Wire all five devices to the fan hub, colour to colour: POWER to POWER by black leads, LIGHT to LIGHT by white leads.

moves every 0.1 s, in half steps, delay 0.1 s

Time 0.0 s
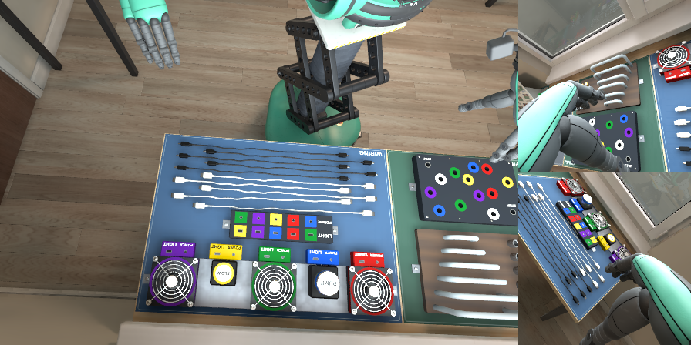C572 R459616359500600500538500408096t515488623i521606624m504606625r487607622l472604602e483625429 L621613309499600499461500592096t515512623i521394624m504394625r487393622l472396602e682586377

hold
B500497498
B501491491
B502481482
B503472474
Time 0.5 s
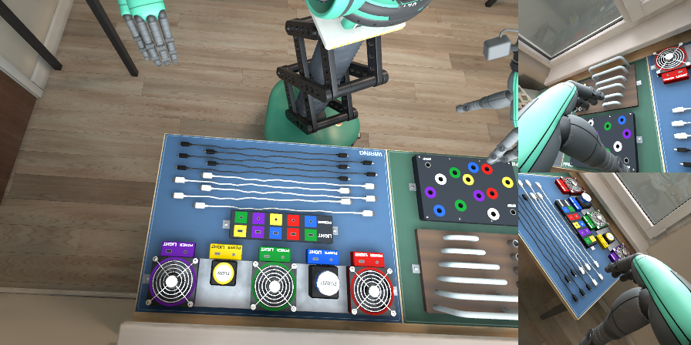C572 R456616360499600499537500407096t515488623i521606624m504606625r487607622l472604602e481625430 L618613308499600499463500593096t515512623i521394624m504394625r487393622l472396602e680586375

B503463467
B504456460
B504450455
B504447451
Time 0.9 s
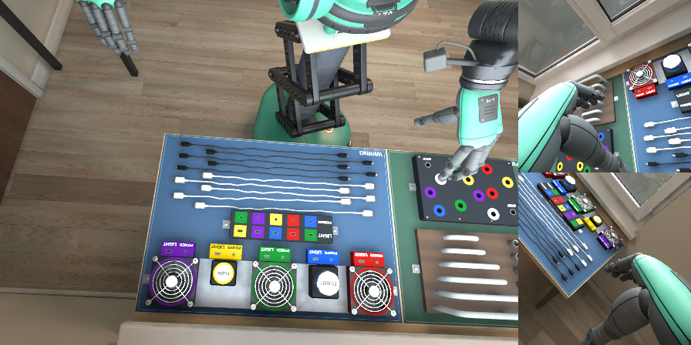C572 R434616367499600500527500404096t515488623i521606624m504606625r487607622l472604602e468625433 L589613298499600499473500596096t515512623i521394624m504394625r487393622l472396602e661586360

B504445449
B504445449
B504446450
B504449453
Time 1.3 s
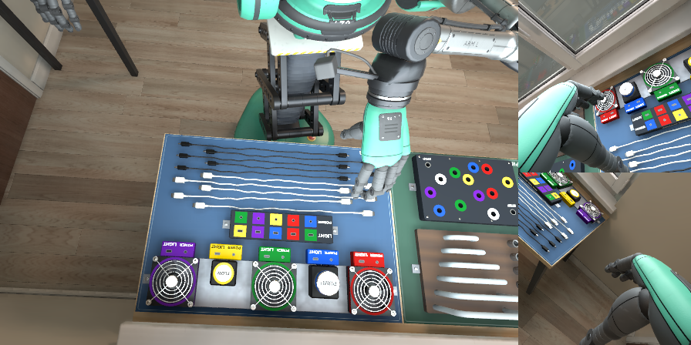C572 R401617383500600500510500401096t515488623i521606624m504606625r487607622l472604602e445625444 L543613289499600500489500599096t515512623i521394624m504394625r487393622l472396602e621586336

B504453457
B503459463
B503467469
B502476477
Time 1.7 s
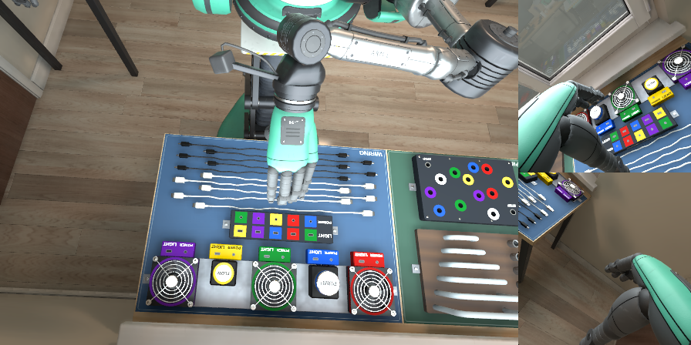C572 R381617397500600500499500400096t515488623i521606624m504606625r487607622l472604602e431625452 L510613288500600500500500600096t515512623i521394624m504394625r487393622l472396602e594586326

B502485486
hold
hold
hold
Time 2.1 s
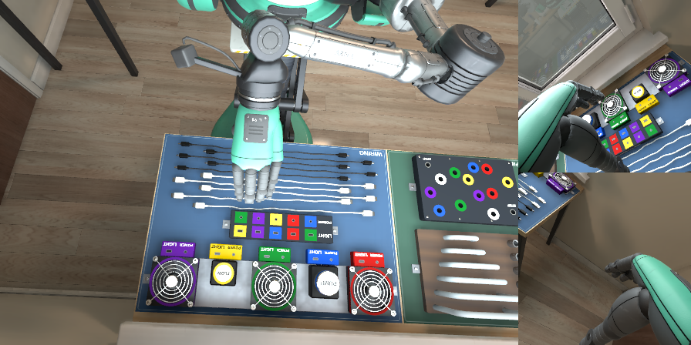C572 R377617400500600500496500400096t515488623i521606624m504606625r487607622l472604602e428625454 L504613288500600500503500600096t515512623i521394624m504394625r487393622l472396602e587586324

hold
hold
hold
hold
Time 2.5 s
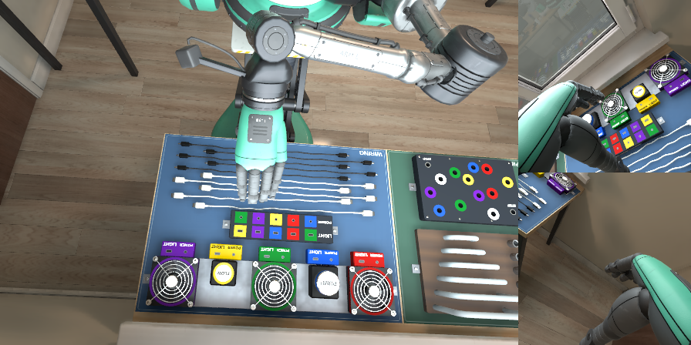C572 R377617400500600500497500400096t515488623i521606624m504606625r487607622l472604602e428625454 L504613288499600500503500600096t515512623i521394624m504394625r487393622l472396602e588586324

hold
hold
R500506500e496512492 L500506500e492526493
R499520497e491536479 L498524499e485574482
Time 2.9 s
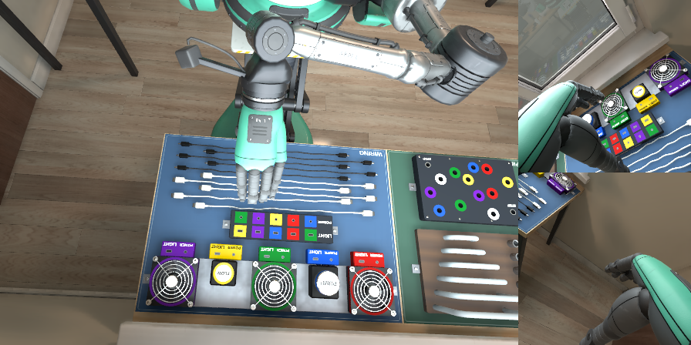C572 R378616400500600500497500400096t515488623i521606624m504606625r487607622l472604602e428625454 L505613288499600500503501600096t515512623i521394624m504394625r487393622l472396602e588586324

R500538496502500501500e490556471 L497544497e478612475
R500546496e492564469 L500552496502500501500e473622475
R500546496e493562472 L499548497e471616481
R502538501e494554476 L501536503e470600484
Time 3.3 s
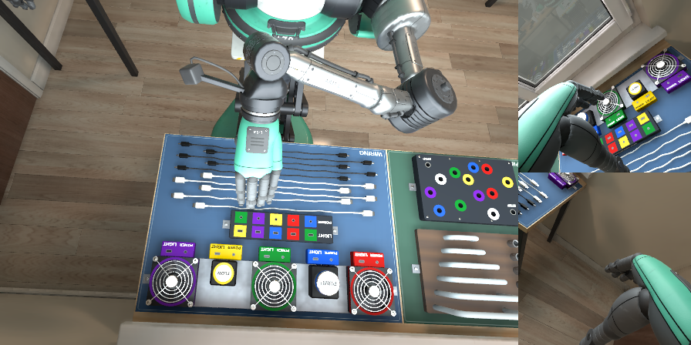C572 R377626399499600501496501400096t515488623i521606624m504606625r487607622l472604602e427638448 L504624287499600501503499600096t515512623i521394624m504394625r487393622l472396602e583612318

R500524506498500499500e496538483 L500518506498500499500e475566486
R500508506 L500502506e488522491
hold
hold
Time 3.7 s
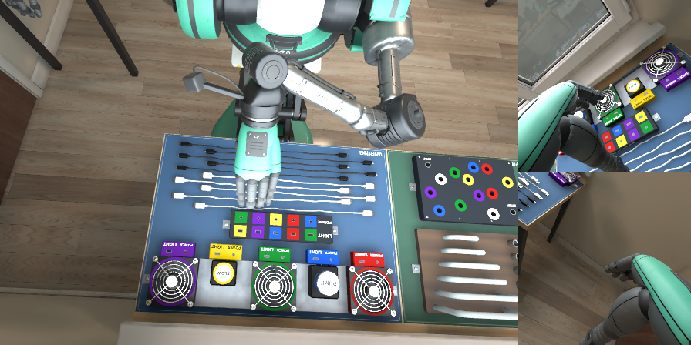C572 R377629400499600500496500400096t515488623i521606624m504606625r487607622l472604602e426643446 L504626288499600500502500600096t515512623i521394624m504394625r487393622l472396602e579621317

hold
L500502500
hold
Li499500500m500513500r500505501
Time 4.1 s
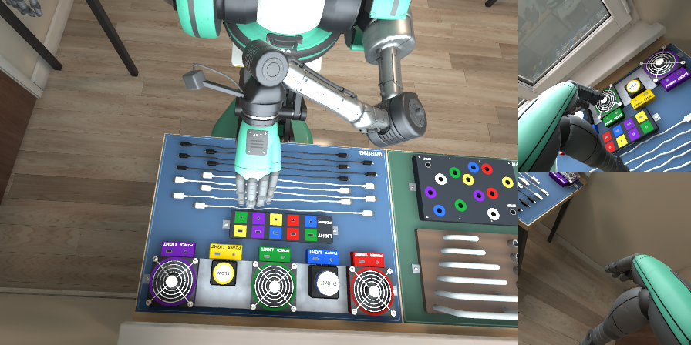C572 R377629400500600500496500400096t515488623i521606624m504606625r487607622l472604602e426643446 L504626288499600500503500600096t515512623i521394624m504394625r487393622l472396602e580620317

Li497500500m500539491r500528499l501515506
Li495500500m501556468r501560477l505546502
Li495500500m502545454r502557452l507562477
Lm502521461r505531448l506545454
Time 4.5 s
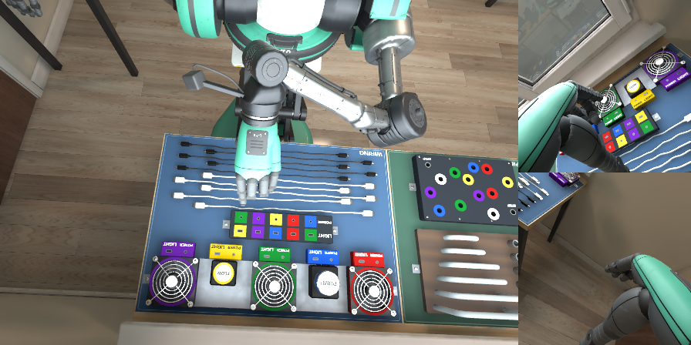C572 R377629400499600500496500400096t515488623i521606624m504606625r487607622l472604602e426643446 L504626288499600500503500600077t515512623i517395624m505445604r486443609l473431608e580620317

Lr502506469l504516459
Lr500500490l501501481
Lr500500498l501500497
Lr500500499l500500498
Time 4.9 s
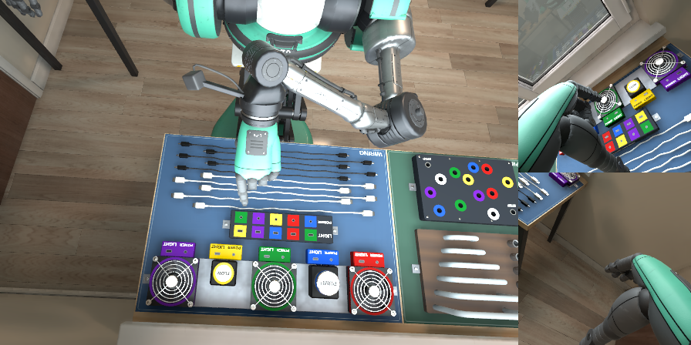C572 R377629400500600500496500400096t515488623i521606624m504606625r487607622l472604602e426643446 L504626288499600500503500600072t515512623i515395624m506456575r490460567l479462562e580620317

Ll500500498
hold
Rm500497500 Ll500500498
Ri498500500m500480498r500487501l500497502
Ri496500500m500453483r500460494l502476507
Ri495500500m502445459r502440468l506444494
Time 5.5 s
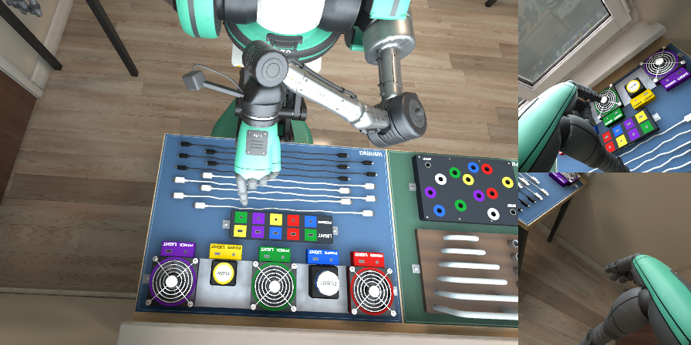C572 R377629400500600500496500400096t515488623i520606624m504592624r487598622l472602604e426643446 L504626288499600500503500600072t515512623i515395624m506456575r490460566l478461559e580620317

Rm503462455r503451451l507440465
Ri498500500m502486469r503477455l504464454
Rl501493468
Rm500500496r500500492l500501486
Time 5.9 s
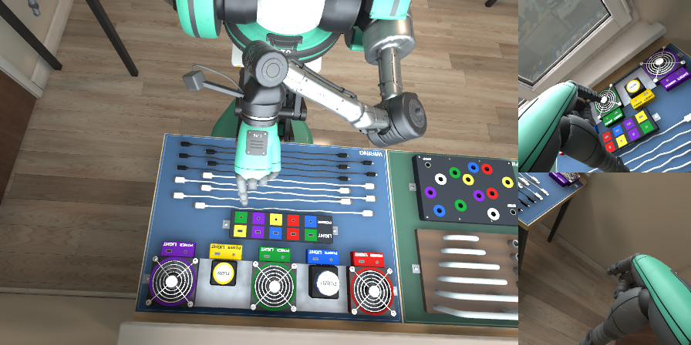C572 R377629400500600500496500400071t515488623i515605624m506544576r490540569l478538565e426643446 L504626288499600500503500600072t515512623i515395624m506456575r490460566l478461559e580620317

Rr500501497l501501495
hold
Rr500500499
hold
L501498498498502499500
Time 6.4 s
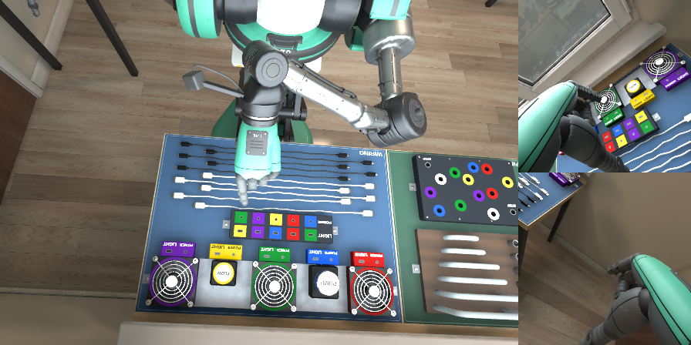C572 R377629400500600500496500400072t515488623i515606624m506544575r490540566l479539560e426643446 L504626288499600500503500600072t515512623i515395624m506456575r490460566l478461559e580620317

L498498495496504500500
L493496491493506502500
L490494486489510502500
L486492480482516502500
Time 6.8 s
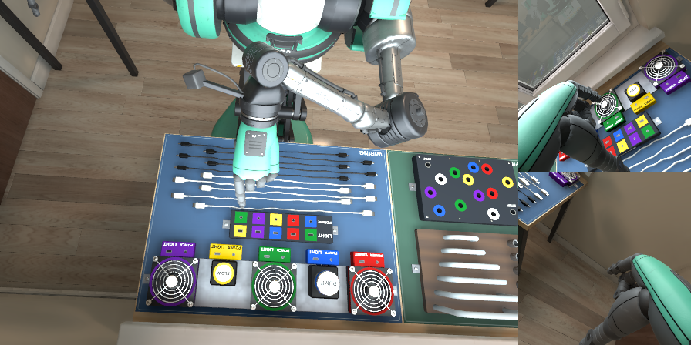C572 R377629400500600500496500400072t515488623i515606624m506544575r490540566l479539560e426643446 L503626286499600496506504600072t515512623i515395624m506456575r490460566l478461559e580620317

L483490477478520500500
L480486473472522500500
L476480472468526499500
L474474471463530497500
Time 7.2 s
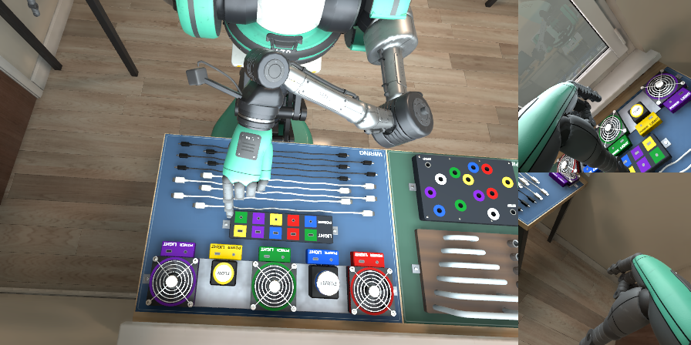C572 R377629400500600500496500400072t515488623i515606624m506544575r490540566l479539560e426643446 L499623280497598479521521595072t515512623i515395624m506456575r490460566l478461559e582619317

L473470471457534495500
L469466474452538493500
L468462477445542488500
L465456485440544484500e525504503
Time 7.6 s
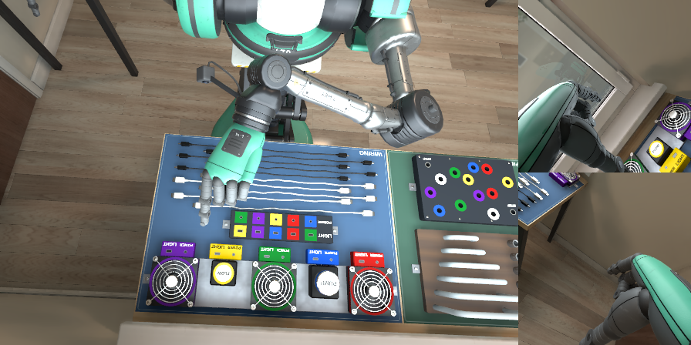C572 R377629400500600500496500400072t515488623i515606624m506544575r490540566l479539560e426643446 L492615272492583445549551570072t515512623i515394624m506456575r490460566l478461559e588618317

L463454497435546480500e525504503
L460454509430548476500e528500504
L460456521423548471500e530498505
L460460538418548467500e532498506
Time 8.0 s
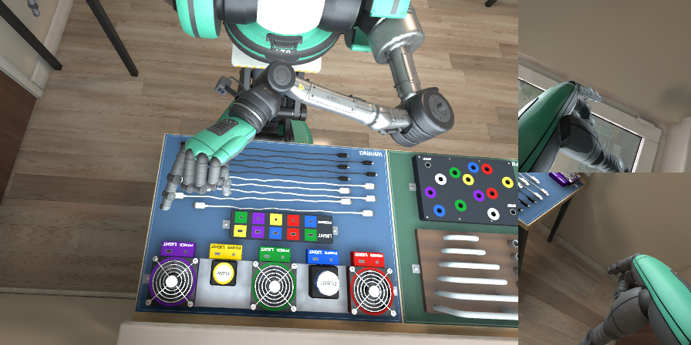C572 R377629400500600500496500400072t515488623i515606624m506544575r490540566l479539560e426643446 L483603273481549415576562518072t515512623i515394624m506456575r490460566l478461559e593618318

L460470556415550464500e534500506
L463482571411552463500
L467496588407552463500
L473514601405554462500
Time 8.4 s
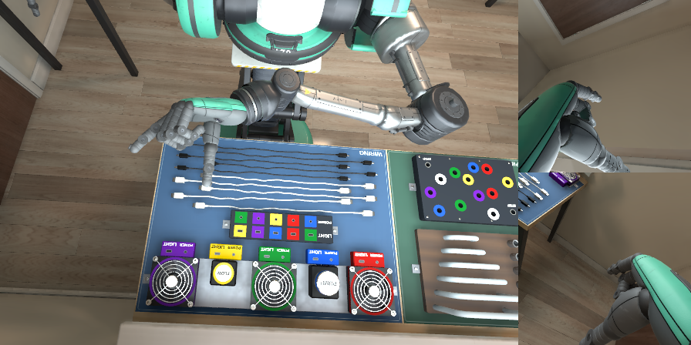C572 R377629400500600500496500400072t515488623i515606624m506544575r490540566l479539560e426643446 L475597284459505409585536463072t515512623i515394624m506456575r490460566l478461559e598617319

L482526611396552459500
L495532611375550457500
L509542606350548455500
L525562593336550454500
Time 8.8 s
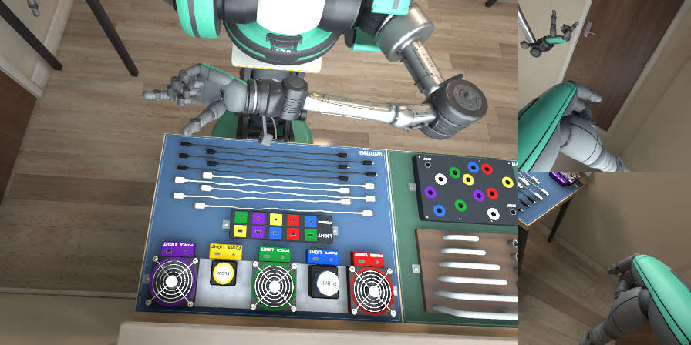C572 R377629400500600500496500400072t515488623i515606624m506544575r490540566l479539560e426643446 L471602312421455458561450439072t515512623i515394624m506456575r490460566l478461559e608613322

L540586575334552453500e533448521
L558610550340556449500e530442524
L580624521348562443500e531444526
L604630490359564437500
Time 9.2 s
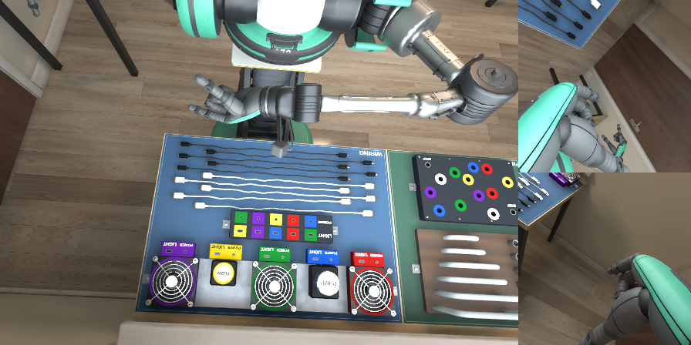C572 R377629400500600500496500400072t515488623i515606624m506544575r490540566l479539560e426643446 L480622326407478530525404508072t515512623i515394624m506456575r490460566l478461559e613605325

L624622461372564431500
L642604436385562425500
L655582417399560417500
L664556405413552414500
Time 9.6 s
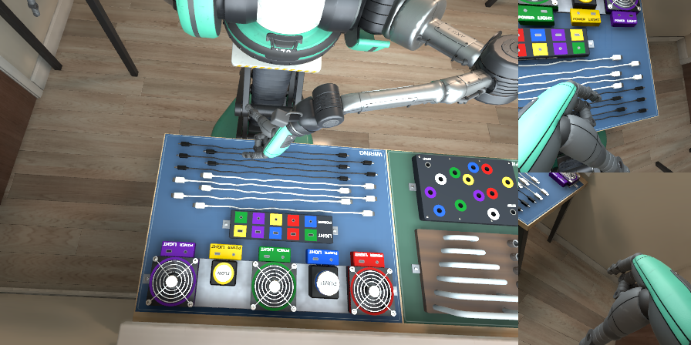C572 R377629400500600500496500400072t515488623i515606624m506544575r490540566l479539560e426643446 L513652315448571547504447585072t515512623i515394624m506456575r490460566l478461559e622594333

L669534401428542413500e524478528
L671520404444530415500e523490524
L667508413458520418500e520494520
L660496427467512422500e516492519
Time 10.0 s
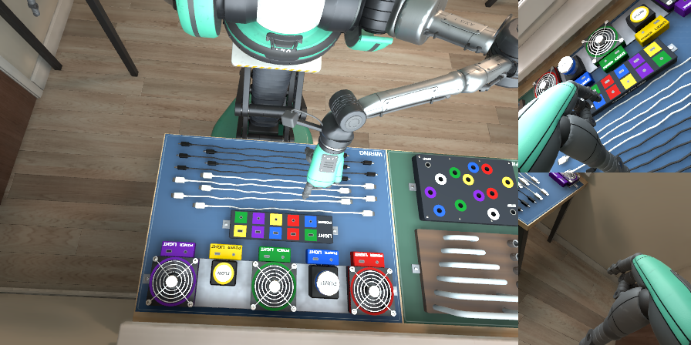C572 R377629400500600500496500400072t515488623i515606624m506544575r490540566l479539560e426643446 L546658296503598518506482598072t515512623i515394624m506456575r490460566l478461559e626591338

L648484442474508426500e515492518
L632474455480504433500e511494515
L614470468486500441500e510498512
L598468477489498449500e509502510
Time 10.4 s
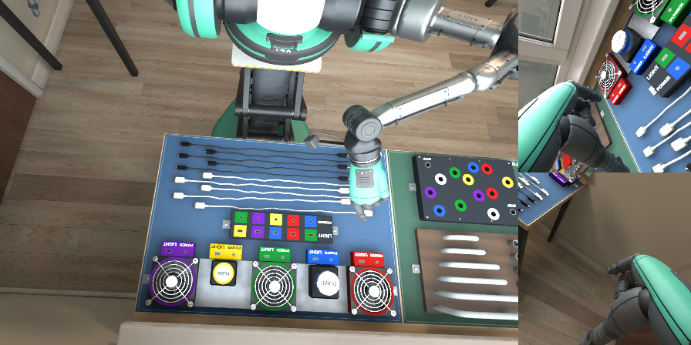C572 R377629400500600500496500400072t515488623i515606624m506544575r490540566l479539560e426643446 L581653283555583500505497600072t515512623i515394624m506456575r490460566l478461559e631590343

L582472486493496457500e508504507
L566474490496496464500e508502507
L549478495497496473500e502498505
L533484497499496480500e503498503
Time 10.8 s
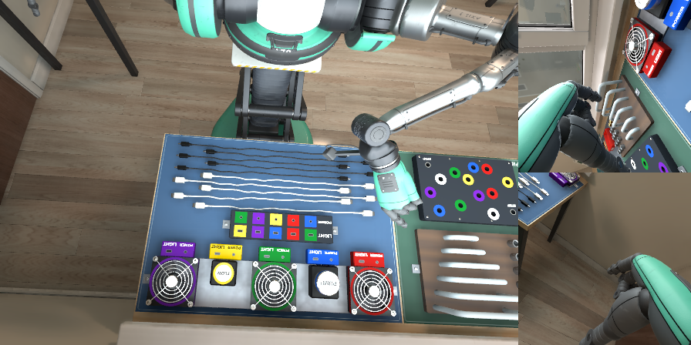C572 R377629400499600500496500400072t515488623i515606624m506544575r490540566l479539560e426643446 L596648281574567500502499600072t515512623i515394624m506456575r490460566l478461559e633591344

L518488498498498489500e502502501
L508496501e500502500
hold
hold
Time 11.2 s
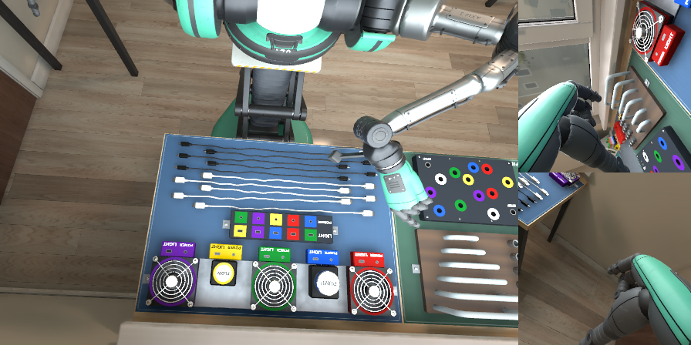C572 R377629400500600500496500400072t515488623i515606624m506544575r490540566l479539560e426643446 L600646281579562500500500600072t515512623i515394624m506456575r490460566l478461559e633591345

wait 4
R500500500
R501502498
R501504492498498499500
R501506485496496499500
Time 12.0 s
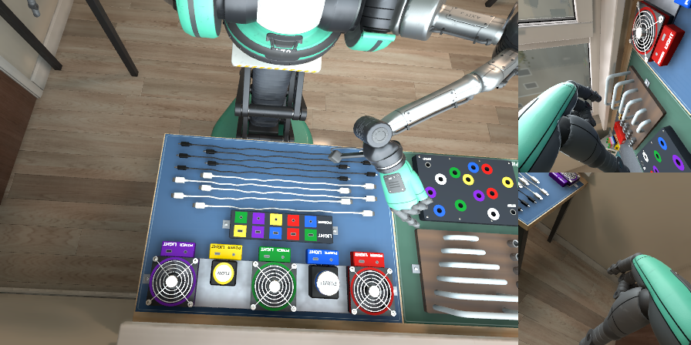C572 R377630400500600500497500400072t515488623i515606624m506544575r490540566l479539560e426643446 L600646281579562500500500600072t515512623i515394624m506456575r490460566l478461559e633591345

R501508479497494497500
R503510474497494497500e490510486
R504510467496494499500e490516481
R506512462494492498500e491520479
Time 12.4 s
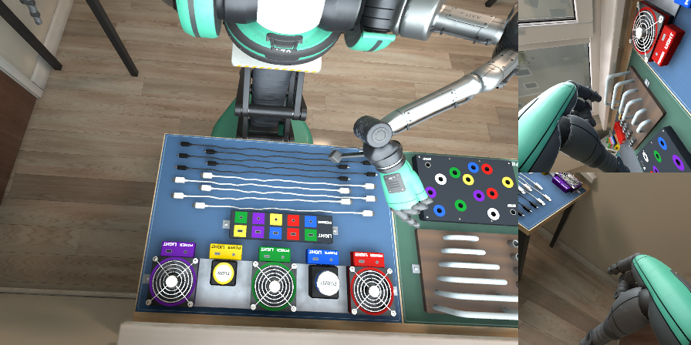C572 R378632394501600497501497400072t515488623i515606624m506544575r490540566l479539560e424646443 L600646281579562500500500600072t515512623i515394624m506456575r490460566l478461559e633591345

R507514458493490495500e489520477
R509514452493488495500e488520474
R512512445491486496500e487520472
R517510438491486496500e487522467
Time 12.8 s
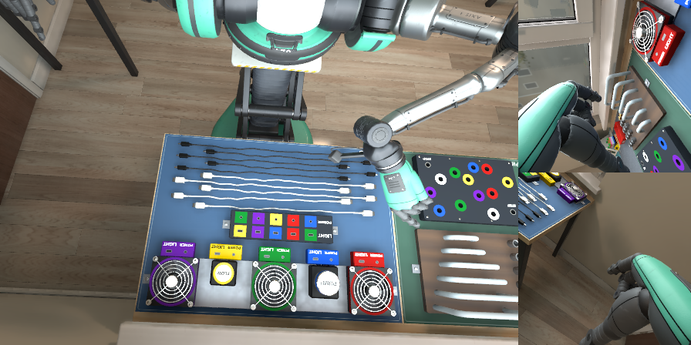C572 R380635385504600493508493401072t515488623i515606624m506544575r490540566l479539560e423649439 L600646281579562500500500600072t515512623i515394624m506456575r490460566l478461559e633591345

R521508433491486496500e484524462
R522504429490484498500e484522458
R528502425488482498500e483522455
R532496420488480498500e483520453
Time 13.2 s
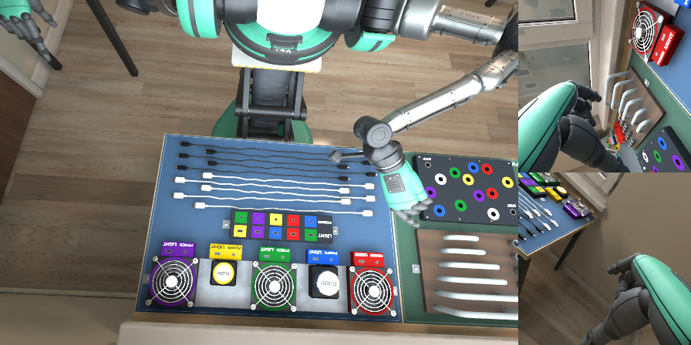C572 R385636368508599486521484404072t515488623i515606624m506544575r490540566l479539560e418654429 L600646281579562500500500600072t515512623i515394624m506456575r490460566l478461559e633591345

R537494418487478500500e483518449
R542488415487478501500e482516444
R547486413485478501500e483514442
R551482408485478501500e484510441
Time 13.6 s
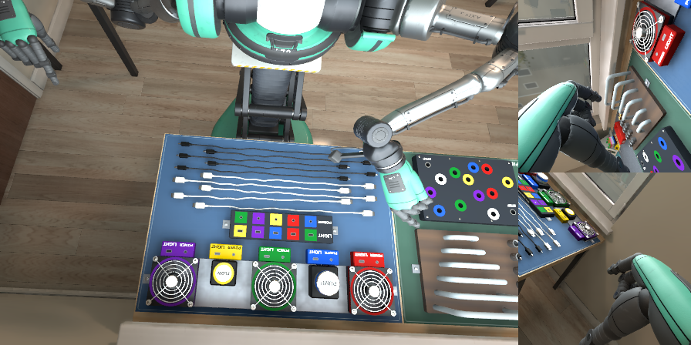C572 R394634349511597478537476410072t515488623i515606624m506544575r490540566l479539560e414658417 L600646281579562500500500600072t515512623i515394624m506456575r490460566l478461559e633591345

R552478406484480503500e484506441
R554478407483482504500e486504441
R557480406484484503500e489502445 L500500500
R557482404482484502500e490498447
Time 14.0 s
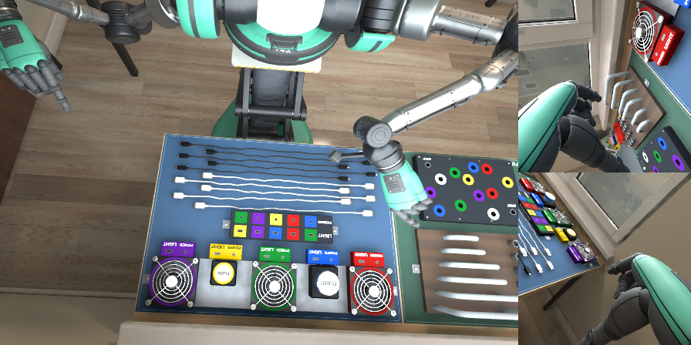C572 R404630332512595471548469418072t515488623i515606624m506544575r490540566l479539560e411658408 L600646281579562500500500600072t515512623i515394624m506456575r490460566l478461559e633591345

R557484404482486504500e493498450
R559488405482488504500e495498451
R562488404481490506500e496494454
R567490406481490506500e496494454
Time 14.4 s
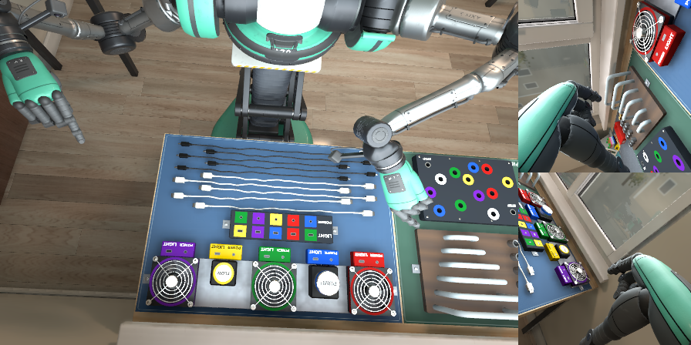C572 R418627308512591460558461429072t515488623i515606624m506544575r490540566l479539560e409656394 L600646281579562500500500600072t515512623i515394624m506456575r490460566l478461559e633591345

R570488409478490507500e497492456
R575490413478490507500e497492456
R580490419478490507500e499488457
R582492424478488509500e498488459
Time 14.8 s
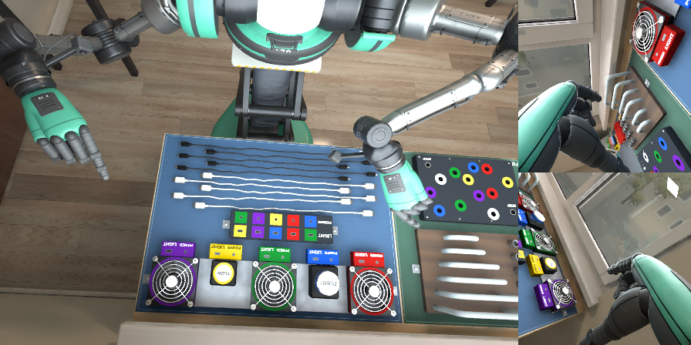C572 R431625291511586450565456438072t515488623i515606624m506544575r490540566l479539560e408654387 L599646281579562500500500600072t515512623i515394624m506456575r490460566l478461559e633591345

R584494429478488509500e500484461
R586498436478490509500e499484463
R586498442475490510500e499482468
R585504449474488512500e499480470
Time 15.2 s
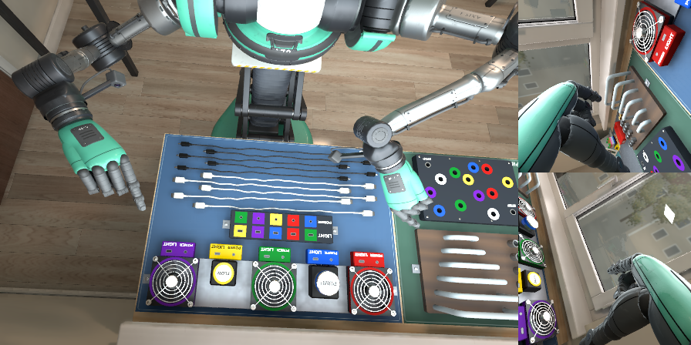C572 R451624274509577437574453452072t515488623i515606624m506544575r490540566l479539560e407648377 L600646281579562500500500600072t515512623i515394624m506456575r490460566l478461559e633591345

R583506454474488512500e498476471
R577510459474490512500e497476473
R567510459472492513500e498474478
R555508455466496517500e498474478
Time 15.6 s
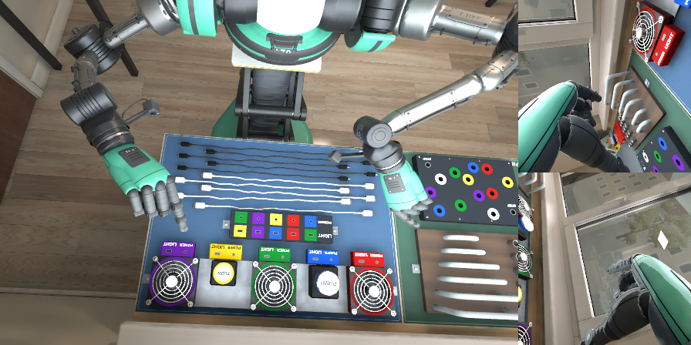C572 R465625265507568427581453464072t515488623i515606624m506544575r490540566l479539560e406644372 L600646281579562500500500600072t515512623i515394624m506456575r490460566l478461559e633591345

R540500449456498522500e497474480
R529490445443500526500e499476480
R523476449434498533500e501476481
R525470462430494538500e503476482
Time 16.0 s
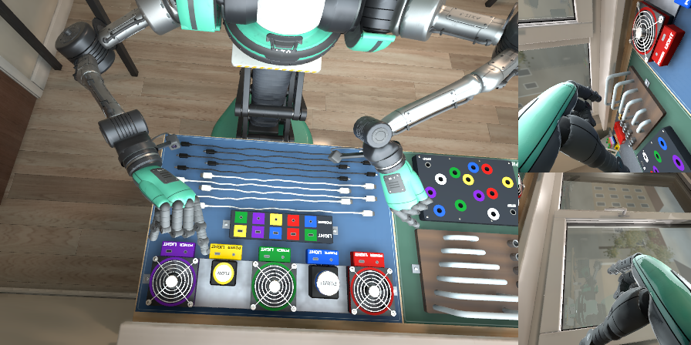C572 R473623253498540408589459481072t515488623i515606624m506544575r490540566l479539560e406638367 L600646281579562500500500600072t515512623i515394624m506456575r490460566l478461559e633591345

R532472478431488541500e502480484
R541480492433482543500e502480484
R551492506435476548500
R560504522440470552500
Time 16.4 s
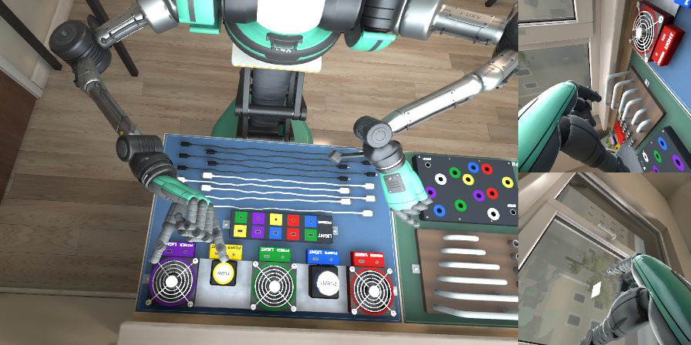C572 R482616249506486401599491508072t515488623i515606624m506544574r490540566l479539560e407633362 L600646281579562500500500600072t515512623i515394624m506456575r490460566l478461559e633591345

R565516533443466556500e504482482
R566528540443462560500e504482482
R566540546445458563500e508484479
R562546547446458565500e511484476
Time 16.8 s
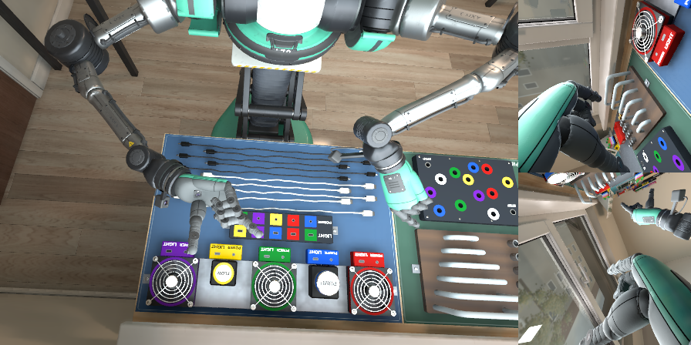C572 R496619256539460417590534526072t515488623i515606624m506544574r490540566l479539560e407630360 L600646281579562500500500600072t515512623i515394624m506456575r490460566l478461559e633591345

R555550546445456567500e514486473
R544554542442456568500e515488471
R534558534442456568500e518488470
R524560526444458569500e520488469
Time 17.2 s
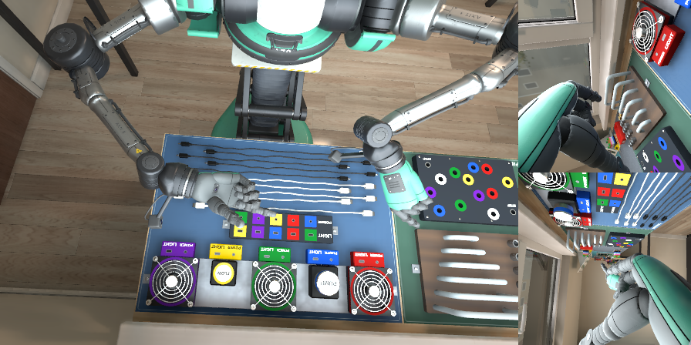C572 R509633268584466458546586522072t515488623i515606624m506544574r490540566l479539560e411627353 L600646281579562500500500600072t515512623i515394624m506456575r490460566l478461559e633591345

R513558516447460568500e523486468
R500558506449460568500e523488468
R487554495451462569500e522486470
R475552486455466569500e524486470
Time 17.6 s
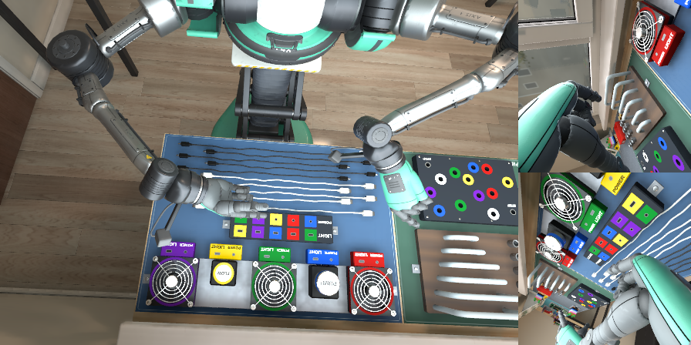C572 R511647271600505492495599492072t515488623i515606624m506544574r490540566l479539560e415625346 L600646281579562500500500600072t515512623i515394624m506456575r490460566l478461559e633591345

R467546481459466570500e526484469
R462536477461466571500e526482471
R458526476463466571500e528478470
R459514478463464576500e527470474
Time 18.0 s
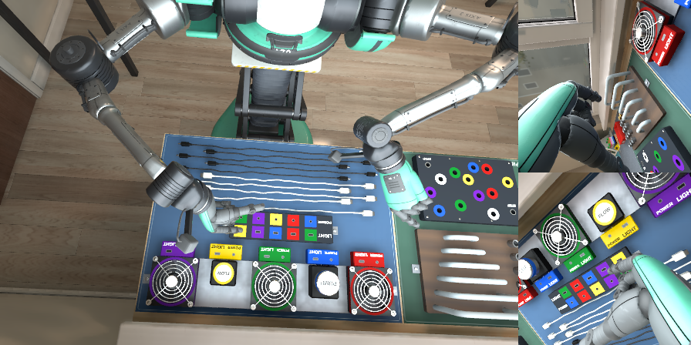C572 R503656268588548507458582462072t515488623i515606624m506544574r490540566l479539560e419622342 L600646281579562500500500600072t515512623i515394624m506456575r490460566l478461559e633591345

R464500489463456582500e532456471
R476488502467448584500e533446474
R487482517475444578500e531440480
R494486528484446571500e532438484
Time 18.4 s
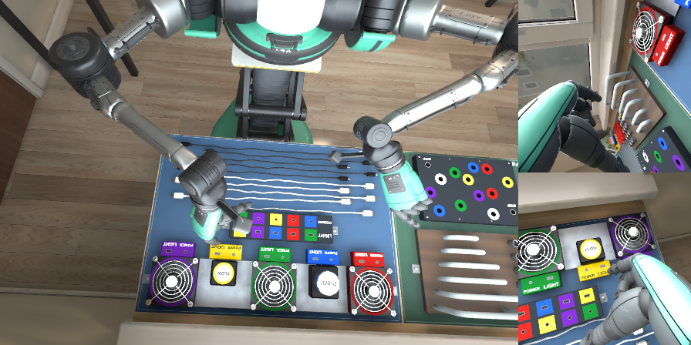C572 R494657267535593513442532425072t515488623i515606624m506544574r490540566l479539560e427611335 L600646281579562500500500600072t515512623i515394624m506456575r490460566l478461559e633591345

R492488533490452562500e524438494
R487490534494456555500e520444499
R484492532497460552500e519450501
R478492530500464551500e518450503
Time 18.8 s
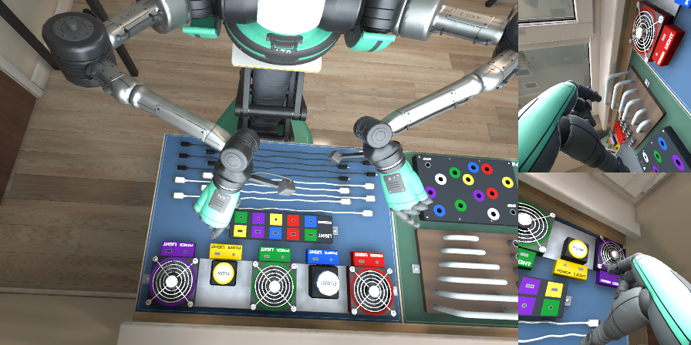C572 R491656273494599512460509409072t515488623i515606624m506544574r490540566l479539560e430601335 L600646281579562500500500600072t515512623i515394624m506456575r490460566l478461559e633591345

R472488528501468548500e516450508
R469488525502474546500e514454509
R468488522504478542500e514460509
R468486518502480539500e515458512
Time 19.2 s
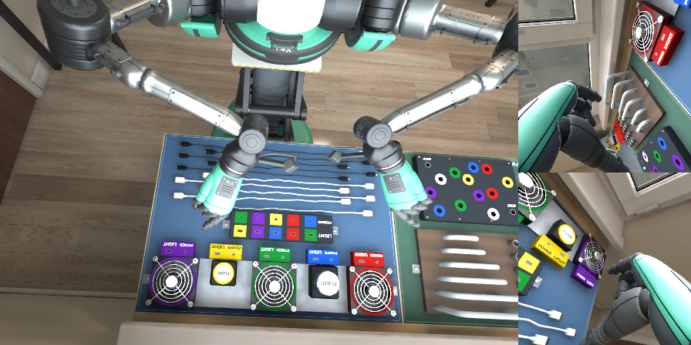C572 R484653279458590507480499402072t515488623i515606624m506544574r490540566l479539560e434591336 L600646281579562500500500600072t515512623i515394624m506456575r490460566l478461559e633591345

R468488518504484536500e513464511
R470486517503486533500e511470511
R471486515504488529500e508472512
R472486511504490525500e509478510
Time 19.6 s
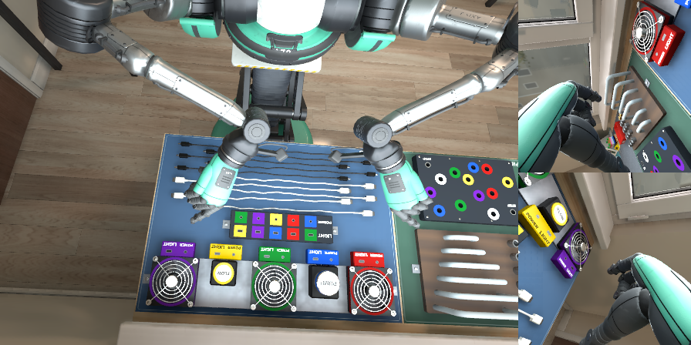C572 R476650282435576503493497400072t515488623i515606624m506544574r490540566l479539560e436583338 L600646281579562500500500600072t515512623i515394624m506456575r490460566l478461559e633591345

R478486509502492522500e507480509
R480488508503494520500e508482507
R484490509503496516500
R487492506502498511500
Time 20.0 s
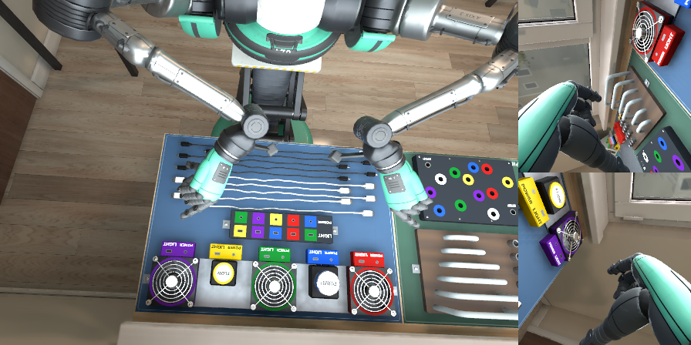C572 R471647284424565501499499400072t515488623i515606624m506544574r490540566l479539560e438579340 L600646281579562500500500600072t515512623i515394624m506456575r490460566l478461559e633591345

R492496504502498507500
R495498502
hold
hold
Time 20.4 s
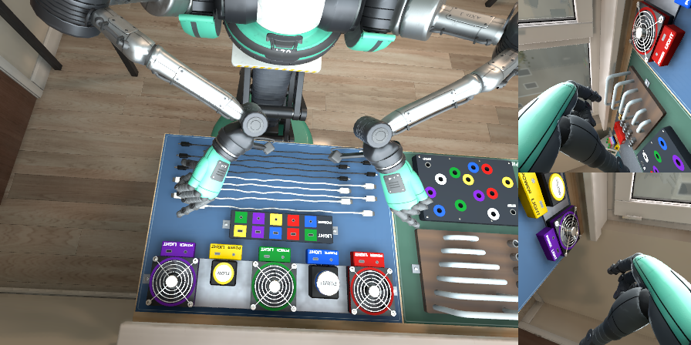C572 R469646285421562500500500400072t515488623i515606624m506544574r490540566l479539560e438578341 L600646281579562500500500600072t515512623i515394624m506456575r490460566l478461559e633591345

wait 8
R500498500
R502500501t500504501i500496501 L500502500t500496501i500510502
R502508501t500510502i500491502 L498508499t500490502i500516502
R504516500t500511501i500489501 L497516501t500489501i500516501
R504522500t500513500i500487500 L496522500t500487500i500511500
R504524500t500510500i500489500 L494524500t500490500i500511500
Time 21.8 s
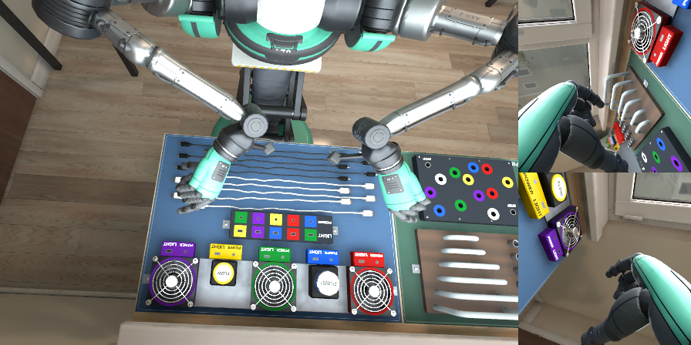C572 R470648285421562500500500400058t515497625i515596626m506544574r490540566l479539560e438578340 L599648281579562500500500600055t515503625i515410626m506456575r490460566l478461559e633592344

R504526500t500511500i500488500 L493526502t500489500i500512500
R506526500t500512500i500488500 L495526502t500488500i500511500
R506526502t500511500i500488500 L496526500t500490500i500512500
R504526501t500510500i500488500 L496526500t500490500i500511500
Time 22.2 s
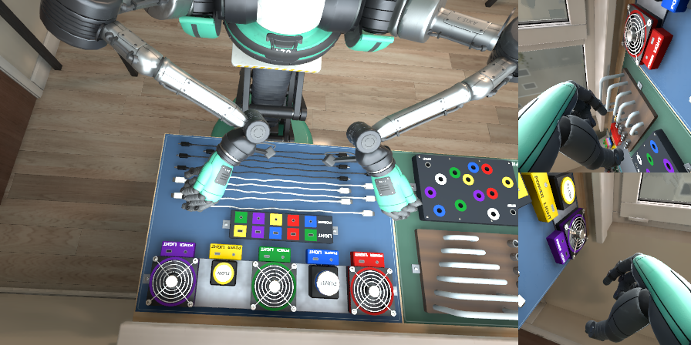C572 R471653285421562500500500400036t515511625i515580625m506544574r490540566l479539560e440581338 L598653281579562500500500600034t515489625i515424626m506456575r490460566l478461559e631593342

R504526500t500509500i500488500 L496526500t500491500i500506500
R504526500t500509500i500495500 L495526502t500490500i500504500
R504526500i500498500 L496526500501500498500t500498499i500505499
R504526501t501509498i501489497m500500499r500500499l500500499 L496526500t501485496i503519494m500500498r500500498l501499499
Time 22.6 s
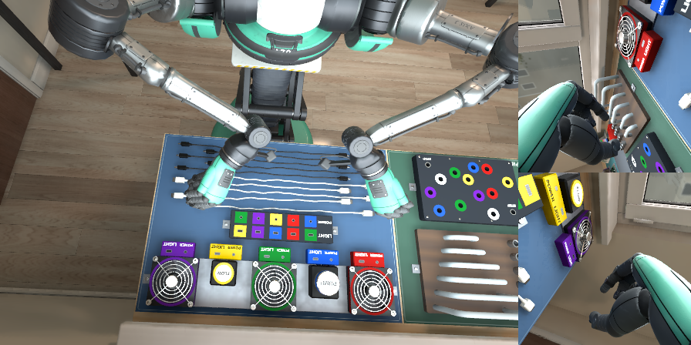C572 R472659285421562500500500400017t515523625i516567626m506544574r490540566l479539560e442583335 L597659281579562500500500600017t515477625i515433626m506456575r490460566l478461559e630595340

R504526501t500501500i500499500m499500500r499500500 L496526500t500497500i500501500m499500500r499500500l501500500
R504526501t500504499i500497499m499500500 L496526500t499498501i499494502
R504526500t501520494i502484494m500500498r500501498l500500498 L496528500t500496499i500499500m499500500r500501500
R504526500t499500500i499501500m501500500r501500500l500500501 L496526500t499500500i499496500m501500500r501500500
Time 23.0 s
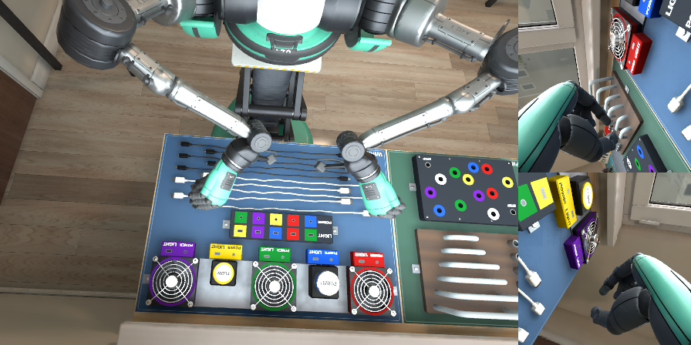C572 R473666285421562500500500400008t516530624i516562624m506544574r490540566l479539559e445587332 L596666281579561500500500600009t515471624i516438625m506456574r490460566l479461559e627598336

R504526500t500509497i501492498m501500499r500500499l500500499 L497526503t500501501m501500500
R504526501t499490503i498511504m500500501r500500501l500500501 L497526501
R504528501 L497526501
R502526501 L497526501r499500500
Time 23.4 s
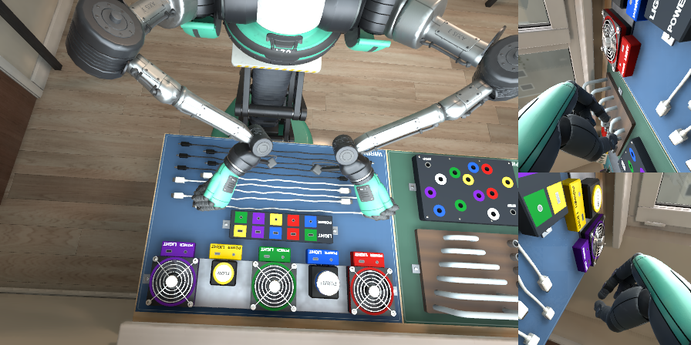C572 R474671285421562501499500400002t515534623i516559624m506544573r490540565l478539559e447590330 L595672281579561500500500600010t515471625i515436625m507456574r491460566l479461559e626600334

R502526501 L497526501
R502526501i500501500 L497528501
R502528501 L498526499
R502526501 L498526499
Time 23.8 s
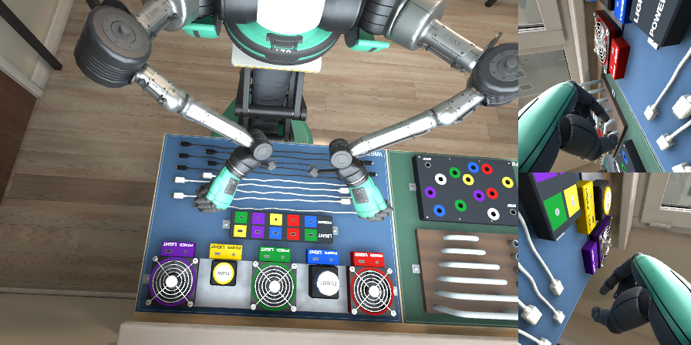C572 R474677285421562501499500400010t515529624i515564626m506544574r490540566l478539559e448593328 L595677281579561500500500600010t515471625i515436625m507456574r490460566l479461559e624602333

R502524501 L498524499
R500520500 L499520502
R500514500 L499516502
R500510500 L500510500
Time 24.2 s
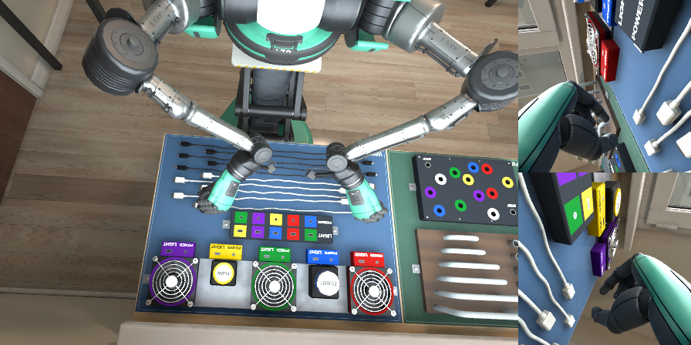C572 R474682285421562501499500400010t515529624i515564626m506544574r490540566l478539559e450596326 L595683281579561500500500600010t515471625i515436625m507456574r490460566l479461559e623605331

L500504500
hold
hold
hold
R504522501 L496516499500504500500
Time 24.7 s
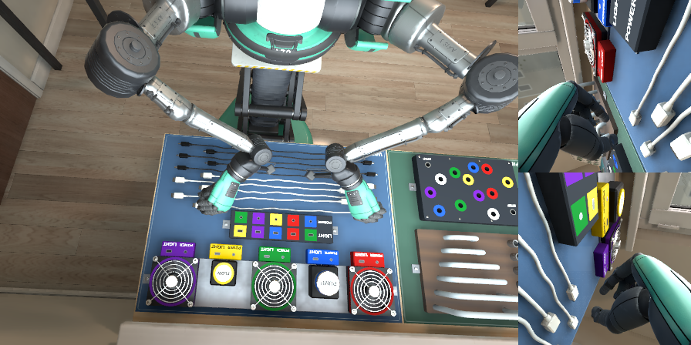C572 R474683285421562501500500400010t515529624i515564626m506544574r490540566l478539559e450597326 L594684281579561500500500600010t515471625i515436625m507456574r490460566l479461559e622605331

R508542501500502500500 L491532496500506500500
R508548501 L491540496
R506538500500502500500 L494536498500504500500
R504528501 L498528499
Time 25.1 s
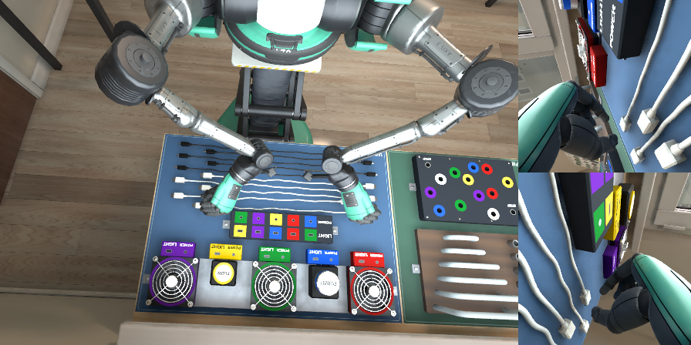C572 R476690285421562501498500400010t515529624i515564626m506544574r490540566l478539559e453601324 L593689280579561498502499600010t515471625i515436625m507456574r490460566l479461559e620608329

R502518501 L499520502
R500510500 L499512502
L500508500
R500500496 L500506500
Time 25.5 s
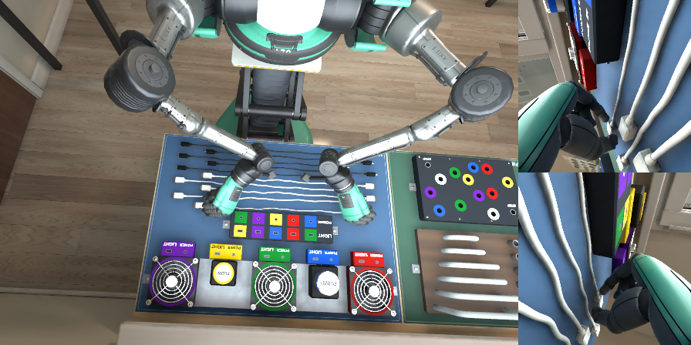C572 R476695285421562502498500400010t515529624i515564626m506544574r490540566l478539559e455605323 L593694280579561497504500600010t515471625i515436625m507456574r490460566l479461559e619610327

R500498494
R500498494
hold
R500500500
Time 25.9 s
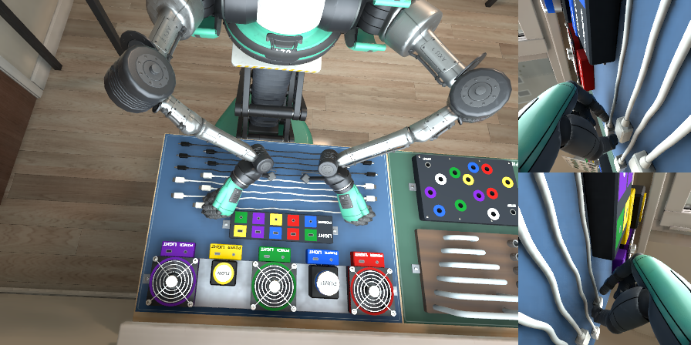C572 R476695283421562502498500400010t515529624i515564626m506544574r490540566l478539559e455605323 L593695280579561497504500600010t515471625i515436625m507456574r490460566l479461559e619611327

R501502503
R500502504
hold
hold
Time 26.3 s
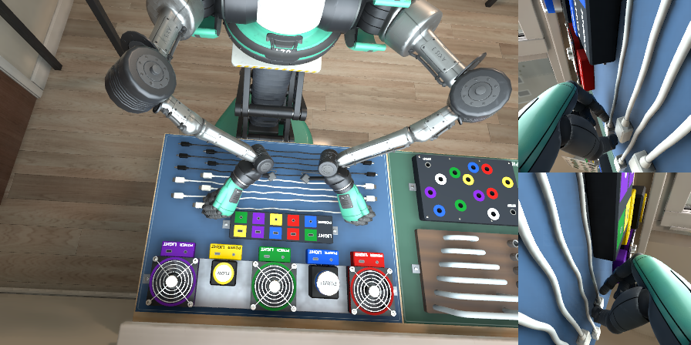C572 R476695284421562502498500400010t515529624i515564626m506544574r490540566l478539559e455605323 L593695280579561497504500600010t515471625i515436625m507456574r490460566l479461559e619611327

hold
Rt500506500i500494500 Lt500493500i500503501
R500500500
Rt500505500i501494500 Lt500493499i501505500
Rt500503499i501495499 Lt500498499
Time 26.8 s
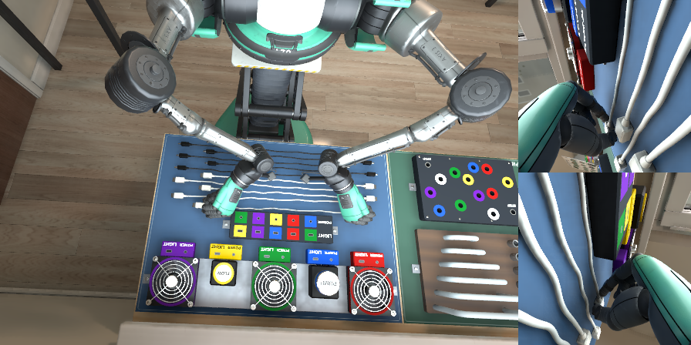C572 R476695284421562502498500400005t515532625i515561626m506544574r490540566l478539559e455605323 L593695280579561497504500600004t515466625i515437626m507456574r490460566l479461559e619611327

Rt501512496i502488495m500500498r500500498l501500498 Lt501491497i502510497m500500499r500500499
Rt502519493i503480492m500500497r500500497 Lt502483494i503517494m500500497r500500497l500500498
Rt503522492i504479491m500500497r500500497l501500497 Lt503478491i504522491l501500497
Rm500500497r500500497 Lt502478492m500500497r500500497
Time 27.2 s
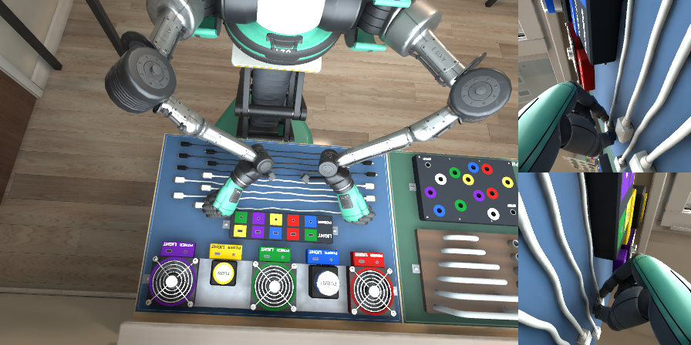C572 R476695284421562502498500400002t515534624i516559625m506544571r490540563l479539557e455605323 L593695280579561497503500600002t515464624i517439626m507456572r490460564l479461557e619611327

R500496500t502518493i502482493m500500497r500500497l501500498 L497498501t502479492m500500497r500500497l501499497
R500494500500500500500i500485494m500500497r500500497l500500498 L497494501m500500497
R500482500t501512495m500500497r500500497l500500498 L498484499t504480492m500500497r500500497l500500498
R502472501m500500497l500500498 L498474499i500522491m500500497r500499497l500500498
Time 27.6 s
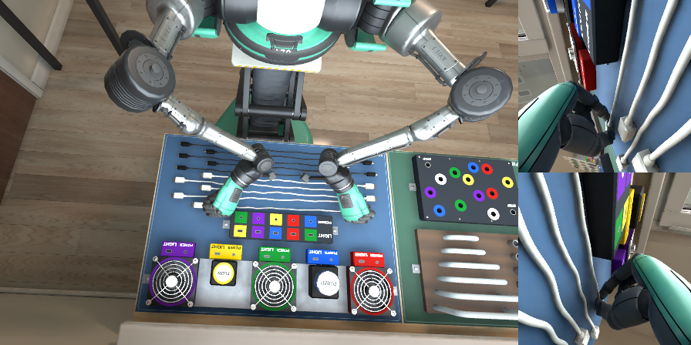C572 R476694284421562502498500400000t515539623i517555625m506544568r490540560l479539554e455604323 L593693280579561497504500600001t514464624i519439626m507456568r490460561l479461554e619610328

R502476501t501510497i501488495m500500497r500501497l500501498 L497476501
R502488501t501505499i500493498m500500497l500501498 L499486502t506480492i502521491m500500497r500499497l500499498
hold
Rt501507498m500501498r499501499l500501499
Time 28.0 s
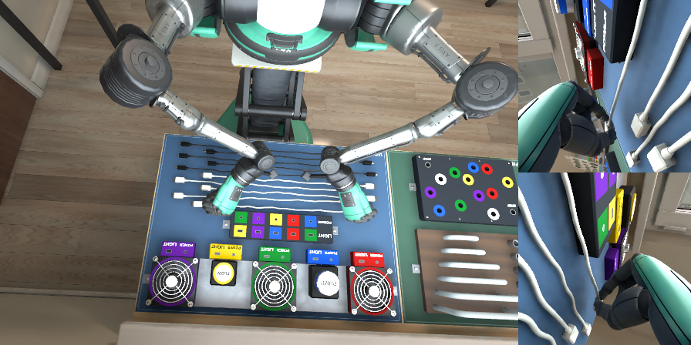C572 R477690284421562502498500400000t514537623i516554625m506544564r490541557l479540552e454602324 L592690280579561497504500600002t516464624i517439625m507456565r490459558l479460552e620608328

Ri501493497l500501499 Lt502479492m500499498r500499499l500499499
hold
R499504502t501508498r500502499l500501499
R497516501 Lt504479492i500521491r499498499l500499500
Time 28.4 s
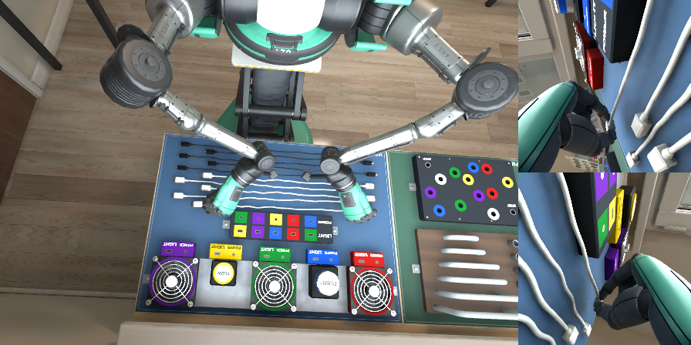C572 R477690284421562502498500400000t515537623i516554625m506545563r490542556l478541551e455602324 L592690280579561497504500600002t516464624i519439626m507455563r490458556l478459551e620608328

R496522500
R498520499
R500512500
hold
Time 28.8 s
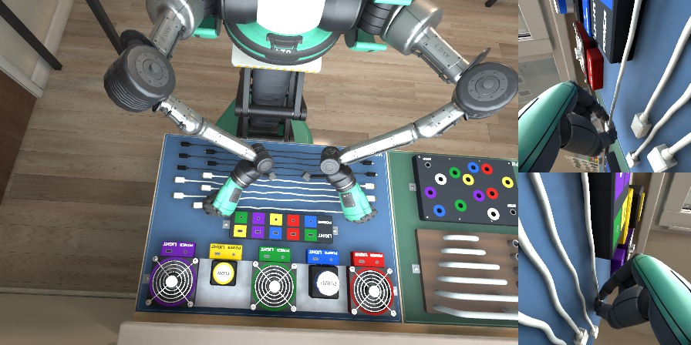C572 R476695284421561502498500400000t515537624i516554625m506545563r490543556l478542551e455604323 L592690280579561497504500600002t517464624i516440625m507455563r489457556l478458551e620608328

hold
hold
Rt501506498i501494498m500500501r500500501l500499501
Rt501500500i500501500m500501503r500499502l501498503
Rt501492501i499510501m500497507r500499505l501498506
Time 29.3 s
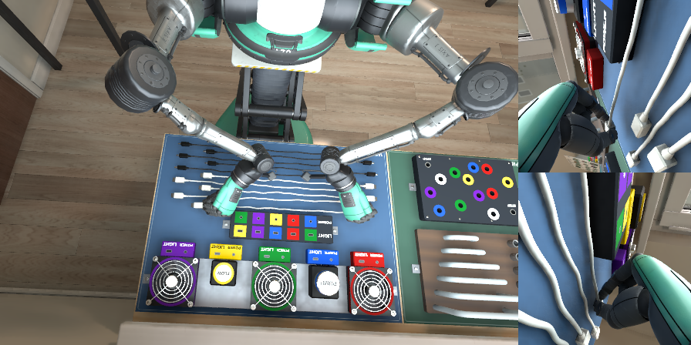C572 R476695284421561502498500400000t515537624i516554625m506545563r490543556l478541551e456605323 L592690280579561497504500600002t518464624i516440625m507455563r489457556l478458551e620608328

Rt501490501i499512501m500498509r500498505l501498507
Rt500489500i499511500
Rt499494500i499505500m500501504r500500502l500500503
Rt500498500r500500502
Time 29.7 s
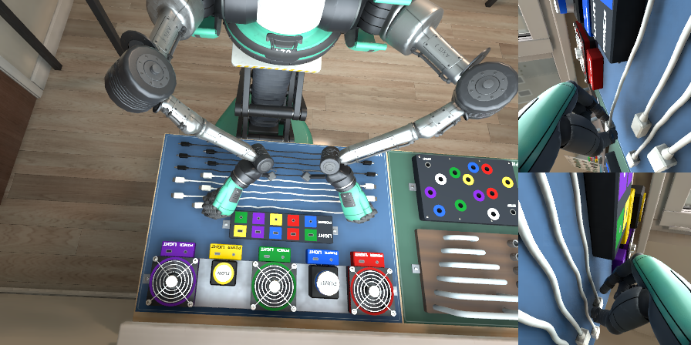C572 R476695284421561502498500400013t515527624i515567625m507543573r490541562l479539558e455605323 L592690280579561497504500600002t518465624i516440625m507455563r489457556l478458551e620608328

Rt500501500r500500502 Lt500479492i503520492
Rt500501500i500499500r500500502
Rr500500502
hold
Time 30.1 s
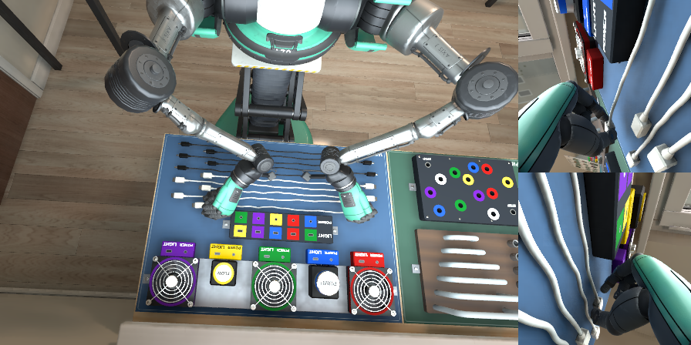C572 R476695284421562502498500400014t515527624i515567625m507544574r490541564l478539559e455605323 L592690280579561497504500600002t517464624i515440625m507455563r489457556l478458551e620608328

Rr500499501
R500488500r500499501
R500468500
R500452500
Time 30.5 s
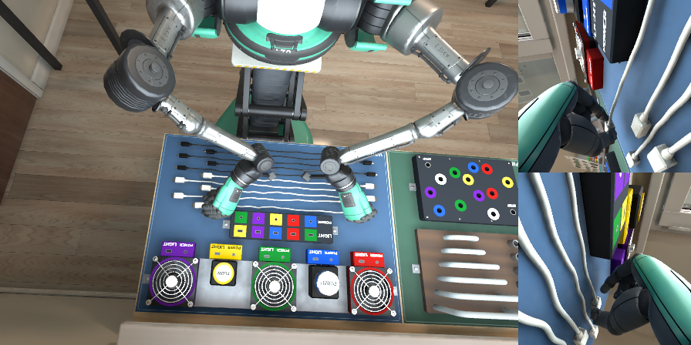C572 R476692284421562502498500400014t515526624i515567625m507544574r490540566l478539559e455603324 L592690280579561497504500600002t516464624i515440625m507455563r489457556l478458551e620608328

R499448502
R499460502
hold
R500496500
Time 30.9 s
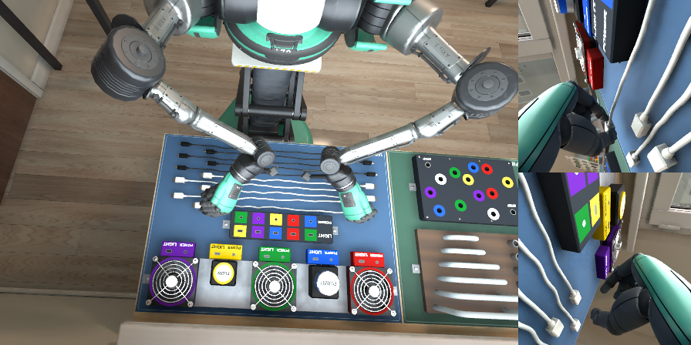C572 R476684284421562501498500400014t515526624i515567625m507544574r490540566l478539559e453598325 L592690280579561497504500600002t516464624i515440625m507455563r489457556l478458551e620608328

hold
hold
R499520504500496500500t500503500i500498500
R497540507500492500500t500509498i501491498m500500499r500500498l501500499
R497546507500492500500t500503499i500497499m500500501r499500500l501500500
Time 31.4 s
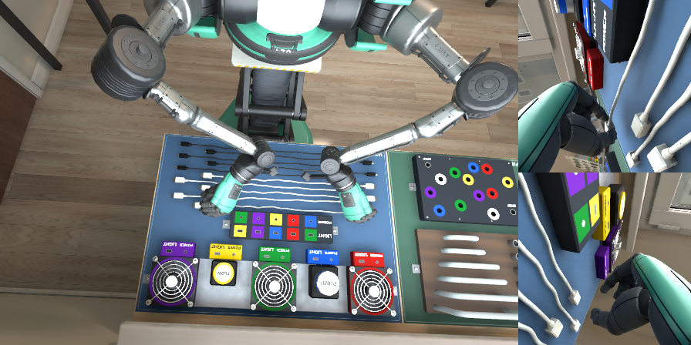C572 R476686284421562501499500400013t515527624i515567625m507544574r490540566l478539559e453598325 L592690280579561497504500600002t516464624i515440625m507455563r489457556l478458551e620608328

R499538504t501509498i501491498m500500499r500500498l500500499
R499528502500498500500t500497501i499504501m500500501r500500501l500500501
R499518502t500496501
R499512502
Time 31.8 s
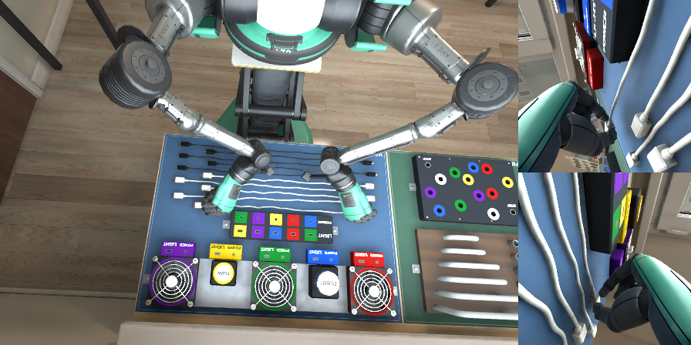C572 R476694285421561498503500400002t516534623i516559624m507544573r490540565l479539559e454603324 L592690280579561497504500600002t516464624i515440625m507455563r489457556l478458551e620608328

hold
R501498496
R501498496
R501498496
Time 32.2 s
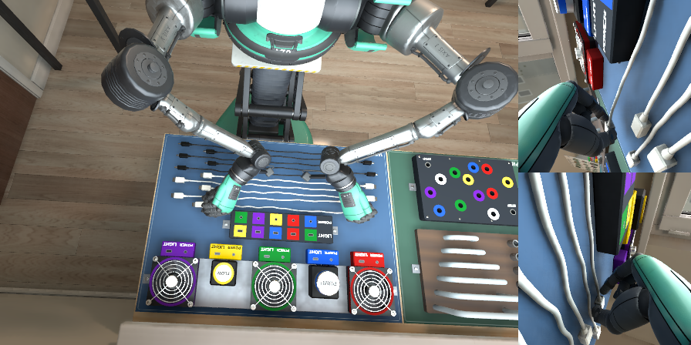C572 R476695285421561498503500400010t515529624i515565625m507544574r490540566l479539560e455604323 L592690280579561497504500600002t516464624i515440625m507455563r489457556l478458551e620608328

R500500496
R500500500
Lt500479492i504521492
R500500504
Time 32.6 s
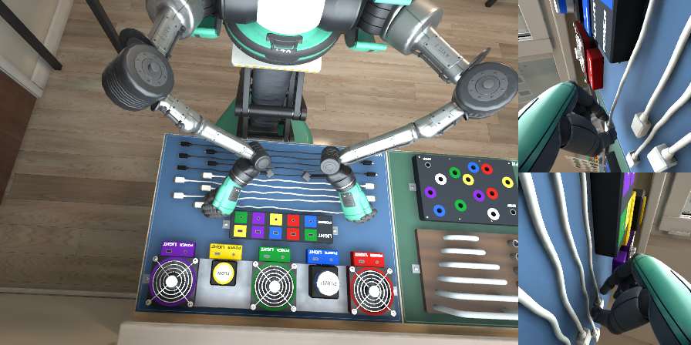C572 R476695284421561498503500400010t515529624i515565625m507544574r490540566l479539560e455604323 L592690280579561497504500600002t516464624i515440625m507455563r489457556l478458551e620608328

hold
hold
hold
hold
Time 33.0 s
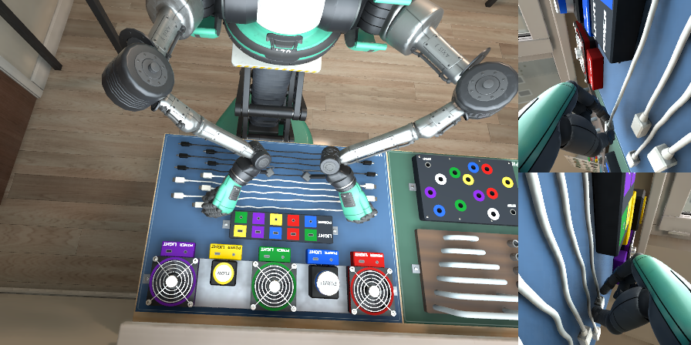C572 R476695284421561498503500400010t515529624i515565625m507544574r490540566l479539560e455604323 L592690280579561497504500600002t513464624i518439626m507455563r489457556l478458551e620608328

Rt500505500i501496500 Lt505480492
hold
Ri501496500
Ri500496500
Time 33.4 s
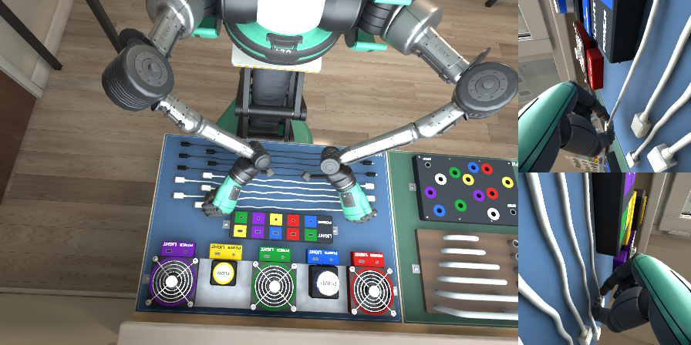C572 R476696284421561498503500400006t515532624i516562625m507544574r490540566l479539560e455604323 L592690280579561497504500600002t513464624i518439626m507455563r489457556l478458551e620608328

Rt500506498i500494498m500500499r500500499l500500499 Lt506480492
Rt501514495i502487495m500500497r500500497l500500497
Rt502521492i503481492l501500497
Rt501513496i502488496m500500497r500500497
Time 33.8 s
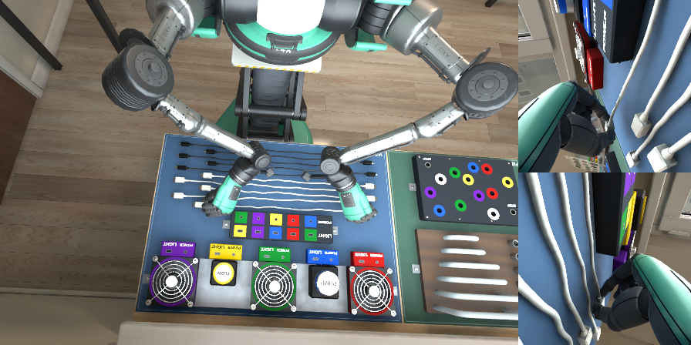C572 R476696284421561498503500400002t515535624i516560625m507544573r490540564l478539558e455604323 L592690280579561497504500600002t515464624i518439626m507455563r489457556l478458551e620608328

R500496500t501506498i501494498m500500497r500500497l501501498
R500490500m500500497l501500498
R502482501t501507498i501493498m500500497r500500497l500500498
R502474501t501508498m500500497l500500498
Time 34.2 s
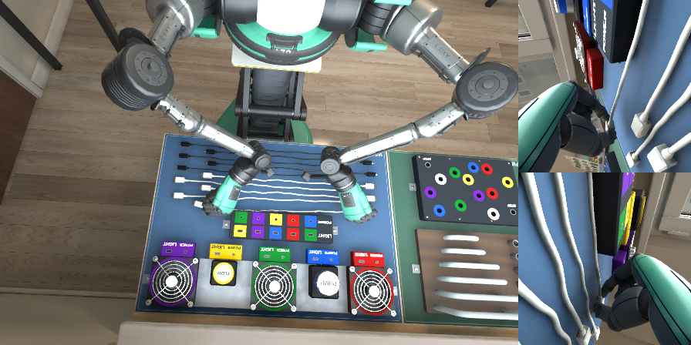C572 R476695284421561498503500400001t515535623i516558624m507544569r490540561l479540555e455603324 L592690280579561497504500600002t516464624i518439626m507455563r489457556l478458551e620608328

R502476501i501492498m500500497r500501497l500500498
Rt501509497m500500497l500501498
R500496500t501510497i502491497m500500497r500501498l500501498
Ri502490497m500500497r500501498
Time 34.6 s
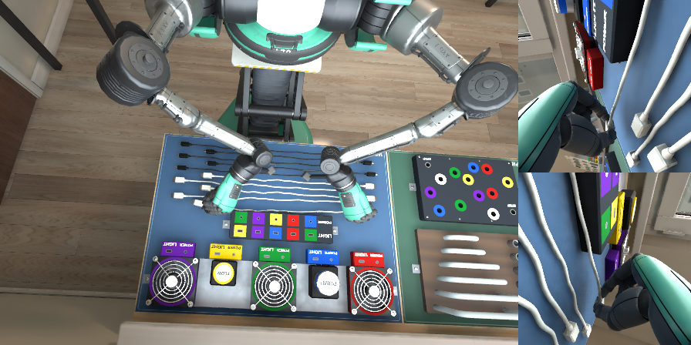C572 R476691284421562498503500400001t515536624i516558625m507544566r490541558l479540553e454601324 L592690280579561497504500600002t516464624i518439626m507455563r489457556l478458551e620608328

Rt501511497m500501498l500501499
Ri501489496r499501499
R500490500497502497500t502515495i502486494r499502499 L498490499497498503500t505476490i503526488
R502476501492508493500t502516494i502484494 L496476499493492508500t505475490i503527488
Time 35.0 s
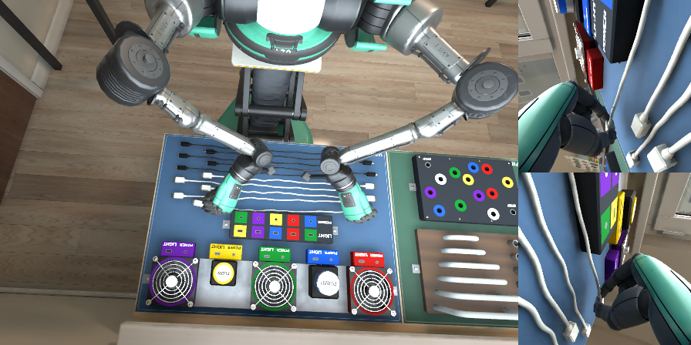C572 R476691284421562498503500400001t515536624i516558625m507545563r490542556l478542551e454600324 L592690280579561497504500600002t516464624i518439626m507455563r489457556l478458551e620608328

R502460501486514486500t502517494 L493460497486486514500
R504448500482520480500t502518494i503484494 L491450496482482519500t503474489i505526488
R501444496478524479500 L489446494479478522500t501474489
R500448496478524479500i503483493 L486448491479476522500
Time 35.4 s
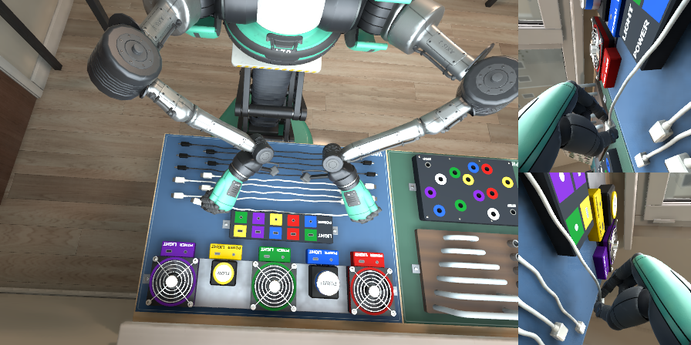C572 R477682284429570499491489401000t514537624i516558625m507545563r490543556l478542551e449596327 L590681280572570499492510599002t519464624i516440625m507455563r489457556l478458551e623605331

R495454496478522479500 L485454488479478522500
R493458495479522477500t502511496i501489496 L484460485479478522500
R491462495478522479500t501507498i501494498 L485464484479478522500
R491466495478524479500t502509497i502491497 L484466481479478522500
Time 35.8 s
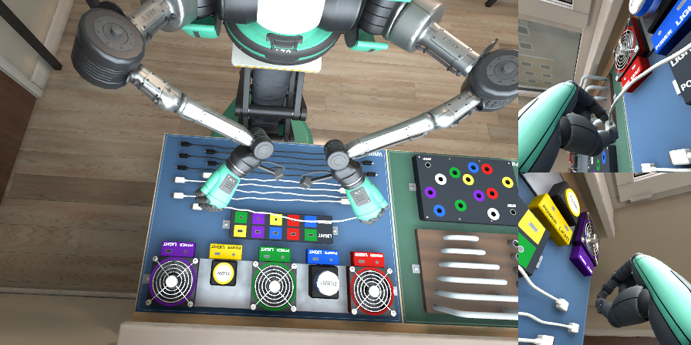C572 R477673283439579498474478406000t515542622i517552623m507545563r490543556l478542551e444593329 L587673277561580498475521595002t519464624i516440625m507455563r489457556l478458551e624604332

R489470494478524479500t500499502i499502502m499498512r500497510l501497509 L484470481479478522500
R488472493479522477500t500499502 L482474480479478522500t500475489
R486476493479522477500t500501501i499500501 L482478478479478522500
R486478493478524479500i500497500 L481480478479478522500
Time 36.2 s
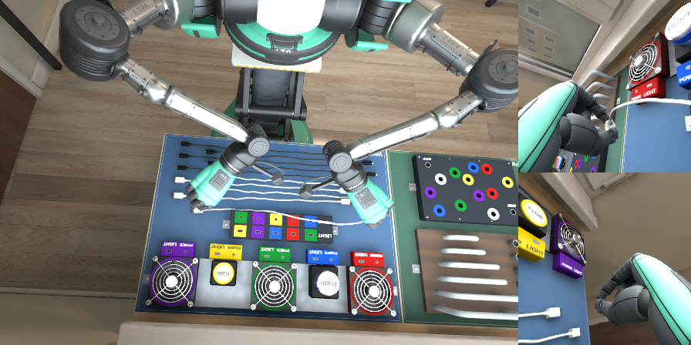C572 R475667282452588494454469417000t514541624i516554625m506543572r490540564l479539558e439592332 L583667273547588494456529585002t519464624i516440625m507455563r489457556l478458551e623604331

R491486495482518485500t501504499 L485484484484484515500
R496494499492508493500t502514495i502487495m500500498r500500498l500501498 L492492493491492507500
R500498500t503520492i504481492m500500497r500500497l501500497
Rt502511496i502490496m500500497l501501497
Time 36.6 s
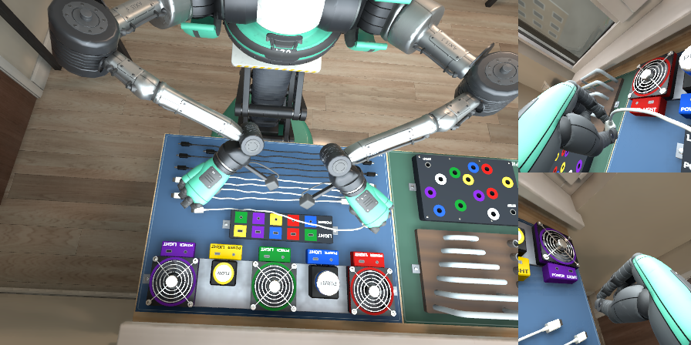C572 R473664280461591489440466427000t515542624i516553625m506543574r490540565l479539560e436593334 L580664270538592489443532576002t518464624i516440625m507455563r489457556l478458551e621605330

R500500500500500500500t501503499i501498499m500500497r500500497l501501497 Lt499475489
R499500502m500500497r500500497
Ri501498499m500500497r500501497l500500498
Rm500500497l500500498
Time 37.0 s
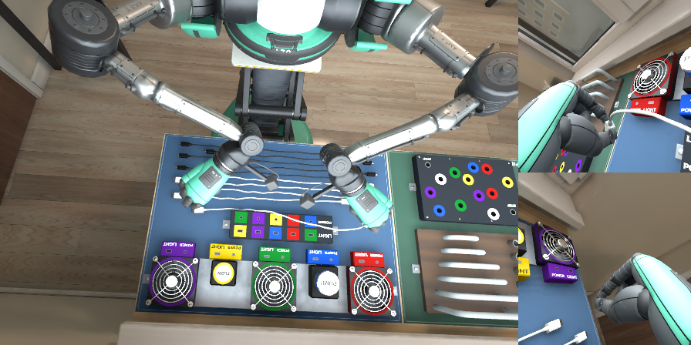C572 R473664280461592489440466427000t515542624i517554625m506543570r490540561l479540556e436593334 L580664269537592489443533575002t516464624i516440625m507455563r489457556l478458551e621605330

Ri500497499l500500499
Rt501503499m500501500r500501500
R500502500501498503500t501502499i500498499m500500501r500500501l500500501 Lt505475490
R502510501506492507500t501496500i500502500m500500502r500500502l501500502
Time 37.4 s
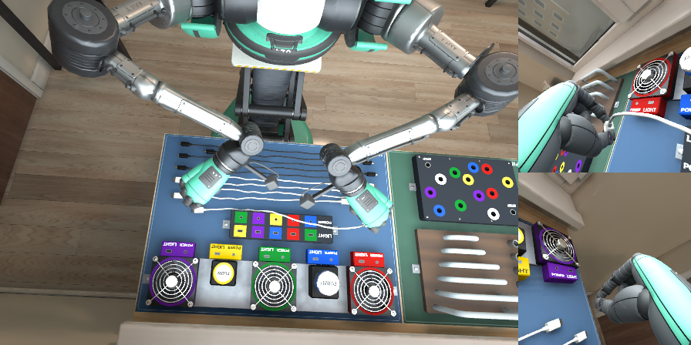C572 R473664280461592489440466427000t515543624i517554625m506544567r490541560l478540554e435593334 L580664270538592489443533575002t514464624i516440625m507455563r489457556l478458551e621605330

R504520500513488511500t500489500i499509500m500499504r500499505l501499504
R504526500517484517500t500486500i498511500m500499504l500499504
R504530500520480520500m500499503r500500504l500499502
R504530500522478521500m500500502r500500502l500500502
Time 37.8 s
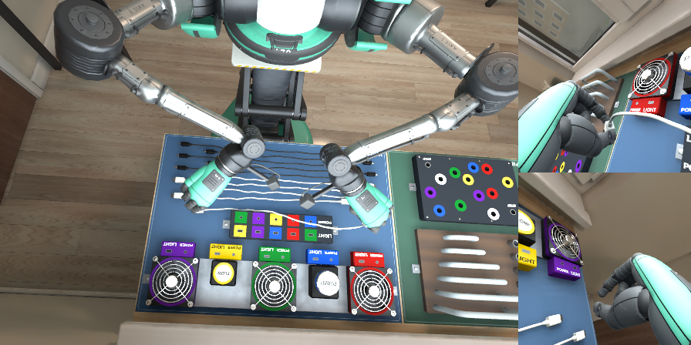C572 R474668280455589493449468420004t515533624i516561625m506543572r490540564l479539558e438594332 L580664270538592489443533575002t515465624i516440625m507455563r489457556l478458551e621605330

R506530500522478521500m500501502
R506530500520478520500
R504530500520478520500
R504528501520478520500t500501500
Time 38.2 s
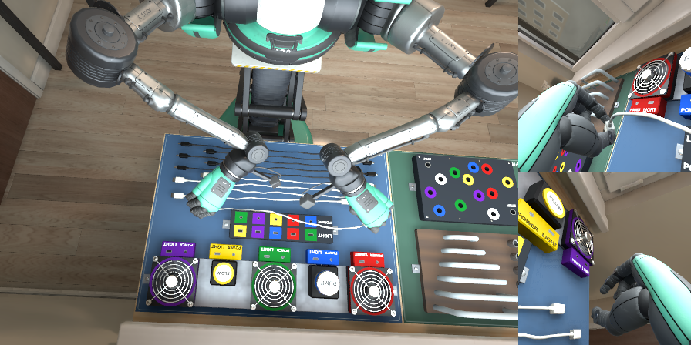C572 R474674280442582498468475409012t515528624i515566625m506543574r490540566l478539560e443595330 L580664270538592489443533575002t515465624i516440625m507455563r489457556l478458551e621605330

R504526501522478521500
R504524501522478521500
R502524501520478520500
R502522501518480520500
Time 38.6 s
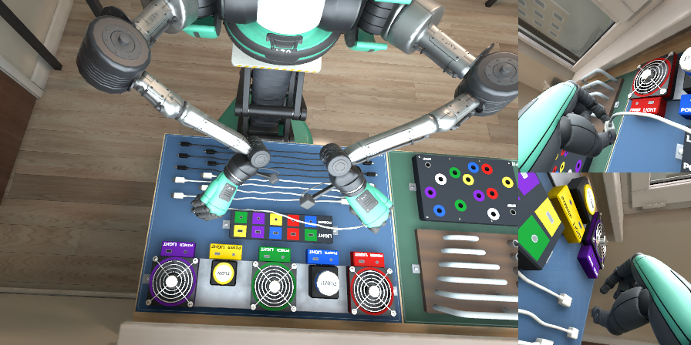C572 R475680281430572500486487402011t515529624i515566625m506544574r490540566l478539560e448596327 L580664270538592489443533575002t515465624i516440625m507455563r489457556l478458551e621605330

R502518501515482516500
R502512501513486511500
R500508500510492508500
R500504500505496504500
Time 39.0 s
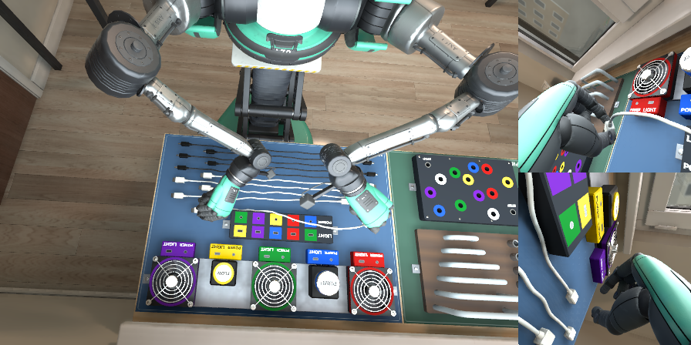C572 R475684280422562498501499400011t515529624i515566625m506544574r490540566l478539560e451597326 L580664269538592489443533575002t515465624i516440625m507455563r489457556l478458551e621605330

Lt505474489
hold
hold
R500516504498498499500
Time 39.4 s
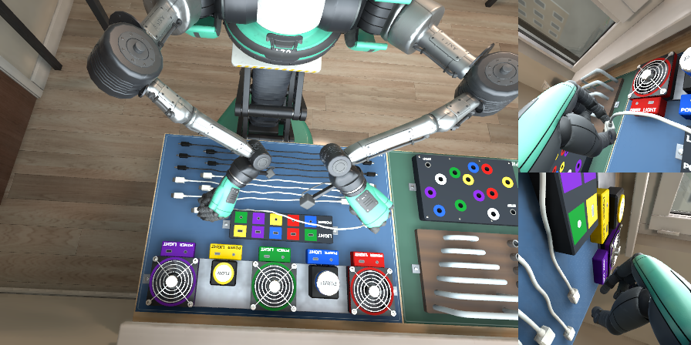C572 R475684280421561498503500400011t515529624i515566625m506544574r490540566l478539560e452597326 L580664269538592489443533575002t515465624i516440625m507455563r489457556l478458551e621605330

R502532507500496500500
R502540507500496500500e501532492
R500536504e488546493
R499530502
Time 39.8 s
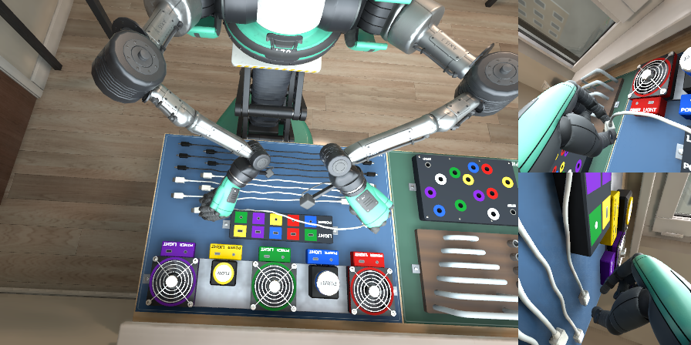C572 R475690281421561497505500400011t515529624i515566625m506544574r490540566l478539560e452600325 L580664270537592489443533575002t516465624i516440625m507455563r489457556l478458551e621605330

R500520500
R500512500
R502508501
R500506500
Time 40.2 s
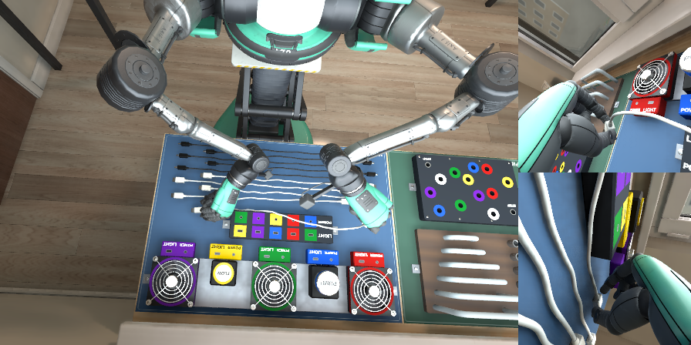C572 R475695281421561496505500400011t515529624i515566625m506544574r490540566l478539560e451606324 L580664269538592489443533575002t516465624i516440625m507455563r489457556l478458551e621605330

hold
hold
hold
R501500503
R501502503
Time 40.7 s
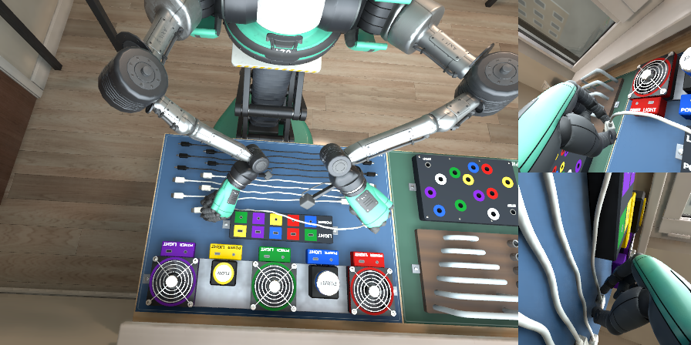C572 R475696281421562496505500400011t515529624i515566625m506544574r490540566l478539560e452606324 L580664269538592489443533575002t516465624i516440625m507455563r489457556l478458551e621605330

R500502500
Rt501501500i501498500
Rt502510497i502490497m500500498r500500498l500500498
Rt502519494i503481493m500500497r500500497l501500497
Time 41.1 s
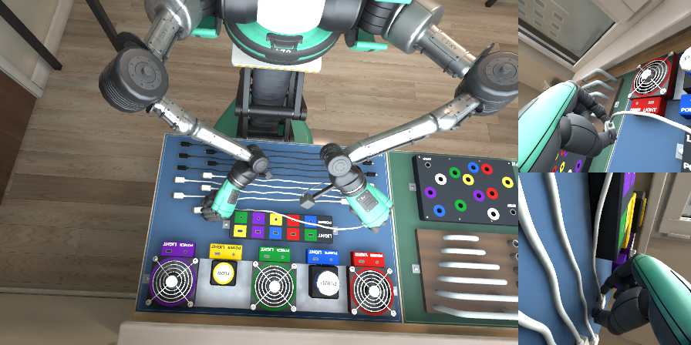C572 R475696281421561496505500400010t515529624i515565625m506544574r490540566l478539560e452607324 L580664270538592489443533575002t516465624i516440625m507455563r489457556l478458551e621605330

Rt502519494i503480493m500500497r500500497
Rt502515495i503484494m500500497r500500497l501501497
R499500502t501512496i502486496m500500497r500500497
R499494502t502514495i503484494m500500497r500500497l501500498
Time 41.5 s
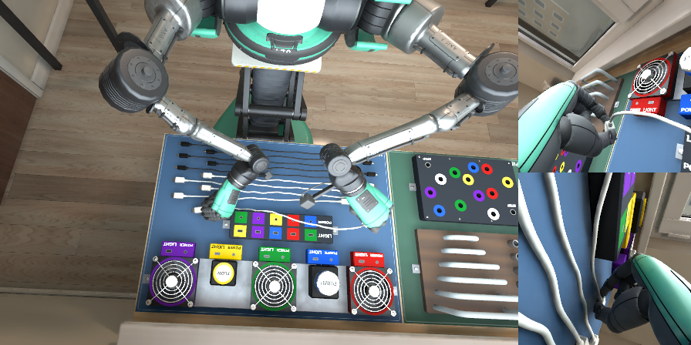C572 R475696281421561496505500400002t515535623i516560624m506544570r490540562l479540556e452607324 L580664270538592489443533575002t516465624i516440625m507455563r489457556l478458551e621605330

R502486501m500500497r500500497l500500498
R502476501t501510497i501489497m500500497l500500498
R502472501t501505499i500495499m500500497r500501497l500500498
R502482501m500500497l500501498
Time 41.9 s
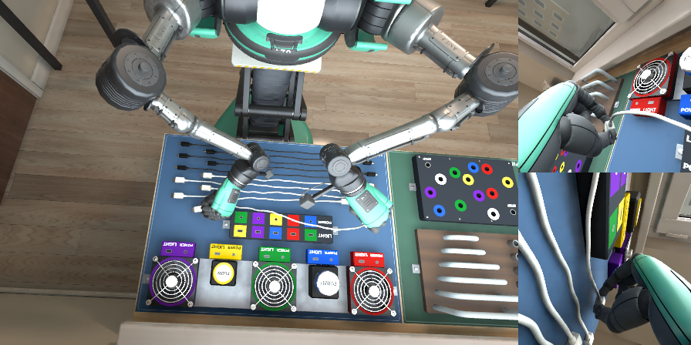C572 R475692282421562496505500400003t515534623i516560624m506544566r490540559l479540553e451605324 L580664269538592489443533575002t516465624i516440625m507455563r489457556l478458551e621605330

hold
R500498500t501508498i501493498m500501498r499501499
hold
Rr500501499l500501499
hold
R502490501497502497500t501509497i501491497r500502499 L497496501497498501500
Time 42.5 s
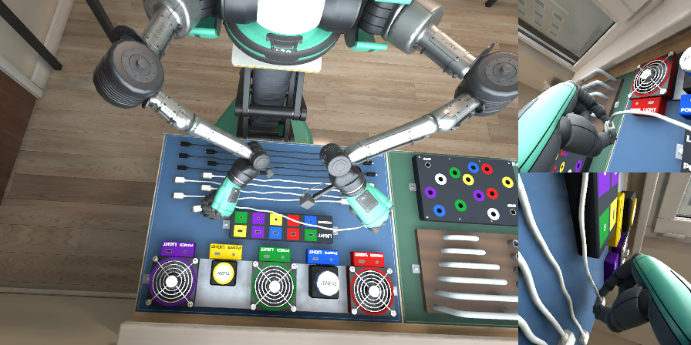C572 R475691282421562496505500400004t515534623i516560625m507545563r490542557l478541551e451603325 L580664269538592489443533575002t516465624i516440625m507455563r489457556l478458551e621605330

R503476499492508493500t501510497 L496494500496494505500
R504460500486514486500 L494490500493492508500
R504450500482520480500 L492488499489490511500e496482500
R503446499479522477500i502490497 L490488498489488513500e490478498
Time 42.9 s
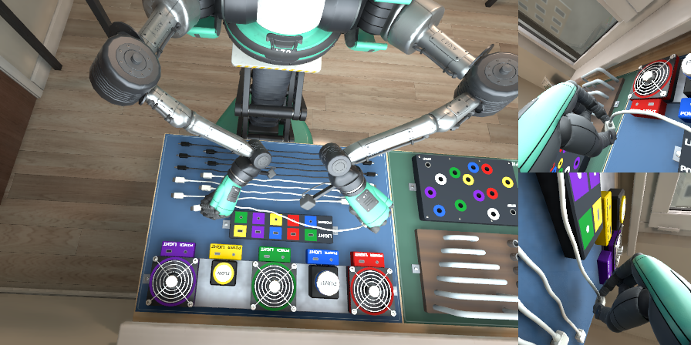C572 R476686281425566497499494400003t515534623i516560625m507545563r490543556l478542551e449601326 L579663269535593487439533572002t516465624i516440625m507455563r489457556l478458551e621605330

R501448498479524477500 L487490495489488513500
R501452496478524479500 L485492494489488513500
R501458496478524479500 L486494493487488512500
R500462496478522479500 L488494493487488512500
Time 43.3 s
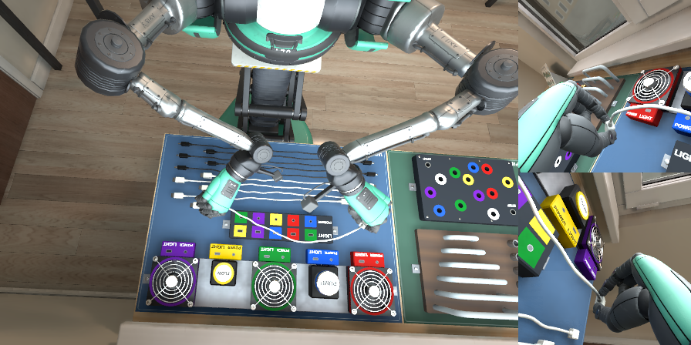C572 R477676281436577497480480404003t515534623i516560625m507545563r490543556l478542551e444598328 L576661268527594482430532564002t516465624i516440625m507455563r489457556l478458551e619602329

R495464496478522479500 L486494493489488513500e487488495
R495468496479522477500 L485494490489488511500e483484494
R495472496479524477500 L483494489488488510500e484494492
R495476496479524477500 L485498490487488512500e486506491
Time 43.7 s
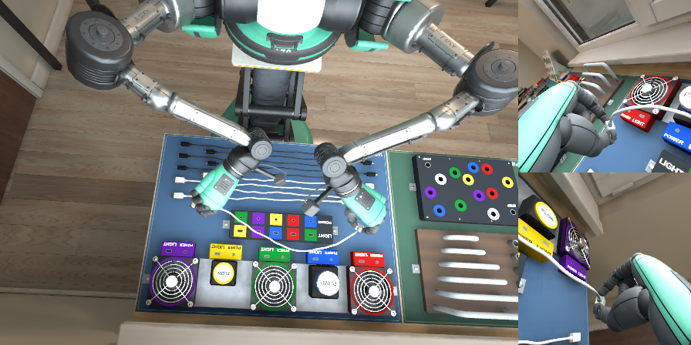C572 R477669280449586494461470413003t515534623i516560625m507545563r490543556l478542551e440596331 L573660266521595476422531555002t516465624i516440625m507455563r489457556l478458551e617601328

R496478494478522479500 L483498487489488513500e488508491
R494480493478522479500 L483498487489488513500e489504494
R495482496479524477500 L483498487487488512500
R494486498479524477500 L481500489487488512500
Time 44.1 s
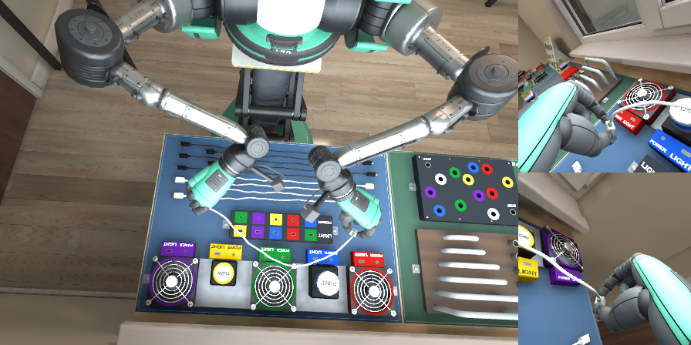C572 R476664278462591487441465427003t515534623i516560625m507545563r490543556l478542551e436597332 L569660263515594470415528545002t516465624i516440625m507455563r489457556l478458551e614602326

R495490496478522479500t503510497i501491497e490502505 L481502489489488513500
R496490494478522479500e496492505 L481500489489488513500
R495492496478524479500e492496505 L481502487487488512500
R497490497479524477500e490504505 L481500489487488512500
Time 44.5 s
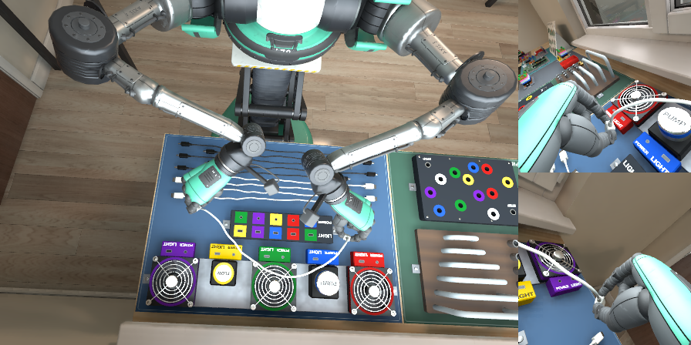C572 R476662277474594478424466444003t516534623i516560625m507545563r490543556l478542551e434597333 L565660261509592463409523534002t516465624i516440625m507455563r489457556l478458551e611604324

R498496499479522477500e490510503 L480508490489490513500
R499498497478522479500 L482508491489488513500
R500500496478522479500 L482512491487488512500
R501502496479524477500e499492502 L482518491487488512500
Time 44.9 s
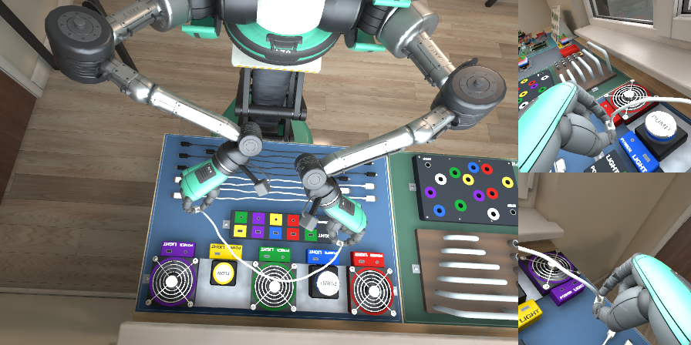C572 R475661276484593466411472464003t516534623i516560625m507545563r490543556l478542551e432598334 L561661258504589455404517524002t516465624i516440625m507455563r489457556l478458551e608607322

R501506498479524477500 L483524494489488513500
R502506501478522479500t501512496i501490497 L484528496489488513500
R504510501479522477500t501510497i501491498 L484534496487490512500
R504510500479522477500 L486538497487490512500
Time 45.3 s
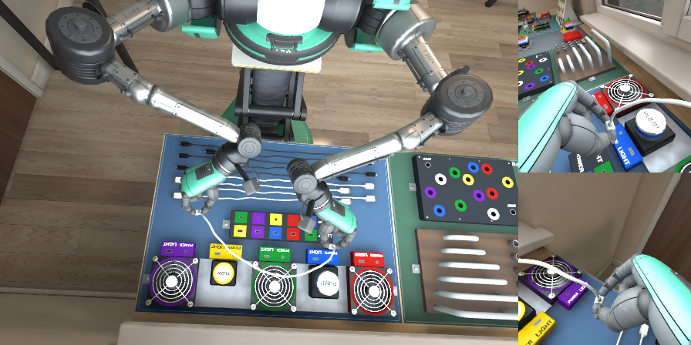C572 R476662275492588453403483484003t516534623i516560625m507545563r490543556l478542551e432599334 L557666256500585448401509514002t516465624i516440625m507455563r489457556l478458551e605611321

R504512500480520480500t501510497 L490540498489490511500
R506510502483516483500t501511497i502489496 L492538499492490510500
R506510502488512487500 L493534502495492509500
R504506501492508493500 L497522503496496505500
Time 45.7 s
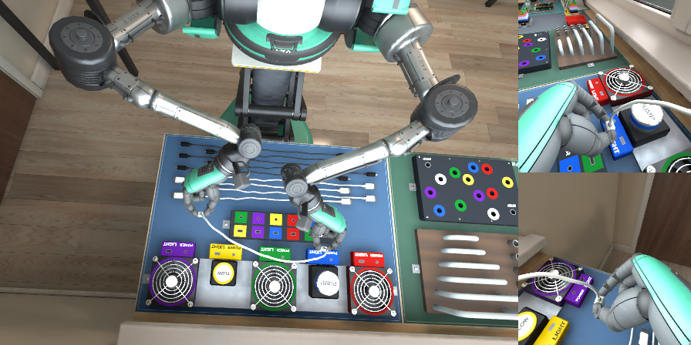C572 R477664274497580441400498501003t516534624i516560625m507545563r490543556l478542551e431603333 L554675255498580441400501505002t516465624i516440625m507455563r489457556l478458551e602618320

R502502501497504497500
hold
L500498500
hold
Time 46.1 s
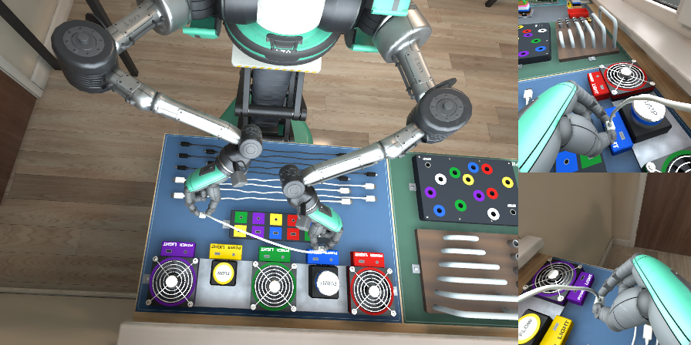C572 R478665274498579439400500504003t516534624i516560625m507545563r490543556l478542551e432604333 L554677255497580440400500504002t516465624i516440625m507455563r489457556l478458551e602618320

hold
L497506484498498499500
L495514468496498500500
L495518468
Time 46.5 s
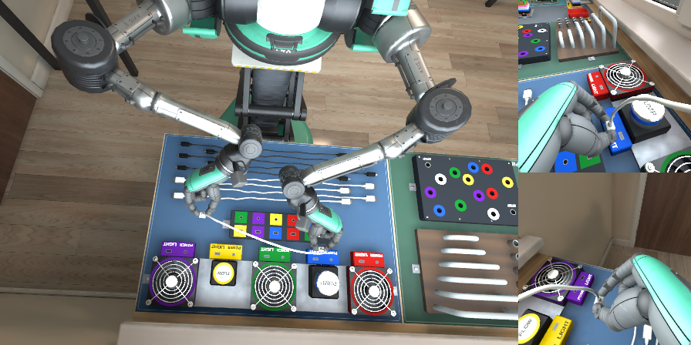C572 R478665274498579439400500504003t516534624i516560625m507545563r490543556l478542551e432604333 L554678254498579439400500504002t516465624i516440625m507455563r489457556l478458551e601619319

L498516478498498499500
L500512489
L501510496
L502510501
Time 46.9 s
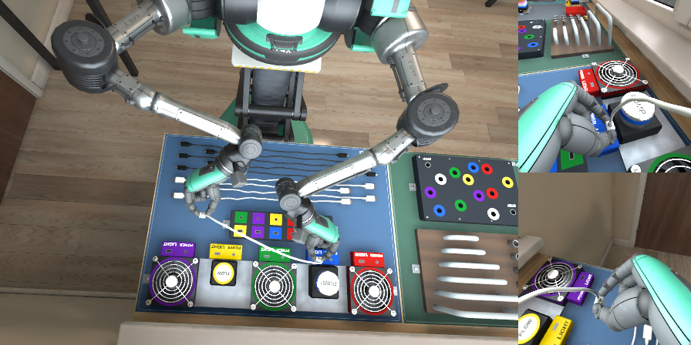C572 R477665274498579439400500504003t516534624i516560625m507545563r490543556l478542551e432604333 L553681249499578438400500502002t516465624i516440625m507455563r489457556l478458551e597621318

L502510501
L502508501
L499508502
hold
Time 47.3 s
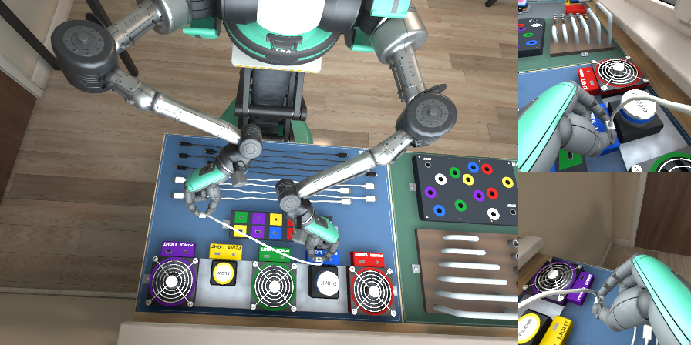C572 R477665274498579439400500504003t516534624i516560625m507545563r490543556l478542551e432604333 L553683248499578438400500502002t516465624i516440625m507455563r489457556l478458551e597622318

L500506500
hold
Rt501512496i501491497
hold
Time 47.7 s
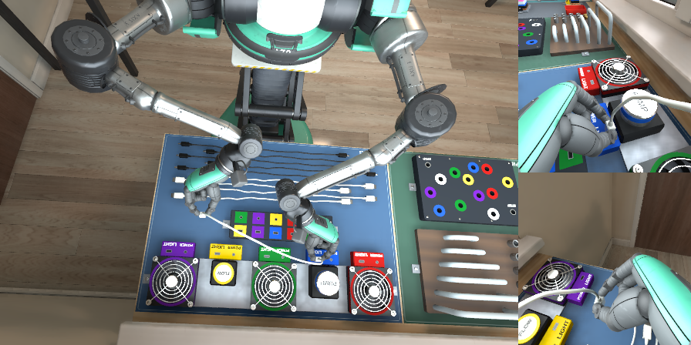C572 R478665274498579439400500504003t516534624i516560625m507545563r490543556l478542551e432604333 L553684249499578438400500502002t517465624i516440625m507455563r489457556l478458551e597622318

hold
L498508495t503469486i506529486
L496512492t503468485i506530485
L497514503
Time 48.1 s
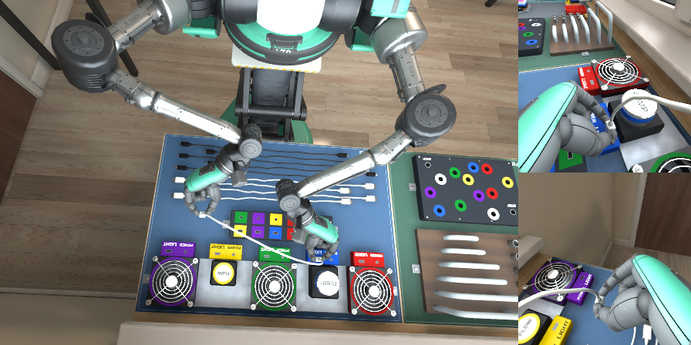C572 R478665275498579439400500504003t515534624i516560625m507545563r490543556l478542551e432604333 L553684248499578438400500502002t517465624i516440625m507455563r489457556l478458551e597622318

L498518510i506531485
L497520501
L497520490
L497520497
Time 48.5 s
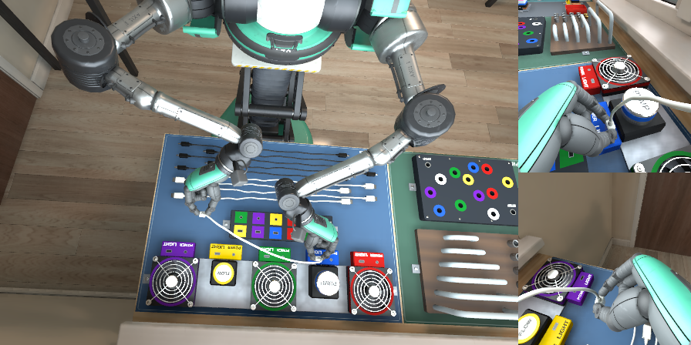C572 R478665275498579439400500504003t515534624i516560625m507545563r490543556l478542551e432604333 L553685249499578437400500502002t517464624i516440625m507455563r489457556l478458551e596623318

L499516508
L497518501
L496518492
L499518497
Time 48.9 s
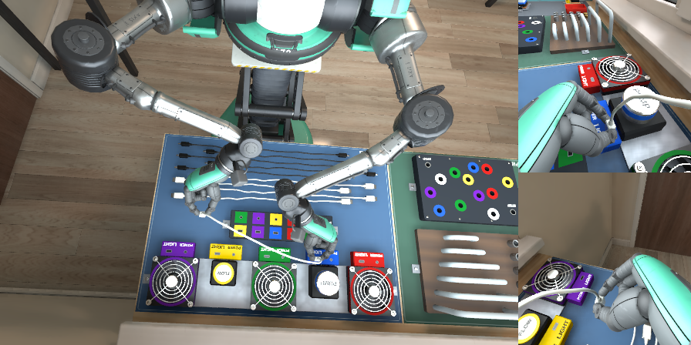C572 R478665275498579439400500504003t515534624i516560625m507545563r490543556l478542551e432604333 L553686249499578437400501502001t517464624i516440625m507455563r489457556l478458551e596623318

L499520504
L499520497
L499518491
L498518495
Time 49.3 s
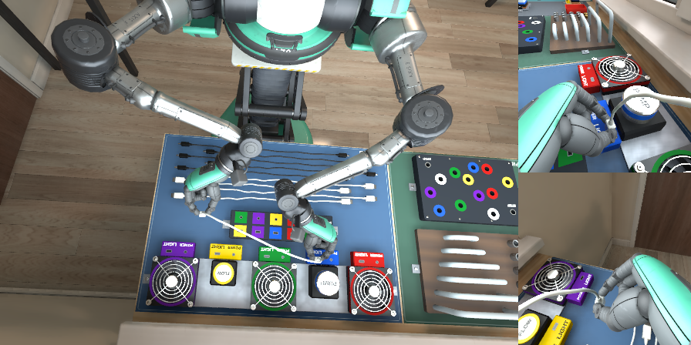C572 R477665275498579439400500504003t515534624i516560625m507545563r490543556l478542551e432604333 L553686249499578437400501502001t518464624i516440625m507455563r489457556l478458551e596623318

L498520499
hold
hold
hold
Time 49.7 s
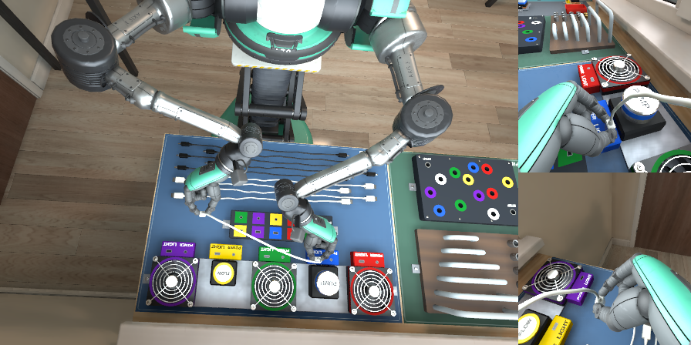C572 R478665275498579439400500504003t515534624i516560625m507545563r490543556l478542551e432604333 L553686249499577437400501502001t517464624i516439625m507455563r489457556l478458551e596623318

L501504498
L501492498
L501490498
L500492500499500502500
hold
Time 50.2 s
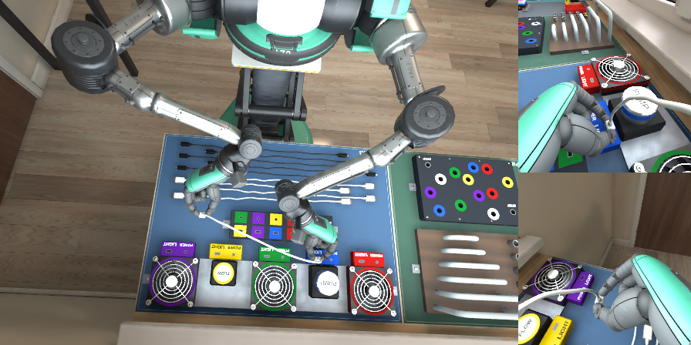C572 R477665274498579439400500504003t515534624i516560625m507545563r490543556l478542551e431604333 L553685249499579438400500502002t516464624i516440625m507455563r489457556l478458551e597623318

hold
L500498500t503475490i504524490
L500500500t501491497i501509497
L499502502t500501500i499500500
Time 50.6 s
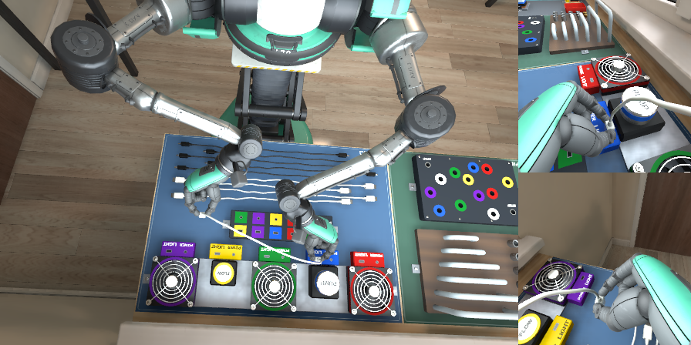C572 R477665274498579439400500504003t515534624i516560625m507545563r490543556l478542551e431604333 L553685248498578438400500502002t515464624i517439626m507455563r489457556l478458551e597623318

L501498503t500501500i499499500
L510484512t500501500i500498500
R504500500 L525466524t500501500i500498500
R525500501e524492488 L551454530t500506499i499495499m500500502r500501501l500501501
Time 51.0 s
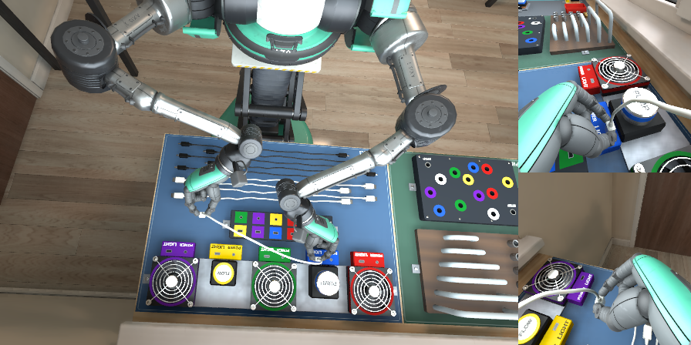C572 R477665274498579439400500504003t515534624i516560625m507545563r490543556l478542551e432604333 L554683250498578438400500503007t515468625i516437626m507455563r489457556l478458551e600621319

R551500500e551476477 L575452528i499496500l500500503
R575502498e570492466 L590458523t500505500i500498500m500501507r500502506l500501504
R591506498e578514463 L596468519m500501504r500501504l501502506
R598510496498500499500 L597474515m499501506r500501506
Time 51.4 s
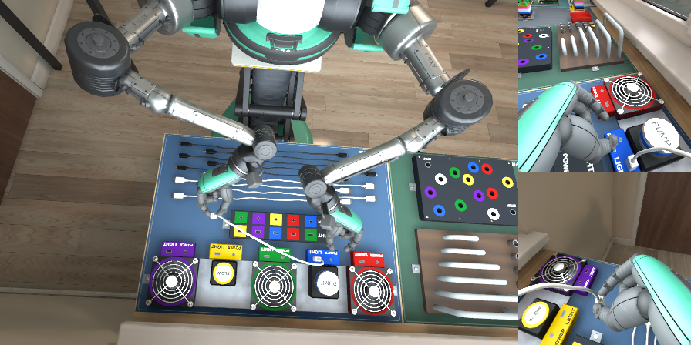C572 R487665274497579439400500504003t515534624i516560625m507545563r490543556l478542551e441602329 L568674255498578437400500503013t515473624i515433626m507456566r490458558l478459554e613616324

R599512497 L596480512m499500505r500501505l501500502
R599520499t503515495i502488496 L598484511m500500505l501500502
R594526499t502513496i501489497 L599486509m500500502
R584530497t503516495i502487496 L593492507502500501500m500500501r500500501
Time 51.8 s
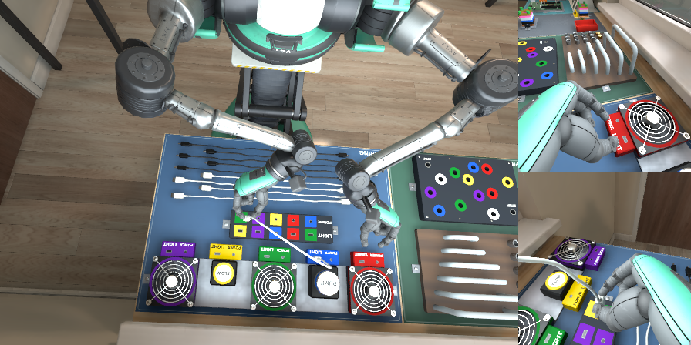C572 R508668273497579439400500504003t515535624i516560625m507545563r490543556l478542551e460606322 L589669258498578437400500503014t515474624i516433626m506457573r490460565l478460558e630613335

R572532497t502518493i502483494 L581496505m500500501l500501501
R554532499t501516494i503482493 L564496505e533496542
R539528500t500514494i503483492e538530501 L548498503
R519516501t501516493i504481491e519522501 L526498503
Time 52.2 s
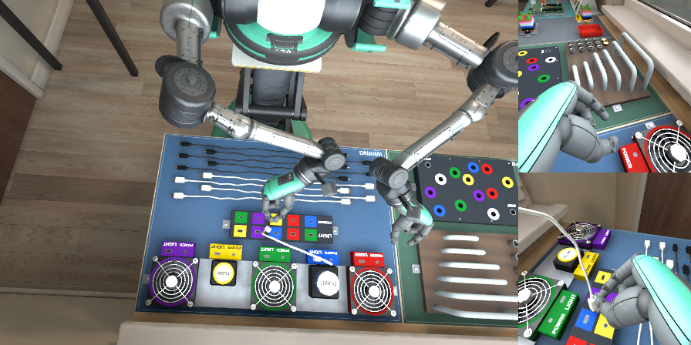C572 R524675272497579439400500505000t517544621i517553623m507545563r490543556l478542551e475613321 L606668259498578438400499503014t515474624i516433626m506457574r490460566l478461560e640613347

R506506502t498495503i498502502m500499512r500497510l501497509e502510501 L508500501
Rt498497503i497502502
Rt499499502i500500501r500498508
Rt499503501i500497501
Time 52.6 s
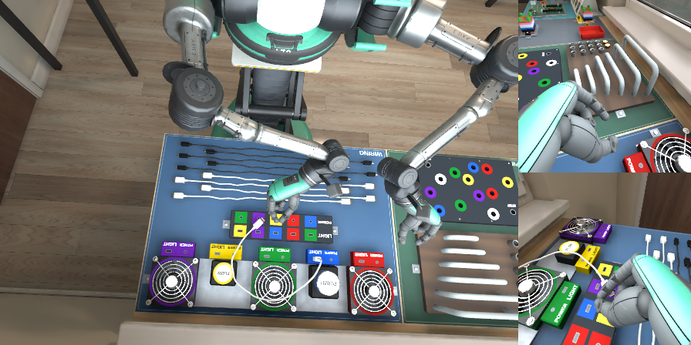C572 R526677272497579439400500504000t516540624i516555625m507543572r490540563l479539558e478616321 L610668259498578438400499503014t515474624i516433626m506457574r490460566l478461560e642612349

Rt500503499i501496499
Rt501514495i502486495m500500497r500500498l500501498
Rt502523490i504478490r500500497l501500497
Rt501513495i502487495m500500497r500500497l501501497
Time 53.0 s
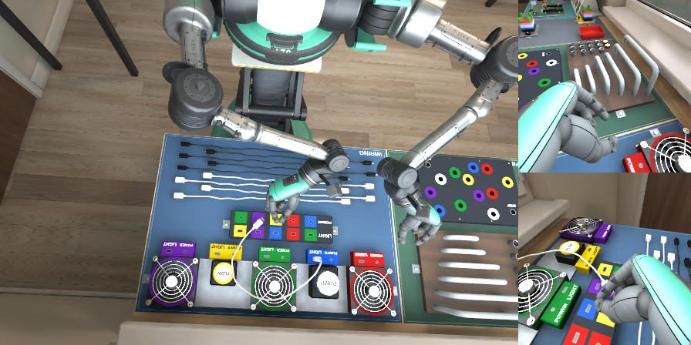C572 R526677272498579439400500504000t515542624i517552625m507544573r490540565l479539558e478616321 L610668259498578438400500503014t515474624i516433626m506457574r490460566l478461560e642612349

Rt501503499i501497499m500500497r500500497l501501497
Rm500500497r500500497
Rt501503499i501497499m500500497r500500497l500500498
Rm500500497r500501498l500500499
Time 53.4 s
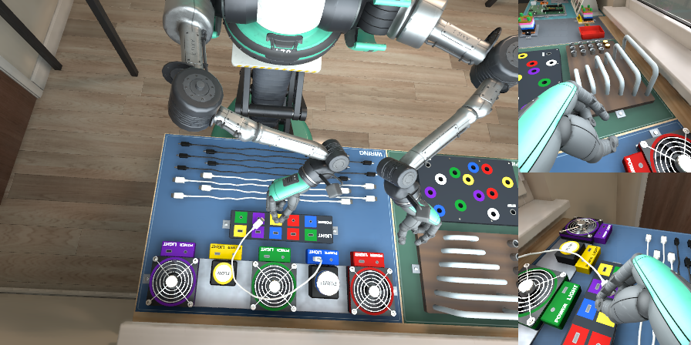C572 R526677272498579439400500504000t515542624i517553626m507544570r490540561l479540555e478616321 L610668259498578438400500503014t515474624i516433626m506457574r490460566l478461560e642612349

R499496502500498500500t500502499i500499499m500500499r500501500 L497496503504504500500t500497499i500503499
R496490505500496500500t500495499i499505500m500500502r500500502l500500502e494484500 L492492505511508498500t501491498i501509498m500500498r500500498l501499498
R490482509500494500500t500487500i498512500m500500506r500499504l500500503e485468501 L484486509519514494500t500497499i500503499m500499500r501500500l501500500
R482476513500492500500t500486500i498513500m500500506r500499504l500500503e476462502 L472482511526518493500t501491498i501509498m500500498r500500498l500500498
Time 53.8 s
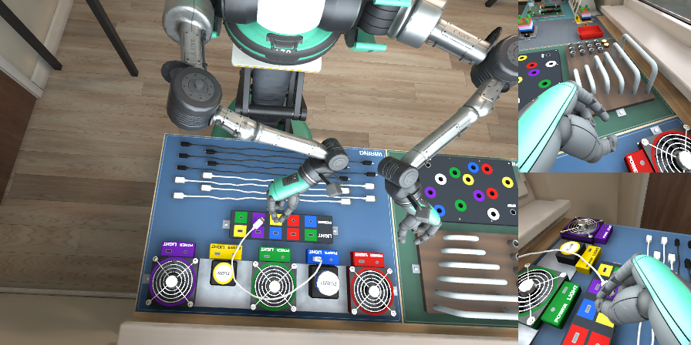C572 R526676273498579439400500503000t515541624i517554625m507544568r490541561l479540555e477614321 L609668260497581441400500505009t515470623i516437625m506457574r490460566l479461559e642612349

R473476515500492500500m500499503r500500504e465466502 L463482512531522492500t500504501i499495501m500500501r500500501l500500501
R468476518500490500500m500500502l500500502e454472502 L455482511533522491500
R463478518502490501500 L447486510533522491500t499506502
R458478516502490501500 L443488511531522492500
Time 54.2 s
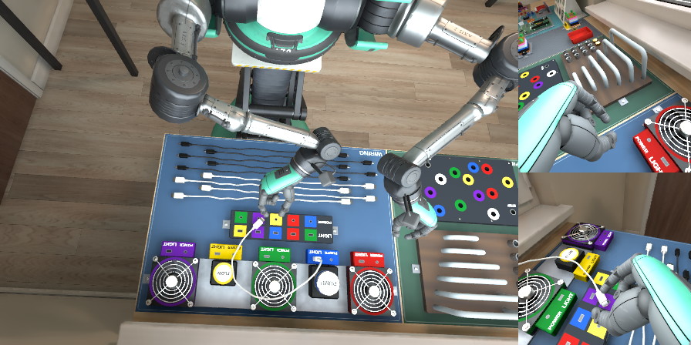C572 R521671276503579438400500496013t515527624i515567625m507543574r490540565l479540558e470607321 L602664263494591460402503521008t516469623i516436625m506456574r490460566l479461559e639608346

R453480517500492500500l500499501 L439488509531522492500
R449482517500492500500t500501500e449460515 L433490509531522492500
R446484518500490500500e450456520 L429494508531522490500
R444484519500490500500e440466523 L427496507533522491500
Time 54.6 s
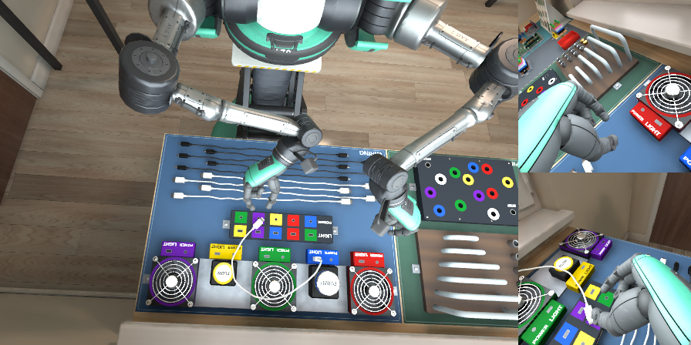C572 R512667280507579439401500489013t515527624i515567625m507544575r490540566l478539560e458601323 L589663266496598483407502537012t515472625i515434625m506456574r490460566l479461560e631605338

R442488519502490501500e435476525 L423500505533522493500
R439488515502492501500 L422500503531522492500
R438488517502492501500 L423502501531522492500
R438490517500490500500 L425506502531522492500
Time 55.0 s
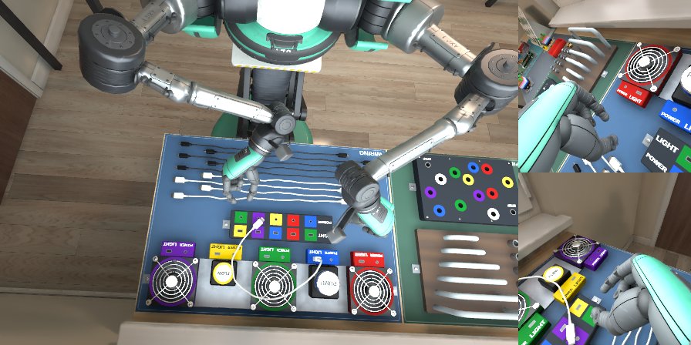C572 R500664284512579440402500481013t515528624i515567625m507544575r490540566l478539560e445595329 L573663268501600507414498552012t515472625i515434625m506456574r490460566l479461560e618602328

R438492517500490500500 L425510502531522492500e418492467
R439492515500492500500 L426512498531522492500e411490471
R439492514500492500500e428510550 L429512495531522492500e409500475
R440494512502490501500e428516556 L433518496531522492500e412514480
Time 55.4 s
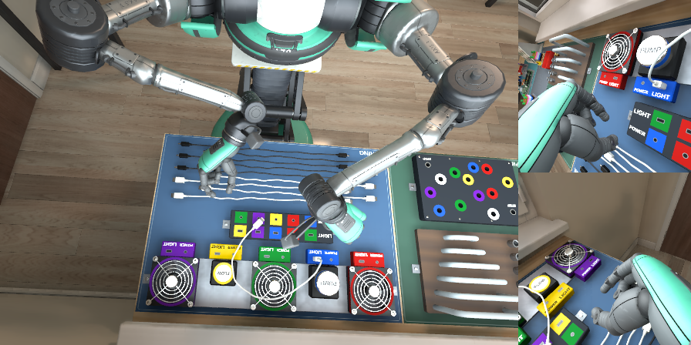C572 R487662287516579440403501474013t515528624i515567625m507544575r490540566l478539560e429593338 L557664269510595529424489564012t515472625i515434625m506456574r490460566l479461560e600601321

R445496511502490501500 L437520496531522492500
R447496510499490502500 L443522493531522492500
R453498506500492500500 L452526493528522493500
R460498498500492500500t500500501 L460526492526520495500e422544498
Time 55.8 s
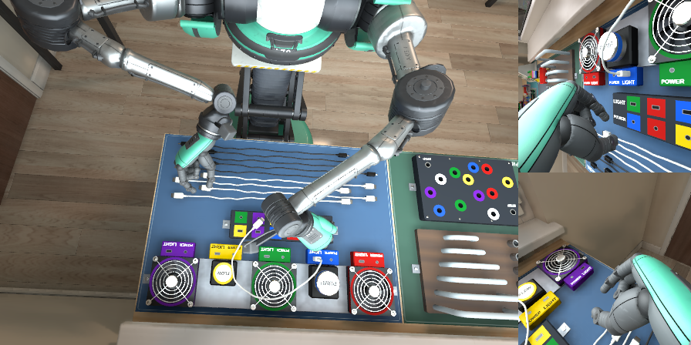C572 R473661290521579442406500466013t515528624i515567625m507544575r490540566l478539560e412597354 L542669268524583550435475572012t515472625i515434625m506456574r490460566l479461560e576608317

R471498498500492500500e464528544 L469524491521516495500e430548504
R477498504500494500500e468532539 L479520492518514496500e441540508
R484498509e479522528 L489512496512510496500e460524509
hold
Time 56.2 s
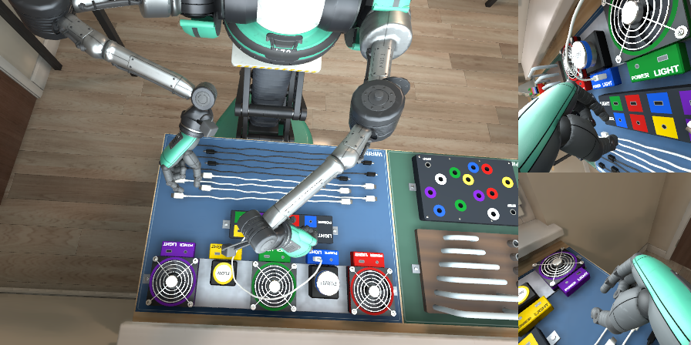C572 R468661290523579443408500462013t515528625i515567625m507544575r490540566l478539560e407602361 L537673267532575558442467574012t515472625i515434625m506456574r490460566l479461560e565615319

hold
hold
L500500500
B500499500
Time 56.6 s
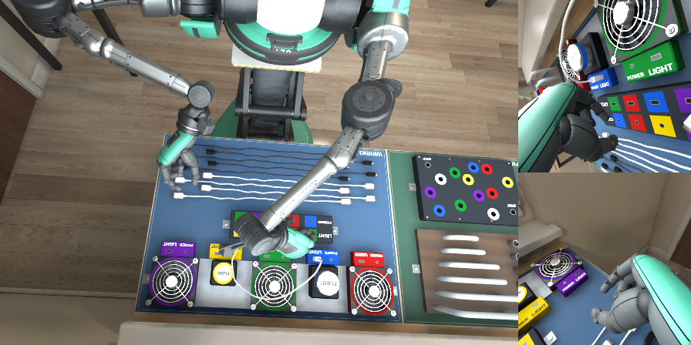C572 R467661291524579443408500462013t515528625i515567625m507544575r490540566l478539560e406603362 L537674267534573559443466575012t515472625i515434625m506456574r490460566l479461560e563616319

B500492499
B500479499
B500465498
B500457497
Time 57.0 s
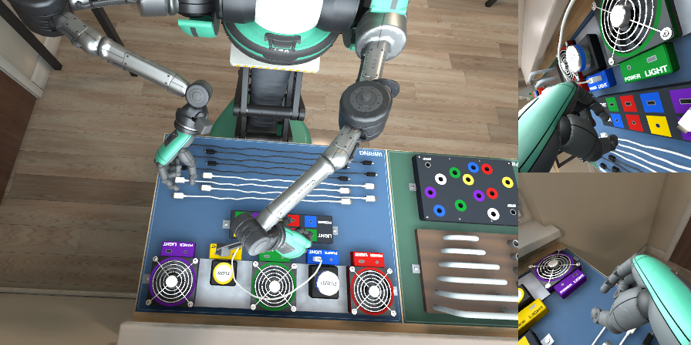C572 R462661291523579443407499462013t515528625i515567625m507544575r490540566l478539560e398603363 L532674267534573559443466575012t515472625i515434625m506456574r490460566l479461560e555616319

B499456496
B499462497
B500473499
R508496501 B500488500
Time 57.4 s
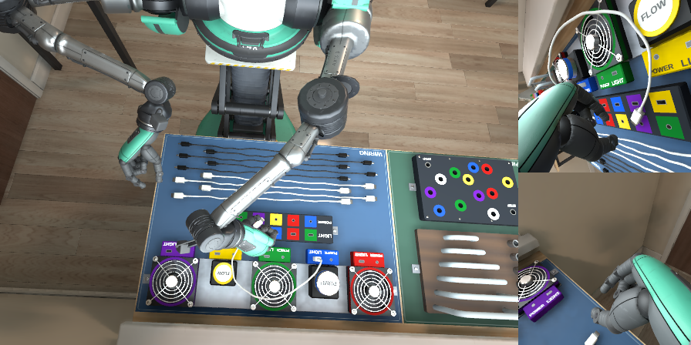C572 R443661292523579443407501463013t515528625i515567625m507544575r490540566l478539560e384603365 L512674268535573559444466575012t515472625i515434625m506456574r490460566l479461560e540616320

hold
hold
hold
hold
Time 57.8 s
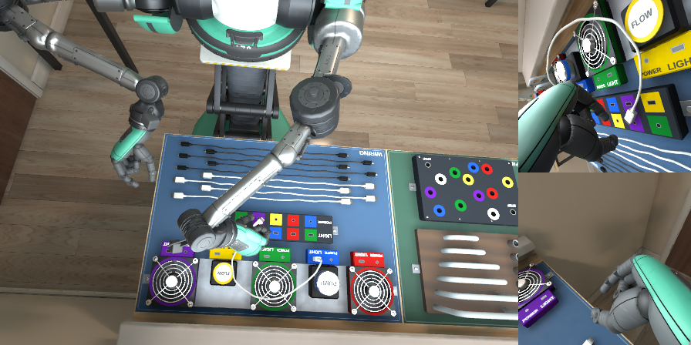C572 R442661292523579443407500463013t515528625i515567625m507544575r490540566l478539560e381603365 L511674268535573559444466575012t515472625i515434625m506456574r490460566l479461560e537616320

hold
hold
hold
hold
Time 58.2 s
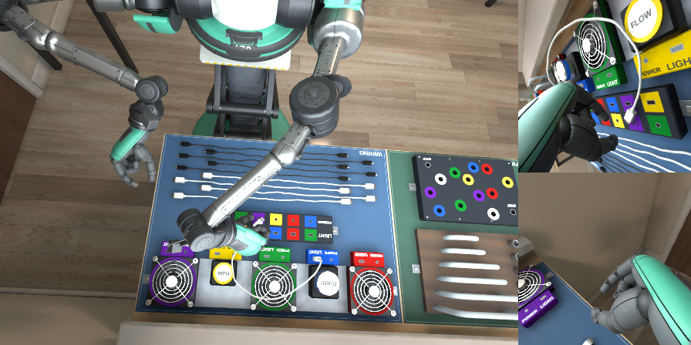C572 R441661293523579443407500463013t515528625i515567625m507544575r490540566l478539560e381603365 L510674268535573559444466575012t515472625i515434625m506456574r490460566l479461560e537616320

hold
hold
L499514502492496488500e490516505
L501528503481490476500e476534508
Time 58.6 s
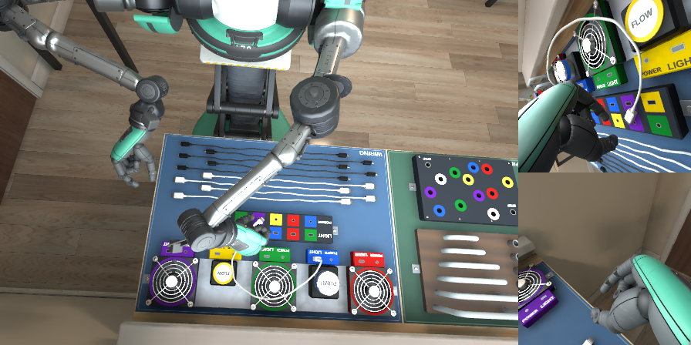C572 R441661293523579443407500463013t515528625i515567625m507544575r490540566l478539560e381603365 L511674268535573558443467575012t515472625i515434625m506456574r490460566l479461560e537616320

L499536504476488472500e465546513
L499536504476488472500e461546518
L499534504481490476500e456542522
L499532502485492482500e457538523
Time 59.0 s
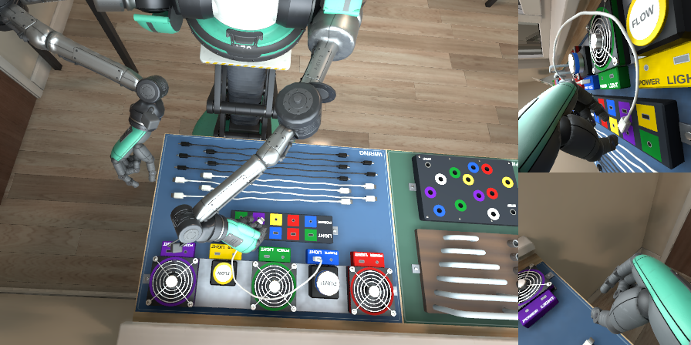C572 R441661292523579443407500463013t515528625i515567625m507544575r490540566l478539560e381602365 L511682268545574550432491573012t515472625i515434625m506456574r490460566l479461560e531624322

L499526502492496488500e470528519
L499520502e482518513
L502514501e491510507
L500510500e493506506
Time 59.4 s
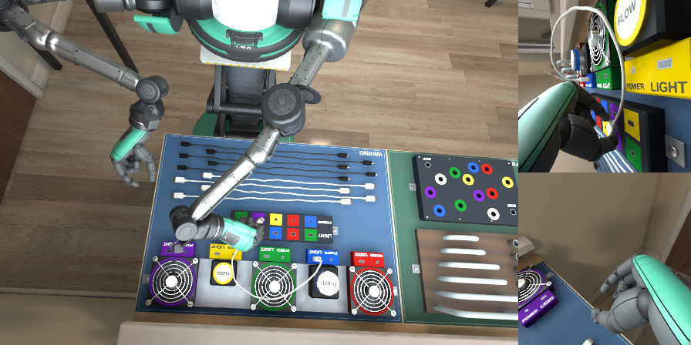C572 R441661292523579443407500463013t515528625i515567625m507544575r490540566l478539560e381603365 L511688269549573548430500572012t515472625i515434625m506456574r490460566l479461560e523631326

Le497504503
hold
hold
hold
Lt500494500i500504501
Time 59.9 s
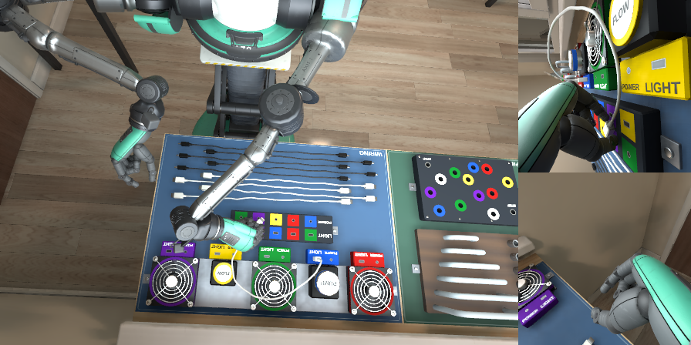C572 R441661292523579443407500463013t515528625i515567625m507544575r490540566l478539560e381603365 L511688268549573548430500572012t515472625i515434625m506456574r490460566l479461560e523632327

hold
Lt500494500i500505500
Lt500495500i501508500
Lt500496499i500506499
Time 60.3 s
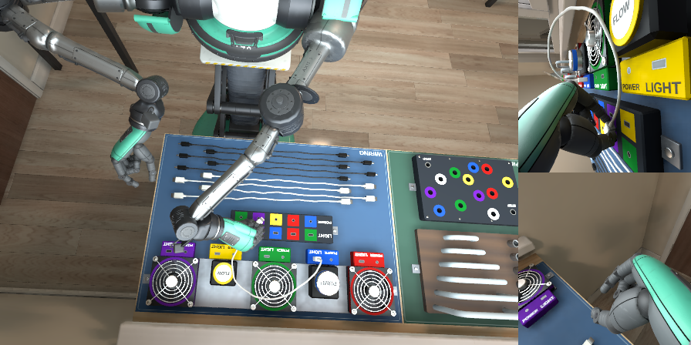C572 R441661292523579443407500463013t515528625i515567625m507544575r490540566l478539560e381603365 L511688268549573548430500572004t515467625i515438626m506456574r490460566l479461560e523632327

Lt501488496i502513495m500500498r500500498l500500498
Lt502480492i503519491m500500497r500500497
Lt503477491i504521491m500500497r500500497l501500497
L500496500m500500497r500500497
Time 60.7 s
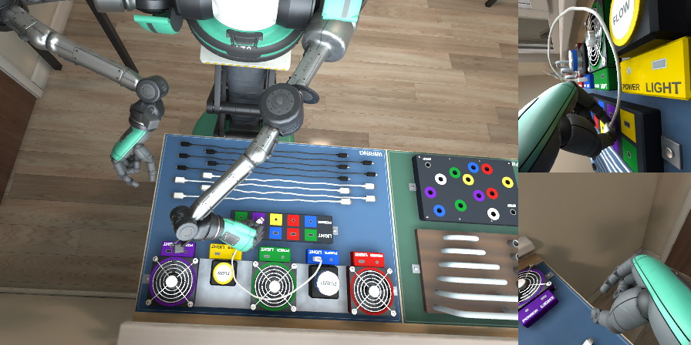C572 R441661292523579443407500463013t515528625i515567625m507544575r490540566l478539560e381603365 L511688268549573548430500572002t515465624i516440625m507456572r490460564l478461558e523632327

L500490500i504521492m500500497r500500497l501499498
L500480500m500500497r500500497l501499498
L498474499
L497476501i501522491m500500497r500499497l500500498
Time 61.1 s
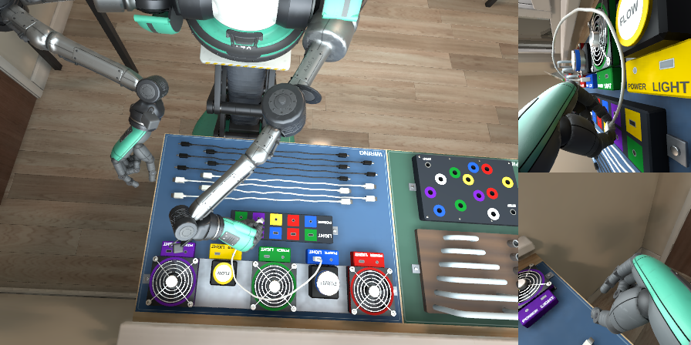C572 R441661292523579443407500463013t515528625i515567625m507544575r490540566l478539560e381603365 L511686268549573548430500572001t515464624i519440626m507456568r490460560l479460555e524630326

hold
Lm500500497r500499497l500500498
hold
Lt504479492m500499497r499499498l500499498
L498492499495498502500t505475490i505526489e508482495
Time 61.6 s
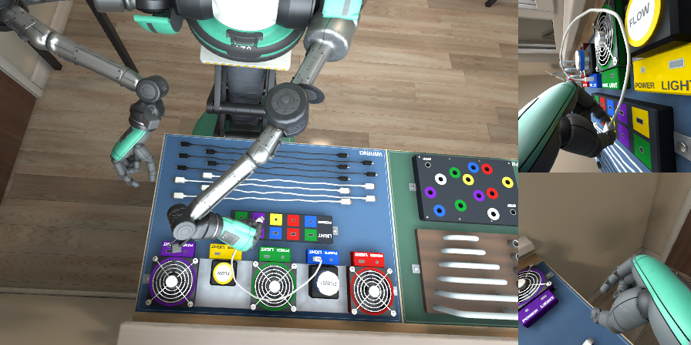C572 R441661292523579443407500463013t515528625i515567625m507544575r490540566l478539560e381603365 L511683268549573548430500572002t514465624i515440626m507456565r490459557l479460552e525629325

L497480501487494506500t505474489i505527488r500498499e527462485
L501466503478492509500t504474489l500499499e548450473
L502458505472488511500r500499500e560448476
L506456507469486514500e565448480
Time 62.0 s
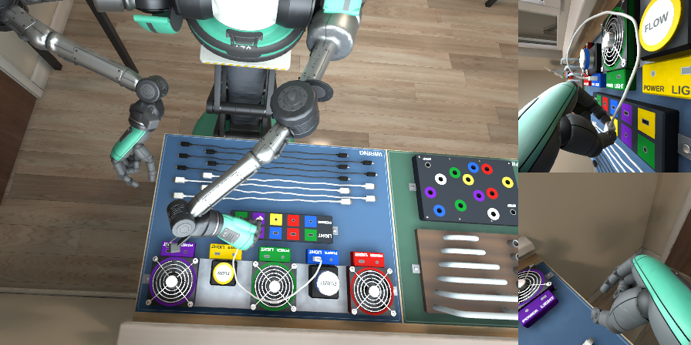C572 R441661292523579443407500463013t515528625i515567625m507544575r490540566l478539560e381603365 L510680268545579542428504569002t516465624i516440626m507455563r490457556l478459551e531622322

L511458506468486516500e566452484
L515460506468486516500e561446491
L519464505469486514500e552438498
L521468506467486513500e551448500
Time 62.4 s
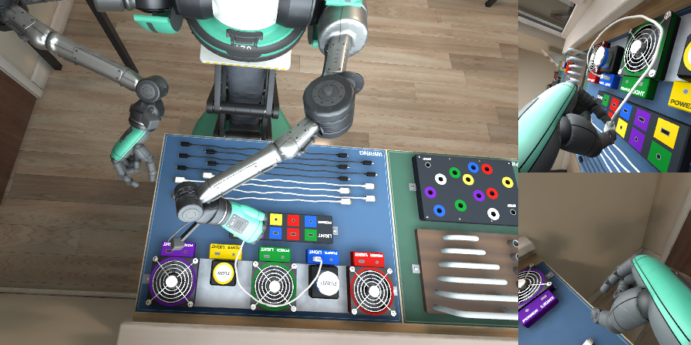C572 R441661292523579443407500463013t515528625i515567625m507544575r490540566l478539560e381603365 L511671269532591526421511560002t516465624i516440626m507455563r490457556l478458551e544611318

L523470507467486513500e555464501
L526474505468486516500e559474503
L528478506468486516500e557474507
L527482508467486513500e552470511
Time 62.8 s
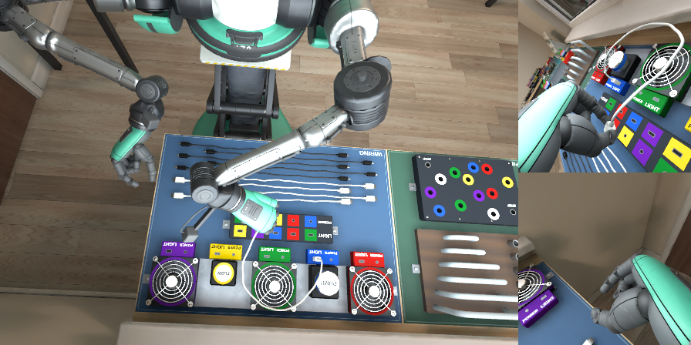C572 R441661292523579443407500463013t515528625i515567625m507544575r490540566l478539560e381603365 L516665269520598505414515548002t516465624i516440626m507455563r490457556l478458551e556602319

L528484506467486513500e539458515
L526486505469486514500e530452516
L525490507469486514500e532464516
L522496508467486513500
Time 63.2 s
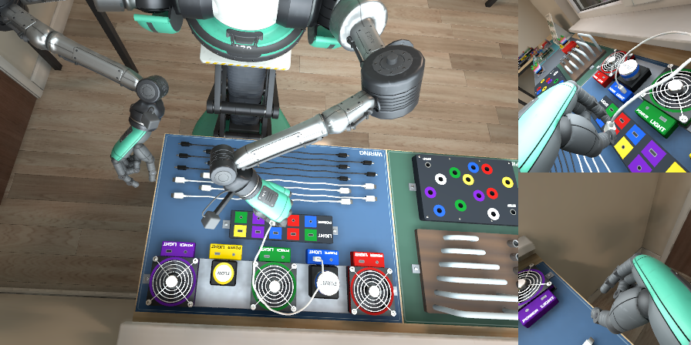C572 R441661293523579443407500463013t515528625i515567625m507544575r490540566l478539560e381603365 L521662270510598483408515536002t515465624i516440626m507455563r490457556l478458551e565594322

L521500506467486513500
L519510507469486514500
L517516506467488515500
L512526507467488515500
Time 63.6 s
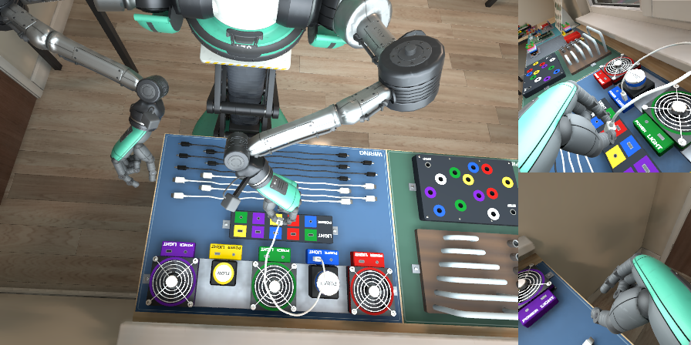C572 R441661293523579443407500463013t515528625i515567625m507544575r490540566l478539560e381602365 L525662270502592461403512523002t515465624i516440626m507455563r490457556l478458551e572592323

L508534507467486513500
L504540506469486514500
L500546506472488513500
L497544503475490510500
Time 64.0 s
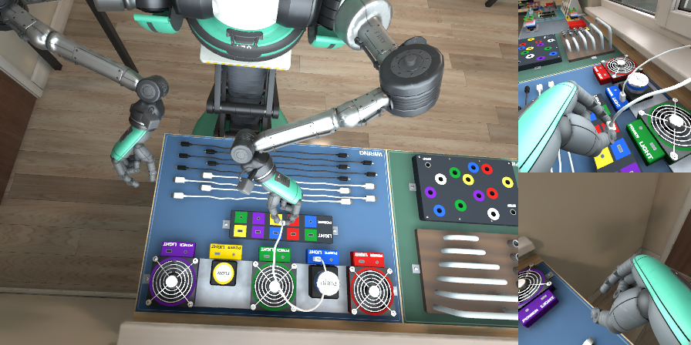C572 R441661293523579443407500463013t515528625i515567625m507544575r490540566l478539560e381602365 L527670271498578438401504509002t515465624i516440626m507455563r490457556l478458551e573598322

L497540503480492508500
L497526503487496506500
L499512502
hold
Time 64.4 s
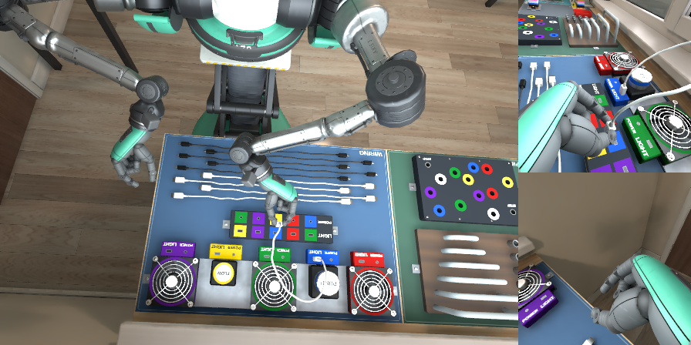C572 R441661292523579443407500463013t515528625i515567625m507544575r490540566l478539560e381602365 L526677271497570428400500504002t515465624i516440626m507455563r490457556l478458551e571603320

hold
hold
hold
hold
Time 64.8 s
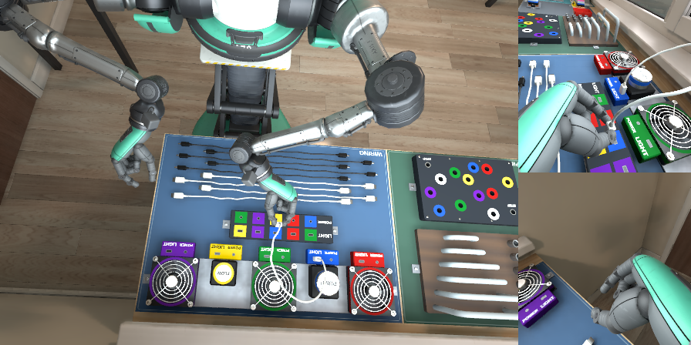C572 R441661293523579443407500463013t515528625i515567625m507544575r490540566l478539560e381602365 L526677271497570428400500504002t515465624i516440626m507455563r490457556l478458551e571603320

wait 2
L496510488497496501500
L493520478497492501500
L492524480
L495518485500496500500
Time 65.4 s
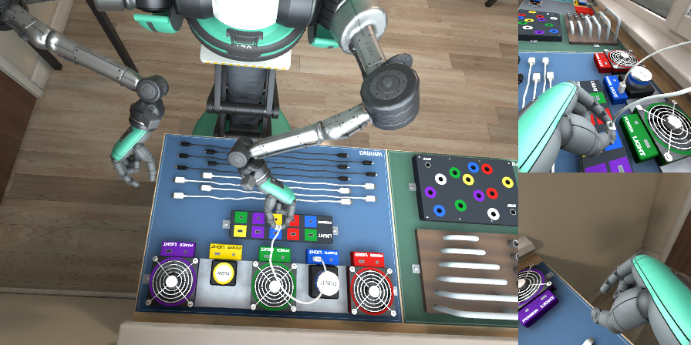C572 R441661293523579443407500463013t515528625i515567625m507544575r490540566l478539560e381602365 L526679268499569428400500501002t515465624i516440626m507455563r490457556l478458551e569605319

L498514493
L501510496
L503508499
L503508499
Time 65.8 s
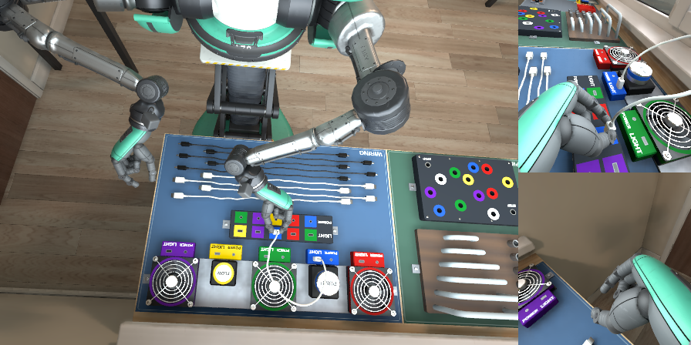C572 R441661293523579443407500463013t515528625i515567625m507544575r490540566l478539560e381602365 L525682266500569428400500500002t515465624i516440626m507455563r490457556l478458551e566607319

L502508501
L499510502
L499510502500500500500
hold
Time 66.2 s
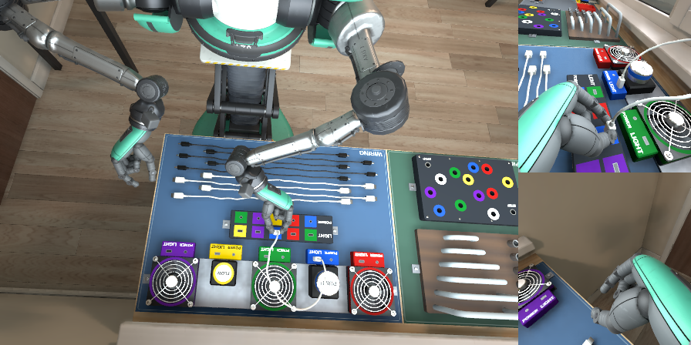C572 R441661293523579443407500463013t515528625i515567625m507544575r490540566l478539560e381602365 L525683266500569427400500500002t516464624i516440626m507455563r490457556l478458551e566608318

L500508500
hold
hold
hold
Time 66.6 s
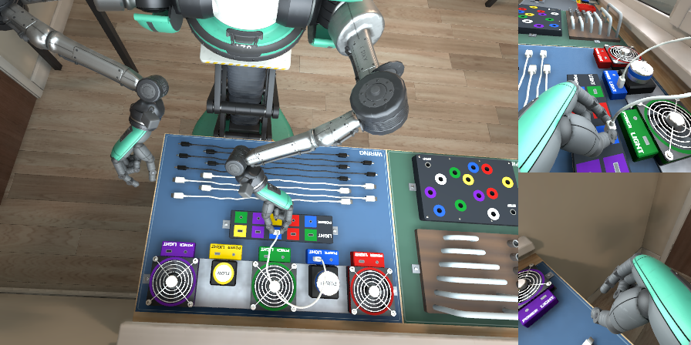C572 R441661293523579443407500463013t515528625i515567625m507544575r490540566l478539560e381602365 L525684266500568427400500499002t517464624i516440626m507455563r490457556l478458551e566608318

hold
hold
L498510495
L496514492t503470486i505531485
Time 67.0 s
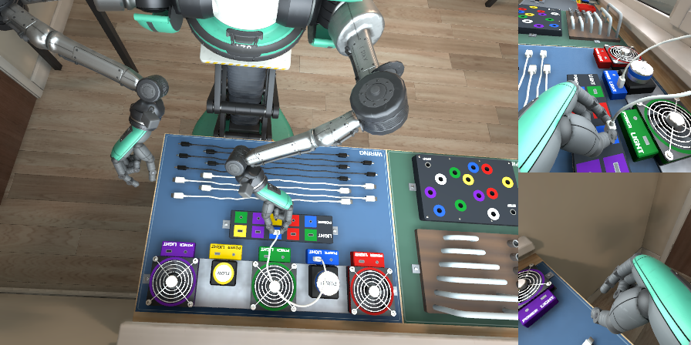C572 R441661293523579443407500463013t515528625i515567625m507544575r490540566l478539560e381602365 L525684266500568427400500499002t517464624i517440626m507455563r490457556l478458551e566608318

L497516501t503469486i505532484
L498518510
L499520502
L499520491t503469485
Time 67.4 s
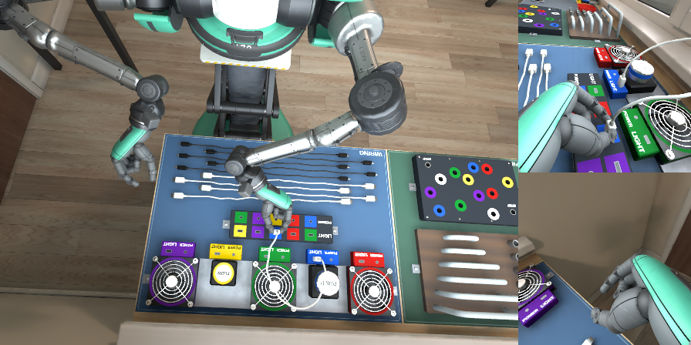C572 R441661293523579443407500463013t515528625i515567625m507544575r490540566l478539560e381602365 L525684267501568427400500499001t517464624i517440626m507455563r490457556l478458551e566609318

L497522497
L497524507
L499524502
L499524491
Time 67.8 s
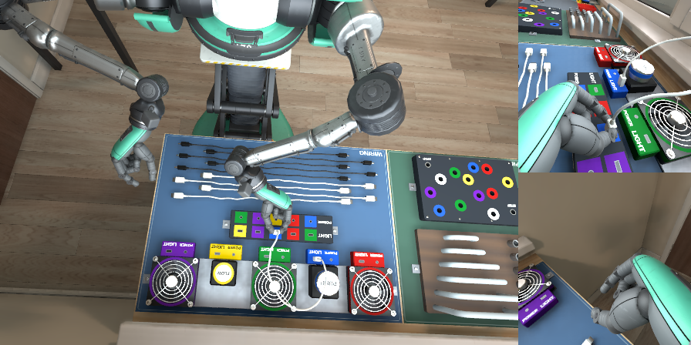C572 R441661293523579443407500463013t515528625i515567625m507544575r490540566l478539560e381602365 L525685267501568427400500499001t518463624i517439626m507455563r490457556l478458551e565610318

L498518495
L499518504
L499518497
L499518491
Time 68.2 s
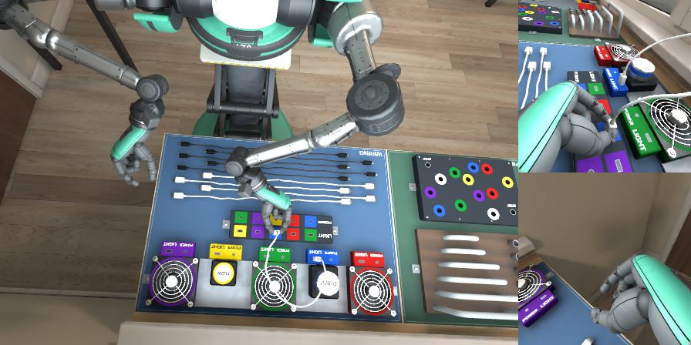C572 R441661293523579443407500463013t515528625i515567625m507544575r490540566l478539560e381602365 L525686267501568426400500499001t519463624i517439626m507455563r490457556l478458551e565610318

L498518493
L499518497
hold
L499518497
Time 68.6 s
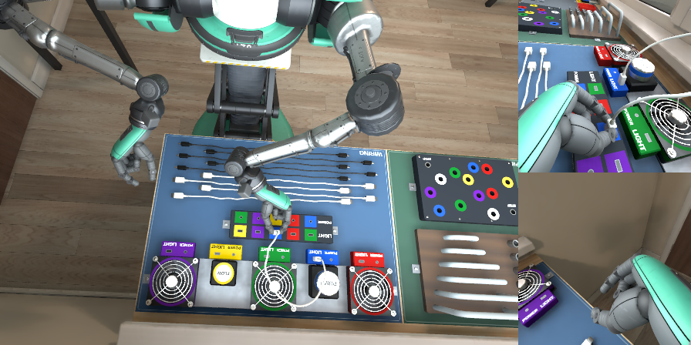C572 R441661293523579443407500463013t515528625i515567625m507544575r490540566l478539560e381602365 L525686266501568427400500499001t518463624i517439626m507455563r490457556l478458551e565610318

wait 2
L501504498
L503490499
L501490498
hold
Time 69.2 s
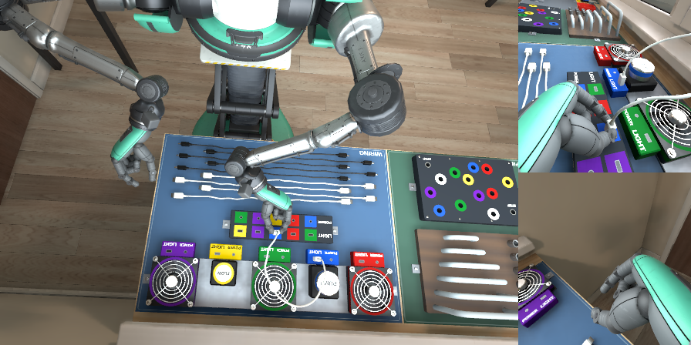C572 R441661293523579443407500463013t515528625i515567625m507544575r490540566l478539560e381603365 L525685266500569427400500500001t517464624i516439626m507455563r490457556l478458551e566609318

hold
hold
hold
hold
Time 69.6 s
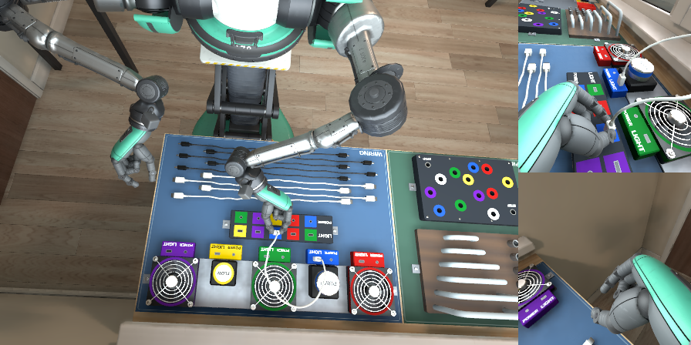C572 R441661292523579443407500463013t515528625i515567625m507544575r490540566l478539560e381602365 L525685266500569428400500499001t516464624i516439626m507455563r490457556l478458551e566609318

hold
hold
Rt500503499 L502498501t502484494i502518493
Rt501510497i501493498m500500498r500500499l501500499 L502502501t501500500i500501500
Rt500503499i500499500m499500500r499500500l501500500 L501502503t500501500i500499500
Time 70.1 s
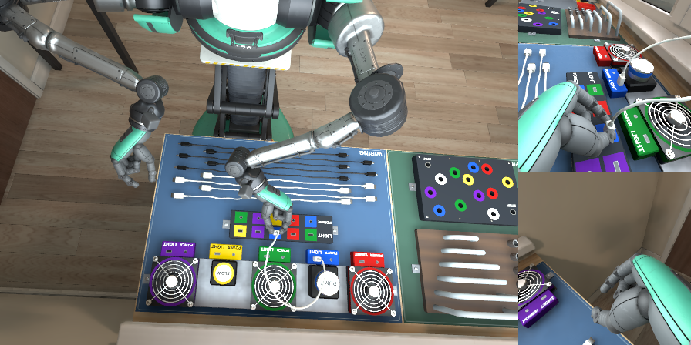C572 R441661292523579443407500463011t515529624i515567625m507544574r490540566l478539560e381602365 L525685266500569428400500500002t515464624i515439626m507455563r490457556l478458551e566609318

Rt501509498i502492498m500500498r500500499l500500499 Lt500501500i500498500
R500504496504496506500t502515495i503485495m500500497r500500497l500500497 L500498504506506496500t500501500i500498500
R497508490508492512500t502520492i503480492l501500497 L501492509512510490500t500502500i500498500
R496510494513488518500t499489503i498509503m500500502r500500502l500500501e506504489 L501484513517514483500t500507500i500495500m500501504r500501504l500501503
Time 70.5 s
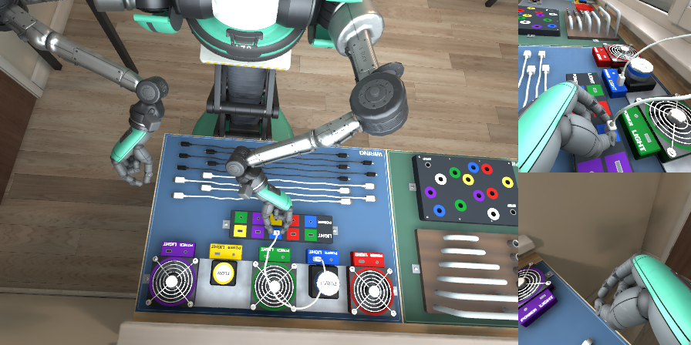C572 R441662292522581445408498461000t517543621i518554622m507544571r490540564l479539557e381602365 L525685267500571429400502502006t515467624i515436626m507455563r490457556l478458551e566609318

R495512502513486522500m500500502r500500502l500500502e500510494 L501480513521518478500t500506500i500497499
R492514504515484523500m500500502r500500502e502506494 L500480513524520477500m500501508r500502507l501502506
R494514500515484523500m500500501r500500501l500500501 L500480513523518479500r500501504l500501503
R495512496515484523500 L500478511523518479500m500499504r500500503l501502503
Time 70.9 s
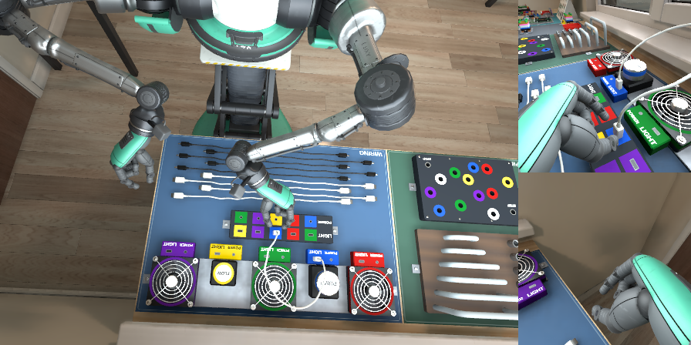C572 R439665292514589456413489451009t515530624i515565626m507544573r490540565l479539559e382603363 L525681270503580441403516517013t515473624i515433625m507457569r490459562l478460555e567604319

R497514497517484523500 L503482510523518479500m500500502r500500502l501501503
R497512497515484523500 L505482508521520478500m499500502r500500502
R497514497514484525500 L505482508521520478500
R495514496514486525500 L507482511524518477500m500500502r500501501l500500501
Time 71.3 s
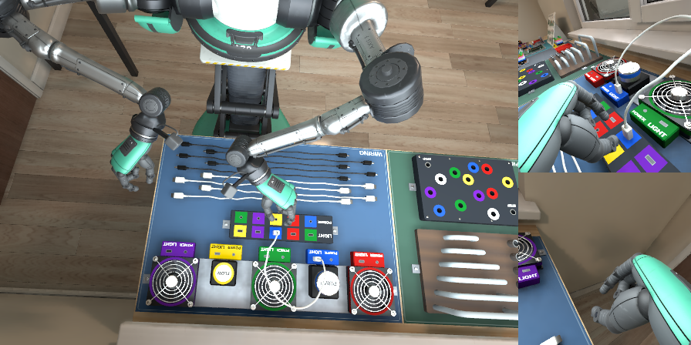C572 R438668292503595468423482439011t515529624i515566626m507544574r490540566l478539559e384601360 L526677272509588453410527534013t515473624i515433625m506457573r490459565l479461559e567598320

R497514497517486523500 L509482510524518477500r500501501
R497512497515484523500 L510484508523520479500
R499512497515484523500 L512486509523518479500
R499512497515484523500 L515488512523518479500
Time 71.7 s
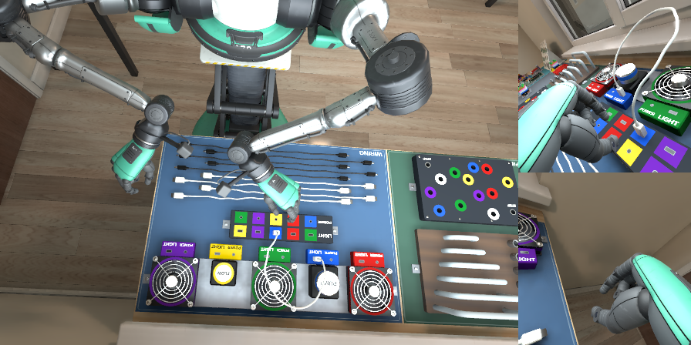C572 R437671291489597478434476429011t515529624i515566626m507544574r490540566l478539559e387599355 L528674275518593467421534551013t515473624i515433625m507457574r490460566l479461559e567593322

R498514499515484523500e511506483 L517488513521520478500
R498514499515484523500e513510481 L519488511521520478500
R499514497517486523500e517502478 L523490513524518477500
R501512498515486523500 L525492514524518477500
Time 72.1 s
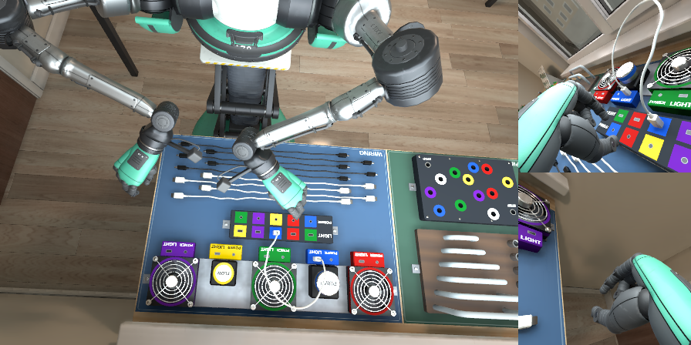C572 R436674291475596488447475419011t515529624i515566626m507544574r490540566l478539559e390600351 L533672278530593478436536567013t515473624i515433625m507457574r490460566l479461559e569589324

R501514498515484523500 L528496517523518479500
R501514498514484525500 L530498516523518479500
R501512498514484525500 L528498517523520479500
R501512498515484523500 L529500515523520479500
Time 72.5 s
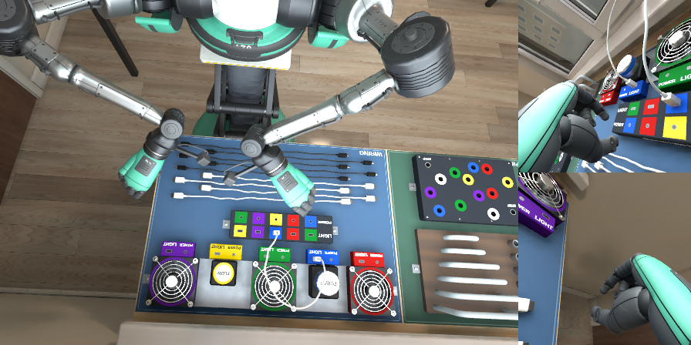C572 R435677291459591494461477411011t515529624i515566626m507544574r490540566l478539559e395598346 L539671281543590489452533581013t515473624i515433625m507457574r490460566l479461559e572585326

R500512500517484523500 L530504516523518479500
R500514500515486523500 L529508515521518478500
R501514498515486523500 L526512516521520478500
R501514498515484523500 L524516515524520477500e506504500
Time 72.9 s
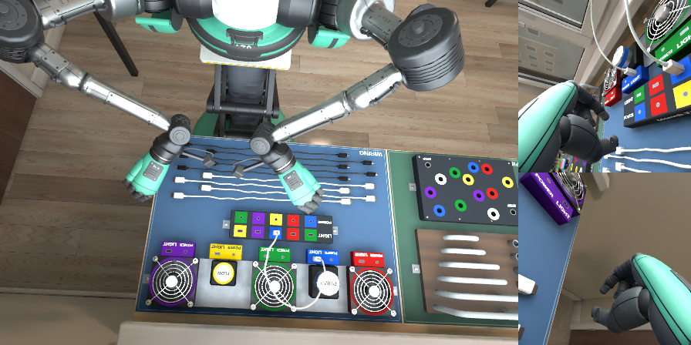C572 R435680291443582500476483404011t515529624i515566626m507544574r490540566l478539559e401597341 L547672285558582496472524593013t515473624i515433625m507457574r490460566l479461559e574583328

R500512500515484523500 L523520513524520477500e510516495
R502512501515484523500 L522526510523518479500e509520493
R502510501515484523500 L518528509522518481500e504524491
R502512501515486523500 L512530509520518480500e505532487
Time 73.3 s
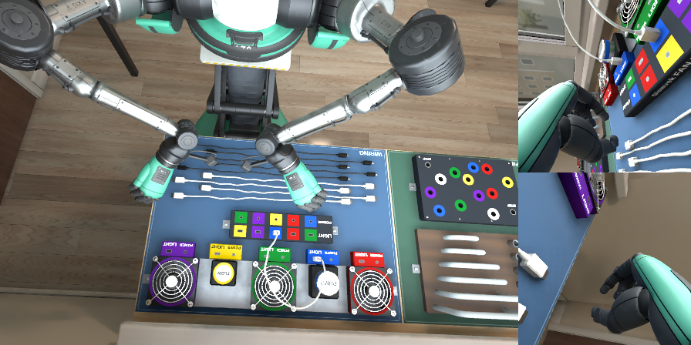C572 R435682291431573501489491401011t515529624i515566626m507544574r490540566l478539559e405597338 L551677288569573500486513598013t515473624i515433625m507457574r490460566l479461559e575585327

R502510501512488519500 L506530507518516481500e497530486
R502510501510490514500 L503528503514512486500e492522488
R500506500508492512500 L499522502511510489500e497520490
L500510500
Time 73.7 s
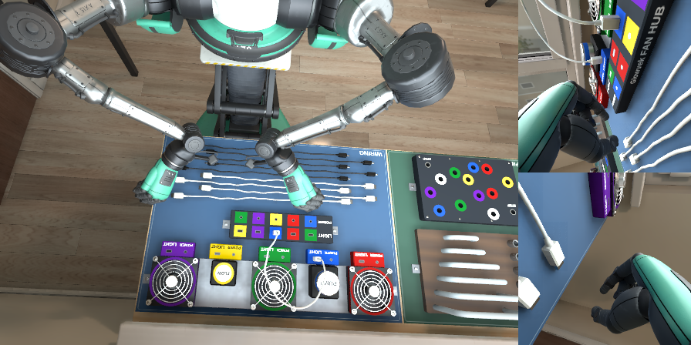C572 R435684291422563501498499400011t515529624i515566626m507544574r490540566l478539559e410598335 L553682289577563501498502600013t515473624i515433625m507457574r490460566l479461559e575591324

L500504500503502499500
hold
hold
B500501500
R500500500 B500509500
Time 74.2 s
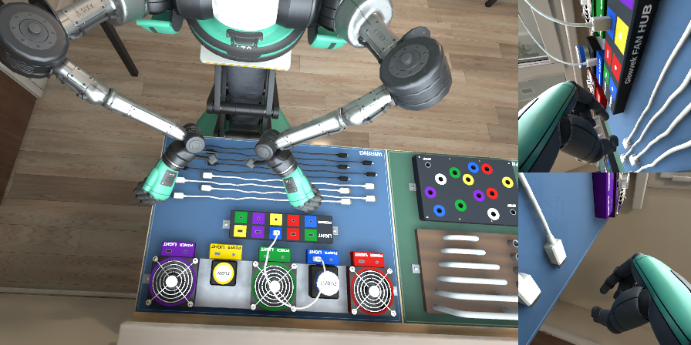C572 R434684291421561501499500400011t515529624i515566626m507544574r490540566l478539559e411597334 L553683289578562500500500600013t515473624i515433625m507457574r490460566l479461559e575593324

B499522501
B498536501
B498544501
B498545501
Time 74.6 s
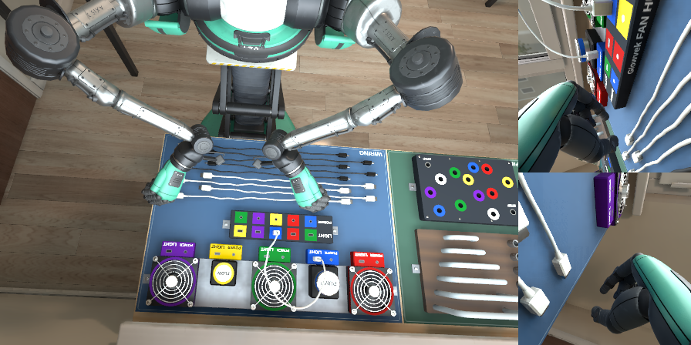C572 R445685291421562501499500400011t515529624i515566626m507544574r490540566l478539559e425597334 L563683289579562501499500600013t515473624i515433625m507457574r490460566l479461559e588593324

B498537501
B499523501
hold
L491496501
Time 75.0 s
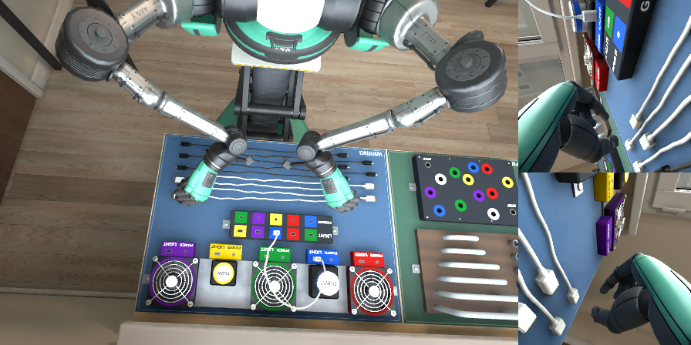C572 R461684291421561500500500400011t515529624i515566626m507544574r490540566l478539559e436597333 L579684289578563501499500600013t515473624i515433625m507457574r490460566l479461559e600593324

hold
hold
hold
hold
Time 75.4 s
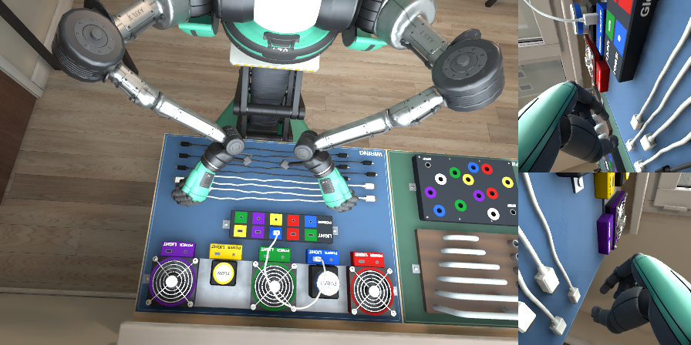C572 R458685291421562500499500400011t515529624i515566626m507544574r490540566l478539559e435597334 L577683289578562501499500600013t515473624i515433625m507457574r490460566l479461559e599593324

hold
hold
hold
hold
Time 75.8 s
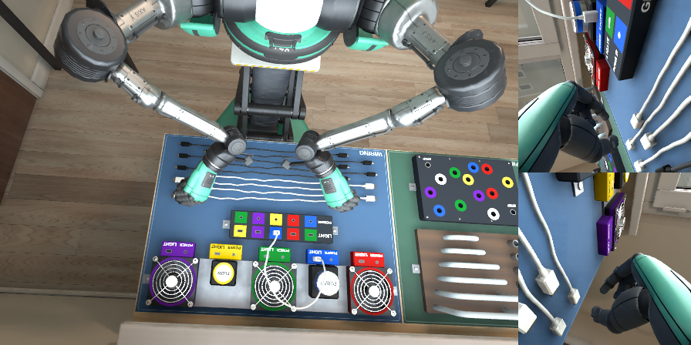C572 R459684291421562500500500400011t515529624i515566626m507544574r490540566l478539559e436597334 L577683289578562501499500600013t515473624i515433625m507457574r490460566l479461559e599593324

R499516502500502500500 L497520501500502500500t500499500
R496534500500504500500 L493540502500504500500t500497500i500502500
R496542500 L493546502500504500500t501487497i501512497m500500498r500500498l500499499e497542486
R497536501500502500500 L496538500499504502500t500499500i500501500m499500500r500500501l500499500e508544490
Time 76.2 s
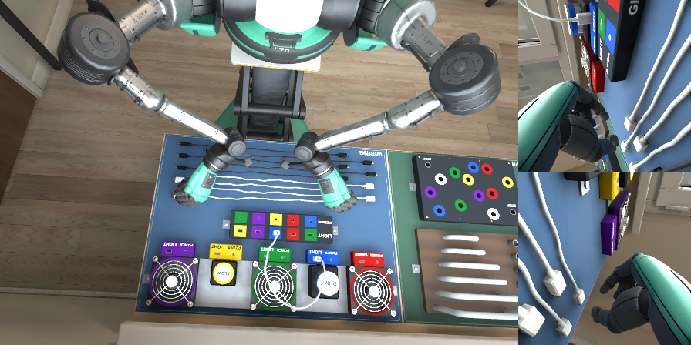C572 R459688291421562502498500400011t515529624i515566626m507544574r490540566l478539559e437600332 L577688289578562500500500600012t515472624i516433625m507457574r490460566l479461559e598595323

R499528502 L499528502t501490497i501509497m500500499r500500499l500500499e507532494
R500520500 L500518500t499506501i499496501m500500501r500500501l500500501e501520496
R500512500 Li499496501e501510498
R500510500 L501504498t501506502i499495502
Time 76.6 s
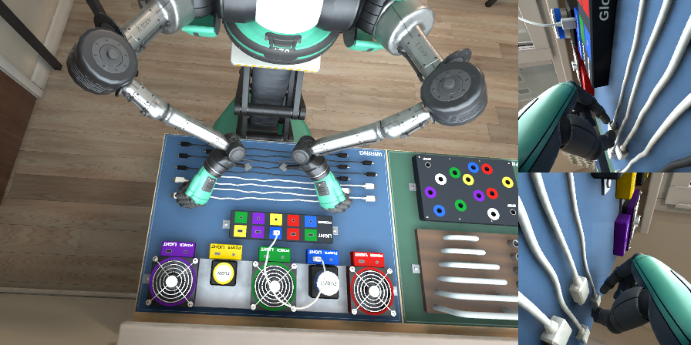C572 R458695291421561502497500400011t515529624i515566626m507544574r490540566l478539559e438604330 L576694289578563499502500600006t514468623i516438624m506457573r490460565l478461559e599603321

R500506500 L500500489
R500502500 L500498483i500500501
L499500480i500501500
L500500483t500499500
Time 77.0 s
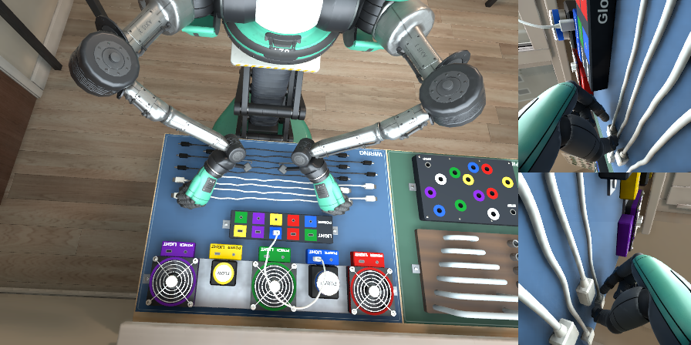C572 R458696291421561502497500400011t515529624i515566626m507544574r490540566l478539559e438605330 L576694287578563499502500600012t515473625i515434626m506457574r490460566l478461560e598603321

L499502491
L501502498t500498499
L499502502t501497499
Ri500499500 L499502502t501497499
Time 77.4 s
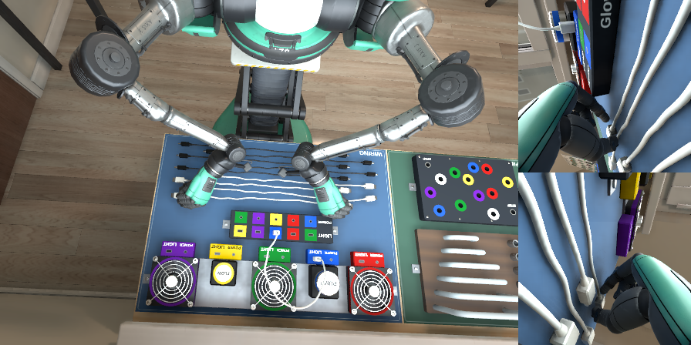C572 R458696291421561502497500400010t515529624i515566626m507544574r490540566l478539559e439605330 L576695285578563498502500600012t514473625i515435626m506457574r490460566l478461560e598603321

Rt501499500
hold
Lt501498500
hold
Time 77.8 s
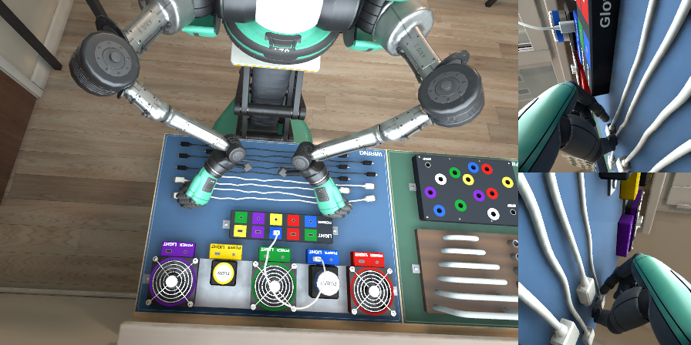C572 R458696291421561502497500400011t515529624i515565626m507544574r490540566l478539559e439605330 L576695285578563498502500600011t514471624i515435626m506457574r490460566l478461560e598603321

Rt501502500i500496500 Lt501497500i501504500
Rt501505500i501495500 Lt501495500i501506500
Ri501494500 Lt501494500i501507500
Rt500505500i501493500 Li501507500
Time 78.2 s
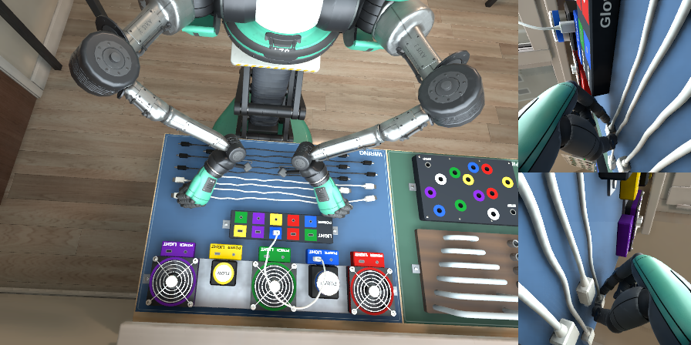C572 R458696291421561502497500400006t515532624i515563626m507544574r490540566l478539559e439605330 L576695285578563499502500600006t515469625i516440626m506457574r490460566l478461560e598603321

Rt500505500i501492500 L500502500t500498499i500503499
Rt500501500i501495499 Lt502489497i502512496m500500499r500500499l501500499
R499502502t501509497i502488496m500500499r500500499l500500499 Lt502480494i503519493m500500497r500500497l501500497
Rt502517494i504481492m500500497r500500497l501500497 Lt503475491i504523490
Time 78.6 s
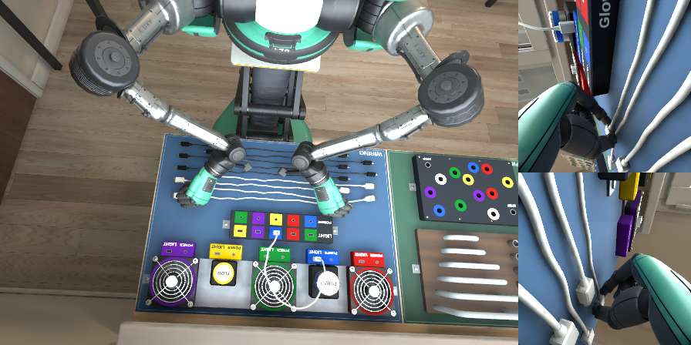C572 R458696291421561502497500400004t515533625i515561627m507544574r490540566l478539559e439605330 L576695285578563498502500600004t514469625i516442626m506457573r490460565l479461559e598603321

Rt502522492i504477490 Lm500500497r500500497l501500497
R502496501i504477490m500500497r500500497l501501497 L500494500m500500497r500500497
R502488501t502522492i504477491m500500497r500500497l501501497 L498488499m500500497r500500497l500500498
R501476498t503519493i504480492m500500497r500500497 L498480499m500500497r500500497l500500498
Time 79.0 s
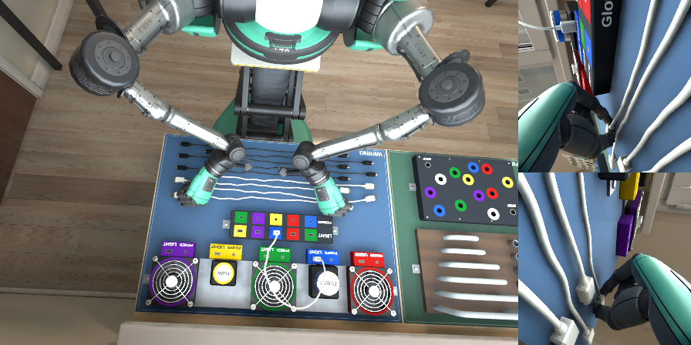C572 R458695291421561502497500400002t515534624i516559626m507544570r490540562l479540556e439605330 L576694285578563498502500600002t512466624i519442626m506456569r490460561l479461556e598603321

R502472501t502513496i500486495m500500497r500500497l500500498 L497474501t505484495i500517493m500500497r500500497l500500498
R502480501t504510497i498489496m500500497r500500497l500500498 L497480501t504489498i498511496m500500497l500499498
Rm500500497l500500498 Lm500500497r500499498l500499498
Rm500500497r499501498l500501498 Lt504488497l500499498
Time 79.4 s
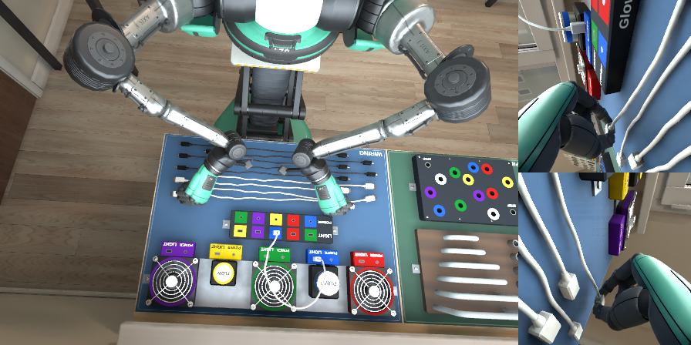C572 R459691291421562502497500400003t515533625i516559626m507544566r491540559l479540553e437602331 L575690285578563498502500600003t512468625i517442626m506456565r490460558l479460553e599600322

R500500500m500500497 L500500500t503487496m500499498
Lt502487496r499499499l500499499
Rm500501498r500501499l500501499
R500496500t501513496i501488496m500501499 L500496500t500486496i502513496r500499499
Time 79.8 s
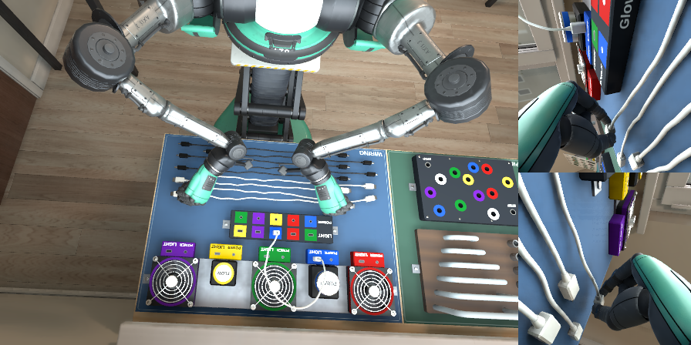C572 R459691291421562502497500400003t516533625i516559626m507544563r490541557l479541551e437602331 L575690285578563498502500600004t513468625i516442626m507455563r490459557l478459551e599600322

R503484499493506495500t502514496i502487496r500502499 L500484500494494504500t501485495i503514495r500498499
R507468498487512489500 L498468499489488511500i503515495
R510452497483516483500t501514496i502486496 L501454498483484517500t502486496
R513446494480520480500 L505446498480480520500t502486496
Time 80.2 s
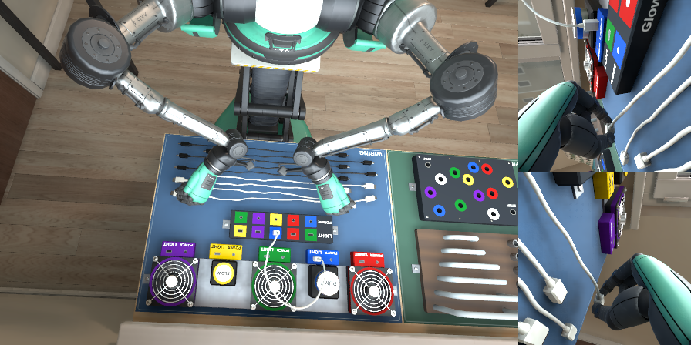C572 R460687290425566503491494401003t516534624i516560626m507545562r490542556l478542551e436600332 L575685285574567499496505600003t511467624i517442626m507455563r490457556l478458551e601598323

R517446489478522479500i502485495 L510446495479478522500
R520452486478522479500 L515452493479478522500
R522456482478522479500 L522458491479478522500
R524460481478522479500 L527462491479478522500
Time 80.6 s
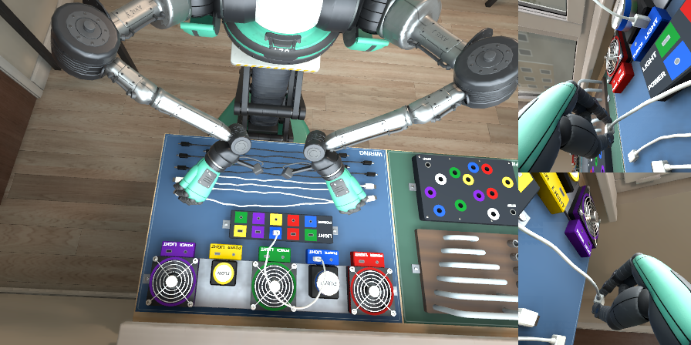C572 R465675287438579502471480406003t516534625i515559626m507545562r490543556l478542551e433597335 L578674283561579498476520595003t510467624i517442626m507455563r490457556l478458551e611593329

R527462480477522481500 L529464490479478522500
R528466476477522481500 L532468489479478522500
R529472474478522479500 L535472487479478522500
R531474473478522479500 L537476486479478522500
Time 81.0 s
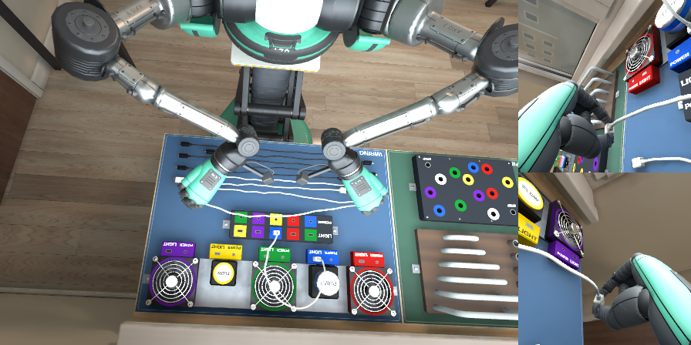C572 R470669283449586498455471415003t516534625i515559626m507545562r490543556l478542551e434597334 L583668281549587495460528587003t510467624i517442626m507455563r490457556l478458551e618592333

R534478472478522479500 L540478485477480521500
R534480472476522478500 L542480486477480521500
R534482472476522478500 L541484488479478522500
R536484471478520479500e533496487 L541484488479478522500
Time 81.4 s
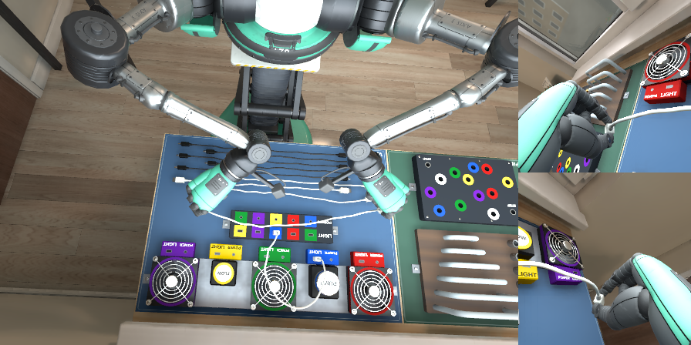C572 R477664277462592490437467430003t516534625i516559626m507545562r490543556l478542551e438598332 L591664277535593487442533575003t510467624i517442626m507455563r490457556l478458551e627593340

R536488471478520479500e538484489 L540486485479478522500
R538488472476522478500e539494487 L538490484479478522500
R538492472476522478500e531510486 L535492487479478522500
R540494472476522478500t501515495i503485495e528528483 L533494487477478521500
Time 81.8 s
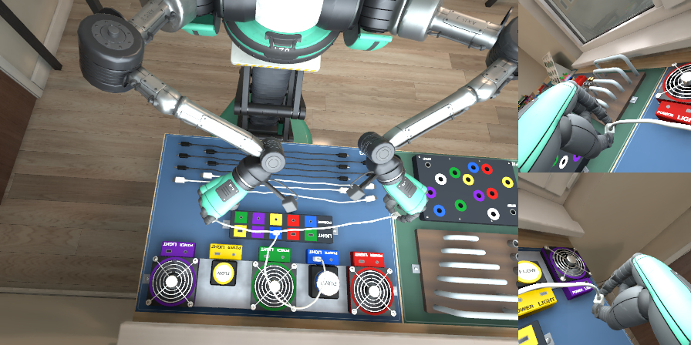C572 R486662270475595480422468447004t516534625i516559626m507545562r490543556l478542551e445597329 L599661274522595477425532559003t510467624i517442626m507455563r490457556l478458551e635596346

R541498475478520479500t501514495i502486495 L528496487477480521500t502486496
R543502476478520479500 L524496488479480522500e523530519
R545506476476522478500i502486495 L519498490479478522500e519532513
R548510480476522478500t502517495i503483494 L514502492479478522500e512520509
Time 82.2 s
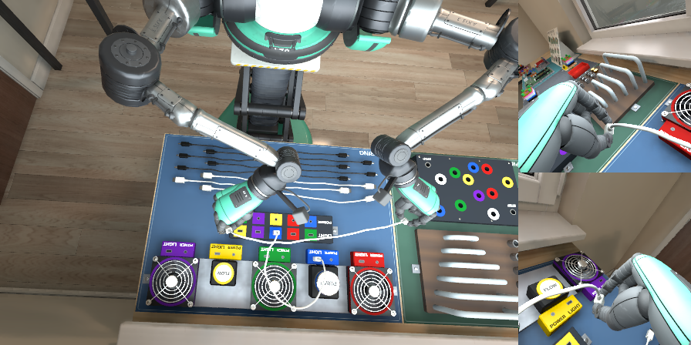C572 R495662264485593468410473465003t515534624i516559626m507545562r490543556l478542551e452602326 L605660271511593465413526541003t508466624i517442626m507455563r490457556l478458551e640601351

R549518482476520478500t502519493i504481492 L505504493477478521500
R551524483476520478500t502517494i503483493 L496506494477478521500
R552532485476522478500t502519493i503481492 L486510497479478522500
R554536488478522479500t502522492i502478491 L477510498479480522500
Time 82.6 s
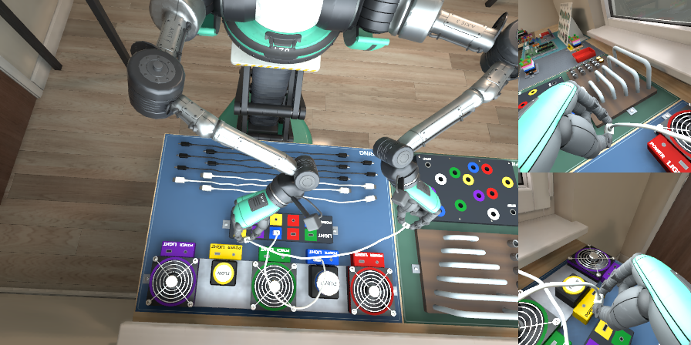C572 R508667259493587452402485487003t515534624i517559626m507545562r490543556l478542551e464610323 L604662268502586450403515520002t508466624i517442626m507455563r490457556l478458551e641605351

R554538492480518480500t503524491i503476490 L470510500482482521500
R551540496481516482500t504526489i504473488 L468512501483482517500
R541536498484514485500t504524491i505476490 L470510501486486514500
R530528500487510489500t502516495i503482494r500501499 L473510503489490511500t505487496
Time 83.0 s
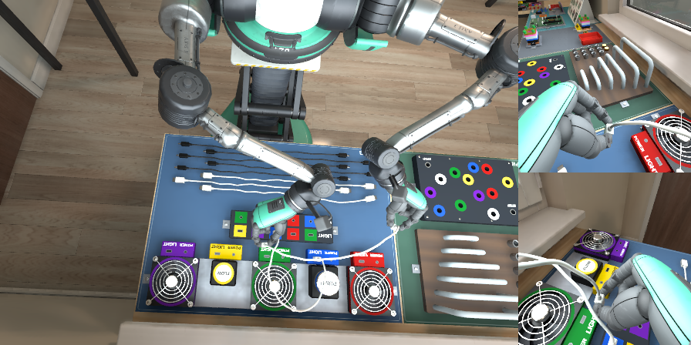C572 R518675257497581441400497502003t515534624i515559626m507545562r490543556l478542551e474617322 L598664268498579439400503507002t508466624i517442626m507455563r490457556l478458551e638606347

R517514500t501513496i503485495 L484506503495494507500
R504504500 L493500502
R499500502501500498500
R499500502
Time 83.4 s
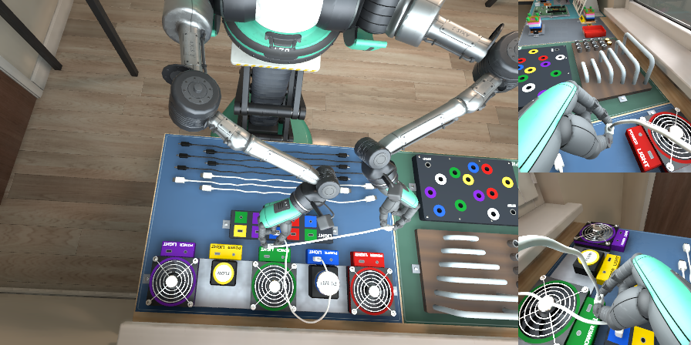C572 R520677256497579439400500504003t515534624i516559626m507545562r490543555l478542550e476619322 L596665268498578437400500504003t509466624i517442626m507455563r490457556l478458551e637607345

R500500500500500500500
hold
hold
hold
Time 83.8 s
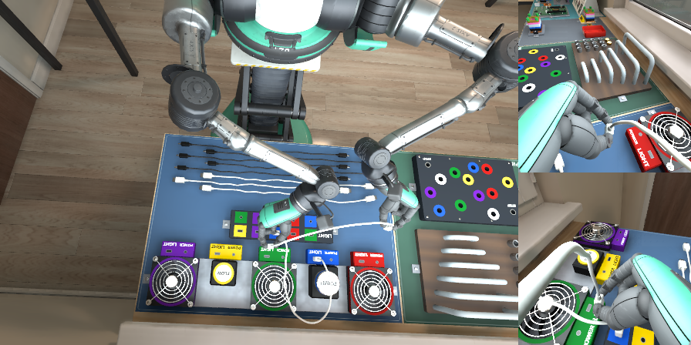C572 R520677256498579439400500504003t515534624i517559626m507545562r490543555l478542550e476619322 L596665268498578437400500504003t509466624i517442626m507455563r490457556l478458551e637607345

hold
hold
hold
R502508484501506503500e518522503
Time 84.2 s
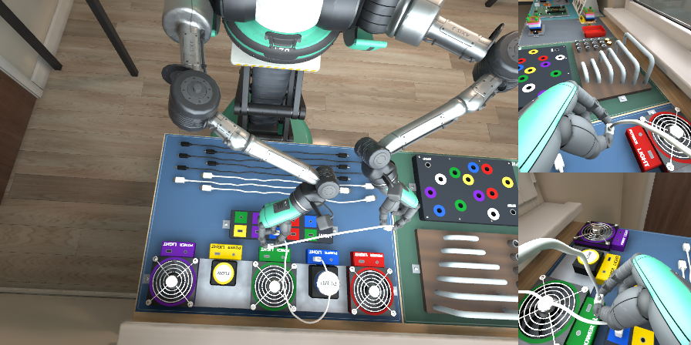C572 R520677256498579439400500504003t515534624i517559626m507545562r490543555l478542550e476619322 L596665268498578437400500504003t509466624i517442626m507455563r490457556l478458551e637607345

R501516468501512503500e538538506
R501520468501510503500t502515495i502483494e540536508
R500514478499506502500t502517494i502480492e528524506
R499514491499504502500t502515495i502483494e515520506
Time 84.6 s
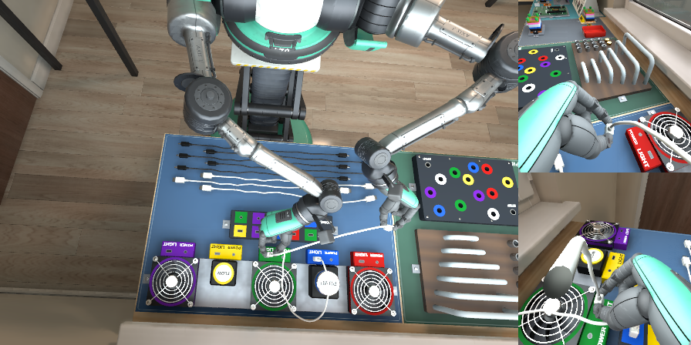C572 R520681251492580440401498511003t514534624i515559626m507545562r490543555l478542550e483626324 L596665268498578437400500504003t509466624i517442626m507455563r490457556l478458551e637607345

R499512497t502513496i503485495e505518504
R498508499
R498508499
R500508500
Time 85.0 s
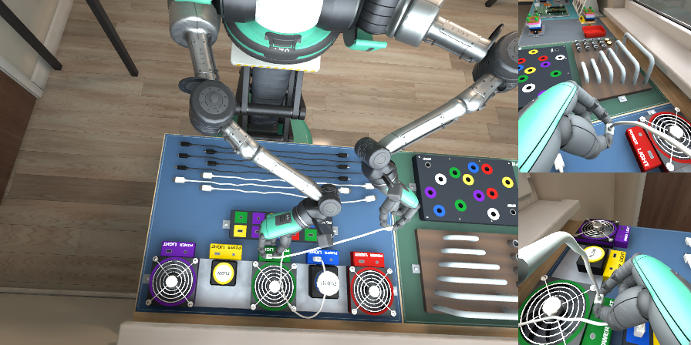C572 R519683250491580440401498512003t514534624i517559626m507545562r490543555l478542550e484628324 L596665268498578437400500504003t509466624i517442626m507455563r490457556l478458551e637607345

R500508500
R499506502 Lt505486497
Rt502515495i502483494
R500504500t501517494i502480492
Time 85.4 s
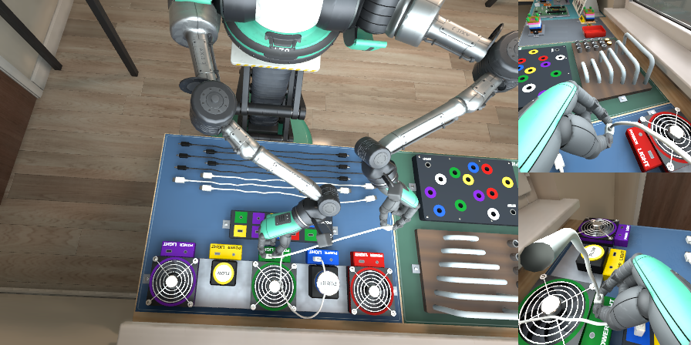C572 R519684250491579440401497512003t515534624i517559626m507545562r490543555l478542550e484629324 L596665268498578437400500504003t509467624i517442626m507455563r490457556l478458551e637607345

Rt502520493i503478491
Rt502523492i504475490
Rt503525490i505473488
Rt504527489i502471486
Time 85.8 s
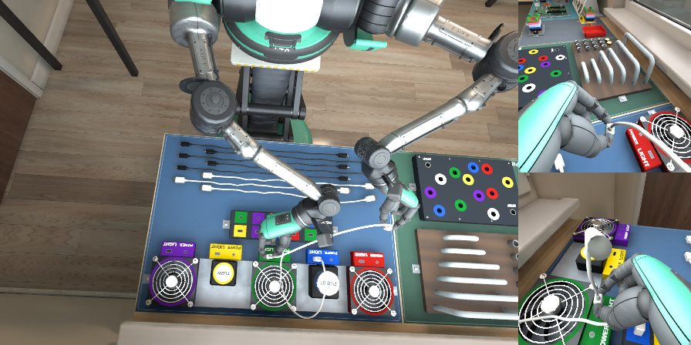C572 R520685250491579440401498512002t514534624i519558626m507545562r490543555l478542550e485629324 L596665268498578437400500504003t509467624i517442626m507455563r490457556l478458551e637607345

Rt504528489
hold
hold
hold
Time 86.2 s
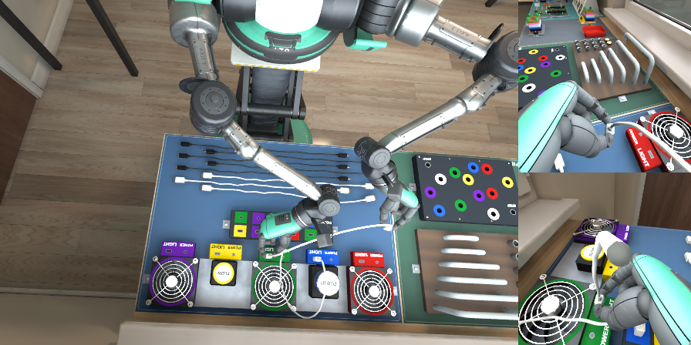C572 R519684250491579440401497512003t514534624i516558626m507545562r490543555l478542550e484629324 L596665268498578437400500504003t509467624i517442626m507455563r490457556l478458551e637607345

hold
hold
R500494500t504527490i505473488
R500486500t504525490i505474488
R500478500t504522492i504478491
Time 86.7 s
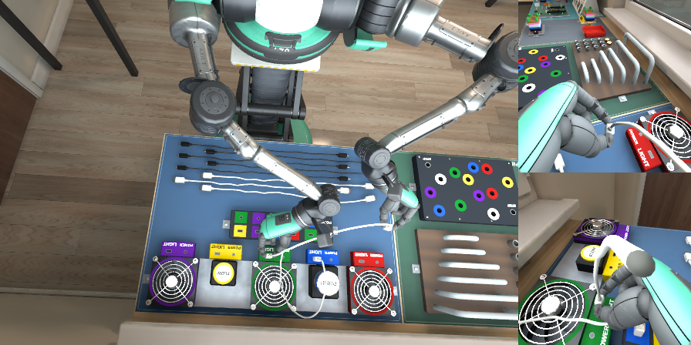C572 R520683250491580440401497512003t513534625i516558626m507545562r490543555l478542550e484628324 L596665268498578437400500504003t509467624i517442626m507455563r490457556l478458551e637607345

R500476500t503514496i502485495
R500484500t502512497i502487496
hold
hold
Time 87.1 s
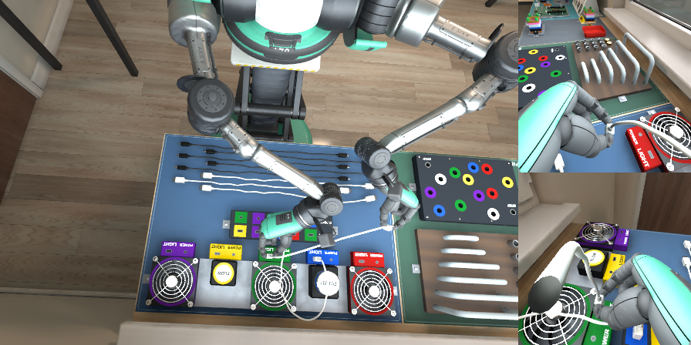C572 R519680250491580440401498512004t513533625i516559626m507545562r490543555l478542550e484627324 L596665268498578437400500504003t509467624i517442626m507455563r490457556l478458551e637607345

hold
hold
hold
hold
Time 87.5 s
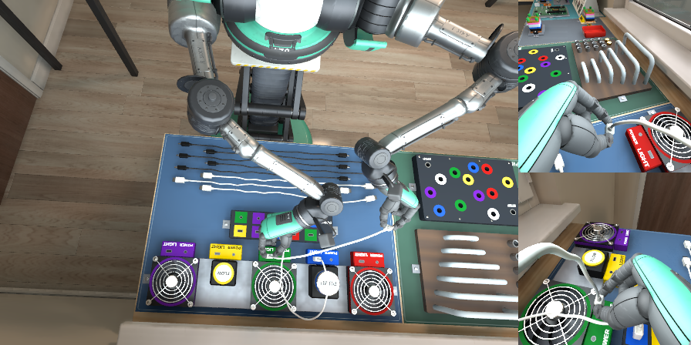C572 R519680250491580440401498512004t513533625i516559626m507545562r490543555l478542550e484627324 L596665268498578437400500504003t509467624i517442626m507455563r490457556l478458551e637607345

hold
hold
R499500502498502495500
R499500504493504489500
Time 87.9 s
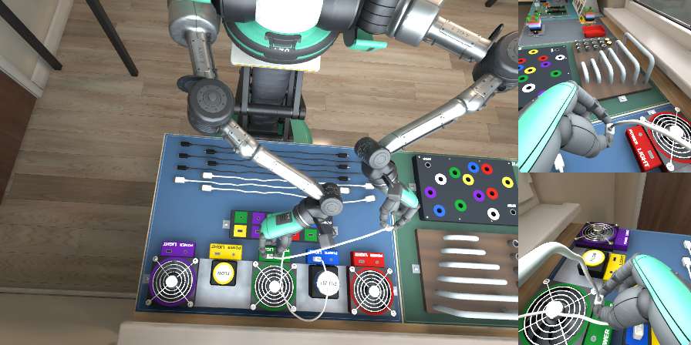C572 R520680250491580440401498512004t513533625i516559626m507545562r490543555l478542550e484627324 L596665268498578437400500504003t509467624i517442626m507455563r490457556l478458551e637607345

R499504504493504489500
R497508501496502492500
R500510500
R498510499
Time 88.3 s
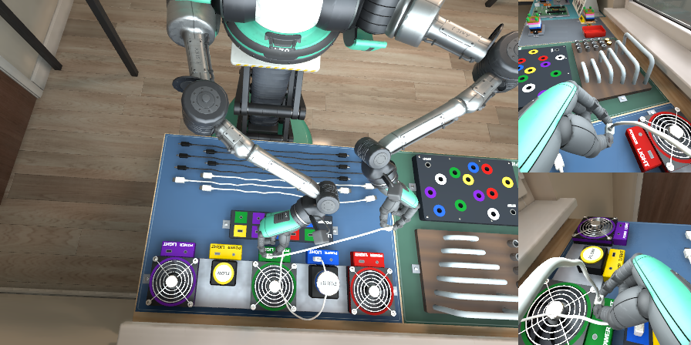C572 R519681250495578437401505514004t513533625i516559626m507545562r490543555l478542550e481627323 L596665268498578437400500504003t509467624i517442626m507455563r490457556l478458551e637607345

R497510501
R497508501
R500508500
R502506501
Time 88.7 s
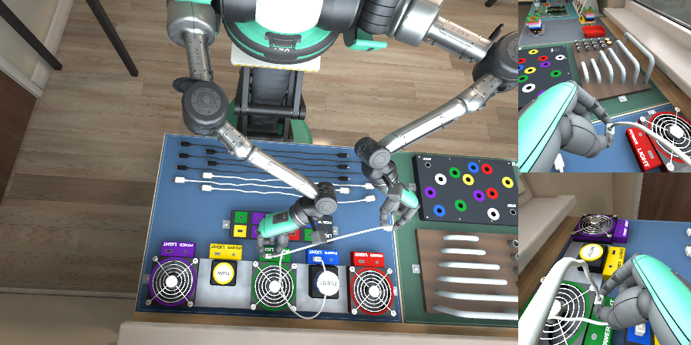C572 R519683250495578437401505514004t513533625i516559626m507545562r490543555l478542550e481628324 L596665268498578437400500504003t509467624i517442626m507455563r490457556l478458551e637607345

R501504503
R499504502
R500504500i502486495
Rt503515495i503484494
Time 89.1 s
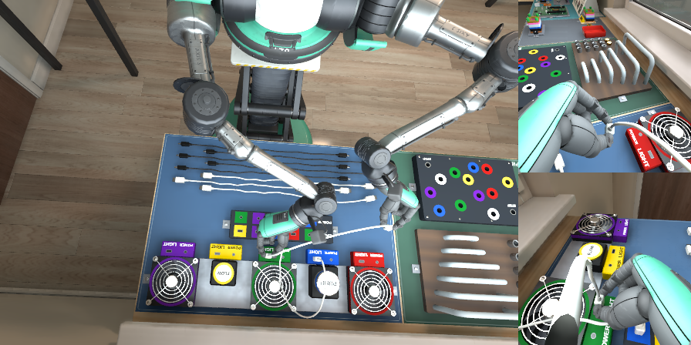C572 R519684251495578437401505514004t514533625i516559626m507545562r490543555l478542550e481629324 L596665268498578437400500504003t509467624i517442626m507455563r490457556l478458551e637607345

Rt502517494i503482493
Rt503519494i504480493
Rt503521493i504479492
Rt504527490i504473488
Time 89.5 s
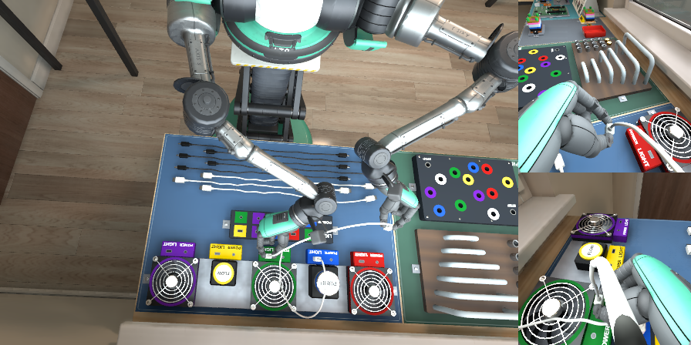C572 R519684250495578437401505514003t514533625i519558626m507545562r490543555l478542550e481629324 L596665268498578437400500504003t509467624i517442626m507455563r490457556l478458551e637607345

R500504496t505534485i501467482r500500501
R498508493t506531487i500469484
R502514501t508534484i505466481
R503518510
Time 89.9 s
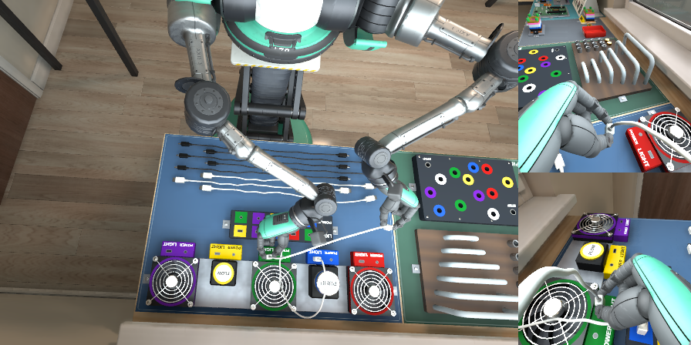C572 R519684250495577437401505514002t511534625i517557626m507545562r490543556l478542551e482629324 L596664268498578437400500504003t509467624i517442626m507455563r490457556l478458551e637607345

R501520503t507535484r500500499
R501520492
R501518496
R502520507503500499500 Lt506486496i501514495
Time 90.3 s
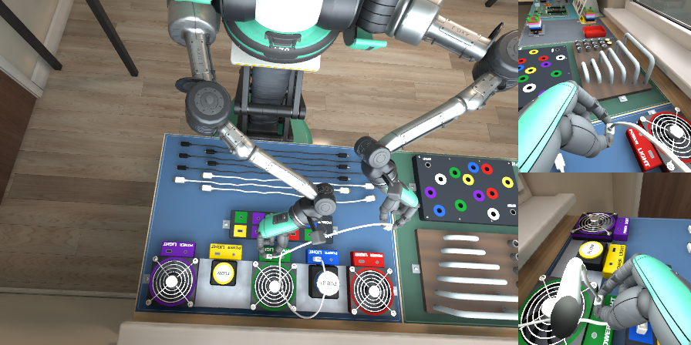C572 R519685250495577437401505514003t513533625i516557626m507545562r490543556l478542550e482630324 L596664269498578437400500504003t509467624i517442626m507455563r490457556l478458551e637607345

R502522501
R502522490
R501522496
R502524505 Lt503485495
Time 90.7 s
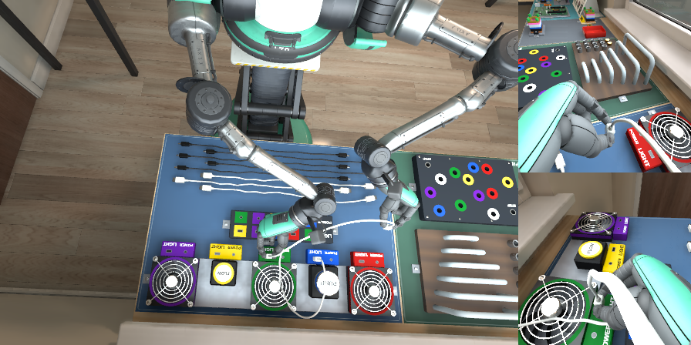C572 R519686250494577436401505515003t514533625i516557626m507545562r490543556l478542550e482630324 L596664269498578437400500504003t511467625i516442626m507455563r490457556l478458551e637607345

R503522499
R502518490
R502518494
R504518501
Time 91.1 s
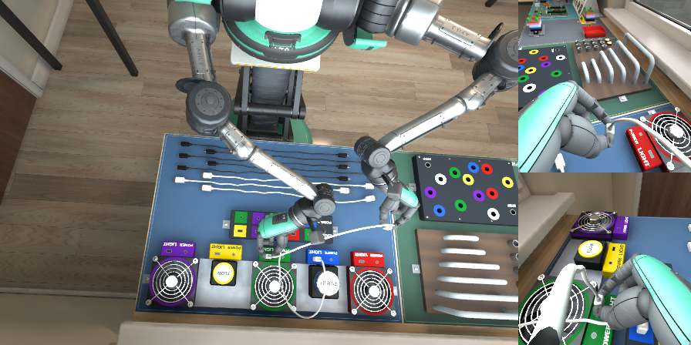C572 R519686250494577437401505515003t514533625i516557626m507545562r490543556l478542550e482630324 L596664269498578437400500504003t510467624i516442626m507455563r490457556l478458551e637607345

hold
hold
hold
Lt502485496
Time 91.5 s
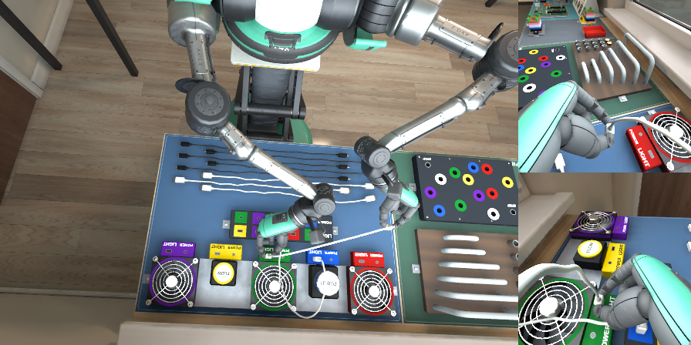C572 R519686250494577436401505515003t514533625i516557626m507545562r490543556l478542550e482630324 L596664269498578437400500504003t510467624i516442626m507455563r490457556l478458551e637607345

hold
hold
hold
hold
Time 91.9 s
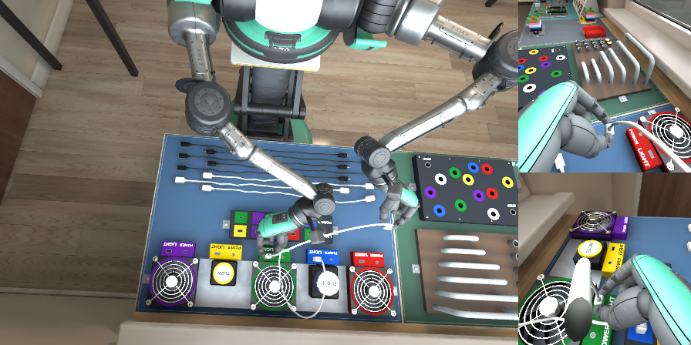C572 R519686250494577437401505515003t514533625i516557626m507545562r490543556l478542550e482630324 L596664269498578437400500504003t509467624i516442626m507455563r490457556l478458551e637607345

hold
R502520494
R500520494
R502520501
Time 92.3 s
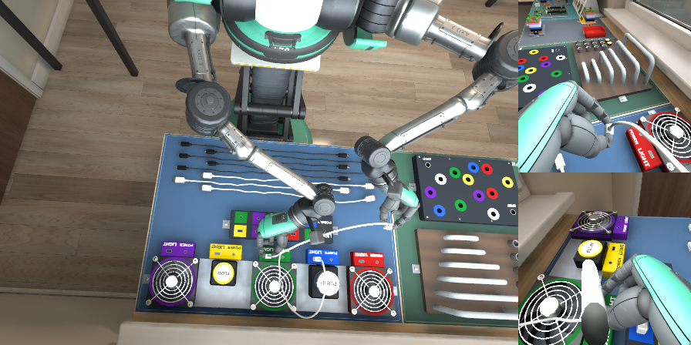C572 R519686250494577436401505515003t514533625i516557626m507545562r490543556l478542550e482630324 L596664269498578437400500504003t509467624i516442626m507455563r490457556l478458551e637607345

R502520507
R502520501
R503520493
R502520494
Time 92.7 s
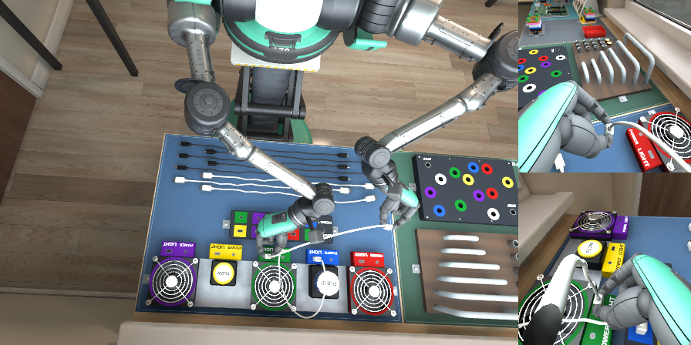C572 R519687250495577436401505515003t515533625i516557626m507545562r490543556l478542550e482630324 L596664269498578437400500504003t509467624i516442626m507455563r490457556l478458551e637607345

R502520501
hold
hold
R504518501
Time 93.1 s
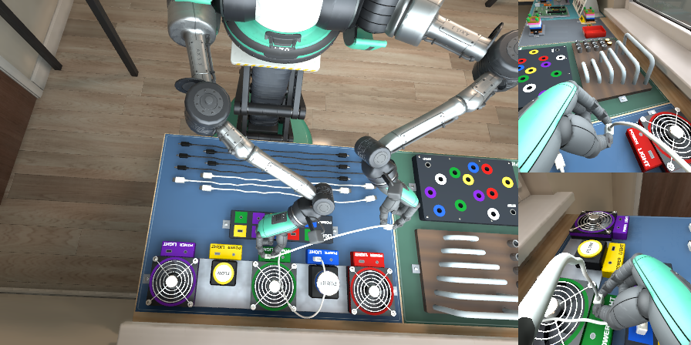C572 R519687250495577436401505515003t515533625i516557626m507545562r490543556l478542550e481630324 L596664269498578437400500504003t509467624i516442626m507455563r490457556l478458551e637607345

hold
R504516500
R504504500
R504492500
R504492500
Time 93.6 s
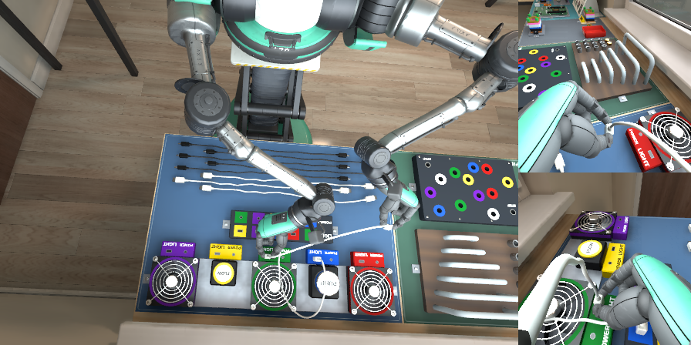C572 R519686250495578437401505515003t514533625i516557626m507545562r490543556l478542550e481630324 L596664268498578437400500504003t509467624i516442626m507455563r490457556l478458551e637607345

hold
R503494503
hold
hold
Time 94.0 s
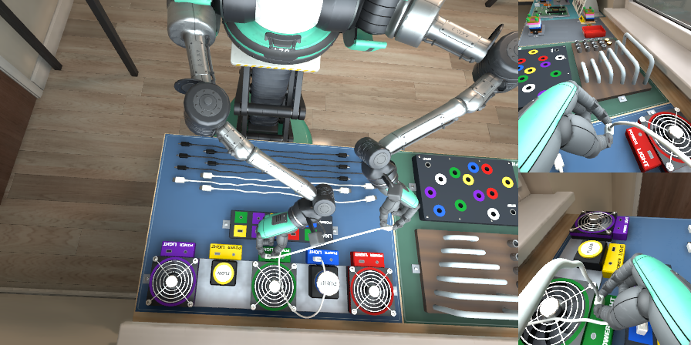C572 R519686250495578438401505515003t513534625i516558626m507545562r490543556l478542550e481629324 L596664268498578437400500504003t509467624i516442626m507455563r490457556l478458551e637607345

R504498501t506535484i507466482
R503500503t505526489i505475488m500500502r500499502l500499501
R503500503t503508497i502494497m500499507r500498506l501499503
R502498505t502495499i500507499m499500507r500499506l501497506
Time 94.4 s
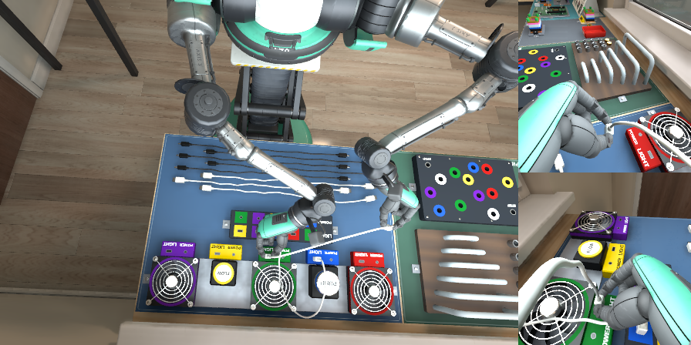C572 R519686250495578437401505515003t514533625i516559626m507544565r490542558l478541552e481629324 L596664268498578437400500504003t509467624i516442626m507455563r490457556l478458551e637607346

R494482515t501493500i499509499m499499508r500498507l501498507
R480464525t500492500i498508499 L497500501
R455454530t500494500i499504500m500499504r500499503e433462490 L478498502
R432454532t500498500m500500502l500500501e415456494 L452500501
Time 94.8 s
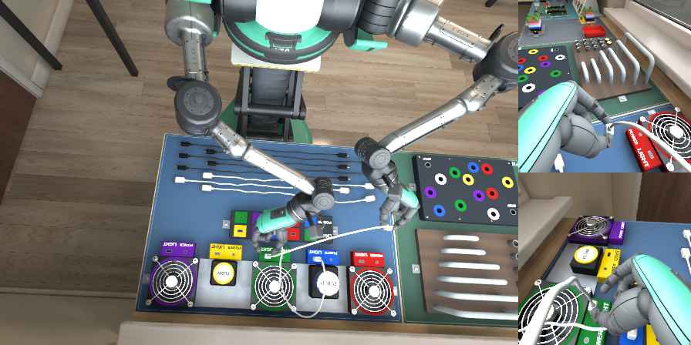C572 R515680255495578437401505514015t515526624i515568625m506543573r490540565l479539559e473625322 L594664268498578437400500504003t509467624i516442626m507455563r490457556l478458551e636606344

R419460529t500501500l500500501 L428504503
R412468525i500499500e410462507 L413506504
R409474519e419442512 L409508502498500499500
R406478518e420442519 L409514502e429500446
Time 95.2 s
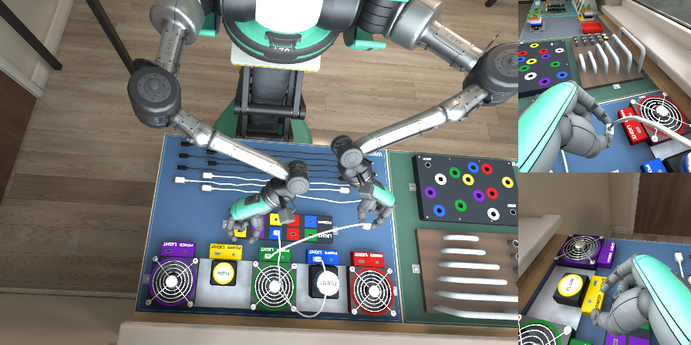C572 R497672260496577437401506514014t515526624i515567625m506543574r490540566l479539559e454615324 L577666269498578437400500504003t509467624i516442626m507455563r490457556l478458551e625606333

R406484518e420462526 L411522505e425504450
R406488516 L413526504
R412492514502502501500 L422530503
R423494512 L433534503
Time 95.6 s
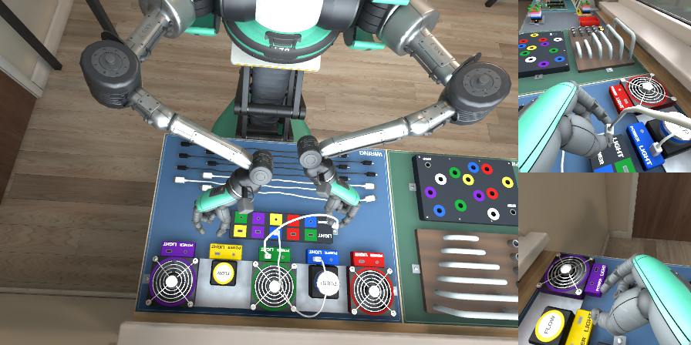C572 R480670264496577437401506514014t515526624i515567625m506543574r490540566l479539559e441610328 L561670269498578437400501504003t509467624i516442626m507455563r490457556l478458551e612607326

R439498509 L450532503
R455498507 L467528503
R475498504 L484516503
L495506502499502502500
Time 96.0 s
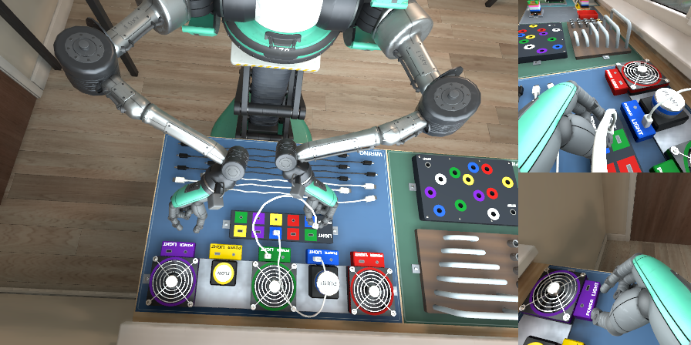C572 R468669265495578437401505514014t515526624i515567625m506543574r490540566l479539559e430609335 L551677270498578437400500504003t509467624i516442626m507455563r490457556l478458551e601612321

hold
hold
hold
L500498500
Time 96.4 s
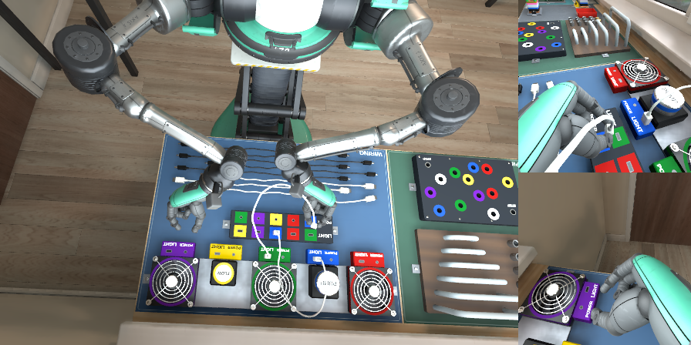C572 R468669265495578437401505515014t515526624i515567625m506543574r490540566l479539559e429609335 L551677270497578437400500504003t509467624i516442626m507455563r490457556l478458551e601612321

hold
hold
hold
hold
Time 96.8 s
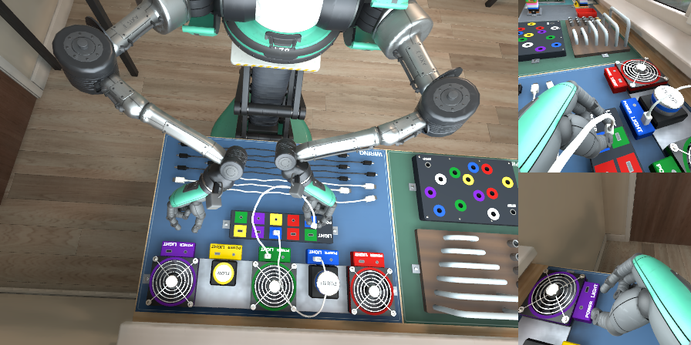C572 R468669265495578437401505515014t515526624i515567625m506543574r490540566l479539559e429609335 L551677270497578437400500505003t509467624i516442626m507455563r490457556l478458551e601612321

L500500500500498500500
L500502496500492506500
L500504489500484513500
L500504487501480515500
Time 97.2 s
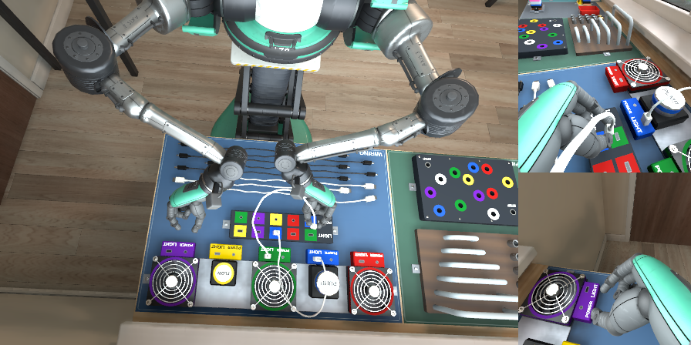C572 R468669265495578437401505515014t515526624i515567625m506543574r490540566l479539559e429609335 L551677269497577437400495498003t509467624i516442626m507455563r490457556l478458551e601613321

L500504487499480515500
L502502488498480516500
L502504488498480516500
L502504490500482517500
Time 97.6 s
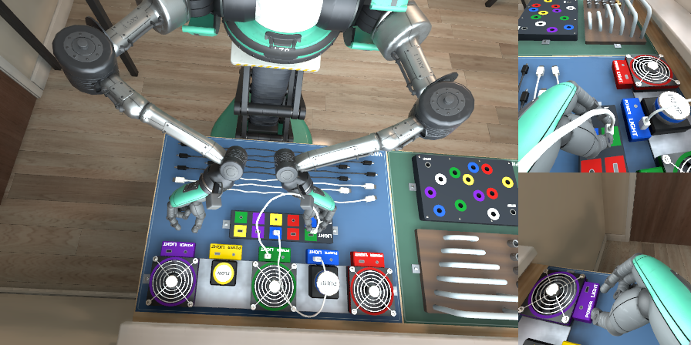C572 R468669265495578437401505515014t515526624i515567625m506543574r490540566l479539559e429609335 L551678266498577436402485485003t509467624i516442626m507455563r490457556l478458551e601615320

L500504489499482515500
L500502494499488508500
L499500497
L500498500
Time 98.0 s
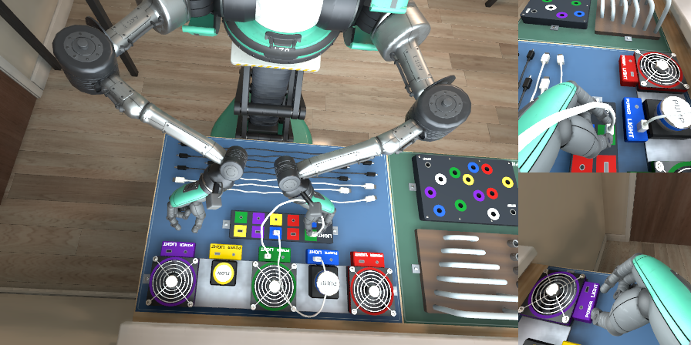C572 R468669265495578437401505515014t515526624i515567625m506543574r490540566l479539559e429609335 L551679264498576436406477475003t509467624i516442626m507455563r490457556l478458551e600617320

hold
hold
hold
hold
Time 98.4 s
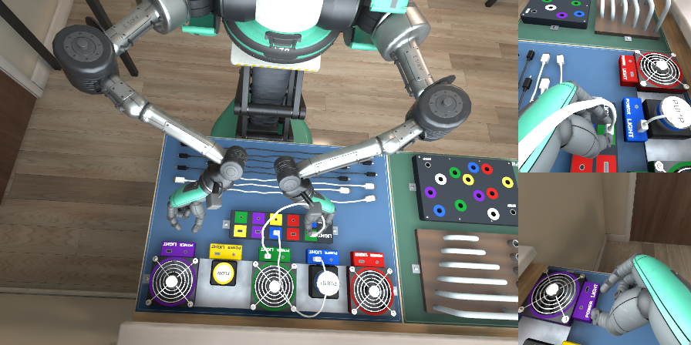C572 R468669265495578437401505515014t515526624i515567625m506543574r490540566l479539559e429609335 L551679264498576435406477475003t509467624i516442626m507455563r490457556l478458551e600617320

hold
hold
hold
hold
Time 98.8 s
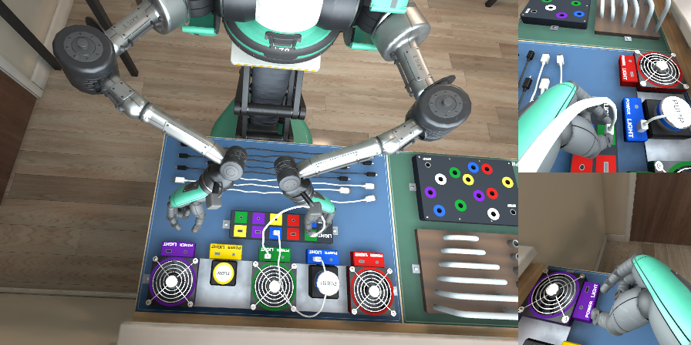C572 R468669265495578437401505515014t515526624i515567625m506543574r490540566l479539559e429609335 L551679264498576435406477476003t509467624i516442626m507455563r490457556l478458551e600617320

hold
L499500502499498502500
L499500502497496501500
L499504502497498501500
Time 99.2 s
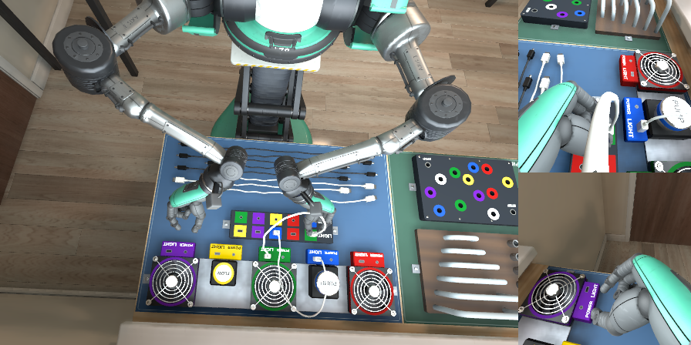C572 R468669265495578437401505515014t515526624i515567625m506543574r490540566l479539559e429609335 L551679265499576435406476474003t509467624i516442626m507455563r490457556l478458551e600617320

L499508502497498501500
L499512502
L500510500
L500510500
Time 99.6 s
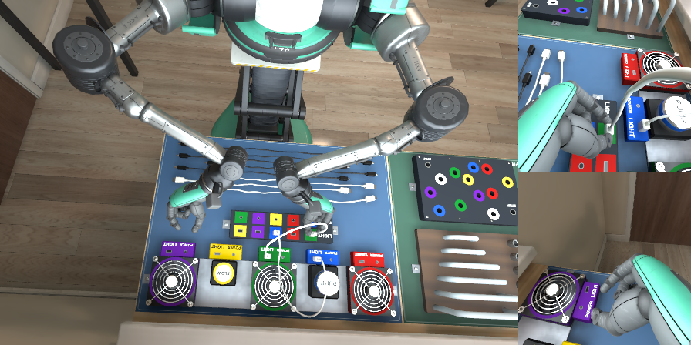C572 R468669265495578437401505515014t515526624i515567625m506543574r490540566l479539559e429609335 L551681265499575434407476474003t509467624i516442626m507455563r490457556l478458551e600618320

L502510501
L502508501
L500508500t503484495i502516494
L500510500t503481494i503518493
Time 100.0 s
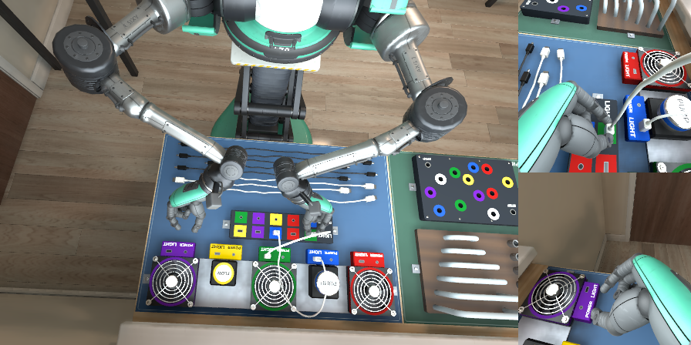C572 R468669266495578437401505515014t515526624i515567625m506543574r490540566l479539559e429609335 L551682265499575434407475474003t509467624i516442626m507455563r490457556l478458551e600619320

Lt503479492i503521491
Lt504476491i504523490
Lt505474490i504525489
Lt507471488i505527487
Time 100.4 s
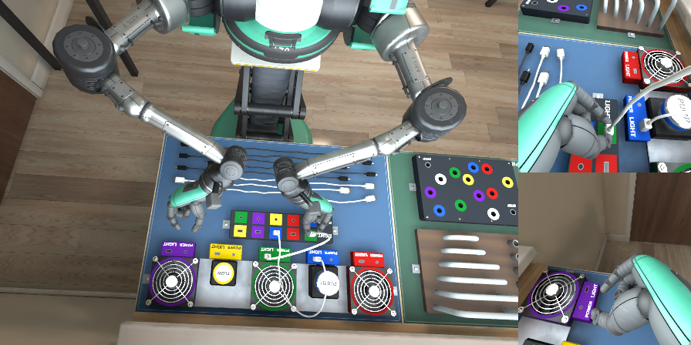C572 R468669266495578437401505515014t515526624i515567625m506543574r490540566l479539559e429609335 L551683265499575434407475474002t508467624i516443626m507455563r490457556l478458551e600619320

hold
hold
Li504526487
hold
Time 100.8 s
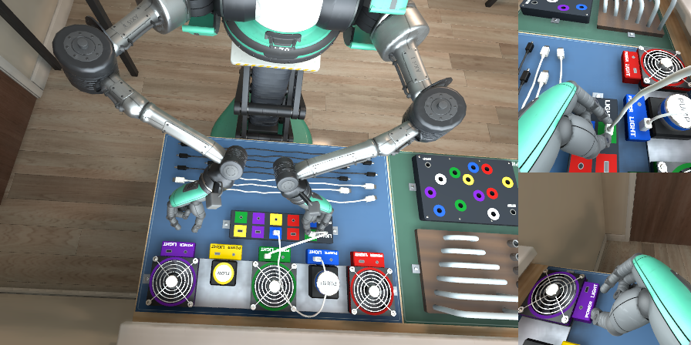C572 R468669266495578437401505515014t515526624i515567625m506543574r490540566l479539559e429609335 L551683265499575434407475474001t507465623i517443626m507455563r490457556l478458551e600619320

hold
hold
hold
L501506496
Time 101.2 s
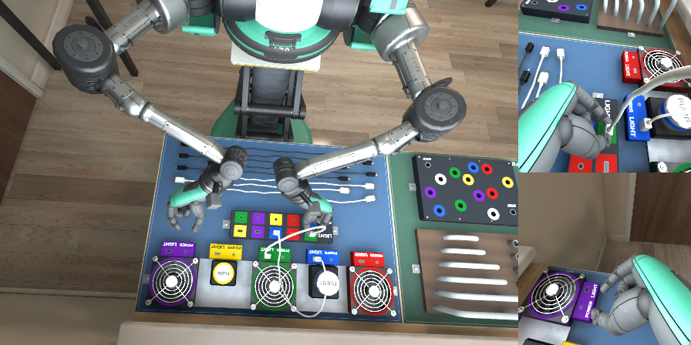C572 R468669266495578437401505515014t515526624i515567625m506543574r490540566l479539559e429609335 L551683265499575434407475474001t506466623i517444626m507455563r490457556l478458551e600619320

hold
L500508500t510472489
L500512506
L501512503
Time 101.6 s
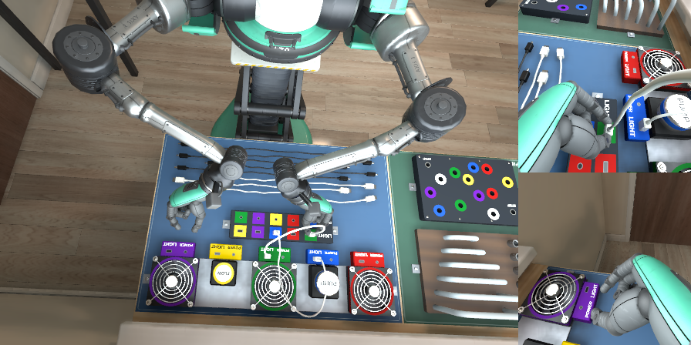C572 R468669266495578437401505515014t515526624i515567625m506543574r490540566l479539559e429609335 L551683265499575434407475474001t507466623i517444626m507455563r490457556l478458551e600619320

L502512494
L501512496
L499510504
L499506504
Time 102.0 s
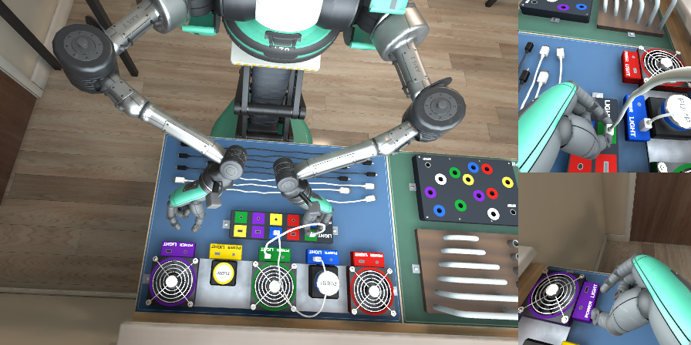C572 R467669266495578437401505515014t515526624i515567625m506543574r490540566l479539559e429609335 L551683265499575434407475474002t508466624i517444625m507455563r490457556l478458551e600619320

L501500498
hold
hold
L500502500
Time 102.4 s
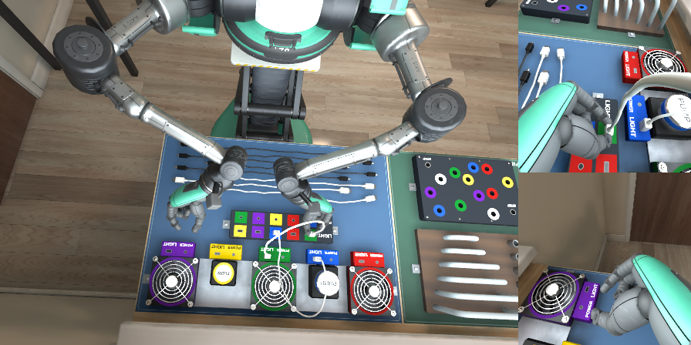C572 R468669265495578437401505515014t515526624i515567625m506543574r490540566l479539559e429609335 L551683265499575434407475474002t507466624i517444625m507455563r490457556l478458551e600619320

hold
Lt510471488i504525488
hold
hold
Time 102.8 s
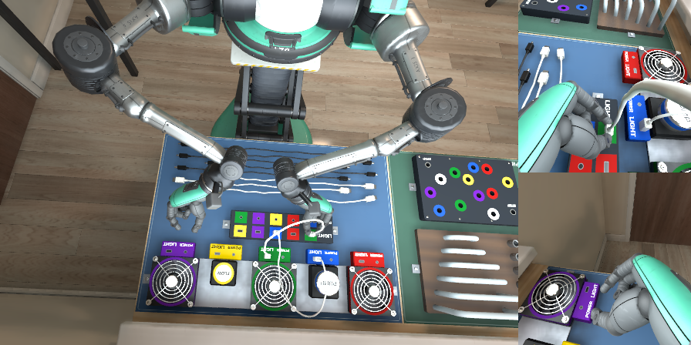C572 R468669265495578437401505515014t515526624i515567625m506543574r490540566l479539559e429609335 L551683265499575434407475474002t507466624i517444625m507455563r490457556l478458551e600619320

hold
hold
hold
hold
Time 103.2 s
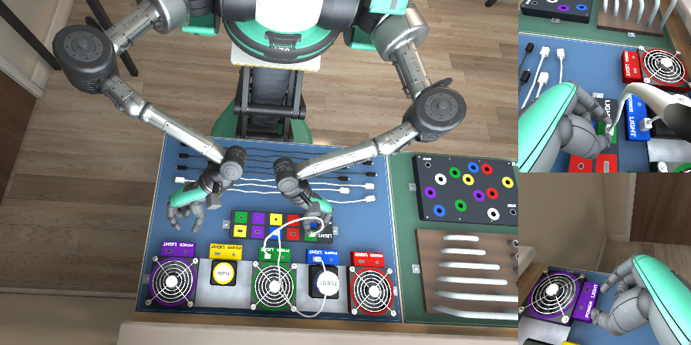C572 R468669265495578437401505515014t515526624i515567625m506543574r490540566l479539559e429609335 L551683265499575434407475474001t507466624i517444626m507455563r490457556l478458551e600619320

hold
hold
L500496500t510473490i503523490
L500488500t511474490i503522490
L500478500t511475491i503521491
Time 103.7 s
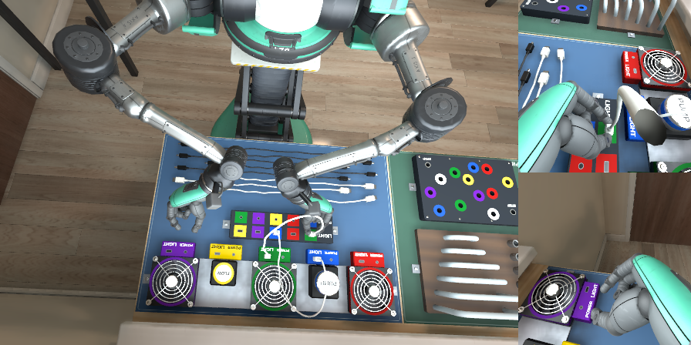C572 R468669265495578437401505515014t515526624i515567625m506543574r490540566l479539559e429609335 L551682265499575434407475474001t507466623i517443626m507455563r490457556l478458551e600619320

L502470501t509482494i501515494m500499499
L505462508t508488497i502510497e507466503
L508458514t505488497e509454504
L507472511e507468503
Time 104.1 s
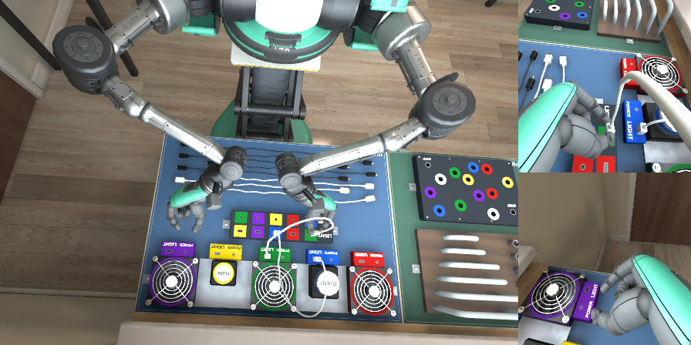C572 R468669265495578437401505515014t515526624i515567625m506543574r490540566l479539559e429609335 L552675266499575434407475474004t513466624i516441626m507455562r490457556l478458551e601615320

Lt501489497i502512496
L500498500
hold
hold
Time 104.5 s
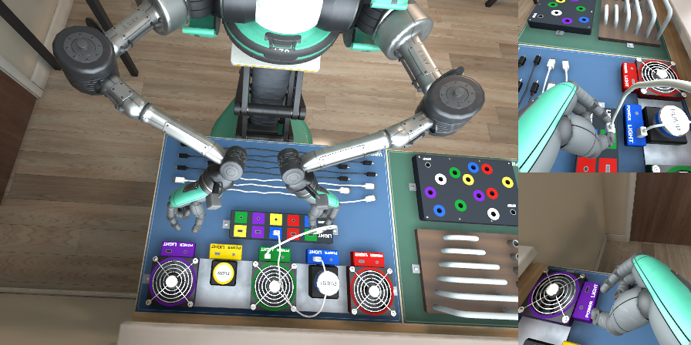C572 R468669265495578437401505515014t515526624i515567625m506543574r490540566l479539559e429609335 L552673267499575434407475474004t512467624i516441626m507454562r490457556l478458551e602611321

hold
hold
L503498499504506495500t500489497
L503496499511514489500
L508494501516520485500e493470502
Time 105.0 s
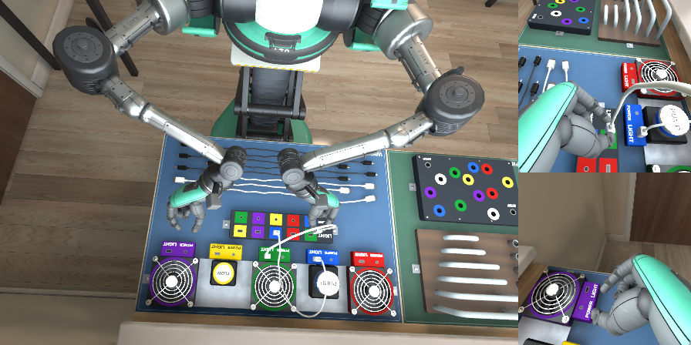C572 R468669265495578437401505515014t515526624i515567625m506543574r490540566l479539559e429609335 L552673267499576435406477475004t512467624i516441626m507454562r490457556l478458551e602611321

L514492503520524482500e492460504
L519492505521524478500t503488497i502512496e504472506
L523494507521524478500t503489497i501511496e509484505
L529498509521526478500
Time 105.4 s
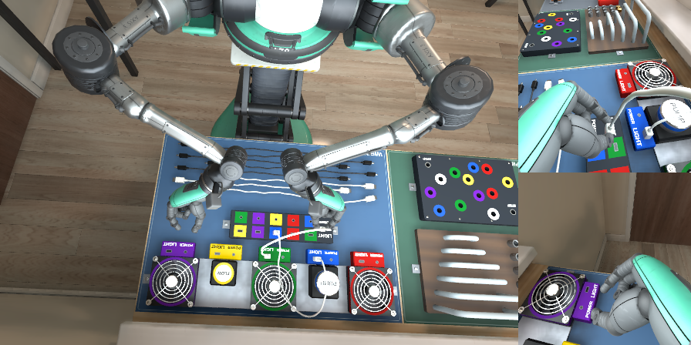C572 R468669265495578437401505515014t515526624i515567625m506543574r490540566l479539559e429609335 L555672267499584446401492489004t510467624i517442626m507454562r490457556l478458551e601605322

L531496509520526480500t503488497i501512496
L534498511520524480500t503486496i502515495m500500501
L536498511520524480500t503484495i503517494
L538502512521526478500t503482494i503519493
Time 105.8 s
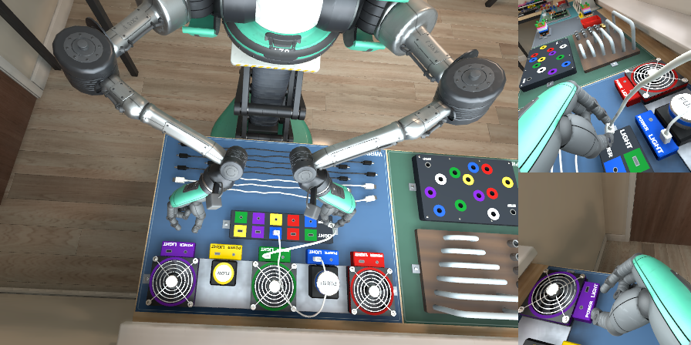C572 R468669265495578437401505515014t515526624i515567625m506543574r490540566l479539559e429609335 L563672270505592460401510511003t510466624i516442626m507455563r490457556l478458551e607601324

L541502511521526478500t504480493i503520492
L540504513522524481500t505478492i502521491
L540506513520524480500
L538508512520526480500t508480493
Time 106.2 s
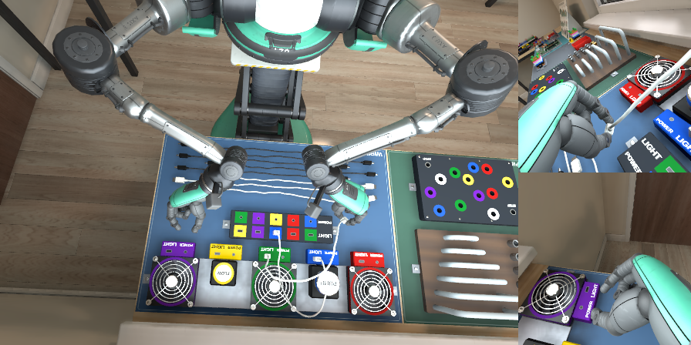C572 R468669265495578437401505515014t515526624i515567625m506543574r490540566l479539559e429609335 L570673273512595472406520529001t507464623i521443626m507454563r490457556l478458551e610599326

L536510513521526478500t510484495i498517493e523498513
L534510511521526478500t511486496i497516493e520504510
Re500498500 L530512511520524480500t511484495i498518492e515496510
L528518511520524480500t511484495i501517493
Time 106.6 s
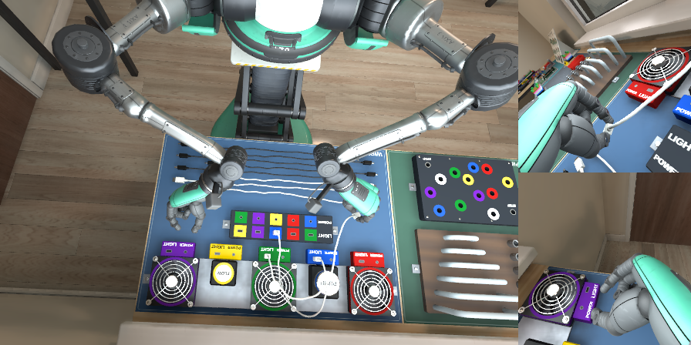C572 R468668265495577437401505515014t515526624i515567625m506543574r490540566l479539559e429608335 L578674275523596483418528550001t506464623i518442626m507454563r490457556l478458551e615598329

L524512505520526480500t508485495i503516494m500500499
L522522510521526478500t505486496i502514495
L519518507520526480500t503489497i501511496
L515520506520526480500
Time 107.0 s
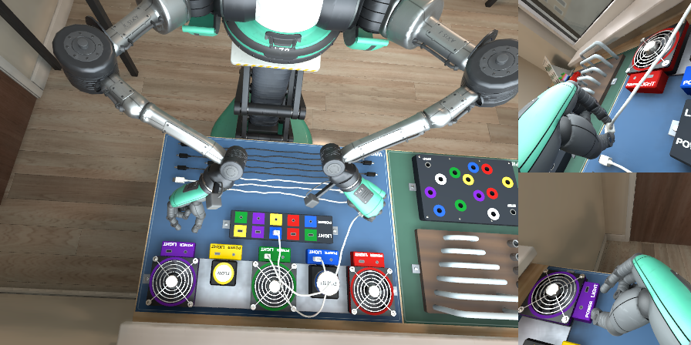C572 R468669265495578437401505515014t515526624i515567625m506543574r490540566l479539559e429608335 L584679278535593492434531569004t512467624i516442626m507454562r490457556l478458551e616597330

L511522504520526480500t502488497e499506497
L509522504520526480500e501516496
L509524504520524480500e506528496
L505524504520524480500e502524494
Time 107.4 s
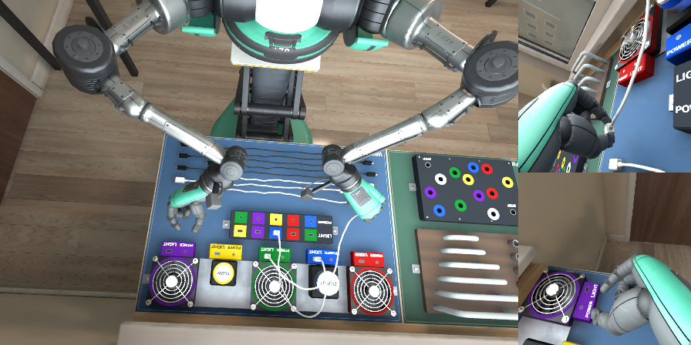C572 R468669265495578437401505515014t515526624i515567625m506543574r490540566l479539559e429608335 L588683279548588498453528584004t511467624i516442626m507454562r490457556l478458551e616599330

L503524503520526480500
L501524503520526480500t501489497e498516495
L499524502520526480500e500518496
L501524503520526480500e494514493
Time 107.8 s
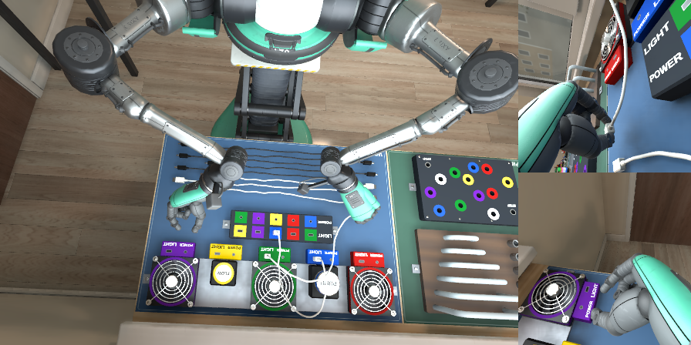C572 R468669265495578437401505515014t515526624i515567625m506543574r490540566l479539559e429609335 L589688279561579500474520595004t511467624i516441626m507454562r490457556l478458551e616603328

L499522502520526480500e494514493
L500520500520524482500e501520496
L500516500516520485500e499514497
L499514502513516488500
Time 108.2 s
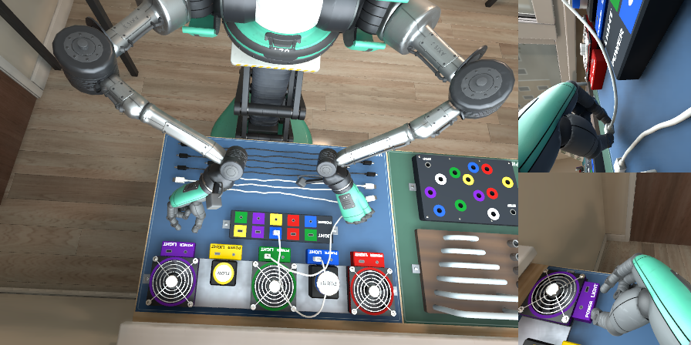C572 R468669265495578437401505515014t515526624i515567625m506543574r490540566l479539559e429609335 L589692279572569499494507600004t510467624i516442626m507454562r490457556l478458551e615606327

L497506501510514491500
L499506502
L500500500501502498500
L500500500
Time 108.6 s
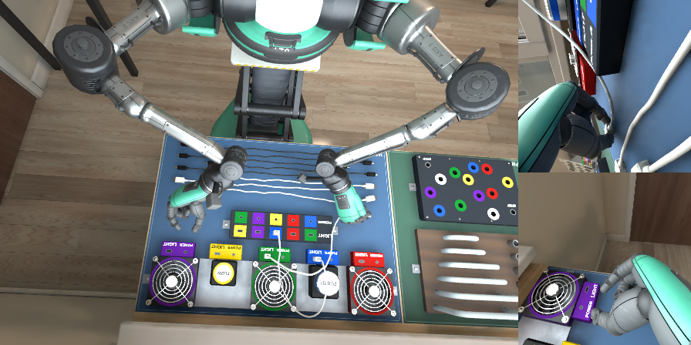C572 R468669265495578437401505515014t515526624i515567625m506543574r490540566l479539559e429609335 L589694279577564497504500600004t510467624i516442626m507454562r490457556l478458551e614607327

hold
Lt502492498i501509498
Lt500497499i500503499
Lt500501500i500499500
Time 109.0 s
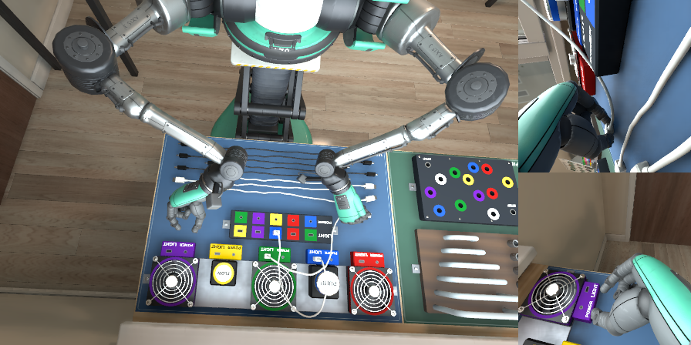C572 R468669265495578437401505515014t515526624i515567625m506543574r490540566l479539559e429609335 L589695279577564497504500600004t510467624i516441626m507454562r490457556l478458551e614607326

Lt500501500
Lt500502500i500498500
Lt500502500i500498500
Lt501505500i499494499m500500502r500501501l500501501
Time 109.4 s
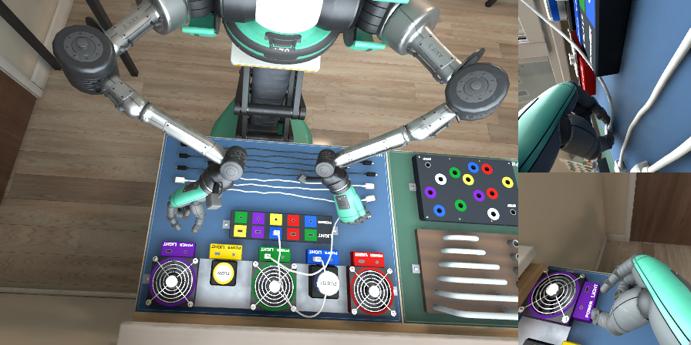C572 R468669265495578437401505515014t515526624i515567625m506543574r490540566l479539559e429609335 L589695279577564497504500600007t510469624i516439626m507454562r490457556l478458551e614607326

Lt503508500i499491499m500503504r500501502l501502503
Lt504506500m500501505r500502506l501502505
Lm500501508r500501504l500501504
Lt502500500i500499500
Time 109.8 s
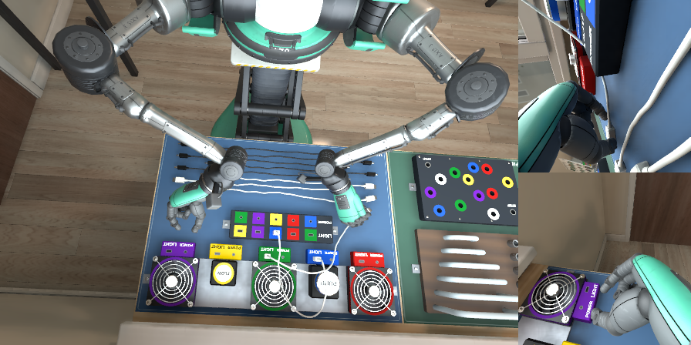C572 R468669265495578437401505515014t515526624i515567625m506543574r490540566l479539559e429609335 L589695279577564497504500600018t513476624i515430625m507456567r490459560l479461555e614607326

Lm500500502r500500502l500500502
Lt501500500m500500502
Lr500500502l501500502
Lr500500502
Lm499500502r500500502l500500502
L499494502r500500502
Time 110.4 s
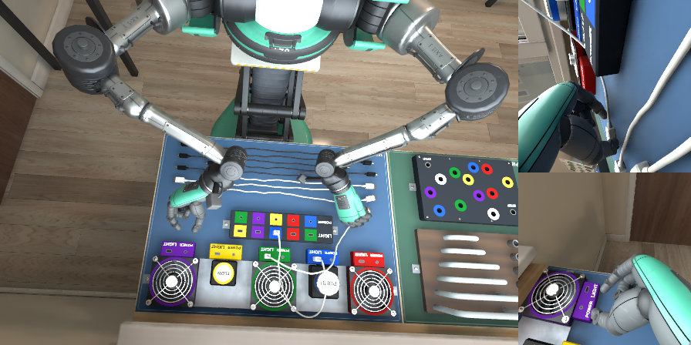C572 R468669265495578437401505515014t515526624i515567625m506543574r490540566l479539559e429609335 L589695279577564497504500600018t515476624i515430625m507457573r490459564l479461558e614607326

L499472502l500500501
L500448500r500501501
L500440500
L502448501
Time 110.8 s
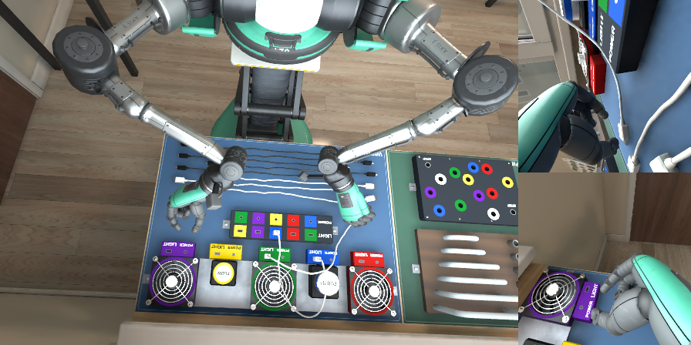C572 R468669265495578437401505515014t515526624i515567625m506543574r490540566l479539559e429609335 L589686280577564496504500600018t515476624i515430625m506457574r490460566l478461560e617602329

L500470500
L500490500
L500498500
hold
L500500500500498500500t501497500i500502500
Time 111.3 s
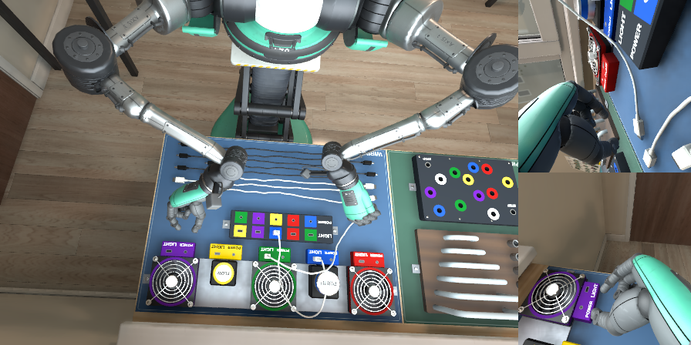C572 R468669265495578437401505515014t515526624i515567625m506543574r490540566l479539559e429609335 L589682279577564497504500600018t515476624i515430625m506457574r490460566l478461560e618600330

L501500498500492500500
L501498498499484502500t501491498i501509498m500500498r500500498l501500499
L503498497499476504500t499500500i500501500m500499500r499500500l501500500
L508498496499468504500t500494499i500506499m500499500r500500499l500500499
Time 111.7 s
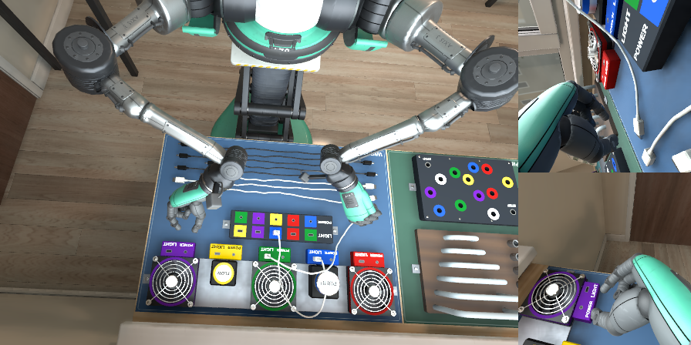C572 R468669265495578437401505515014t515526624i515567625m506543574r490540566l479539559e429609335 L590682279576564503496501600010t516471623i516435624m506457573r490460565l479461559e617601329

L510500495499466504500t499502501i499498501m500500502r500500501l500500501
L513500494499466504500t500497499i500504499m500500501l501500500
L513500494499466504500t500503501i500498501l500500501
L512500496499468504500
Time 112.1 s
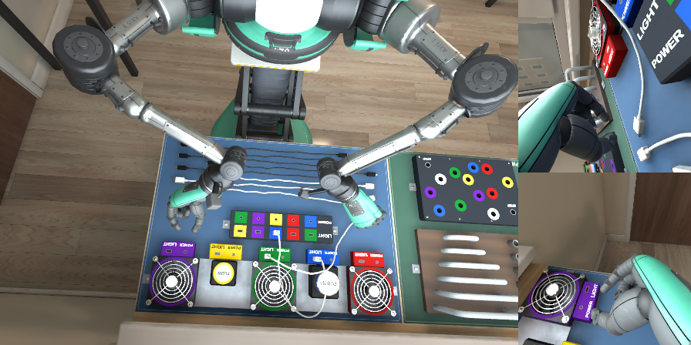C572 R468669265495578437401505515014t515526624i515567625m506543574r490540566l479539559e429609335 L592682279570567523468501595009t515470624i516436625m506457574r490460566l479461559e613604327

L510500495499470504500i499498501
L508500496499472504500
L505500498499478502500
L503502499499484502500
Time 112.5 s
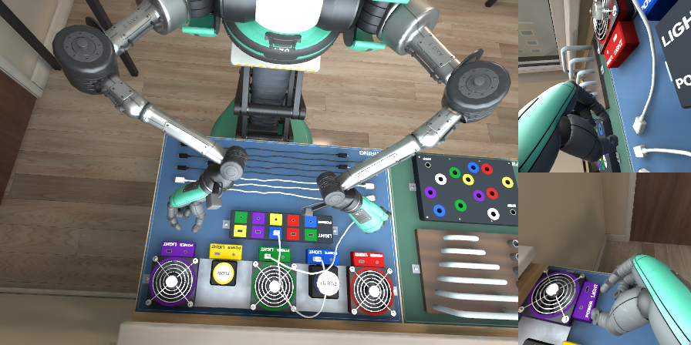C572 R468669265495578437401505515014t515526624i515567625m506543574r490540566l479539559e429609335 L594683279563569535451500587013t515472625i515433626m506457574r490460566l478461560e612606326

hold
hold
hold
L497520501499492502500
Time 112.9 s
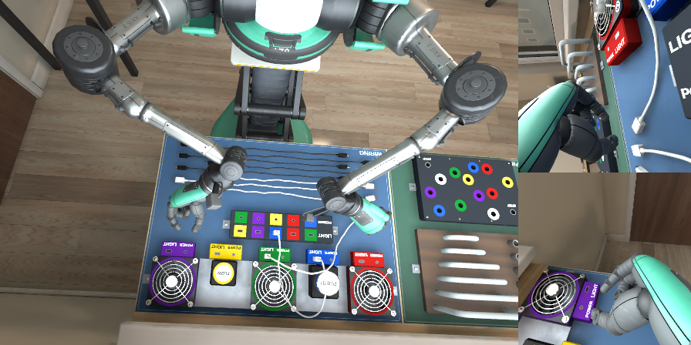C572 R468669265495578437401505515014t515526624i515567625m506543574r490540566l479539559e429609335 L594683279561570538447500585013t515473625i515433626m506457574r490460566l478461560e611607325

L493540502499486502500
L493544502499488502500
L496536500499492502500
L497528501
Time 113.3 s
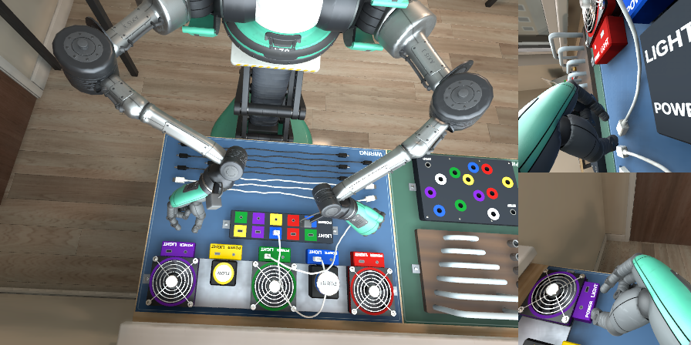C572 R468669265495578437401505515014t515526624i515567625m506543574r490540566l479539559e429609335 L592690279557570543440499580013t515473625i515433626m506457574r490460566l478461560e608611323

L499520502
L499514502
L500510500
hold
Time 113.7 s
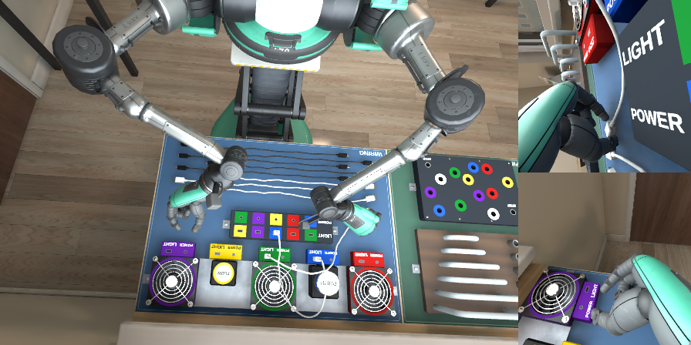C572 R468669265495578437401505515014t515526624i515567625m506543574r490540566l479539559e429609335 L592695279556571544439499580013t515473625i515433626m506457574r490460566l478461560e607614323

Li500501500
Lt500499500
hold
Lt501496500i501505500
Lt500494500i501507500
Li501508500
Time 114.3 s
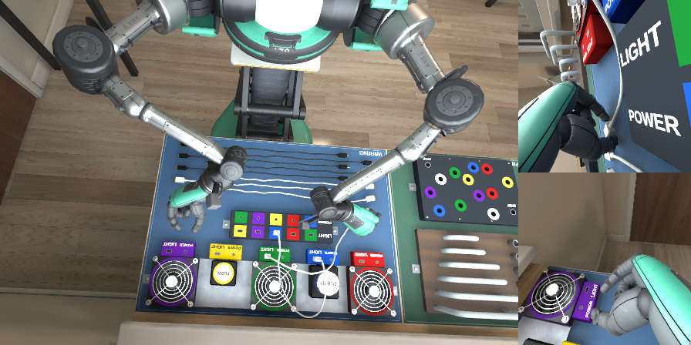C572 R468669265495578437401505515014t515526624i515567625m506543574r490540566l479539559e429609335 L592695279556571543439499580010t515470625i515435626m506457574r490460566l478461560e607614322

Lt500495500i501509499
Lt500495500i501509499
L499502502500500500500t501492497i502511496m500500499r500500499l501500499
Lt501484494i503518493m500500497r500500497l501500497
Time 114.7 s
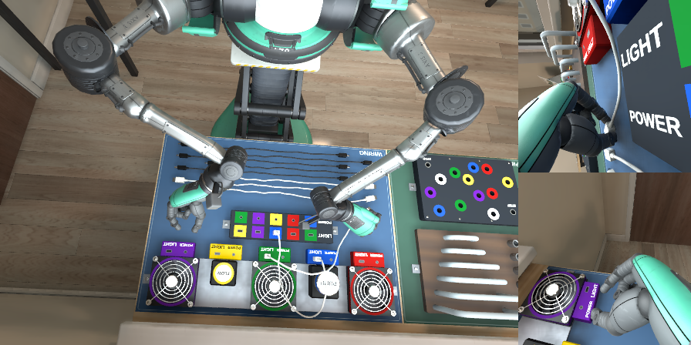C572 R468669265495578437401505515014t515526624i515567625m506543574r490540566l479539559e429609335 L592695279556571543439499580004t515467625i515440627m506456574r490460566l478461560e607614322

Lt502478491i504524490
Lm500500497r500500497l501500497
L497498501i502524490m500500497r500500497l501500497
L496500500m500500497r500500497
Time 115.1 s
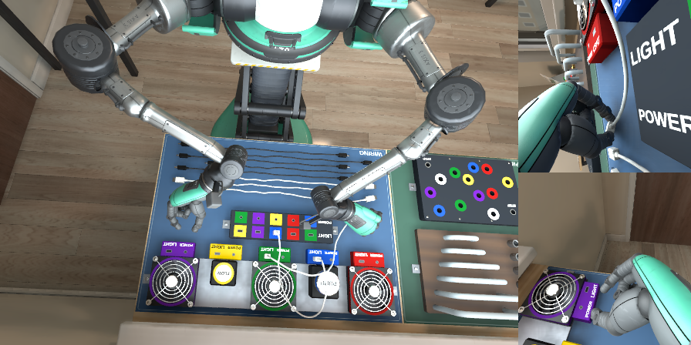C572 R468669266495577437401505514014t515526624i515567625m506543574r490540566l479539559e429608335 L593693279557571543439501579000t511464623i525443626m506456571r490460562l479461556e607614323

L496490500i496521490m500500497r500500497l500500498
L498474499t508484495i499519492m500500497r500499497l500500498
L499478504t508489497i501513495m500500497l500500498
Lt505490497i502511496m500500497r500499498l500499498
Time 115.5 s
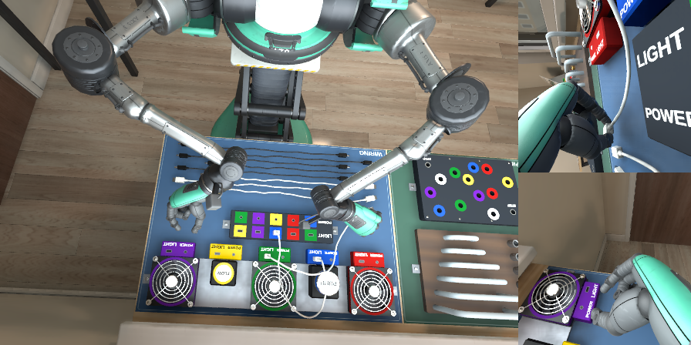C572 R467669265495578437401505515014t515526624i515567625m506543574r490540566l479539559e429609335 L592690279556571543440499580003t511467624i516442626m506456567r490460559l479461553e608612323

Lt502489497m500500497
Lt500488497r499499499
L500502500t500488497m500499498l500499499
L500510500497500497500
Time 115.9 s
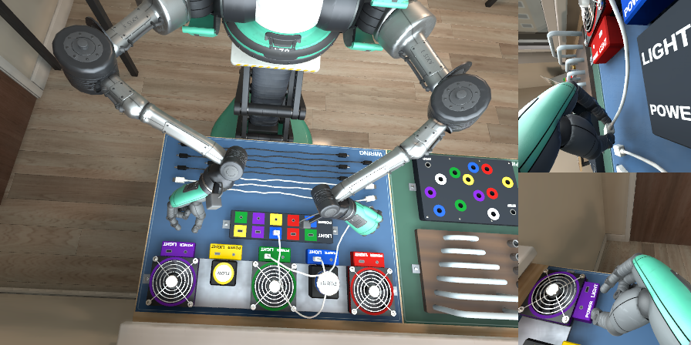C572 R468669265495578437401505515014t515526624i515567625m506543574r490540566l479539559e429609335 L592690279556571543439499580004t511468624i516442626m506456564r490459557l479460552e608612323

L502520501493500495500t501488497r500499499l500499499
L502522501493500495500
L502518501495500496500
L499510502497500497500
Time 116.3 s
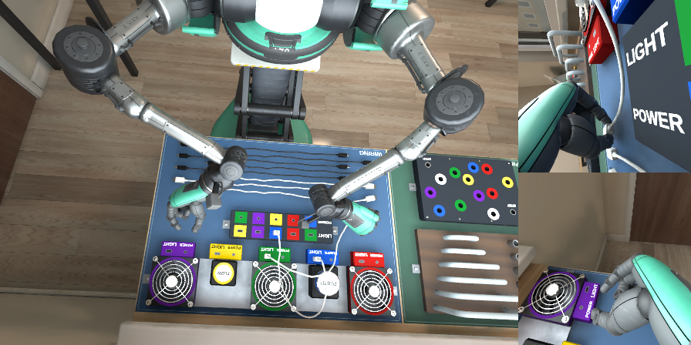C572 R468669265495578437401505515014t515526624i515567625m506543574r490540566l479539559e429609335 L592694279558571541439504579004t509467624i516442626m506455563r490458556l478458551e607614322

hold
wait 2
Lt501494498i501506498
Lt501500500i500501500
Lt500501500i500499500
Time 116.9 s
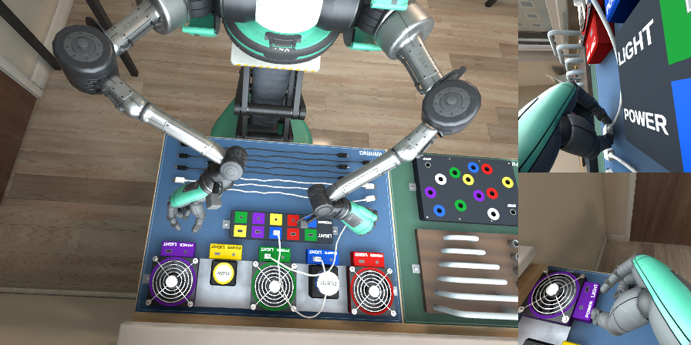C572 R468669265495578437401505515014t515526624i515567625m506543574r490540566l479539559e429609335 L592695279559570540439505579004t509468624i516442626m506455563r490458556l478458551e606614322

Lt500501500i500498500
Lt500502500i500498500
Lt500503500i500497500
Lt502504500i499494500m500501504r500500503l500501503
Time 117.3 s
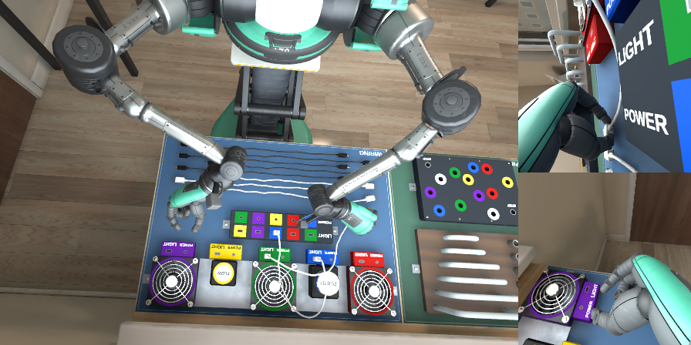C572 R468669265495578437401505515014t515526624i515567625m506543574r490540566l479539559e429609335 L592695279559570540439505579007t509470624i516440626m506455563r490458556l478458551e606614322

Lt504502500r500501504
Lt505500500m500501508r500502507l501502506
Lm500500505
Lt502499500m500499504r500500504l500500503
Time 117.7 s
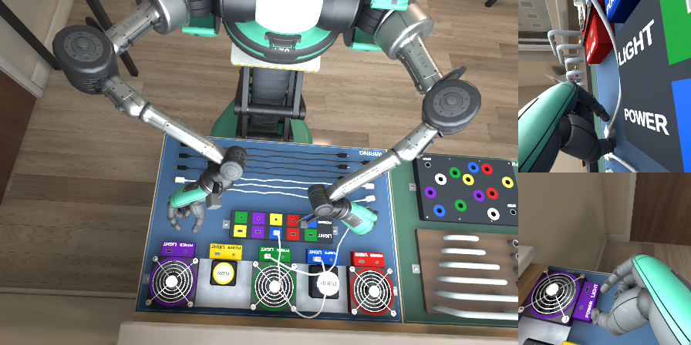C572 R468669265495578437401505515014t515526624i515567625m506543574r490540566l479539559e429609335 L592695279559570540439505579012t512473624i515434626m506456568r490459561l478460555e606614322

Li500501499m500500502r500500502l500500502
Lt502499500m500500502r500500502
Lm500500502
Lm500500502r500500501l501500501
L502500501500498500500t502499500m500500502
L505502504500494500500
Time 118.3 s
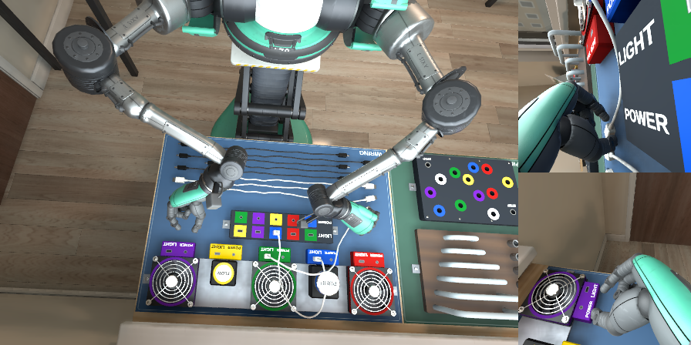C572 R468669265495578437401505515014t515526624i515567625m506543574r490540566l479539559e429609335 L592695279559570540439505579012t514472624i516435625m506456573r490460566l479461559e606614322

L504504506500494500500t502499500
hold
Lt503500500
hold
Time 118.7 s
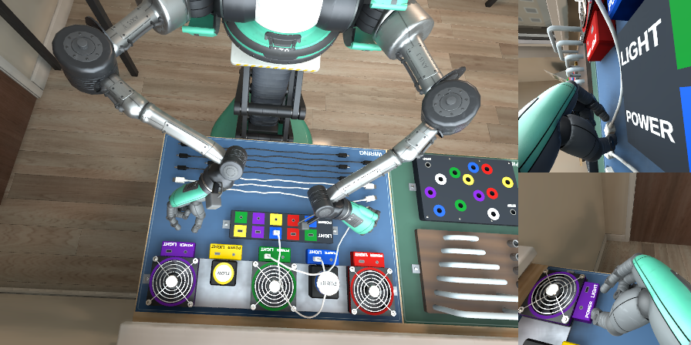C572 R467669265495578437401505515014t515526624i515567625m506543574r490540566l479539559e429609335 L592695280557570542437505577010t514471624i516435625m506456574r490460566l479461559e606615322

hold
Lt502496500i500503500
Lt501496500
Li500503500
L502502501t501496500i500503500
Lt501496500i500503500
Li500504500
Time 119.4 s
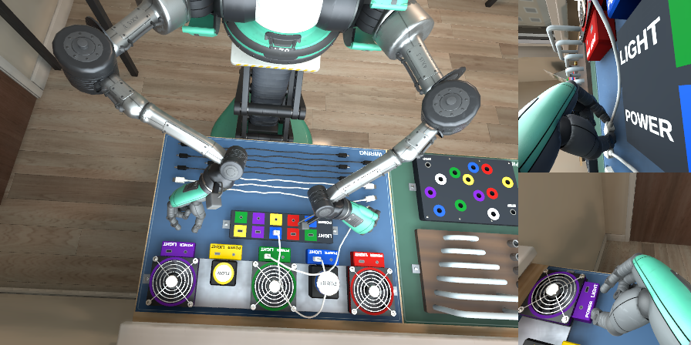C572 R468669265495578437401505515014t515526624i515567625m506543574r490540566l479539559e429609335 L593695280557570542437505577006t513468624i516438625m506456574r490460566l479461559e606615322

Lt502496499i500503499
Lt503488496i502511496m500500497r500500498l500500498
Lt504480493i503518493r500500497
Lt504479492i503519492m500500497r500500497l500500497
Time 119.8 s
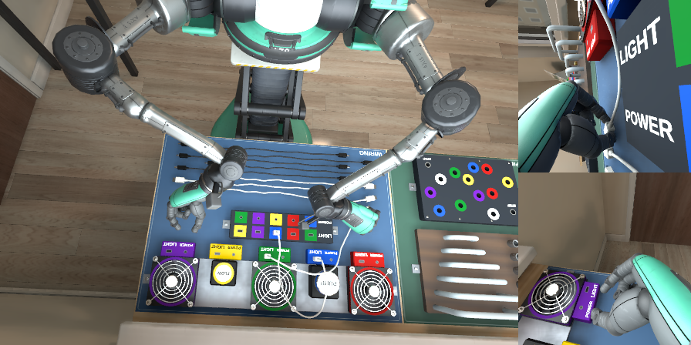C572 R468669265495578437401505515014t515526624i515567625m506543574r490540566l479539559e429609335 L593695280557570542437505577003t513466624i516440625m506456573r490460565l479461558e606615322

L500498500m500500497r500500497
L500490500t503486496i502513496m500500497r500500497l501499498
L500480500t502492498i501508498m500500497r500500497l501499498
L497472501m500500497r500500497l500499498
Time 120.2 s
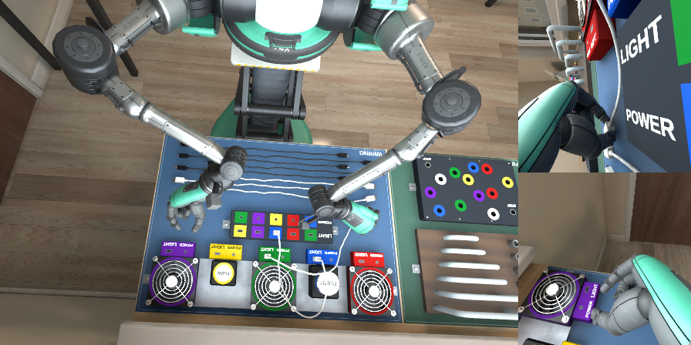C572 R468669265495578437401505515014t515526624i515567625m506543574r490540566l479539559e429609335 L593694280557570542437505577002t514466624i516440625m507456570r490460561l479460556e606614322

L497476501m500500497l500500498
Lm500500497r500499497l500500498
hold
Lm500500497l500499498
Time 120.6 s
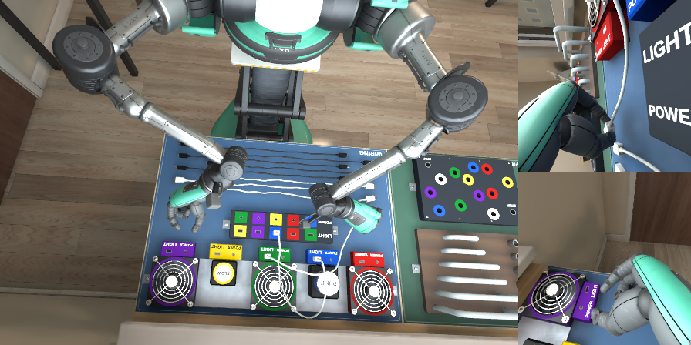C572 R468669265495578437401505515014t515526624i515567625m506543574r490540566l479539559e429609335 L592690280557570542437505578003t514466624i516440625m507456566r490460558l479460553e607612323

L500498500
Lm500499498r499499499
hold
L500498500
Lr500498499
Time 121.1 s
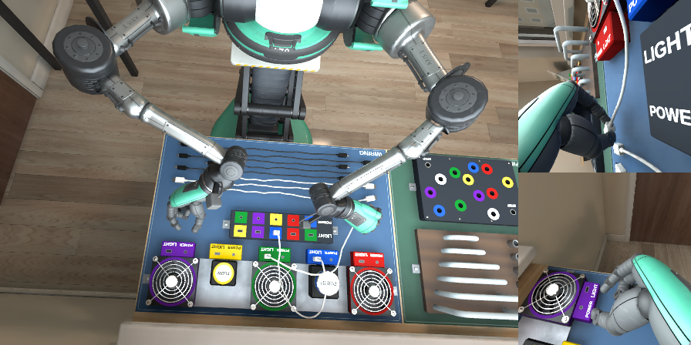C572 R468669265495578437401505515014t515526624i515567625m506543574r490540566l479539559e429609335 L592690280557570542437505578004t514466624i516440625m507455563r490458556l478459551e607612323

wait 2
L497478501492496505500t502489497i502510497
L493458502482492508500t501488496i502511496
L487442501476490512500t501487496i502512496
L480436501471488515500
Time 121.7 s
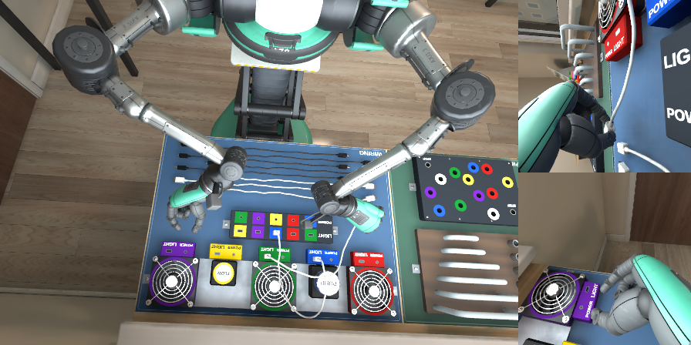C572 R468669265495578437401505515014t515526624i515567625m506543574r490540566l479539559e429609335 L592686280554575539435508575004t514466624i516440625m507455563r490457556l478459551e609610324

L477438498468486518500
L475446497468484518500e512466513
L474452495468484516500e501464509
L470458495468486516500e503468510
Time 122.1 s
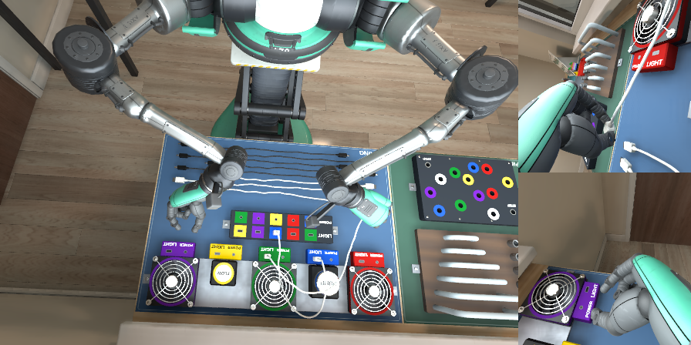C572 R468669265495578437401505515014t515526624i515567625m506543574r490540566l479539559e429609335 L586674279541588525426516566003t513466624i516440625m507455563r490457556l478459551e614603327

L466464494468486516500t502488496e502486505
L464470493470486517500e495482502
L465474491468486518500e490472503
L462478492468486518500e489480500
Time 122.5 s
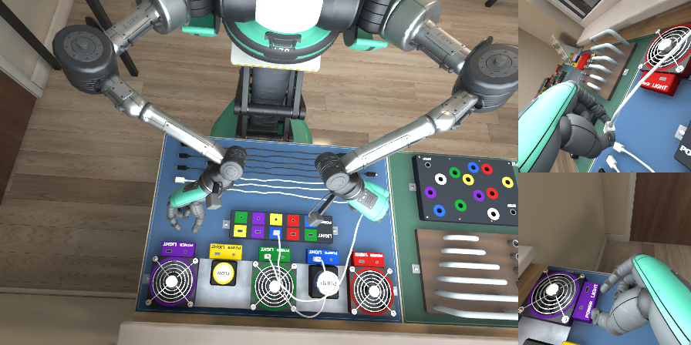C572 R468669265495578437401505515014t515526624i515567625m506543574r490540566l479539559e429608335 L579666277528596507418520553003t513466624i516440625m507455563r490457556l478459551e614598328

L460480492468486516500
L460484493468486516500
L460490493468488518500
L460494492468488518500
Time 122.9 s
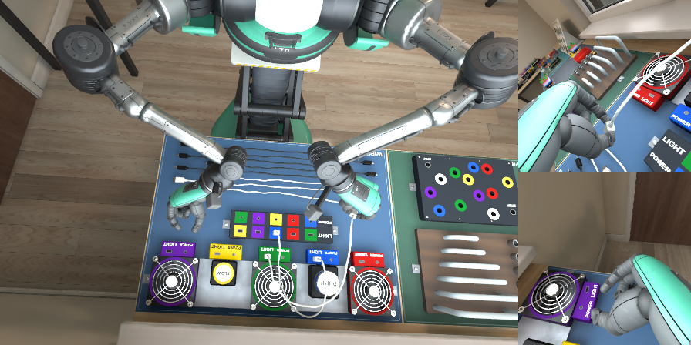C572 R468669265495578437401505515014t515526624i515567625m506543574r490540566l479539559e429608335 L569662274514598483409520537003t513466624i516440625m507455563r490457556l478459551e611595328

L462500492468486518500
L462504494468486518500
L463512497468486516500
L465518496468486516500
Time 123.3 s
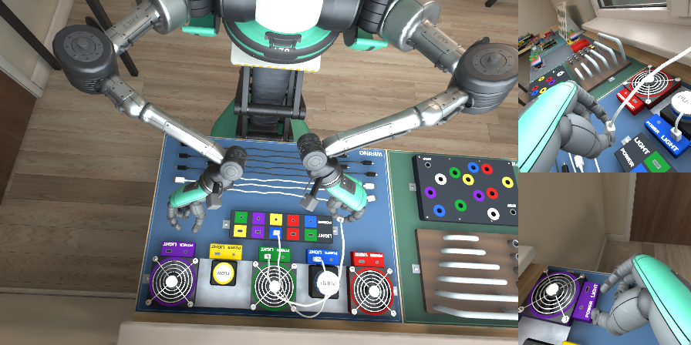C572 R468669265495578437401505515014t515526624i515567625m506543574r490540566l479539559e429608335 L561662272506593464405515525003t513466624i516440625m507455563r490457556l478459551e609597326

L467528496468486518500
L471536498468488518500
L478544500468488516500
L484546503474488514500
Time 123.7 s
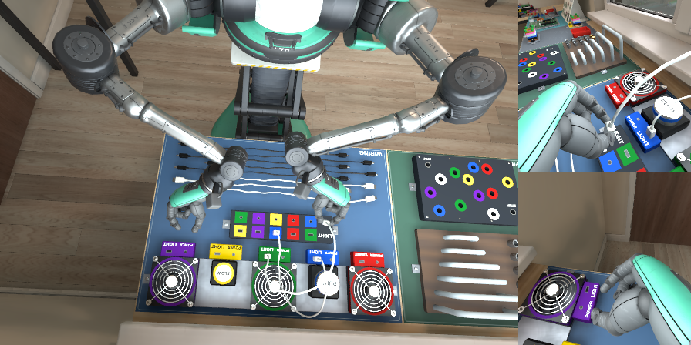C572 R468669265495578437401505515014t515526624i515567625m506543574r490540566l479539559e429608335 L554667270499583444401508513003t513466624i516440625m507455563r490457556l478459551e604602323

L489542502479492511500
L493532502484494509500
L497518503492496505500
L497506501
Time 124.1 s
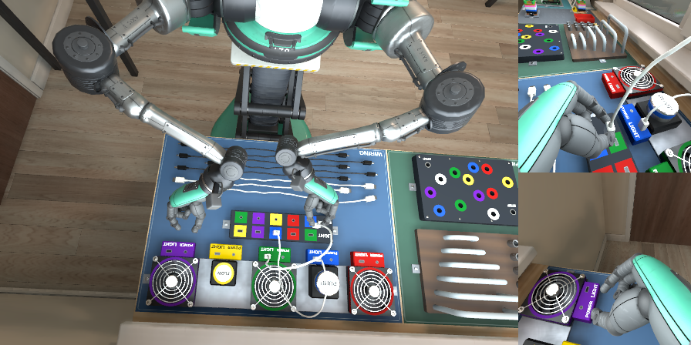C572 R468669265495578437401505515014t515526624i515567625m506543574r490540566l479539559e429608335 L551675270497572431400501505003t513466624i516440625m507455563r490457556l478459551e600609321

hold
hold
hold
hold
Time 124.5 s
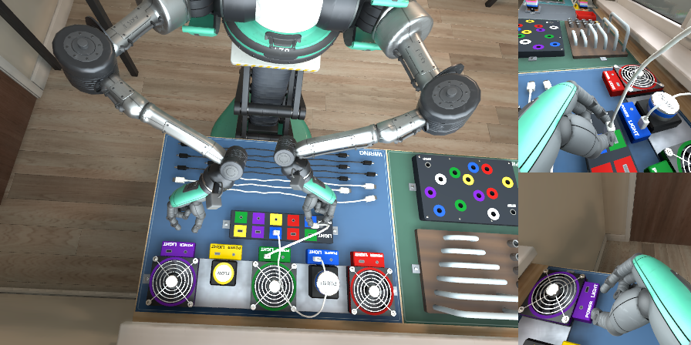C572 R468669265495578437401505515014t515526624i515567625m506543574r490540566l479539559e429608335 L551676270497571430400500504003t513466624i516440625m507455563r490457556l478459551e600610320

hold
Lt503488496
hold
hold
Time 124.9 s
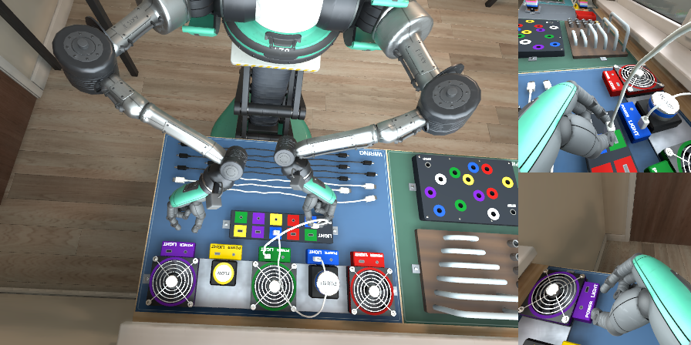C572 R468669265495578437401505515014t515526624i515567625m506543574r490540566l479539559e429608335 L551676270497571430400500504003t514466624i516440625m507455563r490457556l478459551e600610320

L501500498
L498512489499494497500
L496522477498488495500
L494524476498490495500
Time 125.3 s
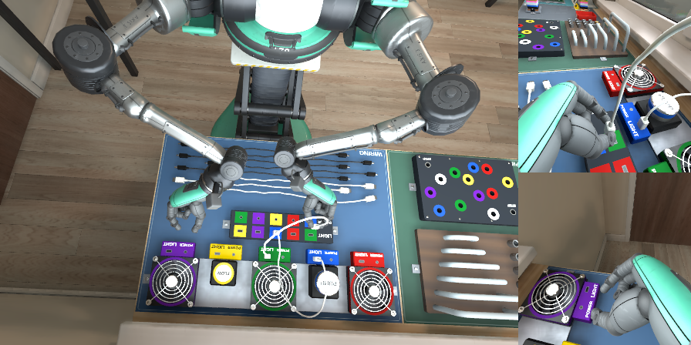C572 R468669265495578437401505515014t515526624i515567625m506543574r490540566l479539559e429608335 L551678268500571430400501501003t514466624i516440625m507455563r490457556l478459551e597612319

L496518483499494497500
L499512491499496497500
L501510496
L503510499500500500500
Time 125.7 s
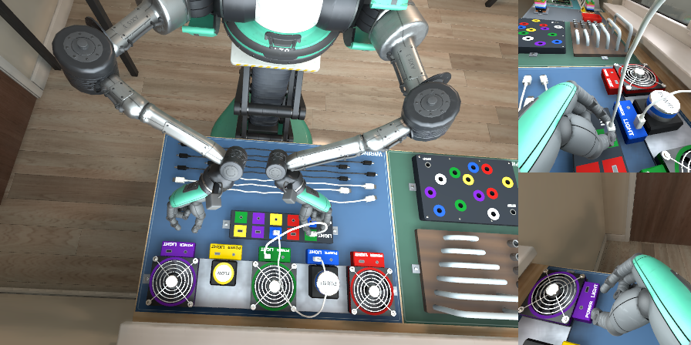C572 R468669265495578437401505515014t515526624i515567625m506543574r490540566l479539559e429608335 L551681265505571429400503497003t514466624i516440625m507455563r490457556l478459551e593614319

L503510499
L502508501
L499508502
Lt501485496i502514495
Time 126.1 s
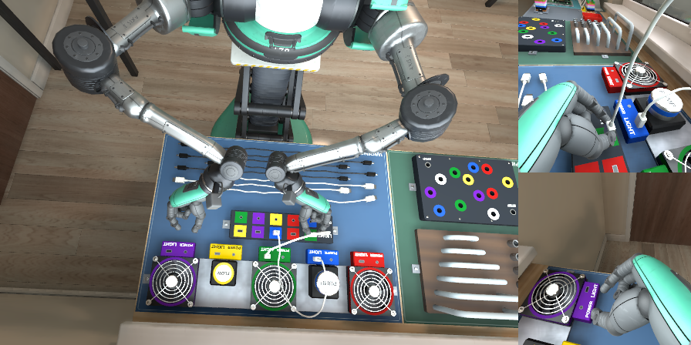C572 R468669265495578437401505515014t515526624i515567625m506543574r490540566l479539559e429608335 L551683265505570429400503496003t515466624i516440625m507455563r490457556l478459551e593615319

L500506500t501483495i502517494
L500506500t501480493i503519492
Lt502478491i504522491
Lt502475490i505524489
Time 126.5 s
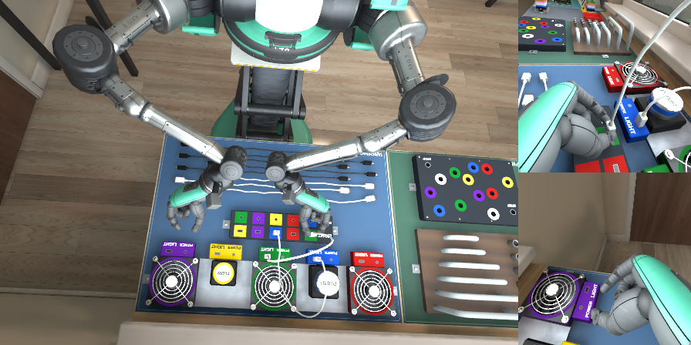C572 R468669266495578437401505515014t515526624i515567625m506543574r490540566l479539559e429608335 L551684265505570429400503496003t515465624i516440625m507455563r490457556l478459551e593615319

Lt502474489i505525489
hold
L501506498t502472488i505528487
L498510495t503470486i506530485
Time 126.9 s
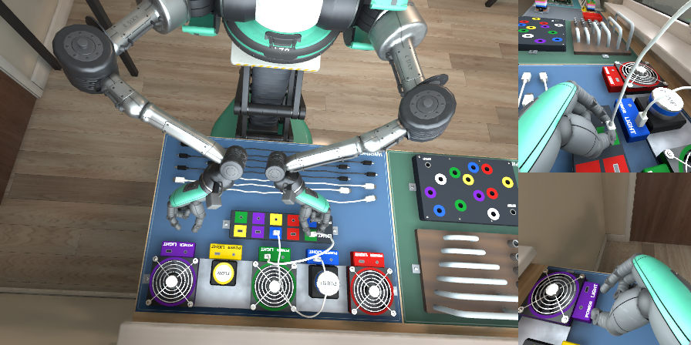C572 R468669266495578437401505515014t515526624i515567625m506543574r490540566l479539559e429608335 L551684265505570429400503496002t515465624i516440625m507455563r490457556l478459551e593615319

L498512493t503469486
L499514502
L498518510
L499520502t502470486
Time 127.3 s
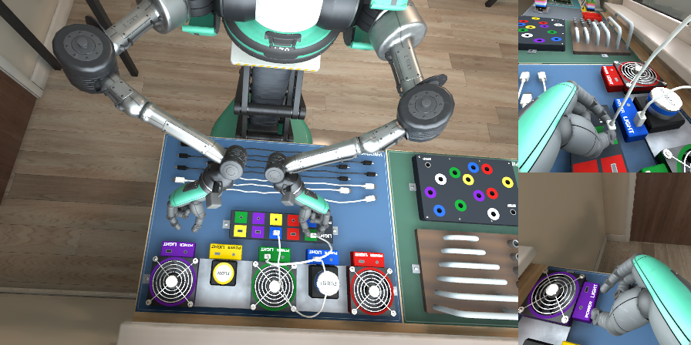C572 R468669266495578437401505515014t515526624i515567625m506543574r490540566l479539559e429608335 L550684265505570429400503496002t515465624i516440625m507455563r490457556l478459551e592616318

L499520491
L501522496
L500522506t504469486
L500524500
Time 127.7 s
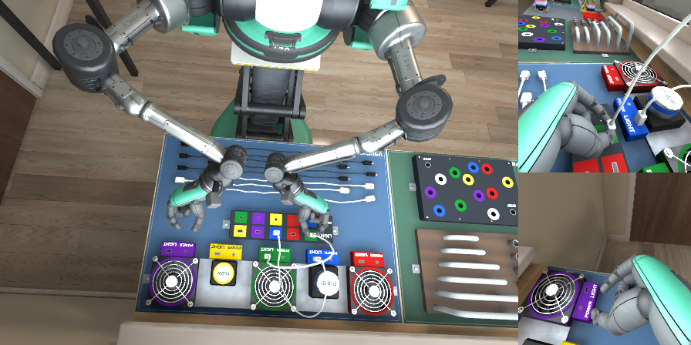C572 R468669266495578437401505515014t515526624i515567625m506543574r490540566l479539559e429608335 L550685265505569428400503496002t515464624i516440625m507455563r490457556l478459551e592616318

L501524492
L501524496
L499518504
L501516498
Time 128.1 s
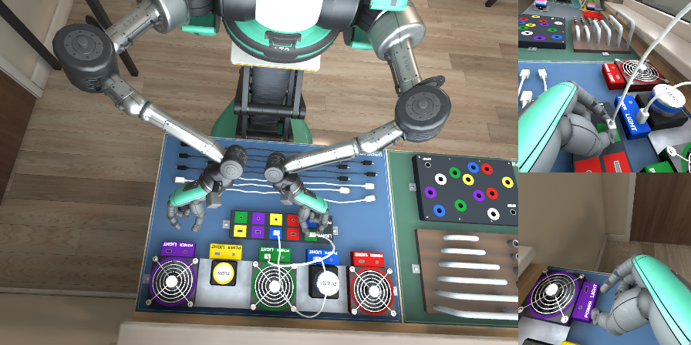C572 R468669266495578437401505515014t515526624i515567625m506543574r490540566l479539559e429608335 L550686265505570428400504496002t517464624i516440625m507455563r490457556l478459551e592617318

L499516491
L500516494
L501516498
hold
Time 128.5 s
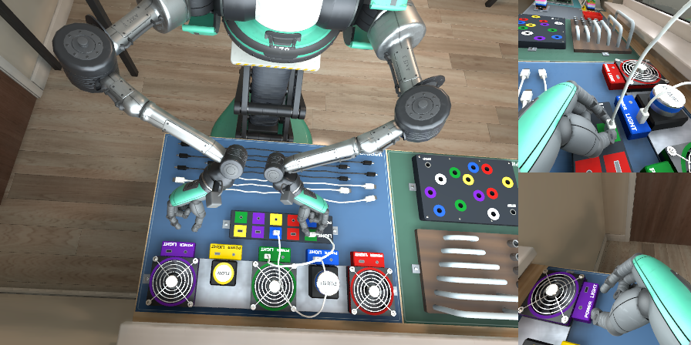C572 R468669266495577437401505515014t515526624i515567625m506543574r490540566l479539559e429608335 L550686265505570428400504496002t516464624i516440625m507455563r490457556l478459551e592617318

hold
hold
L501502498
L503492499
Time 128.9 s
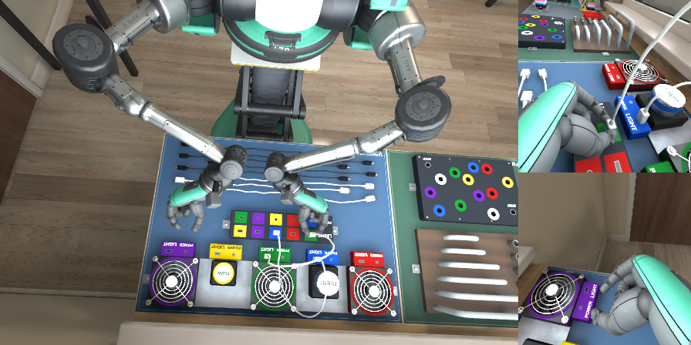C572 R468669266495578437401505515014t515526624i515567625m506543574r490540566l479539559e429608335 L550686265505570429400503496002t517464624i516440625m507455563r490457556l478459551e592617318

L501490498
hold
hold
hold
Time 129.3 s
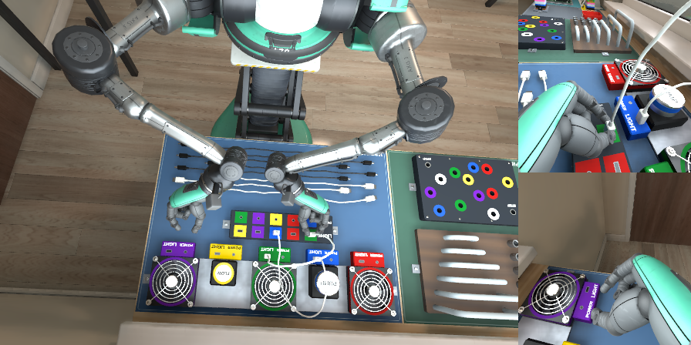C572 R468669265495578437401505515014t515526624i515567625m506543574r490540566l479539559e429608335 L550685265505571430400503497002t514465624i516440625m507455563r490457556l478459551e593616318

hold
hold
hold
Lt506469485
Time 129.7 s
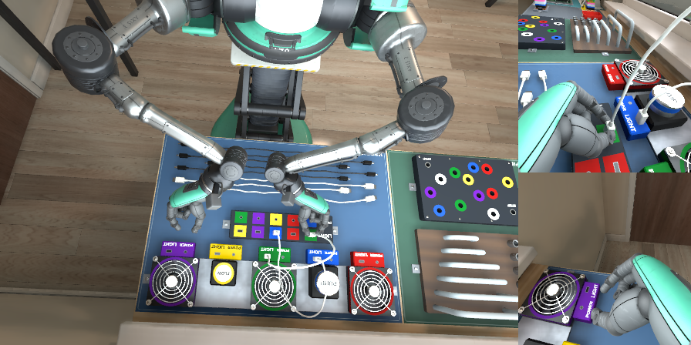C572 R468669265495578437401505515014t515526624i515567625m506543574r490540566l479539559e429608335 L550685265505571430400503497002t514465624i516440625m507455563r490457556l478459551e593616318

hold
hold
hold
hold
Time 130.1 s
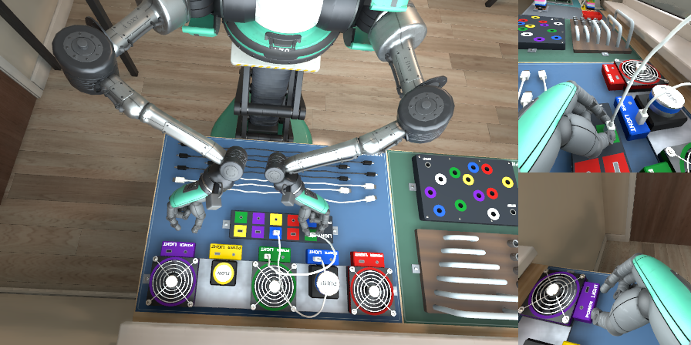C572 R468669265495578437401505515014t515526624i515567625m506543574r490540566l479539559e429608335 L550685265505571430400503497002t514465624i516440625m507455563r490457556l478459551e593616318

hold
hold
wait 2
Rt500501500 L501498503t506473488i505526488
Rt500503500i500498500 L501502503t503488496i502511496
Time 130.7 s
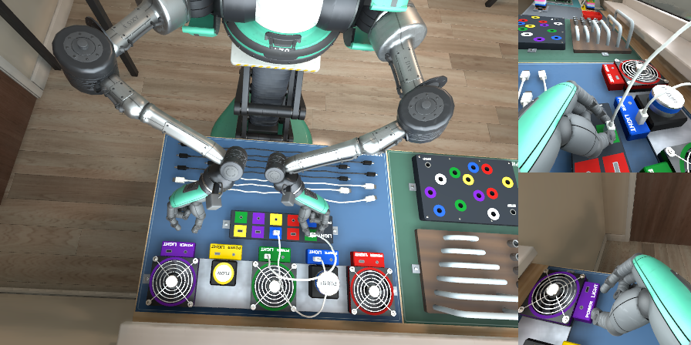C572 R468669265495578437401505515014t515527624i515567625m506543574r490540566l479539559e429608335 L550685265505571429400503497002t514465624i516440625m507455563r490457556l478459551e593616318

Rt501513497i501488497m500500498r500500499l500501499 Lt500501500i500499500
R499500502502498501500t500501500i500499500m500501500r500500501l500501500 L501500503i500499500
R496500509507494505500t501510497i501491497m500500499r500500499l500500499 L500496504506504496500t500501500i500499500
R491500518511490511500t499495502i499504502m500500501r500500501l500500501 L501490509512508490500t500501500i500498500
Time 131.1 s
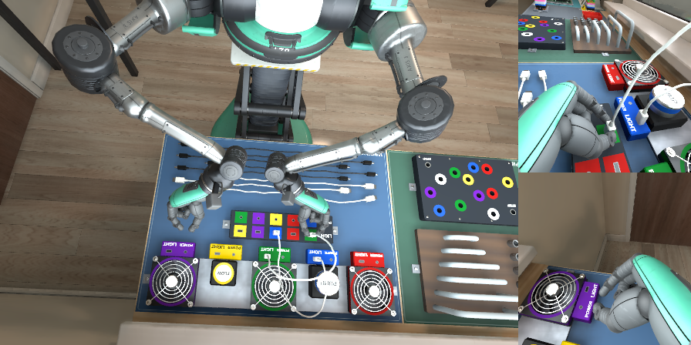C572 R467669266495578438401505514005t515533623i516562624m506544573r490540566l479539559e429608335 L551685265505571429400504497006t514467624i516438625m507455563r490457556l478459551e592616318

R488498527516484515500t501505499i501495499m500500499r500500499l500500499 L500484513518512485500t500504500i500496500m500500501
R486498531519478518500t499493502i499505502m500500501r500500501l500500501 L499480515523514483500t500507500i499495500m500500502r500501502l501502503
R486500533522478521500 L501478513524516481500t500505500i499497500m500501507r500502506l500502505
R488502532522478521500 L502480511524516481500r500502504l500501504
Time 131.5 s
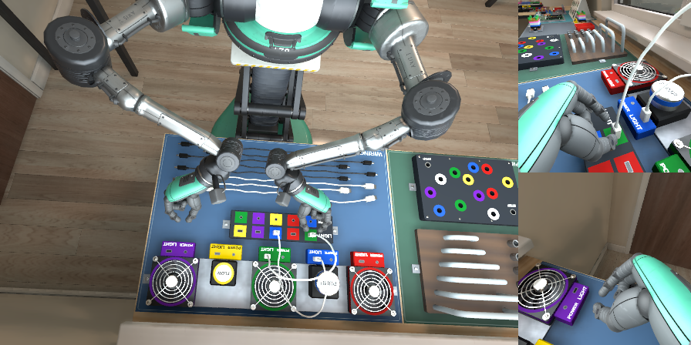C572 R465669272493585447400492500005t515533624i516562625m506544573r490540566l478539559e426606337 L551682268507579440401514508013t514472624i515434625m507455564r490458557l479460552e593613319

R491502531523478519500t500498500 L505480510524516481500m500503505r500501506l500500502
R491502529523478519500 L507480509524514481500m500501504r500501505l501500502
R494502528522478521500 L511480511524514481500
R497504526522478521500 L515482510524516481500r500500502l500500502
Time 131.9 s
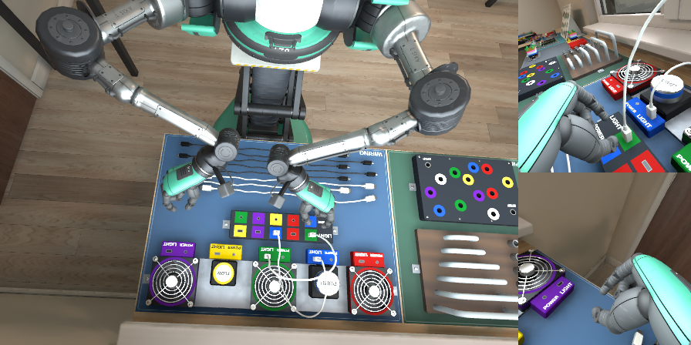C572 R463670279488591460404479481010t515529624i515564626m506544574r490540566l478539560e424604340 L552678270512587453406525522013t514474624i515433625m507458571r490460564l479461556e594607319

R497504525522478521500 L520482510526516482500m499500502r500500501l500500502
R499504525523478519500 L522484510526516482500t501500500m499500502
R500506523523478519500 L528484511524514481500m500499502
R500506522522478521500 L534484513524514481500m500499501l501500501
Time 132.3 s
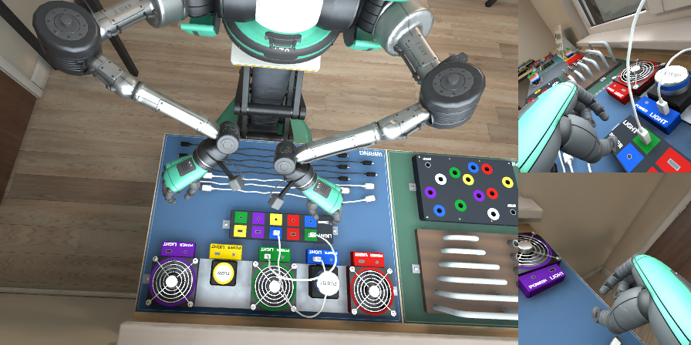C572 R462672285480594473412471462010t515529624i515564626m506544574r490540566l478539560e424602340 L557675273520593468414532539013t515474624i515433625m506457573r490460566l478461559e596602321

R503506520522478521500 L540486513524516481500
R506506519523478519500 L546488513524516481500l500500501
R508508518523480519500 L555488514524514481500
R509510516522478521500 L560490516524514481500
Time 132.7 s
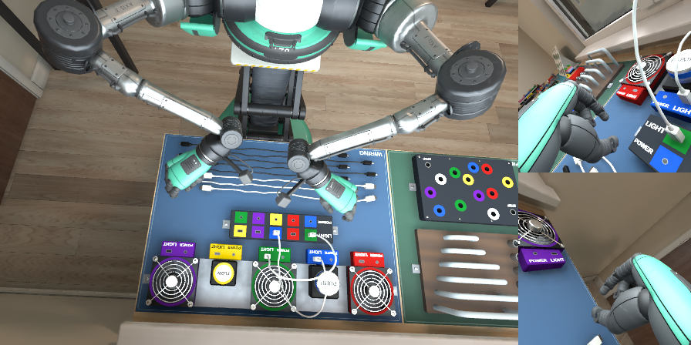C572 R462673289469594485425466443010t515529624i515564626m506544574r490540566l478539560e425600340 L566672276530594481424535554014t515474624i515433625m506457574r490460566l479461559e602598323

R509510516522478521500 L566492518523516483500
R511510515523478519500 L570494520524516481500
R514510514523478519500 L571496520524516481500
R514512514522478521500 L571498520524516481500
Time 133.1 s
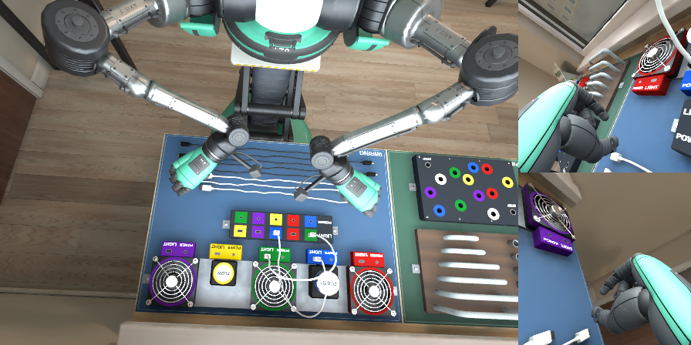C572 R464675293457590494441467426010t515529624i515564626m506544574r490540566l478539560e429598337 L581671281541591493436534569014t515474624i515433625m506457574r490460566l478461560e611593329

R515512512522478521500 L570500520524514481500e537480531
R517512511523478519500 L565504520524514481500e533488527
R518512509523478519500 L557508519524514481500e538502525
R521512508523478519500 L549510518524516481500e537516520
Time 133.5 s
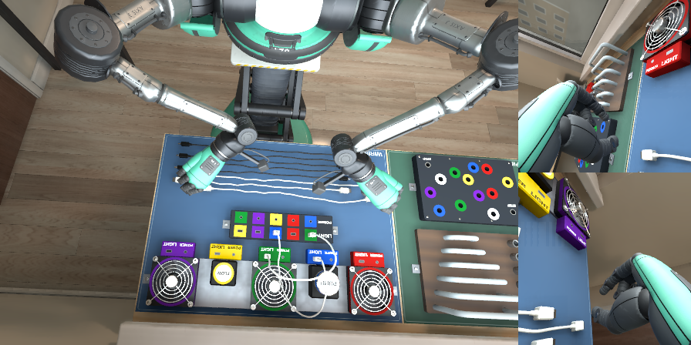C572 R467678295445583501459473413010t515529624i515564626m506544574r490540566l478539560e434597334 L596671285553585504449529581014t515474624i515433625m506457574r490460566l478461560e620590335

R523514507523478519500 L538516518524516481500e524518511
R524514505520478520500 L526520516524516481500e512516502
R524516505522478521500 L509526516524516481500e501518492
R524516505523478519500 L495528513524516481500e482520478
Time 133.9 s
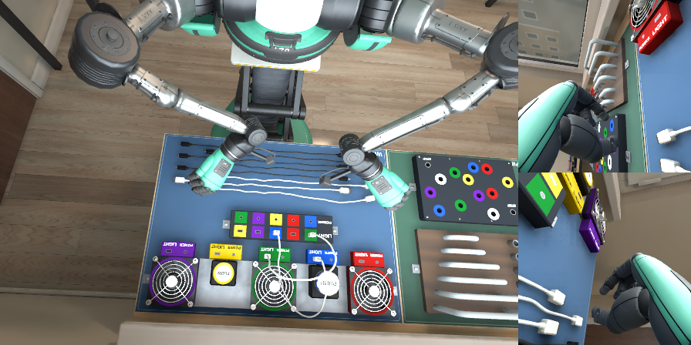C572 R472681297431572504480485403010t515529624i515564626m506544574r490540566l478539560e444597330 L603675289567574512464518592014t515474624i515433625m506457574r490460566l478461560e625595337

R525516503522480517500 L477530511522514482500
R523512500518482515500 L466530506518512485500
R518512503514486514500 L462530505515510489500
R515508501509488510500 L467522503512508492500
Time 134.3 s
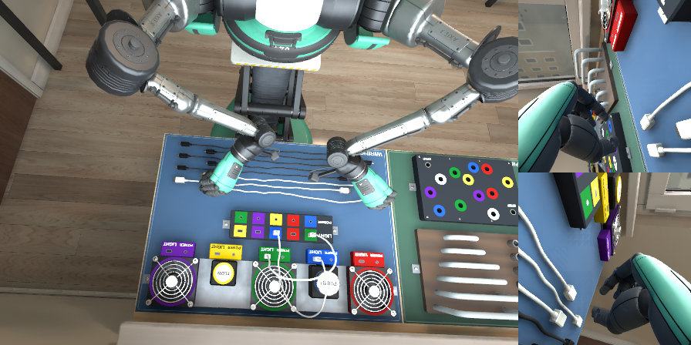C572 R477683297423564503493497400010t515529624i515564626m506544574r490540566l478539560e450598328 L599681291575564514474509596014t515474624i515433625m506457574r490460566l478461560e619597332

R508504501505494504500 L480512503
R504500500502498501500
R500498500
L500498500
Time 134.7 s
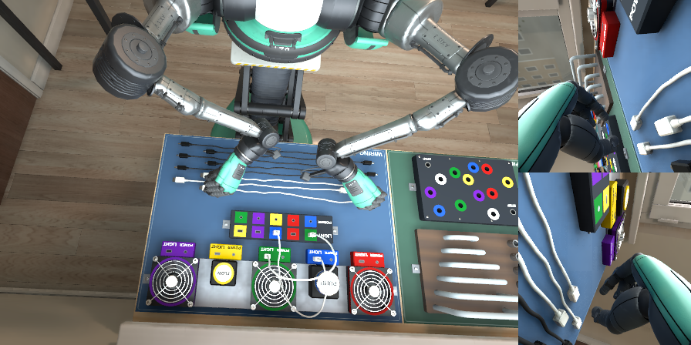C572 R478684297421561502497500400010t515529624i515564626m506544574r490540566l478539560e453598327 L595683291577562515476506597014t515474624i515433625m506457574r490460566l478461560e614599328

hold
hold
R502520501500502500500 L503518499500502500500t500497500i501503500
R504540500500506500500 L507538498500504500500t501487497i502513497m500500498r500500498l501500498
R503546499 L508544496500504500500t500497499i500504499m500499500r500500501l501500500
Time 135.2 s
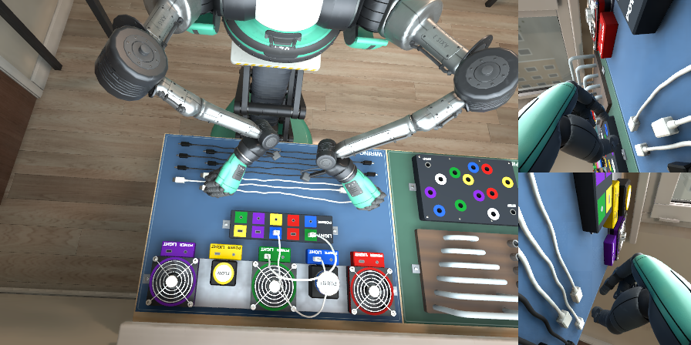C572 R478687297421561503496500400010t515529624i515564626m506544574r490540566l478539560e453599326 L595686291577562514477506597011t515472624i515435625m506457574r490460566l478461560e614600328

R503538499500502500500 L503538497500504500500t501488496i502512496m500500498r500500499l500500499
R500528500 L502528501t499505502i499494502m500500501r500500501l500500501
R500518500 L499520502
R500508500 L499514502t499509502
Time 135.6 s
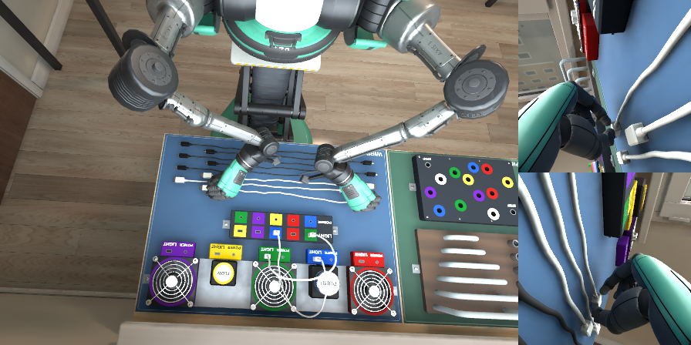C572 R478695297421561505494500400010t515529624i515564626m506544574r490540566l478539560e456605324 L596693291578561513479506598001t514465623i516440624m506456573r490460565l479461559e612604326

R501502498 L502512501t502507501
R501500492 L504510500t504504501
R499500487
R497500484 Lt503500501
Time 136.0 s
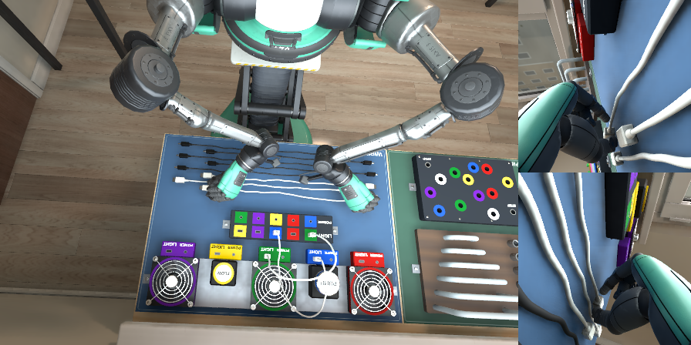C572 R479695296421561505494500400010t514528624i515564626m506544574r490540566l478539560e457606324 L596695291578562513479506598012t514474624i515436626m506456574r490460566l479461560e611606325

R499500487
Lt504499500
R502502501
R501502503 Lt504498500
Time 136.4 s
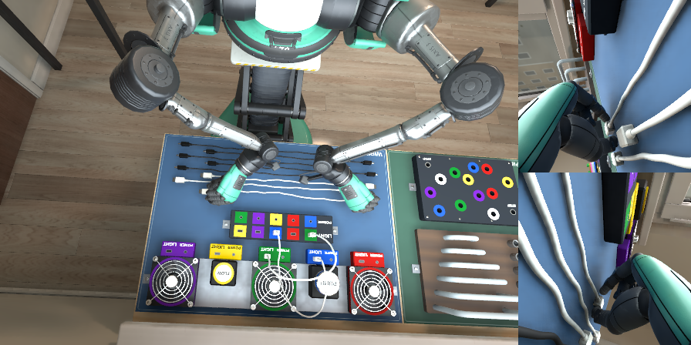C572 R478695294421561505494500400010t515528624i515564626m506544574r490540566l478539560e457606324 L596695291578561513479506598012t514473625i515436626m506456574r490460566l479461560e611606325

R499502502 Lt504498500
hold
Lt504497500
hold
Lt504497499
Rt501503500i501497500 Lt503494499i500504500
Rt501505500i501494500 Lt501492500i500506500
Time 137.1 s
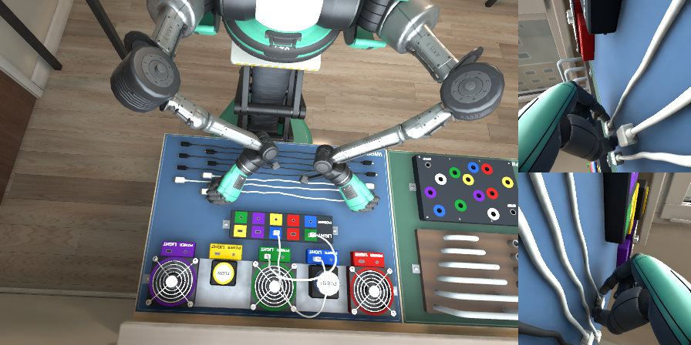C572 R478696294421561505494500400010t515529624i515564626m506544574r490540566l478539560e457606324 L596695291578561513479506598011t514472625i515436626m506456574r490460566l479461560e611606325

Lt501494500i501506500
Rt500504500i501493499 Lt501494500i501505500
Rt500502500i501492499 Lt502492497i502509497r500500499l500500499
Rt501507498i502490497m500500499r500500499l500500499 Lt503484494i503516493m500500497r500500497l500500497
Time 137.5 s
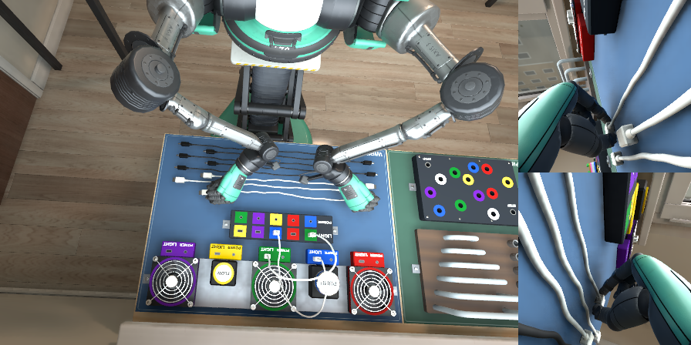C572 R478696294421561505494500400005t515533625i515562626m506544574r490540566l478539560e457606324 L596695291578562513479506598005t514468625i516440627m506456574r490460566l479461560e611606325

Rt502515495i503483494m500500497r500500497l501500497 Lt504478491i504522490l501500497
R499502502t502521492i504477490 Lt503485495i502515494m500500497r500500497
Rm500500497r500500497l501501497 Lt503484494i500517493m500500497r500500497l501499498
R501494498t502518494i504480493m500500497r500500497l501500497 L497502501t503482494i498519492m500500497l500500498
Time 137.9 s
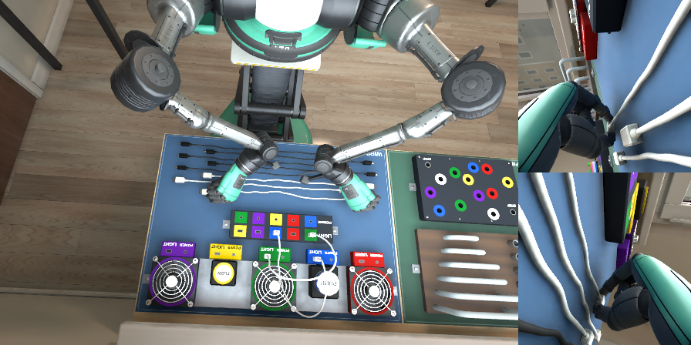C572 R478696294421561505494500400002t515534624i516559626m506544571r491540563l479539557e457606324 L596695291578561513479507598003t514466624i518441625m506456570r490460562l479460556e611606325

R500488500t502520493i504479492m500500497l500500498 L498488499t503484494i501517493m500500497r500500497l500500498
R502476501t502518494i503481493m500500497r500500497l500500498 L498476499t502486496i501515495m500500497l500500498
R504472501t502511496i500487495m500500497l500500498 L497472501t501491498i500510497m500500497r500499497l500499498
R502480501t502509497i500489496m500500497r499500497l500501498 L499480502m500500497l500499498
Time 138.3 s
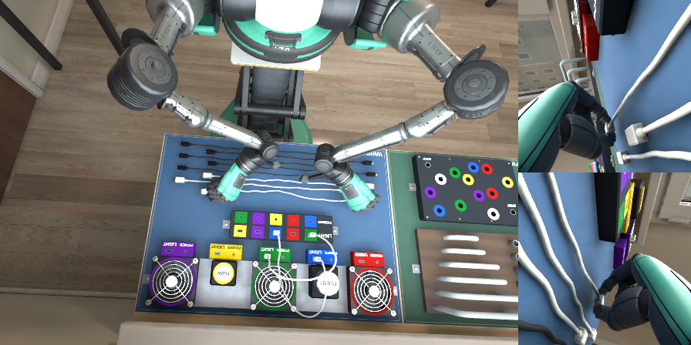C572 R479692294421561505494500400003t514534624i517559626m506544568r491540560l479540554e456604324 L596692291578562513479506598003t514466624i517441626m506456567r490460559l479460554e612604326

R502494501500502500500m500500497r499501498l500501498 Lm500500497r500499498l500499498
Rt502511497i501490497m500500497r500501498 Lt500490497m500499498
Rl500501499
Rm500501498r500501499l500501499 Lm500499499r499499499l500499499
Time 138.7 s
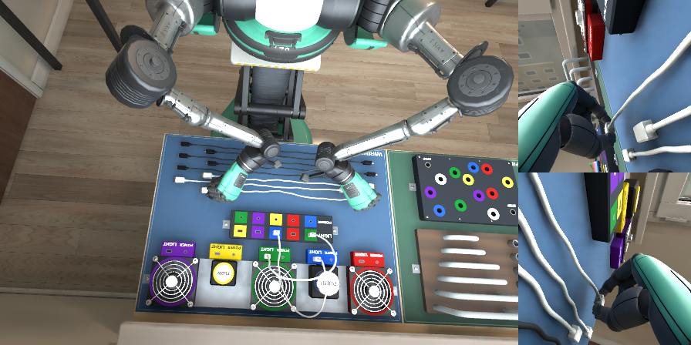C572 R479691294421561506493500400004t515533624i516559626m506544564r490541557l479541552e456603325 L596690291578562513479506598004t513467624i516441626m507456563r491459557l478459552e613603327

hold
hold
R501482498494504493500t501512497i502487496r500502499 L496484499494496504500t500489496i502513495r500498499
R503466499487510489500t501512496i502486495 L494466498488490510500t500488496i502514495
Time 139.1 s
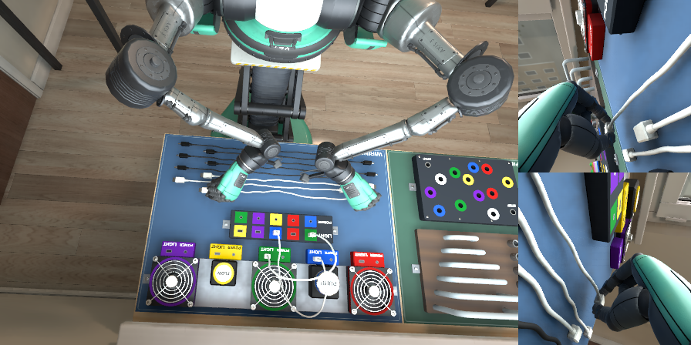C572 R479691294422562505493500400004t516534624i515560626m506545563r490541557l478542551e456603325 L596690291578562513479506598004t513467624i516441626m507455563r490458556l478458551e612603327

R501452496482516485500 L494450498484486515500
R501446492479520482500 L493446497480484518500
R499446487478522479500t501513496r499500500 L491448495478482519500
R497450486478522479500 L493452491478482519500
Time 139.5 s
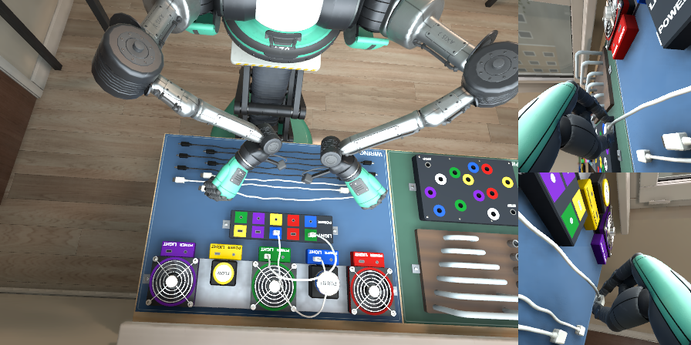C572 R480681293431572505480488403004t515533624i516559626m506545563r490543556l478542551e452598327 L594680290568572512467516593004t511467624i517441625m507455563r490457555l478458551e617598330

R494456481478522479500 L493456489478482519500
R491460479477522481500 L492460488478482519500
R488462476477522481500 L492462486478482519500
R488466474477522481500 L493466485478482519500
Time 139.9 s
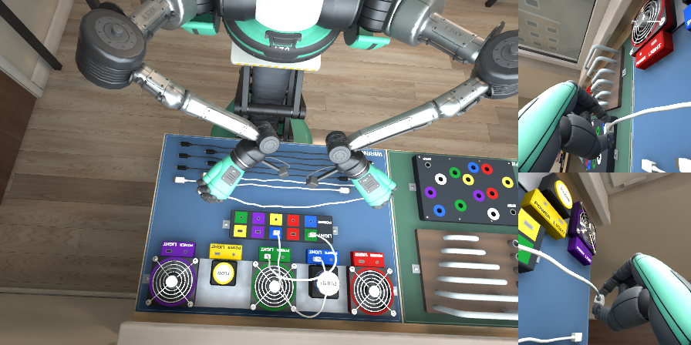C572 R478672288443582503462476411004t515533624i516559626m506545563r490543556l478542551e446595330 L592671287555583507453525585004t511467624i517441625m507455563r490457555l478458551e621596334

R486472474476522478500 L491472484478482519500
R485474471476520478500 L492476482478482519500
R484476468477520481500 L492478482478482519500
R484480468477522481500 L490480481478484519500
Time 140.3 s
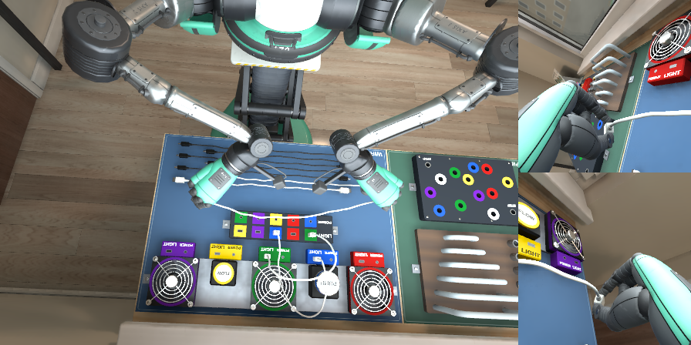C572 R476666282456590496444469423004t515533624i516559626m506545563r490543556l478542551e440594332 L590666283542591499438529573004t511467624i517441625m507455563r490457555l478458551e624595336

R486482469476522478500 L490482481476484519500
R486484469476520478500 L490484481476482519500
R486486469477520481500 L489488483478482519500
R489490468477522481500 L487490482478482519500
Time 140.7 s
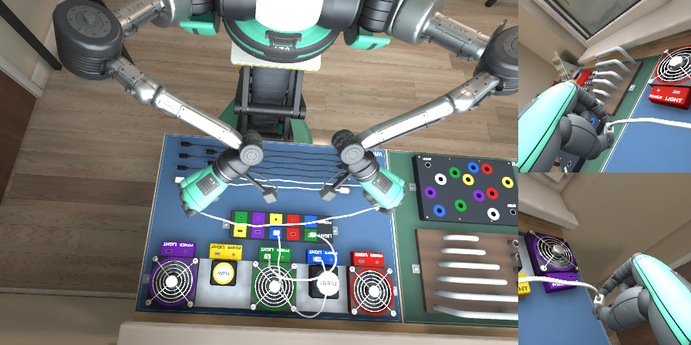C572 R473662274470594485426467441004t515533624i516559626m506545563r490543556l478542551e436595334 L587662278528595486423530557004t511467624i517442625m507455563r490457555l478458551e625596337

R490492469476522478500 L485492482478482519500
R492496469476520478500 L483492483478482519500
R494498470476520478500 L480494484478484519500
R499502474478520479500 L478496485478484519500
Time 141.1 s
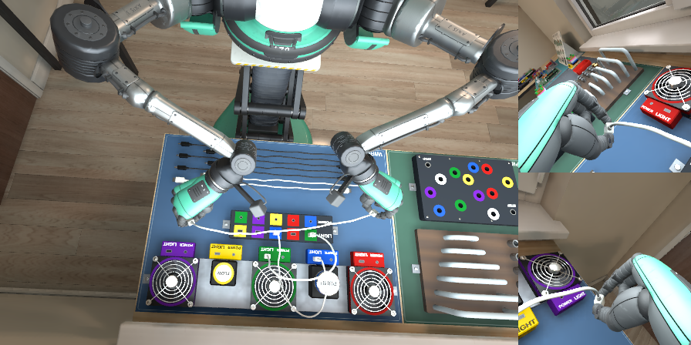C572 R471661268480595474415470457004t515533624i516559626m506545563r490543556l478542551e435597334 L583661275518595476414527543004t510467624i517442625m507455563r490457555l478458551e625597336

R503508475477522481500 L477500487477482521500
R509512476475522480500 L474502488477482521500
R515518478476520478500 L470504489478482519500
R520522482476520478500 L465506491478484519500
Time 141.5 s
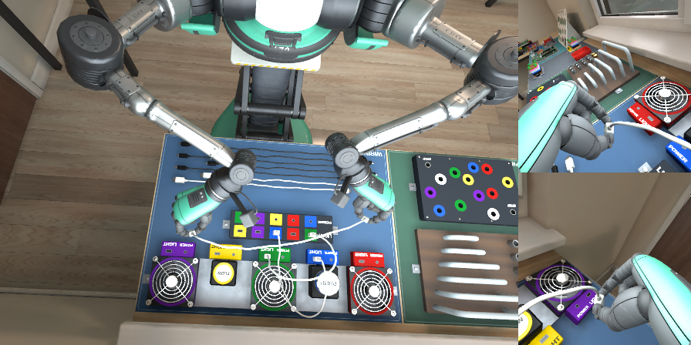C572 R473664261490591459405480478004t515533624i516559626m506545563r490543556l478542551e436602332 L577661271506591460405518525004t510467624i517442625m507455563r490457555l478458551e622600333

R527530485478520479500 L460508493478484519500
R533536487478520479500 L456510497478482519500
R538540491479520482500 L456512498478484518500
R538542495481518482500 L455512500481486516500e469506480
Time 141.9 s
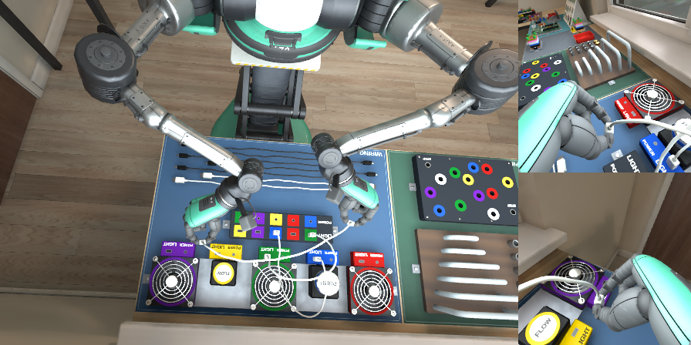C572 R479670258495585447401491494004t515533624i516559626m506545563r490543556l478542551e439607330 L569662269501585448401508512004t510467624i517441625m507455563r490457555l478458551e618603330

R535536498484514485500 L463510501484488513500e470498482
R528530500487510489500 L471506502488492510500e473490488
R516514502 L482504502e483492494
R507502503 Le492490499
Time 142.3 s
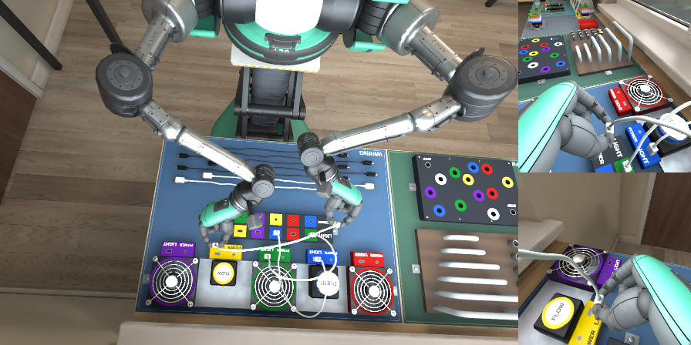C572 R486677257497579439400500504004t515533624i516559626m506545563r490543556l478542551e445614326 L561664269497579439400500505004t510467624i517442625m507455563r490457555l478458551e612603326

hold
hold
hold
hold
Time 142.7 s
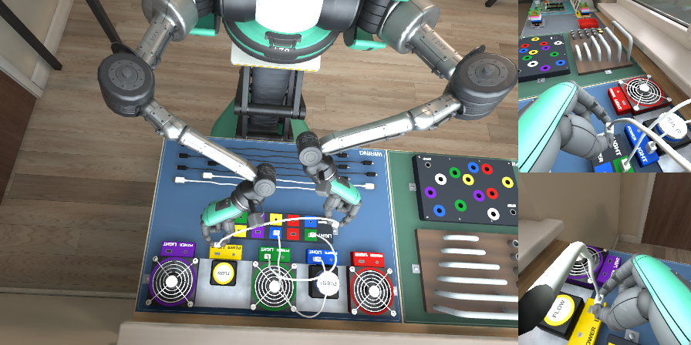C572 R486678257498579439400500504004t515533624i516559626m506545563r490543556l478542551e446614326 L561664269497579439400500505004t510467624i517441625m507455563r490457555l478458551e611602326

L502500501500498500500
R500498500
hold
hold
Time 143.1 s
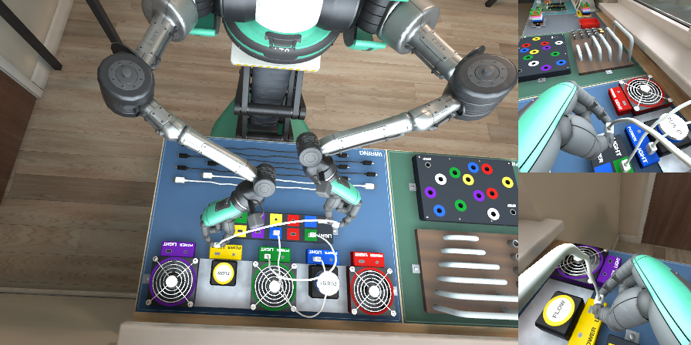C572 R486677257498579439400500504004t515533624i516559626m506545563r490543556l478542551e446614326 L561664269498579439400500504004t510467624i517441625m507455563r490457555l478458551e611602326

hold
hold
hold
hold
R499506487501504498500
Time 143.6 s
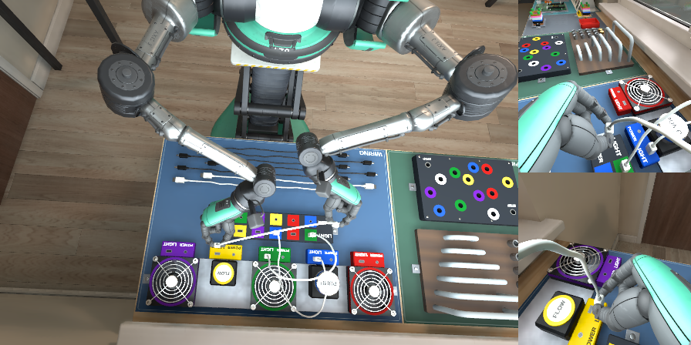C572 R486678257498579439400500504004t515533624i516559626m506545563r490543556l478542551e446614326 L561665269498579439400500504004t510467624i517441625m507455563r490457555l478458551e611602326

R499512474503506497500
R501516475503506497500
R502516484
R498514493
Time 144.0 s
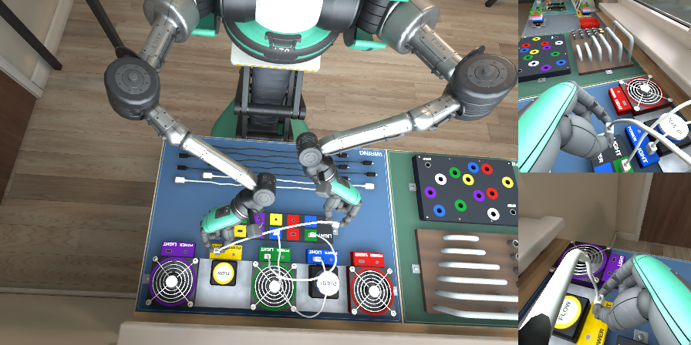C572 R486680253497580440400502507004t515533624i516559626m506545563r490543556l478542551e448616325 L561665269498579439400500504004t510467624i517441625m507455563r490457555l478458551e611602326

R499510497500500500500
R498510499
R500510500
R499508502
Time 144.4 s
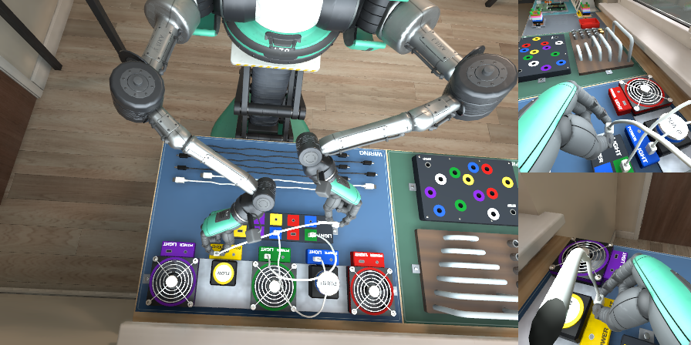C572 R485683252497580440400502508004t515533624i516559626m506545563r490543556l478542551e450618325 L561664269498579439400500504004t510467624i517441625m507455563r490457555l478458551e611602326

R499506502
R499506502
Rt501515495
Rt501518494i503484494
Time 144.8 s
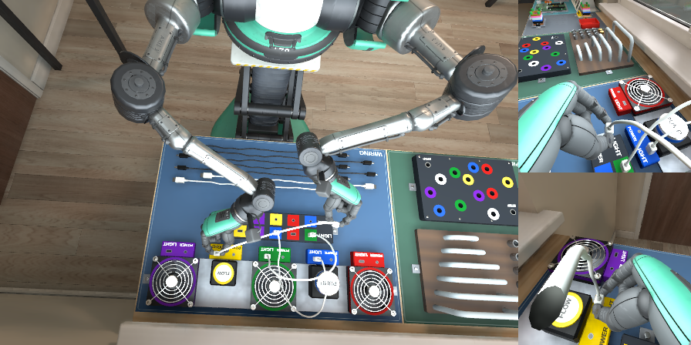C572 R485684252497580440400502508004t516533624i516559626m506545563r490543556l478542551e450618325 L561664269498579439400500504004t510467624i517441625m507455563r490457555l478458551e611602326

Rt501520493i503481493
Rt502522492i504478491
Rt502524490i505476489
R501504498t503529487i506471486
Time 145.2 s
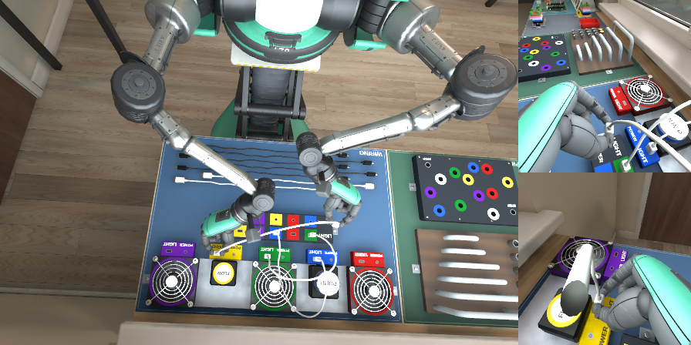C572 R485684252497580440400502508003t516534624i516559626m506545563r490543556l478542551e450618325 L561664269498579439400500504004t510467624i517441625m507455563r490457555l478458551e611602326

R502508494t503531486i506469484
R502510494t503531486i506468484
R501514503
R501516509
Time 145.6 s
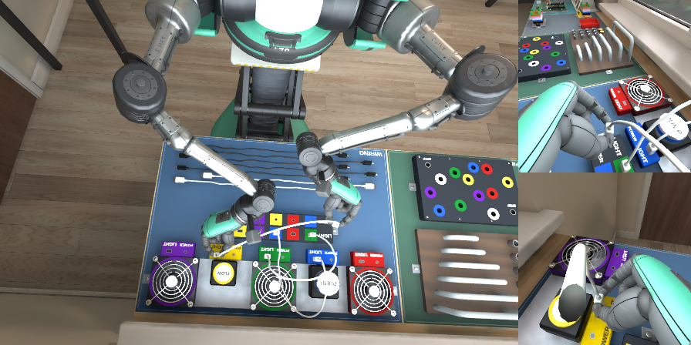C572 R486684251497580440400502508002t516535624i516559626m506545563r490543556l478542551e450619325 L561664269498579439400500504004t510467624i517442625m507455563r490457555l478458551e611602326

R501518503t503531485
R499520491
R500520496
R502520507
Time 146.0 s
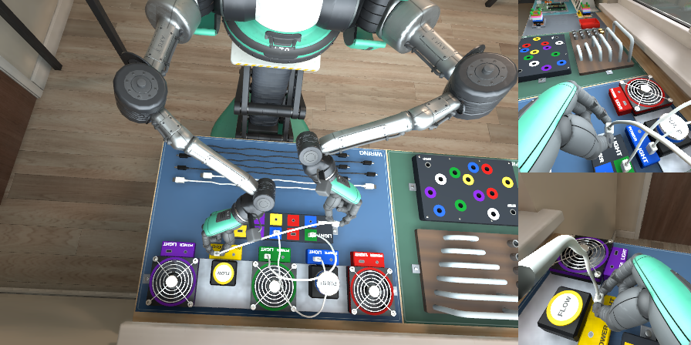C572 R486685251496580439400502508002t517535623i517559626m506545563r490543556l478542551e450619325 L561664270498579439400500504004t510467624i517442625m507455563r490457555l478458551e610602326

R501522503
R499522491t502530486i506467482
R500522496
R502524507
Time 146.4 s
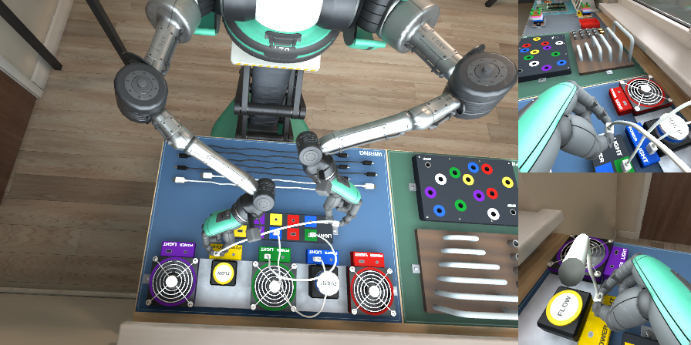C572 R486685251496579439400502508002t517535623i517559626m506545563r490543556l478542551e451620325 L561664270498579439400500504004t510467624i517442625m507455563r490457555l478458551e610602326

R502518501
R501516492
R501516496
R502516501
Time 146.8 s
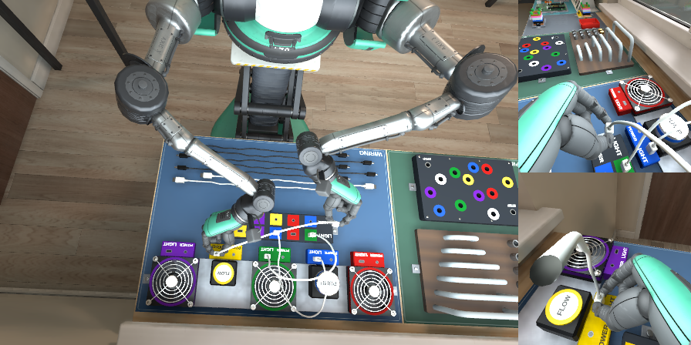C572 R486686252496580440400501508002t517535623i516559626m506545563r490543556l478542551e451620325 L561664270498579439400500504004t510467624i517441625m507455563r490457555l478458551e611602326

hold
hold
hold
R500502500
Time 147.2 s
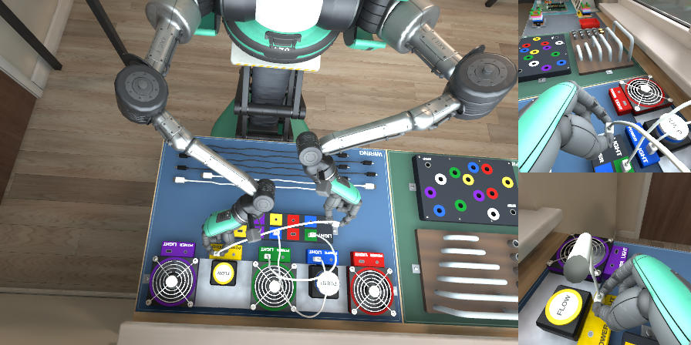C572 R486686252496580439400501508002t517535623i516559626m506545563r490543556l478542551e451620325 L561664270498579439400500504004t510467624i517442625m507455563r490457555l478458551e611602326

R500492500
R500490500
Rt503527488i506470485
Rt503529487i506468484
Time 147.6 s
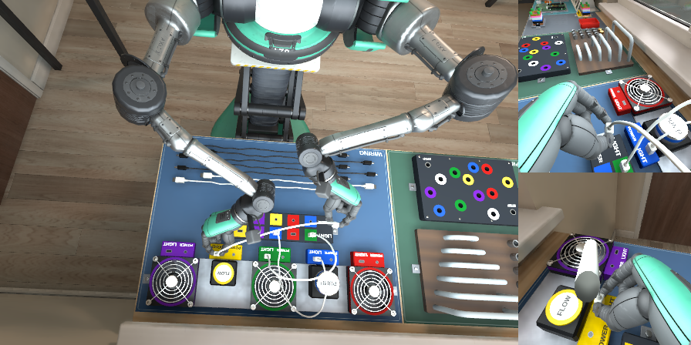C572 R486686252497580441400502508002t516535624i516559626m506545563r490543556l478542551e450619325 L561665269498579439400500504004t510467624i517441625m507455563r490457555l478458551e611602326

Rt504531486i507467483
Rt503524491i505474489
R499496502t501508497i501491497
R499500502t500499500i500501500
Rt501499500
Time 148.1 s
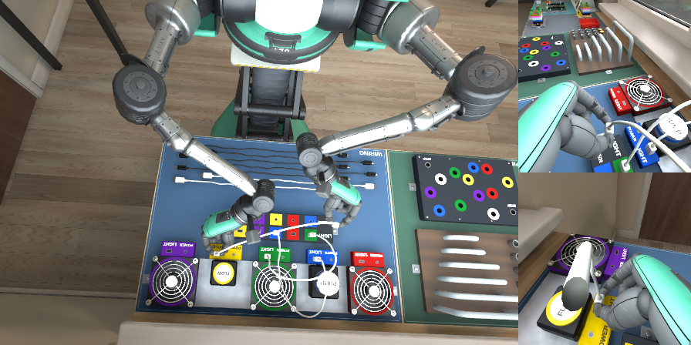C572 R486686252497580440400502508004t515534624i515560626m506545563r490543556l478542551e450619325 L561664269498579439400500504004t510467624i517441625m507455563r490457555l478458551e611602326

R499498504t501499500i500501500
R488484515t501498500i500502500
R474466524t500495499i499505499m500500502r500499501l500499501 L496500500
R448456530t500495499r500499502l501498503 L474500501
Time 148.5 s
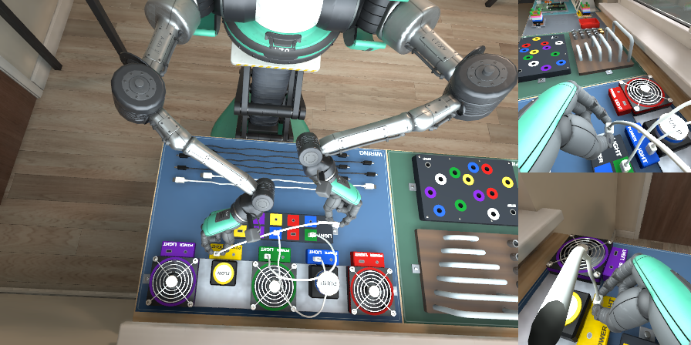C572 R484683253497580440400502508010t516529624i515563626m506545563r490543556l478542551e446617326 L561665269498579439400500504004t510467624i517441625m507455563r490457555l478458551e610602326

R425456530t500497500m500499507r500498506l501498505 L450500503e453492482
R411462527t499499501i500501500m500497506r500499504 L424500504e427486477
R406470523m500499506 L407502504e406480478
R405476520m500500505r500500502l500500502 L401506503e398486481
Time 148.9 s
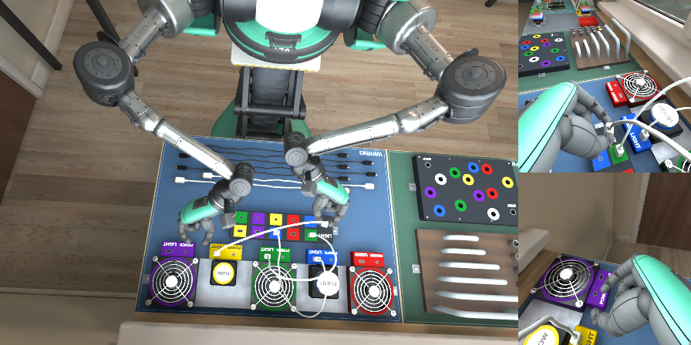C572 R471675259497580440400502508014t515526624i515567625m507543569r490541561l479539556e434612332 L552665270498579439400500504004t510467624i517441625m507455563r490457555l478458551e601601322

R404478517 L401506503t501488497e401500486
R404482517503500499500r500500502l500500502 L402510504t502487496i502514495
R403484515r500500502 L402514504t502487496
R401490514m500500501r500500502l501500502 L402520506498502499500t503484495i502517494e415542498
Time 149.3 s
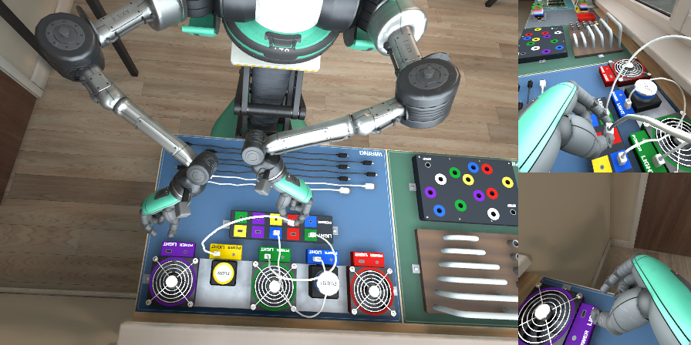C572 R450670263497580440400502507013t515527624i515567625m507543573r490541563l478539558e418609344 L530666270498579439400500504004t510467624i517442625m507455563r490457555l478458551e580600319

R403492513r500500502 L404524505t503482494i502519492e421564500
R408494511 L413530504499502502500t504479493i503521491e432574505
R419496510 L426530504t505476492i504524489e443570511
R435496508 L443528504t506474490i505526487e450558513
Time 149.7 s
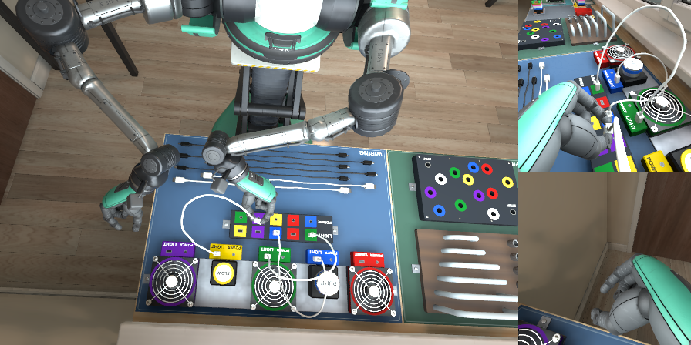C572 R429669266498581441400502507013t515527624i515567625m507543574r490541565l479539560e407610357 L510672271498579439400501504003t508467623i516442625m507455563r490457555l478458551e563613320

R453498506 L461524502e465546513
R473498503 L478514500t509476491i502524488
Lt511483495i502517493
Lt510490498i501510496
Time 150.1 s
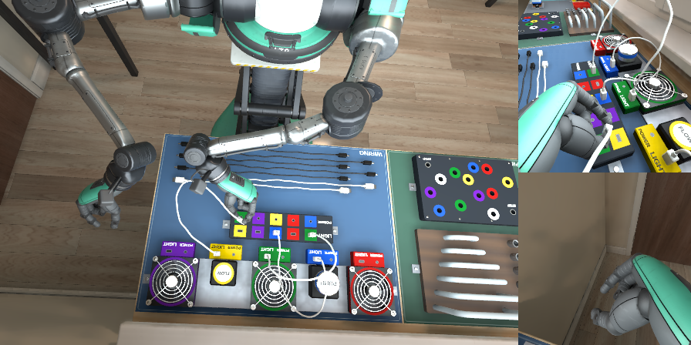C572 R418668267497580441400502507013t515527624i515567625m507543574r490541566l479539560e404611364 L501677272498579439400500504001t505465623i518444625m507455563r490457555l478458551e554622322

R502500501
Lt508489497i499510496
Li500512496
hold
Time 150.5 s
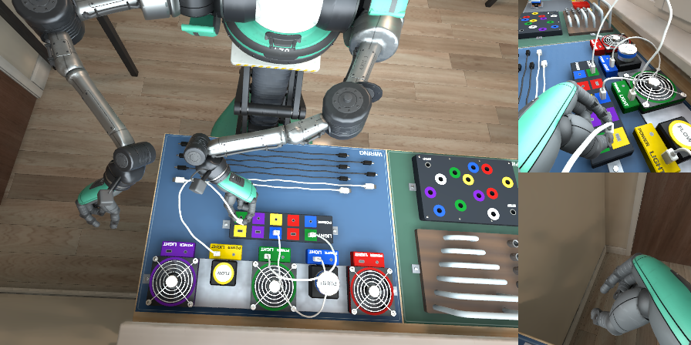C572 R419668267497580441400502507013t515527624i515567625m507543574r490541566l479539560e404611364 L501677272497579439400500504003t510467624i517442625m507455563r490457555l478458551e555622322

hold
Lt502488496
hold
hold
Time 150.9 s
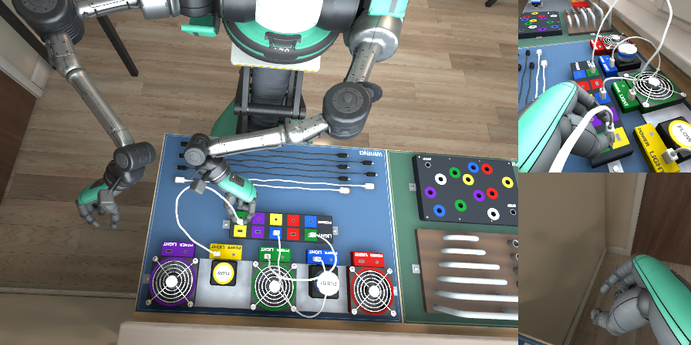C572 R419668267497580441400502508013t515527624i515567625m507543574r490541566l479539560e404611364 L501677272497579439400500504004t512467624i517441626m507455563r490457555l478458551e555622322

L499502497500492504500t501489497i502513495e497512503
L500504494502482511500
L501506492502476518500
L500504489502476518500
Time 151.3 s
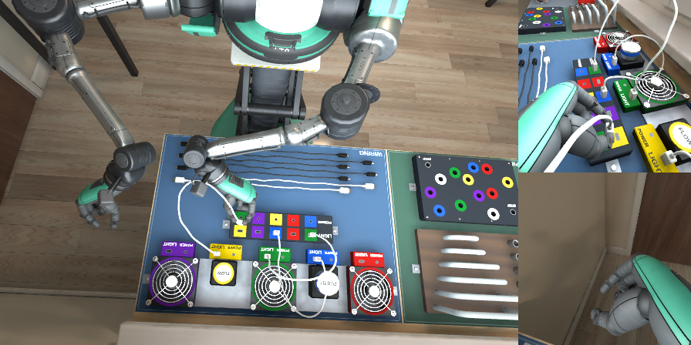C572 R419668267497580441400502508013t515527624i515567625m507543574r490541566l479539560e404611364 L501678271498580440400495496004t510467624i517442625m507455563r490457555l478458551e554625323

L500504489502476518500
L500504489502476518500
L502504490502476518500
L502504490502476518500
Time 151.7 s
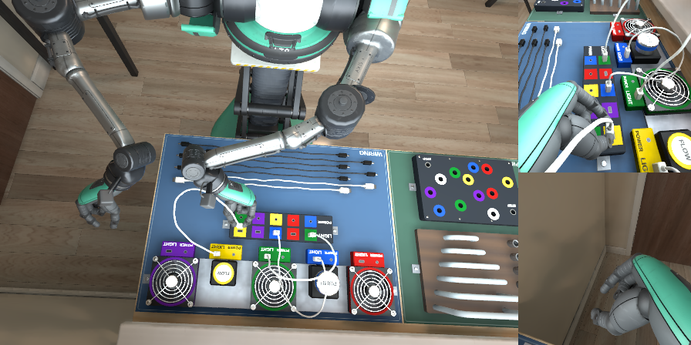C572 R419668267497580441400502508013t515527624i515567625m507543574r490541566l479539560e404611364 L501679269498580440403483480004t510467624i517442625m507455563r490457555l478458551e552626324

L500504489502476518500
L500504489502476518500
L500502494501482513500
hold
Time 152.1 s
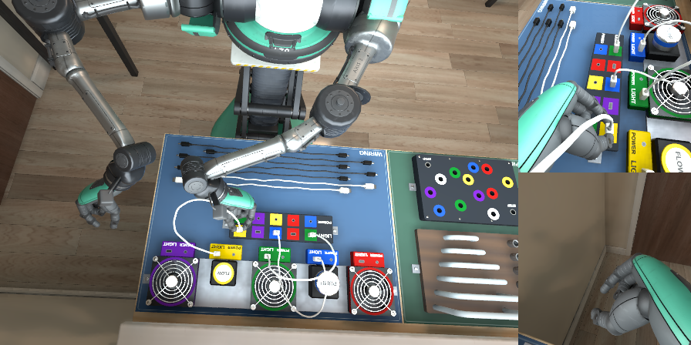C572 R419668267497580441400502508013t515527624i515567625m507543574r490541566l479539560e404611364 L501680266499581442413471461004t510467624i517442625m507455563r490457555l478458551e550627325

L500500500
hold
hold
hold
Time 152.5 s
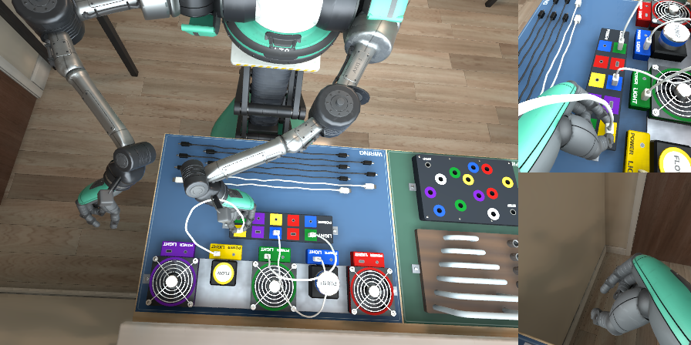C572 R419668267497580441400502508013t515527624i515567625m507543574r490541566l479539560e404611364 L501680266499581442414469460004t510467624i517442625m507455563r490457555l478458551e550627325

hold
hold
hold
hold
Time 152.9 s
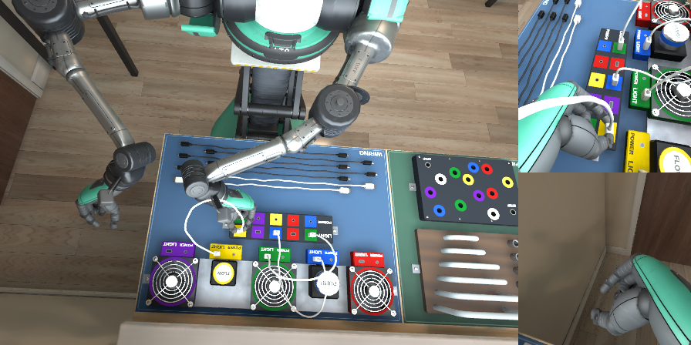C572 R419668267497580441400502508013t515527624i515567625m507543574r490541566l479539560e404611364 L501680266499581442414469460004t510467624i517442625m507455563r490457555l478458551e550627325

L501498503500510494500
L503498503500520489500
L503496503499526487500
L504498501499524487500
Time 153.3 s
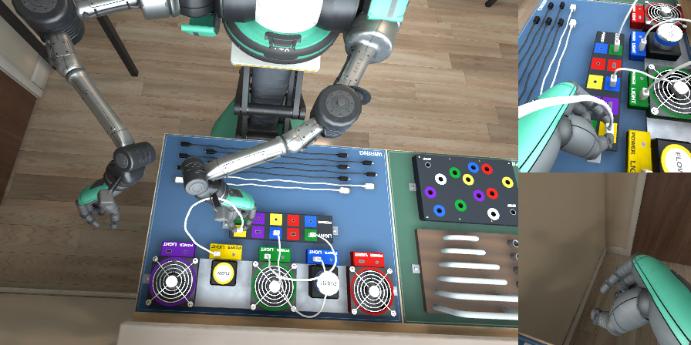C572 R419668267497580441400502508013t515527624i515567625m507543574r490541566l479539560e404611364 L501680266498581442410473466004t510467624i517442625m507455563r490457555l478458551e551627324

L502500501501516492500
hold
L499498502500500500500
hold
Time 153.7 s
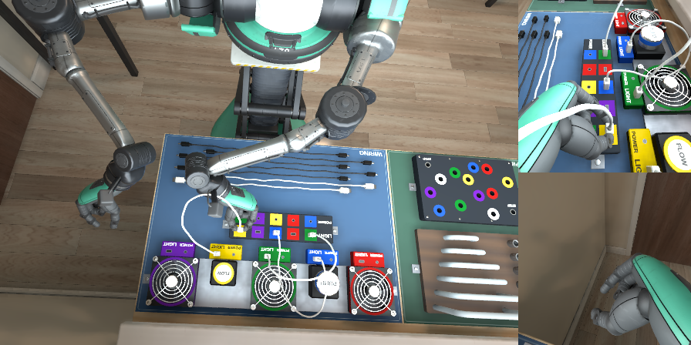C572 R419668267497580441400502508013t515527624i515567625m507543574r490541566l479539560e404611364 L502680267496581442405479477004t510467624i517442625m507455563r490457555l478458551e553626323

hold
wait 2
L500500500497504501500
L500500500495506502500
L503504499495504502500t503487496i501511496
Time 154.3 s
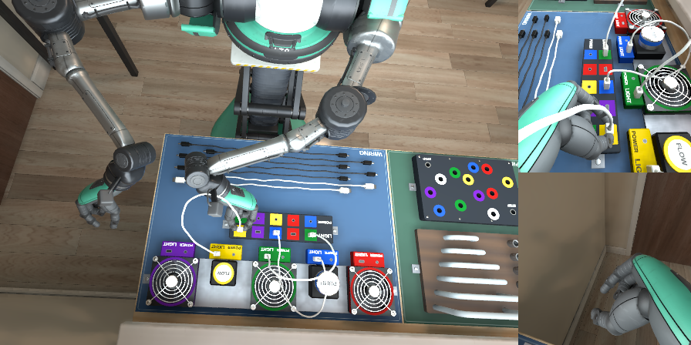C572 R419668267497580441400502508013t515527624i515567625m507543574r490541566l479539560e404611364 L501680267495581441405478478004t510467624i517442625m507455563r490457555l478458551e554626323

L502510501496504500500
L500512500
L500512500
L502510501
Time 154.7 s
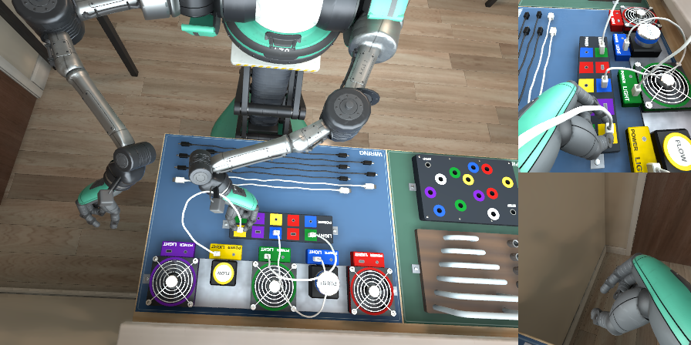C572 R419668267497580441400502508013t515527624i515567625m507543574r490541566l479539560e404611364 L502681266492579439404477482003t510467624i517442625m507455563r490457555l478458551e555627322

L502510501
L500508500
L500506500
L500506500t503485496i501515495
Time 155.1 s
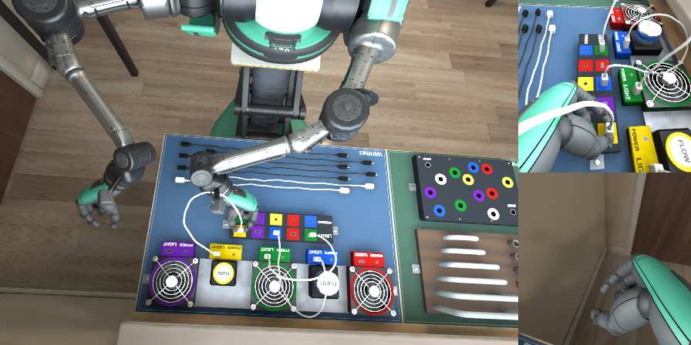C572 R419668267497580441400502508013t515527624i515567625m507543574r490541566l479539560e404611364 L502683266492579439404477482003t510467624i517442625m507455563r490457555l478458551e555628323

L500508500t503483494i502517493
Lt503480493i502520492
Lt504477491i503522490
Lt505474490i505524489
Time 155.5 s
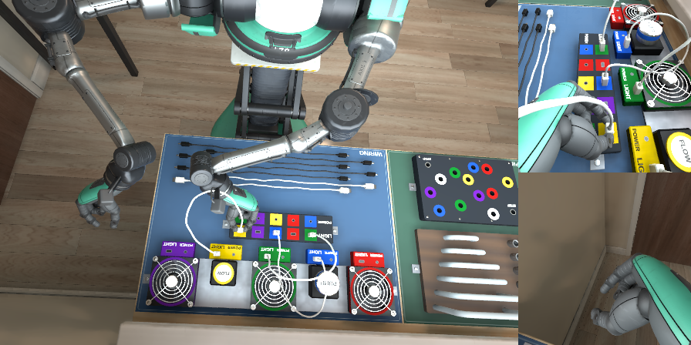C572 R419668267497580441400502508013t515527624i515567625m507543574r490541566l479539560e404611364 L502684266493579439404477482003t510467624i516443625m507455563r490457555l478458551e555628323

Lt505473489i505525488
Lt505474490
hold
hold
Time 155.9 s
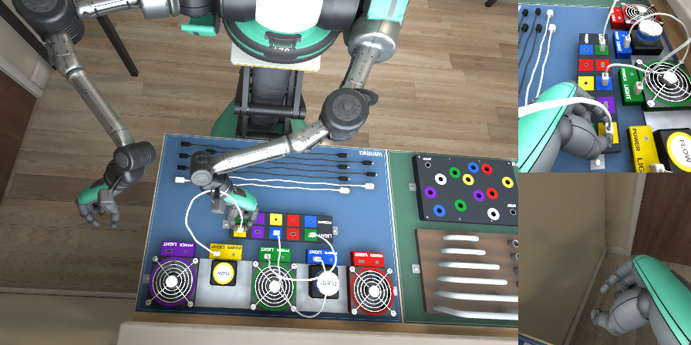C572 R419668267497580441400502508013t515527624i515567625m507543574r490541566l479539560e404611364 L502684267493579439404477482003t509467624i516443625m507455563r490457555l478458551e555628323

L500506496
L500508494
L500510500
L498512506
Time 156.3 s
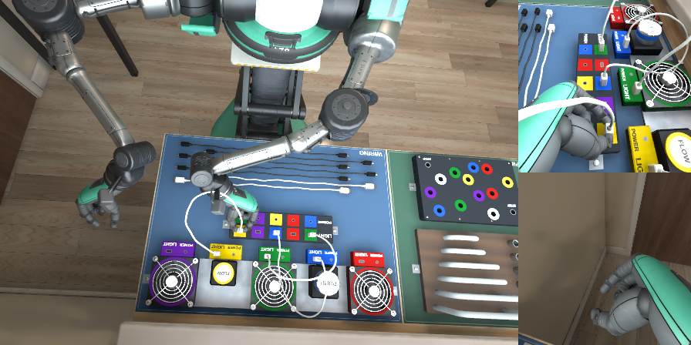C572 R419668267497580441400502508013t515527624i515567625m507543574r490541566l479539560e404611364 L502684266493579439404477482003t510467624i516443625m507455563r490457555l478458551e555628323

L499512502
L500510494
L500510496
L499510504
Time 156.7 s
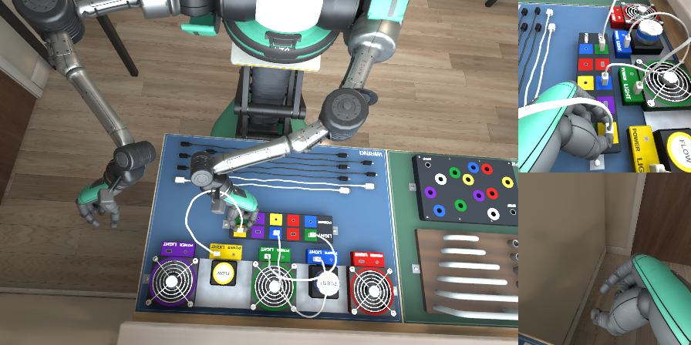C572 R419668267497580441400502508013t515527624i515567625m507543574r490541566l479539560e404611364 L502684266493579439404477482003t510467624i516443625m507455563r490457555l478458551e555628323

L499506504
L501500498
hold
L499500497
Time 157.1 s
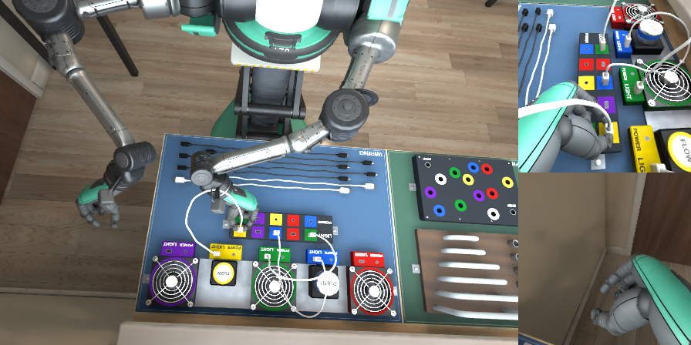C572 R419668267497580441400502508013t515527624i515567625m507543574r490541566l479539560e404611364 L502684267492579439404477482003t509467624i516443625m507455563r490457555l478458551e555628323

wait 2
L500500500t504479493i503519492
Lt501493498i501507498
L502500501t500501500i500499500
Lt500501500i500499500
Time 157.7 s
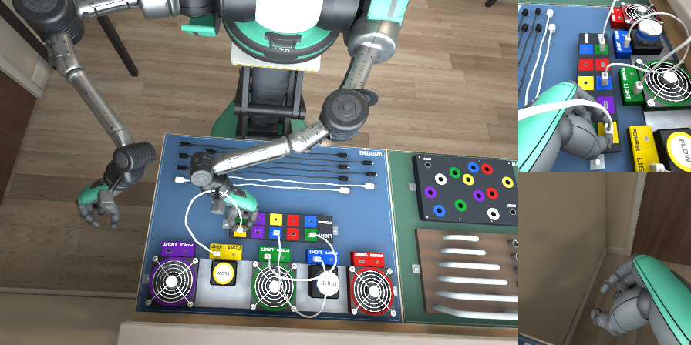C572 R419668267497580441400502508013t515527624i515567625m507543574r490541566l479539560e404611364 L502684266493579439404477482004t509468624i516442625m507455563r490457555l478458551e555628323

L500500500t500501500i500498500
L500500500499500497500t501502500i500498500
L500500500499508491500t502505500i500495500m500500502r500501501l500501501
L498500499497516484500t504504500i499494500r500501502e494506504
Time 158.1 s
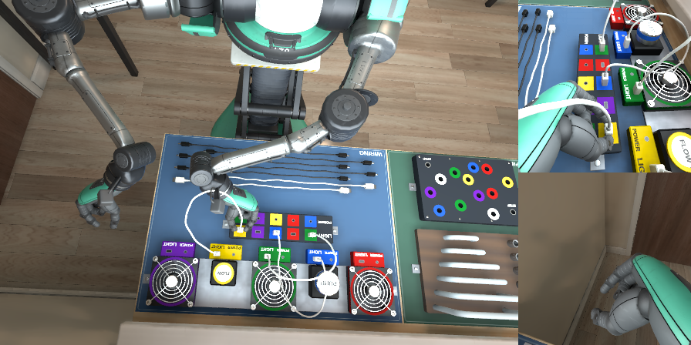C572 R419668267497580441400502508013t515527624i515567625m507543574r490541566l479539560e404611364 L502684266493579439404478482008t509470624i516440625m507455563r490457556l478458551e555628323

L498498499499520480500t504502500m500501507r500502506l501502505
L497500501500520478500t503500500m500503506r500501504l501501504e494514504
L497500501498520478500t503499500m500501506r500501506l501501506
L499502502497518480500m500500505r500501505e497512503
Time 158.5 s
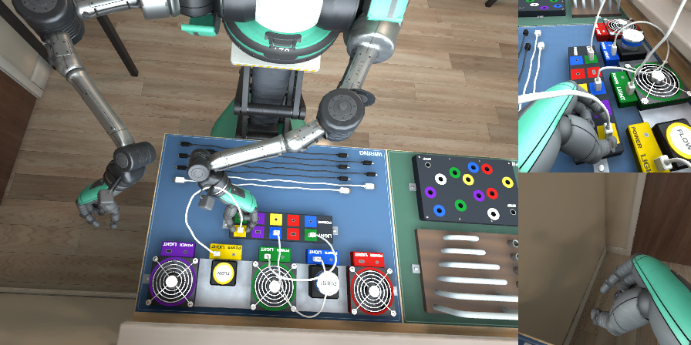C572 R419668267497580441400502508013t515527624i515567625m507543574r490541566l479539560e404611364 L502684266496579439400492497013t513473624i515434625m507457569r490459561l478460555e554629323

L498498499498512489500t501500501r500502503l500501503
L498502499r500500502e499512504
Lr500500501l500500501e499510502
L500502500500500500500
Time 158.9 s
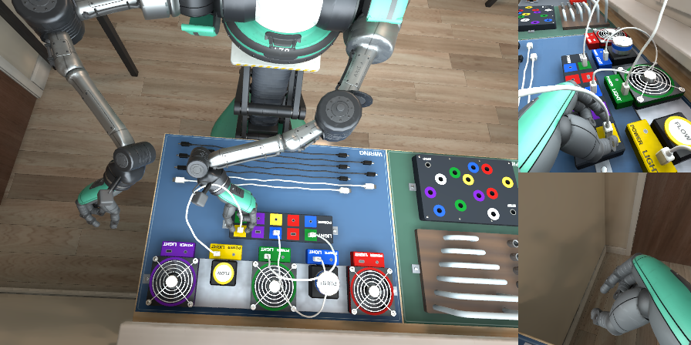C572 R419668267497580441400502508013t515527624i515567625m507543574r490541566l479539560e404611364 L501684266497579438400500504013t515473625i515434625m507457573r490460565l478461559e553631324

hold
hold
Lt500496500i500502500
Lt500494500i500504500
Lt500494499i500504500
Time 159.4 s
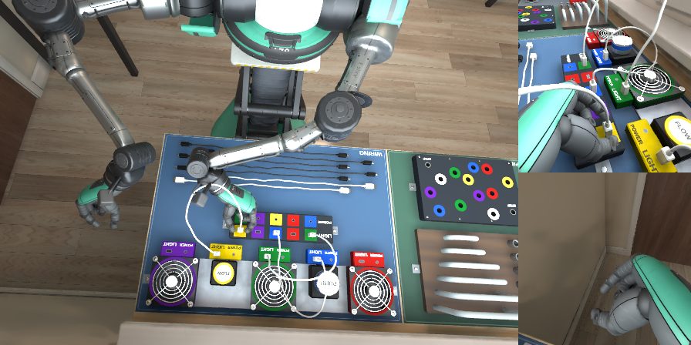C572 R419668267497580441400502508013t515527624i515567625m507543574r490541566l479539560e404611364 L501684266497579438400500504012t515472625i515434625m507457573r490460566l478461559e553632324

Lt500494500i500505500
Lt500495500i500505500
Lt500500499i500501500
Lt501490496i502510496m500500499r500500499l501500499
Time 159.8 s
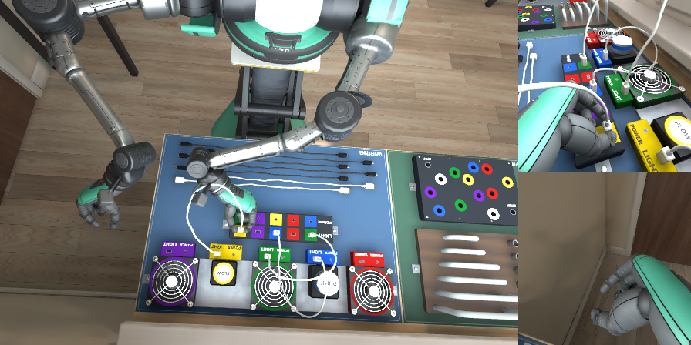C572 R419668267497580441400502508013t515527624i515567625m507543574r490541566l479539560e404611364 L501684266497579438400500504004t515466625i515438626m507457574r490460566l478461559e553632324

Lt502480492i503520492m500500497r500500497l501500497
Lt503474489i505525489
Lm500500497r500500497l501500497
Lm500500497r500500497
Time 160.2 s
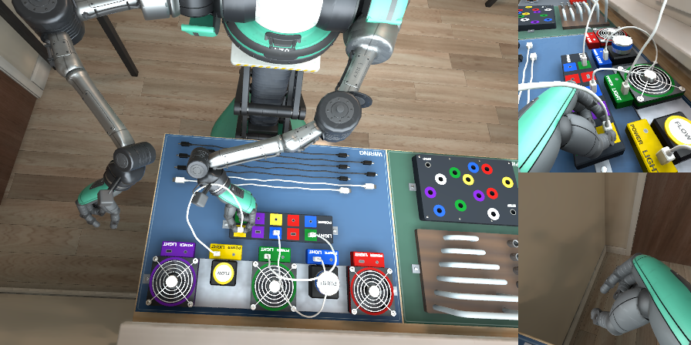C572 R419668267497580441400502508013t515527624i515567625m507543574r490541566l479539560e404611364 L501685266497579438400500504002t515465624i516440625m507456571r490460563l479461557e553632324

Lm500500497l500500498
Lm500500497r500500497l500500498
hold
Lt503476490m500500497r500499497l500499498
L499496502
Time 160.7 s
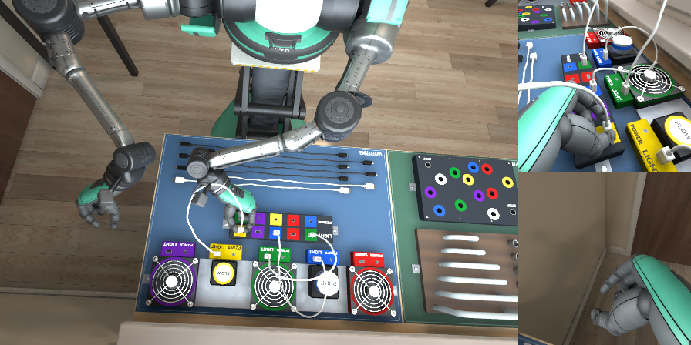C572 R419668267497580441400502508013t515527624i515567625m507543574r490541566l479539560e404611364 L501685266497579438400500504002t515465624i516440625m507456567r490460559l479461554e553632324

Lm500500497l500499498
Lm500499498r499499499
hold
hold
L499504497t504471487i506528486r500499499l500499499
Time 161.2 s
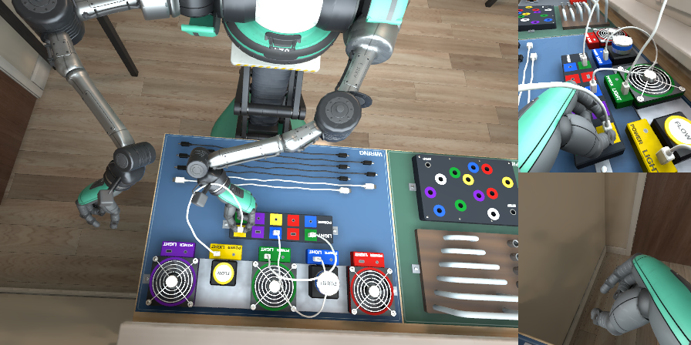C572 R419668267497580441400502508013t515527624i515567625m507543574r490541566l479539560e404611364 L501684266497579438400500504002t515465624i516440625m507455563r490459557l478459551e553632324

L498510495i506529486
L499512504t504470486r500498499
L498514512
L499516504
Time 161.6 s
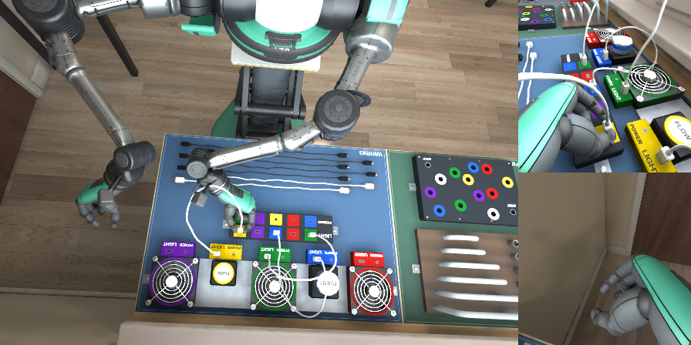C572 R419668267497580441400502508013t515527624i515567625m507543574r490541566l479539560e404611364 L501685266498578438400500504002t516464623i516440625m507455563r490457556l478458551e553632325

L499518491
L499518497
L497520507
L497520503
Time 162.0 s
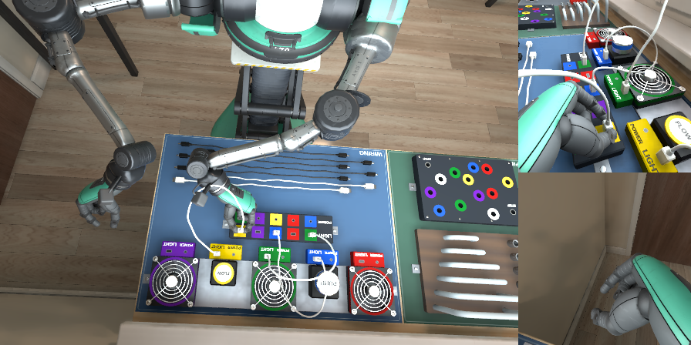C572 R419668267497580441400502508013t515527624i515567625m507543574r490541566l479539560e404611364 L501685266498578437400500504001t517464623i516440625m507455563r490457556l478458551e553632325

L498522493
L498522499
L497520507
L499516502
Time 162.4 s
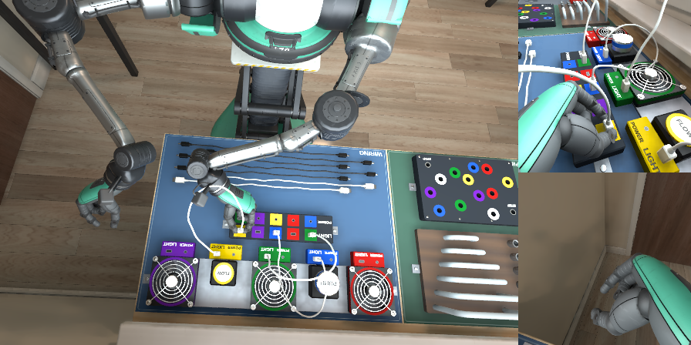C572 R419668267497580441400502508013t515527624i515567625m507543574r490541566l479539560e404611364 L501687266498578437400500504001t518464623i516440625m507455563r490457556l478458551e552633325

L498514495
L499514497
L499516504
hold
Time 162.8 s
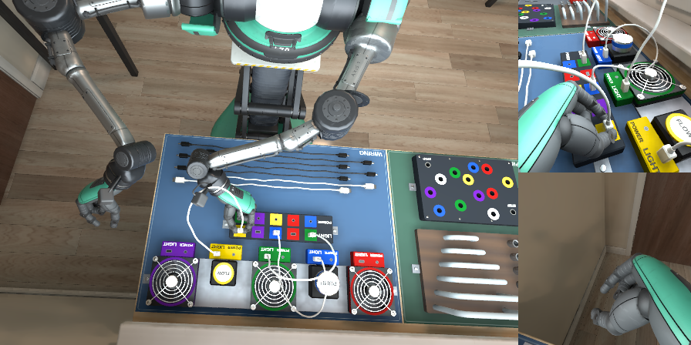C572 R419668267497580440400502508013t515527624i515567625m507543574r490541566l479539560e404611364 L501687266498578437400500504001t517464623i516440625m507455563r490457556l478458551e552633325

hold
hold
L501502503
L501490503
L501490503
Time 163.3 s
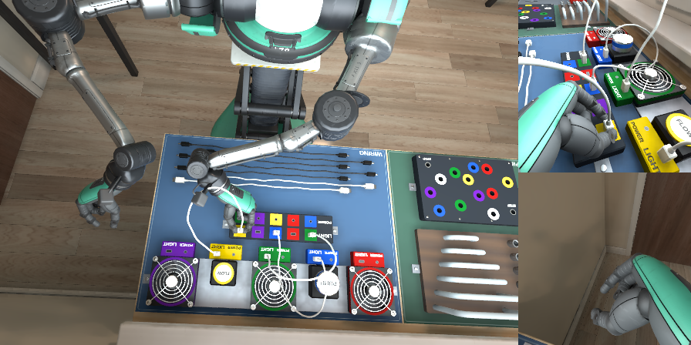C572 R419668267497580441400502508013t515527624i515567625m507543574r490541566l479539560e404611364 L501686266497578438400500504002t517464624i516440625m507455563r490457556l478458551e553633325

L501492503
hold
hold
hold
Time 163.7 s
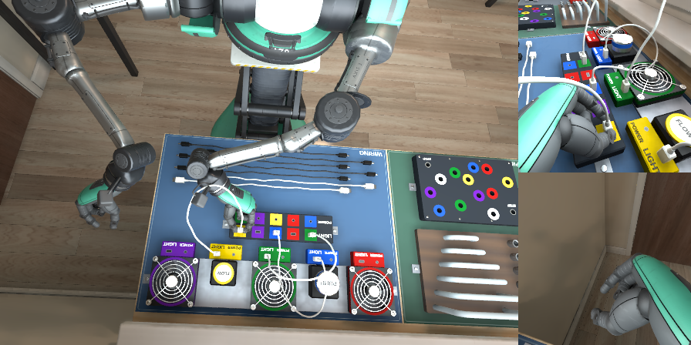C572 R418668267497580441400502508013t515527624i515567625m507543574r490541566l479539560e404611364 L501686266497579439400500504002t515464624i516440625m507455563r490457556l478458551e553632324

hold
hold
Lt505470486
Rt500502500i500499500 Lt503480492i504520492
Rt501510498i501491498m500501499r500500499l500500499 L501498503t501495499i501505499
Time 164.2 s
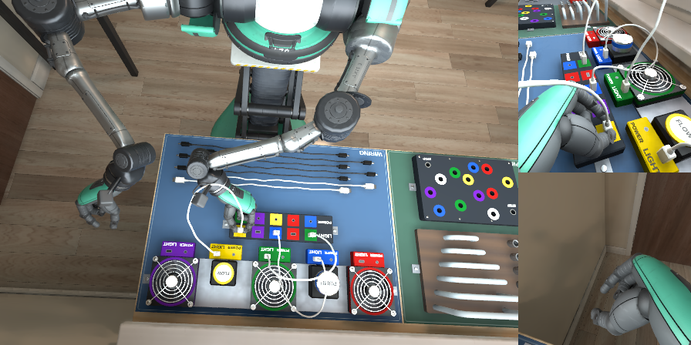C572 R418668267497580441400502508013t515527624i515567625m507543574r490541566l479539560e404611364 L501686266497579439400500504002t516464624i516440625m507455563r490457556l478458551e553632324

Rt500501500i500499500m499501500r500499501l500499500 L501500503t500501500i500499500
Rt501511497i502490497m499500499r500500499l500500499 Lt500501500i499499500
R500500504501500503500t500497501i500503501m500500501r500500501l500500501 L501500503501502498500t500501499i499498499
R501500513506494507500i499503501m500500501 L500494506507506492500t500502499
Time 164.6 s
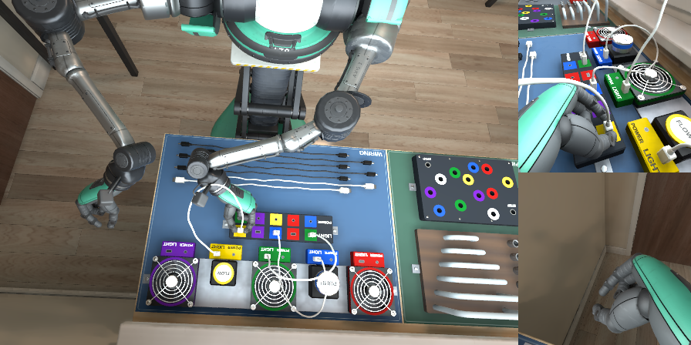C572 R419668267497581441400501508001t516535623i516559624m506543573r490541565l478539559e404611364 L501686266497579438400500505006t516467624i516437625m507455563r490457556l478458551e553632324

R504500523513488511500 L501488509511510487500t500506500i500495500m500500502r500501502l500501501
R504500534518482515500 L502482511515516482500m500501505r500504504l501502505
R507500539521478518500 L504478512518520479500i500498501m500501503r500501505l500501504
R507500539522478521500 L504476512521520478500m499501507r500501503l501502504
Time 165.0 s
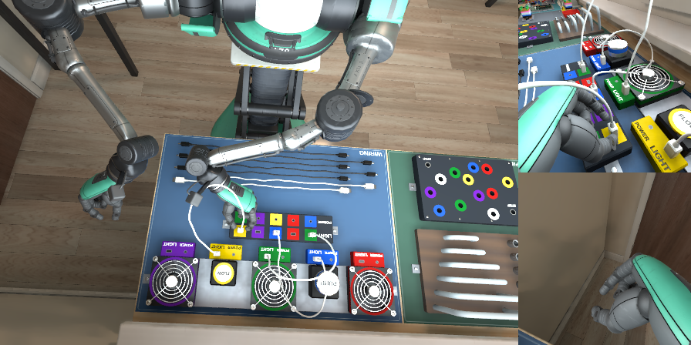C572 R419669274495587450401491495009t515530625i515564625m506544574r490541566l478539560e402611368 L502682269501585447402511516013t516473624i516433625m507456567r490459560l478460554e554629323

R509502538522478521500 L507478511521520478500m499500506r500499504l501501504
R510504536522478521500 L512480509521520478500l501501504
R513504535522478521500 L518480509519520477500m500500502r500500503
R515504533523478519500 L524480511519520477500m500500502r500500502
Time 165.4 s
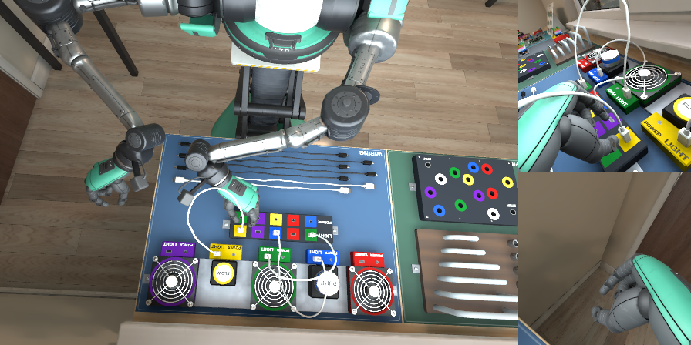C572 R421670282488592464405478476009t515530625i515564625m506544574r490541566l478539560e401612371 L504678271508591459409523533013t516473624i515433626m506457573r490459564l479461559e556624322

R517506530521478518500 L530480511521518478500
R517506528520478520500e500492500 L536482511521518478500r500501501
R519506529522478521500 L544484512520520475500r500501501e536464490
R522506527522478521500 L555486514520520475500e542458490
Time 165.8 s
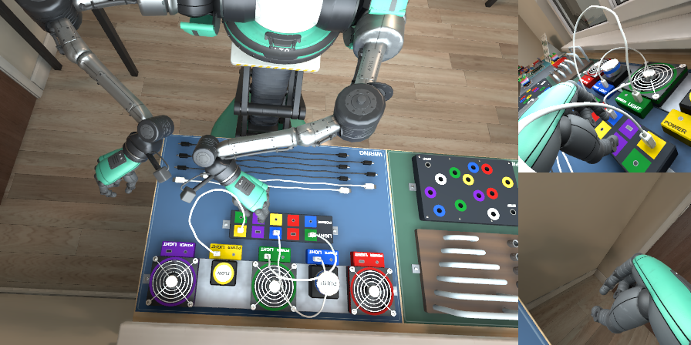C572 R424671288480595474413471459009t515530625i515564625m506544574r490541566l478539560e401611372 L511675274517594470418531548013t516473624i515433626m506457574r490459565l479461559e560620320

R522508525523478519500 L565486516521520478500e553454490
R523508524523478519500 L577488516521520478500e560440495
R524508522522478521500 L587488518521518478500e559430501
R526510521520478520500 L597488519519516477500e566438506
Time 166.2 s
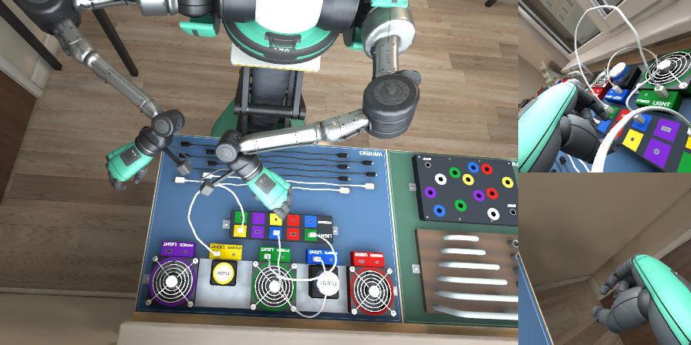C572 R429673294469594486426467441009t515530625i515564625m506544574r490541566l478539560e401610370 L526672277529593480432535564013t516473624i515433626m506457574r490460566l479461559e571610318

R525510520521480518500 L603492521518518479500
R526510516519480518500 L605494522520518480500e574452515
R527510514519482518500 L605496522520516480500e569446521
R527510514520482516500 L602496523518514481500
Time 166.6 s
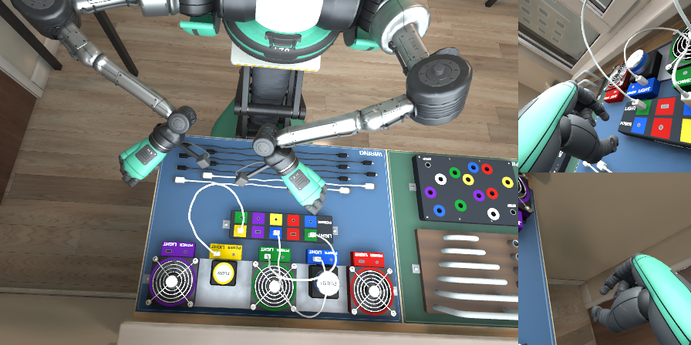C572 R434675298458590494441468426009t515530625i515564625m506544574r490541566l478539560e403608366 L548671282541590487447535577013t516473624i515433626m506457574r490460566l479461559e587598320

R527510512520482516500 L602500523518516481500
R530510511519480518500 L602502523518516481500
R533512510519480518500 L602506525518518479500
R534512511521480518500 L595508527518518479500e575496534
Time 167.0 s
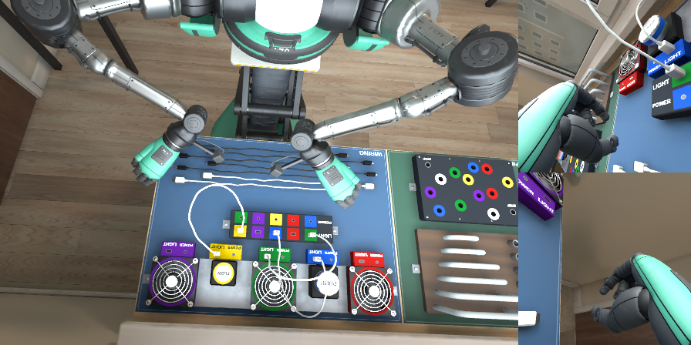C572 R440677300447585500456473414009t515530625i515564625m506544574r490541566l478539560e407607359 L570671287552585493462531587013t516473624i515433626m506457574r490460566l479461559e603590326

R535514509520478520500 L584512527519518477500
R538516508522478521500 L567518525521520478500
R540516507523478519500 L545522523521520478500
R543516505523478519500 L518526520519520477500
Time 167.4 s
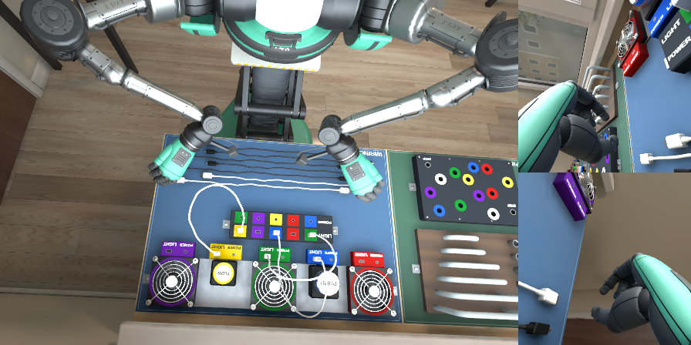C572 R447680302435576504474482405009t515530625i515564625m506544574r490541566l478539560e414605349 L587674293565576496480522596013t516473624i515433626m506457574r490460566l479461559e616589333

R541516505521478518500 L492530516519520477500
R538516501519480518500 L465534515518518479500
R533514502518482515500 L449532511515516482500
R527510502513488511500 L447526506511512487500
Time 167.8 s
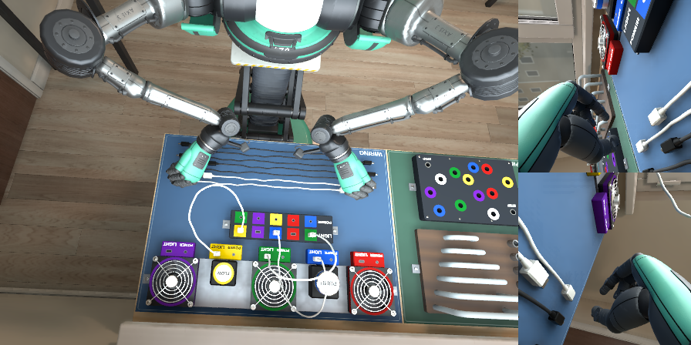C572 R456683303424565503491495401009t515530625i515564625m506544574r490541566l478539560e423605340 L584680296575565496497511599013t516473624i515433626m506457574r490460566l479461559e610591329

R519506501508492507500 L456518505507508492500
L475508504
R502500501
R500500500500500500500
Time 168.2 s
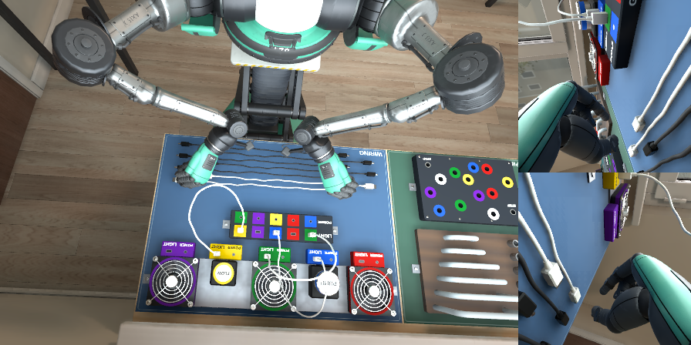C572 R459684303421562503496500400009t515530625i515564625m506544574r490541566l478539560e428605336 L577683297579561494502506600013t516473624i515433626m506457574r490460566l479461559e600594324

hold
R500504500 L500506500t500498501i500502500
R496520499500502500500 L497524501500502500500t500496499i501507498m500500499
R495534496500504500500 L495542502500506500500t499500500i500502499m500499500
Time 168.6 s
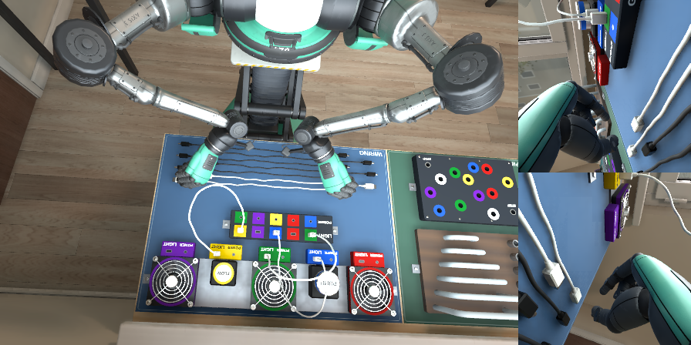C572 R459686303421562503496500400009t515530625i515564625m506544574r490541566l478539560e429606336 L577686297578562494502506600010t516471624i516436625m506457574r490460566l479461559e599596323

R495540496 L495544502t499500500i499499500m500500501
R498536499500502500500 L497536503m500500501
R500526500 L499526502500502500500
R500518500 L500518500
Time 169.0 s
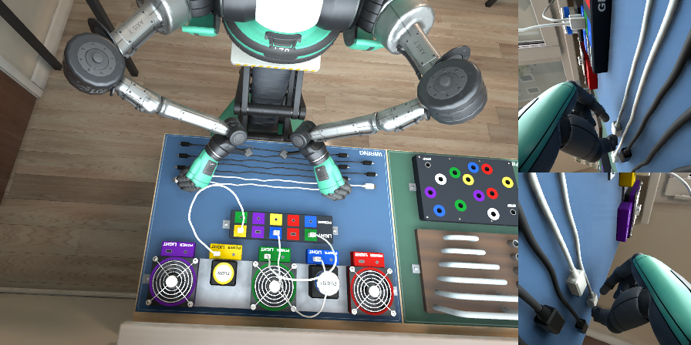C572 R458693302421561505494500400009t515530625i515564625m506544574r490541566l478539560e431610334 L576693297578562493505506600011t515472624i515435625m506456575r490460566l479461559e596600321

R500512500
R500508500 L501502498
R500504500 L501500492t502499500
Rt500499500 L500500487
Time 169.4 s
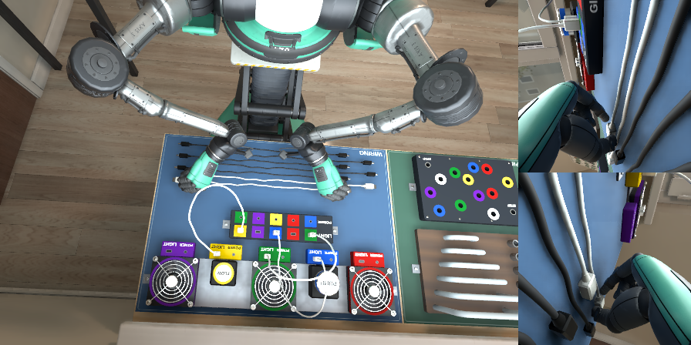C572 R458696302421561505494500400009t515530624i515564625m506544574r490541566l478539560e432612333 L576695297578562492505506600011t513472624i515435625m506456575r490460566l479461559e595602321

L502500484t503498500
L501500485t503497500
R500502500 L500502494t504495500
L500502500
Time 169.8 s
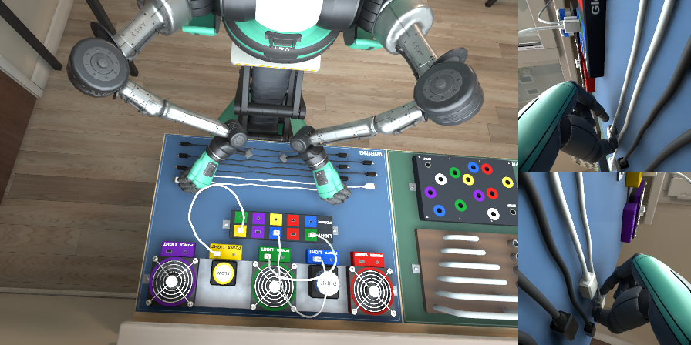C572 R458696302421561505494500400009t515530624i515564625m506544574r490541566l478539560e432612333 L576695295578561492505506600014t513475625i515435625m506456575r490460566l479461559e595601321

Ri500501500 L500504500t504493499
Rt501498500 Lt505493499
hold
Lt506493499
Lt507492498
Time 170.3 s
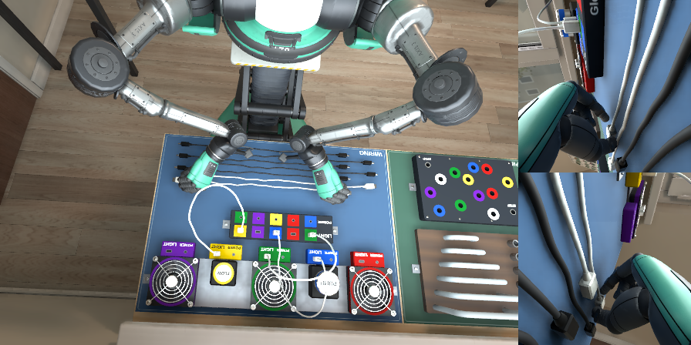C572 R458696302421561505494500400011t514528624i515565625m506544574r490541566l478539560e432612333 L576695295579561492505506600013t512474625i515435625m506456575r490460566l479461559e595602321

hold
L501498498t508491498
L500484500
L499476502500498500500t508492498
Rt502500501 L500486506500492500500t503497499
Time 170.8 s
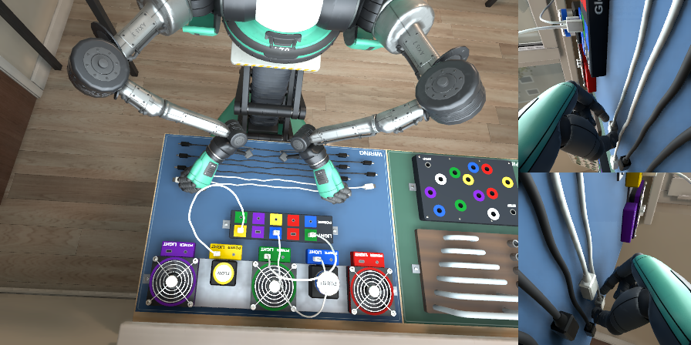C572 R458696302421561505494500400011t514528624i515564625m506544574r490541566l478539560e432612333 L576692295578562493505506600005t520466623i515435625m506456575r490460566l479461559e596600321

Ri500501501 L501504509500488500500t497504501
L500514506500490500500t495506502
Rt502501500 L499514502500496500500t495505501
hold
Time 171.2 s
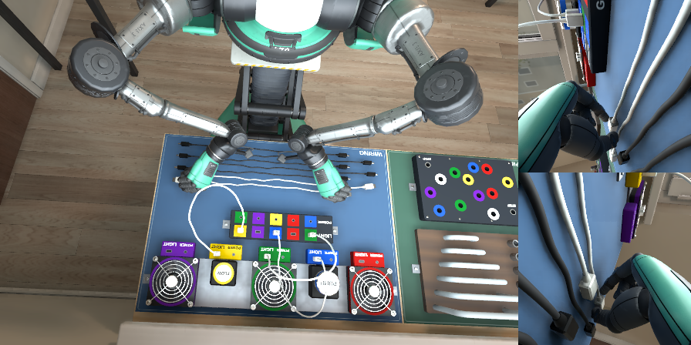C572 R458696302421561505494500400011t514528625i515564626m506544574r490541566l478539560e432612333 L576694297579562498498506600009t517470624i515434626m506456575r490460566l479461559e595602321

Ri500501500 L501504498t499501500i500502500
L500500494
Ri500501500 L500500489
L500500489
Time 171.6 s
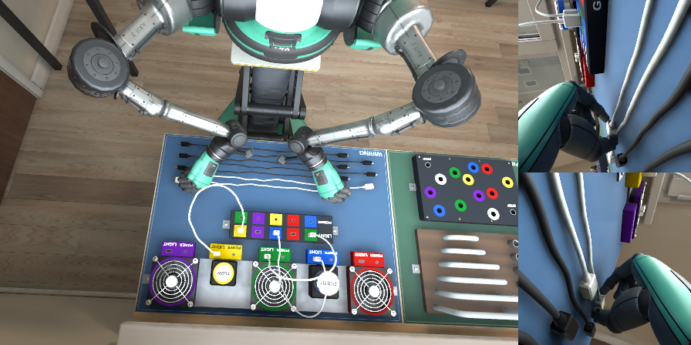C572 R458696302421561505494500400011t515528625i515564626m506544574r490541566l478539560e432612333 L576694296579562497499506600010t515471624i515435626m506456575r490460566l479461559e595602320

Rt503501499 L501500492
L501500498
Ri500501500 L499502502
hold
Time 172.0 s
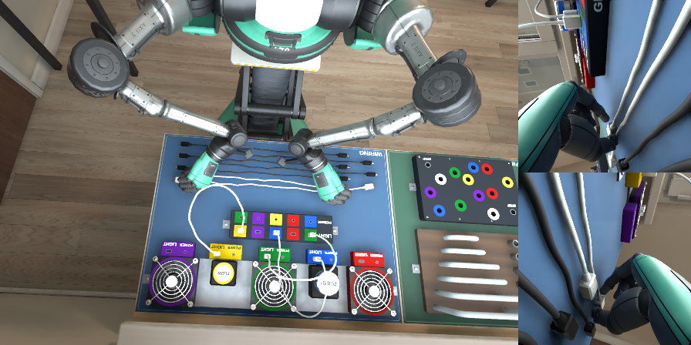C572 R458696302421561505494500400010t515529624i515564626m506544574r490541566l478539560e432612333 L576694295579562497499506600010t515471624i515436626m506456575r490460566l479461559e595602321

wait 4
L500502500
hold
Rt502501501
hold
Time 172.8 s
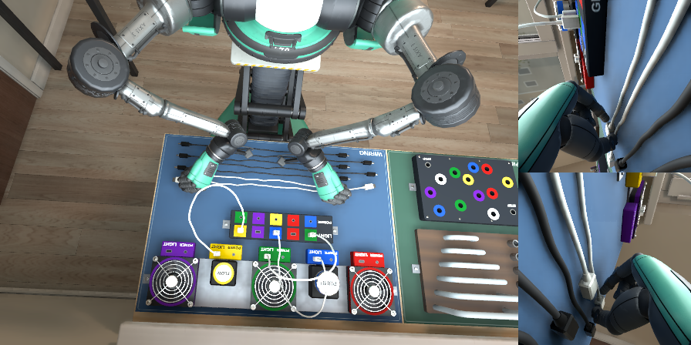C572 R458696302421561505494500400010t515529624i515565625m506544574r490541566l478539560e432612333 L576695295579562497499506600010t514471624i515436626m506456575r490460566l479461559e595603320

hold
Rt502503500i500499500 Li500502500
Rt501507500i501495500 Lt501496500i501506500
Li501506500
Rt501507500i501494500 Lt501496500i501506500
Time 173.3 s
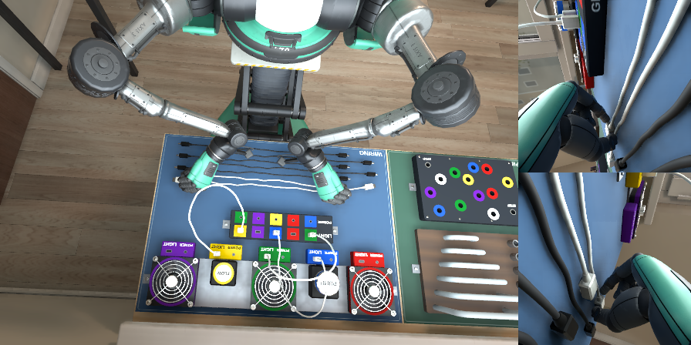C572 R458696302421561505494500400008t515531625i515564626m506544574r490541566l478539560e432612333 L576695295579562497499506600008t515470624i515438626m506456575r490460566l479461559e595603320

Rt500507499i501493499 Lt500495500i500501500
Rt501507498i501492498m500500499r500500499l501500499 Lt501493498i501508497m500500499
Rt502514494i503484494m500500497r500500497l501500497 Lt502485495i503517494m500500497r500500498l500499498
Rt503521491i504477490 Lt503477492i504524491r500500497l501500497
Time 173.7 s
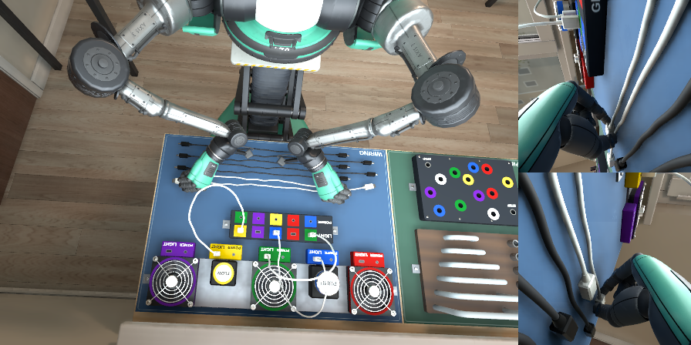C572 R458696302421561505494500400003t515535625i515563626m506544574r490541566l479539560e432612333 L576695295579562497499506600005t514469625i516441626m506456575r490460566l479461559e595603320

Rm500500497r500500497l501500497 Li504523491m500500497r500500497l501500497
R499498502t502521492m500500497r500500497l501501497 L498496499t503477492m500500497r500500497l501500497
R499490502m500500497 L498488499m500500497r500500497
R502480501t502520492i504479492m500500497r500500497l500500498 L498480499m500500497r500500497l500500498
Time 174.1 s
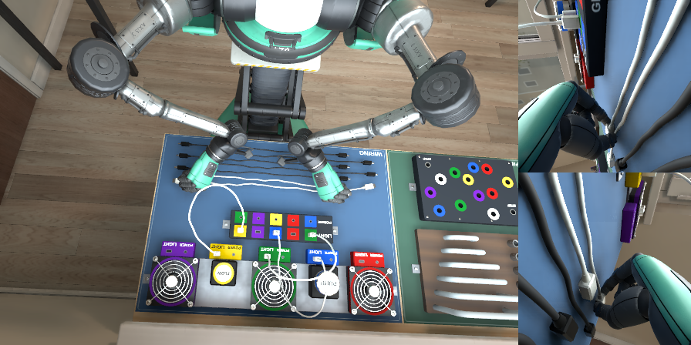C572 R458695302421561505494500400001t515536624i515561625m506544570r490540561l479539555e431611333 L576694295579562497499506600003t514468624i516443626m506456570r490460562l479461555e595602321

R502472501t502514495i503485495m500500497l500500498 L497474501m500500497r500500497l500500498
R502478501t501510497i502490497m500500497r500501497l500500498 L497478501
R502490501m500500497r500501497l500501498 Lt503477492m500500497r500499498l500499498
Rm500500497l500501498
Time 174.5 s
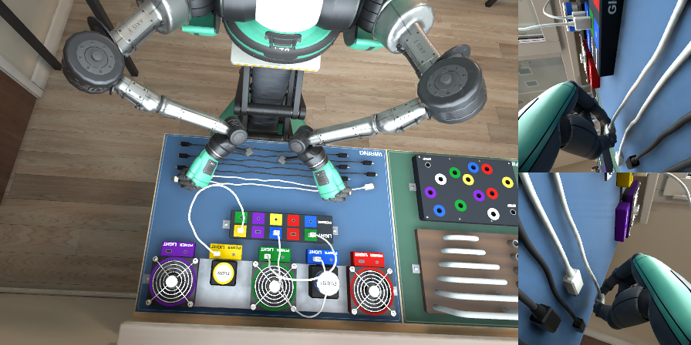C572 R458691302421562505494500400002t515536624i516561626m506544567r490541559l479540553e431609334 L576690295579562497499506600003t514468624i516443626m506456567r490460559l479461553e596599321

Rm500500497r500501498 Lm500500497r500499498l500499499
R500498500t502511497i501489497m500501498l500501499 L500498500t503476492i504523490r499499499l500499499
R503486499495504496500t502513496i501487496r499501499 L500486500497496503500t503472489i505527487m500499498
R504472500490510492500r499501499 L498472499490492509500t504472489r499499499l500499499
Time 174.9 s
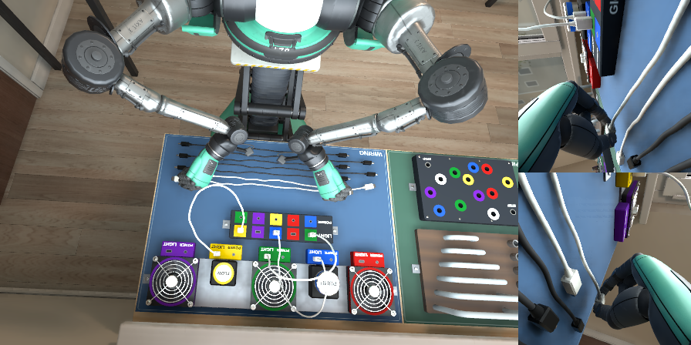C572 R458691302421561505494500400003t515535624i516561626m506545563r490542556l478541551e431609334 L576690295579562497499506600003t514468624i516443626m506456564r490459557l479460551e596599321

R510458497484514485500 L497458497485486516500i504528486r500498499
R513448494479518482500r500501500 L500448494482482521500l500499500
R516446491478522479500 L505446487479480522500
R519448490478522479500 L508450484479480522500
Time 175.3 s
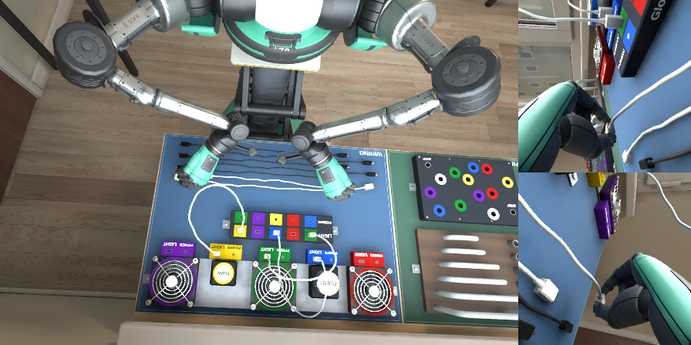C572 R461682301430571505482489402003t515536624i515561626m506545563r490543556l478541551e427606337 L575681294570571498486516598004t513468624i516443626m506455563r490457556l478458551e603593325

R523454485478522479500e499484502 L510456478479478522500
R523458483477522481500e512476496 L514460475479478522500
R524462481477522481500e519470494 L517464472479480522500
R527464478477522481500e524460494 L519466471480480520500
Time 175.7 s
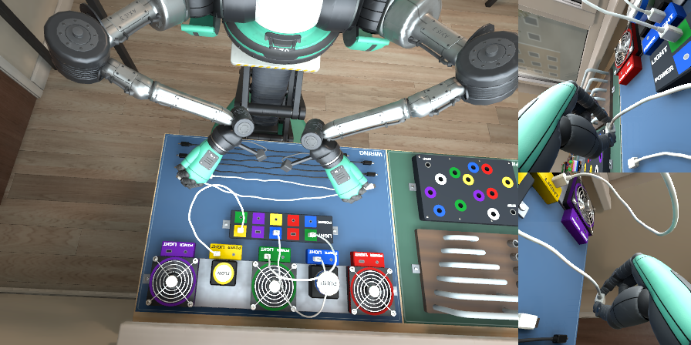C572 R465674299441580503466479409003t515536624i515561626m506545563r490543556l478541551e428603337 L577673290560580497470526592004t513468624i516443626m506455563r490457556l478458551e609592328

R529470479478522479500e531460492 L520472469480480520500
R532472478478522479500e529468492 L523474466479480522500
R531476475477522481500e531472492 L524478464479480522500
R533478474475522480500e531472492 L525480462479480522500t506472489
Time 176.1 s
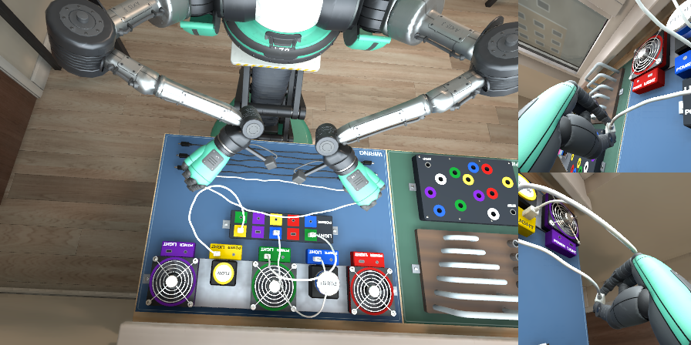C572 R472667294453588498448471420003t515536624i515561626m506545563r490543556l478541551e434595335 L581667283547588492452533581004t513468624i516443626m506455563r490457556l478458551e616590332

R535482475476520478500e534472494 L525484462479480522500
R535480475476520478500e533480493 L525482462477480521500
R535486475478522479500e531488490 L524488464479480522500
R537488475478522479500e538486491 L523490462479480522500
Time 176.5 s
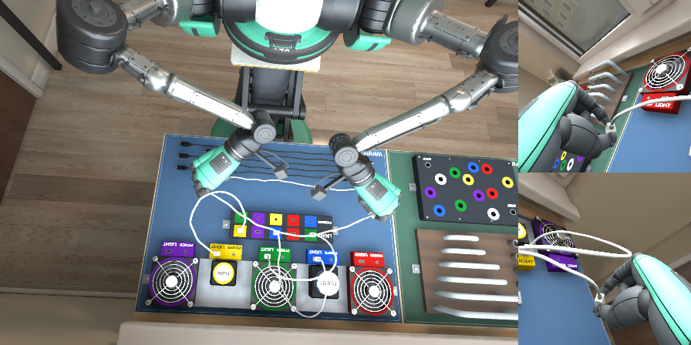C572 R481663287468594487429467437003t515536624i515561626m506545563r490543556l478541551e442589333 L586663273532593483433535566004t514468625i516443626m506455563r490457556l478458551e622593336

R540490474478520479500t501513496i502486496 L521492461479480522500
R539492476478520479500 L522496465479480522500
R536494477476522478500 L517498466479480522500
R538496478475522480500e538494491 L514500467479480522500
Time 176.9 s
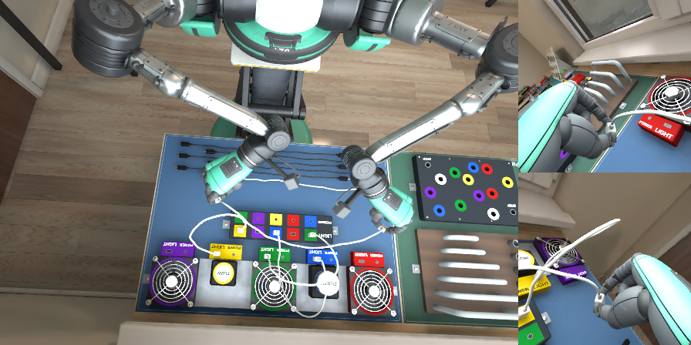C572 R489661281480595476416470455003t515535624i515561626m506545563r490543556l478541551e449590331 L590662265519594473419531549004t514468625i516443626m506455563r490457556l478458551e625595337

R538498478475520480500e541492492 L511506470479480522500
R539498481478520479500e536504490 L511510472477480521500
R540504483478520479500t502513496e530514488 L505518474479480522500
R539504482476522478500e528518487 L498520476478480524500
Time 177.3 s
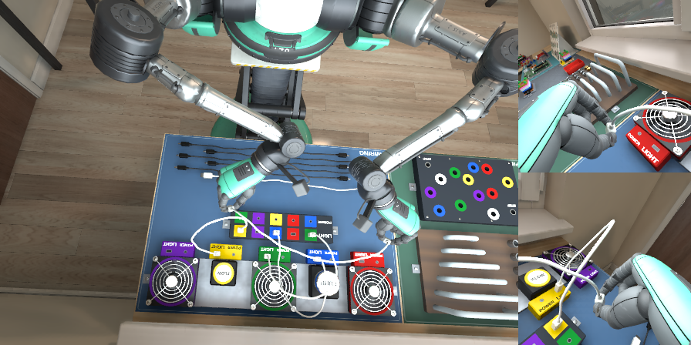C572 R498661276489592462406478474003t515535624i515561626m506545563r490543556l478541551e457590328 L592663258509591460408523532004t514468625i516443626m506455563r490457556l478458551e626599336

R538508489476522478500i502486495e528520487 L494528483478480524500
R540510491476520478500 L490534488479480522500
R537510492478518479500 L485538490480482520500
R532510495481518482500 L481540495482484519500
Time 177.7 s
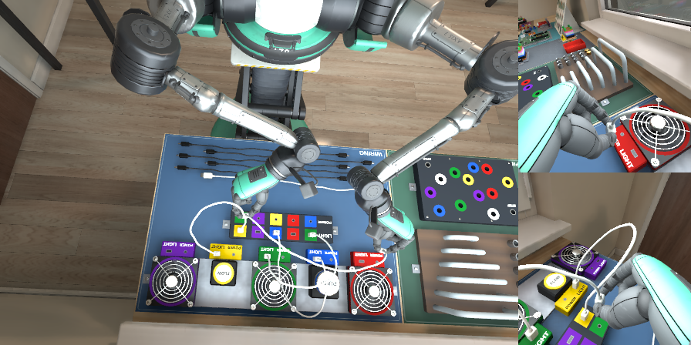C572 R507662273495585448401490493003t515535625i515561626m506545563r490543556l478541551e463594326 L591669253501585447402510515004t514468625i516443626m506455563r490457556l478458551e624604333

R526512499484514485500 L481538499485486516500
R522510500487510489500 L485532501489488513500
R513506500492506493500 L489520500493494508500
L496506500497498503500
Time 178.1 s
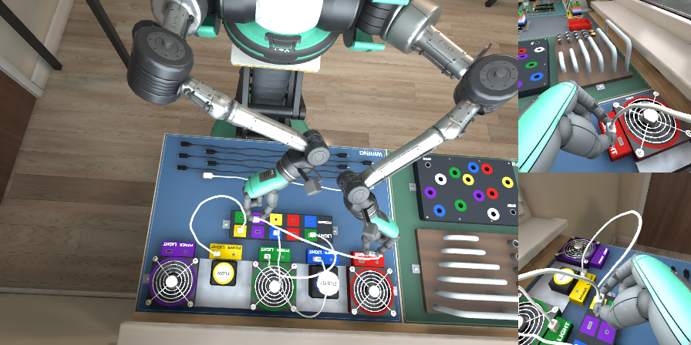C572 R512664272497580440400499503003t515535625i515561626m506545563r490543556l478541551e466597325 L587676252498580440400501505004t514468625i516443626m506455563r490457556l478458551e623608331

L499500502
R499498502500500500500
hold
hold
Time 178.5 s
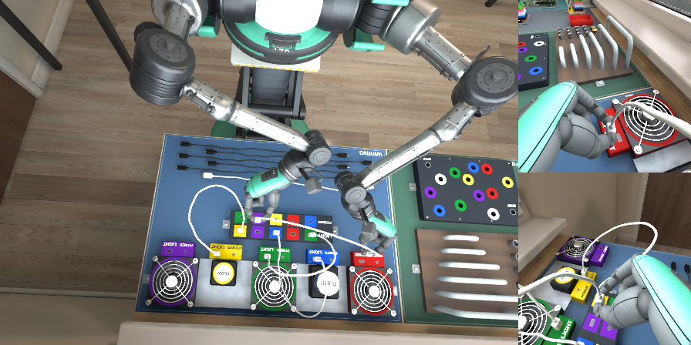C572 R512664272498579439400500504003t515535625i515561626m506545563r490543556l478541551e467597325 L587677252497579439400500504004t514468625i516443626m506455563r490457556l478458551e622609331

hold
hold
hold
R500500500
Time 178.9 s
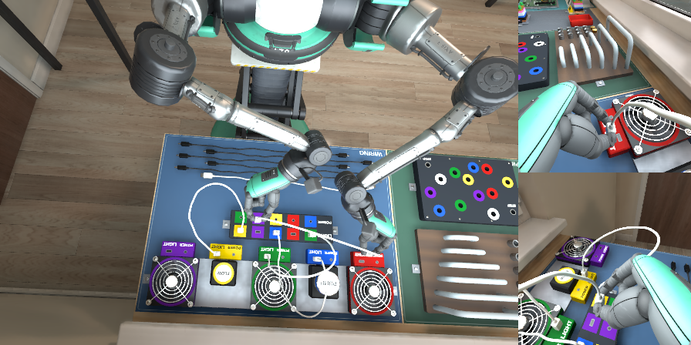C572 R512664272498579439400500504003t515535625i515561626m506545563r490543556l478541551e467597325 L587677252497579439400500504004t514468625i516443626m506455563r490457556l478458551e623609331

hold
hold
hold
L498508489500492504500
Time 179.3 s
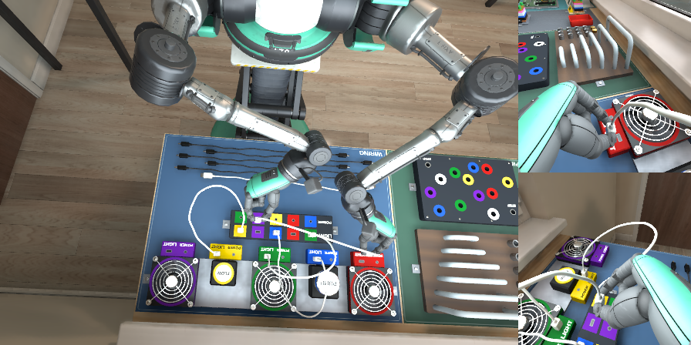C572 R512665272498579439400500504003t515535625i515561626m506545563r490543556l478541551e467598325 L587677252497579439400500504004t514468625i516443626m506455563r490457556l478458551e623609331

L496516475498486510500
L496518475498486510500
L499516485500490506500
L501512492
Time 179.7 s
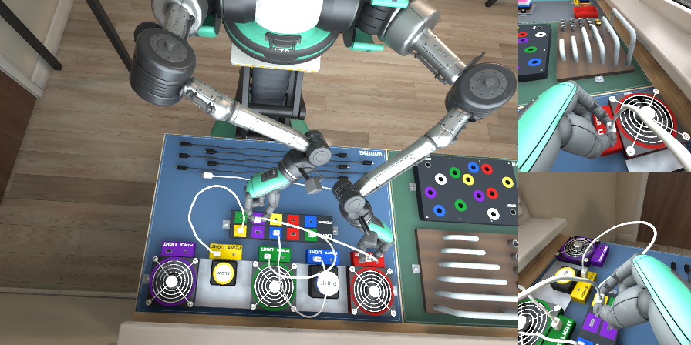C572 R512665272498579439400500504003t515535625i515561626m506545563r490543556l478541551e467598325 L586680248498579438400495497004t514468625i516443626m506455563r490457556l478458551e619611329

L501510496
L503510499
L502510501
L499508502
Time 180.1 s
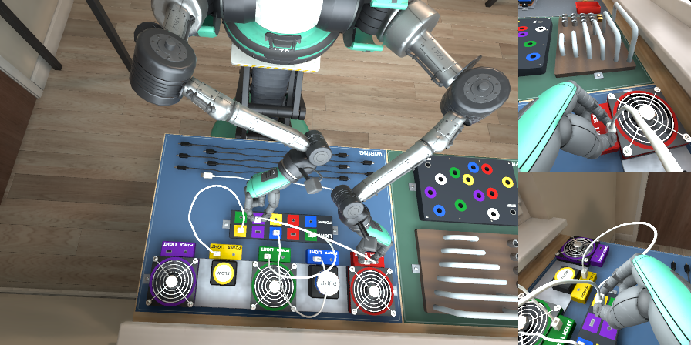C572 R512664272498579439400500504003t515535625i515561626m506545563r490543556l478541551e467598325 L587683247498579438400494495004t514468625i516443626m506455563r490457556l478458551e618613328

L499508502t506472488i505527487
L500508500
L498510499
Lt502472489
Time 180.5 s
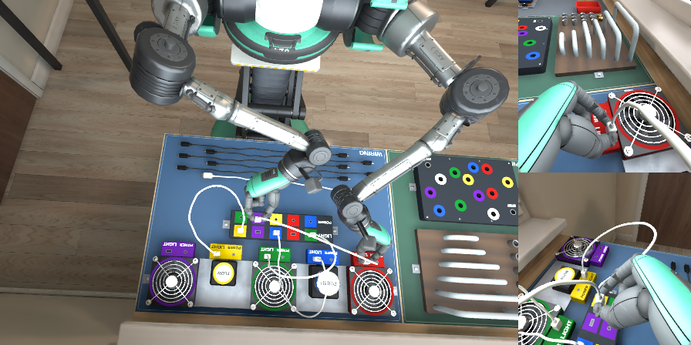C572 R512664272498579439400500504003t515535625i515561626m506545563r490543556l478541551e467598325 L587683247499578438400494495003t518467624i516443626m506455563r490457556l478458551e618613328

L497506501
hold
hold
hold
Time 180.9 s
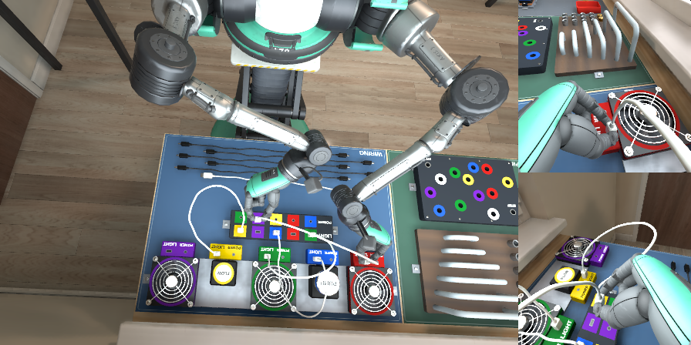C572 R512664272498579439400500504003t515535625i515561626m506545563r490543556l478541551e467598325 L587683247499578438400494495003t517467624i516443626m506455563r490457556l478458551e618613328

hold
L496510494t501469487i506530485
L494514493t502467486i507532483
L493516502t502467485i507533482
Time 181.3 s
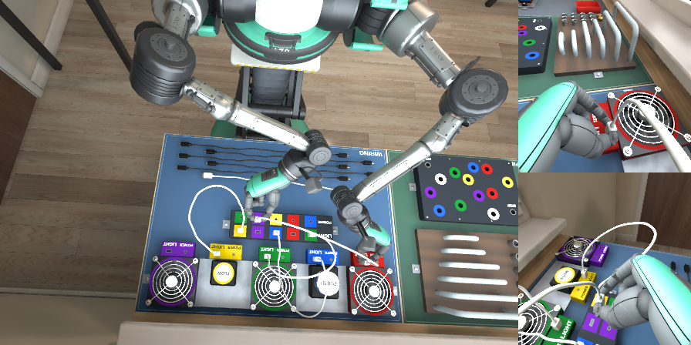C572 R512664272498579439400500504003t515535625i515561626m506545563r490543556l478541551e467598325 L587684247499578438400494494003t517467624i516443626m506455563r490457556l478458551e618613328

L494520511501500503500
L495522502t502467485
L496524492t501467485
L496526499t502467485
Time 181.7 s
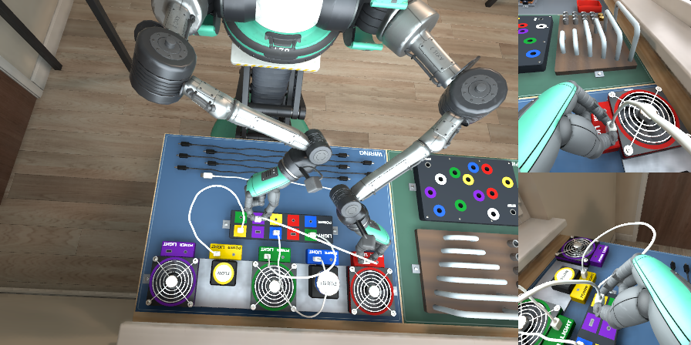C572 R512664272498579439400500504003t515535625i515561626m506545563r490543556l478541551e467598325 L586684247499578437400493494003t517467624i516443626m506455563r490457556l478458551e618614328

L495528507
L496530500
L496530492
L494530498
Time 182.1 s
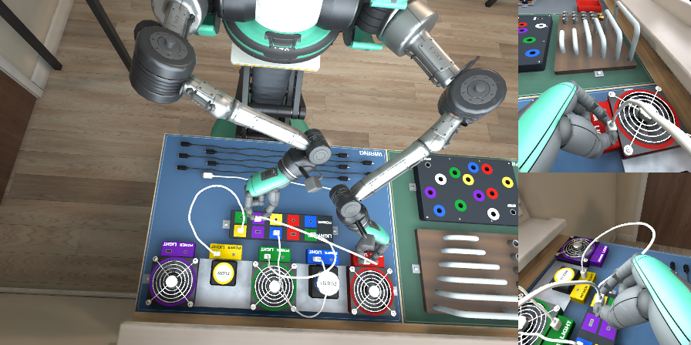C572 R512664272498579439400500504003t515535625i515561626m506545563r490543556l478541551e467598325 L587684247499577437400493494002t517466624i516442626m506455563r490457556l478458551e617614327

L495528507
L495528502
L495528490
L496526494
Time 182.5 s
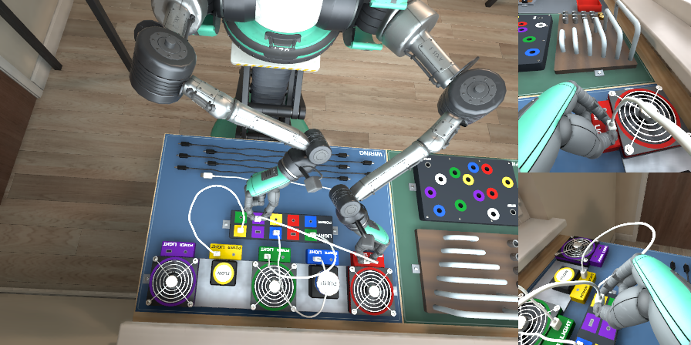C572 R512664272498579439400500504003t515535625i515561626m506545563r490543556l478541551e467598325 L586685247499577436400493494002t517466624i516442626m506455563r490457556l478458551e618614328

L495526502
hold
hold
hold
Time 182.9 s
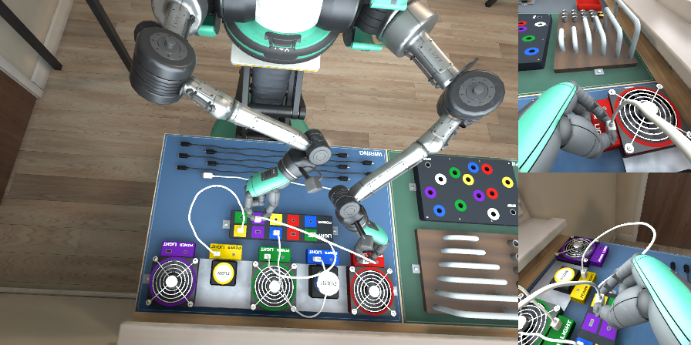C572 R512664272498579439400500504003t515535625i515561626m506545563r490543556l478541551e467598325 L586686247499578437400493494002t516466624i516442626m506455563r490457556l478458551e617615327

hold
hold
hold
hold
L498506499
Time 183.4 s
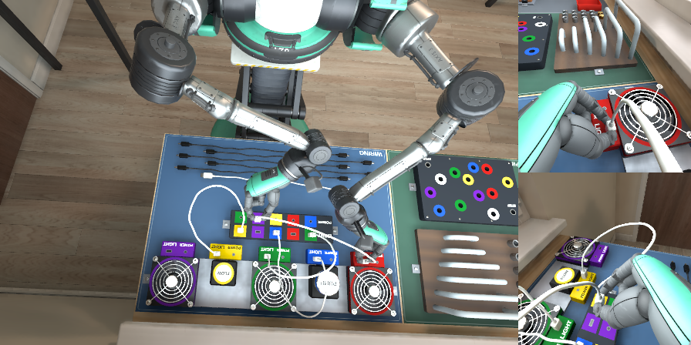C572 R512664272498579439400500504003t515535625i515561626m506545563r490543556l478541551e467598325 L586686247499578437400493494002t516466624i516442626m506455563r490457556l478458551e617615327

L501492498
L501492498
hold
L499494502
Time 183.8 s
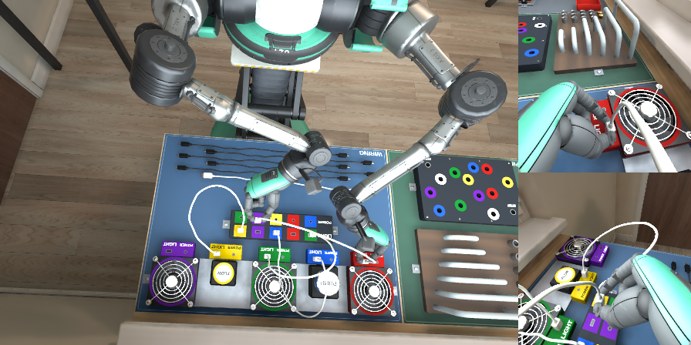C572 R512665272498579439400500504003t515535625i515561626m506545563r490543556l478541551e467598325 L586685247498579438400493494003t515466624i516442626m506455563r490457556l478458551e618614328

hold
Lt504475490i505526488
L499498502t501491497i501509497
L499500502t500501500i500499500
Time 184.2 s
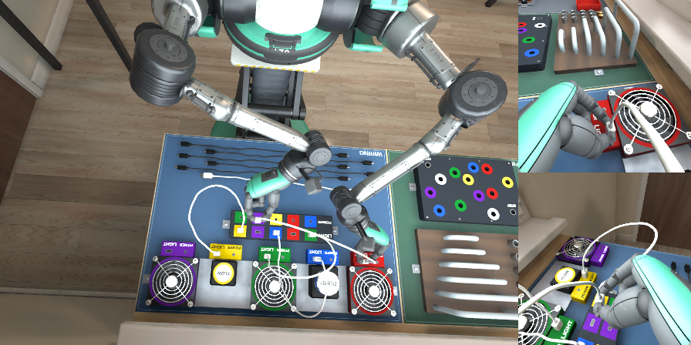C572 R512664272498579439400500504003t515535625i515561626m506545563r490543556l478541551e467597325 L586685247498579438400493494003t514467624i516442626m506455563r490457556l478458551e618614328

L499502502t500501500i500499500
L501498503t500501500i500499500
L510482514t501502500i500499500
R504500500 L520462527t500505500i499494499m500500502r500501501l500501501
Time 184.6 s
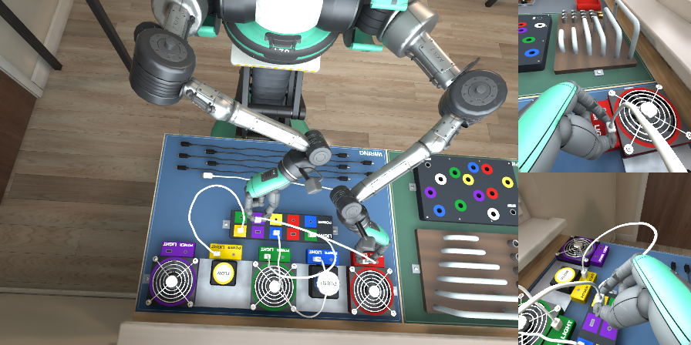C572 R512665272498579439400500504003t515535625i515561626m506545563r490543556l478541551e467597325 L587683248498578438400493495008t514470624i516440626m507455563r490457556l478458551e619613329

R525500501 L544446536t501506499i499493499m500499504r500500503e546470536
R551502500 L566442535t501504500m500501506r500501504l501502505e559468552
R577512499e566536495 L585450530t501500500i500498500m500503506r500503505l501501503
R591524498e571568492 L592462524m500502505r500502506l501501506
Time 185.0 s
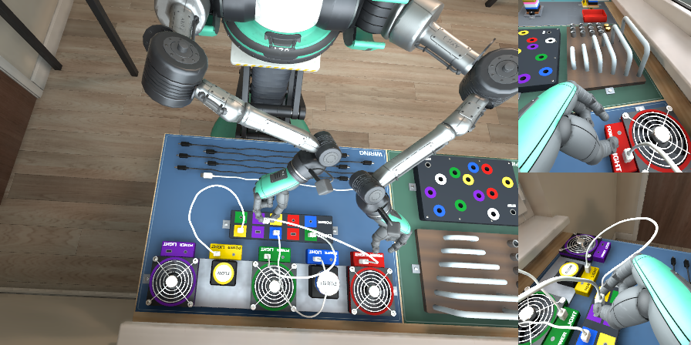C572 R519665271497579439400500504003t515535625i515561626m506545563r490543556l478541551e472598324 L597673254498578438400493495016t515475624i515433625m507456568r490458560l478460554e628608336

R584536497t502515495i503485495e565582497 L589476518m500500505
R569542498t502518494i503483494e556576504 L581484513m500500502r500499503l500501504
R548542499t502520493i503480493e542564507 L565490509m500500502r500500502
R532536501t503523491i504478491e527552508 L550496508m499500501
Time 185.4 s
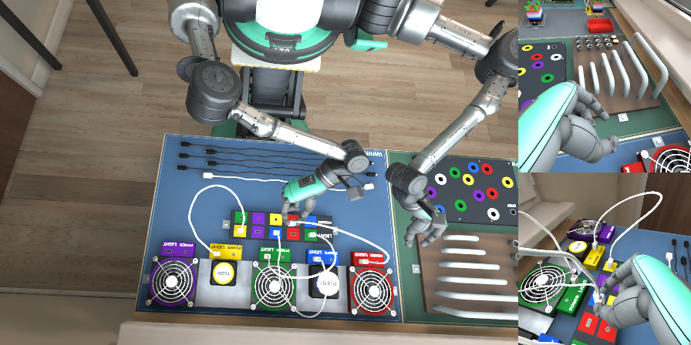C572 R536673271497580440400499504002t515536624i516561626m506545563r490543556l478541551e486613324 L615668258498578438400493495013t515473624i515433626m507457573r490459565l478461559e640608349

R515522501t503520492i504479492 L528498504
Rt502513496i501486495l500501500 Lm500499501
Ri497486495
Rt504512496
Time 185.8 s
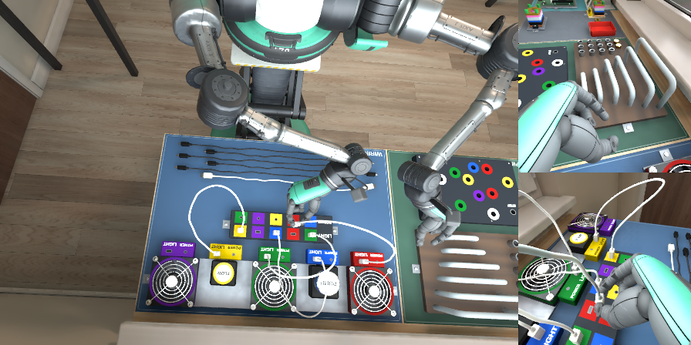C572 R538677271497579439400499504002t513536624i517561626m506545563r490543556l478542551e490620325 L621668259498578438400493495014t515473624i515433626m506457574r490460566l478461560e643608354

Rt504513496i501487496
hold
hold
hold
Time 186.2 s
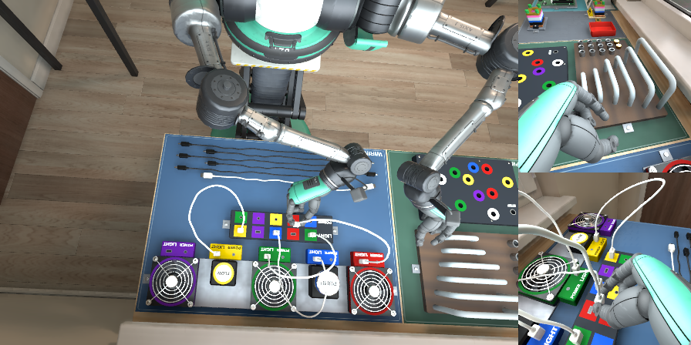C572 R538677271497579439400500504003t516535625i516561626m506545563r490543556l478542551e490620325 L621668259498578438400493494014t515473624i515433626m507456574r490460566l478461560e643608353

hold
hold
R501500496
R504508484509506499500e515518506
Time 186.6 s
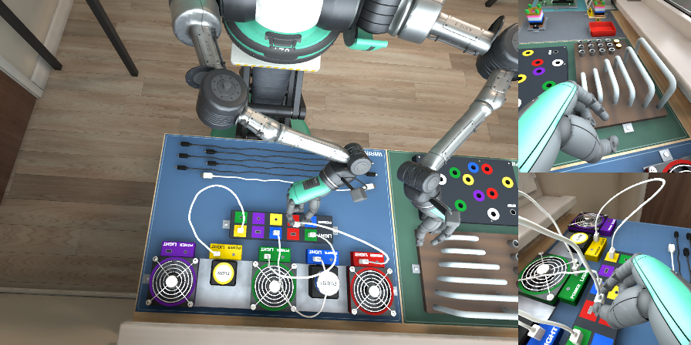C572 R538677271497579439400500504003t516535625i516561626m506545563r490543556l478542551e490620325 L621668259498578438400493494014t515473624i515433626m507456574r490460566l478461560e643608353

R506516472516512497500e532532512
R504520472515512499500t502515495i502485495e535530515
R501516479511506500500t502518494i503483494e527520512 L500500500
R499512491506502500500t502520492i503480492e514516507
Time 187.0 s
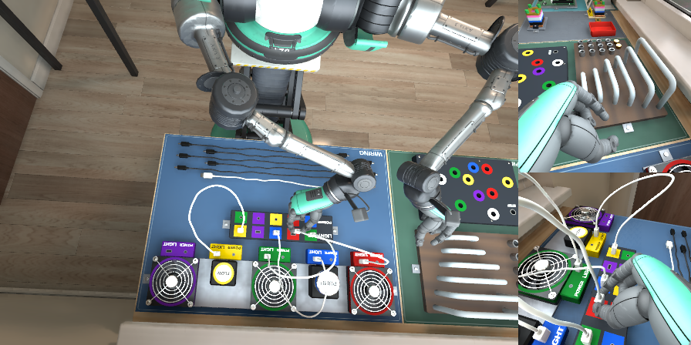C572 R539681266494585447401499511003t516535625i516561626m506545563r490543556l478542551e495625327 L621668259498578438400493494014t515473624i515433626m507456574r490460566l478461560e643609353

R498510499t501513496i502486496e503514503
R497510501
R498510499
R501508498i502486495
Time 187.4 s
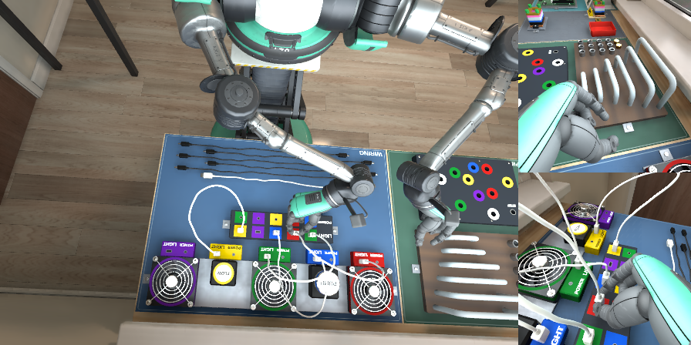C572 R538683265493586449401499512003t515535625i516561626m506545563r490543556l478542551e497628328 L621668259498578438400493494014t515473624i515433626m507456574r490460566l478461560e643609353

R502506501
R501506503t501515495i502485494
Rt502517494i503483494
R500506500t502520493i504480493
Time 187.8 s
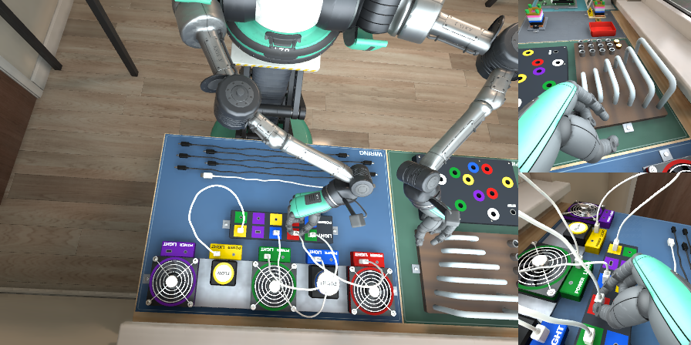C572 R539684265493586449401499512003t516535625i515561626m506545563r490543556l478542551e497629328 L621668259498578438400493494014t515473624i515433626m507456574r490460566l478461560e643609353

Rt502522491i504478491
Rt502524490i504475489
Rt502526488i504472487
Ri505473488
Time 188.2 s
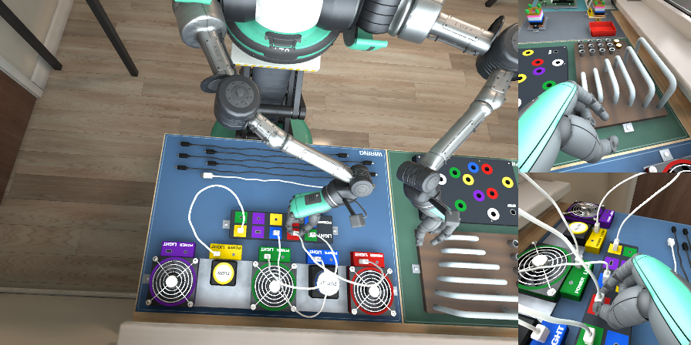C572 R539684265493586449401499512002t516536624i515561625m506545563r490543556l478542551e497629328 L621668259498578438400493494014t515473624i515433626m507456574r490460566l478461560e643609353

hold
Rt502526489
hold
hold
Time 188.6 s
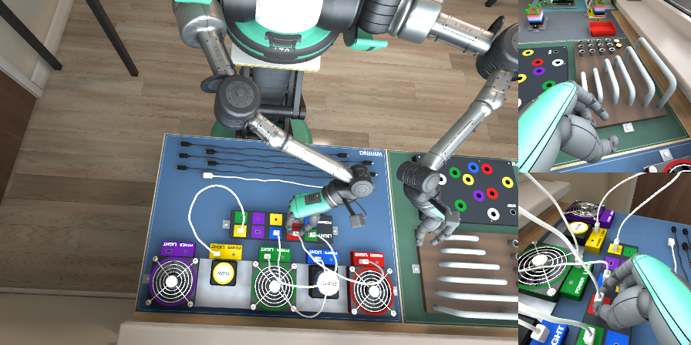C572 R539684265493586449401499512002t516536624i517561626m506545563r490543556l478542551e497629328 L621668259498578438400493494014t515473624i515433626m507456574r490460566l478461560e643609353

R501506498
hold
R499506502
R500508504
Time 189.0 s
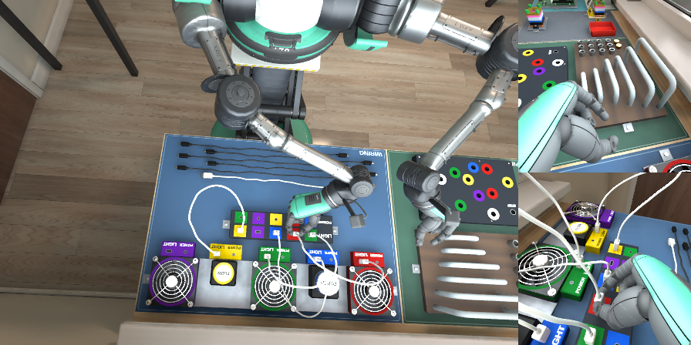C572 R539684265493586449401499512002t516536624i517561626m506545563r490543556l478542551e498629328 L621668259498578438400493494014t515473624i515433626m507456574r490460566l478461560e643609353

hold
R500506500
hold
hold
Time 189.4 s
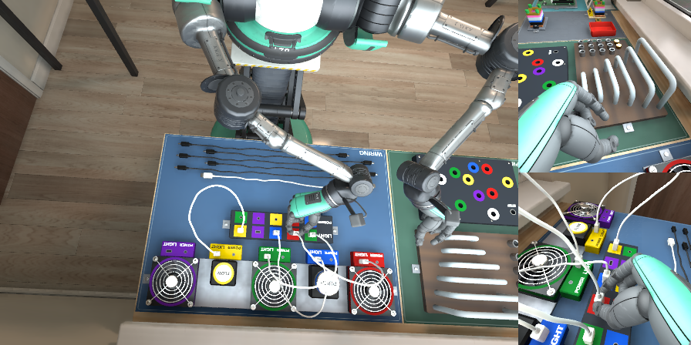C572 R539684265493585449401499512002t516536624i517561626m506545563r490543556l478542551e497629328 L621668259498578438400493494014t515473624i515433626m507456574r490460566l478461560e643609353

hold
R500498500
R500492500498500499500
R499488504487496501500
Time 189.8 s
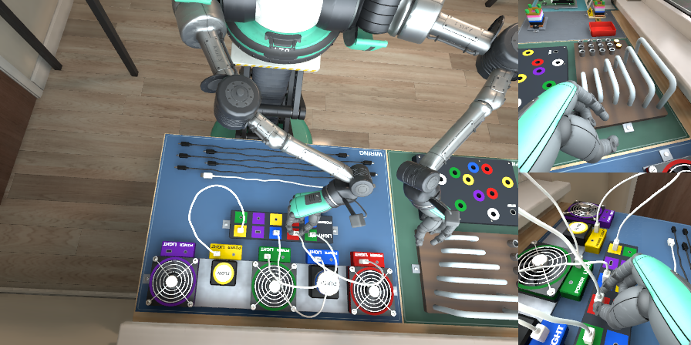C572 R539684265493586449401499512002t516536624i517561626m506545563r490543556l478542551e497629328 L621668259498578438400493494014t515473624i515433626m507456574r490460566l478461560e643609353

R496486505478492502500t502519493i502479492e472504489
R496490505483494500500t502512496i501486495m500500499r500500499
hold
hold
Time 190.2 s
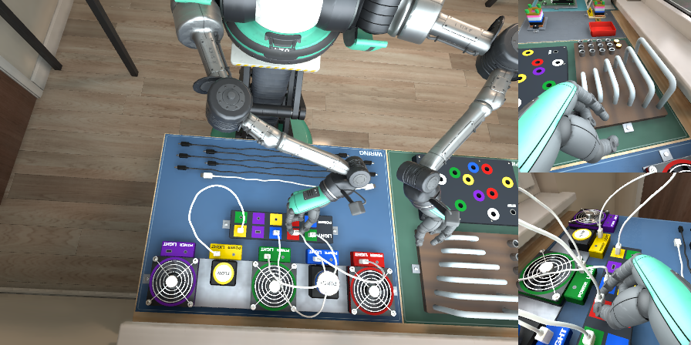C572 R538681265495579439400500508003t515535624i515561626m506545562r490543556l478542551e493629327 L620668259498578438400493494014t515473624i515433626m507456574r490460566l478461560e643609353

R502500501499500502500
hold
hold
hold
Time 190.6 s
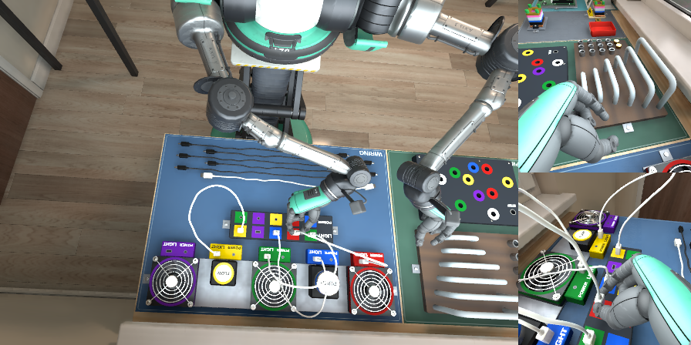C572 R538681265494579439400499508003t515535624i516561626m506545562r490543555l478542551e493629327 L621668259498578438400493494014t515473624i515433626m507456574r490460566l478461560e643609353

hold
hold
hold
hold
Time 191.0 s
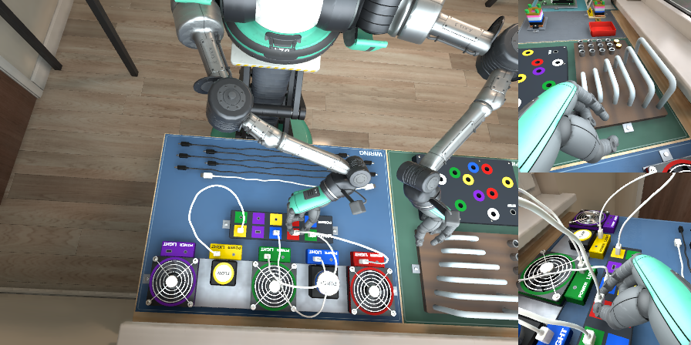C572 R538681265494579439400499508003t515535624i516561626m506545562r490543555l478542551e493629327 L621668259498578438400493494014t515473624i515433626m507456574r490460566l478461560e643609353

R500500500502498501500
hold
R498502499502498501500
R498504499
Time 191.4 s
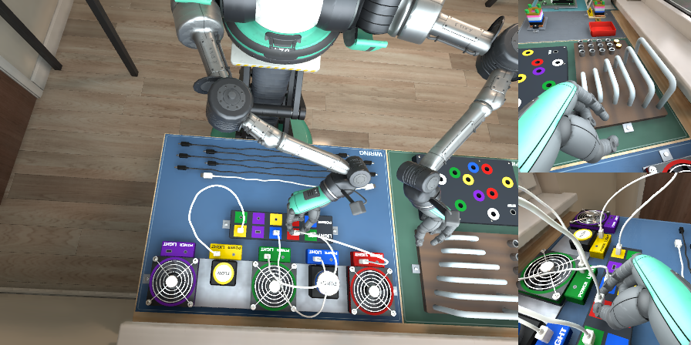C572 R538682265495579440400499507003t515535624i516561626m506545562r490543555l478542551e493629327 L621668259498578438400493494014t515473624i515433626m507456574r490460566l478461560e643609353

R498506499
R500508500
R500510500
R497510501
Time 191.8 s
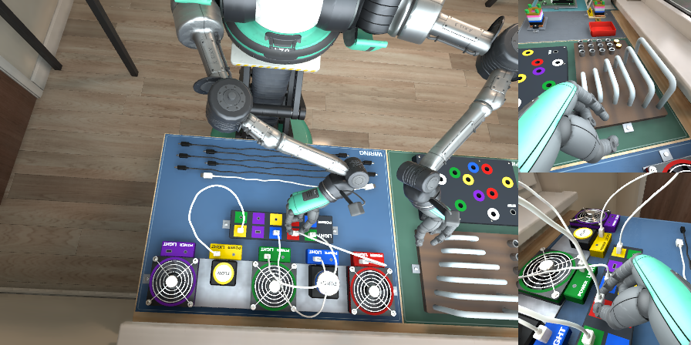C572 R538683265495580440400498507003t515535624i516561626m506545562r490543555l478542551e493630327 L621668259498578438400493494014t515473624i515433626m507456574r490460566l478461560e643609353

R497510501
R500508500
R502506501t500514496i502485495m500500501
R502506501t500517495i502483494
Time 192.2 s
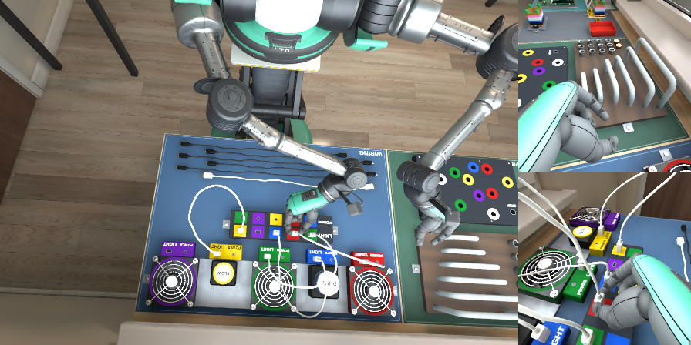C572 R538684265495579440400499507003t516535624i516561625m506545562r490543555l478542551e493630327 L621668259498578438400493494014t515473624i515433626m507456574r490460566l478461560e643609353

R500506500t501520493i503480492
Rt501523491i504478491
Rt502525490i505475490
Rt502527488i505473488
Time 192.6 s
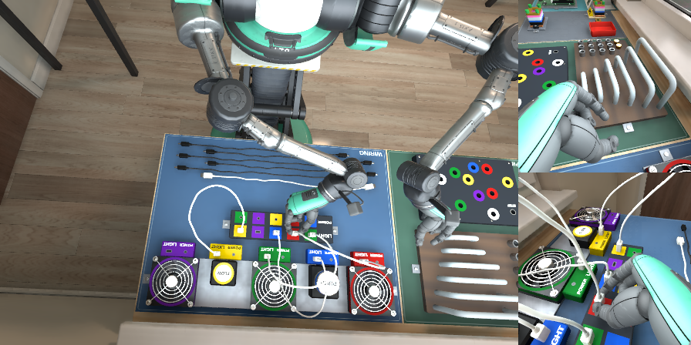C572 R538685265495579439400498507002t516536625i515560625m506545563r490543555l478542551e493630327 L621668259498578438400493494014t515473624i515433626m507456574r490460566l478461560e643609353

hold
hold
Rt501526489
hold
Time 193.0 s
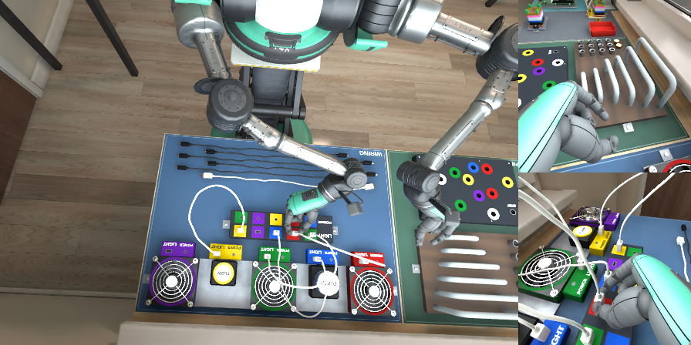C572 R538685265495579439400498507002t516536624i516561626m506545563r490543555l478542551e493630327 L621668259498578438400493494014t515473624i515433626m507456574r490460566l478461560e643609353

R501506498t502530486i505468484
R500510494t502531485i506467483
R501514496t502532485
R502516505
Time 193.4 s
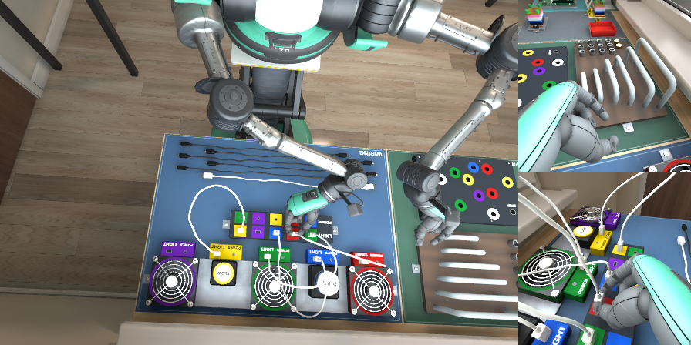C572 R538685265495579439400498507001t516536624i516561625m506545563r490543555l478542551e494630327 L621668259498578438400493494014t515473624i515433626m507456574r490460566l478461560e643609353

R502516507
R501518496e502516505
R501520492e504520506
R501522503e499520504
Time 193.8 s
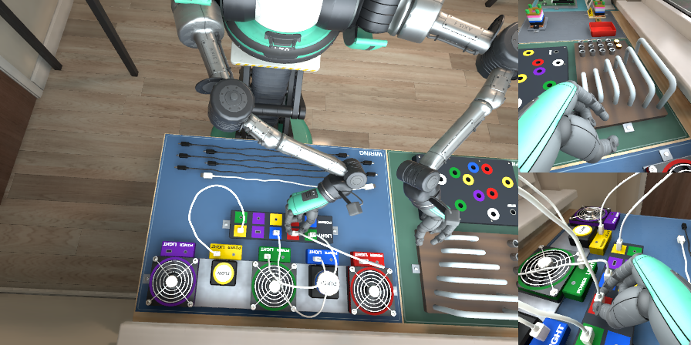C572 R538686265494579439400498507001t516536624i516561625m506545563r490543555l478542551e494631327 L620668259498578438400493494014t515473624i515433626m507456574r490460566l478461560e643609353

R502522505t503532484i506468484e497518503
R502518494e502512505
hold
R501518503
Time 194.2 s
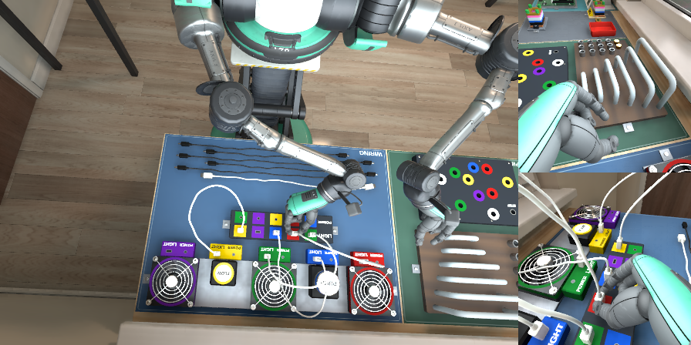C572 R538687265494579439400498507001t517537624i516561626m506545563r490543555l478542551e494634328 L620668259498578438400493494014t515473624i515433626m507456574r490460566l478461560e643609353

R501520503
R502518494
R501518492
R501518496
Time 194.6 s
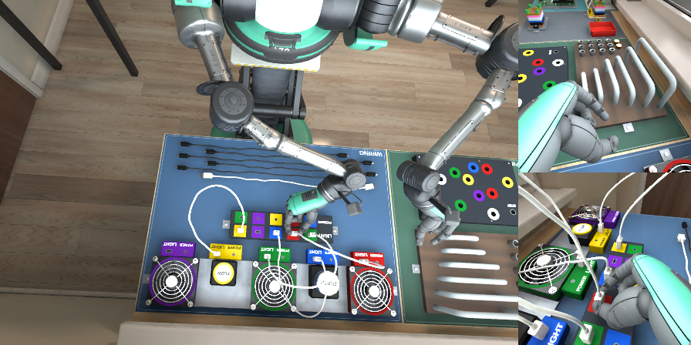C572 R538687265494579439400498507001t517538624i516561626m506545563r490543555l478542551e494634328 L620668259498578438400493494014t515473624i515433626m507456574r490460566l478461560e643609353

R501518498
R501518498
hold
hold
R499504497
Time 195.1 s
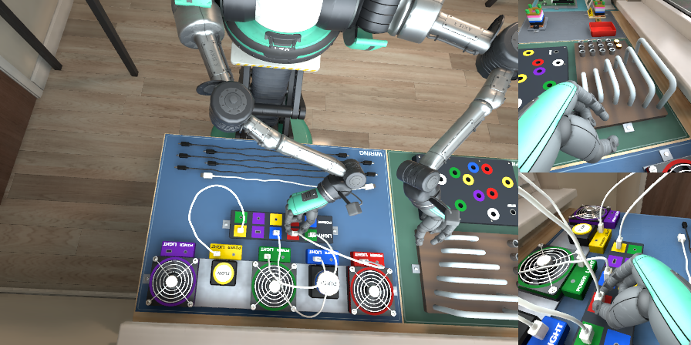C572 R538687265494579439400498507001t517537624i516561626m506545563r490543555l478542551e494634328 L620668259498578438400493494014t515473624i515433626m507456574r490460566l478461560e643609353

R498492499
R498492499
Rt503529487i506470486
Rt504530486i506469485
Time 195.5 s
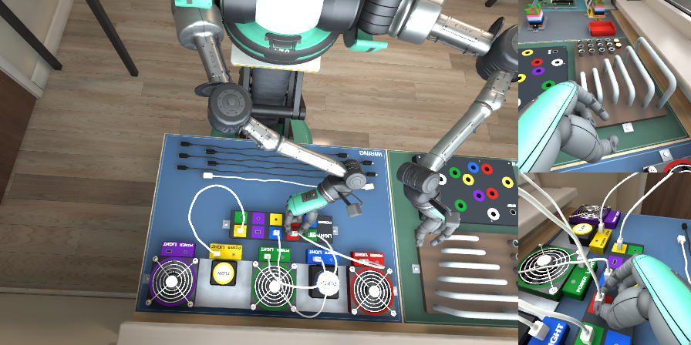C572 R538686265495580440400498507001t516537624i515561626m506545563r490543555l478542551e493633327 L621668258498578438400493494014t515473624i515433626m507456574r490460566l478461560e643609353

Rt504532484i506468484
Rt503525489i505475489 Lt500498500i500502500
R500498500t501509497i501491497 Lt500496499i500505499
R499502502t500499500i500501500 Lt501486497i502515496m500500497r500500498l501499498
R499502502t500499500i500501500 Lt500498500i500503500m499500500r499500500l501500500
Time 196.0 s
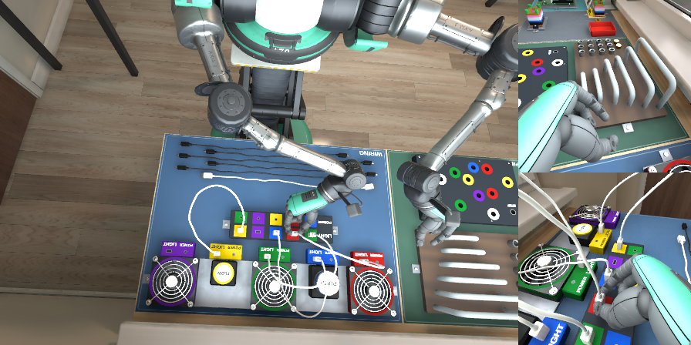C572 R538686265495580440400498507002t515536624i515562626m506545563r490543555l478542551e493633328 L621668258498578438400493494011t515472624i515435625m507456574r490460566l478461560e643609353

R499500502502498501500t500498500i500501500 L501500503503500499500t500491497i501509497m500500498r500500498l500500499
R500496504507494505500t500498500i500502500 L504500512507504494500t499507502i499492502m500500502r500500501l500500501
R500488506511488511500t500493500i500505500m500500502r500499501l500499501 L505500526512510490500m500500501
R500482511517484517500t500493500i500505500m500501504r500499502l501498504 L508500537518516485500
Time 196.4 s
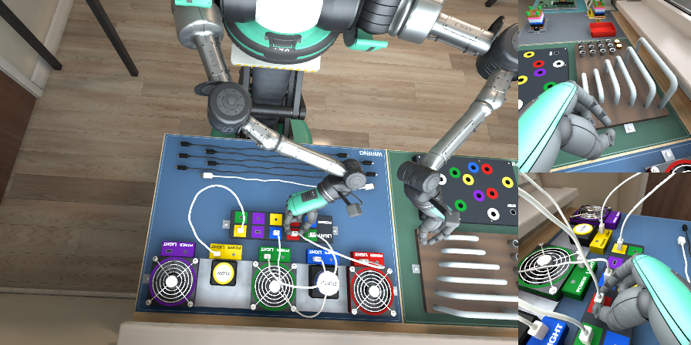C572 R538686266495581441400497505006t515533624i515564626m506545563r490543555l478542551e493633327 L621668260499580440400495495000t515464622i516443623m506456573r490460565l478461559e643609354

R500478513522480521500i500502500m500499505r500499505 L509500544522520482500
R497476514524478522500t500498500i500499500m500498507r500499504l501498505 L509502544524520481500
R493476512524478522500r500499506l500500503 L505502543524520481500
R489478511524478522500m500500505r500499505l500500503 L502504541524520481500
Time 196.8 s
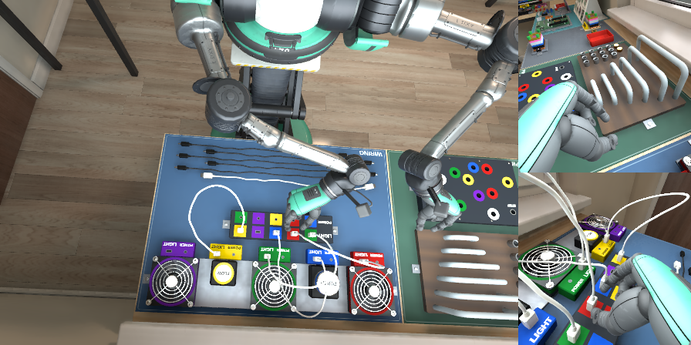C572 R538682268491588453402484489014t515527624i515568626m507544569r490541560l478540555e492629326 L623668269502588452401507509010t515471625i515436625m506456574r490460566l479461560e646610360

R485480511522478521500m500500502r500499504 L500504540523520479500
R478480513522478521500m500500502r500500502e480468490 L499504538523520479500
R473482515524478522500l501500501e476462491 L497504535524520481500
R464482516524478522500r500500501e469460491 L496506535524518481500
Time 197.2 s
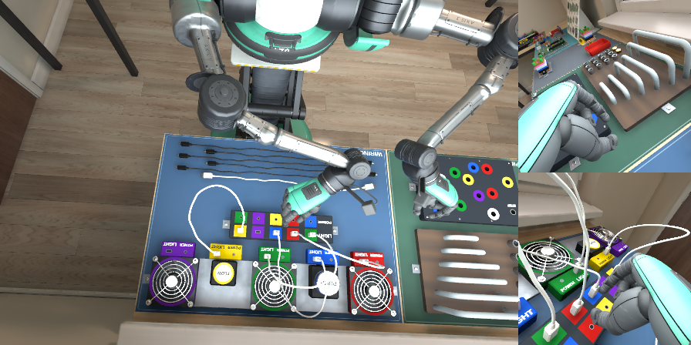C572 R535677272484593466409473469014t515526624i515567626m507543573r490540565l478540558e489623325 L624670278510594467405519526011t515471625i515436625m506456574r490460566l479461560e648611363

R458484521524478522500e460462492 L492508533525518479500e502506501
R447486521524478522500l500499501e454460491 L489506530525520479500
R438488524524478522500e445458494 L487508529525520479500
R426488528524478522500e441442499 L486508527522520481500
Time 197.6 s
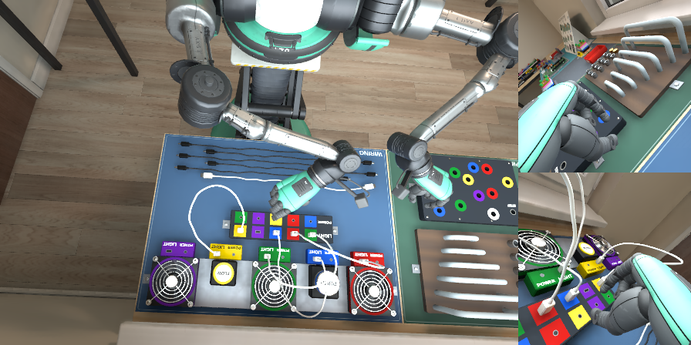C572 R524674277473594480422466447014t515526624i515567626m507543574r490540566l479539559e477612322 L622671286522596484415527545011t515471625i515436625m506456574r490460566l479461560e648612364

R415488532524480522500e442428506 L482508525524520481500
R406492535524480522500e432436511 L480510525524520481500
R401492538524480522500e422454514 L478510524522520481500
R398496539524480522500e424450521 L477512521522518481500
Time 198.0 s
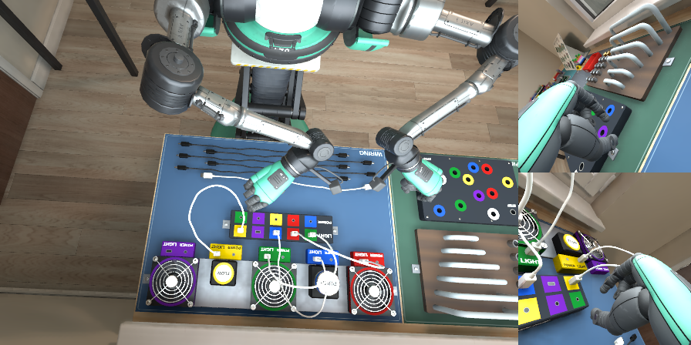C572 R508672283462592489436466431014t515526624i515567626m507543574r490540566l478539560e467602324 L619673291533594494425529560011t515471625i515436625m506456574r490460566l479461560e647611362

R397498541523480519500e433444526 L476512519522518481500
R398500543523480519500e432452532 L475512516524518481500
R401504542522480521500 L472512517524518481500
R409510543524480522500 L468514516524518481500
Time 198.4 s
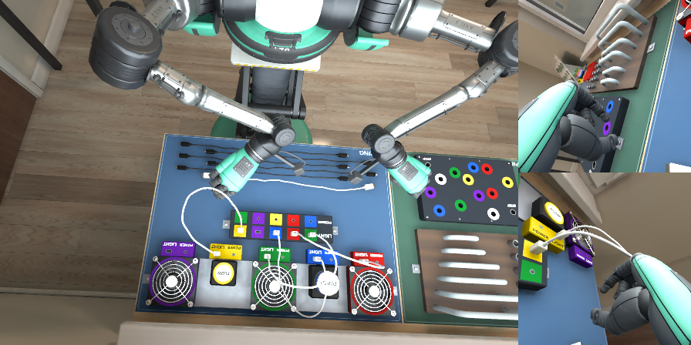C572 R483671294449586497455471416014t515526624i515567626m507543574r490540566l478539560e447590331 L614676296548588506440528575011t515471625i515436625m506456574r490460566l479461560e643608353

R419512540524478522500 L465514513522520481500
R437516538524478522500 L464516510522520481500
R457520535524478522500 L462516511524520481500
R487526529524478522500 L460518509524520481500e451488448
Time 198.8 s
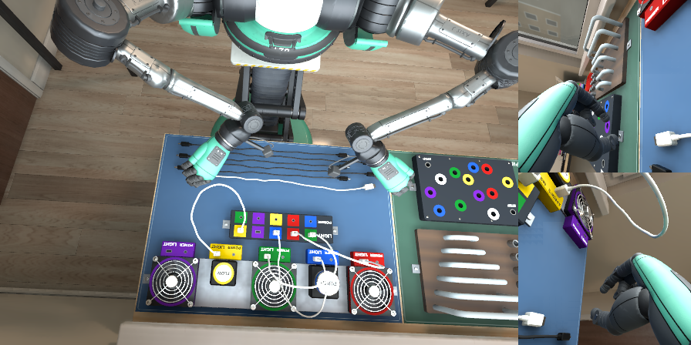C572 R468674301438578501472479406014t515526624i515567626m507543574r490540566l478539560e440587335 L608678299560579511454523586011t515471625i515436625m506456574r490460566l479461560e637607346

R511532523522478521500 L459518506524520481500e447490448
R537534516520480520500 L460516504522518482500e447496453
R554534510519482518500 L462514505519514484500
R558528505514486514500 L471512504515512489500
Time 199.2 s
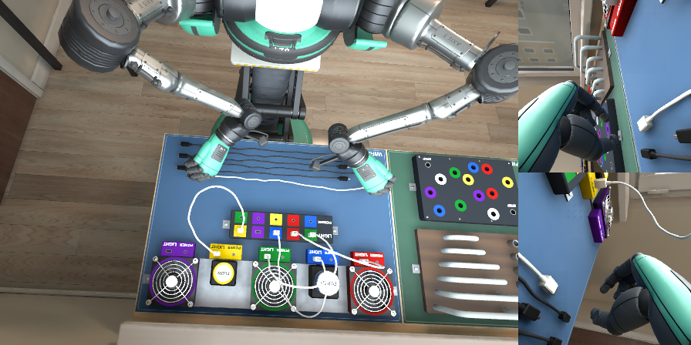C572 R469680307426567502490492401014t515526624i515567626m507543574r490540566l478539560e446589332 L600682301572568514470512594011t515471625i515436625m506456574r490460566l479461560e627605335

R551520502510490508500e544534478 L480506501511508493500
R532512501e518526487 L489502500506504496500
R510504502502498501500
R500500500 L499500502
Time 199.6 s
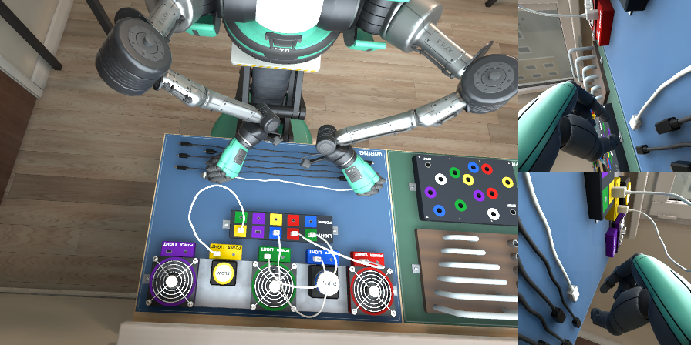C572 R479684307421562502498500400014t515526624i515567626m507543574r490540566l478539560e456596327 L595684301578561515476506597011t515471625i515436625m506456574r490460566l479461560e620606330

hold
hold
hold
R498520499500504500500t500503499i500496499 L503518499500504500500
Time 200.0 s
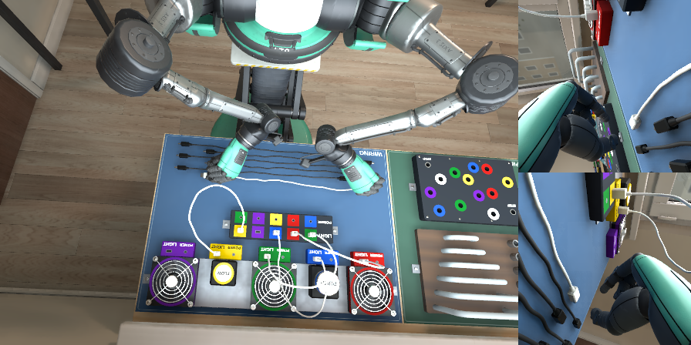C572 R479684307421561502498500400014t515526624i515567626m507543574r490540566l478539560e456595327 L595684301577561515476506597011t515471625i515436625m506456574r490460566l479461560e620606330

R497540497500506500500t500510498i501489497m500500499r500500498l500500499 L506536496500508500500
R499546497500504500500t500503499i500496499m499500500r500500499l501500500 L508542496
R501538498500502500500t501509498i501491498m500500498r500500498l501500498 L505536498500504500500
R500528500t500496501i499505501m500500501r500500501l500500501e500528494 L503528499
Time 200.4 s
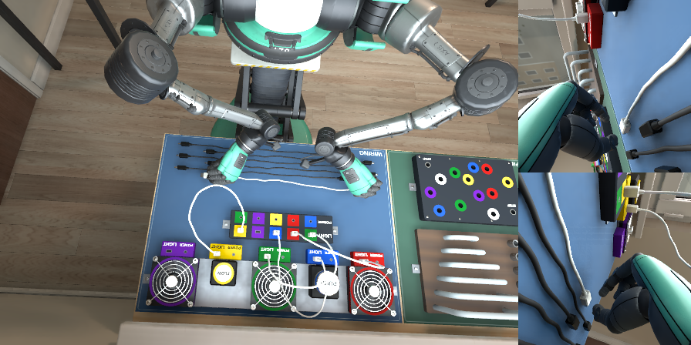C572 R479692307421561504495500400004t515532623i516560624m506543573r490540565l479539559e458602324 L596691300578561512480506598011t515471625i515436625m506456574r490460566l479461560e619609329

R500518500l500500501e495526496 L500520500
R500512500t500494502i499507502l500500501e488522498 L500514500
R499504497e487516500 L500510500
R498500493i500501500e489508500
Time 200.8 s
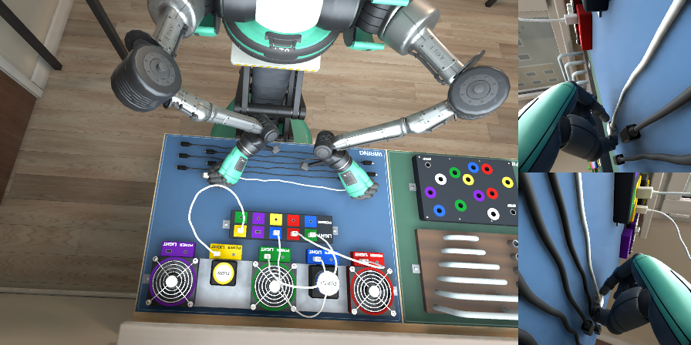C572 R479695306421561504495500400010t514529624i515565625m506543574r490540566l479539560e457606324 L597695300578561512481506598011t515471625i515436625m506456574r490460566l479461560e618611328

R497500490t501499500 L499502502
R499500487
R500498487t501501500 Lt502500500
R500500494
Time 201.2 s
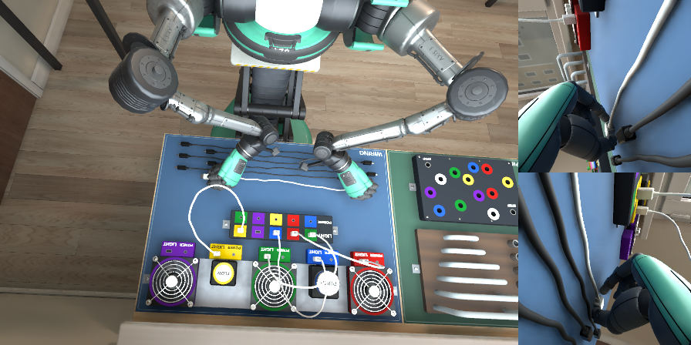C572 R478696305421561505494500400011t515528625i515564625m506543574r490540566l479539560e456607324 L597695300578561512481506598010t513471624i515436625m506456574r490460566l479461560e618612328

Lt503500500
R501502503
R501502503
Lt504501500
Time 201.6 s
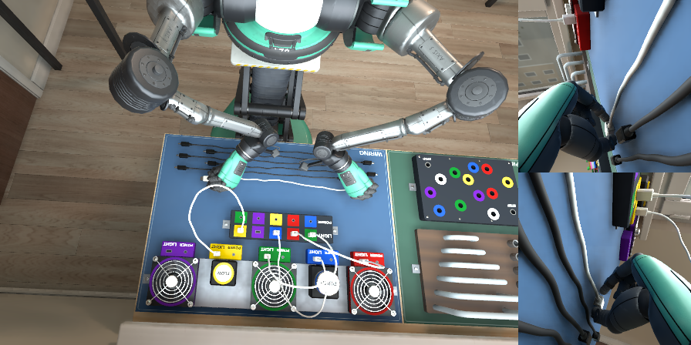C572 R478696304421561504494500400010t515529625i515564625m506543574r490540566l479539560e456607324 L597695300578561512481506598010t514471624i515436625m506456574r490460566l479461560e618611328

hold
hold
Rt501506500i500496501 Lt502496500i500505500
Ri500496500
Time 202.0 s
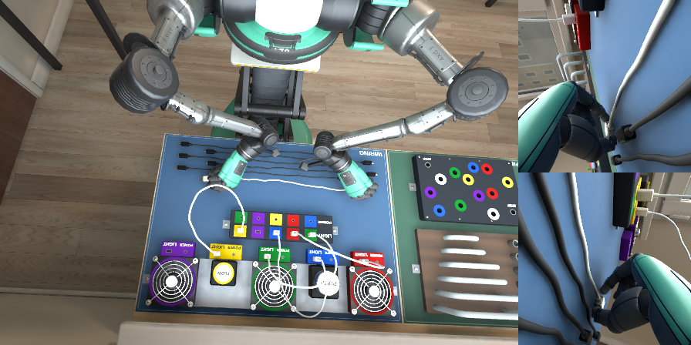C572 R479696304421561504495500400010t514529625i515565625m506543574r490540566l479539560e456607324 L597695300578561512481506598010t514471624i515436625m506456574r490460566l479461560e618611328

Rt501506500i501494500 Lt501496500i500505500
Rt500506500i501492500 Lt501496500i500506500
Rt501502499i501496499 Lt501499500i500502500
Rt501510496i502490496m500500499r500500499l500500499 Lt502491498i501509497m500500499r500500499l500500499
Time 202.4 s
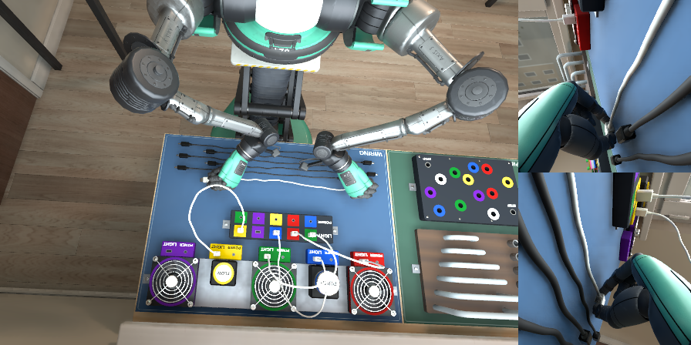C572 R479696304421561504495500400004t514534625i515562627m506543574r490540566l479539560e456607324 L597695300578561512481506598005t513469625i515441626m506456574r490460566l479461560e618612328

R497502501t502518493i503482492m500500497r500500497l501500497 Lt503483494i503516493m500500497r500500497l501500497
Rt502522492i504477491 Lt503485495i502514494
R499498502t502520492m500500497r500500497l501501497 L500496500t503488496i502511496m500500497r500500497l501499497
R499492502i504478491m500500497r500500497l501500497 L498490499t502492497i501508497m500500497r500500497
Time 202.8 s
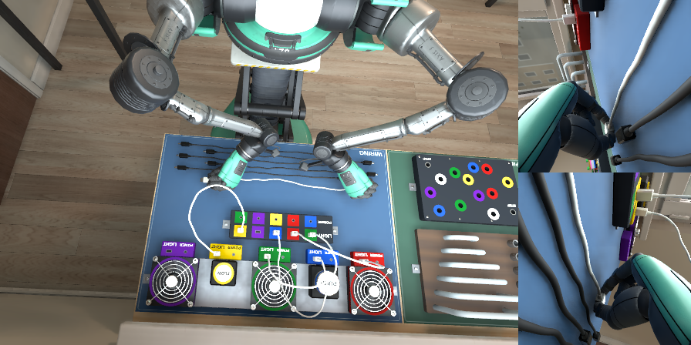C572 R479696304421561504495500400001t515536624i515561626m507544572r490540563l479539557e456607324 L597695300578561512481506598003t514467624i516442625m506456572r490460563l479461557e618612328

R502482501t502516494i503481493m500500497r500500497l500500498 L497482501t502491498m500500497l500500498
R503472499t501510497i502488496m500500497r500500497l500500498 L497474501m500500497r500500497l500500498
R503476499t501508498i502490497m500500497r500501497l500500498 L498476499m500500497l500500498
R500488500m500500497l500501498
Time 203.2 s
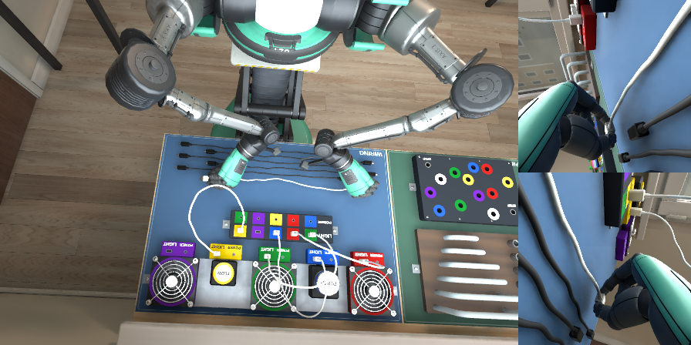C572 R479691304421562504495500400002t515535624i516561626m507544567r490540559l479539554e455604325 L596691300578561511481506598004t514468624i516442625m506456567r490460559l479460554e619609329

Rm500500497r500501498l500501498 L500496500m500500497r500499498l500499498
R500498500t501510497m500500497
Lm500500497r500499498l500499498
Rm500501498r499501499l500501499
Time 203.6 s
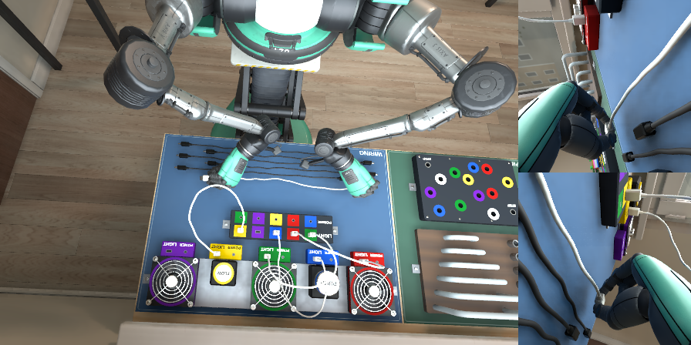C572 R479691304421561504495500400003t515535624i516561626m507544564r491541557l479540552e455603325 L596690300578561512481506598004t514468624i516441625m506456565r490459558l478459552e620609329

R500498500498502499500t502511496i501489496 L499498502499500502500t501490497i502510497m500499498r500499499l500499499
R500484500494506493500t502512496i501488496r499501499l500501499 L497484501493496506500t501489497
R501468498489510489500r500502499 L494466498488490510500i502511496r499499499
R500452496482516485500 L489452496484486515500r499499499
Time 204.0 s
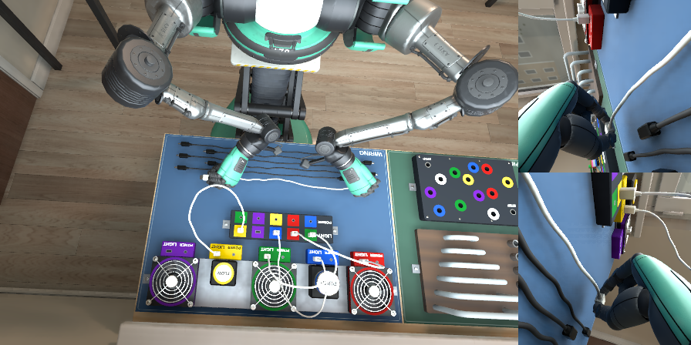C572 R479689304423564505492497400003t515535624i515561625m507545563r490542556l478542551e454603325 L596688300576564511479508597004t514468624i516441625m506455563r490458556l478458551e620608330

R495446492479520482500 L485446494480484518500
R489446485478522479500 L480446490478482519500
R482452480478522479500 L477452487478482519500
R475456476478522479500 L476456485478482519500
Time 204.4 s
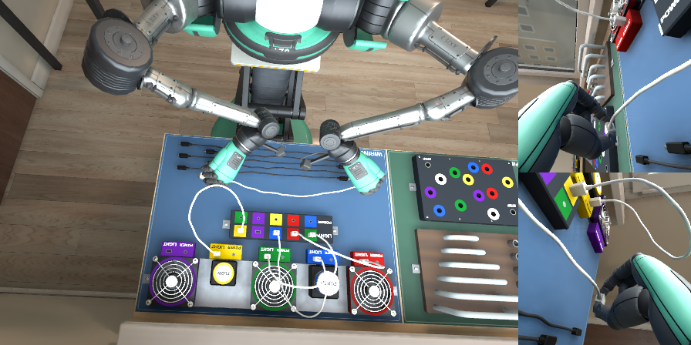C572 R478678301434575505476484404003t515535624i515561625m507545563r490543556l478542551e448597328 L592678299565575510465518592004t514468624i516442625m506455562r490457556l478458551e624605333

R471460474478522479500 L473460481478482519500
R468464471477522481500 L471462481478482519500e491486496
R464468470477522481500 L469466480478482519500e481476493
R461470466475520480500 L466470477478482519500e474468490
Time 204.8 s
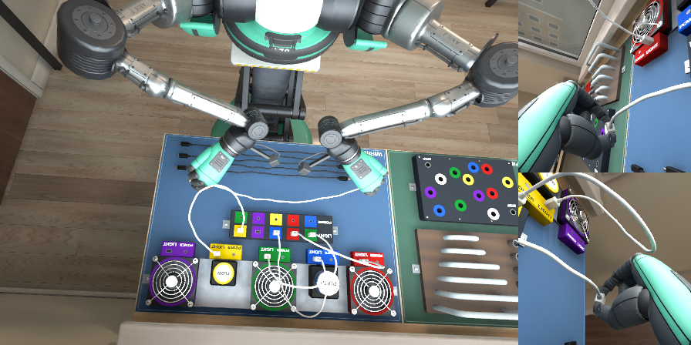C572 R471669294448585501455473415003t515535624i515561625m507545563r490543556l478542551e436593335 L584669294550586503448527581004t514468624i516442625m506455562r490457556l478458551e623601333

R458474463476520478500 L465474474478482519500e471468487
R455476462478522479500 L463476473478482519500e467468490
R455480460478522479500 L462480475478482519500e466472489
R455482460475522480500 L460482475478482519500e466474489
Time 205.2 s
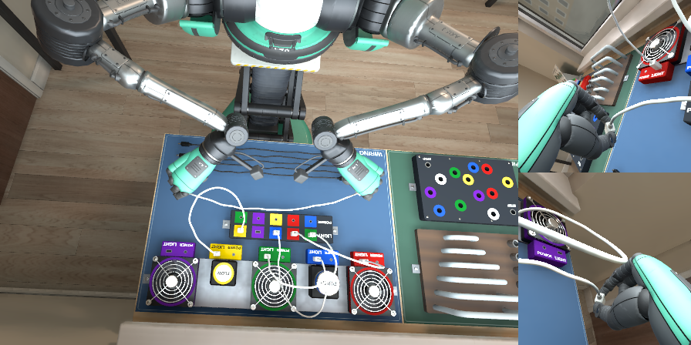C572 R463665287460591494440469426003t515535624i515561625m507545563r490543556l478542551e428594340 L577665289539592496436531570004t514468624i516442625m506455562r490457556l478458551e618596331

R457484460475520480500 L459484472478482519500e467476490
R457484460477520481500 L457486471477482521500e466488487
R457490460478522479500 L459490474478482519500t502488496e468490488
R459492461476522478500 L456490475478482519500e464488489
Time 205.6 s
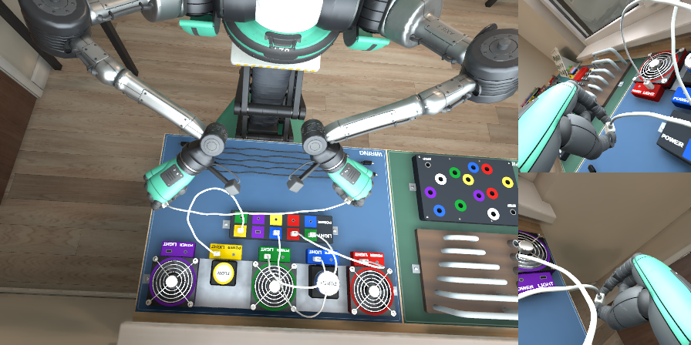C572 R454662278472594483425467443003t515535624i515561625m507545563r490543556l478542551e421595345 L568662283526595485422530555004t514468624i516442625m506455562r490457556l478458551e610591329

R463496463476522478500 L454492474477484521500e462494488
R467498462475522480500 L453494476477484521500
R473502464477520481500 L455496479478482519500
R480506467478520479500 L452500480478482519500e460500487
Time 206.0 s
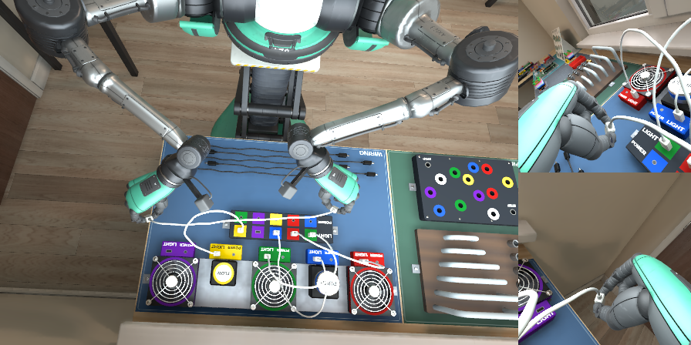C572 R446662268484594469411473464003t515535624i515561625m507545563r490543556l478542551e417599348 L556660276514595470411525538004t514467624i516442625m506455562r490457556l478458551e601591325

R485512471476522478500 L449502481477482521500e450492490
R491518473475522480500 L448502485475482521500e453500489
R500526477478520479500 L447506487478484519500e460512487
R512530479478520479500 L445508488478484519500
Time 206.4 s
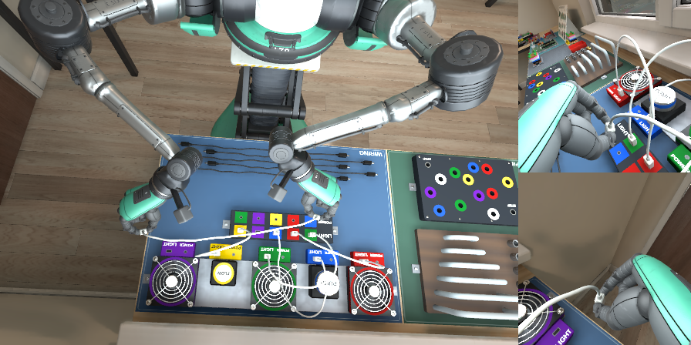C572 R444665262491590457404481480003t515535624i515561625m507545563r490543556l478542551e417602347 L546660273506590458404517524004t514467624i516442625m506455562r490457556l478458551e593590324

R521538484478522479500 L443512492478482519500
R528540489477520481500 L444510496478484519500
R533542493481518482500 L451512499481486516500
R533536497484514485500 L459510502484490513500
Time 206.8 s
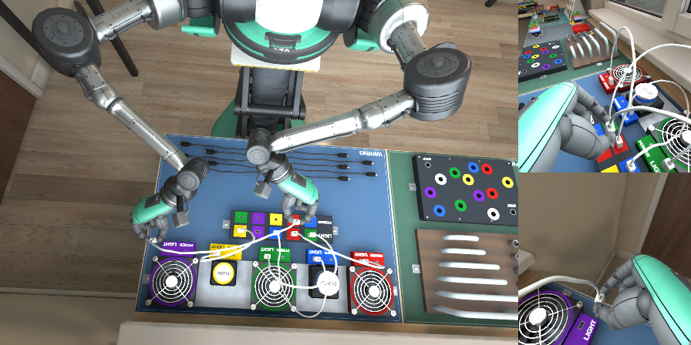C572 R449673259496583444400494497003t515535624i515561625m507545563r490543556l478542551e420607343 L534663270499583444401506510004t514467624i516442625m506455562r490457556l478458551e584595321

R528528500489510489500 L470508501489492511500
R515516501493504495500 L482504502493496506500
hold
R502500501500500500500
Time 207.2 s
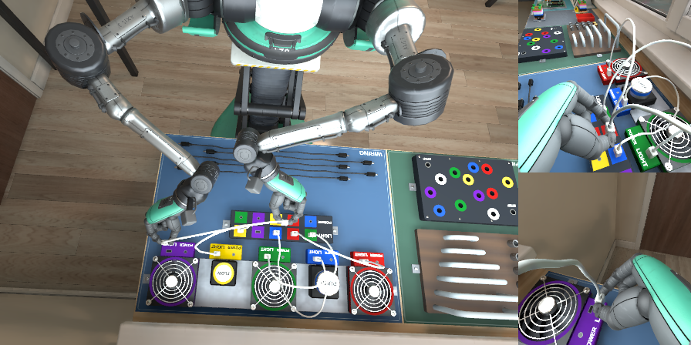C572 R453678258497579439400500504003t515535624i515561625m507545563r490543556l478542551e423611339 L528664270498579439400500504004t514467624i516442625m506455562r490457556l478458551e578598320

hold
R500498500
hold
hold
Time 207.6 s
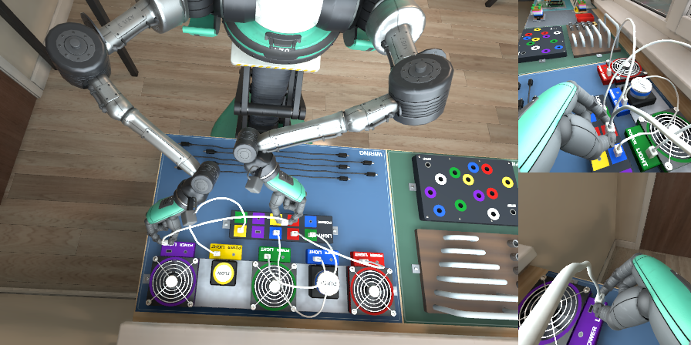C572 R453678258497579439400500504003t515535624i515561625m507545563r490543556l478542551e423611339 L529664270498579439400500504004t514467624i516442625m506455562r490457556l478458551e578598320

hold
R499498502
hold
hold
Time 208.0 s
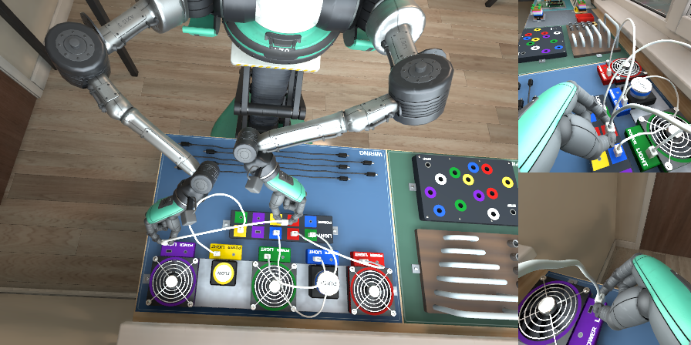C572 R453678258497579439400500504003t515535624i515561625m507545563r490543556l478542551e423611339 L529664270498579439400500504004t514467624i516442625m506455562r490457556l478458551e578598320

R500498500
hold
hold
hold
R500508487501502498500
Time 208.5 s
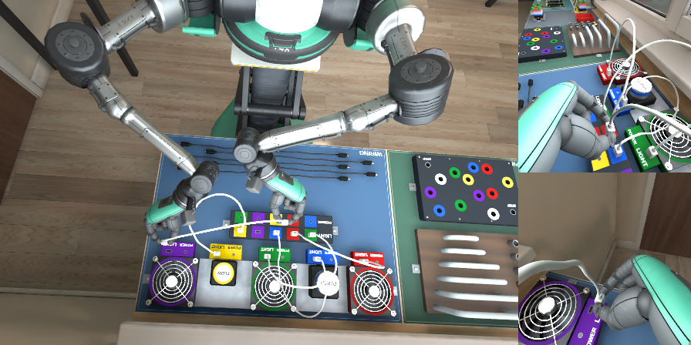C572 R453678258497579439400500504003t515535624i515561625m507545563r490543556l478542551e423611339 L529664270498579439400500504004t514467624i516442625m506455562r490457556l478458551e578598320

R503516474501504496500
R503520474501502496500
R503518482
R498512493501500498500
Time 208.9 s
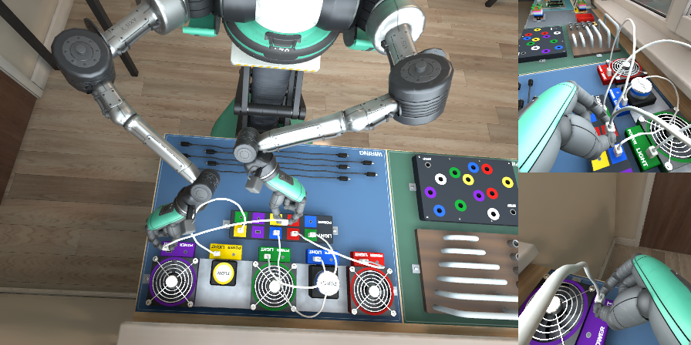C572 R454681254498580440400502506003t515535624i515561625m507545563r490543556l478542551e426613337 L529664270498579439400500504004t514467624i516442625m506455562r490457556l478458551e578598320

R499510497
R498510499
R498510499
R500508500
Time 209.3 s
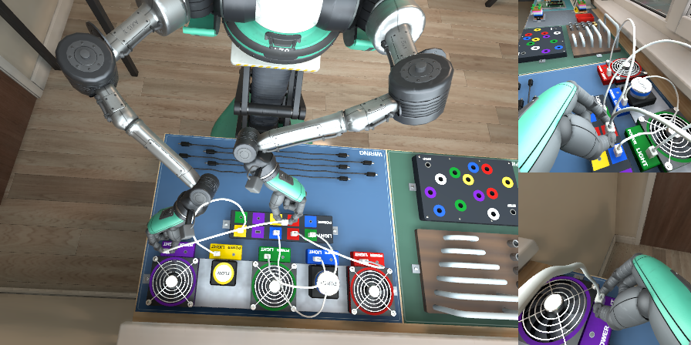C572 R453683253499580440400503506003t515535624i515561625m507545563r490543556l478542551e426614336 L529664270498579439400500504004t514467624i516442625m506455562r490457556l478458551e578598320

R501508503t500511497i502487496
Rt500514496i503484495
R499506502t500517494i503482493
R500506500t501520492i503480492
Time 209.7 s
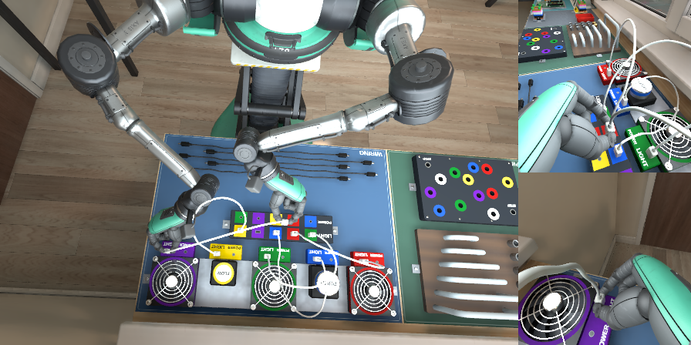C572 R453684253499580440400503506003t515535624i516561625m507545563r490543556l478542551e427615336 L529664270497579439400500504004t514467624i516442625m506455562r490457556l478458551e578598320

Rt502523491i504478491
Rt502525490i505476490
Rt502526489i503474488
hold
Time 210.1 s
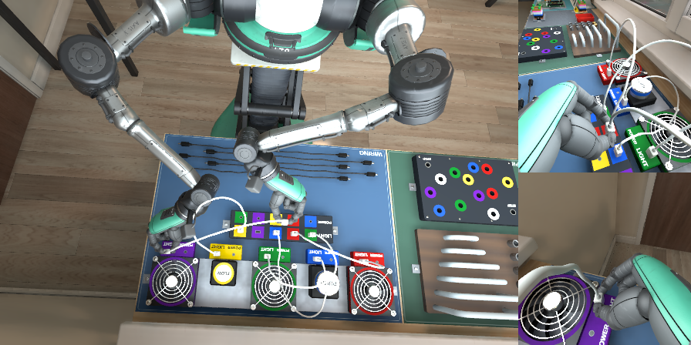C572 R454684253499580440400503506002t515536624i518560625m507545563r490543556l478542551e427615336 L529664270497579439400500504004t514467624i516442625m506455562r490457556l478458551e578598320

Rt503526489
hold
Lt503489497i501510497
hold
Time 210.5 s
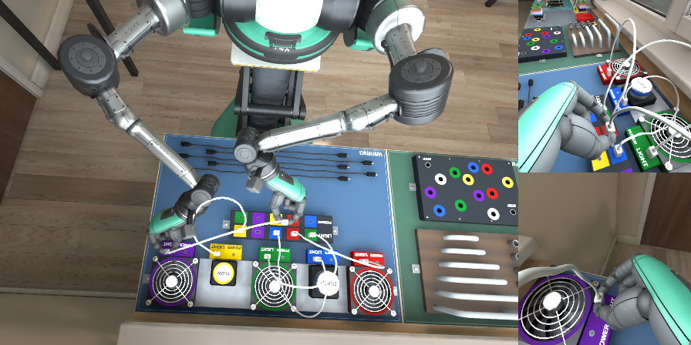C572 R454684253499580440400503506002t515536624i518560625m507545563r490543556l478542551e427615336 L529664270497579439400500504004t514467624i516442625m506455562r490457556l478458551e578598320

hold
hold
hold
R499508497
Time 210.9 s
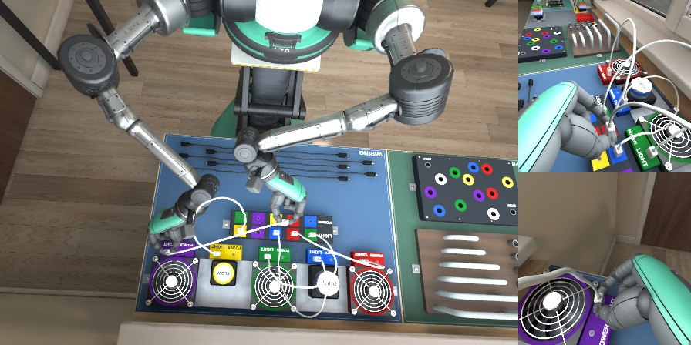C572 R454684253499580440400503506002t515536624i518560625m507545563r490543556l478542551e427615336 L529664270497579439400500504004t515467624i516441625m506455562r490457556l478458551e578598320

R498512493t504530486i503470485
R499514502t505531486
R498518510i504469484
R499520504
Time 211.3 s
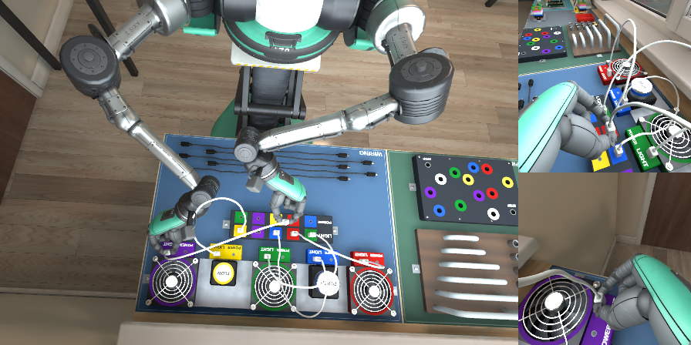C572 R454685252498579439400502506002t515536624i517560625m507545563r490543556l478542551e427615336 L529664271497579439400500504004t515467624i516441625m506455562r490457556l478458551e578598320

R498520493t504531485
R501520498i505470485
R501522509 Lt500489497i502511496
R499522502
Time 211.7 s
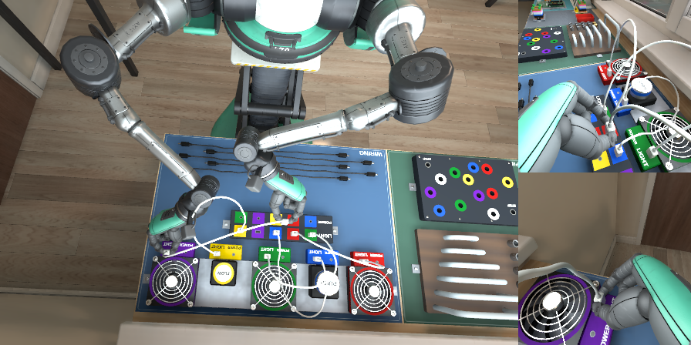C572 R453686253498579439400502506002t517536624i516560625m507545563r490543556l478542551e427616336 L529664271497579439400500504004t515467624i516441625m506455562r490457556l478458551e578598320

R501518492
R501518498
R500518504
R501518498
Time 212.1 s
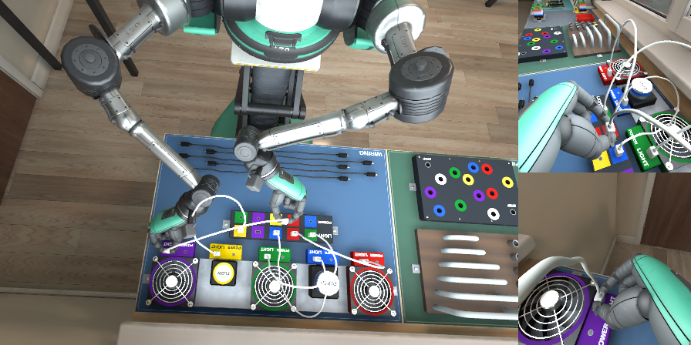C572 R453686253498579439400502506001t517536624i517561625m507545563r490543556l478542551e427616336 L529664271497579439400500504004t514467624i516441625m506455562r490457556l478458551e578598320

R502518490t501529486i505468484
R500518494t502530485
R501518498
hold
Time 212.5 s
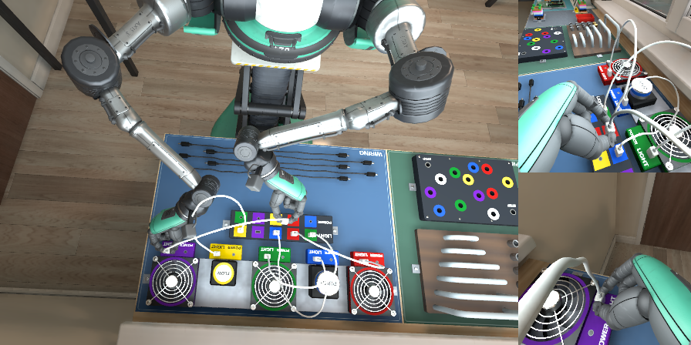C572 R453686253498579439400502506001t517536624i516561625m507545563r490543556l478542551e427616336 L529664271497579439400500504004t514467624i516441625m506455562r490457556l478458551e578598320

R500518500503500499500
hold
hold
R501504498
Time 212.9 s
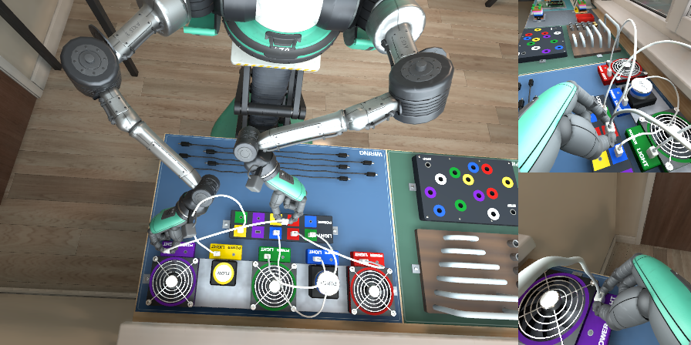C572 R453687253498579439400502506001t517536623i516560625m507545563r490543556l478542551e427616336 L529664271497579439400500504004t514467624i516441625m506455562r490457556l478458551e578598320

R501490498
R501490498
Rt502528488i505472487
Rt504529487i506470486
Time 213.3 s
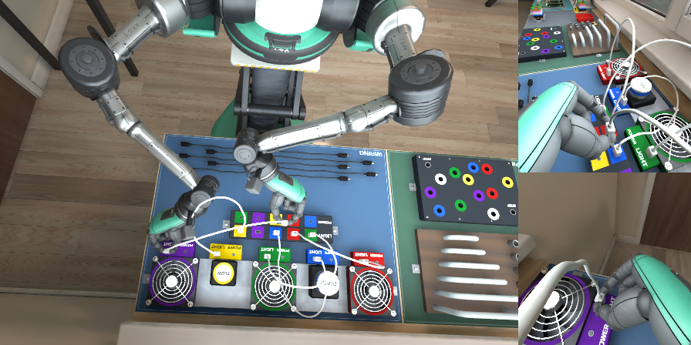C572 R453686253498580440400503506001t516536624i516561625m507545563r490543556l478542551e427616336 L528664270498579439400500504004t514467624i516441625m506455562r490457556l478458551e578598320

Rt504531485i506469484
hold
Rt504524490i505476490
R501496503t501508498i501491498
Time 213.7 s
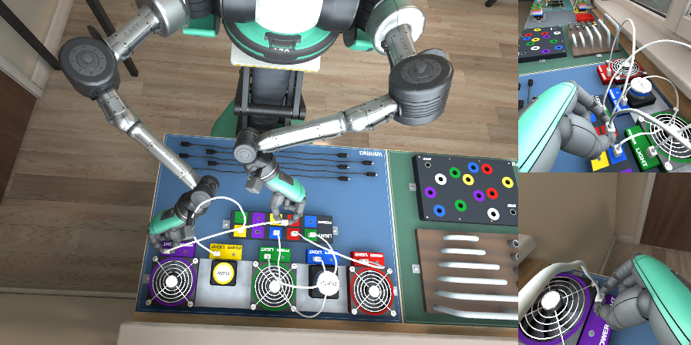C572 R453686253498580440400503506002t515536624i515561625m507545563r490543556l478542551e427615336 L528664270498579439400500504004t514467624i516441625m506455562r490457556l478458551e578598320

R501500503t500499500i500501500
Rt500499500i500501500
R500498504t500498499i500501499
R494480517t500498500i500501500
R484456530t501493500i500505500m500500502r500499501l500499501 L496500500
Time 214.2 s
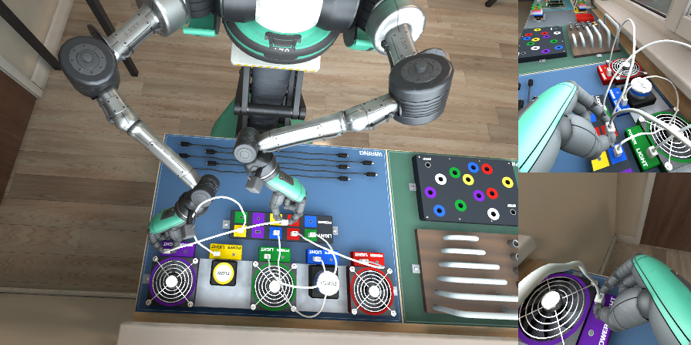C572 R453685253498580440400503506006t515534624i515564626m507545563r490543556l478542551e427615336 L529664270498579439400500504004t514467624i516441625m506455562r490457556l478458551e578598320

R464438540t501493501i500504500r500499502 L476502502
R443432543t500495500i500502499m500499507r500498506l500499504e442464559 L454510504
R428446539m500500506r500499504 L439532503
R426464532i500499500m500500504r500499506l501499506 L437552504e444560496
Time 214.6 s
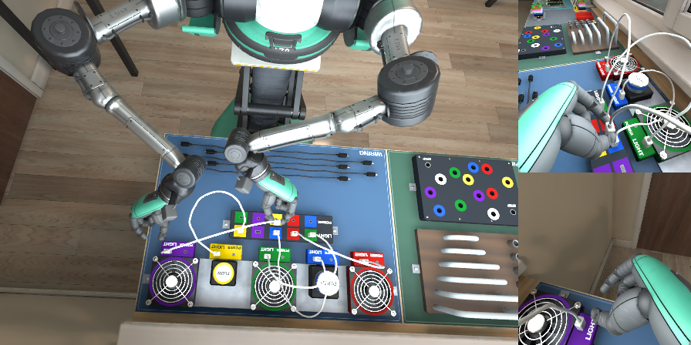C572 R444672261499579439400503506014t515527624i515567625m507544568r490541560l478540553e417610345 L522666270498579439400500504004t514467624i516441625m506455562r490457556l478458551e574599320

R435484525m499500502r500499505 L454556504t502487496i502512496e463572495
R449492515m499500502l501499504 L474544501t502484495i502514495e484562496
R472494507 L492522499t502486496i502512496r500499500
Rm500500502r500500501 L499508502t502489497i501510497
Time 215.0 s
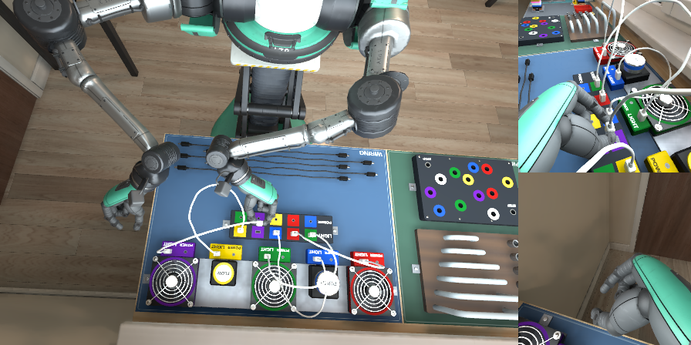C572 R432668266499580440400503506014t515527624i515567625m506544571r490540565l479539559e408609357 L514677271498579439400500504004t514467624i516441625m506455562r490457556l478458551e565612319

Rm500500502
Rm500500502 Li502511496
Rm500500502
hold
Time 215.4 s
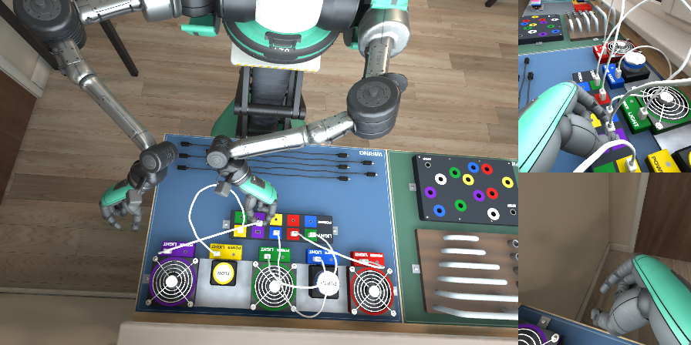C572 R431668266498580440400503506014t515527624i515567625m506544573r490540566l479539559e408609357 L514677271498579439400500504004t514467624i516441625m506455562r490457556l478458551e565613319

hold
R502500501
hold
hold
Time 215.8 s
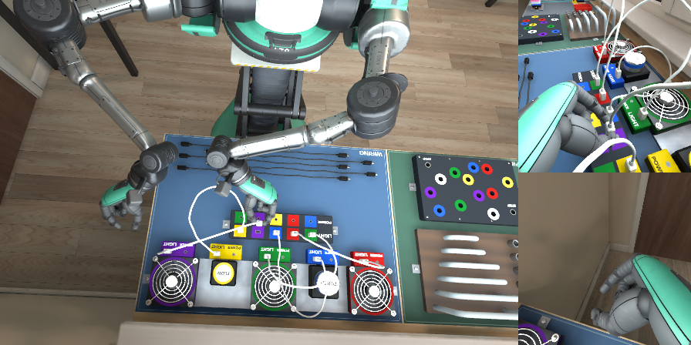C572 R431668266498580440400503506014t515527624i515567625m506544574r490540566l479539559e408609357 L514677271498579439400500504004t514467624i517441625m506455562r490457556l478458551e565613319

hold
hold
hold
L498510489501496503500e494518500
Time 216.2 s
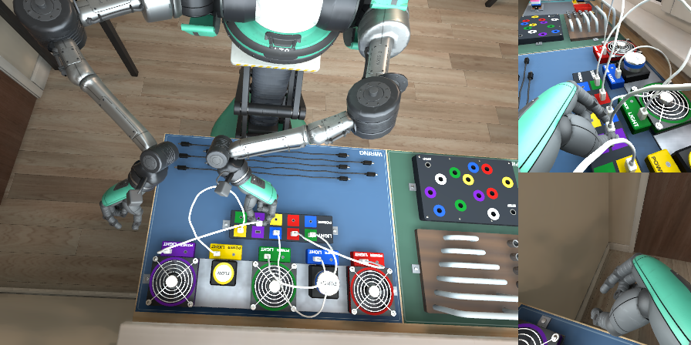C572 R432668266498580440400503506014t515527624i515567625m506544574r490540566l479539559e408609357 L514677271498579439400500504004t514467624i517441625m506455562r490457556l478458551e565613319

L496520477501492503500e491538501
L495524479501492503500e490540503
L497518486t502488496i501512496e493530502
L500512494499498502500t502489496i501511496e499522502
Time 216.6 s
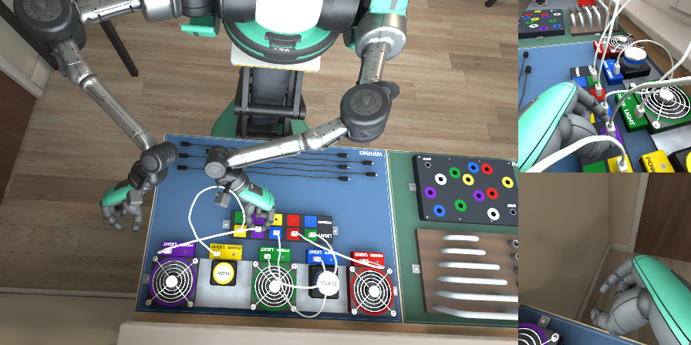C572 R431669266498580440400503506014t515527624i515567625m506544574r490540566l479539559e408609357 L513681267500580440400499499004t514467624i517441625m506455562r490457556l478458551e563619319

L501512498e502520501
L503510499e506518500
L502510501e504518500
L500506500e502516501
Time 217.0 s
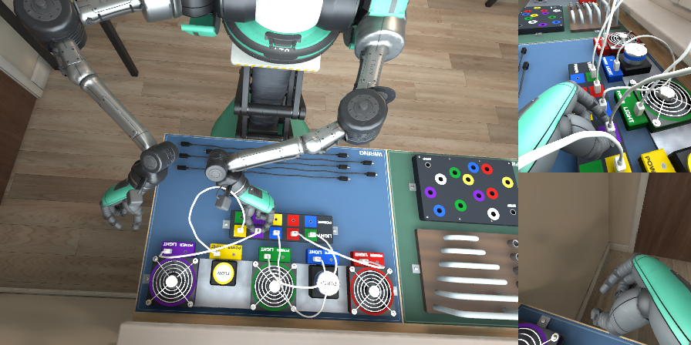C572 R432669266498580440400503506014t515527624i515567625m506544574r490540566l479539559e408609357 L514683266499580440400498498004t515467624i516441625m506455562r490457556l478458551e564624320

L499508502e499516502
Lt501487496i502513495e501516503
L497508501t501484495i503516494
Lt501482494i503519493
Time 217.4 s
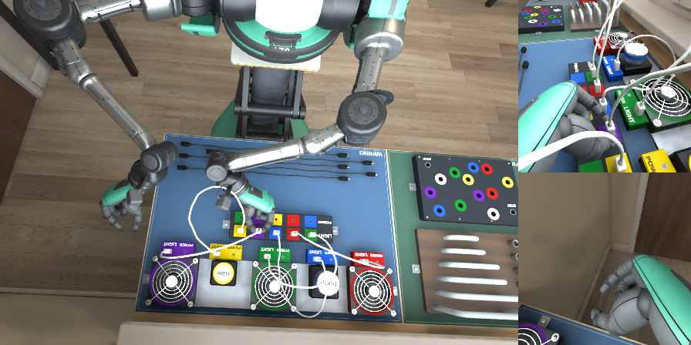C572 R432668266498580439400503506014t515527624i515567625m506544574r490540566l479539559e408609357 L514684266500579439400498498004t516466623i517441625m506455562r490457556l478458551e564627320

Lt501479492i503521491
Lt501477491i503524489
Lt501477491i504525489
hold
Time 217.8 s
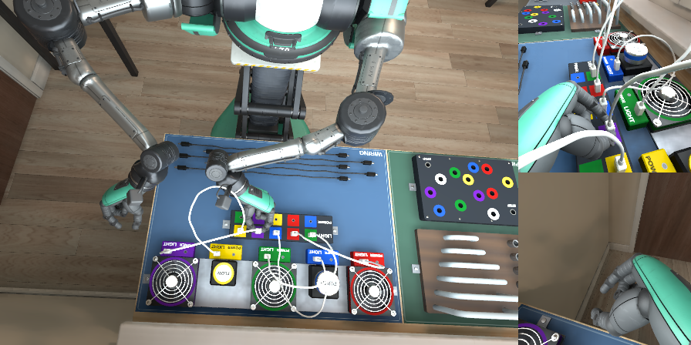C572 R432668266498580440400502506014t515527624i515567625m506544574r490540566l479539559e408609357 L513684266500579439400498498003t516466623i517441625m506455562r490457556l478458551e564627320

hold
hold
hold
hold
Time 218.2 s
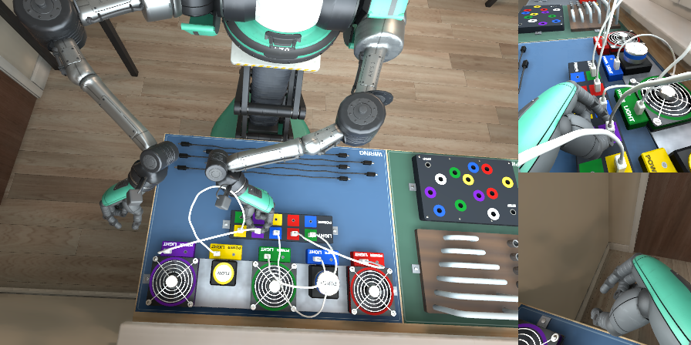C572 R431668266498580440400503506014t515527624i515567625m506544574r490540566l479539559e408609357 L513684267500579439400498498003t514466623i518441625m506455562r490457556l478458551e564627320

Lt504476491
hold
L499506497t505472488i503529486e500510500
L496510492t505471487i503530485e497516503
L497514497e497518503
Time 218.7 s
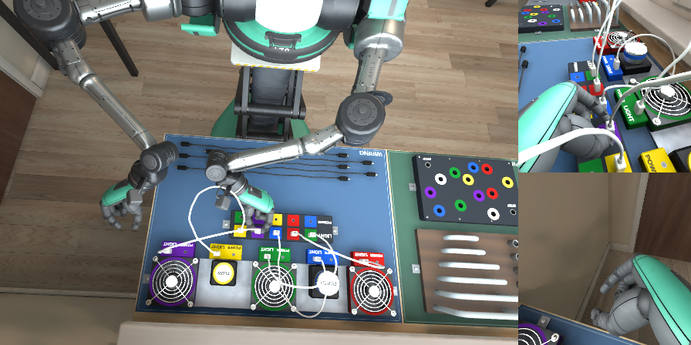C572 R432669266498580440400503506014t515527624i515567625m506544574r490540566l479539559e408609357 L513684266500579439400498498002t514465623i517441625m506455562r490457556l478458551e564627320

L497516507e500518504
L497518507e501518503
R499502497 L498520495e497514503
L496520492
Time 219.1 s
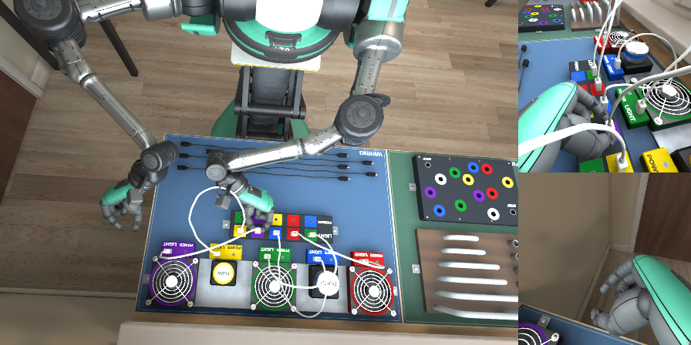C572 R432668267498580439400502506014t515527624i515567625m506544574r490540566l479539559e408609357 L513685266500579439400498498002t515465623i517441625m506455562r490457556l478458551e564631321

L497520503
L498522506
L498522495
L496522492
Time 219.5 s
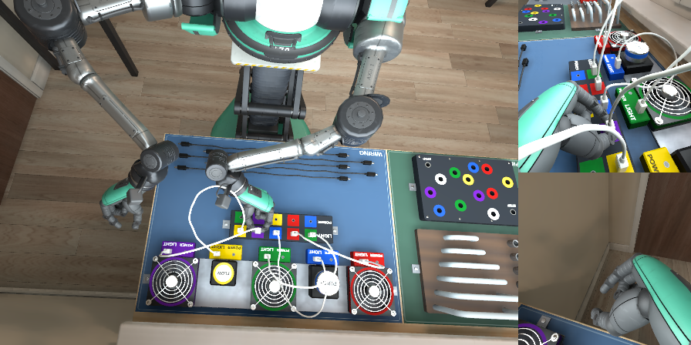C572 R432668267498580439400502506014t515527624i515567625m506544574r490540566l479539559e408609357 L513685267500579438400498498002t516465623i517441625m506455562r490457556l478458551e564631321

L497524503
L496516505
L496516494
hold
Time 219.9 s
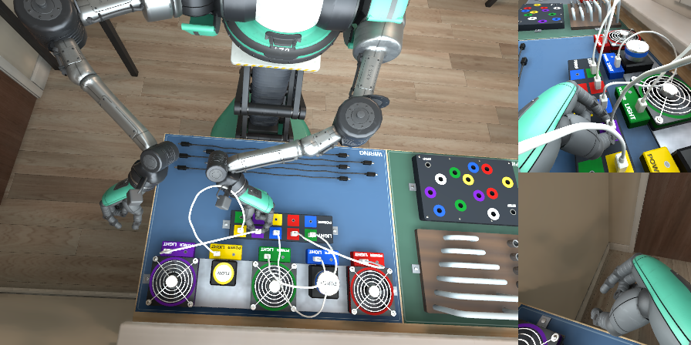C572 R432668266498580439400502506014t515527624i515567625m506544574r490540566l479539559e408609357 L513686266500579439400499498002t516465623i517441625m506455562r490457556l478458551e564631321

L496516499
L496516500
hold
L496516500
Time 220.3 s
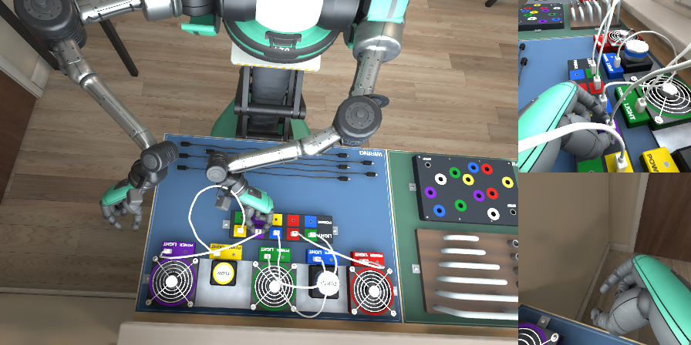C572 R432668267498580439400502506014t515527624i515567625m506544574r490540566l479539559e408609357 L513686266500579439400499498002t516465623i517441625m506455562r490457556l478458551e564631321

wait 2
L497502501
L500490500
L500490500
hold
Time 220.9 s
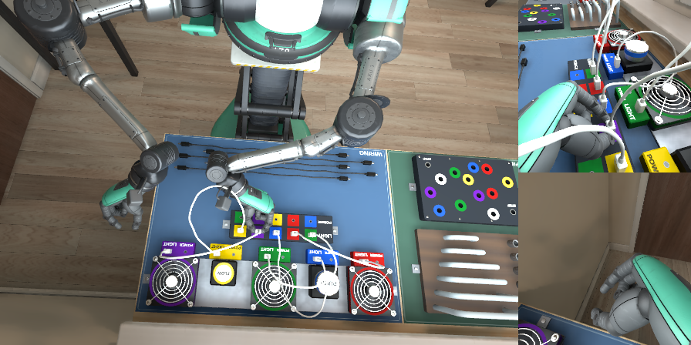C572 R431669266498580440400502506014t515527624i515567625m506544574r490540566l479539559e408609357 L513686266500580440400498498002t515465623i517441626m506455562r490457556l478458551e564631320

hold
hold
Rt500501500i500498500 L499498502t504478491i504524489
Rt500504500i500496500 L499500504t501492498i501509497
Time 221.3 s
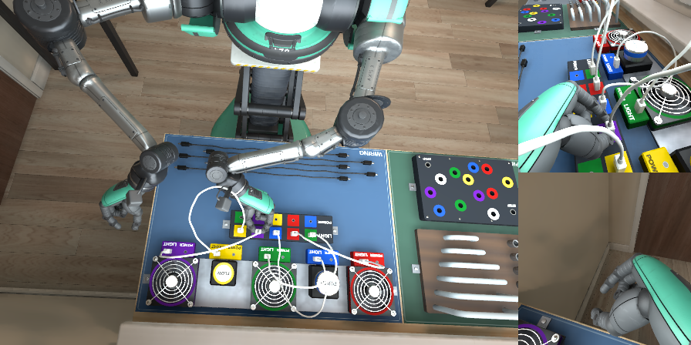C572 R431669266498580440400503506013t515527624i515567625m506544574r490540566l479539559e408609357 L513686266500580440400498498002t514465623i516441626m506455562r490457556l478458551e564631320

L499500504t500501500i501500500
R499500504502500501500t500499500i500499499 L499500504501502498500t500501500i501499500
R494500511507494505500t501507498i501491497m500500499r500500499l500500499 L498494506507506494500t500502500i500499500
R491500518511488511500t500500501i499500500m500500501r500500501l500500501 L499488508511512489500t500502500i500499500
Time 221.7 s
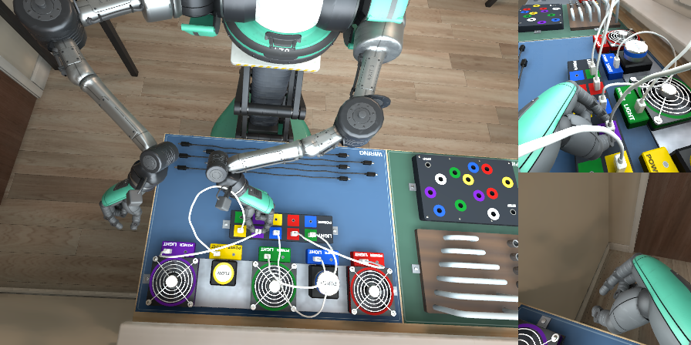C572 R431669266498580440400502506009t515530624i516563625m506544574r490540566l479539559e408609357 L513686266500580440400499499005t514467624i516438626m506455562r490457556l478458551e564631321

R486500527515484516500t500505499i500496499m500499500r500500499l500501500 L500482511515516482500t501505500i500495499m500500502r500501501l500501501
R484502532520480520500t501516495i502486495m500500497r500500497l500501498 L502478511518520479500i500495499r500500503
R486502533522478521500t500499500i500503501m499500500r499500500l501500500 L502476511521522478500t501504501i499496500m500502507r500501504l501502505e503484497
R486502531524478522500t500504499i500498500m500500499r499500500l500500499 L507478511522522476500i499499500m500502508r500503505l501501503e505488498
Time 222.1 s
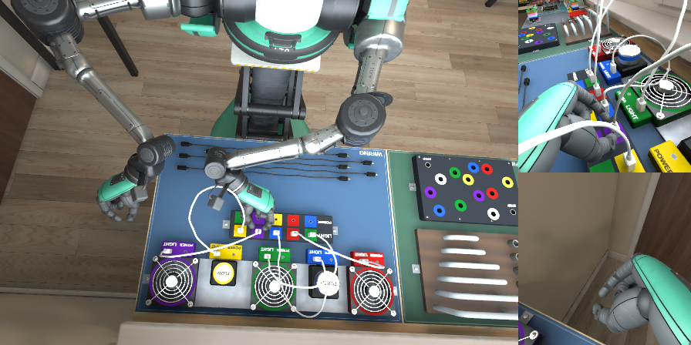C572 R428669273495587451401490492000t516540621i517552622m506544572r490540564l478540558e405609363 L513682269503586449402511513013t515471624i516433625m506455564r490457558l478459552e564626320

R489504528524478522500t499491503i498509503m500500502r500500502l500500501 L512478509522522476500i499501500m500501508r500502506l501501505e506478496
R494504528522478521500l500500501 L516480508521522478500l500501504e508468495
R497504526522478521500 L520480510521520478500r500499503l500501504e512466496
R498504527524478522500 L524480509522522476500m500500501r500500502e517464496
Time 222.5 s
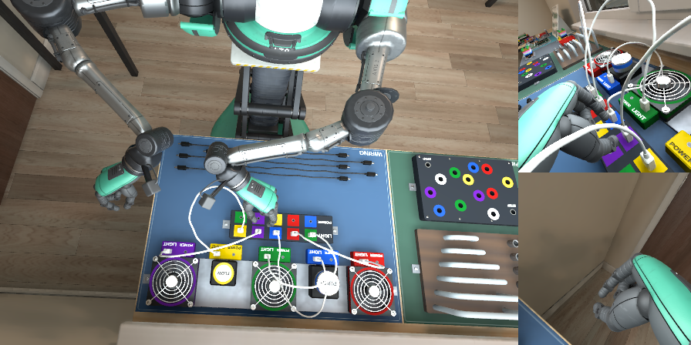C572 R426670279489592463405479475004t515533624i516560625m506544574r490540566l478540559e403609366 L516678271510591461407523529013t515473624i515433625m507457573r490460564l478461557e566622319

R500506523524478522500 L531482509522522476500l501500501e518454496
R502508522523478519500i500501500 L540484508522522476500e520440499
R507506522523478519500e496508505 L550484510519522477500e523430502
R509508522522478521500 L559486514521520478500e535442503
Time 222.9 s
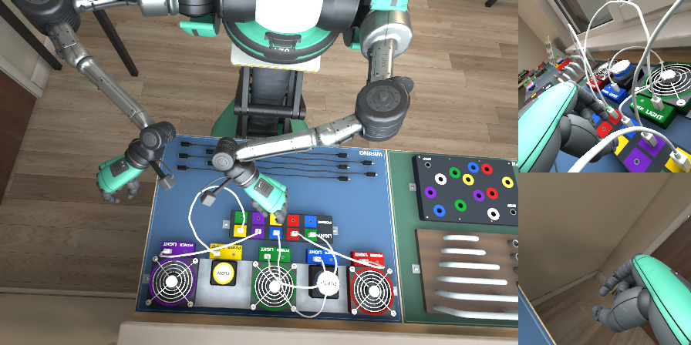C572 R426671284480595477415471456007t515531625i515562625m506544574r490540566l479539560e403608367 L522674273521594473419532549013t515473624i515433625m507457574r490460566l479461559e570612318

R510510519522478521500 L567488514522520476500
R513508516522478521500 L576488514522522476500
R515510516524478522500 L588490516522522476500
R520510516524478522500 L596492519521520478500e581476511
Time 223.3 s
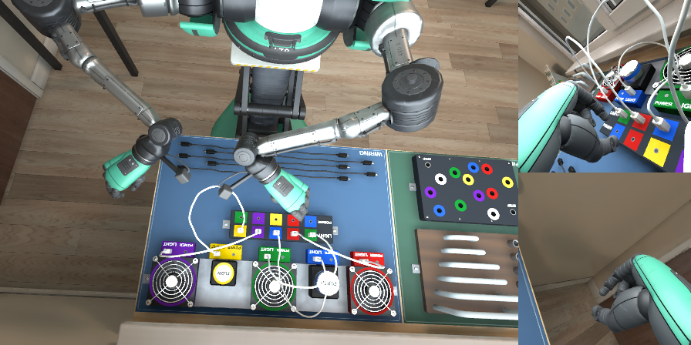C572 R427673289468594488429468438007t515531625i516562625m506544574r490540566l479539560e403609367 L537672277533593482434536566013t515473624i515433625m507457574r490460566l479461559e580602319

R522510515522476521500 L600496518521520478500e588482516
R523512513522478521500 L604500520522522476500
R524514511522478521500 L601502521522522476500
R526514510523478519500 L595504521522522476500
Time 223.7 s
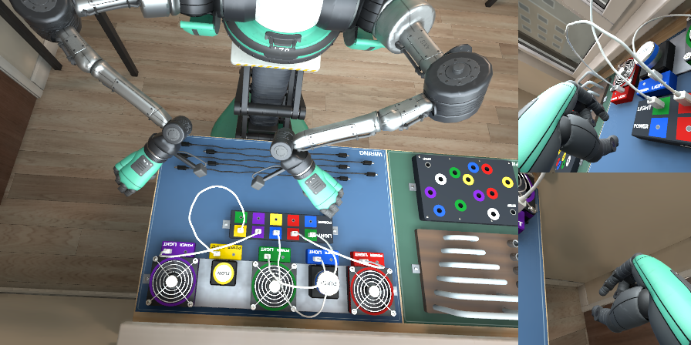C572 R431676292454589498446470422007t515531625i516562625m506544574r490540566l479539560e405608362 L559671281546588489452535581013t515473624i515433625m507457574r490460566l479461559e597597322

R528514511525478520500 L584508521522520476500
R533514510524478522500 L571512520521520478500
R536516507522478521500 L555516518521522478500
R537516505522478521500 L536522518522522476500
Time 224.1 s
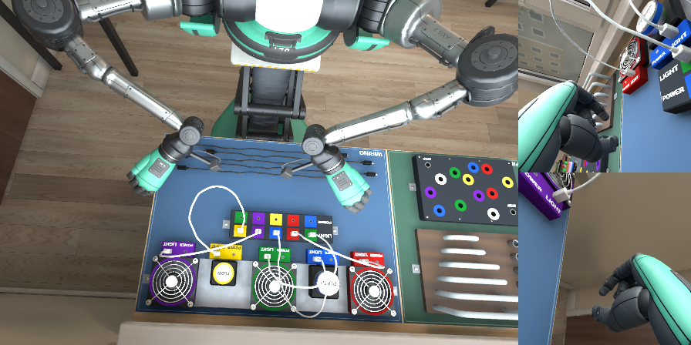C572 R437678294441581504464478409007t515531625i516562625m506544574r490540566l479539560e410606355 L577672285559580494472528592013t515473624i515433625m507457574r490460566l479461559e610593328

R537516503522478521500 L509526516522522476500
R539518504523478519500 L485530516521522478500
R537518503521480518500 L461534513518520479500
R536514501520482516500 L443534509515518482500
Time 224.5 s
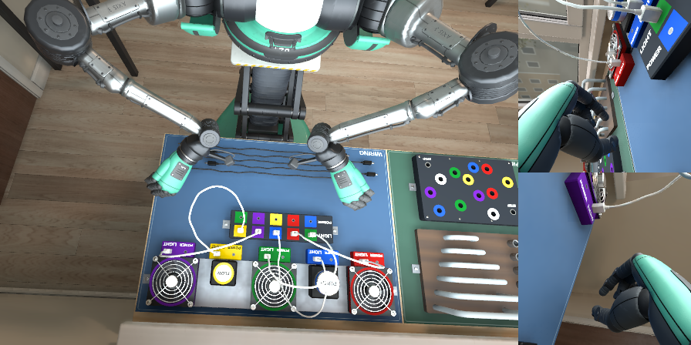C572 R445682295429570506482490402007t515531625i516562625m506544574r490540566l479539560e417605346 L581677289571570495492516598013t515473624i515433625m507457574r490460566l479461559e609592328

R530512500515486512500 L440528505512514485500
R521508501510490508500 L449520504510510491500
R510502502 L471510502
R504500501501498503500 L491502501
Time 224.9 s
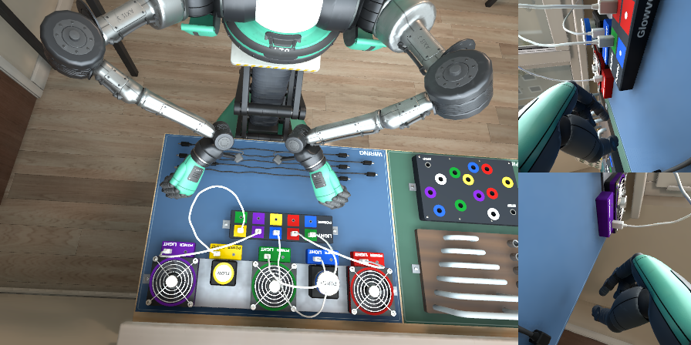C572 R451684295422562505493500400007t515531625i516562625m506544574r490540566l479539560e424605340 L570683290578562493504507600013t515473624i515433625m507457574r490460566l479461559e596597322

R500498500 L500500500500500500500
hold
B499500500
B491503500
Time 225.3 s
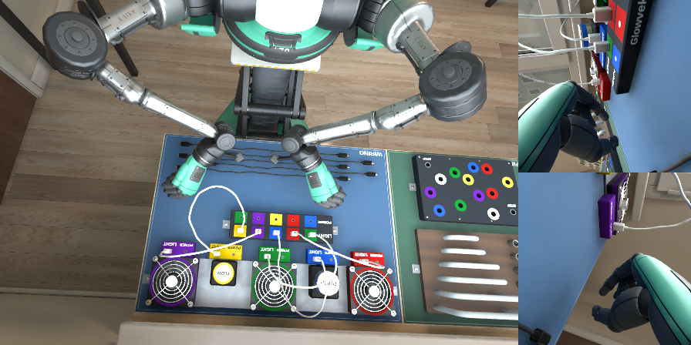C572 R451684295421561505494500400007t515531625i516562625m506544574r490540566l479539560e424605339 L568684290579562493504506600013t515473624i515433625m507457574r490460566l479461559e594597322

B477508500
B464513500
B460515500
R504494508498500499500 B466512500
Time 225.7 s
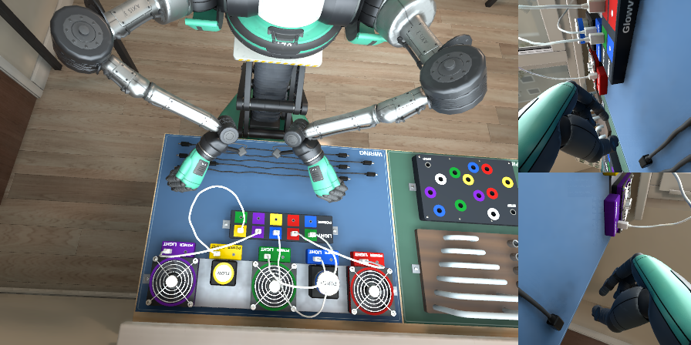C572 R454685303421561505494501400007t515531625i516562625m506544574r490540566l479539560e428605347 L571684298579561494504505600013t515473624i515433625m507457574r490460566l479461559e598597330

B482506500
hold
hold
hold
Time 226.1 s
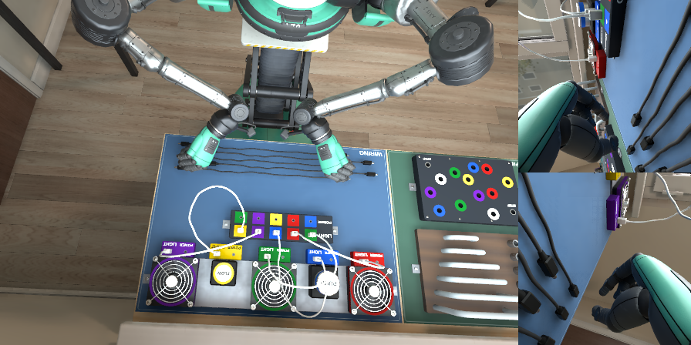C572 R459684314421562504494499400007t515531625i516562625m506544574r490540566l479539560e431605357 L576683309578562493504506600013t515473624i515433625m507457574r490460566l479461559e602597339

L502496505
hold
hold
hold
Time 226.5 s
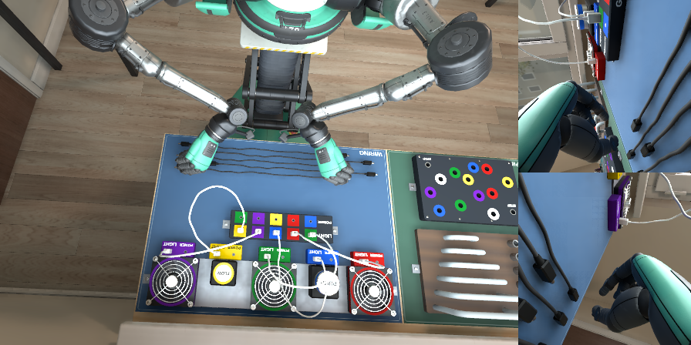C572 R458684313421562505494500400007t515531625i516562625m506544574r490540566l479539560e431605356 L575683308578562493504506600013t515473624i515433625m507457574r490460566l479461559e601597339

hold
hold
hold
R499516502 L502518501t500496500i500504500
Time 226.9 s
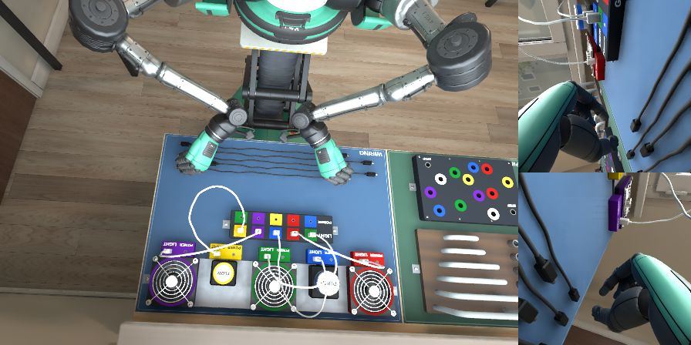C572 R458684312421562505494500400007t515531625i516562625m506544574r490540566l479539560e431605356 L575684307578562493504506600013t515473624i515433625m507457574r490460566l479461559e601597339

R500536500 L504538501500502500500t500495499i500504499
R500542500500498500500 L504544501t501485496i502514496m500499498r500500498l500500498
R503536499 L502538501t500497499i500503499m500499501r500501500l500500501
R501528503 L502528501500502500500t501489497i502511497m500500499r500500499l500500499
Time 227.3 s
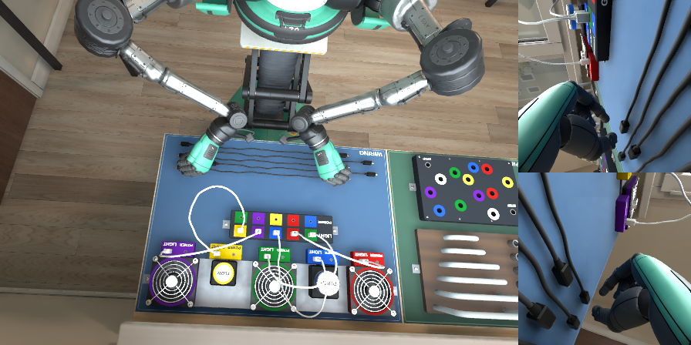C572 R458690312421561504494500400007t515531625i516562625m506544574r490540566l479539560e433608355 L576690307579562493505506600003t515466623i516439624m507457573r490460565l479461559e600601337

R499520502 L502518501t499507502i499494502m500500502r500500501l500500501
R500514500 L500510500t501500500i500500501m499500500r500499500
R501510498 L501508498m500500498r500500498l500499499
L502502494t501495499i501506499m500500497r500500497l501500497
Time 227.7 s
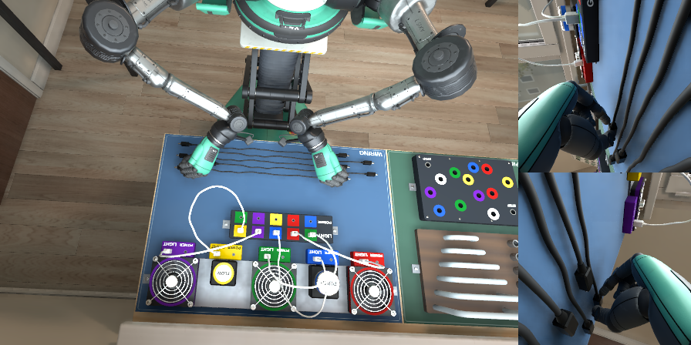C572 R458695313421562504495500400007t515531625i516562625m506544574r490540566l479539560e434611353 L576694308579561492506506600003t515466623i516440625m506456574r490460565l478461559e599604337

R499502502 L501498492t500497500i500503499m500500497r500500497l501499497
L500498489t501498500i499500500m500500497r500500497l501499498
Ri500502501 L500500489m500500497r500499498l500499498
R500502500t501500500 Li500501500
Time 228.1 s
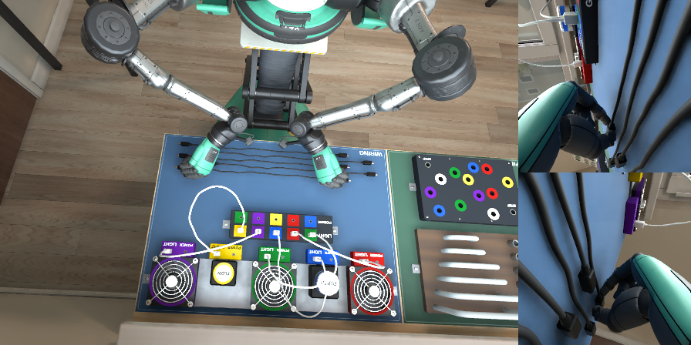C572 R458696312421561504495499400007t514531625i515562625m506544574r490540566l479539560e434611353 L576694306579561492506506600002t515465624i516441625m506456570r490460562l479460556e599604337

L499502502t500498500
Ri500502500 Lt500499500i500501500
L499502502m500500501r500500501l500501501
Li500501500m500500502
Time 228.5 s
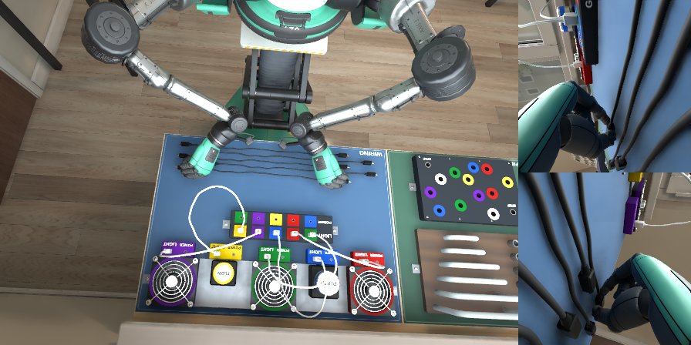C572 R458696312421561504495499400007t515531624i515562625m506544574r490540566l479539560e434611353 L576695305578561492506506600002t515465624i516440625m506456568r490459561l479460555e598604337

Lt500501500r500500502l500501502
Li500500499m500500502
Ri499503501
Lt500499500i500501500r500500501l501500501
Rt501503500i500499501 L500500500t500497500i500502500m500500501
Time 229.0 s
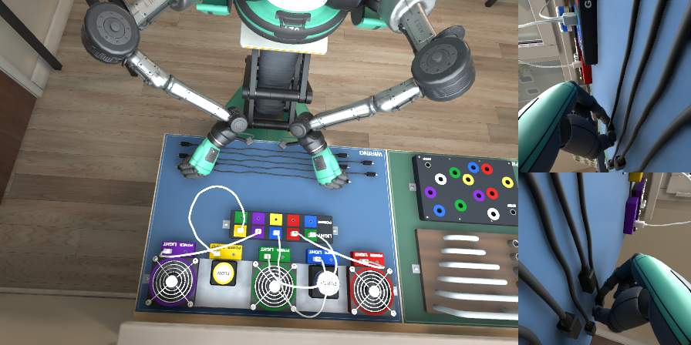C572 R458696312421561504495500400007t514531624i515562625m506544574r490540566l479539560e434611353 L576695306578562492506506600003t515466624i516440625m507456571r490459563l478461557e598604336

Rt501506500i501495500 Lt501495499i501505499m500500499r500500499l501500499
Ri501494500 Lt501495499i501506499m500500497r500500497l500499498
Rt500505500i501492500 Lt501495499l500500498
Ri501492499 Lm500500497r500500497l500500498
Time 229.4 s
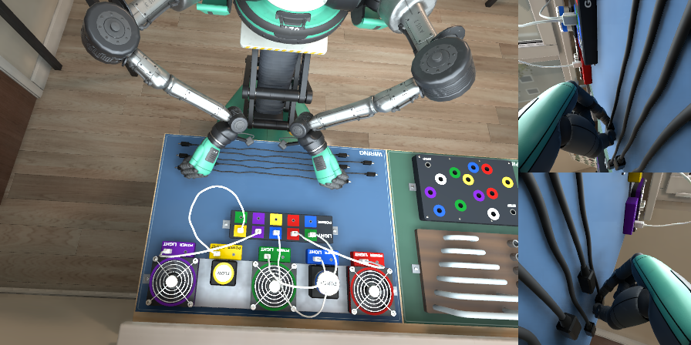C572 R459695312421561504495499400002t515535625i515561626m506544574r490540566l479539560e434611353 L576695306578562492506506600001t515465624i516441625m507456570r490459562l479460556e598604336

Rt500504499i501493498 Lt501494498i501506498m500500497r500499498l500499498
Rt501510496i502489495m500500498r500500498l500500498
Rt502515494i503484493m500500497r500500497l501500497 Lr499499499l500499499
R499502504i503483493m500500497r500500497
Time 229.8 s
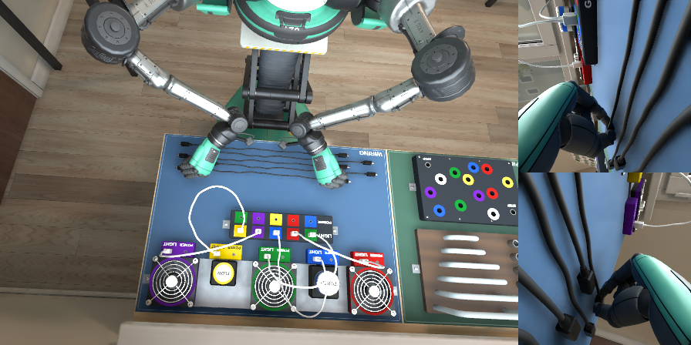C572 R459695312421561504495499400000t515536625i515559627m506544574r490540566l479539559e434611353 L576695306578561492506506600001t515465624i516442625m507456566r490458559l478459554e598604336

R499496504m500500497r500500497l501501497 L500494500
R499488502m500500497r500500497 L500486500
R502478501t501512496i502486495m500500497r500500497l500500498 L498476499
R504472501t501507498i502490497m500500497r500500497l500500498 L497472501
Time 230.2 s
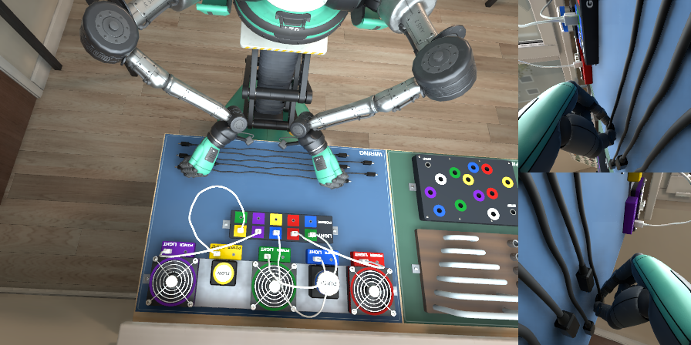C572 R458695312421562504495500400000t515537624i516558626m506544570r490540561l479540555e434610353 L576694306578561492506506600001t515465624i516442625m507456566r490458559l478459553e599603337

R502480501t501506499i502492498m500500497l500500498 L497480501
Ri501492498m500500497r500501498l500501498
hold
Rt501508498r500502499
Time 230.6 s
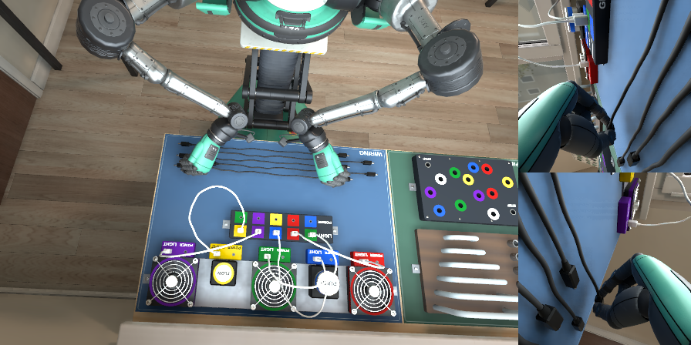C572 R459691313421562504495500400001t515535625i516558626m506544566r490540559l479540553e433608354 L576690306578562492506506600001t515465624i516442625m507456566r490458559l478459553e599601337

hold
R502496501t501509497i501491497 L500496500t501493498i501506498m500500499r500500499l501500499
R503480499496504492500t501510497i502490497m500500499 L498482499497496507500t501492498i501507498m500499498r500499498
R505462498490508486500m500501498r499501499l500501499 L495462496494492517500t501491498l500499498
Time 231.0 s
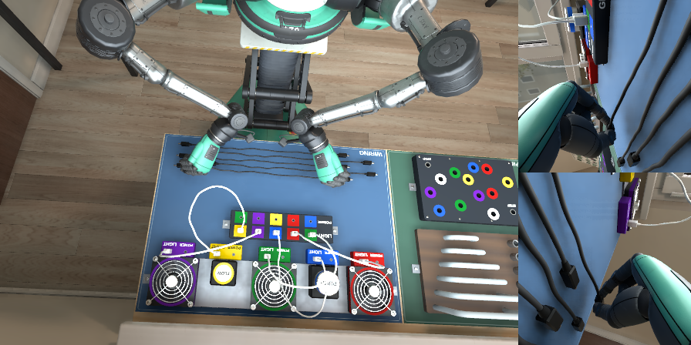C572 R459691313421562504495500400001t515536625i516558626m506544565r490542558l478541552e433608354 L575690306578561492506506600001t515465624i516442625m507456566r490458559l478459553e599601337

R506446496485514477500 L495446492491490524500m500499498r500499498
R507440492485516473500r500501499 L493440485491488529500t501492498i501508497
R507440488483518472500 L494442476491486531500
R506446483481518471500 L494448470488486532500
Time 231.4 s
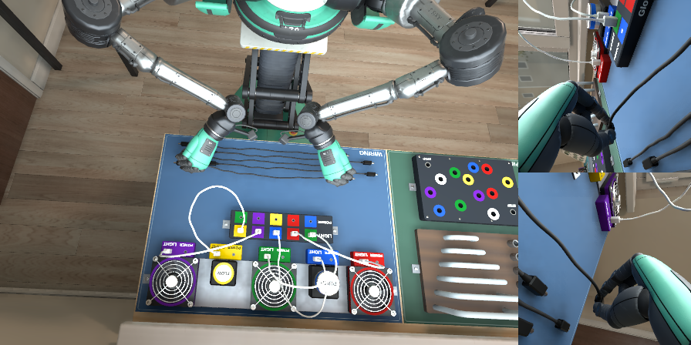C572 R460681311432573504485492401001t515536625i516558626m506545564r490543557l478542551e427604360 L574680304568573493497511599001t515464624i516441625m507455563r490457556l478458551e607595341

R506452479481518471500 L494454464488486532500
R506458479483516472500 L494458459488488532500
R505462474483516472500 L493462455488488532500
R506466472481516471500 L495468451488486532500
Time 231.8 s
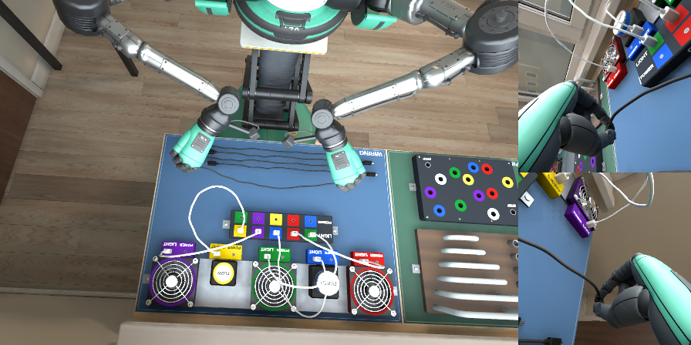C572 R462671307449586501470483406001t515536625i516558626m506545564r490543557l478542551e422602365 L572670296550587493484517597001t515464624i516442625m507455563r490457556l478458551e616591345

R504470472481518471500 L494474447488486532500
R507476471481518470500 L493478444488488532500
R507480469481516470500 L491480443486488531500
R509482469481516471500t502510497m500500499r499500499 L491482443486486531500
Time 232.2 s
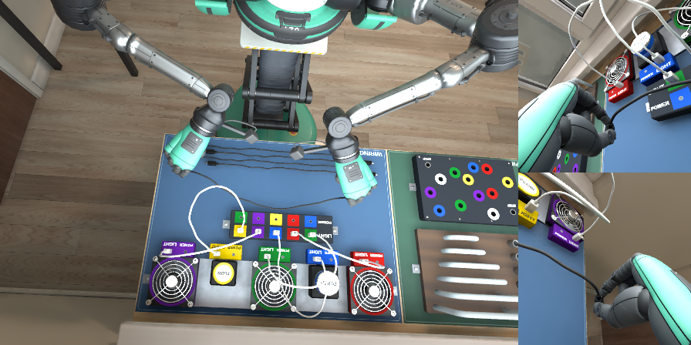C572 R464665301468595494454479414001t515536625i516558626m506545564r490543557l478542551e420603368 L570665285529595489470520593001t515464624i516442625m507455563r490457556l478458551e621593347

R511484470481516471500 L489486445488486532500
R511488470483516472500 L487490444488488532500t501491497i501509497
R515492471483516472500 L484494445488488532500t502489496i502511496
R519496473481518470500 L481498448488486532500t501491497i501509497
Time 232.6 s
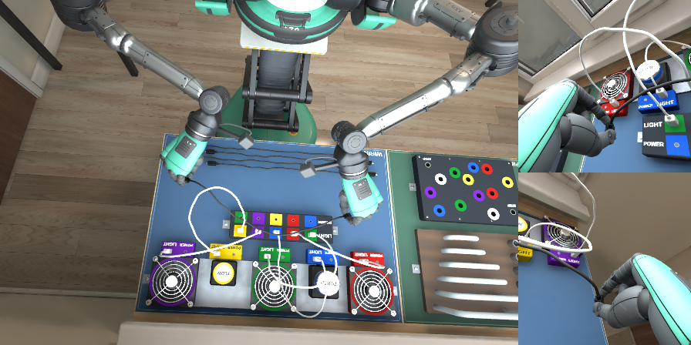C572 R467662294487598483440479423001t515536625i516558626m506545563r489543556l478542551e419604369 L566662272508598483457519588001t515464624i516442625m507455563r490457556l478458551e622596347

R525502473481518470500 L475502452486486531500t502489496i502511496
R531508475481516471500 L470508455486488531500t501487496i502513496
R539516476481516471500 L462514460486488531500t502485495i503515495
R546522479481516471500 L454522464488488532500t501488496i502513496
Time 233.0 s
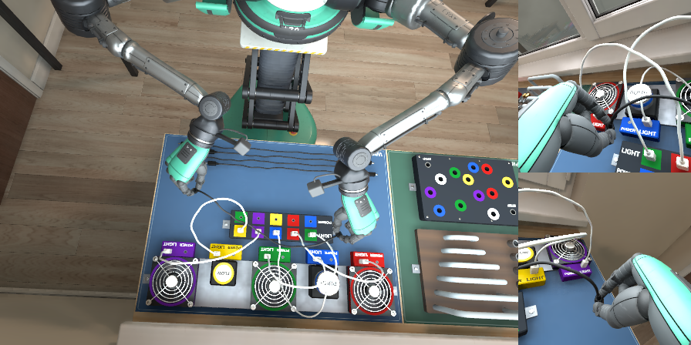C572 R473662287505595470427484434001t515536625i516558626m506545563r489543556l478542551e420607367 L561662261487596474444515582000t515464624i516442625m507455563r490457556l478458551e620601344

R555530484481516471500e524516470 L445530471488486532500t501490497i501511496m500500499
R562538487481516471500 L438538477488486532500t501488496i501513495
R566544490483516472500 L433542486487488529500t502490497i502511496
R567546493486514475500 L434544493488490526500t501492497i502509497
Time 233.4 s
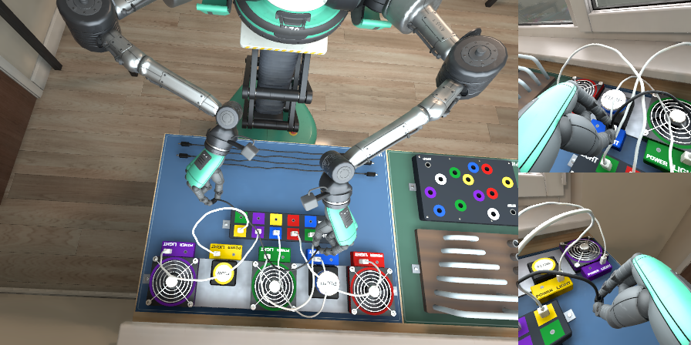C572 R484668282520587456417491446001t515536625i516558626m506545563r489543556l478542551e425611360 L549668254469588464434507575000t515464624i516442625m507455562r490457556l478458551e613608340

R556538498488510481500 L443538498492492521500
R545528500490506486500 L455530500494494515500i501509497
R523514500 L475516504t501491498
R508504501499502497500 L492504504497500503500
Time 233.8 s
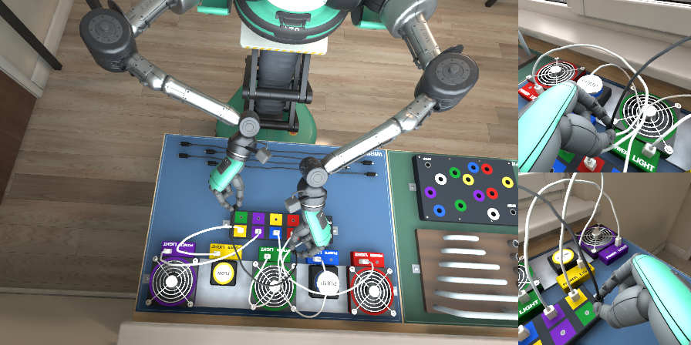C572 R498677281529579446412500453001t515536625i516558626m506545563r489543556l478542551e433618353 L535677253458580457428500570001t515464624i516442625m507455562r490457556l478458551e605616337

hold
R499500502 L502500501500500500500
L500500500
hold
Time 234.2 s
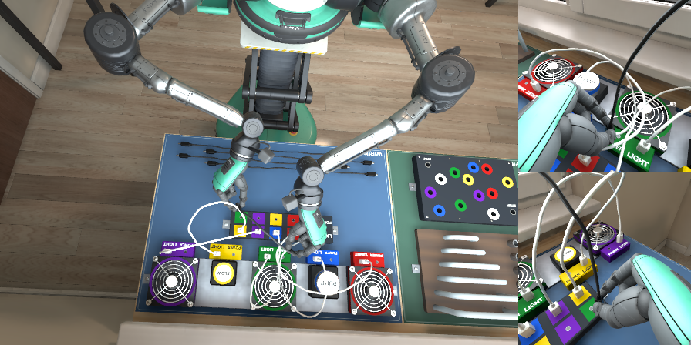C572 R498677281529579446411500454001t515536625i516558626m506545563r489543556l478542551e434618353 L535677253457579456429500570001t515464624i516442625m507455562r490457556l478458551e605616337

hold
hold
hold
hold
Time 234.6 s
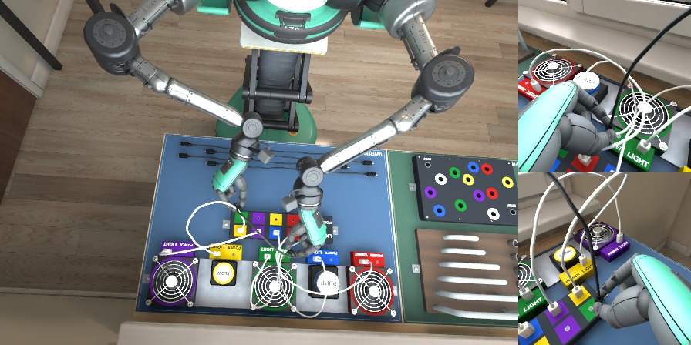C572 R498677281529579446411500454001t515536625i516558626m506545563r489543556l478542551e433618353 L535677253457579456428500570001t515464624i516442625m507455562r490457556l478458551e605616337

hold
hold
hold
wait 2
R504504491
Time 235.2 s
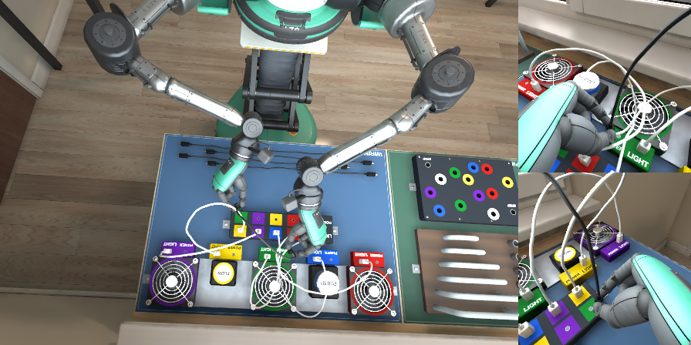C572 R498677281529579446411500454001t515536625i516558626m506545563r489543556l478542551e433618353 L535677253457579456428500570001t515464624i516442625m507455562r490457556l478458551e605616337

R509510482
R511512476t503510497
R510512478
R505508487
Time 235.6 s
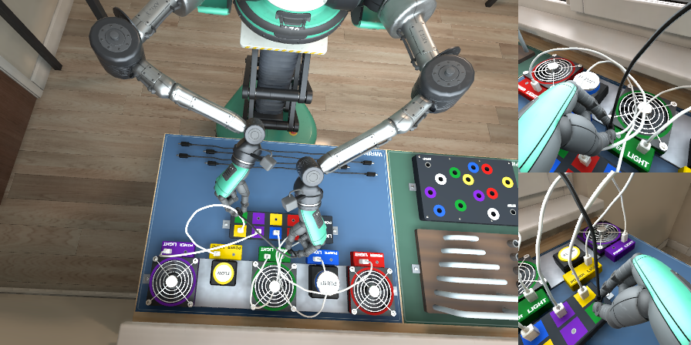C572 R500679277529579446411500454001t516536625i516558626m506545563r489543556l478542551e436619352 L535677253457579456428500570001t515464624i516442625m507455562r490457556l478458551e605616337

hold
hold
hold
hold
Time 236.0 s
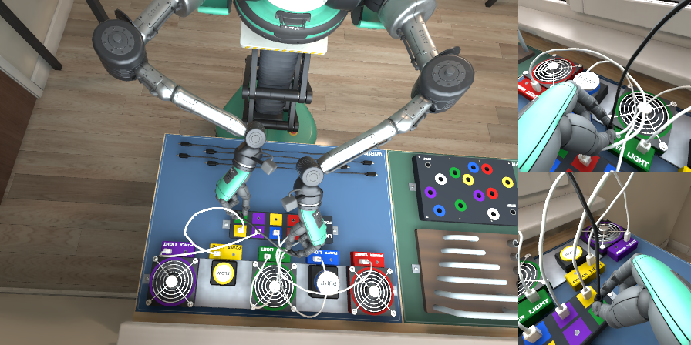C572 R500680276529579446411500454001t517536625i516558626m506545563r489543556l478542551e437620351 L535677253457579456428500570001t515464624i516442625m507455562r490457556l478458551e605616337

hold
R503498503501500503500 L493504491499500502500
R504498506504500508500t500510497 L485510484499500504500
R502504505504500508500 L482514485499500504500
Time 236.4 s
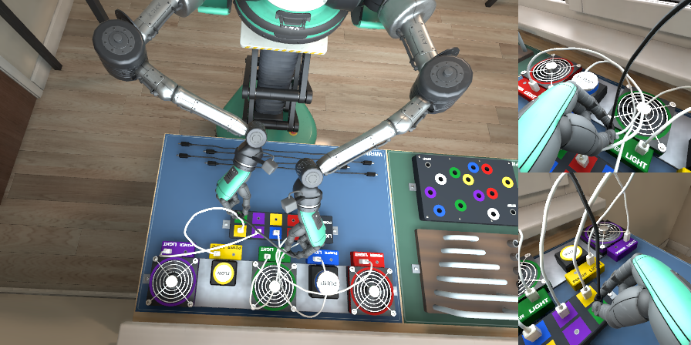C572 R500680276527580446411499454001t517536625i516558626m506545563r489543556l478542551e437620351 L534677252457579456428500570001t515464624i516442625m507455562r490457556l478458551e605616337

R501510503502500505500 L487516489499500504500
R500512500 L494514493
R499510497 L500512496
R497510497 L501510496
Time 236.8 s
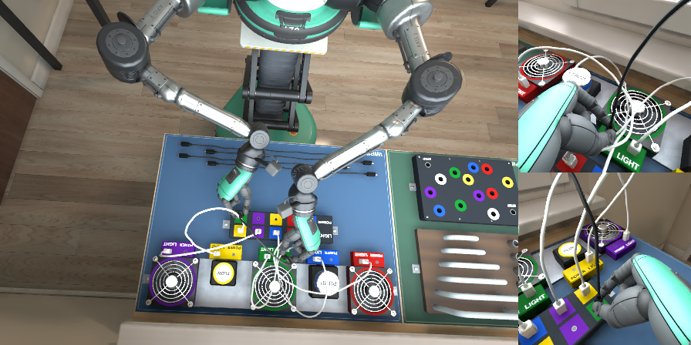C572 R500682277525581448411497454001t516536625i516558626m506545563r489543556l478542551e439620350 L532680249455577455428499570001t515464624i516442625m507455562r490457556l478458551e601619336

R497510497 L501510496
R500508500 L501510498
R501506503 L499510502t501490497i502510497
R501506503 Lt501488496i502512496
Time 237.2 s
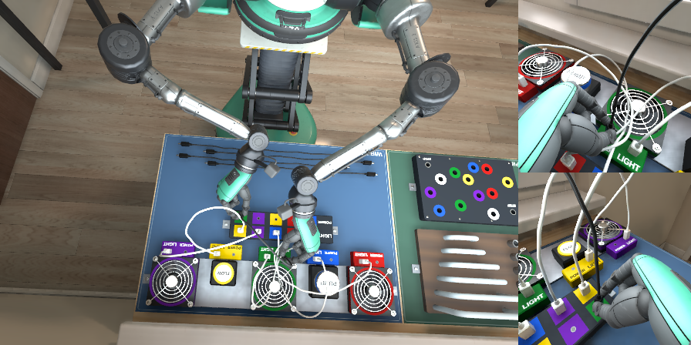C572 R500683276525581447411497454001t516536625i516558626m506545563r489543556l478542551e439621350 L532682249455577455429499570001t516464624i516442625m507455562r490457556l478458551e601620336

R500506500t501512496i502488496 L500508500t500486495i502514495
R501506498502500501500t501514495i502485495 Lt500484494i502516494
Rt501516494i502483493 L500508500t501482493i503518493
Rt501517494i502481493 Lt501481493i503520492
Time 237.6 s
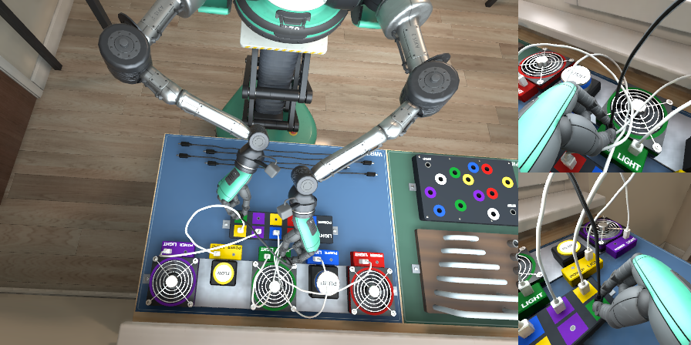C572 R500684277524582448411497454000t516537624i517558626m506545563r489543556l478542551e439621349 L532682249455577455429499570000t516463624i516442625m507455562r490457556l478458551e601620336

R500504500t501519493i503480492
Rt502520492i504479491
hold
R501504498
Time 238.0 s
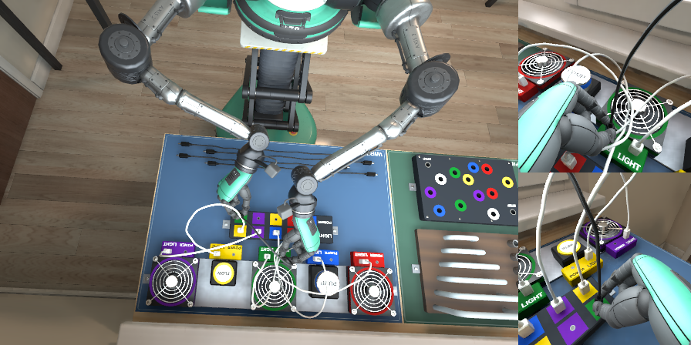C572 R500684277524582448411497454000t516537624i517558626m506545563r489543556l478542551e439621349 L532682249455577455429499570000t516463624i516442625m507455562r490457556l478458551e601620336

R501506496
R500506500
R499506504
hold
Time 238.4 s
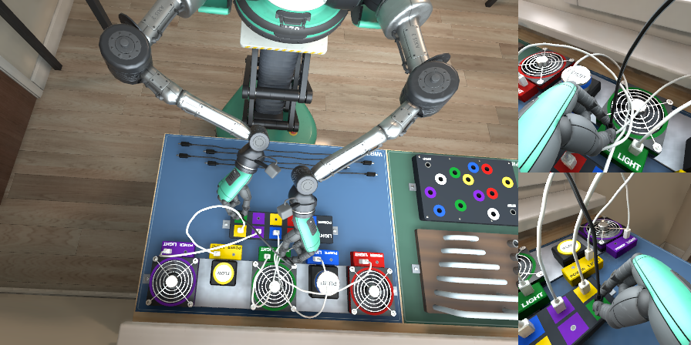C572 R500684277524582448411497454000t516537624i517558626m506545563r489543556l478542551e440621349 L532682249455577455429499570000t516463624i516442625m507455562r490457556l478458551e601620336

R501504498
hold
hold
hold
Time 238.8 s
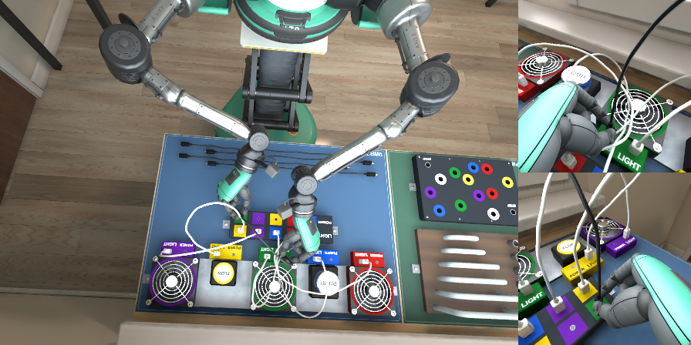C572 R500684277524582448411497454000t516537624i517558626m506545563r489543556l478542551e439621349 L532682249455577455429499570000t516463624i516442625m507455562r490457556l478458551e601620336

hold
hold
R503508497t502523491i503476489 L496510499t501478491i504522490
R505512493t502525490i504474488 L493514497t502476490i505524489
R502514501t502525489i504473487 L497518503t502475489i504525488
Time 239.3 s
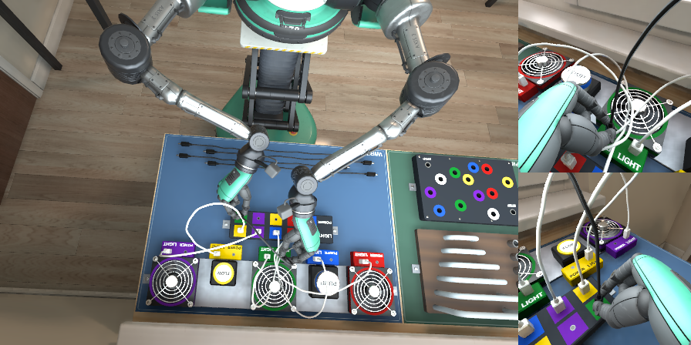C572 R500684276524581447411497454000t516537624i517558626m506545563r489543556l478542551e440621349 L532682249455577455429499570000t516463624i517442625m507455562r490457556l478458551e600620336

R496518509 L505520508
R499520504 L501522503
R505520493 L494522493
R503522497 L496522499
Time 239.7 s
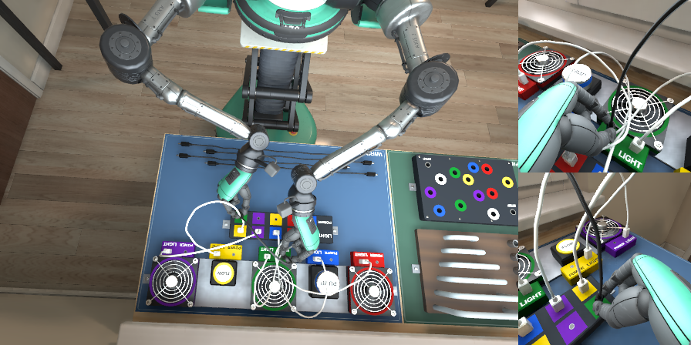C572 R500685277524581447411496454000t517537624i516558626m506545563r489543556l478542551e440622349 L532683249455577455429499570000t516462624i518442625m507455562r490457556l478458551e600621336

R498524506 L505524504
R500524500e503500497 L502526501
R505520493 L494526493
R503520499 L498526499e492504499
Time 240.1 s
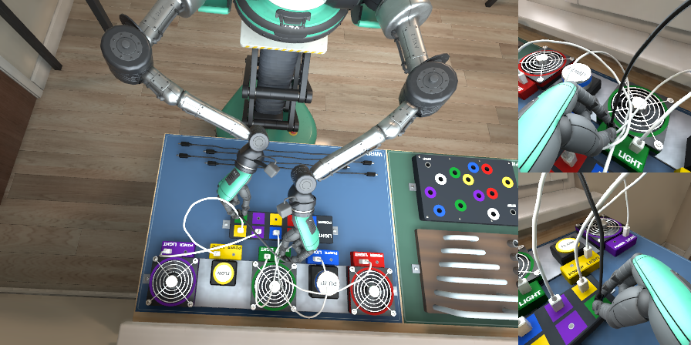C572 R500686276524581447411496454000t518538624i516558626m506545563r489543556l478542551e441622349 L532683249455577454429500570000t517462624i518442625m507455562r490457556l478458551e600621336

R500520506 L504528506
R502520501 L500526500
R506520496 L494526493
R503518497t499524489 L495526496
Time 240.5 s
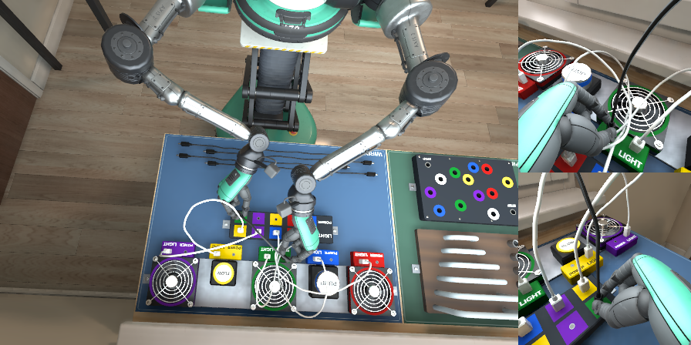C572 R500686276524581446411496454000t518538624i516558626m506545563r489543556l478542551e440621349 L532683249455577454429500570000t517462624i518442625m507455562r490457556l478458551e600621336

R502520501 L500526500
R501520503 L502524501
hold
hold
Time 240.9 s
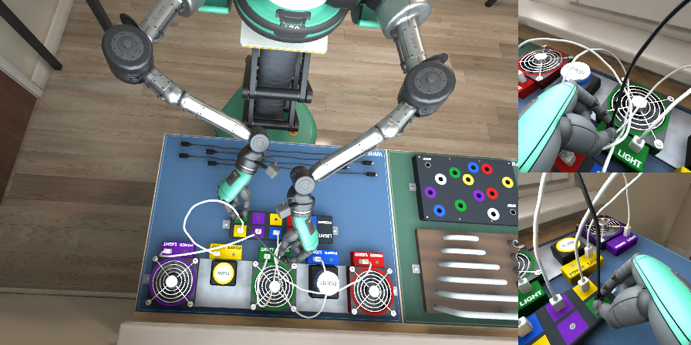C572 R500686276524581446411496454000t518538624i516558626m506545563r489543556l478542551e440621349 L532684249455577455429499570000t517462624i518442625m507455562r490457556l478458551e600621336

hold
hold
Rt498524490
hold
R502512501 L501512498
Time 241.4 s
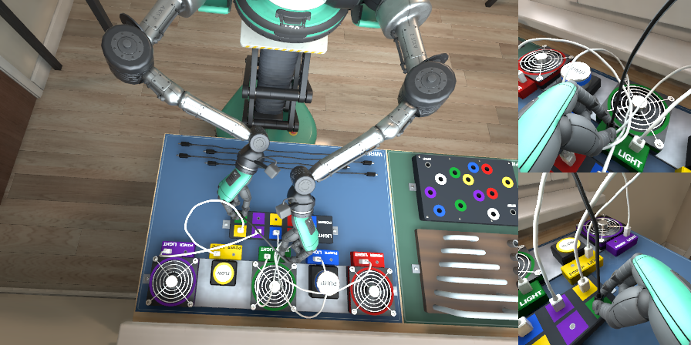C572 R500686276524581446411496454000t518538624i516558626m506545563r489543556l478542551e440621349 L532684249455577455429499570000t517462624i518442625m507455562r490457556l478458551e600621336

R500498500 L501498498
R500490500 L501490496
hold
R499492502t499522491i505474489
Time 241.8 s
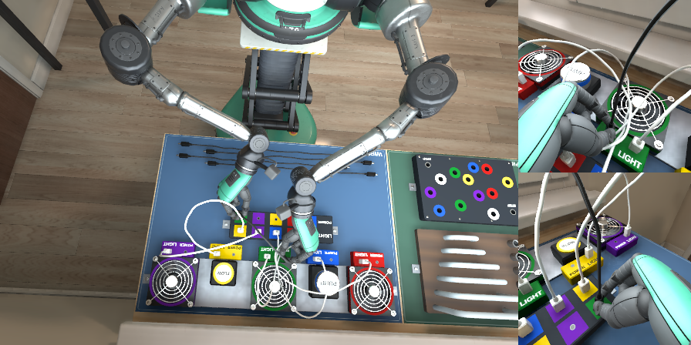C572 R500686276524582448411497454000t515537624i516558626m506545563r489543556l478542551e440621349 L532684249455578456429498570000t515463624i518442625m507455562r490457556l478458551e600620336

Rt500524490i505473488
Rt501525489i505472487
hold
Rt504525489
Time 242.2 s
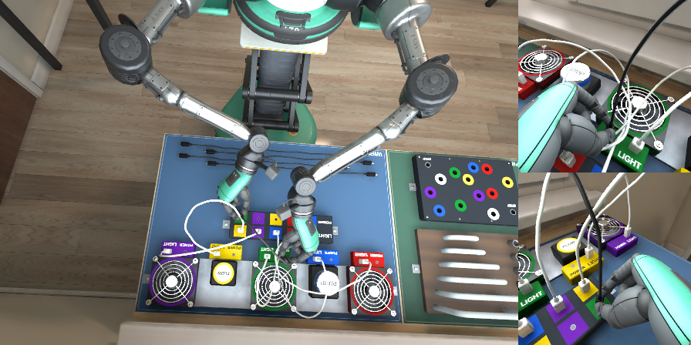C572 R500685276525582448411497454000t513537624i517557626m506545563r489543556l478542551e440620349 L532684249455578456429498570000t515463624i518442625m507455562r490457556l478458551e600620336

R499498504t502514495i502484494 Lt503478491i503523490m500500501
R499500504t501501500i500499500 L502498501t502489496i501512495m500501505r500501502l501502502
R499502502t500499500i499501500 L502502501t501504499i500498499m500502509r500502507l501502506
Rt500499500i499501500 Lt501510500i499492500m499501506r500502508l501502507
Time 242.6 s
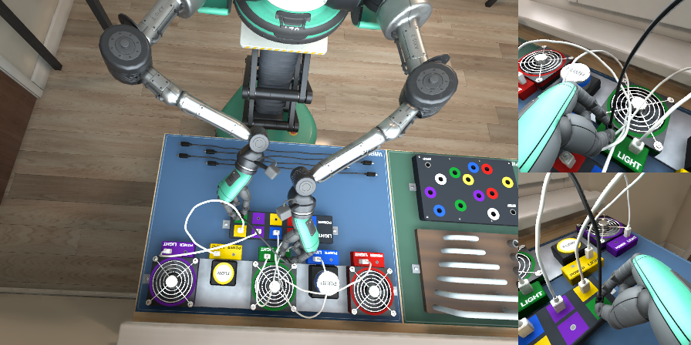C572 R500685276525582448411497454001t513536624i516559627m506545563r489543556l478542551e440620349 L532684249455578456428499570000t514463624i516442625m507456565r490458558l478459552e600620336

R499500504503498503500t500498499i500501499 L501498503501502496500t500511501i498491501r500501506l500501506
R497494507507494509500t500498500i500502500 L504492506504504489500t500509501i499493501m500500502r500501503l500501504
R496484509511490517500t501493500i499508499m500500502r500499502l500499501 L507484509507508481500t500506501i500498500m500500502r500500502l500500503
R496476511514486525500i499509499m500498507r500500504l501498505 L510476512511512472500t500504500m500500502r500500501
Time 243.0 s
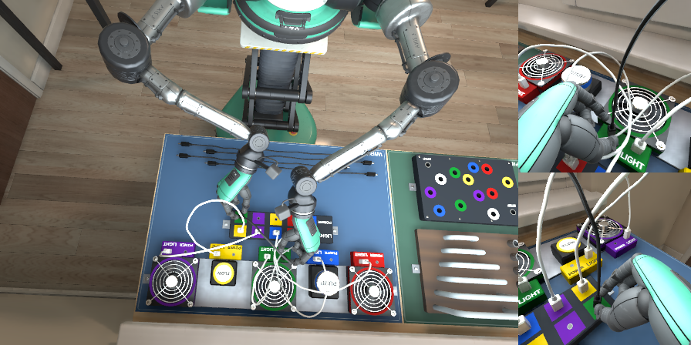C572 R499684277522584451413495451005t513533624i516561626m506545563r489543556l478542551e440620349 L533682249459581458430501571014t515474624i515433626m506457571r490460565l479461560e600619336

R493472512517482528500t502495500i499505499m500499504r500499504l500499503 L515472512510514467500m500500502l501500500
R491472514519482529500m500499506r500498506l501499505 L516474515513514466500t500501500m500500502l500500499
R491474514519484530500i500499500m500500505l501499504 L520476516513514466500t500498500m500500502l500500499
R488476515519484530500m500500505r500500503 L525474518513514466500t500497500
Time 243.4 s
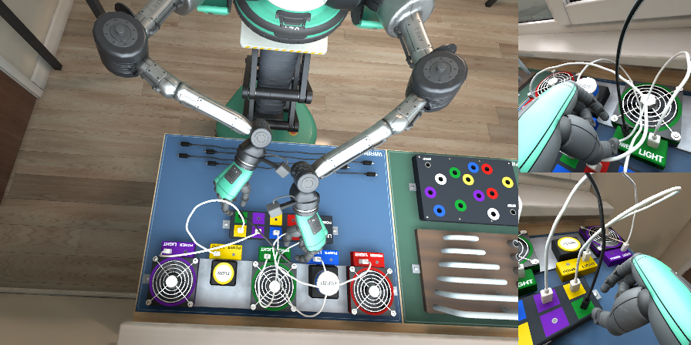C572 R497679280510593465422485439013t514527624i515568625m506543570r490541562l478540557e440614349 L537677253475591468439511578017t515477624i515433625m506457573r490460566l479461560e599613336

R484476515519482529500r500500502 L535476522513514466500t500497500
R478478518519482529500m500500502r500500502l500500501 L543478527513514466500t499498500
R473480522519484529500 L552480532513514466500
R465482525519484530500 L563484538513512466500
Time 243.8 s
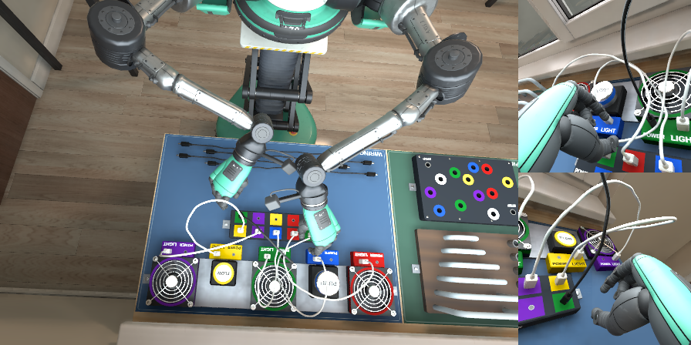C572 R493674284493597478435479427013t515527624i515567625m506543574r490541565l478539559e440608349 L545673258496597478451517585014t515473624i515433625m506457574r490460566l478461560e601606337

R459486530519484529500 L575486545512512468500
R453488534518484526500 L585488551511512470500
R453490534516484525500 L590490555511512470500
R451492535514486525500 L592494556511512472500e562470534
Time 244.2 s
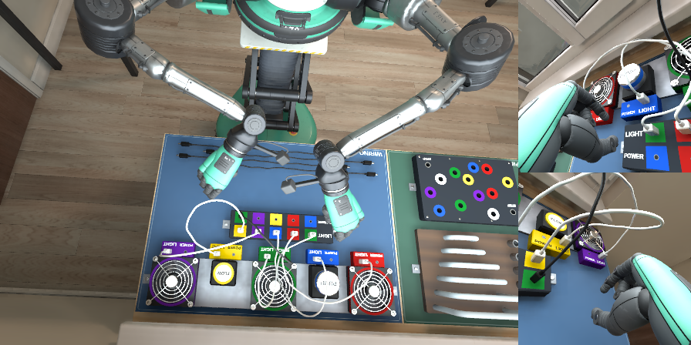C572 R483671291475596489449478417013t515527624i515567625m506543574r490541566l478539559e437603353 L563670268517597485464520591013t515473624i515433625m506457574r490460566l478461560e612600341

R451496535513488522500 L594496557510510474500
R451500535514488520500 L592500558511510476500e573496544
R455498534514488520500 L590498557508510478500e575508550
R458500538514488520500 L590504561508508478500e575520551
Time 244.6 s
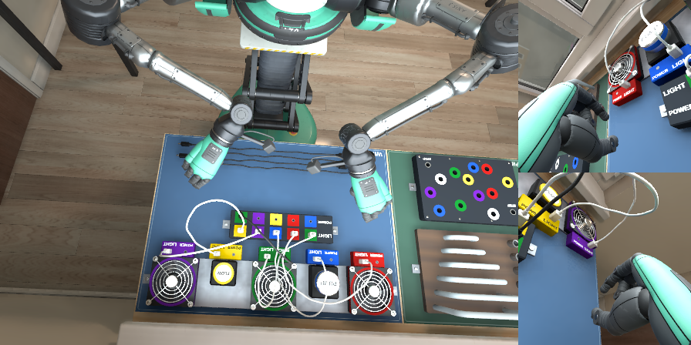C572 R472670299461592496461479410013t515527624i515567625m506543574r490541566l478539559e430601358 L583669280534593489475520595013t515473624i515433625m506457574r490460566l478461560e626596349

R460506538513488522500 L589508563509508476500e573530555
R463508537515488523500 L585508564510510474500e569532560
R470514540517486523500 L579516568511512472500e560540561
R482520542518484526500 L568522570511512470500e553546558
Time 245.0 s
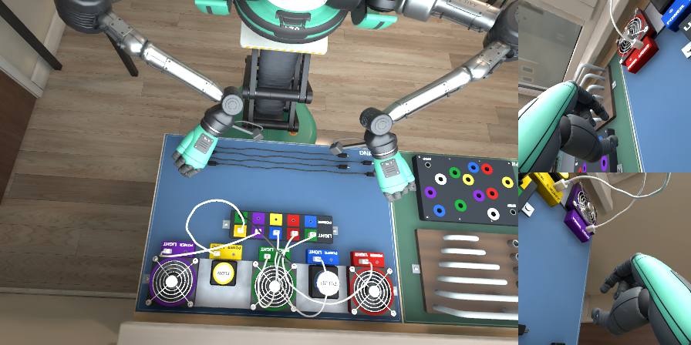C572 R463672309445584501474485405013t515527624i515567625m506543574r490541566l478539559e425599363 L604671296552585491488517598013t515473624i515433625m506457574r490460566l478461560e645603365

R502524539517484528500 L548526567512512468500e536538541
R530532533517484530500 L518532560513514466500
R553538524517484528500 L486538550513512466500
R567540514516486525500 L455540534511510470500
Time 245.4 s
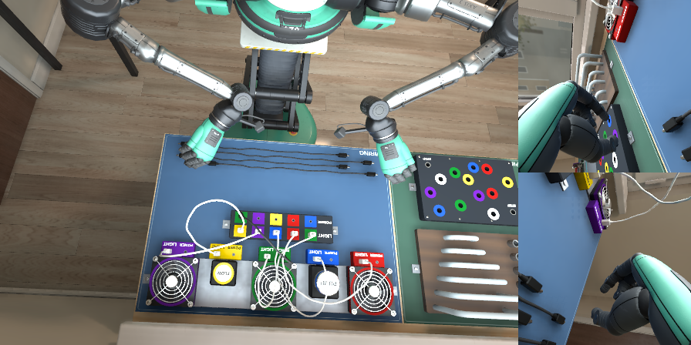C572 R466677315431572503487492401013t515527624i515567625m506543574r490541566l478539559e430599359 L611676308568573492499512599013t515473624i515433625m506457574r490460566l478461560e649609370

R570536507512488519500 L441536521508510478500
R563528504508492512500 L445526511506506485500e432500430
R544516502506496507500 L459516506504504491500e448496451
R521506501 L480506503
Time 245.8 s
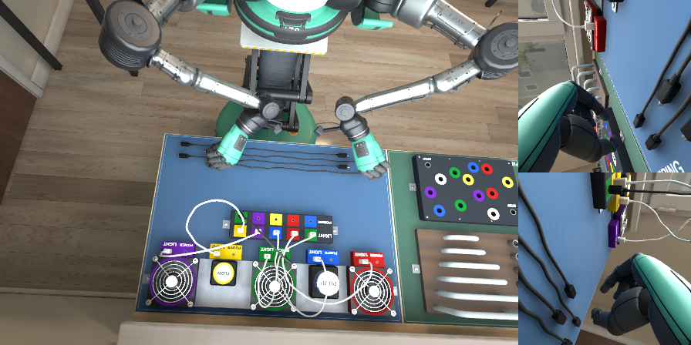C572 R480684317421562503495500400013t515527624i515567625m506543574r490541566l478539559e450605345 L599683312578562491507506600013t515473624i515433625m506457574r490460566l478461560e634609352

hold
hold
R500498500
hold
R500502500t501501500i500498500 L500502500t501498500i500502500
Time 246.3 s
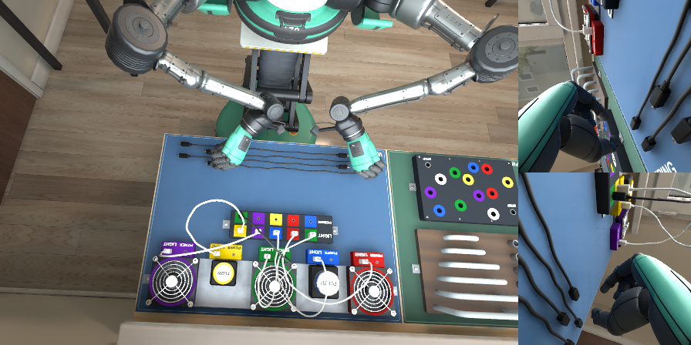C572 R481684317421562504495500400013t515527624i515567625m506543574r490541566l478539559e450605345 L598683312578562491507505600013t515473624i515433625m506457574r490460566l478461560e634609352

R501518498 L501518498500498500500
R501536498t501509498i501491498m500500499r500500499l501500499 L503538497t501490498i501510498m500500498r500500499l501500498
R501544498t500503500i500497500m500500501r501500500l501500500 L504544495500498500500t500498500i500503500m500499500r500500501l501500500
R500540500500502500500t500506499i500493499m500500499 L503538497500498500500t500492498i501508498m500500499r500500499l500500499
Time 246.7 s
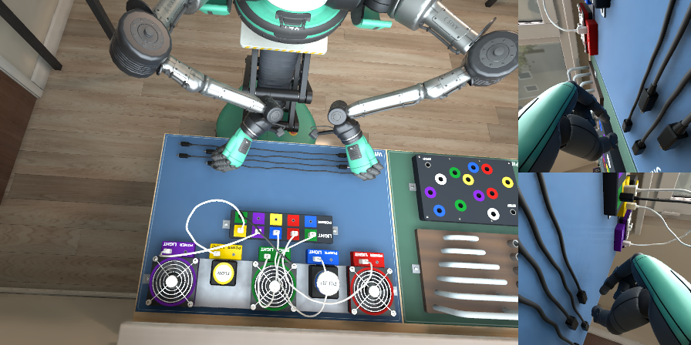C572 R481689317421562504495500400006t516532623i516562624m507543574r490541565l479539559e451607344 L599689311578562492506505600005t516467624i516439625m506457573r490460565l479461559e633611351

R500530500t499497501i499502501m500500501r500500501l500500501 L502528501t499502501i499497501m500500501r500500501l500500501
R500520500t500502500i500497499m500501500 L500520500i499497501
R500510500t500498501i500503501m500500501 L498510499t500504501
hold
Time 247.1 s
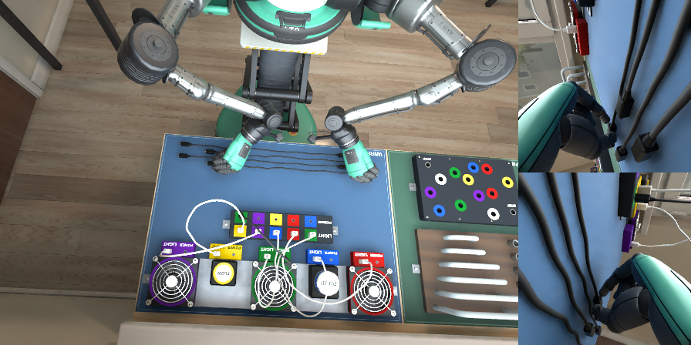C572 R481695316421562504494500400004t515533624i516560625m507544574r490541566l479539560e454612343 L599694311579562493505505600006t515468624i515438625m506456574r490460566l479461560e631614349

R500500494t500498501 L501500498
R498500489 L500500496
R499500487 L500500494
R500498489 L500498494
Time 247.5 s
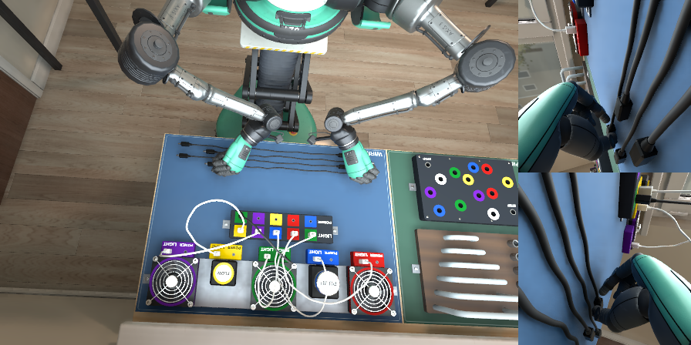C572 R481695315421562505494500400008t515530625i516563626m507543575r490541566l479539560e454612343 L599695310578562493505505600007t515469624i515437626m506456574r490460566l479461560e630615349

R500500496 L501500498
L499500502
R499502502 L500502504
R501502503
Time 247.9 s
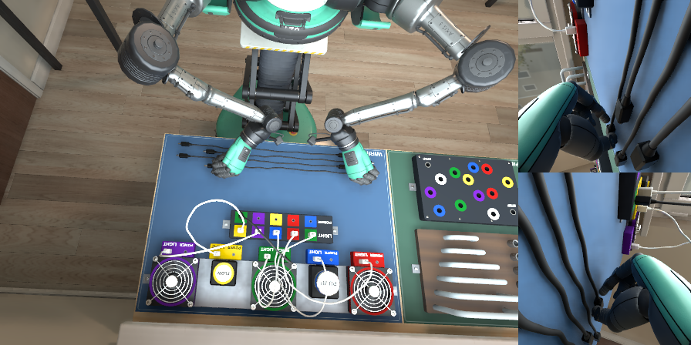C572 R481695314421562504494500400008t515530625i516563626m507543575r490541566l479539560e454612343 L599695310578562493505505600007t515469624i515437626m506456574r490460566l479461560e630615348

Ri499500500
R499502502
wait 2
Rt501506500i501493500 Lt501496500i501505500
hold
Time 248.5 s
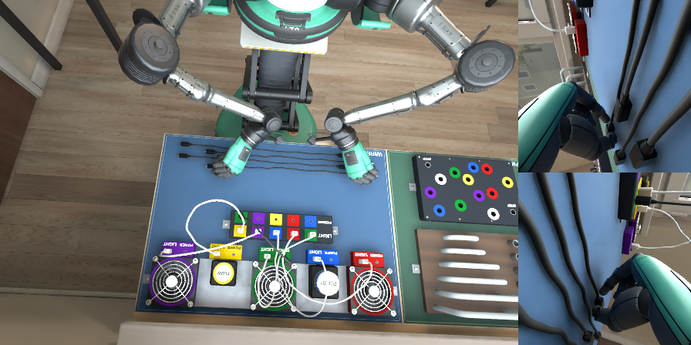C572 R481696314421562504494500400008t514531625i515563626m507543575r490541566l479539560e454612343 L599695310578562493505505600007t515469624i515437626m506456574r490460566l479461560e630615348

Rt500507499i501492499 Lt501495500i501506500
Rt500506500i501490499 Lt500496500i500506500
Rt500503499i501493498 Lt501498499i500504499
Rt501508497i502489496m500500498r500500498l500500499 Lt501493498i501508497m500500498r500500498l500500498
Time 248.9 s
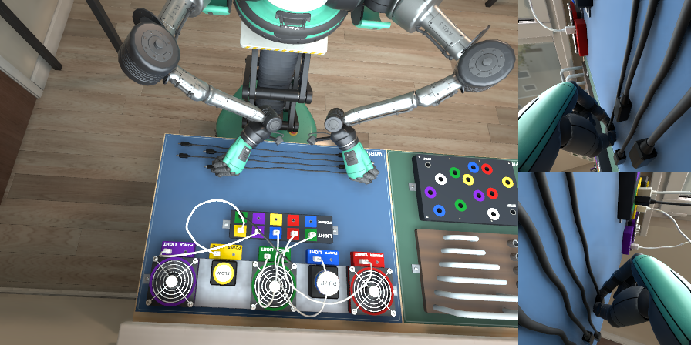C572 R481695314421562504494500400001t514536625i515559627m507543575r490541566l479539560e454612343 L599695310578562493505505600002t514466625i516442627m506456574r490460566l479461560e630615349

Rt502514495i503485494m500500497r500500497l501500497 Lt501492497m500500497r500500497l501500497
Rt502517494i503483493m500500497r500500497 Lt501493498i501505498m500500497r500500497
R499500502i503482493m500500497r500500497l501500497 L498498499m500500497r500500497l501500497
R499494502m500500497r500500497 L498490499m500500497r500500497
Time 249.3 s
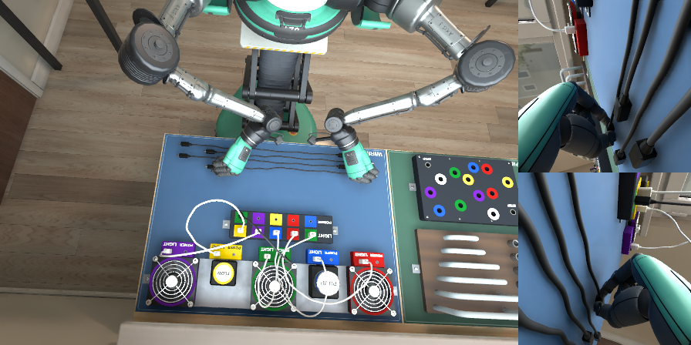C572 R481695314421562504494499400000t515537624i516559627m507543572r490540563l479539557e454612343 L599695310578562493505505600001t514466624i516443626m506456571r490460563l479461557e630615349

R502484501m500500497r500500497l500500498 L497482501t501494499i501506498m500500497r500500497l500500498
R502474501t501511497i502486496m500500497r500500497l500500498 L497474501
R502474501t501507498i501490497m500500497l500501498 L497476501m500500497r500499498l500499498
Ri502490497m500500497r500501498l500501498 L498486499
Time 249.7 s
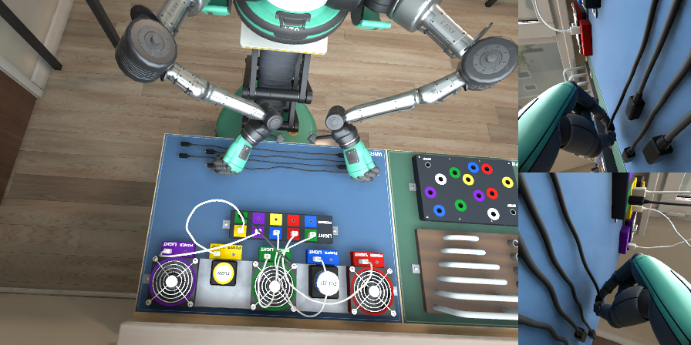C572 R481692314421562504495500400000t515536625i516558627m507544568r490540560l479539554e453610343 L599691310578562493505505600001t514466624i516443625m507456568r490460560l479461555e631613349

R500496500t502509498m500501498
Rl500501499 Lr499499499l500499499
hold
R502490501499500497500t501511496i501489496m500500499r499501499 L499490502499498504500t501492497i501508497m500499499r500499499
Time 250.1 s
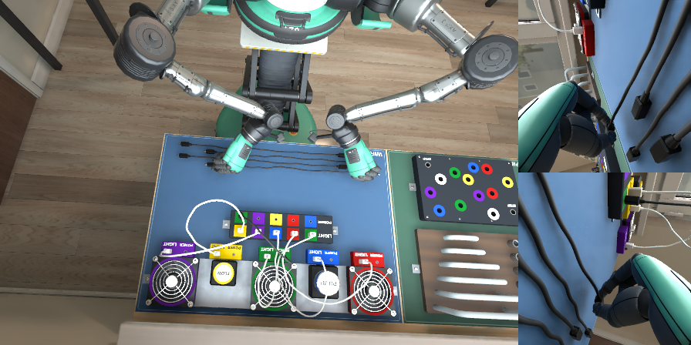C572 R481691314421562504494500400001t515536625i516558627m507544565r490541558l478541553e453609343 L599690310578562493505505600001t514466625i516443625m507456566r490459559l479459553e631612349

R504472500495504490500t501512496i501488496l500500499 L496470499496496511500m500499498r500499498l500499499
R510452495492506480500m500500498r500501498 L494452493494494521500t501490497i501509497
R516438491490510471500l500501499 L493440485493492529500m500500498r500499498l500499499
R522436487489510466500r500501499 L494436476492490533500l500500499
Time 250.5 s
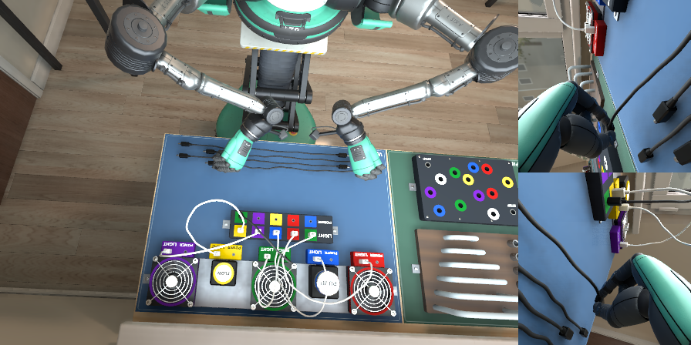C572 R483684313428570504491497400000t515536625i516558626m507545564r490542557l478541552e450606345 L597683309571570493501509600001t514465624i516443625m507455564r490458557l478458552e635610353

R526440482487512465500 L496440466491488535500
R531446475487512467500 L496448458491488535500
R533452470489512468500 L497454450491490535500
R536458466489510466500 L498460444491490535500
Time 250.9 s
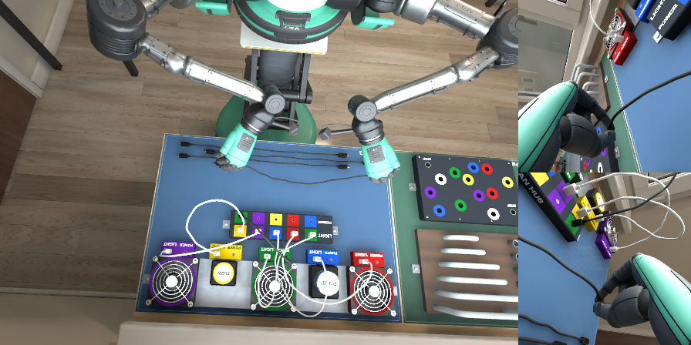C572 R490672309448585502481491402000t515536625i516558626m507545563r490543556l478542551e443601349 L596672301552585494490514599001t514465624i516443625m507455563r490457556l478458551e642606361

R539464465487510465500 L498466437491490535500
R541470464487510465500 L497470435491490535500
R544476461487512467500 L495476432491488535500t502490497i502511496
R545478459487512467500 L496480430489488534500t502488497i502513496
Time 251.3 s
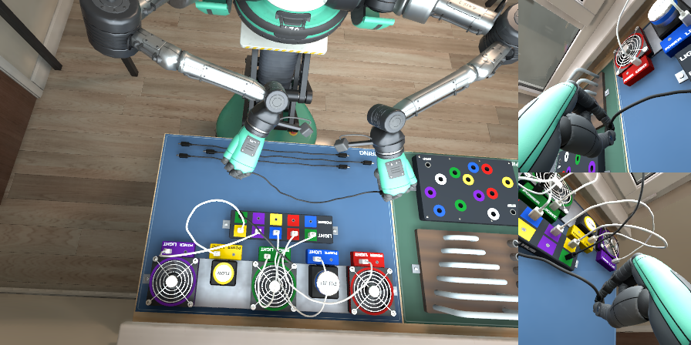C572 R500665300474596496469488406000t515536625i516558626m507545563r490543556l478542551e442600350 L594664286526596491477515596001t514465624i516443625m507455563r490457556l478458551e645606364

R547482460487510465500 L494482430489490534500t502486496i502515495
R549486461487510465500t502513496i502486495 L494486431489490534500t502484495i503516494
R551488461485510465500t502511497i502488496m500501499 L491490433489490534500t502482493i503518492
R553494462485510465500t502513496i502486495 L488496434490490537500t503480492i504520491e489504485
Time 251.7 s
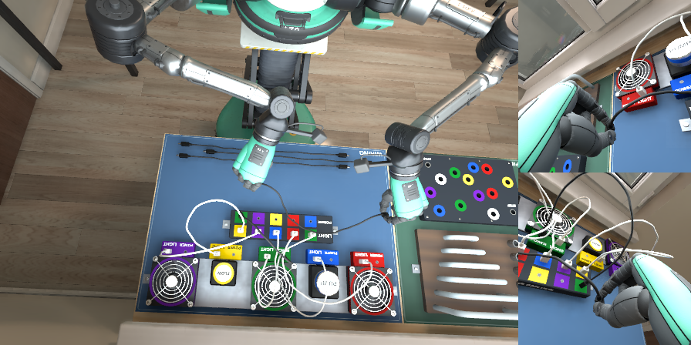C572 R510662291495599489460488409000t515536625i516558626m507545563r490543556l478542551e443602349 L592661273505599486467515593001t514465624i516443626m507455563r490457556l478458551e644607362

R555500463487510465500t502516495i503484495 L485502437490490537500i504519492
R558508466487510465500t501514495i502486495 L479508443489490534500
R561512469487510467500t501512496i502488496 L472514449489490534500
R561524474487512467500t502513496i502486495 L467524456489488534500t506483494i495519491
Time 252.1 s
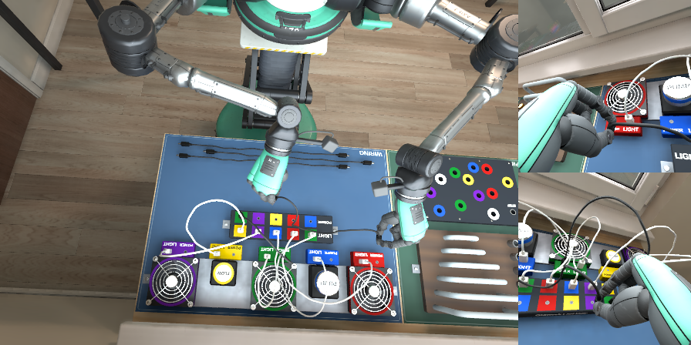C572 R523662283518596479450491414000t515536625i516558626m507546562r490543556l478542551e447607346 L587662259480596479457511590000t512462623i526446625m507455563r490457556l478458551e641609358

R564532477485512465500t502515495i503484494 L461532462491488535500t509485495i493519491
R564540483487510465500t502517494i503482493 L456540471491490535500t507485495i496518492
R562544489489508468500t502519493i503480492 L451544482491492531500
R556544493488508474500t503521492i504479491 L452546491492492527500t504481493
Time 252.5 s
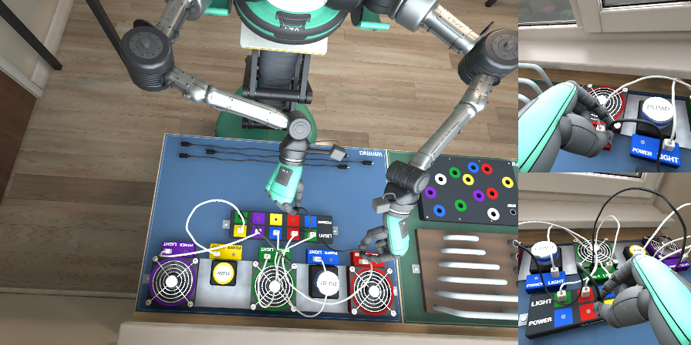C572 R537669278538587468441496419000t515536625i516557626m507546562r490543556l478542551e454615343 L578669251458586471448504586000t511464624i521445626m507455563r490457556l478458551e637614354

R546540498491506479500t503522491i504478491 L458540497494492521500t504484494i497515493
R530528500495504485500 L470528500495496513500t505491497i495508496
R513514500t502516495i502483494 L485512501498498506500t506494499i496506498
Rt502510497i500488496 Lt505494499i498509497
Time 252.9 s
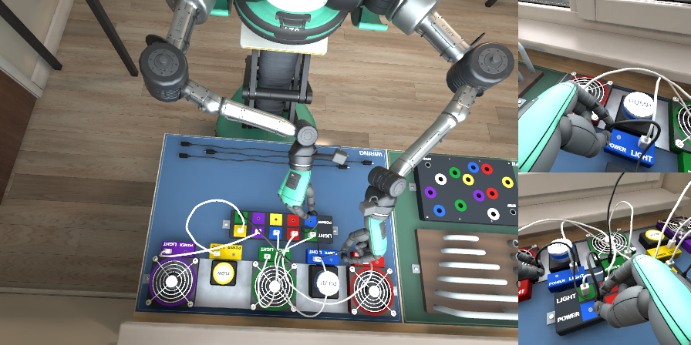C572 R546676277548579462438500422000t515537624i518558627m507546562r490543556l478542551e459623341 L570676250449579466445500583000t509463623i518443626m507455563r490457556l478458551e634620351

L501498503t503493498
Ri502488496 L501500503t501492498i501511496
hold
hold
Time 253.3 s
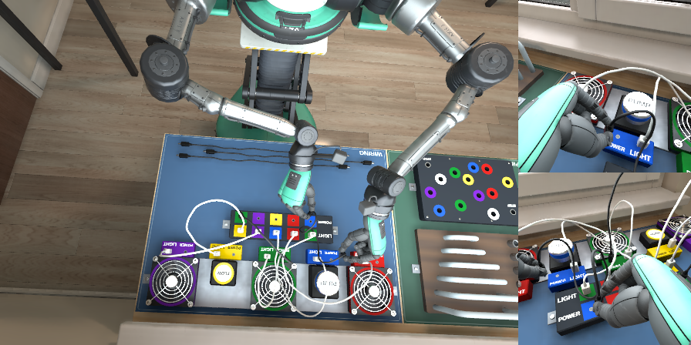C572 R546677277548579462438500422001t516536625i516558627m507546562r490543556l478542551e460624341 L570676250449579466444500583000t510465624i517444626m507455563r490457556l478458551e634621351

hold
L498500499501500503500
L495504492510500508500
L489508485519500513500
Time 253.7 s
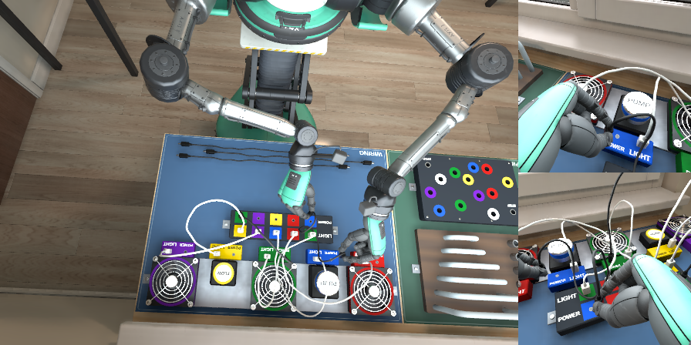C572 R546677277548579462438500422001t516536625i516558626m507546562r490543556l478542551e460624341 L570676250448579467444498583000t509465624i517444626m507455563r490457556l478458551e634621351

L484508479523500517500
L484508481521500518500
L489504489513500511500e481494487
hold
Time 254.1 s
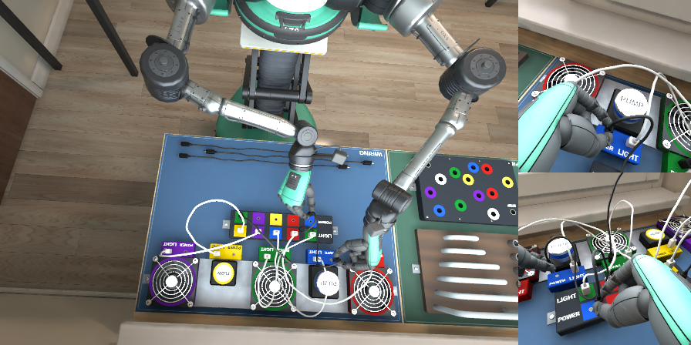C572 R546677277548579462438500422001t516536625i516558626m507546562r490543556l478542551e460624341 L566679247438576479446478581000t509465624i517444626m507455563r490457556l478458551e628620347

hold
hold
R511510493 L502498501503500499500
R520518486502500501500
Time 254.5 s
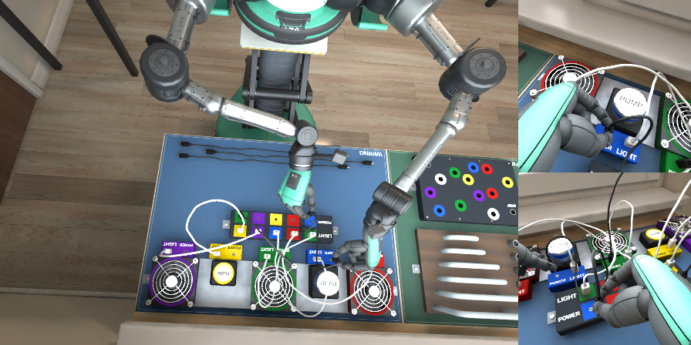C572 R546677277548579462438500422001t516536625i516558626m507546562r490543556l478542551e460624341 L566678247438576480446478581000t509465624i517444626m507455563r490457556l478458551e628620347

R522520487504500501500 L502504501
R514516490 L502510501502500501500
R507514494 L500510500
R500512496 L498508499
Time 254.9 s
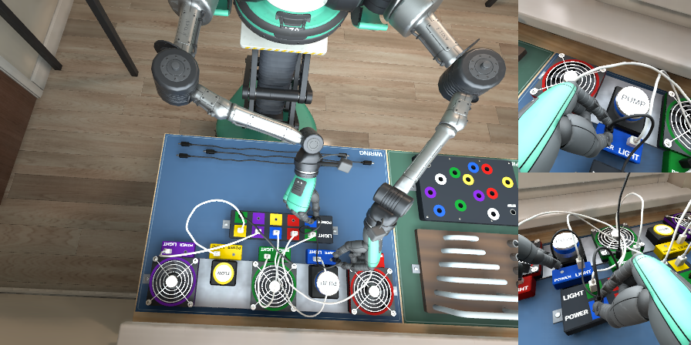C572 R550681274547580464438501422001t516536625i516558626m507546562r490543556l478542551e465626340 L567680247438576481446476581000t509465624i517444626m507455563r490457556l478458551e628620347

R499510497t500511497 L498510499
R499508497 L501510498
R501506498 L500508500
R502506501 L501506503t507490498
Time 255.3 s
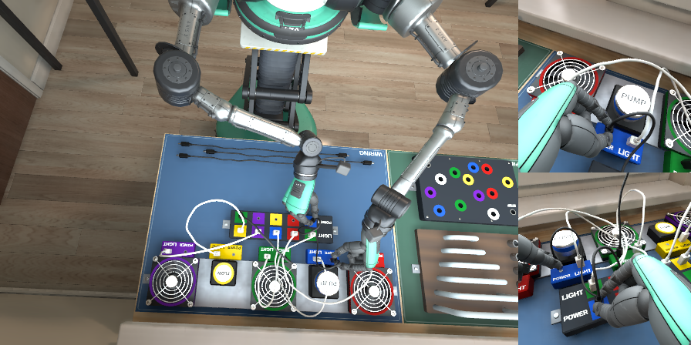C572 R549683273548580463438501422001t515536625i516558626m507546562r490543556l478542551e465627341 L566682246438576481446476581000t509465624i517444626m507455563r490457556l478458551e627621346

R501506503t501513496i502487496 L499506502
Rt501515495i503485495
Rt501517494i503483494 Lt504488496i500511496
Rt501519493i503481493 L500502500t504486496i501513496
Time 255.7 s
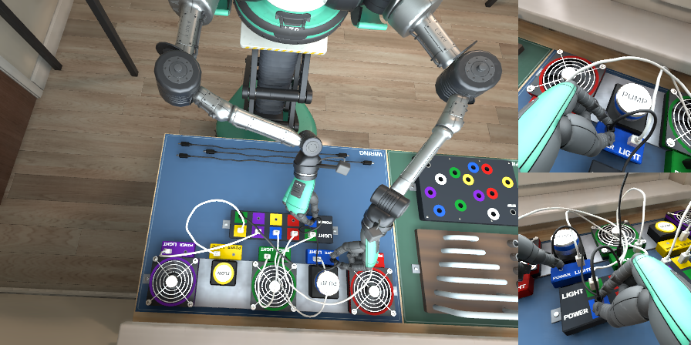C572 R550684274548580463438501422001t515536625i517558627m507545562r490543556l478542551e466627341 L566682246438576481446476581001t512466625i517444625m507455563r490457556l478458551e627622346

Rt502520492i503479491 Lt504484495i502515495
Rt502522491i503477490 Lt504482494i503517493
Lt505479493i503519492
Rt502521492 Lt505477492i503521491
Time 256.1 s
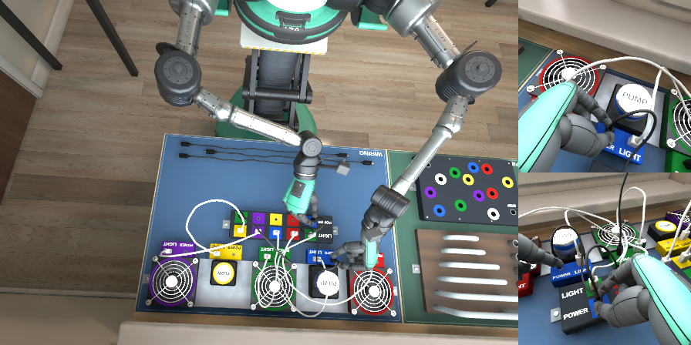C572 R550684274548580463438501422000t515537624i520557627m507545562r490543556l478542551e466627341 L567682246438576481446477581001t512466624i516445626m507455563r490457556l478458551e627622346

Li504520491
hold
Li501521491
Rt503515495i498483493
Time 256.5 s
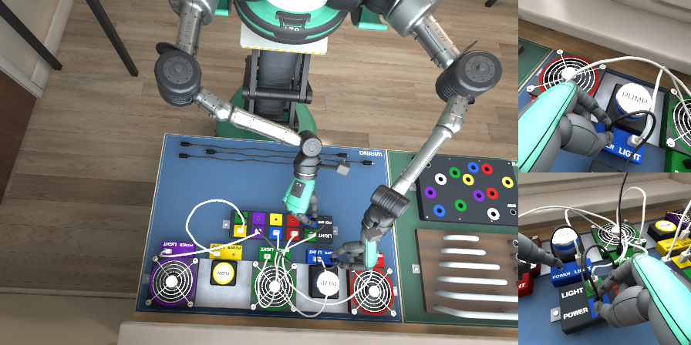C572 R550684274548580464438501422000t515537624i521557627m507545562r490543556l478542551e466627341 L566682246438576481446477581000t510465624i516445626m507455563r490457556l478458551e627622346

Rt504517494i499481492
R499502497t504519493i500480492
Rt504520493
Rt503515495i502484494
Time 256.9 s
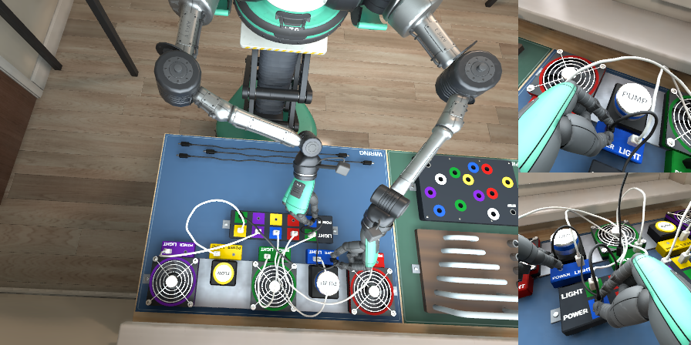C572 R549684273547580463438501422000t516537625i516558626m507545562r490543556l478542551e465627341 L566682246438576481446476581000t511464624i519445626m507455563r490457556l478458551e627622346

Rt503517494i503482493
R502498501t503520493i504480492
R502490501t503522492i504478491
R502482501t503520493i503479492
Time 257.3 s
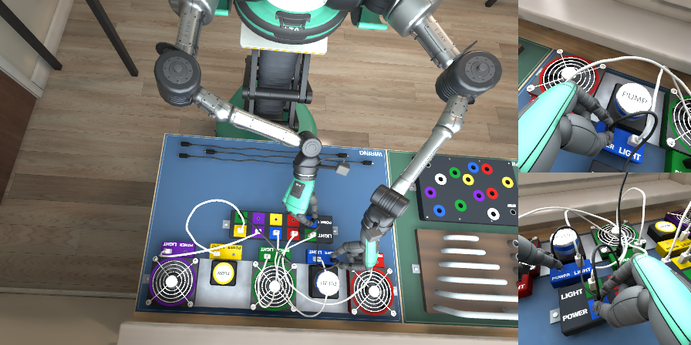C572 R549684273547580463438501422000t516537625i518558627m507545562r490543556l478542551e465627341 L566682246438576481446476581000t511464624i519445626m507455563r490457556l478458551e627622346

R500474500t503521492i501478491
R499478502t503520492i503479491
Rt502514495i500484494 Lt506480493i501519492
Rt505510497i492488495 Lt506478492i501521490
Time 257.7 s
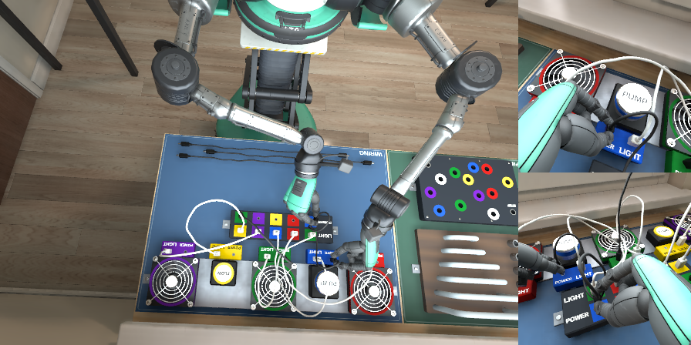C572 R549679274548580463438501422000t514538624i527555626m507545562r490543556l478542551e465625340 L566682246438576481446476581000t511464624i519445626m507455563r490457556l478458551e627622346

Rt503509497i493489496
hold
hold
hold
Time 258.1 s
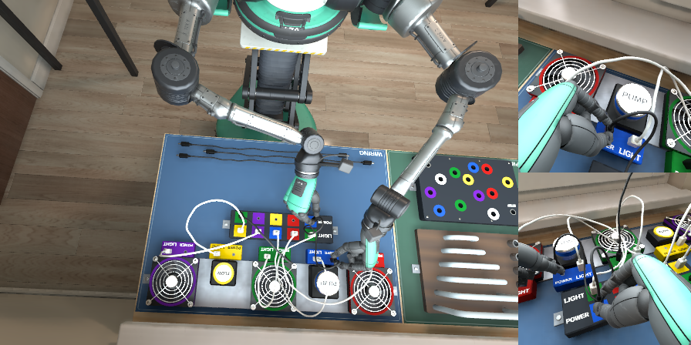C572 R549680274548580463438501422001t515536625i516558627m507545562r490543556l478542551e465625340 L566682246438576481446476581000t510465624i517445626m507455563r490457556l478458551e627622346

R500500500506500502500
R500500500509500504500
R500504500509500504500
R500512500506500500500
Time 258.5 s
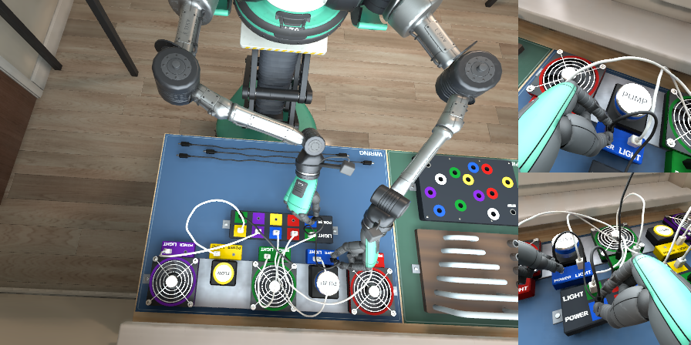C572 R549680274546582467438504422001t515536625i516558627m507545562r490543556l478542551e465625340 L566682246438576481446476581000t510465624i517445626m507455563r490457556l478458551e627622346

R498514499504500500500
R499512497502500501500
R500510496
R500510496
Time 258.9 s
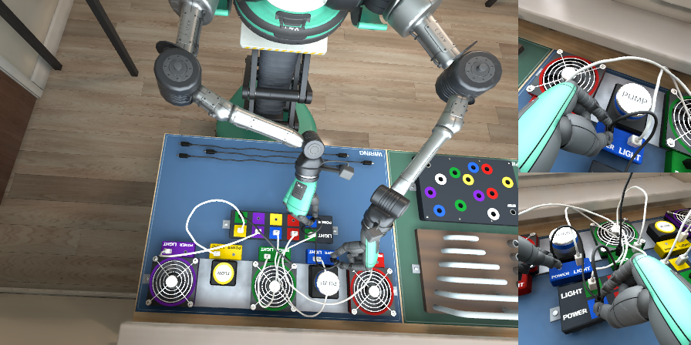C572 R549683273546583469438505422001t515536625i516558627m507545562r490543556l478542551e466626340 L566682246438576481446476581000t510465624i517445626m507455563r490457556l478458551e627622346

R498508499
R501508503
R501506503
Rt502512496i502486495
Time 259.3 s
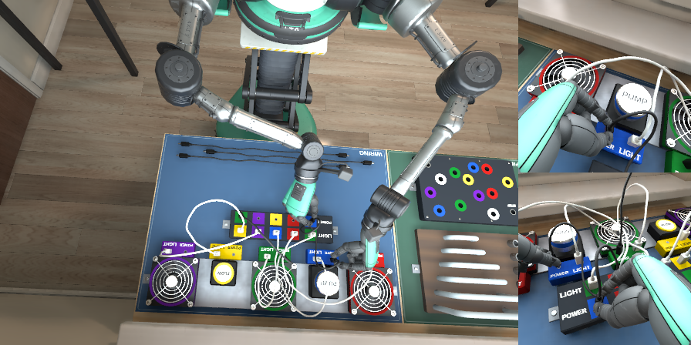C572 R549684273546583469438505422001t515536625i516558627m507545562r490543556l478542551e466626340 L566682246438576481446476581000t510465624i517445626m507455563r490457556l478458551e627622346

R500504500t502514495i502484494
Rt503516495i503482494
Rt503519494i503481493
Rt503521493i503480492
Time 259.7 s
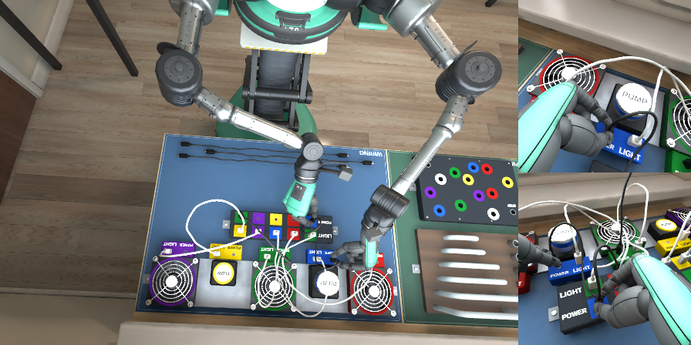C572 R549684273546583469438505422001t515536625i517557627m507545562r490543556l478542551e466626340 L566682246438576481446476581000t510465624i517445626m507455563r490457556l478458551e627622346

Rt503522491i503478490
hold
hold
Rt503522492 L496504499
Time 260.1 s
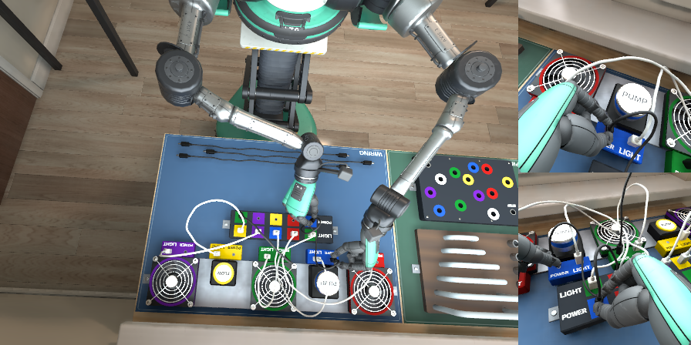C572 R549684273546583469438505422000t515536625i516557626m507546562r490543556l478542551e466626340 L566682246438576481446476581000t510465624i517445626m507455563r490457556l478458551e627622346

L496506499
L502508501
L505510504
L502510501
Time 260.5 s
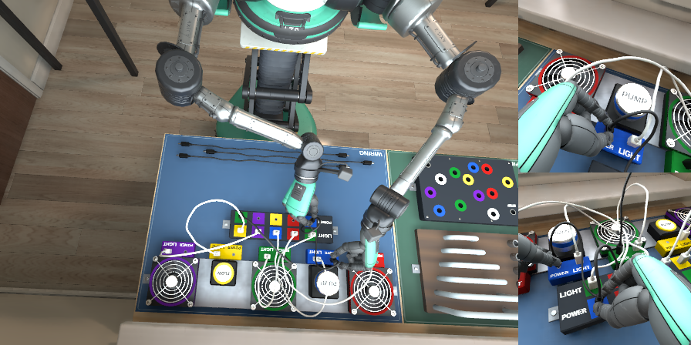C572 R549684273546583469438505422000t515536625i516557626m507546562r490543556l478542551e467626340 L567683246438576481446477581000t510465624i517445626m507455563r490457556l478458551e627622346

L495508496501500498500
L498508499
L505508504
L505502504
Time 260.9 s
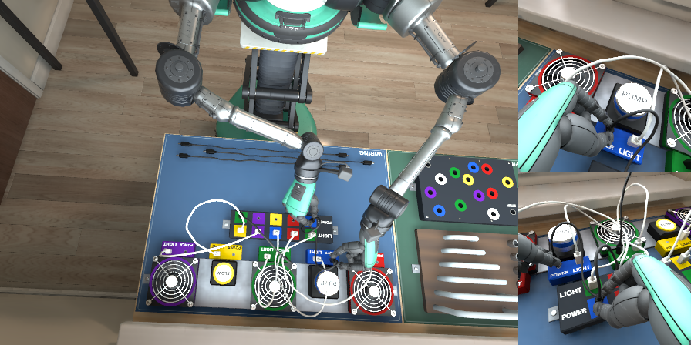C572 R549684273546583469438505422000t515536625i516557626m507546562r490543556l478542551e467627340 L566683246439577481446477581000t510465624i517445626m507455563r490457556l478458551e626622346

L498498499
hold
L498498499
L500498500t507484495i502515494
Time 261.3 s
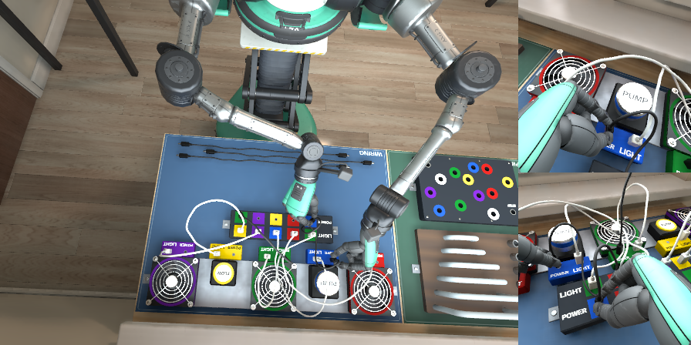C572 R549684273546583469438505422000t515536625i516557626m507546562r490543556l478542551e466626340 L566683246439577481446477581000t510465624i517445626m507455563r490457556l478458551e627622346

Lt506489497i501511496
Li501510496
Lt505493498i500506498m500500502r500501502l501501501
Lt505500499i499498499m500501507r500501504l501502505
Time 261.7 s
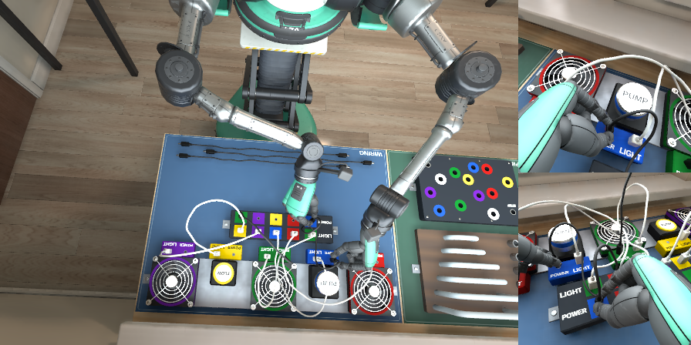C572 R549684273546583469438505422000t515536625i516557626m507546562r490543556l478542551e466626340 L566683246439577481446477581001t511465624i517444626m507455563r490458556l478459551e627622346

L501498503t504505500i498493499m500501506r500502508
Lt504506500i498492499m500501508l500501506
Li498493500r500501505
L500500500498502499500i499497500l501501503
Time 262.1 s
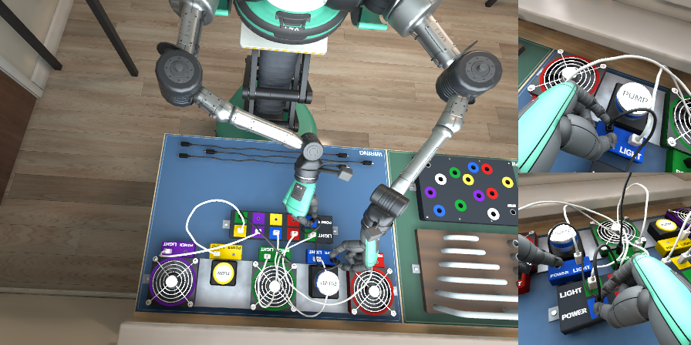C572 R549684273546583469438505422000t515536625i516557626m507546562r490543556l478542551e466626340 L567683247439577481446477581008t515470624i515437625m507457572r490460564l478461558e627622346

L500500500489508494500l501500501
L497502501479518488500i500501500m499500501r500500501
L497500501473522486500
L497500503473522486500
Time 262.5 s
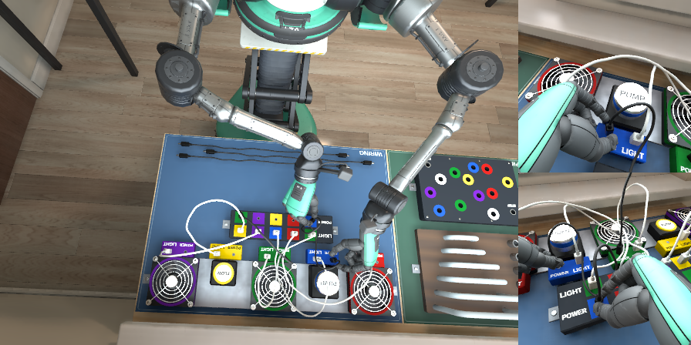C572 R549684273546583469438505422000t515536625i516557626m507546562r490543556l478542551e466626340 L566683247442578478452489587010t515471624i515435625m506457574r490460566l479461559e628622347

L497500503484514492500
hold
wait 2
Lt500496500i501504500
hold
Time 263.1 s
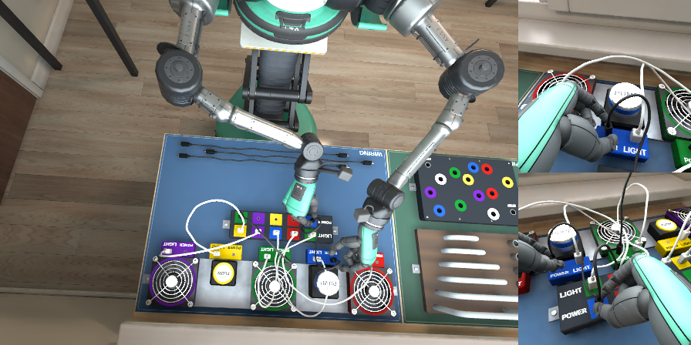C572 R549684273546583469438505422000t515536625i516557626m507546562r490543556l478542551e466626340 L566683247444579475459500591010t515471624i515436625m506457574r490460566l479461559e630623349

Lt499496500i500505500
Lt500496500i500504500
Lt500496500i500505500
Lt500496500i500499500
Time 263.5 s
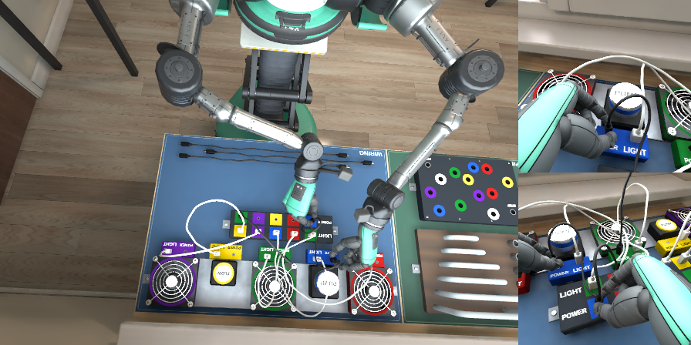C572 R549684273546583469438505422000t515536625i516557626m507546562r490543556l478542551e466626340 L566683247444579475459500591003t515467624i516440626m506457574r490460566l479461559e630623349

Lt500498499i500504499
Lt501491497i502511496m500500498r500500498l500500499
Lt501484494i503519493m500500497r500500497l500500497
Lt502481493i504520492m500500497
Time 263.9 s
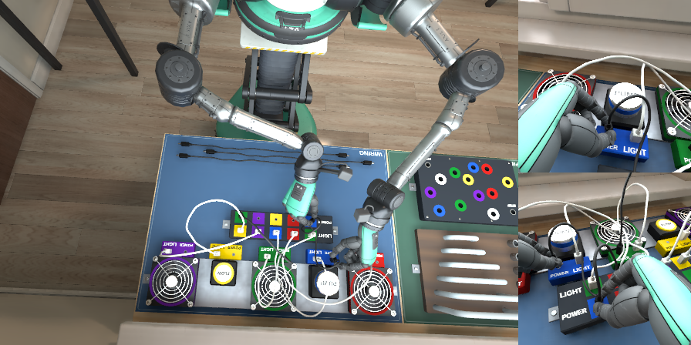C572 R549684273546583469438505422000t515536625i516557626m507546562r490543556l478542551e466626340 L566683247444579475459500591001t515465624i516442625m506457574r490460566l479461559e630623349

Lm500500497r500500497l501500497
Lm501500497r500500497
L500498500m501500497r500500497l501499498
Lt503482493m500500497r500500497l500500498
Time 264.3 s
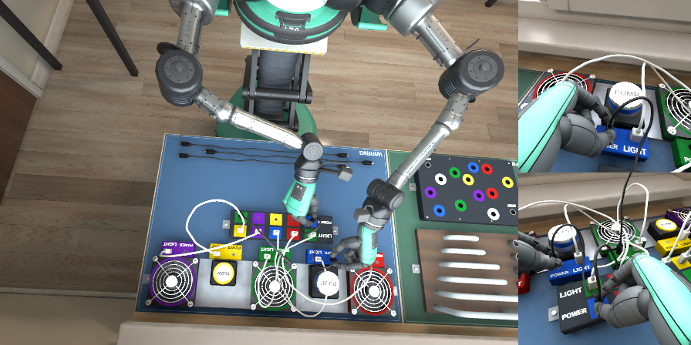C572 R549684273546583469438505422000t515536625i516557626m507546562r490543556l478542551e466626340 L566683247444579475459499591000t515464624i521444625m506456570r490460562l479461555e630623349

hold
L500498500498494499500m500500497r500499497l500500498
L499498502498486499500
L499498502498480499500t504482493i498519491m500500497
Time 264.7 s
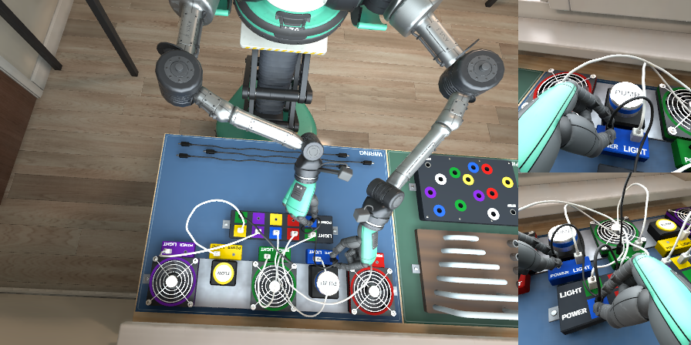C572 R549684273546583469438505422000t515536625i516557626m507546562r490543556l478542551e466626340 L566683247444579474458500591000t515463624i522443626m506456567r491460559l479460553e630623349

L497498501500478500500i498520491m500499498r499499499l500499499
L498498499500482500500
hold
Lt506482494i501519492m500499499r500499499l500499499
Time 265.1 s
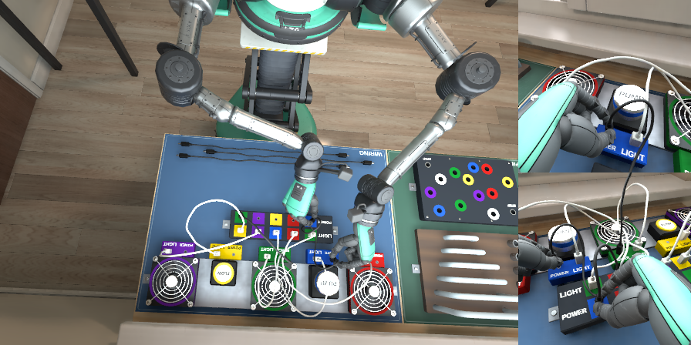C572 R549684273546583469438505422000t515536625i516557626m507546562r490543556l478542551e466626340 L566683247449579466445500584000t515464624i519443626m506456564r490459557l479459552e629625348

hold
hold
hold
R504508500t504528488i505475488 L496506499t504477490i501524488r500499500
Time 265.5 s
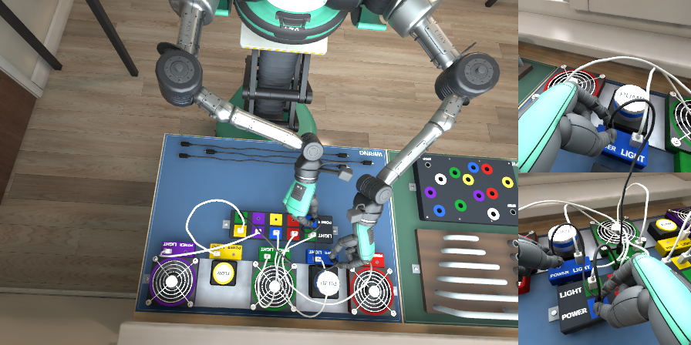C572 R549684273546583469438505422000t515536625i516557626m507546562r490543556l478542551e466626340 L566683247449579466444500583000t517464624i520443626m506455563r490458556l478458551e629625348

R507512498t504529488i505473488 L494512498i501525488
R500516504t504529487 L501516503t505476490
R495518509 L508518507i504524489
R499520502i505472487 L501520503
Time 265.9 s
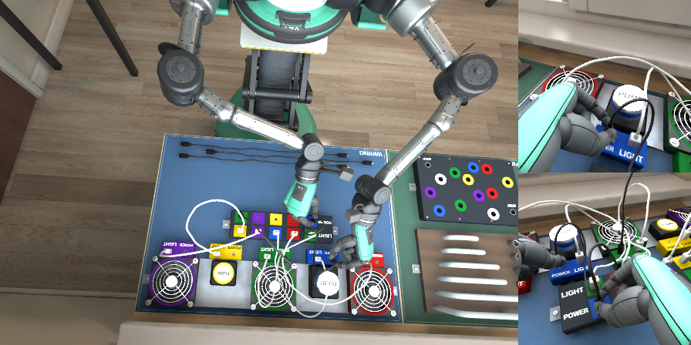C572 R550685273546583468438505422000t515537625i516557626m507546562r490543556l478542551e467627340 L566683247449579465444500583000t517464624i516443625m506455563r490457556l478458551e629625348

R508518495 L493522497
R503518499 L496522500t502476489
R496520505 L505524508
R502522501 L500526504
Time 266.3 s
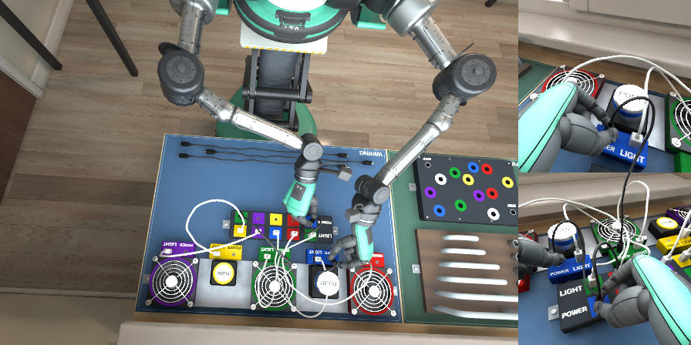C572 R549686273546583468438505422000t516537624i517558627m507546562r490543556l478542551e467628340 L566684247449578465444501583000t519463624i516443625m506455563r490457556l478458551e629626348

R508522496t502527489i505471486 L493526497t500477490
R502522501 L496520500
R497524503 L502520505
R502524501 L497520501
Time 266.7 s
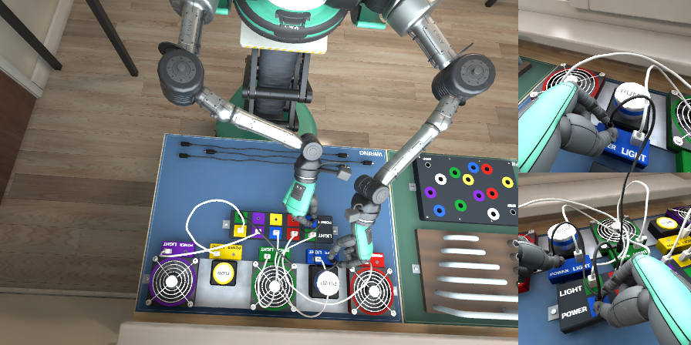C572 R549686273546582467438504422000t516537624i516557626m507545562r490543556l478542551e467628340 L566685247449578465444501583000t519464624i516443625m506455563r490457556l478458551e628626348

R508524496 L493520497
R504524500 L494520498t499476490
R501524503 L497520501
L499520502
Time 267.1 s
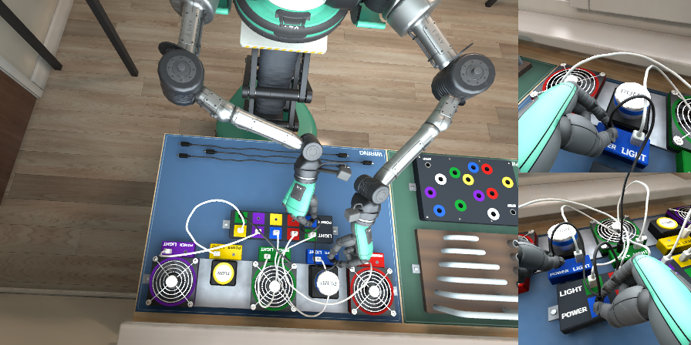C572 R549686273546582467438504422000t515537625i516557626m507546562r490543556l478542551e467628340 L566685247449578464444501583000t519464624i516443625m506455563r490457556l478458551e628627348

hold
hold
R505524498
R506524496 Lt498477490i505525488
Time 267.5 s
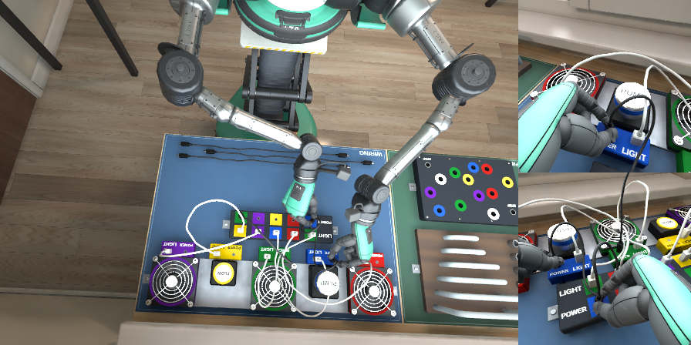C572 R549686273546582468438504422000t516537625i516557626m507546562r490543556l478542551e467628340 L566685247449578465444501583000t519464624i516443625m506455563r490457556l478458551e629627348

R500524500
R496524505
R502524501
R508524496
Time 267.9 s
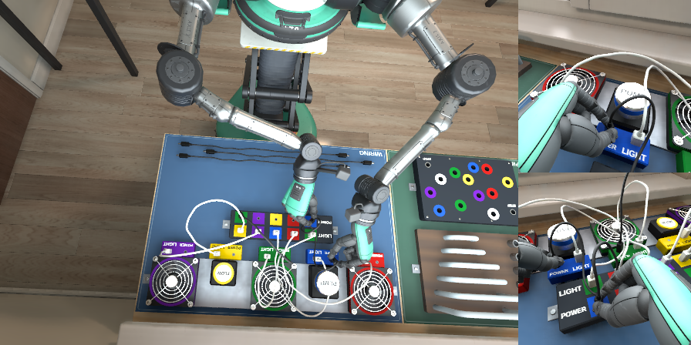C572 R549686273547582468438504422000t516536625i516557626m507545562r490543556l478542551e466628340 L566685247449578465444501583000t518464624i516443625m506455563r490457556l478458551e629627348

R505524498
R500524500
R499524502
Lt497476490
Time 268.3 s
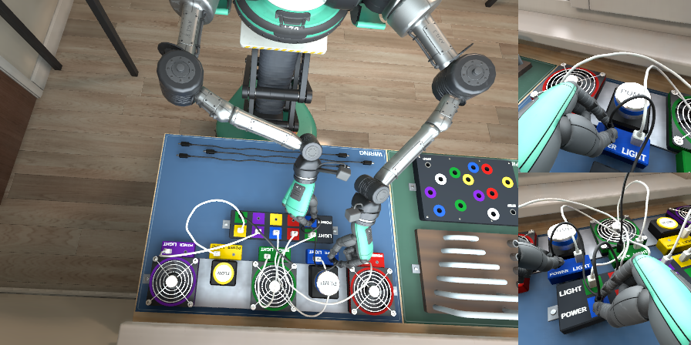C572 R549686273547582468438505422000t516536625i516557626m507545562r490543556l478542551e467628340 L566685247449578465444501583000t518464624i516443625m506455563r490457556l478458551e629627348

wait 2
R502508501 L499504502
R500492500 L500492500
R500492500 L500490500
hold
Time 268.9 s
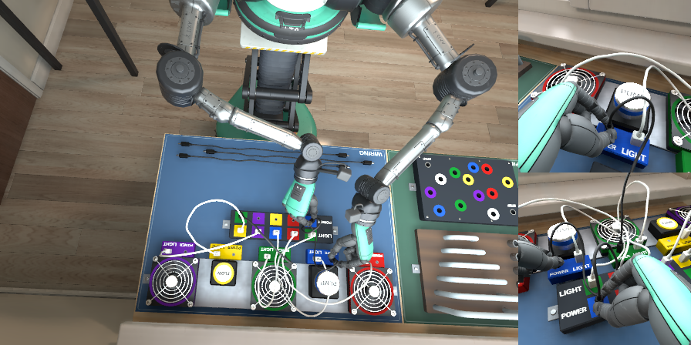C572 R549685273546583469438505422000t515536625i516557626m507545562r490543556l478542551e466627340 L566684247449579466444500583000t516464624i516443625m506455563r490457556l478458551e629626348

R499494502t503525490i505475489
Rt503527488i505473487
Rt504528487i506472486
Rt503522492i504478491 Lt501482493i503519492
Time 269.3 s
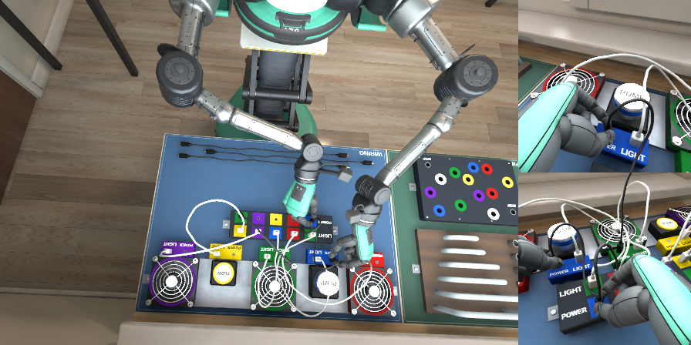C572 R549685273546583469438505422000t514536625i516557626m507546562r490543556l478542551e467627340 L566684247449579466444500583000t514464624i516443625m506455563r490457556l478458551e629626348

R499498502t501507498i501492498 L501498503t500494498i501507498
R499500502t500499500i500501500 L501502503t500501500i500499500
R499502502t500499500i500501500 Lt500501500i500499500
R499502504t501498500i500501499 L501502503t500501500i500499500
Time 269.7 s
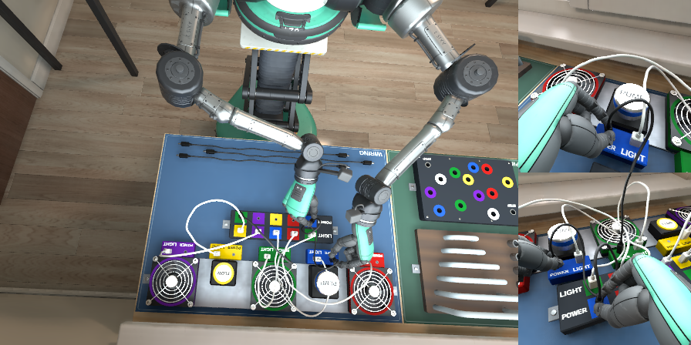C572 R549685273546583469438505422002t514535625i516558627m507546562r490543556l478542551e467627340 L566684247449579466444500583002t513465624i516442626m506455563r490457556l478458551e629626348

R496494505504496508500t501498500i500502500 L505496504503502493500t500502500i500498500
R493486506506494517500t500495499i499505499m500500502r500499501l500499501 L506488507504506482500t501505500i500495500m500500502r500501501l500501501
R491476507508490524500t500492499i499509499m500497504r500498504l500500503 L509478510506508472500t501507500i499493499m500499504r500502504e494466493
R486474508510488529500t500494500i499507499m500499504r500499503l500499504 L510474512508510467500t501505500i499494500m500501505l500501504
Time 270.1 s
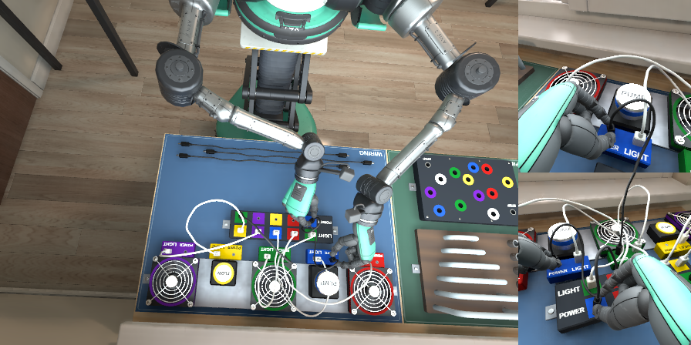C572 R548683274540587473440503420008t514531624i515562626m507545564r490542557l478542552e468623340 L567682248455583469447503585008t514469624i516438626m506455564r490458557l478459551e629622347

R482472508511488534500t501497500i500503500m499499507r500499506l501498506 L512470513509512465500m500502507r500501507l501502505
R477474511511488534500m499500505r500499505l501498504 L511474515509512465500t501501500l501501505
R469474514509488533500m500500503r500499505l500500502 L513474518509510465500m500499503r500500504l500500503
R461476518510488531500m500500502r500500502l500500502 L515476523509510465500m500500502r500500502l500500503
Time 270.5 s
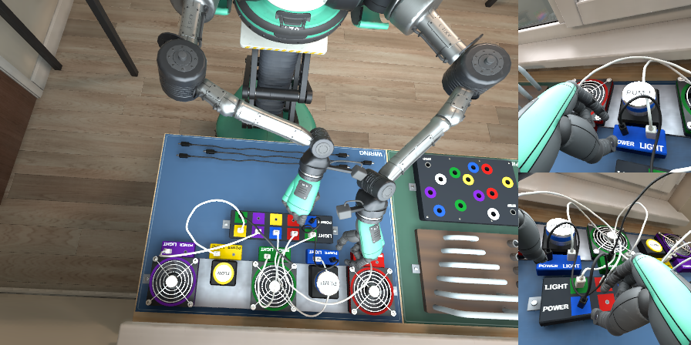C572 R543678276521596483448496415014t515527624i515568626m506543570r490540564l478540558e469616339 L571677251475594476455511589013t515473624i515433626m507457571r490459564l479461557e627615346

R447476521511490532500m500500502r500500502 L519476529509510465500m500500502
R435478525511488532500m500500502 L525478537509510465500r500500501
R422482531511488532500m500500502 L529482543510510467500m500500502
R412486535510490531500m500500502l501499500 L531486548509510469500
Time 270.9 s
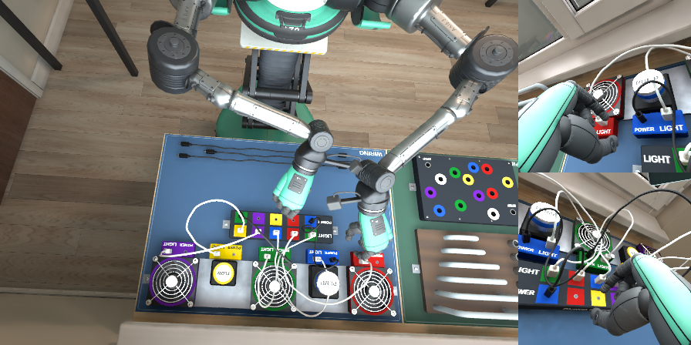C572 R533673281501600490456492411014t515526624i515567626m506543572r490540566l478540559e465611340 L575673257496598483464515592014t515473624i515433626m507456573r490459565l478461559e628611347

R406490535508490529500 L532490551509510471500
R403492536510492525500 L532490552506508472500
R401494538509492522500 L532492552507506477500
R402496538508492520500 L532496552506506479500
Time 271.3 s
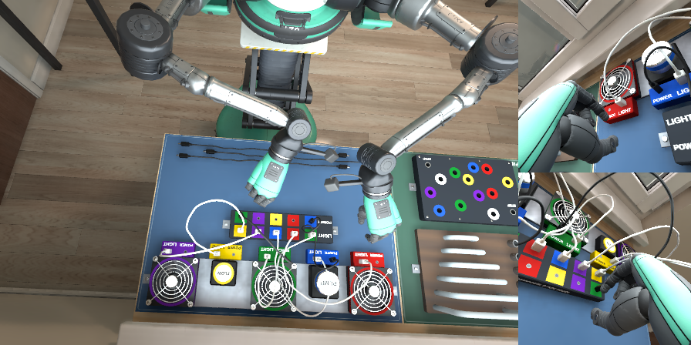C572 R513671289481598496465490407014t515526624i515567626m506543574r490540566l479539559e453605344 L583670268516598487474517595014t515473624i515433626m507456574r490459566l478461559e632607351

R402496538508494520500 L531498554506506479500
R402498538508494520500 L531498554506506479500e521486523
R404500539508494518500 L531498554505506481500
R404502541506494517500 L528502557507506481500
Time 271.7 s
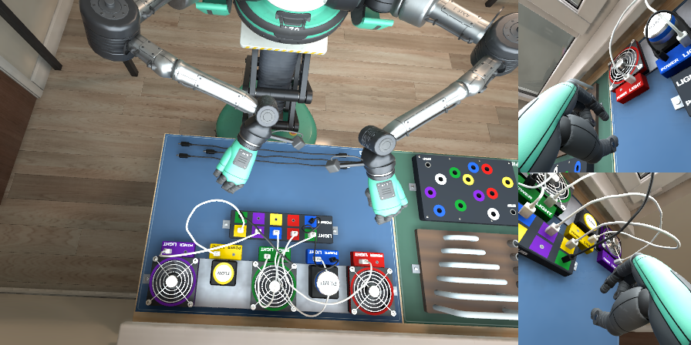C572 R491670297467595499472490405014t515526624i515567626m506543574r490540566l479539559e438602352 L590669279531595490481517597014t515473624i515433626m507456574r490459566l478461559e638605356

R404502541506494519500 L525504559507506481500
R405506542508494520500 L523504560506506479500
R405508543507492522500 L519506563506506479500
R406512546509492522500 L514510565507506477500
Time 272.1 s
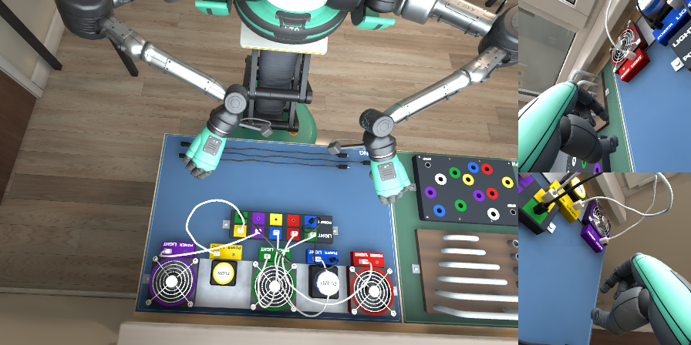C572 R470671306455589502478491403014t515526624i515567626m506543574r490540566l479539559e424602364 L596670292544589491488515598014t515473624i515433626m507456574r490459566l478461559e643605361

R413516549510492525500 L504516570506508472500
R424524549510490529500 L487524574507510469500
R453532545510488531500e487508517 L463532570510510467500
R486538537510488531500 L443538560508508467500
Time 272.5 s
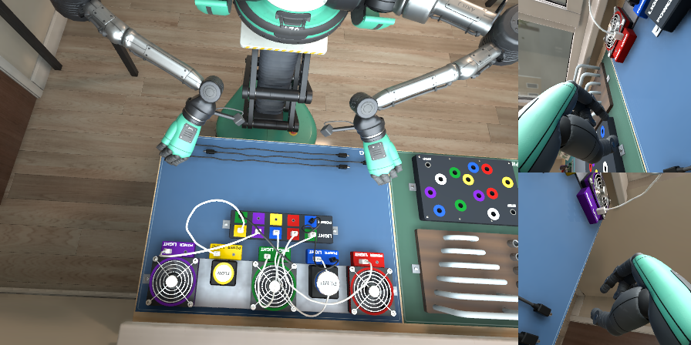C572 R451674317439579504486494401014t515526624i515567626m506543574r490540566l479539559e413606377 L597673306560580492497513599014t515473624i515433626m507456574r490459566l478461559e643605361

R521538525509490527500 L429540542507508471500
R546536513507492522500 L424536525507506475500e383512420
R554528505504494517500 L433528513506504483500e392496440
R546520502504496512500 L450520509504504489500e416490462
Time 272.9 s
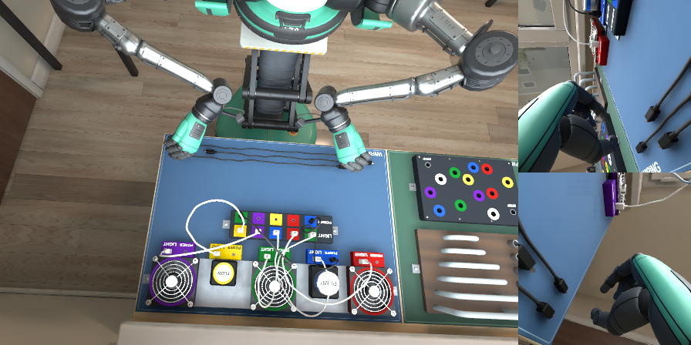C572 R453682322425566503495498400014t515526624i515567626m506543574r490540566l479539559e420606367 L584681316575565492504507600014t515473624i515433626m507456574r490459566l478461559e623608344

R527510502 L473510505e453496482
hold
hold
R499500502
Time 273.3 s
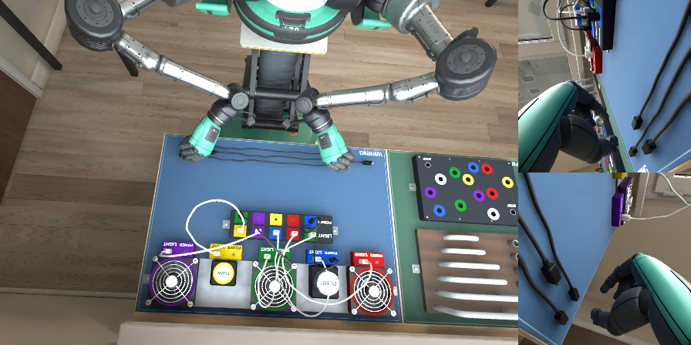C572 R459684322421561503497500400014t515526624i515567626m506543574r490540566l479539559e428608359 L577683317579561492506505600014t515473624i515433626m507456574r490459566l478461559e611607339

hold
hold
R498518499t500504500i500496500 L500520500500498500500t500496501i500504500
R496536499500502500500t501506499i501493499r500500499 L498540499t500495499i501507498m500500499
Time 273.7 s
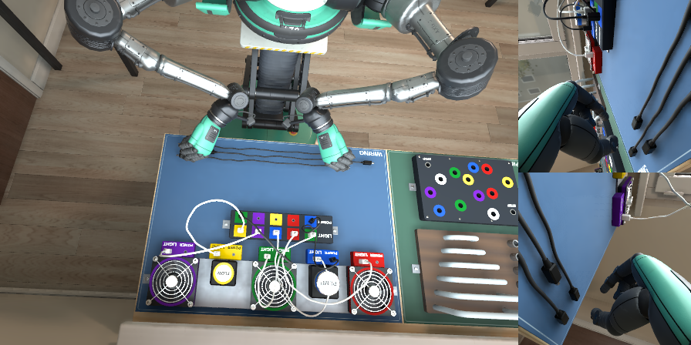C572 R459685323421562503496500400012t515527624i515566626m506543574r490540566l479539559e428608359 L577685317578562492506505600013t515473624i515434626m507456574r490459566l478461559e611607339

R496542499t500501500i500497500r500501500 L496546499500498500500t500499500i500503500m499500500
R498538499t500503499i500495499r500501500 L498540499t500496499i500504499
R500528500t501512497i502487496m500500498r500500498l500501498 L500530500t501487497i502512497m500500498r500500498l500500498
R502520501t500499500i500499500m500501500r500499500l500501500 L500518500t500499500i500502500m500500501r500501500l501500500
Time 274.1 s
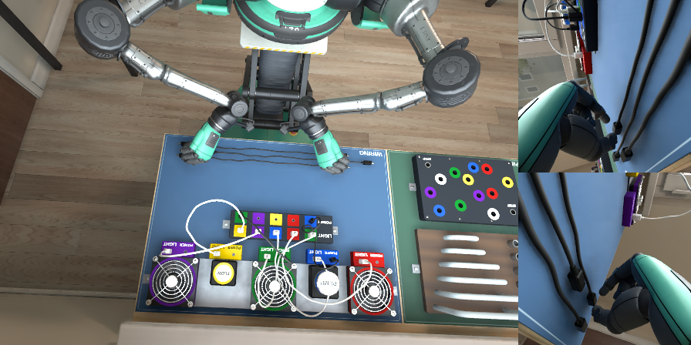C572 R458693322421561504495500400005t515531623i516560625m506543574r490541566l479539559e429612357 L577693317579562493505505600005t515468624i516439625m506457574r490459566l478461559e608612338

R500514500t499497501i499506501r500500501l500500501 L500508500t500504501i499495501m500500501r500500501
R499512502t500495502i499507502r500500501 L501506498i499494501
R500506500t500498501i499504501m500500501 L500500494l500500501
L502500490t501502501i500499501
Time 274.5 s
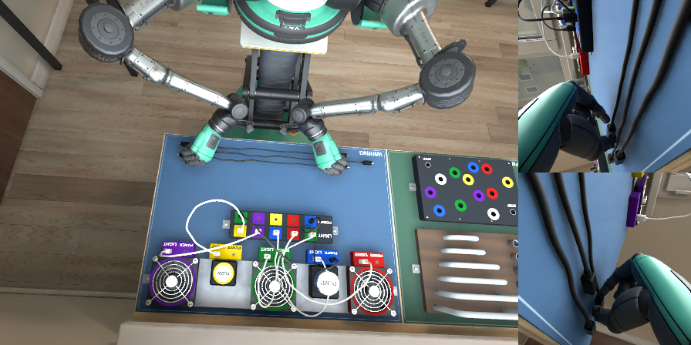C572 R459696322421561503495500400008t515530624i515562625m506544574r490540566l479539560e430614356 L577695317578562493505505600007t514469624i515437625m506456574r490460566l479461559e607614337

Rt501501500 L500500487
L500500489
Lt500499500
L500502500i500500499
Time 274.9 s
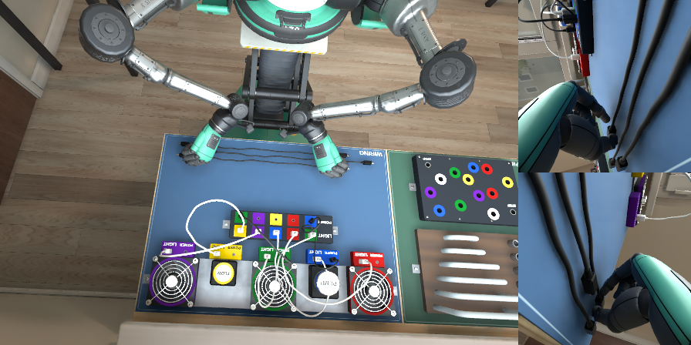C572 R459696322421561503495500400008t515530624i515562625m506544574r490540566l479539560e431614356 L577695315578562493505505600009t515471625i515437626m506456574r490459566l479461560e607613337

L499502502
Ri500503500 L499502502
hold
hold
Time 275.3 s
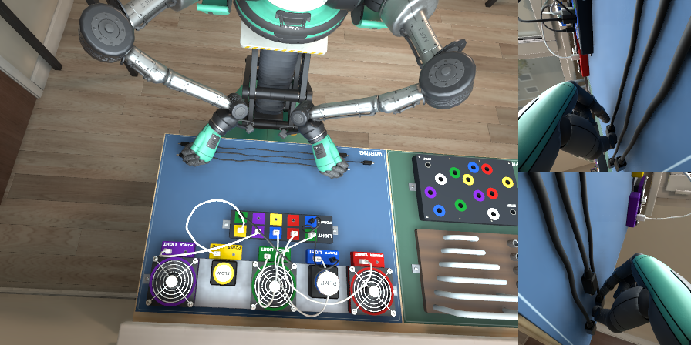C572 R459696322421561503495500400008t514530625i515562625m506544574r490540566l479539560e431614355 L577695315578562493505505600007t514469625i516437625m506456574r490459566l479461560e607613337

hold
Rt501504500i500500501 Lt501496500i500501501
Rt501506500i500497501 Lt501494500i500503501
Ri501496501 Li500504500
Rt501506500i501494500 Lt501494500i501507500
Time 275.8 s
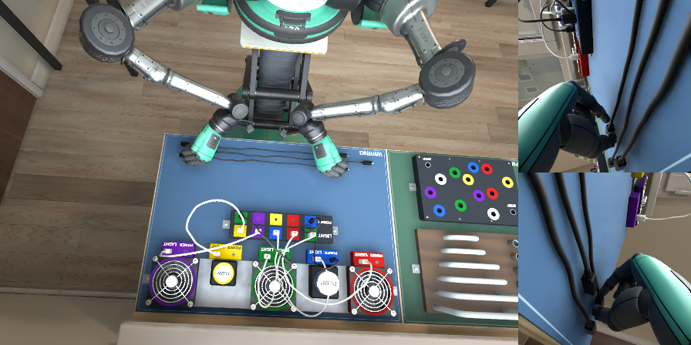C572 R459696322421561503495500400004t515534625i515562626m506544574r490540566l479539560e431614355 L577695315578562493505505600003t514466625i516439626m506456574r490459566l479461560e607613337

Rt500505500i501492500 Lt501498500i501507500
R497504501t500502499i501495499 Lt502494498i501506498m500500499r500500499
Rt501507497i502491496m500500499r500500499l500500499 Lt502489496i501510496m500500497r500500497l500500498
Rt502513495i503487494m500500497r500500497l501500497 Lt502487495i502510495
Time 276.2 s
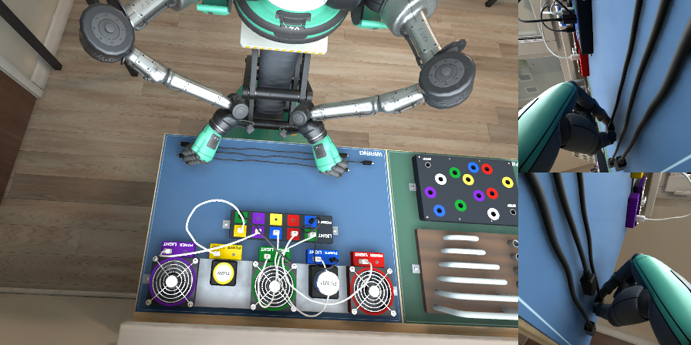C572 R459695322421561503496499400001t515535625i515559627m506544574r490540566l479539560e431614355 L577695315578562493505505600001t514465625i516442627m506456574r490459566l479461560e607613337

Rt502516494i503484493 Lt501492498i501506498m500500497r500500497l501500497
R499498504t502514495m500500497r500500497l501501497 L498492499t501493498i501506498m500500497r500500497
R499490502m500500497r500500497l501500497 L498486499t501494498m500500497l501500498
R500478500i503483494m500500497r500500497l500500498 L498476499m500500497r500500497l500500498
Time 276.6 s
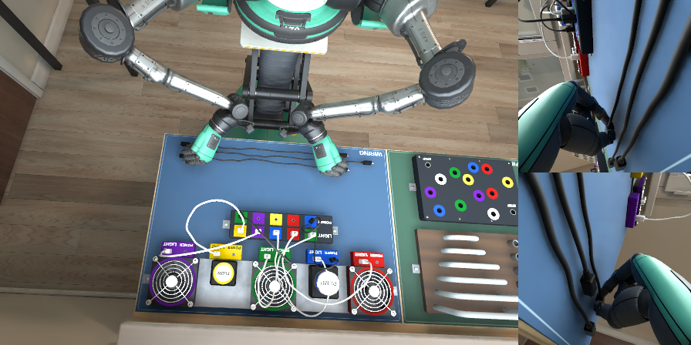C572 R459695322421561503496499400000t515538624i516559626m506544571r490540563l479539557e431614356 L577695315578562493505505600000t514464624i516441626m506456570r490460562l479461557e607613337

R504472501t501509498i502487496m500500497r500500497l500500498 L497474501
R504480501t500505499i501491497m500500497r500500497l500500498 L497482501m500500497r499499498l500499498
Rt501506498m500500497r500501498l500501498
Rt501508498m500500497 L500498500
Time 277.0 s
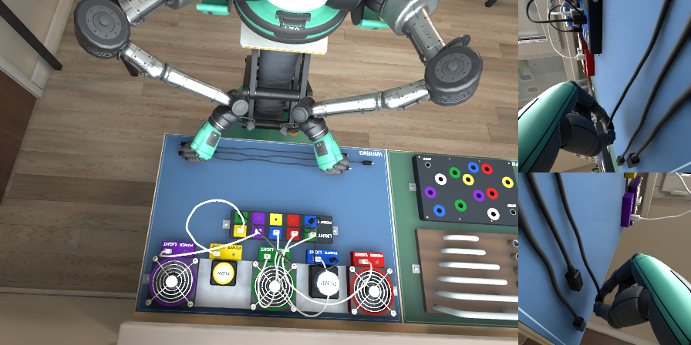C572 R459691322421562503496500400000t515536625i516558626m507544568r490540559l479540554e429611357 L576690315578562493505505600000t514464624i516441626m506456567r490459560l479460554e608610338

Ri501493498r499502499
hold
Lr500499499l500499499
R500490500497502497500t502510497i502490497l500501500 L498490499497496503500t502492498i501509497m500499499r500499498
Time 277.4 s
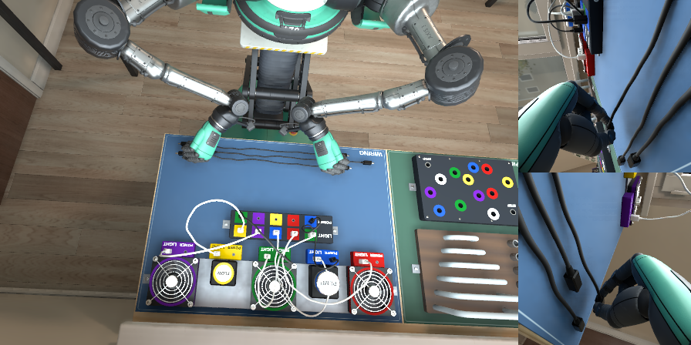C572 R459691322421562503495500400001t515536625i516558626m507544565r490542558l479540552e430611357 L576690315578562493505505600000t514464624i516441626m506456566r490459559l479460554e608610338

R503474499493508491500m500500499r500501499l500501499 L496474499494494511500t502491498m500499498l500499498
R502456494489512483500 L493458497491490518500r500499498
R500444487484516479500t501510497m500501498r500501499 L489446494489486524500t501490497m500500498e517458513
R499442480481518476500r500501499 L485442490486484527500e519456513
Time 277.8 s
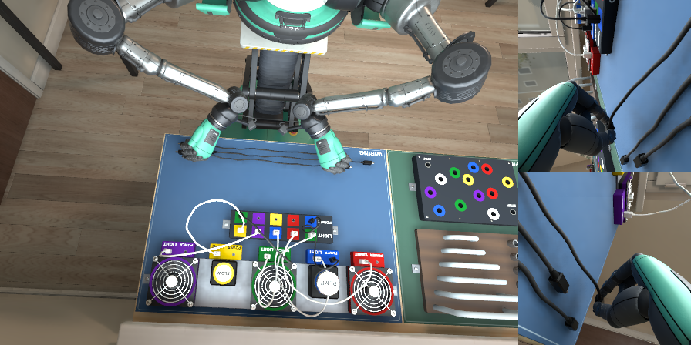C572 R460686322426567504491496401000t515536625i516558626m507544564r490542557l478541552e427609359 L575685314574567494500509600001t515464625i516441626m506455564r490458557l478458552e611608339

R495446473479518475500 L480446484485486529500
R492452465480518473500 L479454482488486527500e519480511
R488456457480518473500 L479458477488484527500e505468510
R485460454481518476500 L476462474486484527500e499468508
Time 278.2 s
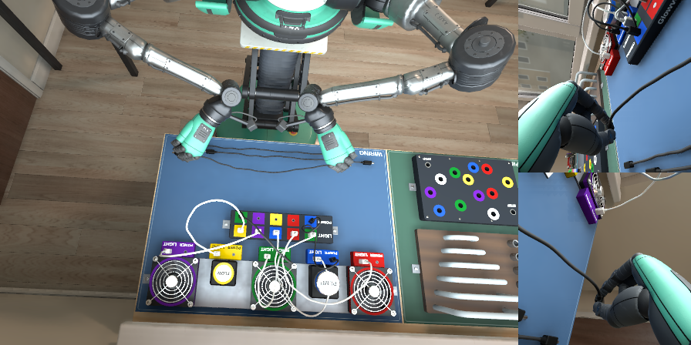C572 R459674315442581502474484405001t515536625i516558626m507545563r490543556l478542551e419606368 L570674311558582494485518597000t515463624i516441626m506455563r490457556l478458551e615599342

R482462451481518476500 L473464471485484529500e506484507
R481470448480518473500 L472472472485484529500e504502501
R481472442479518475500 L471474468485486529500e504500501
R482474440479518475500 L470476465485486529500e498504499
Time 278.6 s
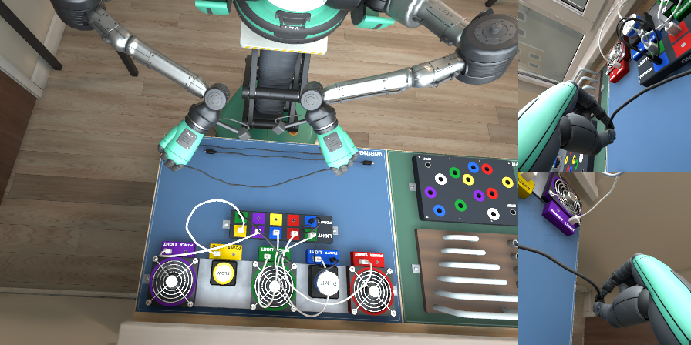C572 R456668305456590498459478411001t515536625i516558626m507545563r490543556l478542551e417606371 L565667306542590491471523593000t515463624i516441626m506455563r490457556l478458551e615597343

R482480440479518475500 L468480467485486529500e497508497
R480482439479518475500t502511496i501488496 L466484466485484529500e489506494
R481484437482518474500 L466488466486484527500e490510492
R481486435480518473500t502510497i501489497l500500499 L464488465485486529500e490514492
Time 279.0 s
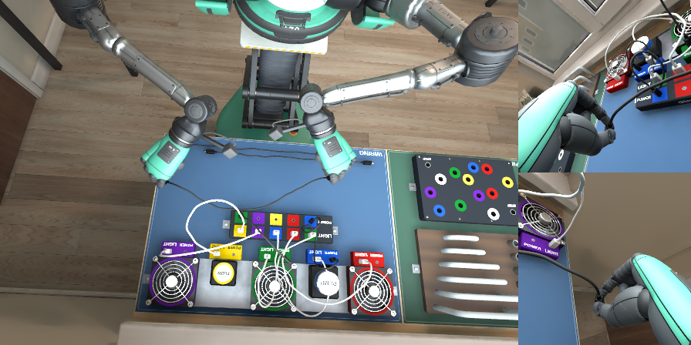C572 R452663292472595489443474422001t515536625i516558626m507545563r490543556l478542551e417606372 L557663298524596485456525586000t515463624i516441626m506455563r490457556l478458551e614598342

R485490437479518475500t502511497i502489496 L463490467485486529500e486510493
R488494442479518475500 L461494468485486529500e482510491
R491496443479518475500t502513496i503487495 L460496470485486529500e480512490
R494504447479518475500t502515495i503485495 L457504471487486529500i502511496e479522488
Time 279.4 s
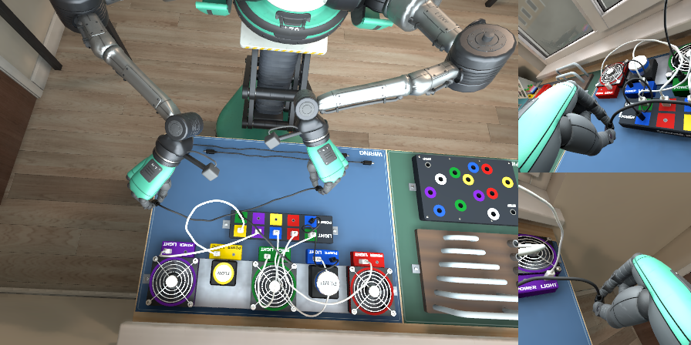C572 R449661278488597478429476434001t516536625i516558626m507545563r490543556l478542551e418607370 L548661290506597476442523578000t515463624i516441626m506455563r490457556l478458551e611600341

R499504446479518475500t502517494i502483494 L456506471485486529500t501491497i502510496
R505514453480518473500t502519493i502481493 L453512476485484529500t501490497i502511497
R512518457480518473500t502513495i501487495 L452516480485484529500t500491497i501509497
R520526465479518475500t502515495i502485494 L449524483485486529500t501490497i501510497
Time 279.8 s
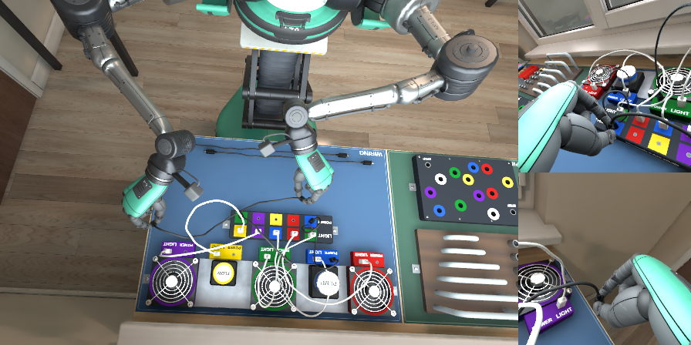C572 R449663266502594465416483448000t515537624i516558626m507545563r490543556l478541551e421610366 L538663284489594467429516569000t514464624i516442625m506455563r490457556l478458551e606605338

R528532470479518475500t502509497i502490496 L445530486485486529500t501491497i501509497
R534538477481516476500i502490497 L446536490486486527500
R538542484482516478500 L448538496486488525500
R538540491484514481500t501510497 L455536500490490522500
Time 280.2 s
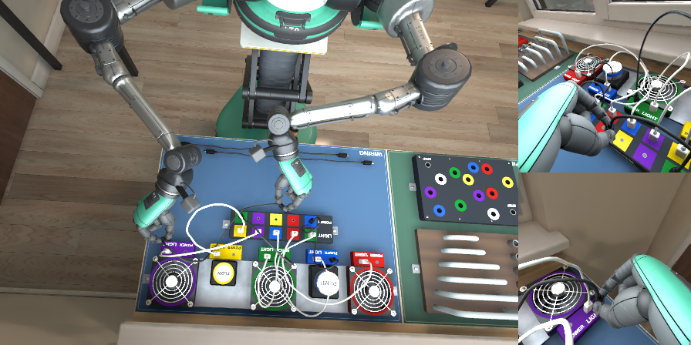C572 R455669259513586451408492461001t516536624i516558626m507545563r490543556l478541550e424614361 L526669280475586455420507559001t514464624i516442626m506455563r490457556l478458551e598612335

R534534496489510485500 L463530501491492518500
R523522500493506489500 L476520502494494511500
R510510502 L489510502
L497500501499500502500
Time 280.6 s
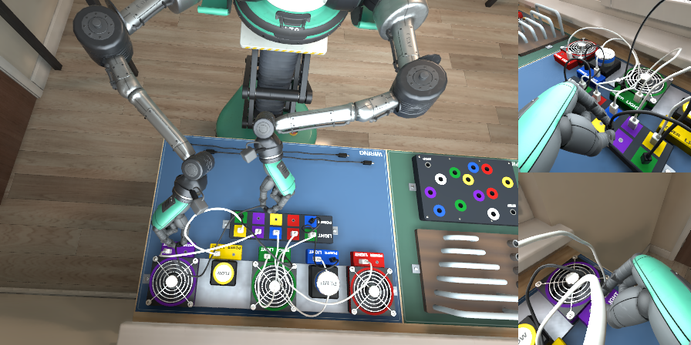C572 R462676257518580442405500469001t516536624i516559626m507545563r490543556l478541550e428619358 L518675280467579448416500554001t514464624i516442626m506455563r490457556l478458551e592618335

hold
hold
hold
hold
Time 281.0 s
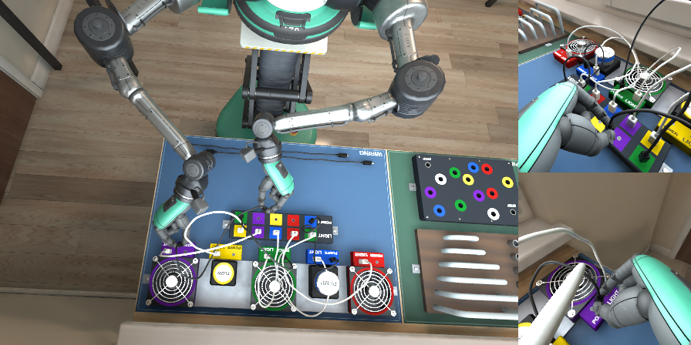C572 R462677257519579442405500469001t516536624i516559626m507545563r490543556l478541550e428619358 L518675280467579448416500554001t514464624i516442626m506455563r490457556l478458551e592618335

hold
R506508489497500501500 L492512488500500504500
R510518480496500505500 L484526479502500507500
R510522480496500505500 L484528479504500508500
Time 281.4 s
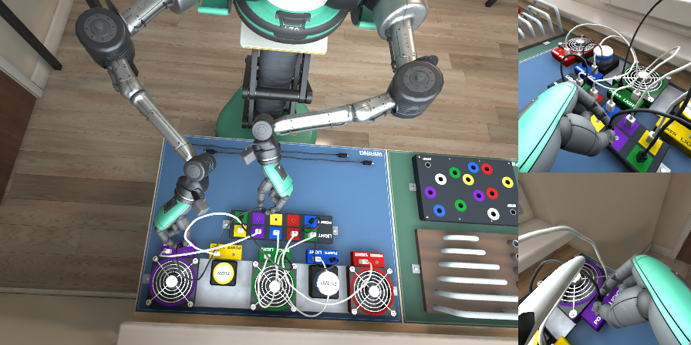C572 R463678256518579441405499469001t516536624i516559626m507545563r490543556l478541550e428620357 L516677278465578448416498554001t514464624i516442626m506455563r490457556l478458551e591619335

R506518485 L489520485502500507500t502491497
R500512494 L496512492
R499508497 L501510496
R497508497 L503508497
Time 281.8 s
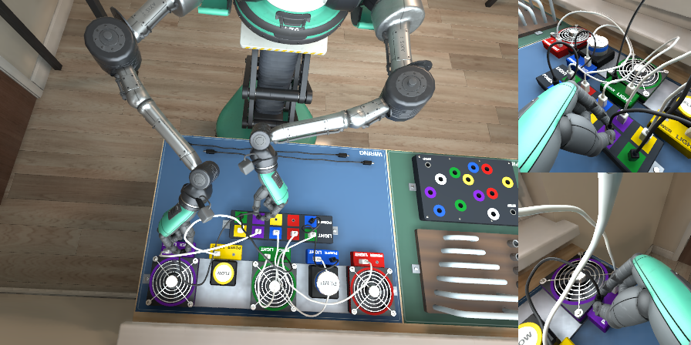C572 R463682253517579440405497470001t516536624i516559626m507545563r490543556l478541550e432622355 L515681275462578449416494554001t514464624i516442626m506455563r490457556l478458551e589622335

R497510497 L501510496
R498508499 L500508500
R501506503 L499508502t501490497i502510496
R501506503 L499508502t501488497i502512496
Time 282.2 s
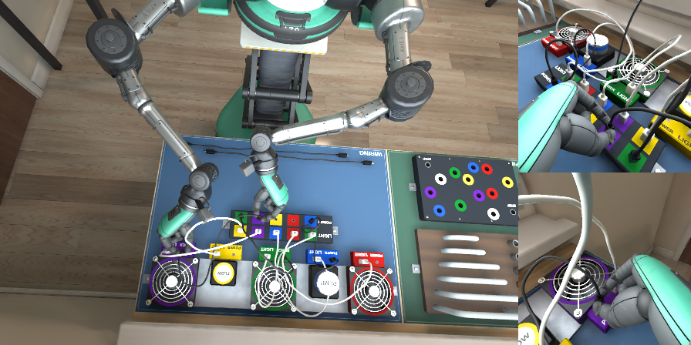C572 R463683252517578440405497470000t516537624i516559626m507545563r490543556l478541550e432623354 L515683275462577449416494554000t515464624i516442625m506455563r490457556l478458551e589623335

Lt501486496i502514495
Rt501511496i502487495 Lt501484494i502516494
Rt501513496i502485495 Lt501482493i503518493
Rt501515495i502483494 Lt502481493i504520492
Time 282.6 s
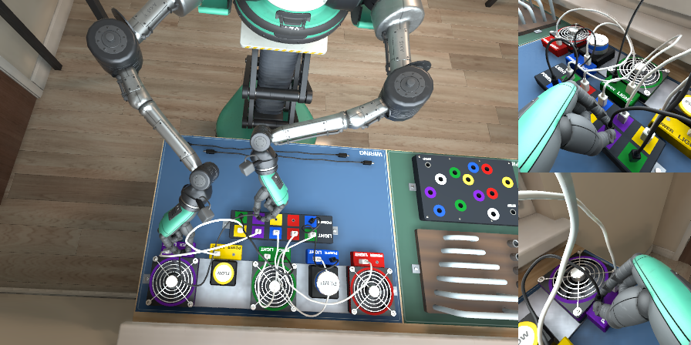C572 R463684253517578440405497470000t516537624i517558626m507545563r490543556l478541550e432623354 L515683275462577449416494554000t515463624i516442625m506455563r490457556l478458551e589623335

Rt501518494i502482493
Rt502519493i503480492 L500506500t501481493
Rt502520492i504479491
hold
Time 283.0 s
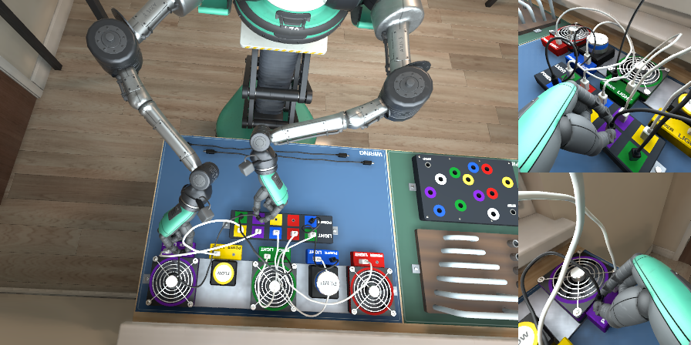C572 R463684253517578440405497470000t516537624i516558626m507545563r490543556l478541550e432623354 L515683275462577449416494554000t516463624i521443626m506455563r490457556l478458551e589623335

hold
hold
Lt503481493
hold
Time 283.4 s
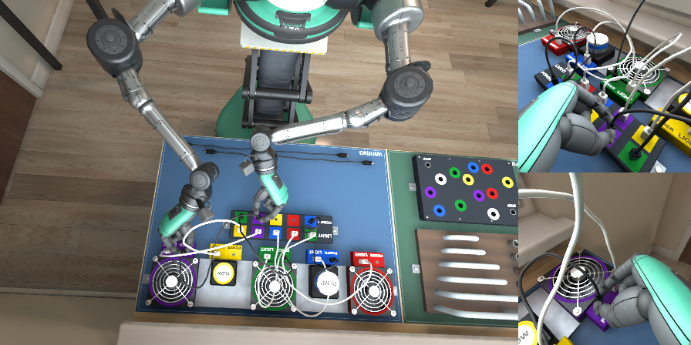C572 R463684253517578440405497470000t516537624i518558626m507545563r490543556l478541550e432623354 L515683275462577449416494554000t515463624i521443626m506455563r490457556l478458551e589623335

hold
R501504496
hold
R500506500
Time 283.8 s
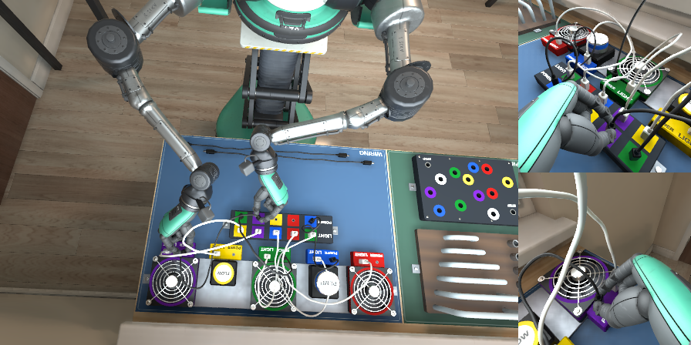C572 R464684253517578440405497470000t516537624i519558626m507545563r490543556l478541550e432623354 L515683275462577449416494554000t516463624i521443626m506455563r490457556l478458551e589623335

R497506503 Lt504481493i498520491
R497506501
R499504497
Rt503519493i501479491 Li503518492
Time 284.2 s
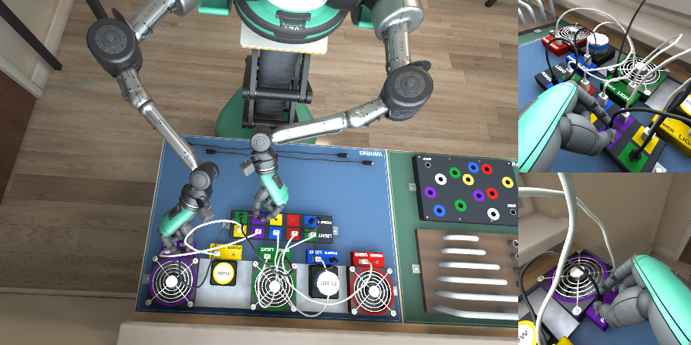C572 R463684253517578440405497470000t516537624i519558626m507545563r490543556l478541550e432623354 L515683275462577449416494554000t517464624i516443625m506455563r490457556l478458551e589623335

hold
hold
hold
hold
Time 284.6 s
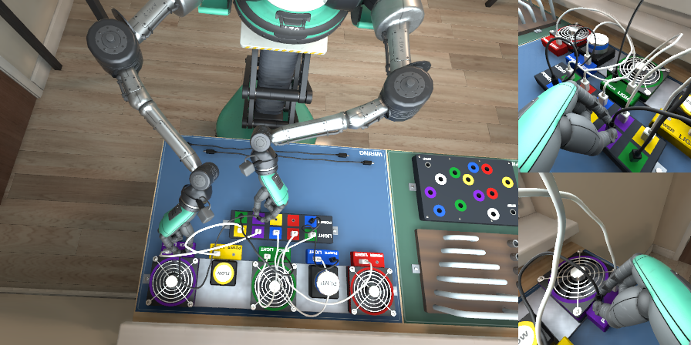C572 R463684253517578440405497470000t517537624i517558626m507545563r490543556l478541550e432623354 L515683275462577449416494554000t518464624i519442625m506455563r490457556l478458551e589623335

hold
hold
R504508495t503523490i503476489 L497508497t502477491i501522491
R505512493t504525489i504474488 L493512495t502475489i502524489
R502516501t504526489i504474488 L499514502t502474489
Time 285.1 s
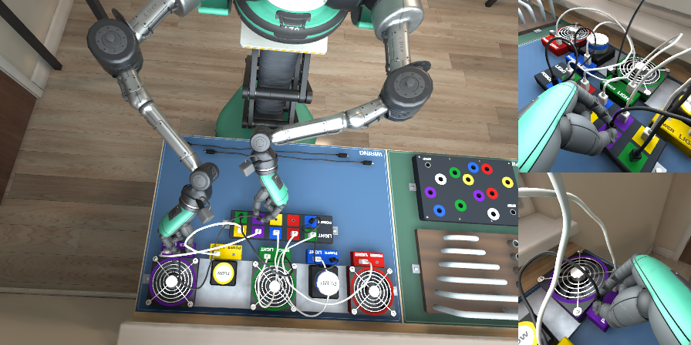C572 R463684252517578440405497470000t517537624i517558626m507545563r490543556l478541550e433623354 L515683275462577449416494554000t518463624i519442625m506455563r490457556l478458551e589624335

R498518510 L505518508i503525488
R501520503 L501520503t503475489
R505520491 L493520495
R504522495 L494522498
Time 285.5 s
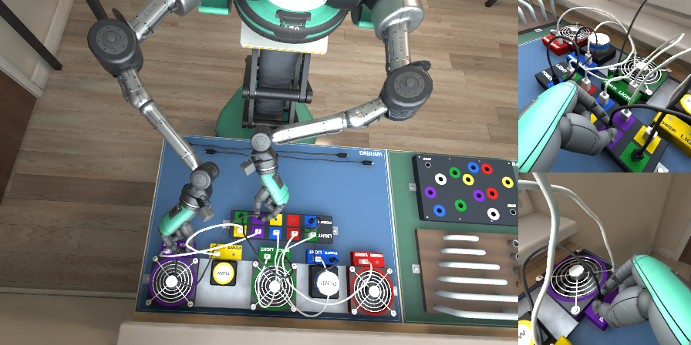C572 R463685253516578439405496470000t518537624i516558626m507545563r490543556l478541550e433624354 L515684275462577448416495553000t518463624i516442625m506455563r490457556l478458551e588624335

R502524505t501525489 L500524506
R504524501 L497524501t500475490
R505526491 L492524493
R504526495 L494524498
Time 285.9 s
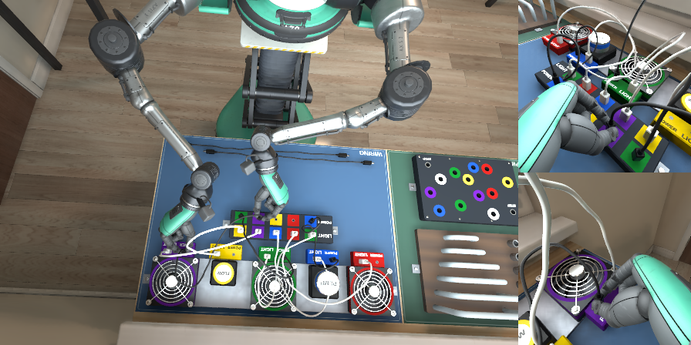C572 R463685253516578439405496470000t519537624i516558626m507545563r490543556l478541550e433624354 L515685275462577448416495553000t520463624i516442625m506455563r490457556l478458551e589624335

R500520504t499525489i505473488 L500524506
R504520500 L498522499
R507518492 L493518491
R505518493 L494518493
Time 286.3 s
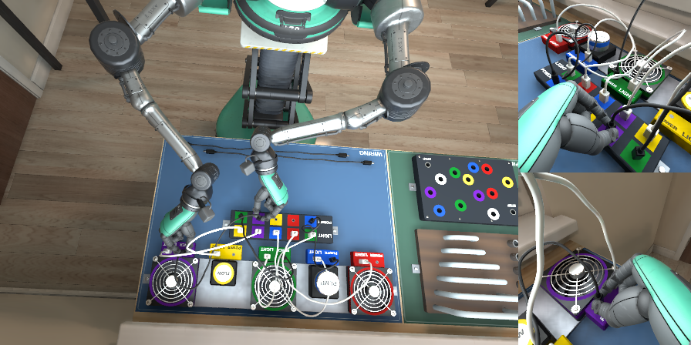C572 R463686253516578439405496470000t519538624i516558626m507545563r490543556l478541550e433625354 L515686275462577448416495553000t519464625i516443625m506455563r490457556l478458551e588625335

R503520499e503498497 L499518497
hold
hold
hold
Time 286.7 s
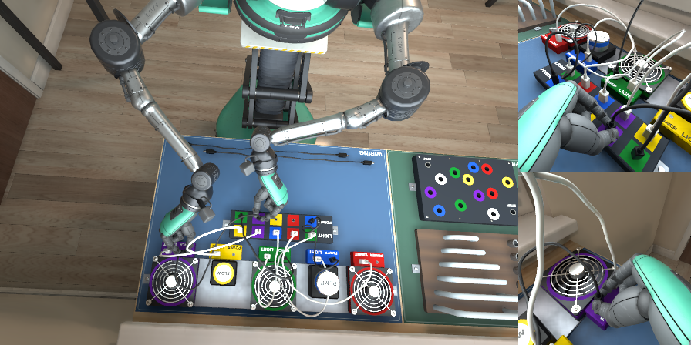C572 R463686253516578439405496470000t519538624i516558626m507545563r490543556l478541550e433624354 L515686275462577448416495553000t519464625i516443625m506455563r490457556l478458551e588625335

R503504499 L499504497
R501492498t498524490i505472487 L499492497
R501490496 L499490497t499473488
R503492499500500500500 L499492497
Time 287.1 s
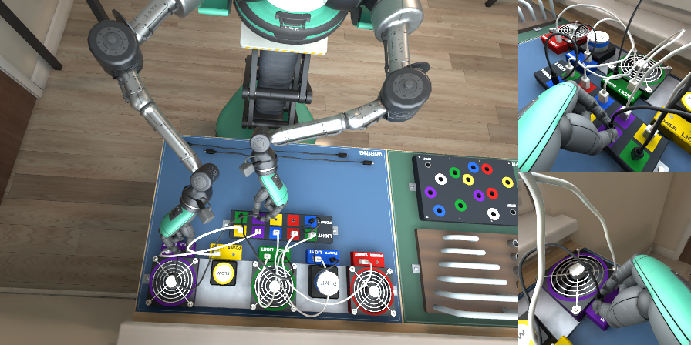C572 R463686253516579441405497470000t516537624i516558626m507545563r490543556l478541550e432623354 L515685275463578449416494553000t517464625i516443625m506455563r490457556l478458551e589624335

R502494501t500523490i505475488
Rt500525489i505473487
Rt501525489 Lt503474489
hold
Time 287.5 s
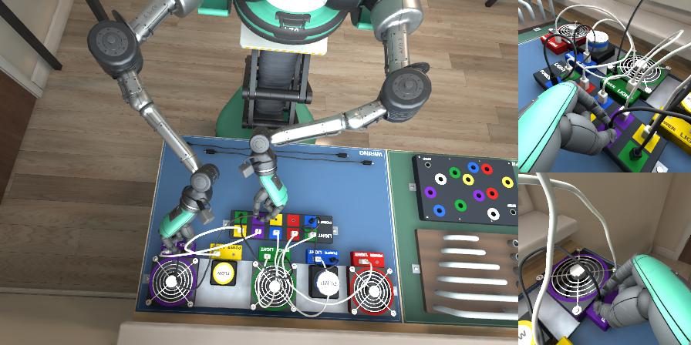C572 R463686252516579440405497470000t515537624i516558626m507545563r490543556l478541550e433623354 L515685275463578449416494553000t516464625i516443625m506455563r490457556l478458551e589624335

hold
hold
hold
R501500503t501518493i503480492 L502500501t502481493i503517493
R501502503t501505498i501494498 L502502501t501494498i501505498
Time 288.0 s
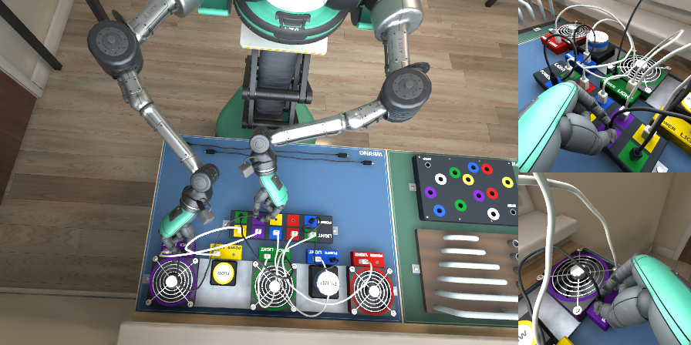C572 R463685252516579440405497470000t515537624i516558626m507545563r490543556l478541550e433623354 L515685275463578450416494554000t516464625i516443625m506455563r490457556l478458551e589624335

Rt500499500i500501500 Lt500501500i500499500
R499502502501498503500t500499500i500501500 L502500501501500498500t500501500i500499500
R498496506506496507500t500498500i500501500 L503496503505504491500t500501500i500498500
R496488509510492512500t500498500i500502500 L505488508508508484500t500502500i500498500
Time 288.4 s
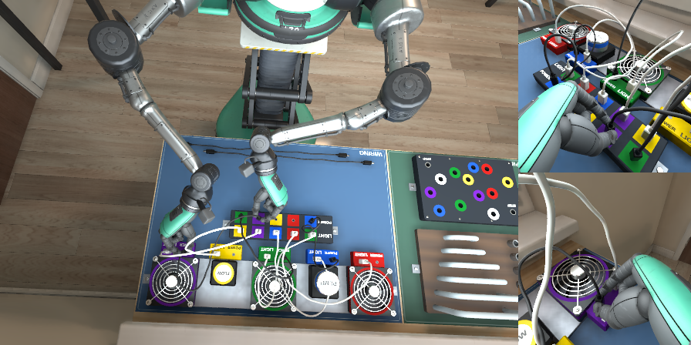C572 R463686252516579440405496469002t515535624i516560626m507545563r490543556l478541550e433623354 L515685275463578449416495554003t516466625i516441625m506455563r490457556l478458551e589624335

R498480512516486521500t500494500i499505499m500500502r500499502l500499501 L507480511510512478500t499507499i499494500m500500502r500501502l500501501
R497474514519482524500t500493500i499507499m500498504r500498503l500499503 L510474512512516473500t499508499i499494500m500502504
R496474516520482527500t500494500i499505499m500498508r500497504l501498506 L513474511514516469500t499505499m500501507r500502506l501502505
R496476518522482527500m500499504r500499505 L517476511514516469500i500498500m500500504r500501504l500500504
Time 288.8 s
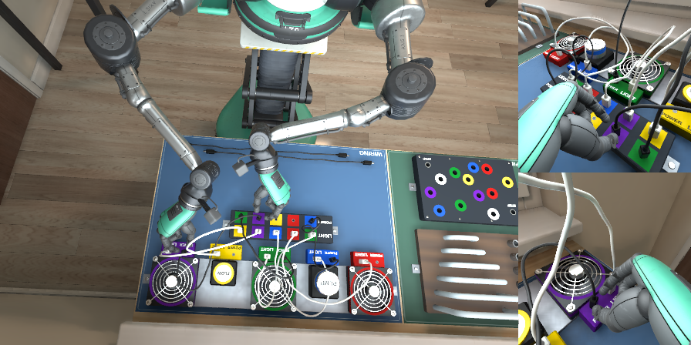C572 R463682255511586450409488460010t515530624i516565625m507545565r490542558l478541552e432619354 L517681277471586458420503560011t516472624i515436625m506456565r490458558l478459552e588619335

R496476518522482527500m500500502l501500502 L521476512516516470500i500499500m500500503l500501503
R496476522520482527500m500500502r500500504l500500502 L529476515516516470500m500500502r500500502l500500502
R494478528520482527500r500500502 L536478518514516469500t500500501m500500502
R493480531522482525500r500500502l501499502 L546480519514516469500m500500502r500500502l501500502
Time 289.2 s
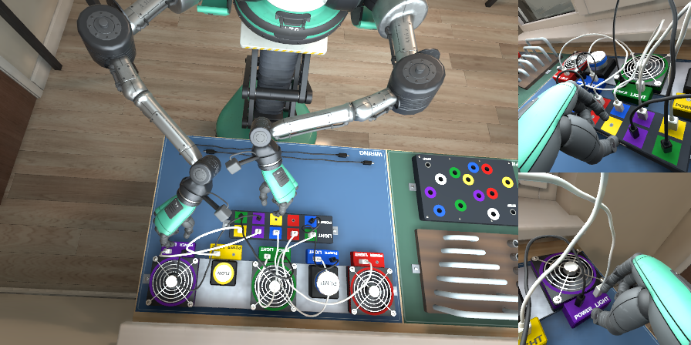C572 R461677260497594466420477444013t515527624i515567625m507543570r490541564l478539557e431613355 L523676281490595471432514572014t515474624i515433625m506457570r490460563l478460557e590612335

R490482537522482525500m499500502r500500502l501500502 L558482522513516471500m500500502r500500502
R488484543520482527500 L569482526515516471500m500500502r500500502
R487484551520482527500m500500502 L581484530516516470500m500500502r500500502l500500501
R485486556521482525500m500500502 L592488534514516469500m500500502
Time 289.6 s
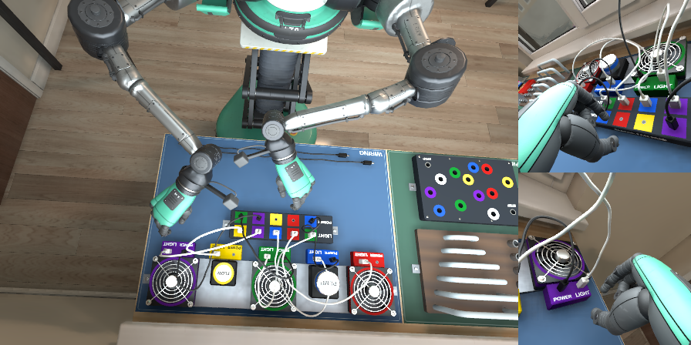C572 R459674268484596478432473432013t515527624i515568625m506543572r490541566l479539559e429610357 L534673285506598480443520580014t515474625i515433625m507457572r490460565l479461558e596607336

R484490560519484522500m500501502 L598490535512514473500
R483494562518486522500 L600492535512512474500
R485494563516488521500 L602494536513512477500
R487496563516488519500e477486528 L601496538512512479500
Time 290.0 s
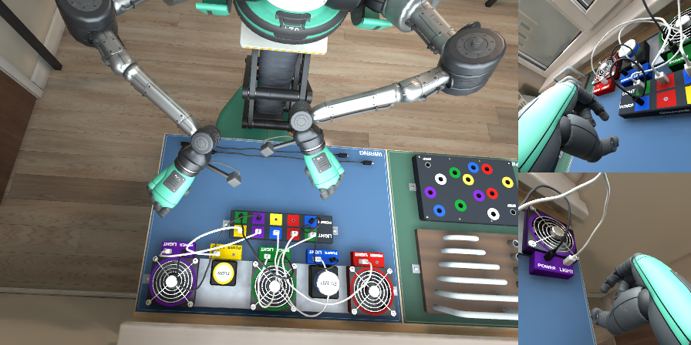C572 R455671281470595489446473420014t515527624i515568625m506543574r490541566l479539559e424607362 L555671293524596487457523587014t515474625i515433625m507457574r490460566l479461559e611601340

R487498563515488518500e479488526 L601498538510510478500
R488500566515488518500e482492525 L601500538510510478500
R492502567516488519500 L599500539510512478500
R496504569516486519500 L598502541510512478500
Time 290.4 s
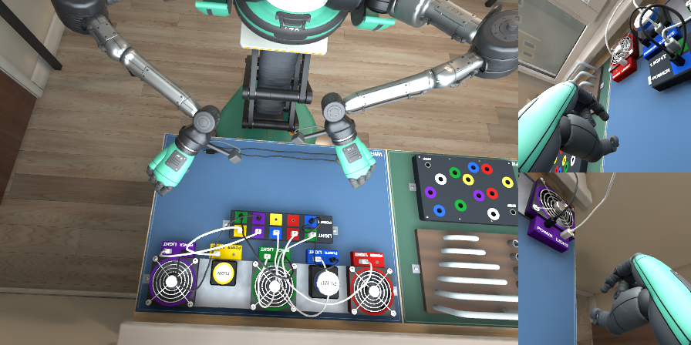C572 R452671297456590496459476412014t515527624i515568625m506544574r490541566l479539559e418604370 L580670302540591492470522593014t515474625i515433625m507457574r490460566l479461559e631597352

R503508572518486522500 L598510545512512474500
R511512574518486522500 L594512546512514473500
R523518575519484524500 L583518546514514473500e555524559
R538524574521482525500 L566524546515514471500e538526542
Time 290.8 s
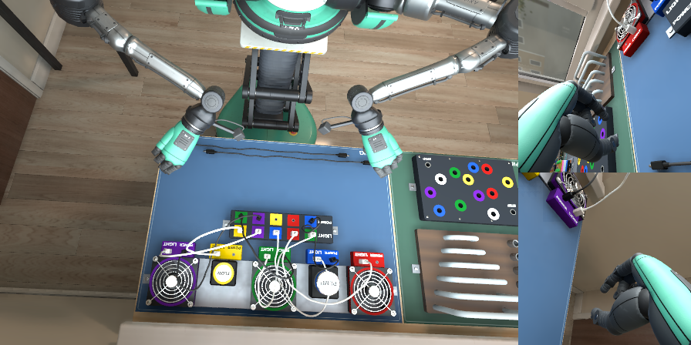C572 R452672310444583501470481406014t515527624i515568625m506544574r490541566l479539559e417604372 L599671310553584493482519596014t515474625i515433625m507457574r490460566l479461559e642598363

R557530564522482527500 L535530543514516469500
R573534551522484527500 L502534535514516469500
R581540535519486522500 L472538524512514473500
R580536519515488518500e605502420 L452534514510512478500
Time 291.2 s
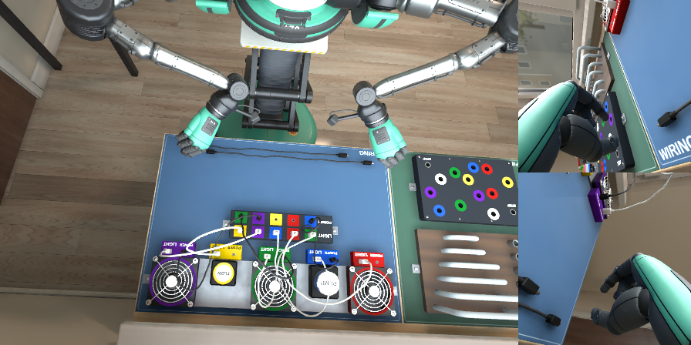C572 R463678324429570504486491401014t515527624i515568625m506544574r490541566l479539559e427605360 L608677319570571494496512599014t515474625i515433625m507457574r490460566l479461559e645602365

R567528508512490513500e604486439 L448526508508508484500
R552518503509494510500e581484460 L455520507504506489500
R529508502e543494482 L473510505502504494500
Re515498495
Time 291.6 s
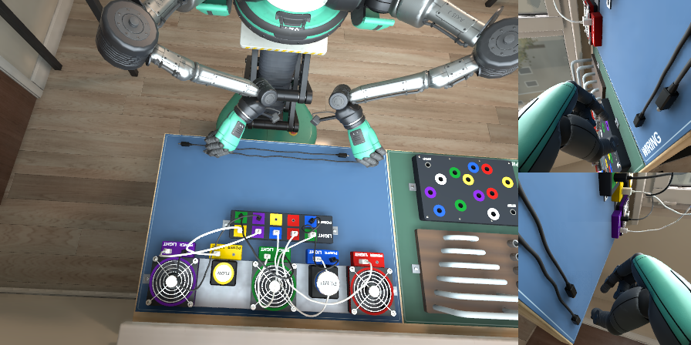C572 R478684327422562505494500400014t515527624i515568625m506544574r490541566l479539559e448604346 L598683321578562493504506600014t515474625i515433625m507457574r490460566l479461559e631604350

hold
R500500500500498500500
hold
R500502500t500503500i500498500 L500502500t500496500i500502500
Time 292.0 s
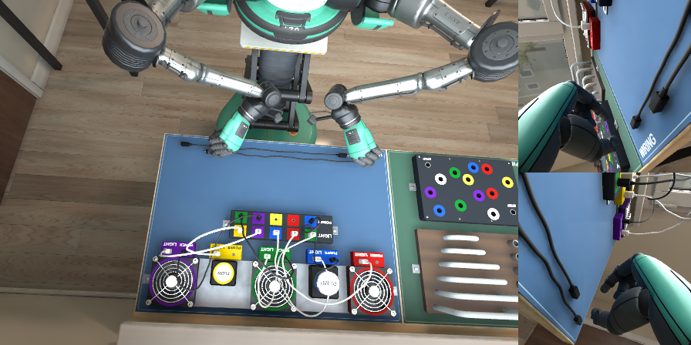C572 R479684327421561504494500400014t515527624i515568625m506544574r490541566l479539559e450604346 L597684322579561493505505600014t515474625i515433625m507457574r490460566l479461559e630605349

R501520498t500504500i500496500 L501516498t500496499
R502538494500502500500 L501532496t500488497i501510498m500500498r500500498l500500499
R502544494i500499500 L501538496t500498500i500503500m500499500r500501500l500501500
R501538496t501510497i501491497m500500498r500500498l500500499 L501538498t501493498i501507498m500500499r500500499l501500500
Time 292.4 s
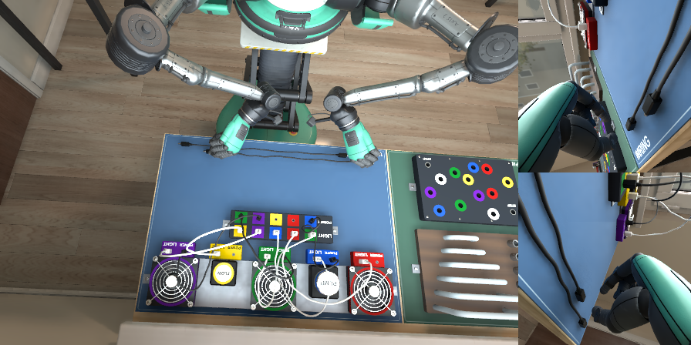C572 R479688327421561505494500400009t515530624i515565625m506544574r490541566l479539559e451607344 L597687321579561493505505600006t515468624i516437625m507457574r490460566l478461559e628607348

R500528500t500502500i500498500m500499500r500499500l500500501 L500528500t500504501i500497501m500500501r500500501
R499520502t501510497i501491497m500500498r500500499l500500499 L499520502i499497501l500500501
R500510500t502516494i502485494m500500497r500500497l500500497 L499514502
R501504498t500495501i499503501m500500501r500500501l500500501 L500510500
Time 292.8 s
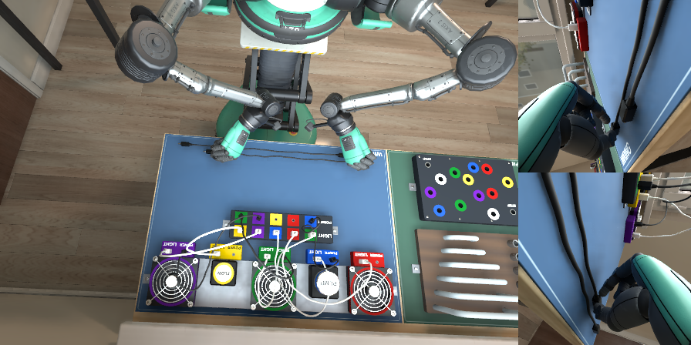C572 R479695326421561505494500400001t515535623i516560624m506543573r490540565l479539559e453611343 L597693321579561493505505600005t515467624i516438625m507457574r490460566l479461559e626610346

R500500494t501493502i499505503m500500502l500500502
R500500489t502493502i499506503r500500502l500500502 L500502500
R499500487t501497501i500502501
R500500489t500501500i500499499m500500501
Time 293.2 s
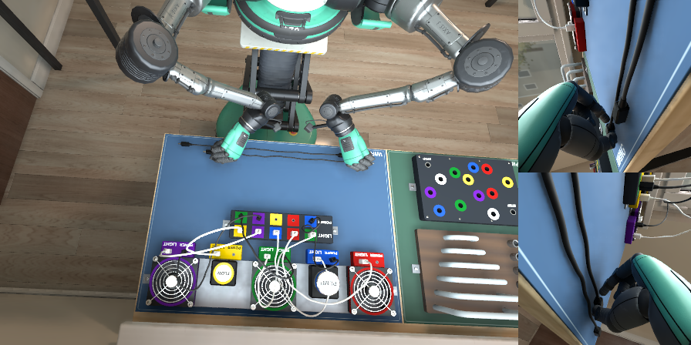C572 R479695325421561505494500400008t515530625i515564626m506543574r490540566l478539560e453611343 L597695321579562493505505600007t515469624i515437625m507457574r490460566l478461560e626611346

R500500496 L500500500
R499500502
R500502504
hold
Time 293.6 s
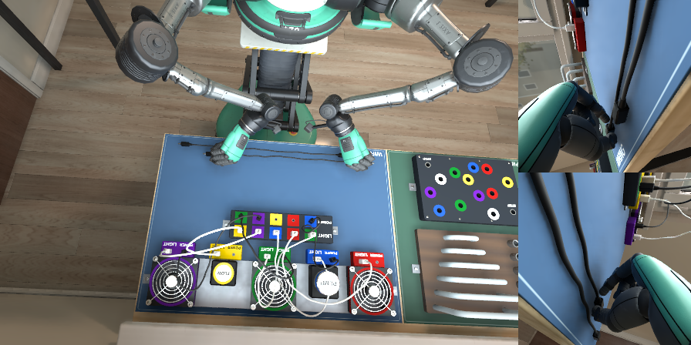C572 R479696324421561505494500400007t515531625i515563625m506543575r490540566l478539560e454611343 L597695321579562493505505600007t515469624i515437625m507457574r490460566l478461560e626611346

Lt501500501
R500502500
hold
Lt501501500
Rt501503499i500498500 Lt500496500i500503500
Rt501506500i501496500 Lt501494500i501505500
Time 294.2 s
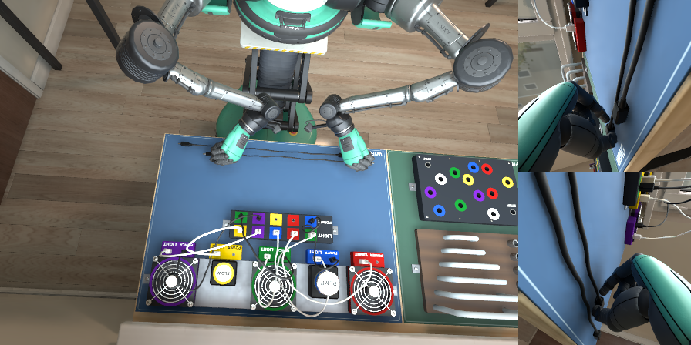C572 R479696324421561505494500400007t514531625i515563625m506543575r490540566l478539560e454611343 L597695321579562493505505600007t515469625i515437625m507457574r490460566l478461560e626611346

Ri501495500 Li501505500
Ri501494500 Lt501493499i501505500
Rt500505500i501493500 Lt501495499i500503499
Rt500501499i501492499 Lt501491497i501508497m500500498r500500498l501500498
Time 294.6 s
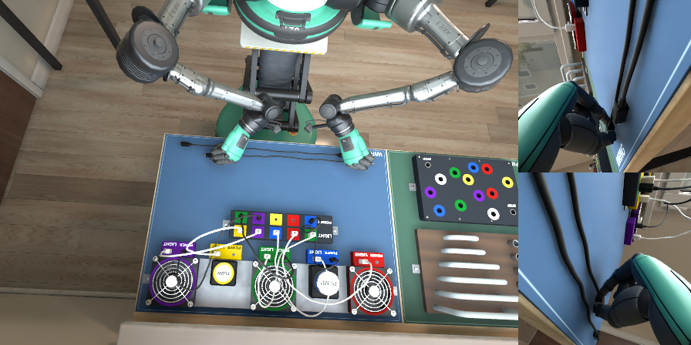C572 R479696324421561505494500400001t515536625i515561626m506543575r490540566l478539560e454611343 L597695321579562493505505600001t514464625i516441626m507457574r490460566l478461560e626611346

Rt501506498i502492497m500500499 Lm500500497r500500497
Rt501511496i502487495m500500497r500500497l501500497 Lt501493498i501507498m500500497r500500497l501500497
Rt502516494i503483493 L500498500m500500497r500500497
R499496502t502514495m500500497r500500497 L500492500m500500497r500500497l500500497
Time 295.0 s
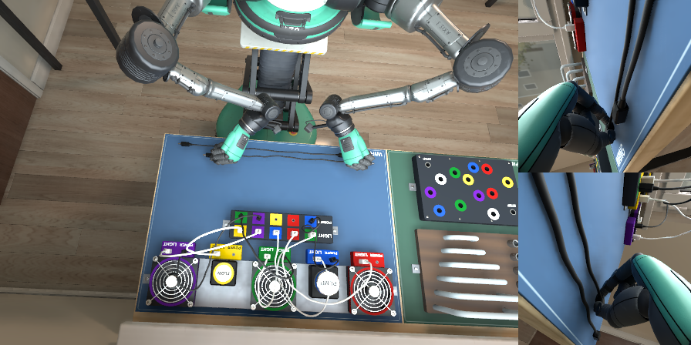C572 R479696324421561505494500400000t515537624i515560626m506544573r490540564l479539558e454611343 L597695321579562493505505600000t514464625i516441626m507457571r490460563l479461557e626611346

R501488503m500500497r500500497l501501497 L498486499m500500497r500500497
R502478501t501512496i502486495m500500497 L497476501
R502472501t501507498i502491497m500500497r500500497l500500498 L497472501m500500497r500499498l500499498
R502480501t500506498i501493498m500500497r500500497l500500498 L497482501
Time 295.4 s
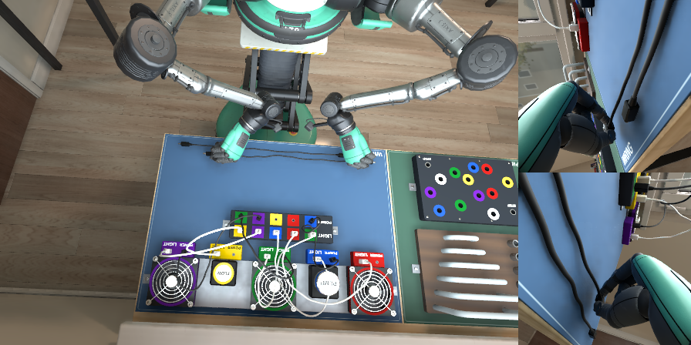C572 R480693324421561505494500400000t515537624i516559626m506544569r490540561l479540555e453609343 L597691321579562493505505600000t514464625i516441626m507456568r490460560l479461555e626609346

Rm500500497r500501498
Rt501507498m500500497l500501499 Lm500499499r499499499l500499499
Rl500501499
R500496500498500499500t501509498i501491497r499501499 L500496500t501492497i501508497
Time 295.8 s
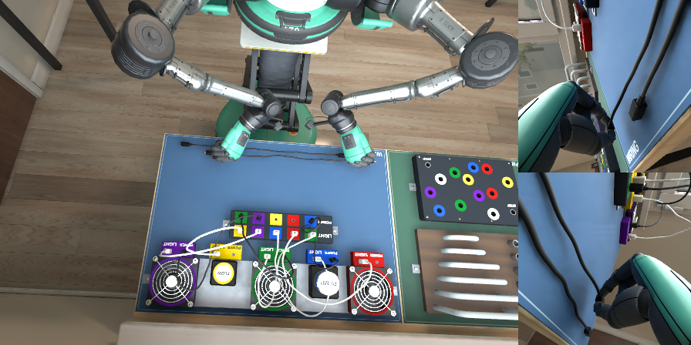C572 R480691324421561505494500400000t515537624i516559626m507544565r491541558l479540553e453608344 L597690321579562493505505600001t514464625i516441626m507456565r490459558l478459553e627608347

R502482501494506493500i502490497m500501499 L498480499495496507500t501491497i501509497m500500499r500499499
R503464497488512487500t501510497m500501498r500501498l500501499 L494464498491492514500m500500498r500499498l500499499
R504450491483516483500 L491450495488486521500
R500444483480518480500r500501499e472468517 L492444488485484524500l500499499
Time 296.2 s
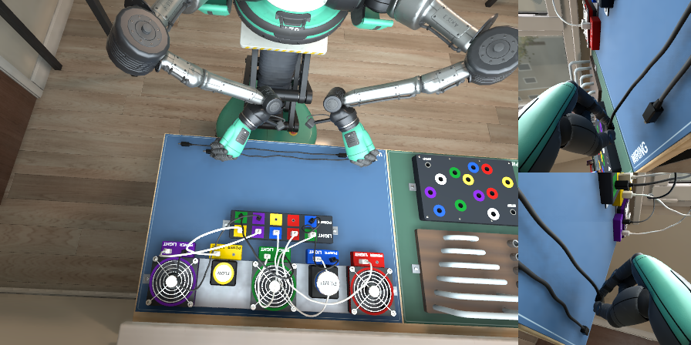C572 R480686323426567505488495401000t515537624i516559626m507545564r490542557l478542552e451606345 L596685320574566493501510600001t514464624i516442625m507455564r490458557l478458552e629606349

R496444475479520477500e475456521 L491444484483482528500
R495448468477522476500 L489448479483482528500
R493452461477522476500 L488452474483482528500
R491460456479522477500 L487460472484482526500
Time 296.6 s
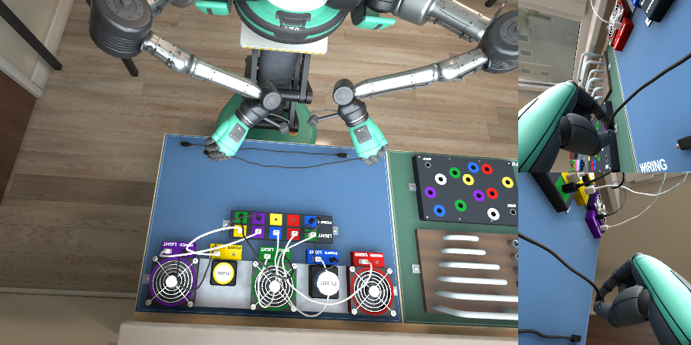C572 R480674316440580503469481407000t515537624i516559626m507545563r490542557l478542552e443598350 L593673316558581493482521596001t514464624i516442625m507455563r490458556l478458551e637602356

R488464451479520477500 L487464467484482526500
R486466446477520476500 L487468465484482526500
R485470443477520476500 L486470463483482528500
R486474439477522476500 L485474460483482528500
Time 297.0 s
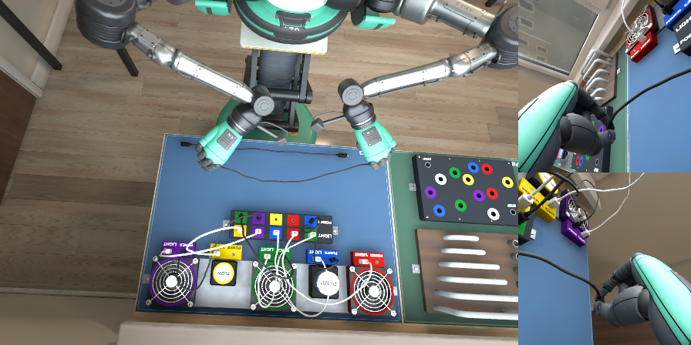C572 R478668306453588498453474416000t515537624i516559626m507545563r490542557l478542552e439597353 L590667310544589490467526591001t514464624i516442625m507455563r490458556l478458551e638602357

R485478437477522476500 L486478458481482527500
R485480437477520476500 L483482460481482527500
R485484437477520476500 L481484459483482528500
R488486436477520476500 L481484459483482528500
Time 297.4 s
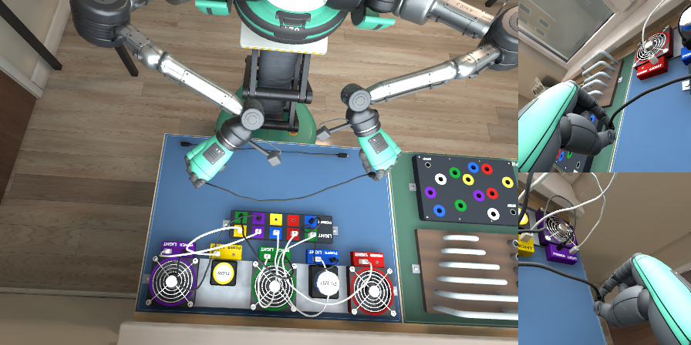C572 R475663291470595488434471431000t515537624i516559626m507545563r490542557l478542552e436598354 L585662299525595483448528580001t514464624i516442625m507455563r490458556l478458551e638603357

R490488436477520476500t502510497i501488496r500501499l500500499 L481488459483484528500
R493490438477520476500 L479490460484484526500
R497494439477522476500t502512496i502486495 L474494462484482526500
R501500441477522476500t502510496i502489496 L468496465481482527500
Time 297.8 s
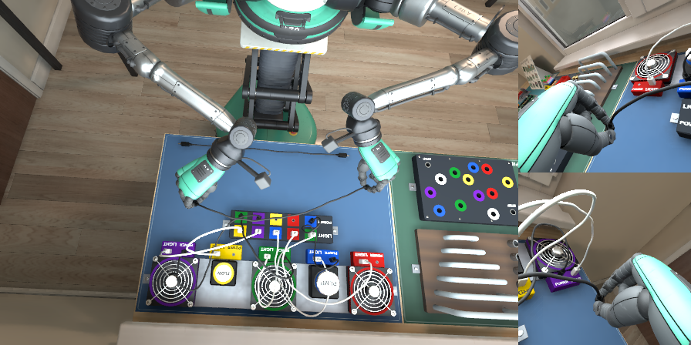C572 R474661278482596478421473445000t515537624i516559626m507545563r490543556l478542551e436600353 L581660291510596475434526571001t514464624i516442625m507455563r490458556l478458551e636604355

R508506445476520478500t501512496i502487496 L464498465481482527500
R514508450474520478500t502515495i503485495 L463500469483482528500t502489497i502509497r500499499
R524514453475520476500t502517494i503483494 L457502473483482528500t502491497
R531522458477520476500t502514495i502485494 L451504477481482527500t502489496i502511496
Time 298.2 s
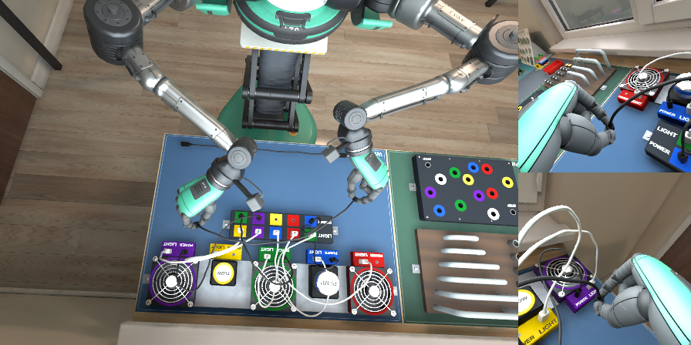C572 R476663266494593463409479463000t515537624i516559626m507545563r490543556l478542551e440605350 L572660284495593463421519558000t515464624i516442625m507455563r490457556l478458551e632606351

R543530465477520476500t502516494i502483493 L441508480481484527500t501491497i501509497
R551536472477520476500t502518493i503481492 L435510484483484528500e456512471
R557540479479518477500t503520492i504480492 L433512492484484526500i501508497
R559540486482516480500t501517494i503482493 L435512497485486522500
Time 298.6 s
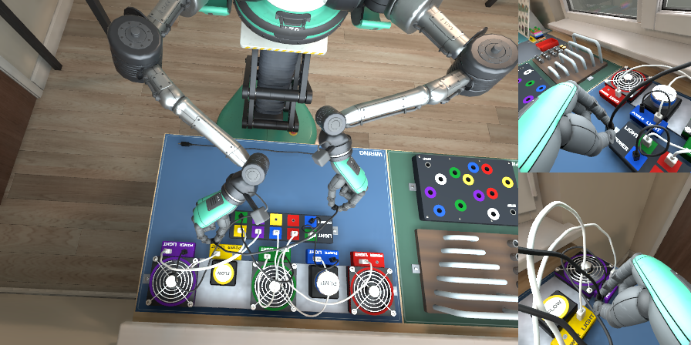C572 R485669258502586448402491480000t515537624i516559626m507545563r490543556l478542551e448611345 L559661279482585451411508546000t515464624i516442625m507455563r490457556l478458551e624609345

R553536494485514484500t501515495i502484494m500500499 L444510501489488517500
R543528499487510489500t501508498i500490497 L457508501493492514500
R525514501t501509497 L476504502
R508504501499502497500
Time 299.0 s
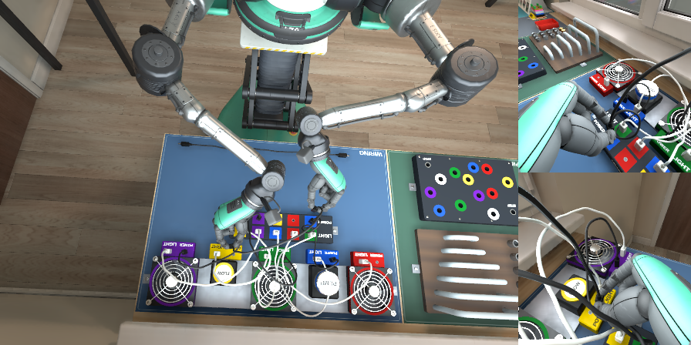C572 R496677256506579439400499490000t515537624i516559626m507545562r490543556l478542551e458618341 L548664279476579443408500538000t515464624i516442625m507455563r490457556l478458551e614613340

R502498501i501489496 L499500502500500500500
hold
hold
hold
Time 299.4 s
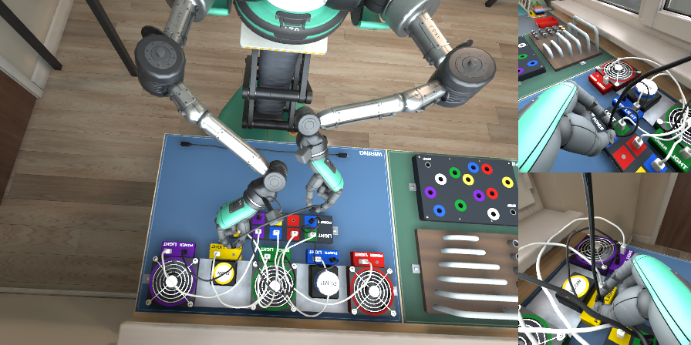C572 R496677256506579440400500491000t515537624i516559626m507545562r490543556l478542551e458618341 L547664279476579443408500538000t515464624i516442625m507455563r490457556l478458551e614613340

hold
hold
hold
hold
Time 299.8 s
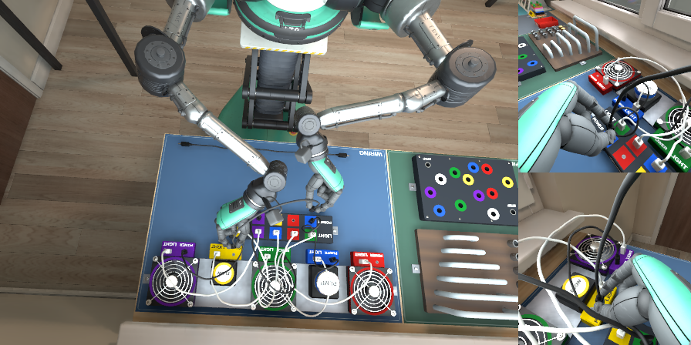C572 R496677256506579440400500490000t515537624i516559626m507545562r490543556l478542551e458618341 L547664279476579443408500538000t515464624i516442625m507455563r490457556l478458551e614613340

R500510487500500496500
R502518477501500492500
R502522477503500493500
R501518485502500494500
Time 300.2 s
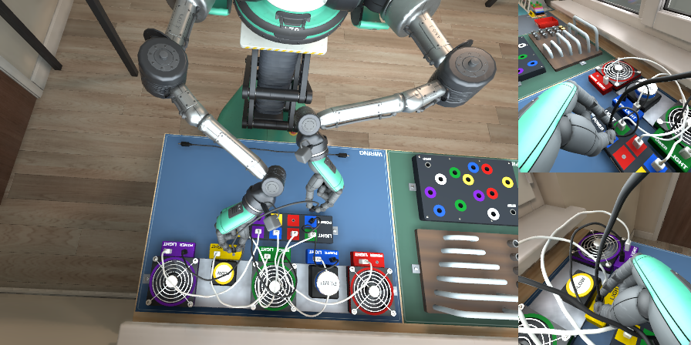C572 R497679253509580440401504490000t515537624i516559626m507545562r490543556l478542551e459620341 L547664279476579443408500538000t515464624i516442625m507455563r490457556l478458551e614613340

R501514492
R497510497
R496510499
R496508499
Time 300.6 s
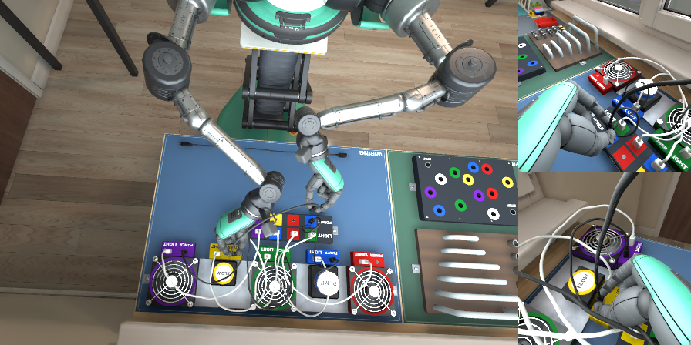C572 R496682251510580440401506490000t515537624i516559626m507545562r490543556l478542551e461622341 L547664279476579443408500538000t515464624i516442625m507455563r490457556l478458551e614613340

R498508499
R500506500
R501506503
Rt501512496i502488496
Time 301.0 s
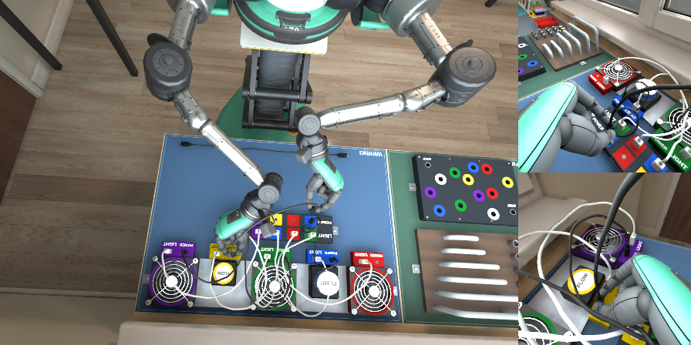C572 R496684251510580440401506490000t515536624i516558626m507545562r490543556l478542551e461623341 L547664279476579443408500538000t515464624i516442625m507455563r490457556l478458551e614613340

Rt501514495i502486495
Rt502516494i503484494
Rt502518494i503482493
Rt502520493i503480492
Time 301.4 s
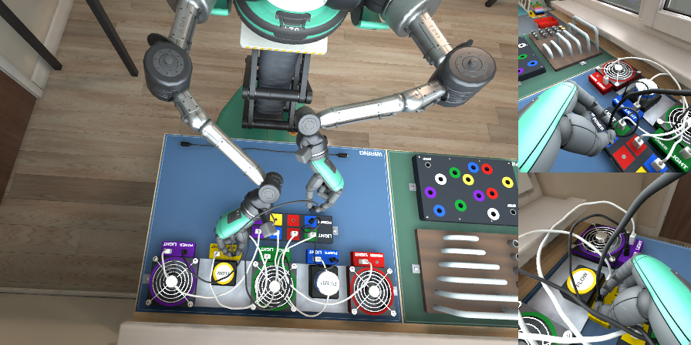C572 R496684251510580440401506490000t515537624i516558626m507545562r490543556l478542551e461623341 L547664279476579443408500538000t515464624i516442625m507455563r490457556l478458551e614613340

Rt502520492
Ri504479492
hold
hold
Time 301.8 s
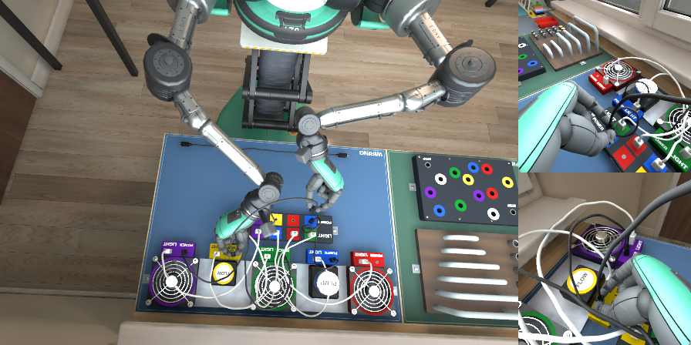C572 R496684251510580440401506490000t515538624i517559626m507545562r490543556l478542551e461623341 L547664279476579443408500538000t515464624i516442625m507455563r490457556l478458551e614613340

hold
hold
hold
hold
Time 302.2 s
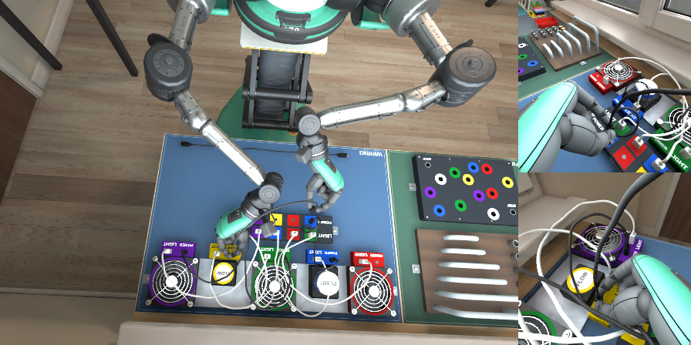C572 R496684251510580440401506490000t515538624i520559626m507545562r490543556l478542551e461623341 L548664279476579443408500538000t515464624i516442625m507455563r490457556l478458551e614613340

hold
R500506494
R503510493t503523490i500474488
R501514503t503524490i500473487
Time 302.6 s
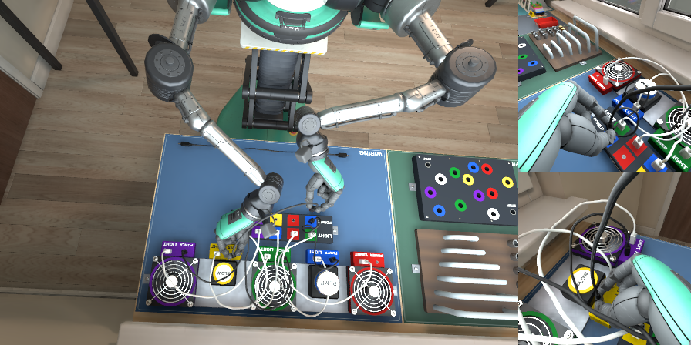C572 R496684251510580440401506491000t515539624i520559626m507545562r490543556l478542551e462623341 L548664279476579443408500538000t515464624i516442625m507455563r490457556l478458551e614613340

R498518510i501473487
R499518502t504524489
R503520493t504525489
R503520499
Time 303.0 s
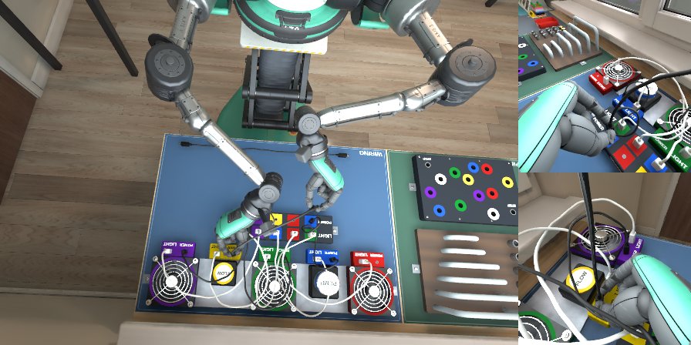C572 R496685251510579440401506491000t514539624i517559626m507545562r490543556l478542551e462624341 L547664279476579443408500538000t515464624i516442625m507455563r490457556l478458551e614613340

R501522509
R502518501
R503518493
R502518501
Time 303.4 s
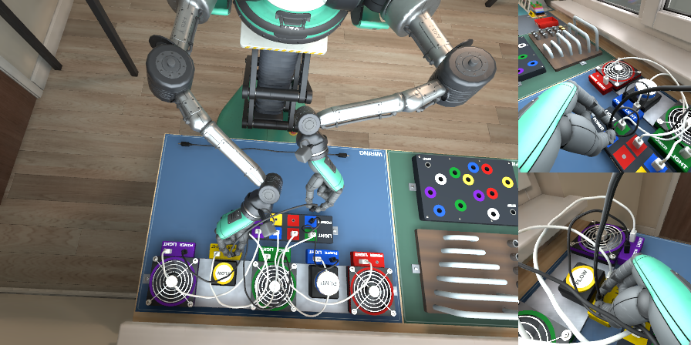C572 R496686251510579440401505491000t514539624i517559626m507545562r490543556l478542551e462624341 L547664279476579443408500538000t515464624i516442625m507455563r490457556l478458551e614613340

R502520507
R503520499
R503520493
R503520497
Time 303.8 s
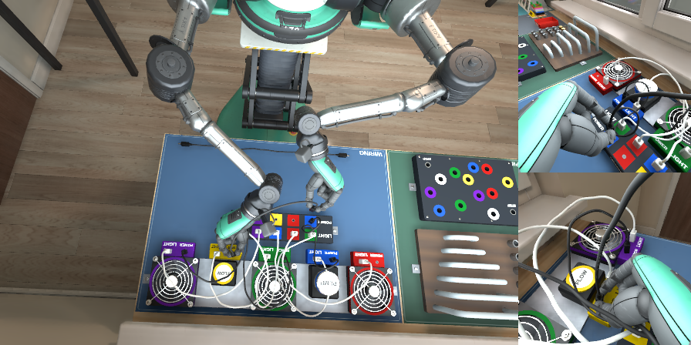C572 R496686251510579439401505491000t514539624i517559626m507545562r490543556l478542551e462624341 L548664279476579443408500538000t515464624i516442625m507455563r490457556l478458551e614613340

R502520501
hold
hold
hold
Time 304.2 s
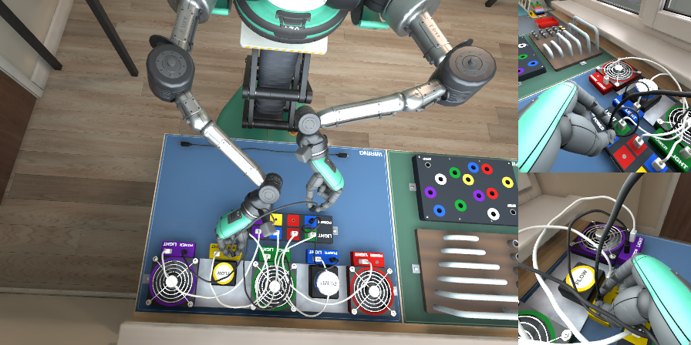C572 R496686251510579439401505491000t515538624i517559626m507545562r490543556l478542551e462624341 L548664279476579443408500538000t515464624i516442625m507455563r490457556l478458551e614613340

hold
R504520495
R505520493
R504522501
R502522507
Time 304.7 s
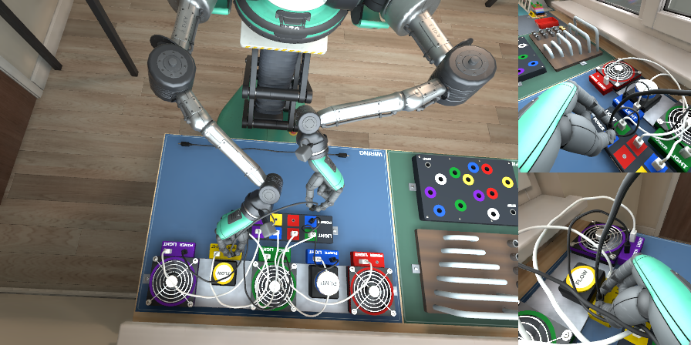C572 R496686251510579439401505491000t514539624i517559626m507545562r490543556l478542551e462624341 L547663280476579443408500538000t515464624i516442625m507455563r490457556l478458551e614613340

R503522499
R505520493
R504520495
R504522501
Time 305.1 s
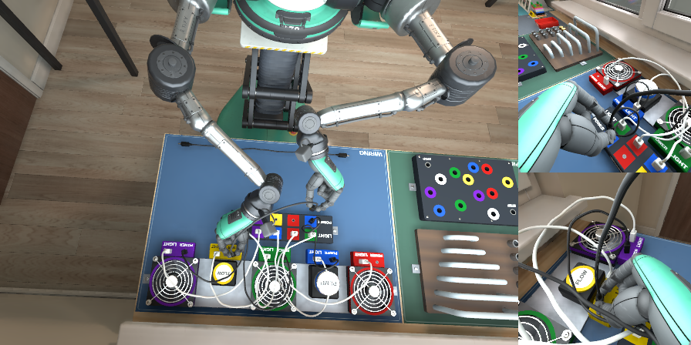C572 R496686251510579439401505491000t514539624i517559626m507545562r490543556l478542551e462624341 L548663280476579443408500538000t515464624i516442625m507455563r490457556l478458551e614613340

hold
hold
hold
R502506501
R500492500
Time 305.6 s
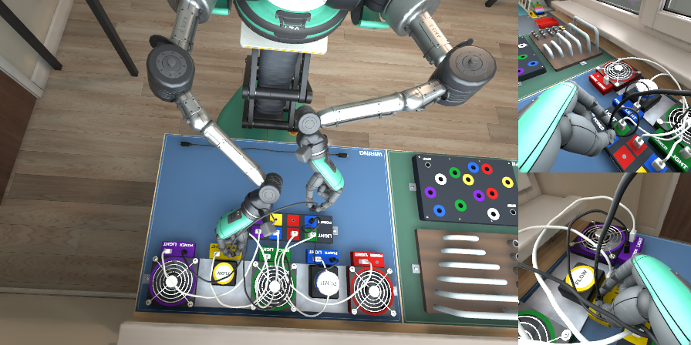C572 R496686251510579439401505491000t515539624i517559626m507545562r490543556l478542551e462624341 L548663279476579443408500538000t515464624i516442625m507455563r490457556l478458551e614613340

R500490500
hold
Rt503518493i502479491
Rt504520492i503477490
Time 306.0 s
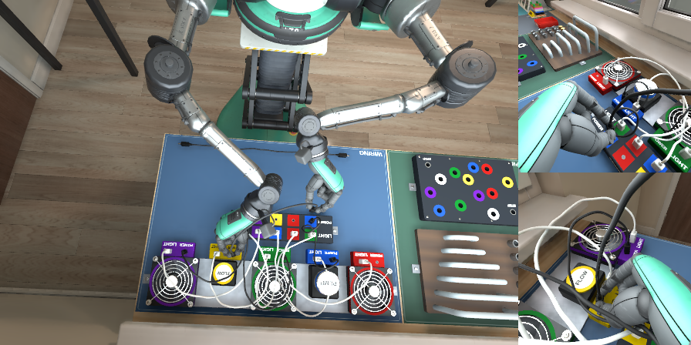C572 R496685251510580441401506491000t513538624i516559626m507545562r490543556l478542551e461623341 L547664279476579443408500538000t515464624i516442625m507455563r490457556l478458551e614613340

Rt505523491i505475489
R501496503t505524490
R501498503t504516494i503482493m500500502r500499502l500499501
R501502503t503501499i501497498m500499505r500499504l501498505 Lt502491497i501509497
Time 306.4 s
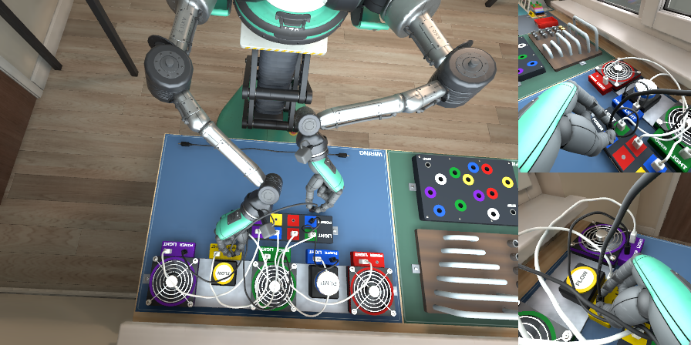C572 R496685251510580441401506491000t512538624i516559626m507545562r490543556l478542551e461623341 L547664279476579443408500538000t515464624i516442625m507455563r490457556l478458551e614613340

Rt503490500i500507499m500499510r500497507l500499506
R499498504t502489500i499508499m500499506r500498507l501498507
R493482514t502489501i499508500r500499505
R479462526t500492501i499504501m499500502
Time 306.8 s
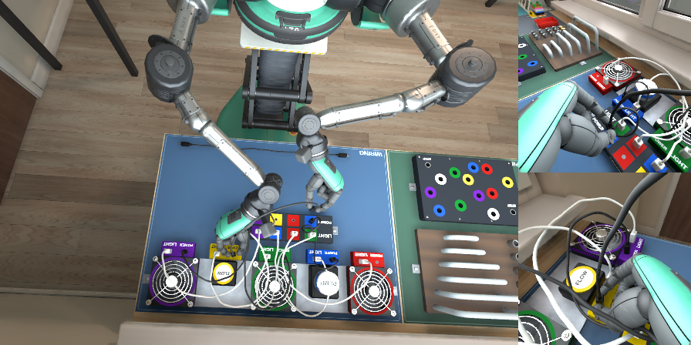C572 R496685251510580440401506490008t515531624i516564625m507543571r490540563l478540557e461623341 L547664279476579443408500538000t515464624i516442625m507455563r490457556l478458551e614613340

R461448535i500500501r500500502l500500501
R441444538t500499500i500499500m500500502 L495498502
R425448534t500503500m500500502e422462533 L473502503
R416458530e424466538 L446510501
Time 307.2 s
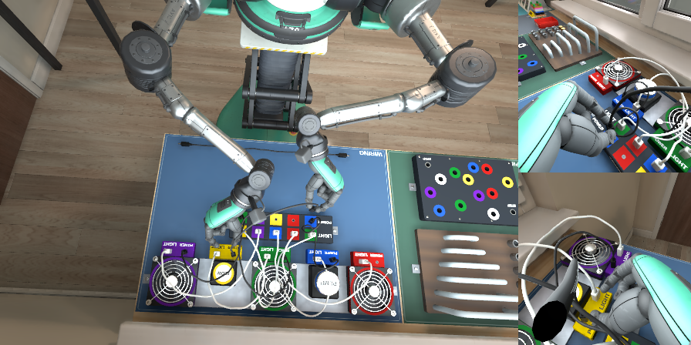C572 R487674259510579440401506490016t515524625i515567626m506543573r490540566l478539560e445615346 L547664279476579443408500538000t515464624i516442625m507455563r490457556l478458551e612613339

R418474525 L427532502
R424486521 L419550504
R437490515 L439554503t501490497i501510497
R452494510 L467544503t502488497i502512496
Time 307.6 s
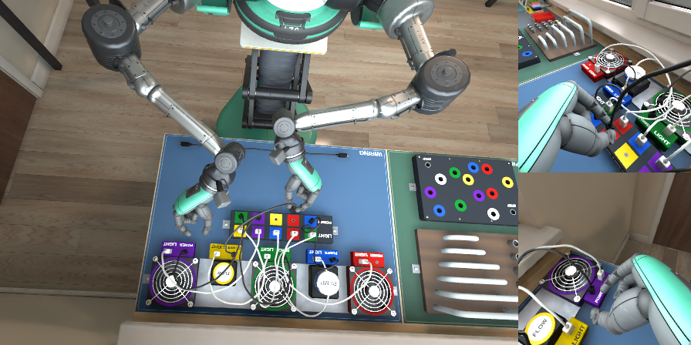C572 R470669264510579440401506490014t515527625i515567625m506543574r490540566l478539560e432612355 L531671280477579444408500538000t515464624i516442625m507455563r490457556l478458551e597618335

R476498506 L489524502t502486496i503514495
L497508501t501491498i501509497m500499499
R500500500 Li501509497
hold
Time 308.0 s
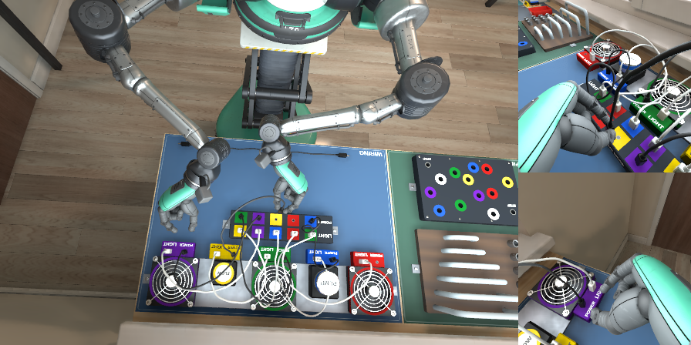C572 R465668265510579440401506490014t515527625i515567625m506543574r490540566l478539560e430612356 L529676280477579443407500538000t515464625i516442625m507455563r490457556l478458551e595620335

hold
hold
hold
hold
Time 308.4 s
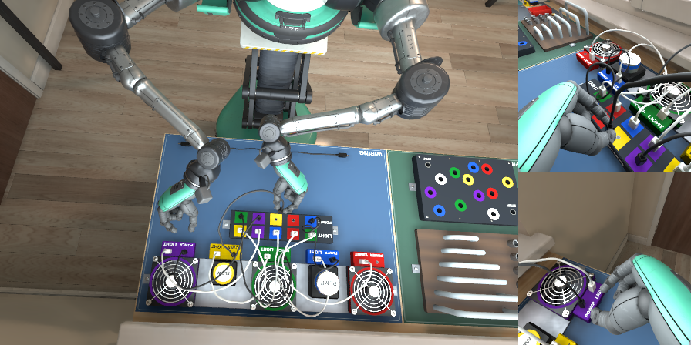C572 R465668265510579440401505490014t515527625i515567625m506543574r490540566l478539560e430612356 L529676280476579443408500538001t515464625i516442625m507454562r490457556l478458551e595620335

hold
L495508490
L489518479
L489522479
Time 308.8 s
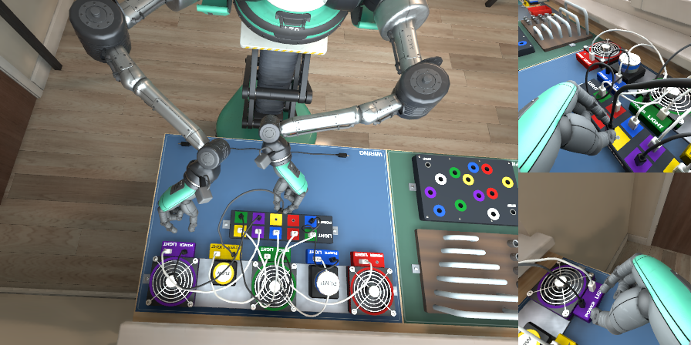C572 R465668265510579440401505490014t515527625i515567625m506543574r490540566l478539560e430612356 L528677278476579443408500538001t515464625i516442625m507454562r490457556l478458551e594621335

L493518485
L498512493
L501510496
L503510497
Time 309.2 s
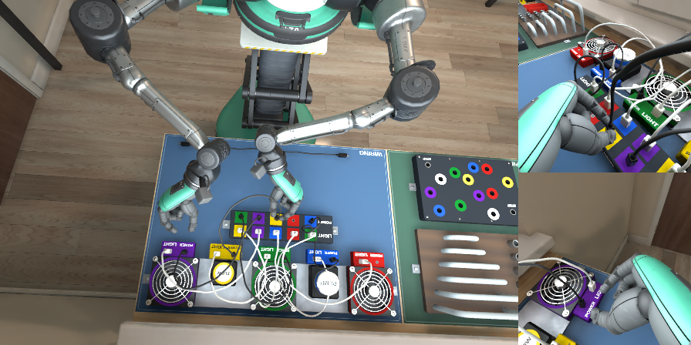C572 R465668265510579440401505490014t515527625i515567625m506543574r490540566l478539560e430612356 L527681275477579443408500538001t515464625i516442625m507454562r490457556l478458551e592623335

L503510499
L502508501
L499506502
L500506500t500490497
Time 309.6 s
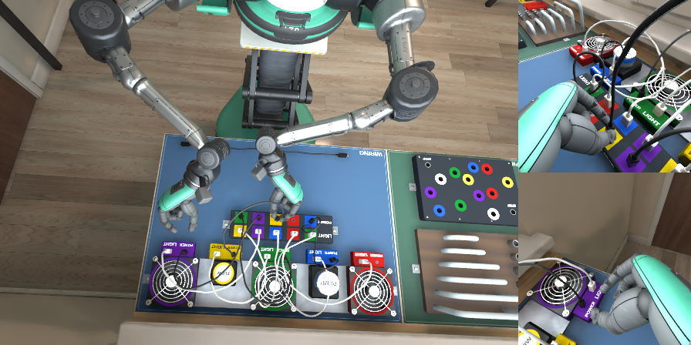C572 R465668265510579440401505490014t515527625i515567625m506543574r490540566l478539560e430612356 L527683275476579443408500538001t515464625i516442625m507454562r490457556l478458551e592624335

L500506500t500488496i502512496
Lt500486495i502514495
Lt501484494i503516494
Lt501482493i503517493
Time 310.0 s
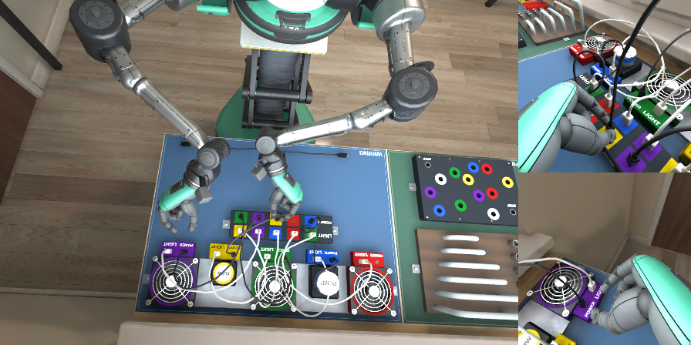C572 R465668265510579440401505490014t515527625i515567625m506543574r490540566l478539560e430612356 L527683275476579443408500538000t515464624i516442625m507454562r490457556l478458551e592624335

Lt501481493i504519492
hold
hold
hold
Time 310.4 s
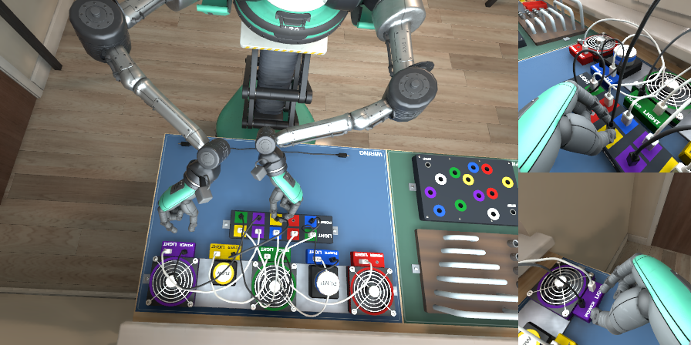C572 R465668265510579440401505490014t515527625i515567625m506543574r490540566l478539560e430612356 L527683275476579443408500538000t516463624i521442625m507454562r490457556l478458551e592624335

hold
hold
hold
Lt502481493i498519492
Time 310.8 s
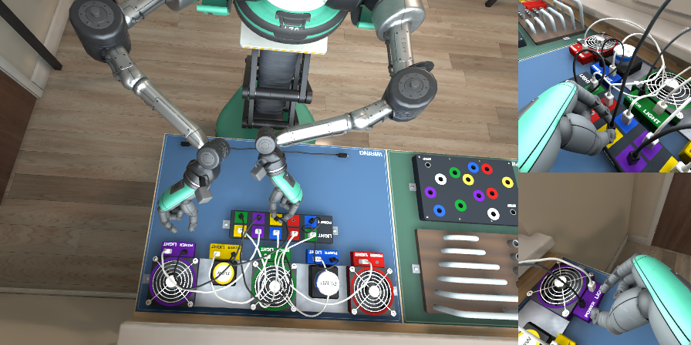C572 R465668265510579440401505490014t515527625i515567625m506543574r490540566l478539560e430612356 L527683275476579443408500538000t516463624i521442625m507454562r490457556l478458551e592624335

hold
L501504498t504477490i501524489
L496510494t504475490
L494512498
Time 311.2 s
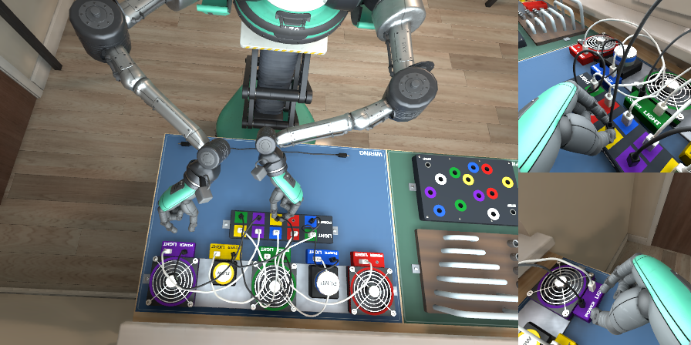C572 R465668265510579440401505490014t515527625i515567625m506543574r490540566l478539560e430612356 L527683275476579443408500538000t516463624i516442625m507454562r490457556l478458551e592624335

L499514508i504525488
L501518509
L497518497
L496518494
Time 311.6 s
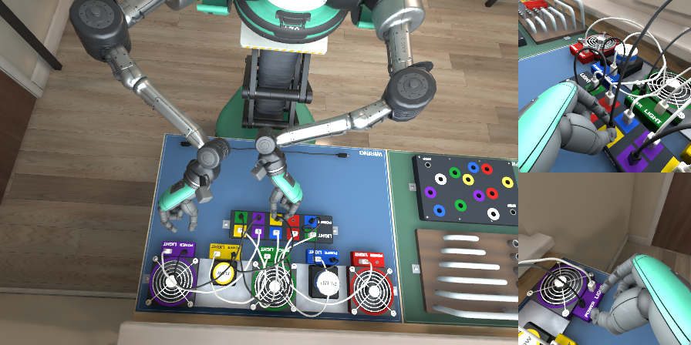C572 R465668265510579440401505490014t515527625i515567625m506543574r490540566l478539560e430612356 L527684275477578443407500538000t517463624i518442625m507454562r490457556l478458551e591625335

L499516504
L500516504
L498516495t501476489
L496518494
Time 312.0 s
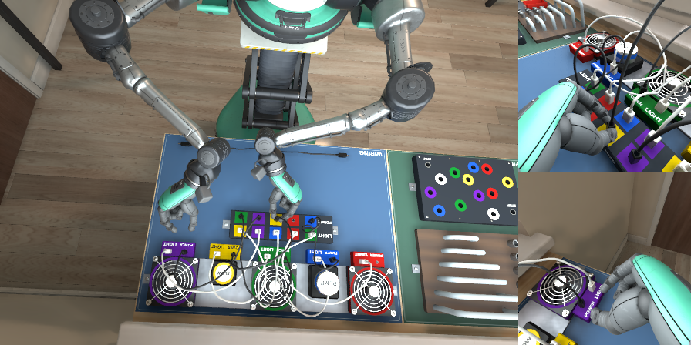C572 R465668265510579440401505490014t515527625i515567625m506543574r490540566l478539560e430612356 L527685275476578442407500538000t518463624i518442625m507454562r490457556l478458551e591625335

L499518502
hold
L498518495
L496518492t501474489i503524489
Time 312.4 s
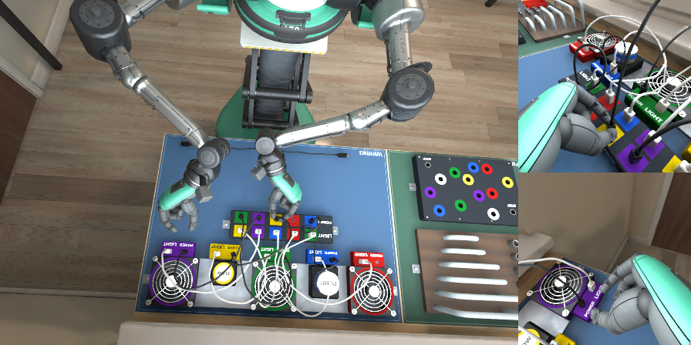C572 R465668265510579440401505490014t515527625i515567625m506543574r490540566l478539560e430612356 L527686275476578442407500538000t518463624i518443625m507454562r490457556l478458551e591625335

L497518497
L498518499
hold
hold
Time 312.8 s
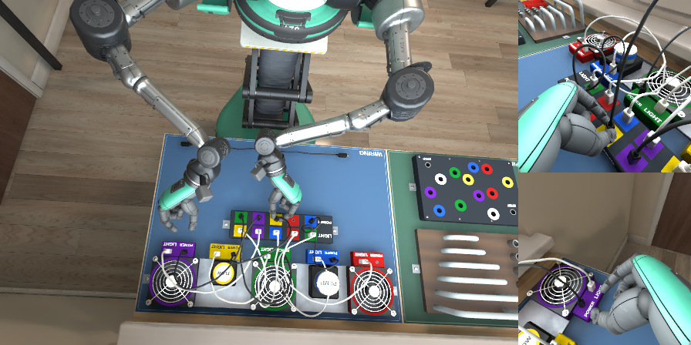C572 R465668265510579440401505490014t515527625i515567625m506543574r490540566l478539560e430612356 L527685275476578442407500538000t516463624i516443625m507454562r490457556l478458551e591625335

hold
L500504500
L500492500
L501492498
L500492500
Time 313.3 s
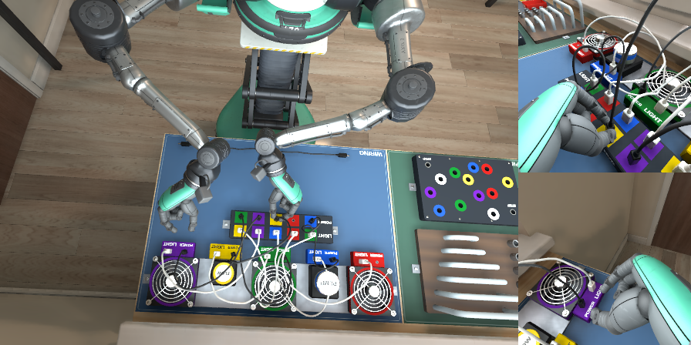C572 R465669265510580440401505490014t515527625i515567625m506543574r490540566l478539560e430612356 L527685275476579444408500538000t515463624i516443625m507454562r490457556l478458551e591624335

Lt503476491i504521491
Lt504474489i505524489
hold
hold
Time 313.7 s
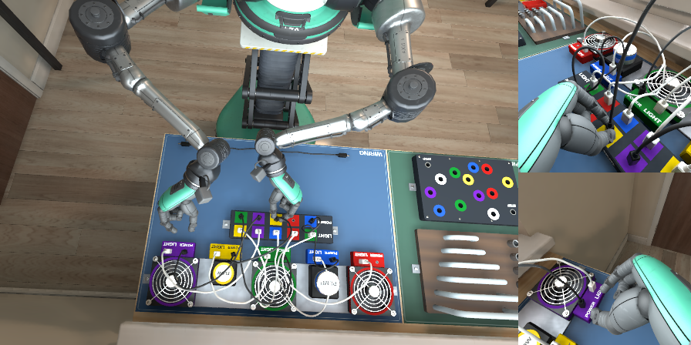C572 R465668265510579440401505490014t515527625i515567625m506543574r490540566l478539560e430612356 L527685275476579444408500538000t515463624i516442625m507454562r490457556l478458551e591624335

hold
hold
hold
hold
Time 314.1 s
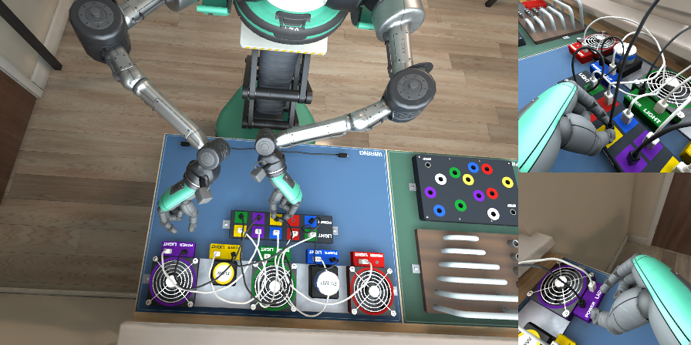C572 R465668265510579440401505490014t515527625i515567625m506543574r490540566l478539560e430612356 L527685275476579444408500538000t515463624i516442625m507454562r490457556l478458551e591624335

L501496503
hold
Rt500502500i500498500 L501498503t502487495i502513495
Rt500508498i501493498r500500499l500500499 L501500503t499500500i500501500
Rt500503500i500498500r499500500l501500500 L501502503t500501500i500499500
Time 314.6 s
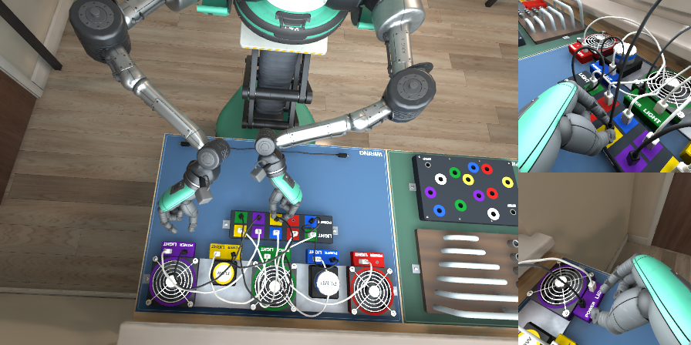C572 R465668265510579440401505490012t515528625i515566625m506543574r490540566l478539560e430612356 L527685275476579443408500538001t515464624i516442625m507454562r490457556l478458551e591624335

Rt500504499i500497499 Lt500501500i500498500
R495500513503496503500t501511497i502489497m500500498r500500498l500501498 L501500503503502497500t500501500
R486500533509492510500t499500500i499500500m500500501r501500500l500501500 L502492505508506490500t500502500i500498500
R475500555513486516500t500507498i500494499m500500499r500500499l500500499 L503482510511510483500t500509500i499493500m500501504r500502504l501502502
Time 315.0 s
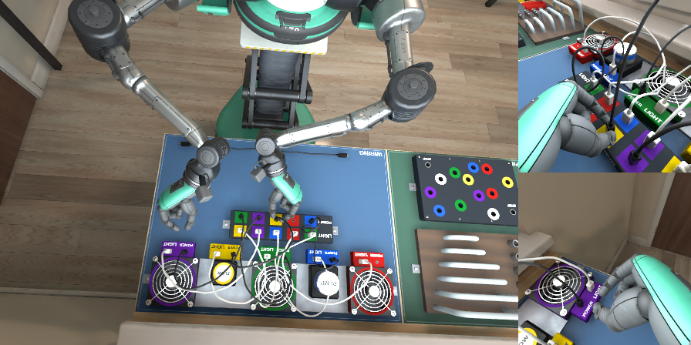C572 R464668267510581442401504488000t516537622i517557623m506543573r490540565l479539558e429612357 L527685275477580445408501539004t515466625i516440625m507454562r490457556l478458551e591624335

R469500572518482520500t499493502i498505502m500500501r500500501l500500501 L506476513515514478500i499494500m499500505r500501503l500501503
R466500579521480523500 L506476513516518474500t500505500m499501504r500502507l501502505
R467502577523478524500 L508476514517518472500m500501506r500501505l500501503
R470504574522478525500 L510476514517518472500m500500504r500500504
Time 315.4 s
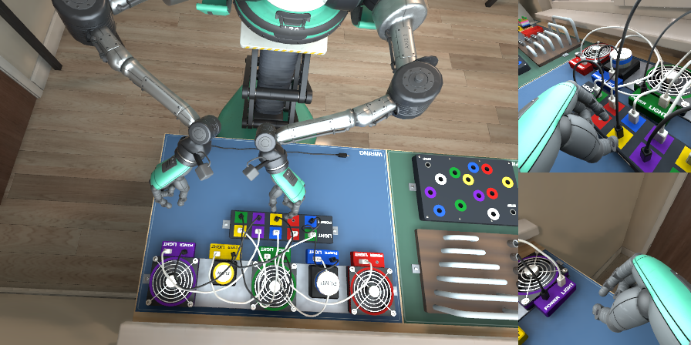C572 R458669282504589454404492475005t515532624i515561625m506543574r490540566l478539559e421610365 L529680278486588456414511550014t514474625i515433625m506455567r490459562l478460555e591620335

R475504572522478525500i500501500 L514476514517516472500m500499504r500500502l500500502
R479504569523478524500 L518478515517516472500m500500502r500500502
R481506563523478524500 L522478517517518472500m500500502
R484508560522478525500 L528480521519518473500m500500502r500501501l501500501
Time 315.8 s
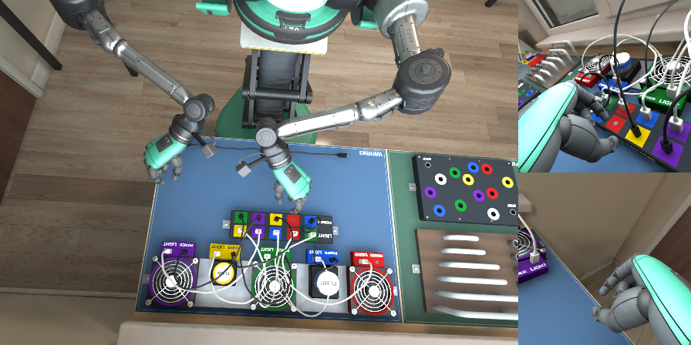C572 R452670298494595469412481457007t515530624i515562625m506543574r490540566l478540559e414610375 L532676282500595468425521562014t515474625i515433625m507456572r490459565l478460558e591614335

R487506557521478525500e485496529 L536482524519516473500m500500502l501500501
R488508555521478523500 L543484529516516474500r500500501
R491508552523478524500 L549486533516516474500m500501501l500501501
R494512549522478525500 L561488538517518472500e539466510
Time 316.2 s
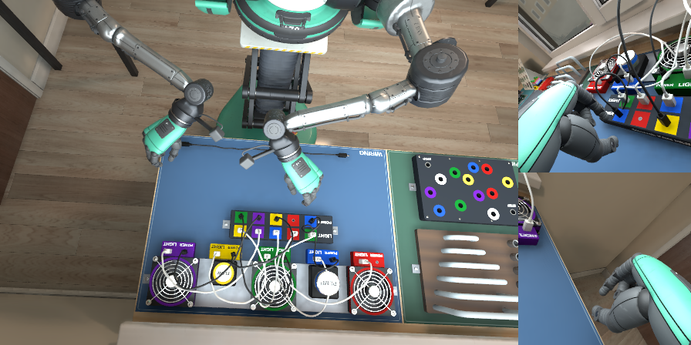C572 R449672311481597483425474439007t515530624i515562625m506543574r490540566l478540559e411609381 L541672288516596479438526574014t515474625i515433625m507456574r490460566l479460559e595608336

R498510544521478525500 L569488543517518472500e543454516
R502510541522478525500 L576492548519516473500e548456520
R503510537522478525500 L583492552519516473500
R506514534523480524500 L587500558519516473500
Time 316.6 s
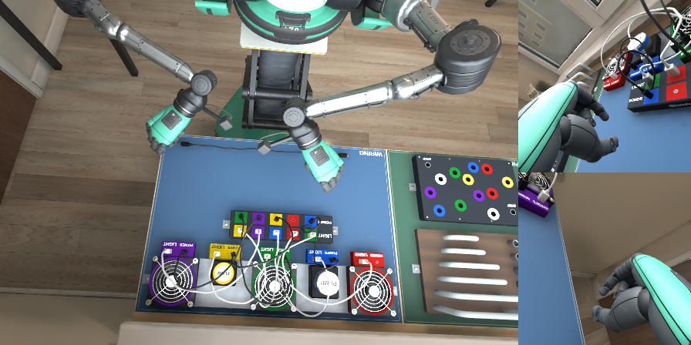C572 R448674320465593494441473424007t515530624i515562625m506543574r490540566l478540559e409610384 L556670297533594487454527585014t515474625i515433625m507457574r490460566l478461559e605599339

R510514531521480523500 L586502560517516472500
R512514526521478525500 L583504559517516472500
R514518520522478525500e520488463 L576508558519516473500
R517518517522478525500 L564512556519516473500
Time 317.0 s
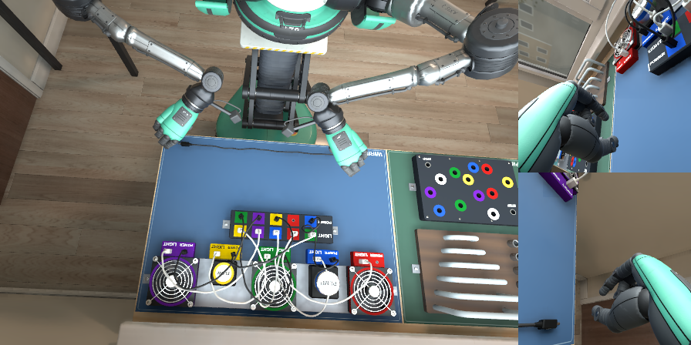C572 R450677327449586501459477412007t515530624i515562625m506543574r490540566l478540559e411610380 L575671310550587493471524593014t515474625i515433625m507457574r490460566l478461559e617595345

R520518516521478523500 L552518554517518472500
R522518517521478523500 L535524549517518472500
R523516519521478523500 L516528542517516472500
R524514515521480523500 L496532535517516472500
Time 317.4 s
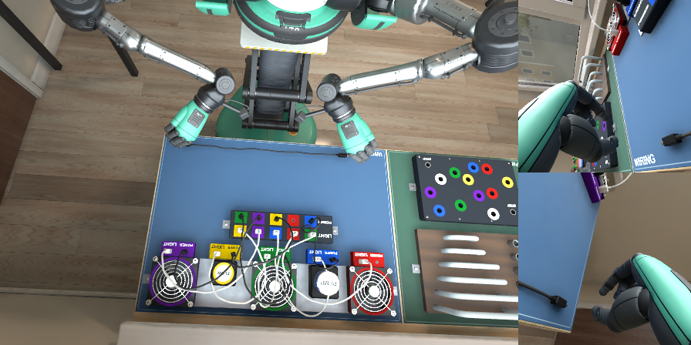C572 R454681330434575505478486403007t515530624i515562625m506543574r490540566l478540559e417608371 L586675321565576495488517598014t515474625i515433625m507457574r490460566l478461559e622594348

R526516510519480522500 L476536525515514476500
R524514505516484519500 L464534516514512480500
R518512503512488513500 L458530510510510485500
R513508500508492507500 L468520505505506491500e445510482
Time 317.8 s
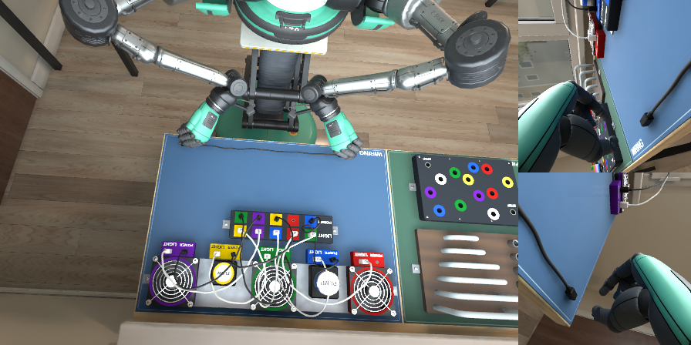C572 R459684332423564505492498400007t515530624i515562625m506543574r490540566l478540559e425608361 L581682326577564496500507600014t515474625i515433625m507457574r490460566l478461559e610598341

R506502500503496503500 L484508503503502497500
hold
R500498500500500500500
hold
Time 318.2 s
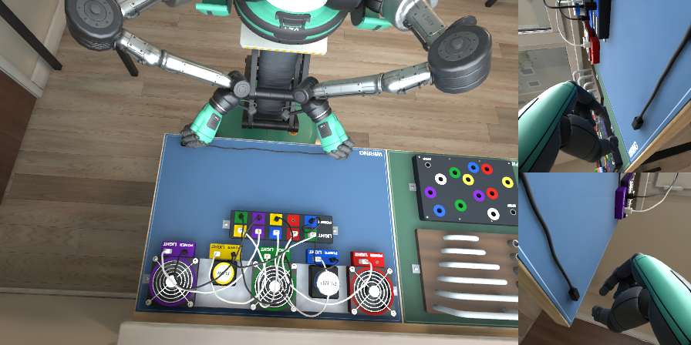C572 R460684332421562504495500400007t515530624i515562625m506543574r490540566l478540559e427608359 L578683327579562495502505600014t515474625i515433625m507457574r490460566l478461559e603599338

hold
R497518501 L499518502500502500500t500496500i500503500
R496538500 L497536503500504500500t501495499i501504499
R496544499 L497542503500504500500t502487497i502512497m500500498r500500498l501499498
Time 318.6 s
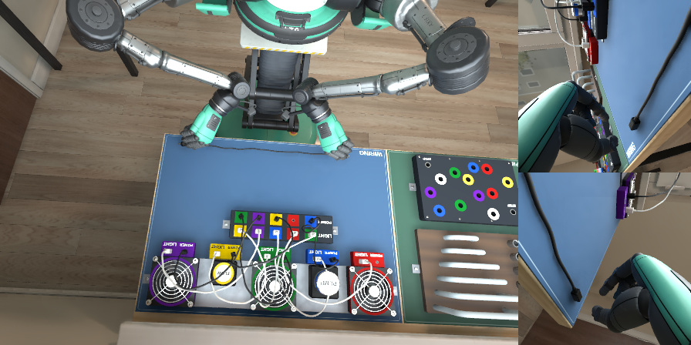C572 R459687332421562504495500400007t515530624i515562625m506543574r490540566l478540559e427609359 L578686327579562495503505600011t515472625i515435625m507457574r490460566l478461559e602600338

R497538497 L497538501500504500500t500497499i500502499m499500500r500500499l501500500
R498528499 L497530501t501491498i501508498m500500498r500500498l500500499
R499520502 L500520500t499505502i499496502m500500501r500500501l500500501
R502512501 L500512500t500497499i500502499m500499500r499500500
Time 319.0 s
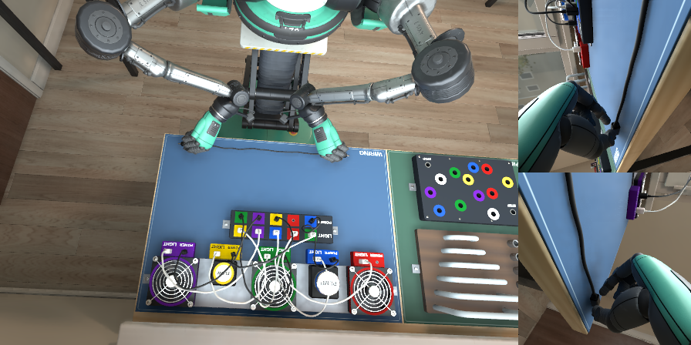C572 R459694332421561504494500400007t515530624i515562625m506543574r490540566l478540559e429613356 L577693327579561493505505600000t515463623i516442623m506457573r490460565l479461558e599605336

R500508500 L502510501t502491497i501508497m500500497r500500497l500499498
R500506500 L500506500t501497499i501503499r500500497l501500497
Lt501501500i500499500m500500497r500500497l501500497
Lm500500497r500500497l500500498
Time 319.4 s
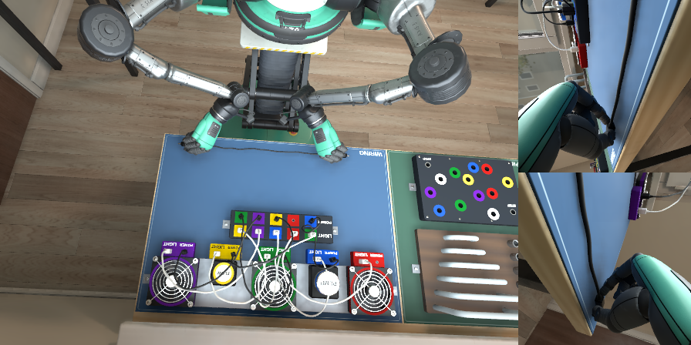C572 R459696332421561504494499400007t514530624i515562625m506543574r490540566l478540559e430614356 L577695327578562493505505600001t515464623i516441624m506457570r490460563l479460556e598607336

Rt501500500 L500502500t501499500i500502500m500500497l500499498
Lt500498500m500500497r500499498
Ri500501501 Lt501496499i501504499r500499498l500499498
Rt501503500i500499501 Li500503499m500499498
Rt501505500i501496500 Lr500499498
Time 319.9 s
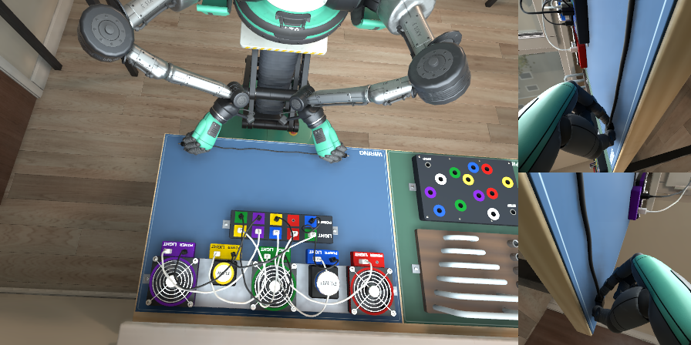C572 R459696332421561504494499400007t514530624i515562625m506543574r490540566l478540559e430614356 L577695327578562493505505600001t515465623i516440624m507456567r490459560l478459554e598607336

Ri501494500
Rt500505500i501493500
Rt500505500i501493500
Rt500501500i501494499
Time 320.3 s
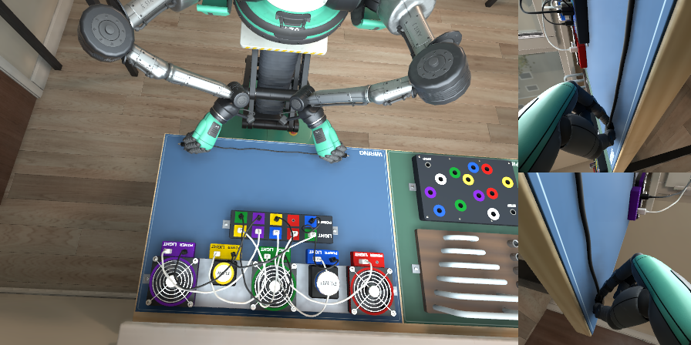C572 R459696332421561504495499400002t515535625i515560627m506543574r490540566l478540559e430614356 L577695327578562493505505600001t515464623i516441624m507455565r490458558l478459553e598607336

Rt501506498i502490497r500500499
Rt502512495i503485494m500500497r500500497l501500498
Rt502515495i503482493 L500498500
R499498504m500500497r500500497l501500497 L500492500
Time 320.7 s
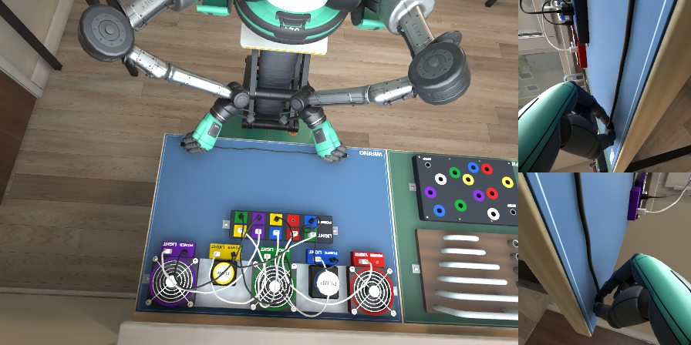C572 R459695331421561504495499400000t515536624i516559627m506543573r490540565l478540559e430614356 L577695327578562493505505600001t515464623i516441624m507455565r490458558l478459553e598607336

R500490504i503481493m500500497r500500497 L498486499
R501478503m500500497l501500498 L497478501
R502472501t501510497i502487496m500500497r500500497l500500498 L497474501
R503480499t501507498i502492497m500500497l500500498 L500482500
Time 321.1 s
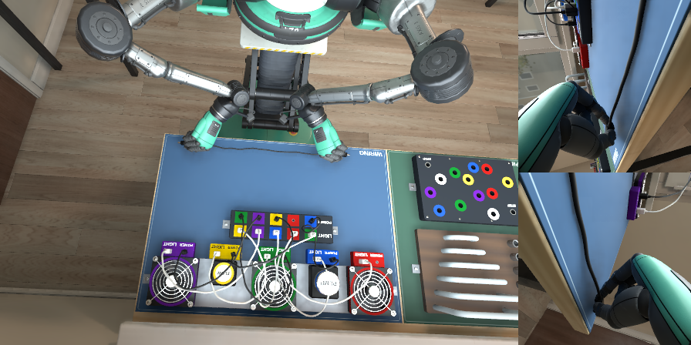C572 R459694332421562504495500400000t515536624i516557626m506543569r490540561l479540556e429613356 L577693327578562493505505600002t515464623i516441624m507455565r490458558l478459553e599605336

Rt501508498m500500497r500501498l500500498 L500492500
Rm500501498l500501498 Lt500498500
Ri501491498
R500496500t501510497i501490497r499501499 L500498500t500496499i501505499
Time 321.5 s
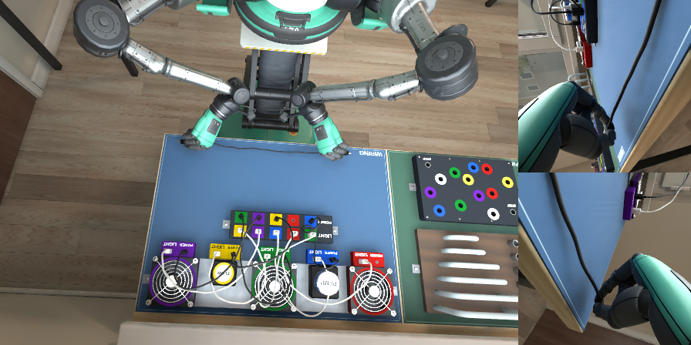C572 R459691332421562504495500400001t515535625i517558626m506544566r490541559l479540553e429611357 L577690327578562493505505600002t515465623i516441624m507455565r490458558l478459553e599603337

R502482501496504494500t501510497i501489497m500500499l500501499 L498482499495496507500t500494499m500500499r500499499l500500499
R507466498490510488500t501511497m500500498r500501499 L498464495491490514500i501505499m500500498l500499499
R514450492484514479500i501489496r500501498l500501499 L502450490486486520500i501506498r500499498l500499499
R519444488483516477500 L509444482485484524500t501493498i501507498
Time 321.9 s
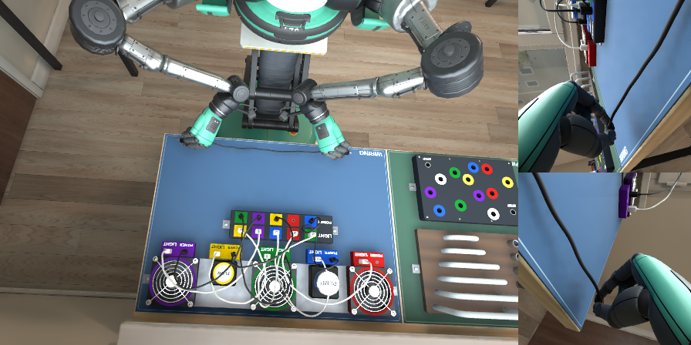C572 R460688332424565505491497400001t515535625i516558626m506544564r490542558l478541552e427610359 L576687326576565494501508600001t515464624i516441624m507455564r490458557l478459552e602601338

R526444482481518476500 L515446471484482526500m500500499
R531448475479518475500 L520450463483482528500l500500499
R533452470479518475500 L528456455483482528500
R536458466482518474500e508480495 L532460450483482528500
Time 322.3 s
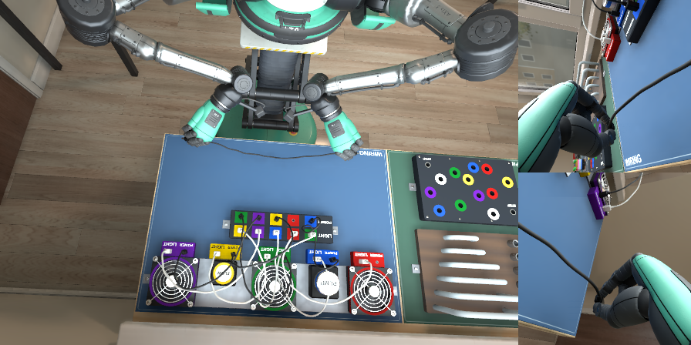C572 R466675327440580502475484404001t515535625i516557626m506544563r490542556l478542551e425606362 L579675320560579494484520597001t515464624i516441625m507455563r490457556l478458551e618593346

R539464463482518474500e522472487 L536464443484482526500
R543466459479518475500e529466481 L540468438484482526500e564504541
R547470455479518475500e531468480 L542472434483482528500
R549474454479518475500e532482478 L545476431481482527500t501492498i501508498
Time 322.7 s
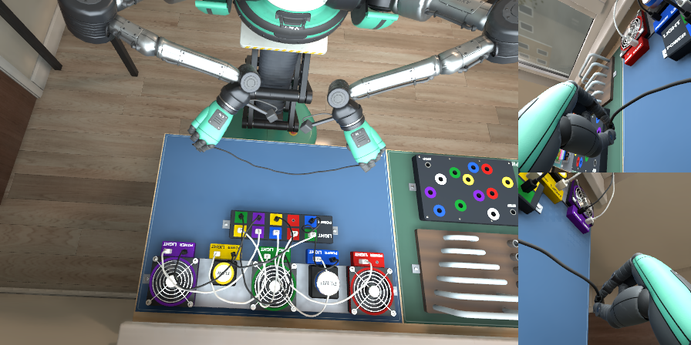C572 R474669319454589498461478411001t515535625i516557626m506544563r490542556l478542551e428601359 L585668309547588491469525592001t515464624i516441625m507455563r490457556l478458551e629592353

R550476452480518473500e540476479 L546478428481484527500t501493498i501507498
R550480452480518473500e542476479 L547482426483484528500t501492498i501508498
R552482451479518475500t502513496i502487496m500501499r500501500e539492476 L547484426483482528500e536532524
R554486452481518476500t503515495i503485495 L545488425482482525500t501490497i501510497e529538515
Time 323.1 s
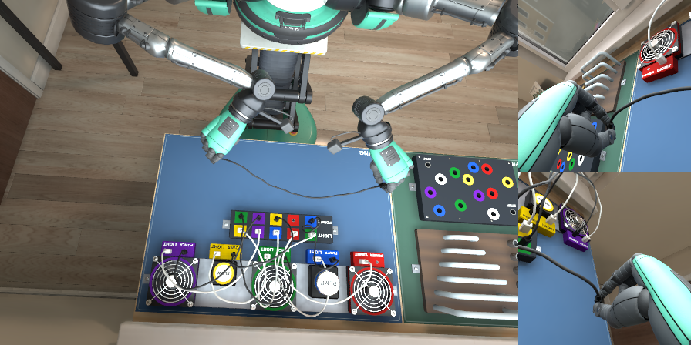C572 R486664309471595490445475421001t515535625i516557626m506544563r490542556l478542551e436596355 L594663293529595485452528583001t515464624i516441625m507455563r490457556l478458551e638595360

R557488451482518474500t503517494i503483494 L545492425482482525500t502488496i502512496e519524511
R556490453480516473500t503519493i503481493 L541492426481482527500t502486495i502514495
R557498455480516473500t503521492i503479491 L537496430481482527500t502484494i503515494
R559500456478518475500i504478491 L531500435481484527500t502483493i503517493
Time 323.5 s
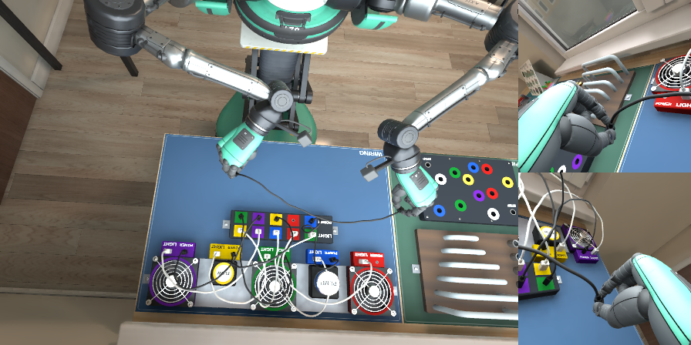C572 R498661298486597480430476432000t515536625i516557626m506545563r490543556l478542551e444598349 L604661277513596476436526572000t515464624i516442625m507455563r490457556l478458551e642601362

R560504459479518475500 L526506437483484528500
R561508463480518473500 L520510441483482528500
R562516466480518473500 L509516448481482527500
R562522470480516473500 L500522455481482527500
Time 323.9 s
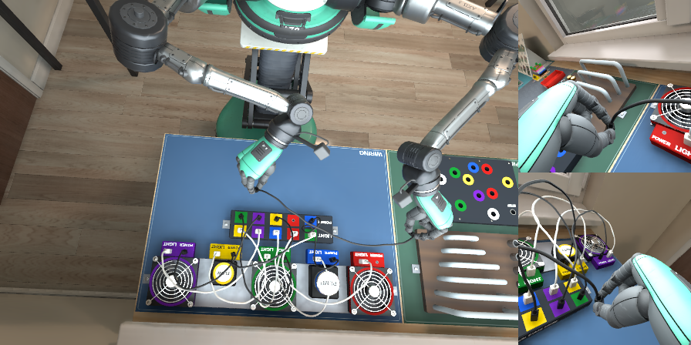C572 R513663287502594465416483448000t515536625i516557626m506545563r490543556l478542551e457604343 L609663261495593464421519558000t515463623i518442625m507455563r490457556l478458551e641605360

R565530475479516475500 L491530462481482527500
R565536480479518475500t502518493i503482493 L481534470483482528500
R561542485481516476500t503520492i504480491 L474538479484484526500t503486495i501514494
R555542491482514478500t503521491i504479491 L466540487485486522500t503492498i500509497
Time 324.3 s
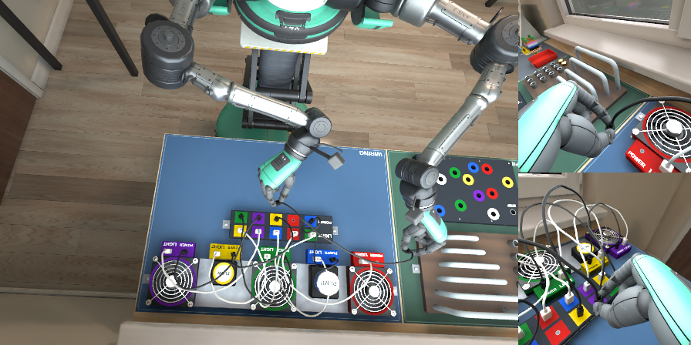C572 R527670281513586451408492462000t515536624i516557626m506545563r490543556l478542551e469612340 L606669253482585451411508545000t515463623i517442625m507455563r490457556l478458551e638610356

R544536497485510482500t503521492 L465536496487488517500t503494499i500506498
R532528499490508486500t503517494i500481493r500500499 L470528500491492512500t502494498e486510486
R517516500495504492500t503512497i501487496 L484516503495496507500t501493498
R506506500t503510497i502489496
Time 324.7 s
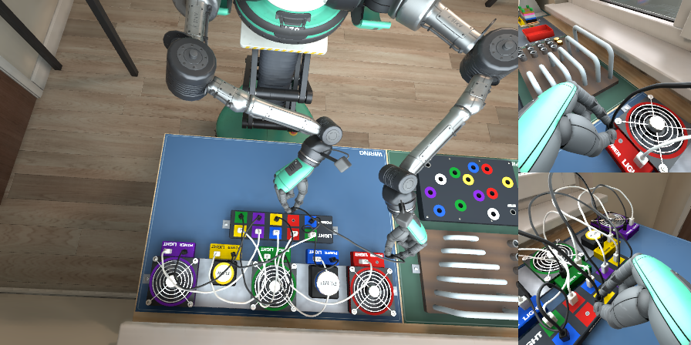C572 R536677280518579442405500470000t515536624i516558626m506545562r490543556l478542551e475618339 L600676251477579443408501538001t516464624i516442625m507455563r490457556l478458551e635613353

Ri502489496
hold
R500502500t501511497 L499500497
R504512489499500502500 L493508489498500499500
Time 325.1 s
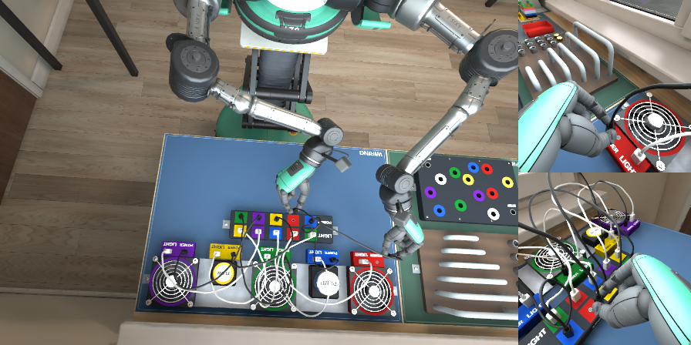C572 R536677280519579442405500470001t516536625i516558626m506545563r490543556l478542551e475618339 L600676251477579443408500538001t516464624i516442625m507455563r490457556l478458551e635613353

R510522478497500501500 L487516482496500499500
R510524478 L490520481
R508518484 L492518486497500501500
R501512492t500511496 L498512493
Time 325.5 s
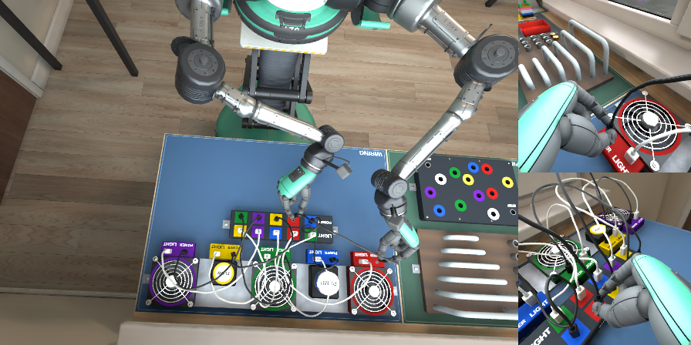C572 R538681276518579441405499470001t516536625i516558626m506545563r490543556l478542551e478621339 L598679248477578442408501538001t516464624i516442625m507455563r490457556l478458551e632614350

R499510497 L501510498498500499500
R496510499 L503508499
R496510499 L503508497
R498508499 L503508499
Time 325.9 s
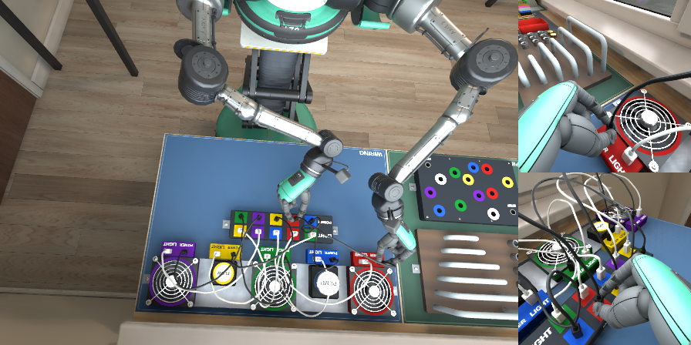C572 R538684275519578441405499469001t516536624i516558626m506545563r490543556l478542551e479622339 L598682247477577441408502538001t516464624i516442625m507455563r490457556l478458551e631616349

R502508501t501512496i502488496 L499508502
Rt501514495i502486495 L499508502t500491497i501509497
R500506500t501516495i502484495 L500508500t499489496i501511496
R500506500t501517494i503482493 Lt500487495i502513495
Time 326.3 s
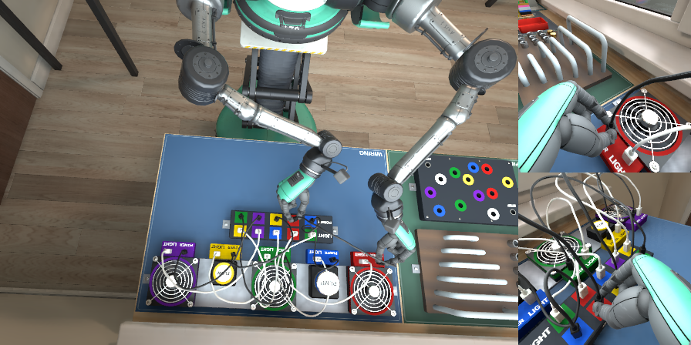C572 R538684275518578440405499470000t516536624i516558626m506545563r490543556l478542551e479622339 L598682247477577440408502538001t517464624i516442625m507455563r490457556l478458551e631616349

Rt502519493i504480492 Lt500486495i502515494
Rt501520492i504478491 Lt501484494i503516493
Lt501483494i503517493
L500506500
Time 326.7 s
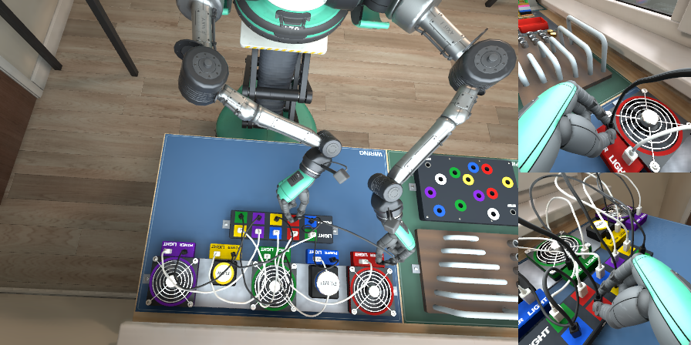C572 R538685275519578440405499470000t516537624i519557626m506545563r490543556l478542551e479623339 L598682247477577440407502538000t516464624i516442624m507455563r490457556l478458551e631616349

Rt502520492 Lt500483494
hold
hold
R504510495t503524490i504476489 L498510495t501480492i503519492
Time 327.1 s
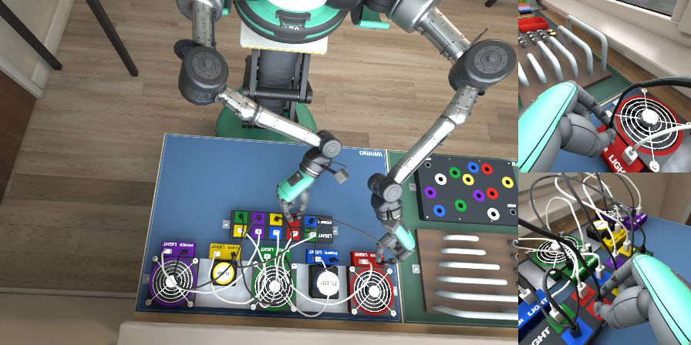C572 R538685275518578440405499470000t515536624i516557626m506545563r490543556l478542551e479623339 L598682247477577440408502538000t516464624i516443624m507455563r490457556l478458551e631617349

R505514493t504526489i505473488 L496514494t501478491i503521491
R502518501t503526489i504473487 L499516502t501477490i504522490
R499518508 L503518510
R501520503502500501500i505473487 L504518501t501478491
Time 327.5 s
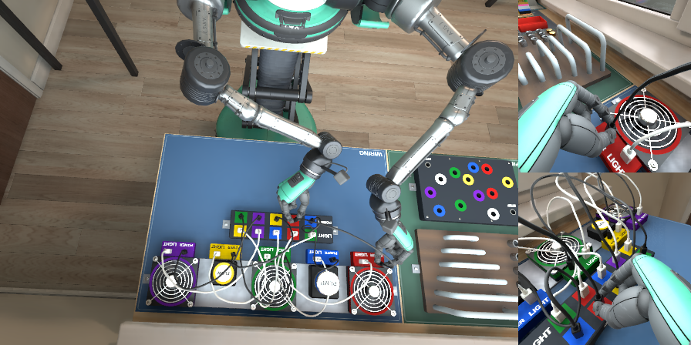C572 R538685275518578440405499470000t516537624i516557626m506545563r490543556l478542551e480623339 L597683247477577440408502538000t516463623i521443625m507455563r490457556l478458551e630617349

R505522491 L499520491
R504524495 L500522496
R500524504 L504524506
R502524501 L502526501
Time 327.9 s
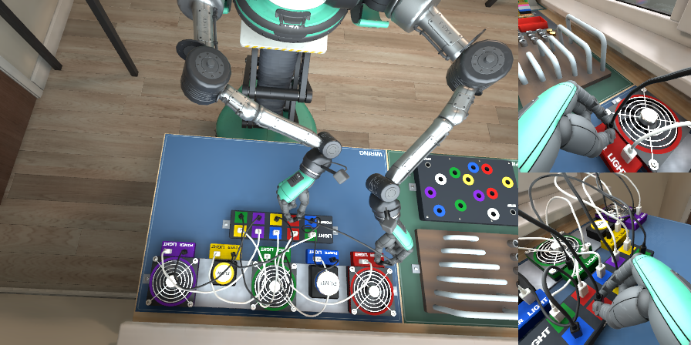C572 R538686275518577439405499470000t517537624i516557626m506545563r490543556l478542551e480624340 L597683247477576440407502538000t515463623i517442624m507455563r490457556l478458551e630617349

R507520492 L499526491
R505522498 L500524496
R502522507 L502520505
R504522500 L498520499
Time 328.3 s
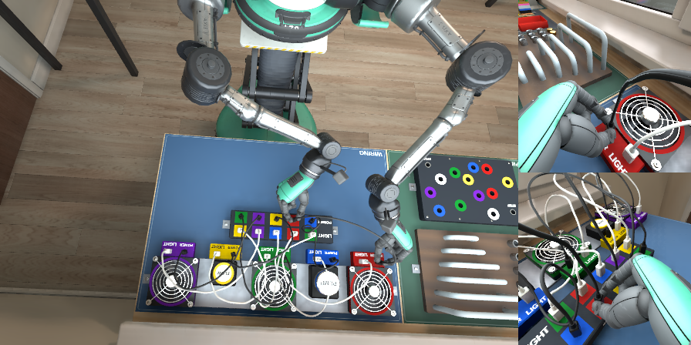C572 R538687275518577439405499470000t518537624i516557626m506545563r490543556l478542551e481624340 L598685247477576440407502538000t516463623i517442625m507455563r490457556l478458551e630618349

R505520491 L496520492
R504518495 L498520495
R503520499 L498520499
L500520500
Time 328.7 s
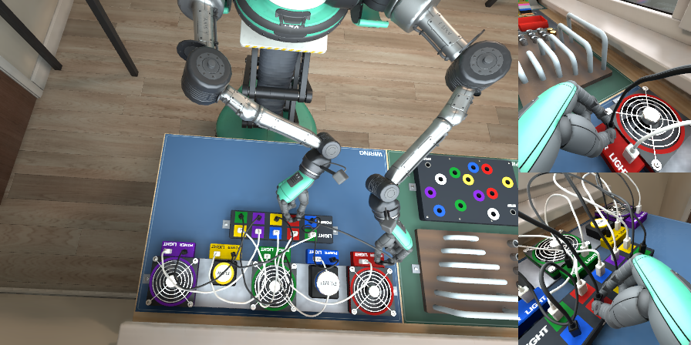C572 R538687275518577439405499470000t519537624i516557626m506545563r490543556l478542551e481624340 L598685247477576440407502538000t516463623i517442624m507455563r490457556l478458551e630618349

hold
hold
hold
R503504499 L500504500
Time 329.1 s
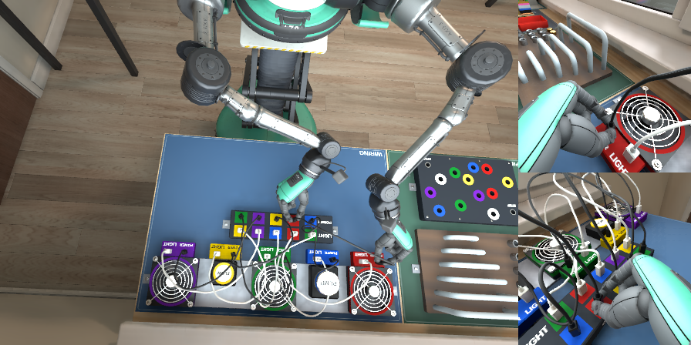C572 R538687275518577439405499470000t519537624i516557626m506545563r490543556l478542551e480624340 L598685247477576440407502538000t516463623i517442624m507455563r490457556l478458551e630618349

R501492498 L501490498
R501492498 L501490498
R500492500
Lt503480492i503520491
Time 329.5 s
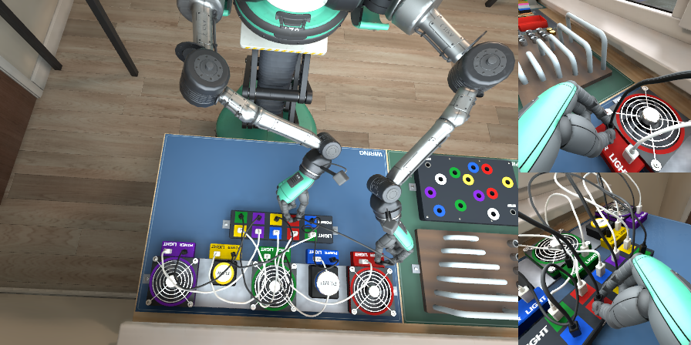C572 R538686275518579441405499470000t517537624i516557626m506545563r490543556l478542551e480623339 L598684247477577441408501538000t515463623i517442625m507455563r490457556l478458551e631617349

Lt503478491i503522490
Rt502520492i504478491 Lt502483494i502517493
R499498502t500507498i501492498 L501496503t501494498i500506498
R499502502t500499500i500501500 L501500503t500501500i499500500
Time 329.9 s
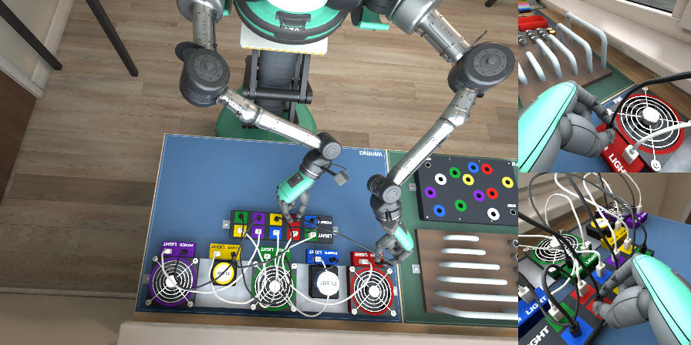C572 R538686275518579441405499470000t517536624i516558626m506545563r490543556l478542551e480623339 L598684247477577441408501538000t514464624i517442625m507455563r490457556l478458551e631617349

Rt500499500 Lt501501500i501499500
R499500504500498500500t500498500i500501500 L500498504t501501500i500498500
R493484512500492500500i500502500 L503482516502508501500t500502500i499498500
R485462524502484501500t500495500i499506499m500500502r500499501l500499501 L501460530502518501500t500506500i499494500m500500502r500501501l500501501e537470531
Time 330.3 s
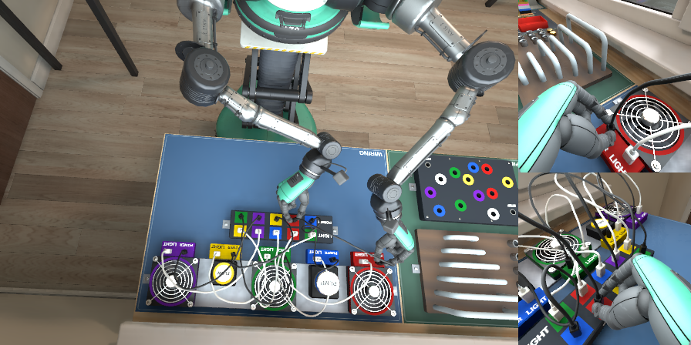C572 R538686275519578441405499469004t516534625i516560627m506545563r490543556l478542551e478622339 L598683247477577441408502538003t515466624i517440625m507455563r490457556l478458551e633616350

R467442532502480501500t499492500i499508499m500498506r500499502l500500503 L488440549502524501500t500507500i499494500m500501505r500501502e546462543
R450434537503478499500t499494500i499506499m500499504r500498506l500499504 L470432563504522500500i499496500m500501504r500502506l501502505e545468547
R434434535503480499500m500499506r500499504 L454436570504520500500m500501507r500501504l501501503
R424442531502484501500m500501504l501498505 L441446572502516501500r500502504l501501506
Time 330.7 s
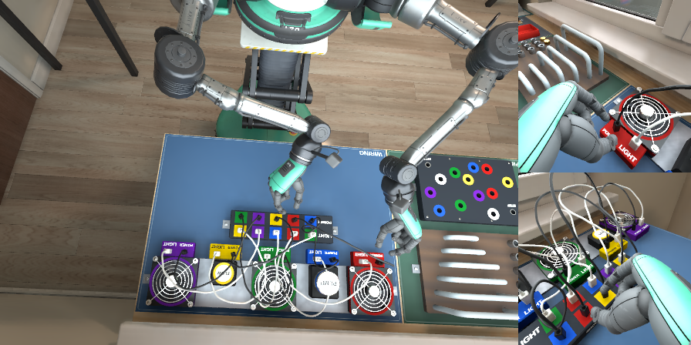C572 R530673282528578445411500455014t516527625i515567625m507544567r490541560l478541554e459612341 L594670258468578446415501552012t515473624i516434625m507456567r490459560l478460554e642609360

R419450529502488501500r500500502l501498503 L434456574502512501500m499500505r500502503
R417454529502490501500i500499500m500500502l501499503 L431460575502510501500i500499500r500501503l501501504
R413458527500490500500m500500502r500500502 L427464575502510501500m500500502l500500502
R413460527500492500500r500500502 L428468573502510501500r500500502l500500501
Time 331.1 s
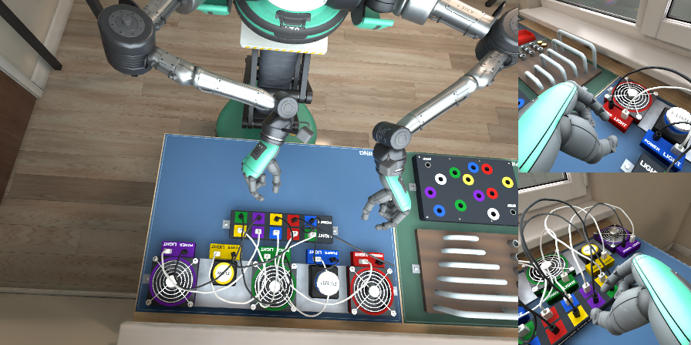C572 R515663288532579447415500448015t515526625i515568625m507544571r490541562l479539558e443606348 L582661272464578449419501559013t515473624i515433625m506457573r490461563l479461559e644607363

R418466525503494499500m499500502r500500502l500500501 L430472568502508501500r500499501e485478488
R427470519503494499500r500500502 L437476560502506501500r500499501
R441478514500494500500r500500502 L449482549503504499500
R457484512 L463486537
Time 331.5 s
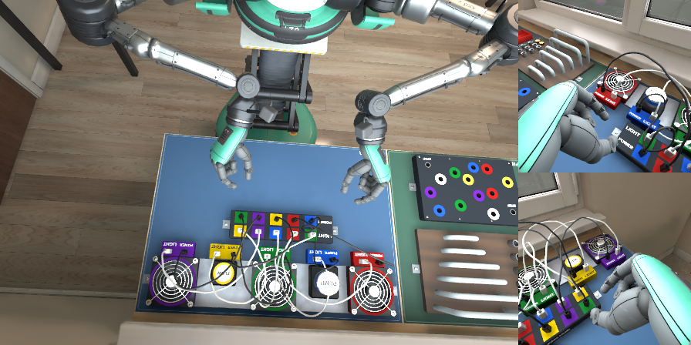C572 R498656293535579449418500443014t515526625i515567625m506544573r490541565l479539559e425604362 L568655287461578452423500563013t515473624i515433625m507457574r490460565l479461560e642604361

R476492508m500500501 L480494520500502500500
hold
L500500500
R503500499
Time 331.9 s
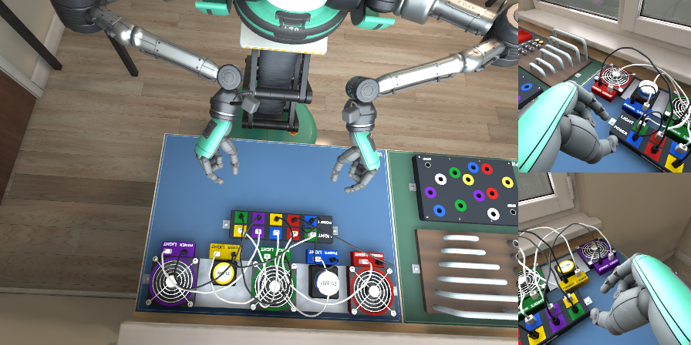C572 R492653295536578450419500442014t515526625i515567625m506544574r490541566l479539560e419605368 L562653292460579453424500564013t515473624i515433625m507457574r490460565l479461560e640602359

hold
hold
hold
hold
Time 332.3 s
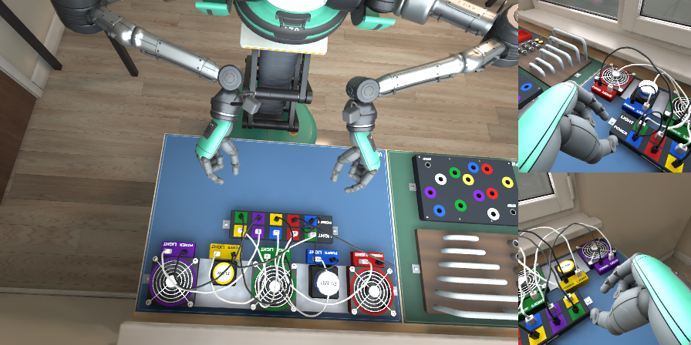C572 R492653295536579450419500442014t515526625i515567625m506544574r490541566l479539560e420605368 L562653292460579453424500565013t515473624i515433625m507457574r490460565l479461560e640602359

hold
hold
hold
hold
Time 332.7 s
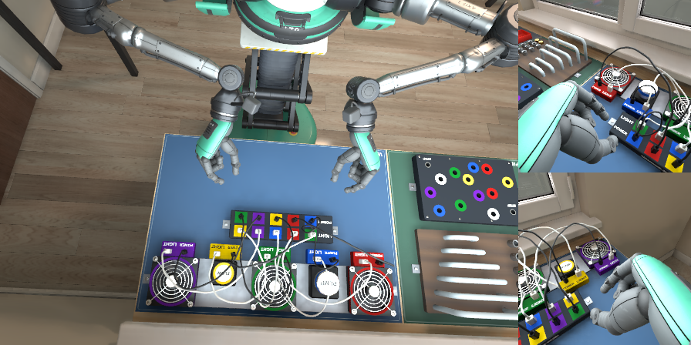C572 R492653295536579450419500442014t515526625i515567625m506544574r490541566l479539560e420605368 L562653292460579453424500565013t515473624i515433625m507457574r490460565l479461560e640602359

hold
hold
hold
hold
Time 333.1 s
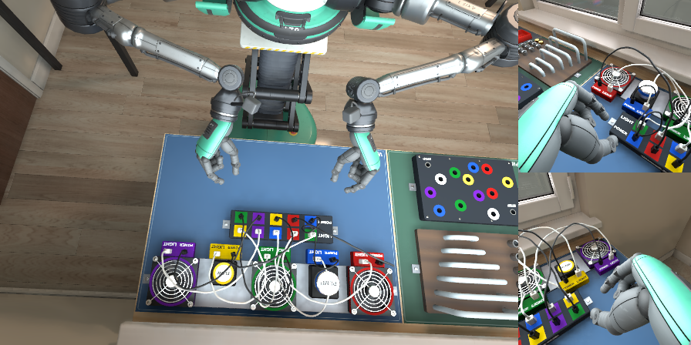C572 R492653295536579450419500442014t515526625i515567625m506544574r490541566l479539560e420605368 L562653292460579453424500565013t515473624i515433625m507457574r490460565l479461560e640602359

done
